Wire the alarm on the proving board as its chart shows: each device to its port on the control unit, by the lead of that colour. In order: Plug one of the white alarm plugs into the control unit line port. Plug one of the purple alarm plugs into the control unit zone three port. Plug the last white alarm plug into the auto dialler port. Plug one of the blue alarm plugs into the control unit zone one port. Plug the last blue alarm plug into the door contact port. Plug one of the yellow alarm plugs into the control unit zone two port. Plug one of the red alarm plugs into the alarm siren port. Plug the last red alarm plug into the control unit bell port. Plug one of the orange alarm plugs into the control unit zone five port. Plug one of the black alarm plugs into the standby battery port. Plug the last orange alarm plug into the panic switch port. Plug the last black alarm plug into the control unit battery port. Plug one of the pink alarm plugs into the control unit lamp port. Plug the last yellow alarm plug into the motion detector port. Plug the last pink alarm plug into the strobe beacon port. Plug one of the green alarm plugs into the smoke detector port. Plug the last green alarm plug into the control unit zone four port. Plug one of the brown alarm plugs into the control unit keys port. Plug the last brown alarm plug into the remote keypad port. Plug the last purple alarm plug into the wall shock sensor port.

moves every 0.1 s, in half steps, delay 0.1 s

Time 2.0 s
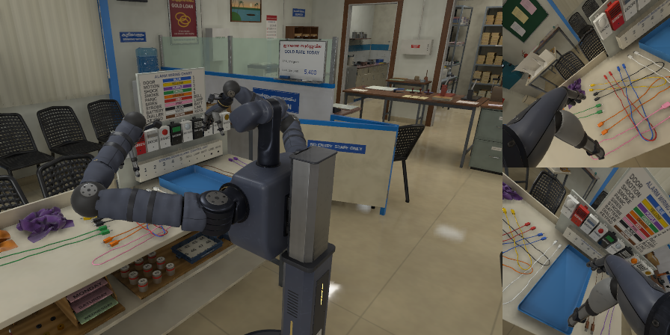C520 R458604642500600500423500564096t515488623i521606624m504606625r487607622l472604602e545597642 L389616553500600500577500436096t515512623i521394624m504394625r487393622l472396602e395603465

hold
Lm500502500
Li498500500m500519499r500511501l500502501
Li496500500m500544485r500542494l502524507
Li495500500m501554462r502563467l506554496
Lm502539457r503549448l507560468
Li498500500m502516470l505537455
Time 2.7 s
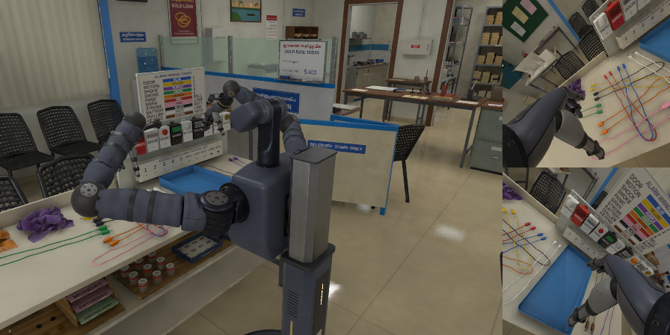C520 R458604642500600500423500564096t515488623i521606624m504606625r487607622l472604602e545597642 L389616553500600500577500436073t515512623i516396624m505452590r489458589l477452596e395603465

Lm501504488l501510466
Lm500501494l500500486
Lm500500496r500500498l500498495
Rm500498500 Lm500500497r500499496l500499497
Ri498500500m500481499r500489501l500498501
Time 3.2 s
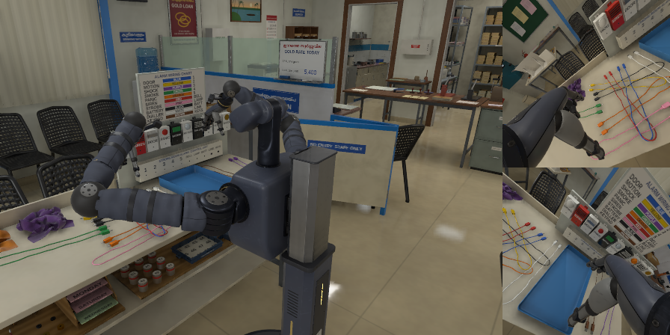C520 R458604642500600500423500564096t515488623i521606624m504606625r487607622l472604602e545597642 L389616553500600500577500436072t515512623i515394624m506456575r490460569l479461561e395603465

Ri496500500m500456485r500458494l502476507 Lr500500498
Ri495500500m502446462r502437467l506446496
Rm502461457r503451448l507440468
Ri498500500m502484470l505463455
Rl501490466
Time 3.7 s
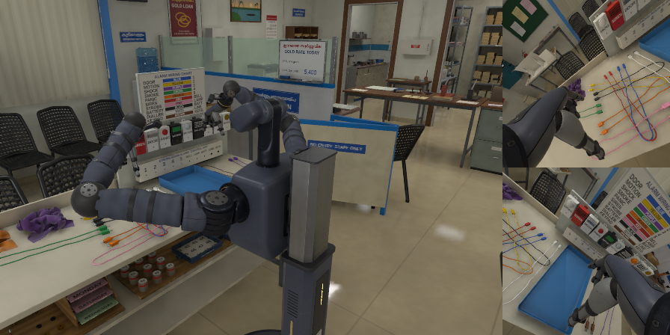C520 R458604642500600500423500564071t515488623i516604624m506544581r490540574l479538576e545597642 L389616553500600500577500436072t515512623i515394624m506456574r490460567l478461560e395603465

Rm500499494
Rt500501500i500499500m500500496r500501495l500501494 Lt500499500i500501500
R500496500t500509501i500491501m500500497 L500496500t500491502i500509502
R500490500t500514501i500488501 L500490500t500488501i500512501
R500490500t500515501i500485501r500500499 L500490500t500486501i500515501
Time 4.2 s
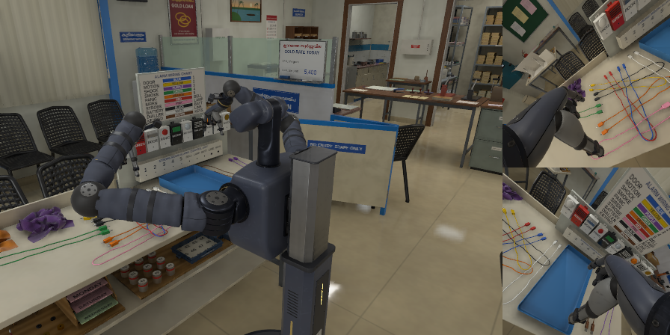C520 R458603642500600500423500564059t515497624i515596625m506544575r490540566l479539560e544596642 L389615553500600500577500436059t515504625i515403625m506456574r490460567l478461560e395602465

Rt500513500i500486500 Lt500489500i500512500
Rt500513500i500487500 Lt500489500i500512500
Rt500513500i500488500 Lt500488500i500512500
Rt500512500i500488500 Lt500489500i500512500
Rt500510500i500488500 Lt500490500i500512500
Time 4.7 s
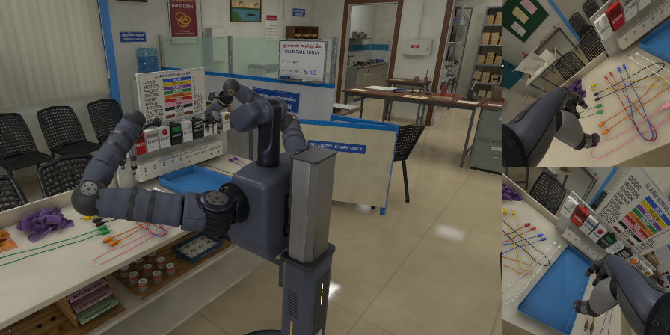C520 R458602643500600500423500564027t515517624i515575625m506544574r490540566l479539560e544596642 L389615553500600500577500436031t515486625i515424626m506456574r490460567l478461560e395602466

Rt500509500i500490500 Lt500491500i500512500
Rt500509500i500496500 Lt500491500i500505500
R500496498t500503500i500497500 L500496500t500496500i500502500
R500486498i499500500e500486500 L500486500t500490498i501513497m500500498r500500498l501500498e500486500
R500472500t500504499i500493499m500500499r500500499l500500499e502472500 L502472498t500495500i500502500m500500499r500500499l501500500e500472498
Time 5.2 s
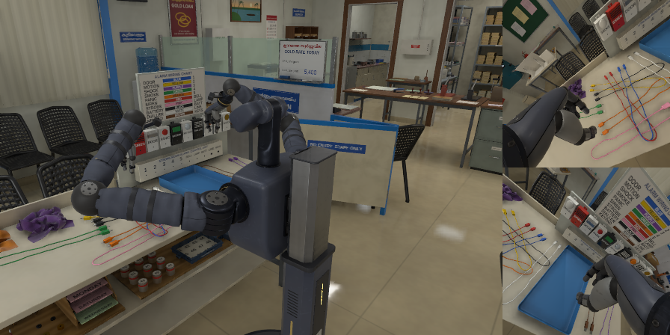C520 R458601642500600500423500564014t515526624i515566625m506544574r490540566l479539560e544595642 L389613553500600500577500436013t515474624i516436625m506456574r490460566l479461559e395601466

R502462500t500501500i500498500m500499500r499500500l501500500e500462500 L502462498t501490498i501509498r500500499l500500499e500462500
R502454500t500506499i500495499m500500499r500500499e498458500 L500454500t500501500i499495501m500500501r500500501l500500501e500458502
R500450500t500500501i500502500m500500501r500500501e496454499 L500448500e500454502
R500452500e498454500 L500452500t499504501e500454500
R500454498t500498500e500454500 L500454500e500454500
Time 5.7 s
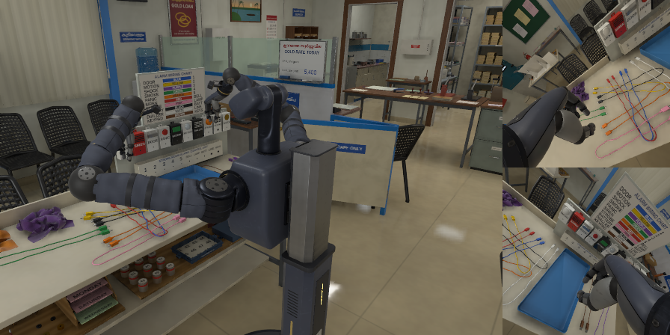C520 R458587643500600500423500564010t515529625i516564625m506543575r490540566l479539560e544583642 L389599553500600500577500436010t515471624i515436625m506456574r490460566l479461560e395589466

R500456498e500456500 L500456500e500456500
R500456500e500456500 L502456500e500456500
R500456500e500456500 L500456500e500456500
R500458500e500458500 L500458500e500458500
R500460500e500460500 L500460500e500460500
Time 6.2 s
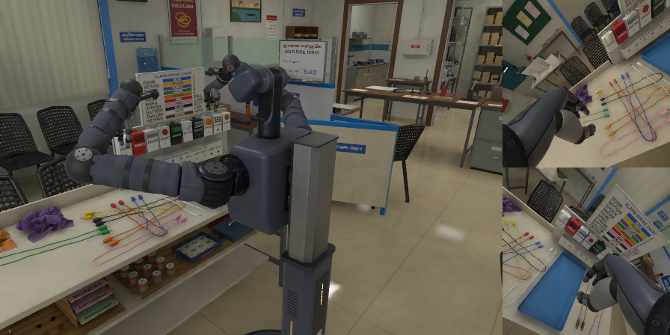C520 R458576642500600500423500564010t515529624i516565625m506543575r490540567l479539560e544570642 L389588553500600500577500436010t515472624i515436625m506456574r490460566l479461560e395576466

R500462500e500460500 L500460500e500460500
R500460498e500460500 L500460500e500460500
R500460500e500460500 L500460498e500460500
R500460500e500460500 L500460498e500460500
R500460500e500460500 L500460500e500460500
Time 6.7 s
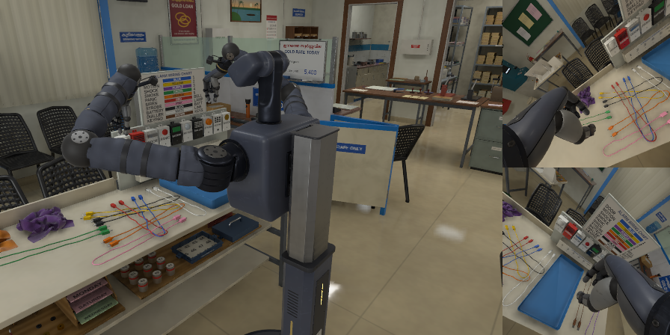C520 R458564642500600500423500564010t515529624i516565625m506543575r490540567l479539560e544559642 L389577553500600500577500436010t515472624i515436625m506456574r490460566l479461560e395565466

R500462500e502462500 L500464500e500462500
R500472500e504466501 L502472500e501466496
R502484500e504478503 L500482500e499476496
Re500492502 L500492500
R500498500
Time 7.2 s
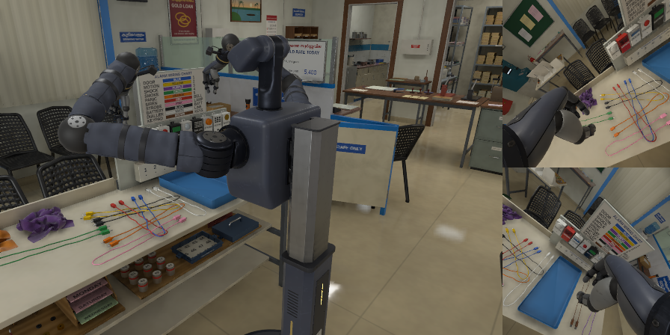C520 R458558642500600500423500564010t515529624i516565625m506543575r490540567l479539560e544552642 L390571553500600500577500436010t515472624i515436625m506456574r490460566l479461560e395558466

hold
hold
hold
B502500500
B510500500
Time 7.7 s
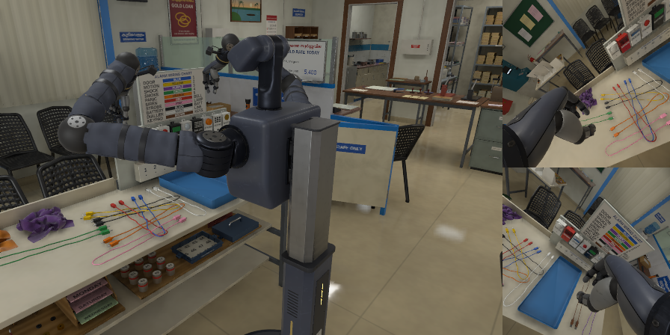C520 R458558642500600500423500564010t515529624i516565625m506543575r490540567l479539560e544552642 L389571553500600500577500436010t515472624i515436625m506456574r490460566l479461560e394558466

B524500500
B538500500
B548500500
B553500500
B553500499
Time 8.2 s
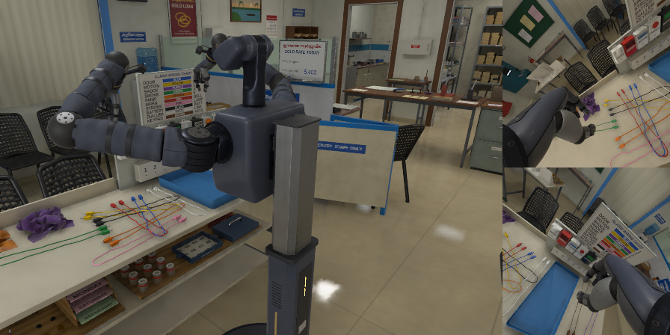C520 R439559659500600500423500564010t515529624i516565625m506543575r490540567l479539560e528552656 L370571569500600500577500436010t515472624i515436625m506456574r490460566l479461560e378558479

B549500499
B540500500
B527500500
B513500500
B503500506
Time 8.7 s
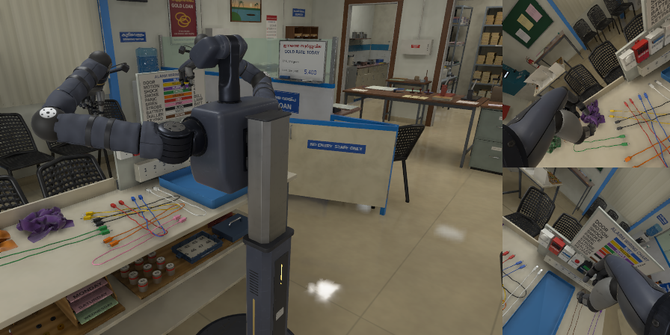C520 R426559669500600500423501564010t515529624i516565625m506543575r490540567l479539560e513552668 L357571580501600500577499436010t515472624i515436625m506456574r490460566l479461560e364558492

B499500518
L505496493 B499500533
R494500497 B500500547
R488502498 L490504498 B500500558
B500500565
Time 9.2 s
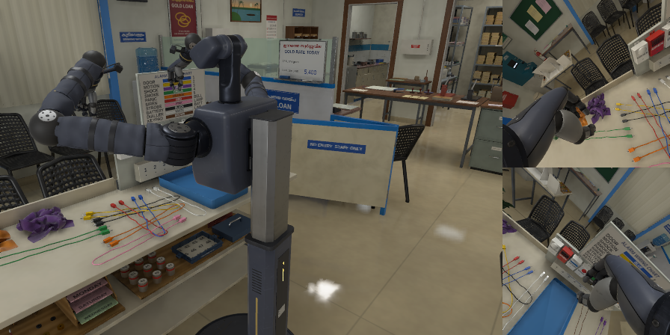C520 R409558658500600500415500553010t515529624i516565625m506543575r490540567l479539560e494552669 L354571560500600500585500447010t515472624i515436625m506456574r490460566l479461560e371558474

L501500494 B500500569
R505496497 B500500570
B500500568
B500500563
B500500555
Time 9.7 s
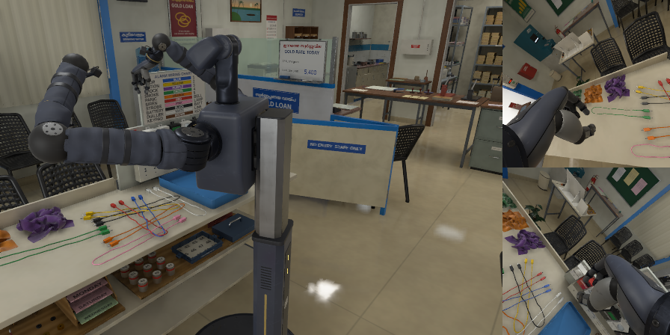C520 R380558631500600500404500529010t515529624i516565625m506543575r490540567l479539560e459552665 L352571521500600500596500471010t515472624i515436625m506456574r490460566l479461560e391558443

B500500543
R504500503 L502498502 B500500529
L503498505 B500500515
R505500507 L501498508
hold
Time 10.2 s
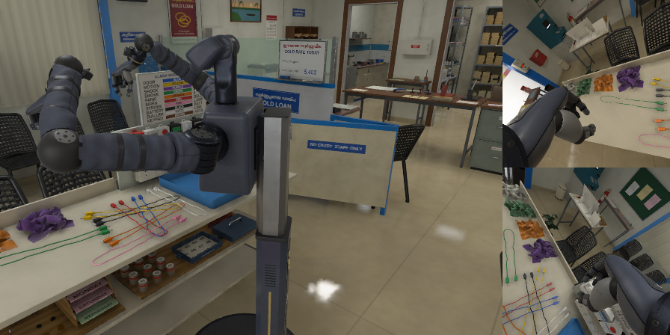C520 R371558620500600500402500520010t515529624i516565625m506543575r490540567l479539560e446552661 L354571508500600500598500481010t515472624i515436625m506456574r490460566l479461560e400558434

hold
hold
hold
hold
hold
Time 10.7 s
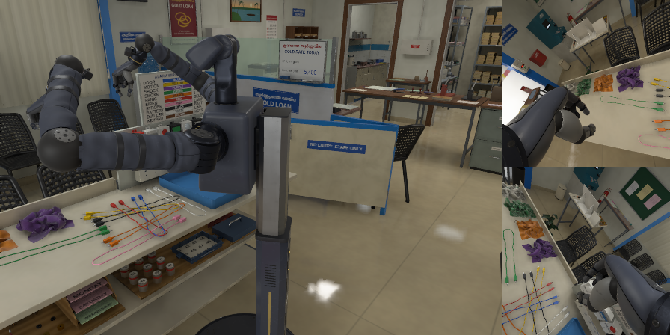C520 R371558620500600500402500520010t515529624i516565625m506543575r490540567l479539560e447552661 L354571508500600500598500481010t515472624i515436625m506456574r490460566l479461560e400558434

hold
hold
hold
hold
R496502497500502502500
R488506496500504502500
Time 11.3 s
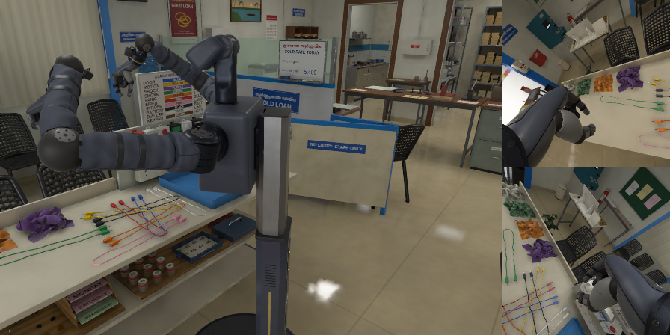C520 R371558620500600500402500520010t515529624i516565625m506543575r490540567l479539560e447552661 L354571509500600500598500481010t515472624i515436625m506456574r490460566l479461560e400558434

R481510493499506504500e481514493
R475514490499508506500e473524490
R470520485499512508500e470528487
R464522482498514510500e466532485
R458526481496516514500e462540482
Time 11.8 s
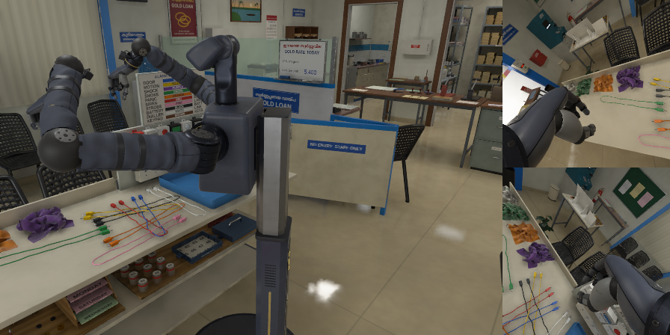C520 R364562617494600499404495528010t515529624i516565625m506543575r490540567l479539560e440559658 L353571509500600500598500481010t515472624i515436625m506456574r490460566l479461560e400558435

R457530479494520515500e461552480
R455534479489522517500e463558478
R453538479485524518500e464566474
R452542481483528520500e462576468 Le500500500
R456546483481532521500e464586460
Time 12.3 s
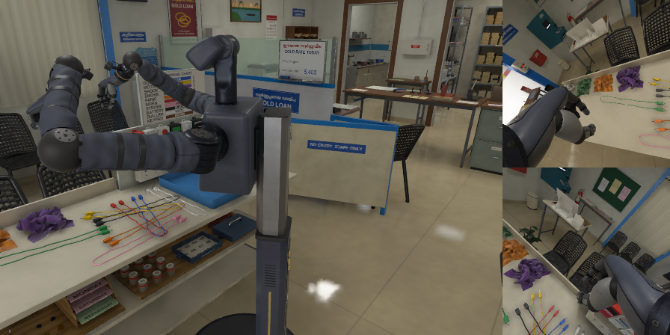C520 R351571612478597492414485548010t515529624i516565625m506543575r490540567l479539560e429576651 L354571509500600500598500481010t515472624i515436625m506456574r490460566l479461560e400558435

R461550488476534523500e474594460
R464554496472538522500e482598457
R470560508468544521500e491604452
R479568517467548519500e500606447
R490576529467552517500e510606445
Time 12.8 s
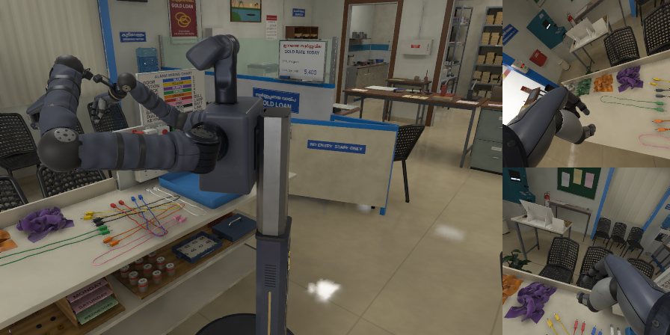C520 R340586610454586480441487580010t515529624i516565625m506543575r490540567l479539560e425603638 L354571509500600500598500481010t515472624i515436625m506456574r490460566l479461560e400558434

R502586541467556515500e521606443
R514596551468560513500e531604440
R527602559470564512500e540596437
R543610563474566508500e548590437
R558614568479568503500e554582436
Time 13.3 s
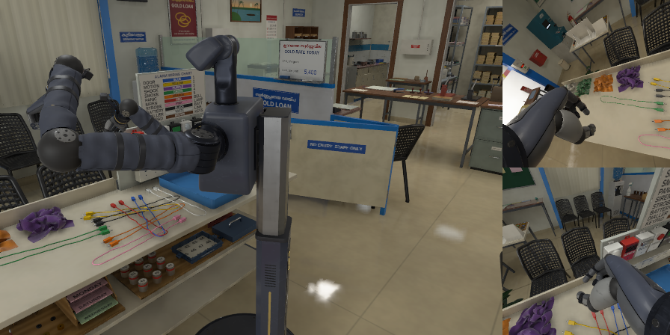C520 R343611624433573488494511599010t515529624i516565625m506543575r490540567l479539560e435631621 L353571509500600500598500481010t515472624i515436625m506456574r490460566l479461560e400558435

R570614569486568500500e554570436
R576606568495564495500e552556439
R575594562501556492500e543544446
R571578551506548489500e534532453
R564566542508540487500e526522460
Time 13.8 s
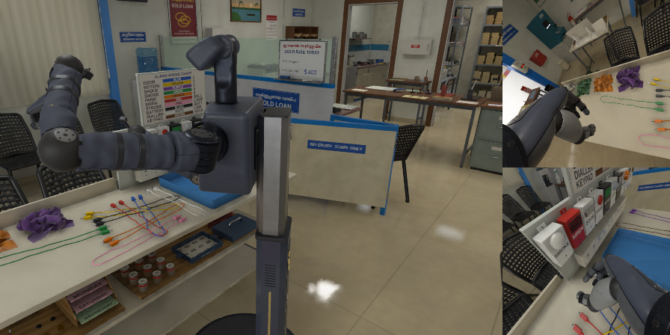C520 R363640644437575521550519584010t515529624i516565625m506543575r490540567l479539560e448646605 L354571509500600500598500481010t515472624i515436625m506456574r490460566l479461560e400558434

R556552533510532485500e520514465
R547542525512526486500e515510470
R538532518510520487500e510508475
R530524513508516489500e507506483
R523518510505512493500e506504487
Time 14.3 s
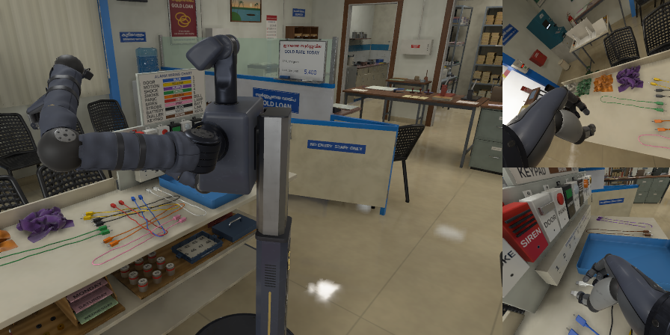C520 R378653652455578542572504569010t515529624i516565625m506543575r490540567l479539560e452649598 L354571509500600500598500481010t515472624i515436625m506456574r490460566l479461560e400558434

R513512506505506495500e505502491
R506504501
R502500500
hold
hold
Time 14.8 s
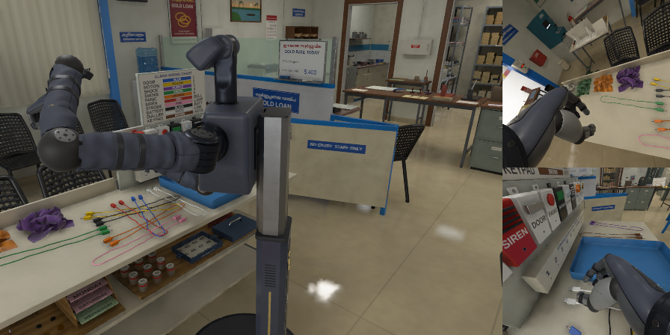C520 R381655654459579546575500566010t515529624i516565625m506543575r490540567l479539560e453650597 L354571509500600500598500481010t515472624i515436625m506456574r490460566l479461560e400558434

R500520500e508502513
R500542500e517506521
R500560500e519508511
R500570500498500500500e518508499
R500560500e513506496
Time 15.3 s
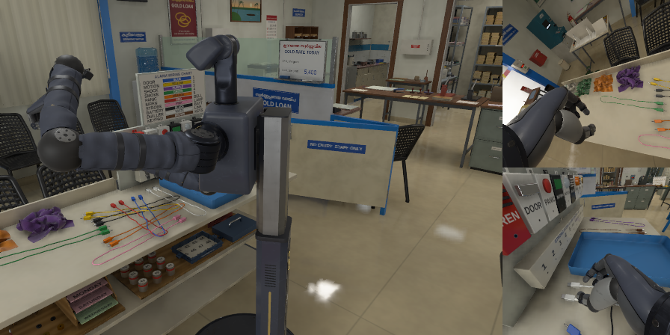C520 R381669654459579546575500566010t515529624i516565625m506543575r490540567l479539560e457651599 L354571509500600500598500481010t515472624i515436625m506456574r490460566l479461560e400558434

R502540498e509504497
R502520498
R500506500500500500500
hold
hold
R488508512
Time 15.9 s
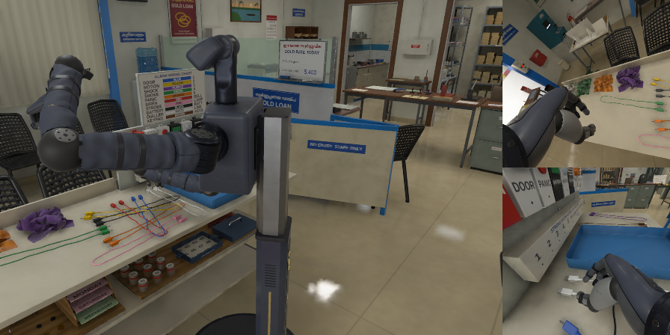C520 R381673654459579546575500566010t515529624i516565625m506543575r490540567l479539560e458652599 L354571509500600500598500481010t515472624i515436625m506456574r490460566l479461560e400558434

R474520524
R466530535
R464534537500498500500
R476536525
R491532509
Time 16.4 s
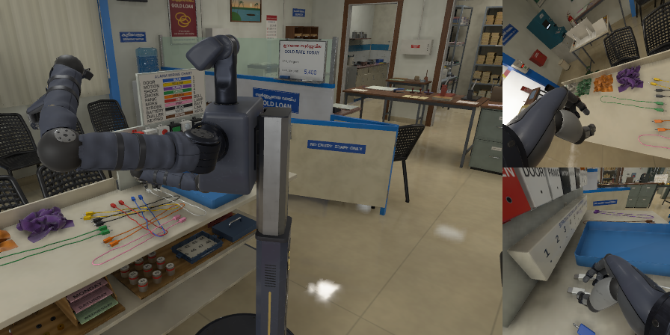C520 R373681661459579546575500566010t515529624i516565625m506543575r490540567l479539560e451648603 L353571509500600500598500481010t515472624i515436625m506456574r490460566l479461560e400558434

R500518502
hold
hold
hold
R500502500
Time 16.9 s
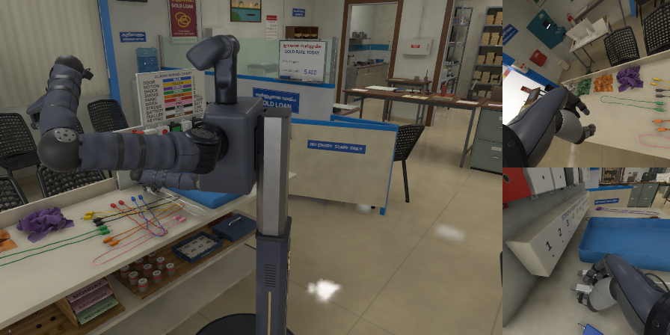C520 R373684662459579546575500567010t515529624i516565625m506543575r490540567l479539560e451648603 L354571509500600500598500481010t515472624i515436625m506456574r490460566l479461560e400558434

R500504500
R500506500
R500508500
R500510500
R500508500
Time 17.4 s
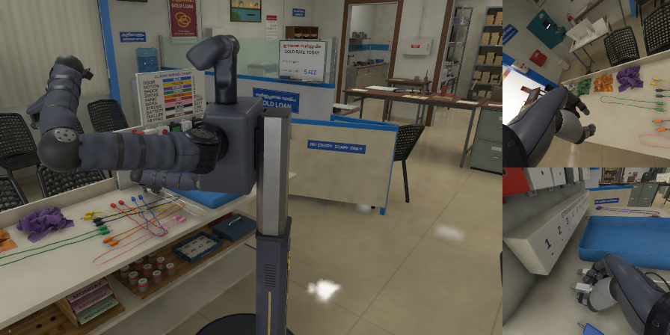C520 R373686662459579546575500567010t516529624i516565625m506543575r490540567l479539560e451648603 L354571509500600500598500481010t515472624i515436625m506456574r490460566l479461560e400558434

R500510500
R500512500500500500500t499500500
R500500500t499505499i500496499m500500498r500500499l500501499
Rt500509498i501492498m500500497r500500497l500500497
Rt500510498i501491498m500500497
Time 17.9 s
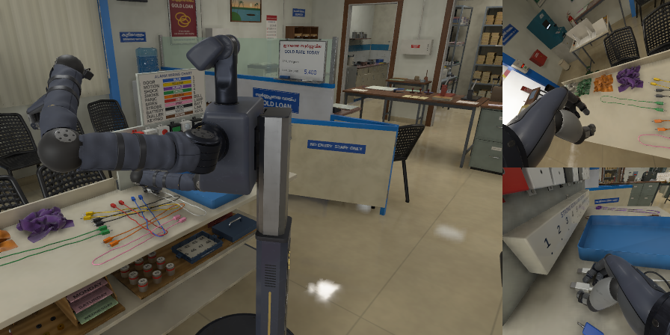C520 R373686662459579546575500567004t516533623i516561624m506544573r490540565l479539558e451648603 L354571509500600500598500481010t515472624i515436625m506456574r490460566l479461560e400558434

Rm500500497r500500497l501500497
Rt500507498i501493498m500500497r500500497
Rt500507498m500500497r500500497l501501498
Rt500506498i500494498m500500497r500500497l500500498
Ri500493498m500500497r500500497l500500498
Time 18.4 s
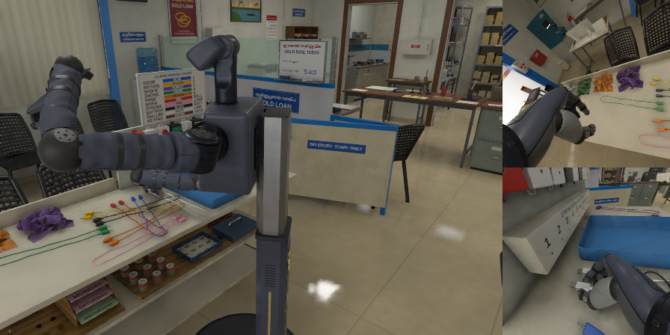C520 R373686662459579546575500567003t516534623i516560624m506544568r490540561l479540555e451648603 L354571509500600500598500481010t515472624i515436625m506456574r490460566l479461560e400558434

Rt500507498m500500497l500500498
Ri501493498m500500497r500501497l500501498
Rm500500497
hold
Rm500501498r499501499l500501499
R500492500t501511497i502489497
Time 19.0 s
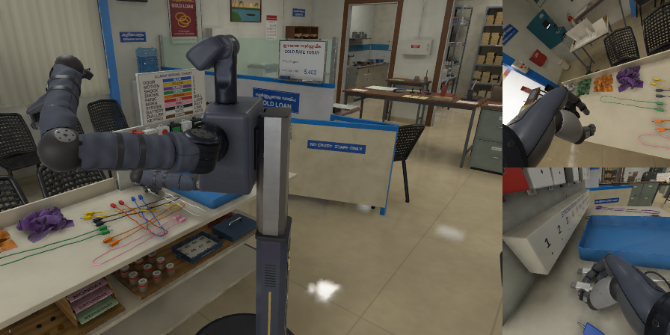C520 R373686662459579546575500567003t516534623i516560624m506544563r490541557l479540552e451648603 L354571509500600500598500481010t515472624i515436625m506456574r490460566l479461560e400558434

R500468500t501512496i502488496r500501499l500501499
R505444505t501513496i502487496r500502499
R516424517
R531426533
R552452557t501516495i503484494
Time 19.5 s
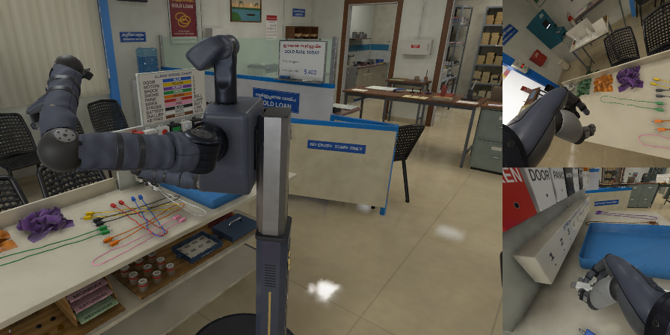C520 R375672664459579546574500567002t516535623i516560625m506545562r490543556l478542551e453649604 L353571508500600500598500481010t515472624i515436625m506456574r490460566l479461560e400558434

R566478573e550512544
R573494580t501513496i502487495e560510556
R573500580502500498500e561506552
R573500578e558504541
R571498578e555502537
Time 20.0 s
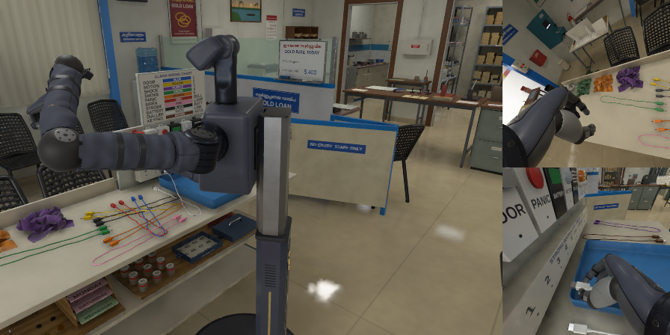C520 R394668684459579546574499567002t516535624i516560625m506545562r490543556l478542551e468651617 L354571509500600500598500480010t515472624i515436625m506456574r490460566l479461560e400558434

R573498578e553500537
R573500578500500498500e553496535
R573500578e551492534
R573500578e550490532
R573500578e548488532
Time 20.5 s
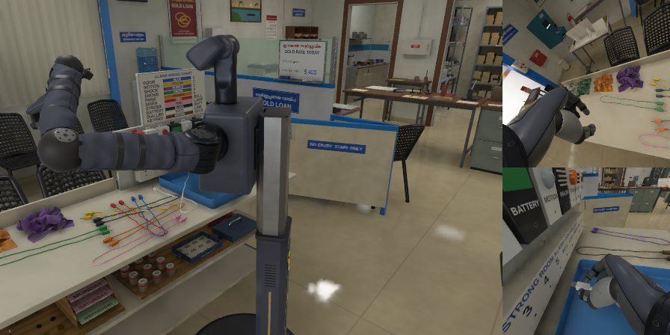C520 R414668706460579546574499567002t516535624i516560625m506545562r490543556l478542551e483649627 L354571509500600500598500481010t515472624i515436625m506456574r490460566l479461560e400558434

R573500578e546486531
R573500578500500498500e542484531
R573500578e540482530
R571498578t501516494i503484494e538480530
R573498576t502520492i504480492e534478530
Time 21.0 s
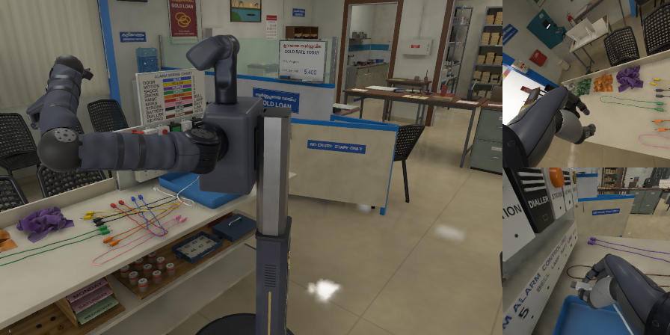C520 R434668728460579546574498567002t516535624i516560625m506545562r490543556l478542551e494645636 L354571509500600500598500481010t515472624i515436625m506456574r490460566l479461560e400558434

R573500576502500498500t502523491i504477490e532474531
R571500578t503526489i504474488
R565502579t503529486i502472485
R547506576t504531485i504471484
R514514567i506471485
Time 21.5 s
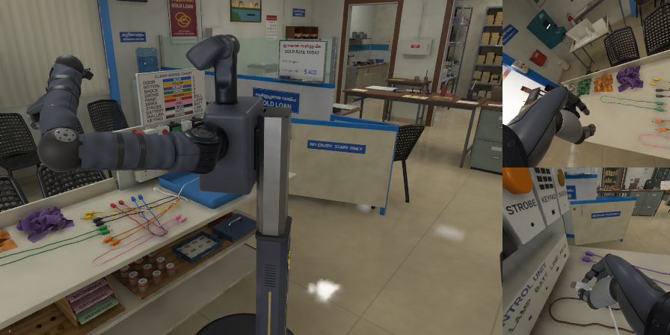C520 R453668750461579547574497567001t516535623i517559624m506545562r490543556l478542551e499637645 L354571509500600500598500481010t515472624i515436625m506456574r490460566l479461560e400558434

R484520554i505471485
R470520540
R470514526
R482506511
Rt504529486i506472486
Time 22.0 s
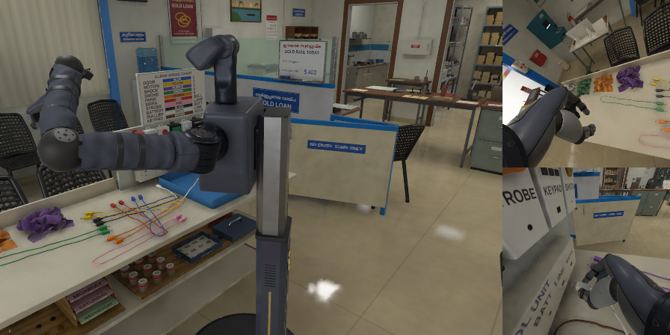C520 R449673762461579547574497567001t516535623i516559624m507545562r490543556l478542551e488632652 L353571509500600500598500481010t515472624i515436625m506456574r490460566l479461560e400558434

Rt503521491i504480491
Rt501513495i502487495m500501499r500501499l500501499
Rt501513496i501488496m500501500r500500499
hold
Rl500499501
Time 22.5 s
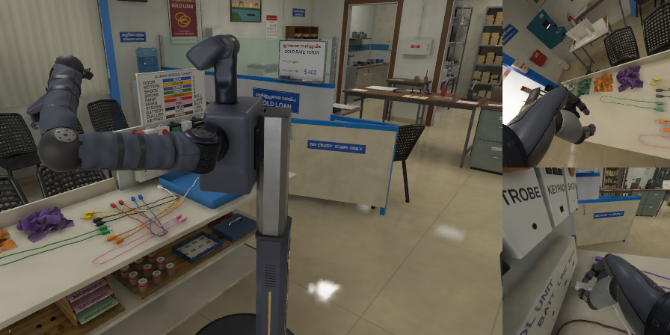C520 R449673762461579547574497567003t516535624i516559625m507546562r490543555l478543550e488632652 L354571509500600500598500481010t515472624i515436625m506456574r490460566l479461560e400558434

hold
hold
hold
hold
hold
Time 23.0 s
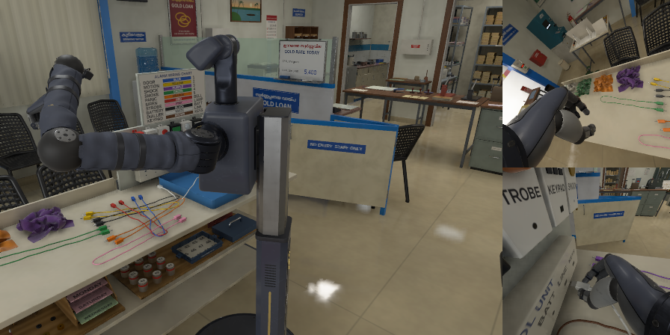C520 R449673762461579547574497567003t516535624i516560625m507546562r490543555l478542551e488632652 L354571509500600500598500481010t515472624i515436625m506456574r490460566l479461560e400558434

hold
hold
hold
hold
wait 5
R497500508500492498500
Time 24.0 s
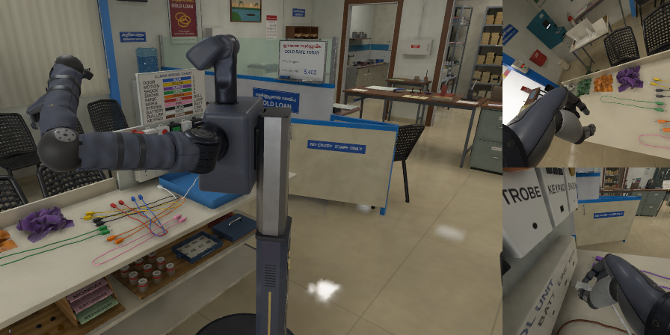C520 R449673762461579547574497567003t516535624i516560625m507546562r490543555l478542551e488632652 L354571509500600500598500481010t515472624i515436625m506456574r490460566l479461560e400558434

R492498515500486498500
R489498517500490500500
R488498512500496500500
R487498508
R485498508t502515494i503485494r500500501
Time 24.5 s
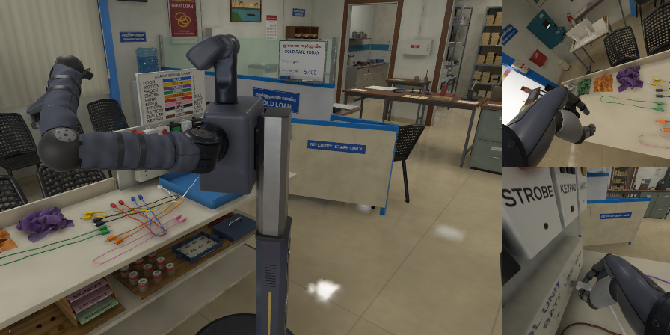C520 R446673765458580544569496572003t514535624i516560625m507546562r490543555l478542551e486629654 L354571508500600500598500480010t515472624i515436625m506456574r490460566l479461560e400558434

R489500506t503518493i503481492
R491500505500498500500t504521492i504478491
Rt504524490i504476489
Rt505527488i505473487
Rt505529486i503470484m500499500
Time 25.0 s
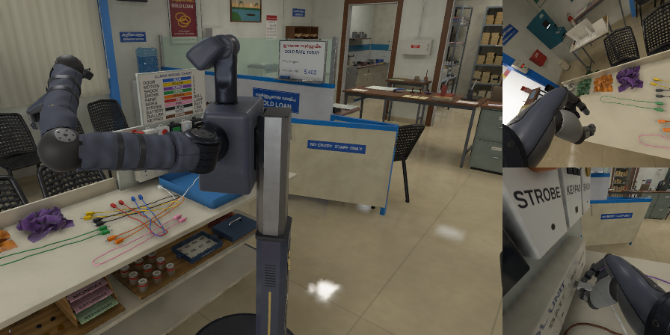C520 R445673766458580544569496573002t515536623i519560625m507546562r490543556l478542551e485628655 L354571509500600500598500480010t515472624i515436625m506456574r490460566l479461560e400558434

hold
hold
Rt506529486
hold
hold
R497500504
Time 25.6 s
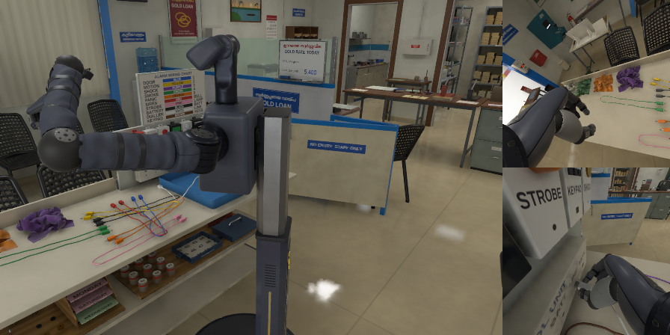C520 R445672766458580544569496573001t514536623i516559624m507545562r490543556l478542551e485628655 L354571508500600500598500481010t515472624i515436625m506456574r490460566l479461560e400558434

hold
R497498506
hold
hold
hold
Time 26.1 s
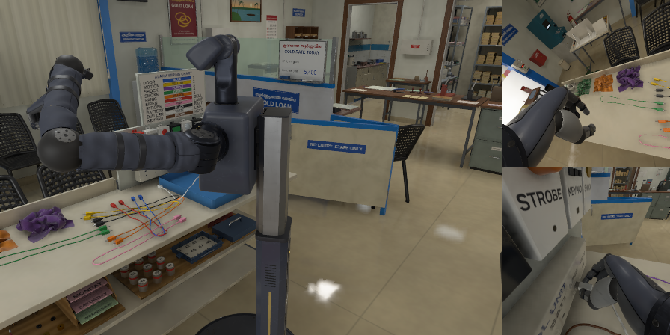C520 R445672766458580543568496573001t514536623i516559624m507545562r490543556l478542551e484628655 L354571508500600500598500481010t515472624i515436625m506456574r490460566l479461560e400558434

R495500503
R493502505
R489502506
R487500508
R480502509t508529486
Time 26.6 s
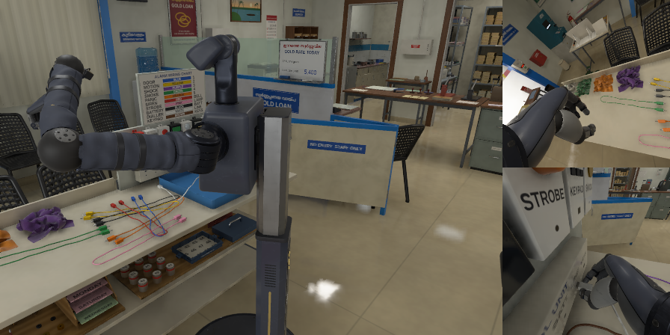C520 R444672767458580543569496573001t513536623i516560624m507545562r490543556l478542551e483627656 L354571508500600500598500480010t515472624i515436625m506456574r490460566l479461560e400558435

R476502510
R478504511
R483504507 L495502503
Rt506529486i506470485
R485504506
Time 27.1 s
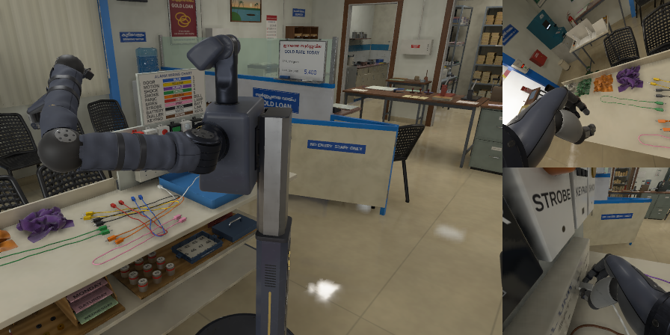C520 R443672768459580544569496572000t512537623i516560625m507545562r490543556l478542551e480626657 L354570508500600500598500480010t515472624i515436625m506456574r490460566l479461560e400558434

hold
hold
R492504499t505522491i504476490
R499504492t502508498i502491498
R501504494t499499500i499500500 L495502505
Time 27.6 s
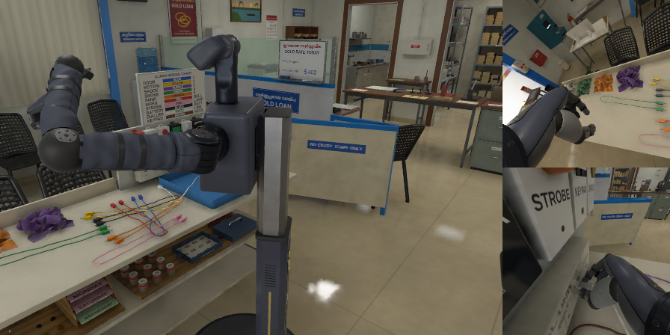C520 R443672767459580544569496572001t514538623i519562626m507545562r490543556l478542551e482627656 L354571508500600500598500481010t515472624i515436625m506456574r490460566l479461560e400558434

R499498496t498497500i497501499
R506484487t498496500i499501499e529508496
R518466472500500500500t499497500i499499499
R534454453500502500500 L502498500
R541454431500506502500t501497500m500499503r500499502l500500501
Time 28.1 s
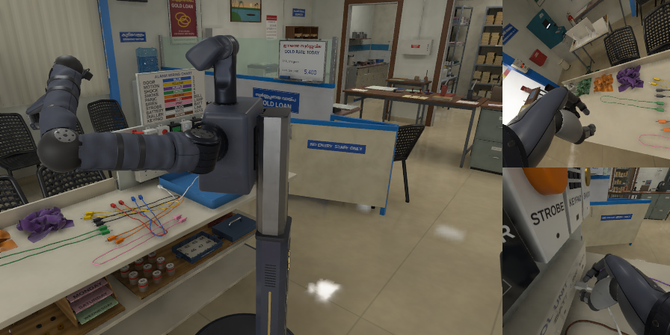C520 R448665759459580544569496572006t512534623i515564625m507545562r490543556l478542551e492631652 L353571509500600500598500481010t515472624i515436625m506456574r490460566l479461560e400558434

R538468413500508502500t502496501m500499504r500500504l501497503
R533484402500508502500m500498506r500499504l501499504
R530494399500510502500i500500501m500500507r500497504l501498504e549538435
R528496399498512502500t501499501r500498504l501500505e543532434
R528498399498512502500m500500503r500498504e537532433 L502500498
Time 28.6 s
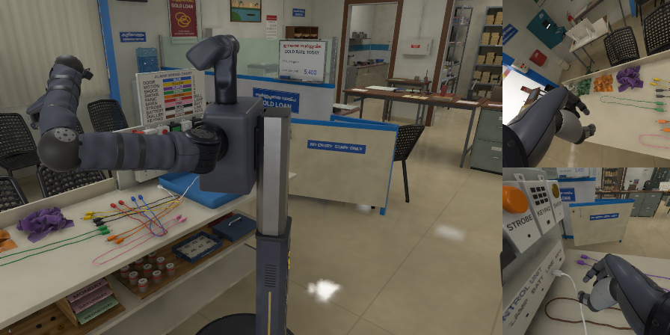C520 R456661735461579548575498566009t514530624i515565626m507543571r490540562l479539557e507642635 L353571509500600500598500481010t515472624i515436625m506456574r490460566l479461560e400558435

R528500397500510502500m500500502r500500502e535530429
R530498397500510502500i500500499m500500502r500500502l500500501e532526426
R530498399498512502500l500500501e530520426
R530498399498512500500m499501502r500500502e528516425
R527498401500510500500e526512423
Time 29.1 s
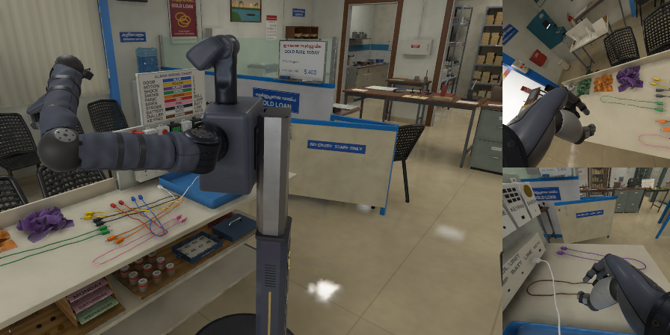C520 R465660704466579551582499557010t515529625i515564625m506544574r490540566l479539559e516648615 L354571509500600500598500481010t515472624i515436625m506456574r490460566l479461560e400558434

R526498411500510502500m500500501e532504436
R522498424500508502500e542490462
R516500448498506502500e539486484
R511502469e525488494
R504502486500502500500e512494498
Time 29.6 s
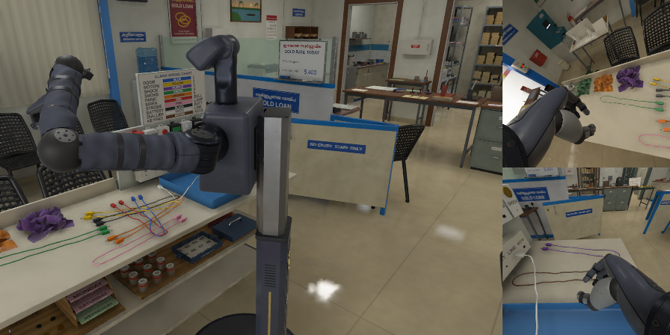C520 R469659689467578553585500553010t515529625i515565625m507543574r490540566l479539560e525647605 L354571508500600500598500481010t515472624i515436625m506456574r490460566l479461560e400558434

hold
hold
hold
B500500504
B500500511
B500500520
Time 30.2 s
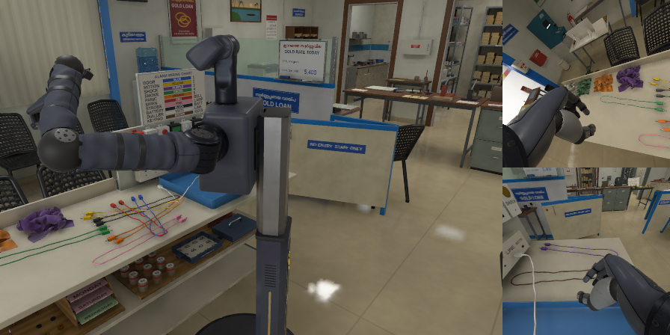C520 R467659688467578553585500553010t515529625i515565625m507543574r490540566l479539560e525647606 L354571507500600500598500482010t515472624i515436625m506456574r490460566l479461560e401558433

B500500528
R498498498 L499500496 B500500535
B500500542
B500500549
R498500500 L502500498 B500500555
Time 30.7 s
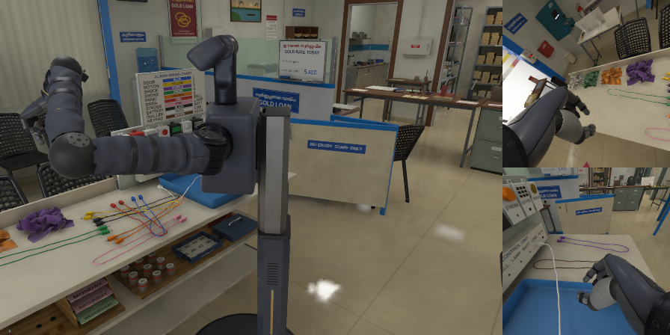C520 R448659684460578548577500563010t515529625i515565625m507543574r490540566l479539560e514647609 L358571489500600500600500494010t515472624i515436625m506456574r490460566l479461560e417558421

B500500560
B500500565
B500500570
B500500574
B500500576
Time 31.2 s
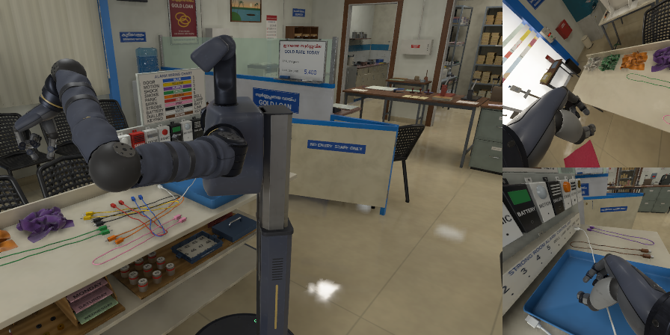C520 R412659667450578537559500581010t515529625i515565625m507543574r490540566l479539560e494647612 L374571457500600500598500519010t515472624i515436625m506456574r490460566l479461560e449558405

B500500578
B500500581
B500500582
L502498498 B500500581
B500500580
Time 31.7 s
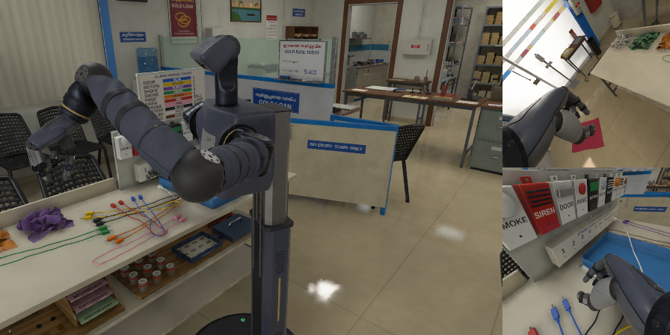C520 R375659636441578520532500595010t515529625i515565625m507543574r490540566l479539560e470647608 L403571424500600500588500548010t515472624i515436625m506456574r490460566l479461560e490558397

R500500500 B500500579
L500500502 B500500576
B500500572
B500500569
B500500564
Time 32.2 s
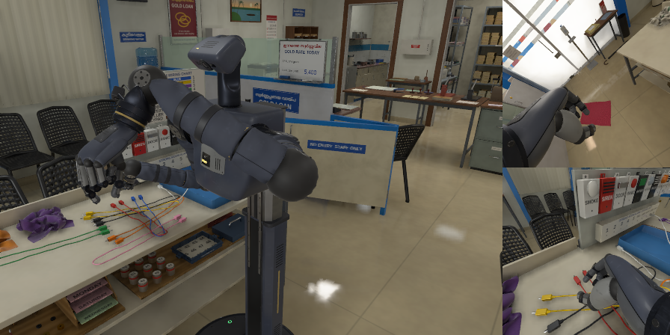C520 R350659597438578502503500600010t515529625i515565625m507543574r490540566l479539560e449647598 L439571402500600500570500571010t515472624i515436625m506456574r490460566l479461560e529558402

B500500559
B500500553
R500500502 B500500547
L498500502 B500500540
R502500502 B500500532
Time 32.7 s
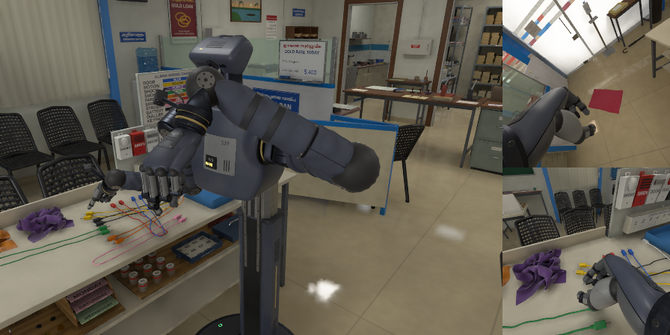C520 R340659566439578489482500598010t515529625i515565625m507543574r490540566l479539560e437647588 L467571394500600500553500585010t515472624i515436625m506456574r490460566l479461560e555558412

B500500525
L498500500 B500500517
R500500502 L496500499 B500500509
B497500503
B486500500
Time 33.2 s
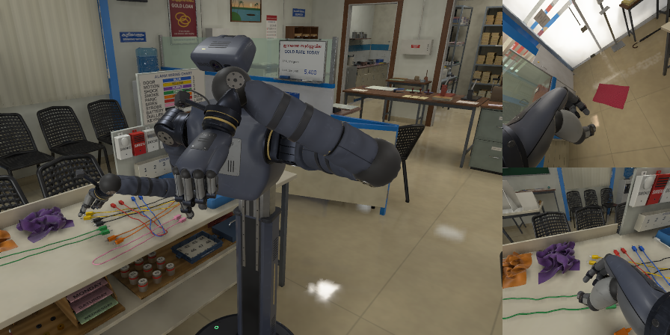C520 R339659555440578484475500597010t515529625i515565625m507543574r490540566l479539560e435647586 L477571392500600500547500588010t515472624i515436625m506456574r490460566l479461560e561558416

L501498504 B470500499
B457500500
B451500500
B450500500
B456500500
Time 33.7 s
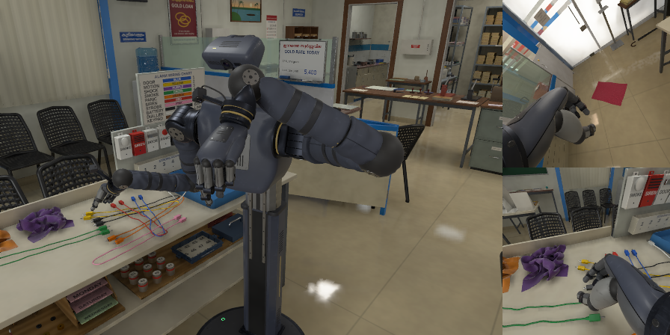C520 R348659574440578484475500597010t515529625i515565625m507543574r490540566l479539560e446647606 L487570411500600500547500588010t515472624i515436625m506456574r490460566l479461560e572558435

L495504491 B468500500
B484500500
B496500497
B501500491
B501500483
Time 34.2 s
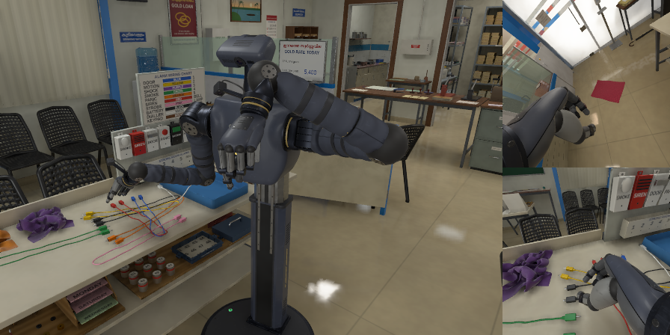C520 R354659584440578484475500597010t515529625i515565625m507543574r490540566l479539560e450647614 L491570421500600500548500588010t515472624i515436625m506456574r490460566l479461560e575558442

B500500475
R501500508 B500500467
L499498504 B500500460
L496500499 B500500454
B500500447
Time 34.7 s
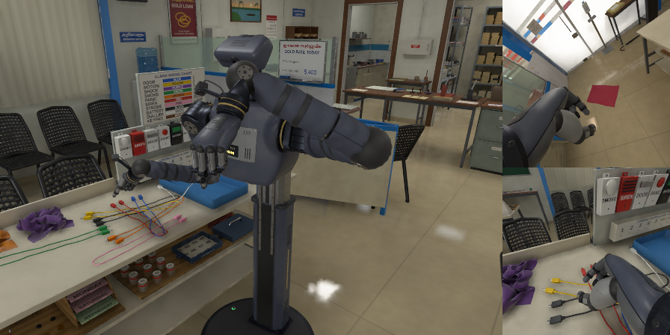C520 R358659603438578492487500599010t515529625i515565625m507543574r490540566l479539560e458647621 L474570424500600500558500581010t515472624i515436625m506456574r490460566l479461560e558558435

R500500500 B500500441
B500500436
L499498504 B500500432
B500500428
R500500500 B500500424
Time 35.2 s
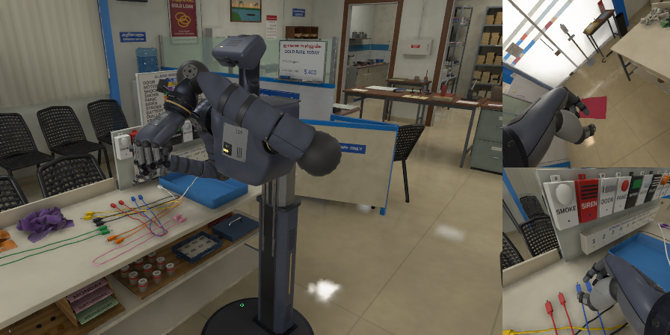C520 R372659638438578507512500599010t515529625i515565625m507543574r490540566l479539560e475646632 L442570436500600500576500565010t515472624i515436625m506456574r490460566l479461560e524558426

B500500422
R502500502 L500500502 B500500420
B500500419
B500500418
B500500419
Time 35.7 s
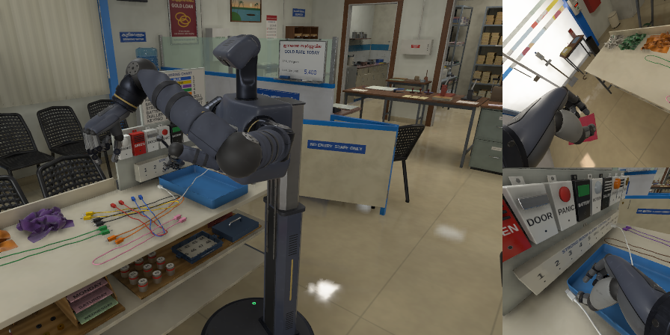C520 R402659676443578526541500591010t515529625i515565625m507543574r490540566l479539560e498646639 L406571463500600500592500539010t515472624i515436625m506456574r490460566l479461560e482558428

B500500421
B500500423
R500500500 B500500426
B500500430
B500500434
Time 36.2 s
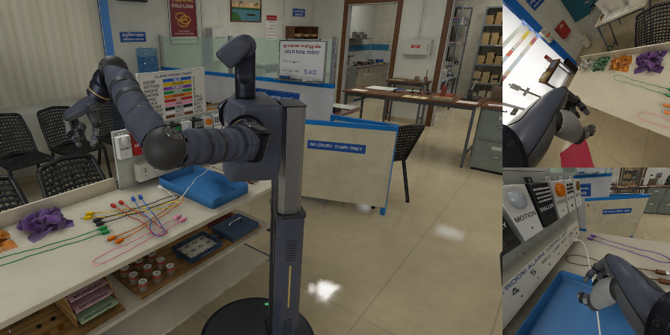C520 R440659703453578541566500575010t515529625i515565625m507543574r490540566l479539560e521646639 L382571497500600500599500510010t515472624i515436625m506456574r490460566l479461560e444558441

L500500498 B500500439
B500500445
B500500451
R498500498 B500500457
L500500498 B500500464
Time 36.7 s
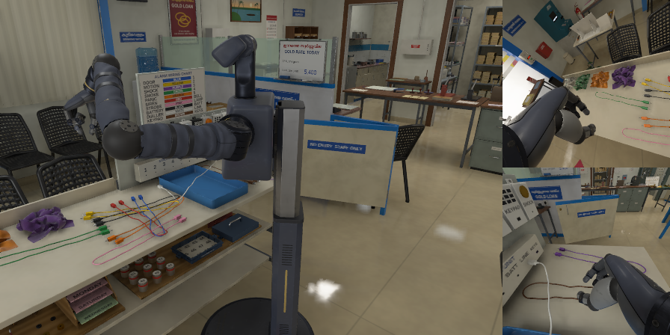C520 R472659714463578550581500559010t515529625i515565625m507543574r490540566l479539560e537646635 L371571526500600500599500488010t515472624i515436625m506456574r490460566l479461560e421558457

B500500472
R500498500 B500500480
L503500496 B500500488
R498498500 B500500495
hold
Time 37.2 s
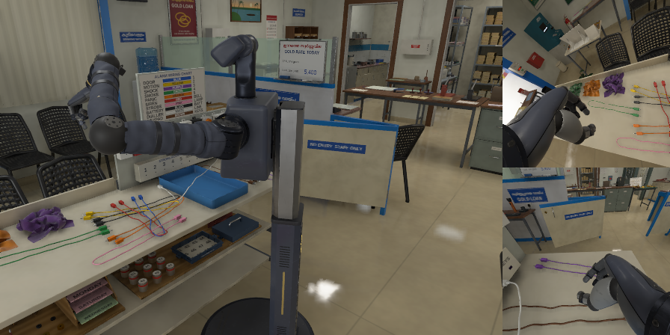C520 R485659717468578553586500552010t515529625i515565625m507543574r490540566l479539560e541647633 L369571537500600500598500480010t515472624i515436625m506456574r490460566l479461560e414558463

hold
hold
hold
R497502522
R493504547
R489508573e476500553
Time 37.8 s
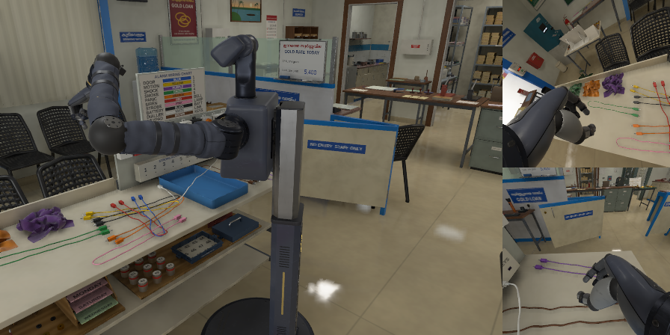C520 R484659720468578553586500552010t515529625i515565625m507543574r490540566l479539560e539647636 L369571537500600500598500480010t515472624i515436625m506456574r490460566l479461560e414558463

R483512595e472496566
R482512604e465492571
R484512607e460488573
R484510607e459484571
R482512606498498500500e455480570
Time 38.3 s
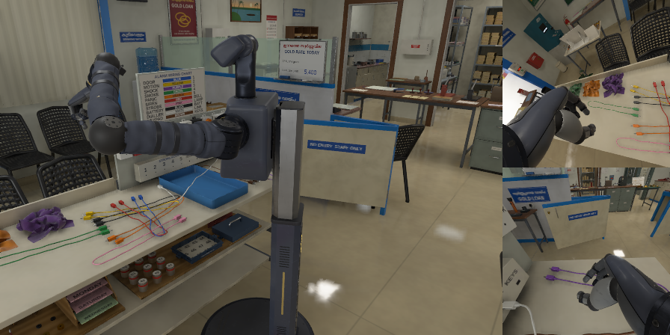C520 R479663750468578553586500552010t515529625i515565625m507543574r490540566l479539560e529644656 L369571537500600500598500480010t515472624i515436625m506456574r490460566l479461560e414558463

R482520602e453478566
R486530593e457478556
R493540558e471488530
R499544522e485500506 L500500500
R500528502
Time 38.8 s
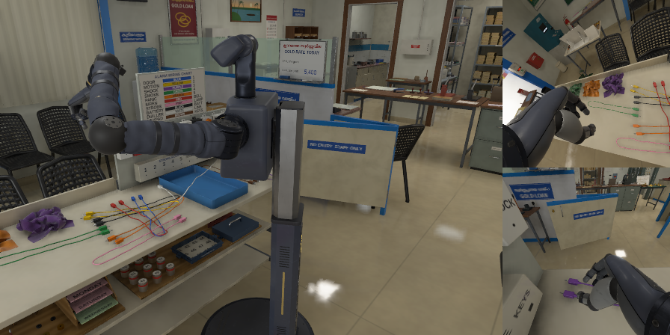C520 R476671769467579552585501552010t515529625i515565625m507543574r490540566l479539560e520640667 L368571538500600500598500480010t515472624i515436625m506456574r490460566l479461560e414558463

R498508498
hold
hold
hold
hold
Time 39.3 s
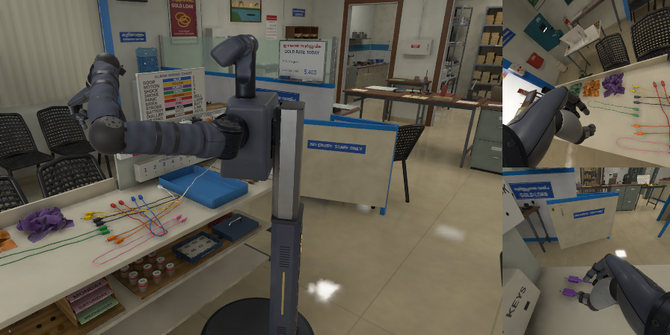C520 R476673769467579552585501552010t515529625i515565625m507543574r490540566l479539560e519641667 L368571537500600500598500480010t515472624i515436625m506456574r490460566l479461560e414558463

hold
R502500500
R502500500
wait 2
R488512514500502498500
R475524529
R468534536502502500500
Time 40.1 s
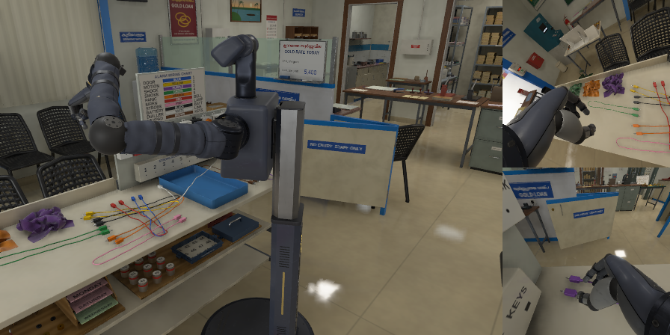C520 R474676773468579552586500552010t515529625i515565625m507543574r490540566l479539560e515640669 L369571537500600500598500480010t515472624i515436625m506456574r490460566l479461560e414558463

R470542536502504500500
R484542522
R497534506
R500520498
R498506498
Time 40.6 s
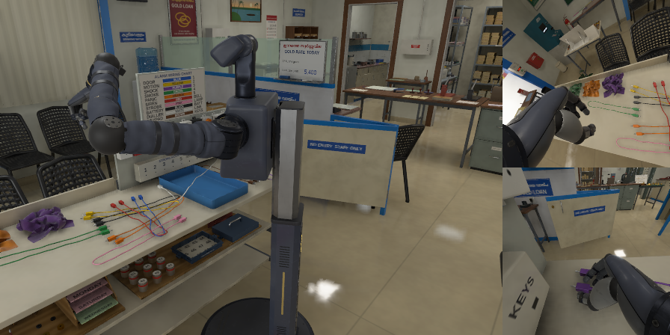C520 R470685778469579554586500550009t515530624i515565625m507543574r490540566l479539560e507639672 L369571537500600500598500480010t515472624i515436625m506456574r490460566l479461560e414558463

Rt500499500
L500500500
Rt500504500i500497500
hold
Rt499505500i500497500
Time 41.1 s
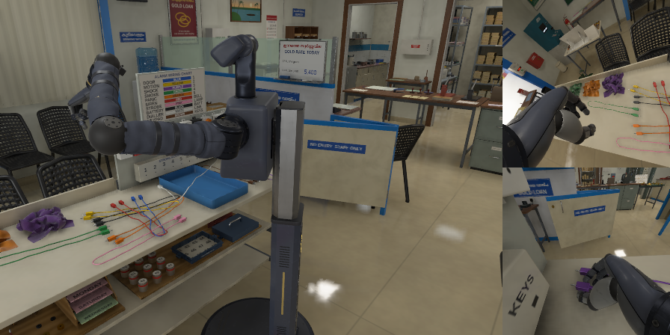C520 R470685777469579554586500550006t516532625i515563625m507543574r490540566l479539560e506639672 L369571537500600500598500480010t515472624i515436625m506456574r490460566l479461560e414558463

Rt499505500i500496501
Rt499505500
Rt500505498i501496498r500500499
R502502502t500514495i502487495m500500497r500500498l500500498 L500500502
R502502502t501521491i503481491r500500497
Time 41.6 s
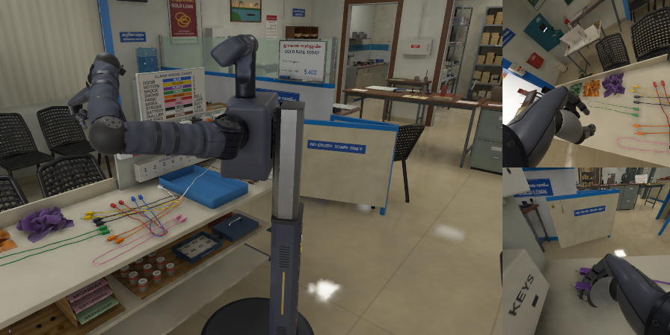C520 R470686777469579554586500550002t516535624i516560625m507544574r490540565l479539559e506639672 L369571537500600500598500480010t515472624i515436625m506456574r490460566l479461560e414558463

Rt500513496i502489496m500500497r500500497l501500497 L500500502
Rt500509497i502491497m500500497r500500497
Rm500500497r500500497l501501498
Ri501491497m500500497r500500497l500500498
Rm500500497r500500497l500500498
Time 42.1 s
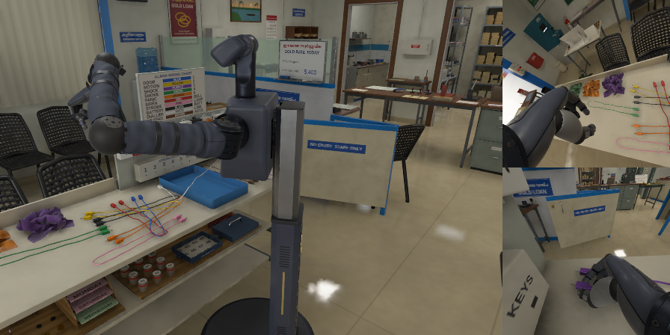C520 R470686778469579554586500550002t516535624i516561625m507544569r490540561l479540555e506639672 L369571537500600500598500480010t515472624i515436625m506456574r490460566l479461560e414558463

R498496500t500511496i501489496m500500497r500500497l500500498
R498476500t500514495i502487495m500500497l500501498
R498448500i502486495m500500497r500501498l500501498e517494507
R495422493500498500500t501515495l500501498e523492508
R487410482t502516494i503484494m500501498r499501499e517494505
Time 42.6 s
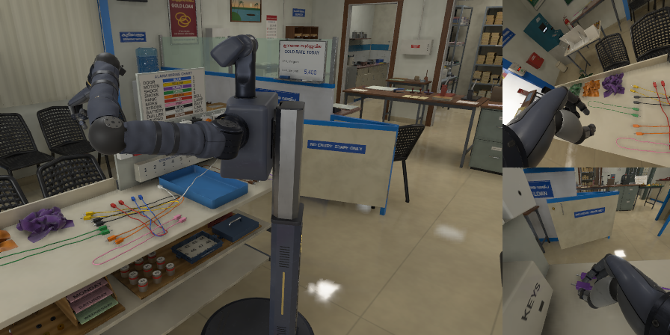C520 R469675777469579553586499551001t516536624i516560625m507544564r491540557l479541552e510638673 L368571537500600500598500480010t515472624i515436625m506456574r490460566l479461560e414558463

R468430457500496500500t502520493i504481493r499501499l500501499e509506491
R448458433500494500500t502523491i504478491r499502499e499518478 L500500498
R436484419500494500500t503526489i504475489e490524470
R432496415500494500500t503528487i504471486e487524468
R432504413498492500500t504531484i507469484r500501500e483524467
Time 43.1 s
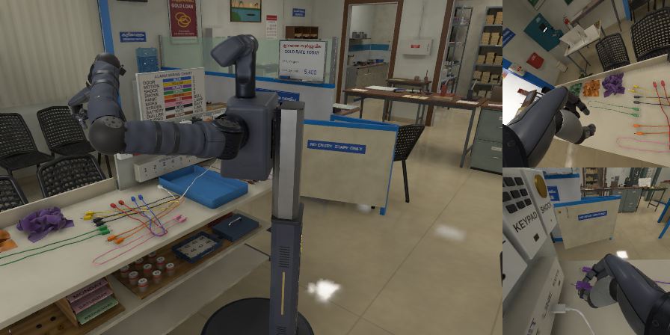C520 R455664759467579552584499555001t516536624i516560625m507545563r490542556l478542551e509642667 L369571537500600500598500480010t515472624i515436625m506456574r490460566l479461560e414558463

R434504413498492500500e479524466
R434504415500494500500t504531485e477522468 L500500502
R432504415500494500500e472518469 L500500500
R432504415500492502500e471518467
R432502415500492502500t504528487i506472486r500501499e469516467
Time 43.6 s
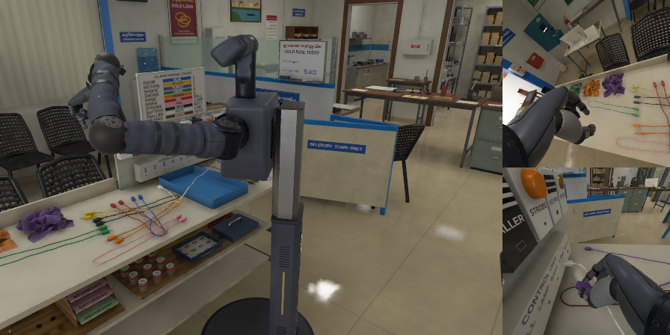C520 R437665735463579550580500560001t516537624i516560625m507545563r490543556l478542551e502648658 L369571537500600500598500480010t515472624i515436625m506456574r490460566l479461560e414558463

R434502413500492500500t503525489i505475488e464514468
R434502415500492500500t502517494i503482493m500501499l500500499e462512468
R434504415498494500500t501513495i502486495e460510468
R434504415498494500500
R434504415500492500500
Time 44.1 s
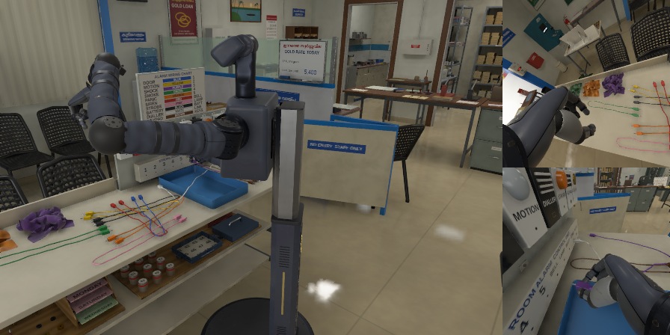C520 R416666708460579546575500566002t516536624i516560625m507546562r490544555l478542550e492651648 L369571537500600500598500480010t515472624i515436625m506456574r490460566l479461560e414558463

R434502415500492500500
R433504421500494500500e453500466
R434508431498494502500e452496472
R434516466498494502500e452492484
R439522501500496500500
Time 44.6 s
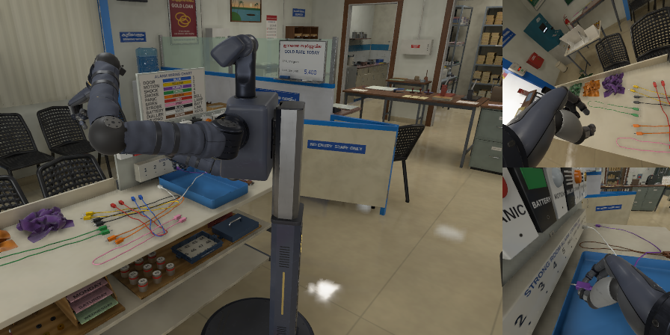C520 R400668692457579544572500570002t516536624i516560625m507546562r490544555l478542550e478651640 L369571537500600500598500480010t515472624i515436625m506456574r490460566l479461560e414558463

R450524521t502518494i503483494m500499501l500500501
R464520525t503521492i504479492
R483510518t503524490i505476490
Rt503527488i504473487l501500500
Rt503526489i505475488
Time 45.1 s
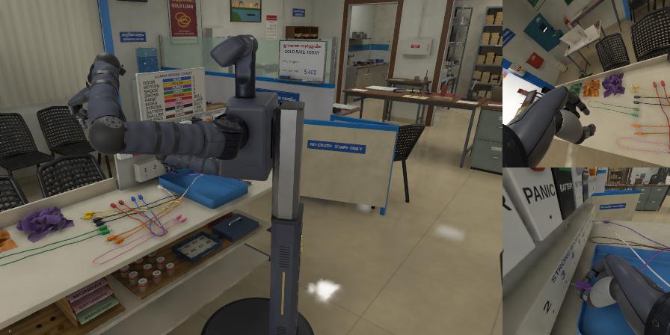C520 R391673697457579544571500570001t516536624i516560625m507545563r490544555l478542551e471648641 L369571537500600500598500480010t515472624i515436625m506456574r490460566l479461560e414558463

Rt502518494i503482493m500501499
R500500500t502514495i502486495
R498500502
R491502507498504500500
R486502514498506498500
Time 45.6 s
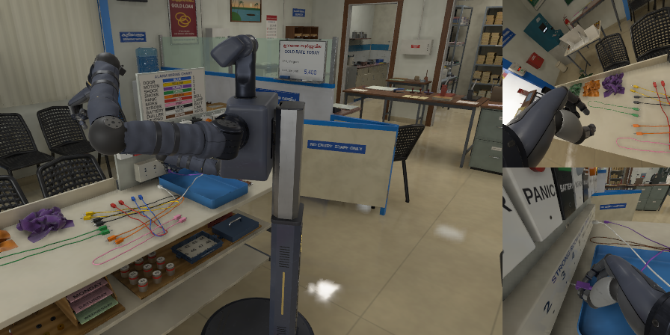C520 R391673697458579544572500569002t516536624i516560625m507546562r490544555l478542551e470648641 L369571537500600500598500480010t515472624i515436625m506456574r490460566l479461560e414558463

R486500514498504498500
R488500510
R491498507
R489498506t502516495i502484494m500499501
Rt503519493i503480492
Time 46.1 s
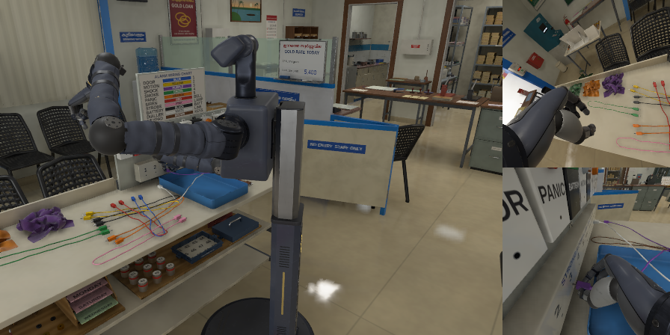C520 R388673700460580544573500568002t516536624i516560625m507546562r490544555l478542551e466645642 L369571537500600500598500480010t515472624i515436625m506456574r490460566l479461560e414558463

Rt504522491i504477490
Rt504525489i505474488
Rt504528487i506472486
Rt505531485i507469484
R495500503
R493500505
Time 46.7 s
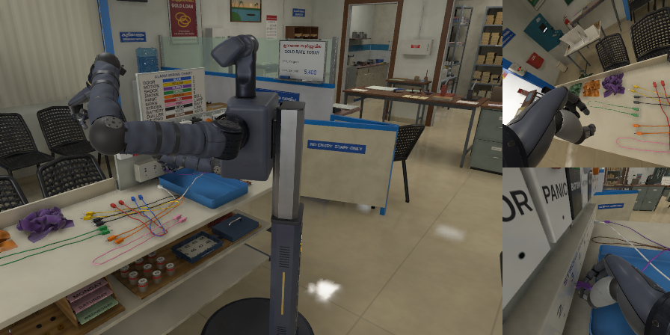C520 R387673700459580544573500568001t516537624i516560625m507545563r490544555l478542551e465645642 L369571537500600500598500480010t515472624i515436625m506456574r490460566l479461560e414558463

R487502508
R482502511
R477502515
R473502516
R476504514t504531485i506469484
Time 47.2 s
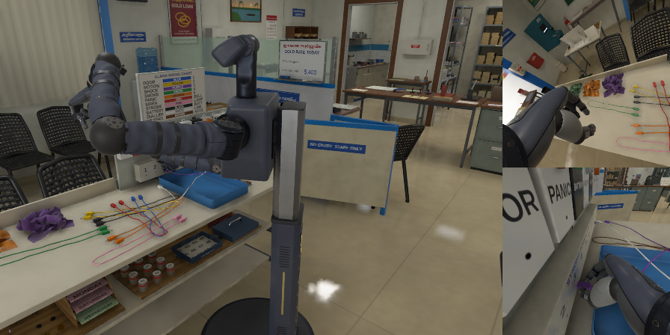C520 R386673701460580544574500567000t514538623i515561625m507545563r490544555l478542551e462643643 L369570537500600500598500480010t515472624i515436625m506456574r490460566l479461560e414558463

R482504509
hold
hold
R493504503t506522490i505474489
R501504496t502507498i501491498
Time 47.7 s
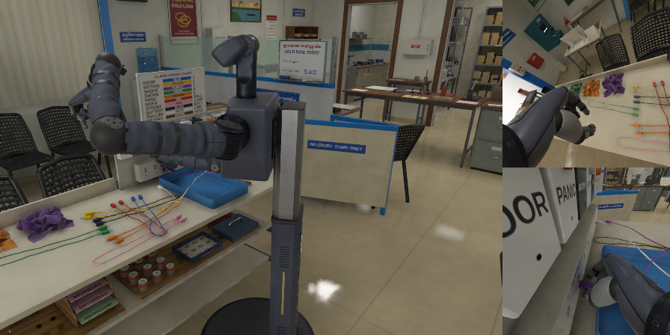C520 R385672701460580544574500567000t512540622i515563625m507545563r490544555l478542551e462643643 L369570537500600500598500480010t515472624i515436625m506456574r490460566l479461560e414558463

R501504496t500499500i500501500
R501502494t499498500i500502500
R510486487t499497500i500502500 L500500500
R521466479500500500500
R545452472502510500500e525514496
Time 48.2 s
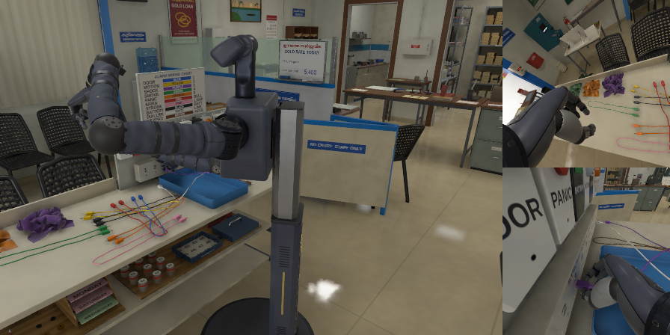C520 R387669699459580544573500568004t511537623i515567626m507545563r490544555l478542551e465645642 L368571537500600500598500480010t515472624i515436625m506456574r490460566l479461560e414558463

R565452470504520501500t501495500i500499499m500499503r500499502l500499501e530516492
R575466475506528503500t502494501i500498500m500499506r500497504l501497503e528516486
R578482482506534503500t503494501i500498500m499500506r500498504l500499504e527516482
R579492486506536503500m499500503r500499507l500499503e523514481
R577494488506536503500t502498501m500500502r500499505l501499506e518516464
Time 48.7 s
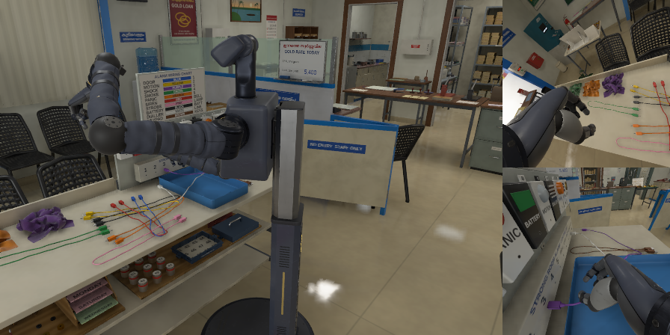C520 R408661693470577557588500547009t514530624i515565626m506544569r490541561l478540554e473650638 L369571537500600500598500480010t515472624i515436625m506456574r490460566l479461560e414558463

R573496489506536503500m500500502r500499505e509514443
R564496490504532501500m500500502r500500502e504510438
R550498491504524501500m500500502r500500502e501506452
R533500495504518501500m500500502e501502470
R516500498m500500502e498500486 L500500500
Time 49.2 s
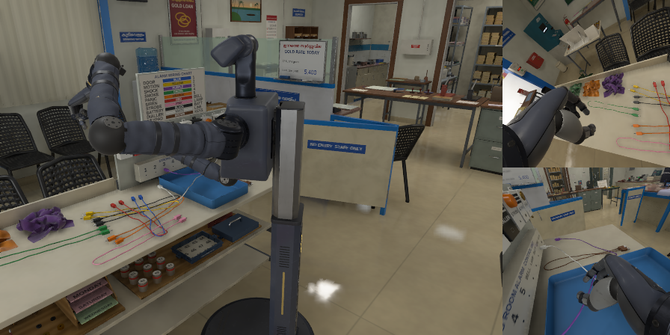C520 R424660690484574565597500523010t515529624i515565625m507543571r490540566l479539559e475652625 L369571537500600500598500480010t515472624i515436625m506456574r490460566l479461560e414558463

Rm500500502
Rm500500502
hold
hold
B500500510
B500500527
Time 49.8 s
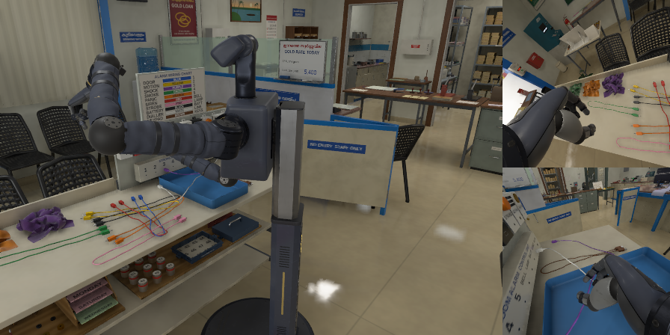C520 R422660689484574565597500524010t515529624i515565625m507543574r490540566l479539559e474652624 L369571535500600500598500482010t515472624i515436625m506456574r490460566l479461560e415558462

R499498496 L501500496 B500500544
B500500555
B500500560
R500500498 B500500558
L502498502 B500500548
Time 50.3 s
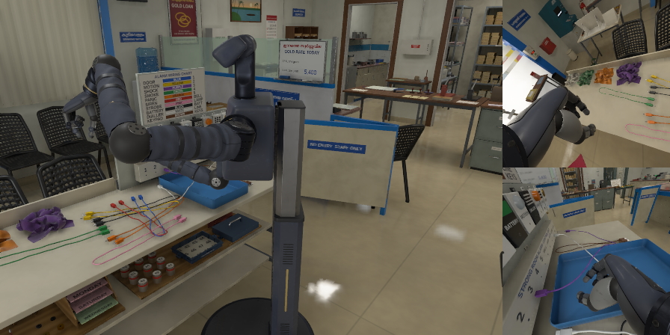C520 R399659669472574561591500542010t515529624i515565625m507543574r490540566l479539559e462652616 L377571508500600500600500501010t515472624i515436625m506456574r490460566l479461560e437558445

B500500533
R501502504 B500500514
R501502506 L497500506
L497500506
R500500502
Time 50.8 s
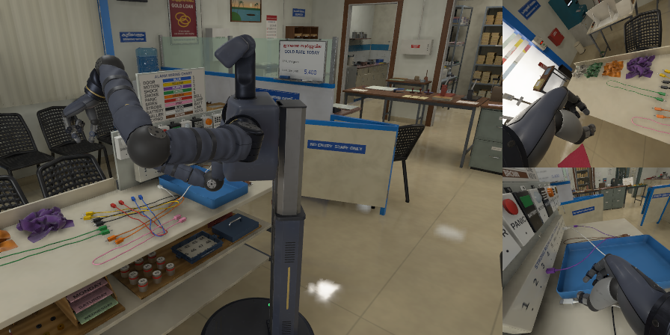C520 R393660663468574559588500547010t515529624i515565625m507543574r490540566l479539559e459652613 L380571501500600500600500507010t515472624i515436625m506456574r490460566l479461560e444558441

hold
hold
hold
hold
R497516504
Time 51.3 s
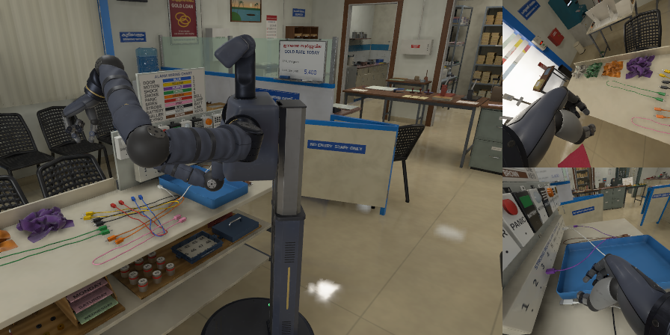C520 R393659663468574559588500547010t515529624i515565625m507543574r490540566l479539559e460652613 L380571501500600500600500507010t515472624i515436625m506456574r490460566l479461560e444558441

R497534508
R497546510500502500500
R495552509498502500500
R495544509
R497532508
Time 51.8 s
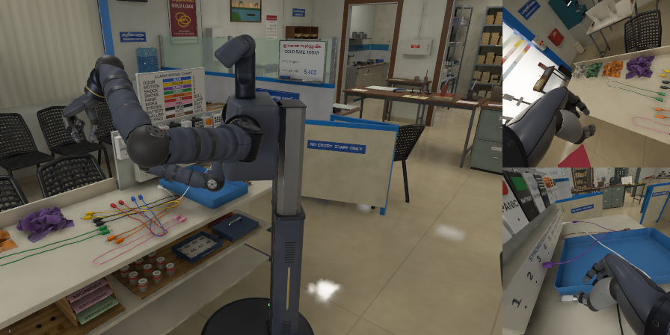C520 R392671666469574559589500546010t515529624i515565625m507543574r490540566l479539559e460653613 L380571501500600500600500507010t515472624i515436625m506456574r490460566l479461560e444558441

R499516504
R500504500500502500500
hold
R500500500
R498500502500498500500
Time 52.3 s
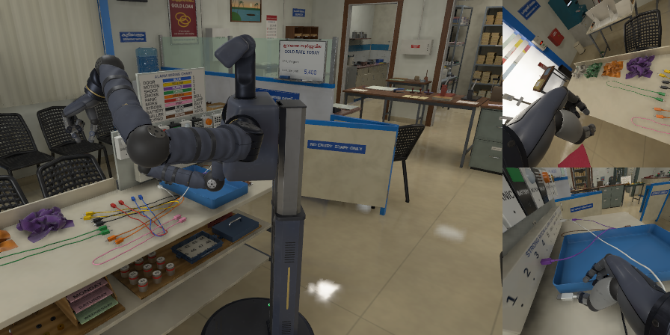C520 R391673666470574560589500545010t515529624i515565625m507543574r490540566l479539559e460653613 L380571501500600500600500507010t515472624i515436625m506456574r490460566l479461560e444558441

R483500507500490500500
R466498513500484500500
R453498515500478500500
R453504517500478500500
R470516512500486500500
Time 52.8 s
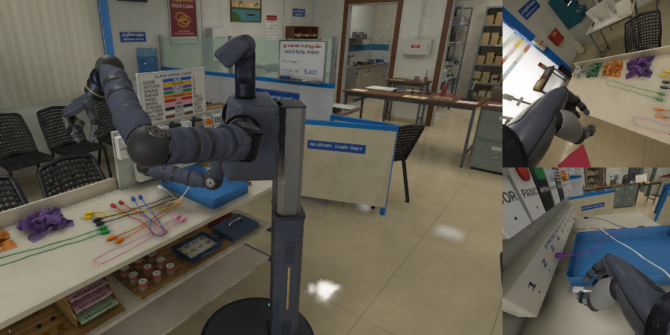C520 R382674669461574555581500558010t515529624i515565625m507543574r490540566l479539559e457652616 L380571501500600500600500507010t515472624i515436625m506456574r490460566l479461560e444558441

R491526507
R505522507500498502500
R513512510e516506513
R514504512
R514502512i500501500
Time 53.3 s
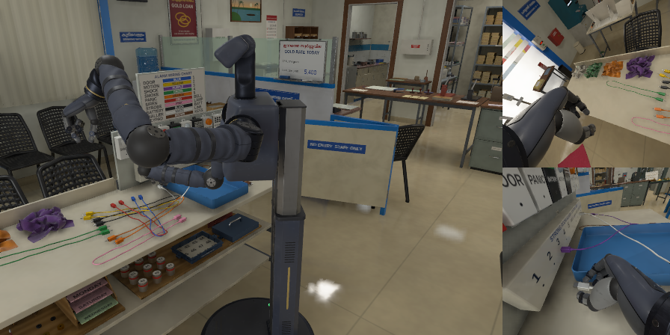C520 R382678672459574553580500561010t515529624i515564625m507543574r490540566l479539559e460653618 L380571501500600500600500507010t515472624i515436625m506456574r490460566l479461560e444558441

R512500512
R512500512
R514500512
R514500512
R509498507
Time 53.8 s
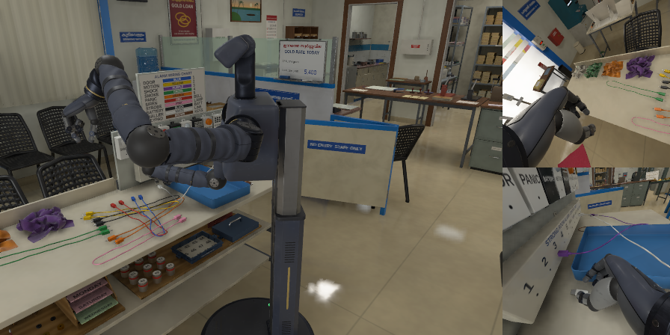C520 R386678675459574553580500561010t515529624i515565625m507543574r490540566l479539559e463654620 L380571501500600500600500507010t515472624i515436625m506456574r490460566l479461560e444558441

R502494502
R491490493
R482486483
R496486473
R519486471
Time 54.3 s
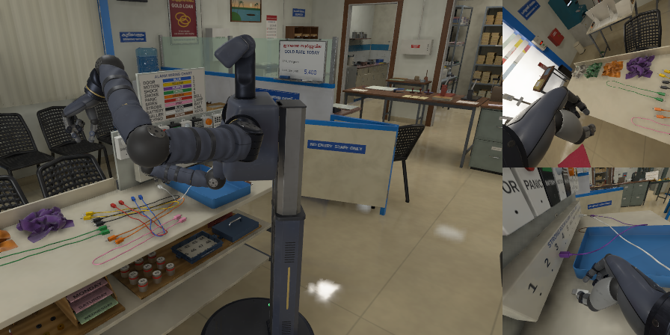C520 R384675672459574553580500560010t515529624i515565625m507543574r490540566l479539559e462653618 L380571501500600500600500507010t515472624i515436625m506456574r490460566l479461560e444558441

R535490471
R536490477
R524496488
hold
hold
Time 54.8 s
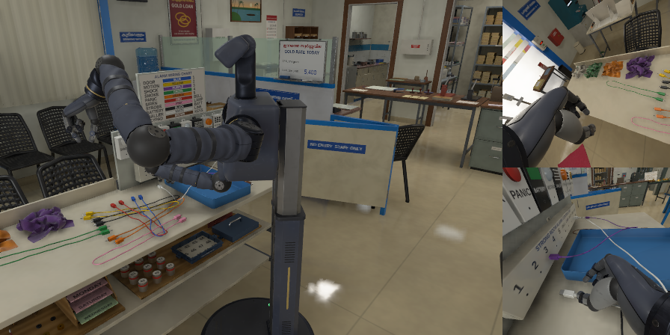C520 R391673667459574553580500561010t515529624i515565625m507543574r490540566l479539559e468655615 L380571501500600500600500507010t515472624i515436625m506456574r490460566l479461560e444558441

hold
R500498500
hold
R493496507498502498500
R479494519497506495500
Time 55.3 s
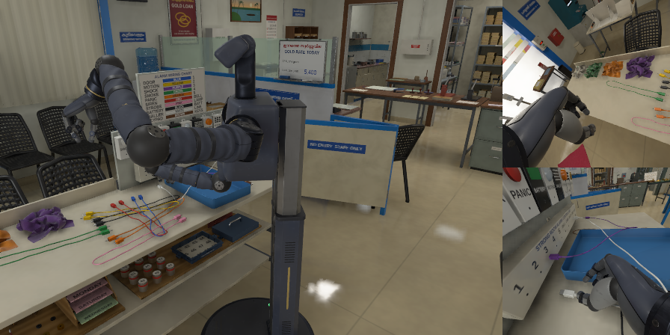C520 R391673667460575553580500560010t515529624i515565625m507543574r490540566l479539559e466655615 L380571501500600500600500507010t515472624i515436625m506456574r490460566l479461560e444558441

R469492530495510495500
R462494537493514495500
R469504532493512495500
R486518514
R498522502
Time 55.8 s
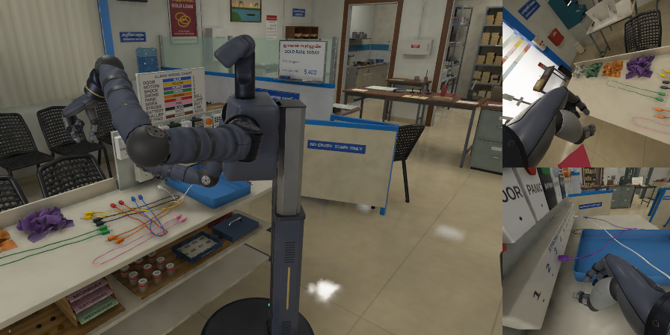C520 R383674675468579553585499552010t515529624i515565625m507543574r490540566l479539559e454650618 L380571501500600500600500507010t515472624i515436625m506456574r490460566l479461560e444558441

hold
hold
R500500500
hold
hold
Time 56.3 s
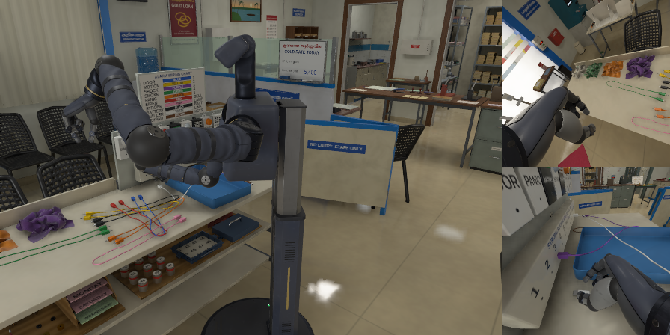C520 R383676675468579552585500553010t515529624i515565625m507543574r490540566l479539559e454650618 L380571501500600500600500507010t515472624i515436625m506456574r490460566l479461560e444558441

hold
R500504500
R500510500
R500512500
R500512500
R500512500
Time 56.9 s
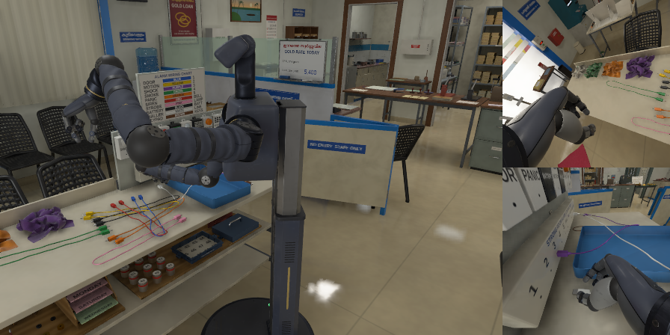C520 R383678675468579553585500553010t515529624i515565625m507543574r490540566l479539559e454650618 L380571501500600500600500507010t515472624i515436625m506456574r490460566l479461560e444558441

R500510500500502500500
R500510500
R500510500
R502512500
R502512500
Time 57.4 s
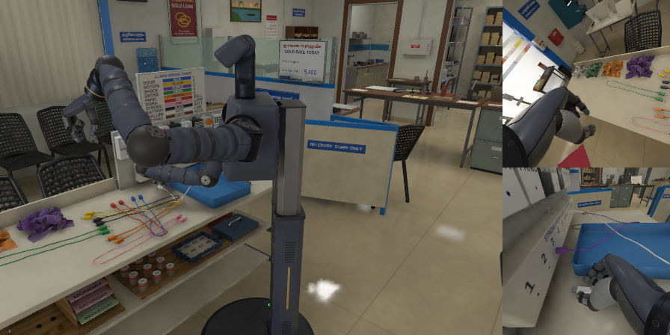C520 R383681675468579553585499552010t515529624i515565625m507543574r490540566l479539559e454650618 L380571501500600500600500507010t515472624i515436625m506456574r490460566l479461560e444558441

R500510500
R500510500500500502500e503500507
R500512500
R500512502
R500510500
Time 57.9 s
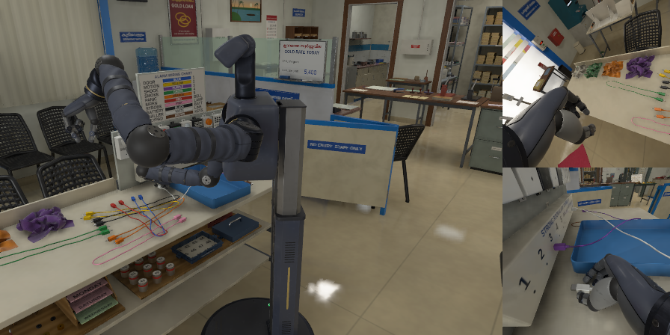C520 R383684675468579553585500552010t515529624i515565625m507543574r490540566l479539559e454650619 L380571501500600500600500507010t515472624i515436625m506456574r490460566l479461560e444558441

R500508500
R500506500
R500502500
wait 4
R498500500
hold
hold
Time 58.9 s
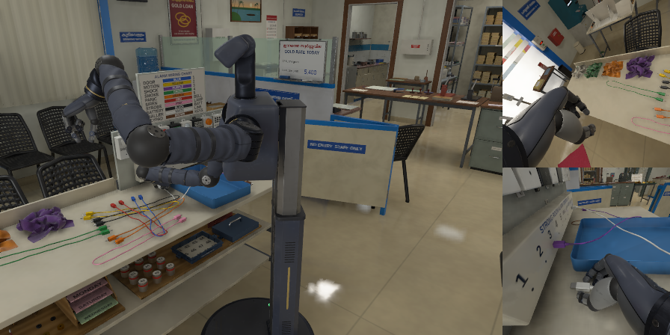C520 R383686675468579553585500552010t515529624i515565625m507543574r490540566l479539559e454650619 L380571501500600500600500507010t515472624i515436625m506456574r490460566l479461560e444558441

hold
Rt500505500i500496500
hold
Rt500505500i500495500
Rt500504500i501495500
Rt500504499i501495499
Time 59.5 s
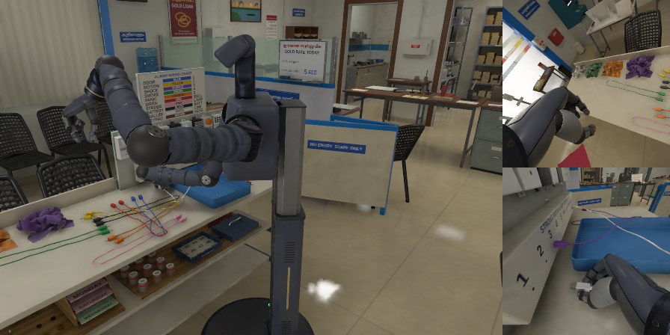C520 R383686675468579553585500552004t515533625i515561626m507543574r490540566l479539559e454650619 L380571501500600500600500507010t515472624i515436625m506456574r490460566l479461560e444558441

Rt501513495i502487495m500500498r500500497l500501498
Rt502522491i504479491m500500497l500500497
Rt501517494i502485494m500500497r500500497l501500497
Rt500509497i500492497m500500497r500500497l501501497
Rt501509497i499491497m500500497r500500497l501501498
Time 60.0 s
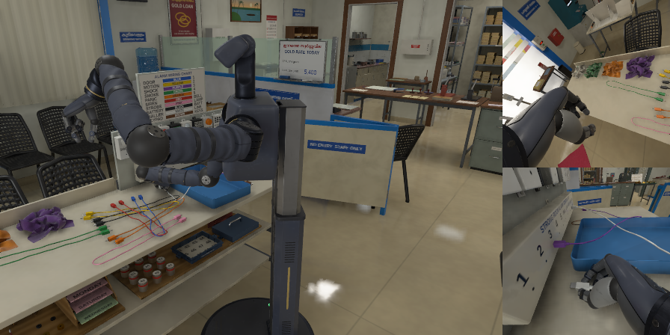C520 R383686675468579553585500552002t515535624i516560625m507544571r490540563l479539556e454650619 L380571501500600500600500507010t515472624i515436625m506456574r490460566l479461560e444558441

Rm500500497r500500497l500500498
Rm500500497r500500497l500500498
hold
Rm500500497r500501497l500501498
R500486500t501513496i502487495m500500497
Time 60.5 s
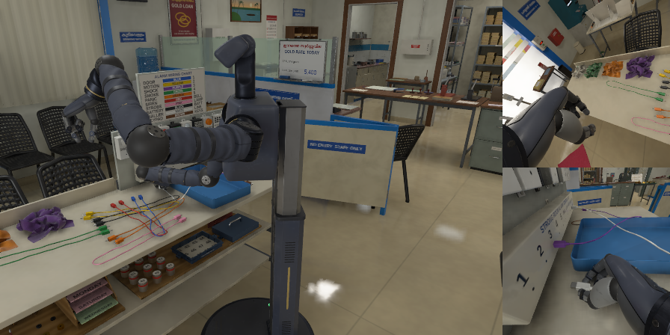C520 R383686675468579553585500552002t515535624i516560625m507544566r490540558l479540553e454650619 L380571501500600500600500507010t515472624i515436625m506456574r490460566l479461560e444558441

R500462500t502514496i503486495m500500497
R504436503t502515495i503485495m500501498r499501499l500501499
R511414510
R524410526500498498500t502517494i502483494r500502499
R541420547500496498500t502520493i502480492e521508538
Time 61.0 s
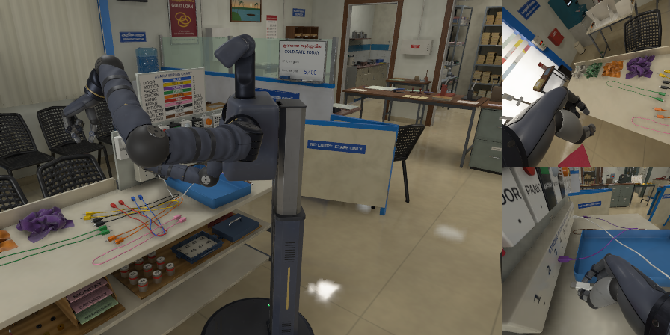C520 R386667677468579552585500553002t516535624i517560625m507545563r490542556l478541551e454650620 L380571500500600500600500507010t515472624i515436625m506456574r490460566l479461560e444558441

R555436563502496498500t502524491i503477490e533510548
R562446572502496498500t503527488i505474488e539508549
R566454573500496498500t503525490i504475489e541506549
R568456573500494498500t503516494i500483493m500501499r499501499l500501499
R568454573502494498500t502514495i501485494e536504532
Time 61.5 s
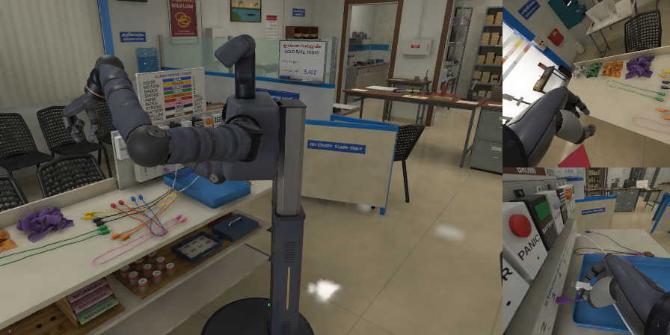C520 R403652696466579551582499557002t516535624i516559625m507545563r490543556l478542551e465652634 L380571501500600500600500507010t515472624i515436625m506456574r490460566l479461560e444558441

R566454573502496498500e522502516
R566456573500496498500e511502506
R568456573500494498500e510498514
R568456573502494498500e504498515
R567456575502496498500e506494527
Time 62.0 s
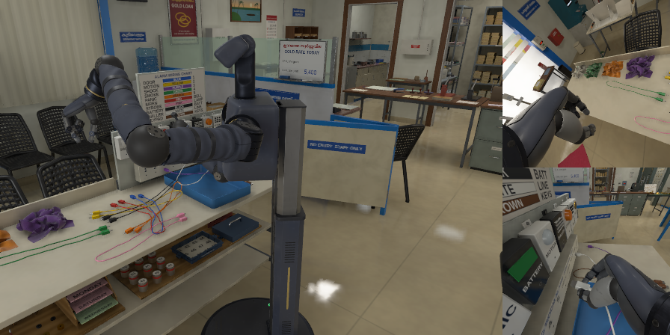C520 R421640716464579549579497561003t517535624i516559625m507546562r490544555l478543550e469652638 L380571501500600500600500507010t515472624i515436625m506456574r490460566l479461560e444558441

R568456573502496498500t501517494i503484494l500499501
R568456573502496498500t500516495i502486495
R559464576502496498500
R545478578500496498500
R520502568500496498500t500517493i503484494m500499501e512486538
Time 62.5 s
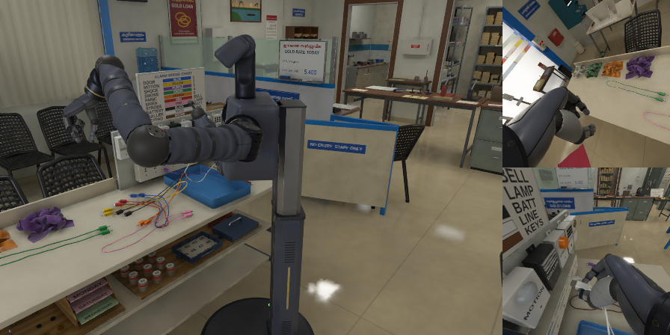C520 R438630737463580548576496565003t517535624i516559625m507546562r489544555l477542551e472648651 L380571501500600500600500507010t515472624i515436625m506456574r490460566l479461560e444558441

R490528551e505492519
R474540535t500521492i504481492e495496505
R470538524t500524490i504478490e492498501
R479526515t501527489i504474488
R493510507t501520493i502481493m500501499
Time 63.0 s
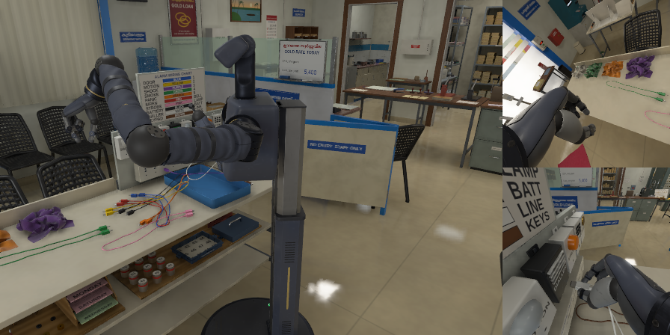C520 R433638747464580548575495565002t516535624i516559625m507545563r489544555l477542551e472647653 L380571501500600500600500507010t515472624i515436625m506456574r490460566l479461560e444558441

Rt501515495i503486495
R500500500
hold
Rm500499500
hold
R500498502498498498500
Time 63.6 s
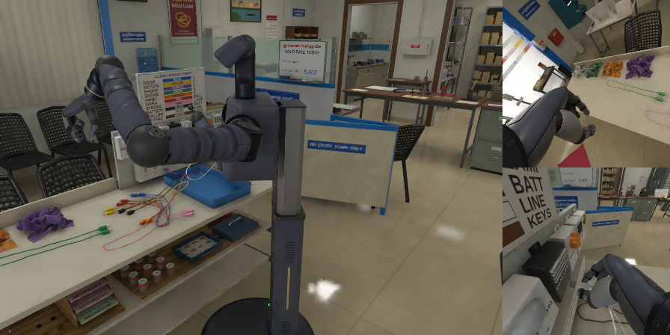C520 R433638747463579548575495565002t516535624i517560625m507545562r489544555l477542551e472647653 L380571501500600500600500507010t515472624i515436625m506456574r490460566l479461560e444558441

R495498507497494495500
R490498511495492493500
R490498511495494493500
R490498511
R489500508
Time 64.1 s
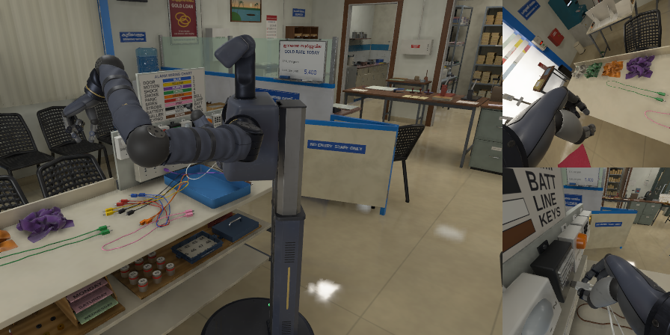C520 R431638750465583544572494569002t516535624i517559625m507545562r489544555l477542551e471645657 L380571501500600500600500507010t515472624i515436625m506456574r490460566l479461560e444558441

R489500506500498500500
R489498506t502517494i502483493
R489502506t503520493i503480492
Rt503523491i503477490
R491502505t504526489i504473488
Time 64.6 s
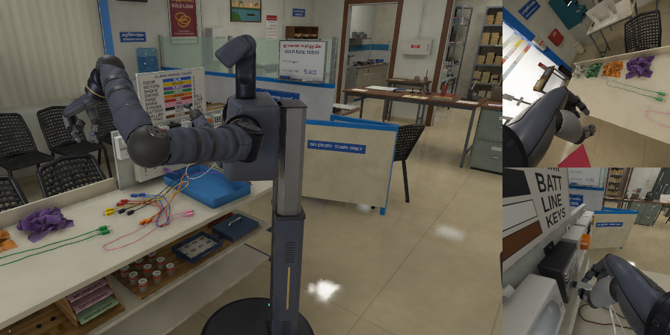C520 R430638751465583544572494569001t515536624i520560626m507545562r489544555l477542551e470644658 L381571500500600500600500507010t515472624i515436625m506456574r490460566l479461560e444558441

Rt504528487i501470485
Rt506531485i502467482
Ri506468483
hold
hold
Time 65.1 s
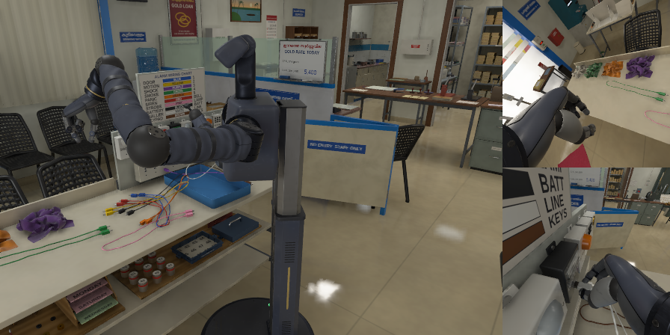C520 R429638751465583544572494569001t513537624i516560625m507545562r489544555l477542551e469644658 L380571500500600500600500507010t515472624i515436625m506456574r490460566l479461560e444558441

R495504503
R493504503
R489504506
R482506509
R478504509
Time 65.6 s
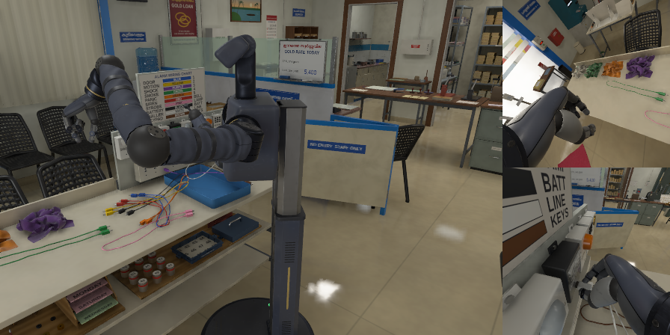C520 R428638751465583544572493569000t513537623i516560625m507545562r489544555l477542551e468643658 L381571500500600500600500507010t515472624i515436625m506456574r490460566l479461560e444558441

R474506512t509531485
R476508512
Rt507530485
R481506505
hold
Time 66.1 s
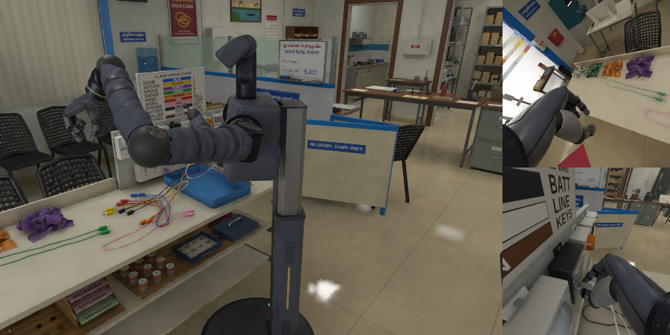C520 R427638752466583544572493569000t511539623i515562625m507545562r489544555l477542551e467642659 L381570500500600500600500507010t515472624i515436625m506456574r490460566l479461560e444558441

Rt507525489i506470486
R490508500t503510497i502487496 L493502503
R497508493t500499500i500499500
R501508494t500498500i500501500
R499504494t500496500i500501499
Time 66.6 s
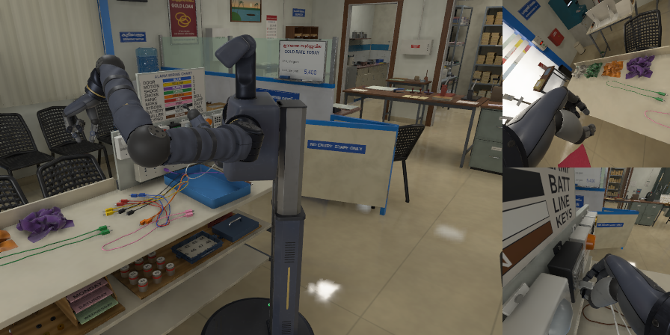C520 R426638752465583544572493569002t512538623i515566626m507545562r489544555l477542551e468643658 L380571501500600500600500507010t515472624i515436625m506456574r490460566l479461560e444558441

R504486488t500495500i500501499
R513464480e505498505 L500500500
R510452459500498500500e506500501
R500454437500496502500t501497501i501498500m500499503r500499502l500500501e500506488
R480480422500492502500t502496501i500498500m500498507r501497504l501497503e496516471
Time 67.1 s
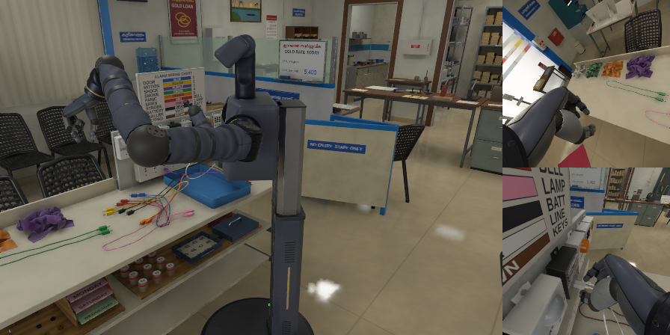C520 R428629743464582543571494571007t512533623i515567625m507544563r489543556l477542551e468644657 L380571501500600500600500507010t515472624i515436625m506456574r490460566l479461560e444558441

R460512415498488502500t502496501m500498507r500499504l501499504e499524455
R448532415498486502500t502498501m499500505r500499507l501498504e500526447
R446536417500488502500m499500502r500499505l501500505e500524445
R446538417500488502500t501499501m500500502r500499504e502522446
R448536417499486504500m500500502r500500502e504520446 L502498498
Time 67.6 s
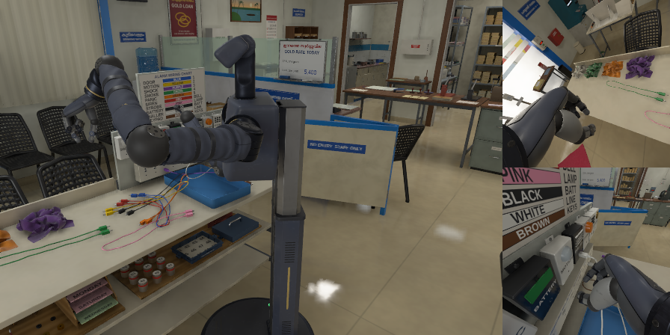C520 R414636719458582538562495578010t514529624i515566625m506542570r490541564l479539558e469651643 L380571501500600500600500507010t515472624i515436625m506456574r490460566l479461560e444558441

R448536419497486504500m500500502r500500502l500500502e504516448
R448538419498486502500m500500502e504514450
R448538419500488502500m500500502e505512452
R448536419500488502500m500501502e516508476
R446536419499486504500e521504497
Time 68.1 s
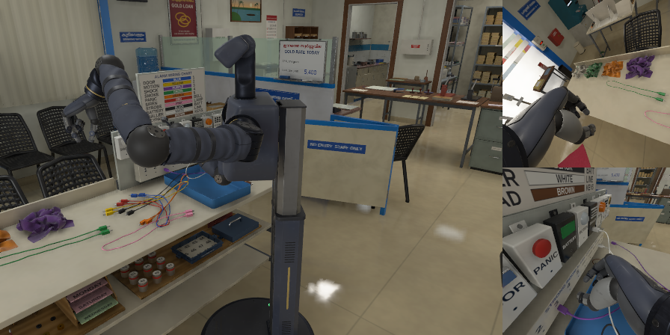C520 R399646696451581533552497585010t515528625i515565625m507542573r490541566l478539560e471654631 L380571501500600500600500507010t515472624i515436625m506456574r490460566l479461560e444558441

R448538419497486504500e517502505
R450538419498486502500e510500514
R448536419500486502500e504498515
R448538419500488502500e495498509
R448536419498488502500e487498494
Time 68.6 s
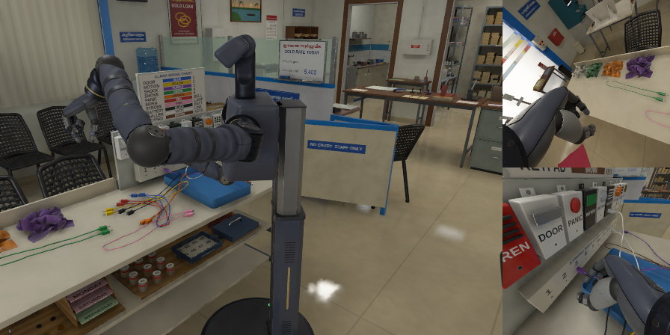C520 R384657673446580526541498591011t515528625i515565625m507543574r490541566l478539560e473654634 L380571501500600500600500507010t515472624i515436625m506456574r490460566l479461560e444558441

R448536419497486504500e482496497
R448536419497486504500e479496495
R449540421500486502500e476496500
R453542426500488502500e474496496
R467544448498492502500e485498490
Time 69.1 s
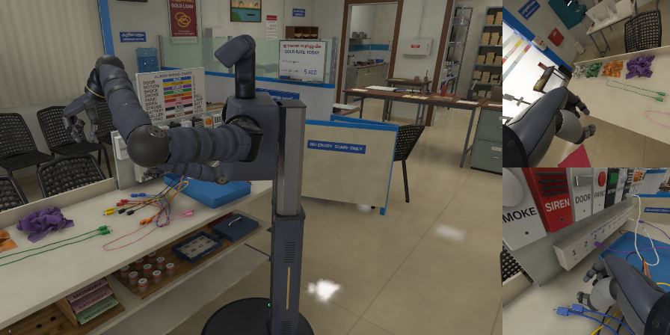C520 R370668651442579519530499595011t515528625i515565625m507543574r490541566l478539560e466653632 L380571501500600500600500507010t515472624i515436625m506456574r490460566l479461560e444558441

R482542473498494502500e496498497 L500500500
R495528491e501498508
hold
R502502500
R500500500
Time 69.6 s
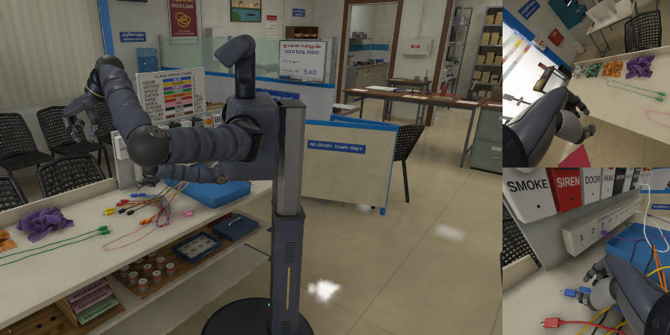C520 R367674647441579517528500596011t515528625i515565625m507543574r490541566l478539560e466653632 L380571501500600500600500507010t515472624i515436625m506456574r490460566l479461560e444558441

R498500500
R486508502 L500500500
R469518503
R461530506500502498500
R461540504e464488500
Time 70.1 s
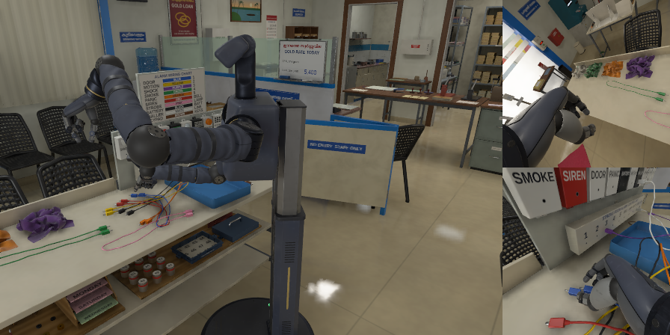C520 R362678648441579517528500596011t515528625i515565625m507543574r490541566l478539560e461652631 L380571501500600500600500507010t515472624i515436625m506456574r490460566l479461560e444558441

R473540502e477490507
R491534503e493496503
R500520500
hold
R500502500
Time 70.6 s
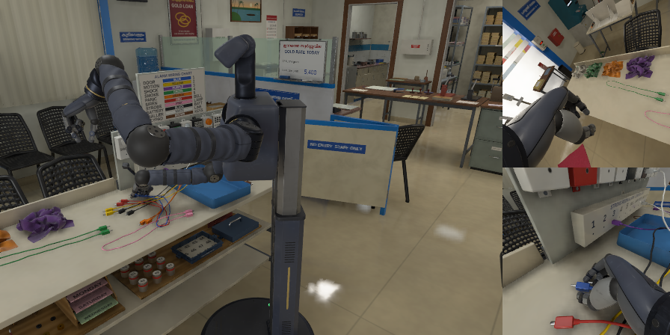C520 R358685648441579517529500596011t515529625i515565625m507543574r490541566l478539560e458650631 L380571501500600500600500507010t515472624i515436625m506456574r490460566l479461560e444558441

R500502500
Rt500504500i500497500
Rt500506500i501495500
Rt500506500i501495500
Rt500506500i501494500
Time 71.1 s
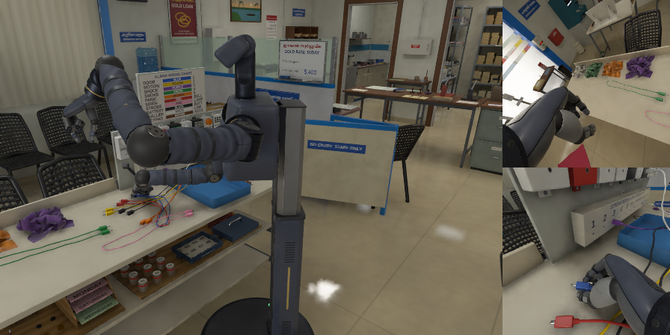C520 R358686648441579517528500596004t516533625i516562626m507543574r490541566l478539560e458650631 L380571501500600500600500507010t515472624i515436625m506456574r490460566l479461560e444558441

Rt499503499i500498499
Rt500512496i501489496m500500499r500500499l501500498
Rt501520492i503481492m500500497r500500497
Rt501518493i503484494l501500497
Rt501516494m500500497r500500497
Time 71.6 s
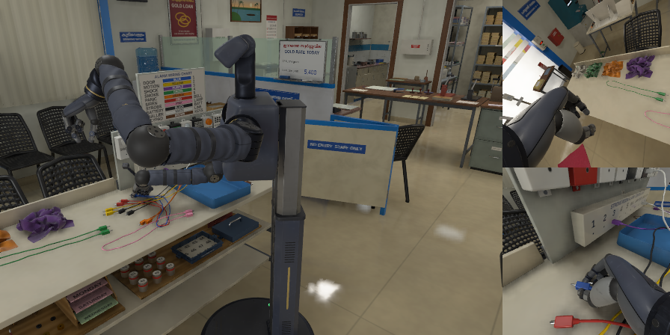C520 R358686648442579517528500596001t516536624i516560625m507543572r490541564l479539558e458650631 L380571501500600500600500507010t515472624i515436625m506456574r490460566l479461560e444558441

Rm500500497r500500497l501500497
Rm500500497r500500497
hold
Rm500500497r500501497l500500498
Rt500513495i501486495m500500497l500500498
R500498500t500509497i501490497m500500497r500501497l500500498
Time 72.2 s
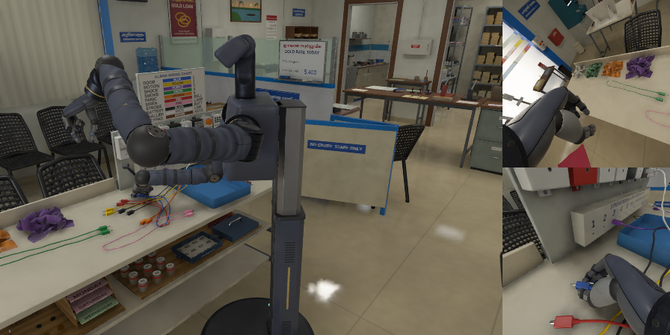C520 R358686648442579517528500596001t516536624i516560625m507544567r490541559l479539554e458650631 L380571501500600500600500507010t515472624i515436625m506456574r490460566l479461560e444558441

R500480500m500500497l500501498
R500456500t501510497m500501498r500501498
R509434507500506500500m500501498l500501499
R520422515500514502500
R535438526502524502500t501512496i502487496r499501499l500501499
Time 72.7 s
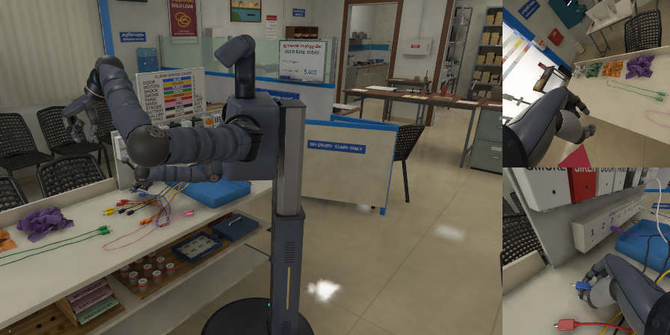C520 R360672650442579520533500594002t516535624i516560625m507545563r490542556l478541551e457650632 L380571501500600500600500507010t515472624i515436625m506456574r490460566l479461560e444558441

R547466536502532500500t501515495i502485494e503500505
R552486540502536500500t501517494i503483493l500501500
R552496544502536502500t502520492i504481492
R550502546502536502500t502522491i504479491
R543504547502536500500t501517494i502484494
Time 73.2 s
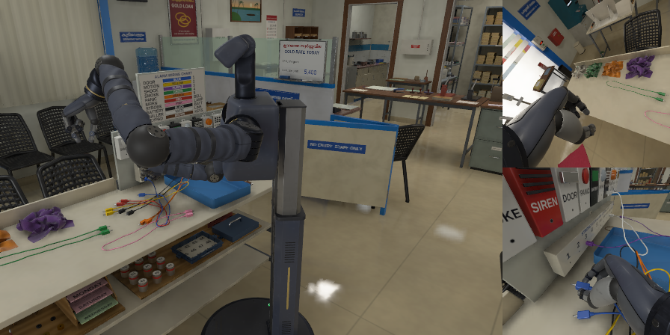C520 R373668660449578537559500581002t516535624i518559625m507545563r490543556l478542551e460651632 L380571501500600500600500507010t515472624i515436625m506456574r490460566l479461560e444558441

R519512549500528500500t501512496i500488496m500501500
R492518551500520500500t501510497i500490497
R475520545
R470518534500504500500t501512496i501487496
R481510519t502515495i502485494
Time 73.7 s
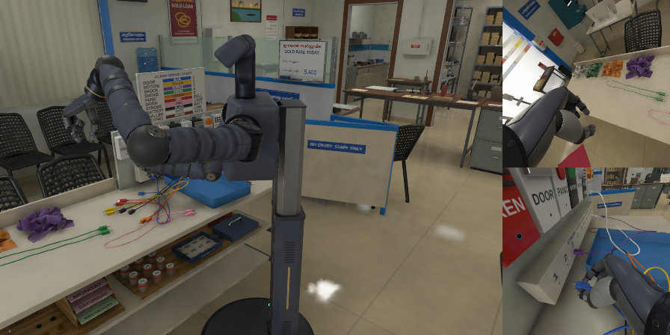C520 R374672674457578546573500568003t516535624i516560625m507545563r490543556l478542551e454648633 L380571501500600500600500507010t515472624i515436625m506456574r490460566l479461560e444558441

R493502505t502518494i503483493
Rt501512496i502488496
Rt500510497i501491497
hold
hold
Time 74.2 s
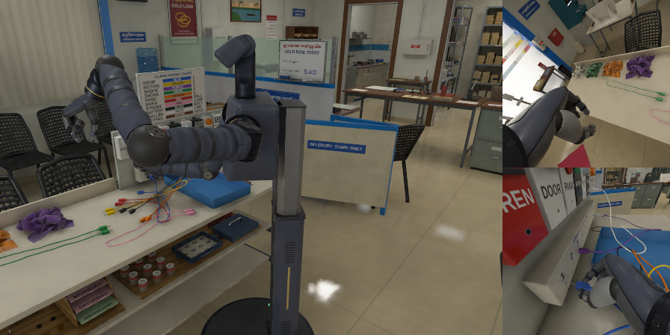C520 R372673675457578546574500568003t516535624i516560625m507545563r490543556l478542551e453648633 L380571501500600500600500507010t515472624i515436625m506456574r490460566l479461560e444558441

hold
hold
hold
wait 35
Rt499510497i502489497
hold
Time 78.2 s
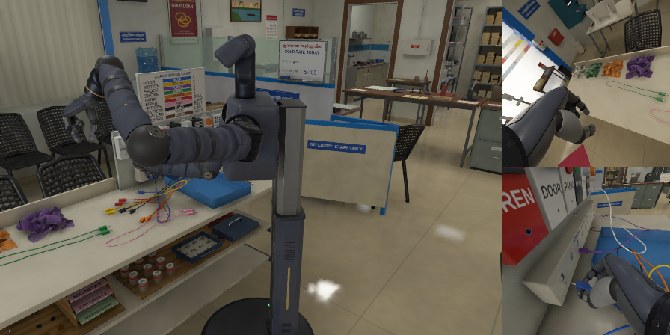C520 R372673675457578546574500568003t516535624i516560625m507545563r490543556l478542551e453648633 L380571501500600500600500507010t515472624i515436625m506456574r490460566l479461560e444558441

hold
hold
hold
hold
hold
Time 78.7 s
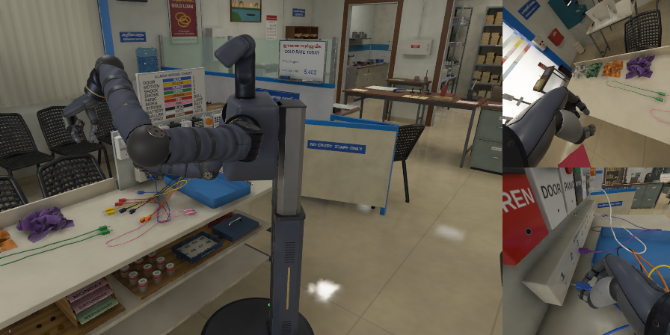C520 R372673675457578546574500568003t515534624i516560625m507545563r490543556l478542551e453648633 L380571501500600500600500507010t515472624i515436625m506456574r490460566l479461560e444558441

hold
hold
hold
hold
hold
hold
hold
hold
hold
Rt501511497
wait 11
Rt502511497
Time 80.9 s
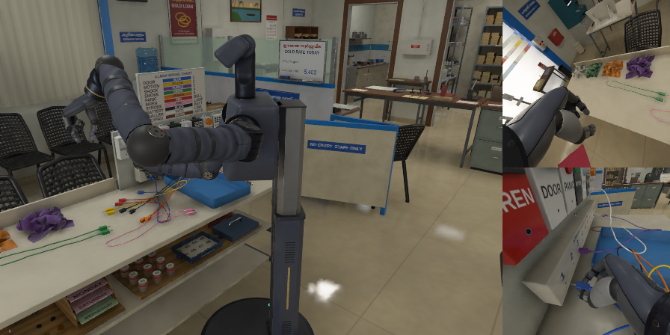C520 R372673675457578546574500568003t515535624i516560625m507545563r490543556l478542551e453648633 L380571501500600500600500507010t515472624i515436625m506456574r490460566l479461560e444558441

hold
hold
hold
hold
hold
hold
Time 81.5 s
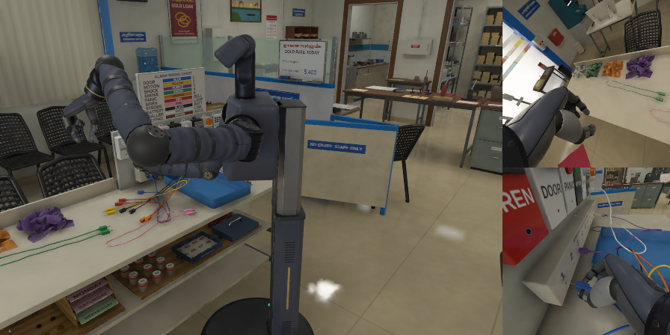C520 R372673675457578546574500568003t516535625i516560625m507545563r490543556l478542551e453648633 L380571501500600500600500507010t515472624i515436625m506456574r490460566l479461560e444558441

hold
hold
hold
hold
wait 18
R497498506496494497500
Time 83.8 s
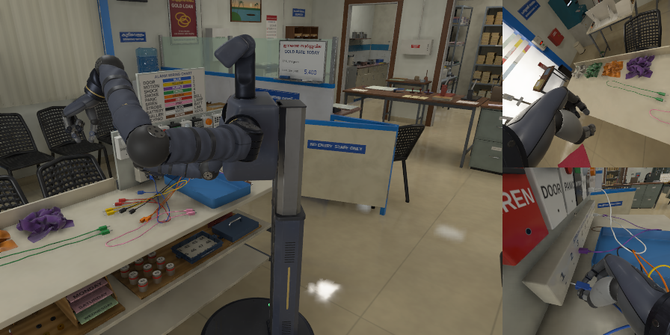C520 R372673675457578546574500568003t517535625i516560625m507545563r490543556l478542551e453648633 L380571501500600500600500507010t515472624i515436625m506456574r490460566l479461560e444558441

R495498509493490493500
R492498511493490491500
R490498511493492493500
R491498509
R491498509498498498500
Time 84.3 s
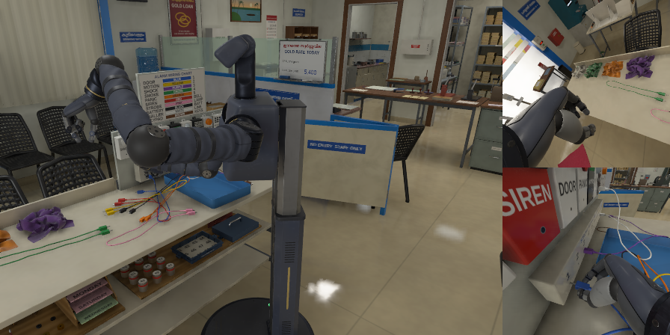C520 R370672677459582539569500573003t517535625i516560625m507545563r490543556l478542551e451646636 L380571501500600500600500507010t515472624i515436625m506456574r490460566l479461560e444558441

R491500509
R489500508t500512496i501488496
Rt501514495i502486494
Rt503516494i503484493
R497500504t504518493i503482492
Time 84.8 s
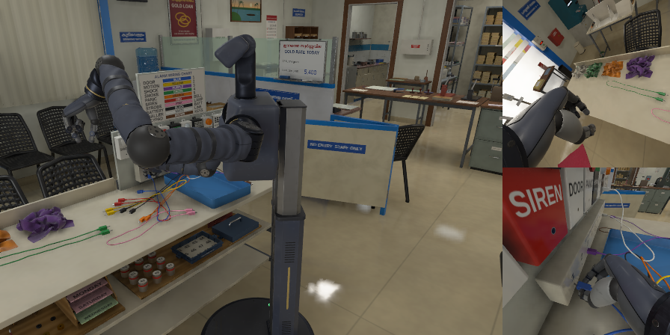C520 R368673678459583538568500573002t514535624i516559625m507546563r490543556l478542551e450645636 L380571501500600500600500507010t515472624i515436625m506456574r490460566l479461560e444558441

Rt504521492i504480492
Rt504523491i504478491
hold
hold
Ri501477490
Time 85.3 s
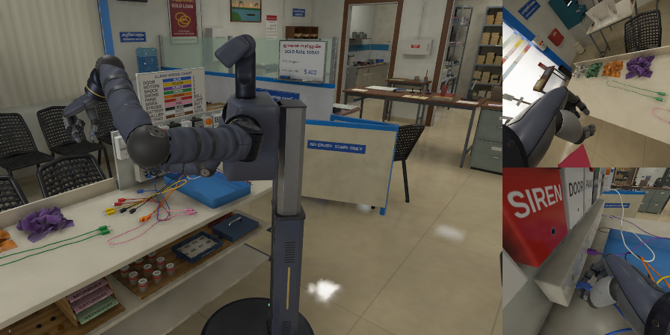C520 R369672679459583538568500573002t515536624i519560625m507546563r490543556l478542551e450645636 L380571501500600500600500507010t515472624i515436625m506456574r490460566l479461560e444558441

Rt505527488i502472486
R494500501t506531485i504469484
R494500501t507529487i506472486
R489500504t507532485i507468484
R483502507
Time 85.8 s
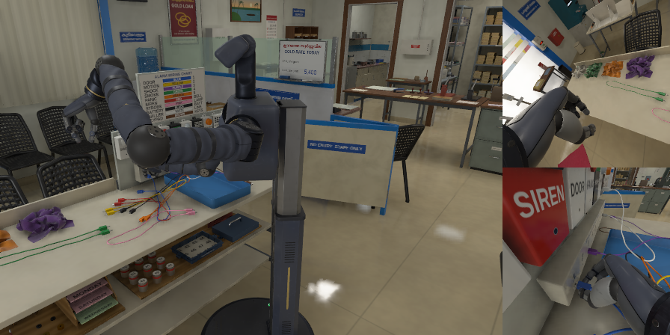C520 R368672679460583538568500573001t514536624i516560625m507546563r490543556l478542551e449645636 L381571500500600500600500507010t515472624i515436625m506456574r490460566l479461560e444558441

R476502512
R474502514
R476502514t506531484i507467483
hold
hold
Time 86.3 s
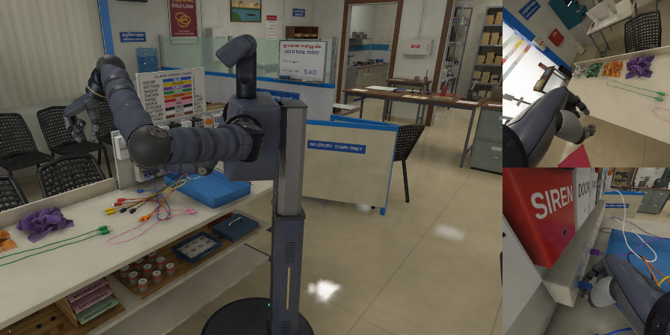C520 R366672680460583539569499573000t512539623i515562625m507546563r490543556l478542551e446643636 L381570500500600500600500507010t515472624i515436625m506456574r490460566l479461560e444558441

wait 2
R485504508
hold
R487504504t505518493i504478492
R494504497t501503499i501496499
R499504494t500499500i500501500
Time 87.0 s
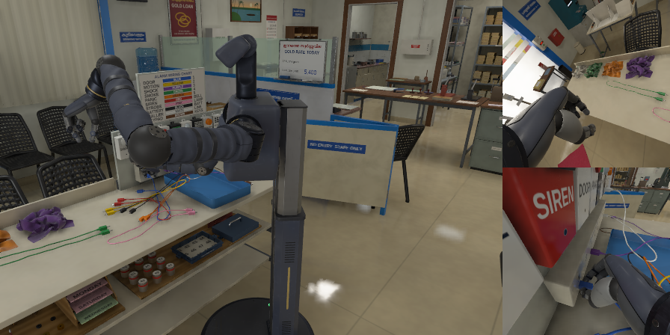C520 R366672680460583539569499573000t511539623i515563626m507546563r490543556l478542551e447644636 L381571500500600500600500507010t515472624i515436625m506456574r490460566l479461560e444558441

Rt500497500i500501500
R503498494t500496500i500502499
R510480487t500496500
R520466477500496502500
R526460465502490502500
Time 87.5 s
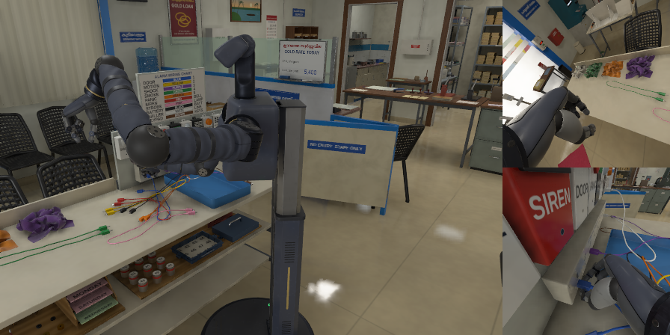C520 R367670677459583538568500573007t512535623i515567625m507546563r490543556l478542551e449646635 L380571501500600500600500507010t515472624i515436625m506456574r490460566l479461560e444558441

R525470457502482502500t501496501i500498500m500499504r500499504l501498502e537524483
R516496460501474504500t502496501m500498507l500499503e544526476
R508518463501470504500t503496501m500498507r500498507l501498506
R504528464503470505500m499500504l500500504
R503530466503470505500m499501503r500500503l500500502
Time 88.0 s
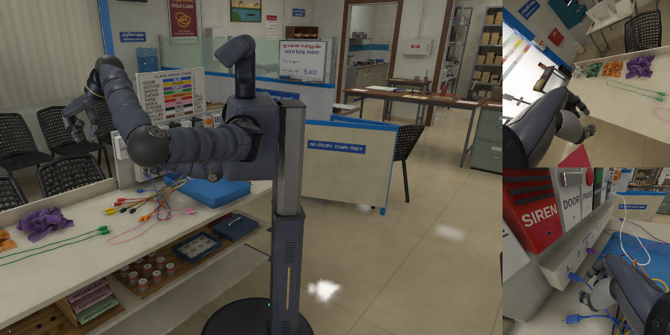C520 R371667666449581529550501587009t514530624i515566625m507543570r490541562l478540556e462652632 L380571500500600500600500507010t515472624i515436625m506456574r490460566l479461560e444558441

R503528470501472504500m500500502r500500502l500500502
R502522474501476504500m500500503r500500502
R503516480502482502500
R502510488500488502500m500500502r500500502l501500501
hold
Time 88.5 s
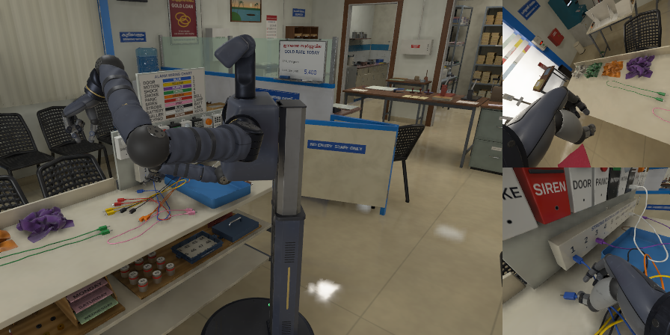C520 R372673659441579518530500595010t515529624i515565625m506544573r490541565l478540558e471654634 L380571501500600500600500507010t515472624i515436625m506456574r490460566l479461560e444558441

R500502500
Rl500499501
hold
R494504501500500498500
R475514502499500492500
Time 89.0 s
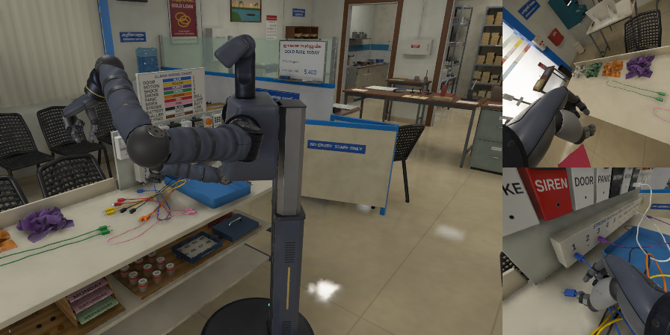C520 R371675659441579517529500596010t515529624i515565625m506543574r490540566l478539560e471654634 L380571501500600500600500507010t515472624i515436625m506456574r490460566l479461560e444558441

R461524504498502488500
R457536505496502485500
R463542504496500487500
R481538503
R498528502500500498500e495498503
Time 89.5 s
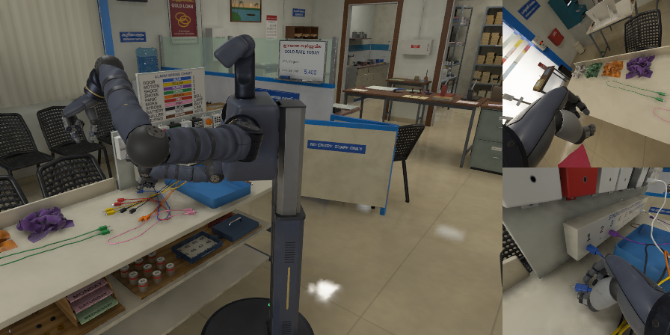C520 R362684660449585516530500596010t515529624i515565625m506543574r490540566l478539560e459651631 L380571501500600500600500507010t515472624i515436625m506456574r490460566l479461560e444558441

R502514500
hold
hold
Rt500501500i500498500
Rt500503500i500496500
Ri500496500
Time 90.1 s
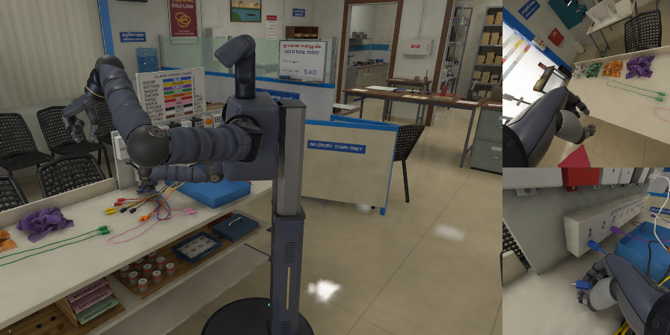C520 R362686660450585516529500596009t515530624i515565625m506543574r490540566l478539560e459651632 L380571501500600500600500507010t515472624i515436625m506456574r490460566l479461560e444558441

Rt499503500i500495500
Rt499503500i500495500
Rt499503500i500495500
Rt500502499i501497499
Rt500512497i502487496m500500498r500500498l501501498
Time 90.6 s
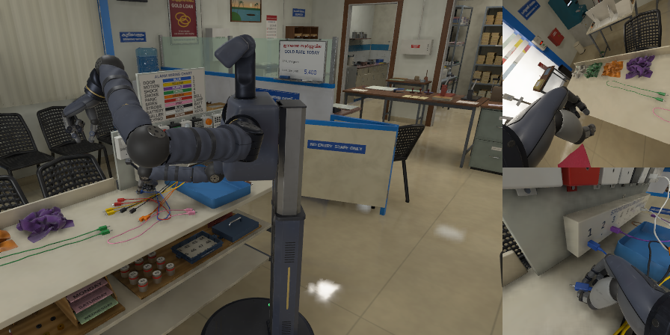C520 R362685660450585516529500596005t516532624i516559626m506543574r490540566l478539560e459651632 L380571501500600500600500507010t515472624i515436625m506456574r490460566l479461560e444558441

Rt502521493i504479492m500500497r500500497
Rt502525491i504476490m500500497r500500497l501500497
Rm500500497r500500497l501500497
Ri502476489m500500497r500500497
Rt502525491m500500497r500500497l500500498
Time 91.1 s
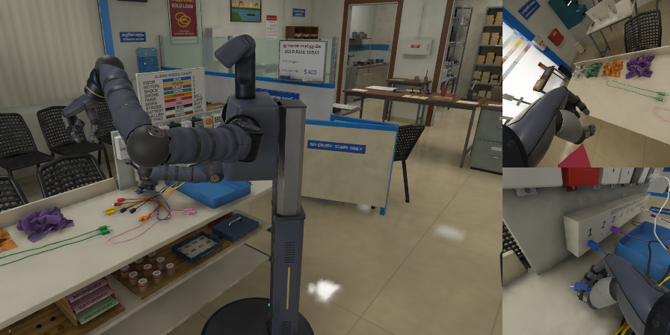C520 R362686660450585516529500596002t516533624i518557626m506544569r490540562l479539556e459651632 L380571501500600500600500507010t515472624i515436625m506456574r490460566l479461560e444558441

Rm500500497r500500497l500500498
hold
R502500500t502525490m500500497r500501497l500501498
R515490496
R534474489t501520493i502480492m500500497r500501498l500501498
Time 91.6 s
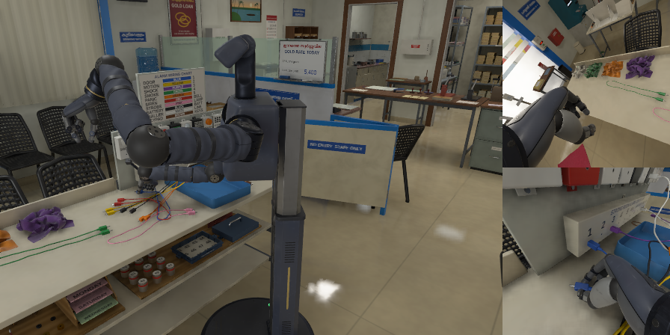C520 R363685659450585516529500596002t516533624i517557626m507544565r490541558l479540553e461651632 L380571501500600500600500507010t515472624i515436625m506456574r490460566l479461560e444558441

R547450485t501513496i501487495m500501498r500501498
R551430486l500501499
R547416495500504500500t501516495i503484494m500501499r500501499e519504509
R541408508500512500500t501519494i503481493r499502499e500498512
R535408526502520500500t502521493i504479492
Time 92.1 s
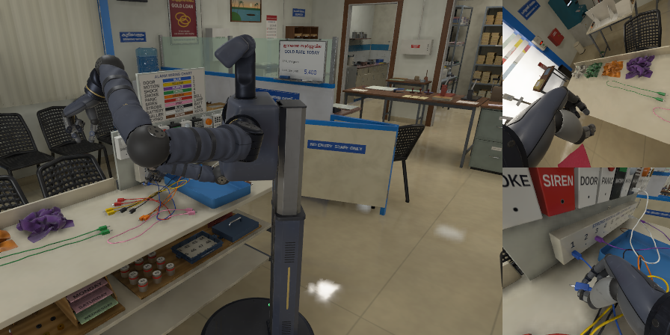C520 R376668657450585517532500595003t515533624i516558626m507545563r490542556l478541551e467653634 L380571501500600500600500507010t515472624i515436625m506456574r490460566l479461560e444558441

R532410539502528502500t502523491i504477490e468494487
R531412549502534502500t503525490i503474488e458490483
R529414551504536503500e449484490
R526414555504536503500t505525490e442482471
R528416555502536502500t506525490i503475488e433480451
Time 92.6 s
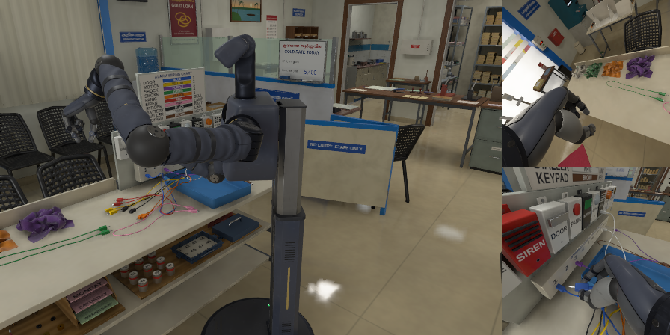C520 R385643669455583532557499582002t514534624i517557626m507545563r489543556l478542551e456650629 L380571501500600500600500507010t515472624i515436625m506456574r490460566l479461560e444558441

R519432558502534500500e434474466
R507452562504530501500e442470493
R490488555504520501500
R473522544502510500500
R471536532
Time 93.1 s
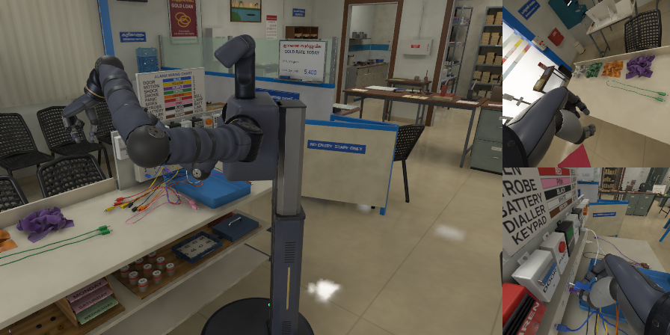C520 R387632685464582544576499565003t517533625i517557626m507545563r489543556l478542551e443644626 L380571501500600500600500507010t515472624i515436625m506456574r490460566l479461560e444558441

R474534522
R484520512
R495506505
Rt501520493i502480492
Rt500513496i501488495
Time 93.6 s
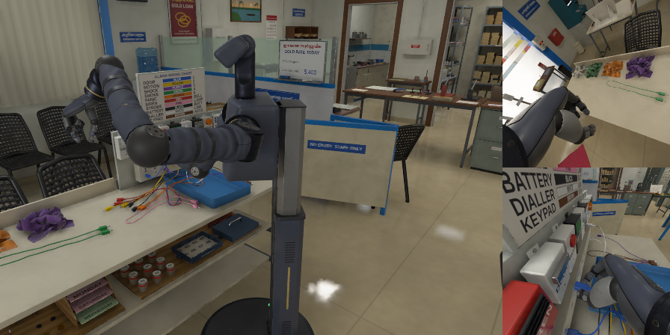C520 R382638690464582544577499564003t517533625i517557626m507545563r489543556l478542551e443643627 L380571501500600500600500507010t515472624i515436625m506456574r490460566l479461560e444558441

Ri502488496
Rt500512496
hold
hold
hold
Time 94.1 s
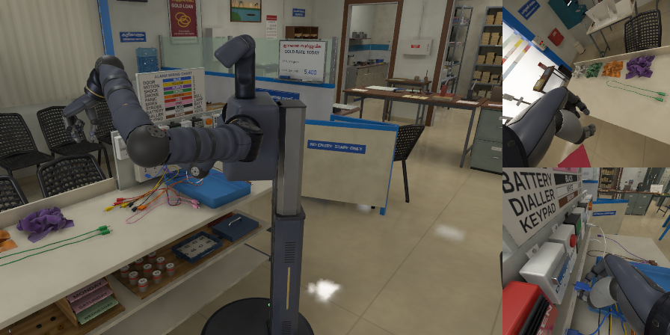C520 R382638690464582544576499564003t516533625i516558626m507545563r489543556l478542551e443643627 L380571501500600500600500507010t515472624i515436625m506456574r490460566l479461560e444558441

hold
hold
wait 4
R498498502496494497500
R493498505495488495500
R493498509495488495500
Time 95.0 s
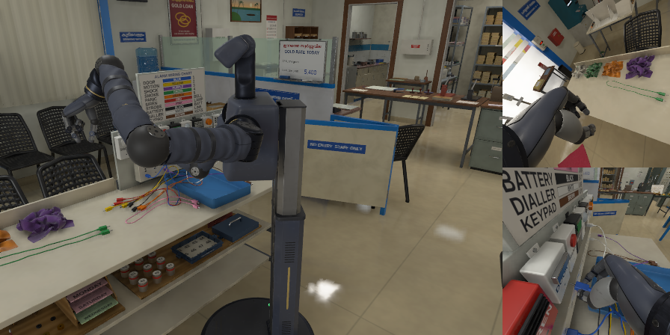C520 R381638690464583542574499567003t516533625i516558626m507545563r489543556l478542551e442643628 L380571501500600500600500507010t515472624i515436625m506456574r490460566l479461560e444558441

R493500509494490497500
R491500509
R489498508
R489496506
R489496506500500500500t500513496i502485495
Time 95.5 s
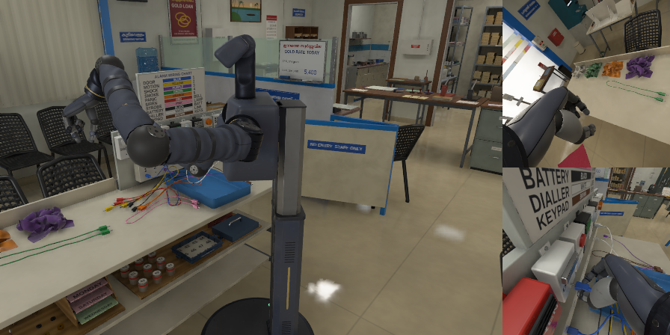C520 R379638692463585537571500571003t515533624i516558626m507545563r489543556l478542551e441642629 L380571501500600500600500507010t515472624i515436625m506456574r490460566l479461560e444558441

Rt501515495i503483493
Rt503518494i504480492
Rt504520493i504478490
Rt504522492i504476489
Rt504524491i502474488
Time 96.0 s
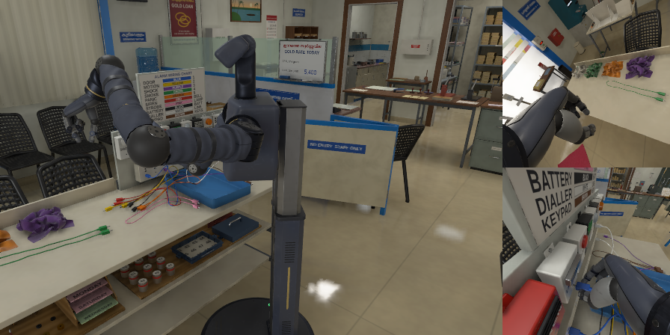C520 R378638693463585537571500571002t515534624i519558626m507545563r489543556l478542551e440641630 L380571501500600500600500507010t515472624i515436625m506456574r490460566l479461560e444558441

hold
Rt504522492i504478491
Rt504523491i504476489
Rt505529487i506470485
R496500501t506534485i507466482
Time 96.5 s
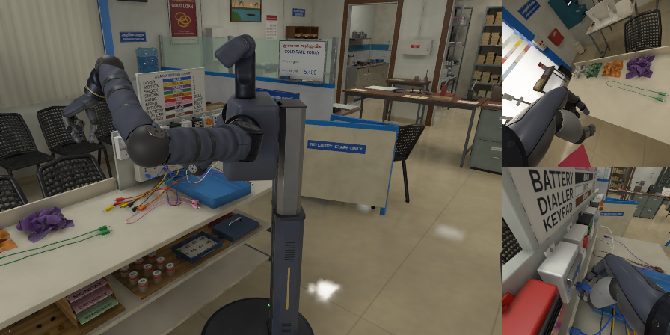C520 R378638692463585537571500571002t514534624i517558626m507545563r489543556l478542551e440641630 L380571501500600500600500507010t515472624i515436625m506456574r490460566l479461560e444558441

R493500503t506534484i506465480
R489502506
R484502510
R478502513
R474504514
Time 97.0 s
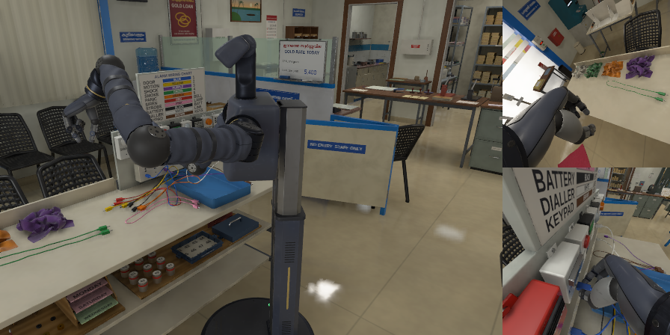C520 R377638693464585537571499570001t512535624i516558626m507545563r489543556l478542551e438640630 L381571500500600500600500507010t515472624i515436625m506456574r490460566l479461560e444558441

Rt507533484i507465481
hold
hold
hold
hold
R492504499t506524490i505473488
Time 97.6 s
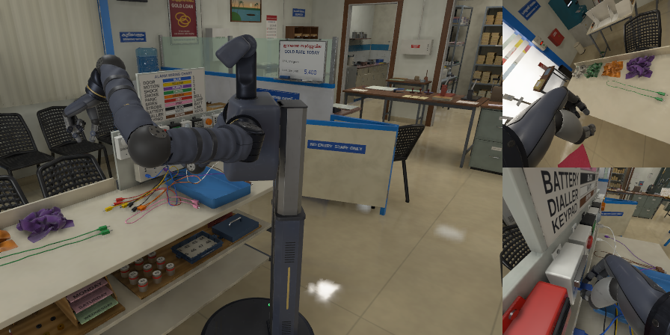C520 R376638694464585537571500570001t510536623i516559626m507545563r489543556l478542551e438639631 L381570500500600500600500507010t515472624i515436625m506456574r490460566l479461560e444558441

R499504494t502507498i501492498
R499504494t500499500i500501500
R499500494t499498500i500502500
R501482492t499496500i500502499
R505458491t499495500i499502499m500500501
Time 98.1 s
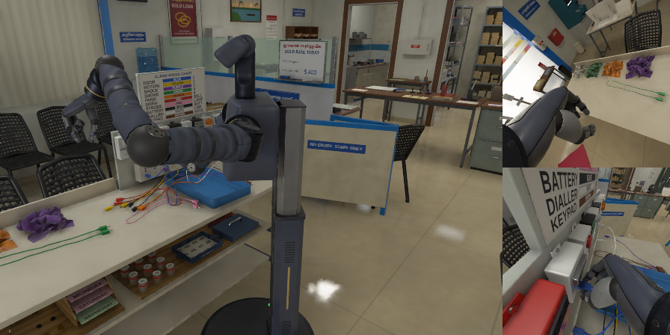C520 R376635693463585537570500571006t510533623i515564626m507545563r489543556l478542551e438640630 L380571501500600500600500507010t515472624i515436625m506456574r490460566l479461560e444558441

R512430490t502495500i499502498m500500502r500499502l500499502e480482513
R515414484t504497501i500502500m500499507r500498506l501498505e473474516
R516410474500496500500m500499504r500499504l500499504e470474497
R518420460500488500500i500499500m500499507r500499506l501498503e471480467
R515466442500478502500t501500500m500500505r500499505l501499503e497508453
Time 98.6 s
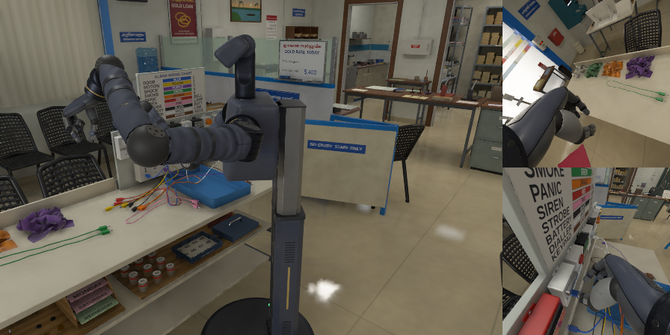C520 R380615686461585535567500574011t514529624i515566626m507544569r490541561l478540556e431634629 L380571501500600500600500507010t515472624i515436625m506456574r490460566l479461560e444558441

R509514427501470504500m499500505r501498503
R506546424502466502500r500500502
R503562428500466502500r500500501l500500502
R498568431499466504500m500500501r500500501
R494566436501466504500
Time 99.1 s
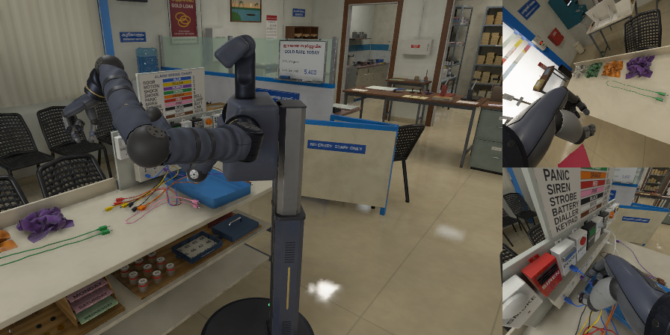C520 R381626666449583522541501591010t514529624i515565625m506543574r490540566l479539559e446646616 L380571501500600500600500507010t515472624i515436625m506456574r490460566l479461560e444558441

R486566443501466504500e575536487
R478566448499464504500e572530519
R468566457499464504500e562522546
R461566466499466504500e552514569
R452566472499466504500e539504587
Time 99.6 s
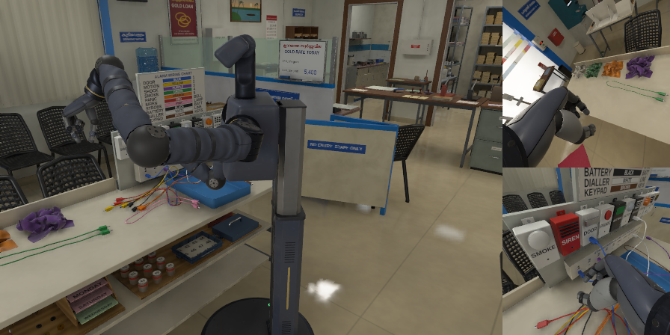C520 R373644651442581504509501600010t514529624i515565625m506543574r490540566l479539560e464654622 L380571501500600500600500507010t515472624i515436625m506456574r490460566l479461560e444558441

R445566477499464504500e528498579
R442566481499464504500e516496553
R438566484501466504500e508496528
R439570487501466504500e500498510
R445570490499470504500
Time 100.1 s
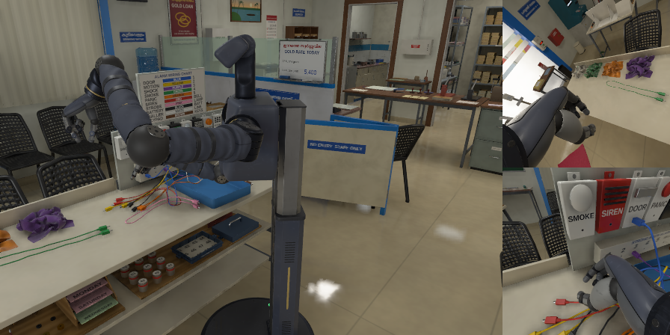C520 R357663645441580485475500597010t514529624i515565625m506543574r490540566l479539560e468653634 L380571501500600500600500507010t515472624i515436625m506456574r490460566l479461560e444558441

R464560495499482504500
R484546500500492502500
R496526501
hold
hold
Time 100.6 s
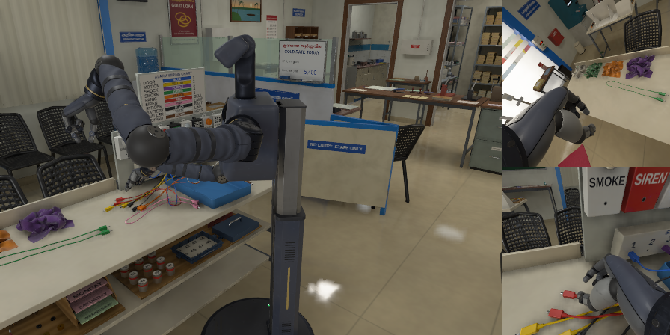C520 R352674643442579479467500594010t514529624i515565625m506543574r490540566l479539560e468653635 L380571501500600500600500507010t515472624i515436625m506456574r490460566l479461560e444558441

hold
hold
hold
R500498502
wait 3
R508498477502498500500
R516498452502496500500e514506486
R516498446500494500500e512502498
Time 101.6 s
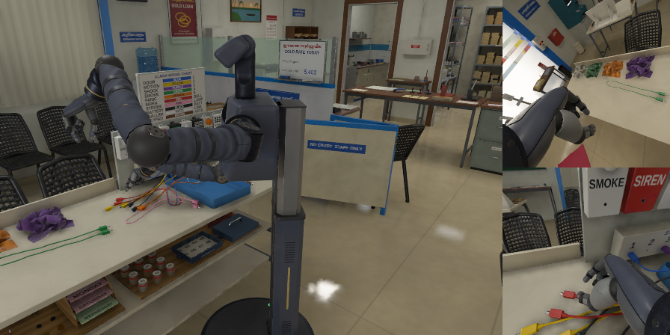C520 R353673640442579479466500594010t514529624i515565625m506543574r490540566l479539560e469654633 L380571501500600500600500507010t515472624i515436625m506456574r490460566l479461560e444558441

R513498453e509500509
R508500473500498500500e504500511
hold
hold
hold
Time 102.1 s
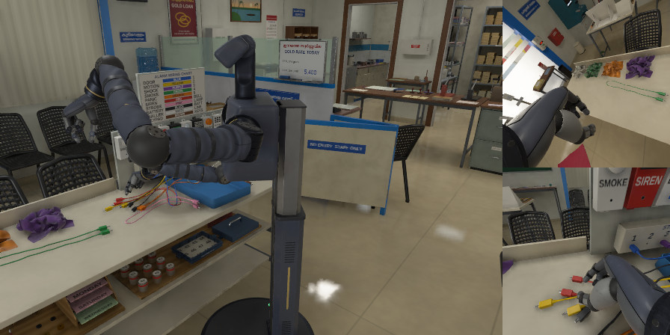C520 R355673632442579478464499593010t514529624i515565625m506543574r490540566l479539560e470653635 L380571501500600500600500507010t515472624i515436625m506456574r490460566l479461560e444558441

R481510491500498500500
R462524482
R453534477
R455542477500498500500e461490492
R474542486e474488512
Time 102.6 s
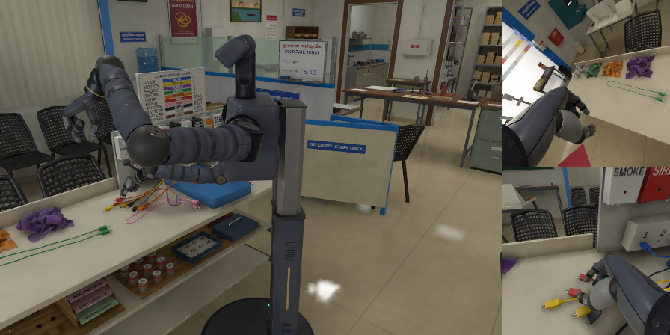C520 R347679628443579477462500593010t514529624i515565625m506543574r490540566l479539560e462652631 L380571501500600500600500507010t515472624i515436625m506456574r490460566l479461560e444558441

R492536499e490494513
R502520500
R502506500
Rt500499500
hold
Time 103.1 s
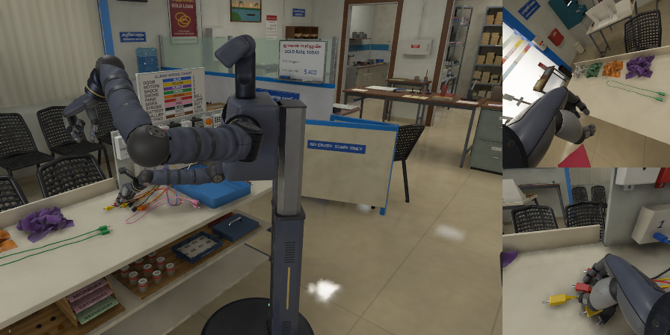C520 R345685627443579477462500592010t515529624i515565625m506543574r490540566l479539560e461651633 L380571501500600500600500507010t515472624i515436625m506456574r490460566l479461560e444558441

Rt499503500i500496500
Ri501495500
Rt500504500i501495500
Rt500504500i501495500
Rt499505500i500495500
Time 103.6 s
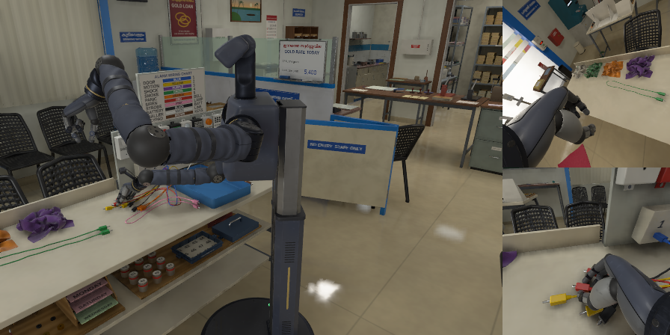C520 R345685627443579477462500592005t516532624i516560626m506543574r490540566l479539560e461651633 L380571501500600500600500507010t515472624i515436625m506456574r490460566l479461560e444558441

Rt499504499i500495499
Rt500515496i502485495m500500498r500500498l500501498
Rt502524491i504476490m500500497r500500497l501500497
Rt502527490i505475489m500500497r500500497l501501497
Rm500500497r500500497l501501497
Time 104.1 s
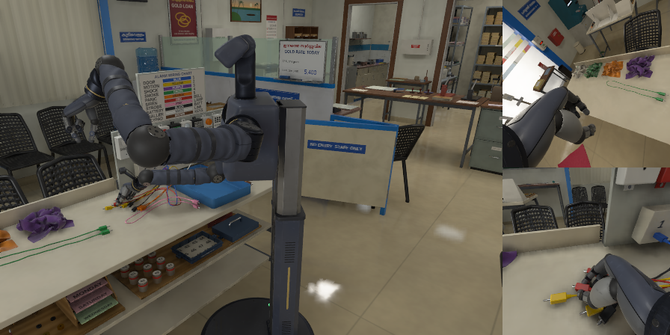C520 R345685627443579477462500592002t516533625i518557626m506543572r490540564l479539557e461651633 L380571501500600500600500507010t515472624i515436625m506456574r490460566l479461560e444558441

Rm500500497r500500497
Rm500500497r500500497l500500498
Rm500500497r500500497l500500498
R500498502
R500476502m500500497r500501497l500501498
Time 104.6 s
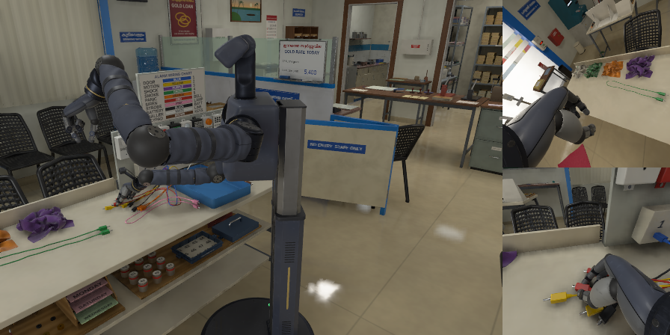C520 R345685627443579477462500592002t516533625i516557626m506544567r490540559l479540553e461651633 L380571501500600500600500507010t515472624i515436625m506456574r490460566l479461560e444558441

R497452504
R485440518498506500500m500500497l500501498
R472448538498512502500r499501499l500501499
R458486550499516504500
R451528555499516504500m500501499r500502499
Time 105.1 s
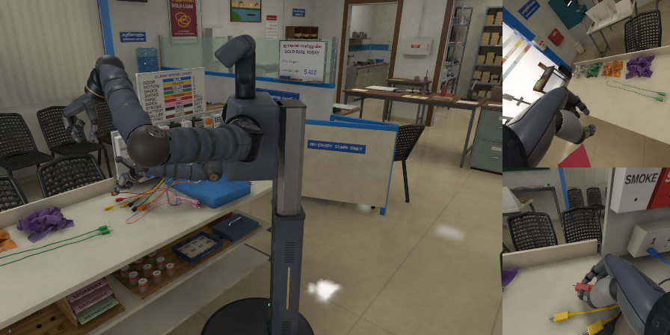C520 R339674635440578481469500595002t515533625i516557626m506544564r490542556l478542551e455649633 L380571501500600500600500507010t515472624i515436625m506456574r490460566l479461560e444558441

R458548534498512502500e464484495
R470550508
R477538494
R479522491
R489510494
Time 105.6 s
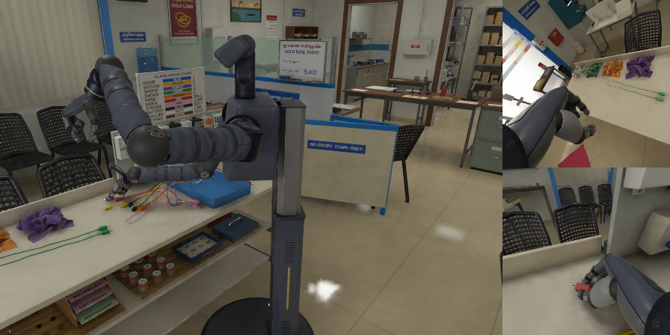C520 R330685638439577483474501597003t515533625i516557626m506545563r490543556l478542551e447645630 L380571501500600500600500507010t515472624i515436625m506456574r490460566l479461560e444558441

hold
hold
R500502500
Rt502520493i504481492
Rt500507498i501493498
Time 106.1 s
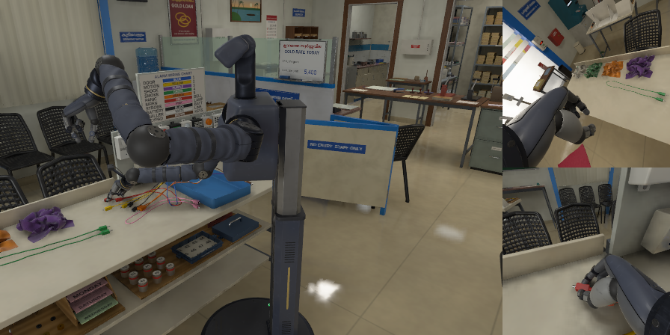C520 R330685638439577483475501597003t515533625i517557626m506545563r490543556l478542551e446645630 L380571501500600500600500507010t515472624i515436625m506456574r490460566l479461560e444558441

Rt500499500i499501500
Rt500498500i497502500
Rt500497500i499502499
Rt500496500i499503499
Rt499494499i498507499m500498503r500498504l501498502
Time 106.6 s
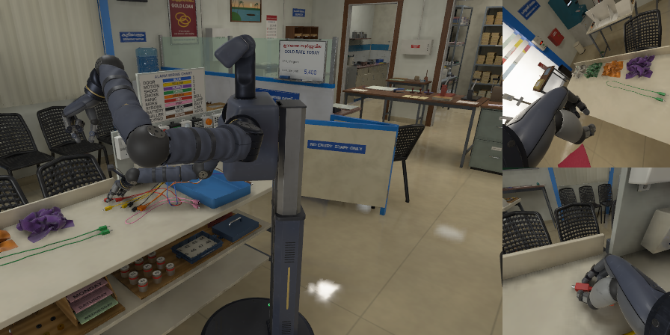C520 R330686638439577483474501597007t516530625i516561625m506545563r490543556l478542551e446645630 L380571501500600500600500507010t515472624i515436625m506456574r490460566l479461560e444558441

Rt499494500i499506500m500498505r500499504l501497503
Ri499503500m500499507r500498507l500498505
Rt499498500
Rm500500503r499500503l500500503
Rm500500502r500500502
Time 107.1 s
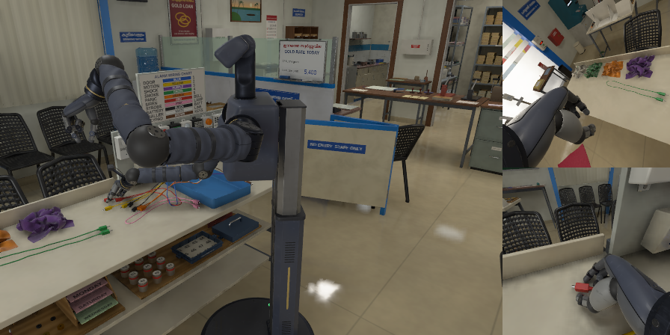C520 R330686638439577483474501597015t515525624i515566625m506543571r490541564l478539557e446645630 L380571501500600500600500507010t515472624i515436625m506456574r490460566l479461560e444558441

R500496500t500503500i500498500m500501504r500500502l501500503
R502478500t500508499i501494499m500501501r500500501l501500501
R506460503t501510498i501492498m500500497r500500497l501501498
R527452510t500500501i500502500m500500501r500500501l500500501
R548454517t500496501
R548466517m500500502l500500502
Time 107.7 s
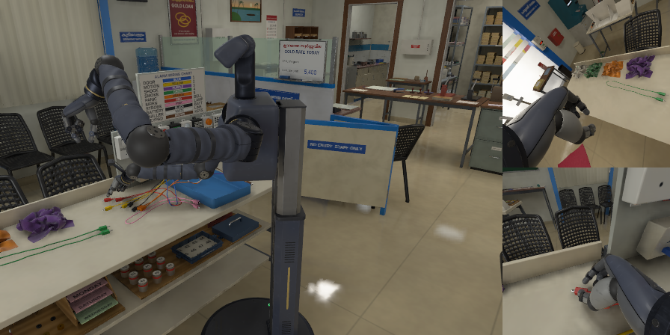C520 R334677639439577483475501597007t515531624i516563624m507543572r490540565l479539558e452647633 L380571501500600500600500507010t515472624i515436625m506456574r490460566l479461560e444558441

R536480514m500500501e531508523
R517492507
R504498503
hold
hold
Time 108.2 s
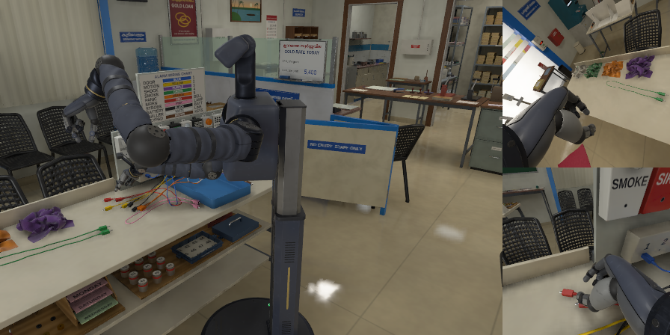C520 R341673642439577483475501597012t515528624i515566625m507543574r490540566l479539559e456649636 L380571501500600500600500507010t515472624i515436625m506456574r490460566l479461560e444558441

R503482496500496500500t500501500i500501500
R504466488500490500500t500505499i500497499r500500499
R510472475502480500500t500501500i500499500r500499500
R514486462502470498500t500505499i500497500r500500499
R515496458500466498500t501509497i501492498m500500497r500500497l500500498
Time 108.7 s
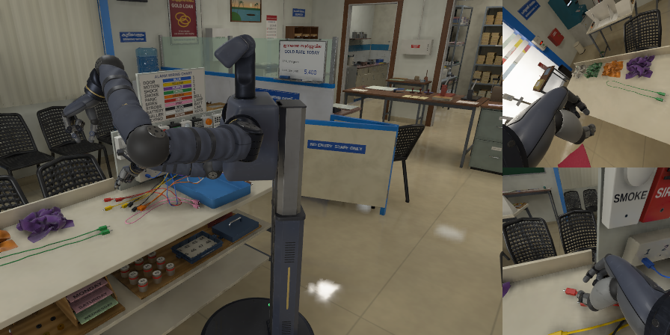C520 R342668637441578477464500593008t515530624i515565625m507543574r490540566l479539559e458649640 L380571501500600500600500507010t515472624i515436625m506456574r490460566l479461560e444558441

R515500458500464498500t501513496i502488496
R514504460502466498500t499495501i499503501m499500501r500500501l500500501e515494535
R512510461500468500500t499490503
R508524475500478500500
R504530486500488500500r500500501
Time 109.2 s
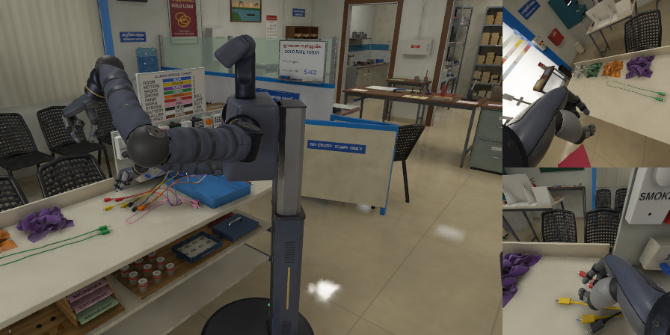C520 R346670626452579461437500578007t515531624i515563625m506543574r490540565l479539559e462648647 L380571501500600500600500507010t515472624i515436625m506456574r490460566l479461560e444558441

R503520494
Ri500501500
R500500500
hold
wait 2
R486512486
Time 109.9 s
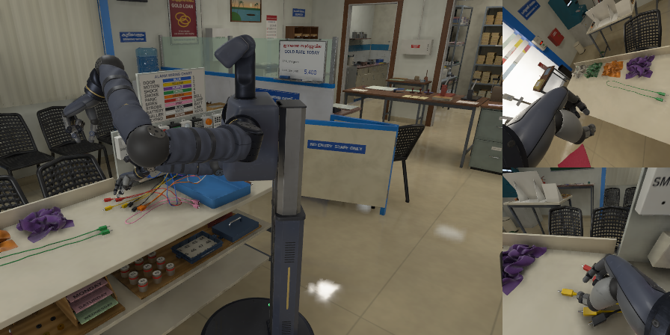C520 R347673624453579460434500575010t515529625i515564625m506543574r490540566l479539560e463648646 L380571501500600500600500507010t515472624i515436625m506456574r490460566l479461560e444558441

R472526469
R466536460500498498500
R467542463
R479542477
R493536493
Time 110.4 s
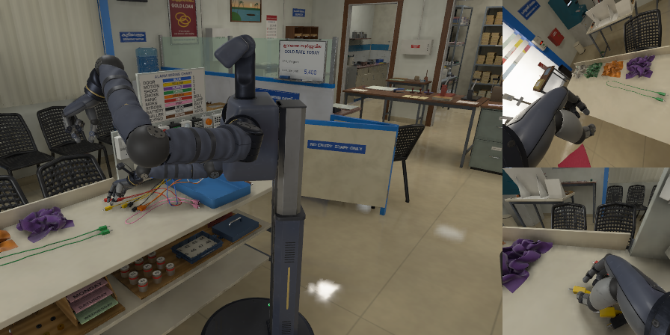C520 R339682616454579459434500575010t515529625i515564625m506543574r490540566l479539560e456648637 L380571500500600500600500507010t515472624i515436625m506456574r490460566l479461560e444558441

R502520500
R502506500
hold
hold
hold
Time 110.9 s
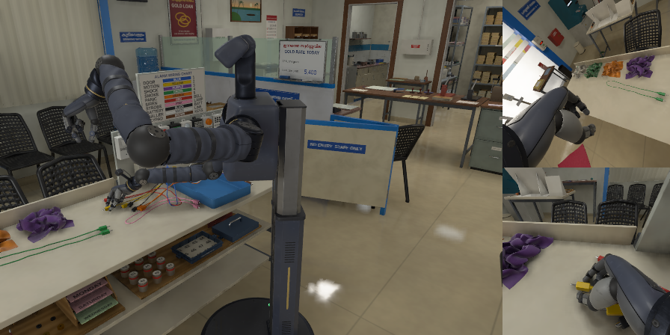C520 R339686616454579459434500575010t515529624i515564625m506543574r490540566l479539560e456649636 L380571501500600500600500507010t515472624i515436625m506456574r490460566l479461560e444558441

hold
Rt499505500i500496500
hold
Rt499506500i500496500
Rt499506500i500495500
Rt499506499
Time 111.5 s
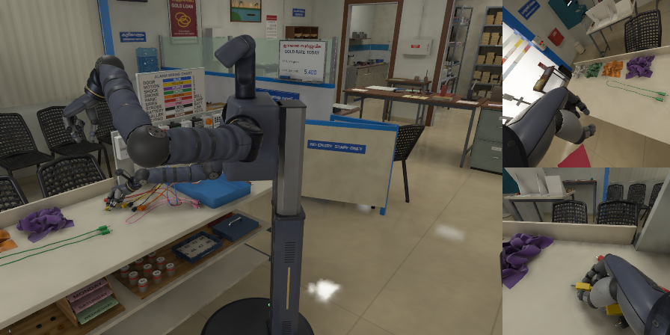C520 R339686616454579459434500575003t516533625i515560626m506543574r490540566l479539560e456649636 L380571501500600500600500507010t515472624i515436625m506456574r490460566l479461560e444558441

Rt500506498i501495498
Rt501515494i503487494m500500497r500500497l500500498
Rt502523490i504479490
Rt501521492i503481493m500500497r500500497l501500497
Rt500513496i501488496m500500497r500500497
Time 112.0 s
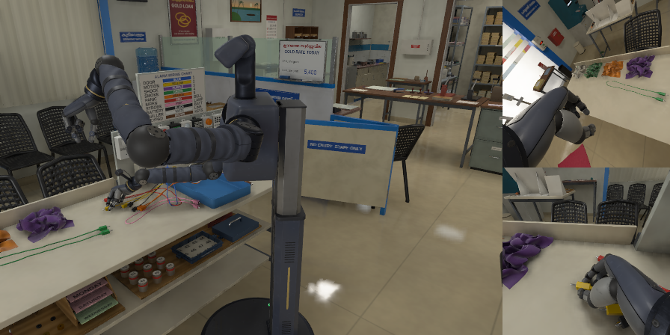C520 R339686616454579459434500575001t516536624i516559625m506543571r490540563l479539557e456649636 L380571501500600500600500507010t515472624i515436625m506456574r490460566l479461560e444558441

Rt500509497i501491497m500500497r500500497l501501498
Rm500500497r500500497l501500498
Rt500510497m500500497r500500497l500500498
Rm500500497l500500498
Rm500500497r500501497l500500498
hold
R500502498m500500497l500501498
hold
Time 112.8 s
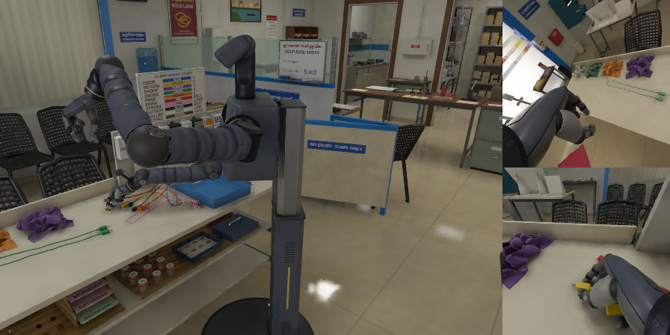C520 R339686616454579459434500575001t516535624i516559625m506544565r491541557l479540552e456649636 L380571501500600500600500507010t515472624i515436625m506456574r490460566l479461560e444558441

Rt500511496i502489496m500501498r499501499
Rt500510497i502490497l500501499
Rt500512496i502488496r499502499
R500498500t500516495i502484494
R500476500t501518494i503482493
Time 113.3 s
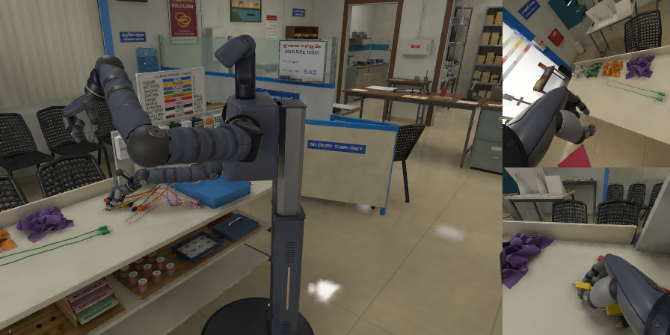C520 R339686616454579459434500575002t516535624i516559625m506545563r490542556l478542551e456649636 L380571501500600500600500507010t515472624i515436625m506456574r490460566l479461560e444558441

R502450502t500511496i502488496e498494516
R509424505500506502500t501509497i502490497e499494518
R522412514500514500500
R541420523500524500500t501511496i502489496
R554436531500532500500t501513496i502486495
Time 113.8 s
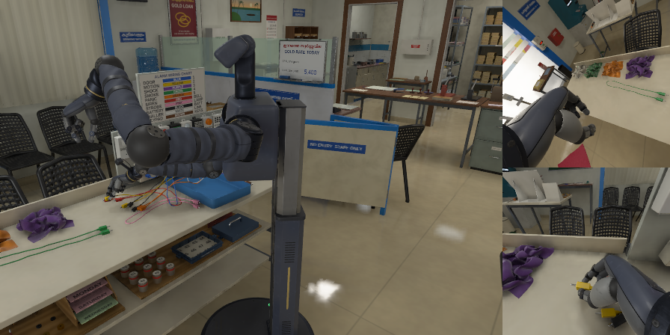C520 R342669618451579463440500580002t516535624i516559625m506545563r490543556l478542551e458649639 L380571501500600500600500507010t515472624i515436625m506456574r490460566l479461560e444558441

R560452533500536500500t501516495i502484494
R561462536500536500500t502518494i503482493
R564466534500536502500t502520492i503480492e530512486
R562466534500538502500t502522491i503478490e524510486
R561466536500538500500
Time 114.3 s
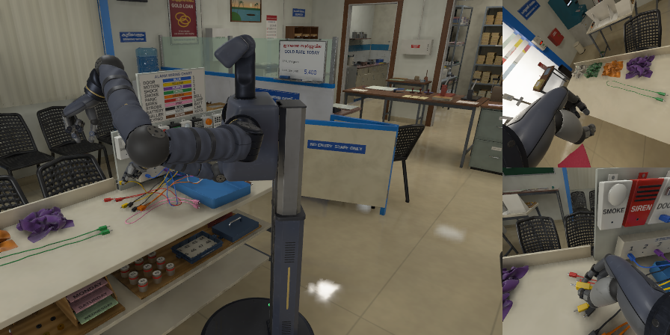C520 R359656628440578481469500595001t516536624i516559625m506545563r490543556l478542551e467653635 L380571501500600500600500507010t515472624i515436625m506456574r490460566l479461560e444558441

R561466536502538500500i501477490
R562466534502538500500t506521492
R560466533500538500500t512519493i494480490
R559466535500538500500t515519493e500502488
R559466535500538500500e497500491
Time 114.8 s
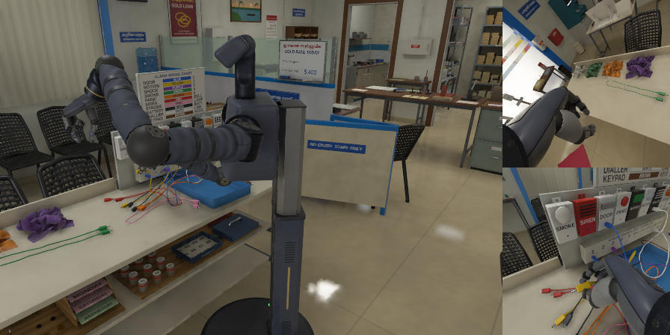C520 R376647638437578503505500600000t510538623i519556624m506545563r490543556l478542551e470654630 L380571501500600500600500507010t515472624i515436625m506456574r490460566l479461560e444558441

R559466535500538500500t511522491i502482492e496500489
R560466533500538498500
R560464533502538500500t500522490i503483492e492502472
R557464535502538500500t497520492i504482492e493504440
R557466535500538500500e490502422
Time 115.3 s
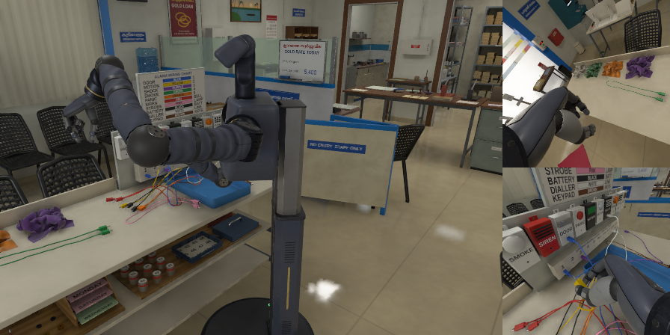C520 R393637648441577525539500592000t524539623i516557625m506545562r490543556l478542551e469655622 L380571501500600500600500507010t515472624i515436625m506456574r490460566l479461560e444558441

R557470535500538500500t495518492i503478490e487498427
R555478539502538500500i496476488e486496447
R544494545502536498500t505519492e488496470
R518530551500530498500i504479491e504502511
R492566553500520500500e519506533
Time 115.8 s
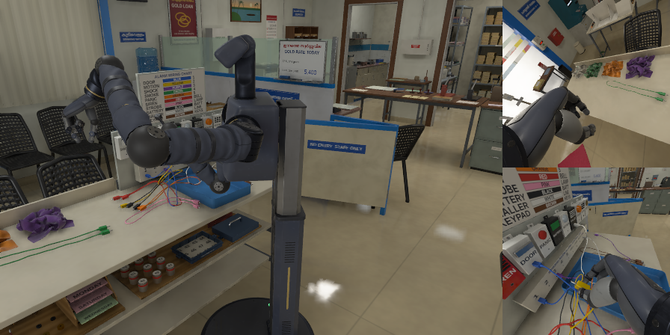C520 R407633660453577543567500574000t518536624i516558625m506545562r490543556l478542551e467655612 L380571500500600500600500507010t515472624i515436625m506456574r490460566l479461560e444558441

R472584548500510500500t500519493i503483493e525506524
R463588541t499521492i504481492e517504511
R458588536t499522491i504479491e513502520
R456588534e504502525
R458584536i501478490e495500519
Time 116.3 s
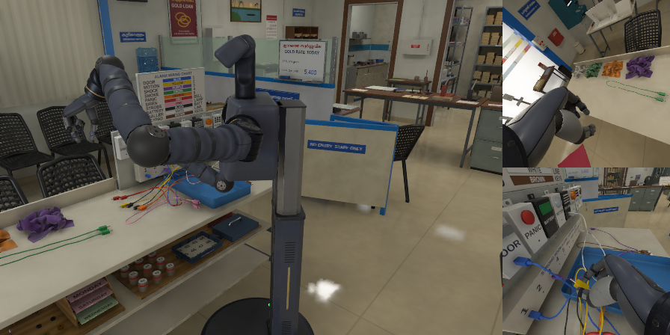C520 R398656672456577546572500569001t519536624i518558625m506545562r490543556l478542551e471656618 L380571500500600500600500507010t515472624i515436625m506456574r490460566l479461560e444558441

R455576540e483496518
R451556541e471492520
R451536541e462488522
R456520536t498520492i503481492e464488523
R465510529t497513496i502488496e471488530
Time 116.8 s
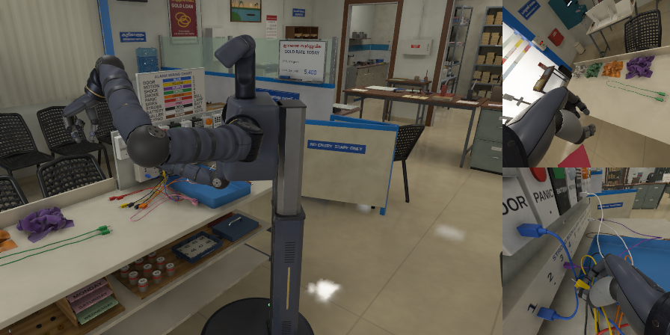C520 R385672683456577546572500569001t519536624i516558625m506545562r490543556l478542551e463653624 L380571501500600500600500507010t515472624i515436625m506456574r490460566l479461560e444558441

R481506517500500500500t497511497i502490497e486492522
hold
R500502502t499514495i502487496
Rt499517494i502485495
Rt500519493i503482493
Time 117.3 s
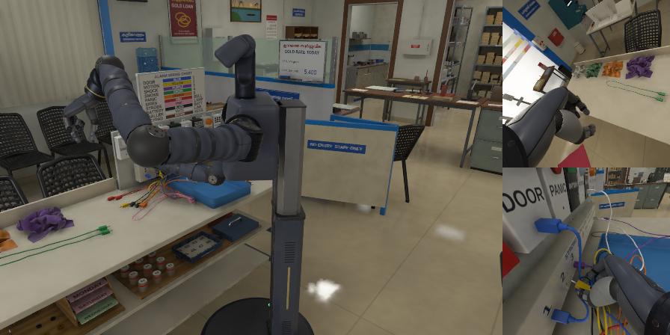C520 R382673686456577546572500569002t517535625i516559625m506545562r490543556l478542551e461652627 L380571500500600500600500507010t515472624i515436625m506456574r490460566l479461560e444558441

Rt500522492i504480492
Rt500524490i504478490
Rt500525490i503477490
Rt501523491i501478491
Rt500519493i499482493
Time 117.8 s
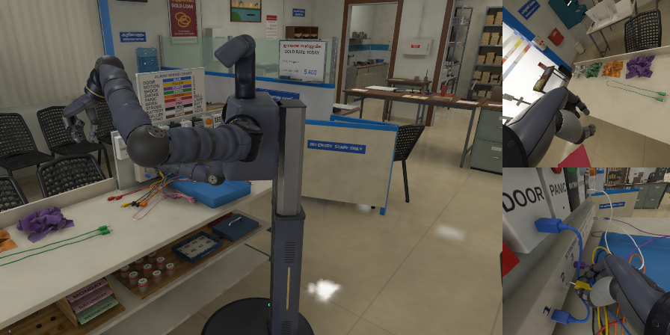C520 R382673687456577546572500569001t517536624i519558625m506545562r490543556l478542551e461652627 L380571501500600500600500507010t515472624i515436625m506456574r490460566l479461560e444558441

Rt500514495i500487495
Rt500512496i502489496
Rt500513496i502487496
Rt500512496i502488496
hold
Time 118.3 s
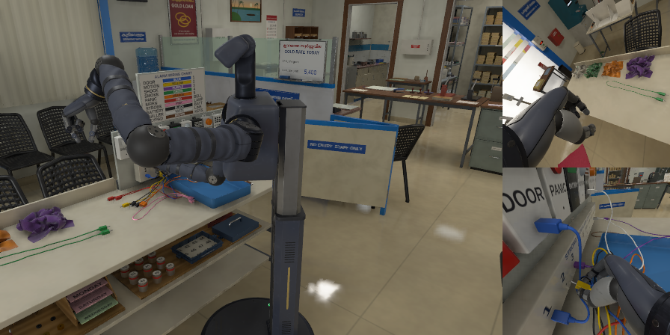C520 R382673687456577546572500569002t516535625i516559626m506545562r490543556l478542551e461652627 L380571501500600500600500507010t515472624i515436625m506456574r490460566l479461560e444558441

hold
hold
hold
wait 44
R495504503497494495500
R493508507491490493500e500498524
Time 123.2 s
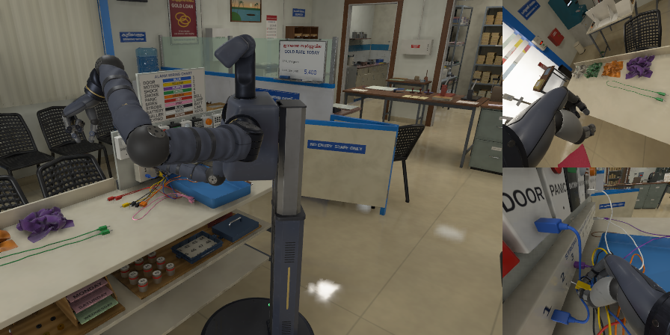C520 R382673687456577545572500570002t516535624i516559625m506545562r490543556l478542551e461652628 L380571501500600500600500507010t515472624i515436625m506456574r490460566l479461560e444558441

R493508509491490493500e501496533
R495510507491490491500t500515495i502486495e502496527
R497508506t501518494i503484494e502496516
Rt501520493i503482493
Rt502522492i504480492
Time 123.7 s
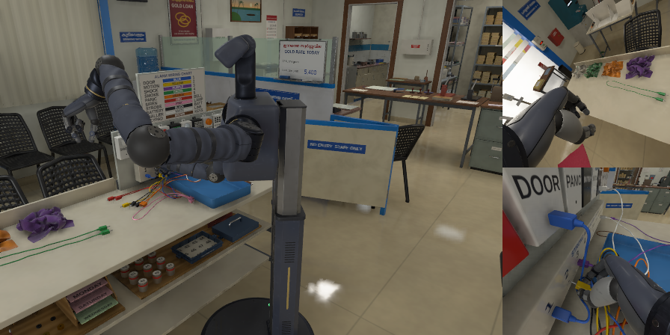C520 R381674688458583537566500575001t516535625i516558625m506545562r490543556l478542551e461651633 L380571500500600500600500507010t515472624i515436625m506456574r490460566l479461560e444558441

Rt502524490i504478490
Rt501525490i503476490
Rt501525490
hold
hold
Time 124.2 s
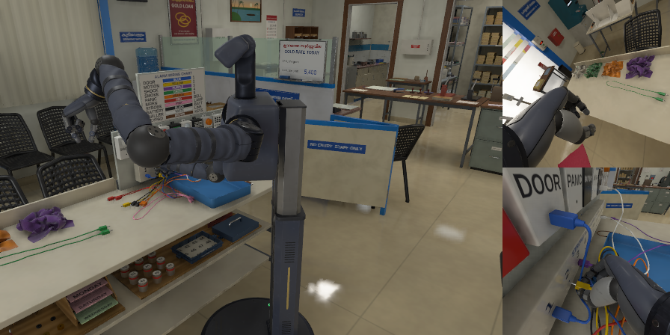C520 R381674688458583537566500575001t516535625i518558626m506545562r490543556l478542551e461651633 L380571501500600500600500507010t515472624i515436625m506456574r490460566l479461560e444558441

hold
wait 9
R500508502502506502500
R498510502503512505500
R495508503505514505500
R493508505504512503500
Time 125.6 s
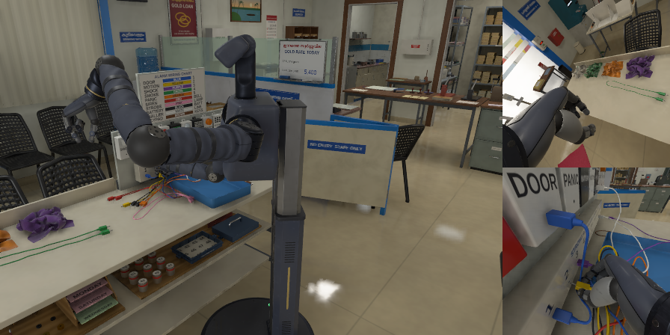C520 R380675688458581541571500571001t515535625i518558626m506545562r490543556l478542551e459651632 L380571500500600500600500507010t515472624i515436625m506456574r490460566l479461560e444558441

R491504507
R491500509500502500500
R491496509
R489492508
hold
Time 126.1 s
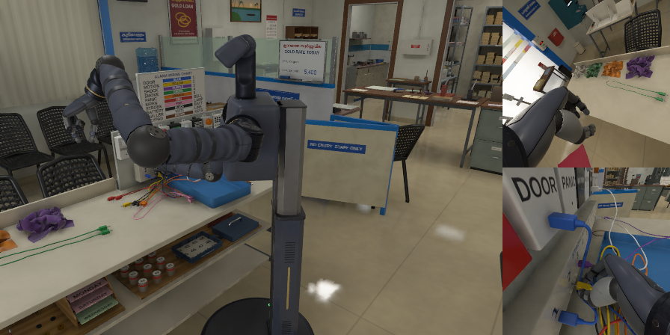C520 R379674689460580544574500568001t514536624i517558626m506545562r490543556l478542551e456649632 L381571500500600500600500507010t515472624i515436625m506456574r490460566l479461560e444558441

R491498507
hold
hold
R491496505
R489494504
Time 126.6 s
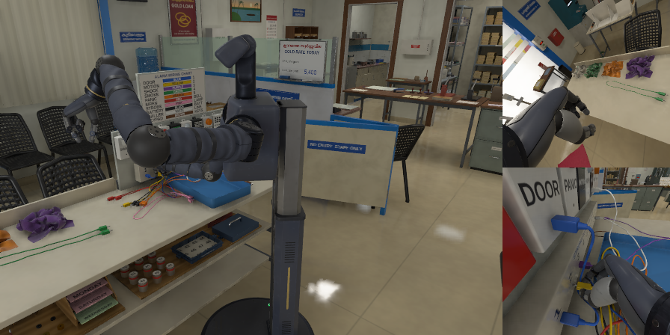C520 R379673689460580544574500568000t513536624i517559626m506545562r490543556l478542551e456649632 L381571500500600500600500507010t515472624i515436625m506456574r490460566l479461560e444558441

R489494504
R489494504
R491494503
hold
hold
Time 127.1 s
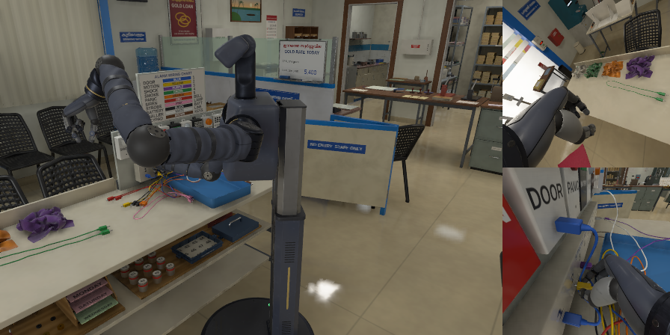C520 R378673690460581544574500568000t513537624i517559626m506545562r490543556l478542551e455649632 L380571501500600500600500507010t515472624i515436625m506456574r490460566l479461560e444558441

hold
R491496503t506532485i505467483
R489498504t506534483i505466481
R485498506i506465481
R481498507t507534483
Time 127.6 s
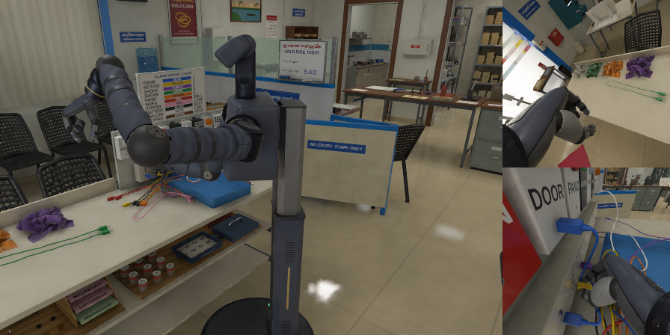C520 R378673690461581544574499567000t512538624i516559626m506545562r490543556l478542551e454649632 L381571500500600500600500507010t515472624i515436625m506456574r490460566l479461560e444558441

R474498512
R472500514
R476500510
hold
R483502507
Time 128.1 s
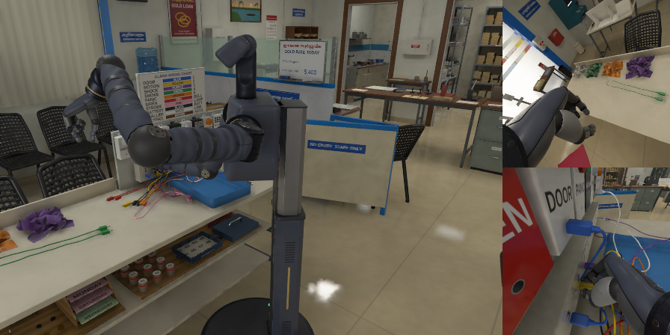C520 R376672691461581544574499567000t509539623i515560626m506545562r490543556l478542551e452647633 L381570500500600500600500507010t515472624i515436625m506456574r490460566l479461560e444558441

hold
R485502506
R492502499t508523490i505473487m500500502r500499502l500499501
R497502493t507505498i502490496m500499507r500498507l501498505
R497502493t505492501i499503499m500500507r500498506
R499498494t504490501i498504499m500499508l501499507
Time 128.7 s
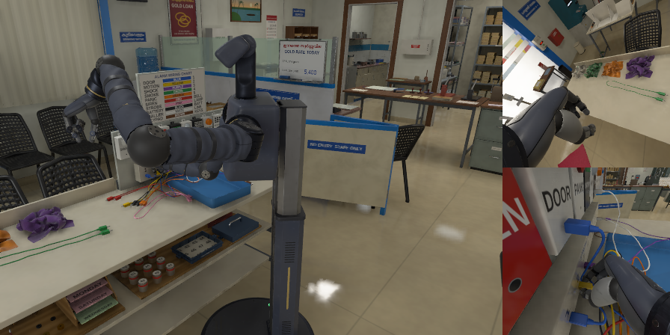C520 R376672691460580544574499567000t512538623i516562626m506544567r490541560l478540554e453648633 L380571501500600500600500507010t515472624i515436625m506456574r490460566l479461560e444558441

R506480485t503489501r500500502
R518460476t501495501i500501500m500499504r500500502l500499502
R529440468t500499500m500500502r500500502l500500501
R538426461r500500502e517508495
R545418458i500499500r500500502e514506498
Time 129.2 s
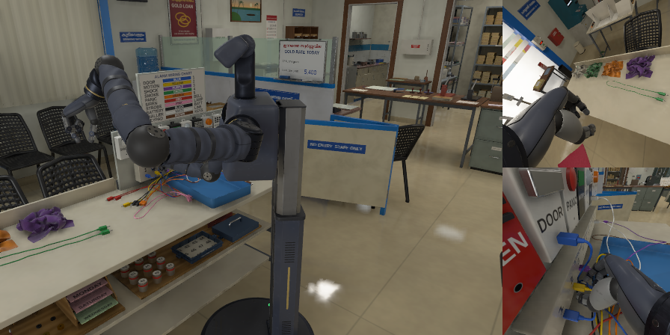C520 R380662684459580544573500568011t515528624i515566625m506543574r490540564l478539559e456650631 L380571501500600500600500507010t515472624i515436625m506456574r490460566l479461560e444558441

R547416461
R545416460e497504477
R545416460e485502441
R545416458e476498417
R545416458500500500500e472490417
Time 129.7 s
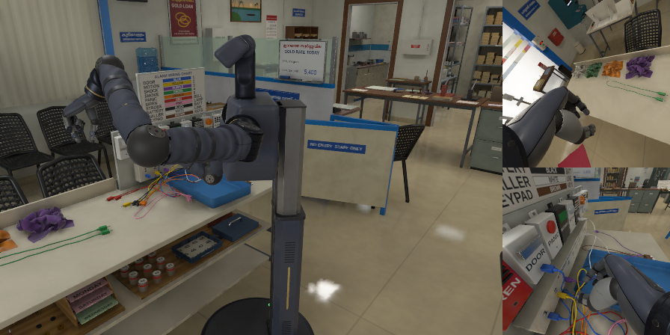C520 R393639673459580544573500568011t515528624i515565625m506543574r490540566l478539560e455651620 L380571501500600500600500507010t515472624i515436625m506456574r490460566l479461560e444558441

R539420455500494500500e474486429
R527432456502486500500e480488446
R500464462502476500500e496498475
R472498469502468502500e513508506
R459520477500466502500e527514533
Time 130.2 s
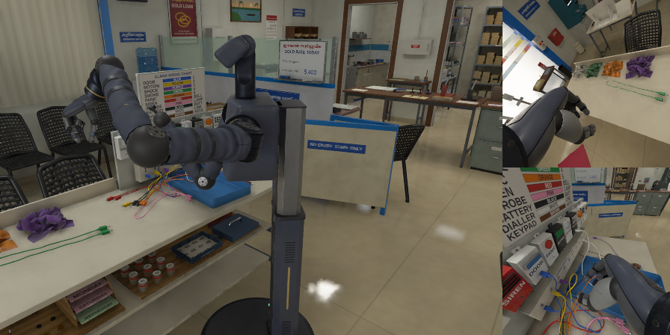C520 R398623661452580537562501578011t515528624i515565625m506543574r490540566l478539560e453649609 L380571500500600500600500507010t515472624i515436625m506456574r490460566l479461560e444558441

R454532483500466502500e531514533
R450536486500464502500
R450538484500464502500
R450536484500464502500
R448536486499464504500
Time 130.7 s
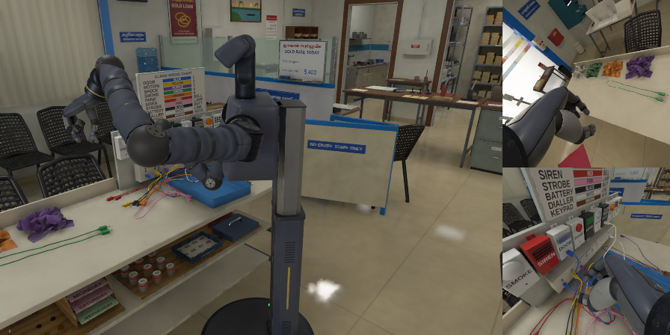C520 R384632655442579519533501594011t515528624i515565625m506543574r490540566l478539560e460653614 L380571501500600500600500507010t515472624i515436625m506456574r490460566l479461560e444558441

R447538488499464504500e526508530
R447538488499464504500e525506561
R450536486499464504500e522502578
R450538486500462502500e518496582
R448538486500462502500e511494562
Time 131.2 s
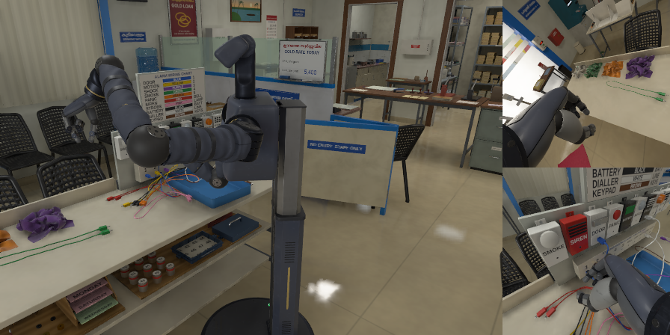C520 R370642651437577498499501600011t515528624i515565625m506543574r490540566l478539560e466653630 L380571501500600500600500507010t515472624i515436625m506456574r490460566l479461560e444558441

R448538486500464502500e506494539
R448538486500464502500e503492531
R445538488499464504500e499492530
R447544488499464504500e497492530
R451548490499468504500e496490528
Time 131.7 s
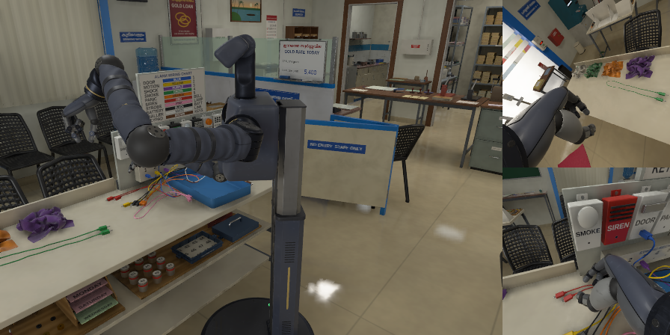C520 R355654646440577477465501594011t515528624i515565625m506543574r490540566l478539560e466651639 L380571501500600500600500507010t515472624i515436625m506456574r490460566l479461560e444558441

R469548493500480502500
R486544498500490502500
R496526499
R500508500
hold
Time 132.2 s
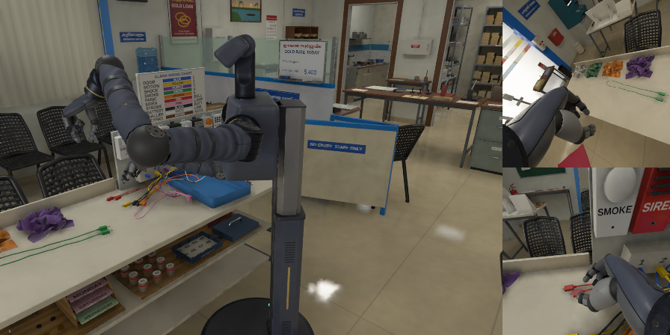C520 R349664644443576468452501588011t515528624i515565625m506543574r490540566l478539560e466651641 L380571501500600500600500507010t515472624i515436625m506456574r490460566l479461560e444558441

hold
R491506505500494498500
R482512509502484498500
R473520518502476498500
R466528523503470496500
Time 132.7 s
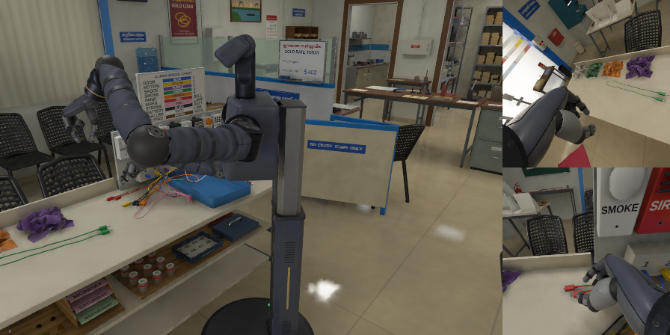C520 R346667646448577463443500582011t515528624i515565625m506543574r490540566l478539560e464648646 L380571500500600500600500507010t515472624i515436625m506456574r490460566l479461560e444558441

R464528525503468496500
R466524521502470498500
R475518516502478498500
R484510512502486500500
R493504507
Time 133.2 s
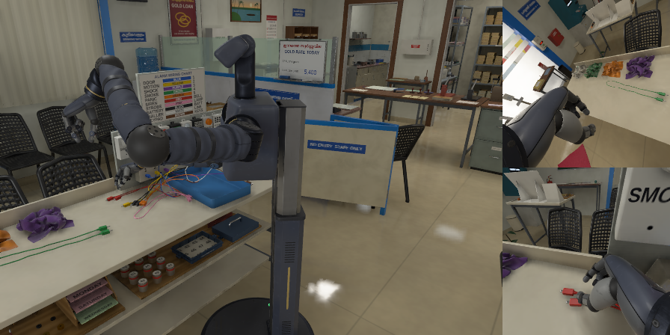C520 R339673650459579454426500567011t515528624i515565625m506543574r490540566l478539560e457641656 L380571501500600500600500507010t515472624i515436625m506456574r490460566l479461560e444558441

R497500504500498500500
R500500500
hold
R499502496
R489512480
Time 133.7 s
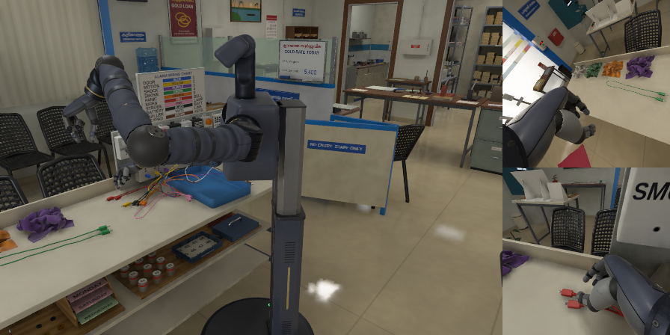C520 R338673651460579454425500566011t515528624i515565625m506543574r490540566l478539560e457640656 L380571501500600500600500507010t515472624i515436625m506456574r490460566l479461560e444558441

R479524466
R474536458
R474542458
R484542473
R495538491
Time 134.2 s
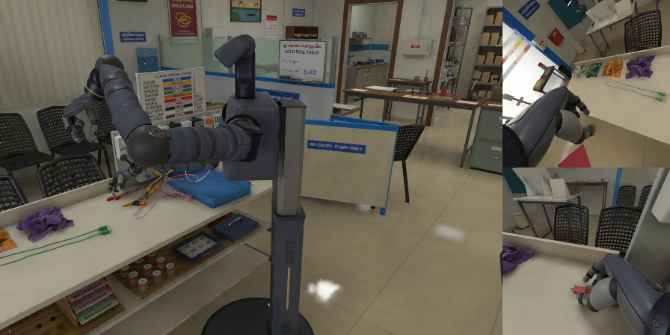C520 R332682641460579453425500566011t515528624i515565625m506543574r490540566l478539560e451642647 L380571501500600500600500507010t515472624i515436625m506456574r490460566l479461560e444558441

R502522500
hold
hold
hold
hold
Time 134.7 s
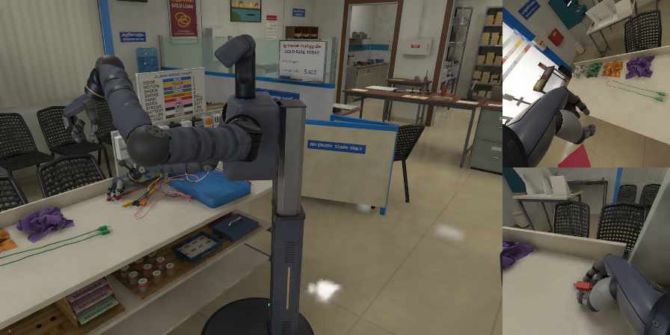C520 R332686641460579454425500566011t515529624i515565625m506543574r490540566l478539560e450642647 L380571501500600500600500507010t515472624i515436625m506456574r490460566l479461560e444558441

Rt499503500i500496500
Rt499504500i500495500
Ri500494500
Rt500504500i501494500
Rt500504500i501494500
Rt500503499i501495498
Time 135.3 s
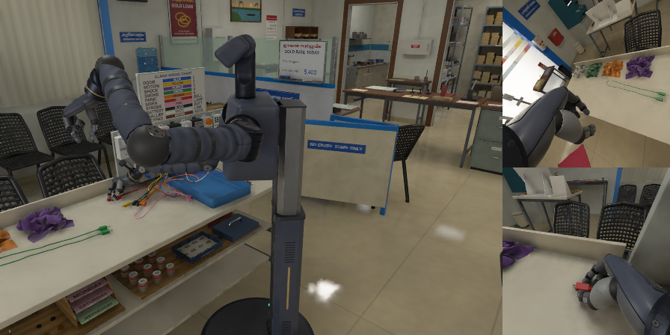C520 R332686641460579454425500566005t515532625i516559626m506543574r490540566l478539560e451642647 L380571501500600500600500507010t515472624i515436625m506456574r490460566l479461560e444558441

Rt501512496i502487495m500500498r500500498l501500498
Rt501520492i503480491m500500497r500500497
Rt500514496i502488496m500500497r500500497l501500497
Rt500510497i502490497m500500497r500500497
Rm500500497r500500497l501500497
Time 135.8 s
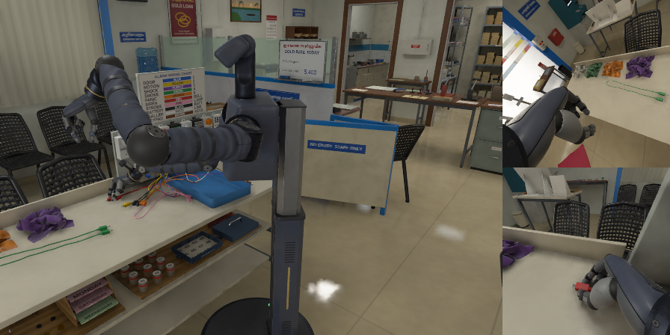C520 R332686641460579454425500566003t516533624i516558625m506544572r490540563l479539557e451642647 L380571501500600500600500507010t515472624i515436625m506456574r490460566l479461560e444558441

Rm500500497r500500497
Rm500500497r500501497l500500498
R498496500t500512496i501488495m500500497r500501497l500500498
R498476500t501514495i502485494m500500497l500500498
R502450500t501515495m500500497r500501498l500501498
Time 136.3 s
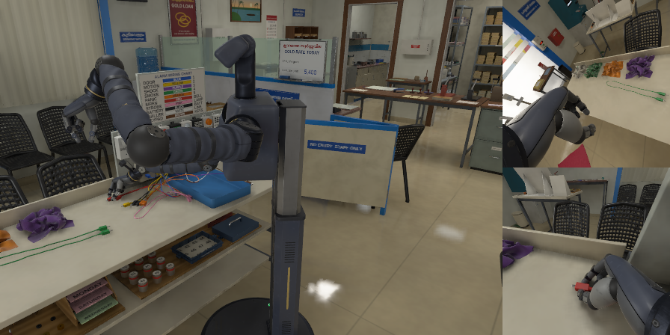C520 R332685641460579454425500566003t515533624i516558625m506544567r490541558l479539553e450642647 L380571501500600500600500507010t515472624i515436625m506456574r490460566l479461560e444558441

R512430498m500500497e513496522
R525420494m500501498r500501499l500501499e520498527
R549426485500500500500t502517494i503484493m500501498r499501499l500501499
R571438483500504500500t502520493i504480492
R576446490500514500500t502524491i504477490r500501499
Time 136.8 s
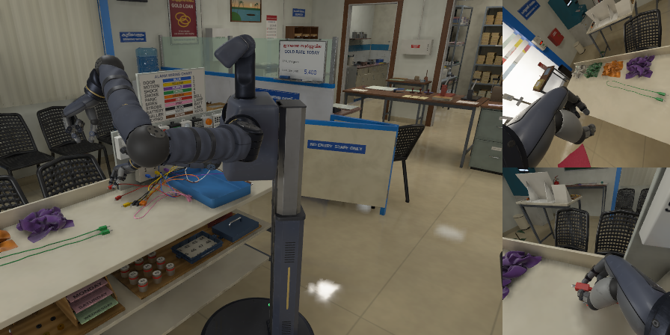C520 R340666639459579454425500567003t516533624i516557625m507545563r490542556l478541551e460644652 L380571501500600500600500507010t515472624i515436625m506456574r490460566l479461560e444558441

R571448501498526500500t503527489i502474487l500501500
R557456509498532500500t506529487i500472484
R542466515500536500500t509532485i504469482
R529472519500536500500i505469483
R525474520500536500500e498510473
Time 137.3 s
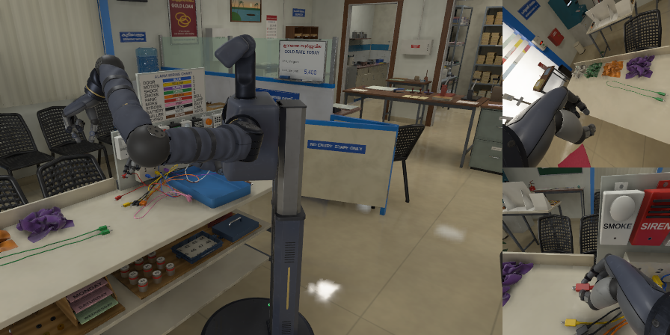C520 R356654641448578467446500584002t513533624i516557625m507545562r490543556l478542551e468649646 L380571501500600500600500507010t515472624i515436625m506456574r490460566l479461560e444558441

R523474522500536498500t507533484i506470484e492508474
R521476521500536498500e486506472
R521476521500538500500e484506471
R519476519500538500500
R519476519500536500500
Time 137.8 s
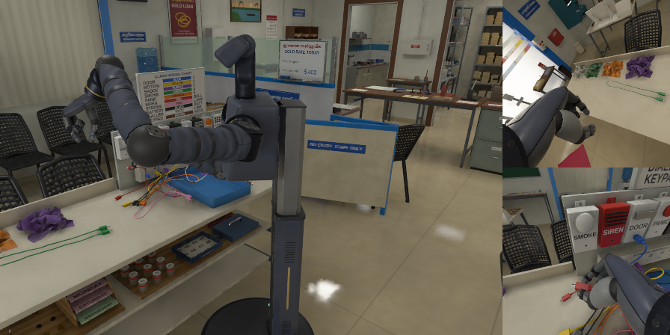C520 R362646648439578487479500598002t516534624i516557625m507545562r490543556l478542551e465651639 L380571501500600500600500507010t515472624i515436625m506456574r490460566l479461560e444558441

R519476521500536500500
R517476521500536500500
R517476521500536500500
R517476519500536500500
R519476521500538498500e467490489
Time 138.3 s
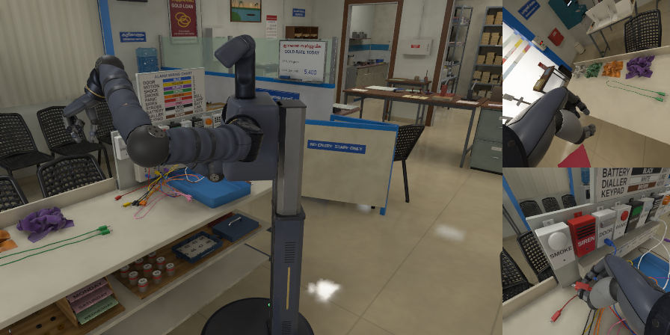C520 R367639654438578508513500599002t517534624i516557625m507545562r490543556l478542551e458650632 L380571501500600500600500507010t515472624i515436625m506456574r490460566l479461560e444558441

R519476521500538498500
R517476521502536500500
R517476521502536500500
R517476523500536500500t503525489i504475488
R514478524500536500500t502517494i503483493m500501499l500500499e464484472
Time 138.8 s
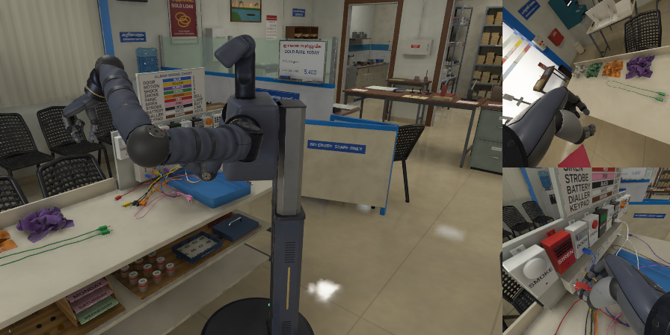C520 R373633661444578529547500588002t517534624i516557625m507545562r490543556l478542551e448646629 L380571501500600500600500507010t515472624i515436625m506456574r490460566l479461560e444558441

R512482526500536500500t502514495i502486494e465486454
R506492529500534500500t502516494i501484493e466482460
R497502534500532500500m500500501l501500500e467480479
R484520536500522500500t501514496i502485495
R472536534500510500500
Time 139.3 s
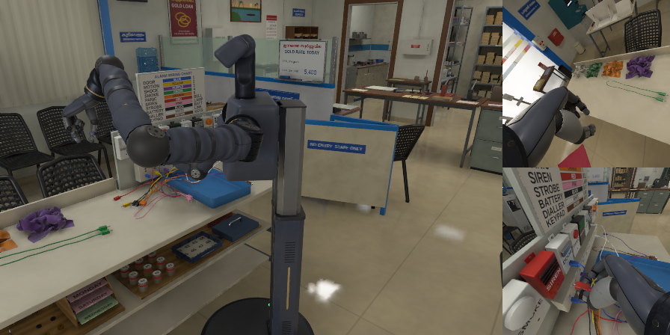C520 R373632671457578545573501568003t517534624i516558625m507546562r490543555l478542550e440642622 L380571500500600500600500507010t515472624i515436625m506456574r490460566l479461560e444558441

R471538530
R476532523t501518494i503482493
R486518510t501522492i504478491
Rt501520492i504480491
Rt501516494i503483493
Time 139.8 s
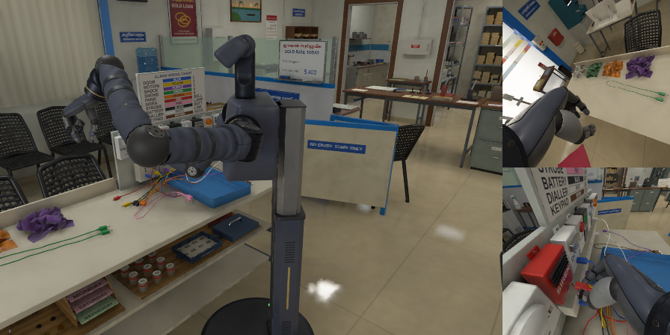C520 R368639676457578546574500567003t517534624i516558626m507546563r490543556l478542550e439641623 L380571501500600500600500507010t515472624i515436625m506456574r490460566l479461560e444558441

R502500500t501514495i501485494
hold
hold
hold
R495498505497498495500
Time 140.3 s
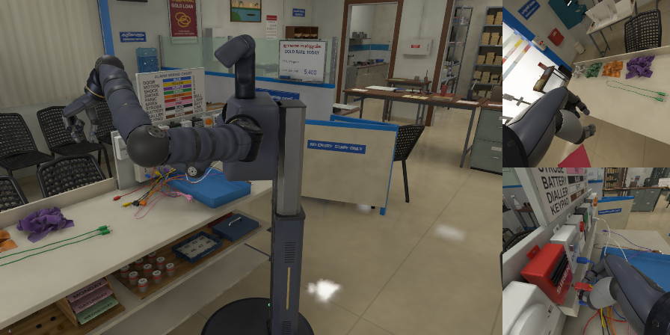C520 R368639676457578546574500568003t517533624i517558625m507546563r490543556l478542550e439641623 L380571501500600500600500507010t515472624i515436625m506456574r490460566l479461560e444558441

R489496508495496491500
R486498510495498493500
R487500508
R487500506
R487500506t503516494i502483493
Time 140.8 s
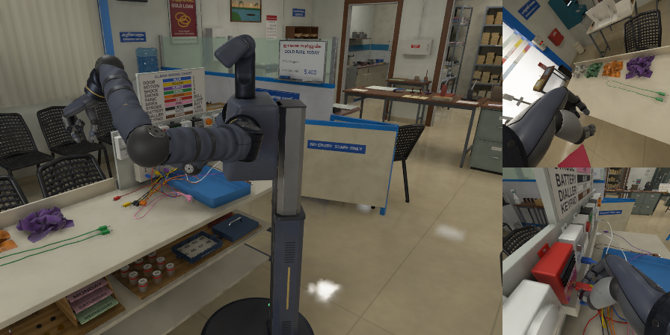C520 R365638678460581543573499569003t516534624i517558626m507546563r490543556l478542550e435638624 L380571500500600500600500507010t515472624i515436625m506456574r490460566l479461560e444558441

R489500506t503519493i503480491
Rt504522491i504476489
Rt504525490i504473487
Rt505527488i504469484
Rt506531486i506467483
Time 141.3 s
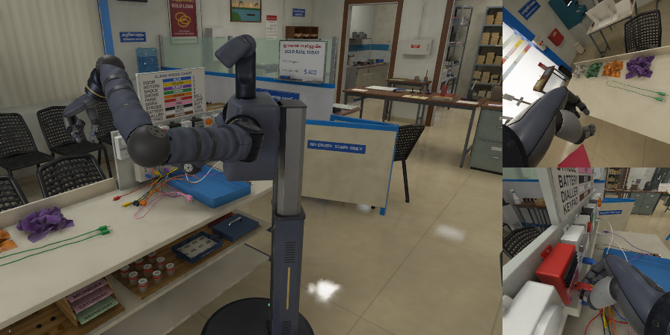C520 R365638678460581543573499568002t515535623i516558625m507546563r490543556l478542550e434638624 L380571500500600500600500507010t515472624i515436625m506456574r490460566l479461560e444558441

hold
hold
R493504503i507467482
R491504505
R487506506
R484506510
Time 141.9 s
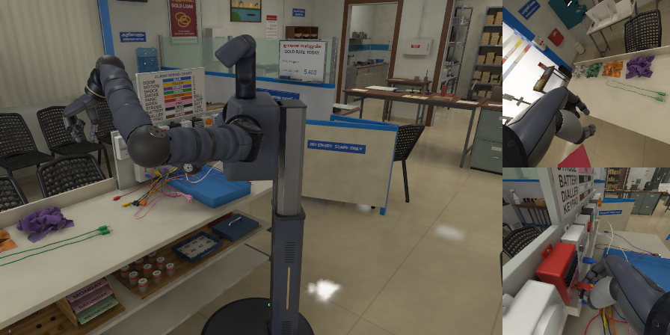C520 R365638678460581543573499568002t515535623i516558625m507546563r490543556l478542550e434637624 L381571500500600500600500507010t515472624i515436625m506456574r490460566l479461560e444558441

R478506513
R474506514
R478506511
Rt505529486
R482506509
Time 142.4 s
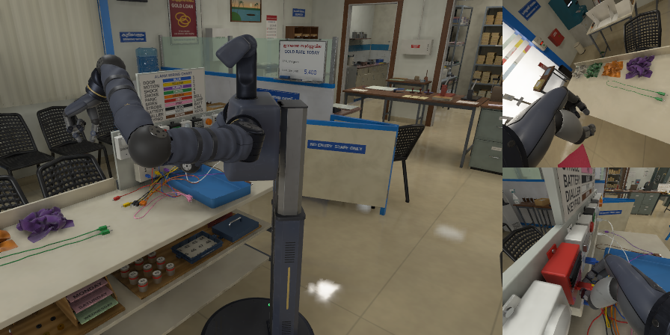C520 R363638679461581543573499568001t513537623i516560626m507546563r490543556l478542550e433636625 L381570500500600500600500507010t515472624i515436625m506456574r490460566l479461560e444558441

hold
R485506508t505521491i505473488
R492506501t502507498i501490497
R499506496t501499500i500501500
R499506496t500497500i500501500
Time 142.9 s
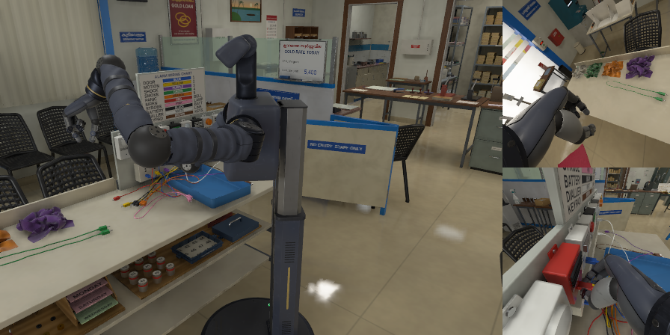C520 R363638679460581543573499568002t512537623i515562626m507546563r490543556l478542550e433637624 L381571500500600500600500507010t515472624i515436625m506456574r490460566l479461560e444558441

R501502494500498500500t500496500i500502499
R510482485t500495500i500502499
R518462476500496500500t500497500
R514460472500486500500
R507468471500474500500t501499501m500500502r500499502l500499501
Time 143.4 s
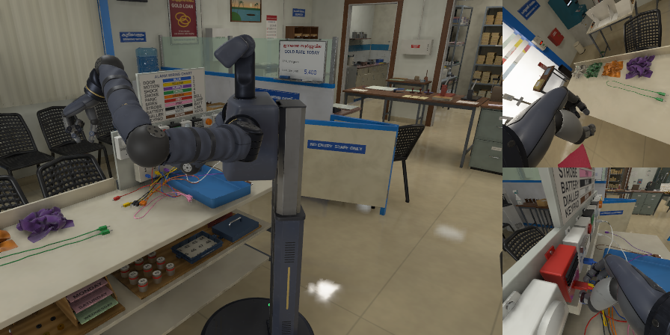C520 R365633675459581542571500571009t512532622i515566625m507546563r490543556l478542550e434638623 L380571501500600500600500507010t515472624i515436625m506456574r490460566l479461560e444558441

R500480476500466502500t502498501m500498506r500498506l500499503
R493490481500464502500t502498501i500499500m500499504r500499504l501498506e525518510
R491498482500464500500m500499506r500497504l500499504
R488500484500462500500t501499501m500501504r500498504l501498503
R486500484500462502500t501499501l501499503
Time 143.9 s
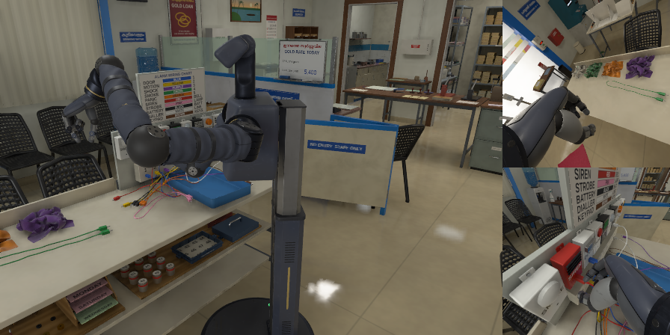C520 R363630668447581526544500590010t514530624i515565625m507544569r490540561l478540556e441642625 L380571501500600500600500507010t515472624i515436625m506456574r490460566l479461560e444558441

R486502486500464502500m499500502
R486502486500464502500m499500502r500500502l500500502
R486502488500464502500r500501501e523510532
R484504487500464502500m500500502r500501501l500500501e522506540
R484506487500462500500r500501501
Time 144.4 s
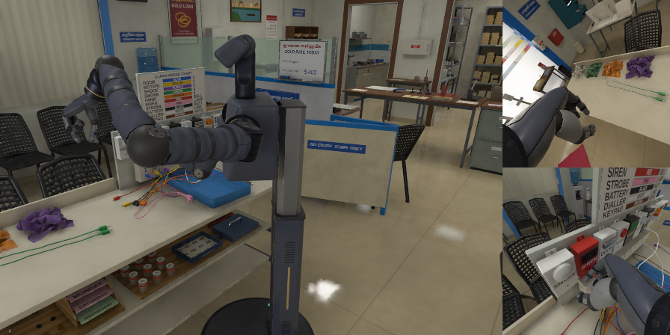C520 R359630663440580506510500600011t515529625i515565625m506544572r490540565l479539559e447645631 L380571501500600500600500507010t515472624i515436625m506456574r490460566l479461560e444558441

R484504487500462502500
R484504487500464502500m500499501
R484506485500464502500
R484508487500462502500
R484510487500462502500
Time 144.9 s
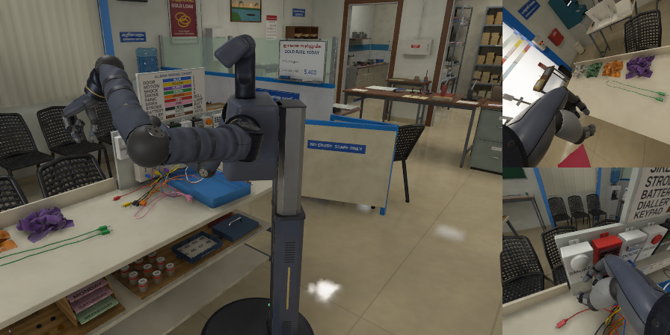C520 R354632659441580484474500597010t515529625i515565625m506543574r490540566l479539559e451646637 L380571501500600500600500507010t515472624i515436625m506456574r490460566l479461560e444558441

R484512487498464500500
R482514487498464502500
R476518488500462502500
R473526490500462500500i499504501
R473534492500462500500i499506501
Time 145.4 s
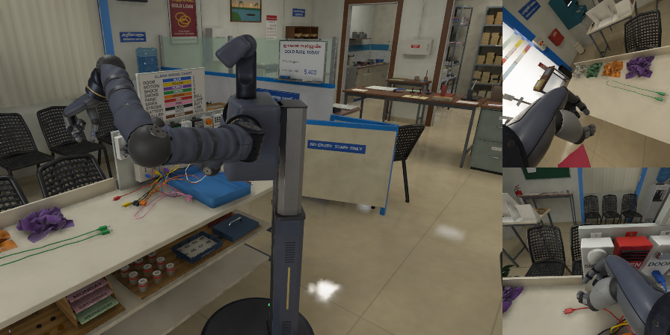C520 R350636653450579465442500582008t515529625i516560625m506543574r490540566l479539559e454646643 L381571500500600500600500507010t515472624i515436625m506456574r490460566l479461560e444558441

R474552496498462500500i499507501
R474570498496464497500
R473594502497474495500i500501500m500501500
R485610504497486495500i500499500
R497606504
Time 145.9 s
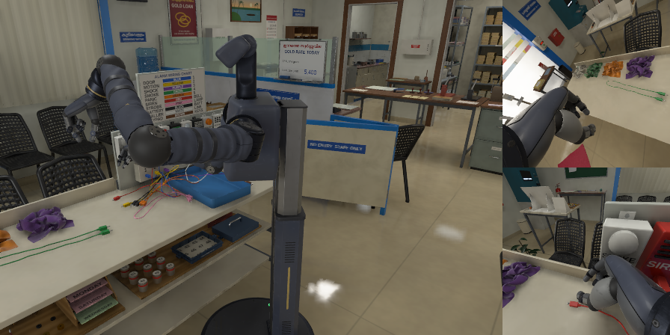C520 R346653650460579453422498563011t515529625i515566626m506544574r490540566l479539559e459647645 L380571501500600500600500507010t515472624i515436625m506456574r490460566l479461560e444558441

R497600506i500499500
R497578504
R500554500
R502524498
R502506498
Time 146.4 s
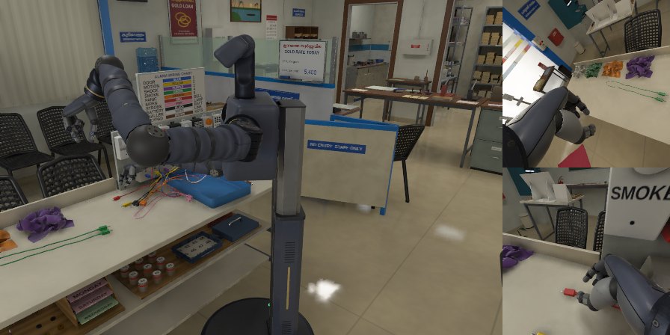C520 R345674651462578451421500562011t515529625i515565626m506544574r490540566l479539559e462649643 L380571501500600500600500507010t515472624i515436625m506456574r490460566l479461560e444558441

hold
R500500500
R498502498
R488510484
R476520470
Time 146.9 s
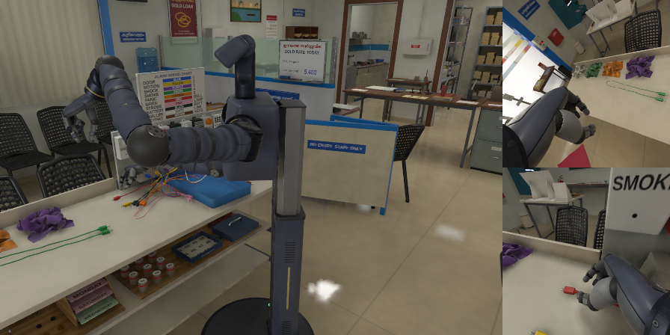C520 R345675650462578451421500562011t515529625i515565626m506544574r490540566l479539559e461649642 L380571501500600500600500507010t515472624i515436625m506456574r490460566l479461560e444558441

R471532463500502498500
R473538464
R483540477502502500500
R495534493
R502520500
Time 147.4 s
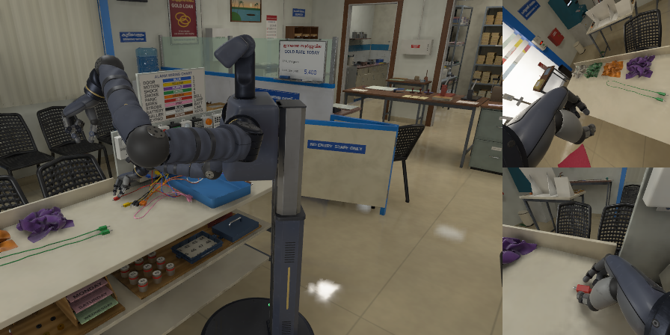C520 R339684642462579452422500563011t515529625i515565626m506544574r490540566l479539559e456649636 L380571500500600500600500507010t515472624i515436625m506456574r490460566l479461560e444558441

hold
hold
hold
Rt500505500i501493500
hold
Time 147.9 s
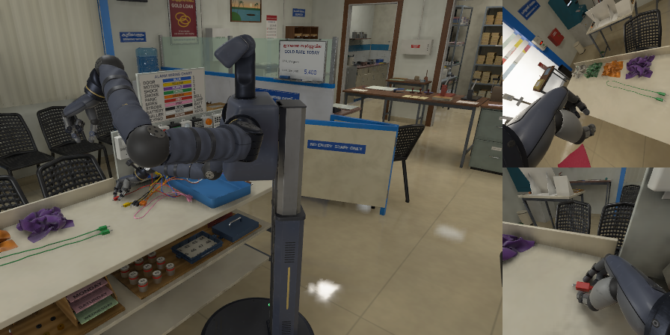C520 R339686642461579452422500563007t515531625i516562626m506544574r490540566l479539559e456649636 L380571501500600500600500507010t515472624i515436625m506456574r490460566l479461560e444558441

Rt500505500i501493500
Rt500501499
Rt500509497i501489496m500500499r500500499l500500499
Rt501519493i503481492m500500497r500500497l500500498
Ri503483493l501500497
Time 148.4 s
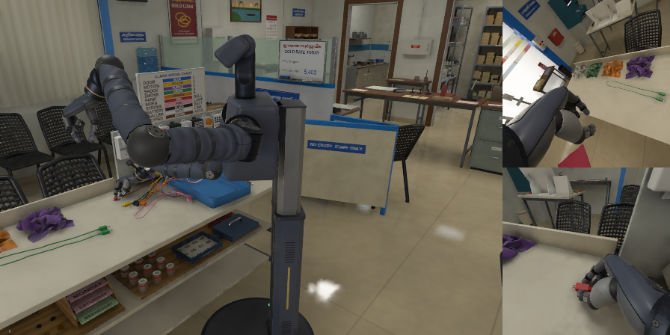C520 R339686642461579452422500563003t515533624i516557625m506544573r490540565l479539558e456649636 L380571501500600500600500507010t515472624i515436625m506456574r490460566l479461560e444558441

R500500500t501512497i502490497m500500497r500500497
Rm500500497r500500497l501501497
Rm500500497
Ri501489496m500500497r500500497l500500498
Rm500500497l500500498
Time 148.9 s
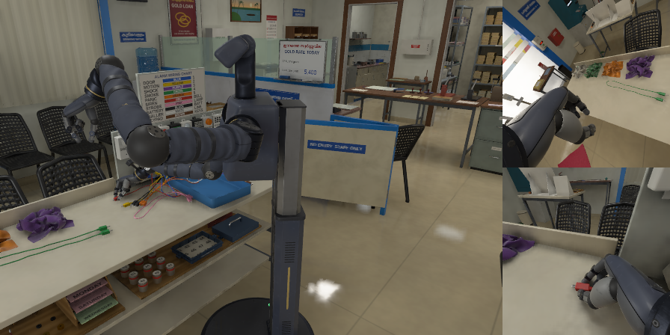C520 R339686642461579452422500563003t515533624i516558626m506544568r491540560l479540554e456649636 L380571501500600500600500507010t515472624i515436625m506456574r490460566l479461560e444558441

Rm500500497r499501497l500500498
hold
R500488500t502515495i503485494m500500497l500501499
R500464500t502516495r500501499l500501499
R506440499t502516494m500501498r500501499
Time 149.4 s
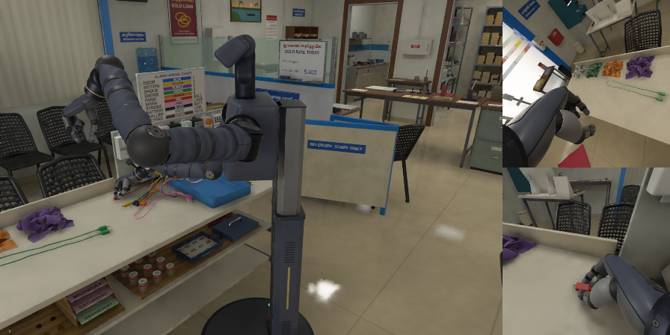C520 R339682642461579453422500563003t515533624i517558625m506545564r490541557l478541552e456649636 L380571501500600500600500507010t515472624i515436625m506456574r490460566l479461560e444558441

R517422497i502485494r500501499l500501499
R538422492e526506514
R563432483t503519493i503481492r500501499e547514511
R582444480t503522491i504478490
R588446479t503526490i503475488
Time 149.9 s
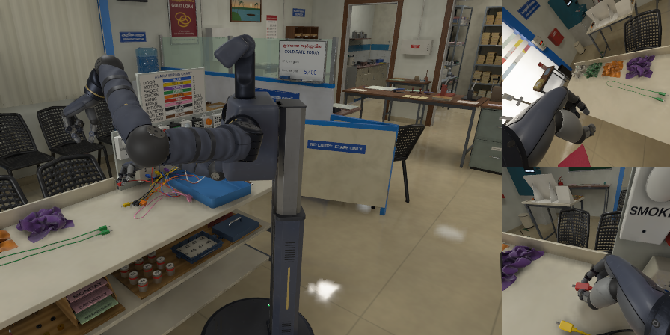C520 R352663639461579453423499563003t515534624i516558625m506545563r490542556l478542551e466652638 L380571501500600500600500507010t515472624i515436625m506456574r490460566l479461560e444558441

R589448477t504529487i505472486
R589448477t504532485i506469484
R591450488498504498500t505533484i506468482
R592454506498512498500
R581466527498520500500
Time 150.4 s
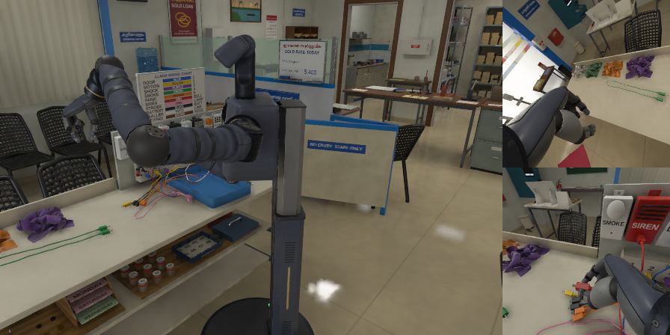C520 R377649636459579455426500567002t515535624i516558625m506545563r490543556l478542551e484655637 L380571501500600500600500507010t515472624i515436625m506456574r490460566l479461560e444558441

R565480549500528500500e556498507
R549492564500534500500e548494519
R536498570500536500500t504529487i506470485m500500499e534496505
R529502571500536500500t504531486i506469484e522500491
R530502569500536500500t504528488i506472486e521496505
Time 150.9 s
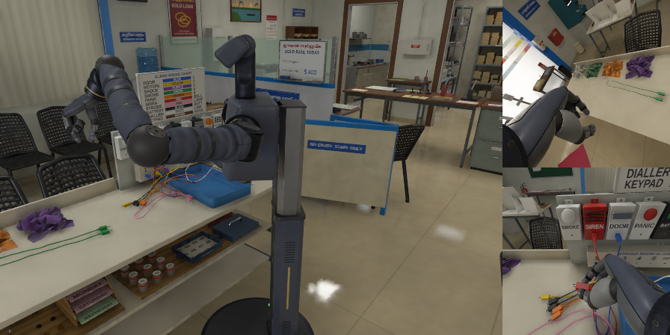C520 R390646653446579470450500587002t515535624i516558625m506545562r490543556l478542551e495654637 L380571501500600500600500507010t515472624i515436625m506456574r490460566l479461560e444558441

R532502566500536500500t504525490i505475488r500501499e522494514
R534502566500536500500t503523491i504476490e516498498
R537502564500538500500t502515495i503484494l500501499e514498498
R540502559500538500500e521494509
R542502555500536500500e520496503
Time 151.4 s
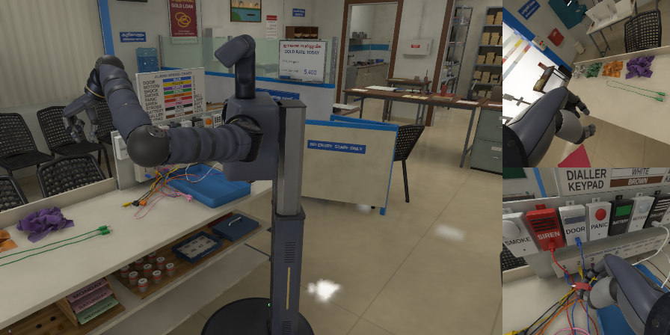C520 R400646672438578490483500599003t516534624i517558626m506545562r490543555l478542550e501653639 L380571501500600500600500507010t515472624i515436625m506456574r490460566l479461560e444558441

R547502552500536500500l500500501e515500492
R551502550500536500500i502484494e522494503
R554502547500536500500t502517494i502483493e523494506
R558500543502538500500t502516495i502484494e522494503
R561502540500538500500e527490508
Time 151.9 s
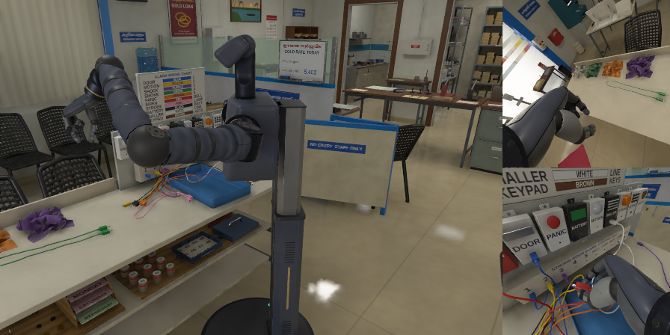C520 R414647686438578512518500598003t516534624i516558625m506545562r490543555l478542551e507652639 L380571501500600500600500507010t515472624i515436625m506456574r490460566l479461560e444558441

R563502538500536500500e522492499
R568502535500536498500e520498489
R568502531500536498500e526492502
R568500531500536500500e526490504
R568504535500536500500e520492503
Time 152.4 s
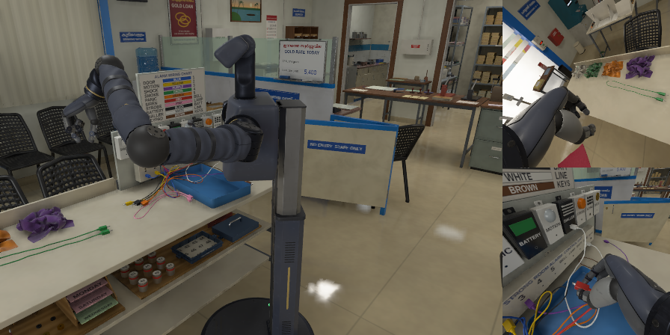C520 R433647697445577532551500586003t518534624i516558625m506545562r490543555l478542551e514649639 L380571501500600500600500507010t515472624i515436625m506456574r490460566l479461560e444558441

R563510540500536500500e512496500
R543524549500534500500t499516494e496502499
R513544559500528500500e475506504
R482560562500520500500e460510512
R457566558t498517494i503483493e453508519
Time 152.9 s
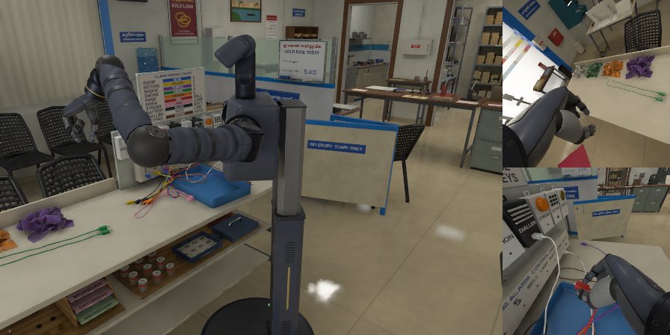C520 R441656711456577546573501568003t518534624i516558625m506545562r490543555l478542551e511650640 L380571501500600500600500507010t515472624i515436625m506456574r490460566l479461560e444558441

R443564554t499521492i504479491r500500501e450506523
R439558551t499524490i504476489e447504526
R442548548t500527488i505473487e447500528
R447532544t501530486i505470484e447498528
R451520539t503533485i505467482e451496527
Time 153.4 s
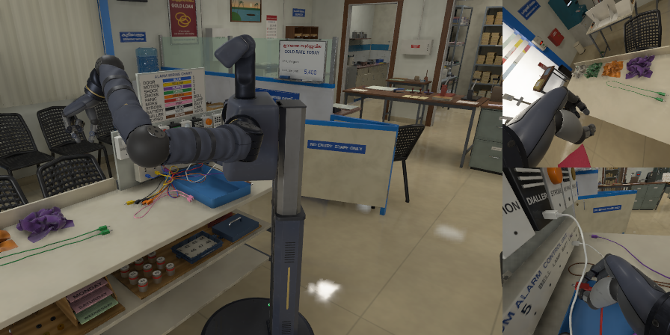C520 R426671726457577546574501568002t516535624i517558625m506545562r490543556l478542551e497651647 L380571501500600500600500507010t515472624i515436625m506456574r490460566l479461560e444558441

R458512534t504533484e458494524
R472506524i507466482e471494518
R488500510t503531486i506469484r499500499
Rt503532485i507468483
Rt503531486i506469484
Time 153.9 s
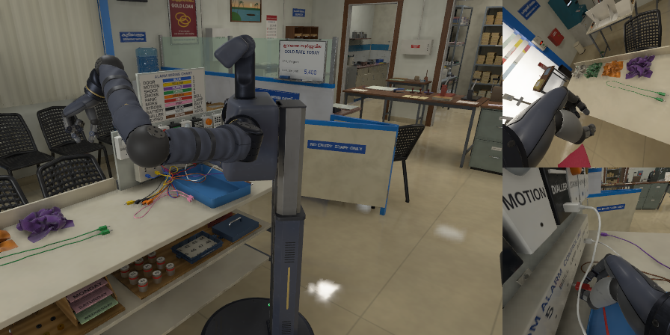C520 R419672731457577546573501568002t516534624i516558625m506545562r490543556l478542551e490650651 L380571501500600500600500507010t515472624i515436625m506456574r490460566l479461560e444558441

R500500500t502524491i505476489l501500499
Rt501516495i503483494
hold
hold
Rt500518494
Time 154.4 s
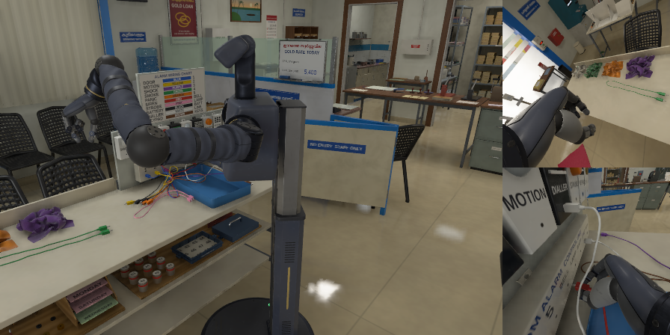C520 R419672731456577546573501568003t516533625i516558626m506545562r489543555l478542550e490650651 L380571501500600500600500507010t515472624i515436625m506456574r490460566l479461560e444558441

hold
hold
hold
hold
hold
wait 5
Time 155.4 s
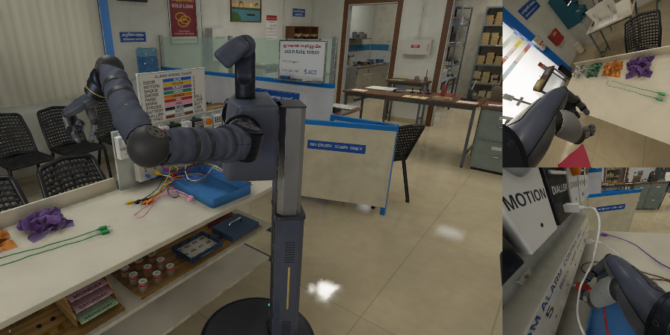C520 R419672731456577546573501568003t516533624i516558626m506545562r489543555l478542550e490650651 L380571501500600500600500507010t515472624i515436625m506456574r490460566l479461560e444558441

hold
R497500504499496496500
R495498507497490493500
R495498509497488495500
R495500509498492498500
R491500509498496498500
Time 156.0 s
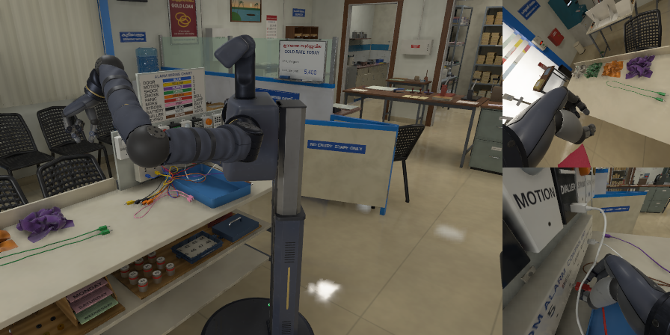C520 R418672732457580542569500572003t516533624i516558626m506545562r489543555l478542550e491649653 L380571501500600500600500507010t515472624i515436625m506456574r490460566l479461560e444558441

R489498508
R489500506
R489500506t502520493i504481492l500499501
Rt502523491i504477490m500500501
R491502505t503526490i503474488
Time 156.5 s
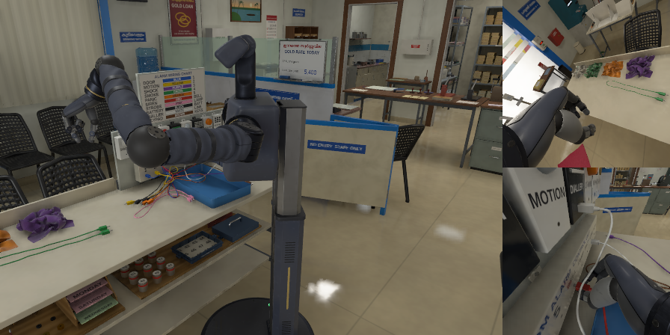C520 R417672734457580541568500573003t514534624i519557626m506545562r489543555l478542551e488648655 L380571500500600500600500507010t515472624i515436625m506456574r490460566l479461560e444558441

Rt504529488i501471486
Rt506532486i504468483
Rt507535484i506466481
R493504503
R491504503t507535483
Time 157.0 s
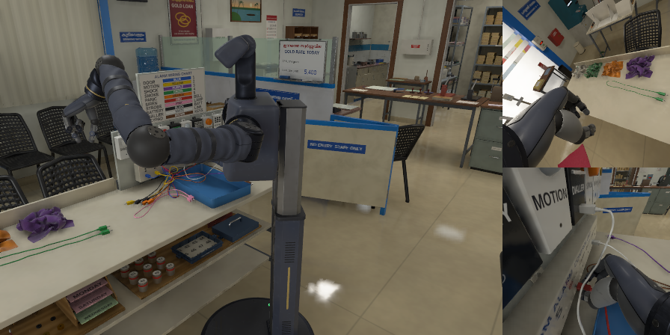C520 R416672734457580541568499573002t513534624i516557626m507545563r489543555l477541551e488648655 L380571500500600500600500507010t515472624i515436625m506456574r490460566l479461560e444558441

R489504504t507536483i507465481
R485506506
R478506509
R474506512
R476506510
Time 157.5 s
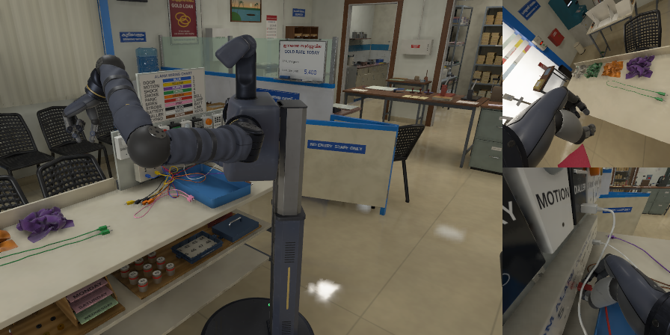C520 R415672735457580541569499573001t511535624i516558626m507545563r489543555l477541551e485648656 L381571500500600500600500507010t515472624i515436625m506456574r490460566l479461560e444558441

hold
hold
R490508498t508531486i507467483r500500501
R497508493t506517494i503481492m500500503r500498504l501499503
R497506493t504500499i500499498m500497507r501497508l501498507
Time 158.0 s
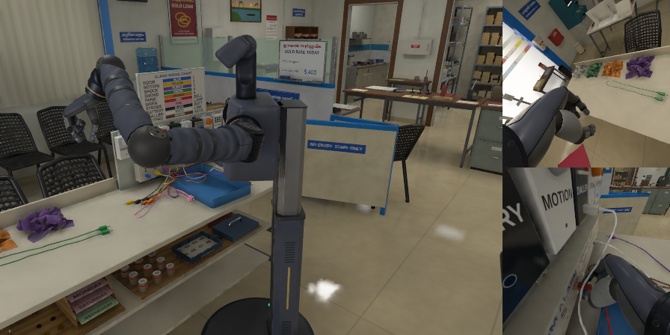C520 R415672734457580541569499573002t512536624i515559626m507545564r490542557l478541552e486648655 L381571501500600500600500507010t515472624i515436625m506456574r490460566l479461560e444558441

R497502493t503493500i500506499m500498510r500499505l501499505
R506484485t503492500i500505499r500500502
R522462475t501493501i500504500m500501504r500500502l500500502e529500496
R542444462t500498501e544500493
R558434450i499500500r500500502e551504486 L502500500
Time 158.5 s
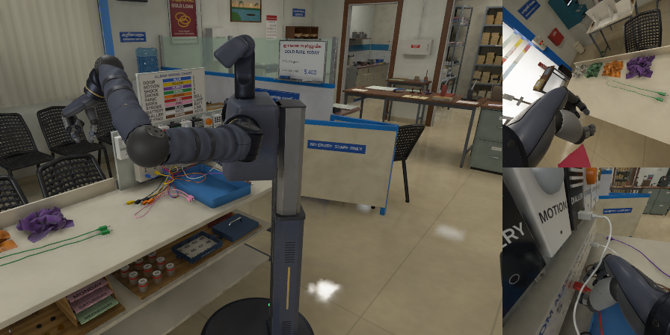C520 R419665729457580541568500573012t515528624i515566625m507544574r490541564l478540558e492648654 L380571501500600500600500507010t515472624i515436625m506456574r490460566l479461560e444558441

R568438442i500499500r500500502l501500501e558506477
R570448438e563504469
R569450436500496500500i500499500e566500468
R556450436500490500500e561498473
R517460454500478500500e540494492
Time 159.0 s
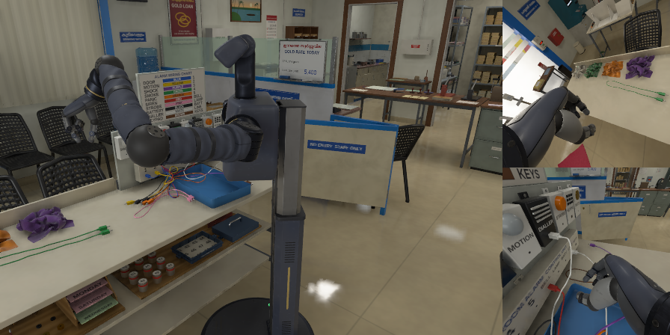C520 R437649711455580539565500576011t515528625i515565625m507544574r490541566l479540559e509649646 L380571501500600500600500507010t515472624i515436625m506456574r490460566l479461560e444558441

R473476478500468500500e516490513
R445488490500464500500e502488525
R435496488498462500500 L498500502
R441500479498462502500
R449500466500462502500
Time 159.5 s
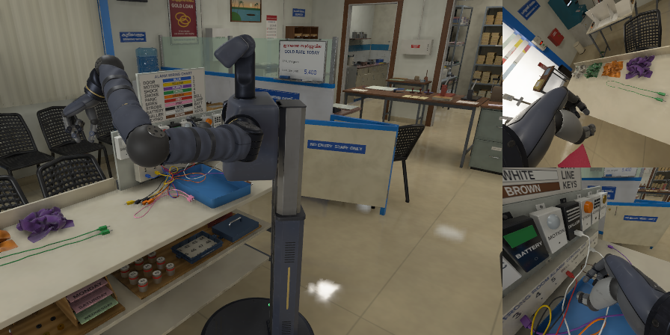C520 R424646705444580521536500593011t515528625i515565625m507544574r490541566l479540559e510646651 L380571501500600500600500507010t515472624i515436625m506456574r490460566l479461560e444558441

R453498452500462502500e512490512
R456498447500462502500e512488514
R458500445500460502500e510490512
R458498441500460502500e508492511
R459498437500462502500e504492513
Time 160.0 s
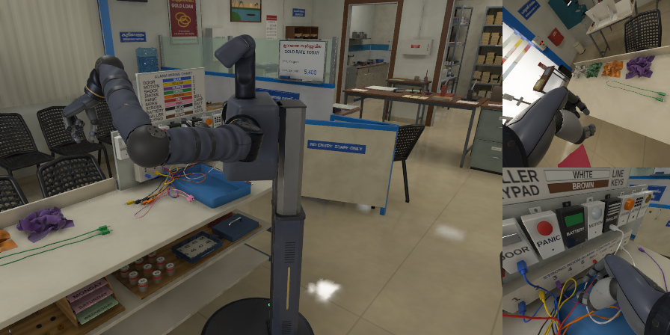C520 R411645690439580500500500600011t515528625i515565625m507544574r490541566l479540559e512644654 L380571501500600500600500507010t515472624i515436625m506456574r490460566l479461560e444558441

R462500433500462502500e502490514
R462500431500462500500e499490518
R464498432500462500500e493490519
R462498431498462502500e489492521
R462500429498462502500e484492524
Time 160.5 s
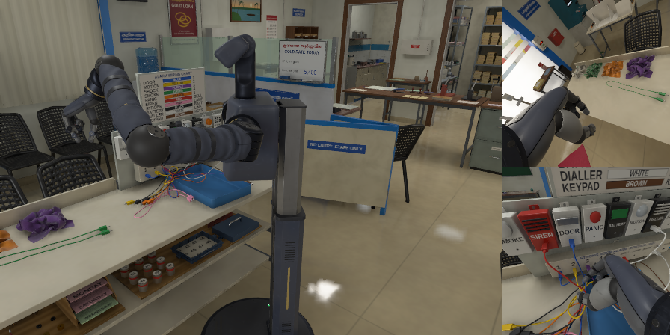C520 R400645670443579478464501593011t515528625i515565625m507544574r490541566l479540559e510641659 L380571501500600500600500507010t515472624i515436625m506456574r490460566l479461560e444558441

R462500429500462502500e480490525
R462500429500462502500e474490526
R462508429498462502500e470490524
R462522431498464500500
R467550440500468500500
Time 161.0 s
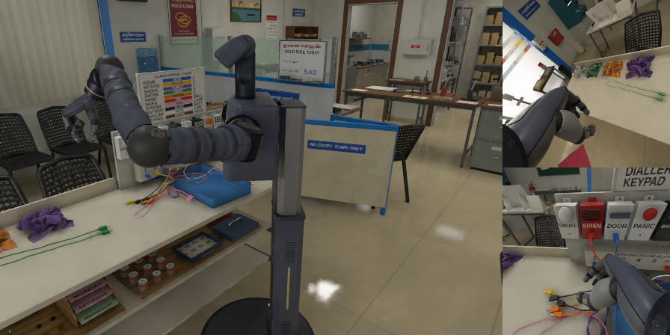C520 R389649647456579457431500573011t515528625i515565625m507544574r490541566l479540559e503639666 L380571501500600500600500507010t515472624i515436625m506456574r490460566l479461560e444558441

R475576452500474502500
R486594474500486502500
R497598491
R502580500
R502554500
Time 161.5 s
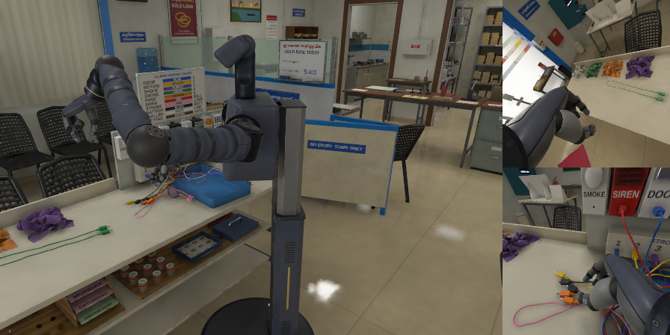C520 R386671642459579453425500566011t515528625i515565625m507544574r490541566l479540559e504643660 L380571501500600500600500507010t515472624i515436625m506456574r490460566l479461560e444558441

R500528500500500500500
hold
hold
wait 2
R499514482
R496528463500502500500e495520467
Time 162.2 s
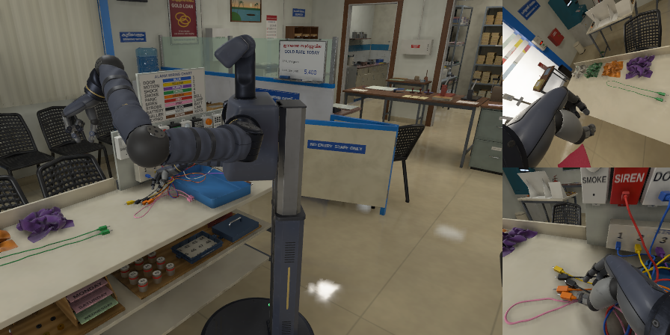C520 R386674642459579453425500566011t515528625i515565625m507544574r490541566l479540559e505644657 L380571501500600500600500507010t515472624i515436625m506456574r490460566l479461560e444558441

R496536463
R498538471500502500500
R501534482
R501526492
R507516491l500499500
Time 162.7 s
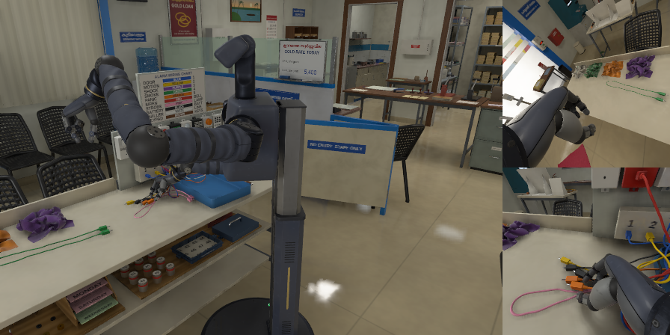C520 R386684634459579454426500567011t515528625i515565625m507544574r490541566l479540559e504648650 L380571501500600500600500507010t515472624i515436625m506456574r490460566l479461560e444558441

R512504486
R513500480
R513498480
R510484487
R507468495500504500500
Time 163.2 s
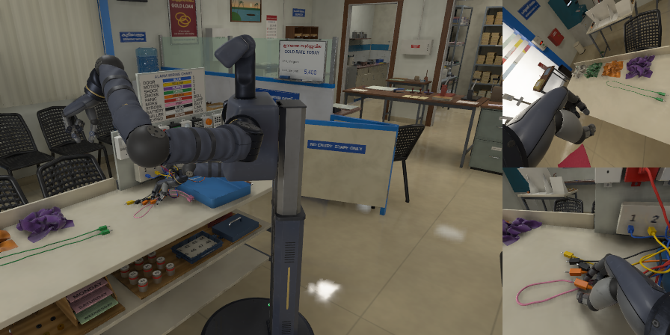C520 R389685630459579454426500567011t515528625i515565625m507544574r490541566l479539559e508649646 L380571501500600500600500507010t515472624i515436625m506456574r490460566l479461560e444558441

R509462507500516500500
R516464517500526500500
R519472519500532500500e516512446
R517480519500532500500e512508459
R514488516500524500500e508504475
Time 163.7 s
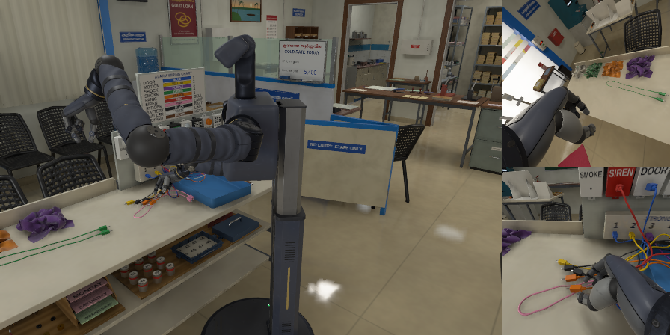C520 R392676633450578463441500581011t515528625i515565625m507544574r490541566l479539559e511651635 L380571500500600500600500507010t515472624i515436625m506456574r490460566l479461560e444558441

R508492511500516498500e504500486
R505496507500510500500e501500494
Re500500498
R500500500
hold
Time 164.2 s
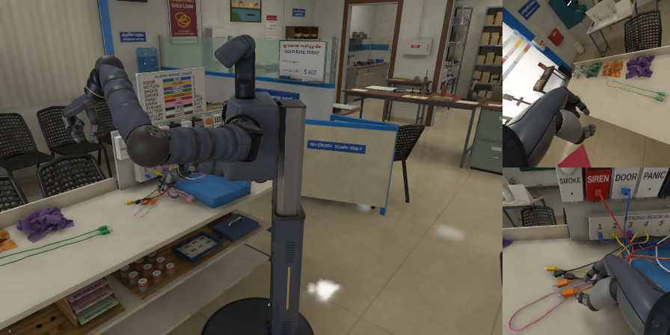C520 R394674636446578469450500587011t515528625i515565625m507544574r490541566l479539559e512652633 L380571501500600500600500507010t515472624i515436625m506456574r490460566l479461560e444558441

R498500500500498498500
R493504495503492496500
R484510487505486495500
R476514482507480493500
R471518479507474491500
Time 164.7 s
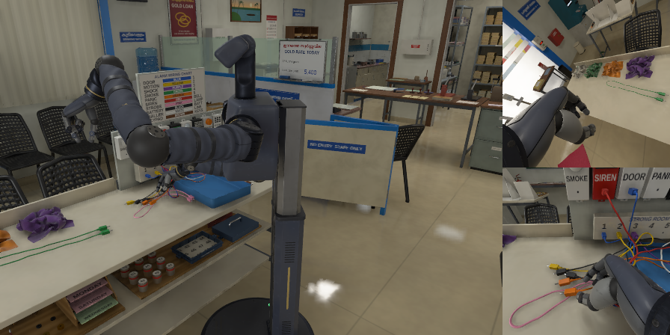C520 R391676634451581467444500583011t515528625i515565625m507544574r490541566l479539559e508652638 L380571501500600500600500507010t515472624i515436625m506456574r490460566l479461560e444558441

R473524480508474489500
R476528482507478491500
R486532488505486495500
R497534495
R500520500
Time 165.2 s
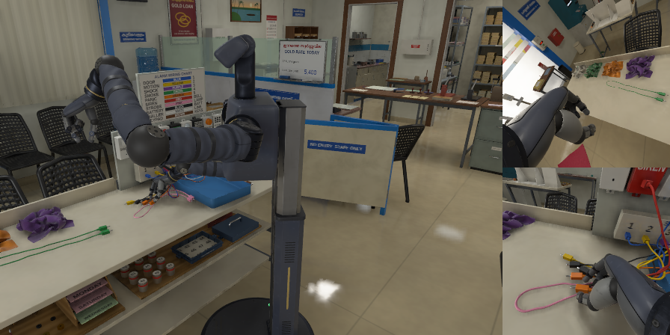C520 R386684629464586464429500571011t515528625i515565625m507544574r490541566l479539559e501651644 L380571501500600500600500507010t515472624i515436625m506456574r490460566l479461560e444558441

hold
hold
hold
Rt500506500i501495500
hold
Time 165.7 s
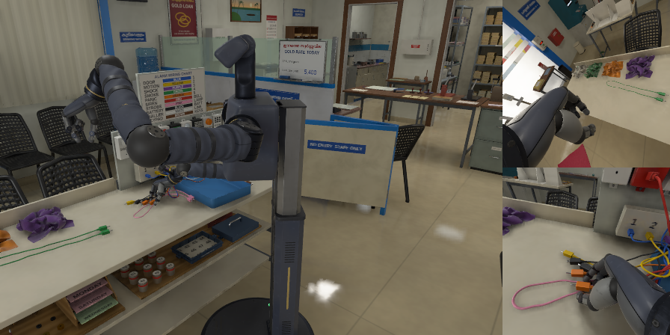C520 R386685629464586464429500571011t515529625i515565625m507544574r490541566l479539559e501651644 L380571501500600500600500507010t515472624i515436625m506456574r490460566l479461560e444558441

Rt500506500i501495500
Rt500506500i500495500
Rt500505499i500496499
Rt501515495i502486495m500500498r500500498l500501498
Rt502524490i504476490m500500497r500500497l501500497
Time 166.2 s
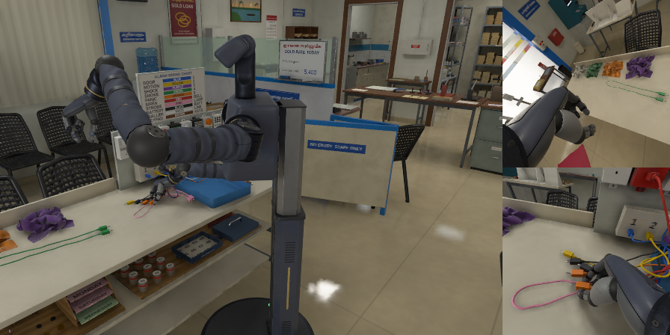C520 R386685629464586464429500571002t515535625i516560626m507544574r490541566l479539559e501651644 L380571501500600500600500507010t515472624i515436625m506456574r490460566l479461560e444558441

Rt503527489i505474489m500500497r500500497l501501497
Rm500500497r500500497l501501497
Rm500500497r500500497
Rm500500497r500500497l500500498
hold
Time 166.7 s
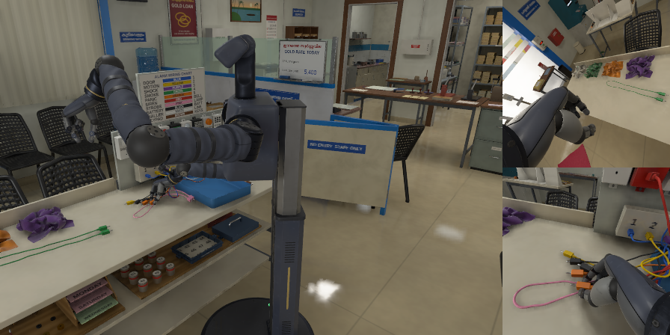C520 R386685629464586464429500571000t514536625i516559626m507544568r490540560l479540554e501651644 L380571501500600500600500507010t515472624i515436625m506456574r490460566l479461560e444558441

Rm500500497r500501497l500500498
hold
Rm500500497r500501498l500501498
R509494507
R523478522m500501497r499501499l500501499
R532456531
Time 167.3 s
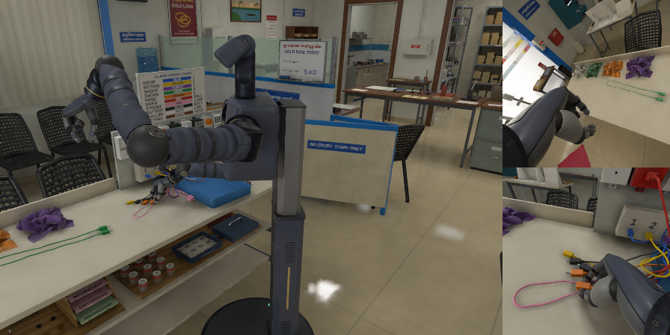C520 R387684630464586464429500571000t514536625i516559626m507544564r490542557l478541552e503650646 L380571501500600500600500507010t515472624i515436625m506456574r490460566l479461560e444558441

R533432533e525474548
R530414529e514472551
R521404523e500478542
R516404529500508500500e493486531
R518414543500520502500e495492517
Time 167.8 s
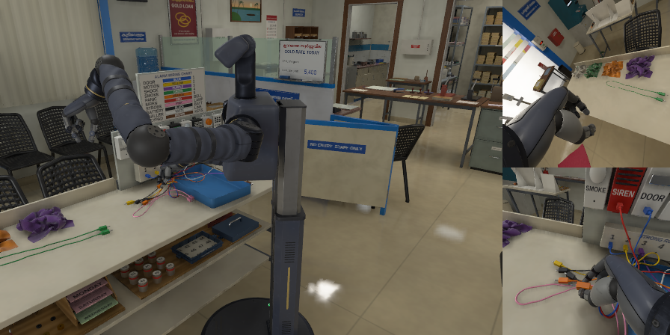C520 R395662639463586465430499572001t514536625i516559626m507545563r490542557l478541551e506644657 L380571501500600500600500507010t515472624i515436625m506456574r490460566l479461560e444558441

R520436554500528502500
R519462560500532502500
R515482563499536504500
R511494560499538504500
R511498558501538504500
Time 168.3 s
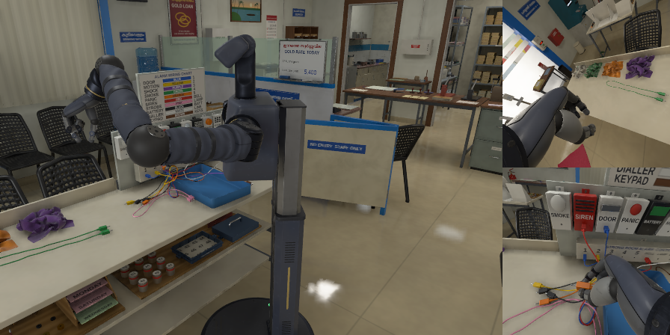C520 R400650655452585477454498589001t514536625i516559626m507545563r490542557l478541551e507646653 L380571501500600500600500507010t515472624i515436625m506456574r490460566l479461560e444558441

R514498557501536504500e499510482
R516498553500536502500e497510483
R520498552502536502500e493512479
R523500548501536504500e496512475
R528500543499538504500e496512475
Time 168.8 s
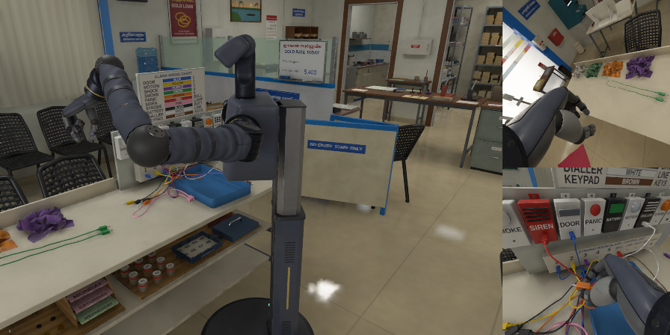C520 R404649671444583495487497599001t514536625i516559626m507545563r490542557l478541551e506649647 L380571501500600500600500507010t515472624i515436625m506456574r490460566l479461560e444558441

R530498539500538502500
R533498537502536502500
R539500534501536504500
R544500529501536504500
R547498525500536502500e500506476
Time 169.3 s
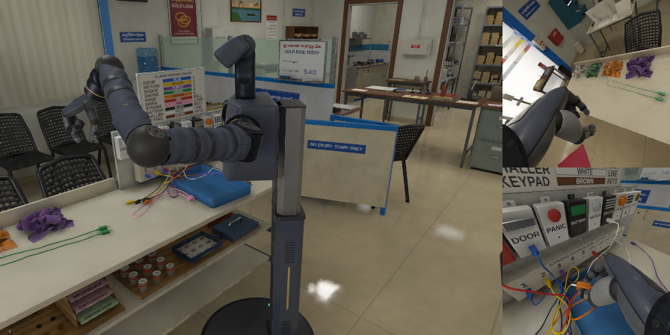C520 R414649682443580516523497597001t514536625i516559626m507545563r490542557l478541551e505652639 L380571501500600500600500507010t515472624i515436625m506456574r490460566l479461560e444558441

R549498524500538502500e502504486
R551500522499538504500e512496504
R552500520501536504500e514496504
R551500522502536502500e503502492
R547504525500536502500e492506485
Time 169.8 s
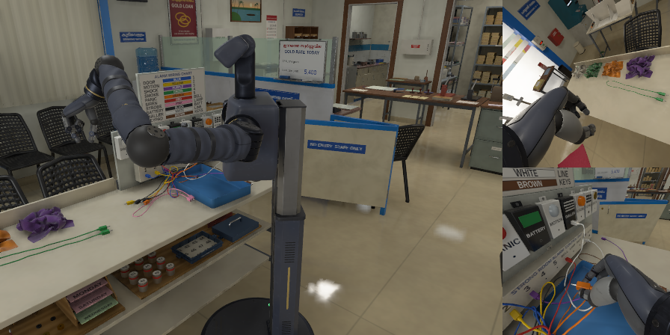C520 R428648689449578535555499583001t515536625i516559625m507545563r490542557l478541551e507652637 L380571501500600500600500507010t515472624i515436625m506456574r490460566l479461560e444558441

R527510536500534502500e477508492
R502522555500532502500e457508505
R474534567500524502500e441508513
R445538566e431506514
R429538564500504500500e430500520
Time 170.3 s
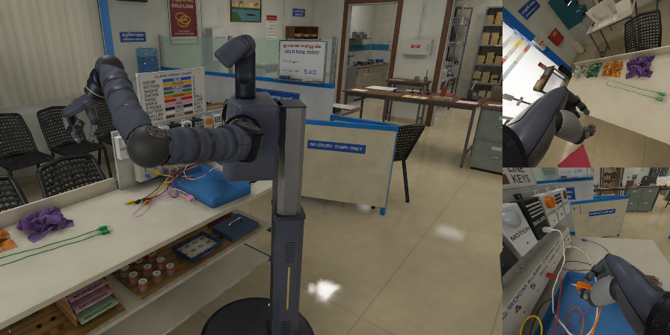C520 R429654703458577548576501565001t515536625i516559626m507545563r490542557l478541551e495654638 L380571501500600500600500507010t515472624i515436625m506456574r490460566l479461560e444558441

R425540563e433494530
R435544557e447492528
R451550543
R465552527
R479550515
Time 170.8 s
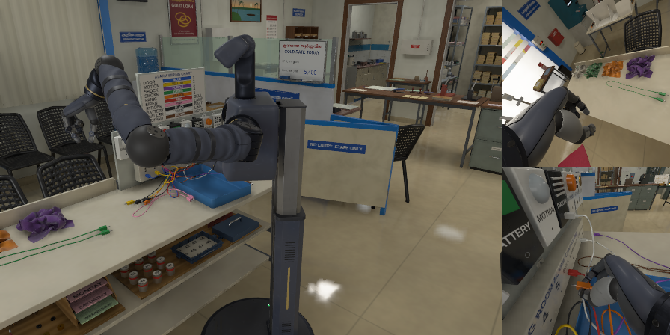C520 R412667718459578548577500564001t515536625i516559626m507545563r490542557l478541551e481652644 L380571501500600500600500507010t515472624i515436625m506456574r490460566l479461560e444558441

R491534507
R498516500
hold
R500500500
hold
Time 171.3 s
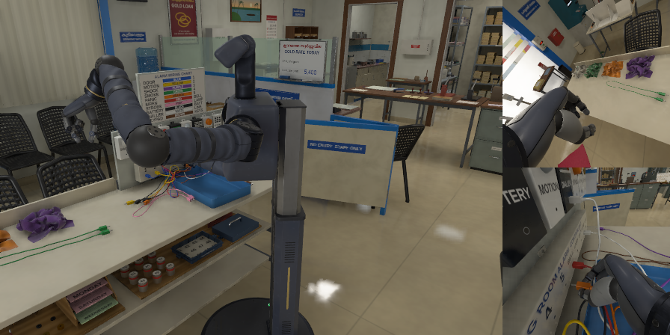C520 R411673720459577548576501565001t515536625i516559626m507545563r490542557l478541551e481653643 L380571501500600500600500507010t515472624i515436625m506456574r490460566l479461560e444558441

Rt502526489r500501499
hold
hold
hold
R493500505502498502500
R486500510504496503500
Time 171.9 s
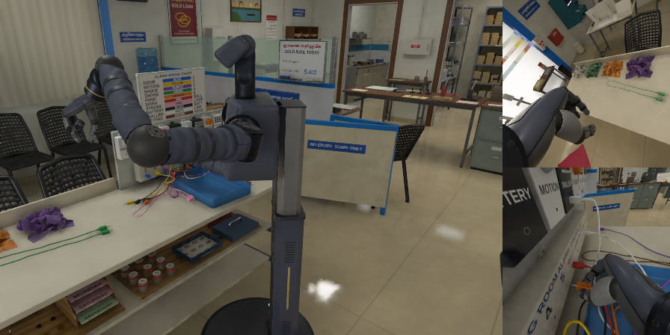C520 R410673720459577548576501565001t514536625i516559626m507545563r490543556l478541551e481653643 L380571501500600500600500507010t515472624i515436625m506456574r490460566l479461560e444558441

R484500512504496503500
R488500510
R489500506
R489500506
R489502506
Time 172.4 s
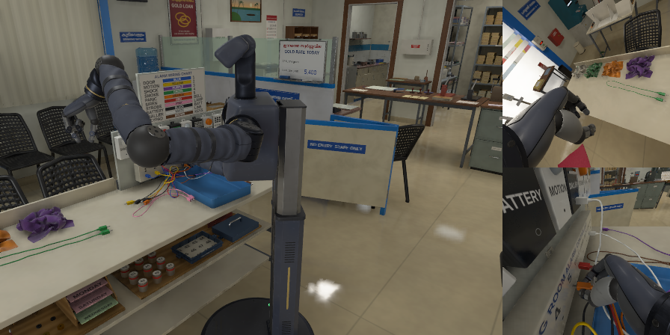C520 R407673722457576549575500566001t513536624i516559626m507545563r490543556l478541551e479652645 L380571500500600500600500507010t515472624i515436625m506456574r490460566l479461560e444558441

R491502505
hold
hold
R494502501t506529487i506471486
R491502503t507534483i507466482
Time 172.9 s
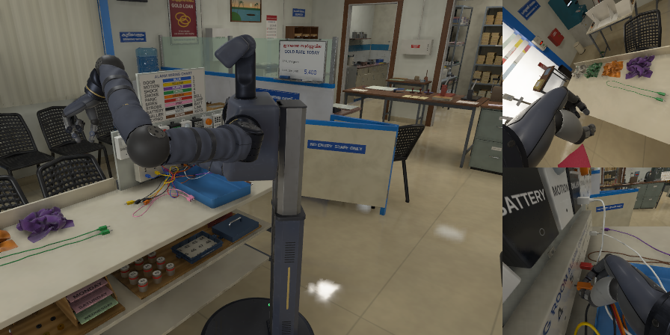C520 R407673722457576549575500566001t513537624i516559626m507545563r490543556l478541551e478652645 L380571501500600500600500507010t515472624i515436625m506456574r490460566l479461560e444558441

R485504506t507535483
R480502509
R474502512
R469504516e479490515
R476506512
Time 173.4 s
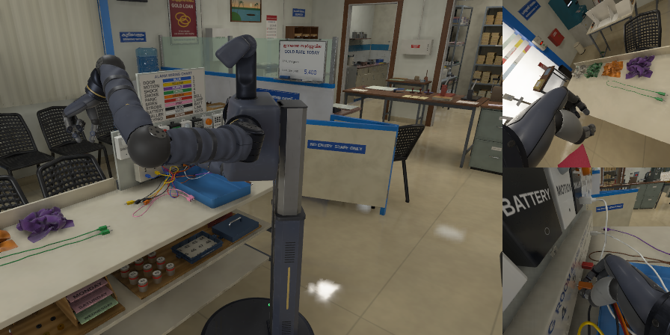C520 R404673724457576549575500566000t510539624i516560626m507545563r490543556l478541551e475651646 L381571500500600500600500507010t515472624i515436625m506456574r490460566l479461560e444558441

hold
hold
hold
R492506501t507525489i505472487
R499506496t503509497i502490497
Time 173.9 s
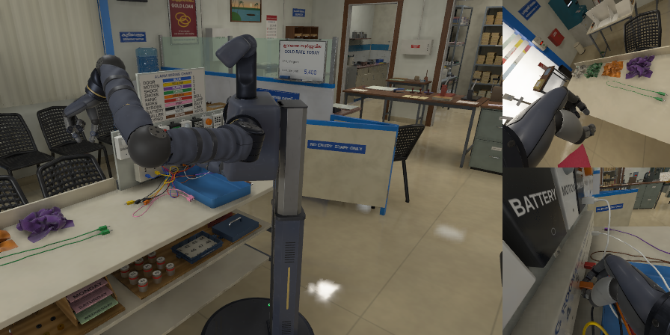C520 R404673724457576549576500565000t510539623i515561626m507545563r490543556l478541551e476651646 L381571500500600500600500507010t515472624i515436625m506456574r490460566l479461560e444558441

R497506495t499499500i499500500
R499502496t499498500i499501500
R506486485t499496500i499502499
R520466473t500495500i500502499
R537446459t502492501i500502499m500499505r500498504l500499502
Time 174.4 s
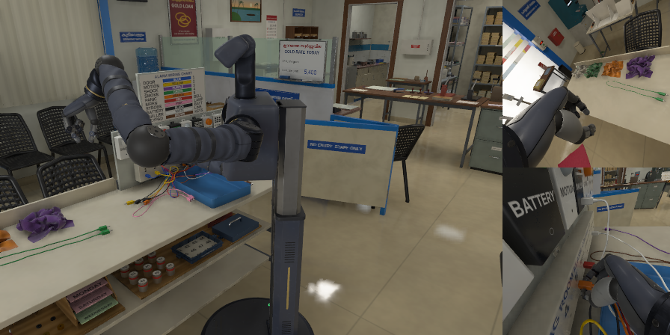C520 R405671721456576549575500566005t509536623i515567626m507545562r490543556l478541551e478652644 L380571501500600500600500507010t515472624i515436625m506456574r490460566l479461560e444558441

R555438448t504494501i500500499m500499504r500499504l501498505e545510485
R566440441t504496501i500499500m499499507r500498507l500499504e553510482
R568446440i500498500e554508476
R566452437t502499500i500498500m500501504r500499505l500500502e553506472
R559452434500496498500m500501503r500500502e550502475
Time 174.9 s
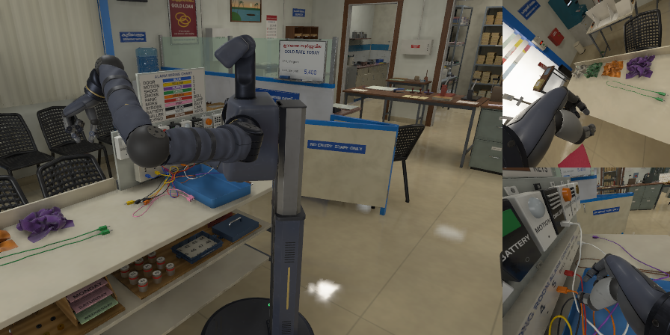C520 R421655706456575549575501567011t514529625i515566626m506543570r490540563l478540556e492654638 L380571501500600500600500507010t515472624i515436625m506456574r490460566l479461560e444558441

R524456433500482498500m500500502r500500502l501500502e535500485
R483464439498472498500m500500502e512500498
R449478452498466498500m500500502l500500502e488498510
R426488466500464498500l500500501e475498518
R419494471500464498500e471498520
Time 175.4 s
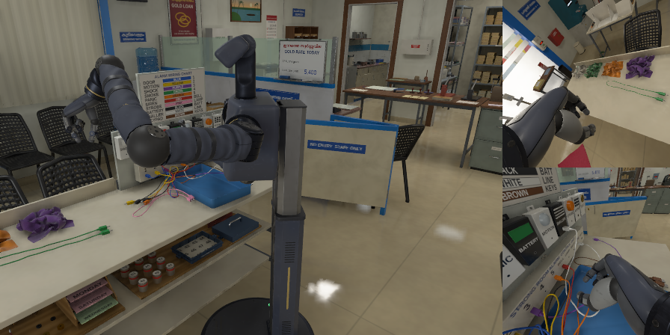C520 R419645689447576538558500582011t515529624i515565626m506544573r490540566l478540559e494654638 L380571501500600500600500507010t515472624i515436625m506456574r490460566l479461560e444558441

R422494470498462500500l501499501e473496520
R431494461498462500500e479496517
R438494454500462500500e482496513
R443494449500462500500e486496510
R450494444500464500500e489496508
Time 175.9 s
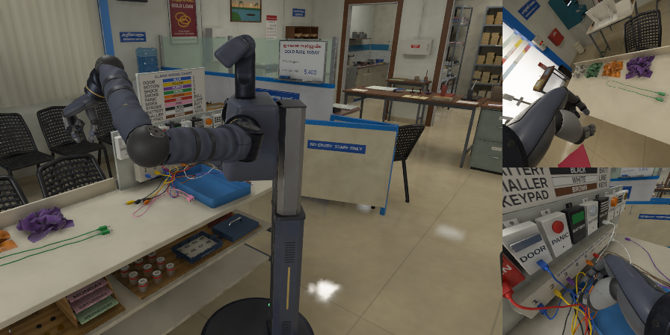C520 R399644678439577517526499597011t515529624i515565626m506544574r490540566l479539560e488653643 L380571501500600500600500507010t515472624i515436625m506456574r490460566l479461560e444558441

R461494437500464500500e493498507
R468496430498462500500e497498506
R473496423498462498500e497498504
R476498419500464498500e498498502
R478516420500464500500e508500499
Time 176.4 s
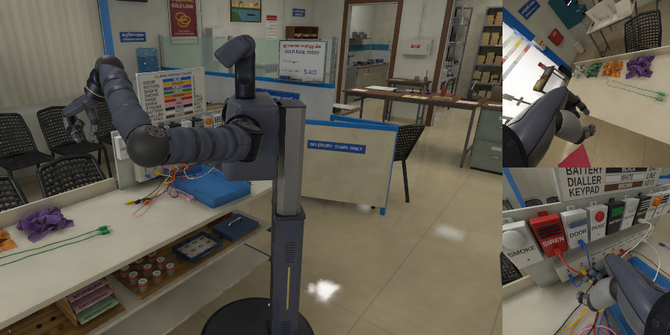C520 R388643658438578494491500600011t515529624i515565626m506544574r490540566l479539560e486652644 L380571501500600500600500507010t515472624i515436625m506456574r490460566l479461560e444558441

R479536424498464500500
R486566443498474500500
R491590466498484500500
R496598485e546498491
R500594498e540498492
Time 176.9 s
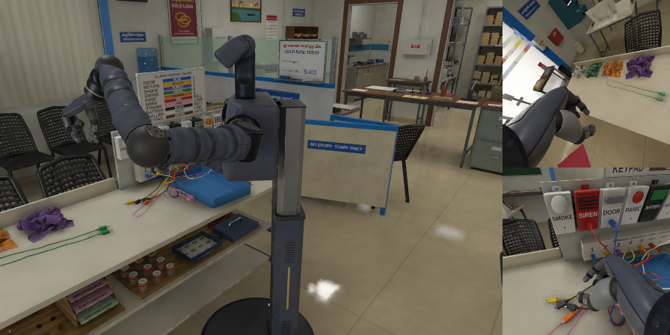C520 R384659642442579479467501594011t515529624i515565626m506544574r490540566l479539560e495653641 L380571501500600500600500507010t515472624i515436625m506456574r490460566l479461560e444558441

R502576500e528500490
R502552500
R502526500
hold
hold
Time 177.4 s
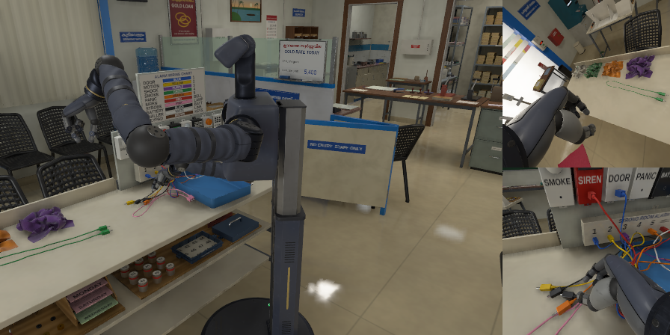C520 R384674642442579479467501594011t515529624i515565626m506544574r490540566l479539560e499653639 L380571501500600500600500507010t515472624i515436625m506456574r490460566l479461560e444558441

hold
R500500502
hold
R500500502
hold
R500500502
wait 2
R481508491502498500500
R461516480502496500500
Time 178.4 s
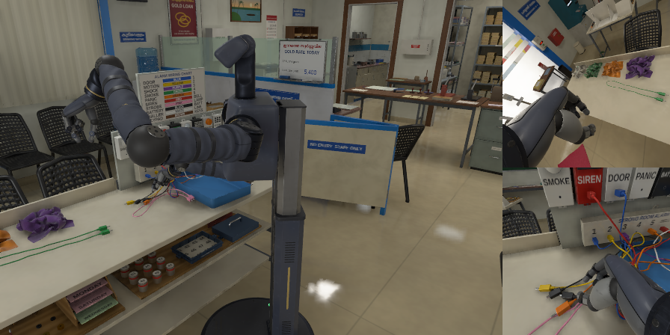C520 R384674642442579479467500594011t515529624i515565626m506544574r490540566l479539560e498653639 L380571501500600500600500507010t515472624i515436625m506456574r490460566l479461560e444558441

R446524471500494500500
R440528469500494500500
R455532475500494500500e459504490
R476534486e480502497
R492528501
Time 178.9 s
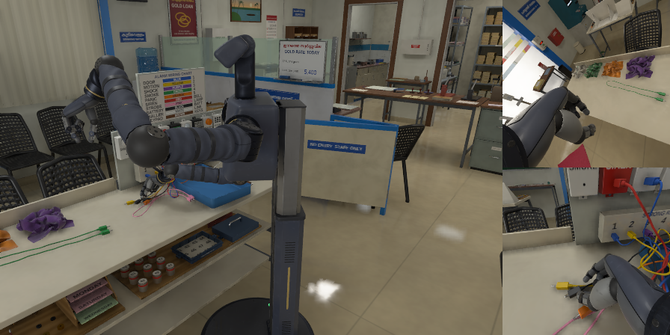C520 R370683635443579477462500593011t515529624i515565626m506544574r490540566l479539560e487655635 L380571501500600500600500507010t515472624i515436625m506456574r490460566l479461560e444558441

R497518510
R496510516
R495502519
R496500524
R498500524
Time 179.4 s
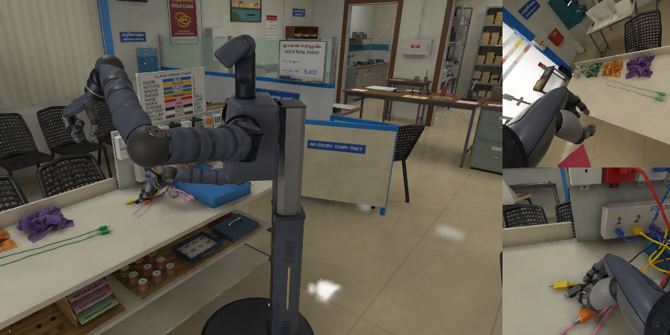C520 R369686638443579477462500593011t515528625i515565626m506544574r490540566l479539560e486655637 L380571501500600500600500507010t515472624i515436625m506456574r490460566l479461560e444558441

R501500522
R505496521
R511476510t499501500
R518456499e512494514
R542452500e533492519
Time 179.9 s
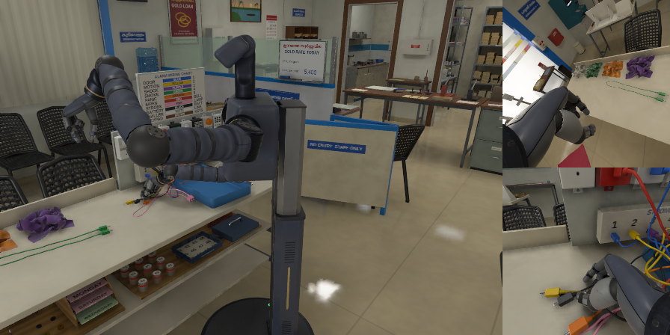C520 R371681643443579477462500593011t515529624i515565626m506544574r490540566l479539560e488654641 L380571501500600500600500507010t515472624i515436625m506456574r490460566l479461560e444558441

R566460506e558490519
R564470506e556490515
R546480503
R522490503
hold
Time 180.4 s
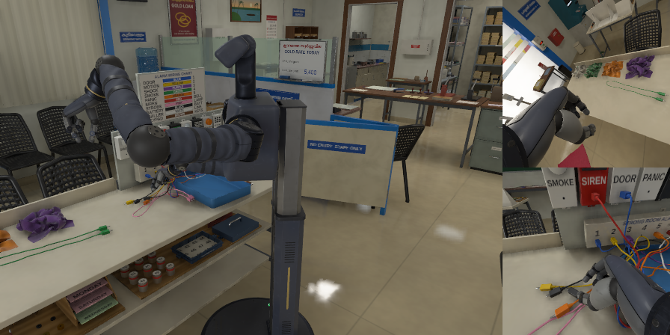C520 R384673644443579477462500593010t515529624i515565626m506544574r490540566l479539560e500651644 L380571501500600500600500507010t515472624i515436625m506456574r490460566l479461560e444558441

hold
R500500500
hold
hold
R500500498
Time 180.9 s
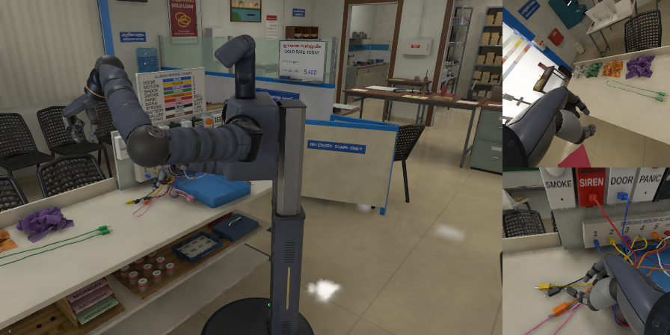C520 R384673644443579477462500593010t515529624i515565626m506544574r490540566l479539560e500651644 L380571501500600500600500507010t515472624i515436625m506456574r490460566l479461560e444558441

R500500498
hold
hold
R496500497500508500500t500505500i500494500
R489500492500516498500
R482500485500522498500t501505500i501494500
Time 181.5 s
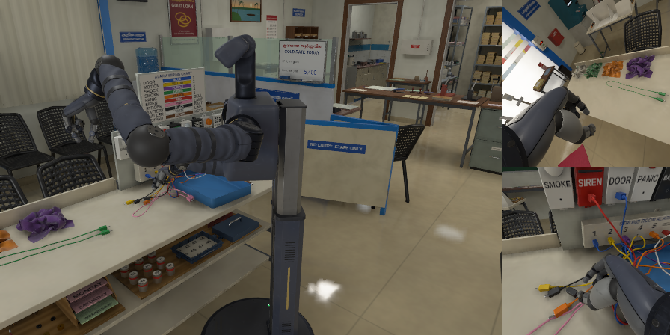C520 R383673643442579480468500595005t515533625i515561626m506544574r490540566l479539560e498653640 L380571501500600500600500507010t515472624i515436625m506456574r490460566l479461560e444558441

R476500484500526500500t501505500i501494500e457514461
R476504484500528500500t500505500i501494500e451508478
R478508486502528500500t500505500i501494500e450506484
R481520489502522500500t500505500i501495500e462502494
R489532492500514500500t500503499i500497499e479500495
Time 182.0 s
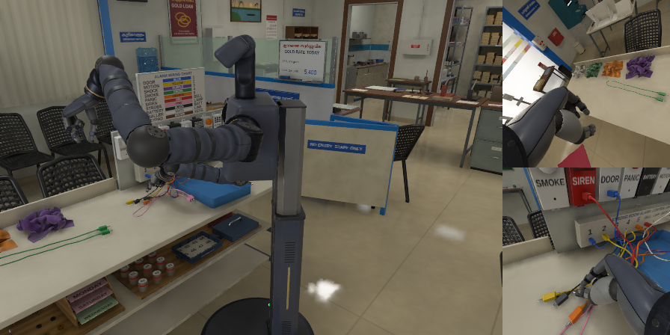C520 R377676640439579495492499600000t515540625i517553626m506544574r490540566l479539560e486655634 L380571501500600500600500507010t515472624i515436625m506456574r490460566l479461560e444558441

R494536497t501510497i502489496m500499499r500500499l500500499
R500536500t502521491i504477490m500500497r500500497l500500498
R502522500t501514495i502484494m500500497l501500497
Rt500504498i500495498m500500497r500500497l501501497
Rt501503499i501497499m500500497r500500497
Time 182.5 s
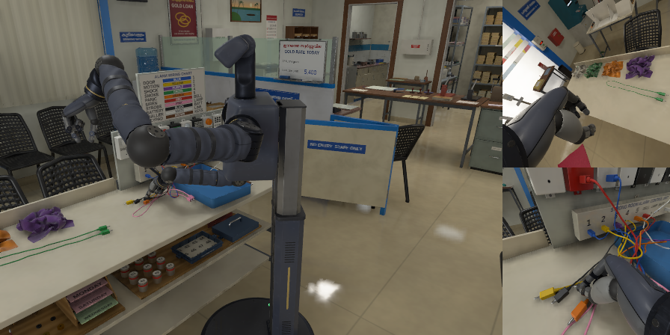C520 R377682639439579497494500600000t514541624i517550625m506544571r490540563l479539557e486656633 L380571501500600500600500507010t515472624i515436625m506456574r490460566l479461560e444558441

Rm500500497r500500497l500500498
Rm500500497r500501498l500501498
Rm500500499
Rt501503499
Rt501503498i501497499r500501500l500500501
Rt501498499i500503500m500500502r500500502
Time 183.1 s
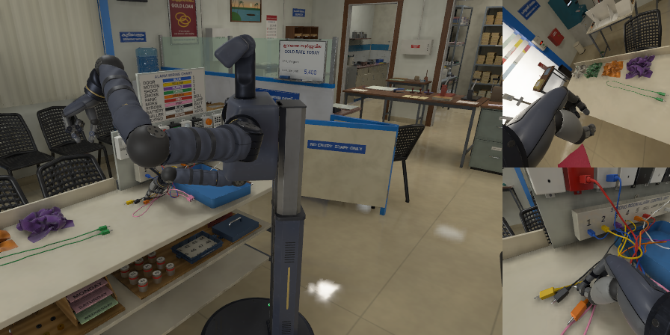C520 R377682639439579497494500600000t515540624i517551626m506544567r490541560l479541554e486656633 L380571501500600500600500507010t515472624i515436625m506456574r490460566l479461560e444558441

Rt500491500i498511501m500500505l500500503
Rt500488500i498516501m500500506r500500502
Ri498513500r500500502l500500502
Rt500495500i498509499r500500502l500500502
Ri499502499r500500502
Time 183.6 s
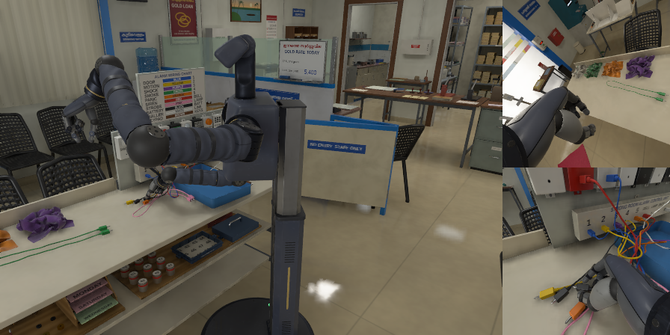C520 R377682639439579497494500600012t515528624i516566626m506544574r490541563l478540557e486656633 L380571501500600500600500507010t515472624i515436625m506456574r490460566l479461560e444558441

Rr500500502l500499501
Rt500501500i500499500
hold
Rl501499501
hold
R500502500
R500508500
R500514500
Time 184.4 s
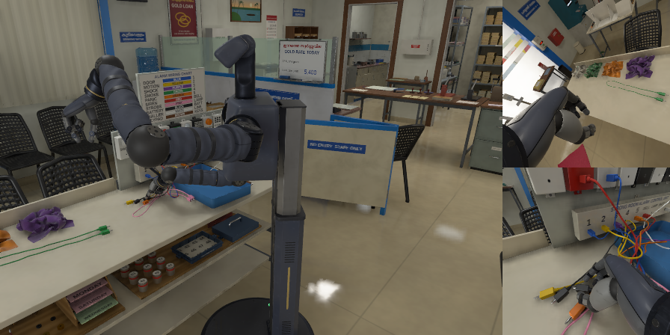C520 R377683639439579497494500600012t515528624i515567625m506544574r490541566l479539560e486656633 L380571501500600500600500507010t515472624i515436625m506456574r490460566l479461560e444558441

R500516500t500500501
R498512500
R498508500i500499501
Ri500499500
hold
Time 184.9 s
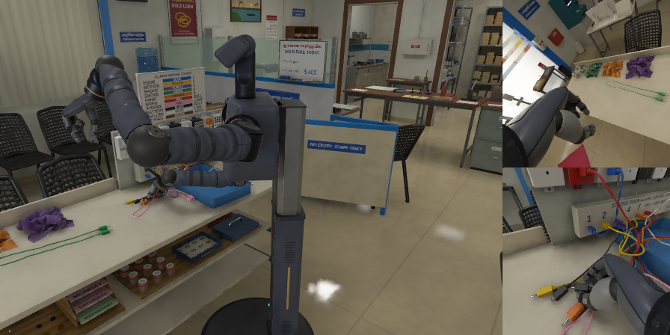C520 R376686640439579497494500600011t516529625i515567626m506544574r490541566l479539560e486656632 L380571501500600500600500507010t515472624i515436625m506456574r490460566l479461560e444558441

R500502500t499499500i500498499
hold
R498498500i500499500
R492488499
R486484498
R488500496e484498510
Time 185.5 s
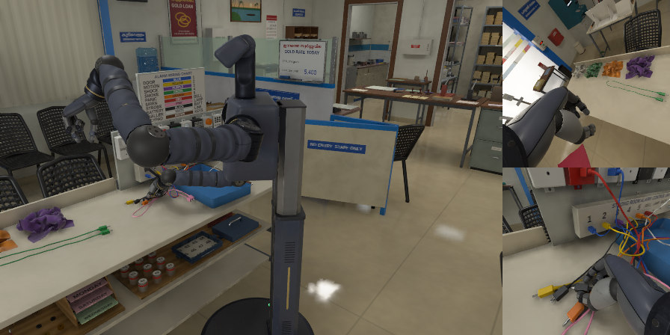C520 R375684639439579497494500600010t515529625i515565625m506544574r490541566l479539560e484656632 L380571501500600500600500507010t515472624i515436625m506456574r490460566l479461560e444558441

R494516499e490496515
R498512502e495498509
hold
hold
hold
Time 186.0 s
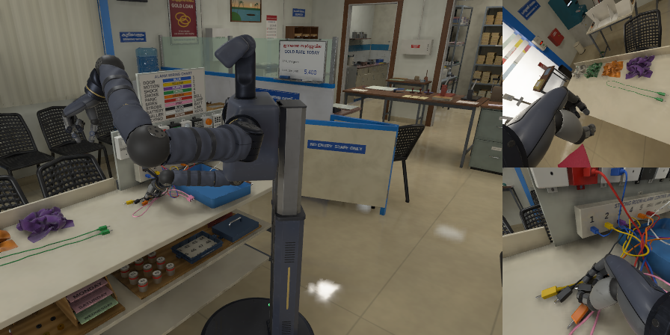C520 R374685639439579497494499600010t515529624i515564625m506544574r490541566l479539560e483655634 L380571501500600500600500507010t515472624i515436625m506456574r490460566l479461560e444558441

Ri499501501
R502500500
R506490501
R508488501
R506502501
R504514501i500500499
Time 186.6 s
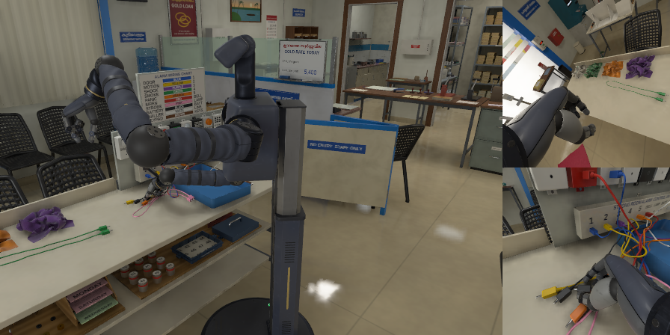C520 R375684639439579497494500600011t515529625i515565626m506544574r490541566l479539560e484655634 L380571501500600500600500507010t515472624i515436625m506456574r490460566l479461560e444558441

R502510500
R500504500
hold
hold
hold
Rt499505500i500496500
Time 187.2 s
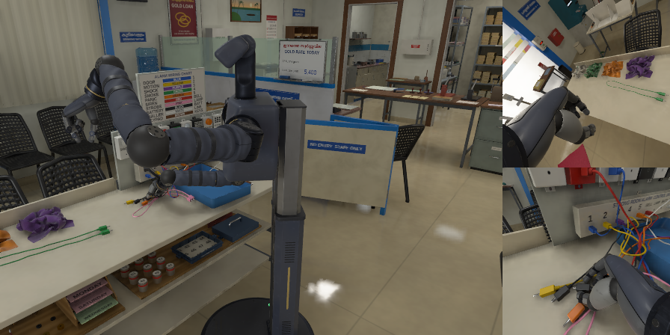C520 R376686639439579496494500600010t515529624i515565625m506544574r490541566l479539560e485655634 L380571501500600500600500507010t515472624i515436625m506456574r490460566l479461560e444558441

Rt500505500
R500502502500502500500t500506500i501496500
R500502502t499506499i500496500
Rt499501499i500498500
Rt499509498i501493498l500500499
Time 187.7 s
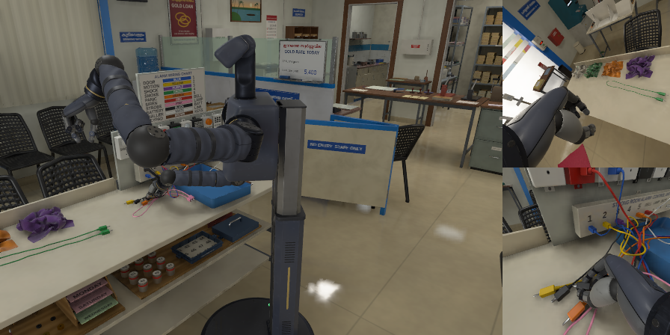C520 R376686639439579497495500600004t516533625i515561626m506544574r490541566l479539560e485655634 L380571501500600500600500507010t515472624i515436625m506456574r490460566l479461560e444558441

Rt501518494i503484494m500500497r500500497l500500498
Rt502526490i505476490l501500497
Rt501524490i504478490m500500497r500500497
Rt501516494i503485494m500500497r500500497l501501497
Rt500511497i502490497m500500497
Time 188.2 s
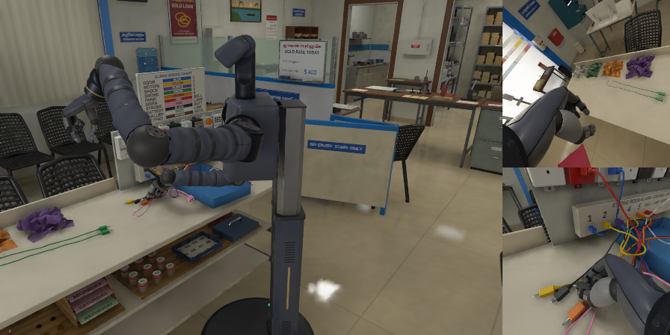C520 R376686639439579497495500600002t516535624i516559625m507544570r490541562l479539556e485655634 L380571501500600500600500507010t515472624i515436625m506456574r490460566l479461560e444558441

Rm500500497r500500497l500500498
Rm500500497r500500497l500500498
Rm500500497l500500498
R506496501t500514495i502486495m500500497r500501498l500501498
R524482502t500516494i502484494m500500497
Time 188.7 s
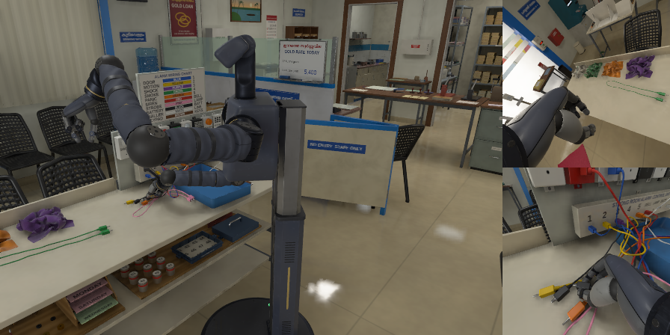C520 R376685639439579497495500600002t516535624i516560625m507544565r491541558l479540553e485655634 L380571501500600500600500507010t515472624i515436625m506456574r490460566l479461560e444558441

R544464503r499501498l500501499
R554448502t501516494i503484494m500501498r499501499l500501499e544494519
R556434505t501519493i503481493e541492523
R553426510t502522491i504478491r500502499l500501499e535492520
R552420516t502526489i505475489e529490521
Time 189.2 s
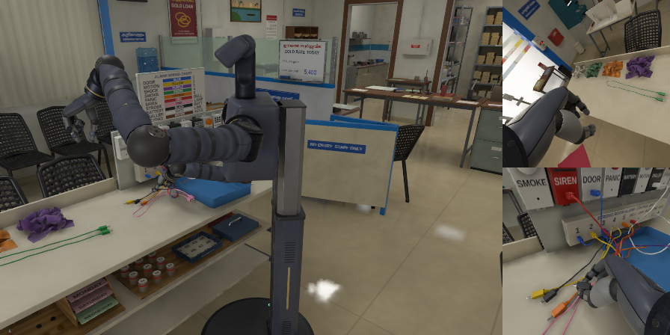C520 R390670641439579497495500600002t516536624i516560625m507545563r490542556l478541551e496654638 L380571501500600500600500507010t515472624i515436625m506456574r490460566l479461560e444558441

R551414526t503529487i506472487e524490526
R551414538500504500500t503532485i506469484e516490525
R546420554500514500500t504534483i507467483e505492521
R538430569500522500500e489494519
R528442583500530500500e477498515
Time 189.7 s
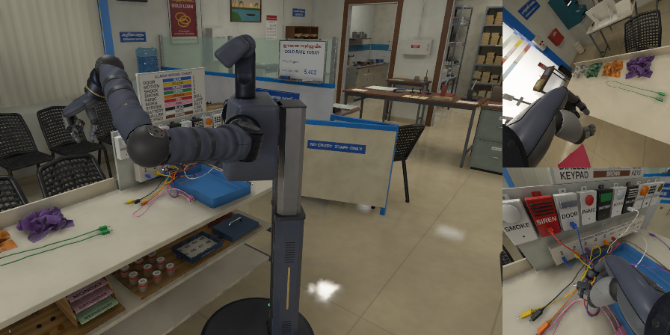C520 R403648653438579502504500600001t516536624i516560625m507545562r490543556l478542551e499651645 L380571501500600500600500507010t515472624i515436625m506456574r490460566l479461560e444558441

R521452590502536500500e468500513
R518458592502538502500e459500514
R518460592500540502500e450506494
R518460592500540500500e434514466
R516460592502538500500e422514456
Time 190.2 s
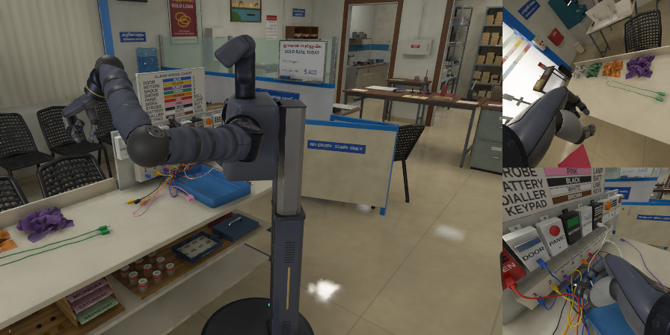C520 R409636680442578524539501592001t516537624i516560625m507545562r490543556l478542551e487653643 L380571501500600500600500507010t515472624i515436625m506456574r490460566l479461560e444558441

R515460589502538500500e411506460
R514460591502540500500e404496467
R516464594502540500500e399486474
R510474591502536502500e404480479
R496498580502528500500e429480489
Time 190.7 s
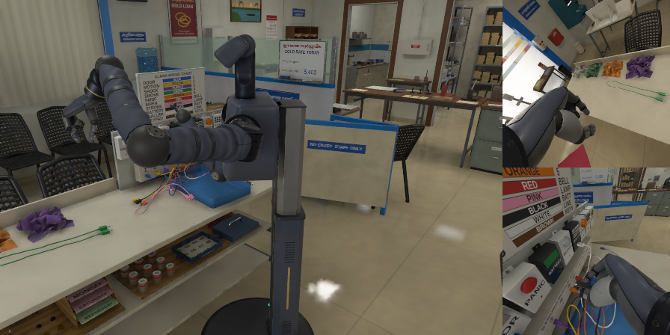C520 R414626708454577544570501571001t517537624i516560625m507545562r490543556l478542551e461651635 L380571501500600500600500507010t515472624i515436625m506456574r490460566l479461560e444558441

R481524568502520498500
R472540548502510500500t503533484
R470546534
R474544524
R479536517
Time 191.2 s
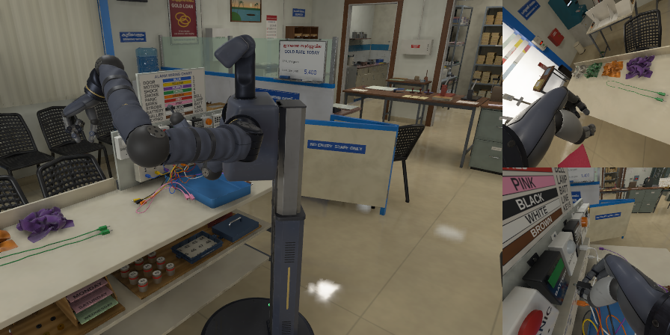C520 R407636719457577547575501567001t517536624i516560625m507545562r490543556l478542551e456649636 L380571501500600500600500507010t515472624i515436625m506456574r490460566l479461560e444558441

R489518508t502529487i506471486
R498504502t500521492i504478491m500500499r500500499
Rt499515494i503484494
hold
Rm500500501
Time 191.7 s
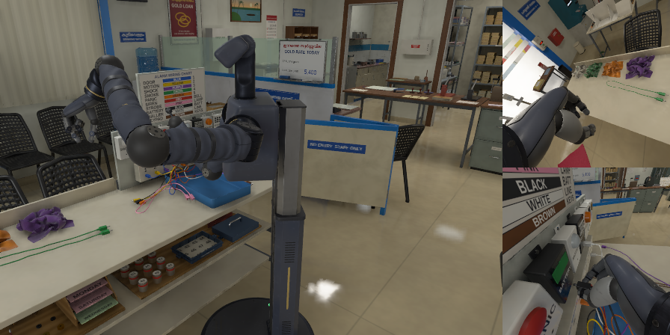C520 R406638720457577547575501567002t516535624i516560625m507545562r490543555l478542551e456649635 L380571501500600500600500507010t515472624i515436625m506456574r490460566l479461560e444558441

hold
hold
R500500500
hold
hold
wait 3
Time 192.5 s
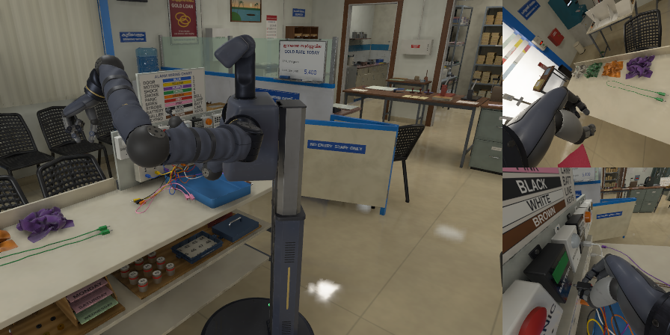C520 R406639720457577547575501567002t515535624i516560625m507545563r490543555l478542551e456649635 L380571501500600500600500507010t515472624i515436625m506456574r490460566l479461560e444558441

Rt501516495
hold
hold
hold
hold
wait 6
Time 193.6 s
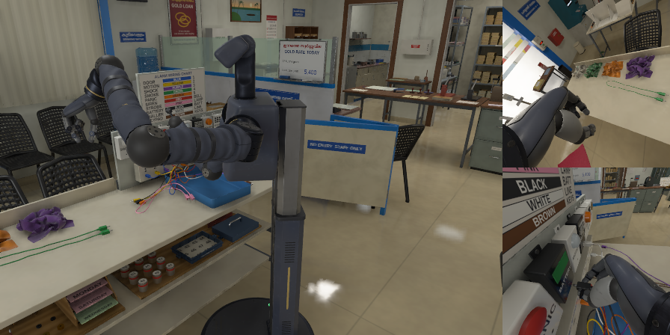C520 R406639720457577547575501567002t515535624i516560625m507545563r490543555l478542551e456649635 L380571501500600500600500507010t515472624i515436625m506456574r490460566l479461560e444558441

Rt502517494
hold
hold
hold
hold
hold
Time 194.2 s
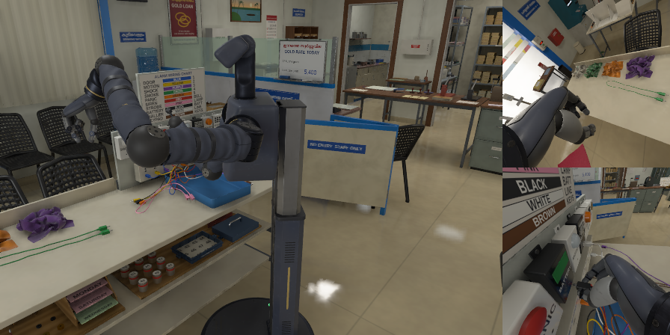C520 R406639720457577547575501567002t516535624i516560625m507545563r490543555l478542551e456649635 L380571501500600500600500507010t515472624i515436625m506456574r490460566l479461560e444558441

hold
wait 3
R495500505500496498500
R490500511499494496500
R488500512498496498500
R488498510
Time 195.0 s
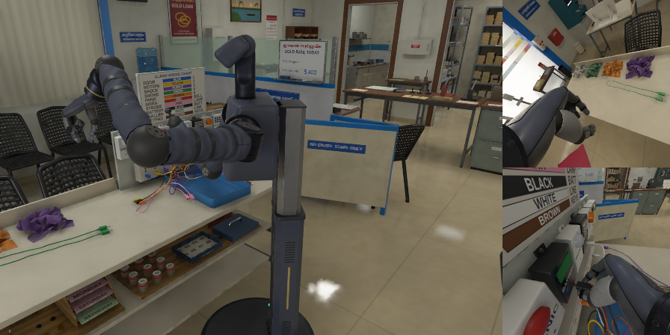C520 R404639721457578545573500569002t516535624i516560625m507545563r490543555l478542551e455648637 L380571501500600500600500507010t515472624i515436625m506456574r490460566l479461560e444558441

R489498506
R487500506t503520493i503481493
Rt503524491i504478491
Rt504526489i505474489
Rt504528487i502470485
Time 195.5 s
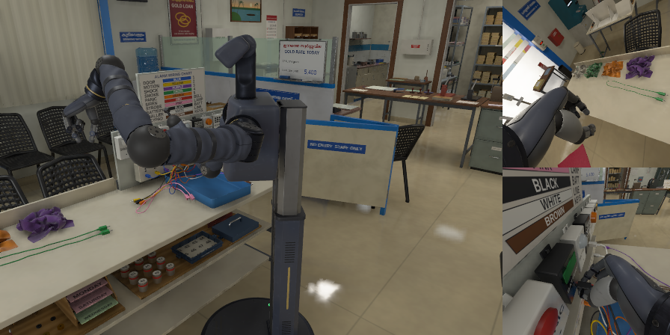C520 R403638722457578546573500568000t514537624i521560626m507545563r490543555l478542551e454647638 L380571501500600500600500507010t515472624i515436625m506456574r490460566l479461560e444558441

Rt507530485i501467482
Rt509532484i506466482
R496502501
hold
hold
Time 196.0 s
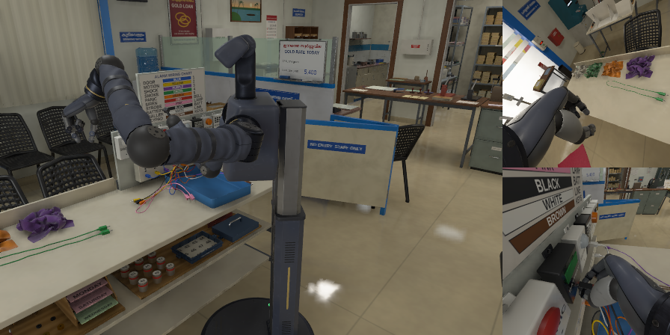C520 R402638722457578546573500569001t514537624i516560625m507545563r490543555l478542551e454647638 L380571500500600500600500507010t515472624i515436625m506456574r490460566l479461560e444558441

hold
hold
hold
R495502503
R495500505t510533484i507467483
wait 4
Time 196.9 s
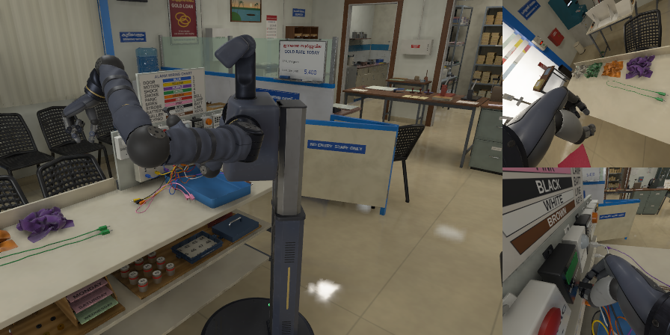C520 R402638722457578545573500569001t514537624i516560625m507545563r490543555l478542551e454647638 L380571500500600500600500507010t515472624i515436625m506456574r490460566l479461560e444558441

hold
R497502506
R497500508
R497498508
R497498508
hold
R497500508
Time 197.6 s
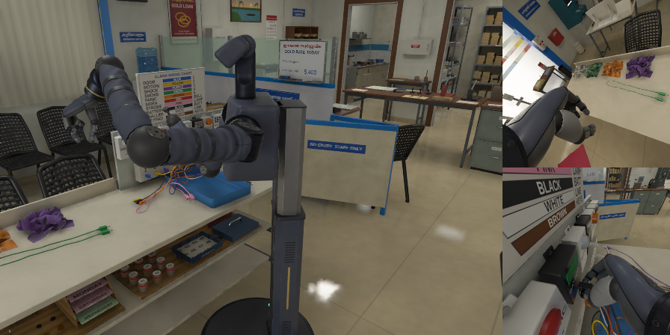C520 R402638722457578545572500569001t513537624i516560625m507545563r490543555l478542551e453647638 L380571500500600500600500507010t515472624i515436625m506456574r490460566l479461560e444558441

Rt511533483
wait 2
R497502508
hold
R497504508
R497506510
hold
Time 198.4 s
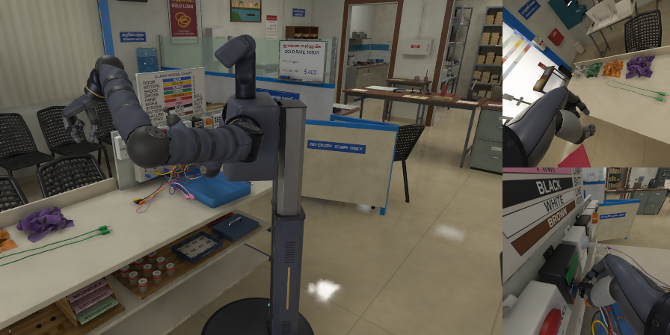C520 R402638723457578545572500569001t514537624i516560625m507545563r490543555l478542551e453647638 L380571500500600500600500507010t515472624i515436625m506456574r490460566l479461560e444558441

hold
Rt512533483
hold
hold
R495506509
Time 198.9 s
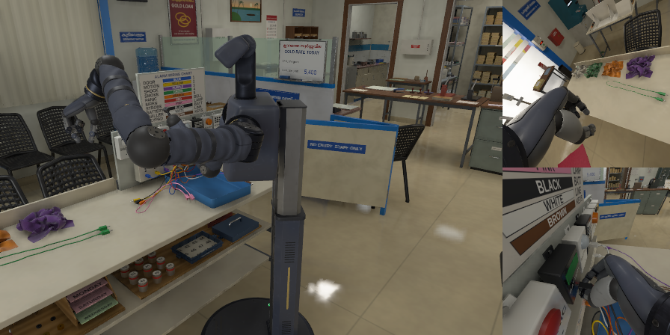C520 R402638722457578545572500569001t514537624i516560625m507545563r490543555l478542551e454647638 L380571500500600500600500507010t515472624i515436625m506456574r490460566l479461560e444558441

R492506511
R486506514
R479508517e494492513
R479508517
Rt505532484
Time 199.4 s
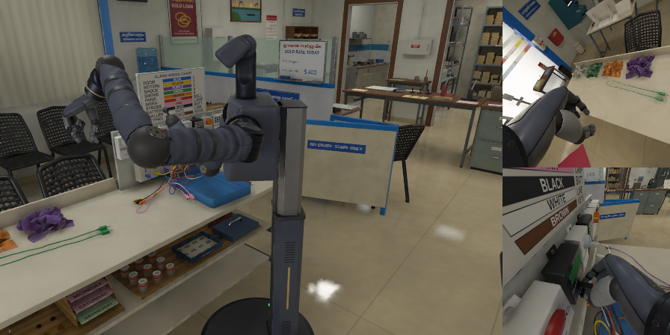C520 R401638723457578545573500568000t514537624i515560625m507545563r490543555l478542551e453646640 L381571500500600500600500507010t515472624i515436625m506456574r490460566l479461560e444558441

hold
hold
R495508503t506525489i505474488
R502508498t502509497i501490497
R502508498t500499500i500501500
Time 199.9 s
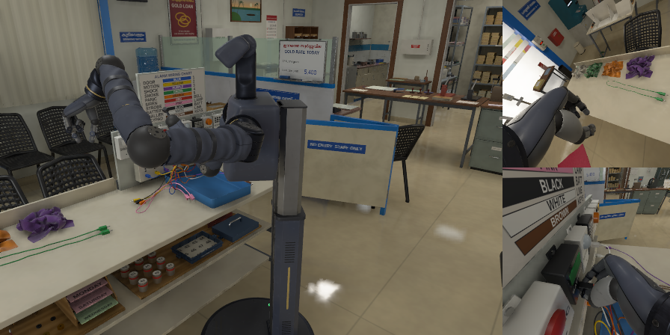C520 R401638723457578546573500569001t513537624i515561626m507545563r490543555l478542551e454647639 L380571500500600500600500507010t515472624i515436625m506456574r490460566l479461560e444558441

R503504496t499498500i500502500
R510484487t499497500i500503500
R518464474500498500500t499496500i500503500
R514456451500486500500t501494500i500503499m500498503r500498504l500498504
R502460434500474500500t502495501i500500499m500499504r500499503l500499503
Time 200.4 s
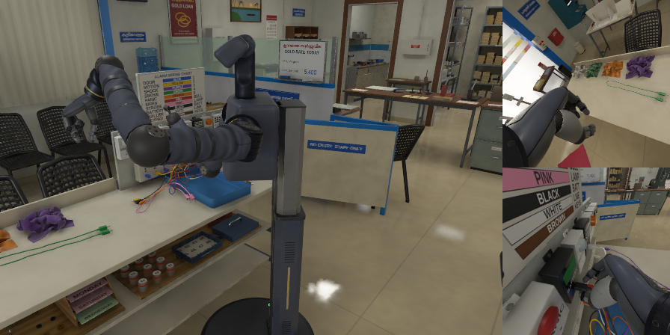C520 R404632717455578544569500572008t512532624i515566626m507545563r490543556l478541551e454648637 L380571501500600500600500507010t515472624i515436625m506456574r490460566l479461560e444558441

R488474431500468500500i500499500m499499508r500498506l501498505e519514483
R476492434500464500500t502499500l501499503e523514485
R469500439500462500500e521512481
R466502442500462500500t501500500m500500502r500500502l500500502e519510483
R466502442500462500500m500500502r500500502e523508495
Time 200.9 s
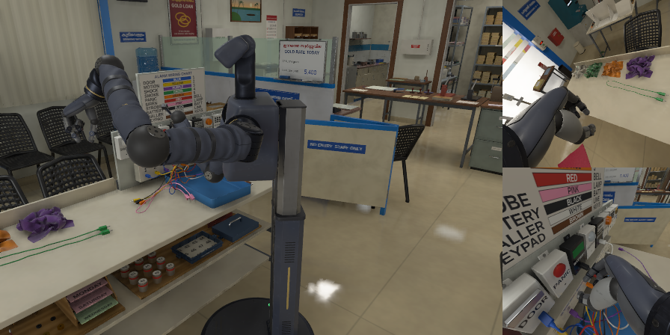C520 R397629698443578526541500591010t515529624i515565626m506543571r490541562l479539557e460651632 L380571501500600500600500507010t515472624i515436625m506456574r490460566l479461560e444558441

R467502440500462500500m500500502r500500502l500500502e534506515
R467502440500462500500m500500502r500500502e535504526
R466504442498462500500r500500502l501500502e527504520
R466504442498462500500e517502509
R468504443500462500500
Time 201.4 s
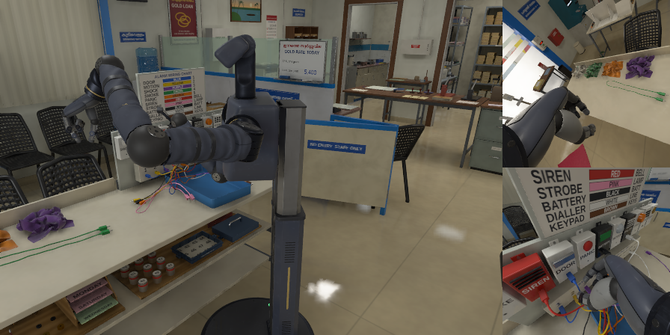C520 R387630681438578504506500600010t515529624i515565626m506543574r490541566l479539560e467652635 L380571501500600500600500507010t515472624i515436625m506456574r490460566l479461560e444558441

R469504441500462500500
R471502441500462500500
R472502443500462500500
R474504445498462500500
R476506446498462500500e511498522
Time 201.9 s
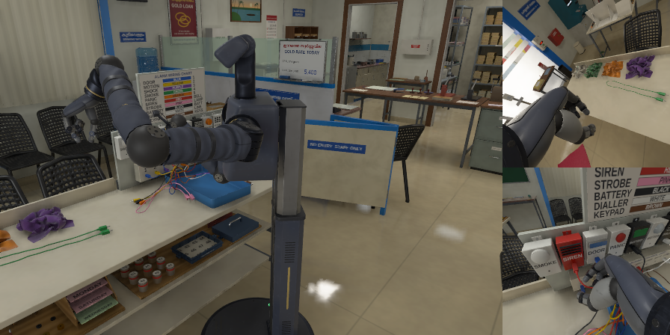C520 R378631662442579479467500594010t515529624i515565626m506543574r490541566l479539560e469653635 L380571501500600500600500507010t515472624i515436625m506456574r490460566l479461560e444558441

R480504446500462500500e516496531
R488504448500462500500e513498522
R494506448500462500500
R501514452500462500500
R509526455498462500500
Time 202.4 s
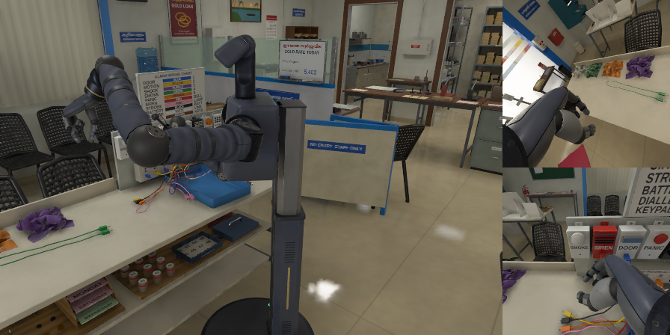C520 R376634648452579462438500578010t515529624i515565626m506543574r490541566l479539560e473652641 L380571501500600500600500507010t515472624i515436625m506456574r490460566l479461560e444558441

R512556463498468500500
R510584471500476502500
R507602483500486502500
R503606494500494500500
R500604498e549500495
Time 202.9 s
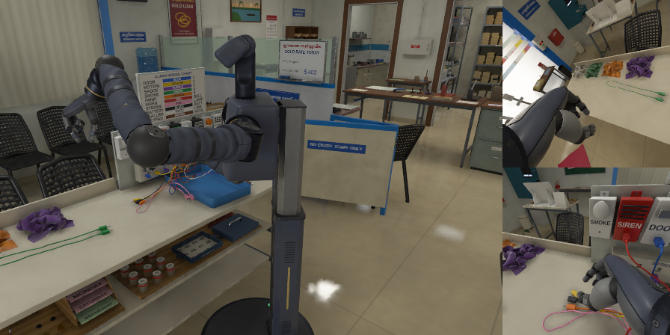C520 R379656641460579453424500564010t515529624i515565626m506543574r490541566l479539560e488655637 L380571501500600500600500507010t515472624i515436625m506456574r490460566l479461560e444558441

R500598500e545494511
R502576500e530496505
R502550500
R500524500
R500506500
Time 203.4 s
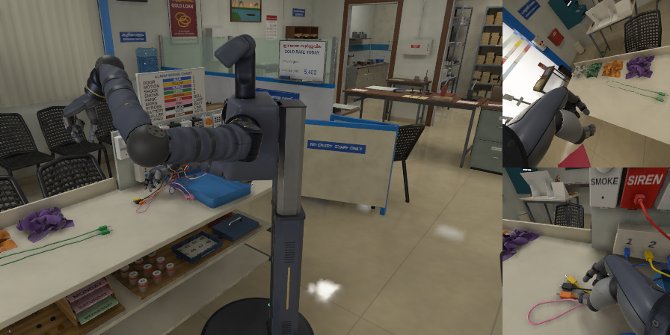C520 R379674641460579453424500564010t515529624i515565626m506543574r490541566l479539560e495654638 L380571501500600500600500507010t515472624i515436625m506456574r490460566l479461560e444558441

hold
hold
R493502481
R486508457503500496500e488504488
R483516443505498495500e485504494
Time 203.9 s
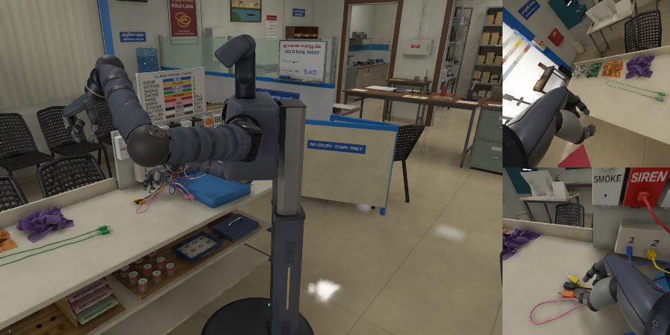C520 R377676635462580454423500564010t515529624i515565626m506543574r490541566l479539560e494655636 L380571501500600500600500507010t515472624i515436625m506456574r490460566l479461560e444558441

R482522445505498497500e484502498
R489526466502500498500e493500507
R498528488e501498508
R507524495
R511514494
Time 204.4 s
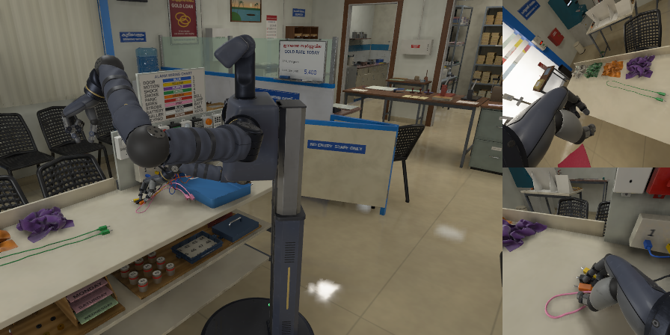C520 R375682629463581455423500564010t515529624i515565626m506543574r490541566l479539560e492655636 L380571501500600500600500507010t515472624i515436625m506456574r490460566l479461560e444558441

R516508490
R518506489
R513492492
R510474502i499498499
R516462527
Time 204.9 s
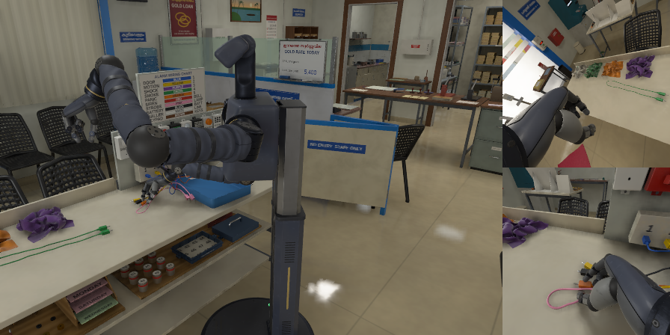C520 R379680627463581455423500564010t515529624i515565625m506543574r490541566l479539560e496655635 L380571501500600500600500507010t515472624i515436625m506456574r490460566l479461560e444558441

R525462550
R525470550
R518480539i500500501
R509490522
hold
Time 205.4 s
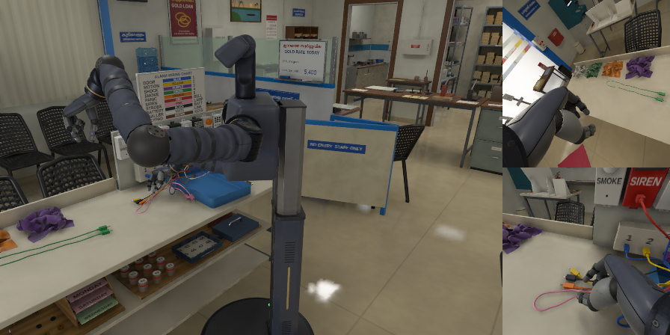C520 R384673638463581455423500564010t515529624i515565626m506543574r490541566l479539560e500652644 L380571501500600500600500507010t515472624i515436625m506456574r490460566l479461560e444558441

hold
hold
R487508482
R473518464498498502500
R461526450
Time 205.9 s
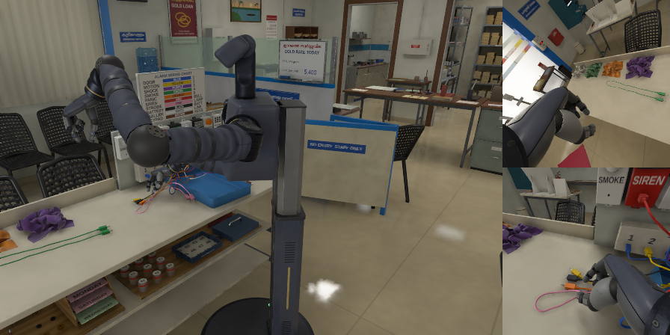C520 R381675634463581454423500564010t515529624i515565626m506543574r490541566l479539560e497653641 L380571501500600500600500507010t515472624i515436625m506456574r490460566l479461560e444558441

R454532442497500504500
R461534450497500504500
R477534466498498502500e481504491
R490530484e494498513
R503524496e504496515
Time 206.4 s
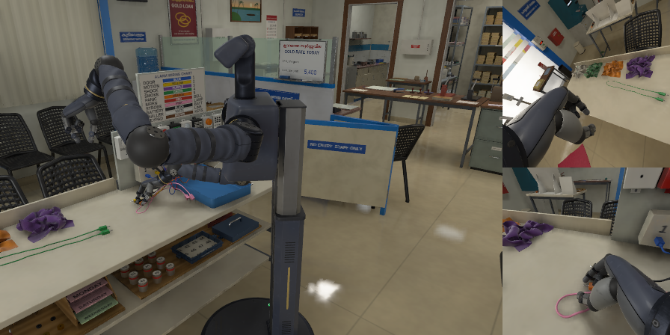C520 R372684622462579452422500563010t515529624i515565626m506543574r490541566l479539560e491655635 L380571500500600500600500507010t515472624i515436625m506456574r490460566l479461560e444558441

R515514496e516498504
R521504493e523498497
R523502493i500500499e523498495
R525502496e525498498
R525500498e524498500
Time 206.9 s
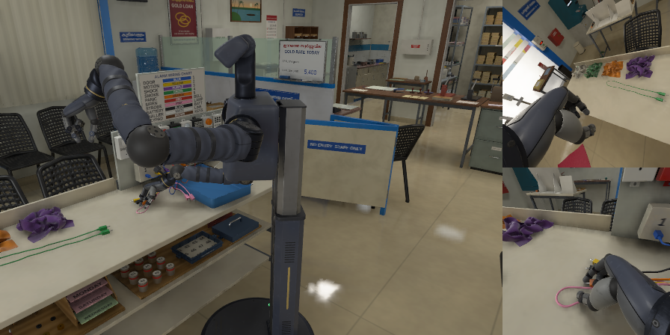C520 R378686621462579452422500563009t516530624i515564625m506543574r490541566l479539560e496654635 L380571500500600500600500507010t515472624i515436625m506456574r490460566l479461560e444558441

R522496501t499499500e522498503
R513476508e511496510
R503456519e499494522
R503452547e499486544
R509460572e506478564
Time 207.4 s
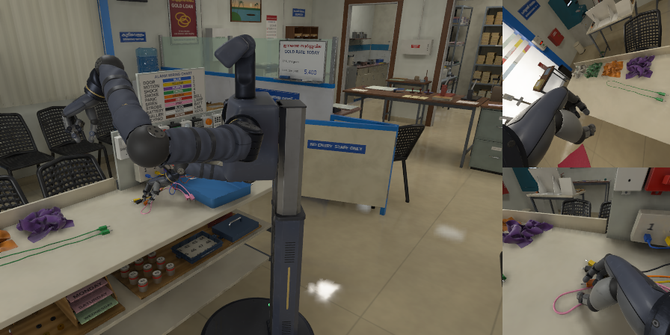C520 R381678626462579453422500563010t515529624i515564625m506543574r490541566l479539560e499653641 L380571500500600500600500507010t515472624i515436625m506456574r490460566l479461560e444558441

R512470569e511478558
R509480550e508484540
R505488523e505490521
R501496504
hold
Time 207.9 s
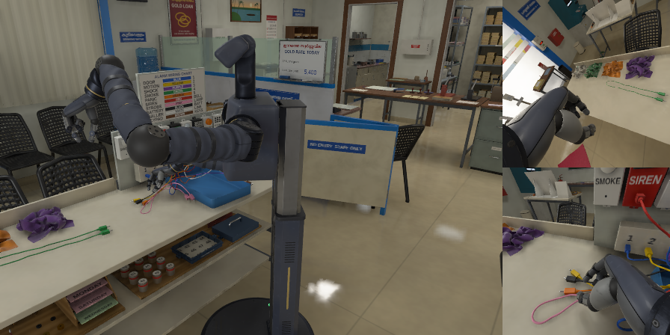C520 R383673637462579452422500563010t515529624i515564625m506543574r490541566l479539560e501649650 L380571501500600500600500507010t515472624i515436625m506456574r490460566l479461560e444558441

hold
hold
hold
R493500493500496500500t500505500i500497500
R486500484500490500500
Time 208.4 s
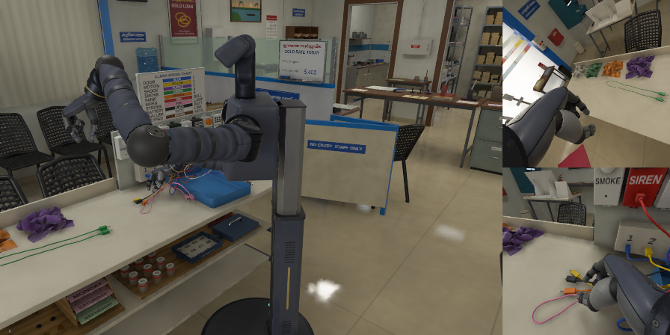C520 R382673637462579452421500562009t515530624i516564625m506543574r490541566l479539560e500649651 L380571501500600500600500507010t515472624i515436625m506456574r490460566l479461560e444558441

R483500481500486500500t500505500
R483500481500486500500t500504500i500497500
R483502481500486502500t500504500i500497500
R483508481500486502500t500504500i500497500
R488520484498490500500t500504500i500496500
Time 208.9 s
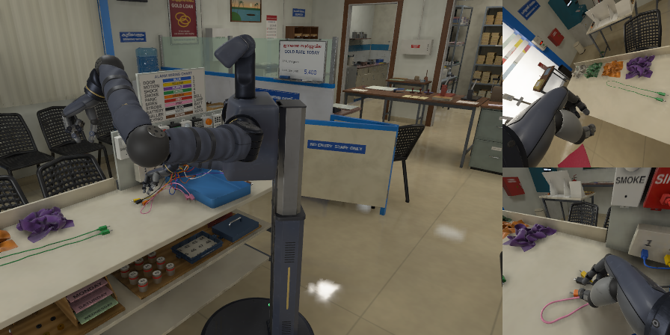C520 R378674631469579447414500551000t515537624i516559625m506543574r490541566l479539560e494647655 L380571501500600500600500507010t515472624i515436625m506456574r490460566l479461560e444558441

R491532491498494500500t500504500
R497536495500496500500t500504500i501496500
R500532498t500504500i501496500
R502520500i501496500
Ri500496500
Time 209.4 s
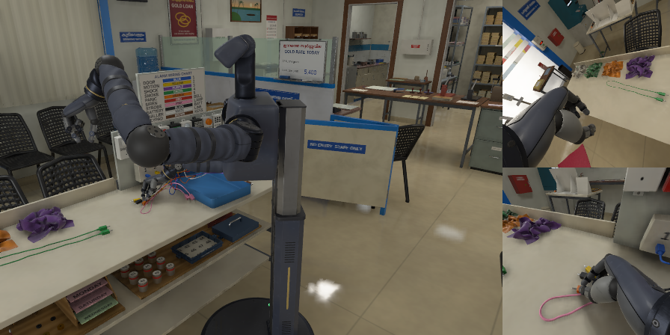C520 R377682630470579446412500548000t515542625i517554626m506543574r490541566l479539560e493648655 L380571501500600500600500507010t515472624i515436625m506456574r490460566l479461560e444558441

R500500500t501509497i501492497l500500499
Rt500506498i500495498m500500497r500500497l500500497
Rt501511496i502491496
Rt501519493i503483493m500500497r500500497l500500497
Rt502515494i503485494l500500499
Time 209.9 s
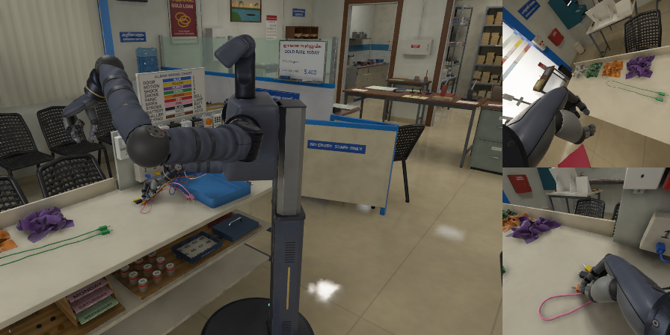C520 R377682630470579446412500548000t515543624i517554626m506543571r490541563l479539557e493648654 L380571501500600500600500507010t515472624i515436625m506456574r490460566l479461560e444558441

Rt501504497i501495497m500500501r500500501l500500501
Rt500490500i499507500m500500503r500500502
Rt499486500i498511500m500500504l500500502
Ri498510501m500500502r500500502l500500502
Rt500493500i499506500m500500501
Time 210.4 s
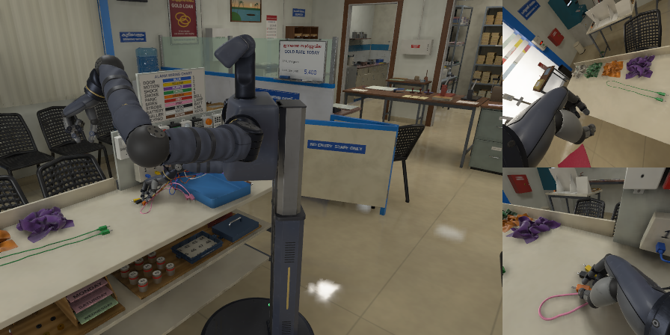C520 R377682630470579446412500548008t514530624i516563626m506543574r490540565l478539559e493648654 L380571501500600500600500507010t515472624i515436625m506456574r490460566l479461560e444558441

Rr500500502
hold
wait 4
R500504500
R500510498
R500512498
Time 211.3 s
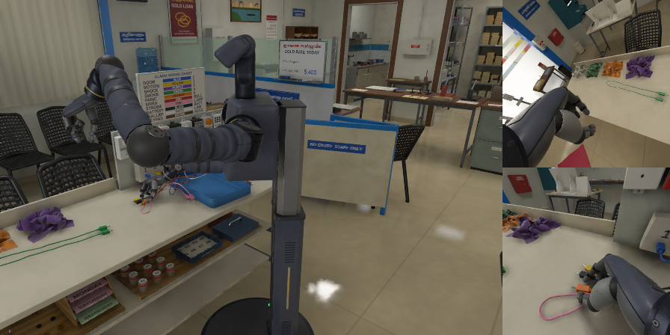C520 R377683630470579446412500548010t515529624i515565625m506543574r490540566l478539559e493648654 L380571501500600500600500507010t515472624i515436625m506456574r490460566l479461560e444558441

R500514500
R500512500
hold
hold
hold
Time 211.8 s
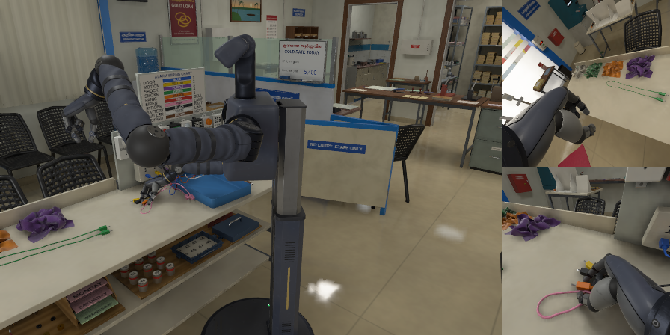C520 R377686630470579446412500548010t515529624i515565625m506543574r490540566l478539559e493648654 L380571501500600500600500507010t515472624i515436625m506456574r490460566l479461560e444558441

hold
hold
Rt500505500i500496500
hold
Ri500496500
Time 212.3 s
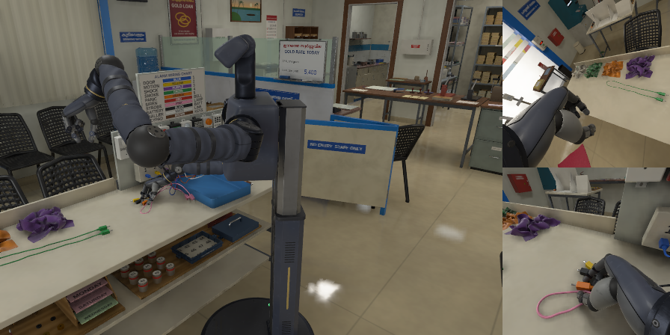C520 R377686630470579446412500548006t515532624i515562625m506543574r490540566l478539559e493648654 L380571501500600500600500507010t515472624i515436625m506456574r490460566l479461560e444558441

Rt500504500i501496500
Ri500501500
Rt500505500i500501500
Rt499506500
hold
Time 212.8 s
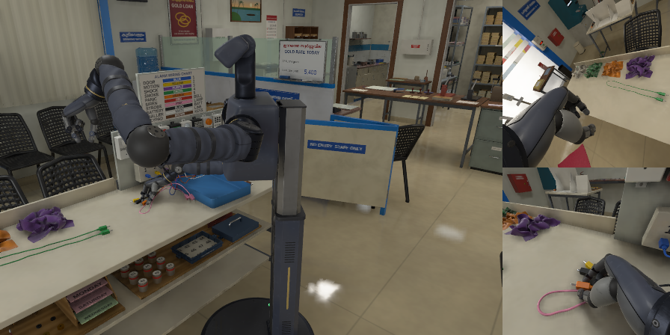C520 R377686630470579446412500548003t515535625i516563626m506543574r490540566l478539559e493648654 L380571501500600500600500507010t515472624i515436625m506456574r490460566l479461560e444558441

Rt500507500
Rt500508499
Rt500510497i501490498m500500499r500500499
Rt501519493i503481494m500500497r500500497l501500498
Rt502525489i504474490
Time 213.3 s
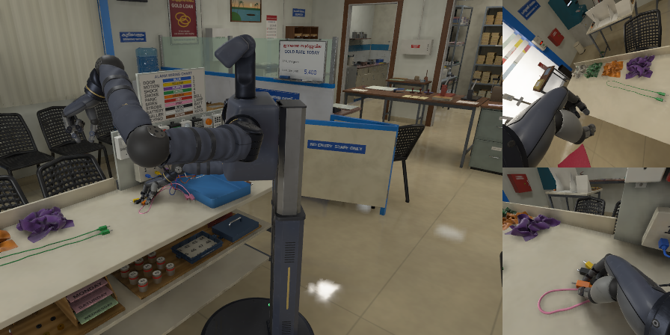C520 R377686630470579446412500548000t516538625i516562626m506544573r490540565l479539559e493648654 L380571501500600500600500507010t515472624i515436625m506456574r490460566l479461560e444558441

Rt501519492i503481493m500500497r500500497l501500497
Rt500514495i502486496m500500497r500500497
Rm500500497l500500498
Rm500500497r500500497l500500498
Rm500500497l500501498
Rm500500497r500500497l500501498
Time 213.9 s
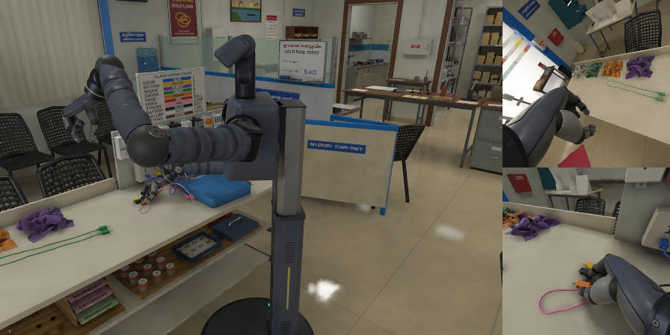C520 R377686630470579446412500548000t516538625i516562626m506544568r491540560l479540554e493648654 L380571501500600500600500507010t515472624i515436625m506456574r490460566l479461560e444558441

R500494500t501517494i503483494m500500497l500501498
R500470500t501519493i503481493m500500497r499501498l500501498
R502442502
R511424508m500501498r500501499l500501499
R526416516r500501499l500501499
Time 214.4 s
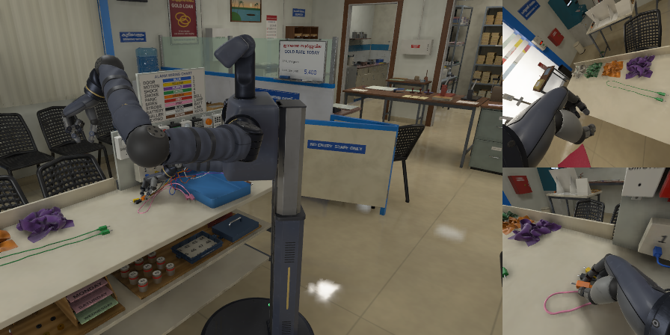C520 R378675630470579446412500548000t515538625i516562626m507544563r490541557l478541552e493647656 L380571501500600500600500507010t515472624i515436625m506456574r490460566l479461560e444558441

R548420528t502521491i504479492
R563424538t502525489i504476490r500501499
R565424540500502500500t503528487i504472488r500501499
R544424527500508500500t503531485i504469485
R492430497500520500500t505534483i507466483
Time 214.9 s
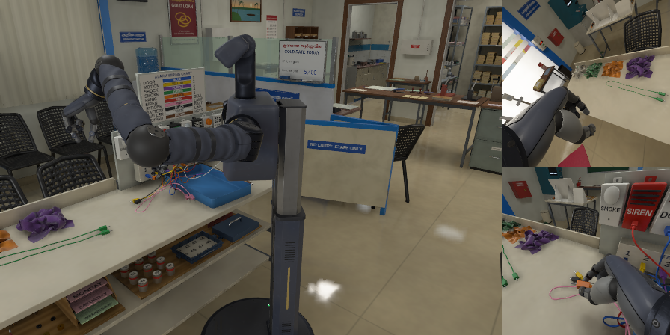C520 R392653639468579447414499551000t515539625i516562626m507545563r490543556l478542551e505639665 L380571501500600500600500507010t515472624i515436625m506456574r490460566l479461560e444558441

R444442471500530500500t505536481i507464481
R418456457500534500500
R418464457500536500500e377534447
R435468474500536500500t505533484i507467484
R458472494500536502500t505535482i507465482
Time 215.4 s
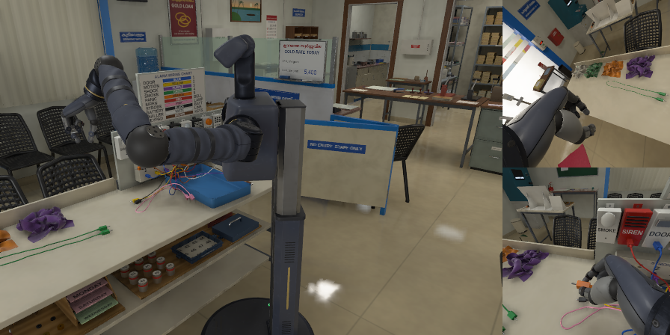C520 R373641631453579460434500575000t515539625i515561626m507545563r490543556l478542551e477648653 L380571501500600500600500507010t515472624i515436625m506456574r490460566l479461560e444558441

R478476509500538502500t504531485i506469485
R493478521500538500500t504527488i505472488r499501499
R503482531500538500500t503520493i503480493m500501499l500500499
R512484538500538500500t503519493i503481493
R519486545500536500500t503523491i504477491
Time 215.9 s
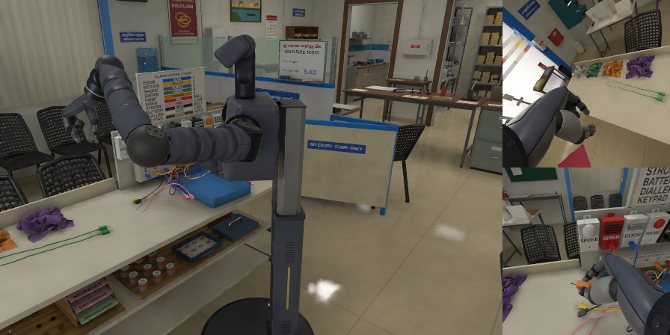C520 R371635638441578479466500594000t515539625i515562626m507546562r489543555l478542550e467650644 L380571501500600500600500507010t515472624i515436625m506456574r490460566l479461560e444558441

R524486552500536500500t503526488i504474489m500499501l500500501e494498499
R530486555502538502500t502522491i501477491m500499500e498498502
R535486560502538502500t504519493i497480492e500500502
R537488560500538500500t508519492i499478491l501500500e500500502
R539488563500538500500t508524490i504475490m500500501e496500497
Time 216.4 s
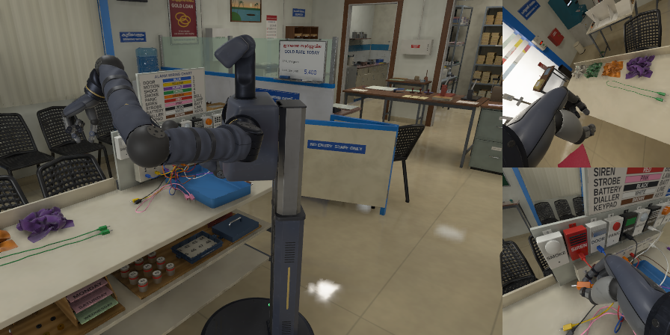C520 R380631655436577501501499600000t515539625i516562626m507545562r489543555l477542551e467650644 L380571501500600500600500507010t515472624i515436625m506456574r490460566l479461560e444558441

R539488565500538500500t506528487i505473488e493506477
R539488565500538500500t504531485i504469485e488510458
R539488565500538500500t504534483i505466483e483508451
R539488565500538500500t504536481i508465482e478504458
R539490565500538500500i507465482
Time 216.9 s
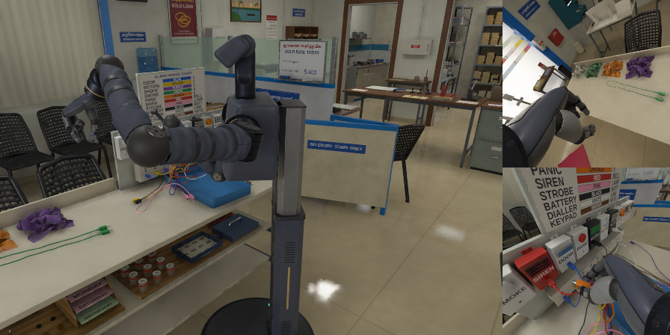C520 R392627676441577525540501592000t517539625i515561626m507545563r489543555l478542551e463652634 L380571501500600500600500507010t515472624i515436625m506456574r490460566l479461560e444558441

R538490567502538500500
R536488568502538500500t502531485i506469485e473492492
R532496568500536500500t501523490i504476490m500501499e469492489
R516514565500532500500t501520492i504479492e481492503
R500528563502526500500t501522491i504477491
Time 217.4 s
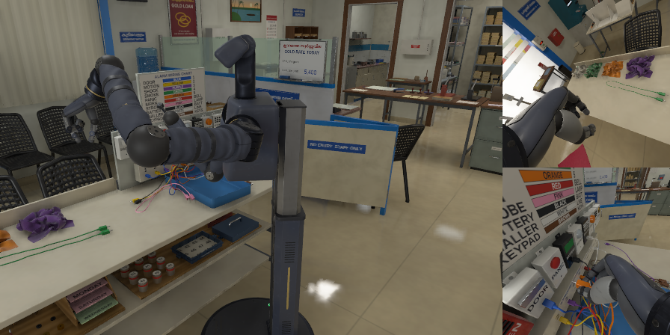C520 R400627693451577542566501575000t517539625i516562626m507546562r489543555l478542551e458650634 L380571501500600500600500507010t515472624i515436625m506456574r490460566l479461560e444558441

R484540550500514500500t500521492i503479492
R474546535t501524490i504475490
R472544524t501528488i505472488m500499501
R479534517t502531485i505469485
R489518508t503534483i504466483
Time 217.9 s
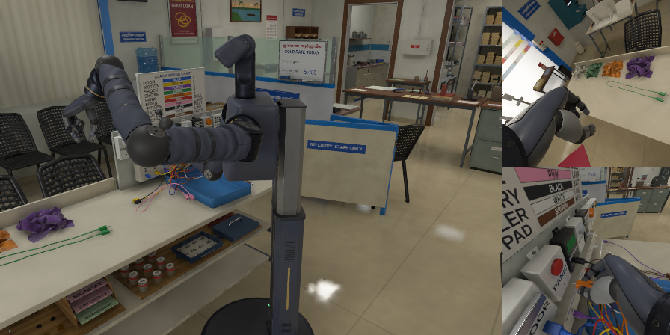C520 R395638703454577545571501571000t515539625i517562626m507545563r489543555l478542551e457649634 L380571501500600500600500507010t515472624i515436625m506456574r490460566l479461560e444558441

Rt505535482i505465482
Rt504527488i504472488m500501499
Rt503519493i503480493
R498498502t503518493i503481493
R491496507500500498500
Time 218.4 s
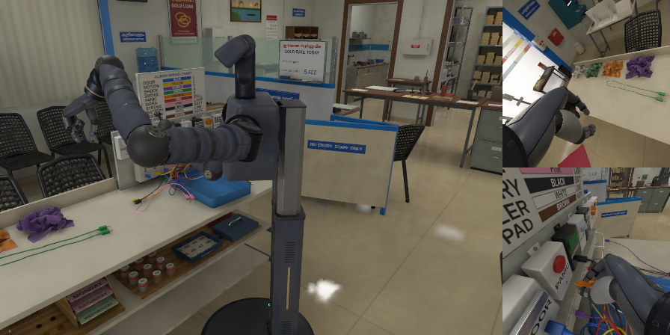C520 R394638704454577545570500571000t516539625i515562626m507546562r489543555l478542551e457649634 L380571501500600500600500507010t515472624i515436625m506456574r490460566l479461560e444558441

R486496512t502518493
R486498512
R489498508
R491500507
R491500507t503521492i504479492m500499501
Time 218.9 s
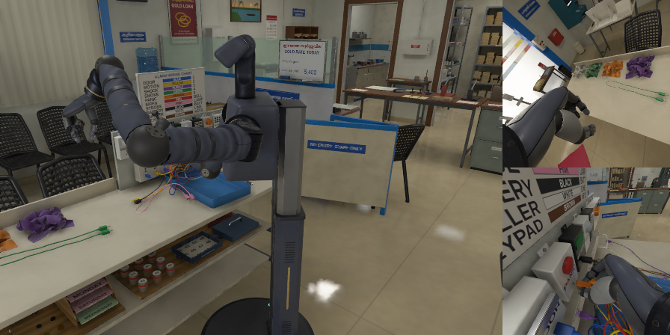C520 R391638706455577545571500571000t515539625i515562626m507546562r489543555l478542551e454648636 L380571501500600500600500507010t515472624i515436625m506456574r490460566l479461560e444558441

R491500505t503525490i504475490
Rt504528488i505472488
Rt504530486i501468485
Rt508533483i497466482
R498502498500500500500t511535482i504464481
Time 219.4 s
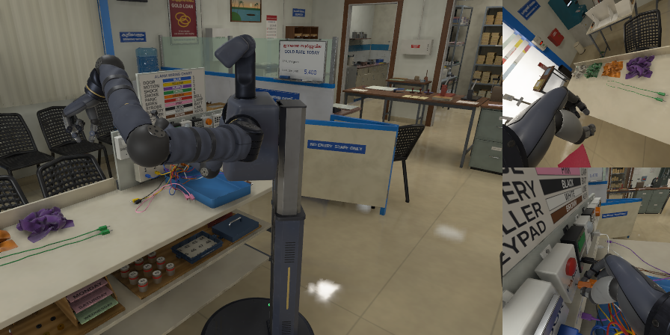C520 R390638707455577545571500571000t511540624i516562626m507545563r489543555l478542551e453647636 L380571501500600500600500507010t515472624i515436625m506456574r490460566l479461560e444558441

hold
Ri507465482
hold
hold
R498502502
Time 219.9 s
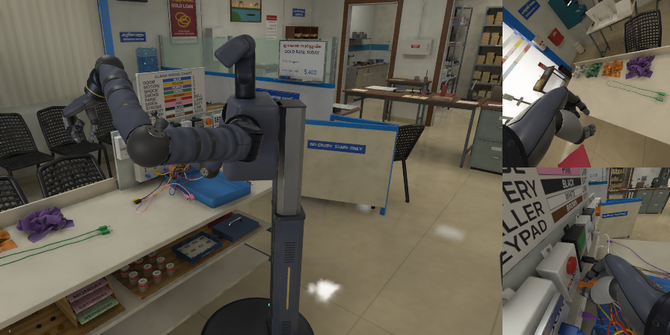C520 R390638706455577546571500571000t513539625i515561626m507545563r489543555l478542551e453647636 L380571501500600500600500507010t515472624i515436625m506456574r490460566l479461560e444558441

R495502505e498498510
R491502509t511536481
R484504512
R477504515
R475506516
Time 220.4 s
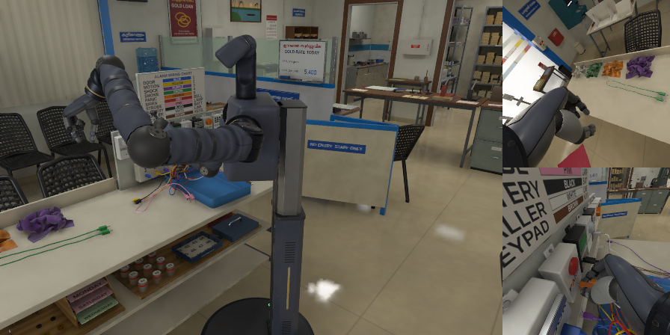C520 R389638707455577546571500570000t510540624i515562626m507545563r489543555l478542551e452646638 L381571500500600500600500507010t515472624i515436625m506456574r490460566l479461560e444558441

Rt515535481
Rt509535482
hold
hold
hold
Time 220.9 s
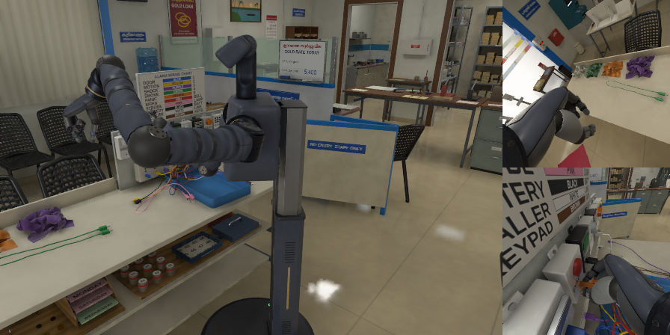C520 R388638708455577546571500570000t509541624i515562626m507545563r489543555l478542551e451646638 L381571500500600500600500507010t515472624i515436625m506456574r490460566l479461560e444558441

R494506501t506520492i504478492
R501506494t500502500i500498500
R501506494t500499500i500501500
R501502494t499497500i499502500
R510484485t499496499i499502499
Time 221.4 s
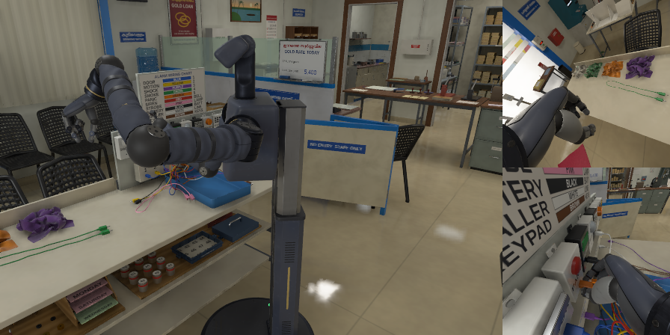C520 R388638707455577545571500571002t509539624i515567627m507545563r489543555l478542551e452647637 L380571501500600500600500507010t515472624i515436625m506456574r490460566l479461560e444558441

R518464474500498500500t501490500i500504499m500500502r500499502l500499501e498502486
R519458458500488500500t503491500m500499505r500499504l500499503e505506481
R514462448500474500500t504493500i500500499m500499504r500498507l500498503
R504476448500468498500t504497501i500496500m500499507r500499504l501498506
R495490453500466498500i500495500m499500506l501499503
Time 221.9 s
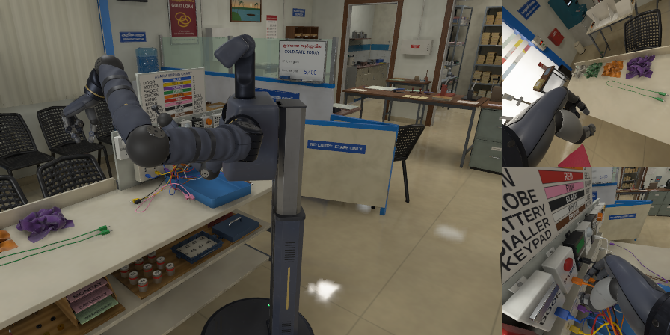C520 R391629695448577538558499581012t513529624i515568625m507543568r490541561l478540555e455649633 L380571500500600500600500507010t515472624i515436625m506456574r490460566l479461560e444558441

R489500456500464500500t502500500m499500505r500500502l500501503
R486502457500462500500l501500502
R486502457500462500500m500500502r500500502
R486502457498464500500r500500502e529508507
R484504459498464500500l500500501e531506521
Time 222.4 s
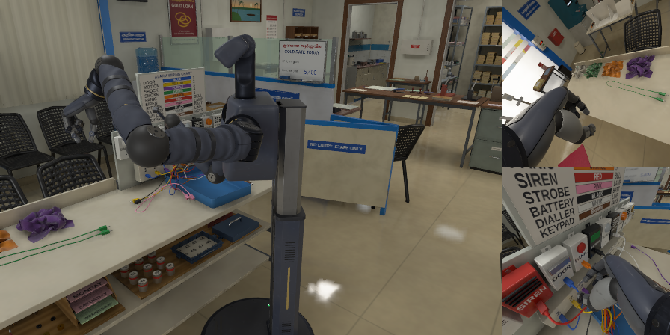C520 R387629682439577517527499596010t515529624i515565626m506543574r490541564l479540558e463652632 L380571501500600500600500507010t515472624i515436625m506456574r490460566l479461560e444558441

R486504461500464500500e529506519
R486504459500462500500r500499501
R484502459500462500500
R484504459500464500500r500499501
R484504459500464500500
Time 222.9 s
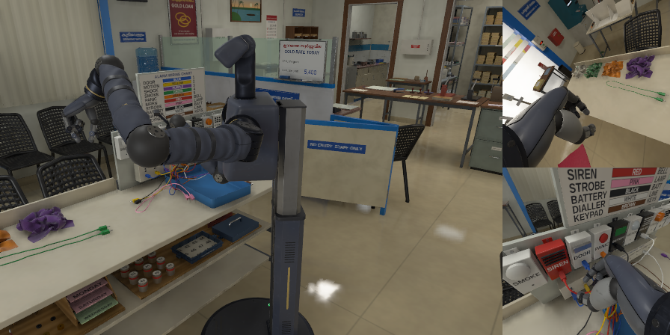C520 R382631669438578493488499599010t515529624i515565626m506543574r490540566l478540559e469653635 L380571501500600500600500507010t515472624i515436625m506456574r490460566l479461560e444558441

R484504459498464498500
R484502459498464500500
R482504459500462500500e511498518
R482506459500462500500e511496520
R484508459500464500500e508496515
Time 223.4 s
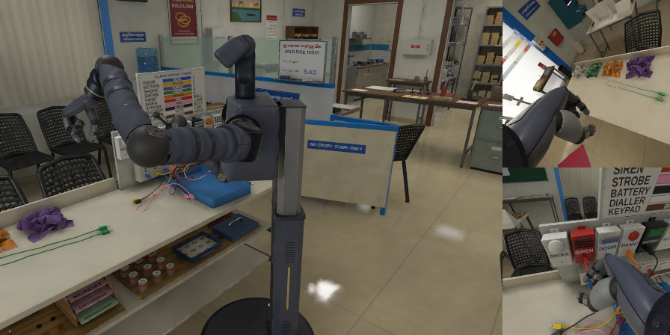C520 R378632658444579474457499590010t515529624i515565626m506543574r490540566l478540559e472653639 L380571501500600500600500507010t515472624i515436625m506456574r490460566l479461560e444558441

R484512459500464500500
R482522459498464500500
R482534459498464500500
R484558461500466500500
R487580468500472500500
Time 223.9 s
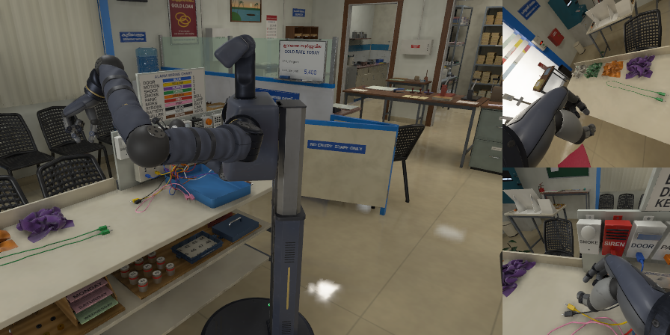C520 R374641645457579457429500571010t515529624i515565626m506543574r490540566l478540559e476653641 L380571501500600500600500507010t515472624i515436625m506456574r490460566l479461560e444558441

R493596483500484500500
R497602493
R500602498
R502594500
R502572502
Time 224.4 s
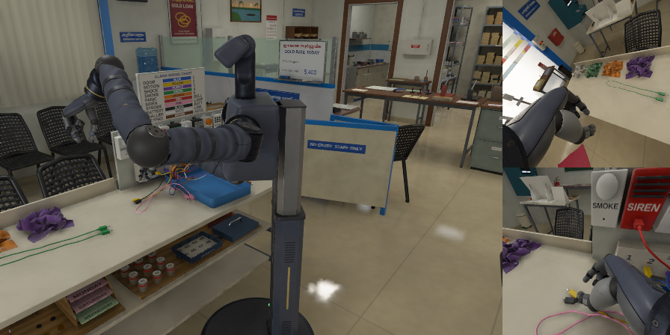C520 R373668643460579453424500565010t515529624i515565626m506543574r490540566l478540559e486655636 L380571501500600500600500507010t515472624i515436625m506456574r490460566l479461560e444558441

R502548500e517498507
R500522500e510496514
R500506500
hold
hold
hold
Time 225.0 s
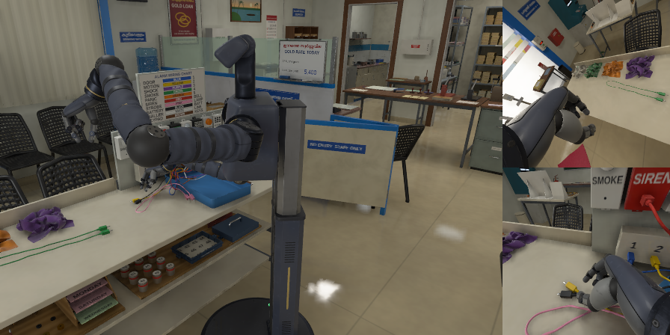C520 R373674643460579454424500565010t515529624i515565626m506543574r490540566l478540559e489655637 L380571501500600500600500507010t515472624i515436625m506456574r490460566l479461560e444558441

R483506489498496500500
R463516478498490500500
R448522470500486500500
R444526467502486500500
R461530476500490500500
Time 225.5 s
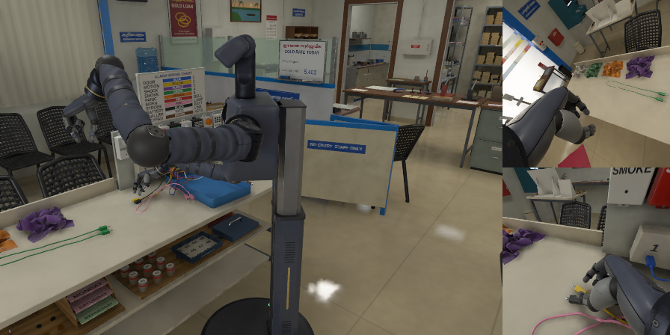C520 R363679637465579450419500558010t515529624i515565626m506543574r490540566l478540559e479654638 L380571501500600500600500507010t515472624i515436625m506456574r490460566l479461560e444558441

R482530487500494500500
R494526499
R495518507
R494510513
R491502517
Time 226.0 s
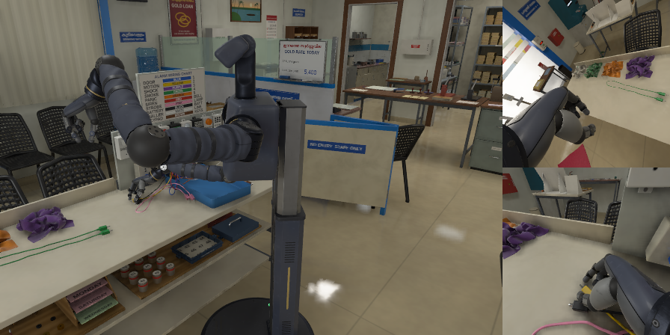C520 R359685636466579449417500556010t515529624i515565626m506543574r490540566l478540559e476653638 L380571501500600500600500507010t515472624i515436625m506456574r490460566l479461560e444558441

R489498519
R493492519
R504474513
R517456507
R545454509
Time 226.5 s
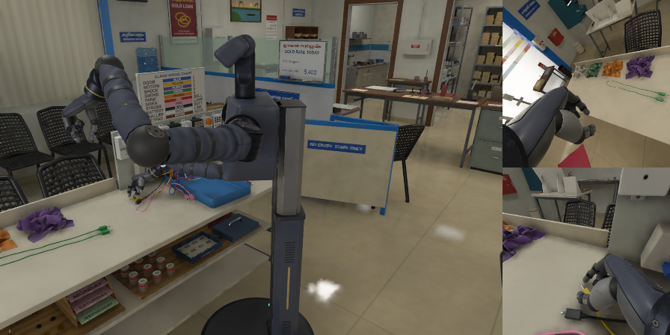C520 R359680640466579449417500556010t515529624i515565626m506543574r490540566l478540559e476653641 L380571501500600500600500507010t515472624i515436625m506456574r490460566l479461560e444558441

R567464512
R563474510
R545484507
R522492503
hold
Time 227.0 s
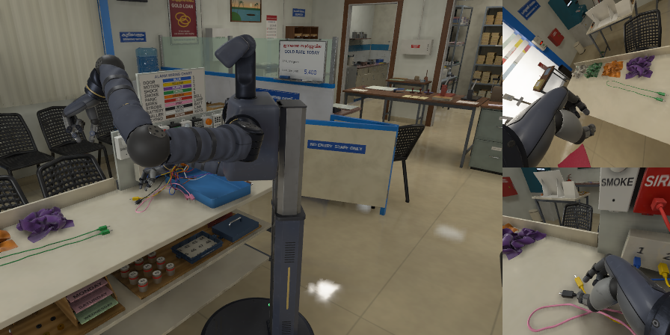C520 R373673643466579449417500556010t515529624i515565626m506543574r490540566l478540559e488652644 L380571501500600500600500507010t515472624i515436625m506456574r490460566l479461560e444558441

hold
hold
R493512483500496502500
R483526463500492502500
R479538454500490500500
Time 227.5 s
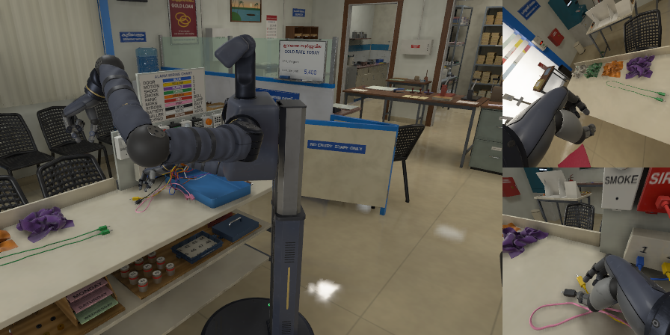C520 R371676639467579448415500553010t515529624i515565626m506543574r490540566l478540559e487653643 L380571501500600500600500507010t515472624i515436625m506456574r490460566l479461560e444558441

R478544456500490500500
R486542474
R497536491500498500500
R502520500
R502506500
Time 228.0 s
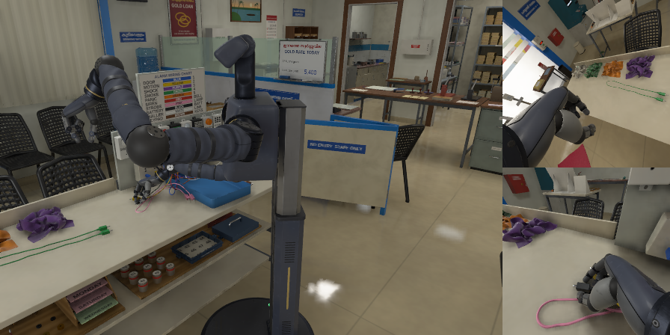C520 R368686633470579446413500549010t515529624i515565626m506543574r490540566l478540559e484654641 L380571501500600500600500507010t515472624i515436625m506456574r490460566l479461560e444558441

hold
hold
hold
Rt499503500i500495500
Rt499504500
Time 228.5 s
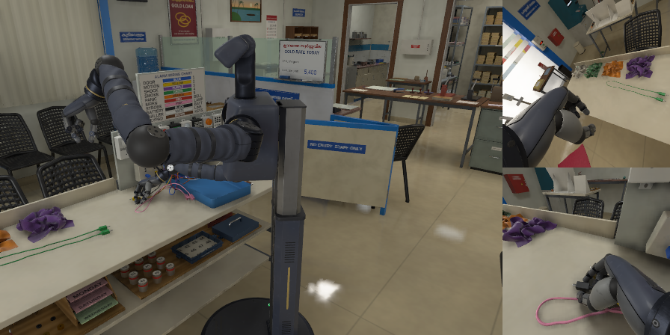C520 R368686633470579446413500549009t515529624i515564626m506543574r490540566l478540559e484654640 L380571501500600500600500507010t515472624i515436625m506456574r490460566l479461560e444558441

Ri501494500
Rt500504500i501494500
Rt500502500i500499499
Rt500509498i501489497m500500499r500500499
Rt501518494i503481493m500500497r500500497l501500498
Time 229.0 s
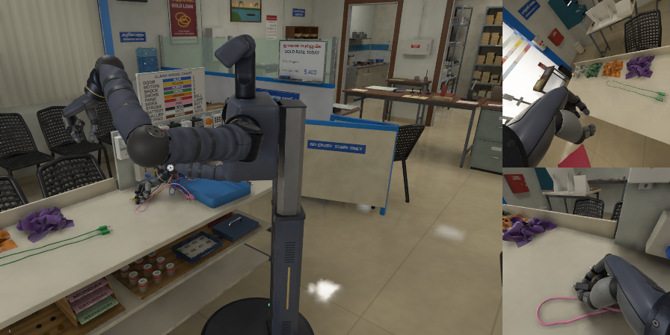C520 R368686633470579446413500549004t515532625i516559626m506543574r490540566l478540559e484654640 L380571501500600500600500507010t515472624i515436625m506456574r490460566l479461560e444558441

Rt501515496i503484495
Rt501512497i502488496m500500497r500500497l501501497
Rm500500497r500500497
Rt501514496i502486495m500500497l500500498
Rt501513496i502487496m500500497r500500497l500500498
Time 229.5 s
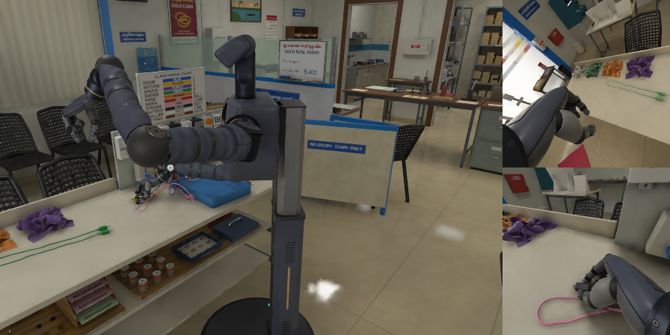C520 R368686633470579446413500549003t516533625i516557626m506544569r490540561l479540555e484654640 L380571501500600500600500507010t515472624i515436625m506456574r490460566l479461560e444558441

Rm500500497l500500498
R498498500t501515496i503485495m500500497r500501497l500501498
R498476500t501518494i503482493m500500497l500501498
R498448498m500500497r500501498l500501498
R489434482500502500500t501518494m500501498r500501498l500501498
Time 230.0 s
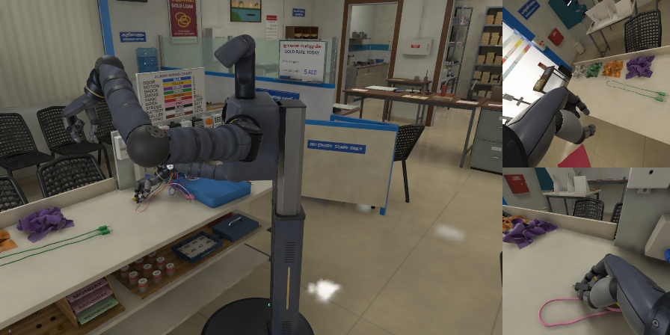C520 R368680632470579446413500549003t515533625i516557626m506544564r490541557l478541552e484653641 L380571501500600500600500507010t515472624i515436625m506456574r490460566l479461560e444558441

R476436460500504500500i503482493m500501498
R462462433500508500500e457506463
R453488414500510500500r500502500e456502471
R470490408500512500500e468500485
R501476417502512500500e489500494
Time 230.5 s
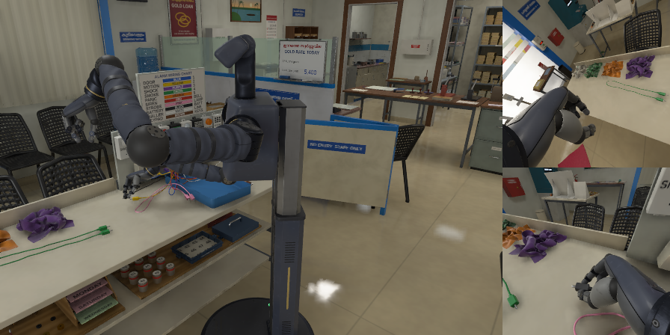C520 R359671614466579449417500556003t515533625i516557626m506545563r490543556l478542551e474654634 L380571500500600500600500507010t515472624i515436625m506456574r490460566l479461560e444558441

R546460452500508500500t503522492i504478491e524502504
R582450490t503525491i505475489
R597450515t504528488i506472486
R597452525500500500500t504531486i506469484
R594454531t505534484i507466482
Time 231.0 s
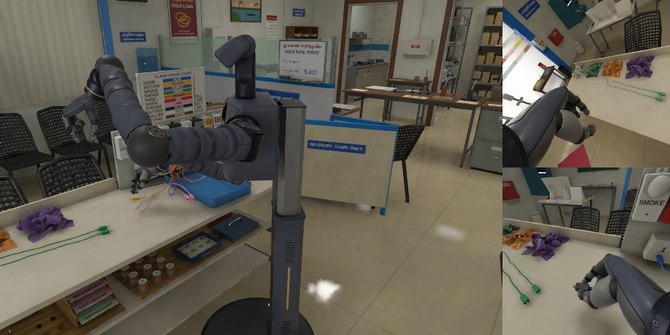C520 R379658610463579451420500560002t515534624i516557626m506545563r490543556l478542551e488654638 L380571501500600500600500507010t515472624i515436625m506456574r490460566l479461560e444558441

R591456538500502500500t505535483i508465480
R578462559500510500500
R561470580500518498500e564478534
R537482599500522498500
R518494608500526500500
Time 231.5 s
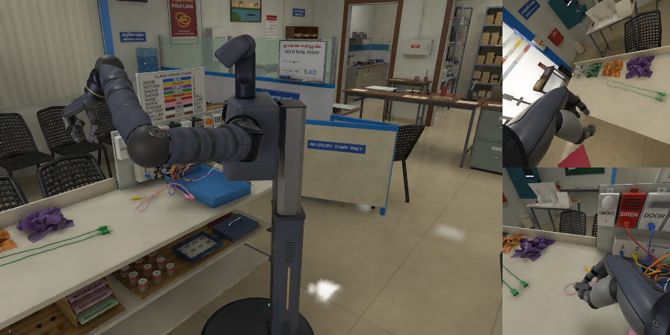C520 R397649629457579456428500569002t515534624i516557626m506545563r490543556l478542551e507649646 L380571501500600500600500507010t515472624i515436625m506456574r490460566l479461560e444558441

R512500609500530500500t504532486i507467483r500500499
R516500606500534500500t504529488i506470485
R529498602500536500500t504530487i506469484
R540498595502538500500t504533484i507466481e528496486
R547500588502538500500t505535483i508465480e531496481
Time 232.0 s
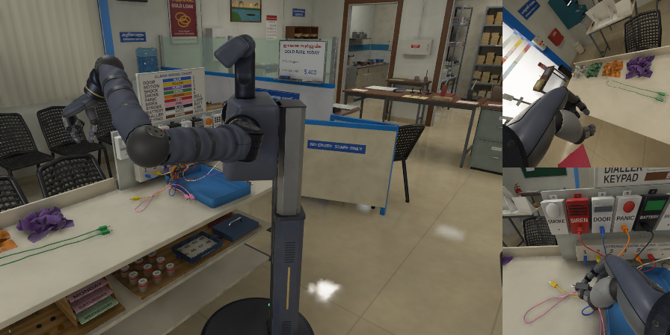C520 R403648658445578471454500589002t515534624i516557626m506545563r490543556l478542551e514648645 L380571501500600500600500507010t515472624i515436625m506456574r490460566l479461560e444558441

R552500583500538500500e528498474
R557500578500538500500e531492481
R562500572500538500500e536488487
R564498569500538500500e540480500
R567498565502540500500t504532486i507467483e538478500
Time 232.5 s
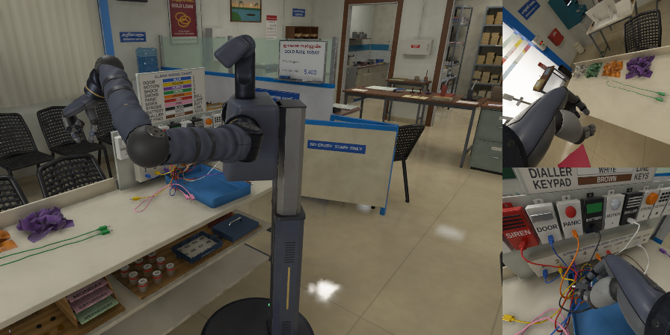C520 R419648680438578493488500599002t515534624i516557626m506545563r490543556l478542551e524644641 L380571501500600500600500507010t515472624i515436625m506456574r490460566l479461560e444558441

R567500563502540498500t504529488i506470485e540476504
R569500561500538500500t504530487i506469484e534478501
R569500561500538500500t504529488i506470485e534476505
R569500561500538500500t502521492i504478490m500501499e524482500
R569500563500538500500t502517494i503482492e520482503
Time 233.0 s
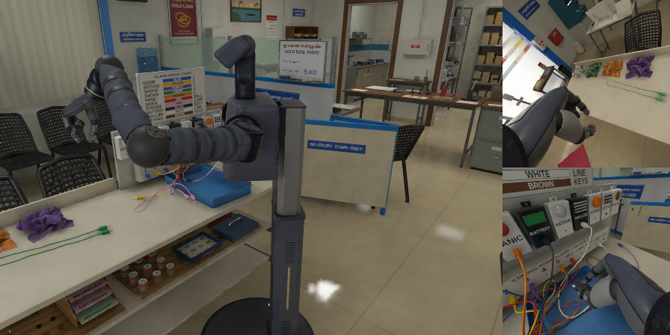C520 R439648698439578516525500597003t515534625i516557626m506545562r490543556l478542551e534638641 L380571501500600500600500507010t515472624i515436625m506456574r490460566l479461560e444558441

R569500561500538500500i503482493e519478511
R568498561500538498500t501518494m500499500e509490505
R567500563500538498500e496504499
R565502565500538500500e490508500
R558508568500538500500e479516503
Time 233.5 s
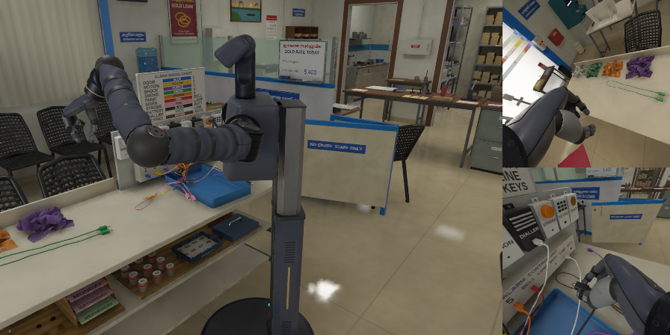C520 R458648717449578536558500581003t517533625i516557626m506545562r490543556l478542551e536636642 L380571501500600500600500507010t515472624i515436625m506456574r490460566l479461560e444558441

R533528574500534500500e456528511
R504548580500526500500
R472560575500516498500t498521493i503481492m500500501
R450566563
R439566555t499524491i505477490e440512535
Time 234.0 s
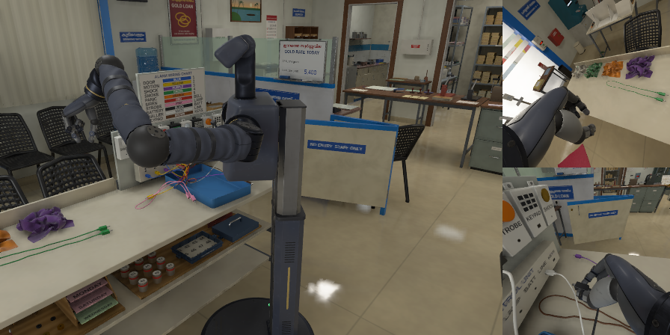C520 R457661737457578546574501568003t517533625i516557626m506545563r490543556l478542551e520643649 L380571501500600500600500507010t515472624i515436625m506456574r490460566l479461560e444558441

R437558551t500527489i505474488e442506538
R442544550t501530487i506471486e442502538
R444530546t501533485i507468483e444500536
R451518539t501536483i507465481e451496531
R463508531502500500500i507465480e460494524
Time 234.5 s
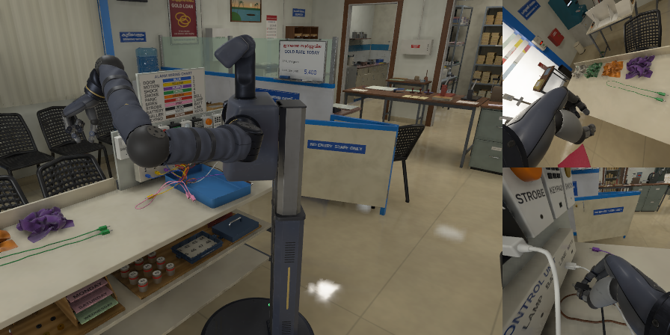C520 R442672751458578546574500568002t516533625i516556626m506545563r490543556l478542551e505643659 L380571501500600500600500507010t515472624i515436625m506456574r490460566l479461560e444558441

R479502517t501533485i507468483
Rt500526490i505475489m500501499
Rt499520493i503481492
Rt499518494i503482493
hold
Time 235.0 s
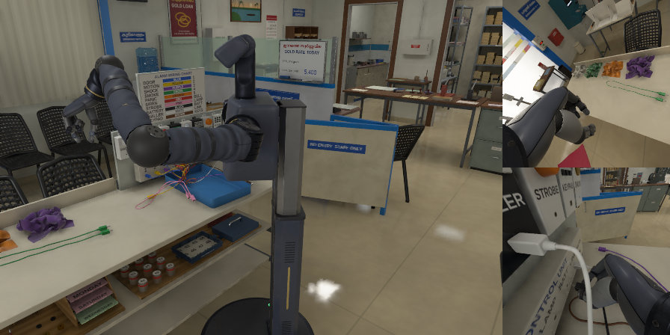C520 R439672753458578547574500567004t515533625i516557626m507546562r490543556l478542551e502643661 L380571501500600500600500507010t515472624i515436625m506456574r490460566l479461560e444558441

Rm500499500
hold
hold
hold
hold
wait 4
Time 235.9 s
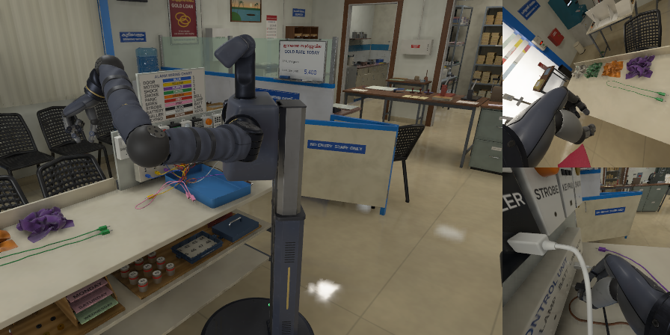C520 R439673753458578547574500567003t515532625i516557626m507545562r490543556l478542551e502643660 L380571501500600500600500507010t515472624i515436625m506456574r490460566l479461560e444558441

hold
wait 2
R499502504503494505500
R497502506505488507500
R497502504507488507500t500521493i504480492
R497500504507490507500t499519494i503482493
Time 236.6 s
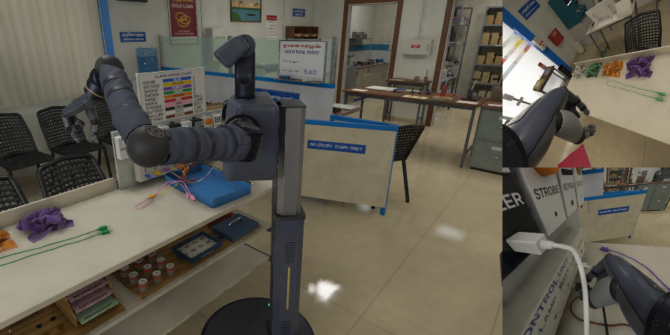C520 R438673753453575546570500571003t515533625i516557626m507545562r490543556l478542551e504643659 L380571501500600500600500507010t515472624i515436625m506456574r490460566l479461560e444558441

R500500502503494505500
Rt502519494i498483493
Rt504520493
hold
hold
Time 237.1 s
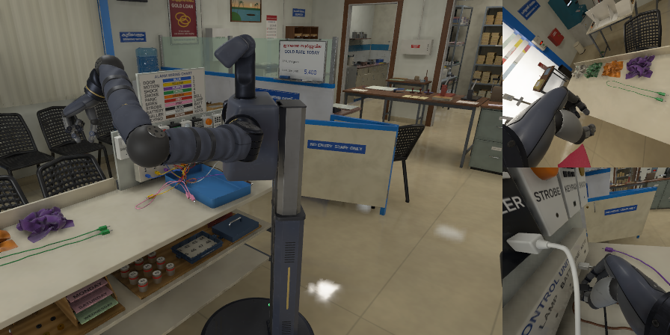C520 R438673754449573546567501574003t513532625i516556626m507545562r490543556l478542551e506643659 L380571501500600500600500507010t515472624i515436625m506456574r490460566l479461560e444558441

hold
hold
hold
hold
Rt504519494
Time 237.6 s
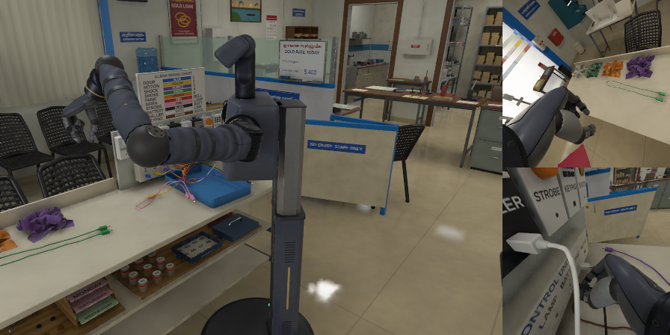C520 R438673754449573546567501574003t513533625i516557626m507545562r490543556l478542551e506643659 L380571501500600500600500507010t515472624i515436625m506456574r490460566l479461560e444558441

hold
hold
hold
hold
hold
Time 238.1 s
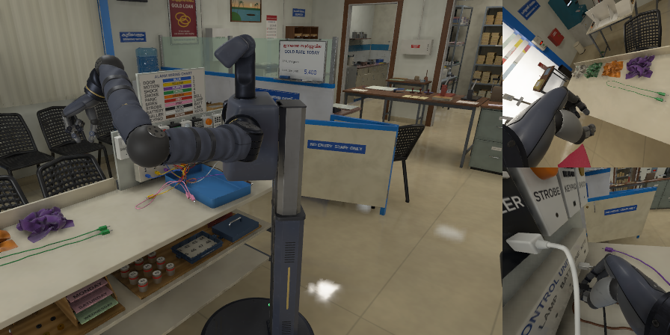C520 R438673754449573546567501574003t515532625i516557626m507545562r490543556l478542551e506643659 L380571501500600500600500507010t515472624i515436625m506456574r490460566l479461560e444558441

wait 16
Rt501520493i503483493
hold
hold
hold
hold
hold
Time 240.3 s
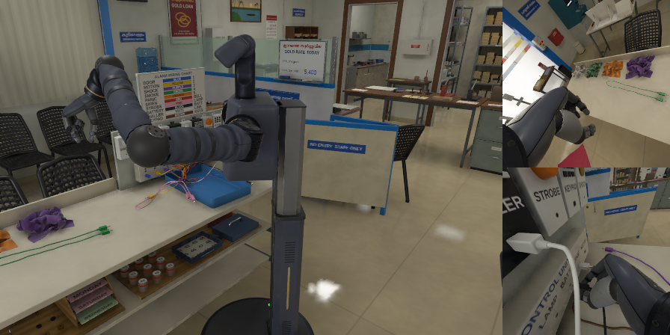C520 R438673754449573546567501574003t515533625i516557626m507545562r490543556l478542551e506643659 L380571501500600500600500507010t515472624i515436625m506456574r490460566l479461560e444558441

hold
hold
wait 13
R500500502506496501500
R500500502512492504500
R502502500517488507500
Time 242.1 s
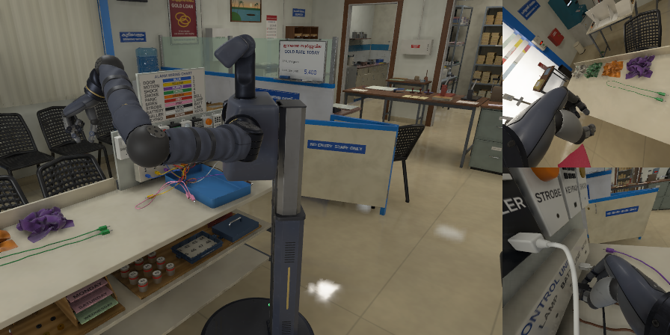C520 R438673754447570547565498576003t515533625i516557626m507545562r490543556l478542551e507643658 L380571501500600500600500507010t515472624i515436625m506456574r490460566l479461560e444558441

R502502500525484508500
R504504501529482509500t501521493i503481493m500500501
R502504500529480509500t502525491i504478491e519510471
R502502500531480511500t503527489i505474488
R502502500531480511500t503531487i506470485
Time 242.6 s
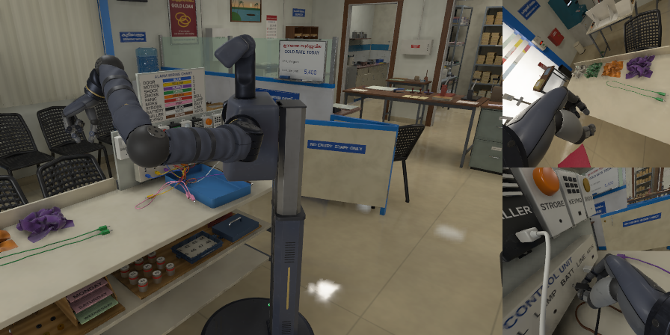C520 R438673754433552553552482583003t515533625i516557626m507545563r490543556l478542551e511646650 L380571501500600500600500507010t515472624i515436625m506456574r490460566l479461560e444558441

R502502500529482509500t504534485i507467483
R502500502527484508500t504537483i507465480
R499500504523484508500t504537482
R498508500519486505500i508465480e343530439
R499512496517488505500e363508467
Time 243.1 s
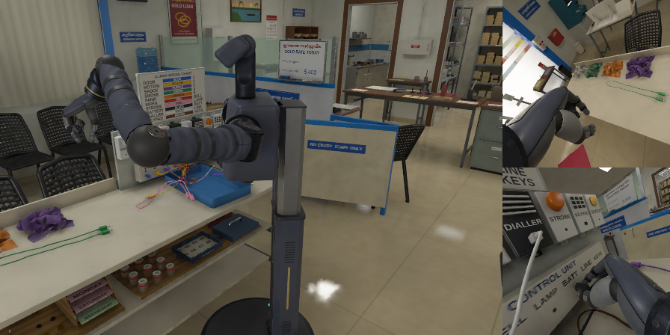C520 R438673755422535551540465585002t516533625i516556626m507545563r490543556l478542551e487655634 L380571501500600500600500507010t515472624i515436625m506456574r490460566l479461560e444558441

R499506496519486507500t503534485i507468483e413494499
R500518498521484507500t503536483i507466481
R497530504523480508500t503534485i507467483
R492554511521478507500t503536483i507465481
R492576525517480507500t502528488i505472487m500500499
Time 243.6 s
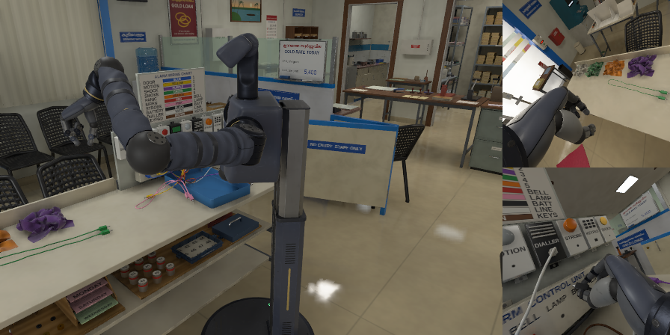C520 R438662750412513545531443576002t516533625i516556626m507545563r490543556l478542551e474650645 L382572492500600503600500507010t515472624i515436625m506456574r490460566l479461560e443557442

R494592540513480506500t503530488i506471486
R493596558514478504500t504534484i507466482
R486608563503480505500t504537482i507464479
R480652525481480505500 L496494542
R480626485475484506500m500500501e508496501
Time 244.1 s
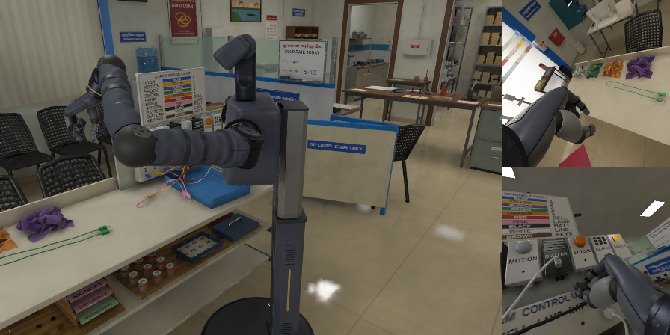C520 R440657762408499538525424560002t518533625i516556626m507545562r490543556l478542551e482634673 L380570505499600498600501506010t515472624i515436625m506456574r490460566l479461560e438555448

R476588470479494503500t502538482 L506502475502498500500
hold
R477586466484494502500e475578411
Re475574415
hold
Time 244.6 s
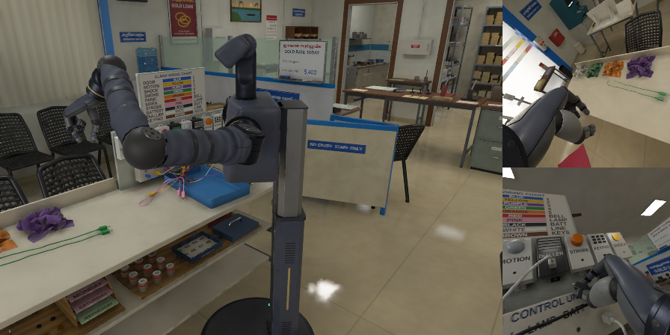C520 R440657762407499537525425561002t519533625i516556626m507545563r490543556l478542551e481634673 L382570499499600500600501507010t515471624i515436625m506456574r490460566l479461560e442557443

R497522520500500500500
hold
hold
R499524518
hold
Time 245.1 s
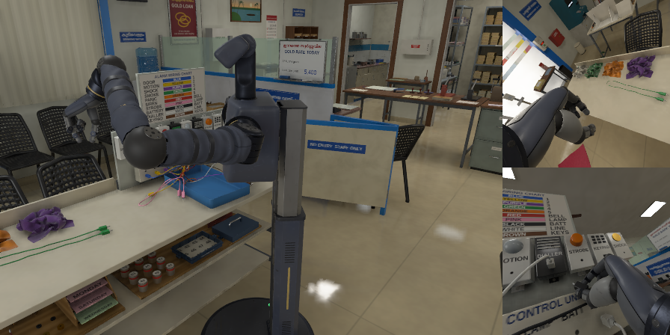C520 R439657763407498537525424560002t520533625i516556626m507545563r490543556l478542551e481636671 L381571499499600500600501507010t515471624i515436625m506456574r490460566l479461560e443557442

hold
hold
hold
R500526514
hold
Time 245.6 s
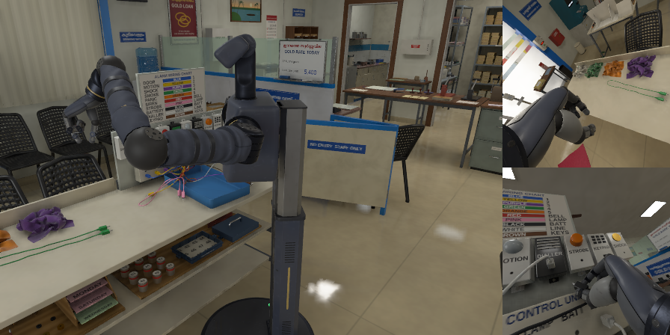C520 R439657763407498537525424560002t520533625i516556626m507545563r490543556l478542551e481636671 L381571499499600500600501507010t515472624i515436625m506456574r490460566l479461560e444557442

hold
R498526514t499535484i506467482
Rt498530488i505472487m500500499
Rt497522493i504480492
Rt498524492i504478491
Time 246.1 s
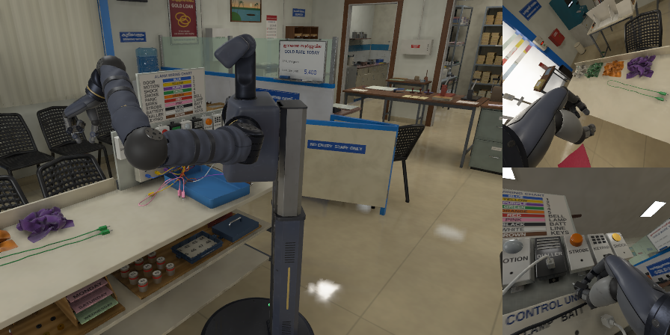C520 R439657763407498537525424559003t520533625i516556626m507545562r490543556l478542551e481636671 L381571499499600500600501507010t515472624i515436625m506456574r490460566l479461560e443557442

Rt498527489i505474488
Rt499531487i506471486
Rt499533485i507468483
Rt499536483i507465481
Rt500538482i508463479
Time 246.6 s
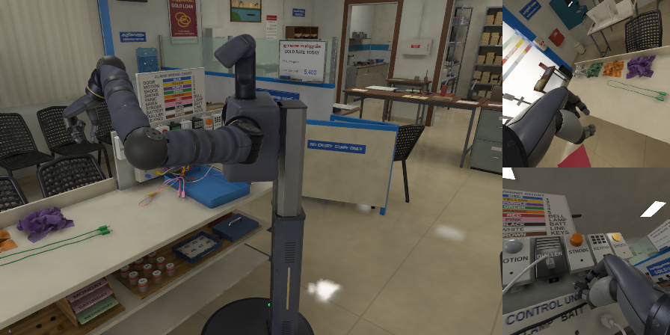C520 R439657763407498537525424559002t520533625i516556626m507545562r490543556l478542551e481636671 L381571499499600500600501507010t515471624i515436625m506456574r490460566l479461560e443557442

Rt499534484i507466482
Rt498530488i506471486
Rt497527489i505474488
Rt497525490i505475489
Rt497527490i505474488
Rt497525490i505475489
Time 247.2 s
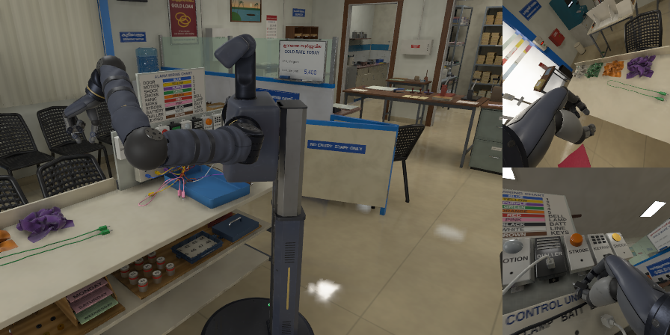C520 R439657763407498537525424559003t520533625i516556626m507545562r490543556l478542551e481636671 L381571499499600500600501507010t515472624i515436625m506456574r490460566l479461560e443557442

Rt497521492i504479491
Rt497522492
Rt497523491i504477490
Rt497527489i505474488
Rt498530488i505471486
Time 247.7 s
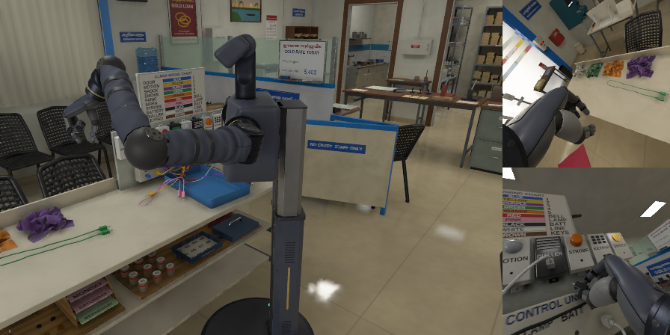C520 R439657763407498537525424559003t519533625i517556626m507545562r490543556l478542551e481636671 L381571499499600500600501507010t515471624i515436625m506456574r490460566l479461560e443557442

Rt500533486i506469484m500500501
Rt500536483i507466481
Rt500537482i507465480
Rt499530487i506471486
Rt498525490i505476489m500500499
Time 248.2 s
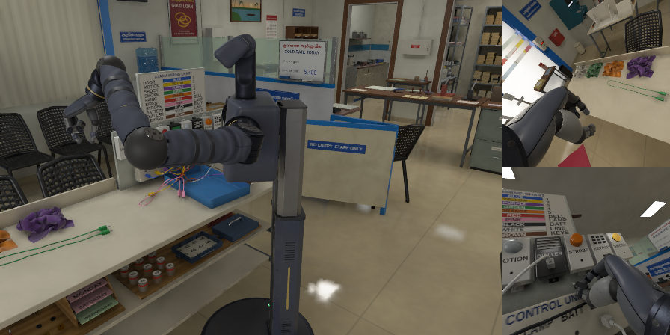C520 R439657763407498537525424559002t520533625i516556626m507545563r490543556l478542551e481636671 L381571499499600500600501507010t515471624i515436625m506456574r490460566l479461560e443557442

Rt497520493i503481492
hold
Rt498523492i504478491
hold
Rt498521493i504480492
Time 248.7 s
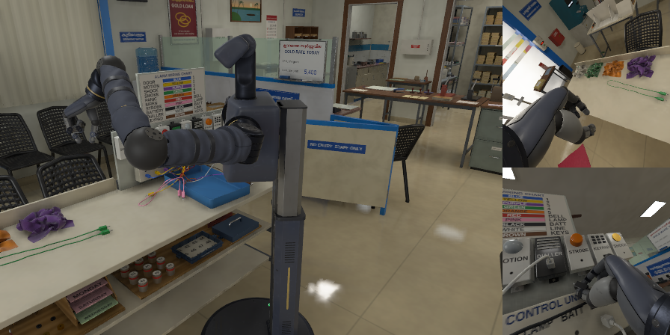C520 R439657763407498537525424559003t520533625i517557626m507545562r490543556l478542551e481636671 L381571499499600500600501507010t515471624i515436625m506456574r490460566l479461560e443557442

hold
Rt498525491i501476490m500500501
Rt499529489i497474488
Rt501532487i500470485
Rt501535484i506466482
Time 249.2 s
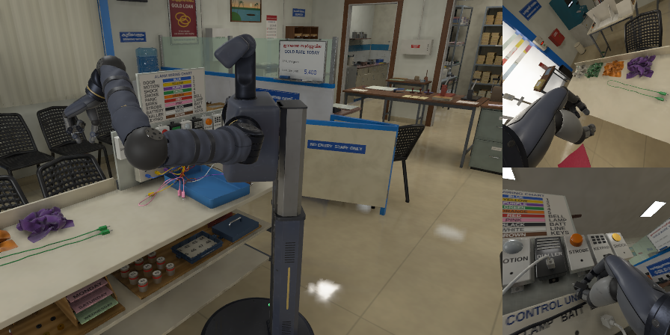C520 R439657763407498537525424559003t519533625i516557626m507545563r490543556l478542551e481636671 L381571499499600500600501507010t515471624i515436625m506456574r490460566l479461560e443557442

Rt501538482i508463480
Rt501538481i508463479
Rt500535484i507466482
Rt501537482i508463480
Rt501538482i508463479
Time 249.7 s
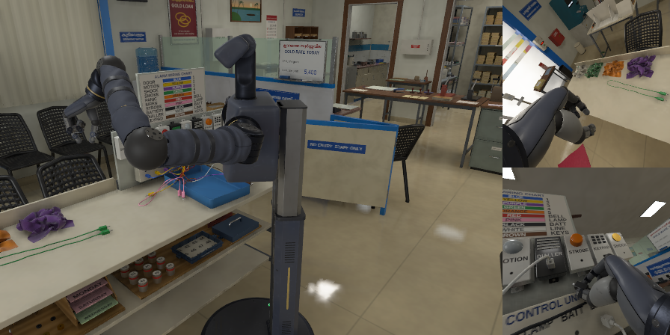C520 R439657763407498537525424559002t519534625i516557626m507545563r490543556l478542551e481636671 L381571499499600500600501507010t515471624i515436625m506456574r490460566l479461560e443557442

hold
Rt500535484i507466482
Rt499531486i506469484m500500499
Rt499528488i505471486
Rt500531487i506469485
Rt500534484i506466482
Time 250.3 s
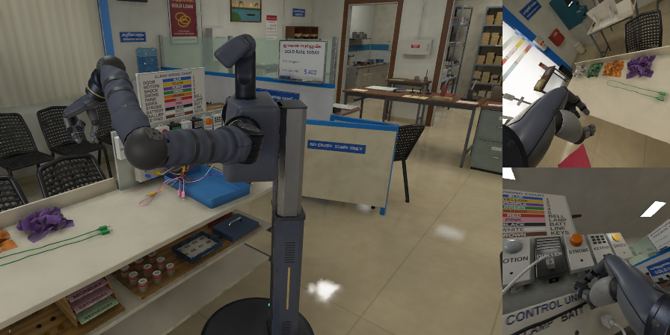C520 R439657763407498537525424559002t519533625i516557627m507545562r490543556l478542551e481636671 L381571499499600500600501507010t515471624i515436625m506456574r490460566l479461560e443557442

Rt501538482i507463479
Rt501537482
Rt500530487i506470485
Rt499527489i505473488
Rt498523491i504477490
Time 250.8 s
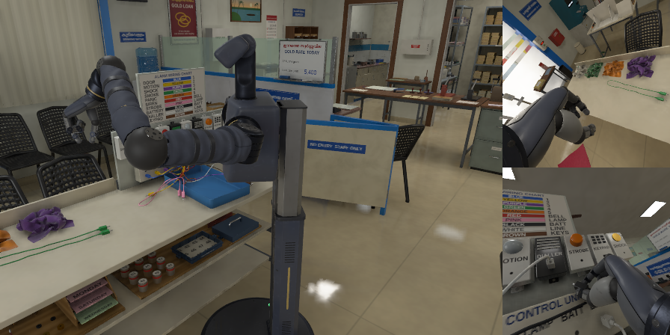C520 R439657763407498537525424559002t519533625i516557626m507545562r490543556l478542551e481636671 L381571499499600500600501507010t515471624i515436625m506456574r490460566l479461560e443557442

Rt498520493i504480492
R500526512
R505522507490502498500t498524491i500476489
R508518499484506496500t500528489i496475488
R512506488483508495500t501533486i497470484m500500501
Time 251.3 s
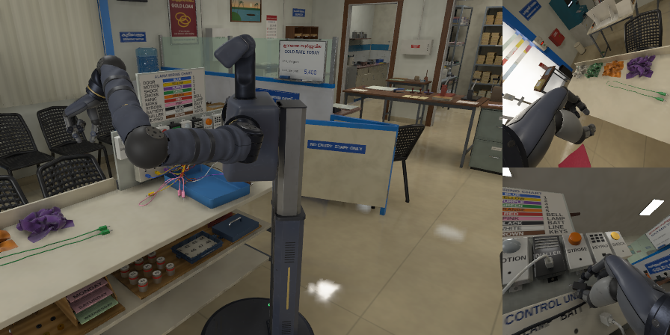C520 R440660763408503540525428565002t517533625i517556626m507545562r490543556l478542551e479643661 L381570503499600499600501507010t515471624i515436625m506456574r490460566l479461560e444558442

R514488472481510495500t502535484i504466482
R515484466475512494500i506467483
R515492468471516493500t501527490i504474489m500501499
R514502476469516493500t502521493i504479492
R515508480467516493500t503522493i504478491e542520440
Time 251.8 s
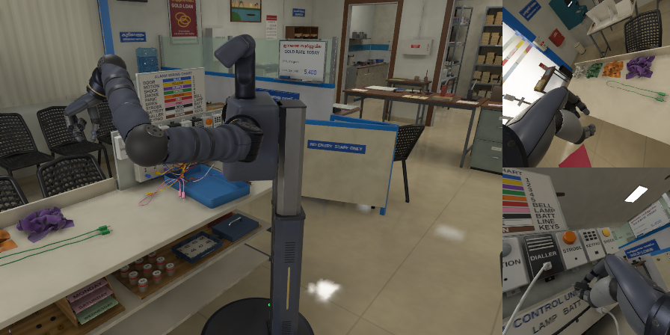C520 R444658756414519547530443577003t514533625i516557627m507546562r490543556l478542551e482654638 L381570502499600499600501507010t515471624i515436625m506456574r490460566l479461560e444557442

R513506482473514494500t504526490i505474488m500499500 L502500502
R509502483480512497500t504530488i506471486m500499501
R506502489484508498500t505533485i506469484
R505496495488506498500t505536483i507466482
R502494498490506498500t506539481i508463479e648450553
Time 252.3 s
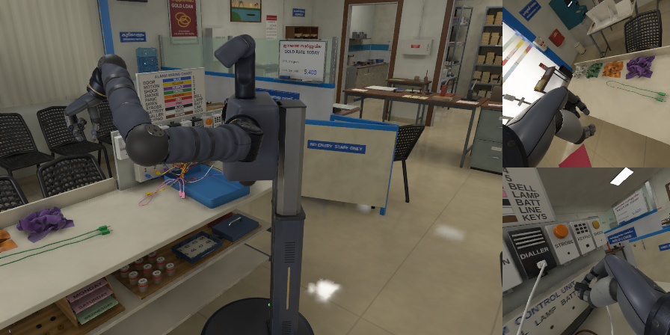C520 R446658753420532551536458583002t514533625i516556627m507545563r490543556l478542551e503654634 L381570502499600499600501507010t515471624i515436625m506456574r490460566l479461560e444558442

R505506491484508498500e660420579
R510520485475512494500e620416577
R508524485469514491500
R502524486467514491500
R500526488465514491500
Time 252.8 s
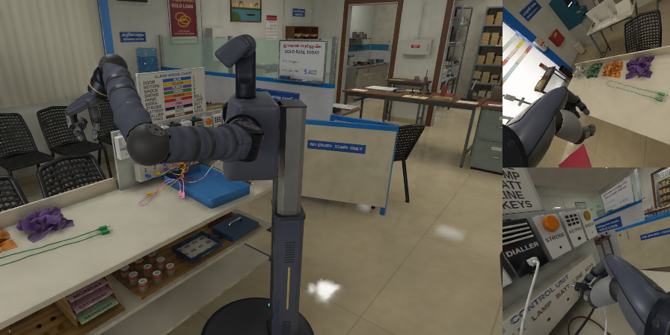C520 R448663749427547550544475586002t514533625i516556626m507545563r490543556l478542551e531635652 L381570502499600499600501507010t515472624i515436625m506456574r490460566l479461560e444558442

R497528491465516491500
R495530495467516493500e495470546
R490530500471512493500
R485528506477510494500
R480524513486506496500
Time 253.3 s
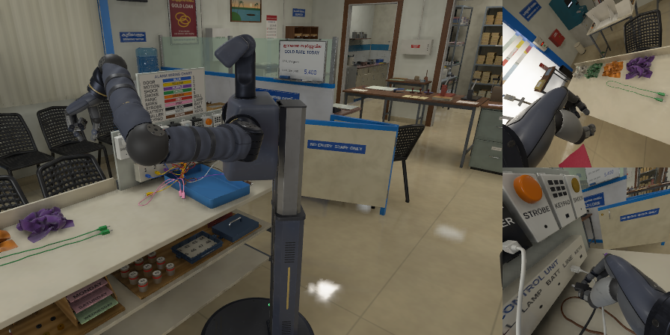C520 R446672748437565543554497584002t513533625i516556626m507545563r490543556l478542551e529628663 L381570502499600499600501507010t515471624i515436625m506456574r490460566l479461560e444558442

R477520519494502497500t508537483i508465481
R477516519t507530488i506472487m500500499
R481512515t506522493i504480492m500501499
R491506509t503521493
hold
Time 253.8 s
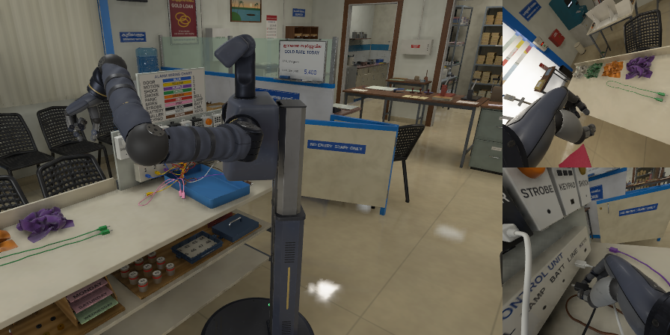C520 R441676752438567542555498584004t515532625i516556627m507546562r490543556l478542551e522630667 L381570502499600499600501507010t515472624i515436625m506456574r490460566l479461560e444558442

Rt502522493
hold
R500498498498504500500
R501496496495508495500
R499492494491514491500e487492518
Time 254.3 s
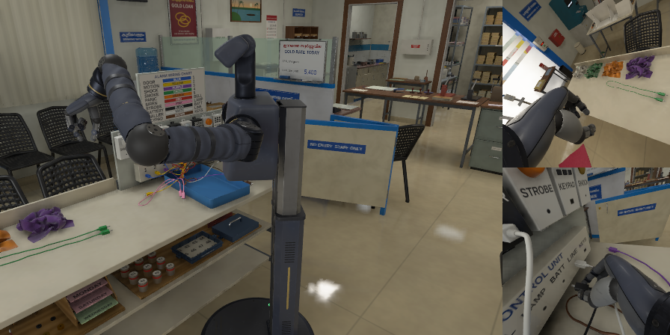C520 R442675752441568543557499582004t513532625i516556627m507546562r490543556l478542551e522630667 L381570502499600499600501507010t515471624i515436625m506456574r490460566l479461560e444558442

R499486494488518488500
R499486492486520488500t504525491i504476490m500499501
R497490493490516488500t504529489i505473488
R499494496493510493500
Rt504522493i503479492
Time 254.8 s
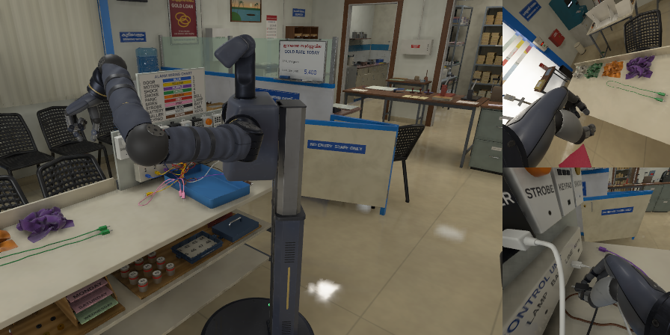C520 R442673750454578543569500572002t512533625i516556627m507545563r490543556l478542551e516629672 L381570502499600499600501507010t515471624i515436625m506456574r490460566l479461560e444558442

Rt505521493
hold
Rt506521493 L500500500
hold
Rt506518495i501482493
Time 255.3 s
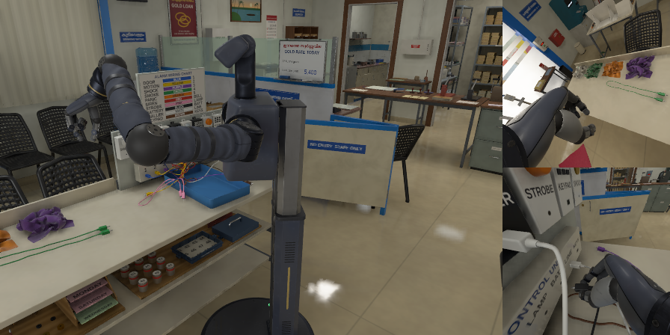C520 R442673750454578543569501572002t512533625i518556627m507545563r490543556l478542551e516629672 L381570502499600499600501507010t515471624i515436625m506456574r490460566l479461560e444558442

Rt506516495i501484494
Rt506515496i501486495
Rt505514496i500487495
Rt505513497i500487496
Rt504512497i501488496r500500501
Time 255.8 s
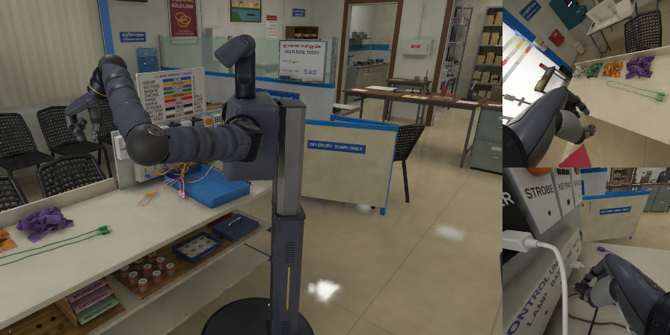C520 R442673750454578543569501572003t514533625i516557627m507545563r490543556l478542551e516629672 L381570502499600499600501507010t515471624i515436625m506456574r490460566l479461560e444558442

Rm500500501l501499501
Rt502512497
Rm500500502r500499501l501499501
Ri501488496l500500501
Rt501512497
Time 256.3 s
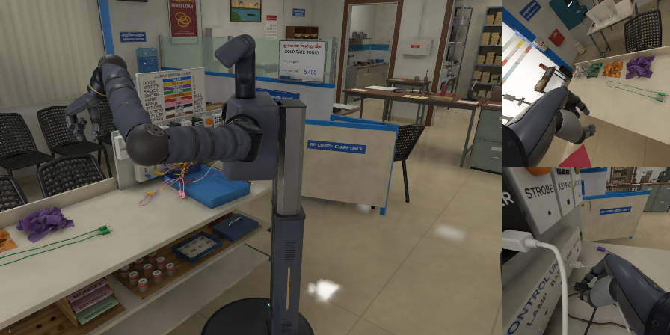C520 R442673750454578543569501572004t514532626i516557627m507545565r490542557l479541552e516629672 L381570502499600499600501507010t515471624i515436625m506456574r490460566l479461560e444558442

R496500501500500498500i501489497r499500501l500500501
R486500510498502498500
R479498517498502498500t502511497m500499501r500500501
R477498517499502496500i502488496
R482500513
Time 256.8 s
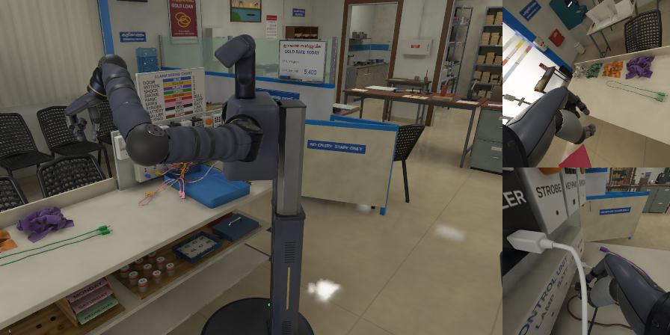C520 R438673753457579543570500571003t513532626i516557627m507544566r490542558l478541553e511629674 L381570502499600499600501507010t515471624i515436625m506456574r490460566l479461560e444558442

R486500512
R489500508
R489498504e488494510
R487498504t502512497i502487496
R489500504t502513496i502485495m500501499r500500499
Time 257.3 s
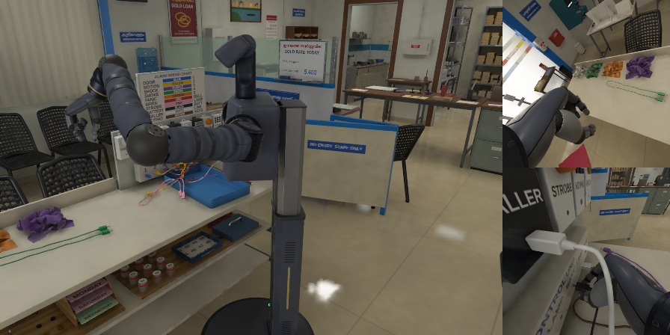C520 R436673755458580543571499571003t512533625i516558627m507544566r490542558l478541553e508628676 L381570502499600499600501507010t515472624i515436625m506456574r490460566l479461560e444558442

Rt503514496i503484495m500501498r500501498l500500499
Rt504515496i503483494
Rt504516495i503481493m500500498l500501499
Ri503480493
R491498503t505516495
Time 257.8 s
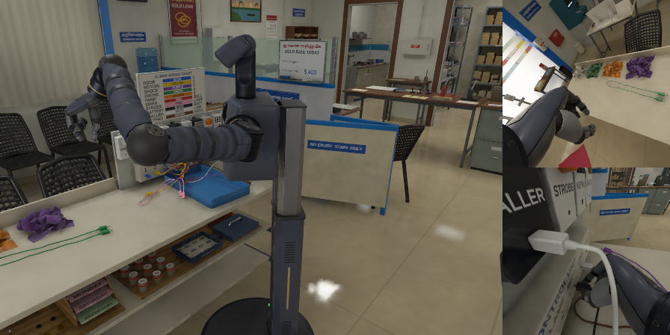C520 R436673755458580543571499571002t511534625i516558627m507545563r490543557l478542552e507628676 L381570502499600499600501507010t515472624i515436625m506456574r490460566l479461560e444558442

R490496502r500500499l501500499
hold
R490496502
hold
hold
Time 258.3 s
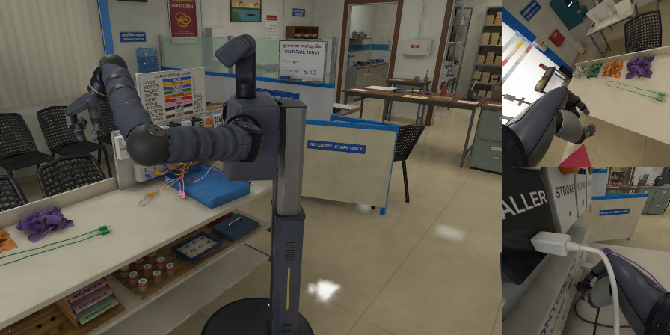C520 R435672755458580543571499571002t511534625i515558627m507545563r490543556l478542551e507628677 L381570502499600499600501507010t515472624i515436625m506456574r490460566l479461560e444558442

hold
R488500502t506524492i506471487m500500501r499500501l500500501
R483500503t507534484i508460478
R481500505t508536483i509459477
R474498508500498502500m500500499r500500499
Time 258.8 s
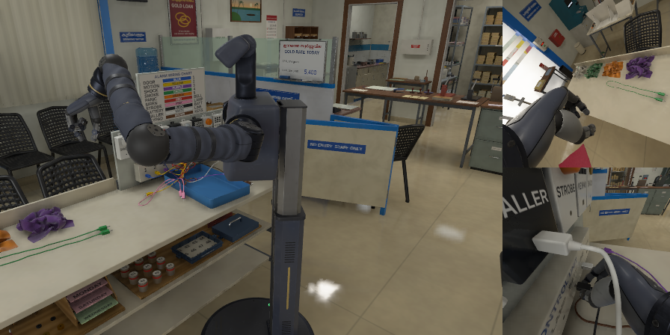C520 R435673756458580543571499570001t510536624i516558627m507545564r490543557l478542552e506628677 L382570502499600499600501507010t515472624i515436625m506456574r490460566l479461560e444558442

R470498510l500500499
R472498508t510535483i509460478
hold
R475500506 L493502503
hold
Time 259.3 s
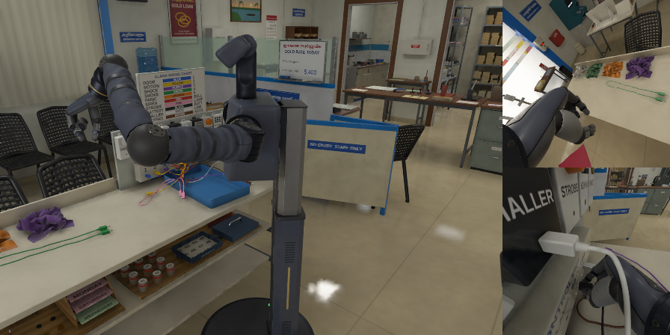C520 R434673756459580543571499570000t506539623i515560627m507545563r490543556l478542551e504628677 L382570502499600499600501507010t515471624i515436625m506456574r490460566l479461560e444558442

hold
R475498504
hold
hold
hold
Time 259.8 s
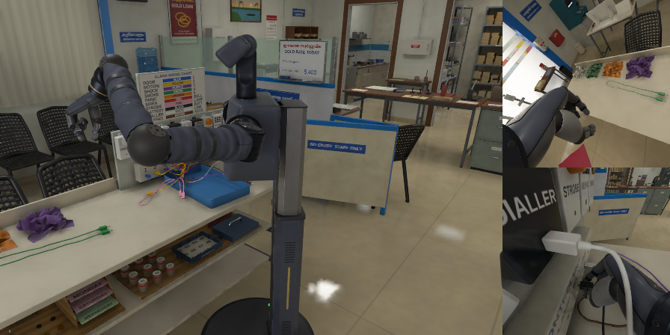C520 R434672756459580543572499570000t506541622i515562628m507545563r490543556l478542551e504628677 L382570502499600499600501507010t515471624i515436625m506456574r490460566l479461560e444558442

R477500505
hold
R477502505
R475502504
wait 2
R477500505
R477498505
hold
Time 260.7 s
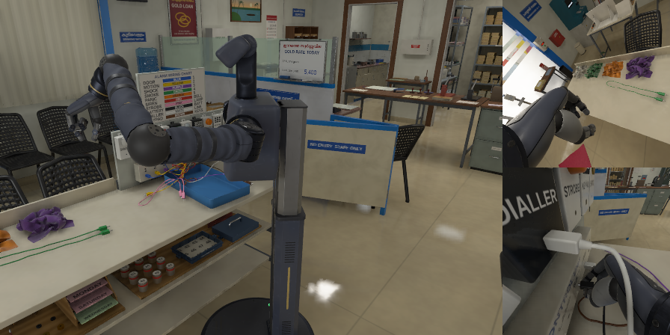C520 R433672756459580543572499570000t506541622i515563628m507545563r490543556l478542551e504628677 L382570502499600499600501507010t515472624i515436625m506456574r490460566l479461560e444558442

R477498505
hold
R477500505
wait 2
R475498504
R473496502
R473498502
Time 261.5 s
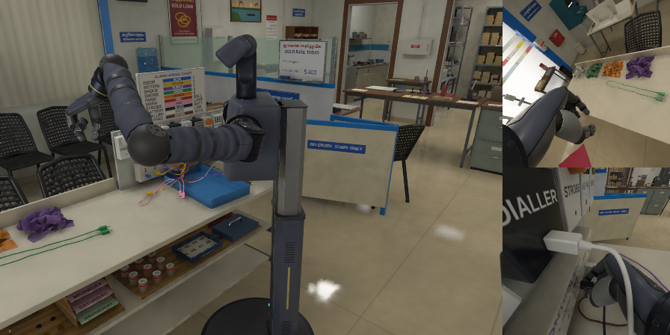C520 R433672756459580543572499570000t506543622i515564628m507545563r490543556l478542551e503628677 L382570502499600499600501507010t515472624i515436625m506456574r490460566l479461560e444558442

R475500504
hold
R477502505
R475504504
hold
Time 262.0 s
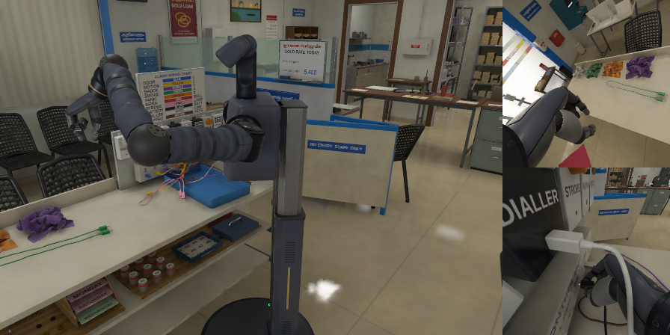C520 R433672756459580543572499570000t506543621i515565628m507545563r490543556l478542551e503628677 L382570502499600499600501507010t515471624i515436625m506456574r490460566l479461560e444558442

R475502502
R475502502
R475500502
R475498502
R477498505
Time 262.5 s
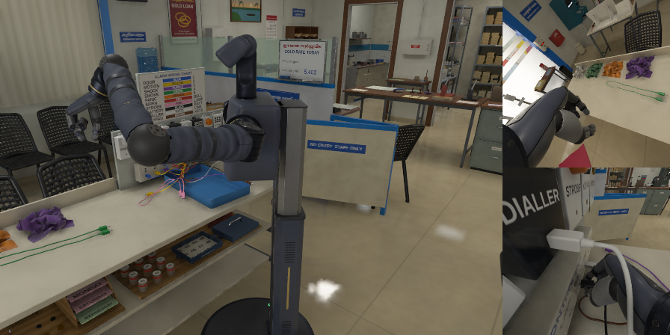C520 R433672756459580543572499570000t506545621i514566628m507545563r490543556l478542551e503628677 L382570502499600499600501507010t515472624i515436625m506456574r490460566l479461560e444558442

R477496505
R477498505
R477500505
hold
hold
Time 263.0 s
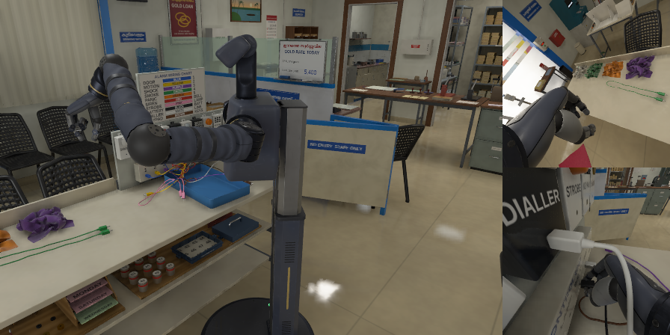C520 R433672756459580543572499570000t506544621i514566628m507545563r490543556l478542551e503628677 L382570502499600499600501507010t515472624i515436625m506456574r490460566l479461560e444558442

hold
hold
R473498502
R471496502
R473496502
R475498504
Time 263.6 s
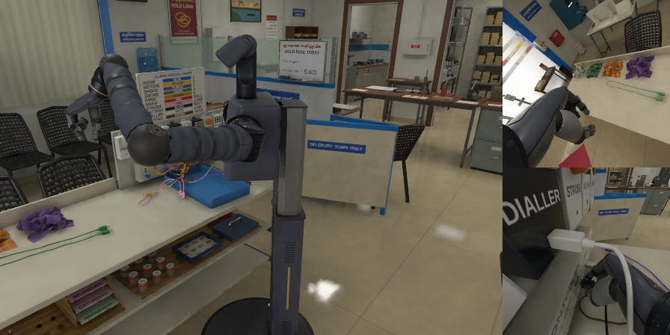C520 R433672756459580543572499570000t506545621i514566628m507545563r490543556l478542551e503628677 L382570502499600499600501507010t515471624i515436625m506456574r490460566l479461560e444558442

R477502505
R475504504
hold
R473506502
R472504500
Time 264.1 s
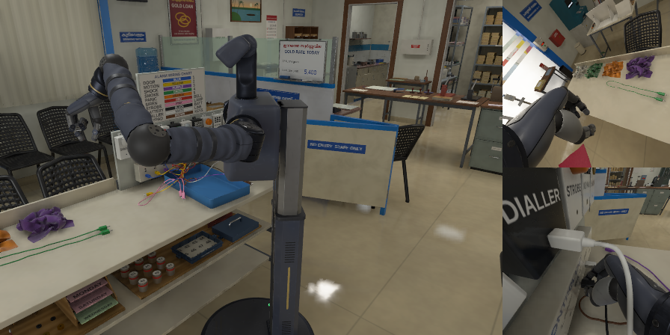C520 R432673755459580544572499570000t506546620i514567628m507545563r490543556l478542551e503629677 L382570502499600499600501507010t515471624i515436625m506456574r490460566l479461560e444558442

R472502500t513525487i510451476r500501500
R473498502e495492507
R473496502
R475496502
R477496505
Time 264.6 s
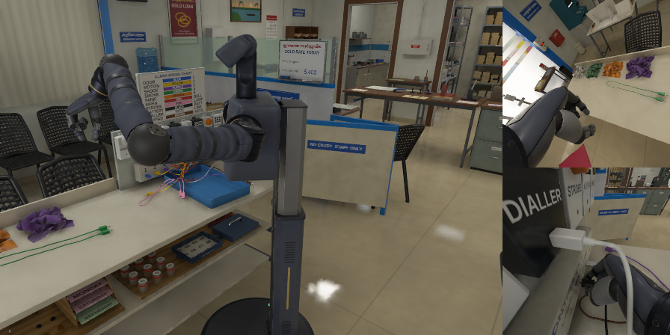C520 R432672755459580543572499569000t506546620i514568628m507545563r490543556l478542551e503628678 L382570502499600499600501507010t515471624i515436625m506456574r490460566l479461560e444558442

R477498505
R475500504
hold
R475500502
hold
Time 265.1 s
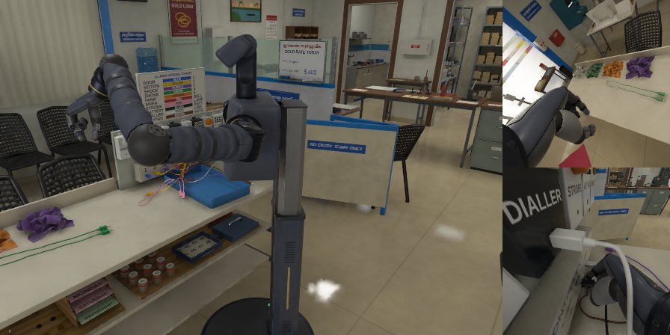C520 R432672755459580543572499570000t506546620i514568628m507545563r490543556l478542551e503628678 L382570502499600499600501507010t515471624i515436625m506456574r490460566l479461560e444558442

hold
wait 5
R482500497t512523489i509452478
R489500492t512521491i509454480
R496500487t511519491i508455481
R500498486t509519491i508457482
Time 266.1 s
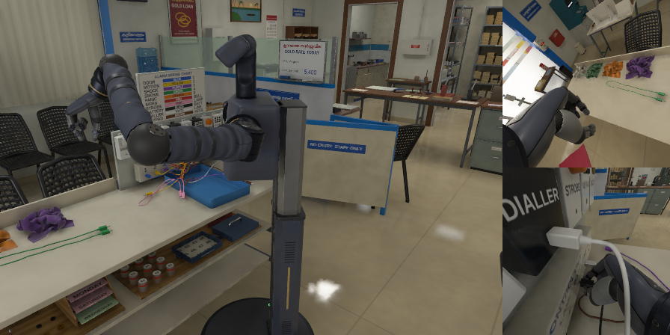C520 R433673754458580543571499570000t511544622i515567628m507545563r490543556l478542551e505628677 L381570502499600499600501507010t515471624i515436625m506456574r490460566l479461560e444558442

R505498483t506520491i507458484
R511498481t503520491i507459484 L498500500
R515498480i507460484
R517498484t503520492i505469489
R511500492t508513496i503480494
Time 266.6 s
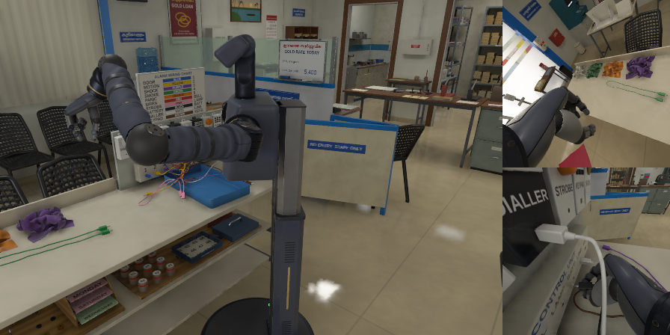C520 R435672750457580543570500571000t504539623i516559627m507545563r490543556l478542551e510629674 L381570502499600499600501507010t515471624i515436625m506456574r490460566l479461560e444557442

Rt511511497i502484495 L500500502
R502502502t512514496i502485495
hold
R498498498
R498498498
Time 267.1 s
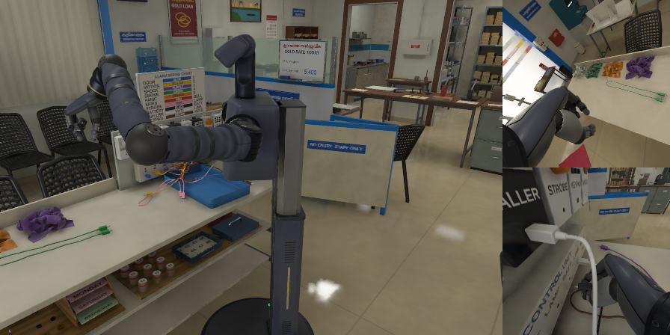C520 R436672750457580543570500571000t507537624i517559627m507545563r490543556l478542551e510629674 L381570502499600499600501507010t515472624i515436625m506456574r490460566l479461560e443557442

R498500500 L502500498
hold
hold
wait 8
R502500502t508513496i501485495
R505500505t508511497i501486496
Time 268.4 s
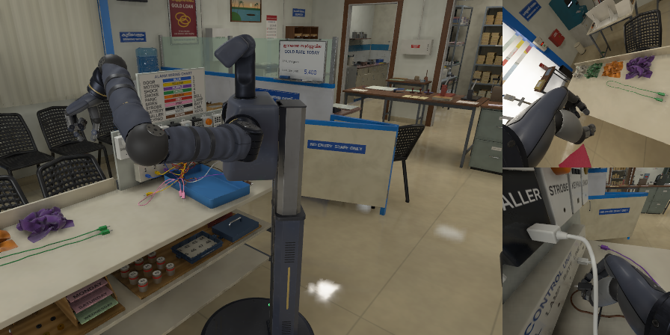C520 R436672750457580543570500571000t508537624i516560627m507545563r490543556l478542551e510629674 L381570502499600499600501507010t515472624i515436625m506456574r490460566l479461560e444558442

R507500507t507510497i501487496
R507500507t506510498m500500501l501500501
R505500507r500499501
R505498505t504510498i502488497m500500502e503492507
R504498503r500499502l501499501
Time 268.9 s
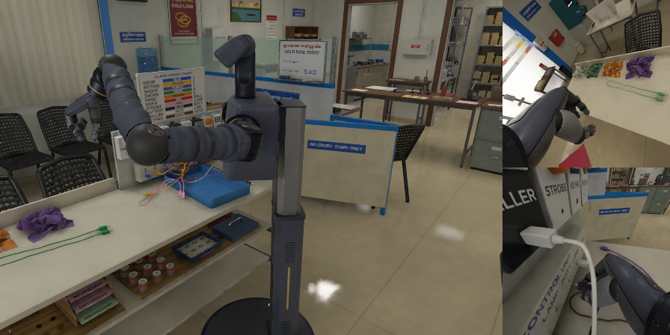C520 R437673752457580543570500571003t511534625i515559627m507545564r490543557l478542551e511628675 L381570502499600499600501507010t515471624i515436625m506456574r490460566l479461560e444558442

R502500500l500499501
Rm500499501l500499501
Rr500500501l500500501
Rm500500501
hold
R500500502l501500501
R497500506498498498500
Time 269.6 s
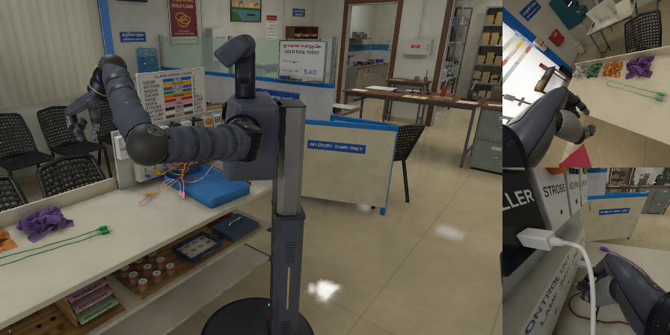C520 R438673752457580542570500571003t511534625i516559627m507544566r490542559l479541554e511628675 L381570502499600499600501507010t515472624i515436625m506456574r490460566l479461560e444558442

R493500509496494497500
R492500511496494497500
R494498511497494495500
hold
R500498502
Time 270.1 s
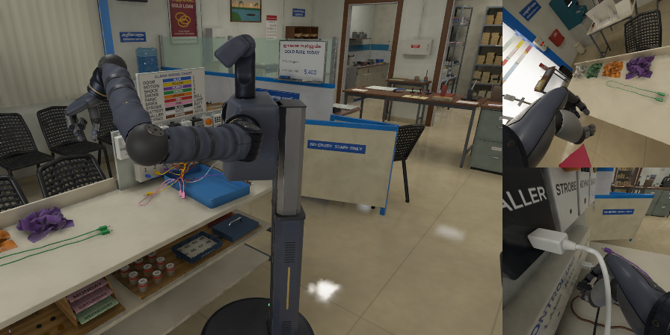C520 R436673754458582538567500574003t511534625i516559627m507544566r490542559l479541554e510626677 L381570502499600499600501507010t515471624i515436625m506456574r490460566l479461560e444558442

R500500500
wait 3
R498500502
R493500505
R491500507500498502500
R491500505
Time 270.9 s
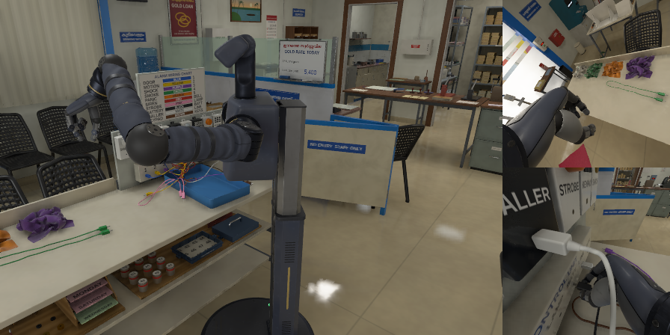C520 R435673755458582538567500574002t511534625i516559627m507544566r490542559l479541554e508626677 L381570502499600499600501507010t515471624i515436625m506456574r490460566l479461560e444558442

R489498504
R487498506t503511497
Rt502512496i502486496r500500499l500500499
Rt502513496m500500499r500500498
Rt502514495i503484495m500500498r500501498l500501498
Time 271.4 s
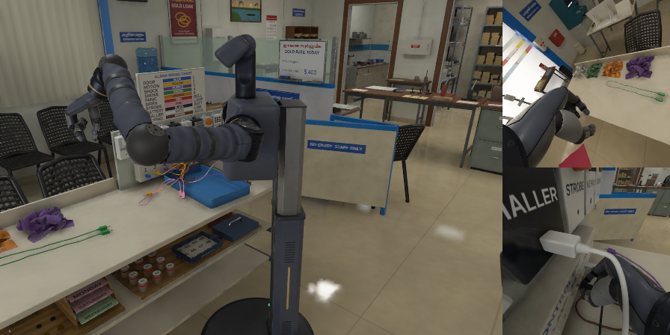C520 R434673756457582538566500575001t511536624i515560627m507544566r490542558l478541553e507626678 L381570502499600499600501507010t515471624i515436625m506456574r490460566l479461560e444558442

Rt502515495m500500497r500501498
Ri503483495
Rt503513496l500500499
hold
hold
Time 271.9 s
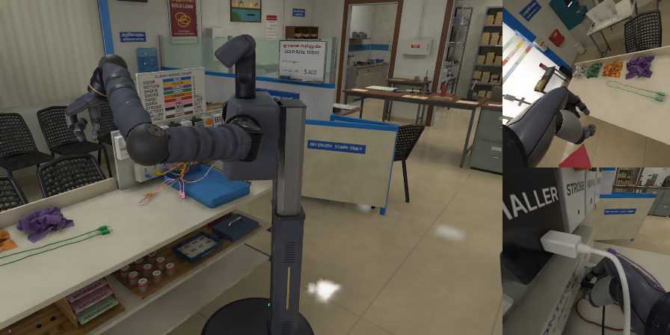C520 R434673756457582538566500575000t509538624i516561628m507544563r490543556l478542551e507626678 L381570502499600499600501507010t515471624i515436625m506456574r490460566l479461560e444558442

hold
hold
hold
hold
hold
hold
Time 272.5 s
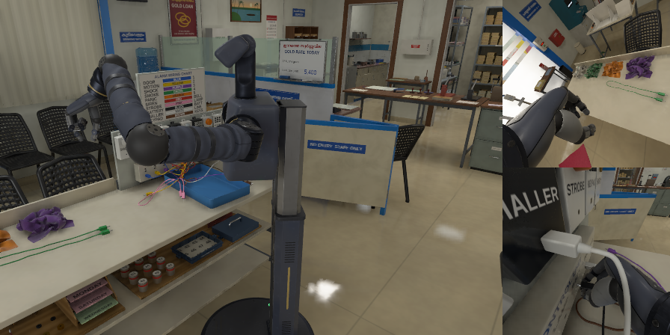C520 R434673756457582538566500575000t509538624i516561628m507544563r490543556l478542551e507626678 L381570502499600499600501507010t515471624i515436625m506456574r490460566l479461560e444558442

hold
hold
hold
hold
hold
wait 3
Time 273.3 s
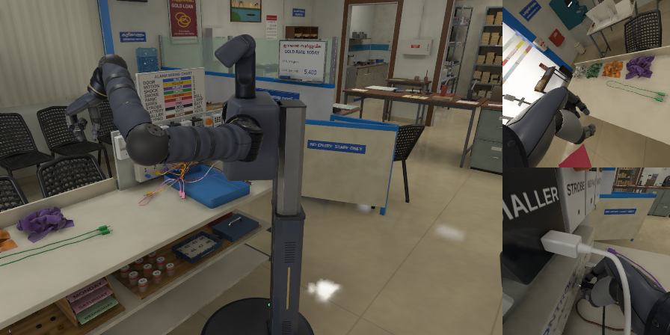C520 R434673756457582538566500575000t509538624i516561628m507544563r490543556l478542551e507626678 L381570502499600499600501507010t515471624i515436625m506456574r490460566l479461560e444558442

hold
hold
hold
R501498494
R508498489t505514495i502482494m500501500
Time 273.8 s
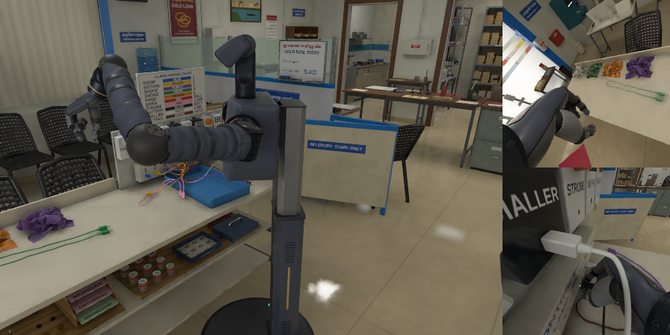C520 R434673756457582538566500575000t509538624i516561628m507544563r490543556l478542551e507626678 L381570502499600499600501507010t515472624i515436625m506456574r490460566l479461560e444558442

R510498485t504515495
R512498488t505513496i502484495
R509500493t506509498i502487497
Rt506508499i501488497m500499501l501500501
Rt506508498m500499502r500499501
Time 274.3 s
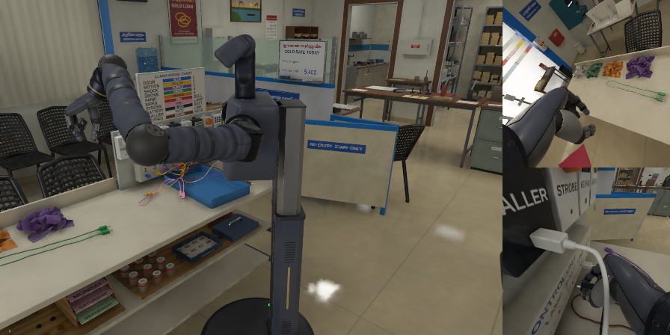C520 R436672753457582538566500575002t509536624i516560628m507545563r490543556l478542551e510627676 L381570502499600499600501507010t515471624i515436625m506456574r490460566l479461560e444558442

Rt505510498r500499502l501499502
Rt505512497
L500500498
R505498497t505514496i502490497m500500501
R517496482500498500500t505515496e525496494
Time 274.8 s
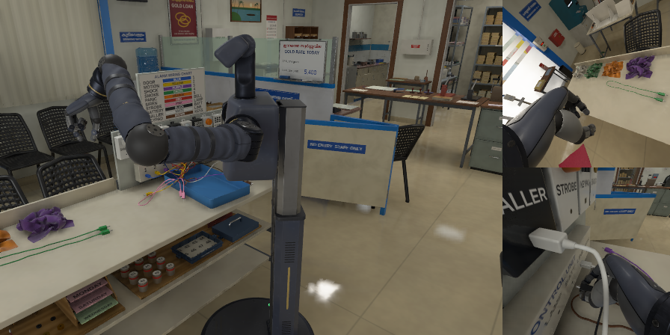C520 R436672753457582538566500575003t509533625i516557627m507544565r490542558l479540553e511627676 L381570502499600499600501507010t515471624i515436625m506456574r490460566l479461560e444558442

R532492464502496500500i502489497m500500499r500500499l500501499e547496483
R544484450502494502500i501490497e565496470
R554480439501492504500t505516495r499501498e577494459
R555482434504488503500t505519494i501489496m500501499l500500499e582488452
R551484431504484503500t505521494i502487496
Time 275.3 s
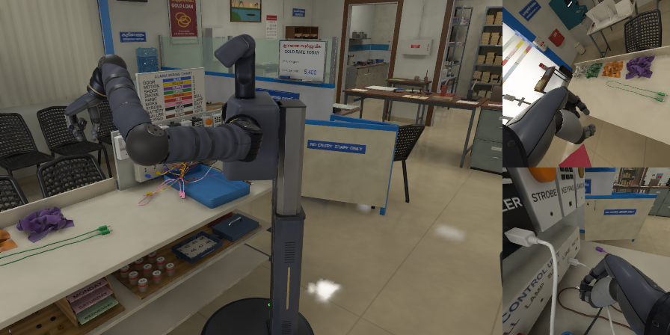C520 R447669741453581536562500579003t509533625i516556627m507544564r490543557l478541552e529625667 L381570502499600499600501507010t515471624i515436625m506456574r490460566l479461560e444558442

R539490433502474502500i502486495e573494434
R526494439500466502500t506522493i502485495m500500499e562502427
R514498448500464502500t507524492i502484494e549504431
R507500453500464502500t508521493i502486495e537500441
R502502460500462502500t508515496i501490497r500501499l500501499e532496452
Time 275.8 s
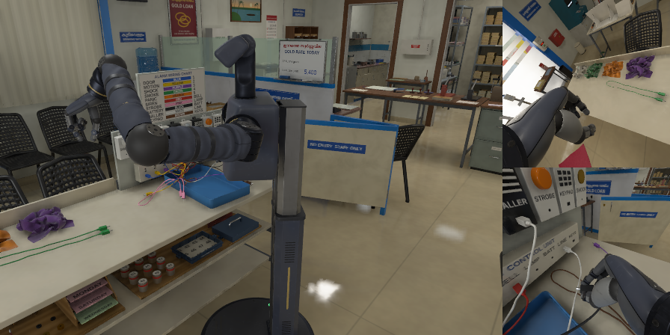C520 R455667723444579523538500593001t506533624i517555626m507545563r490543556l478541551e544624649 L381570502499600499600501507010t515472624i515436625m506456574r490460566l479461560e444558442

R500504464500462500500t509513497i501492497r500500499e526492464
R498504463500464500500t509516496i501491497e522488473
R496504463500464502500t509515496i501492497l501500501e523480483
R495502465500462502500r500500501e523474493
R495504465500462500500t508516496e522468503
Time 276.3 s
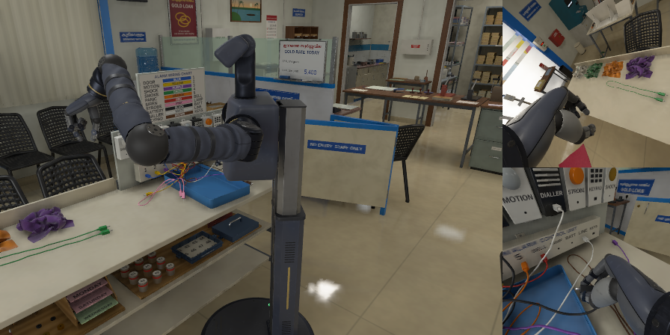C520 R454668712439579502503500600003t508532625i517555626m507545563r490543556l478542551e551620643 L381570502499600499600501507010t515472624i515436625m506456574r490460566l479461560e444558442

R495504465500464500500t507519495i501490497e521462511
R495504465500464500500t507517496i501491497r500500499e519456521
R495502465500462500500e516450531
R493502465500462500500t506516496e510460528
R493504465500462500500t506517495e504480515
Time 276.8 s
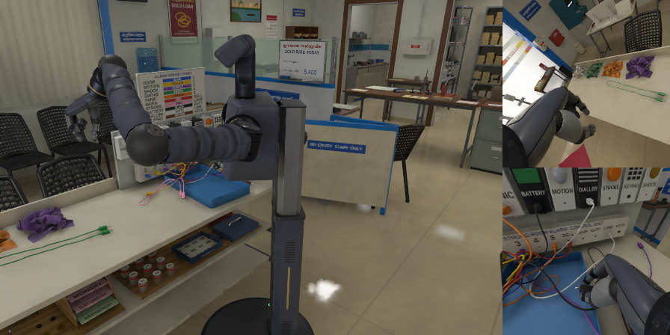C520 R453669701442579480467500595003t509532625i517555626m507545563r490543556l478542551e555609648 L381570502499600499600501507010t515472624i515436625m506456574r490460566l479461560e444558442

R494504463500462500500t506516496i501492497e499494508
R494502463500464500500t506517496i501491497e497500506
R494502463498464500500t506516496m500500501e494512501
R492502462498462502500e487532490
R492502462500462502500r500500501e482544483
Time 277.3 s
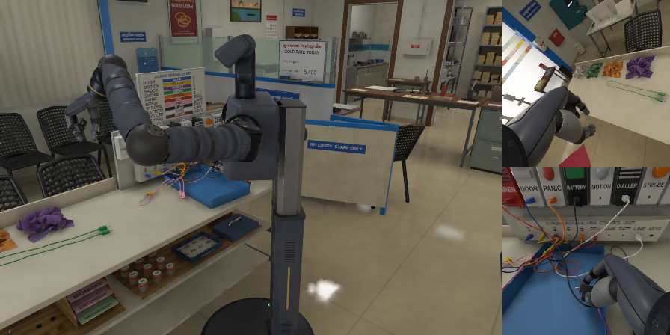C520 R451670690453579461437500578003t509532625i517555626m507545563r490543556l478542551e554612648 L381570502499600499600501507010t515471624i515436625m506456574r490460566l479461560e444558442

R492504462500462500500e478548483
R492504462500462500500e474550486
R492504462500462500500e471548490
R494504463500462500500e469542493
R492508458500462500500t506517495e475526506
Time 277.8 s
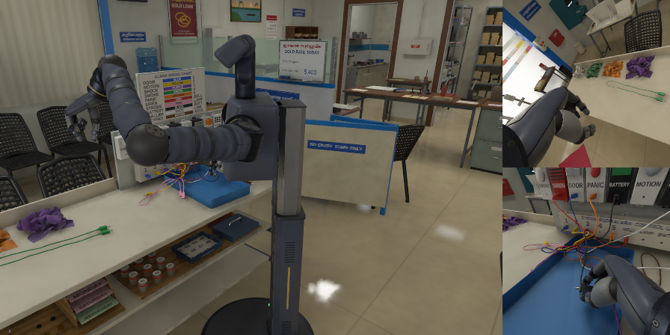C520 R449671678471579446412500547003t509532625i517555626m507545564r490543557l478542552e546625644 L381570502499600499600501507010t515471624i515436625m506456574r490460566l479461560e444558442

R491516454500464500500t506516496
R491528450500470500500i501492497
R493538450500478500500
R497544455
R498546461
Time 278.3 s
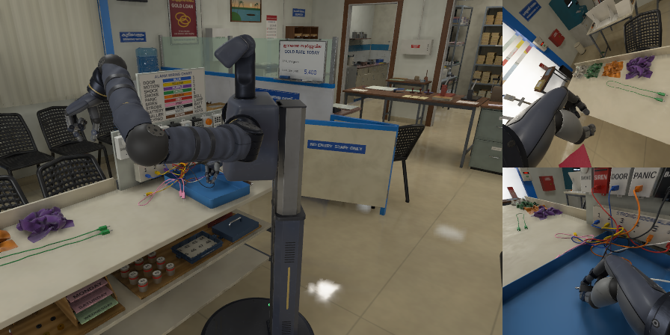C520 R448679665485579441403499525003t509532625i517555626m507545564r490543557l478542552e543629644 L381570502499600499600501507010t515471624i515436625m506456574r490460566l479461560e444558442

R499536467500500500500
R500522476e503498496
R500512488e505492507
Rt505517496i501490497r500500499e502496502
Rt504519495i501489496m500500499
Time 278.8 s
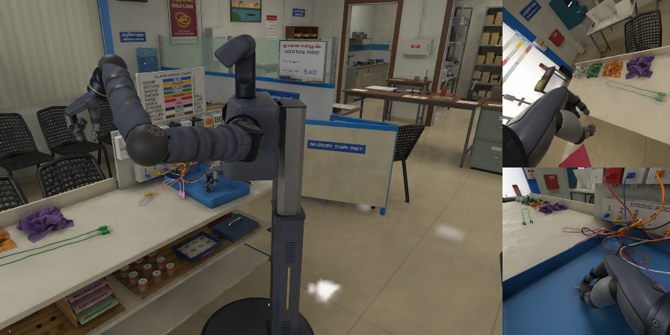C520 R448684660485579441403499524003t511532625i517556627m507545564r490543557l478542552e543629643 L381570502499600499600501507010t515472624i515436625m506456574r490460566l479461560e444558442

Rt504520494i501487496l500500499
Rt504522493i502486495
Rt503524492i502484495
Rt504524491i502484494
hold
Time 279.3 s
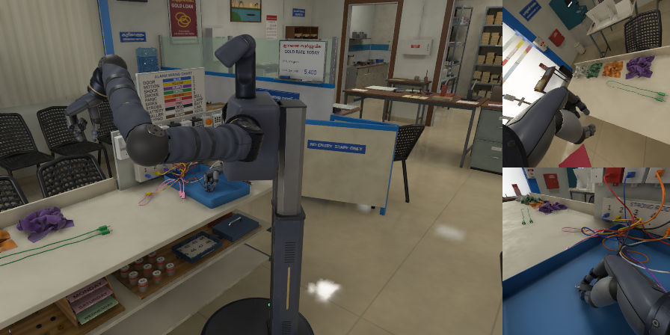C520 R448684660485579441403500524003t511534625i516557627m507545563r490543556l478542551e544629643 L381570502499600499600501507010t515471624i515436625m506456574r490460566l479461560e444558442

hold
hold
hold
hold
Rt502521492i504479493
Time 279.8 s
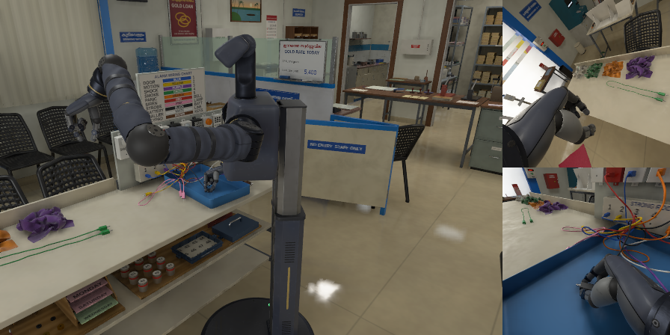C520 R448684660485579441403500524001t512536624i515560627m507545563r490543556l478542551e544629643 L381570502499600499600501507010t515471624i515436625m506456574r490460566l479461560e444558442

hold
hold
hold
hold
hold
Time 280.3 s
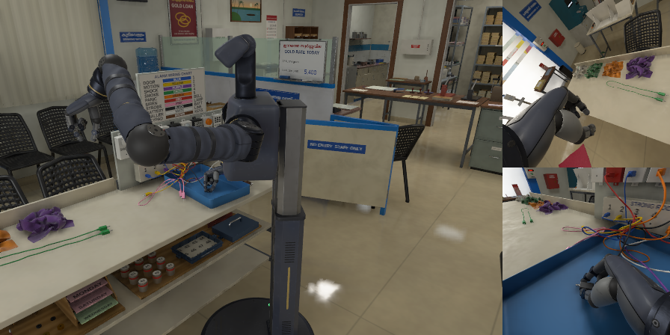C520 R448684659485579441403500524001t512537624i518560628m507545563r490543556l478542551e544629643 L381570502499600499600501507010t515471624i515436625m506456574r490460566l479461560e444558442

hold
hold
R493504505
R486502510
R484502514
R485502516
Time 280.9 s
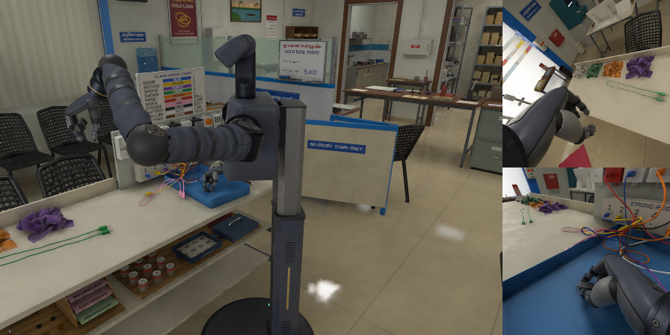C520 R446684661485579441403500524000t511537623i518560628m507545563r490543556l478542551e542630645 L381570502499600499600501507010t515471624i515436625m506456574r490460566l479461560e444558442

R485504516
R486506514
hold
hold
hold
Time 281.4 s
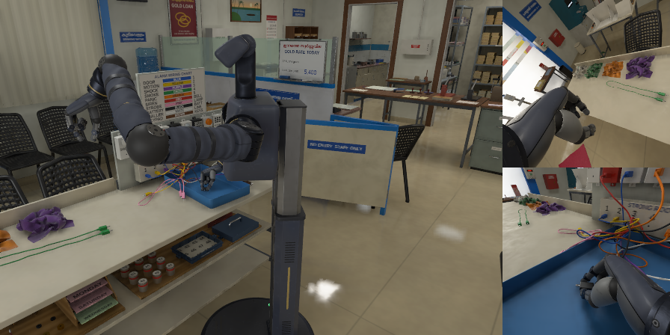C520 R443684663485579441403500524000t511537624i518560628m507545563r490543556l478542551e540630647 L381570502499600499600501507010t515471624i515436625m506456574r490460566l479461560e444558442

hold
hold
R500500502
hold
hold
R500502500
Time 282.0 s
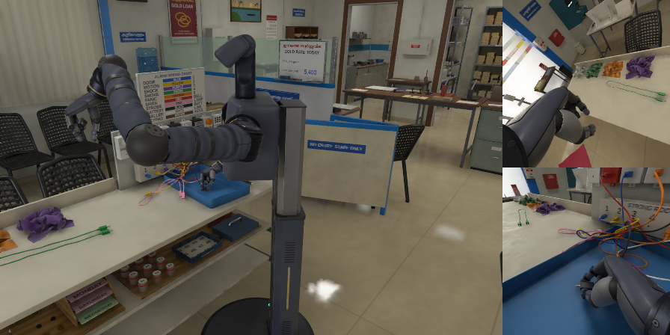C520 R443684663485579441403500524000t510538623i518560628m507545563r490543556l478542551e540630647 L381570502499600499600501507010t515471624i515436625m506456574r490460566l479461560e444558442

hold
R500500500
hold
hold
hold
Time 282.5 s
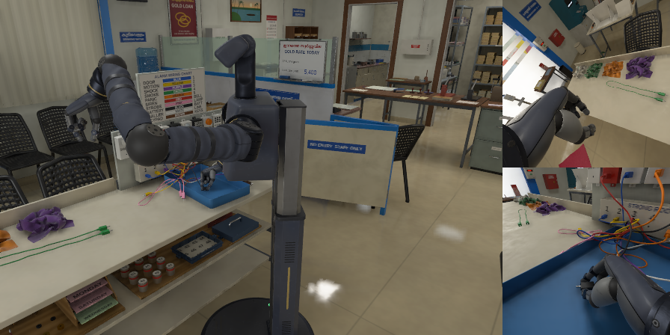C520 R443684663485579441403500524000t508538623i518560628m507545563r490543556l478542551e540630647 L381570502499600499600501507010t515472624i515436625m506456574r490460566l479461560e444558442

Rt504512496i500488496
Rt501502500i500498500
R500502502t500499500i500501500
Rt500497500i500501500
Rt500496500i500503500
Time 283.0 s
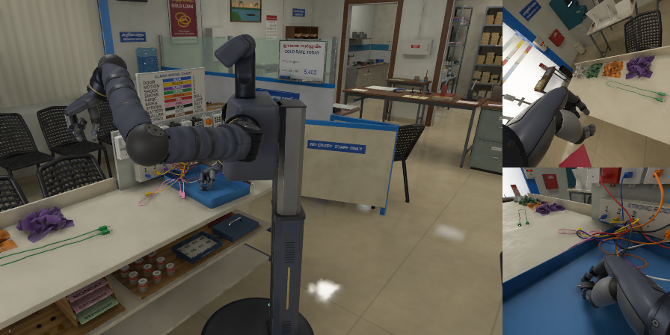C520 R443684663485579441403499525001t509537623i518562628m507545563r490543556l478542551e540630647 L381570502499600499600501507010t515471624i515436625m506456574r490460566l479461560e444558442

Rt501494500i499508499m500499502r500499501l500499501
Rt504490501i499513498m500499505r500497503
Rt506489501i497508497m500498507r500498506l501498505
Rt506491501i498499498m499499507l501499503
Rt502500500i498494499m499500506r500500503l501499506
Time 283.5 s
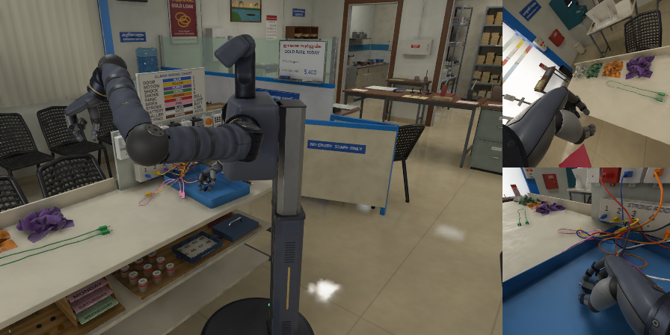C520 R443684663485579441403500525017t514525624i516571626m507543569r490540561l478540554e540630647 L381570502499600499600501507010t515471624i515436625m506456574r490460566l479461560e444558442

Rt500504500r500500502
Rr500500502l500499504
Rt500503500m500500501r500500502
Rr500500502
Rr500500502
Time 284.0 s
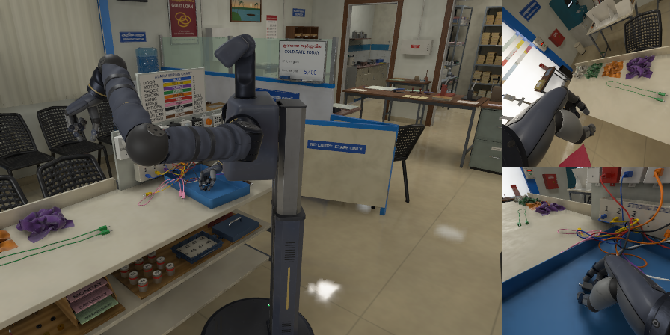C520 R443684663485579441403499525011t515529624i515566625m506543574r490540565l478539560e540630647 L381570502499600499600501507010t515472624i515436625m506456574r490460566l479461560e444558442

hold
hold
hold
R500500502
R501502506
R500504510
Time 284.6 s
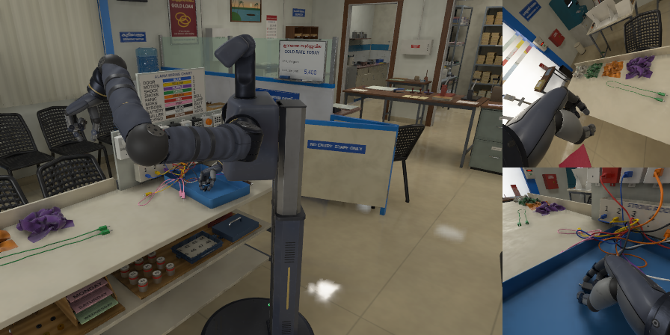C520 R443684664485579441403499525011t515529624i515566625m506543574r490540566l478539560e540630647 L381570502499600499600501507010t515472624i515436625m506456574r490460566l479461560e444558442

R500502510
R500502510
R501502508
hold
R500500502
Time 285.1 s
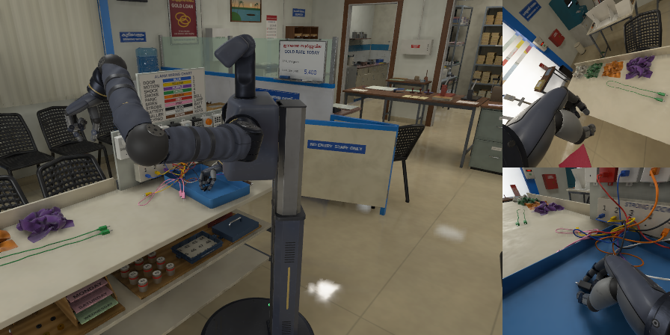C520 R443685666485579441403500525010t516529624i515566625m506543574r490540566l478539560e539631648 L381570502499600499600501507010t515471624i515436625m506456574r490460566l479461560e444558442

hold
hold
Rt499500500
hold
hold
R500502502500504500500
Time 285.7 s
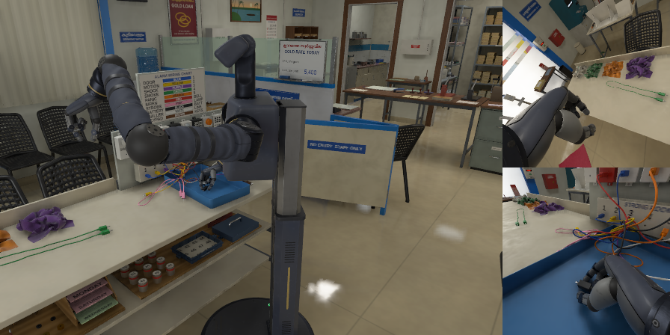C520 R443685666485579441403500525010t516529624i515566625m506543574r490540566l478539560e539631648 L381570502499600499600501507010t515472624i515436625m506456574r490460566l479461560e444558442

R501502504498510500500t498500500
R501502504498518500500
R501502504500522498500t499502500i500498500
R502502502500518498500t500507499i501494499m500500499r500500499l501501499
R500502502500514500500t500511497i501490497m500500497r500500497l501500497
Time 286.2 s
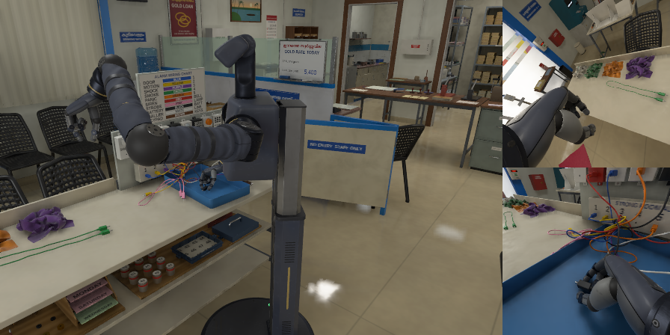C520 R443685667477579443407501537009t516529624i515564625m506543574r490540566l478539560e541631644 L381570502499600499600501507010t515471624i515436625m506456574r490460566l479461560e444558442

R500502502t500508498i501493498l501500497
R500500502500504500500t499495501i499505501m500500502r500500501l500500501
Rt498493501m500500502l500500502
Rt498493501i499505501m500500502
Rt498494501i499504501r500500501l500500501
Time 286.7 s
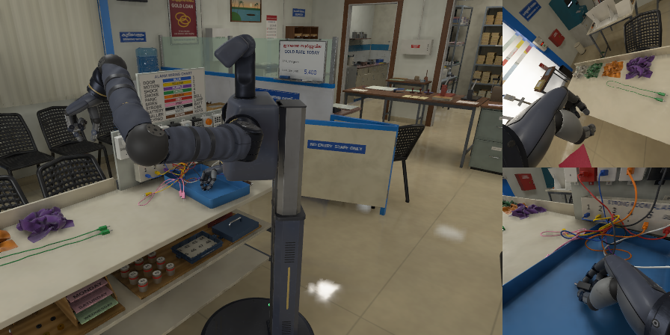C520 R443685668474579444409501543009t516530624i515564625m506543573r490540565l479539559e542631642 L381570502499600499600501507010t515472624i515436625m506456574r490460566l479461560e444558442

hold
hold
hold
R502484500t499499500
R503464505500504500500
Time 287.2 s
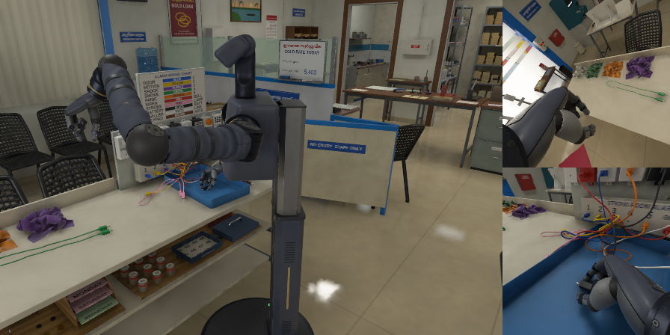C520 R443684668474579444410501543013t515526625i515566626m506543574r490540566l479539560e542630642 L381570502499600499600501507010t515471624i515436625m506456574r490460566l479461560e444558442

R510460514500514502500t500502500i500499500
R517468521500520502500i500498500
R515476521500520502500
R512484516500516500500
R507492509500508500500t500501500
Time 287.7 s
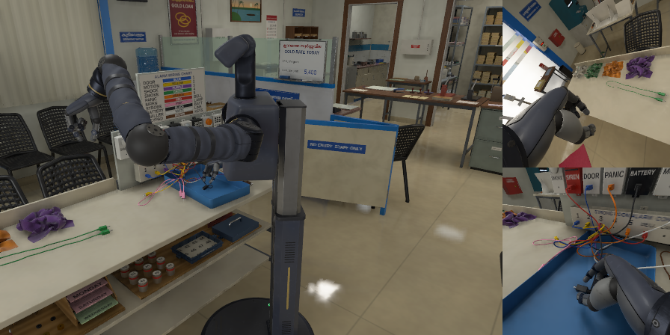C520 R446676672466579448416500555011t515528625i515565626m506543574r490540566l479539560e547627638 L381570502499600499600501507010t515471624i515436625m506456574r490460566l479461560e444558442

hold
hold
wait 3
R498500500
R498502500
hold
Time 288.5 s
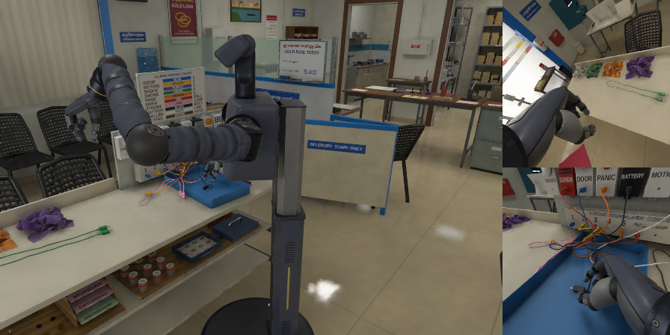C520 R446675673465579449418500557010t515529625i515565626m506543574r490540566l479539560e547627638 L381570502499600499600501507010t515472624i515436625m506456574r490460566l479461560e444558442

hold
hold
R493508493502508498500
R486518488505514497500
R486526488505512497500
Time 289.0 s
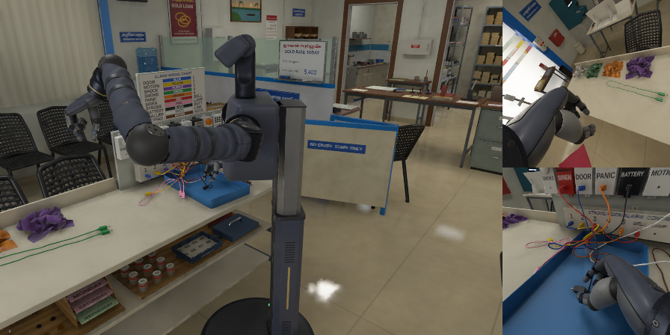C520 R445677672463580452421500561010t515529625i515565626m506543574r490540566l479539560e547628636 L381570502499600499600501507010t515472624i515436625m506456574r490460566l479461560e444558442

R489532492502510498500
R494532497502506498500
R498528500
R500516500
hold
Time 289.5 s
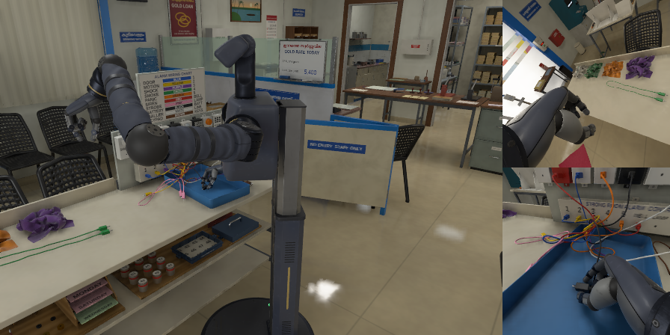C520 R443684671462581455424500565010t515529625i515565626m506543574r490540566l479539560e545632633 L381570502499600499600501507010t515472624i515436625m506456574r490460566l479461560e444558442

hold
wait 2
Rt500506500i501493500
hold
Rt500506500i501493500
Rt499502499i500497499
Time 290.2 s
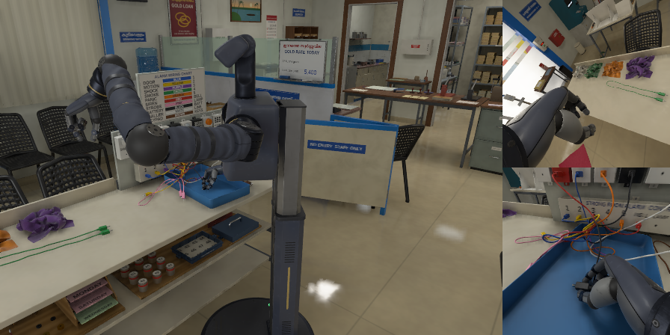C520 R443685671462581455424500564004t516533625i516560626m506543574r490540566l479539560e545632633 L381570502499600499600501507010t515472624i515436625m506456574r490460566l479461560e444558442

Rt501511496i502488496m500500499r500500499l500500499
Rt501520493i503480492m500500497r500500497l501500497
Rt501519493i503482493
Rt500512496i502489496m500500497r500500497l501501497
Rm500500497r500500497l501500497
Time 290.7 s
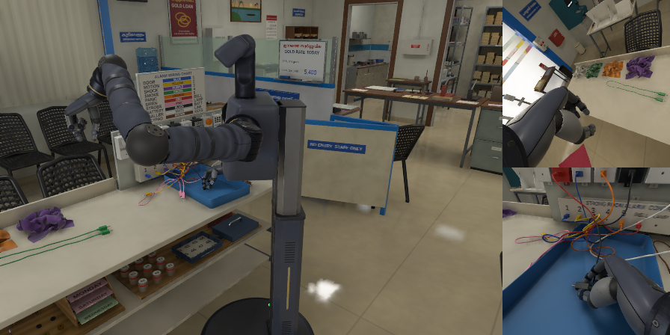C520 R443685671462581455424500564002t515534624i516558626m506543571r490540563l479539557e545632633 L381570502499600499600501507010t515471624i515436625m506456574r490460566l479461560e444558442

Rt501511497m500500497r500500497l500500498
Ri502488496m500500497r500500497l500500498
hold
Rm500500497r500501497l500501498
R502486500500504500500
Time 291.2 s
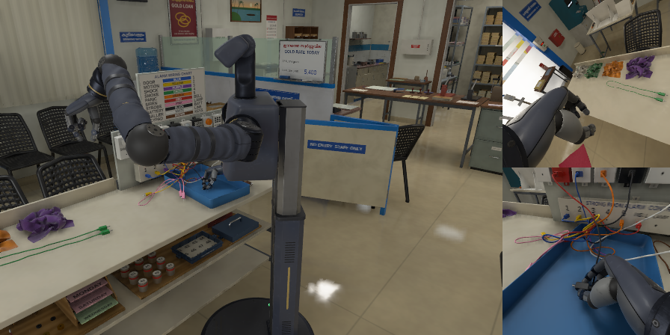C520 R443685671462581455424500564002t515534624i516559626m506544567r491540559l479540554e545632633 L381570502499600499600501507010t515471624i515436625m506456574r490460566l479461560e444558442

R502462498500512502500m500500497l500501498
R504444503500520502500m500501498r499501499
R505432509500526502500
R507438517500532502500
R512458530500536502500t501513496i502487496m500501499r500502499l500501499e501504468
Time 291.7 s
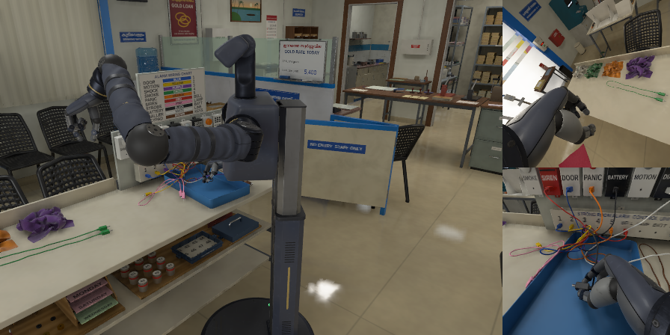C520 R444671673454581463436499577003t515534624i516559626m507544564r490541557l478541551e547631624 L381570502499600499600501507010t515472624i515436625m506456574r490460566l479461560e444558442

R512478540499536504500t501512496i502489496e504496484
R515490547499536504500e505496493
R515496547500538502500e499502492
R515498547500538502500t501511497e493508491
R515498547499536504500t501512496i501487495e487512490
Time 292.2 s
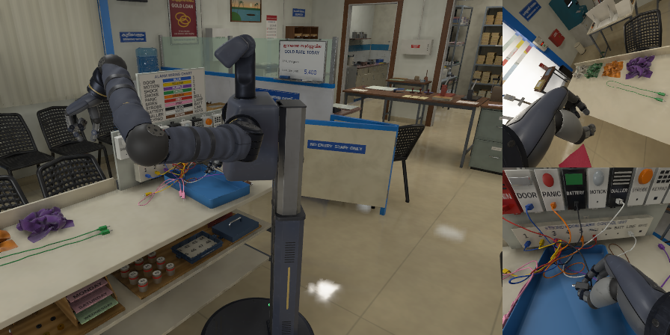C520 R447667685442579481467498594003t515534624i516559626m507545563r490543556l478542551e547631621 L381570502499600499600501507010t515472624i515436625m506456574r490460566l479461560e444558442

R515500547499538504500t501511497i501488496e483518491
R515500549500538502500e481520495
R513498549500538502500t501513496i502487496e478522499
R513498547500538502500t501512496i502488496e475520502
R513498547500536502500t501514496i502486495e475520506
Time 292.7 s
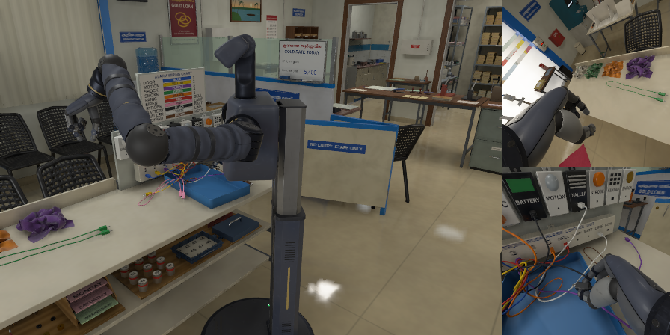C520 R451666699436577503502498600003t515534624i516559626m507545563r490543556l478542551e542636621 L381570502499600499600501507010t515472624i515436625m506456574r490460566l479461560e444558442

R515498549500536502500t501512497i502488496e474520512
R515498549502538502500e465530507
R513498549502538502500e447540500
R511498548500538502500t501512496e438542498
R511500548500538502500e434540506
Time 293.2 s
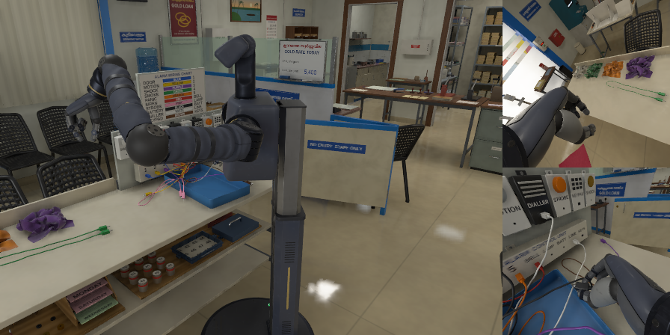C520 R455665714439575525537499593003t515534625i516559626m507545563r490543556l478542551e531644622 L381570502499600499600501507010t515472624i515436625m506456574r490460566l479461560e444557442

R508502552500538502500e431538514
R501504561500538502500
R491510569500536502500t502514496i502487496
R479516574500530500500t503517495i503485495
R462522573500522500500t502514496i502487495e423510555
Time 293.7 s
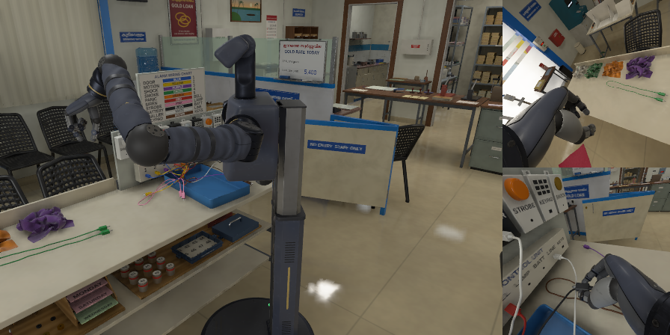C520 R456667731450574544566501575003t514534624i516558626m507545563r490543556l478542551e509653630 L381570502499600499600501507010t515472624i515436625m506456574r490460566l479461560e444558442

R453522566500514500500t502516495i502484494
R455520558502508500500t503518494i502482493
R458514548502504500500t503521493i503480492
R462508537500502500500t503523491i504477490
R472502522t504525490i505475489
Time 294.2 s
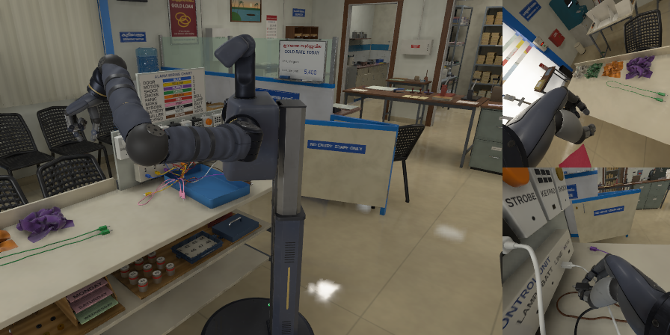C520 R444672748454574549574501568003t514534624i516558626m507545563r490543556l478542551e493652643 L381570502499600499600501507010t515471624i515436625m506456574r490460566l479461560e444558442

R489500508t503522492i504478491
Rt502514496i501485495
Rt502511497i502488496
hold
R495502503502500502500t502512496
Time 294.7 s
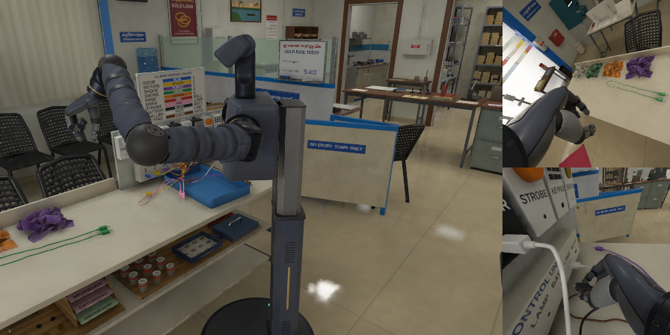C520 R442672750454574549574501567003t514534625i516558626m507545563r490543556l478542551e492652644 L381570502499600499600501507010t515471624i515436625m506456574r490460566l479461560e444558442

R486504512501502504500
R481504515501504504500
R481502515503504505500
R486500512504504503500
R493500505
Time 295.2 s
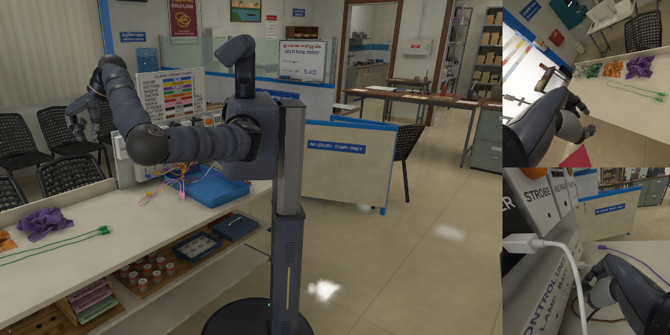C520 R438673753453571552576502566003t514533624i516558626m507545563r490543556l478542551e487652646 L381570502499600499600501507010t515471624i515436625m506456574r490460566l479461560e444558442

hold
hold
R500498502502498502500
R499498504503498505500
R497500506503498505500t501513496
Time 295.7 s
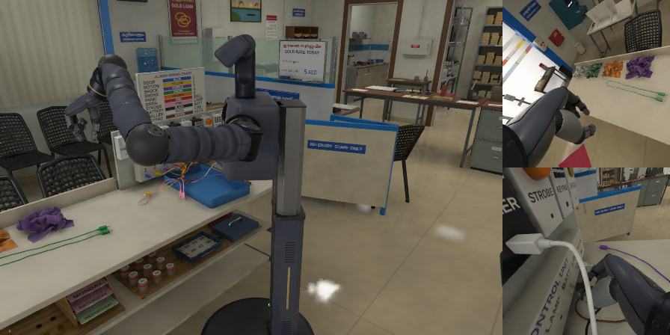C520 R437673754452570553575502566003t514533624i516558626m507545563r490543556l478542551e487652646 L381570502499600499600501507010t515471624i515436625m506456574r490460566l479461560e444558442

R493500507e501496508
R489498506e496496512
R487498506i502486495
Rt502515495i503483494
Rt503518494i503481492
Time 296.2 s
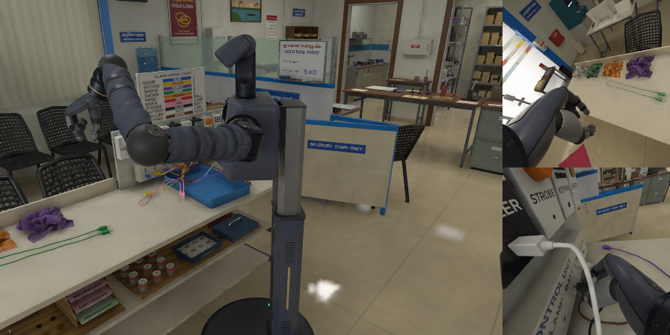C520 R436673755451569553575502566003t512534624i516559626m507545563r490543556l478542551e486651647 L381570502499600499600501507010t515471624i515436625m506456574r490460566l479461560e444558442

R491500503t504520493i504479491
Rt505522492i505476490
Rt505524491i505474489
hold
R491498503
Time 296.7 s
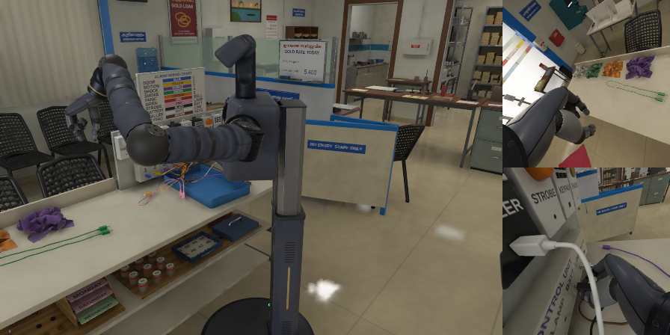C520 R436673755451569553575502566002t512535624i516559626m507545563r490543556l478542551e486651647 L381570502499600499600501507010t515471624i515436625m506456574r490460566l479461560e444558442

hold
R491496503
R490496502
hold
hold
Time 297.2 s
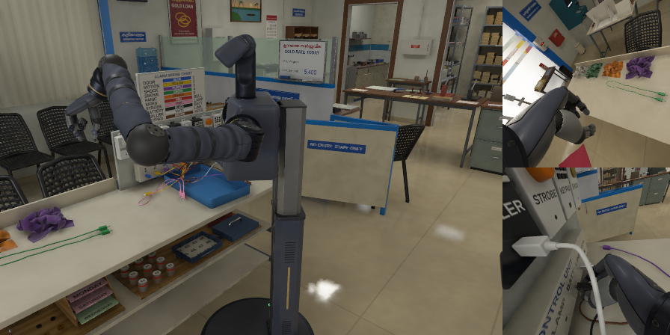C520 R435673755451569553575502566001t512536624i516559626m507545563r490543556l478542551e486651647 L381570502499600499600501507010t515471624i515436625m506456574r490460566l479461560e444558442

R490500502t506526489i506470485
R487500504t507531485i507465481
R485500506t507532484i507464480
R481500505
R474500508t508531485i507465481
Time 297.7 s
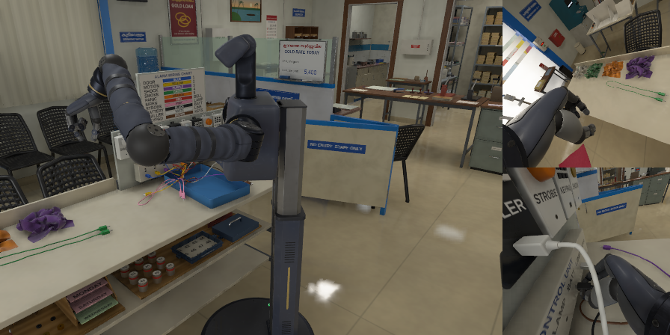C520 R435673756452569554576502565000t511537623i516559626m507545563r490543556l478542551e485651648 L382570502499600499600501507010t515471624i515436625m506456574r490460566l479461560e444558442

R470500510
R472500510
R474502508 L493502503
R475502506
hold
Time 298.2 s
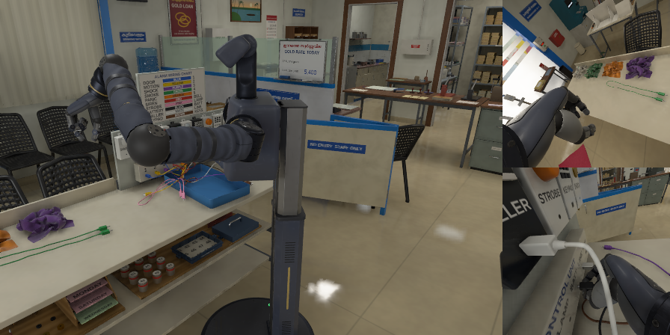C520 R434673756452569554576502565000t507539622i515561626m507545563r490543556l478542551e484650649 L382570502499600499600501507010t515471624i515436625m506456574r490460566l479461560e444558442

hold
R475500504 L493502503
R473500504
hold
R479504505
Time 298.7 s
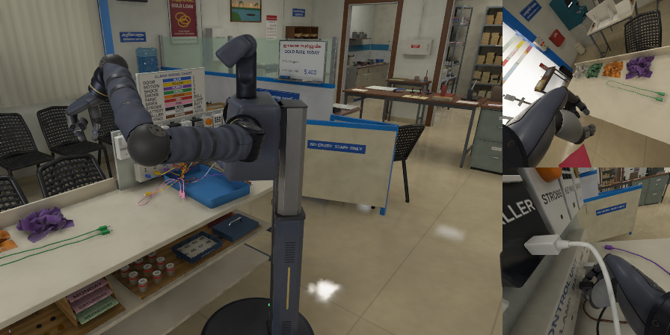C520 R433672756452569554576502565000t508540622i515562626m507545563r490543556l478542551e483650649 L382570502499600499600501507010t515471624i515436625m506456574r490460566l479461560e444558442

L493502503
R481504503
R481506503
hold
R479506503
R480504501
hold
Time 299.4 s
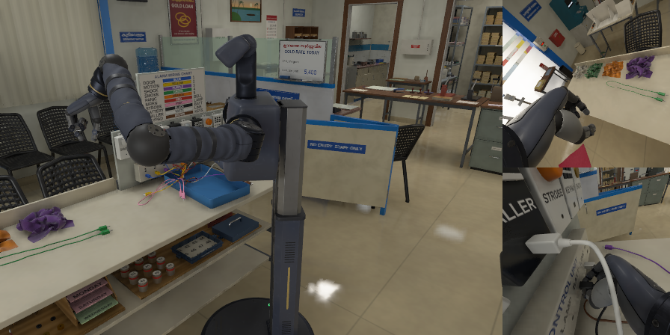C520 R433672756452569554576502565000t509540622i515562626m507545563r490543556l478542551e483650649 L382570502499600499600501507010t515471624i515436625m506456574r490460566l479461560e444558442

R479502503
hold
R481502503
hold
R481504503
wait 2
R490504497t505515495i504479493
R498502490t499500500i500499500
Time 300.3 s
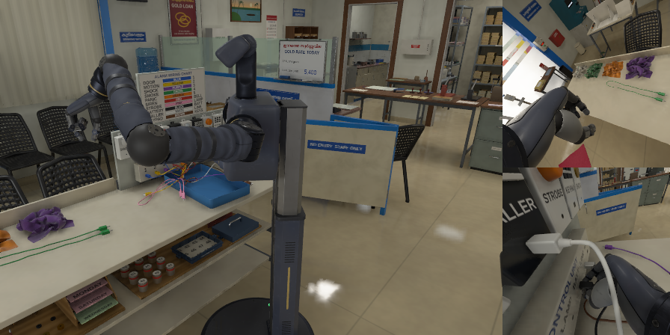C520 R433672756452569554576502565000t509539622i515562626m507545563r490543556l478542551e483651648 L382570502499600499600501507010t515471624i515436625m506456574r490460566l479461560e444558442

R498502490t499499500i499501500
R500500490t499497500i499501499
R509486481t499495500i499500499
R525468471t501493501i499500499m500500502r500499502l500499501e529506484 L500500500
R543450456t504494501i500497498m500498506r500497503l501498505e544508474
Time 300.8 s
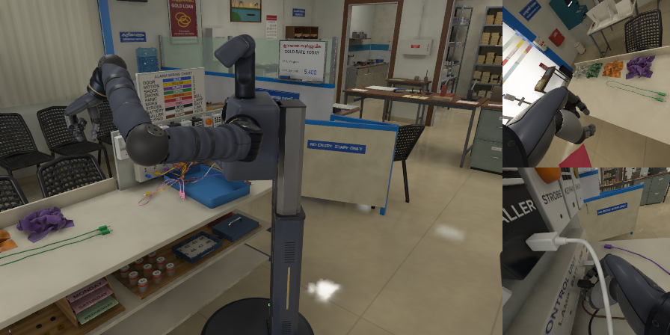C520 R434670753451569553575502566007t508536622i514569627m507545563r490543556l478542551e487652645 L381570502499600499600501507010t515471624i515436625m506456574r490460566l479461560e444558442

R557442446t505495501i501497498m500499504r500498506l500499504e552510465
R566444439t504497501i500498499m500499507r500499504l501498504e555508460
R570448438i500499500l500499504e557506456
R570452438t502499501m499500505r500500502l501499504e562500455
R570454440498496498500r500500502
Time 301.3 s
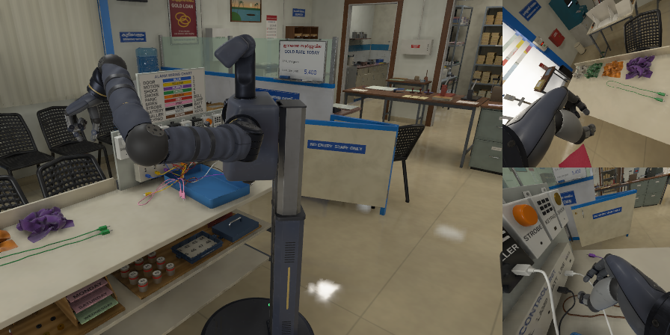C520 R451655737451569553575502566010t514529624i515566625m507543571r490540562l478539557e503654633 L381570502499600499600501507010t515472624i515436625m506456574r490460566l479461560e443558442

R567464446499484494500i500499500m500500502r500500502
R560476453498474490500r500500502l500500501 L502500498
R541490468498470488500r500500502
R519504481498466488500r500500502
R501510482496464487500e566466504
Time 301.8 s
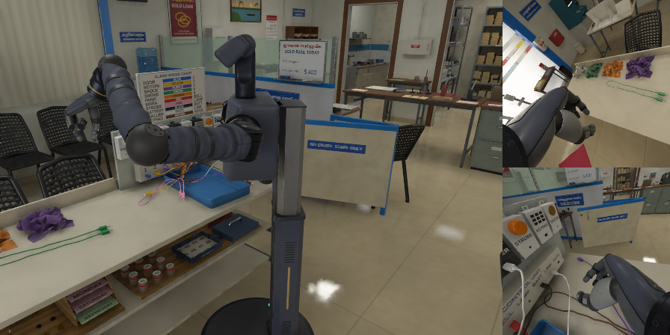C520 R466649724447574542560498580010t515529624i515565625m507543574r490540565l479539560e524647626 L381570502499600499600501507010t515472624i515436625m506456574r490460566l479461560e444558442

R490508476496466485500e559466509
R483506469496466485500
R479504464498466488500
R476504462498466488500
R472504459496466487500
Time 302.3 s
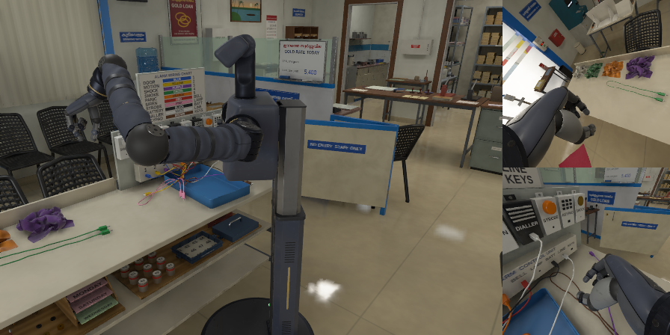C520 R462651715447582522530494595010t515529624i515565625m507543574r490540566l479539560e537639629 L381570502499600499600501507010t515472624i515436625m506456574r490460566l479461560e444558442

R470504459496466487500
R466506458496464487500
R464504456496464487500
R465502454496466487500e519472537
R463502454498466488500e514472541
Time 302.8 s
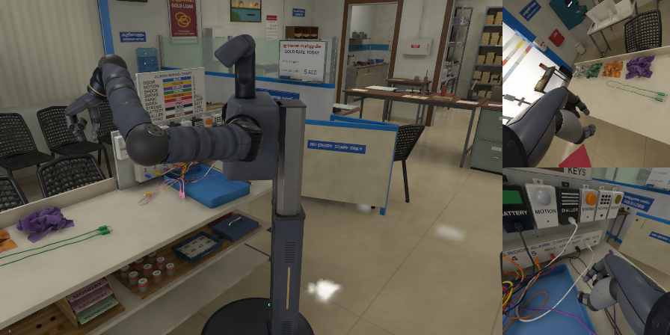C520 R453653702454589502497496600010t515529624i515565625m507543574r490540566l479539560e543632636 L381570502499600499600501507010t515471624i515436625m506456574r490460566l479461560e444558442

R463504454498466488500
R463504454496466487500
R463504452496466487500
R463504452498464488500
R463506452500464488500
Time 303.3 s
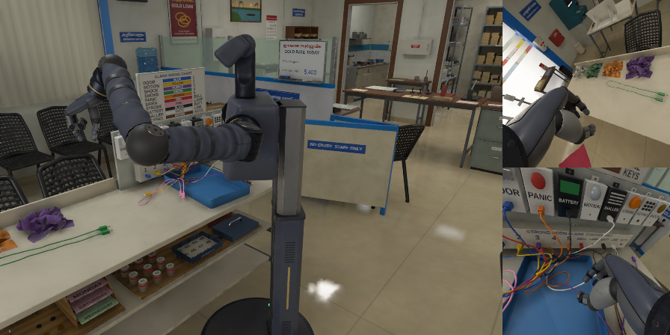C520 R443654688467594487464501593010t515529624i515565625m507543574r490540566l479539560e543627648 L381570502499600499600501507010t515472624i515436625m506456574r490460566l479461560e444558442

R463508452500466488500
R465508452500466488500
R465510450500466488500
R465510450502466488500
R467510450502464490500e468486550
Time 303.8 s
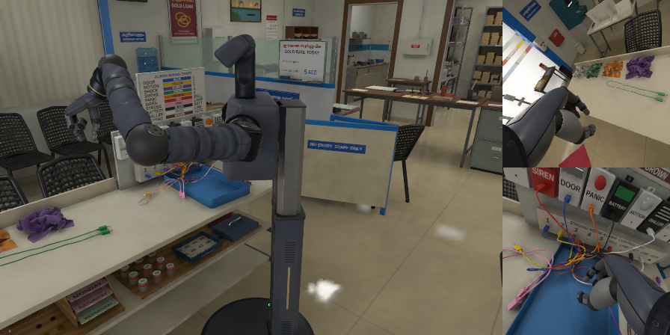C520 R433657674485597479436506576010t515529624i515565625m507543574r490540566l479539560e535624662 L381570502499600499600501507010t515472624i515436625m506456574r490460566l479461560e444558442

R469512449502464490500e466484549
R471516449503464490500
R471516451505466493500
R471516449505466493500
R473516449505464493500
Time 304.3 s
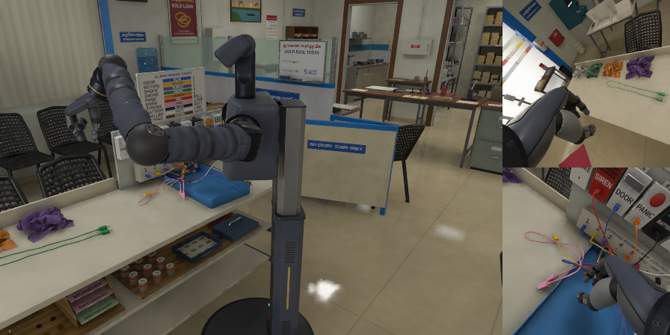C520 R426661660501598481415511551010t515529624i515565625m507543574r490540566l479539560e524621674 L381570502499600499600501507010t515471624i515436625m506456574r490460566l479461560e444558442

R473518449507464493500
R473518449507466493500
R477516452505468493500
R478514456503470494500
R485512467503476496500e457492520
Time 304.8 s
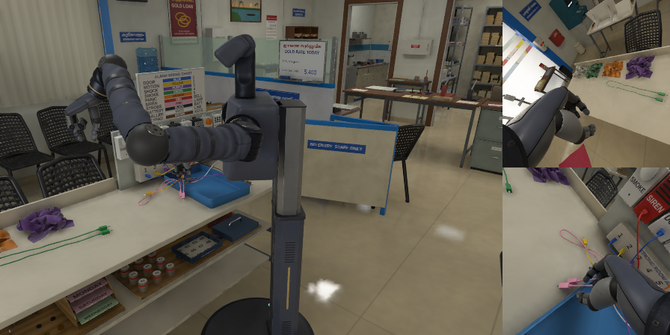C520 R419666647513599490404515521010t515529624i515565625m507543574r490540566l479539560e508620682 L381570502499600499600501507010t515471624i515436625m506456574r490460566l479461560e444558442

R491508478502486498500e470492514 L500500500
R496502489e485498504
R498500498500498500500e496500499
hold
hold
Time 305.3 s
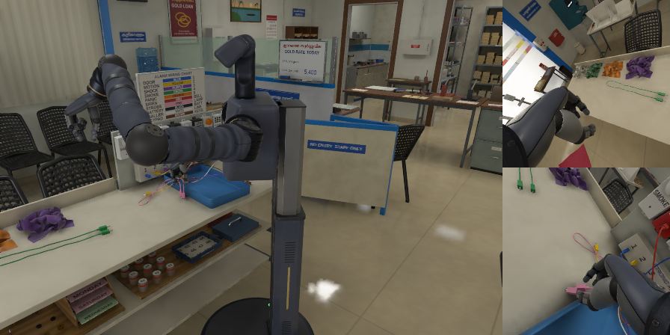C520 R417667643516598493402517512010t515529624i515565625m507543574r490540566l479539560e504619684 L381570502499600499600501507010t515471624i515436625m506456574r490460566l479461560e444558442

R506520499506502503500
R510540500512502504500
R510546498512500504500
R509544497510500503500
R504536499506502503500
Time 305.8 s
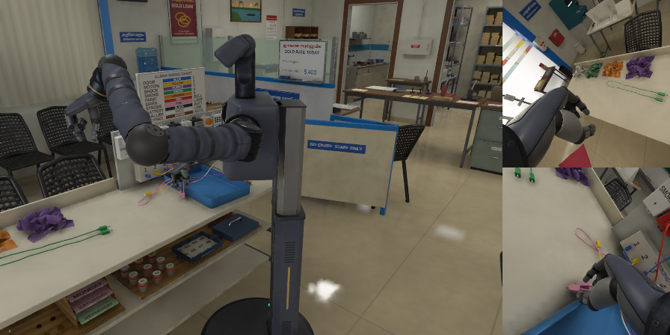C520 R419676643513599500402513514010t515529624i515565625m507543574r490540566l479539560e507623680 L381570502499600499600501507010t515472624i515436625m506456574r490460566l479461560e444558442

R502528500
R500526500502500500500
R500522500
R500512500
hold
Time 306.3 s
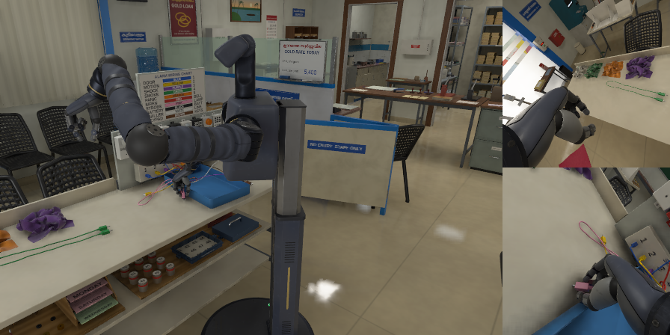C520 R419683643513599502402512515010t515529624i515565625m507543574r490540566l479539560e508626678 L381570502499600499600501507010t515472624i515436625m506456574r490460566l479461560e444558442

hold
hold
Rt500505500i500495500
hold
Rt500505500i501495500
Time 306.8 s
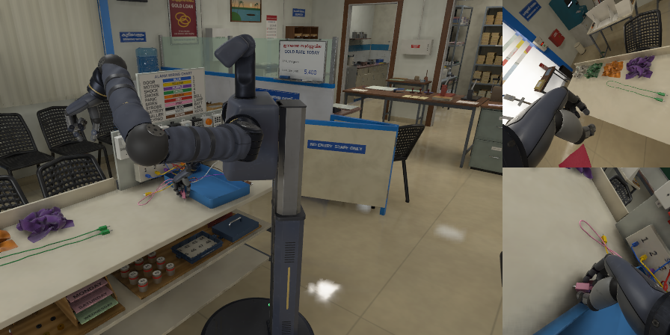C520 R419683643513599502402512515007t515531625i515563625m507543574r490540566l479539560e508626678 L381570502499600499600501507010t515471624i515436625m506456574r490460566l479461560e444558442

Rt499500500i501495500
Rt500501500i500499500
Rt501511497i501491497m500500499r500500499l500500499
Rt502521493i503483493m500500497r500500497l501500497
Rt503526490i504478490
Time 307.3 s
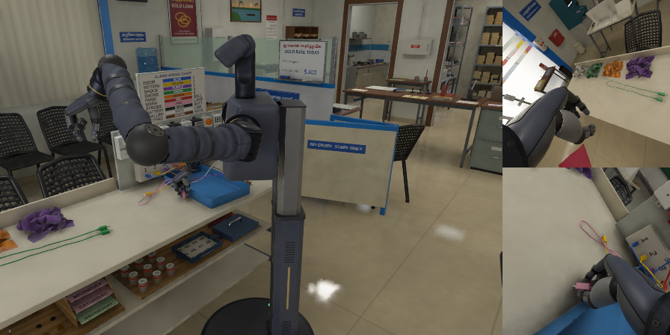C520 R419683643513599502402512515003t515533625i516559625m507543573r490540565l478539559e508626678 L381570502499600499600501507010t515471624i515436625m506456574r490460566l479461560e444558442

Rm500500497r500500497l501501497
Ri503477490m500500497r500500497l501501497
Rm500500497r500500497
Rm500500497r500500497l500500498
hold
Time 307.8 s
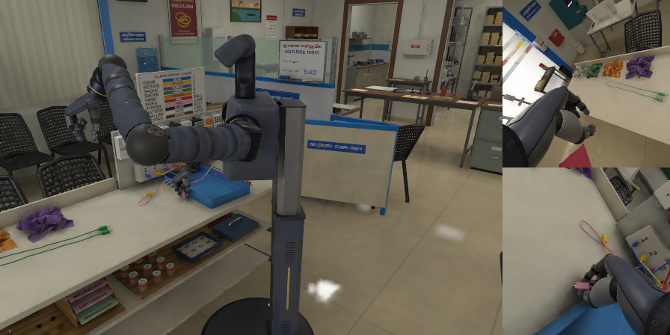C520 R419683643513599502402512515001t515535624i517558625m507543568r490540560l479540554e508626678 L381570502499600499600501507010t515471624i515436625m506456574r490460566l479461560e444558442

R500486502m500500497r500501497l500500498
R497462504500504502500
R497440508499510504500t504525490m500500497l500501498
R502424516499514506500m500501498r499501499
R510430530499520508500
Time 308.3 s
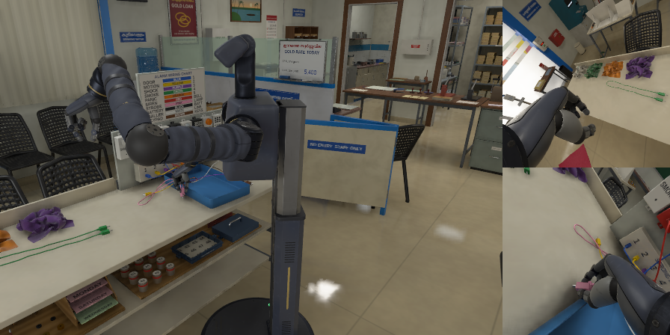C520 R419673644510599501402510519001t515535624i517559625m507544564r491541557l479540552e509623680 L381570502499600499600501507010t515472624i515436625m506456574r490460566l479461560e444558442

R522452544498528512500
R530474553498534514500t504524490m500501499r500501499l500501499
R536488558498536514500
R535494560500534514500e573498457
R535496560500534514500e568496454
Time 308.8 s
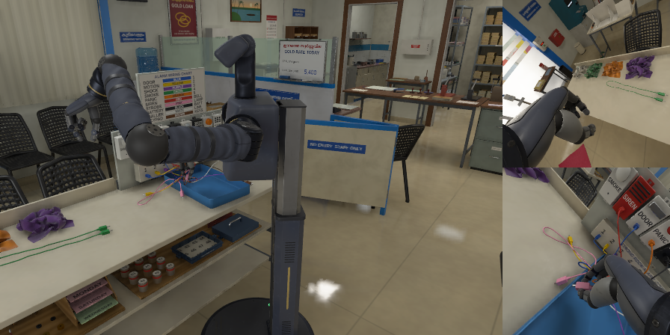C520 R426663659496600497413498549002t516535624i517559625m507545562r490542556l478542551e527621672 L381570502499600499600501507010t515471624i515436625m506456574r490460566l479461560e444558442

R536498558500536514500
R536498558500536514500
R534496556500534514500
R532496554500534514500
R529498551500534514500
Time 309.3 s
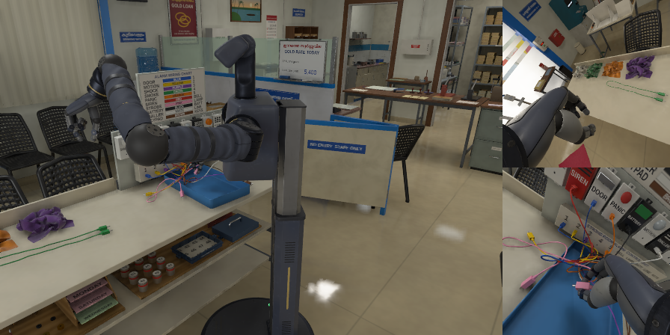C520 R434662674483599499433489573002t516535624i517559625m507545562r490542556l478542551e541623656 L381570502499600499600501507010t515471624i515436625m506456574r490460566l479461560e444558442

R527500551498534514500
R525500548498534514500e511520453
R524500544500536514500e503524454
R520500542500536514500
R518500541500534514500
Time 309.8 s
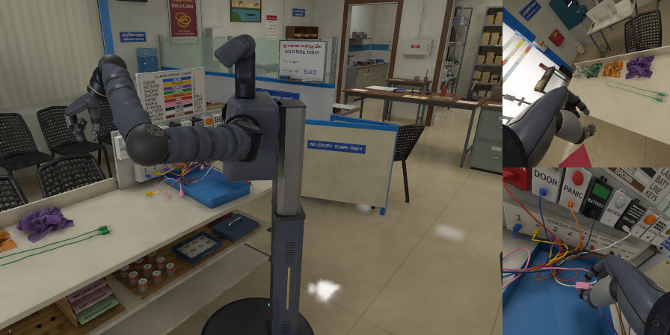C520 R442662689469595507466483592002t516535624i517559625m507545562r490542556l478542551e543629643 L381570502499600499600501507010t515471624i515436625m506456574r490460566l479461560e444558442

R518502539498534514500
R516502539498534514500
R515502537500536514500t505524491r500501500e479526477
R513502534500536514500e488510498
R511502534498534514500e492502515
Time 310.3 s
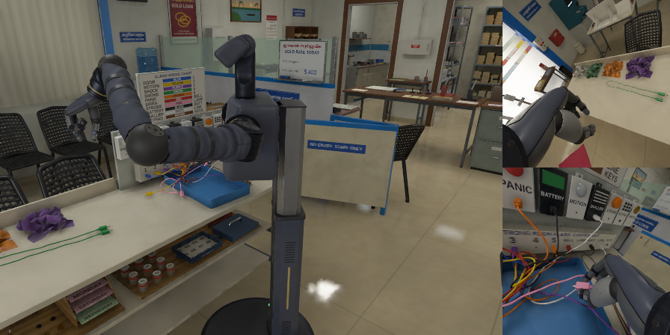C520 R445662699461591516497482598002t517535624i517559625m507545562r490543556l478542551e539636636 L381570502499600499600501507010t515471624i515436625m506456574r490460566l479461560e444558442

R509502534498534514500e490500523
R509502532500534514500e490500525
R508502530500534514500e486504522
R508502530498536514500e474518508
R508502530498536514500e466526499
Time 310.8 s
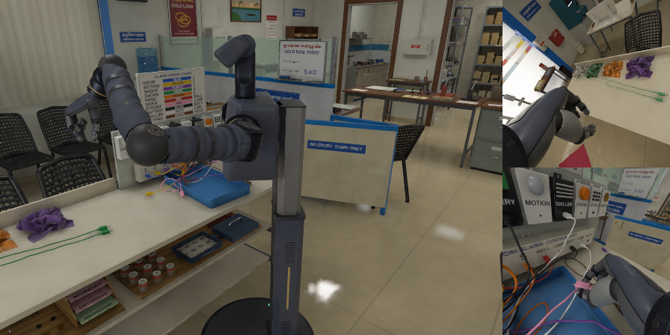C520 R448662709455584530535486593002t519535625i517559625m507545562r490543556l478542550e535637641 L381570502499600499600501507010t515472624i515436625m506456574r490460566l479461560e444558442

R508504530498534514500e470518510
R506502529500534514500t501524490e470516512
R505502531500534514500e459524502
R505504531498534514500e452528497
R501504533498534514500e442532493
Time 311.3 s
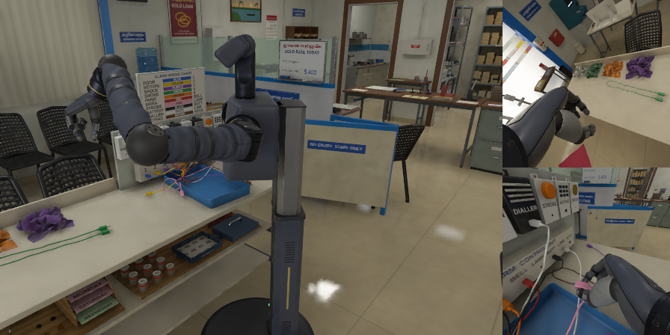C520 R450663717456579542562493578002t519535625i517559625m507545562r490543556l478542550e525643642 L381570502499600499600501507010t515472624i515436625m506456574r490460566l479461560e444558442

R496502536498534512500e432534494
R486502536498528510500e436524506
R474500536499514506500e448512522
R475500529500506502500e464504523
R488500512t500523490
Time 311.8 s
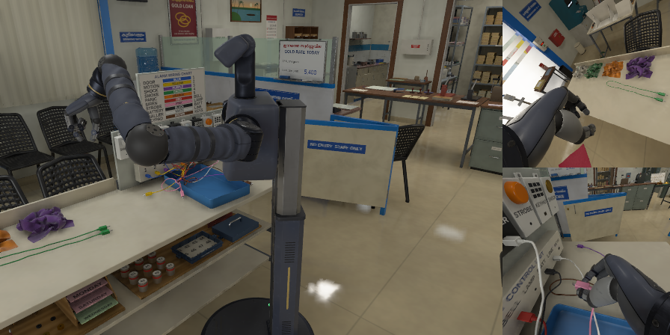C520 R446663727459576551579501562002t519535624i517559625m507545562r490543556l478542550e510649644 L381570502499600499600501507010t515471624i515436625m506456574r490460566l479461560e444558442

hold
hold
hold
hold
R486504514500494500500
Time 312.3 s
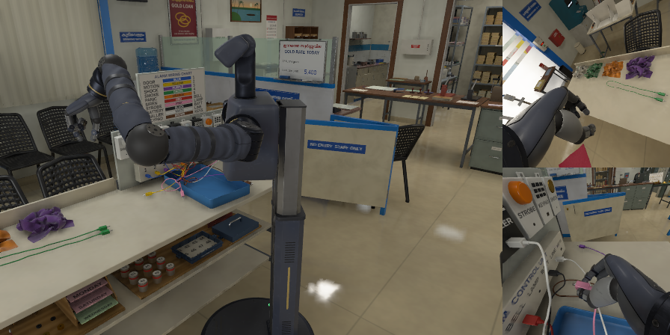C520 R445663728459576551579501561002t518535624i517559625m507545562r490543556l478542550e509649645 L381570502499600499600501507010t515471624i515436625m506456574r490460566l479461560e444558442

R469506528500490500500
R460508534500488498500
R458510536500488498500
R456510538500486500500
R458510536500488500500e481488533
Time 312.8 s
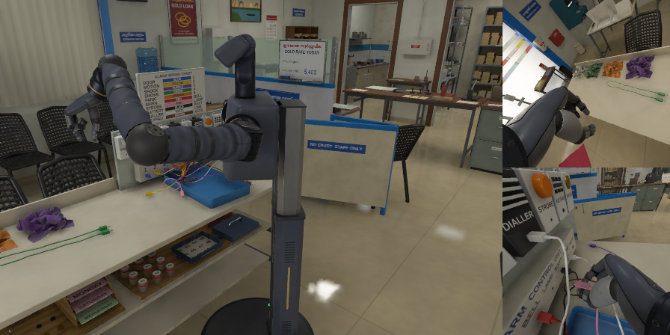C520 R436666736455576547573500569002t518535624i517559625m507545562r490543556l478542550e503647652 L381570502499600499600501507010t515472624i515436625m506456574r490460566l479461560e444558442

R470518526500492500500
R481526515
R489528508500498500500
R493526507
R497516504
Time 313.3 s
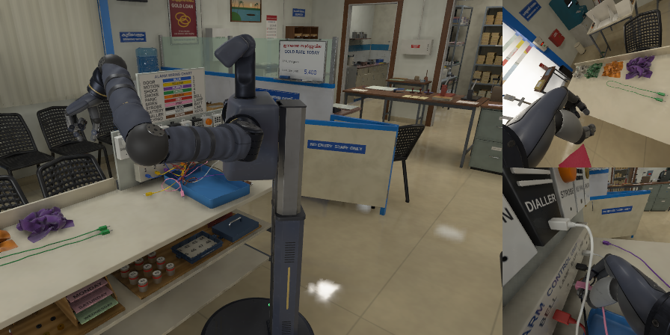C520 R429672741453576544569500573002t518535624i517559625m507545562r490543556l478542550e499646655 L381570502499600499600501507010t515472624i515436625m506456574r490460566l479461560e444558442

hold
hold
hold
hold
hold
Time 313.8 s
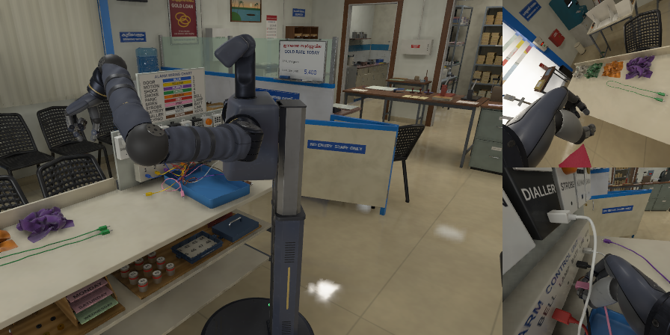C520 R429673742453576544569500573002t518535624i517559625m507545562r490543556l478542550e499646655 L381570502499600499600501507010t515471624i515436625m506456574r490460566l479461560e444558442

hold
hold
hold
hold
hold
hold
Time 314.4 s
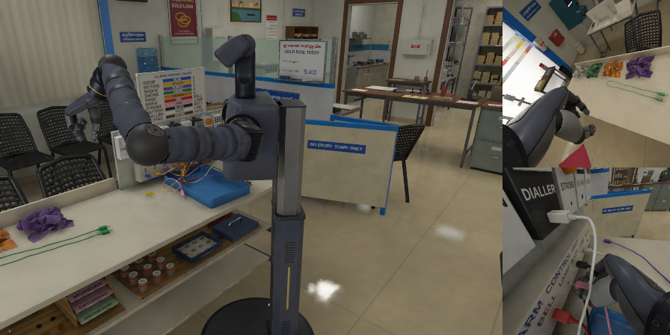C520 R429673742453576544569500573002t518535624i517559625m507545562r490543556l478542550e499646655 L381570502499600499600501507010t515472624i515436625m506456574r490460566l479461560e444558442

hold
hold
hold
R493500505504502503500
R487498508505504505500
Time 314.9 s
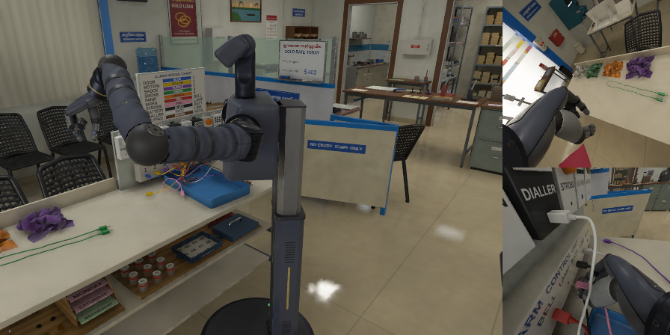C520 R429673742453576545569500573002t518535624i517559625m507545562r490543556l478542550e499647655 L381570502499600499600501507010t515471624i515436625m506456574r490460566l479461560e444558442

R487500508
R489500508
R489500506
R487500506
hold
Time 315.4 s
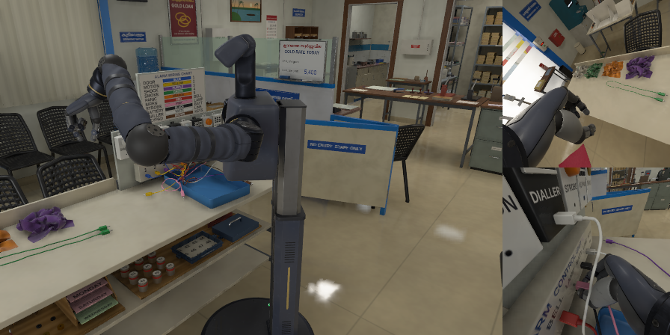C520 R426673744453575547570500571002t516535624i516559625m507545562r490543556l478542550e495647656 L381570502499600499600501507010t515472624i515436625m506456574r490460566l479461560e444558442

R489502504t502524491
hold
hold
hold
hold
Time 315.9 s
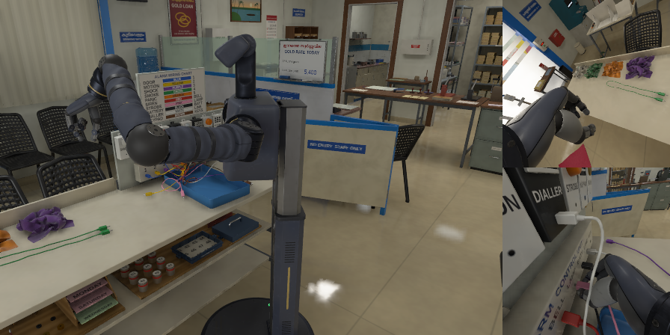C520 R426673744453575547570500571002t516536624i516559625m507545562r490543556l478542550e495647656 L381570502499600499600501507010t515471624i515436625m506456574r490460566l479461560e444558442

R491500505
R489498504
hold
hold
hold
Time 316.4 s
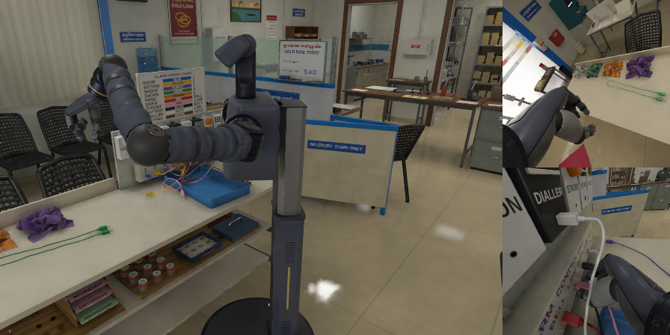C520 R426673744453575547570500571002t516536624i516559626m507545562r490543556l478542550e495647656 L381570502499600499600501507010t515471624i515436625m506456574r490460566l479461560e444558442

R487502504t503531485i505468484
R483502505t504533483i506466482
R476502510t504533483
R470504514
R474504512
hold
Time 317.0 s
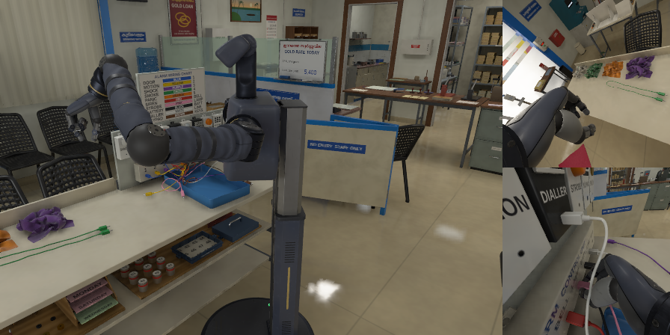C520 R424673745453575547571500571000t513538623i515561626m507545562r490543556l478542550e492646657 L382570502499600499600501507010t515472624i515436625m506456574r490460566l479461560e444557442

R483504507
hold
R483504505t506530486
R490504500t505522491i505472488m500500502r500499502l500499501e506498503
R497504495t503504498i502489496m500498506r500498506l501499503e512500500
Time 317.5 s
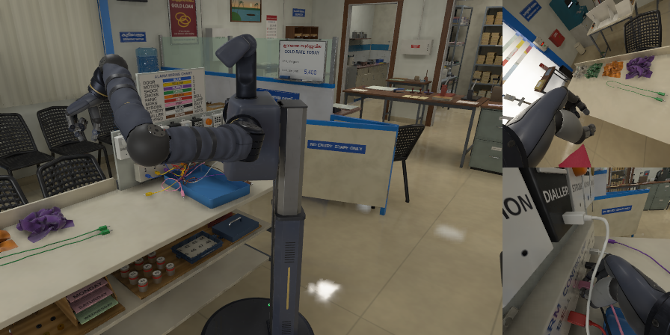C520 R424673745453575547571500571000t513539623i515562626m507545562r490543556l478542551e493646657 L382570502499600499600501507010t515472624i515436625m506456574r490460566l479461560e444558442

R497504493500498502500t502492501i500502499m500497508r500498505l501498507e509502497
R497500493t501490501i499503499m499499508r500498507l500499505
R506482485t500489501r500499505
R523464471t500495501m500501503r500499503l500500502
R545450456500498500500t500499500i500497499m500500502r500500501
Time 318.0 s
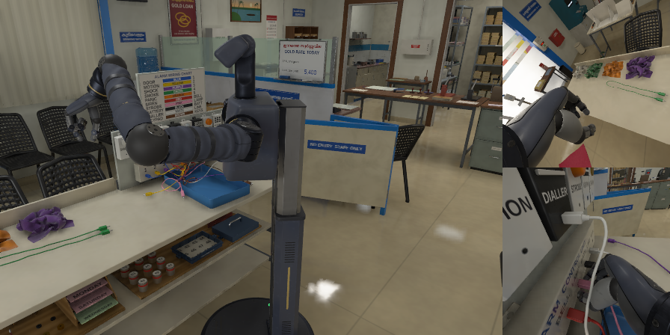C520 R425669741452574547570500571013t515527624i515567626m506543573r490540565l478540557e497647655 L381570502499600499600501507010t515471624i515436625m506456574r490460566l479461560e444558442

R561448443500496500500t500501500e569502470
R569460432500494500500i500499500l500500501e583498460 L502500500
R568474424500490498500e587496449
R548482412498484498500e579492445
R519486404498478498500l501500501e570486454 L500500498
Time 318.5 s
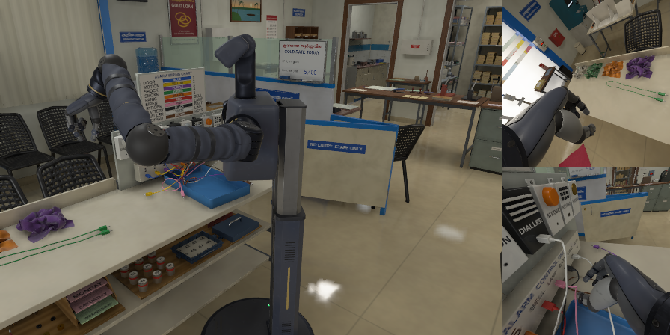C520 R441660724449575544565500576011t515528624i515566625m506543574r490540566l478539559e518646643 L381570502499600499600501507010t515472624i515436625m506456574r490460566l479461560e443558442

R482490404500474498500e550484479
R453494410498470498500e523490495
R438496416498468498500
R432496419498470498500e487506504 L498500502
R429496420498470498500e478508511
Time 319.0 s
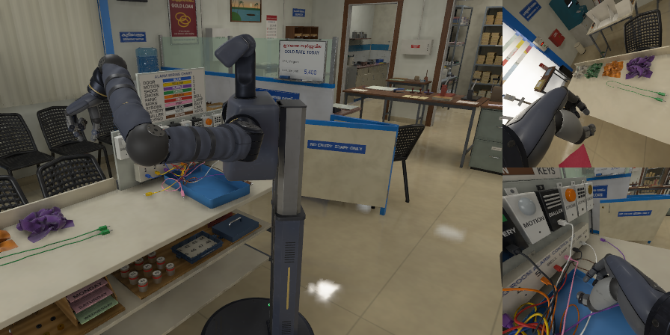C520 R432657698442576529543499590011t515528624i515565625m506543574r490540566l479539560e523645640 L381570502499600499600501507010t515471624i515436625m506456574r490460566l479461560e444558442

R429496420498468498500e474510512
R431498421498468498500e468512511
R431500423498470500500e462512510
R427508424498472500500e456514507
R424518428498474498500e449516502
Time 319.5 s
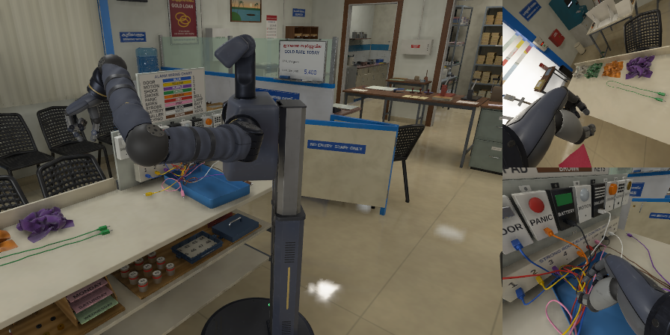C520 R410657673437577509513500599011t515528624i515565625m506543574r490540566l479539560e513648643 L381570502499600499600501507010t515471624i515436625m506456574r490460566l479461560e444558442

R423530436498478498500e446516496
R424542442498482500500e447516490
R429552451498486500500e450516484
R433556459498490500500e452514483
R448546470500494500500e462510486
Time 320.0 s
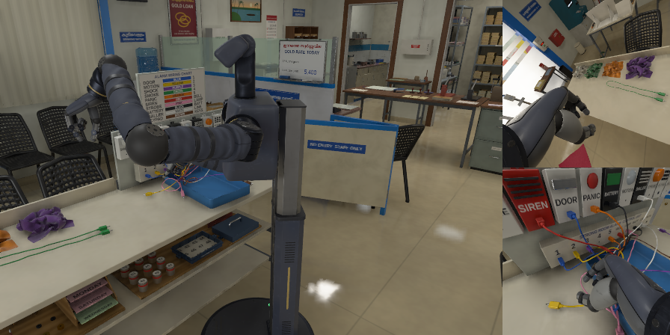C520 R391668659438578499499500600011t515528624i515565625m506543574r490540566l479539560e498653640 L381570502499600499600501507010t515472624i515436625m506456574r490460566l479461560e444558442

R465532480500496500500
R483514489
R496504497
hold
hold
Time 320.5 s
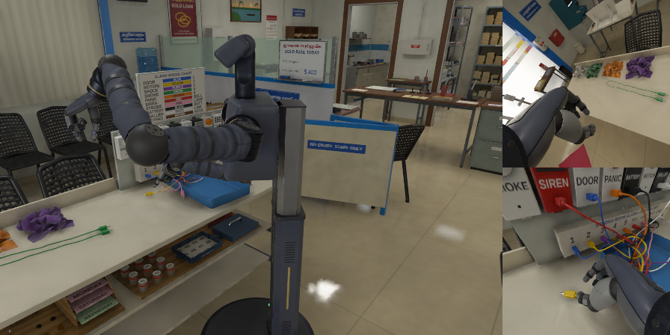C520 R384674655438578497496501600011t515528624i515565625m506543574r490540566l479539560e494654638 L381570502499600499600501507010t515472624i515436625m506456574r490460566l479461560e444558442

hold
hold
R483510495501500496500
R465522489501500492500
R460534486502500490500
R461540488502498490500
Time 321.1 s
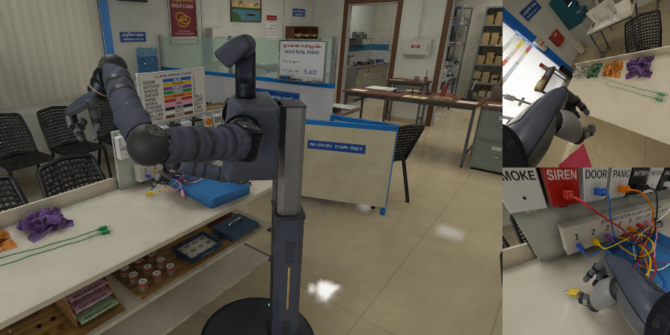C520 R378679653442581498496500600011t515528624i515565625m506543574r490540566l479539560e487655636 L381570502499600499600501507010t515472624i515436625m506456574r490460566l479461560e444558442

R477540492501498494500
R494534499e492500501
R502518500
R502506500
hold
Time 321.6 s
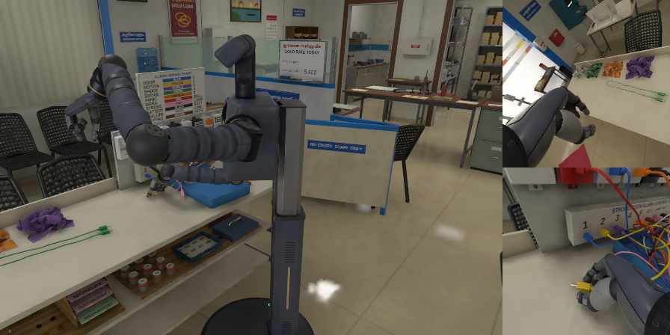C520 R375686652444583498495500600011t516529624i515565625m506543574r490540566l479539560e484655635 L381570502499600499600501507010t515471624i515436625m506456574r490460566l479461560e444558442

Ri500499500
Rt500506499i501494499m500501499l500500499
Rt501513496i502486496m500500497r500500498l500500497
Rt501521493i503479492m500500497r500500497
Ri502484494m500500497r500500497l501500497
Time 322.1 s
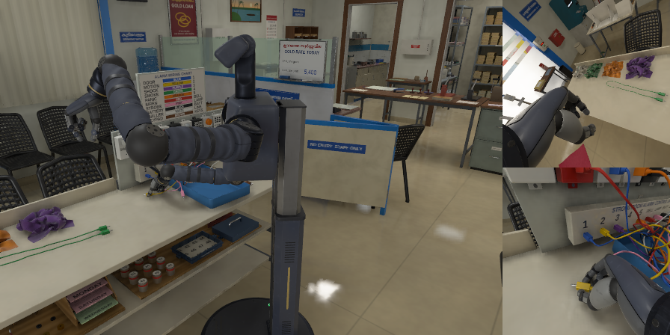C520 R375686652444583498495500600002t516534623i516559624m506543571r490540564l479540557e484655635 L381570502499600499600501507010t515472624i515436625m506456574r490460566l479461560e444558442

Rt500509498i501492498m500500497r500500497
Rt500506499i501495499m500500497r500500497l500500498
Ri501494498m500500497r500500497l500500498
Rt500508498i501492498m500500497r500500497l500500498
Rm500500497r500501497l500501498
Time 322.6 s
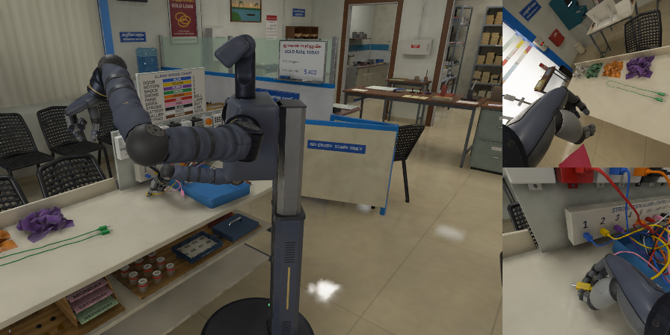C520 R375686652444583498495500600003t516534623i516560624m506544567r491540559l479540554e484655635 L381570502499600499600501507010t515471624i515436625m506456574r490460566l479461560e444558442

R500496500t501510497i502490497m500500497l500501498
R505476495500504498500t501513496i502487495
R512454490500508500500m500501498r499501499l500501499
R520434487500510500500t501514495i502487495l500501499e497500495
R530424490500512500500t501516495i502485495r499501499e495498505
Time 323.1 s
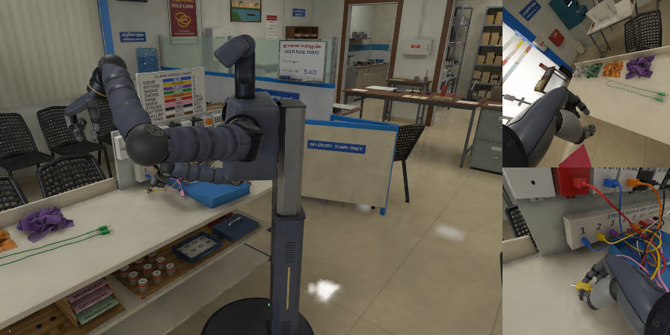C520 R378677650444583500500500600003t516534624i516559624m506545563r490541557l478541552e483655634 L381570502499600499600501507010t515471624i515436625m506456574r490460566l479461560e444558442

R544426505500518500500t502519493i503482493r500502499e503498505
R559434521500524500500t502522491i504479491
R573444538500528500500t503525490i505475489
R580454549500528500500t503528487i505472486
R581460553502528500500t503531485i505470484e533498507
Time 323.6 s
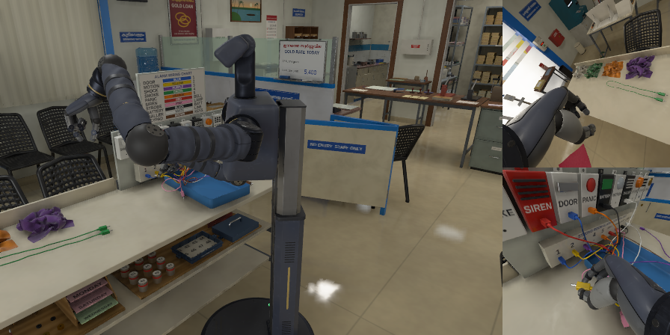C520 R395659658445583512522500597002t516535623i516559625m506545563r490543556l478542551e488655634 L381570502499600499600501507010t515471624i515436625m506456574r490460566l479461560e444558442

R578460557502530500500e528498512
R573460564502530500500e522496514
R568462569500528500500e518494515
R561464576500526500500e510496514
R554466581502526500500t503527487i505472486e500498510
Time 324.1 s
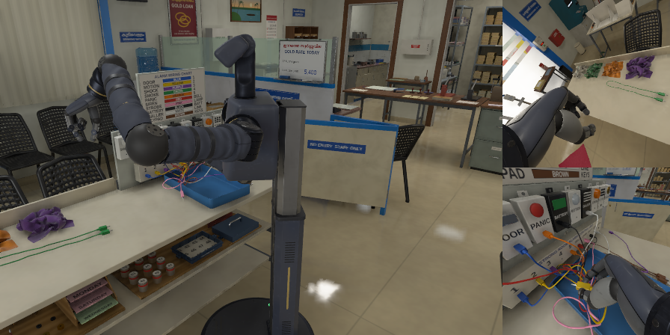C520 R417647678450582528549500587001t516536623i516559625m506545563r490543556l478542551e494654637 L381570502499600499600501507010t515472624i515436625m506456574r490460566l479461560e444558442

R545468588502524500500t502522491i504477490m500501499e486502502
R536470593502522500500t503526489i505474488e473502502
R530474596500520500500t503529487i505471485e463500504
R526474597502518500500t504530486i506469484e452498507
R523476599502518500500e444498508
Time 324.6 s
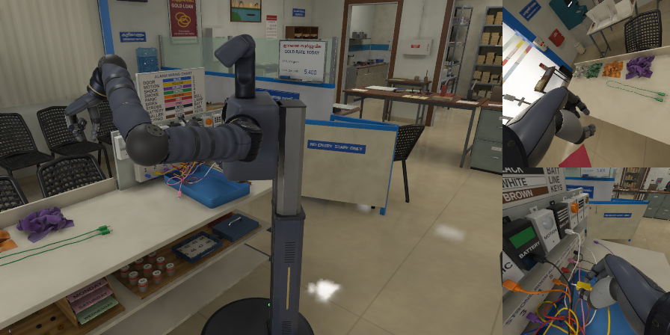C520 R425640702455582537564500577002t516536623i516559625m507546562r490543556l478542551e486654638 L381570502499600499600501507010t515472624i515436625m506456574r490460566l479461560e444558442

R521478598502518500500e449490527
R512482595502516500500i506470484
R496486588502512500500
R479496574502508500500
R463504555
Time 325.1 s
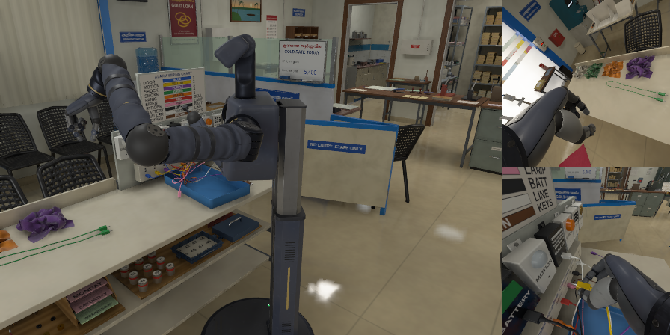C520 R427637727460581542573500568002t516535623i516559625m507546562r490543556l478542551e474650648 L381570502499600499600501507010t515471624i515436625m506456574r490460566l479461560e444558442

R459508540e476482527
R465508529
R481504515
R495500505500500500500t502528487i505473486
Rt501520492i504480491r500501499l500501499
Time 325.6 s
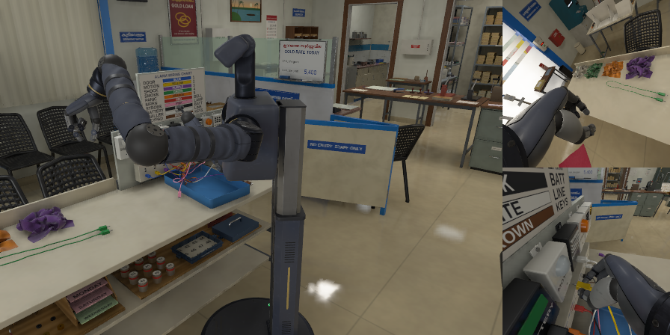C520 R420638734461581543573500568002t516535623i516559625m507546562r490543556l478542551e470647653 L381570502499600499600501507010t515471624i515436625m506456574r490460566l479461560e444558442

Rt500513496i502487495
hold
Rt501513496
Rl500499500
hold
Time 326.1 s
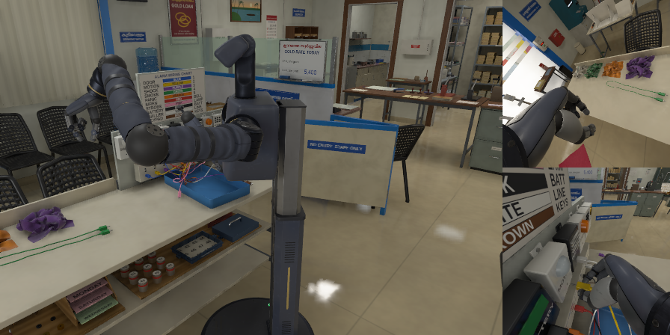C520 R420638734460581543573500568003t516534624i516559625m507546562r490544555l478542550e470647653 L381570502499600499600501507010t515471624i515436625m506456574r490460566l479461560e444558442

hold
hold
R495502503502496502500
R493504509504490503500
R490504511
R489500508
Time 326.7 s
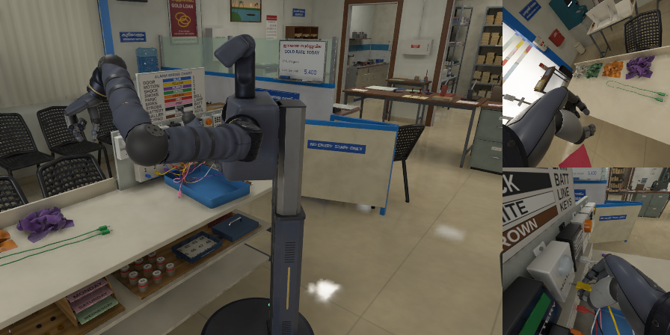C520 R418639735458580542570500571003t516534624i516559625m507546562r490544555l478542550e471647653 L381570502499600499600501507010t515472624i515436625m506456574r490460566l479461560e444558442

R489498508
R489496508
Rt503518494i503484494
Rt504521492i504480492l501500501
Rt503524490i504477490
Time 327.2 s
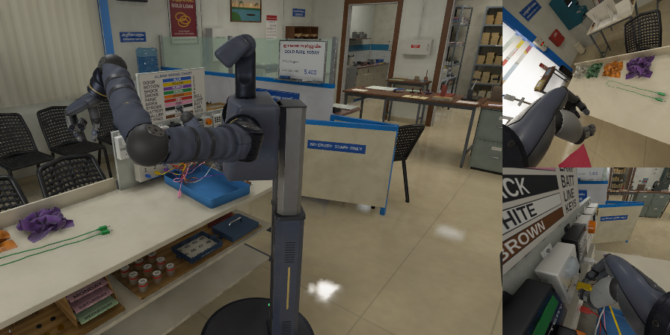C520 R416638737458580542570500571002t515535624i517559625m507546562r490544555l478542550e469646654 L381570502499600499600501507010t515471624i515436625m506456574r490460566l479461560e444558442

Rt504527488i504474488
Rt504529486i503471485
Rt505531485i504470484
hold
R498500502t505530485
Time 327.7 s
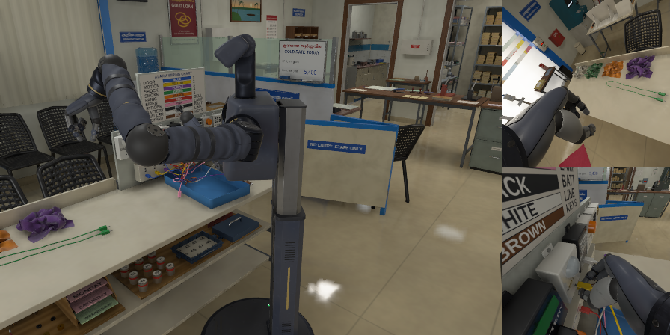C520 R416638737458580542570500571001t515536623i516559625m507546562r490544555l478542551e469646654 L381570502499600499600501507010t515472624i515436625m506456574r490460566l479461560e444558442

R496502501
R491502503
R487502506
R480502509
R476504514
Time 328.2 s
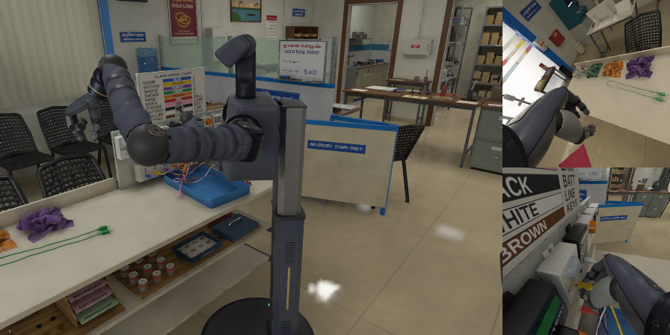C520 R415638737458580542571500571001t514537623i516560625m507546562r490544555l478542551e468645654 L382570502499600499600501507010t515471624i515436625m506456574r490460566l479461560e444558442

R473506516
R478504511
Rt506529486
R484506510502496502500
R483506507
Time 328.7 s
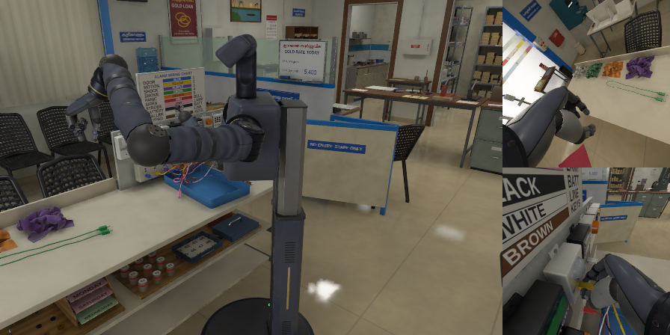C520 R414638738458580543571500571000t511538622i516561625m507546562r490544555l478542551e466645655 L382570502499600499600501507010t515472624i515436625m506456574r490460566l479461560e444558442

hold
R487506506500498500500t505519493i504478491
R494506499t501504499i501494499
R499506494t500499500i500501500
R499506496t500497500i500501500
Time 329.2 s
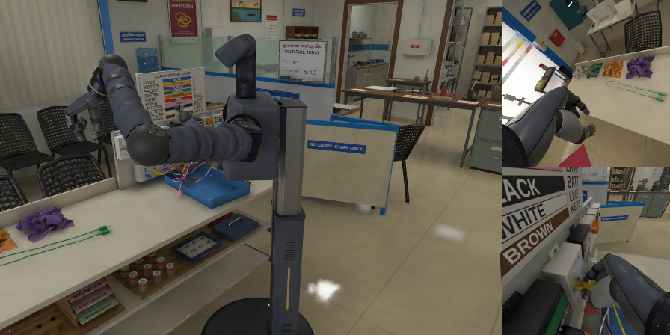C520 R414638738457580543570499571002t511537622i515564626m507546562r490544555l478542551e467645654 L381570502499600499600501507010t515471624i515436625m506456574r490460566l479461560e444558442

R501500494t500496500i500501499
R513478484e507500505
R525462469500496500500e514502504
R534458451501488494500e527508496
R538468435502480490500t501497501i500498500m500499504r500498504l500499503e540514488 L500500500
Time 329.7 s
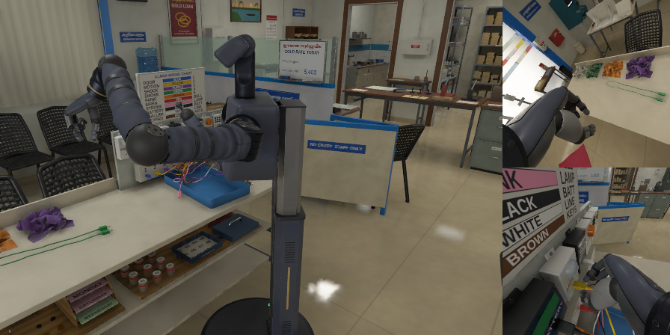C520 R418632731457581541567498574007t511534622i515565625m507546562r490544555l478542551e471646654 L381570502499600499600501507010t515471624i515436625m506456574r490460566l479461560e444558442

R531492430502472486500t502496501i500499500r500499503e554520480
R523514433502468484500t503496501m500500506r500498506l501498506e561522473
R518522434502466484500m500497505r500499504l500499503e563518471 L500498500
R516522434500466484500t502499501i500500501m500498505r500500504l500500503e563514471
R512522437500468484500t501499501m500499504r500500502l500500502e561508475
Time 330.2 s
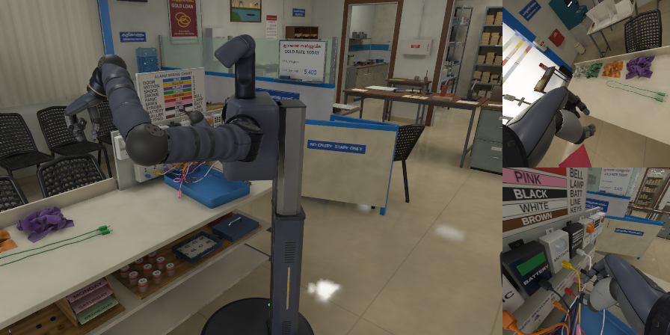C520 R425634711458586530541488590009t514529624i515565625m507542570r490541562l478540557e487651647 L381570502499600499600501507010t515472624i515436625m506456574r490460566l479461560e443558442

R507524440502468484500r500500502e558504481
R503524442502466484500m500500502r500500502
R496522445502466484500m500501502r500500502l501500501
R494522448502466484500r500499501
R490524450502466484500r500499501
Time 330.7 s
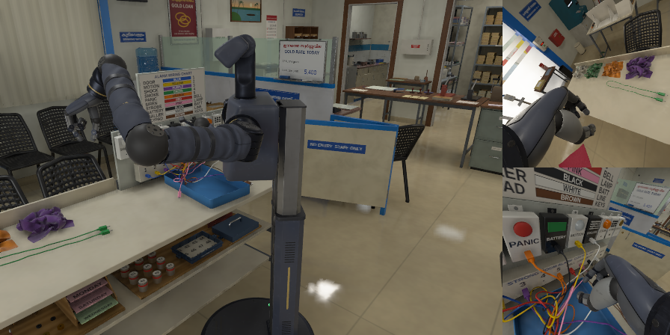C520 R425641695464591520508482598010t515529624i515564626m507543574r490541565l479540559e501652642 L381570502499600499600501507010t515471624i515436625m506456574r490460566l479461560e443558442

R488524450502466484500e536490505
R485522451502466484500e531488511
R483522453502468484500e521490511 L502500500
R481522455500468484500
R481524455502466484500
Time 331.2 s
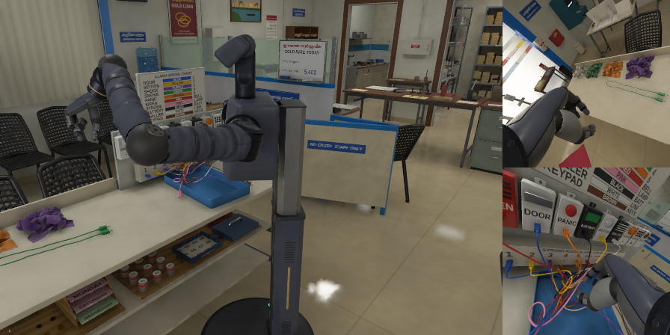C520 R421647681474596513474481595010t515529624i515564626m507543574r490540566l479540559e508649644 L381570502499600499600501507010t515471624i515436625m506456574r490460566l479461560e444558442

R479524454502466484500
R481522455502466484500
R481524455502466484500
R481526455502468484500
R483524455500468484500e494490525
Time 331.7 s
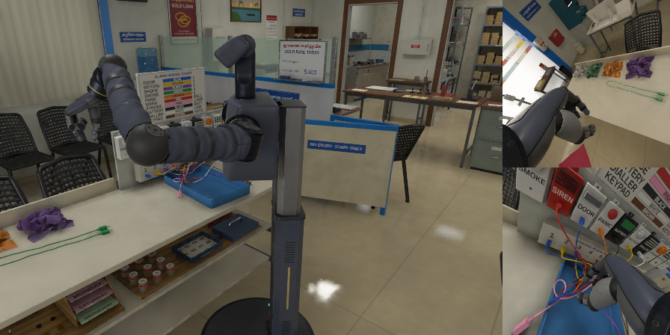C520 R416654668486599509443484581010t515529624i515564626m507543574r490540566l479540559e509647649 L381570502499600499600501507010t515472624i515436625m506456574r490460566l479461560e444558442

R483524455500466484500
R485526453502466484500
R489528454502466484500
R491530454502468484500
R493528454502468486500
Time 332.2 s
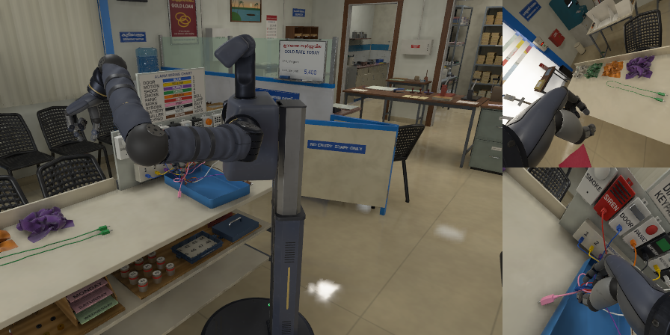C520 R413662655499600509419494558010t515529624i515564626m507543574r490540566l479540559e506645655 L381570502499600499600501507010t515472624i515436625m506456574r490460566l479461560e444558442

R496526459500470488500
R497520469500478490500 L500500500
R497514479501486492500
R500506490
hold
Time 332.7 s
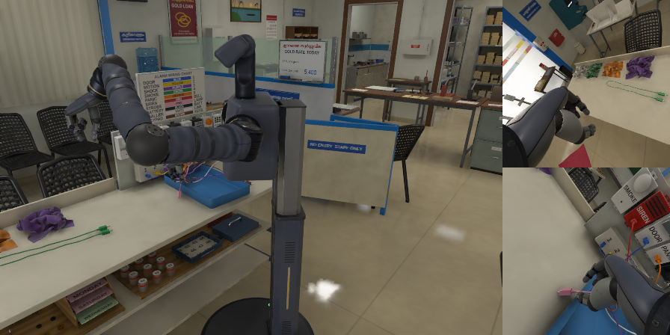C520 R412667648506599511409501542010t515529624i515564626m507543574r490540566l479540559e504644657 L381570502499600499600501507010t515471624i515436625m506456574r490460566l479461560e444558442

hold
R502508500497492504500i500501500
R504520501495484505500t500498500i499502500
R506528499493478507500
R506534499491474507500
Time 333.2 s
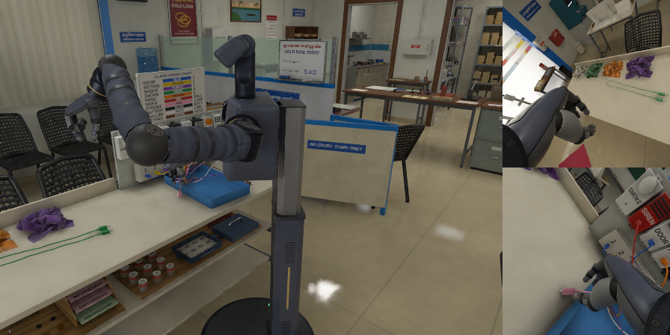C520 R413671647502600508405499532012t515527625i515566626m507543574r490540566l479540559e510641659 L381570502499600499600501507010t515472624i515436625m506456574r490460566l479461560e444558442

R506536499493478507500e539470522
R506534499495482507500e532476515
R504530499495490503500
R502528500498496502500l500499501
R500526500
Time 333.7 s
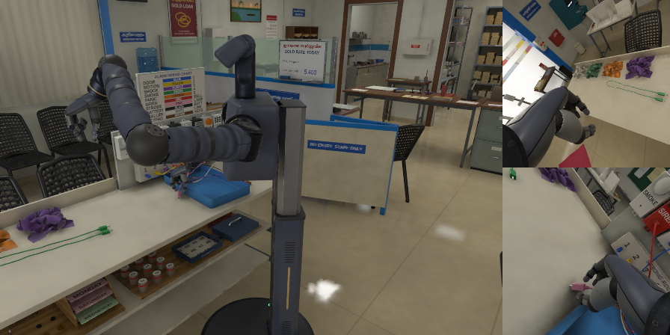C520 R414680647497600504402496518013t515527624i515566626m507544574r490540566l479539559e517637662 L381570502499600499600501507010t515471624i515436625m506456574r490460566l479461560e444558442

R502524500
R500514500
R500506500
hold
hold
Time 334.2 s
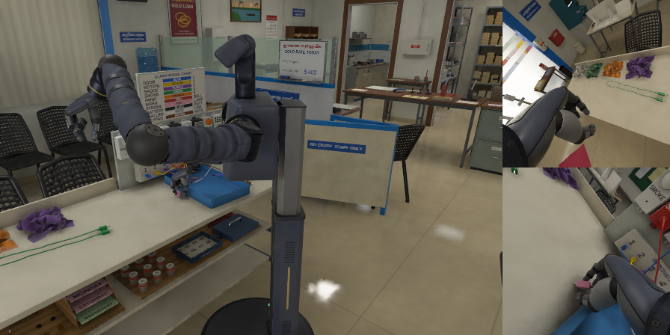C520 R414683647497600504402496518013t515527624i515566626m507544574r490540566l479539560e517637661 L381570502499600499600501507010t515472624i515436625m506456574r490460566l479461560e444558442

hold
hold
hold
R500498502
hold
hold
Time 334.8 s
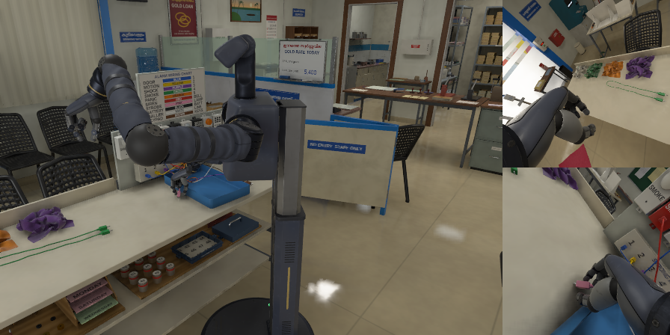C520 R414683647497600504402496518013t515527624i515566626m507544574r490540566l479539560e517637661 L381570502499600499600501507010t515472624i515436625m506456574r490460566l479461560e444558442

hold
Rt500506500i501493500
hold
Rt500505500i501492500
Rt500505500i501492500
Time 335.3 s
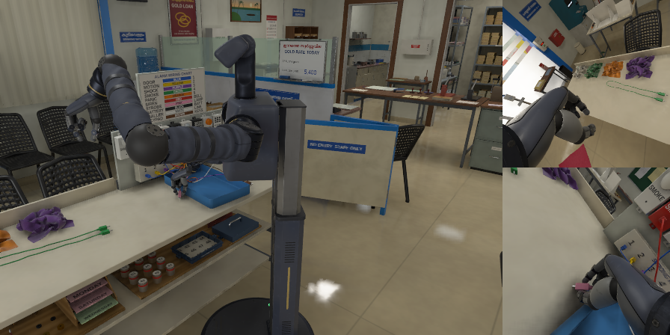C520 R414683647497600504402496518005t515532625i516560626m507543574r490540566l479539560e517637661 L381570502499600499600501507010t515471624i515436625m506456574r490460566l479461560e444558442

Rt501504499i501493498
Rt502515496i503483494m500500498r500500498l500501498
Rt503525491i505474489m500500497r500500497l501500497
Rt503528490i505472488m500500497l501500497
Rm500500497r500500497l501500497
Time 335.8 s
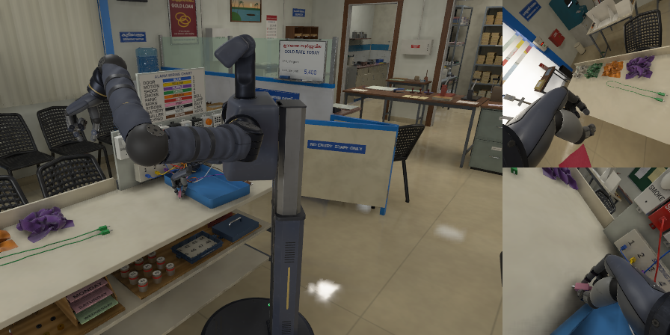C520 R414683647497600504402496518002t515533625i516556626m507544571r490540563l479539557e517637661 L381570502499600499600501507010t515471624i515436625m506456574r490460566l479461560e444558442

Rm500500497r500500497
Ri505472487m500500497r500500497l500500498
Rm500500497r500500497l500500498
hold
R500488500500502500500t503527489m500500497r500501497l500501498
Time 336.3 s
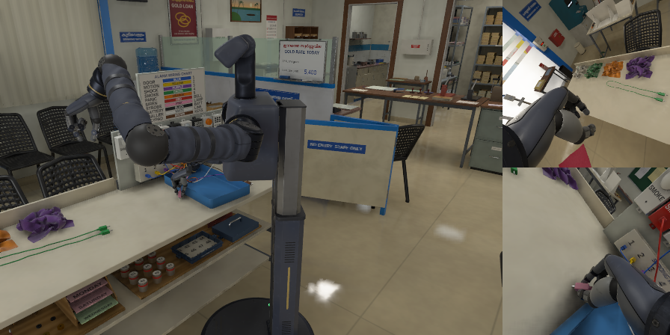C520 R414683647497600504402496518001t515534625i517557627m507544567r491540559l479539554e517637661 L381570502499600499600501507010t515472624i515436625m506456574r490460566l479461560e444558442

R500464500500504502500
R501440504499508504500
R504424511497512504500m500501498r499501499l500501499
R513430522497518506500
R526448538497526510500
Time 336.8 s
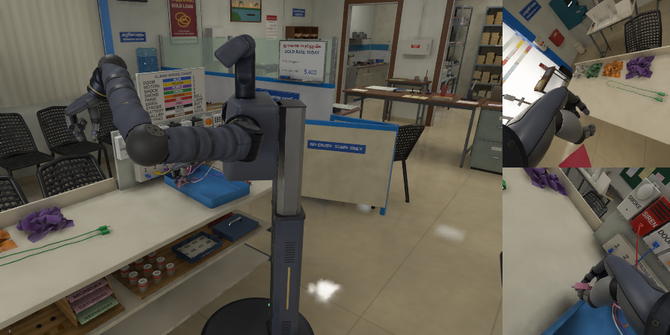C520 R415667650493600503404493528002t515534625i517557627m507545563r490542557l478541552e518636662 L381570502499600499600501507010t515471624i515436625m506456574r490460566l479461560e444558442

R537468550496532512500r500501499l500501499
R540484553496534514500
R540492553498534514500
R542494555498534512500
R540494555496534512500e544492452
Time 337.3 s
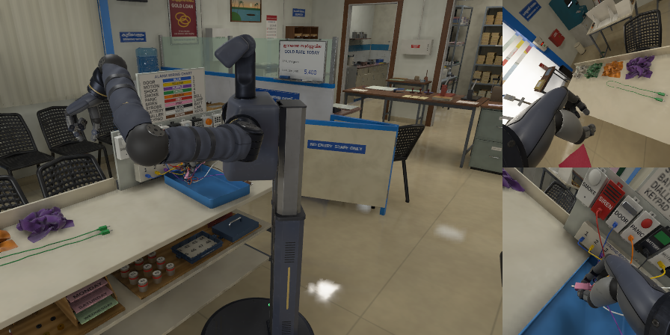C520 R425662664482598503419483557002t515534625i517557627m507545563r490542556l478542551e533635649 L381570502499600499600501507010t515472624i515436625m506456574r490460566l479461560e444558442

R540494553496534514500e536494451
R540494553496534512500e528500450
R538494552496534512500e525492469
R535492552498534514500e521488479
R531492549498534514500e510500471
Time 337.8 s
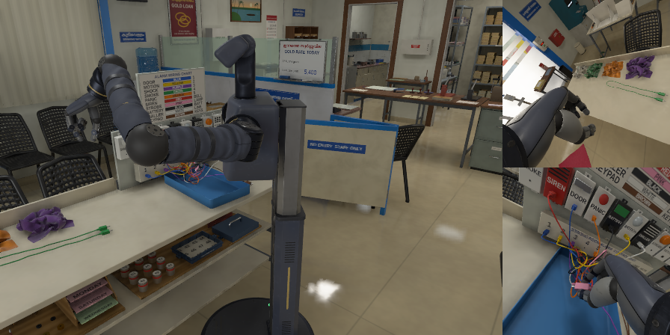C520 R436660681470595507447477582002t515534625i517557627m507545563r490542556l478542551e542632639 L381570502499600499600501507010t515472624i515436625m506456574r490460566l479461560e444558442

R529492549496534512500e500514464
R527492549496534512500e489520464
R523490546496534512500
R524490544496532512500e485520479
R522490544498532512500e491510495
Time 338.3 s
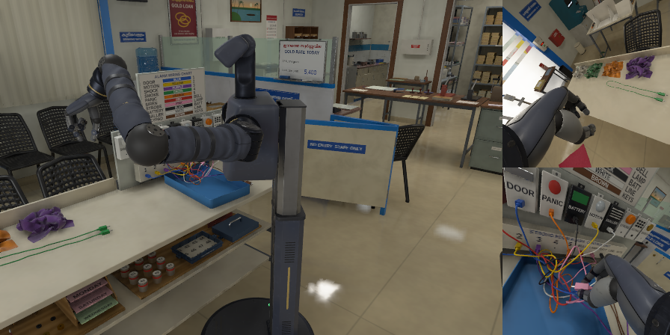C520 R443657694462591514479476595002t515534625i517557627m507545563r490542556l478542551e539637631 L381570502499600499600501507010t515471624i515436625m506456574r490460566l479461560e444558442

R520490543498534514500e491506507
R518490543496534514500e490506515
R518488543496534512500e487506520
R514488543496534512500e484504524
R512488542496534512500e482504528
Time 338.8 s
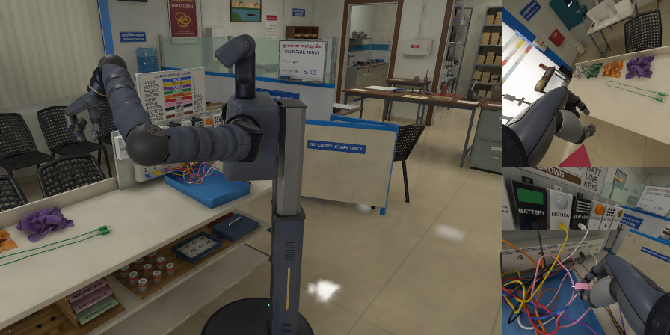C520 R447654705457587523510479597002t516534625i517557627m507545563r490542556l478542551e536638635 L381570502499600499600501507010t515471624i515436625m506456574r490460566l479461560e444558442

R512488542496534512500e481504529
R510488540496534512500e474510526
R510486540496534512500e463522517
R510486540496534514500e455526513
R508486540498532514500e444528508
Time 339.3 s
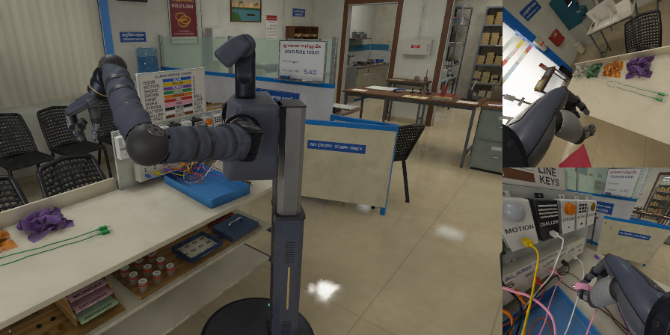C520 R450650717456583534543486589002t516534625i517557627m507545563r490542556l478542551e528642641 L381570502499600499600501507010t515472624i515436625m506456574r490460566l479461560e444558442

R508488540496532512500e439530505
R508488540496534512500
R508486540496534512500
R508488538496532512500
R507490535497528510500
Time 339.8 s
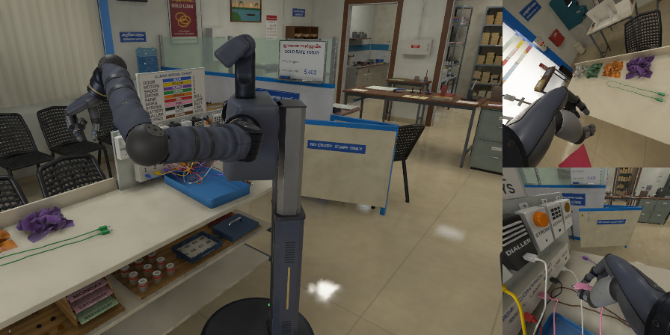C520 R453647728458579545570496571002t516534625i517557627m507545563r490542556l478542551e511648644 L381570502499600499600501507010t515472624i515436625m506456574r490460566l479461560e444558442

R504490527499522508500
R503494517499514506500
R503496509500508502500
hold
hold
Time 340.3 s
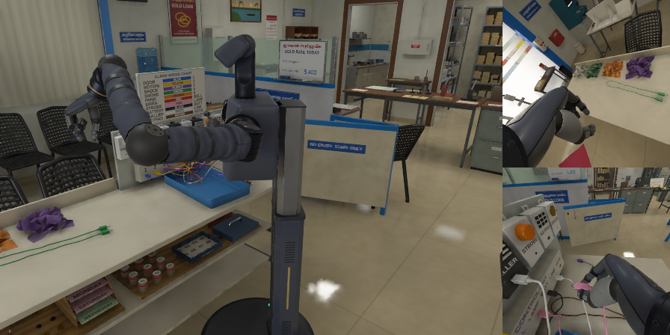C520 R454645733461578549578500562002t516534625i517557627m507545563r490542556l478542551e505649647 L381570502499600499600501507010t515471624i515436625m506456574r490460566l479461560e444558442

hold
hold
hold
hold
hold
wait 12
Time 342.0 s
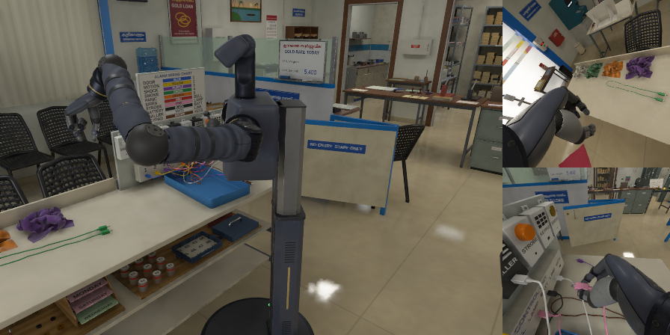C520 R454645733461578549578500562002t516534625i517557627m507545563r490542556l478542551e505649647 L381570502499600499600501507010t515471624i515436625m506456574r490460566l479461560e444558442

hold
hold
hold
hold
Rt501527490r500501500
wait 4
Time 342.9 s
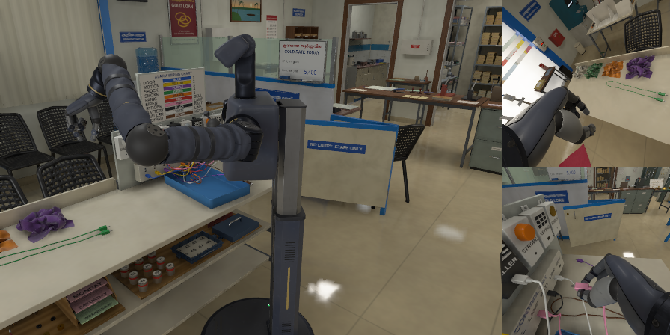C520 R454645733461578549578500562002t516534625i517557627m507545563r490543556l478542551e505649647 L381570502499600499600501507010t515471624i515436625m506456574r490460566l479461560e444558442

hold
hold
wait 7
R501494522e499492520
R499488544e495486536
R499482561498498500500e487480547
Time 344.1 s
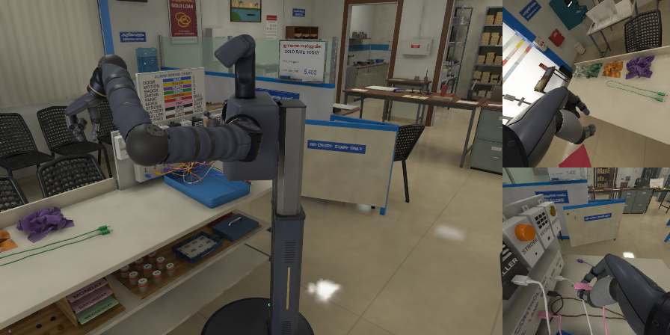C520 R454644736461578549578500562002t516534625i517557627m507545563r490543556l478542551e505647651 L381570502499600499600501507010t515472624i515436625m506456574r490460566l479461560e444558442

R497478572e482476552
R494478576500498500500e480474554
R493480572e480472550
R485486560500498500500
R474492551
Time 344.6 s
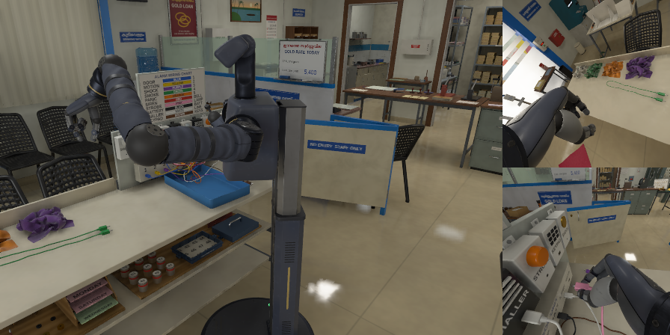C520 R452639756460579547577501564002t516534625i516557627m507545563r490543556l478542551e499640665 L381570502499600499600501507010t515472624i515436625m506456574r490460566l479461560e444557442

R470496540
R471498528
R484500514
R495500503
hold
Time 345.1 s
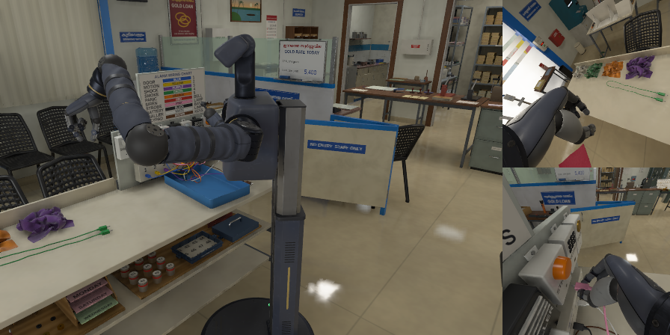C520 R445639764460579547577501564002t516534625i516557627m507545563r490543556l478542551e493637670 L381570502499600499600501507010t515471624i515436625m506456574r490460566l479461560e444558442

hold
hold
hold
hold
hold
hold
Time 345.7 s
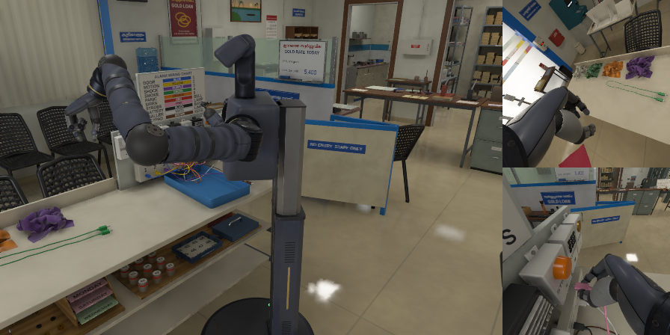C520 R445639763460579547577501564002t516534625i516557627m507545563r490543556l478542551e493637670 L381570502499600499600501507010t515471624i515436625m506456574r490460566l479461560e444558442

hold
hold
R493500507499498496500
R486498512497498493500
R486496512
R489500508498500498500
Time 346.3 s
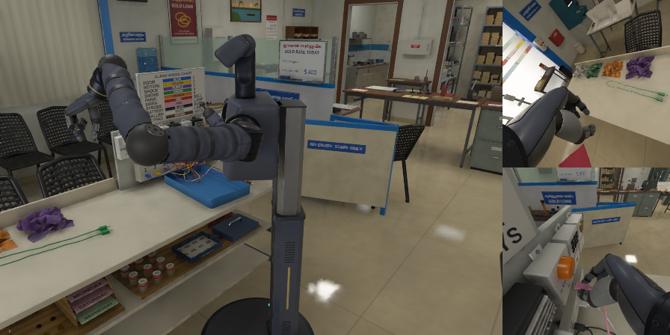C520 R444639765462580546576499565002t516534625i516557627m507545563r490543556l478542551e491635672 L381570502499600499600501507010t515471624i515436625m506456574r490460566l479461560e444558442

R489500506
R487500506
hold
hold
R493502505
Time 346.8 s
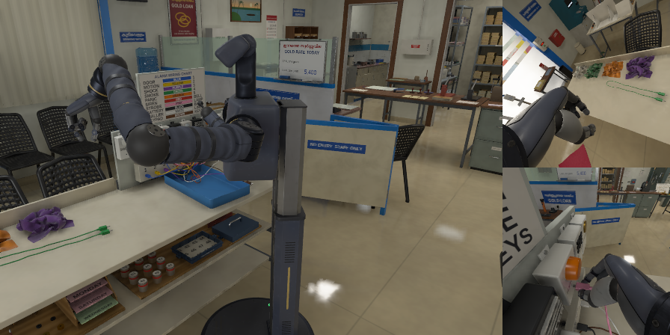C520 R442638766463581545577499564001t514534625i516557627m507545563r490543556l478542551e490634673 L381570502499600499600501507010t515471624i515436625m506456574r490460566l479461560e444558442

hold
hold
hold
hold
hold
R491502505t504531486i506468484
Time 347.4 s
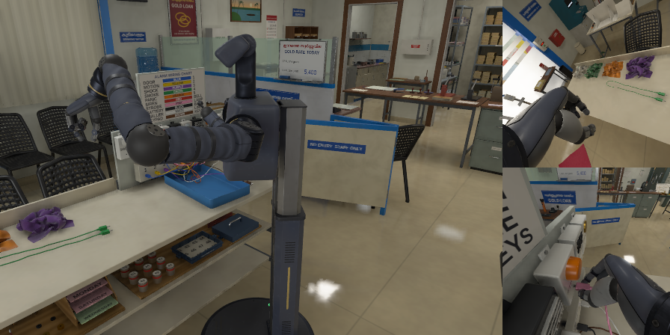C520 R442638766463581545577499564001t514534625i516557627m507545563r490543556l478542551e490634673 L381570502499600499600501507010t515471624i515436625m506456574r490460566l479461560e444558442

R489502504t505536483i507463480
R485504506t506536482i508462479
R480504509
R476502512e492490511
R474502514
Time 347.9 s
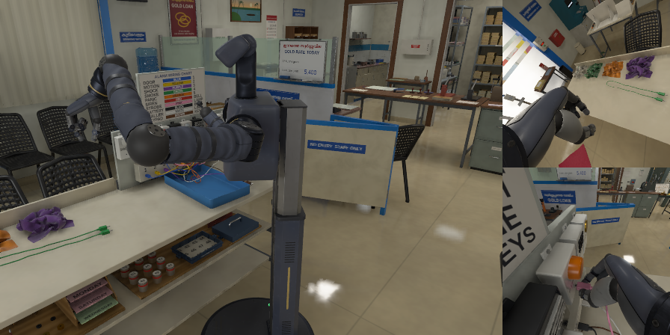C520 R441638767463581546577499564000t513537624i515558627m507545563r490543556l478542551e489633674 L382570502499600499600501507010t515472624i515436625m506456574r490460566l479461560e444558442

R478506513
hold
hold
hold
R492506501t506525489i506468485
R499506496t502509497i502488497
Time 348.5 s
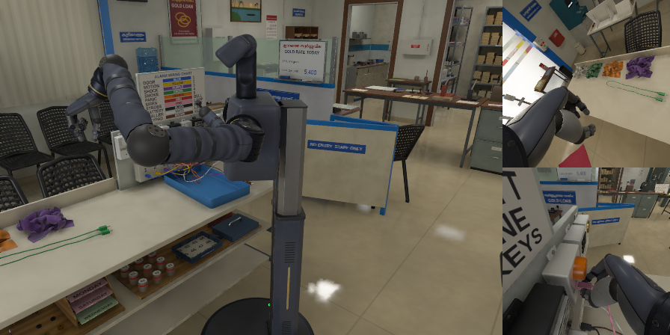C520 R440638767463581546577499564000t511538623i515560627m507545563r490543556l478542551e489633675 L382570502499600499600501507010t515472624i515436625m506456574r490460566l479461560e444558442

R499506496t499499500i500501500
R499502494t499498500i499502500
R506484485t499496500i499501499
R518464474500498500500t500495500i500502499
R537454457500488500500t502492501i500504498m500500502r500498503l500498504
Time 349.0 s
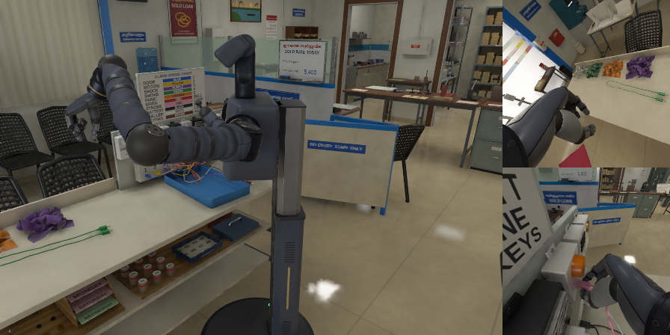C520 R442635764462581545576499565006t511534623i515565627m507545563r490543556l478542551e490634673 L381570502499600499600501507010t515471624i515436625m506456574r490460566l479461560e444558442

R549458443500478500500t503495501i500503498m500499507r500497504l500499503e559516475 L500500500
R547478443500468500500i500501499m500499505r500499505l501498505
R540498448498464500500i500498500m500498505r500499503l500500503
R534508449498462500500m499499504l500500503 L500500500
R524508447500462500500t501500500r500500502l500500502 L500500498
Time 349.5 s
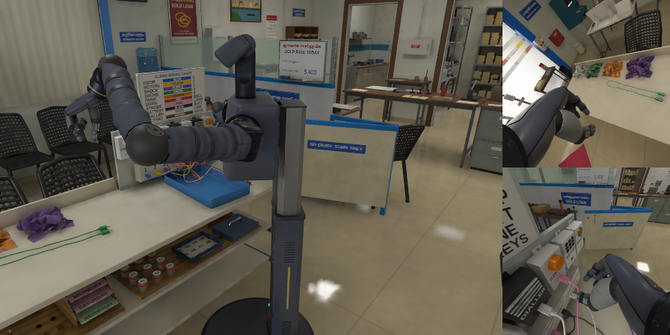C520 R452630749452581534557499582010t514529624i515566626m507543570r490540562l478540556e507640663 L381570502499600499600501507010t515472624i515436625m506456574r490460566l479461560e443558442

R518506448500462500500m500500502r500500502e557508458 L500500498
R514504448500462500500m500501502r500500502l501500501
R508504447500462500500r500500502l501500501
R504504446498462500500r500500502
R500504445498462500500m500501501r500500502l500499501
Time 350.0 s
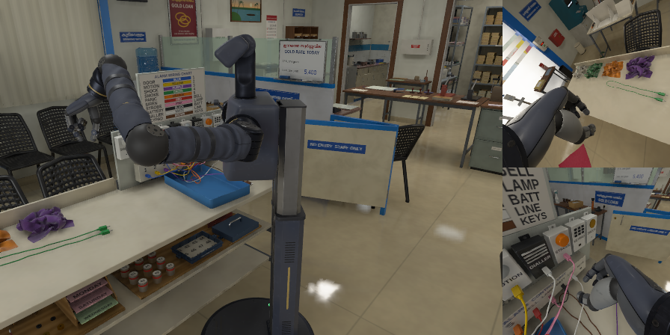C520 R456631734444581515524499597010t515529624i515566626m506543573r490540564l479540559e520641652 L381570502499600499600501507010t515472624i515436625m506456574r490460566l479461560e444558442

R496504447500462502500
R496504447500462502500m500500501
R496504445498462500500
R494502444498460500500
R494502446500460500500
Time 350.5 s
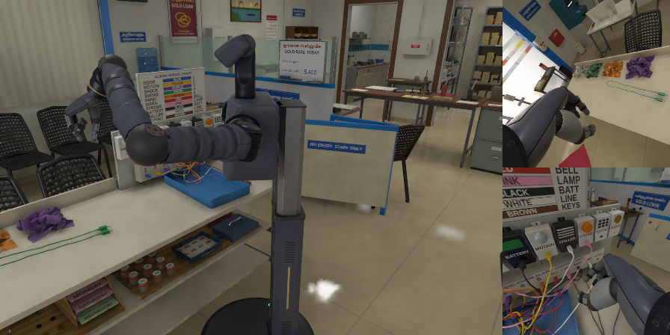C520 R455632717442581493487500599010t515529624i515565626m506543574r490540566l479539559e529640645 L381570502499600499600501507010t515471624i515436625m506456574r490460566l479461560e444558442

R494504446500462500500
R494504446498464500500
R493502450498466500500
R495502457500470500500
R497502469500478500500
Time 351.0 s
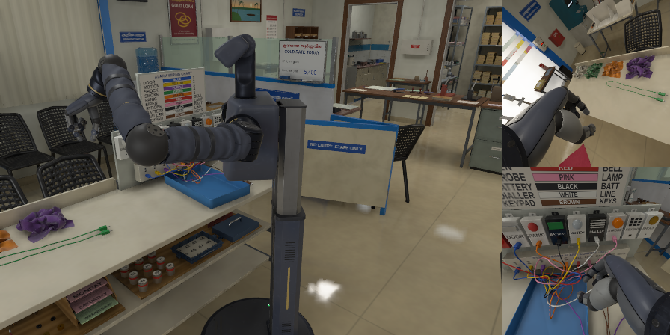C520 R453633702449582474454500589010t515529624i515565626m506543574r490540566l479539559e534637642 L381570502499600499600501507010t515471624i515436625m506456574r490460566l479461560e444558442

R498502484498486500500
R499500494
R500500498
hold
R500500500
hold
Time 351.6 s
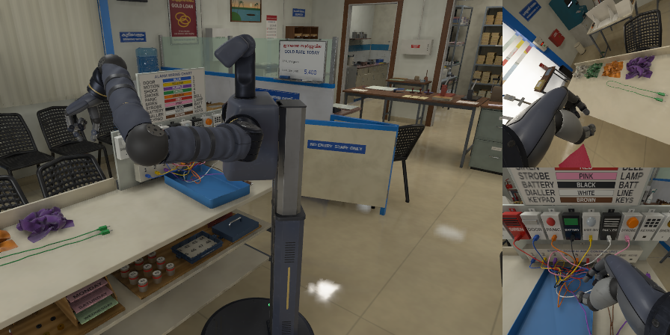C520 R453633699451582469446501584010t515529624i515565626m506543574r490540566l479539559e535637642 L381570502499600499600501507010t515472624i515436625m506456574r490460566l479461560e444558442

B500500496
B500500489
B500500481
B500500473
R502500502 L500500502 B500500466
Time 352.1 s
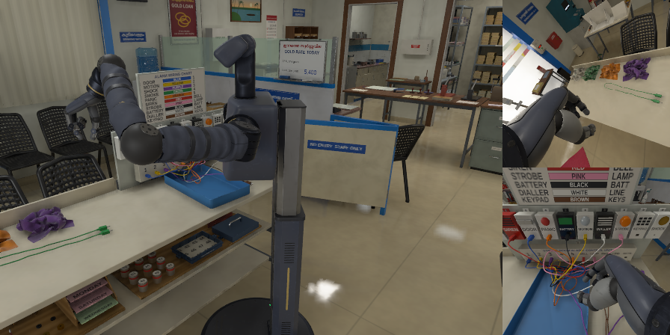C520 R462633702449582472452501588010t515529624i515565626m506543574r490540566l479539559e539637641 L377570511499600499600501501010t515472624i515436625m506456574r490460566l479461560e437558445

B500500459
R502500500 L500500502 B500500453
B500500447
B500500441
L500498502 B500500436
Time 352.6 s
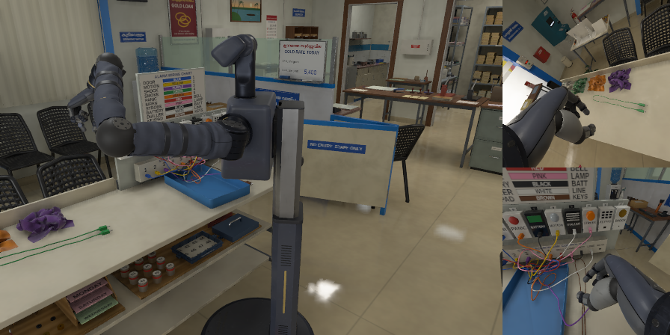C520 R491633708445582483471501596010t515529624i515565626m506543574r490540566l479539559e553637633 L370570538499600499598501480010t515471624i515436625m506456574r490460566l479461560e416558461

B500500432
R502500500 B500500428
R502500500 B500500424
L502500500 B499500421
B499500420
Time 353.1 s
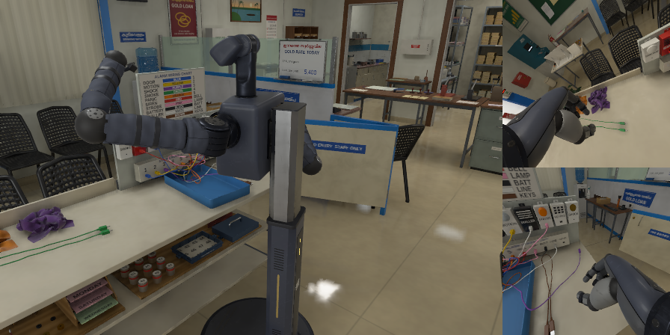C520 R530633708442582497496501600010t515529624i515565626m506543574r490540566l479539559e572637618 L368570575499600500590501456010t515471624i515436625m506456574r490460566l479461560e392557491

B500500419
L500500500 B500500418
R500500500 L498500500500502500500 B500500419
L500500500 B500500420
B500500421
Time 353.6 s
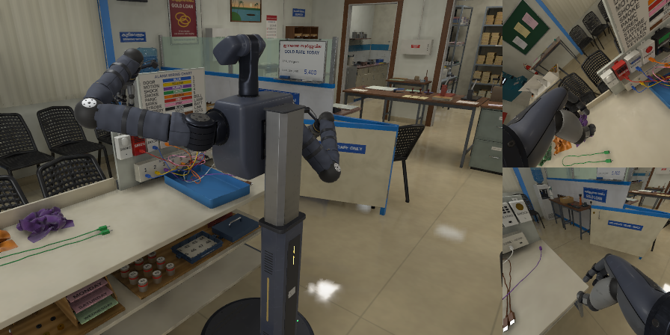C520 R578633692445582517530501595010t515529624i515565626m506543574r490540566l479539559e586637595 L381570622499600500569501427010t515471624i515436625m506456574r490460566l479461560e376558531

B500500424
B500500428
B500500431
L498500498 B500500435
B500500441
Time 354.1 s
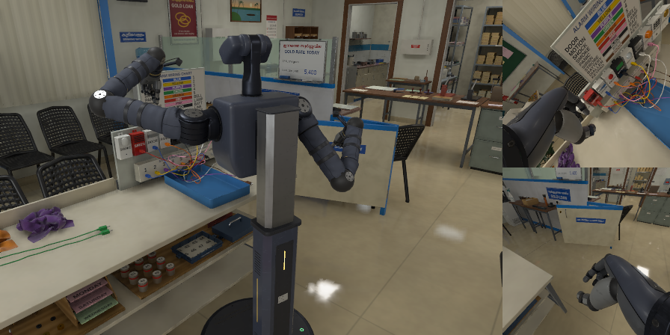C520 R608633671451581530553501585010t515529624i515565626m506543574r490540566l479539559e592637573 L400570651499600500549501413010t515471624i515436625m506456574r490460566l479461560e372558569

B499500447
R498500502 B499500453
B500500459
B500500466
L498500500 B500500474
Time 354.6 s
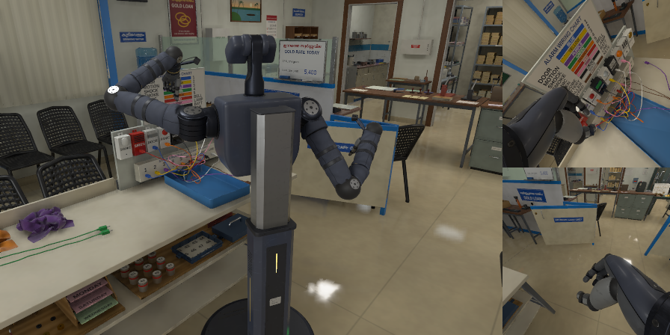C520 R625634652457581538567501574010t515529624i515565626m506543574r490540566l479539559e593637558 L417570668499600500533501406010t515471624i515436625m506456574r490460566l479461560e376558592

B500500481
L498500498 B500500489
R498498502 L496500497500498500500
hold
hold
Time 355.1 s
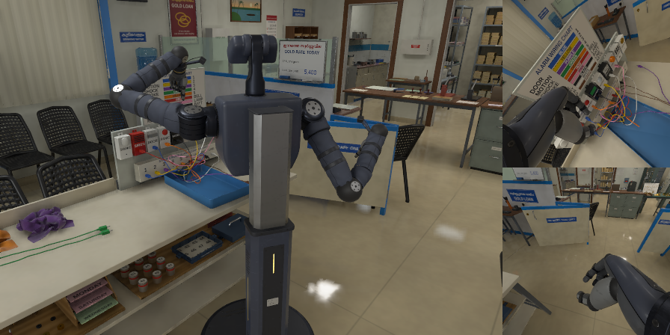C520 R629633648458581540570501572010t515529624i515565626m506543574r490540566l479539559e593637555 L421570671499600500530501405010t515471624i515436625m506456574r490460566l479461560e377558597

hold
L502500500
hold
hold
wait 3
L502502502498502498500
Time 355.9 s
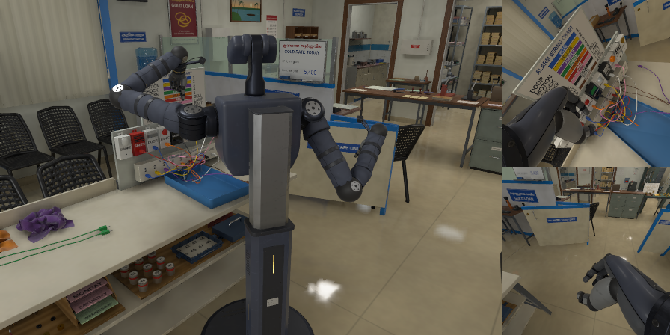C520 R628633648458582540570501572010t515529624i515565626m506543574r490540566l479539559e593637555 L421570671499600500531501405010t515472624i515436625m506456574r490460566l479461560e377558597

L504506503499504496500e499512504
L503508505499506494500e499524508
L503510505497508491500e499526508
L503512507498508490500e499524506
L503514507498508490500e499534508
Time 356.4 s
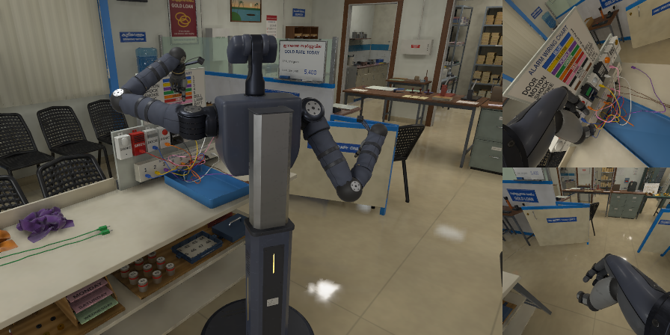C520 R628633648458582540570501572010t515529624i515565626m506543574r490540566l479539559e593637555 L422573673506600498525497403010t515471624i515436625m506456574r490460566l479461560e377563598

L503516507498510488500e499540508
L501518508498512486500e499542506
L497520508498512484500e499546504
L495524505499512482500e502552502
L491526505499512482500e500554498
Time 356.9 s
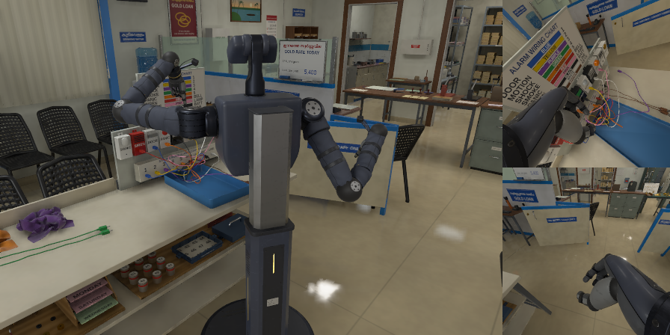C520 R628633648458582540570501572010t515529624i515565626m506543574r490540566l479539559e593637555 L422578675520598495513492401010t515471624i515436625m506456574r490460566l479461560e376576600

L487528506499510480500e504558501
L483532505499510478500e503562492
L477538503500508476500e506570489
L470538499502506476500e507570483
L462544496502506474500e507568479
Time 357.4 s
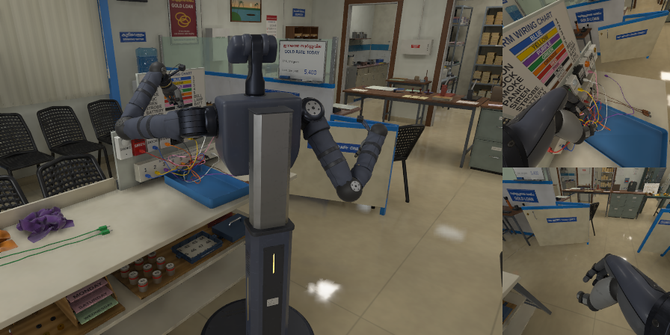C520 R628633648458582540570501572010t515529624i515565626m506543574r490540566l479539559e593637555 L416588675542590493502491400010t515471624i515436625m506456574r490460566l479461560e378593598

L457548493502504474500e510570473
L451556488504500476500e513572468
L446560484504498476500e514570460
L439564476504496476500e515568454
L434570470506492477500e518566448
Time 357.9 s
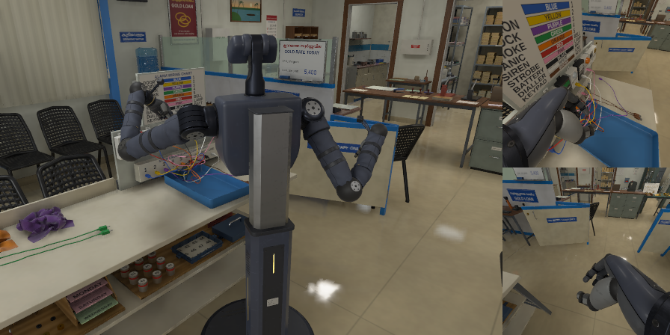C520 R628633648458582540570501572010t515529624i515565626m506543574r490540566l479539559e593637555 L404602672561579496501494400010t515471624i515436625m506456574r490460566l479461560e381613587

L429574461505490479500e519562442
L426578452505488481500e520554438
L424580444504484484500e522550435
L423582434502482486500e523544431
L425582422502482488500e523538427
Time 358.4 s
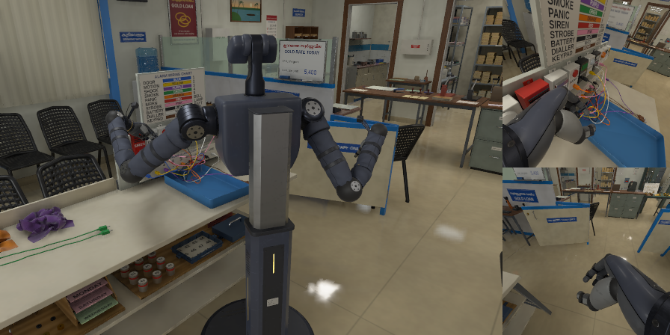C520 R628633648458582540570501572010t515529624i515565626m506543574r490540566l479539559e593637555 L383624658574567509514498401010t515471624i515436625m506456574r490460566l479461560e387628569

L424578413503480492500e524532425
L426574406501478494500
L429570396501478496500
L434564391500478500500
L438558387498478502500
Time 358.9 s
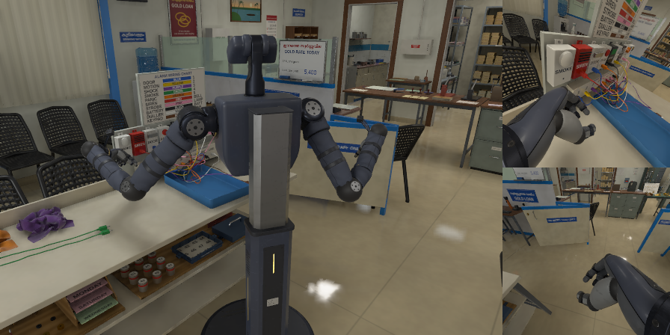C520 R628633648458581540570501572010t515529624i515565626m506543574r490540566l479539559e593637555 L363644631573563526535499406010t515471624i515436625m506456574r490460566l479461560e395635548

L443548386495480503500e521496428
L449540385495480507500e519490428
L453532385495480509500e523488433
L459526388495482507500e521488441
L462518393495484509500e516486446
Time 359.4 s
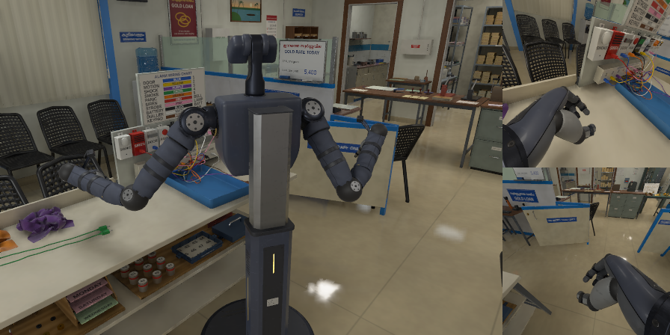C520 R628633648458582540570501572010t515529624i515565626m506543574r490540566l479539559e593637555 L348654599563568538553498415010t515472624i515436625m506456574r490460566l479461560e401633529

L467512400495486509500e516484450
L472506409495488509500e515482456
L477502415495488509500e514482460
L481498426495490509500e513482466
L485496437495492507500e510484471
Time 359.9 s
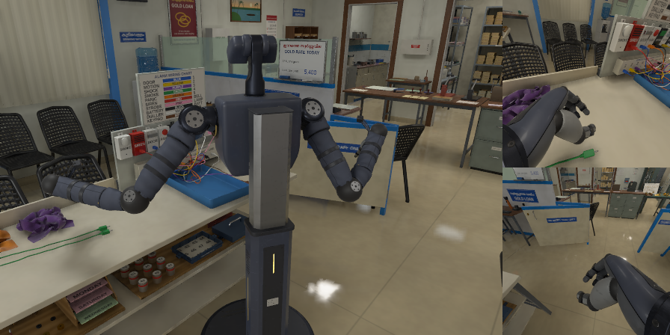C520 R628633648458582540570501572010t515529624i515565626m506543574r490540566l479539559e593637555 L340656574551575542563500423010t515472624i515436625m506456574r490460566l479461560e405628517

L486494447495494505500e508486477
L488494458495494505500e505488481
L492496470
L497498481498498502500
hold
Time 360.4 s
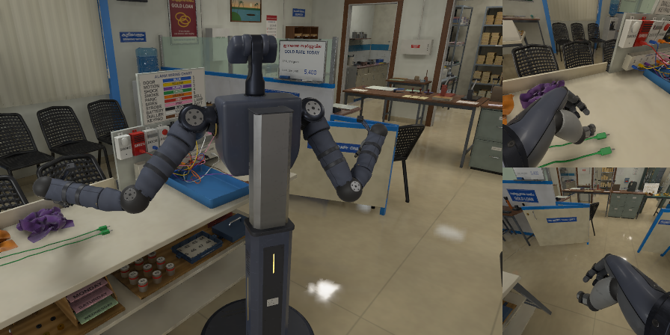C520 R628633648458582540570501572010t515529624i515565626m506543574r490540566l479539559e593637555 L337655563546578541567500426010t515471624i515436625m506456574r490460566l479461560e407625512

hold
hold
hold
L500520500
L500542500
L500562500
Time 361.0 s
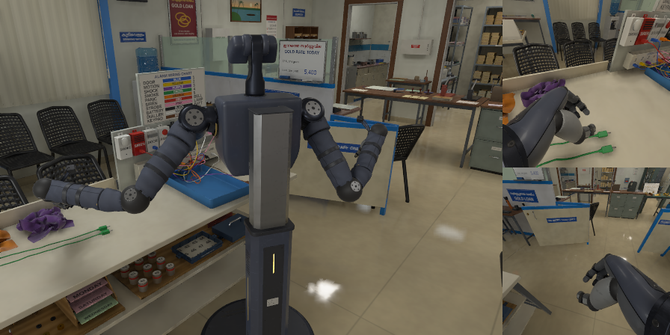C520 R628633648458582540570501572010t515529624i515565626m506543574r490540566l479539559e593637555 L337660563546578541567500426010t515471624i515436625m506456574r490460566l479461560e407627513

L500570500500500502500
L500560500
L500542500
L502522500
hold
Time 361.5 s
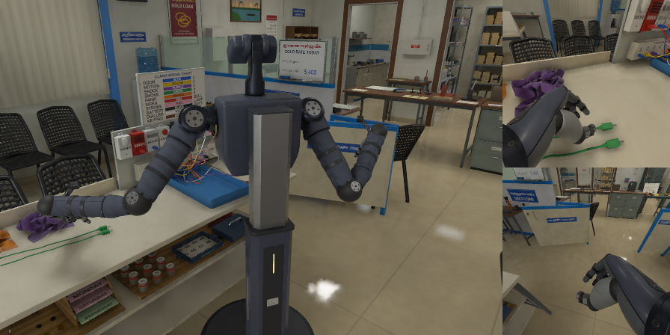C520 R628633648458582540570501572010t515529624i515565626m506543574r490540566l479539559e593637555 L337673563546579541567500426010t515472624i515436625m506456574r490460566l479461560e407630517

hold
hold
L515508510
L529520523500498500500
L540528530
L544532531500498500500
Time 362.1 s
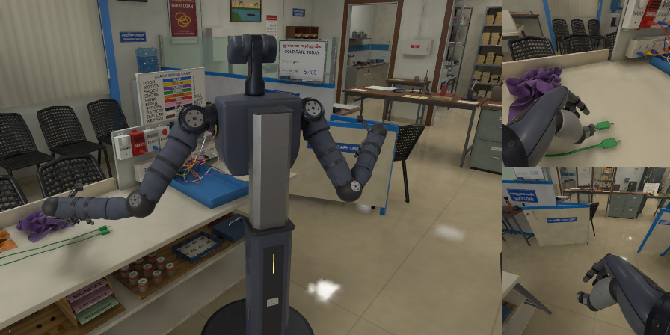C520 R628633648458582540570501572010t515529624i515565626m506543574r490540566l479539559e593637555 L341676567545579542567500426010t515471624i515436625m506456574r490460566l479461560e413634517

L531536521500498500500
L513534510
L504522503
hold
hold
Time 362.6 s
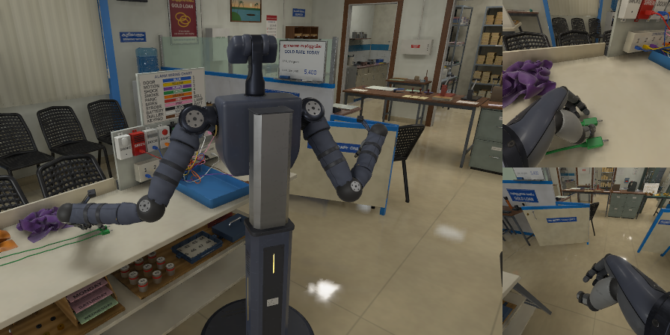C520 R628633648458582540570501572010t515529624i515565626m506543574r490540566l479539559e593637555 L347684571545579542568500427010t515471624i515436625m506456574r490460566l479461560e417637519

hold
L500500500
L500504500
L500508500
L500510500
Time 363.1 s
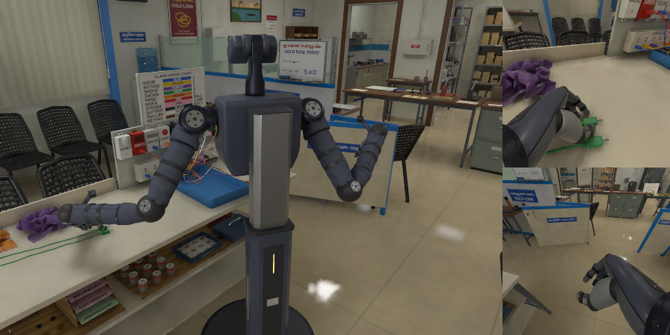C520 R628633648458582540570501572010t515529624i515565626m506543574r490540566l479539559e593637555 L347685571545579542568500427010t515472624i515436625m506456574r490460566l479461560e417637519

L500508500
L500508500
L500510500
L500500500
hold
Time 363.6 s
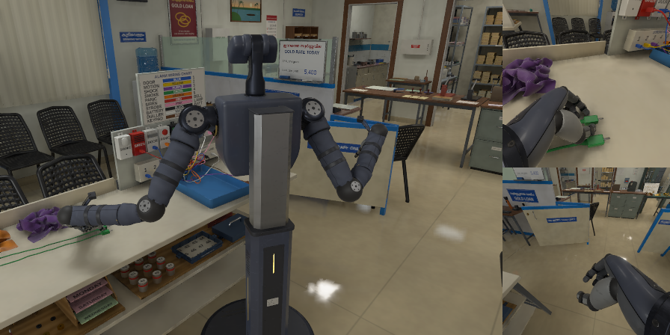C520 R629633648458581540570501572010t515529624i515565626m506543574r490540566l479539559e593637555 L347686570545579542568500427010t516471624i515436625m506456574r490460566l479461560e417637519

hold
hold
hold
hold
Lt499497500i500502500
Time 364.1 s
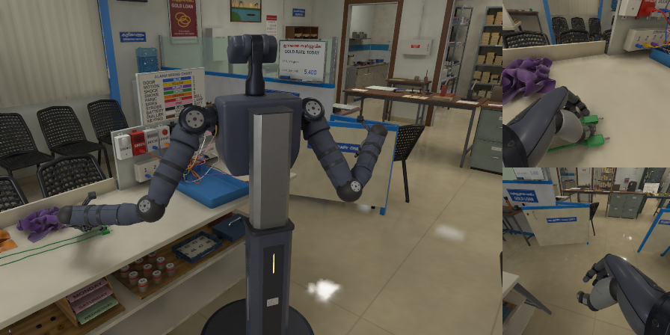C520 R628633648458581540570501572010t515529624i515565626m506543574r490540566l479539559e593637555 L347686570545579542568500427010t515471624i515436625m506456574r490460566l479461560e417637519

L500500502t499495500i500504500
Li500505500
Lt500495500i501505500
Lt500495500i501505500
Lt500493498i501507498r500500499l500500499
Lt501484494i502515494m500500497r500500497l500500497
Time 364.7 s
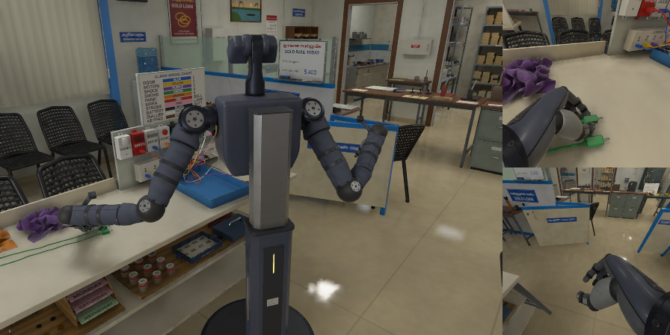C520 R628633648458582540570501572010t515529624i515565626m506543574r490540566l479539559e593637555 L347686571545579542568500427004t515467625i516440626m506456574r490460566l479461560e417637519

Lt502481492i503518492l501500497
Lt501489496i502510496m500500497r500500497
Lt500490497i501509497m500500497r500500497l501499497
Lm500500497r500500497
Lm500500497r500500497l500500498
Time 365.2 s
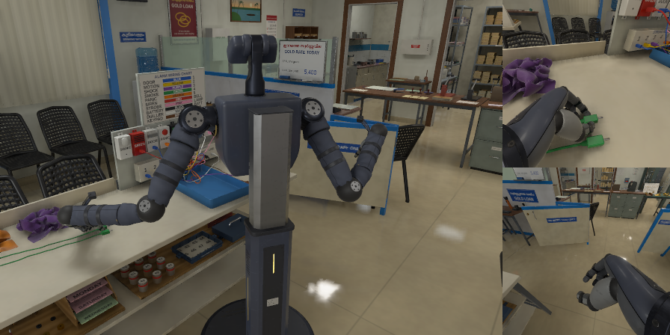C520 R628633648458582540570501572010t515529624i515565626m506543574r490540566l479539559e593637555 L347686571545579542568500427003t516466624i516441625m506456570r490460562l479460555e417638519

Lm500500497r500500497l500500498
Lt501489497m500500497l500500498
L500480500t501486495i502514495m500500497r500499498l500499498
L502454500500498500500t501485495m500500497
L503430509500494500500t501484495i503515494r499499498l500499499
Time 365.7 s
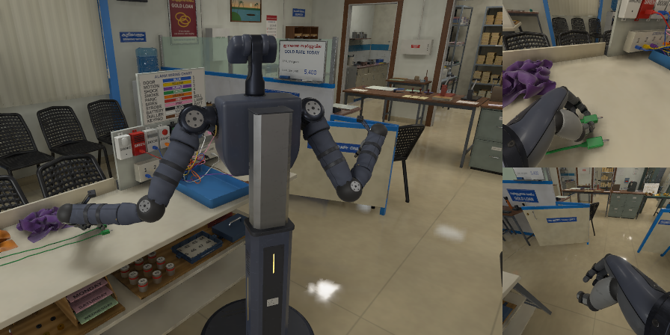C520 R628633648458582540570501572010t515529624i515565626m506543574r490540566l479539559e593637555 L347681571545579542569500427002t515466624i516441625m507456565r491459558l479459552e417637518

L507414519500488500500m500499498r499499499l500499499
L511420534500476500500
L513438549502468498500r500498499
L516456555502464498500t502481493i502518493
L516464557502462500500
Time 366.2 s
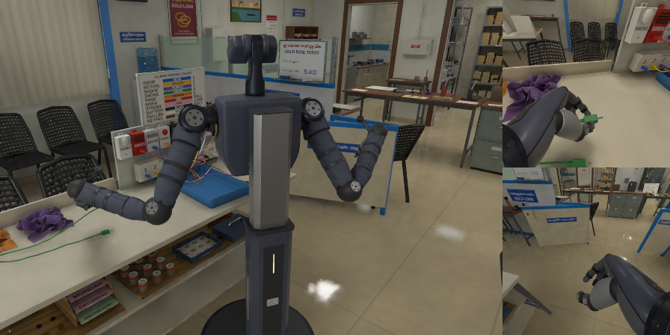C520 R628633648458582540570501572010t515529624i515565626m506543574r490540566l479539559e593637555 L350662581533579552584500446003t515466624i516441625m507455563r490457556l478458551e426638514

L516468557502464500500t502483494i503516494
L516470557502464500500t503480492i504520492
L517470559502464500500t503476491i504523490
L517470559502462498500t503473489i503527488
L516470557500462498500t504471487i502530485
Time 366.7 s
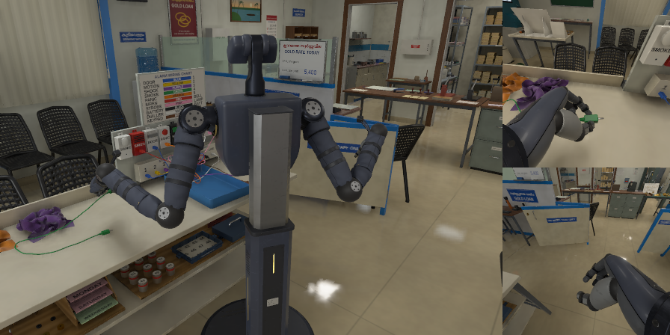C520 R628633648458582540570500572010t515529624i515565626m506543574r490540566l479539559e593637555 L353654598513578561598501478001t515465624i519441625m507455563r490457556l478458551e434645521

L516470557500464500500t506468484i504533482
L515470559500464500500i505532482
L515470559500462500500e496524568
L516470557500462500500e490518567
L516470557500464500500e483516572
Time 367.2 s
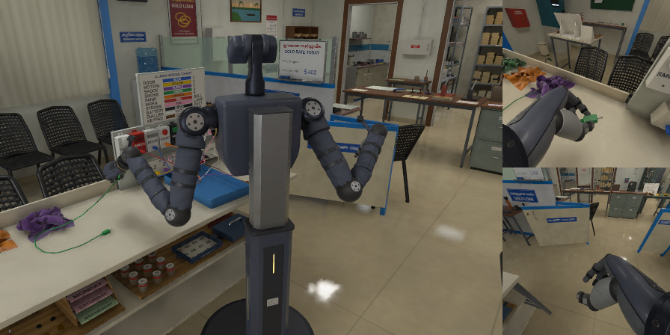C520 R628633648458582540570501572010t515529624i515565626m506543574r490540566l479539559e593637555 L357645614491578562599500514001t515465624i516441625m507455563r490457556l478458551e435653540

L515470559500464500500e473510573
L513470559500464500500e475506583
L513470559500462500500e479504596
L515470559500462500500t505470486i506531484e475496595
L515470559500464500500e468488590
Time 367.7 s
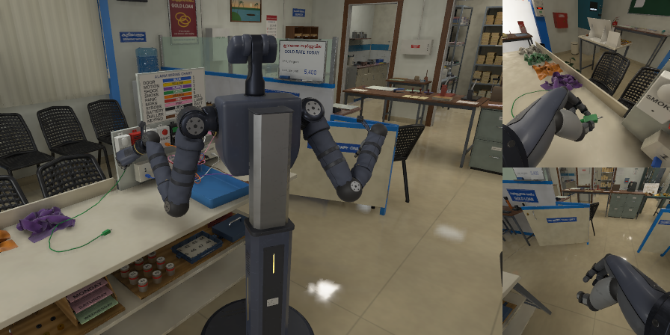C520 R628633648458582540570501572010t515529624i515565626m506543574r490540566l479539559e593637555 L361637630470577556588500548001t516465624i516442625m507455563r490457556l478458551e428654564

L515470559500464500500t505468485i507532483e475482595
L515470561500464500500e488478603
L513472563500464500500t504473488i505527487e498472605
L506484566500466500500t503481493i504520492m500500499r500499499l500499499e501468597
L496498568500468498500t502486495i502515494e503466585
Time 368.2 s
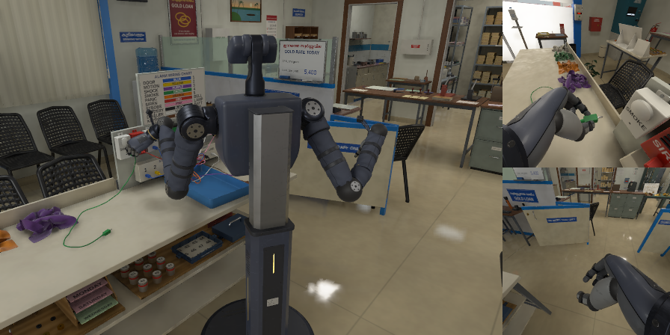C520 R628633648458582540570501572010t515529624i515565626m506543574r490540566l479539559e593637555 L363629647452577542566500575002t516465624i517441625m507455562r490457556l478458551e425648591

L481518558500480500500i501516494
L471534544500492500500
L469540530t502482494i503518493m500500501l500501501
L472534522t503478492i504522491
L484522512t503475490i505525489
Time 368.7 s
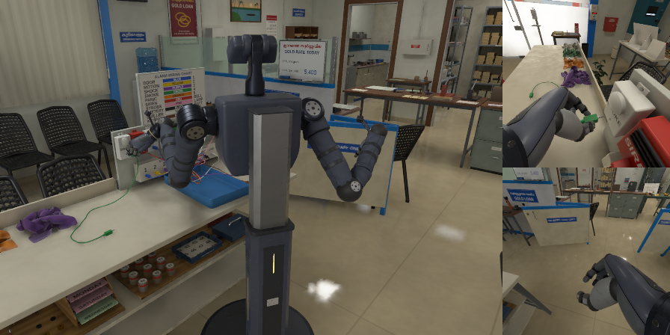C520 R628633648458582540570501572010t515529624i515565626m506543574r490540566l479539559e593637555 L356638659448577537558500581002t516465624i517441625m507455562r490456555l478458551e425643600

L495508503i505525488
Lt502483494i503517493m500500499l500499499
Lt502485495i503515494
Ll501500500
Lm500500501
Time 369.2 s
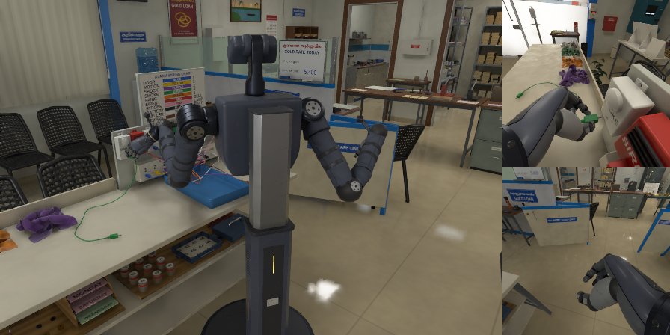C520 R628633648458582540570501572010t515529624i515565626m506543574r490540566l479539559e593637555 L356638659449577537558500581002t517466624i517441625m507455562r490456555l478458550e425643600

hold
hold
L500500500
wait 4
L497498506495500495500
L495496509492502489500
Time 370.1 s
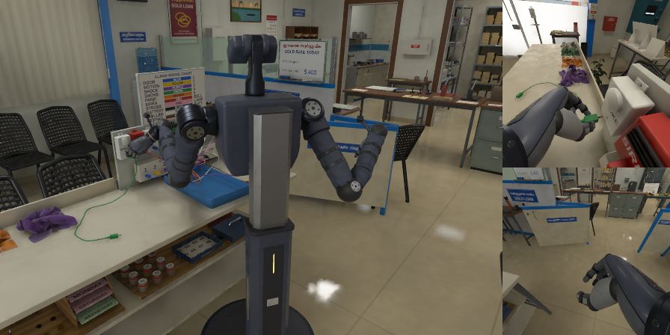C520 R628633648458581540570501572010t515529624i515565626m506543574r490540566l479539559e593637555 L356638660450579536559500581002t517466624i517441625m507455563r490456555l478458550e425643601

L492496511493502491500
L490498511495502495500
L490498513
L490498511
L495498507t501483494i502517493
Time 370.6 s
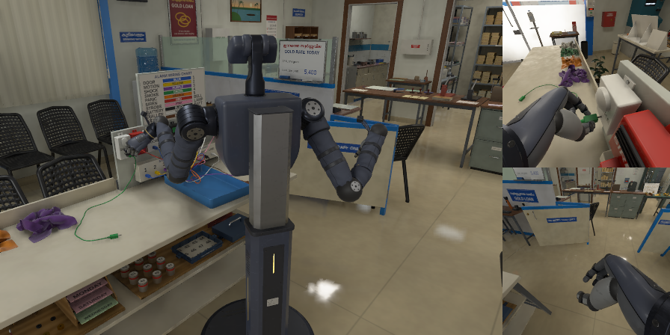C520 R628633648458581540570501572010t515529624i515565626m506543574r490540566l479539559e593637555 L354638662454582533560501580002t516465624i516441625m507455563r490456555l478458550e423639605

Lt502480493i503521492
Lt503477491i504524490
Lt504474489i505527487
Lt505471487i506530484
Lt505468485i506533482
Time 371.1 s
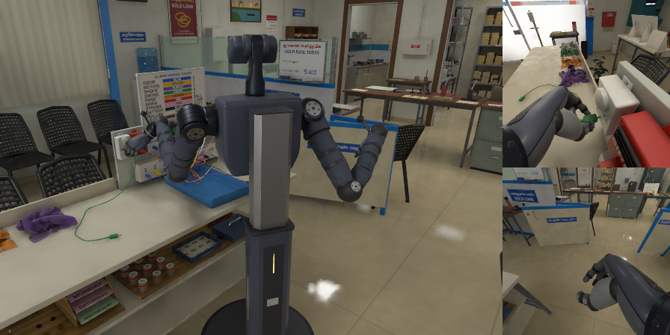C520 R628633648458581540570501572010t515529624i515565626m506543574r490540566l479539559e593637555 L353638662454582533560501580002t516465624i516441625m507455563r490456555l478458550e422639605

hold
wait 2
L495502505
L495504507
L490504511
L488504514
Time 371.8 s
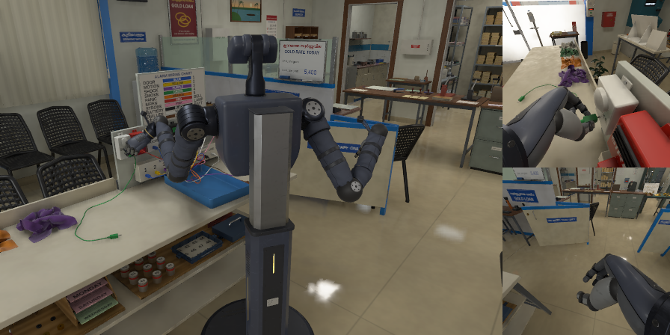C520 R629633648458581540570501572010t515529624i515565626m506543574r490540566l479539559e593637555 L353638663454583533560501580001t515465624i516441625m507455563r490456555l478458550e422639605

L485504520
L482504524
L483504522
Lt506469485
L492504515
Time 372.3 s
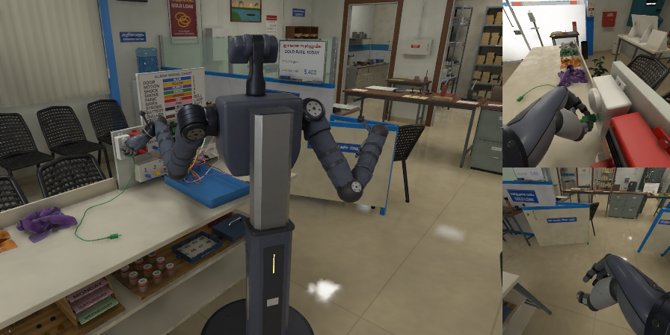C520 R629633648458581540569500572010t515529624i515565626m506543574r490540566l479539559e593637555 L351638665454583533559501581001t512463623i516441625m507455563r490456555l478458550e421637607

hold
L492504515502502500500
hold
L494504513t505476490i505526488
L501504506t502492497i502509497
L506504501t500501500i500499500
L506504501t500503500i500499500
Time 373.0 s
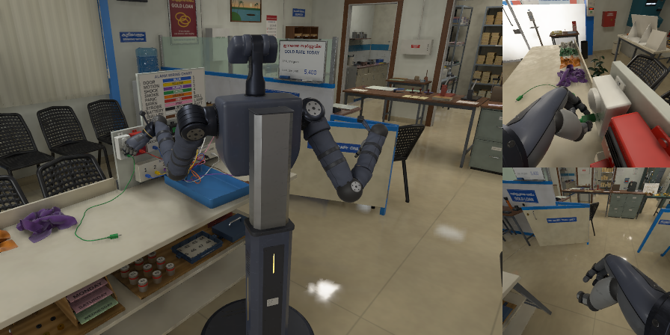C520 R628633648458581540570501572010t515529624i515565626m506543574r490540566l479539559e593637555 L352638665454582533559500581002t512463623i516437626m507455563r490456555l478458550e422638607

L506500501t499504500i499499499
L511480496t500505500i500499499
L516456490t500503500i500499499e491494503
L521432481500502500500
L523422467500508500500t501502500i500501500m500500502r500501502l500501501
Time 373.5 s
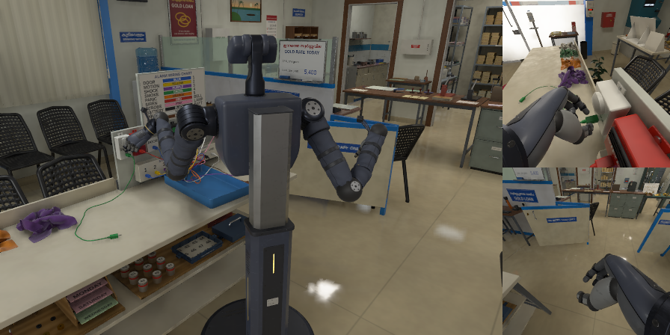C520 R628633648458582540570501572010t515529624i515565626m506543574r490540566l479539559e593637555 L355629663454582534560500580008t512468623i515435625m507455563r490456555l478458550e421637607

L518446446500520500500t502502501m500502507r500502506l500502505
L509480431500530500500t502502501m500501508r500502504l500502504
L499508425502534498500m500502505r500502506l500500504
L495522426502536498500m500501503r500501505l501501504
L495530430500536500500t501501500m500500502r500501505l501501504
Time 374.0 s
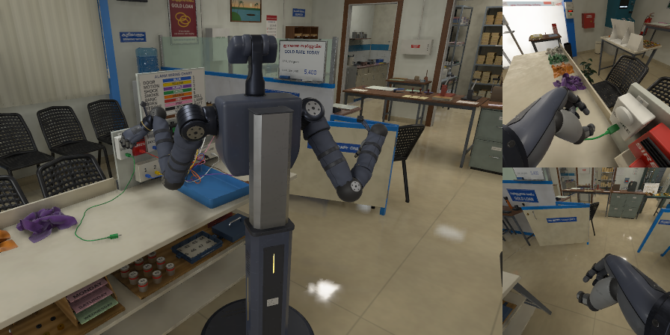C520 R628633648458582540570501572010t515529624i515565626m506543574r490540566l479539559e593637555 L358625643468582548582499557009t514471624i515436625m507458571r490460564l478461557e420646591

L494532432500534500500m499500502r500500502
L493532430502534500500r500500501
L493532430502536500500m500499502l500500501
L495532430502536500500
L494532432502536500500
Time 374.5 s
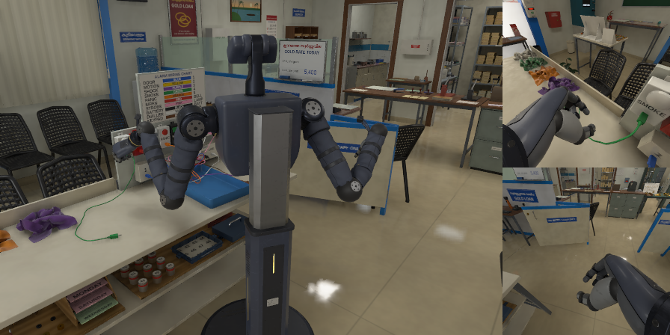C520 R628633648458582540570501572010t515529624i515565626m506543574r490540566l479539559e593637555 L357634626484581556596499529010t515471624i515436625m507457574r490460566l479461560e424653564

L494532434502536500500
L494532434500536498500
L494530432500534498500
L492532432502534500500
L494532434502536500500
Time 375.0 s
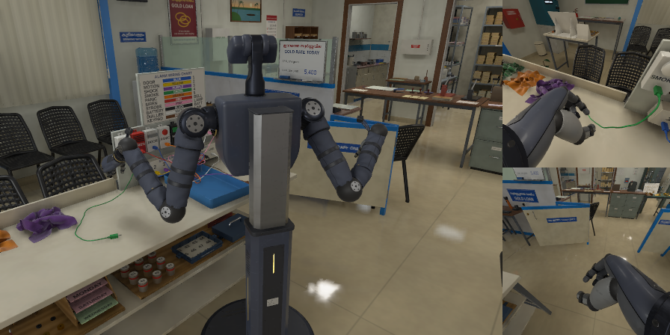C520 R628633648458582540570501572010t515529624i515565626m506543574r490540566l479539559e593637555 L355643606506581559600498492010t515471624i515436625m507456574r490460566l479461560e430652539

L494532434502536498500
L494532434502536498500
L494532434502536500500
L494532434502536500500
L494532434502536498500
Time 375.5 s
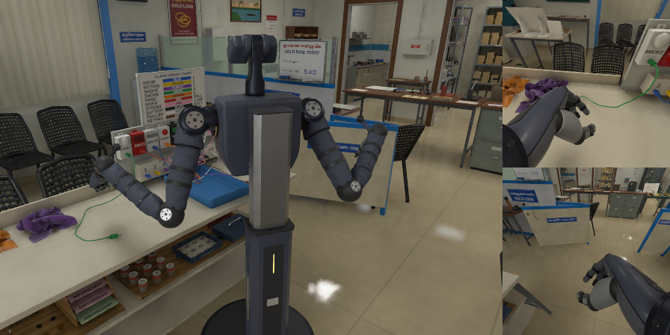C520 R628633648458581540570501572010t515529624i515565626m506543574r490540566l479539559e593637555 L354651589524580555592498462010t515471624i515436625m507456574r490460566l479461560e431645522

L494532434502536498500
L494532436502536500500
L494532436500536500500
L494532436500536500500
L494532436502536500500
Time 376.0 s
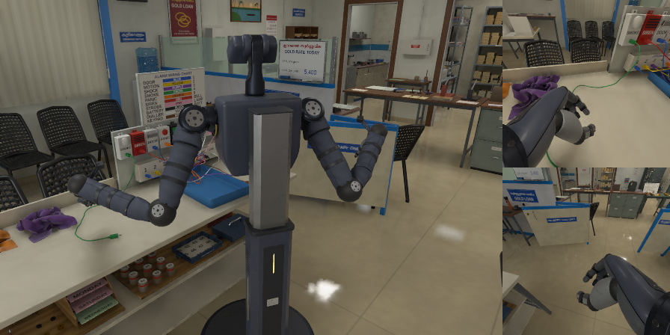C520 R628633648458581540570501572010t515529624i515565626m506543574r490540566l479539559e593637555 L353660570542579545574499432010t515471624i515436625m507456574r490460566l479461560e425638514

L496534437502536500500
L496536437500536500500
L495538441500532500500
L496542461500522500500
L499542482500512500500
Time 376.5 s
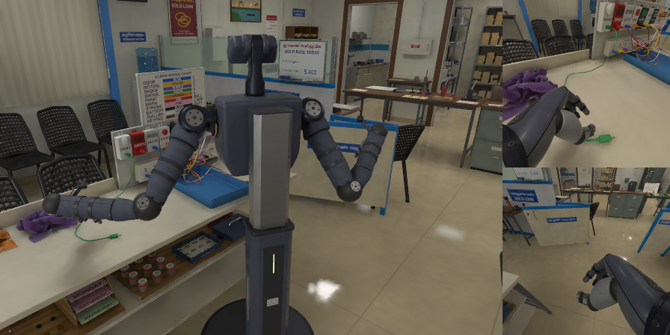C520 R628633648458581540570501572010t515529624i515565626m506543574r490540566l479539559e593637555 L352671554554578532551500414010t515471624i515436625m507456574r490460566l479461560e415632513

L501524494
L500506498
hold
L500500500
L504502501
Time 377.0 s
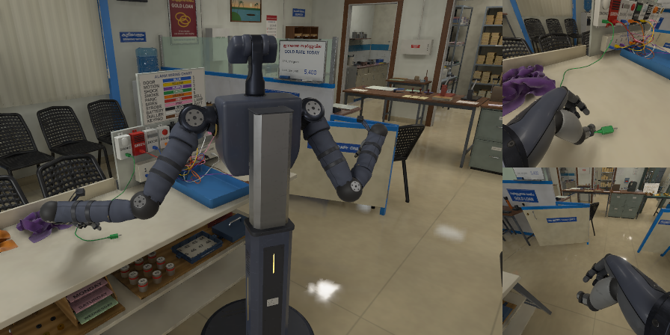C520 R628633648458582540570501572010t515529624i515565626m506543574r490540566l479539559e593637555 L352674553554578530549500413010t515471624i515436625m507456574r490460566l479461560e414632514

L522512503
L542522506498500502500
L551532508
L549538508500498502500
L532540505
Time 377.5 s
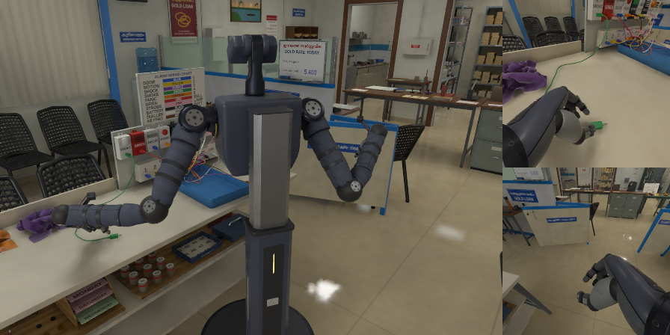C520 R628633648458582540570501572010t515529624i515565626m506543574r490540566l479539559e593637555 L363681555553579530549499413010t515471624i515436625m507456574r490460566l479461560e424636513

L510536502
L500522502
L500508502
hold
hold
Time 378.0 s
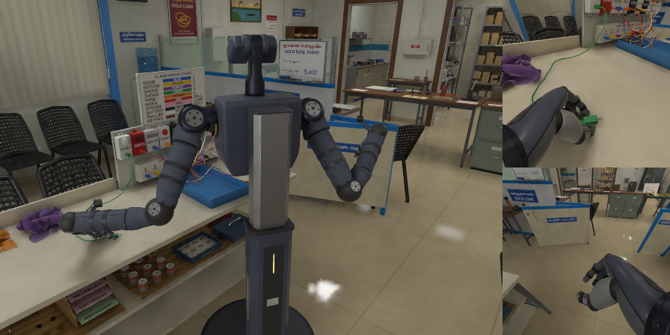C520 R628633648458582540570501572010t515529624i515565626m506543574r490540566l479539559e593637555 L364686555553579530550500413010t515472624i515436625m507456574r490460566l479461560e425638514

Lt500496500i500503500
hold
Lt500496500i500503500
Lt499497500i500504500
Lt499497500
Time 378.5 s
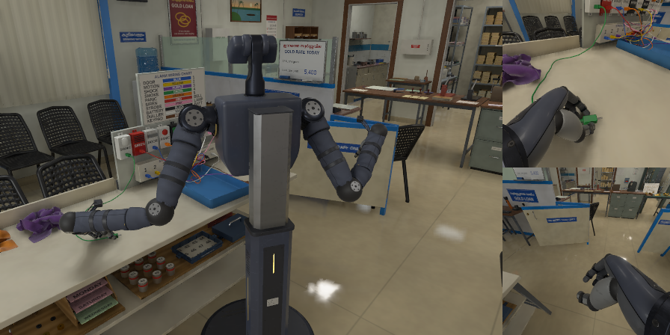C520 R628633648458582540570501572010t515529624i515565626m506543574r490540566l479539559e593637555 L364686555553579530550500413005t515468624i515439625m507456574r490460566l479461560e425638514

Lt500501500i500499500
Lt501492497i501508497m500500499r500500499l500500499
Lt502483494i503516494m500500497r500500497l501500497
Lt502480493i503519493
Lt501489497i502511497m500500497r500500497l501499497
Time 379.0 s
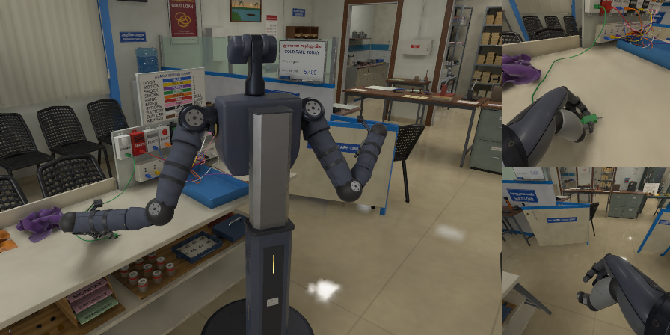C520 R628633648458582540570501572010t515529624i515565626m506543574r490540566l479539559e593637555 L364686555553579530550500413002t516466624i516441625m507456572r490460563l479461557e425638514

Lt500492498i501508498m500500497r500500497l501499497
Li501508497m500500497
Lm500500497r500500497l500500498
Lt501491497m500500497l500500498
Lm500500497r500499497l500500498
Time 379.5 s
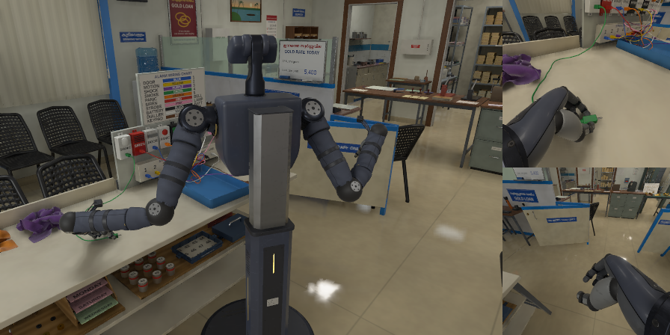C520 R628633648458582540570501572010t515529624i515565626m506543574r490540566l479539559e593637555 L364686555553579530550500413003t515466624i516441625m507456567r491460559l479460553e425638514

L500488498500496500500t501487496i502512496m500500497l500499498
L500468498500488500500t501486495i502513495m500500497r499499498
L502448498500478500500i502514495m500499498r499499499
L504434501500470500500m500499498l500499499
L507432505500464500500
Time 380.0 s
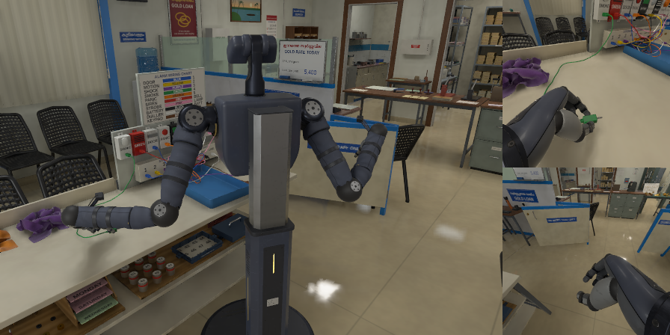C520 R628633648458582540570500572010t515529624i515565626m506543574r490540566l479539559e593637555 L364675555548579538563500422003t515466623i516441625m507455563r490458557l479459551e433638511

L510442512502462500500r500498499
L512454516502462498500t502483494i503517493
L513462518500464498500t502484495i503516494
L513466520500464500500t502486496i503514495
L515468521502462500500i502514495
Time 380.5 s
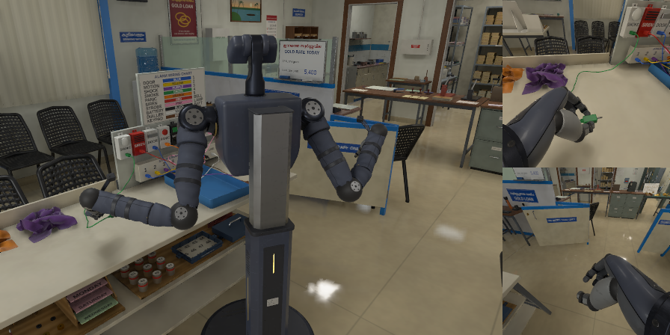C520 R628633648458582540570500572010t515529624i515565626m506543574r490540566l479539559e593637555 L367662560531579552586500449002t515466624i516441625m507455562r490457556l478458551e449640511

L517470523502462500500e555516527
L516472525500464500500
L514472524500464500500t502484494i503516494e548506517
L515472523502462500500t502481493i503519493e547492499
L517472523502462498500t501486495i502514495e543482486
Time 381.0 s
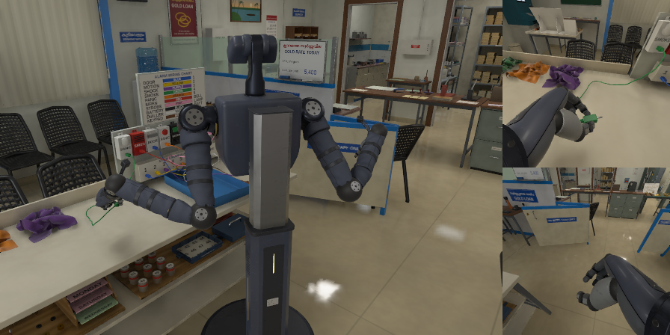C520 R628633648458582540570501572010t515529624i515565626m506543574r490540566l479539559e593637555 L370654567510579561599500484002t516465624i516441625m507455562r490457556l478458551e463642515

L516472525500464498500e534484489
L516474525500466500500t502485495i503516494e529490498
L513476522500468500500t502481493i503519492e523498506
L510482516500474500500t502478491i504522490e513502508
L504488511502484500500t502479492i504521491e506502503
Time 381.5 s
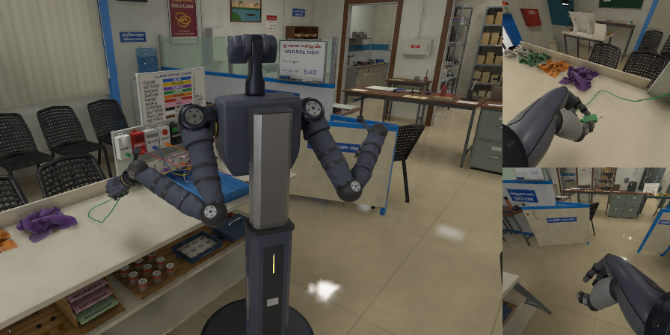C520 R628633648458582540570501572010t515529624i515565626m506543574r490540566l479539559e593637555 L373647573491579561599500515002t516465624i516441625m507455562r490457556l478458551e470640515

L501496504502492500500t502483494i502517493
Lt503487496i499514495
L500500500
hold
hold
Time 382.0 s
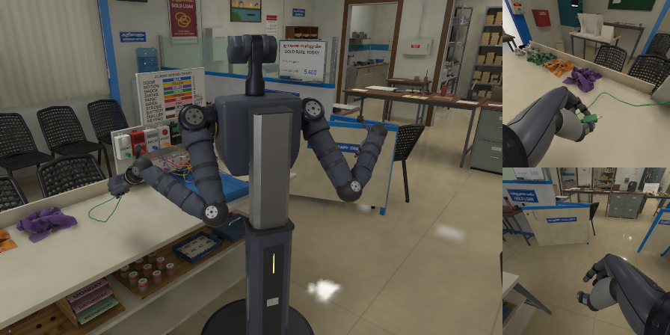C520 R628633648458582540570501572010t515529624i515565626m506543574r490540566l479539559e593637555 L374646573489578561598500518003t516466624i516441625m507455562r490457556l478458551e471640515

hold
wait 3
B500500494
B500500483
B500500469
R502500498 L500500502 B500500458
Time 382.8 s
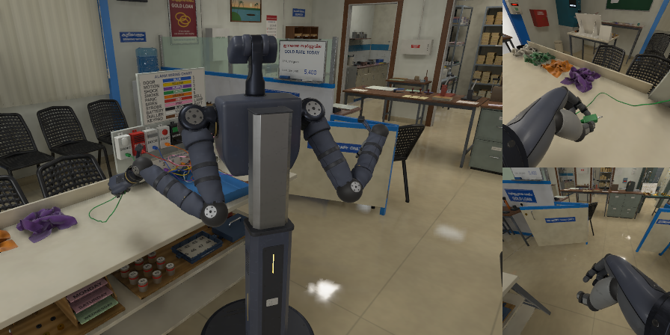C520 R632633642460582542573501568010t515529624i515565626m506543574r490540566l479539559e593637551 L374647580492578562599500513003t516466624i516441625m507455562r490457556l478458551e468640517

B500500448
R500500498 L500500502 B500500440
B500500434
R500500498 L502500502 B500500429
B500500426
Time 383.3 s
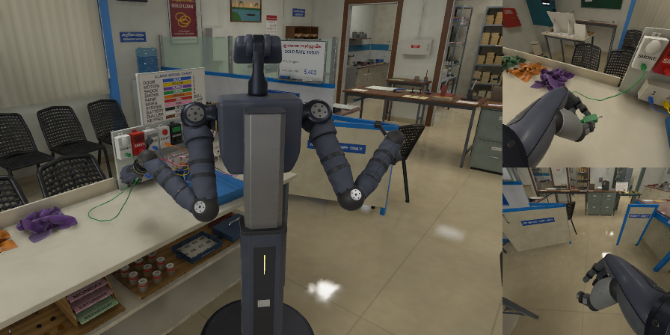C520 R647633614470582549585501552010t515529624i515565626m506543574r490540566l479539559e588637531 L381647608505578562600500492003t516466624i516441625m507455562r490457556l478458551e459640528

B500500425
B500500426
Lt500486495 B500500430
B500500435
B500500442
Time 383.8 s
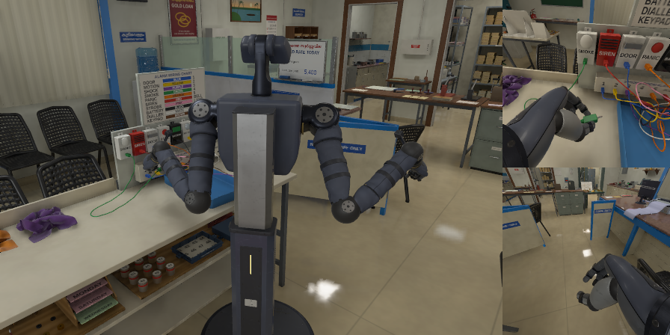C520 R656633574484581556597501526010t515529624i515565626m506543574r490540566l479539559e576637511 L399647641522578558594500465003t516466624i516441625m507455562r490457556l478458551e452640543

L498500500 B500500451
R500500502 B500500462
L498500498 B500500474
B500500486
R499500504 L498500498
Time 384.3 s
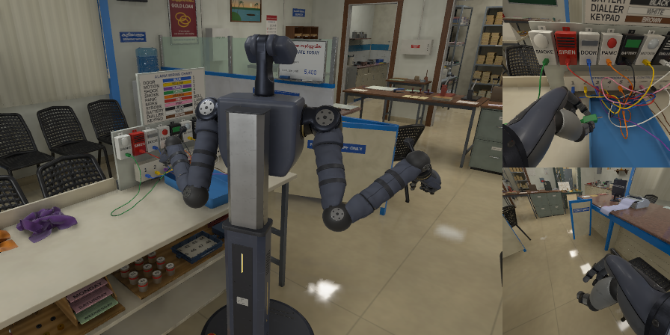C520 R656633551493581558599501511010t515529624i515565626m506543574r490540566l479539559e569637502 L412647657530578554587500451003t516466624i516441625m507455562r490457556l478458551e450640551

hold
hold
hold
hold
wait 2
L505504523500494500500e486506514
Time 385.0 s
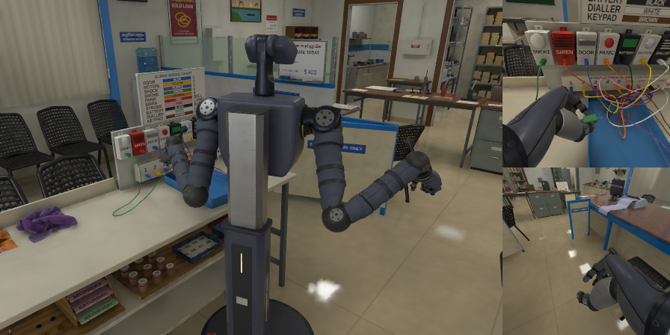C520 R656633551493582558599501511010t515529624i515565626m506543574r490540566l479539559e569637503 L412647657530578554587500451003t516466624i516441625m507455562r490457556l478458551e450640550

L510510550500488500500e469516532
L515516573498480500500e465530559
L517518584498474500500e467538580
L517514573500468500500t502484495i502515494e478536580
L516510553500464500500t502486495i502514495e489530571
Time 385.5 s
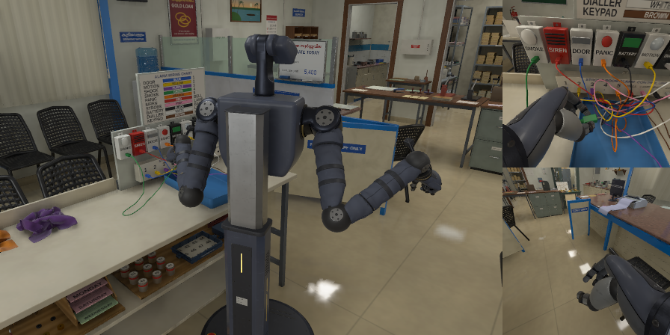C520 R656633552493582558599501511010t515529624i515565626m506543574r490540566l479539559e569637503 L416651675519579559595499470002t516466624i516441625m507455562r490457556l478458551e442648567

L515504537500462502500e492522566
L512502528498462502500t502484494i503515494e489516561
L509502522498464500500t501486495i502514495e483510560
L507502519500464500500e479508559
L508500515500464500500e488510563
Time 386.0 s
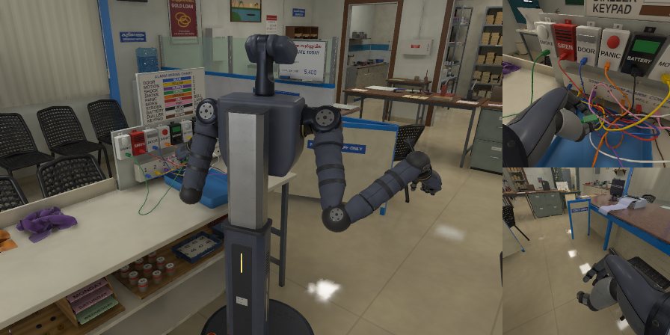C520 R656633551493582558599501511010t515529624i515565626m506543574r490540566l479539559e569637503 L418652683497579561600500506003t516466624i516441625m507455562r490457556l478458551e438652584

L508500513498464500500e514514567
L510500512498462500500e532514566
L510500512498462500500t502483494i503517493
L508500511498464500500t502484495i503516494
L507500509498464500500t501486495i502514495
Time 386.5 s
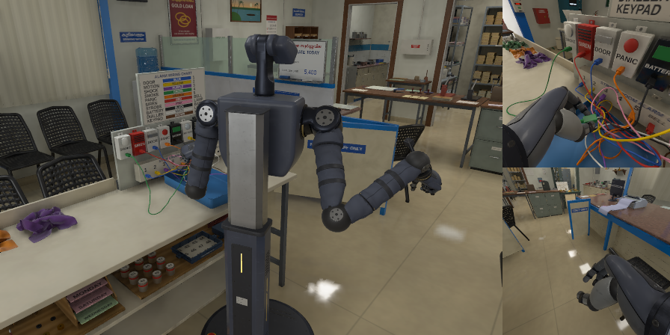C520 R656633551493582558599501511010t515529624i515565626m506543574r490540566l479539559e569637503 L420652686476579556591500540002t516466624i516441625m507455562r490457556l478458551e446655601

L507500509500464500500
L506500511500464500500e546502558
L506500511498464500500e568500557
L506500511498464500500e581494555
L509500509500466500500t501484495i503515494e573488550
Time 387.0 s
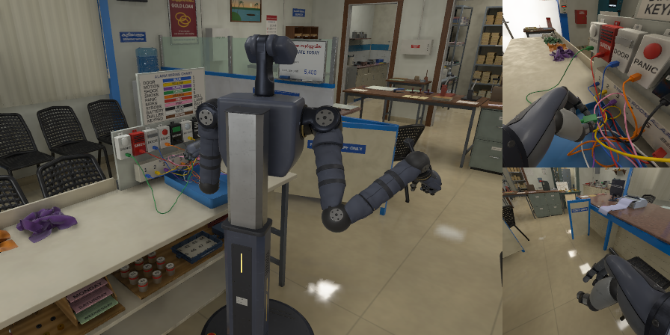C520 R656633551493582558599501511010t515529624i515565626m506543574r490540566l479539559e569637503 L421651688460580545574500567003t516466624i516441625m507455562r490457556l478458551e462655617

L507500509500470500500t501486496i502514495e560486544
L503500507500480500500e542488533
L502500502500488500500t501486495
hold
L500500500
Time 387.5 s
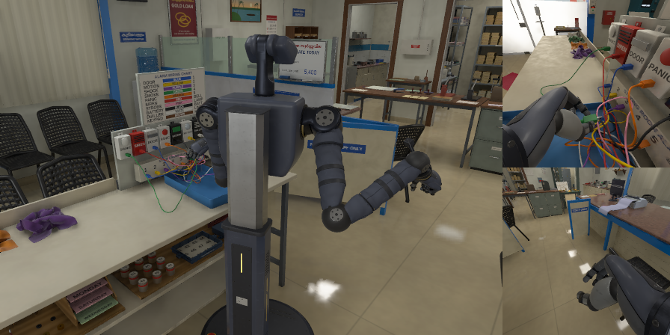C520 R656633552493582558599501511010t515529624i515565626m506543574r490540566l479539559e569637503 L422652690451580535559500581003t516466624i516441625m507455562r490457556l478458551e472653624

hold
hold
hold
L486510512498500500500e512494512
L474520524498500498500e511492520
L471526530498500498500t501484495i503516494e505492523
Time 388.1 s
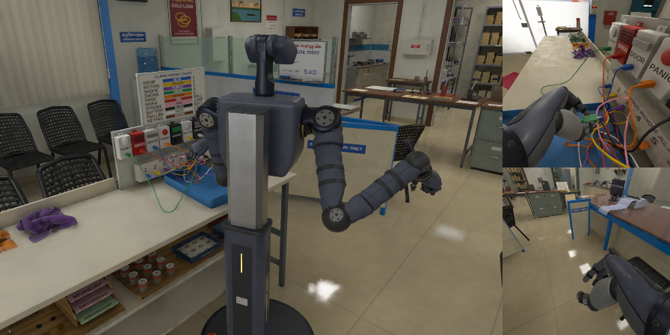C520 R656633551493581558599501511010t515529624i515565626m506543574r490540566l479539559e569637503 L420653691452580535559500581003t516466624i516441625m507455562r490457556l478458551e473652626

L469526532498502498500t502481493i504519492e497492522
L469522530t501484495i503516494
L469518528t501481493i502519492
L470518526t502483494i501517493
L470516526t502486495i502514495
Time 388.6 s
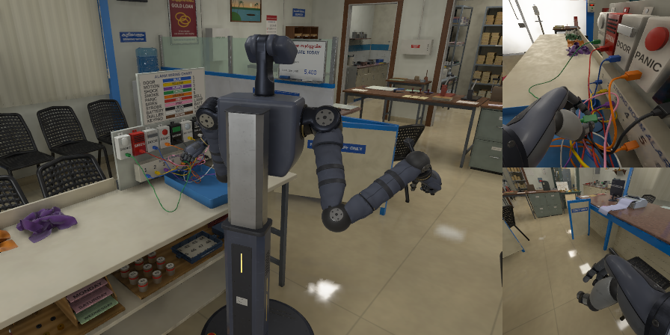C520 R656633551493582558599501511010t515529624i515565626m506543574r490540566l479539559e569637503 L411660700453581534559500580002t515465624i516441625m507455562r490457556l478458551e470650633

L472516524
L474516522
L481520517e474498508
L484524514t501485495i502515494e473500504
L488528510
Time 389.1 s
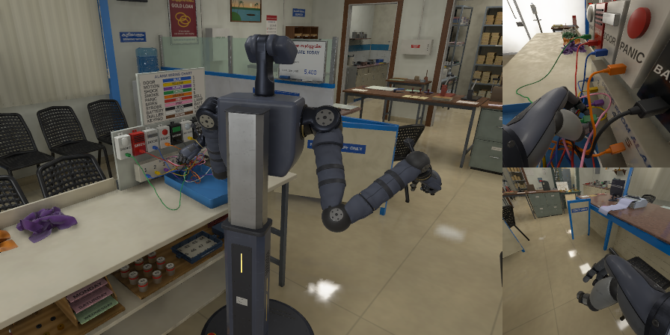C520 R656633551493581558599501511010t515529624i515565626m506543574r490540566l479539559e569637503 L405665706453581534559500580002t515466624i516441625m507455562r490457556l478458551e464648636

L491528509
L493528507
L493524507
L495514503
L498506502
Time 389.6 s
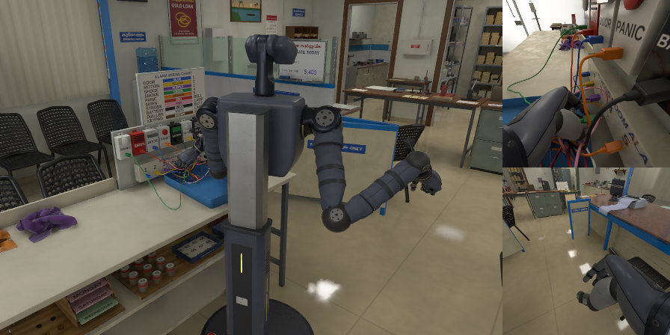C520 R656633551493581558599501511010t515529624i515565626m506543574r490540566l479539559e569637503 L402672708453581534560500580002t515466624i516441625m507455562r490457556l478458551e463648637

hold
hold
hold
hold
hold
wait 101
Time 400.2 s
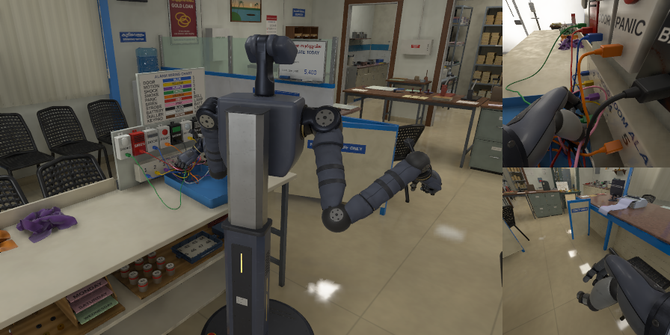C520 R656633551493581558599501511010t515529624i515565626m506543574r490540566l479539559e569637503 L402672708453581534560500580002t515466624i516441625m507455562r490457556l478458551e463648637

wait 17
L495502503505498507500
L493502505510496512500
L493504505512494514500
L495504505510496512500
L497502504505498507500
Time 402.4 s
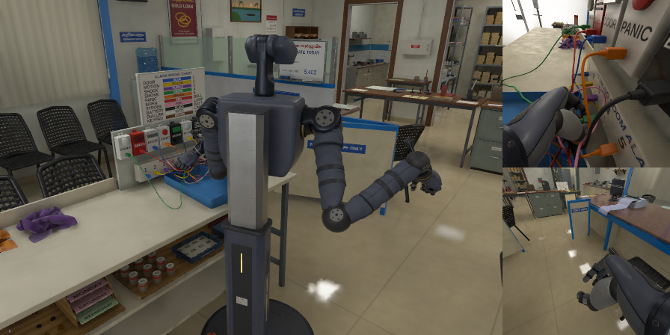C520 R656633551493581558599501511010t515529624i515565626m506543574r490540566l479539559e569637503 L400672709445574539557499582002t515466624i516441625m507455562r490457556l478458551e463649635

hold
hold
hold
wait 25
L493502505
L489502508
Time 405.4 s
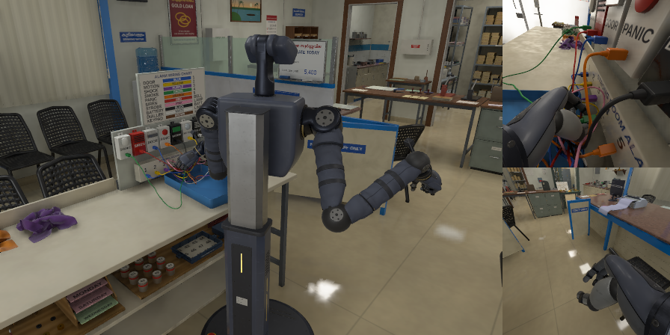C520 R656633551493581558599501511010t515529624i515565626m506543574r490540566l479539559e569637503 L400672709444573539557499582002t515466624i516441625m507455562r490457556l478458551e463649636

L488502510
L490500511
L493500509t502483494i503517494
Lt503480493i504520492
Lt503477491i504523490
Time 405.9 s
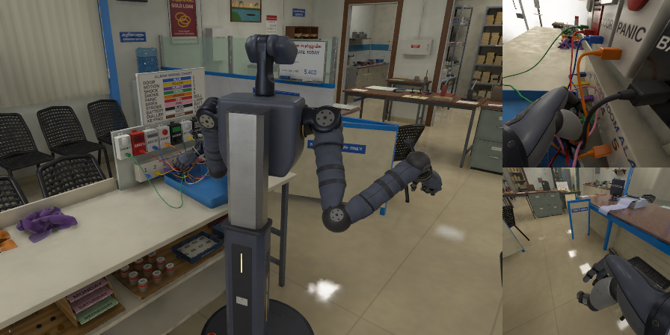C520 R656634551493581558599501511010t515529624i515565626m506543574r490540566l479539559e569637503 L398672711444573539557499582002t514465624i516441625m507455562r490457556l478458551e462648638

Lt504474489i504527488
Lt505472487i503529485
Lt506469485i503531483
hold
hold
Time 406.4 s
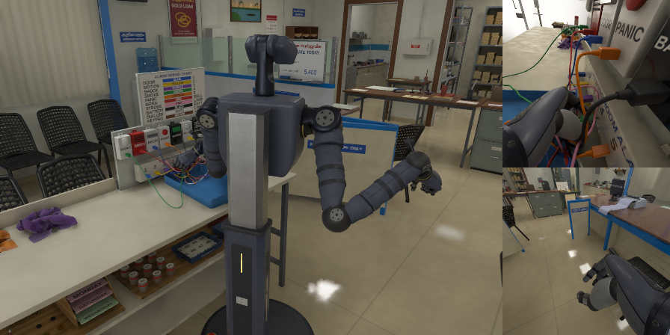C520 R656634551493581558599501511010t515529624i515565626m506543574r490540566l479539559e569637503 L398672711444573539557499582000t512463623i517443625m507455562r490457556l478458551e462648638

hold
L497504504
L495504505
L492504511
L489506517
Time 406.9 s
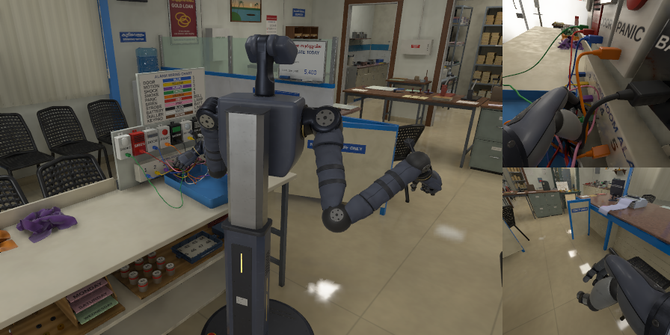C520 R656634551493581558599501511010t515529624i515565626m506543574r490540566l479539559e569637503 L398672711444573539556499583000t511464623i517443625m507455562r490457556l478458551e461647638

L485508520
R498498502 L484506524
L486506522
L489508519t508468485i506533483
hold
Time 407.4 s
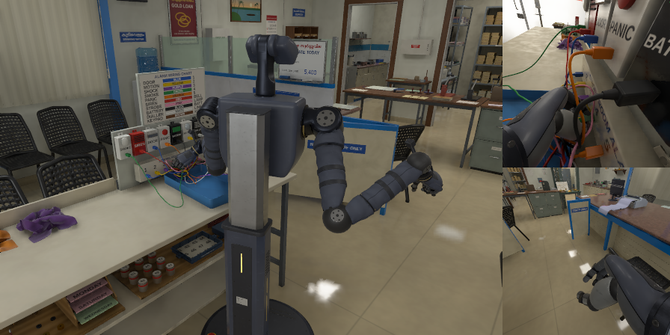C520 R656634551493581558599501511010t515529624i515565626m506543574r490540566l479539559e569637503 L396672713444573538556500583000t510463623i517441625m507455562r490457556l478458551e460646641

hold
L492508515
L494508513t509470486
L501508508t508478491i505526488m500500502r500501502l500501501
L506508503t506495498i501509496m499501507r500501504l501501503
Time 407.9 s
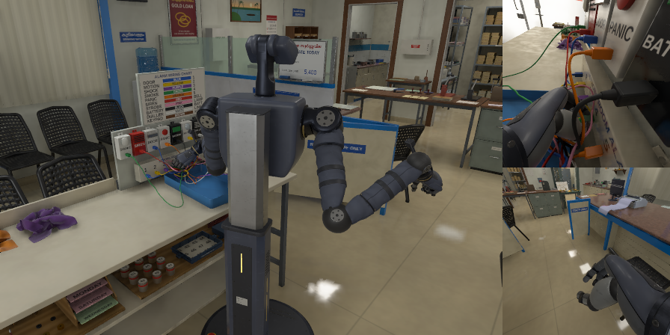C520 R656634551493581558599501511010t515529624i515565626m506543574r490540566l479539559e569637503 L396672713443573538556500583000t510463623i516440625m507455563r490457556l478459551e460646640

L506508503t505507501i500497500m499501510r500504507l501502507
L508504501t504509501i499495500r500502507l500501505
L517490495t503509501m500500505r500501506l500501504
L524472486t501507501r500499505l500500504
R500500502 L535456473
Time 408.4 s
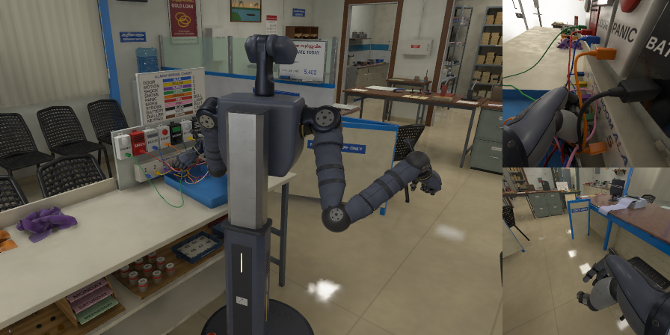C520 R656633551493582557599501511010t515529624i515565626m506543574r490540566l479539559e569637503 L400670712444573539557499582012t516472624i515433626m506456573r490460566l479461558e463647638

L546448467m500500501r500500501
L550450463i500501500r500500499
L549458461t500498500l500500499e523510471
R500500500 L548464463500502500500e521510471
L552468465498506498500t499497500e525510469
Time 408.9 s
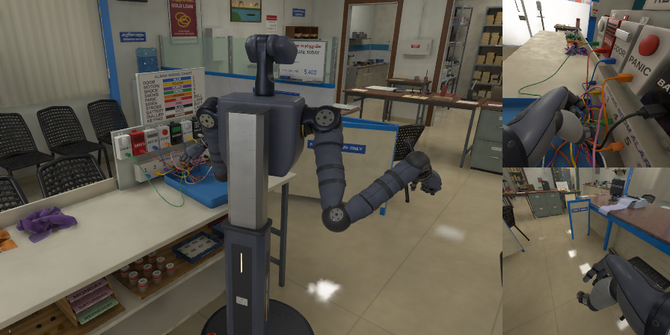C520 R656633551493582557599501511010t515529624i515565626m506543574r490540566l479539559e569637503 L413657702445573540558499582012t516473625i515435625m506456574r490460566l479461560e470651630

L557468468496512497500e525510469
L559470475496516497500e512510472
L548476479496514497500e501508478
L535484485496510497500e492504487
L517492495e491502495
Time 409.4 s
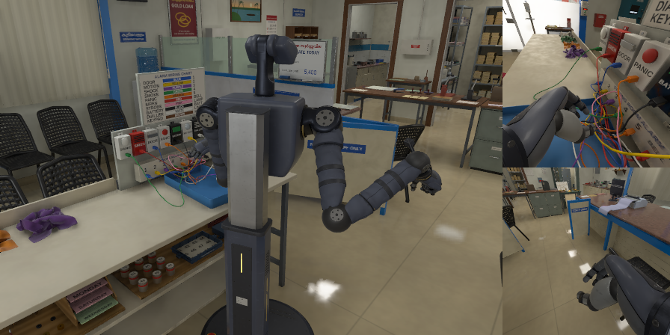C520 R656633551493582558599501511010t515529624i515565626m506543574r490540566l479539559e569637503 L428650695452576544567500574010t515471625i515435625m506456574r490460566l479461559e473653623

L504498499
hold
hold
L500474502500502500500e506496513
L501452504500504500500e513490522
R500500498 L510456512500516500500
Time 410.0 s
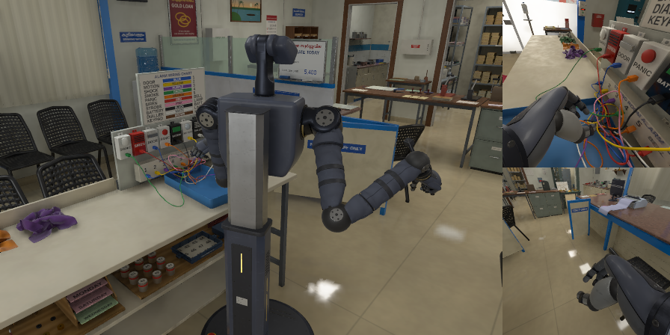C520 R656633551493581558599501511010t515529624i515565626m506543574r490540566l479539559e569637503 L428646695453576544568500573010t515471625i515435625m506456574r490460566l479461559e474652625

R500500500 L519472521500530500500
R500500500 L520486527500536500500
L522496528500536502500
L522502528500536502500
L522504530500538500500
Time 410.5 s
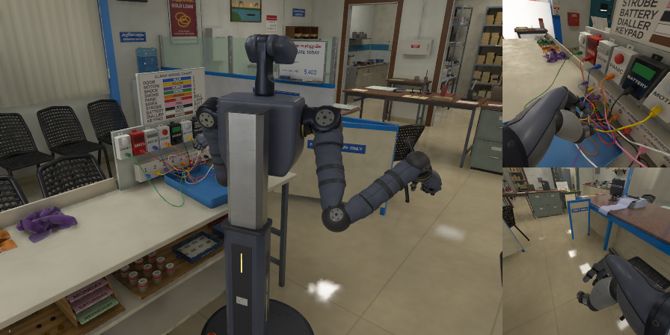C520 R656633551493582558599501511010t515529624i515565626m506543574r490540566l479539559e569637503 L434641702467576556586500551010t515471625i515435625m506456574r490460566l479461559e472653623

L522506530500538500500e478508483
L522506528500538500500e476508484
L522508528500538500500e478506484
L522508528500538500500e474504486
L520508525500536500500e449504488
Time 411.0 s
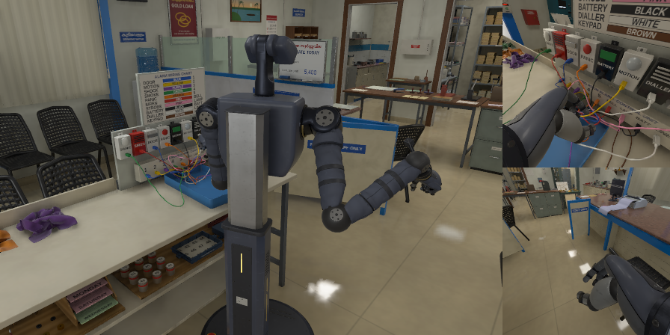C520 R656633551493581558599501511010t515529624i515565626m506543574r490540566l479539559e569637503 L441643710489577563599501516010t515471625i515435625m506456574r490460566l479461559e466655619

L519508523500536500500e422500492
L515508519500538500500e419496489
L514508512500538500500e438496482
L513506506498538500500e453498477
L510506502500538500500e458498473
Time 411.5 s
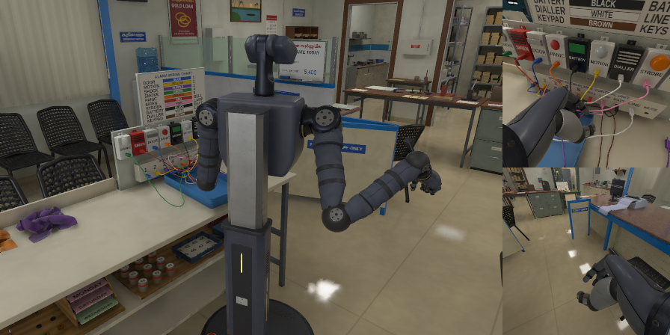C520 R656633551493582558599501511010t515529624i515565626m506543574r490540566l479539559e569637503 L447645715511577563598501481010t515471625i515435625m506456574r490460566l479461559e448654615

L507506495500538500500e454496469
L503508490500538500500
L500508484500536500500
L499508478500536500500
L496506471500538500500
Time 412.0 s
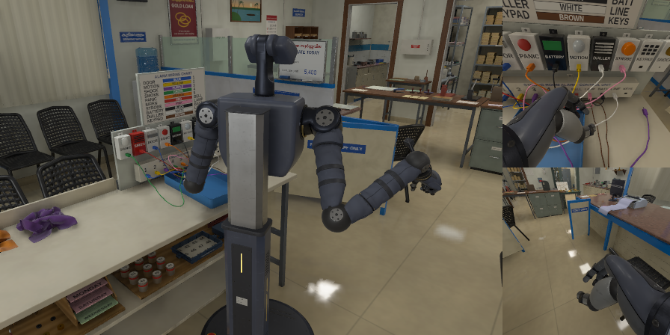C520 R656633551493582558599501511010t515529624i515565626m506543574r490540566l479539559e569637503 L449647712532578554585501447010t515471625i515435625m506456574r490460566l479461559e435652605

L493508465498538500500
L490508458498536500500e432466441
L487508451500536500500
L484508443500538500500
L482508434500538500500
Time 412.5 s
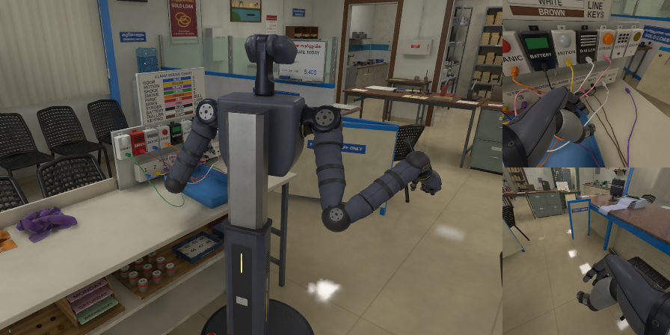C520 R656633551493582558599501511010t515529624i515565626m506543574r490540566l479539559e569637503 L447649700549578539561501421010t515471625i515435625m506456574r490460566l479461559e417642587

L479508428500538500500
L477508424498538500500
L478508420498536500500
L478508420498536498500e485444429
L476506421498538498500e520482438
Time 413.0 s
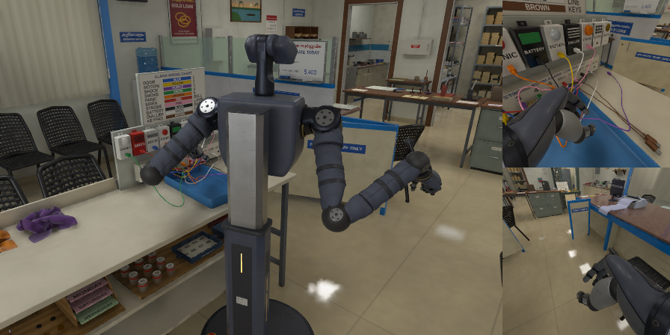C520 R656633551493581558599501511010t515529624i515565626m506543574r490540566l479539559e569637503 L442652678558579519529501404010t515471625i515435625m506456574r490460566l479461559e405623566

L476506421500538500500e540508448
L480508420500538500500e551524459
L480510420498538500500e545522471
L480508420498540500500e536516479
L480510420498538500500e523506483
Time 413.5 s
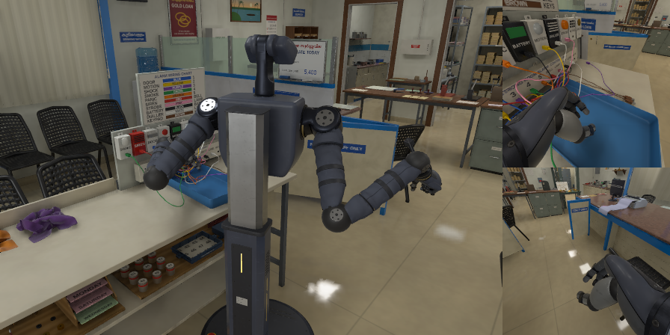C520 R656633551493582558599501511010t515529624i515565626m506543574r490540566l479539559e569637503 L435653656561579497495501400010t515471625i515435625m506456574r490460566l479461559e416626555

L482510431498534500500e520508489
L487506441498530500500e513508496
L492504460498522500500
L493504477498512500500
L498502490498506500500
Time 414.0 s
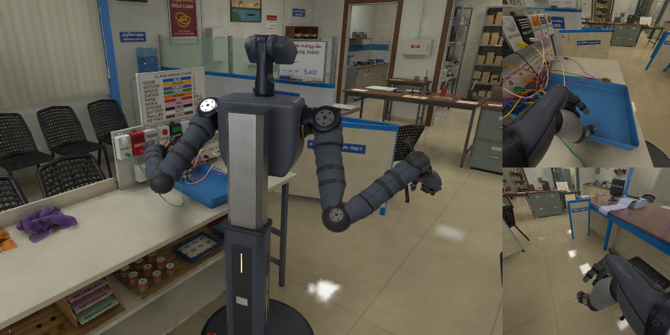C520 R656633551493581558599501511010t515529624i515565626m506543574r490540566l479539559e569637503 L431655639558579482469500405010t515471625i515435625m506456574r490460566l479461559e419626552

L501502496
hold
hold
hold
hold
B500500495
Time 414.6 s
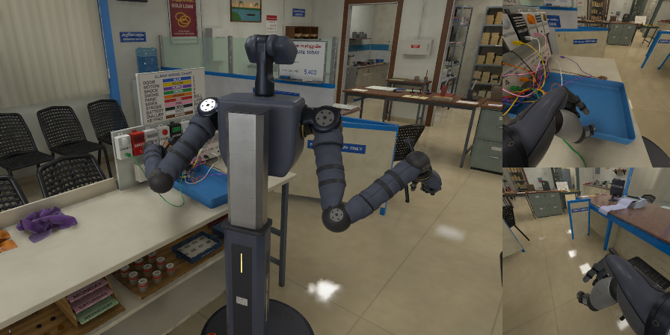C520 R656633551493582558599501511010t515529624i515565626m506543574r490540566l479539559e569637503 L431655638558579480468500405010t515471625i515435625m506456574r490460566l479461559e419626552

B500500482
B500500465
R500500498 L502500502 B500500451
B500500441
R500500498 B500500438
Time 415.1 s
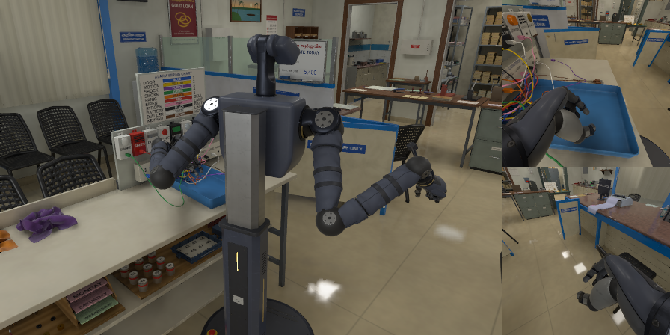C520 R653633530502582558600501496010t515529624i515565626m506543574r490540566l479539559e560637494 L443655649554579472454500411010t515471625i515435625m506456574r490460566l479461559e418626565

B500500441
B500500450
B500500464
B500500481
R500500502 B504500495
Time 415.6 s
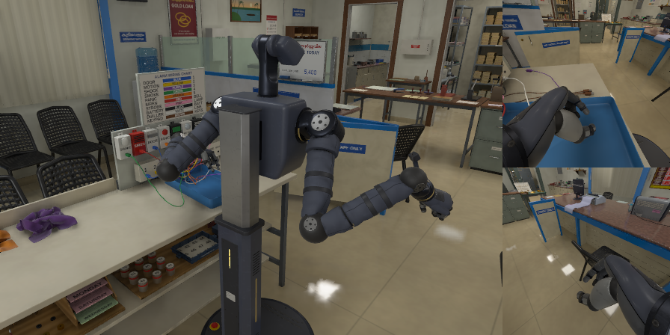C520 R646633507511581557598501480010t515529624i515565626m506543574r490540566l479539559e548637487 L458655659549579463440500420010t515471625i515435625m506456574r490460566l479461559e420626580

R501500504 L498500498 B515500501
B529500502
L505500507 B541500501
B551500501
B557500501
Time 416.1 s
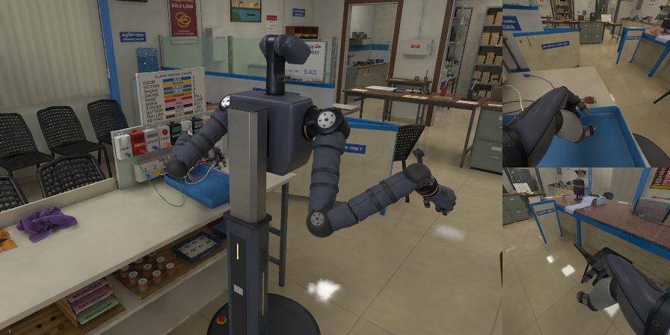C520 R657633521511581557598500480010t515529624i515565626m506543574r490540566l479539559e560637501 L469655672549579464441500419010t515471625i515435625m506456574r490460566l479461559e431626593

R500500500 B558500500
B555500500
B549500500
B540500501
B528500500
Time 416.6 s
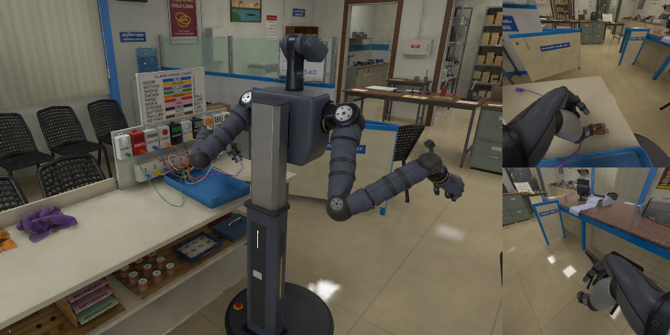C520 R676634544511582557598501481010t515529624i515565626m506543574r490540566l479539559e578637522 L487655694549579463441499419010t515471625i515435625m506456574r490460566l479461559e449626615

B514500500
hold
hold
hold
hold
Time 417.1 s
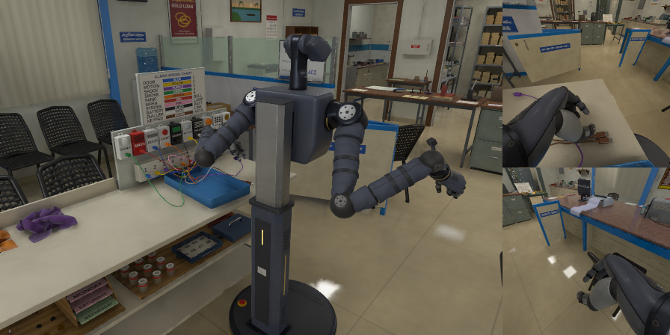C520 R677633545511581557598500480010t515529624i515565626m506543574r490540566l479539559e580637525 L489655696549579464441500419010t515471625i515435625m506456574r490460566l479461559e451626618

hold
hold
hold
hold
hold
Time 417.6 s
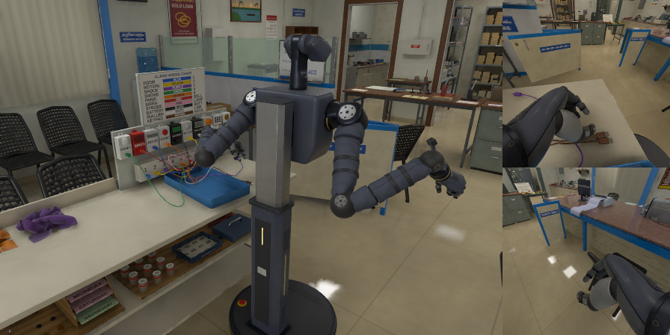C520 R678633546511581557598501480010t515529624i515565626m506543574r490540566l479539559e580637525 L489655696549579464441500419010t515471625i515435625m506456574r490460566l479461559e451626617

L510522498
L519544493
L526562488
L532574487500498500500
L532576487
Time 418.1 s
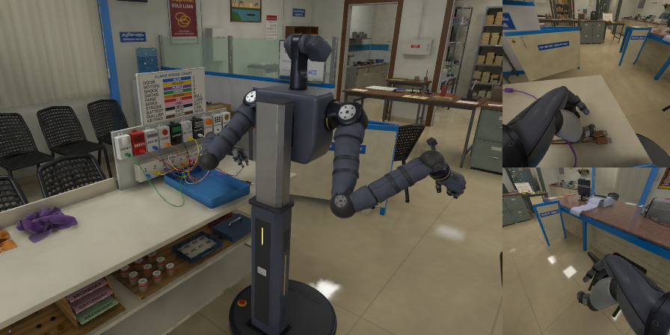C520 R678633546511582557598501480010t515529624i515565626m506543574r490540566l479539559e580637525 L495668694550579464441500419010t515471625i515435625m506456574r490460566l479461559e457630615

L528570488
L517556493
L509542497
L505526505
L509516509
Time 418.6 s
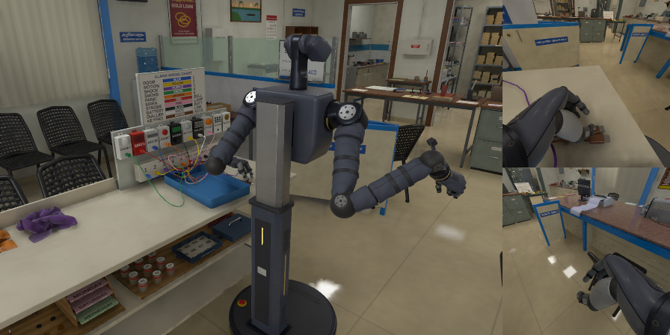C520 R678633546511582557598501480010t515529624i515565626m506543574r490540566l479539559e580637525 L499682693550579464441500419010t515471625i515435625m506456574r490460566l479461559e463634614

L512508514
L514504516
L514496516
L508486515t496500500e484492510
L485470516t499500500e461476514
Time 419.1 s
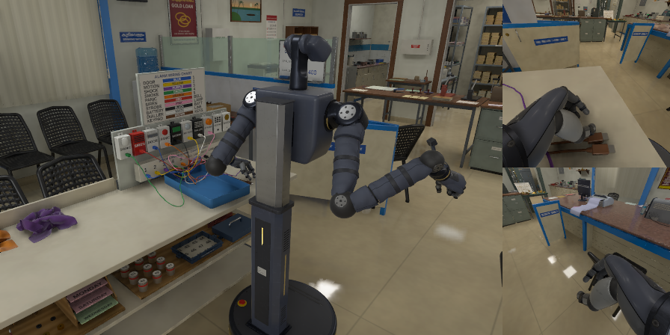C520 R678633546511582557598501480010t515529624i515565626m506543574r490540566l479539559e580637525 L502681697549579464441499419010t515471625i515435625m506456574r490460566l479461559e461635618

L461460518
L452470521t501500500e481494517
L458486520e493504519
L476496512
hold
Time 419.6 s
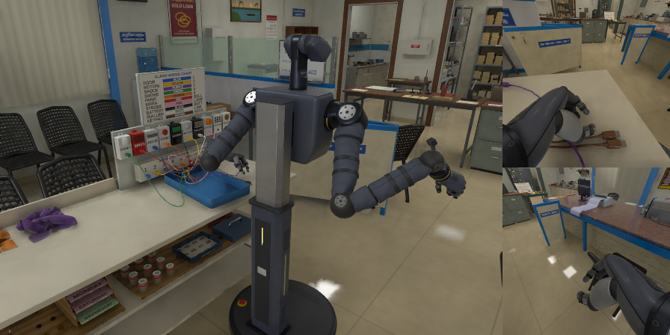C520 R678633546511582557598501480010t515529624i515565626m506543574r490540566l479539559e581637525 L492675701550579464442500419010t515471625i515435625m506456574r490460566l479461559e455633622

hold
hold
L515504482500502500500
L528510460500504500500
L539514443500506500500
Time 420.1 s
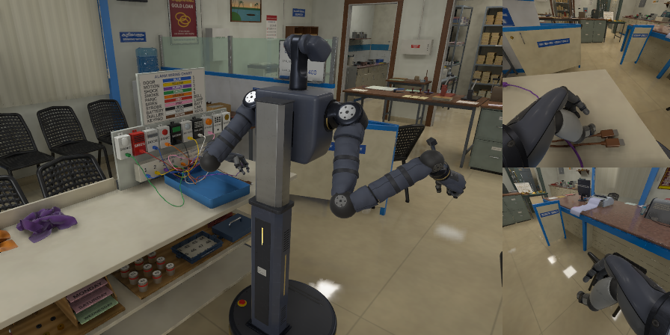C520 R678633546511582557598500480010t515529624i515565626m506543574r490540566l479539559e581637525 L495676697549579463440500420010t515471625i515435625m506456574r490460566l479461559e457632619

L542518436500506500500
L532524452500504498500
L518528474500504498500
L509526491500502500500
L504522501
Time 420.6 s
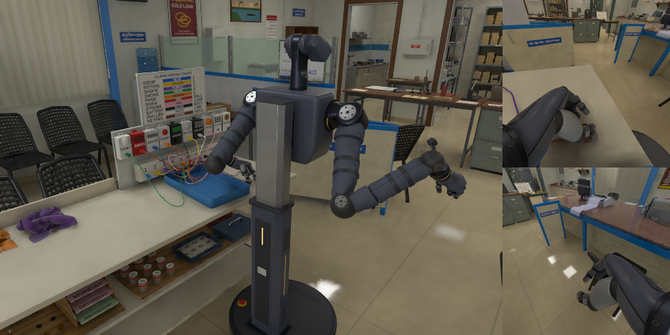C520 R678633546511582557598501480010t515529624i515565626m506543574r490540566l479539559e581637525 L503683686548579461437500422010t515471625i515435625m506456574r490460566l479461559e463632611

L503514505
L505510509
L506506515
L507504521t497500499
L504504525
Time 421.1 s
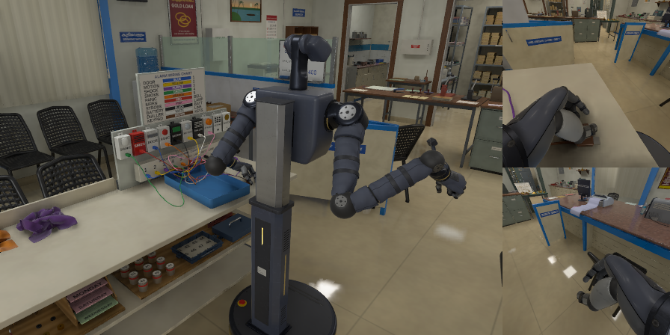C520 R678633546511581557598501481010t515529624i515565626m506543574r490540566l479539559e581637525 L504685689548579461437500422012t518473625i515435625m506456574r490460566l479461559e463634614

L502500525t495498499
L498486516502498500500t494497499
L493472505502494500500
L480468497500482502500t498499500
L469474493502470502500t501500501
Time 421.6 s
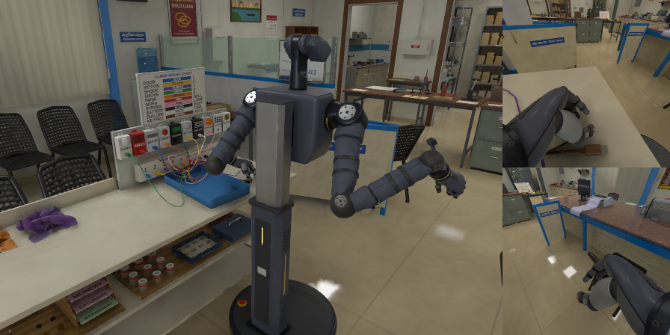C520 R678633546511582557598501480010t515529624i515565626m506543574r490540566l479539559e581637525 L502680693550579465442500418010t513471624i515435625m506456574r490460566l479461559e462633613

L465480493502466502500t502501501
L462486494501464504500
L462490496501462504500e516470450
L462490496501464504500t501500500e499456453
L464490495501466504500e494454459
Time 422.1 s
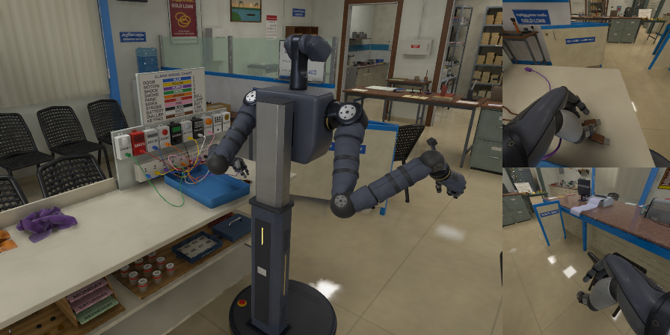C520 R678633546511582557598501480010t515529624i515565626m506543574r490540566l479539559e580637525 L492676692555582485474500404011t515471625i515435625m506456574r490460566l479461559e466626599

L468492495502468502500e498458463
L478494497502476502500e498468473
L486496498502486502500e498480484
L494498499500492500500e499490492
hold
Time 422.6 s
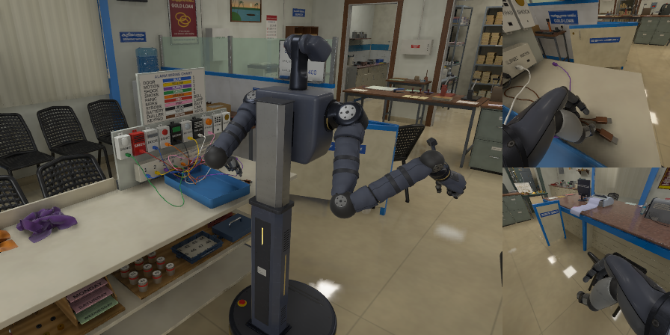C520 R678633546511581557598501480010t515529624i515565626m506543574r490540566l479539559e581637525 L487674692556583496493500400011t515471625i515435625m506456574r490460566l479461559e465618593

L500500500500500500500
hold
L502500500500502500500
L510506503500508498500e480496513
L517512507499518496500
L525518510497526493500
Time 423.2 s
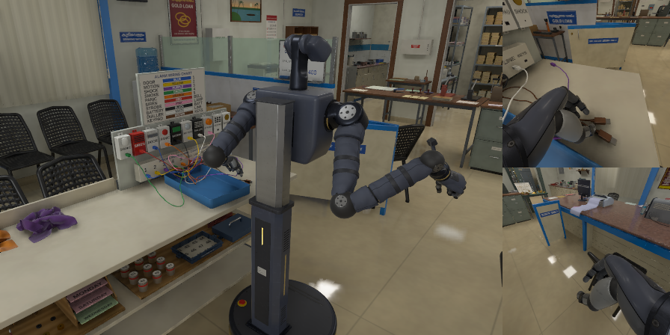C520 R678634546511581557598501481010t515529624i515565626m506543574r490540566l479539559e581637525 L489676692557582492486500401011t515471625i515435625m506456574r490460566l479461559e461618596

L535522511499530494500
L531528511499528494500
L523532508499522496500e475514543
L514532504e484508528
L502528500500502500500e500508512
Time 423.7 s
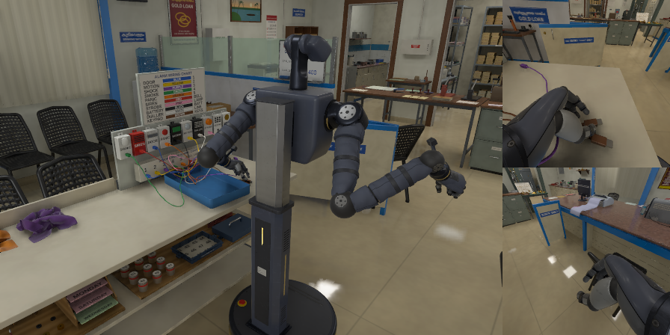C520 R678633546511582557598501481010t515529624i515565626m506543574r490540566l479539559e581637525 L496684694557579479465500406011t515471625i515435625m506456574r490460566l479461559e455623607

L500516500
L500506498500500500500
hold
hold
Lt499496500i500504500
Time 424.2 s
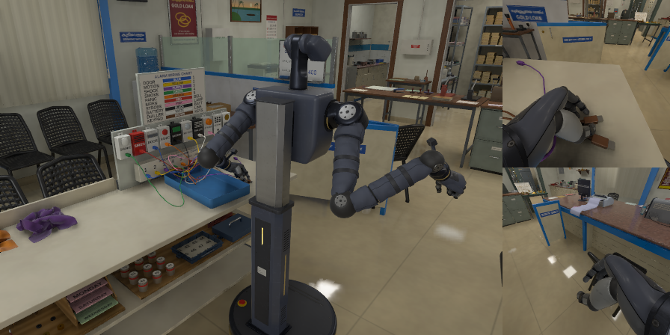C520 R678633546511582557598501480010t515529624i515565626m506543574r490540566l479539559e580637525 L496686694557579479465500406010t516471624i515435625m506456574r490460566l479461559e456624607

L498500498t499495500i500505500
Li501506500
Lt500495500i501506500
L500500500t499498499i500502499
Lt501488496i502512496m500500498r500500498l500500499
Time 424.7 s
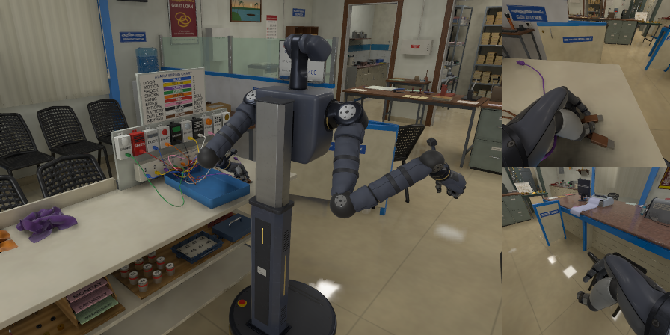C520 R678633546511581557598501480010t515529624i515565626m506543574r490540566l479539559e580637525 L496686693557579479465500406004t516467625i516440626m506456574r490460566l479461559e456623607

Lt501479493i503520493m500500497r500500497l501500497
Lt501484495i503515495m500500497r500500497
Lt501487496i502512496m500500497r500500497l501499497
Lm500500497r500500497
Lm500500497r500500497l500500498
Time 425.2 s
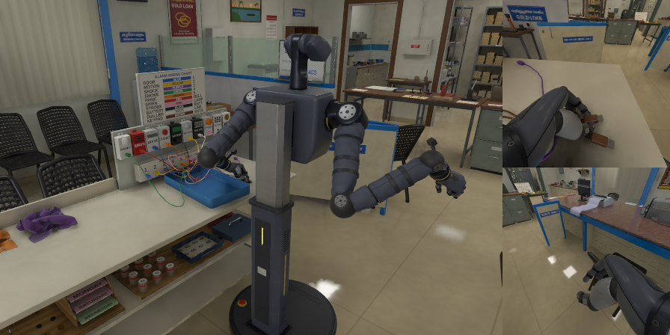C520 R678633546511582557598501480010t515529624i515565626m506543574r490540566l479539559e580637525 L496686693557579479465500406002t515466624i516441626m506456570r490460562l479460555e456623607

Lm500500497r500500497l500500498
hold
Lm500500497r500499497l500499498
hold
L502496502t501485495i502514495m500500497l500499498
L507476507500494500500t501483495i503517494m500500497r499499499
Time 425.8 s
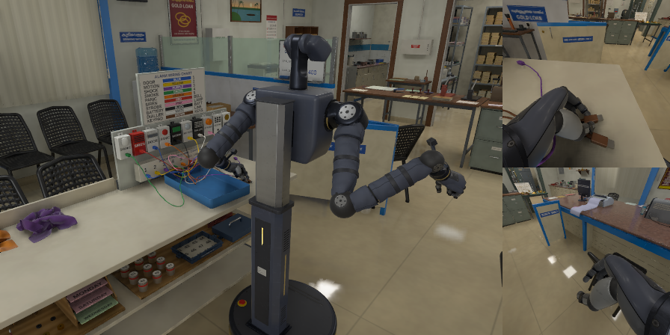C520 R678633546511582557598501480010t515529624i515565626m506543574r490540566l479539559e580637525 L496685693558579479465500406002t515466624i516441626m507456565r490459557l479459552e456623607

L512454514500488500500t501482494m500499498l500499499
L516440525500480500500r499499499
L521438536500472500500r500499499
L520454543500466498500
L515472547500464498500
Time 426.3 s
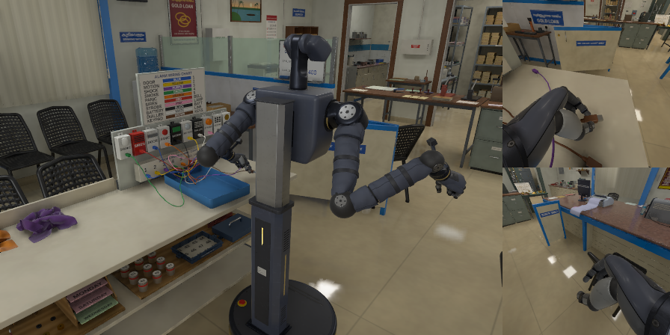C520 R678633546511582557598501480010t515529624i515565626m506543574r490540566l479539559e580637525 L501671703561579494490500400002t515465625i516441626m507455563r490457556l478458551e457622604

L513484549500462500500
L513492549502462500500e557552501
L513494547502462500500t502481493i503519492e564556504
L513494545500462500500e553546510
L509494544500462500500t502482494i503517493e544538515
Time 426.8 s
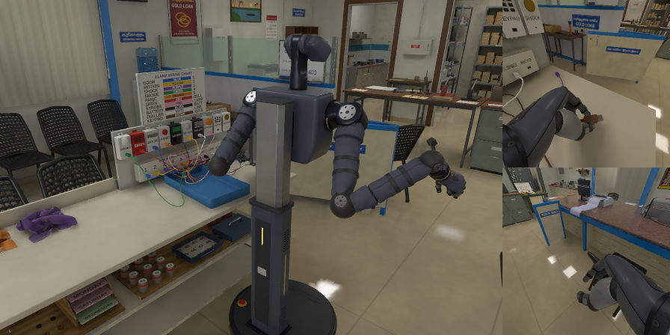C520 R678633546511582557598501480010t515529624i515565626m506543574r490540566l479539559e580637525 L504668717560579516526501403002t515465625i516441626m507455563r490457556l478458551e470634606

L506496541500462500500i503517494e544536517
L502498539500462500500e548536516
L498496536500462500500e550534518
L495498534500462500500t501481493i503519492e548532519
L491500533500462502500t501483494i503518493e545530523
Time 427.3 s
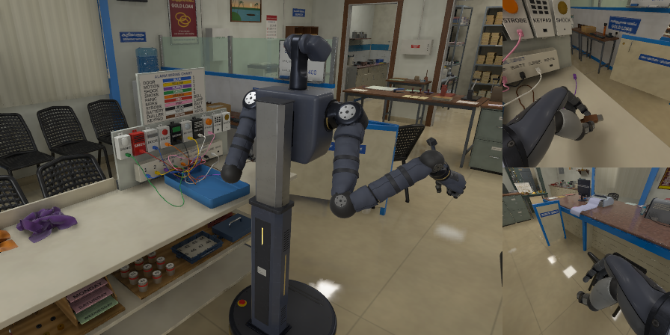C520 R678634546511582557598501480010t515529624i515565626m506543574r490540566l479539559e580637525 L504667728550578537559500419002t515465625i516441626m507455563r490457556l478458551e482643611

L489500531500462502500t502481493i504519492e543528525
L490500529500462500500t501482494i503517494e538524528
L488500528500462500500e532522531
L486500526500462502500e527522535
L484502526502462502500t502483494e521520538
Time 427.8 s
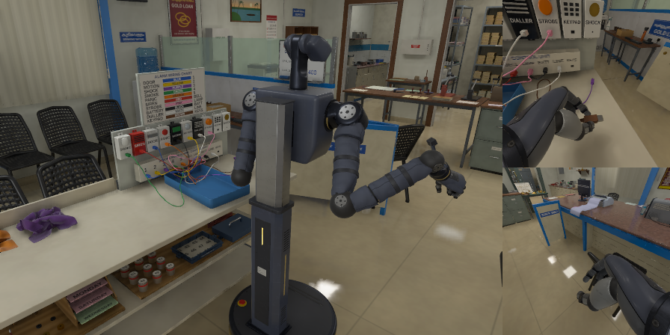C520 R678633546511582557598501480010t515529624i515565626m506543574r490540566l479539559e580637525 L500668736535579551582500442002t514465624i516441626m507455563r490457556l478458551e492650619

L482502526502462500500i503518493e514518543
L482500526500462500500e507516550
L482500526500462500500e500514555
L480502525500462500500e495512558
L478504523500462500500e493512560
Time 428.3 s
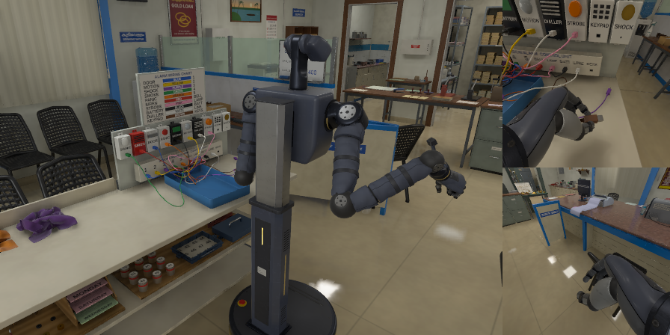C520 R678633546511582557598501481010t515529624i515565626m506543574r490540566l479539559e580637525 L494668743514578561597501476002t515465624i516441626m507455563r490457556l478458551e493654632

L478504523500462500500e488508563
L478502523500462500500t503483494e486504567
L478502523498462500500t503481493i503519492e485500569
L476504523498462500500t502483494i502517493e489500569
L476502523500462500500e511502562
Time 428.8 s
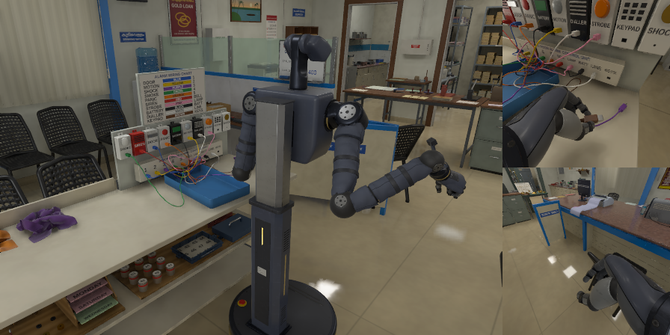C520 R678633546511582557598501480010t515529624i515565626m506543574r490540566l479539559e580637525 L487669750491578562599501513002t515465625i516441626m507455563r490457556l478458551e490655651

L476502523500464500500i502517494e530502557
L476502523500464500500e536500556
L476502525500462500500e538498558
L476502525500462500500e535494560
L476504525500462500500e543492559
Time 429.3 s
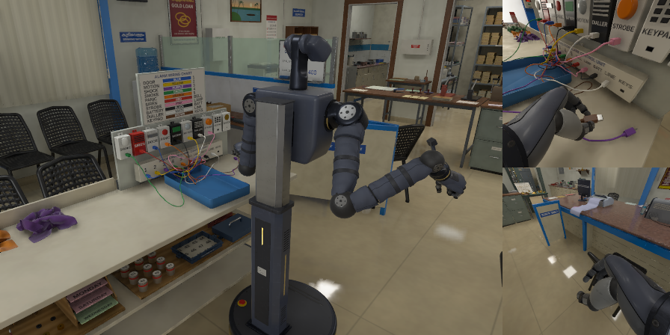C520 R678633546511581557598501480010t515529624i515565626m506543574r490540566l479539559e580637525 L479669756470578555588500547002t515465624i516441626m507455563r490457556l478458551e499655667

L476504525500462500500e543488561
L476504525500462500500t502481493i503519492e535482564
L469502530500462500500t502483494i503518493e540474567
L465504533500464500500e548468570
L460506538500470500500t502481493i503519493e542464571
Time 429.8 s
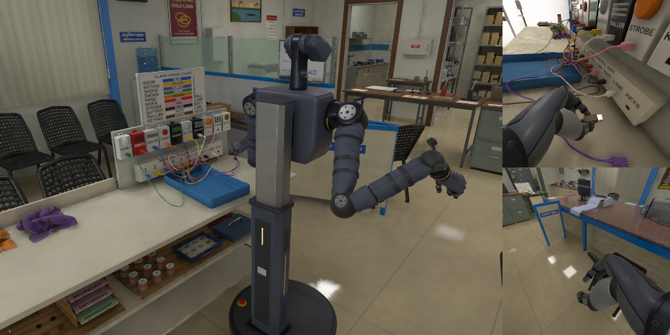C520 R678633546511582557598501481010t515529624i515565626m506543574r490540566l479539559e580637525 L470671763452578541565500576002t515465625i516441626m507455563r490457556l478458551e511649685

L455508542500478500500t503477491i504522491e526460569
L458508538500488500500t503474490i505525489e504466553
L463506531t504471487i506529486
L479504517t504468485i506532484
Lt504470486i506530485
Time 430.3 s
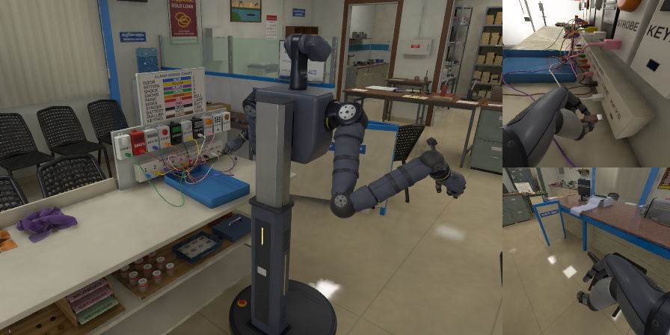C520 R678633546511581557598500480010t515529624i515565626m506543574r490540566l479539559e580637525 L460673772448578535557501582001t515464624i516441626m507455563r490457556l478458551e512641698

L500498500t503473489i505527488m500500499r500499499
Lt502482493i503520492l500500499
L498500502t502484494i503518493
L490500511496500497500
L483498518494500497500
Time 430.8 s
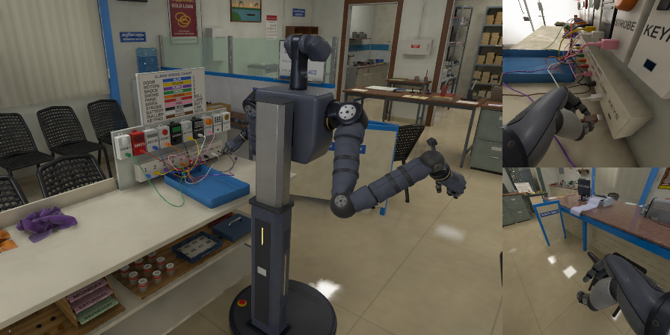C520 R678633546511581557598501480010t515529624i515565626m506543574r490540566l479539559e580637525 L459673773448578535557501582002t515465624i516441626m507455562r490457555l478458550e511640699

L483498516
L486500512498500500500
L490500511
L492498513t503481494i503519493l500500501
Lt504478492i504523490r500500501
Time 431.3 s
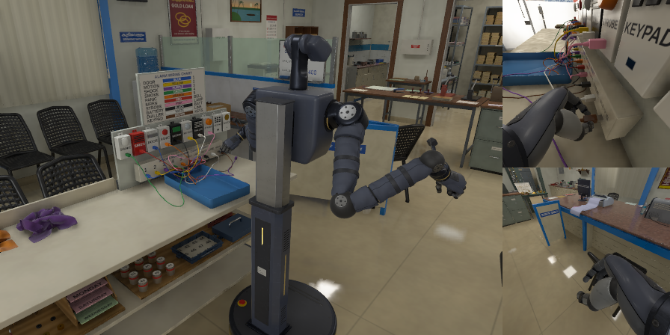C520 R678634545511581557598501480010t515529624i515565626m506543574r490540566l479539559e580637525 L456672776449579533557502582002t513464624i516441626m507455562r490457555l478458550e509637703

Lt506476490i504526488
Lt508473489i506530486l501500500
Lt509470486i507533483
Lt510467484i508535481
L502502500
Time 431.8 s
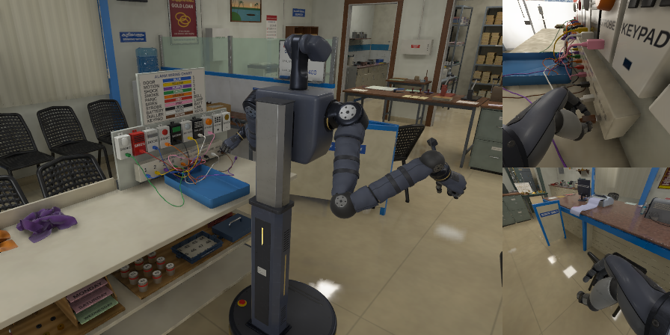C520 R678634546511581557598501480010t515529624i515565626m506543574r490540566l479539559e580637525 L456672776449580533557502582001t511463624i516440626m507455562r490457556l478458551e509637703

L509500493
L514502488i507535481
L514500486t507473489i506528487r500500499
L510498489t506481493i504520492l500500499
Lt505484495i503517494
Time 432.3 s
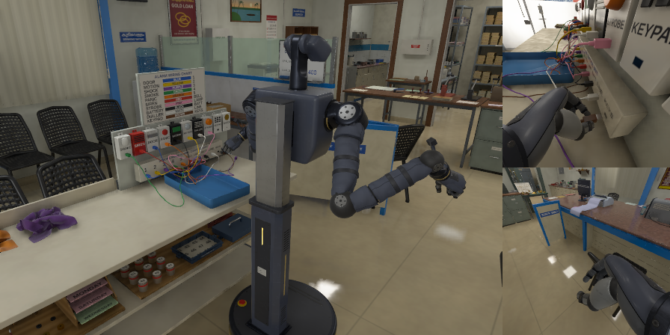C520 R678633546511582557598501480010t515529624i515565626m506543574r490540566l479539559e581637525 L459672774449579533557502582002t516465624i516441626m507455562r490457556l478458550e511639700

Lt503484494
L500502502t502483494i501518493l500500501
hold
hold
hold
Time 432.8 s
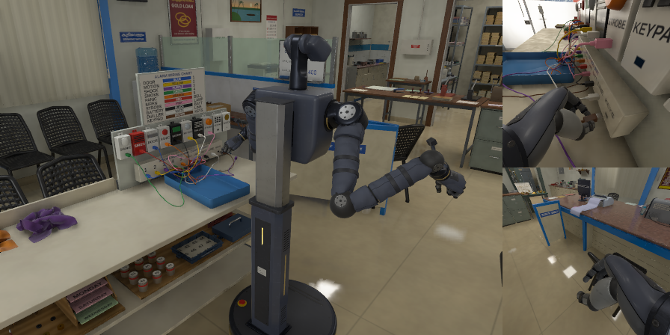C520 R678633546511582557598501480010t515529624i515565626m506543574r490540566l479539559e580637525 L459672774449579533557502582002t516465624i516441626m507455562r490457555l478458551e511639700

hold
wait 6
Lt501483494
hold
hold
hold
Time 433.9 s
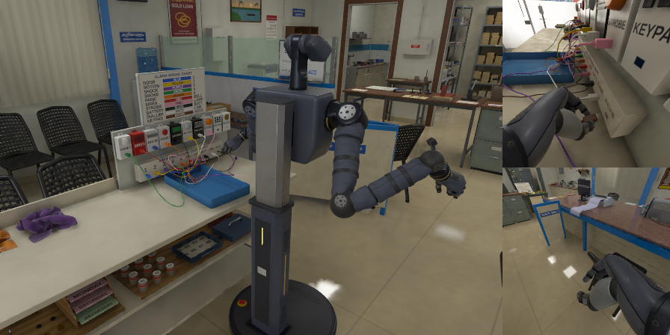C520 R678633546511582557598501480010t515529624i515565626m506543574r490540566l479539559e580637525 L459672774449579533557502582002t516465624i516441626m507455562r490457555l478458551e511639700

hold
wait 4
L496500499498508502500
L492500501496516501500
L492498501496516501500
L494498501495514503500
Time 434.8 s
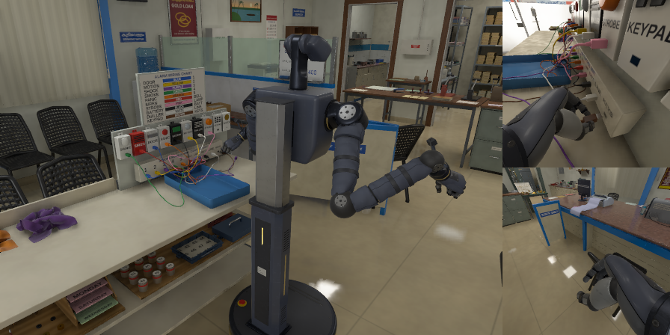C520 R678633546511582557598501480010t515529624i515565626m506543574r490540566l479539559e580637525 L458672774451580536564505577002t516465624i516441626m507455562r490457555l478458551e510641698

hold
L500500500500502500500t500484494
L500500500
hold
hold
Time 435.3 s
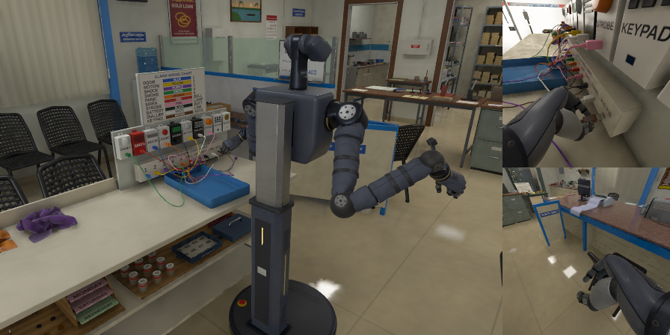C520 R678633546511582557598501480010t515529624i515565626m506543574r490540566l479539559e580637525 L458672774452580537566506574002t514465624i516441626m507455562r490457555l478458551e509642697

L497500504502496498500
L495500505504492499500
L491500509
L491500509500496498500t503483494
L490498511
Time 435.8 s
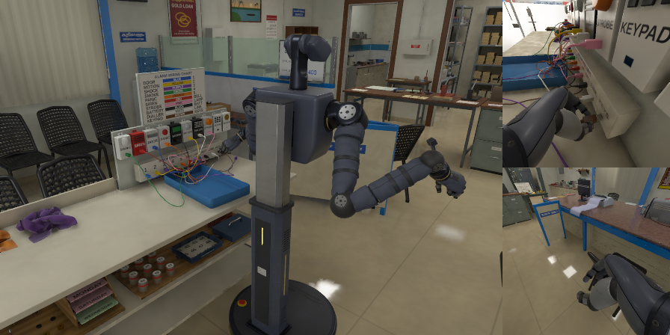C520 R678633546511582557598501480010t515529624i515565626m506543574r490540566l479539559e580637525 L456672776451580536563504577002t513465624i516441626m507455562r490457555l478458551e509640700

L492498511502500500500t505482494i504520492
L492500511t506479492i504524490m500500501
Lt507477491i504527488
Lt509474489i502530485
Lt512473488i502532483
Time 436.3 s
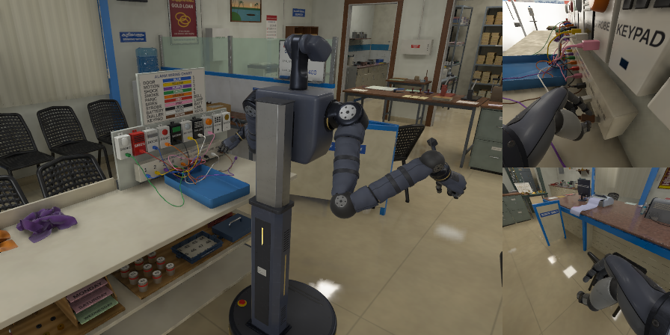C520 R678634546511581557598501480010t515529624i515565626m506543574r490540566l479539559e580637525 L455672776451579536563504578000t509462623i519441626m507455563r490457555l478458551e508639701

Lt514469485i505535480
Li506535481
Lt515468485i506534482
Lt516467484
L499502504
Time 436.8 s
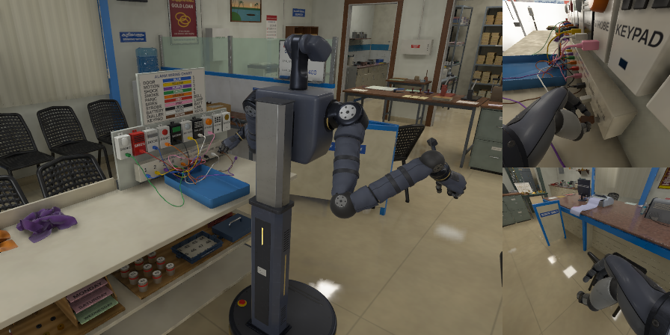C520 R678634546511581557598501480010t515529624i515565626m506543574r490540566l479539559e580637525 L455672777451579536563504578000t508463623i517441626m507455563r490457555l478458551e508639701

L504502499
L509502493
L514502488t515467484i506533482
L514500486t512474489i504526488m500500499
Lt509482494i503519493l500500499
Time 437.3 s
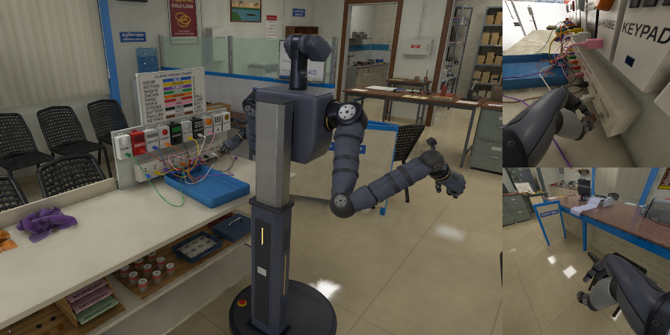C520 R678633546511582557598501480010t515529624i515565626m506543574r490540566l479539559e580637525 L458672775451579536563503577002t519465625i516441626m507455563r490457555l478458551e510641698

Lt503484494i503517494
Lt499484494l501500500
Li501518493
hold
hold
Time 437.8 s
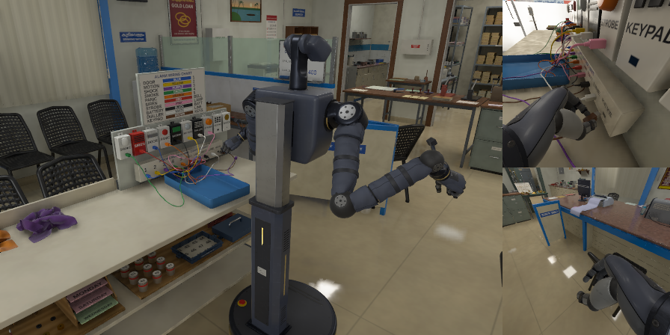C520 R678633546511582557598501480010t515529624i515565626m506543574r490540566l479539559e580637525 L458672774451579536563503578002t520465624i515440626m507455562r490457555l478458550e510641698

Lt499484495i503518493
hold
hold
Lt499483494m500500501
hold
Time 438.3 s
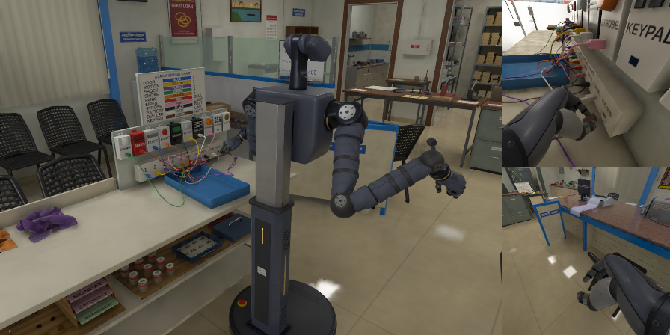C520 R678633546511582557598501480010t515529624i515565626m506543574r490540566l479539559e580637525 L458672774451579536563503578003t518466625i516441626m507455562r490457555l478458550e510641698

hold
hold
hold
hold
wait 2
L507514491500504500500
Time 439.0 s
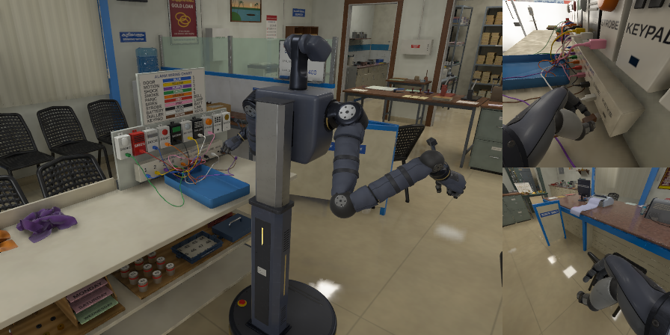C520 R678633546511582557598501480010t515529624i515565626m506543574r490540566l479539559e580637525 L458672774451579536563503578003t517466625i516441626m507455563r490457555l478458550e510641698

L513528482500506502500
L516534478502506502500t500483494
L516534478502508502500
L513534480502506502500
L510530485502504502500
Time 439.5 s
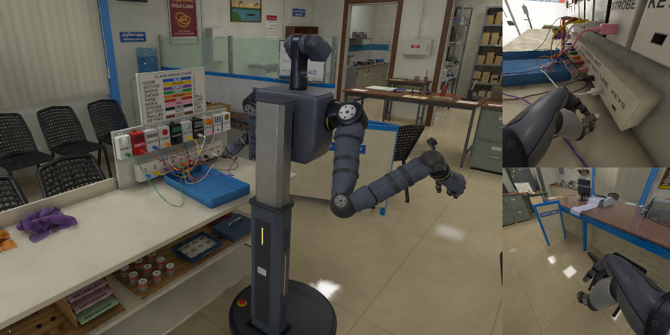C520 R678633546511582557598501480010t515529624i515565626m506543574r490540566l479539559e580637525 L462680769452578540567504574003t515466625i516441626m507455563r490457555l478458550e512647689

L507526493
L505522495
L503512496
hold
hold
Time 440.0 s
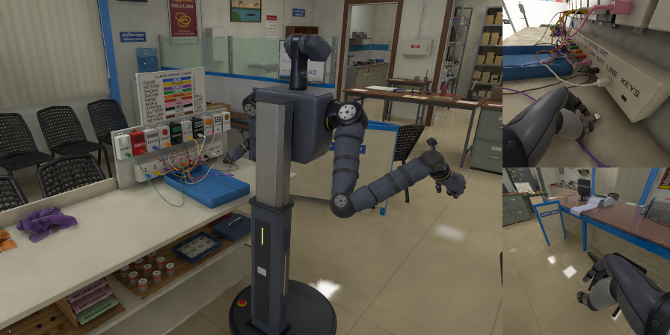C520 R678633546511582557598501480010t515529624i515565626m506543574r490540566l479539559e580637525 L463685768452578541568504573002t515466625i516441626m507455563r490457555l478458550e512648688

Lt501491497i502509497
Lt500499500i500500501
Lt500501500i500499500
Lt500503500i499498499
Lt500504500i499497499
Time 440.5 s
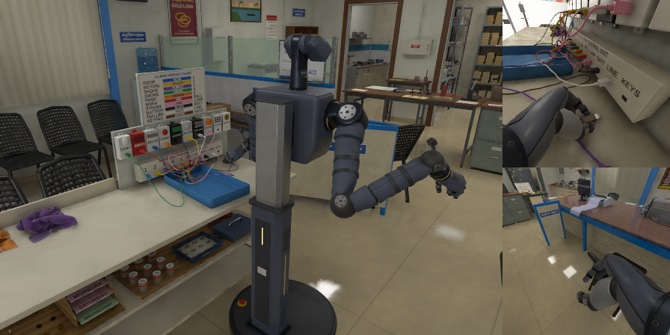C520 R678633546511582557598501480010t515529624i515565626m506543574r490540566l479539559e580637525 L463685768452578541568504573006t515468625i515439626m507455563r490457555l478458550e512648688

Lt500507500i499494500m500500502r500501502l500501501
Li500495500m500499504r500502506l501502505
Lt499506500m500501504r500501504l500502504
Lm499502507r500503504l500502505
Li500501500r500501505l500501504
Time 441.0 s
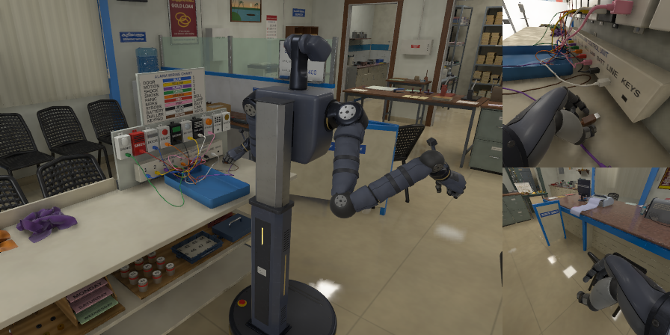C520 R678633546511582557598501480010t515529624i515565626m506543574r490540566l479539559e580637525 L463685768452578541568504573015t515474624i515433626m507456568r490459561l478460555e512648688

Lm500499504l501500504
Lt499501500m500500502r500499503l501500502
Lt499500500m500500502r500500502l500500501
Lm500500502l500500501
Lt499499500
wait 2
L502502500500494500500t500498499i500503499
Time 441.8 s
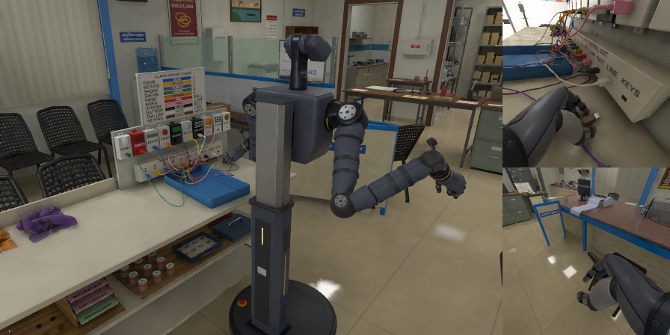C520 R678633546511582557598501480010t515529624i515565626m506543574r490540566l479539559e580637525 L463685768452578541568504573014t515474624i515434626m506456574r490460566l479461560e512648688

L502502500500488498500t500493498i500508498m500500499r500500499l500500499
L500502502501482496500t501487497i502513496m500500497r500500497l501500497
L502500502501476496500t501483496i503516495
L502500502502476498500t501490497i502509497m500500497r500500497l501499497
L502500500502478498500t500496499i500504499m500500497r500500497
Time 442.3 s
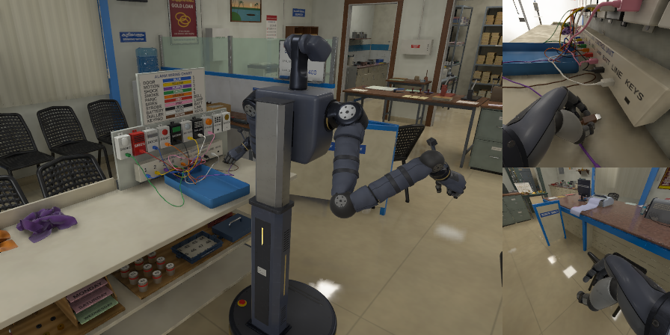C520 R678633546511582557598501480010t515529624i515565626m506543574r490540566l479539559e580637525 L464686768448578533556502583003t516467623i517442624m506456571r491460563l479461557e514643695

L500500500501482496500t500498500i499502500m500500497l500500498
L500500500500488498500t500500501i499500500m500500497r500500497l500500498
L500500500500494498500t501501500m500500497l500500498
Lt500499500i500501500m500500499r499499499l500499499
L500500500500500500500t500499500i500501500m500500501r499499501l500500501
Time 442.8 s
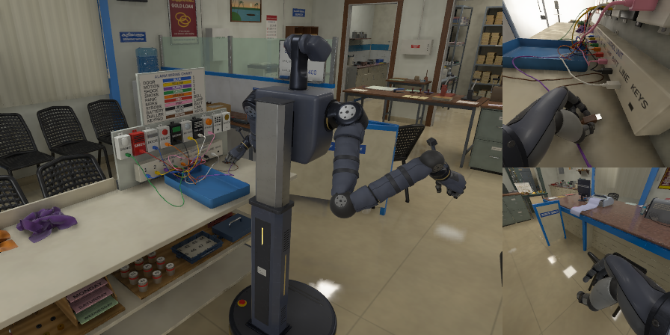C520 R678633546511582557598501480010t515529624i515565626m506543574r490540566l479539559e580637525 L464686768446579528546500589005t516469624i516440624m507456566r491460559l479460554e514640700

Lt500499500i500500501m500500502l500500502
Lt500498500i500502500m500500503r500500503l500501502
Lt501491498i502509497r500500502
Lt502483494i503517493m500500499r500499499l500500499
Lt502479492i504521491m500500497r500500497l501499498
Lr500500497l501499498
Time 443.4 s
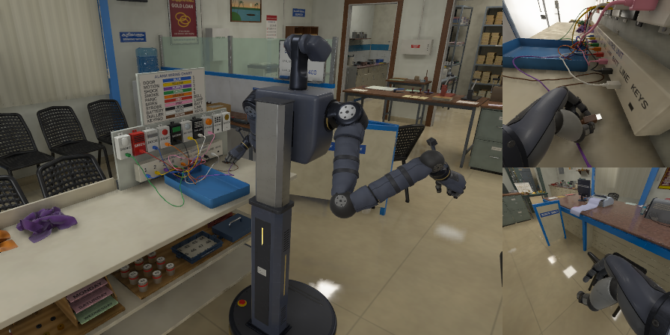C520 R678633546511582557598501480010t515529624i515565626m506543574r490540566l479539559e580637525 L464686768445579528546500589002t516466623i517442624m507456568r490459561l478460555e514640699

L500500500i501521491m500500497r500499497l501499498
Lt504480493m500500497l500499498
Lt506481493i495521490r500499498
Lt507481493m500499498r500499498l500499498
Lt507482493i498519491
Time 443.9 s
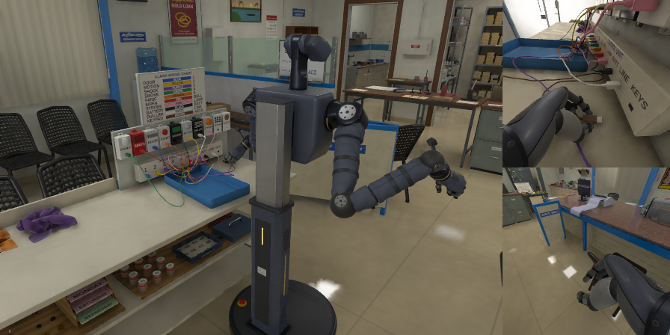C520 R678633546511581557598501480010t515529624i515565626m506543574r490540566l479539559e580637525 L464686768445579528546500589000t513465623i523443625m507456564r490458557l478458552e514640699

Lt507485495i495517493
Lt508487496i496515494
Lt508488496i499513495
Lt504489496i501511496
Lt500489497i500510496
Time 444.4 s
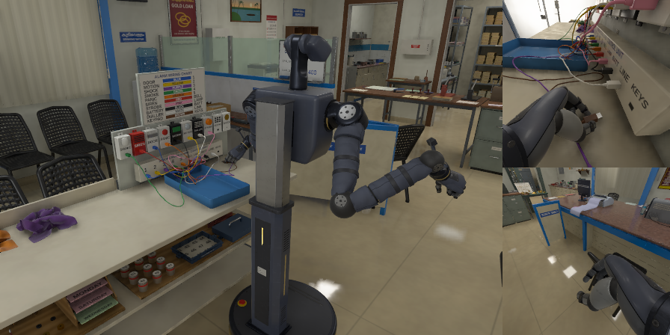C520 R678633546511582557598501480010t515529624i515565626m506543574r490540566l479539559e580637525 L464686768445579528546500589003t520466624i517442625m507455563r490457556l478458551e514640699

Lt498490497
Lt498491497
Lt499491497i501509497
hold
hold
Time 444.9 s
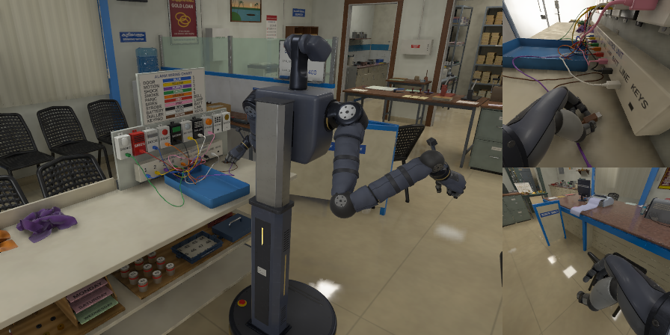C520 R678633546511582557598501480010t515529624i515565626m506543574r490540566l479539559e580637525 L464686768445579528546500589003t519467624i516442625m507455563r490457556l478458551e514640700

hold
hold
Lt498492498
hold
hold
Lt500490497i502510497
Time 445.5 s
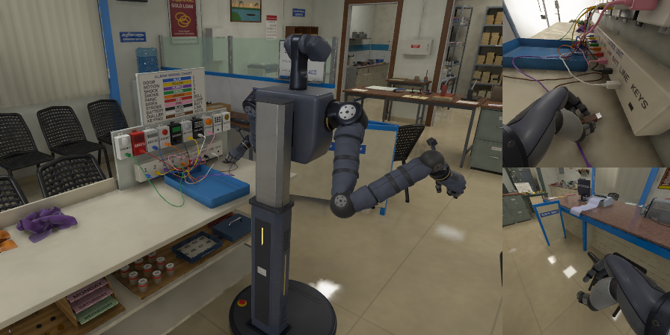C520 R678633546511582557598501480010t515529624i515565626m506543574r490540566l479539559e580637525 L464686768445579528546500589004t517467624i516442625m507455563r490457556l478458551e514640700

hold
Lt500490497
hold
hold
hold
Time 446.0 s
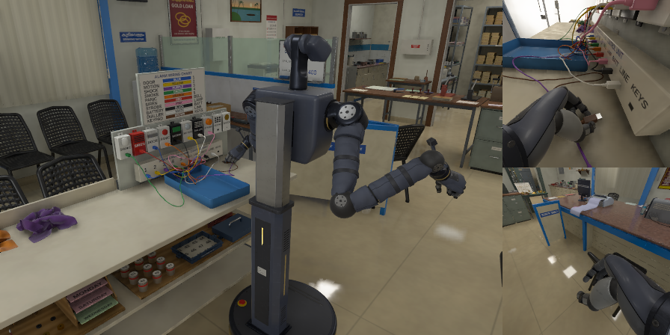C520 R678633546511582557598501480010t515529624i515565626m506543574r490540566l479539559e580637525 L464686768445579528546500589003t517467624i516442625m507455563r490457556l478458551e514640700

hold
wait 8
L498486500500508500500t500489497i502511496
L496472501498516502500t500488496i502512495
L493460505496522501500t500487496i501513495
L489452508496526501500
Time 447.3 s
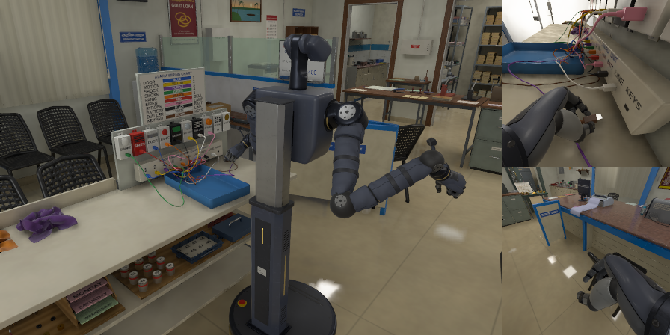C520 R678633546511582557598501480010t515529624i515565626m506543574r490540566l479539559e580637525 L463680768448579532555502584003t516467624i516442625m507455563r490457556l478458551e514642696

L481456515496526501500t501487496
L476466523498520502500
L476480523500512502500
L479494517
L488500510
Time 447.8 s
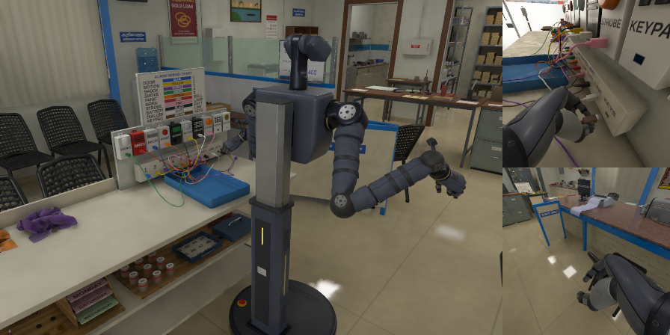C520 R678633546511582557598501481010t515529624i515565626m506543574r490540566l479539559e580637525 L457673774453580538567504574003t516467624i516442625m507455563r490457556l478458551e510643695

L497498504500500500500
hold
L500500498
hold
L498500500504500499500
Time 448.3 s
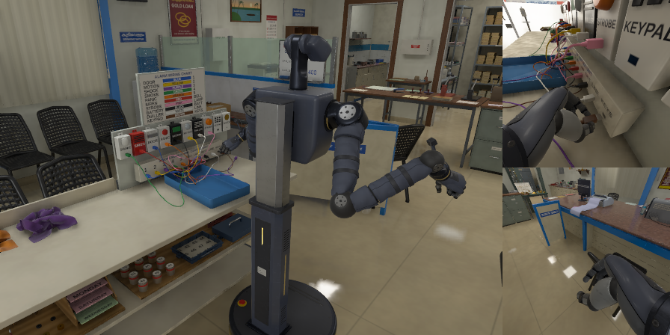C520 R678633546511582557598501480010t515529624i515565626m506543574r490540566l479539559e580637525 L457673774453579539567504574003t516467624i516442625m507455563r490457556l478458551e510643696

L496500501510498498500
L494500501509498497500
L493500503
L495500505
L495500507
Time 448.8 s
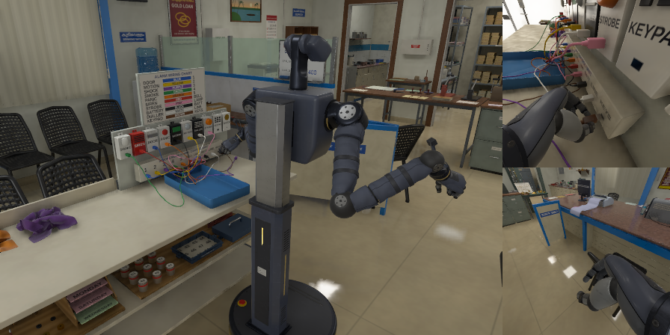C520 R678633546511582557598501480010t515529624i515565626m506543574r490540566l479539559e580637525 L456673775454578542567499574003t516467624i516442625m507455563r490457556l478458551e509643695

L495500507
L495500505
L495498505
hold
hold
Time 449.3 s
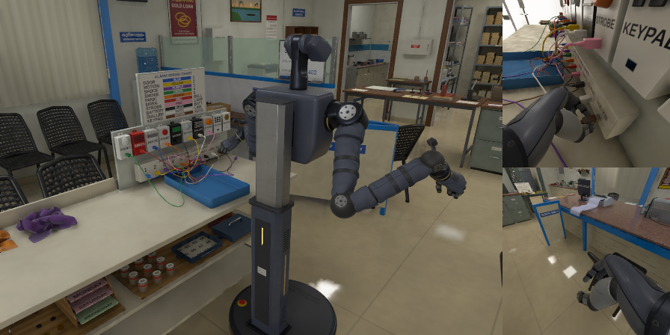C520 R678634546511581557598501480010t515529624i515565626m506543574r490540566l479539559e580637525 L455673776454578542567499574003t515467624i516442625m507455563r490457556l478458551e509642697

L498502502502500500500
hold
hold
L497500504t503484495i503516494
L497502506t504473489i505526488m500500501l500501501
L497502508t505468485i506531484
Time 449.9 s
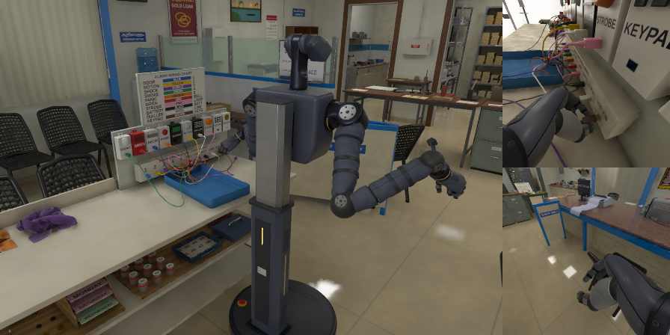C520 R678634546511581557598501480010t515529624i515565626m506543574r490540566l479539559e580637525 L455673776454578542567499575003t515466624i516442625m507455563r490457556l478458551e509642696

L494502511i506531483m499500500
L490502515i506532483m500500499
L487502518t505470486l500499499
L484500522
L484502524
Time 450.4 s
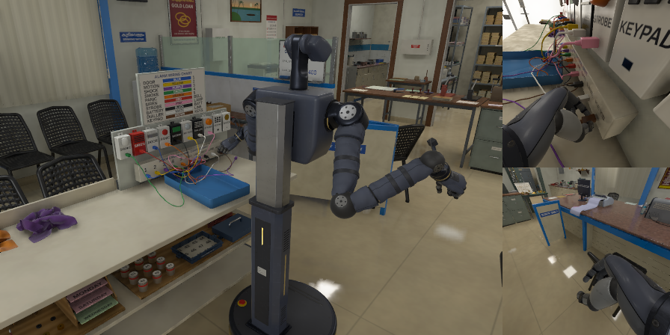C520 R678634545511581557598501480010t515529624i515565626m506543574r490540566l479539559e580637525 L454673777454578542566499575001t514464623i516441625m507455563r490457556l478458551e508640699

L484504522t505470486
hold
hold
hold
L499504508t504477491i505525489
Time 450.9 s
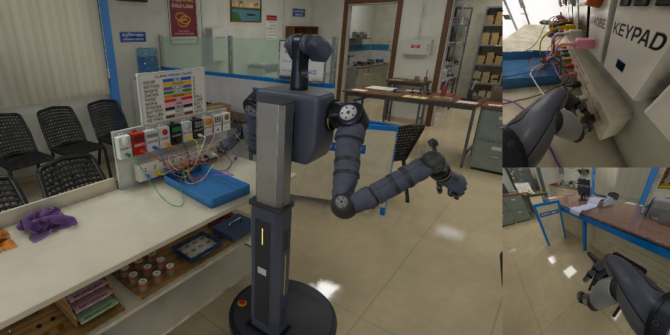C520 R678634545511581557598501480010t515529624i515565626m506543574r490540566l479539559e580637525 L453673778454578541566499575001t513464623i516441625m507455563r490457556l478458551e507640700

L506504503t501492497i501509497
L504504503t500501500i500499500
L506500501t500502500i500498500
L516484490t500503500i500498500
L525464480500502500500t500503500i500499499
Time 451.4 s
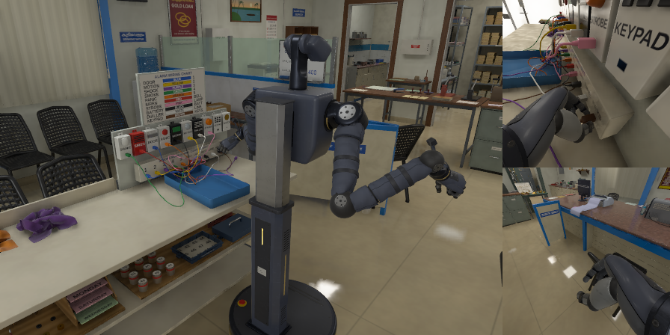C520 R678633546511582557598501481010t515529624i515565626m506543574r490540566l479539559e581637525 L454672778454578542566499575005t514466623i515437626m507455563r490457556l478458551e509641698

L537454469500514500500
L544458462500526500500t500503501i500499500m500501503r500501502l501502502
L540474466500532500500t501503501m500501504r500501504l500501503e500538433
L532490475500536500500m500503506r500503505l500501504
L528498478498538500500m499500507r500501506l501502504
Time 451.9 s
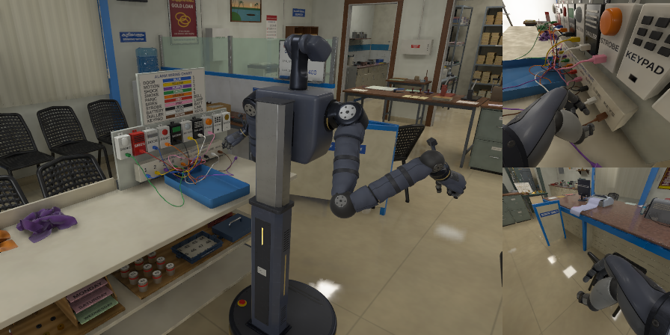C520 R678634546511582557598501480010t515529624i515565626m506543574r490540566l479539559e581637525 L465663770464578551580498559009t514470624i515435625m507456566r490459559l478459553e511650682

L527500480500538500500l501502505
L527500482502538502500m500499504r500499503e459520439
L527500480500538502500r500500502e428514440
L525500480500538500500m500500502r500500502l500500502e415506446
L525504482500538498500e415498448
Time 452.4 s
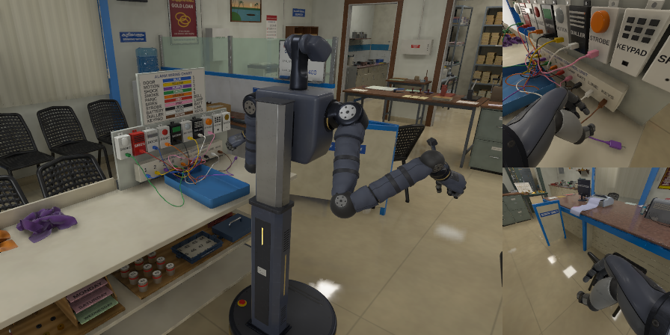C520 R678633546511582557598501481010t515529624i515565626m506543574r490540566l479539559e581637525 L474662765484578560596500526009t515471624i516435625m507457573r490459565l479461559e497655666

L523504481500538500500e433496449
L521502479500538500500e451496450
L522500477500538500500e457494449
L518500476500538500500e455490449
L516504476500538498500e453486448
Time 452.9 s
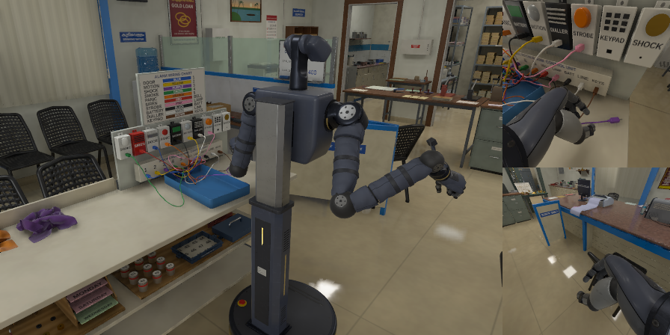C520 R678633546511582557598501480010t515529624i515565626m506543574r490540566l479539559e581637525 L481663759506578562600500490009t515471624i516435625m506457574r490459566l478461560e482653651

L514504476500538500500e451480448
L512504476500538500500e457478449
L510504475500538500500e461478450
L508502473500538500500e453470450
L507502471500538500500e442460455
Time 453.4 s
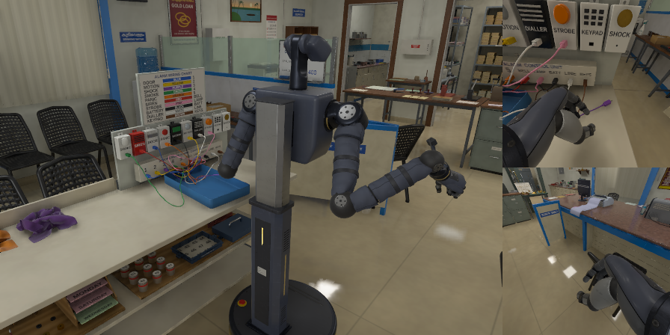C520 R678633546511582557598501480010t515529624i515565626m506543574r490540566l479539559e580637525 L486664752528578555589500455009t515471624i516435625m506457574r490459566l478461560e470647637

L505504470500538500500e435454460
L504506474500534498500e438452466
L502502484500522498500e462468482
Le487488494
hold
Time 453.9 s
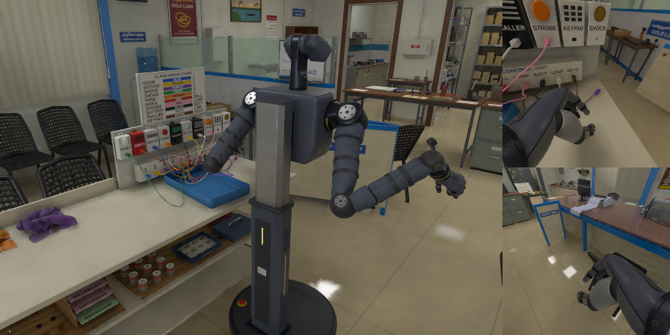C520 R678633546511581557598501480010t515529624i515565626m506543574r490540566l479539559e581637525 L487665745543578545573499432009t515471624i516435625m506457574r490459566l478461560e458638630

hold
hold
hold
L502504486500516500500
L504506474500532500500
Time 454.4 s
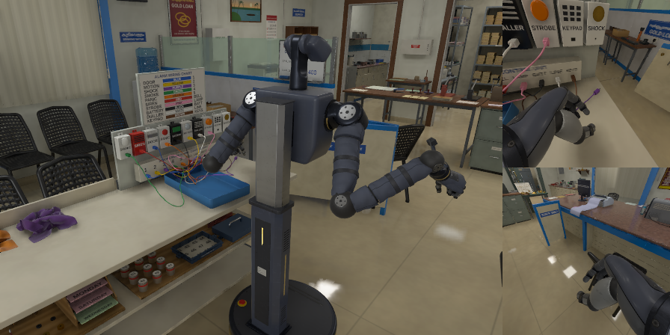C520 R678633546511582557598501480010t515529624i515565626m506543574r490540566l479539559e581637525 L488665745544578545572499431009t515471624i516435625m506457574r490459566l478461560e455636629

L501504470500538500500
L499504467500538500500
L499506467500538500500e442422495
L499508467500538500500e451426501
L499506467500538500500e454424509
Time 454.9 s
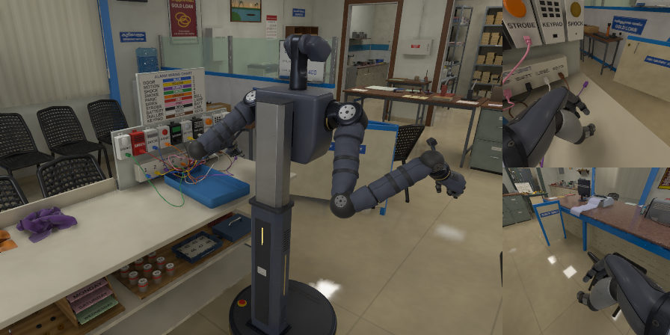C520 R678633546511581557598501481010t515529624i515565626m506543574r490540566l479539559e581637525 L488667735556578526543499410010t515471624i516435625m506457574r490459566l478461560e439615627

L499506467500538500500e462432512
L497508467500536500500e482462501
L497506469500534500500e497490491
L497506469500534500500e504502488
L497506467500536500500e512516486
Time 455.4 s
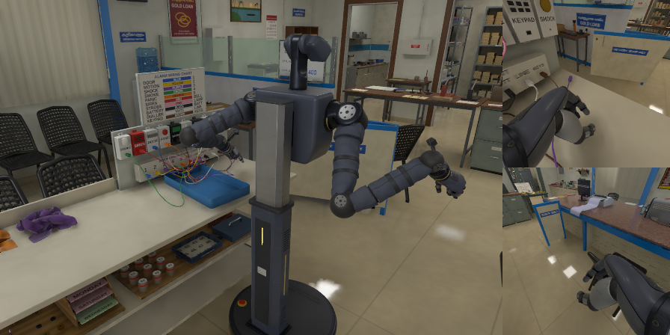C520 R678633546511581557598501480010t515529624i515565626m506543574r490540566l479539559e581637525 L488669726561579506510499401010t515471624i516435625m506457574r490459566l478461560e435606627

L499506465500538500500e525536482
L499506465500540498500e531550483
L499506465500540498500e532550491
L499506465500540500500e529546498
L497506465500538502500e526540504
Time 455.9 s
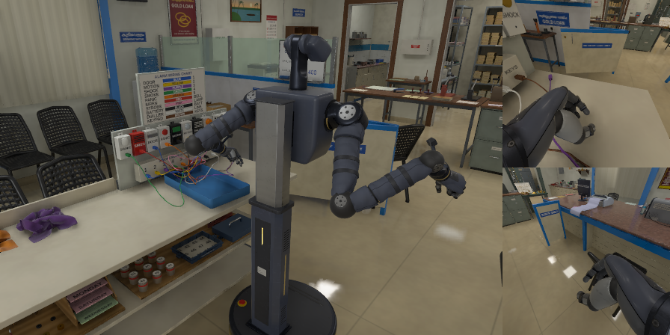C520 R678633546511582557598501480010t515529624i515565626m506543574r490540566l479539559e580637525 L487670715560578484474500403010t515471624i516435625m506457574r490459566l478461560e443618623

L497506465500538502500e523536508
L498508463500538500500e510522516
L498508463498538500500e495504519
L499506465498538500500e497506522
L499506467500538500500e503512519
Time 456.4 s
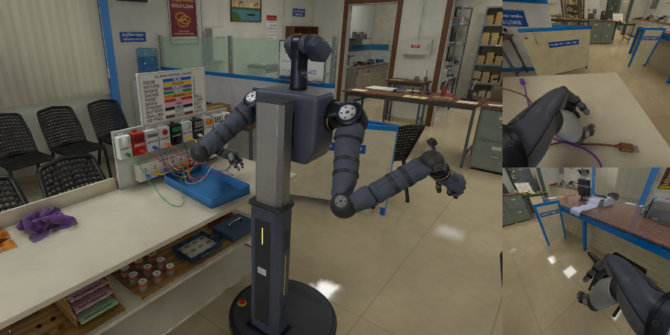C520 R678633546511581557598501480010t515529624i515565626m506543574r490540566l479539559e581637525 L486672704550579463441500419010t515471624i516435625m506457574r490459566l478461560e445624626

L499506469500534500500e500506516
L500506476500528502500
L501504482498520502500
L500502488498512500500
hold
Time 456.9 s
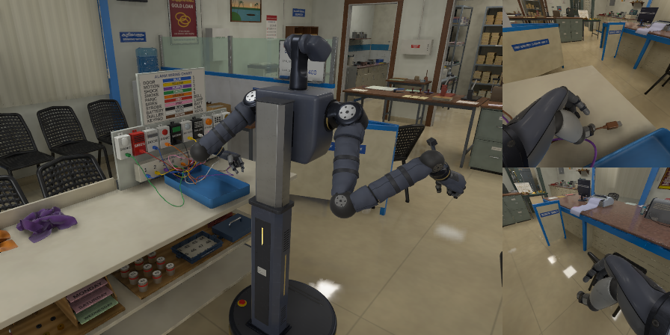C520 R678633546511582557598501480010t515529624i515565626m506543574r490540566l479539559e580637525 L485674697538579451422499437010t515471624i516435625m506457574r490459566l478461560e444624630

hold
L513506482500504500500
L526516462502510500500
L536524449502512500500
L537528447500512500500
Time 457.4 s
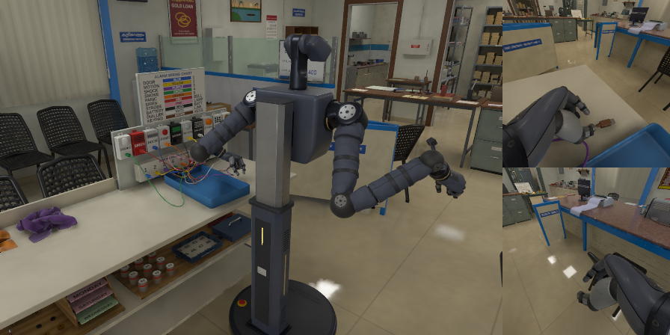C520 R678633546511582557598501480010t515529624i515565626m506543574r490540566l479539559e580637525 L489676691535579450419500442010t515471624i516435625m506457574r490459566l478461560e446624626

L524534463500510500500
L510536485
L502524498
hold
L500500500
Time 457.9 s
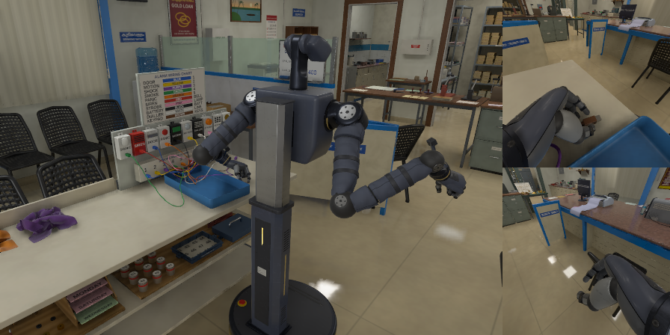C520 R678633546511582557598501480010t515529624i515565626m506543574r490540566l479539559e580637525 L493684684533579448415500447010t515471624i516435625m506457574r490459566l478461560e448626624

hold
hold
L500504500
L500510500
L500510500
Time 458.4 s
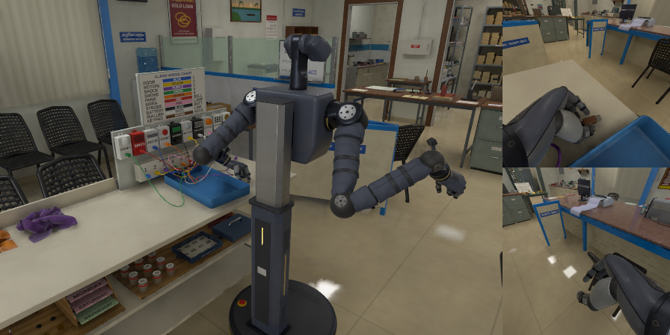C520 R678633546511582557598501480010t515529624i515565626m506543574r490540566l479539559e580637525 L494684684533579448415500447010t515471624i516435625m506457574r490459566l478461560e448626624

hold
L500502500
hold
hold
Lt500497500i500504500
Lt500496500
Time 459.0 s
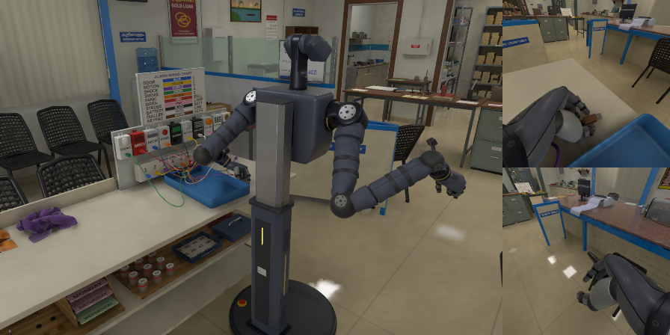C520 R678633546511582557598501480010t515529624i515565626m506543574r490540566l479539559e580637525 L494686684533579448415500447007t515469624i516437626m506457574r490459566l478461560e449627624

Li500505500
Lt500497500i500505500
Lt500501500i500501500
Lt501495499i501506498r500500499l501500499
Lt501489497i502511496m500500497r500500497l501500497
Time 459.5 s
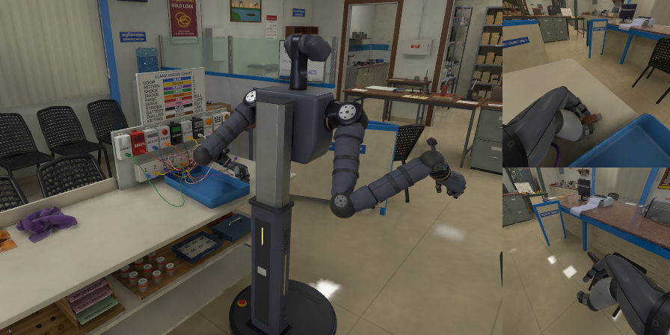C520 R678633546511582557598501480010t515529624i515565626m506543574r490540566l479539559e580637525 L494686684533579448415500447004t515468624i516441626m506457574r490459566l479461560e449627624

Lt502484495i503514495
Li502513495m500500497r500500497l501500497
Lt502485495i502515495m500500497r500500497l501500497
Lm500500497
Lm500500497r500500497l500500498
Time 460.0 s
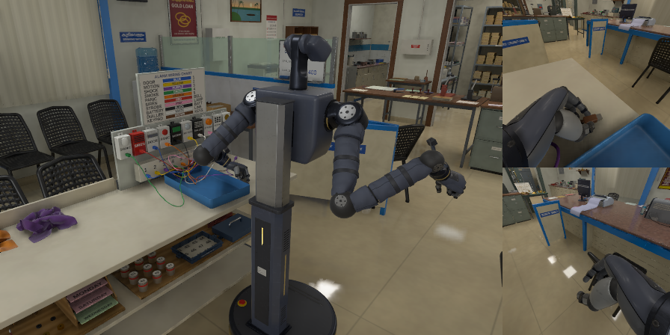C520 R678633546511582557598501480010t515529624i515565626m506543574r490540566l479539559e580637525 L494686684533579448415500447002t515466624i516442625m506456569r491459561l480461555e449627624

Lm500500497l500500498
L502496502500498498500t502484495i503515494m500500497r499500497
L509478509500494498500
L515456519500486500500i502516494m500500497r500499498l500499499
L520444529500478500500
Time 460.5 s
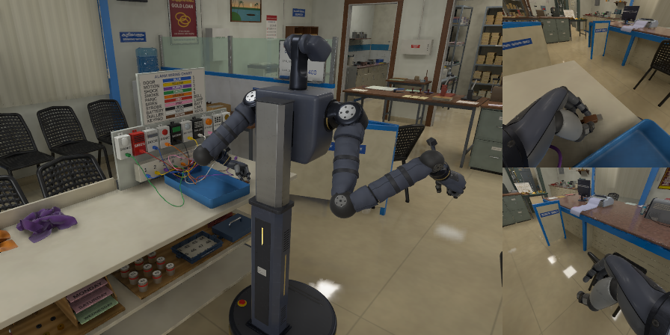C520 R678633546511582557598501480010t515529624i515565626m506543574r490540566l479539559e580637525 L495681686536579450419500442002t515466624i517442625m506456565r490460558l479461553e449626623

L520440540500470500500
L517452545500466500500m500499499r499499499l500499499
L515466549500464498500
L512476550500464498500
L509482550502462500500r500499499l500499499
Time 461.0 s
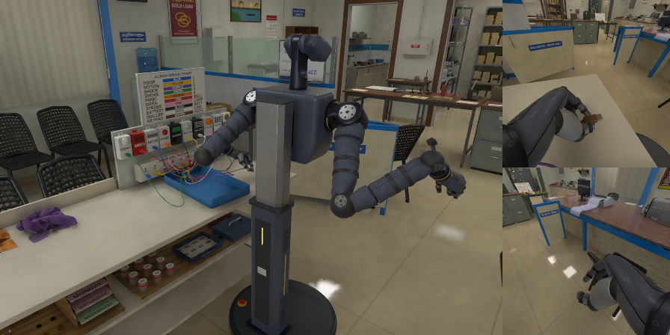C520 R678633546511582557598501480010t515529624i515565626m506543574r490540566l479539559e580637525 L501669699550579464441500419003t515466624i516442625m507455563r490458556l478459551e451627621

L509484548502462500500
L511484548500464500500
L509484548500462500500
L507486548502462500500
L505486543502464498500
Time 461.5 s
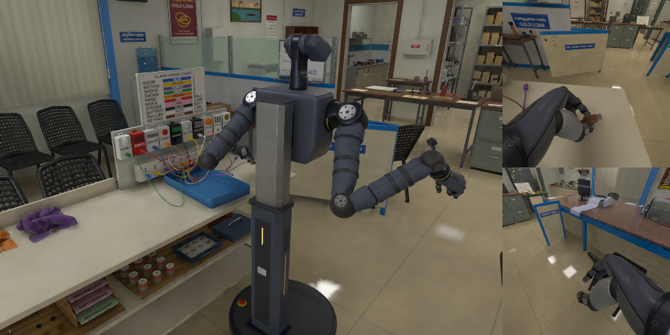C520 R678633546511582557598501480010t515529624i515565626m506543574r490540566l479539559e580637525 L503664714559579484473501404003t515466624i516442625m507455563r490457556l478458551e455632620

L504484541500464498500
L502484539500462500500
L498486536500462500500e512510500
L497486534500462500500e506504501
L495486534502462500500e505506505
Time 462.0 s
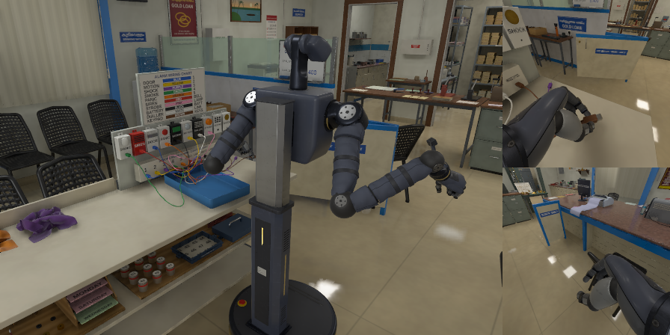C520 R678633546511582557598501480010t515529624i515565626m506543574r490540566l479539559e580637525 L503660725562579506509501400003t515466624i516442625m507455563r490457556l478458551e460635620

L493486531502462500500e505508507
L491486529500464500500e507510509
L490486529500464500500e512512512
L490488529500462500500e514516516
L488488526500462500500e513518518
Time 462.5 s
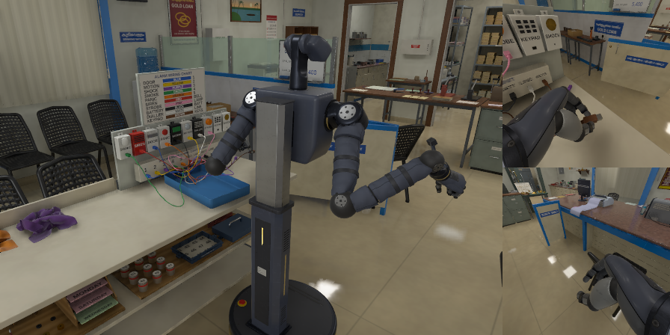C520 R678633546511582557598501480010t515529624i515565626m506543574r490540566l479539559e580637525 L501657735555578528543502410003t515466624i516442625m507455563r490457556l478458551e462639623

L486486524500462500500e513518522
L486486524500462500500e508516528
L486488522500466500500e505512531
L492492515500480500500e503508521
Le501504508
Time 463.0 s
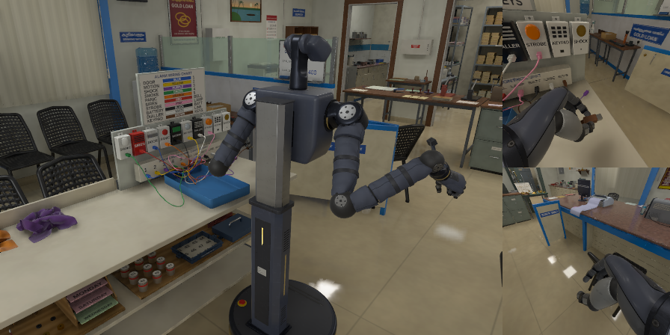C520 R678633546511582557598501481010t515529624i515565626m506543574r490540566l479539559e580637525 L497653741545578544568502427003t515466624i516442625m507455563r490457556l478458551e464642630

hold
L500500498
hold
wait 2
L493494509500484500500
L485490518500468500500e527524533
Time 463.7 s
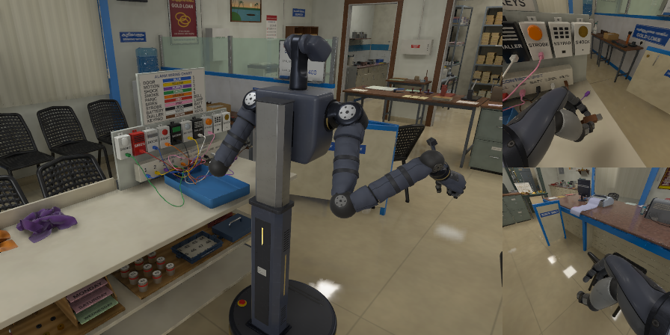C520 R678633546511582557598501480010t515529624i515565626m506543574r490540566l479539559e581637525 L496653741544578544570502428003t515466624i516442625m507455563r490457556l478458551e467644631

L484488522500462500500e518520543
L482486524500462500500e527522547
L481488521500462500500e541528547
L481488521500462500500
L481488521500462500500
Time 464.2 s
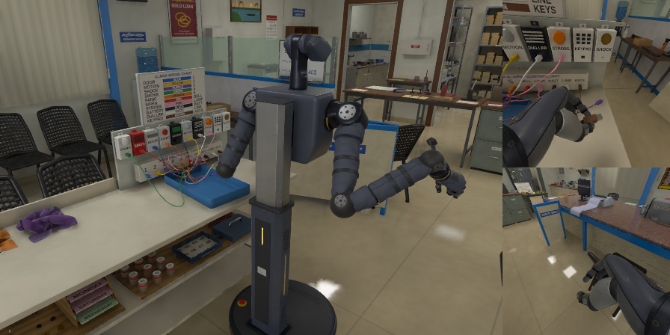C520 R678633546511582557598501480010t515529624i515565626m506543574r490540566l479539559e581637525 L491650748526578557590501457003t515466624i516442625m507455563r490457556l478458551e476651644

L481488519500464500500
L481488519500464502500
L481486521500462502500
L481486521500462500500
L481488521500464500500
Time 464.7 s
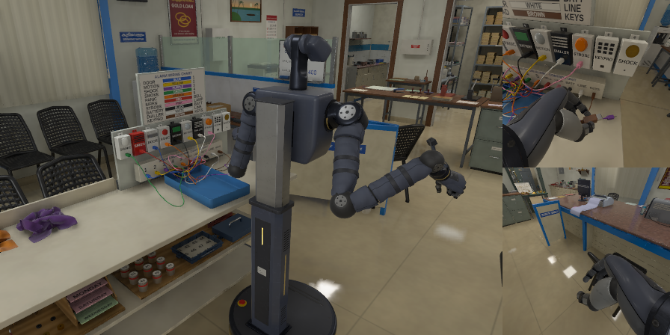C520 R678633546511582557598501480010t515529624i515565626m506543574r490540566l479539559e581637525 L484646754502578563600501496003t515466624i516442625m507455563r490457556l478458551e488654659

L481488521500464500500
L480488523500462500500e552498557
L480488523500462500500e562494556
L481488521500462500500e566490555
L481486521500464500500e554486557
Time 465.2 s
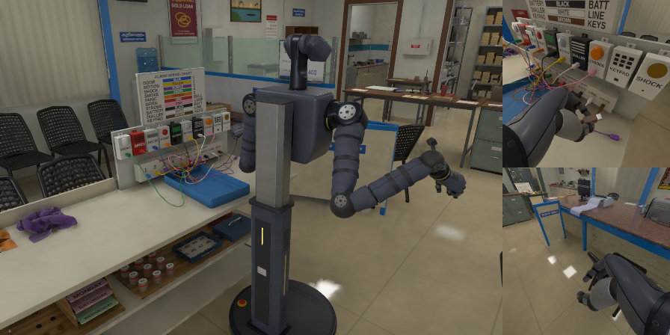C520 R678633546511582557598501480010t515529624i515565626m506543574r490540566l479539559e580637525 L478643760482577561596501528003t515466624i516442625m507455563r490457556l478458551e503653674

L480488523500464500500e550480558
L478486525502462500500e549474560
L478488525500462500500e539470561
L473488528500462500500e539464563
L471488532502464500500e545456564
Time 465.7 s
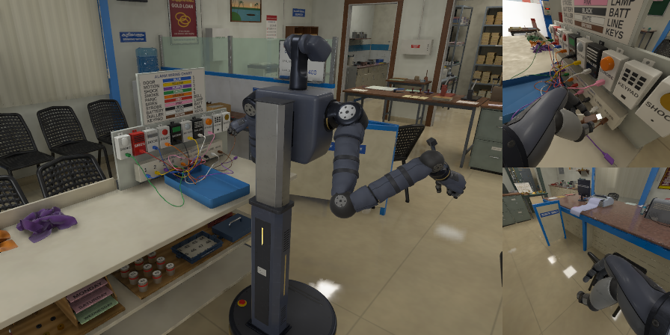C520 R678633546511581557598501480010t515529624i515565626m506543574r490540566l479539559e581637525 L471639766462577550580501560003t515466624i516442625m507455563r490457556l478458551e515645692

L464492537500470500500e541450561
L457496542500478500500e529450559
L457500540e515458545
L463502531e508470530
L479500515
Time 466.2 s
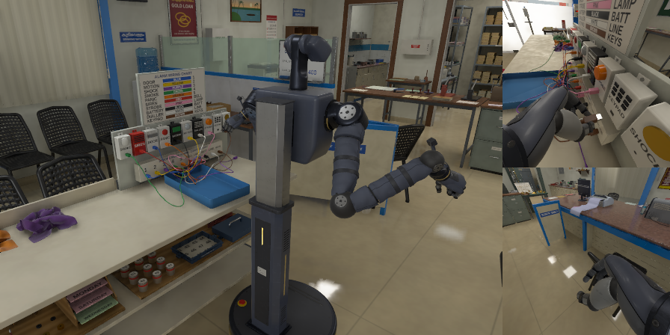C520 R678633546511582557598501481010t515529624i515565626m506543574r490540566l479539559e580637525 L459638777453578542566500575003t515466624i516442625m507455563r490457556l478458551e522633705

hold
L500498500
L500500500
hold
L500500500500498500500
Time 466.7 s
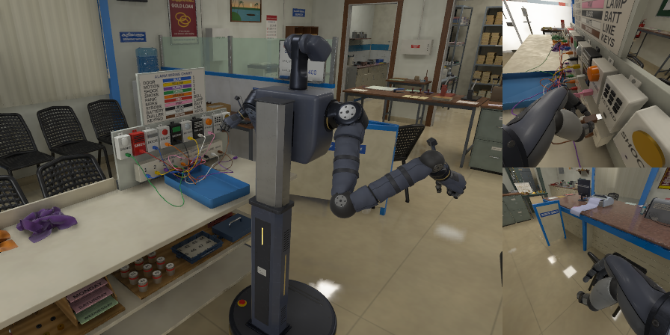C520 R678633546511582557598501480010t515529624i515565626m506543574r490540566l479539559e580637525 L459638777452577542567500575003t515466624i516442625m507455563r490457556l478458551e522633706

L500500500
hold
hold
hold
L494500501498500498500
L489500504499500494500
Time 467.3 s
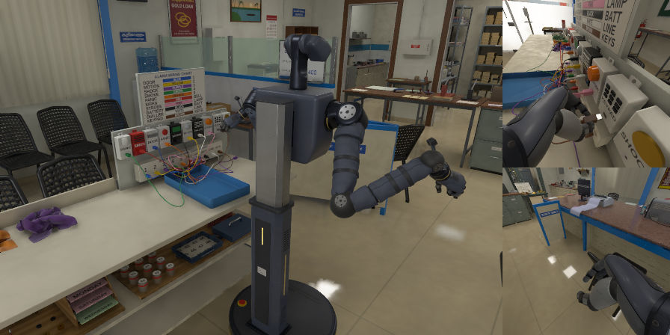C520 R678633546511582557598501480010t515529624i515565626m506543574r490540566l479539559e580637525 L458638777452577542566500575003t515466624i516442625m507455563r490457556l478458551e522632706

L491500507
L493500505
L495500505
L495498505
L495498505
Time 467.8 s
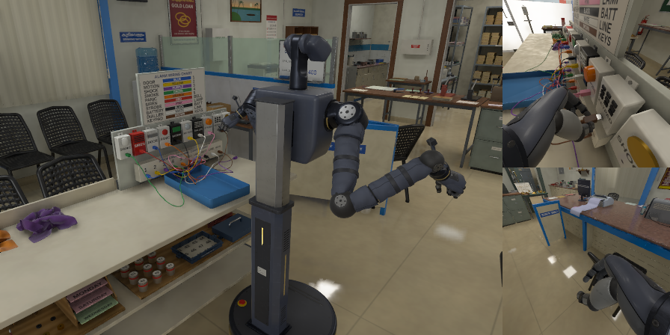C520 R678633546511582557598501480010t515529624i515565626m506543574r490540566l479539559e580637525 L456638779454579541566499575003t515466624i516442625m507455563r490457556l478458551e520631708

L495500505
L495500505
hold
Lt504484495
hold
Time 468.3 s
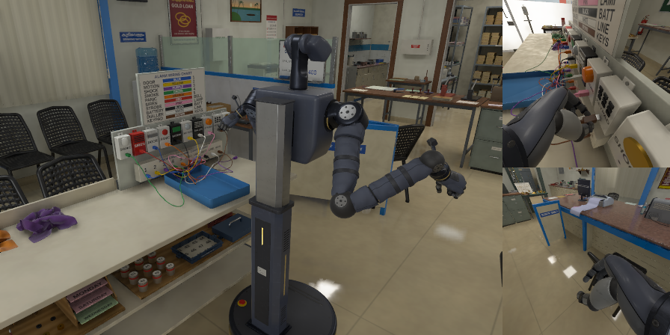C520 R678634546511581557598501480010t515529624i515565626m506543574r490540566l479539559e580637525 L456638779454579541566499575002t514466624i516441626m507455563r490457556l478458551e520630709

Lt505480493i504520492
L497502504t506470486i506529485l500500501
L497502506t506468485i506532483
L495504509t506468485i505534482
L494504511l501500500
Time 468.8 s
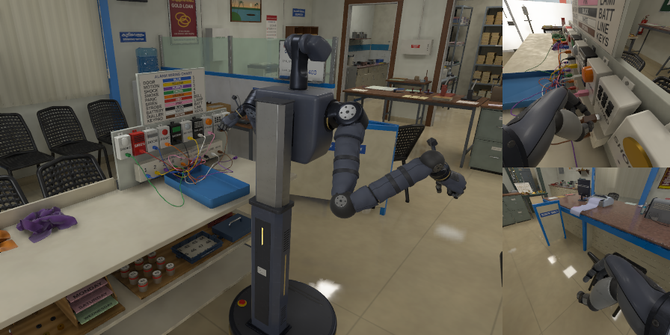C520 R678634546511581557598501480010t515529624i515565626m506543574r490540566l479539559e580637525 L455638780454579541566499575001t514465624i516441625m507455563r490457556l478458551e520630709

L492504513t506467484i507533482
L489502517500502500500
L484504522
L482504524500502500500
L484506522t505469485
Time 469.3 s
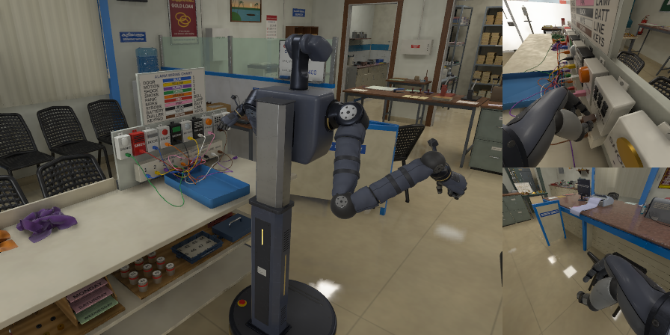C520 R678634545511581557598501480010t515529624i515565626m506543574r490540566l479539559e580637525 L454638782454579540565499576001t513464623i516440626m507455563r490457556l478458551e518628711

hold
hold
hold
L499506508t503484494i503519493
L506506503t501500500i500501500
L506506503t500501500i500499500
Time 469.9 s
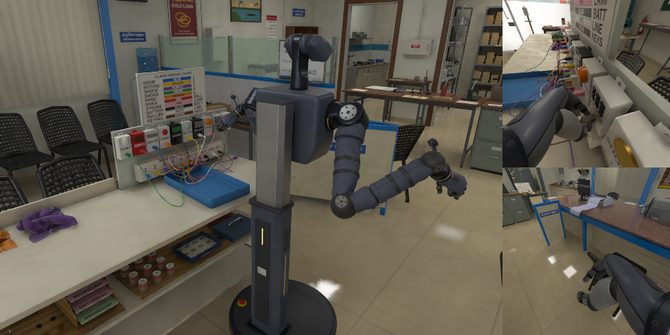C520 R678634545511581557598501480010t515529624i515565626m506543574r490540566l479539559e580637525 L454638782454579541566499576001t512463623i515439626m507455563r490457556l478458551e519628711

L506502501t499503500i500498500
L513482492t499504500i500498499
L527464482500502500500t500505500i499498499m500500502r500501502l500501501
L554464476500510500500t502504501i500499499m500503504r500503503l500501503
L576478477500520500500m500500505r500502506l500501503
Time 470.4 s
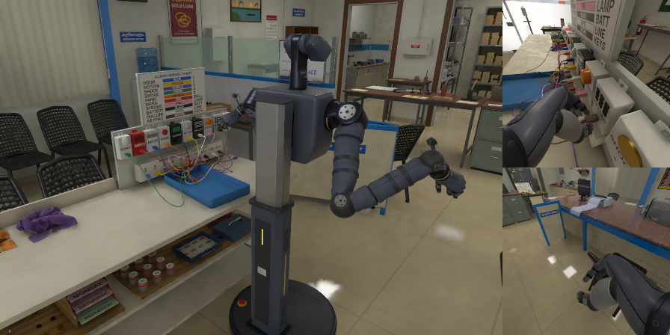C520 R678633546511582557598500480010t515529624i515565626m506543574r490540566l479539559e580637525 L459633780455579542567499574008t512469623i515435625m507455564r490458557l478459552e524630708

L583508488500528500500t502502501i500501500m500500504r500501504l501501506
L579534502500534502500i500501500m500500503
L560544507500536502500m500499504r500500502l501501504
L537542508500536500500t501500500r500500502
L521538507500536500500m499499503r500500502
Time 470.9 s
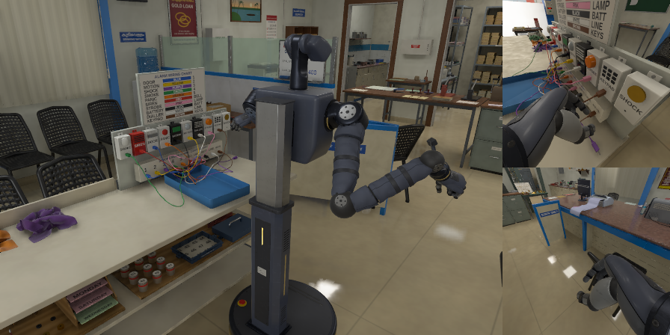C520 R678633546511582557598501480010t515529624i515565626m506543574r490540566l479539559e580637525 L479639779469579553586500551011t514471624i515435625m507456571r490460563l479461559e531639694

L511536506500538500500r500500502l500500501e472538457
L503534507500538500500m500500502r500500502e442542459
L497532508500536500500e421538462
L493532509500536498500m500501501e411532462
L491534509500538498500m500501501e409526462
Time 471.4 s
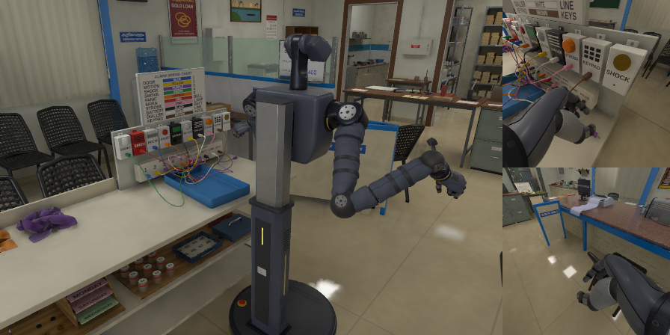C520 R678633546511582557598501481010t515529624i515565626m506543574r490540566l479539559e580637525 L482649781489579561598500518011t515471624i515435625m506456573r490460565l479461560e515649684

L489534506500538500500e425520462
L489532506502538500500e443514463
L485536506502538500500
L479542505500536500500
L469554501500534500500
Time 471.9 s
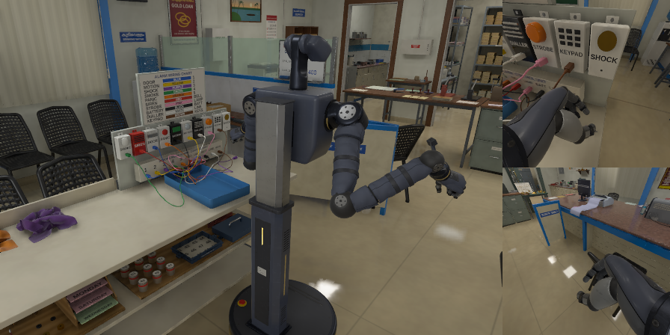C520 R678633546511582557598501481010t515529624i515565626m506543574r490540566l479539559e580637525 L480659783511579561598500481010t515471624i515435625m506457574r490460566l479461560e498653673

L462560498500530500500
L462554494500520498500
L469542493500512498500
L481522495500506500500
hold
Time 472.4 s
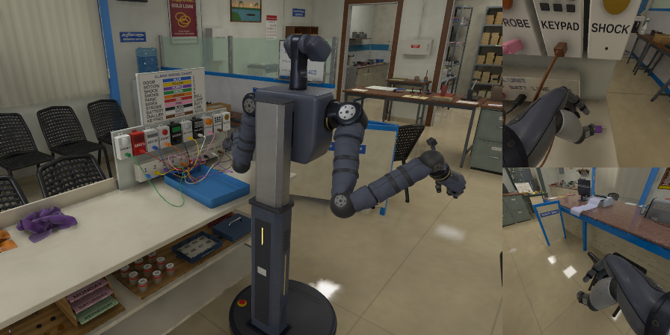C520 R678633546511582557598501481010t515529624i515565626m506543574r490540566l479539559e581637525 L471672782524579557592499461010t515471624i515435625m506457574r490460566l479461560e488653666

L500500500
hold
L502504502
L508516511
L517530519e510500512
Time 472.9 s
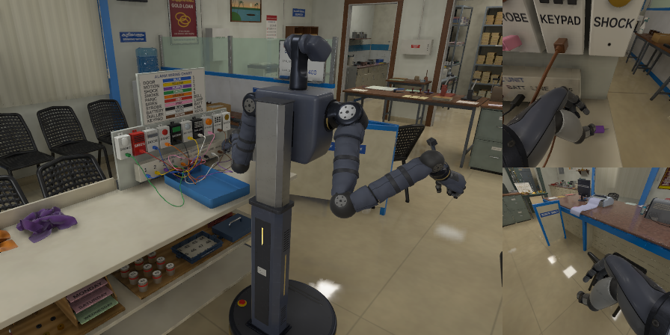C520 R678633546511581557598501480010t515529624i515565626m506543574r490540566l479539559e580637525 L472674783524579557592500461010t515471624i515435625m506457574r490460566l479461560e488653667

L519542521500500502500e514500514
L517548521e518500513
L510544512e515502506
L504536503e508502499
L500520500e502502498
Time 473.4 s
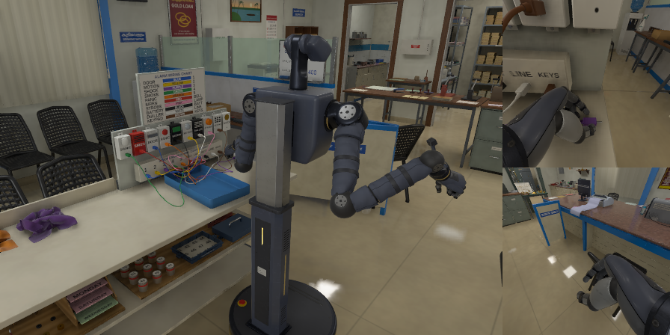C520 R678633546511582557598501480010t515529624i515565626m506543574r490540566l479539559e580637525 L475685787524579556592500461010t515471624i515435625m506457574r490460566l479461560e492653669

hold
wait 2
Lt499495500i500504500
hold
Lt499495500i500505500
Lt499495500i500505500
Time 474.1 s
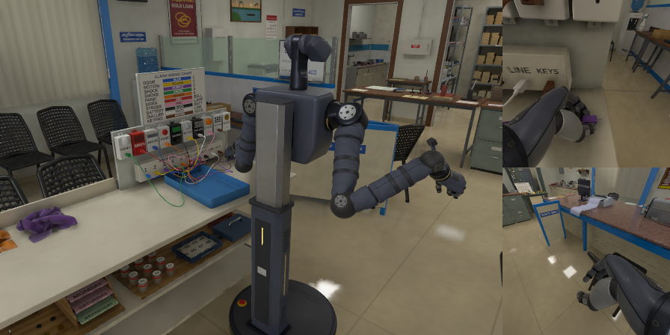C520 R678633546511581557598501480010t515529624i515565626m506543574r490540566l479539559e581637525 L475686787524579557592500461005t516468625i515438625m506457574r490460566l479461560e492653669

Lt500496499i501504499
Lt500489497i502511497m500500498r500499499l500500498
Lt501482494i503516494m500500497r500500497
Lt501481494i503517494m500500497l501500497
Lm500500497r500500497
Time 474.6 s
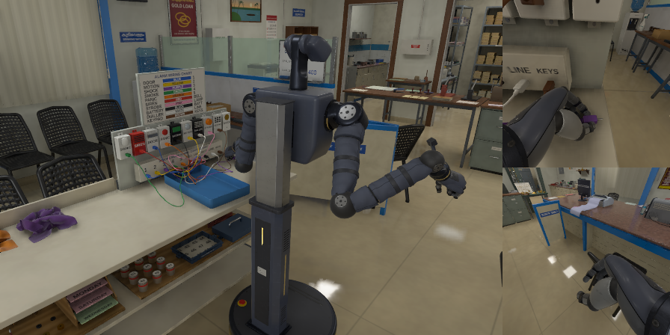C520 R678633546511582557598501480010t515529624i515565626m506543574r490540566l479539559e581637525 L475686787524579557592500461002t516466625i516441625m506457572r490460564l478461558e492653669

Lm500500497r500500497l501499497
Lm500500497r500500497
Lm500500497r500500497l500500498
Lm500500497r500499497l500500498
L504494501502494500500t501482493i502518493m500500497l500500498
L510484502502486500500
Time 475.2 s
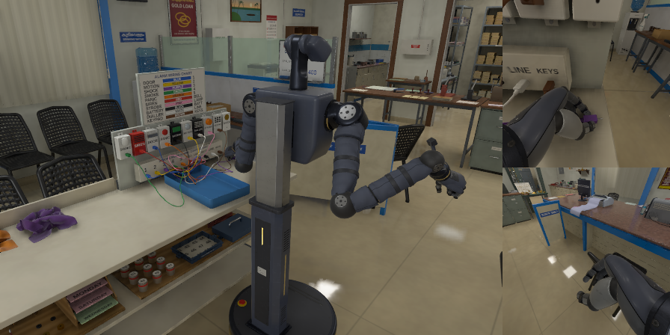C520 R678633546511581557598501480010t515529624i515565626m506543574r490540566l479539559e581637525 L475686787523579557592500462002t516466625i517441626m507456566r490459558l479460553e493653669

L520472503500478500500t500487496i501513496m500500497r500499498l500499498
L526464502500468500500t499491498i501508498m500499498e541498523
L524462500502464500500t500490497i502510497r499499499e533494525
L518466499502462500500t500488496i502512496m500499499r499498499l500499500e524492528
L516472498500462500500t501486495i502513495l500499500e523490534
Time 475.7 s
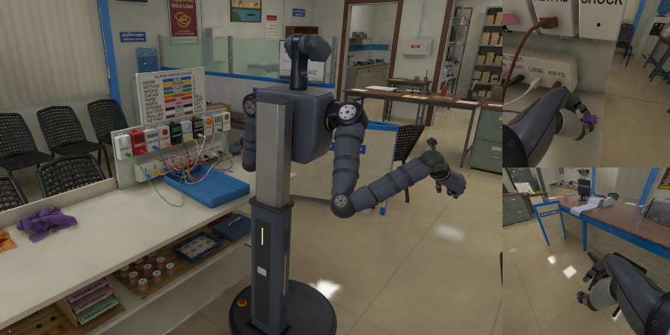C520 R678633546511582557598501480010t515529624i515565626m506543574r490540566l479539559e580637525 L480677787507578562599501488003t515466625i516440626m507455563r490458556l478459551e503653675

L512474500500462500500t501484495i502515495e533488535
L512476500500462500500t501483494i503516494e531486537
L514478498500462500500t501481493i503518493e518484539
L510476498502462500500e522480542
L509476497502462500500
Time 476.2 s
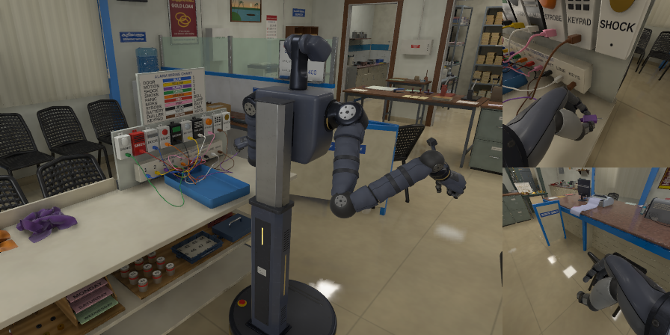C520 R678633546511581557598501480010t515529624i515565626m506543574r490540566l479539559e581637525 L483670787484578561597501524002t515465624i516441626m507455563r490457556l478458551e510649685

L510476498500462500500t501487496i502513496
L510474498500462500500t501489497i502511497
L508470499500464500500t500491497i501509497e541466547
L504466501500464500500t500491498
L502460500500462500500m500500501r500500501
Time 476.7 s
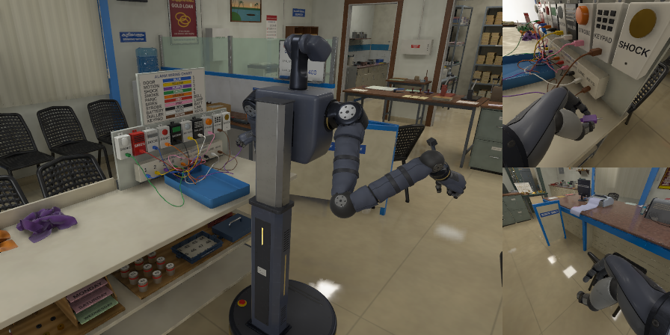C520 R678633546511582557598501480010t515529624i515565626m506543574r490540566l479539559e580637525 L484663786464577552582500557003t515466625i515440626m507455563r490457556l478458551e521640698

L496450499500462500500e528450553
L490434500502462500500e538440554
L481416503502462500500e540426559
L470416510500468500500t501490497i502510497e525420559
L458438520500478500500i501509497e504424555
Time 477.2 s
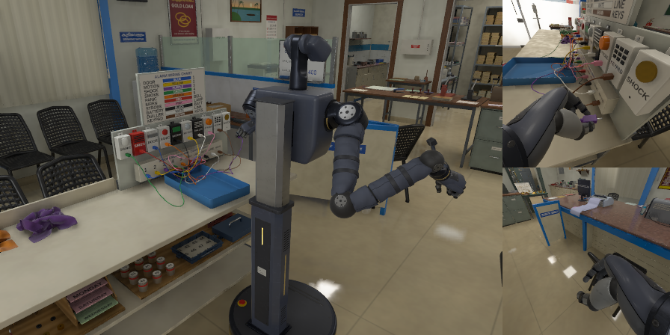C520 R678633546511582557598501480010t515529624i515565626m506543574r490540566l479539559e581637525 L481645786447577537557499582003t515466625i516440626m507455563r490457557l478458551e529622713

L457468528500488500500e487438545
L461490530500494500500
L472502524
L488502510
hold
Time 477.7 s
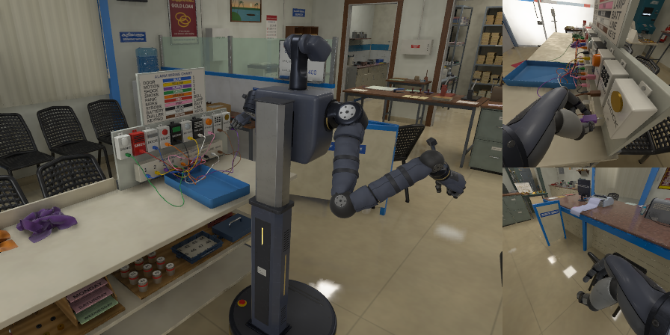C520 R678633546511582557598500481010t515529624i515565626m506543574r490540566l479539559e580637525 L471639792444577532549500587003t515465625i515440626m507455563r490457557l478458551e524611721

hold
hold
hold
hold
hold
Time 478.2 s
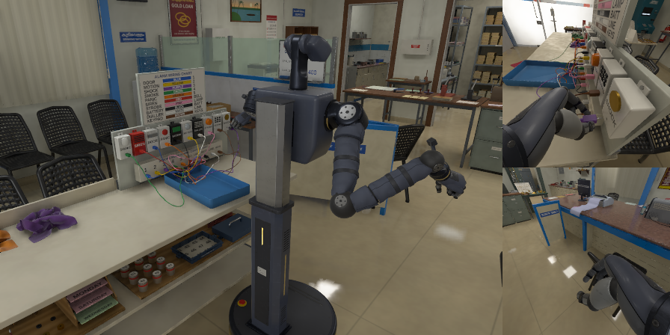C520 R678633546511582557598501480010t515529624i515565626m506543574r490540566l479539559e580637525 L471639792444577532549499587003t515465625i515440626m507455563r490457557l478458551e524611721

hold
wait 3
L497498506498502498500
L493496509497502495500
L493498509497500495500
L495500507
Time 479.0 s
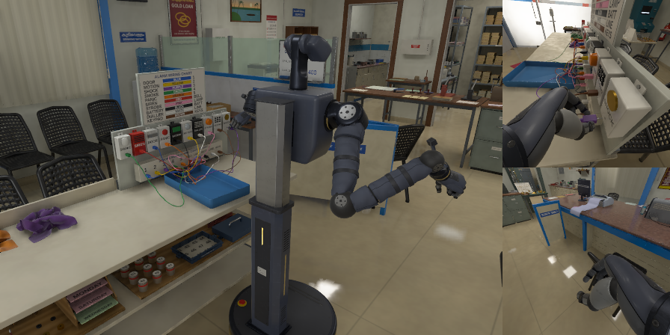C520 R678633546511582557598501480010t515529624i515565626m506543574r490540566l479539559e580637525 L470638793446578531550500587003t515465625i515440626m507455564r490457557l478458551e523609723

L493500505
L495498505500502500500
L495498505
L493498507500500500500
Li502511497
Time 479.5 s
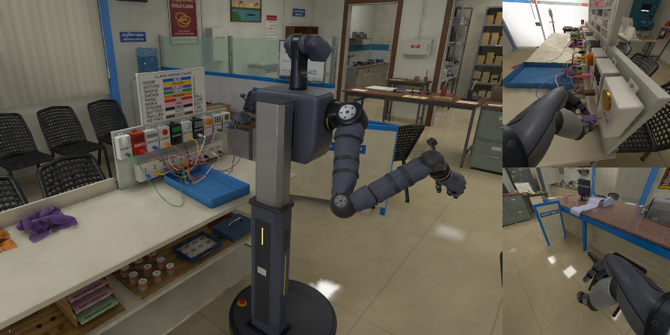C520 R678634546511581557598501480010t515529624i515565626m506543574r490540566l479539559e580637525 L469638795447579531550500586003t515465625i515439626m507455564r490457557l478458551e521607724

Lt502489496i502512496
L498502502t503487496i502514496m500500499r500500499
Lt504486495i503516494
Lt504481493i504521492
Lt505471487i506530486m500500501r500500501
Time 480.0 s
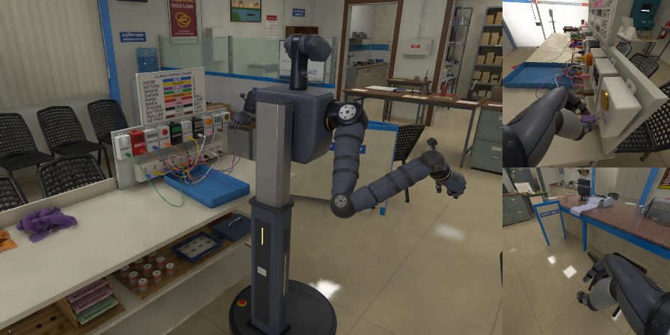C520 R678633546511581557598501480010t515529624i515565626m506543574r490540566l479539559e580637525 L469638795447579531550500587002t514465624i516440626m507455563r490457556l478458551e520606724

L495502503t505466484i506534482
L495502507r500500499
L493502509t507467483i507534482m500500499r500500499
L488502512
L485502516
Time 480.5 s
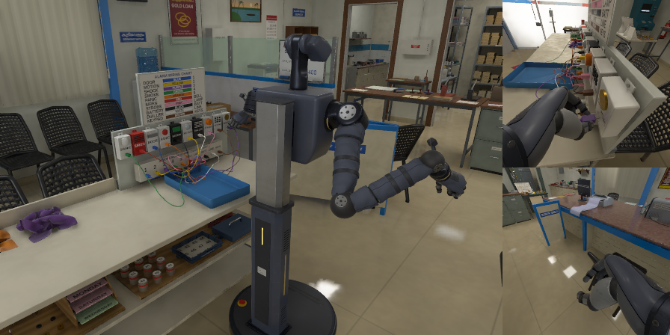C520 R678634546511581557598501480010t515529624i515565626m506543574r490540566l479539559e580637525 L468638796447579531550500587001t514463624i516440626m507455563r490457556l478458551e519604725

L483502520
L483504522t507469485
L483506518
Lt510472486
Lt508470485
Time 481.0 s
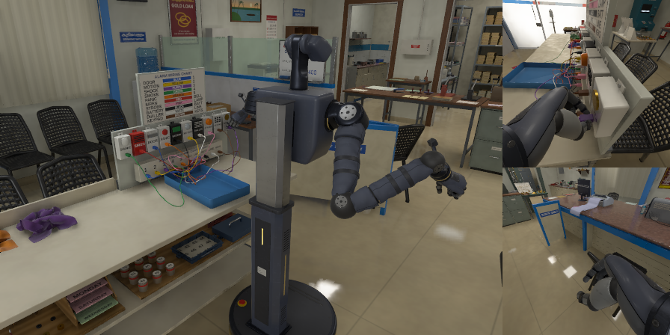C520 R678634545511581557598501481010t515529624i515565626m506543574r490540566l479539559e580637525 L466638798447579530550500587000t511460623i515438626m507455563r490457556l478458551e514598728

hold
L493506509t506477490i505529488
L499506504t503492497i502511497
L507506497t501501500i500499500
L507506497t500502500i499498500
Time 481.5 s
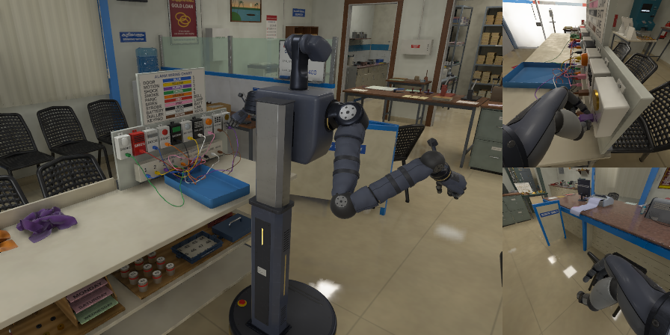C520 R678634546511581557598501480010t515529624i515565626m506543574r490540566l479539559e581637525 L467638798447579531550500587000t511461623i516437627m507455563r490457556l478458551e516601727

L507502497t500503500i499498500
L516480490t499504500i499497499
L531460481t501512501i499493499m500501505r500501502l501502502
L550450467t503511501i500493498m500501504r500502506l500501503e560528477
L564446453t503509501i500498499m500502508r500501504l501502505e584524468
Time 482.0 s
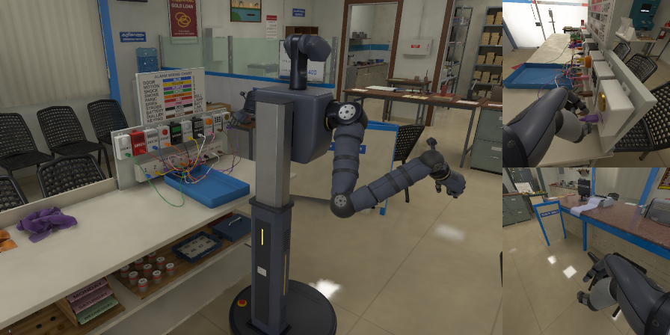C520 R678633546511582557598500480010t515529624i515565626m506543574r490540566l479539559e580637525 L472633795447579531550500586012t512470623i514430626m507456565r490458557l478459552e525607723

L572454440t502504501m499500506l500501503e599518459
L575464431i500502501m499500506r500500502e592520452
L576470429t501501500m500500502l500500502e577524447
L574474428t501500500i500502500m500500502r500500502e567524446
L574476428r500500502e551528447
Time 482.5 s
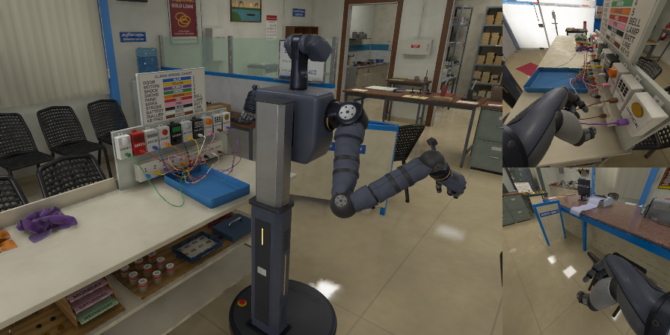C520 R678633546511582557598501480010t515529624i515565626m506543574r490540566l479539559e580637525 L492622777447579532551499586018t514476624i515429626m506457573r490459562l478461557e549613709

L575476431r500500502l501500502
L571476434r500500502e552508449
L564478441e558494450
L547484457r500501501e546488463
L530490474r500501501e528490476
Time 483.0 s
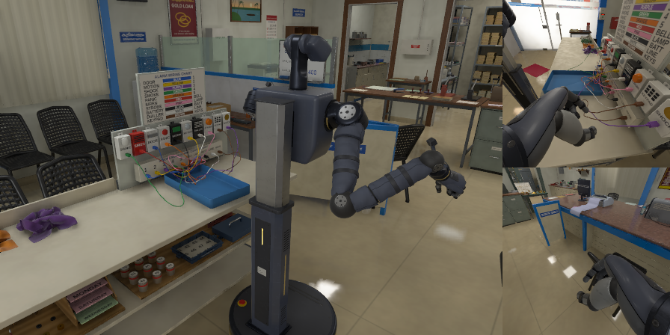C520 R678634546511582557598501480010t515529624i515565626m506543574r490540566l479539559e581637525 L511615759447579532551499586017t515476624i515430625m506457574r490459565l479461559e563615696

L514496488
hold
hold
hold
hold
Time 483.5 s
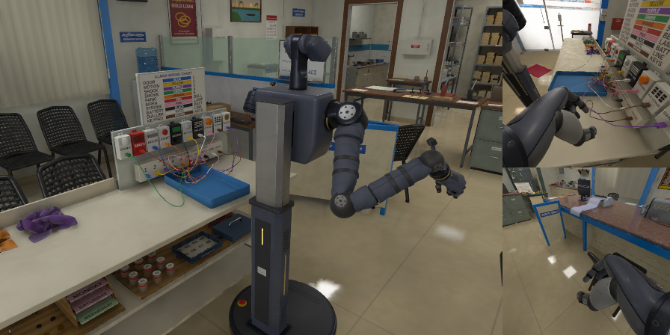C520 R678633546511582557598501481010t515529624i515565626m506543574r490540566l479539559e581637525 L514615756447579531550500586017t515476624i515430625m506457574r490460566l479461559e564614694

hold
hold
hold
hold
hold
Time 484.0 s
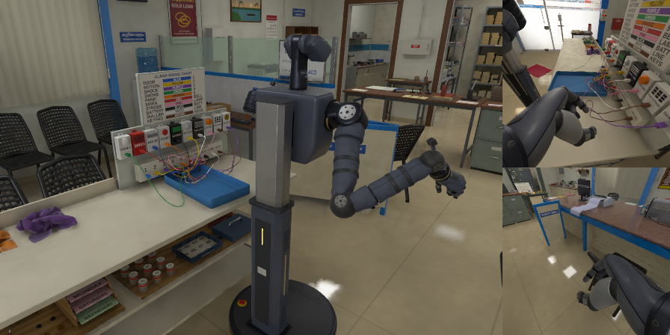C520 R678633546511582557598501480010t515529624i515565626m506543574r490540566l479539559e581637525 L514615756447579531550500586017t515476624i515430625m506457574r490460566l479461559e564614694

hold
hold
hold
hold
hold
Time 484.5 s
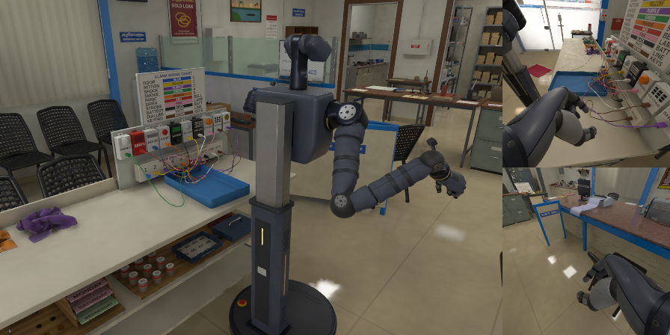C520 R678633546511582557598501480010t515529624i515565626m506543574r490540566l479539559e581637525 L514614756447579531550500586017t515476624i515430625m506457574r490460566l479461559e564614694

done
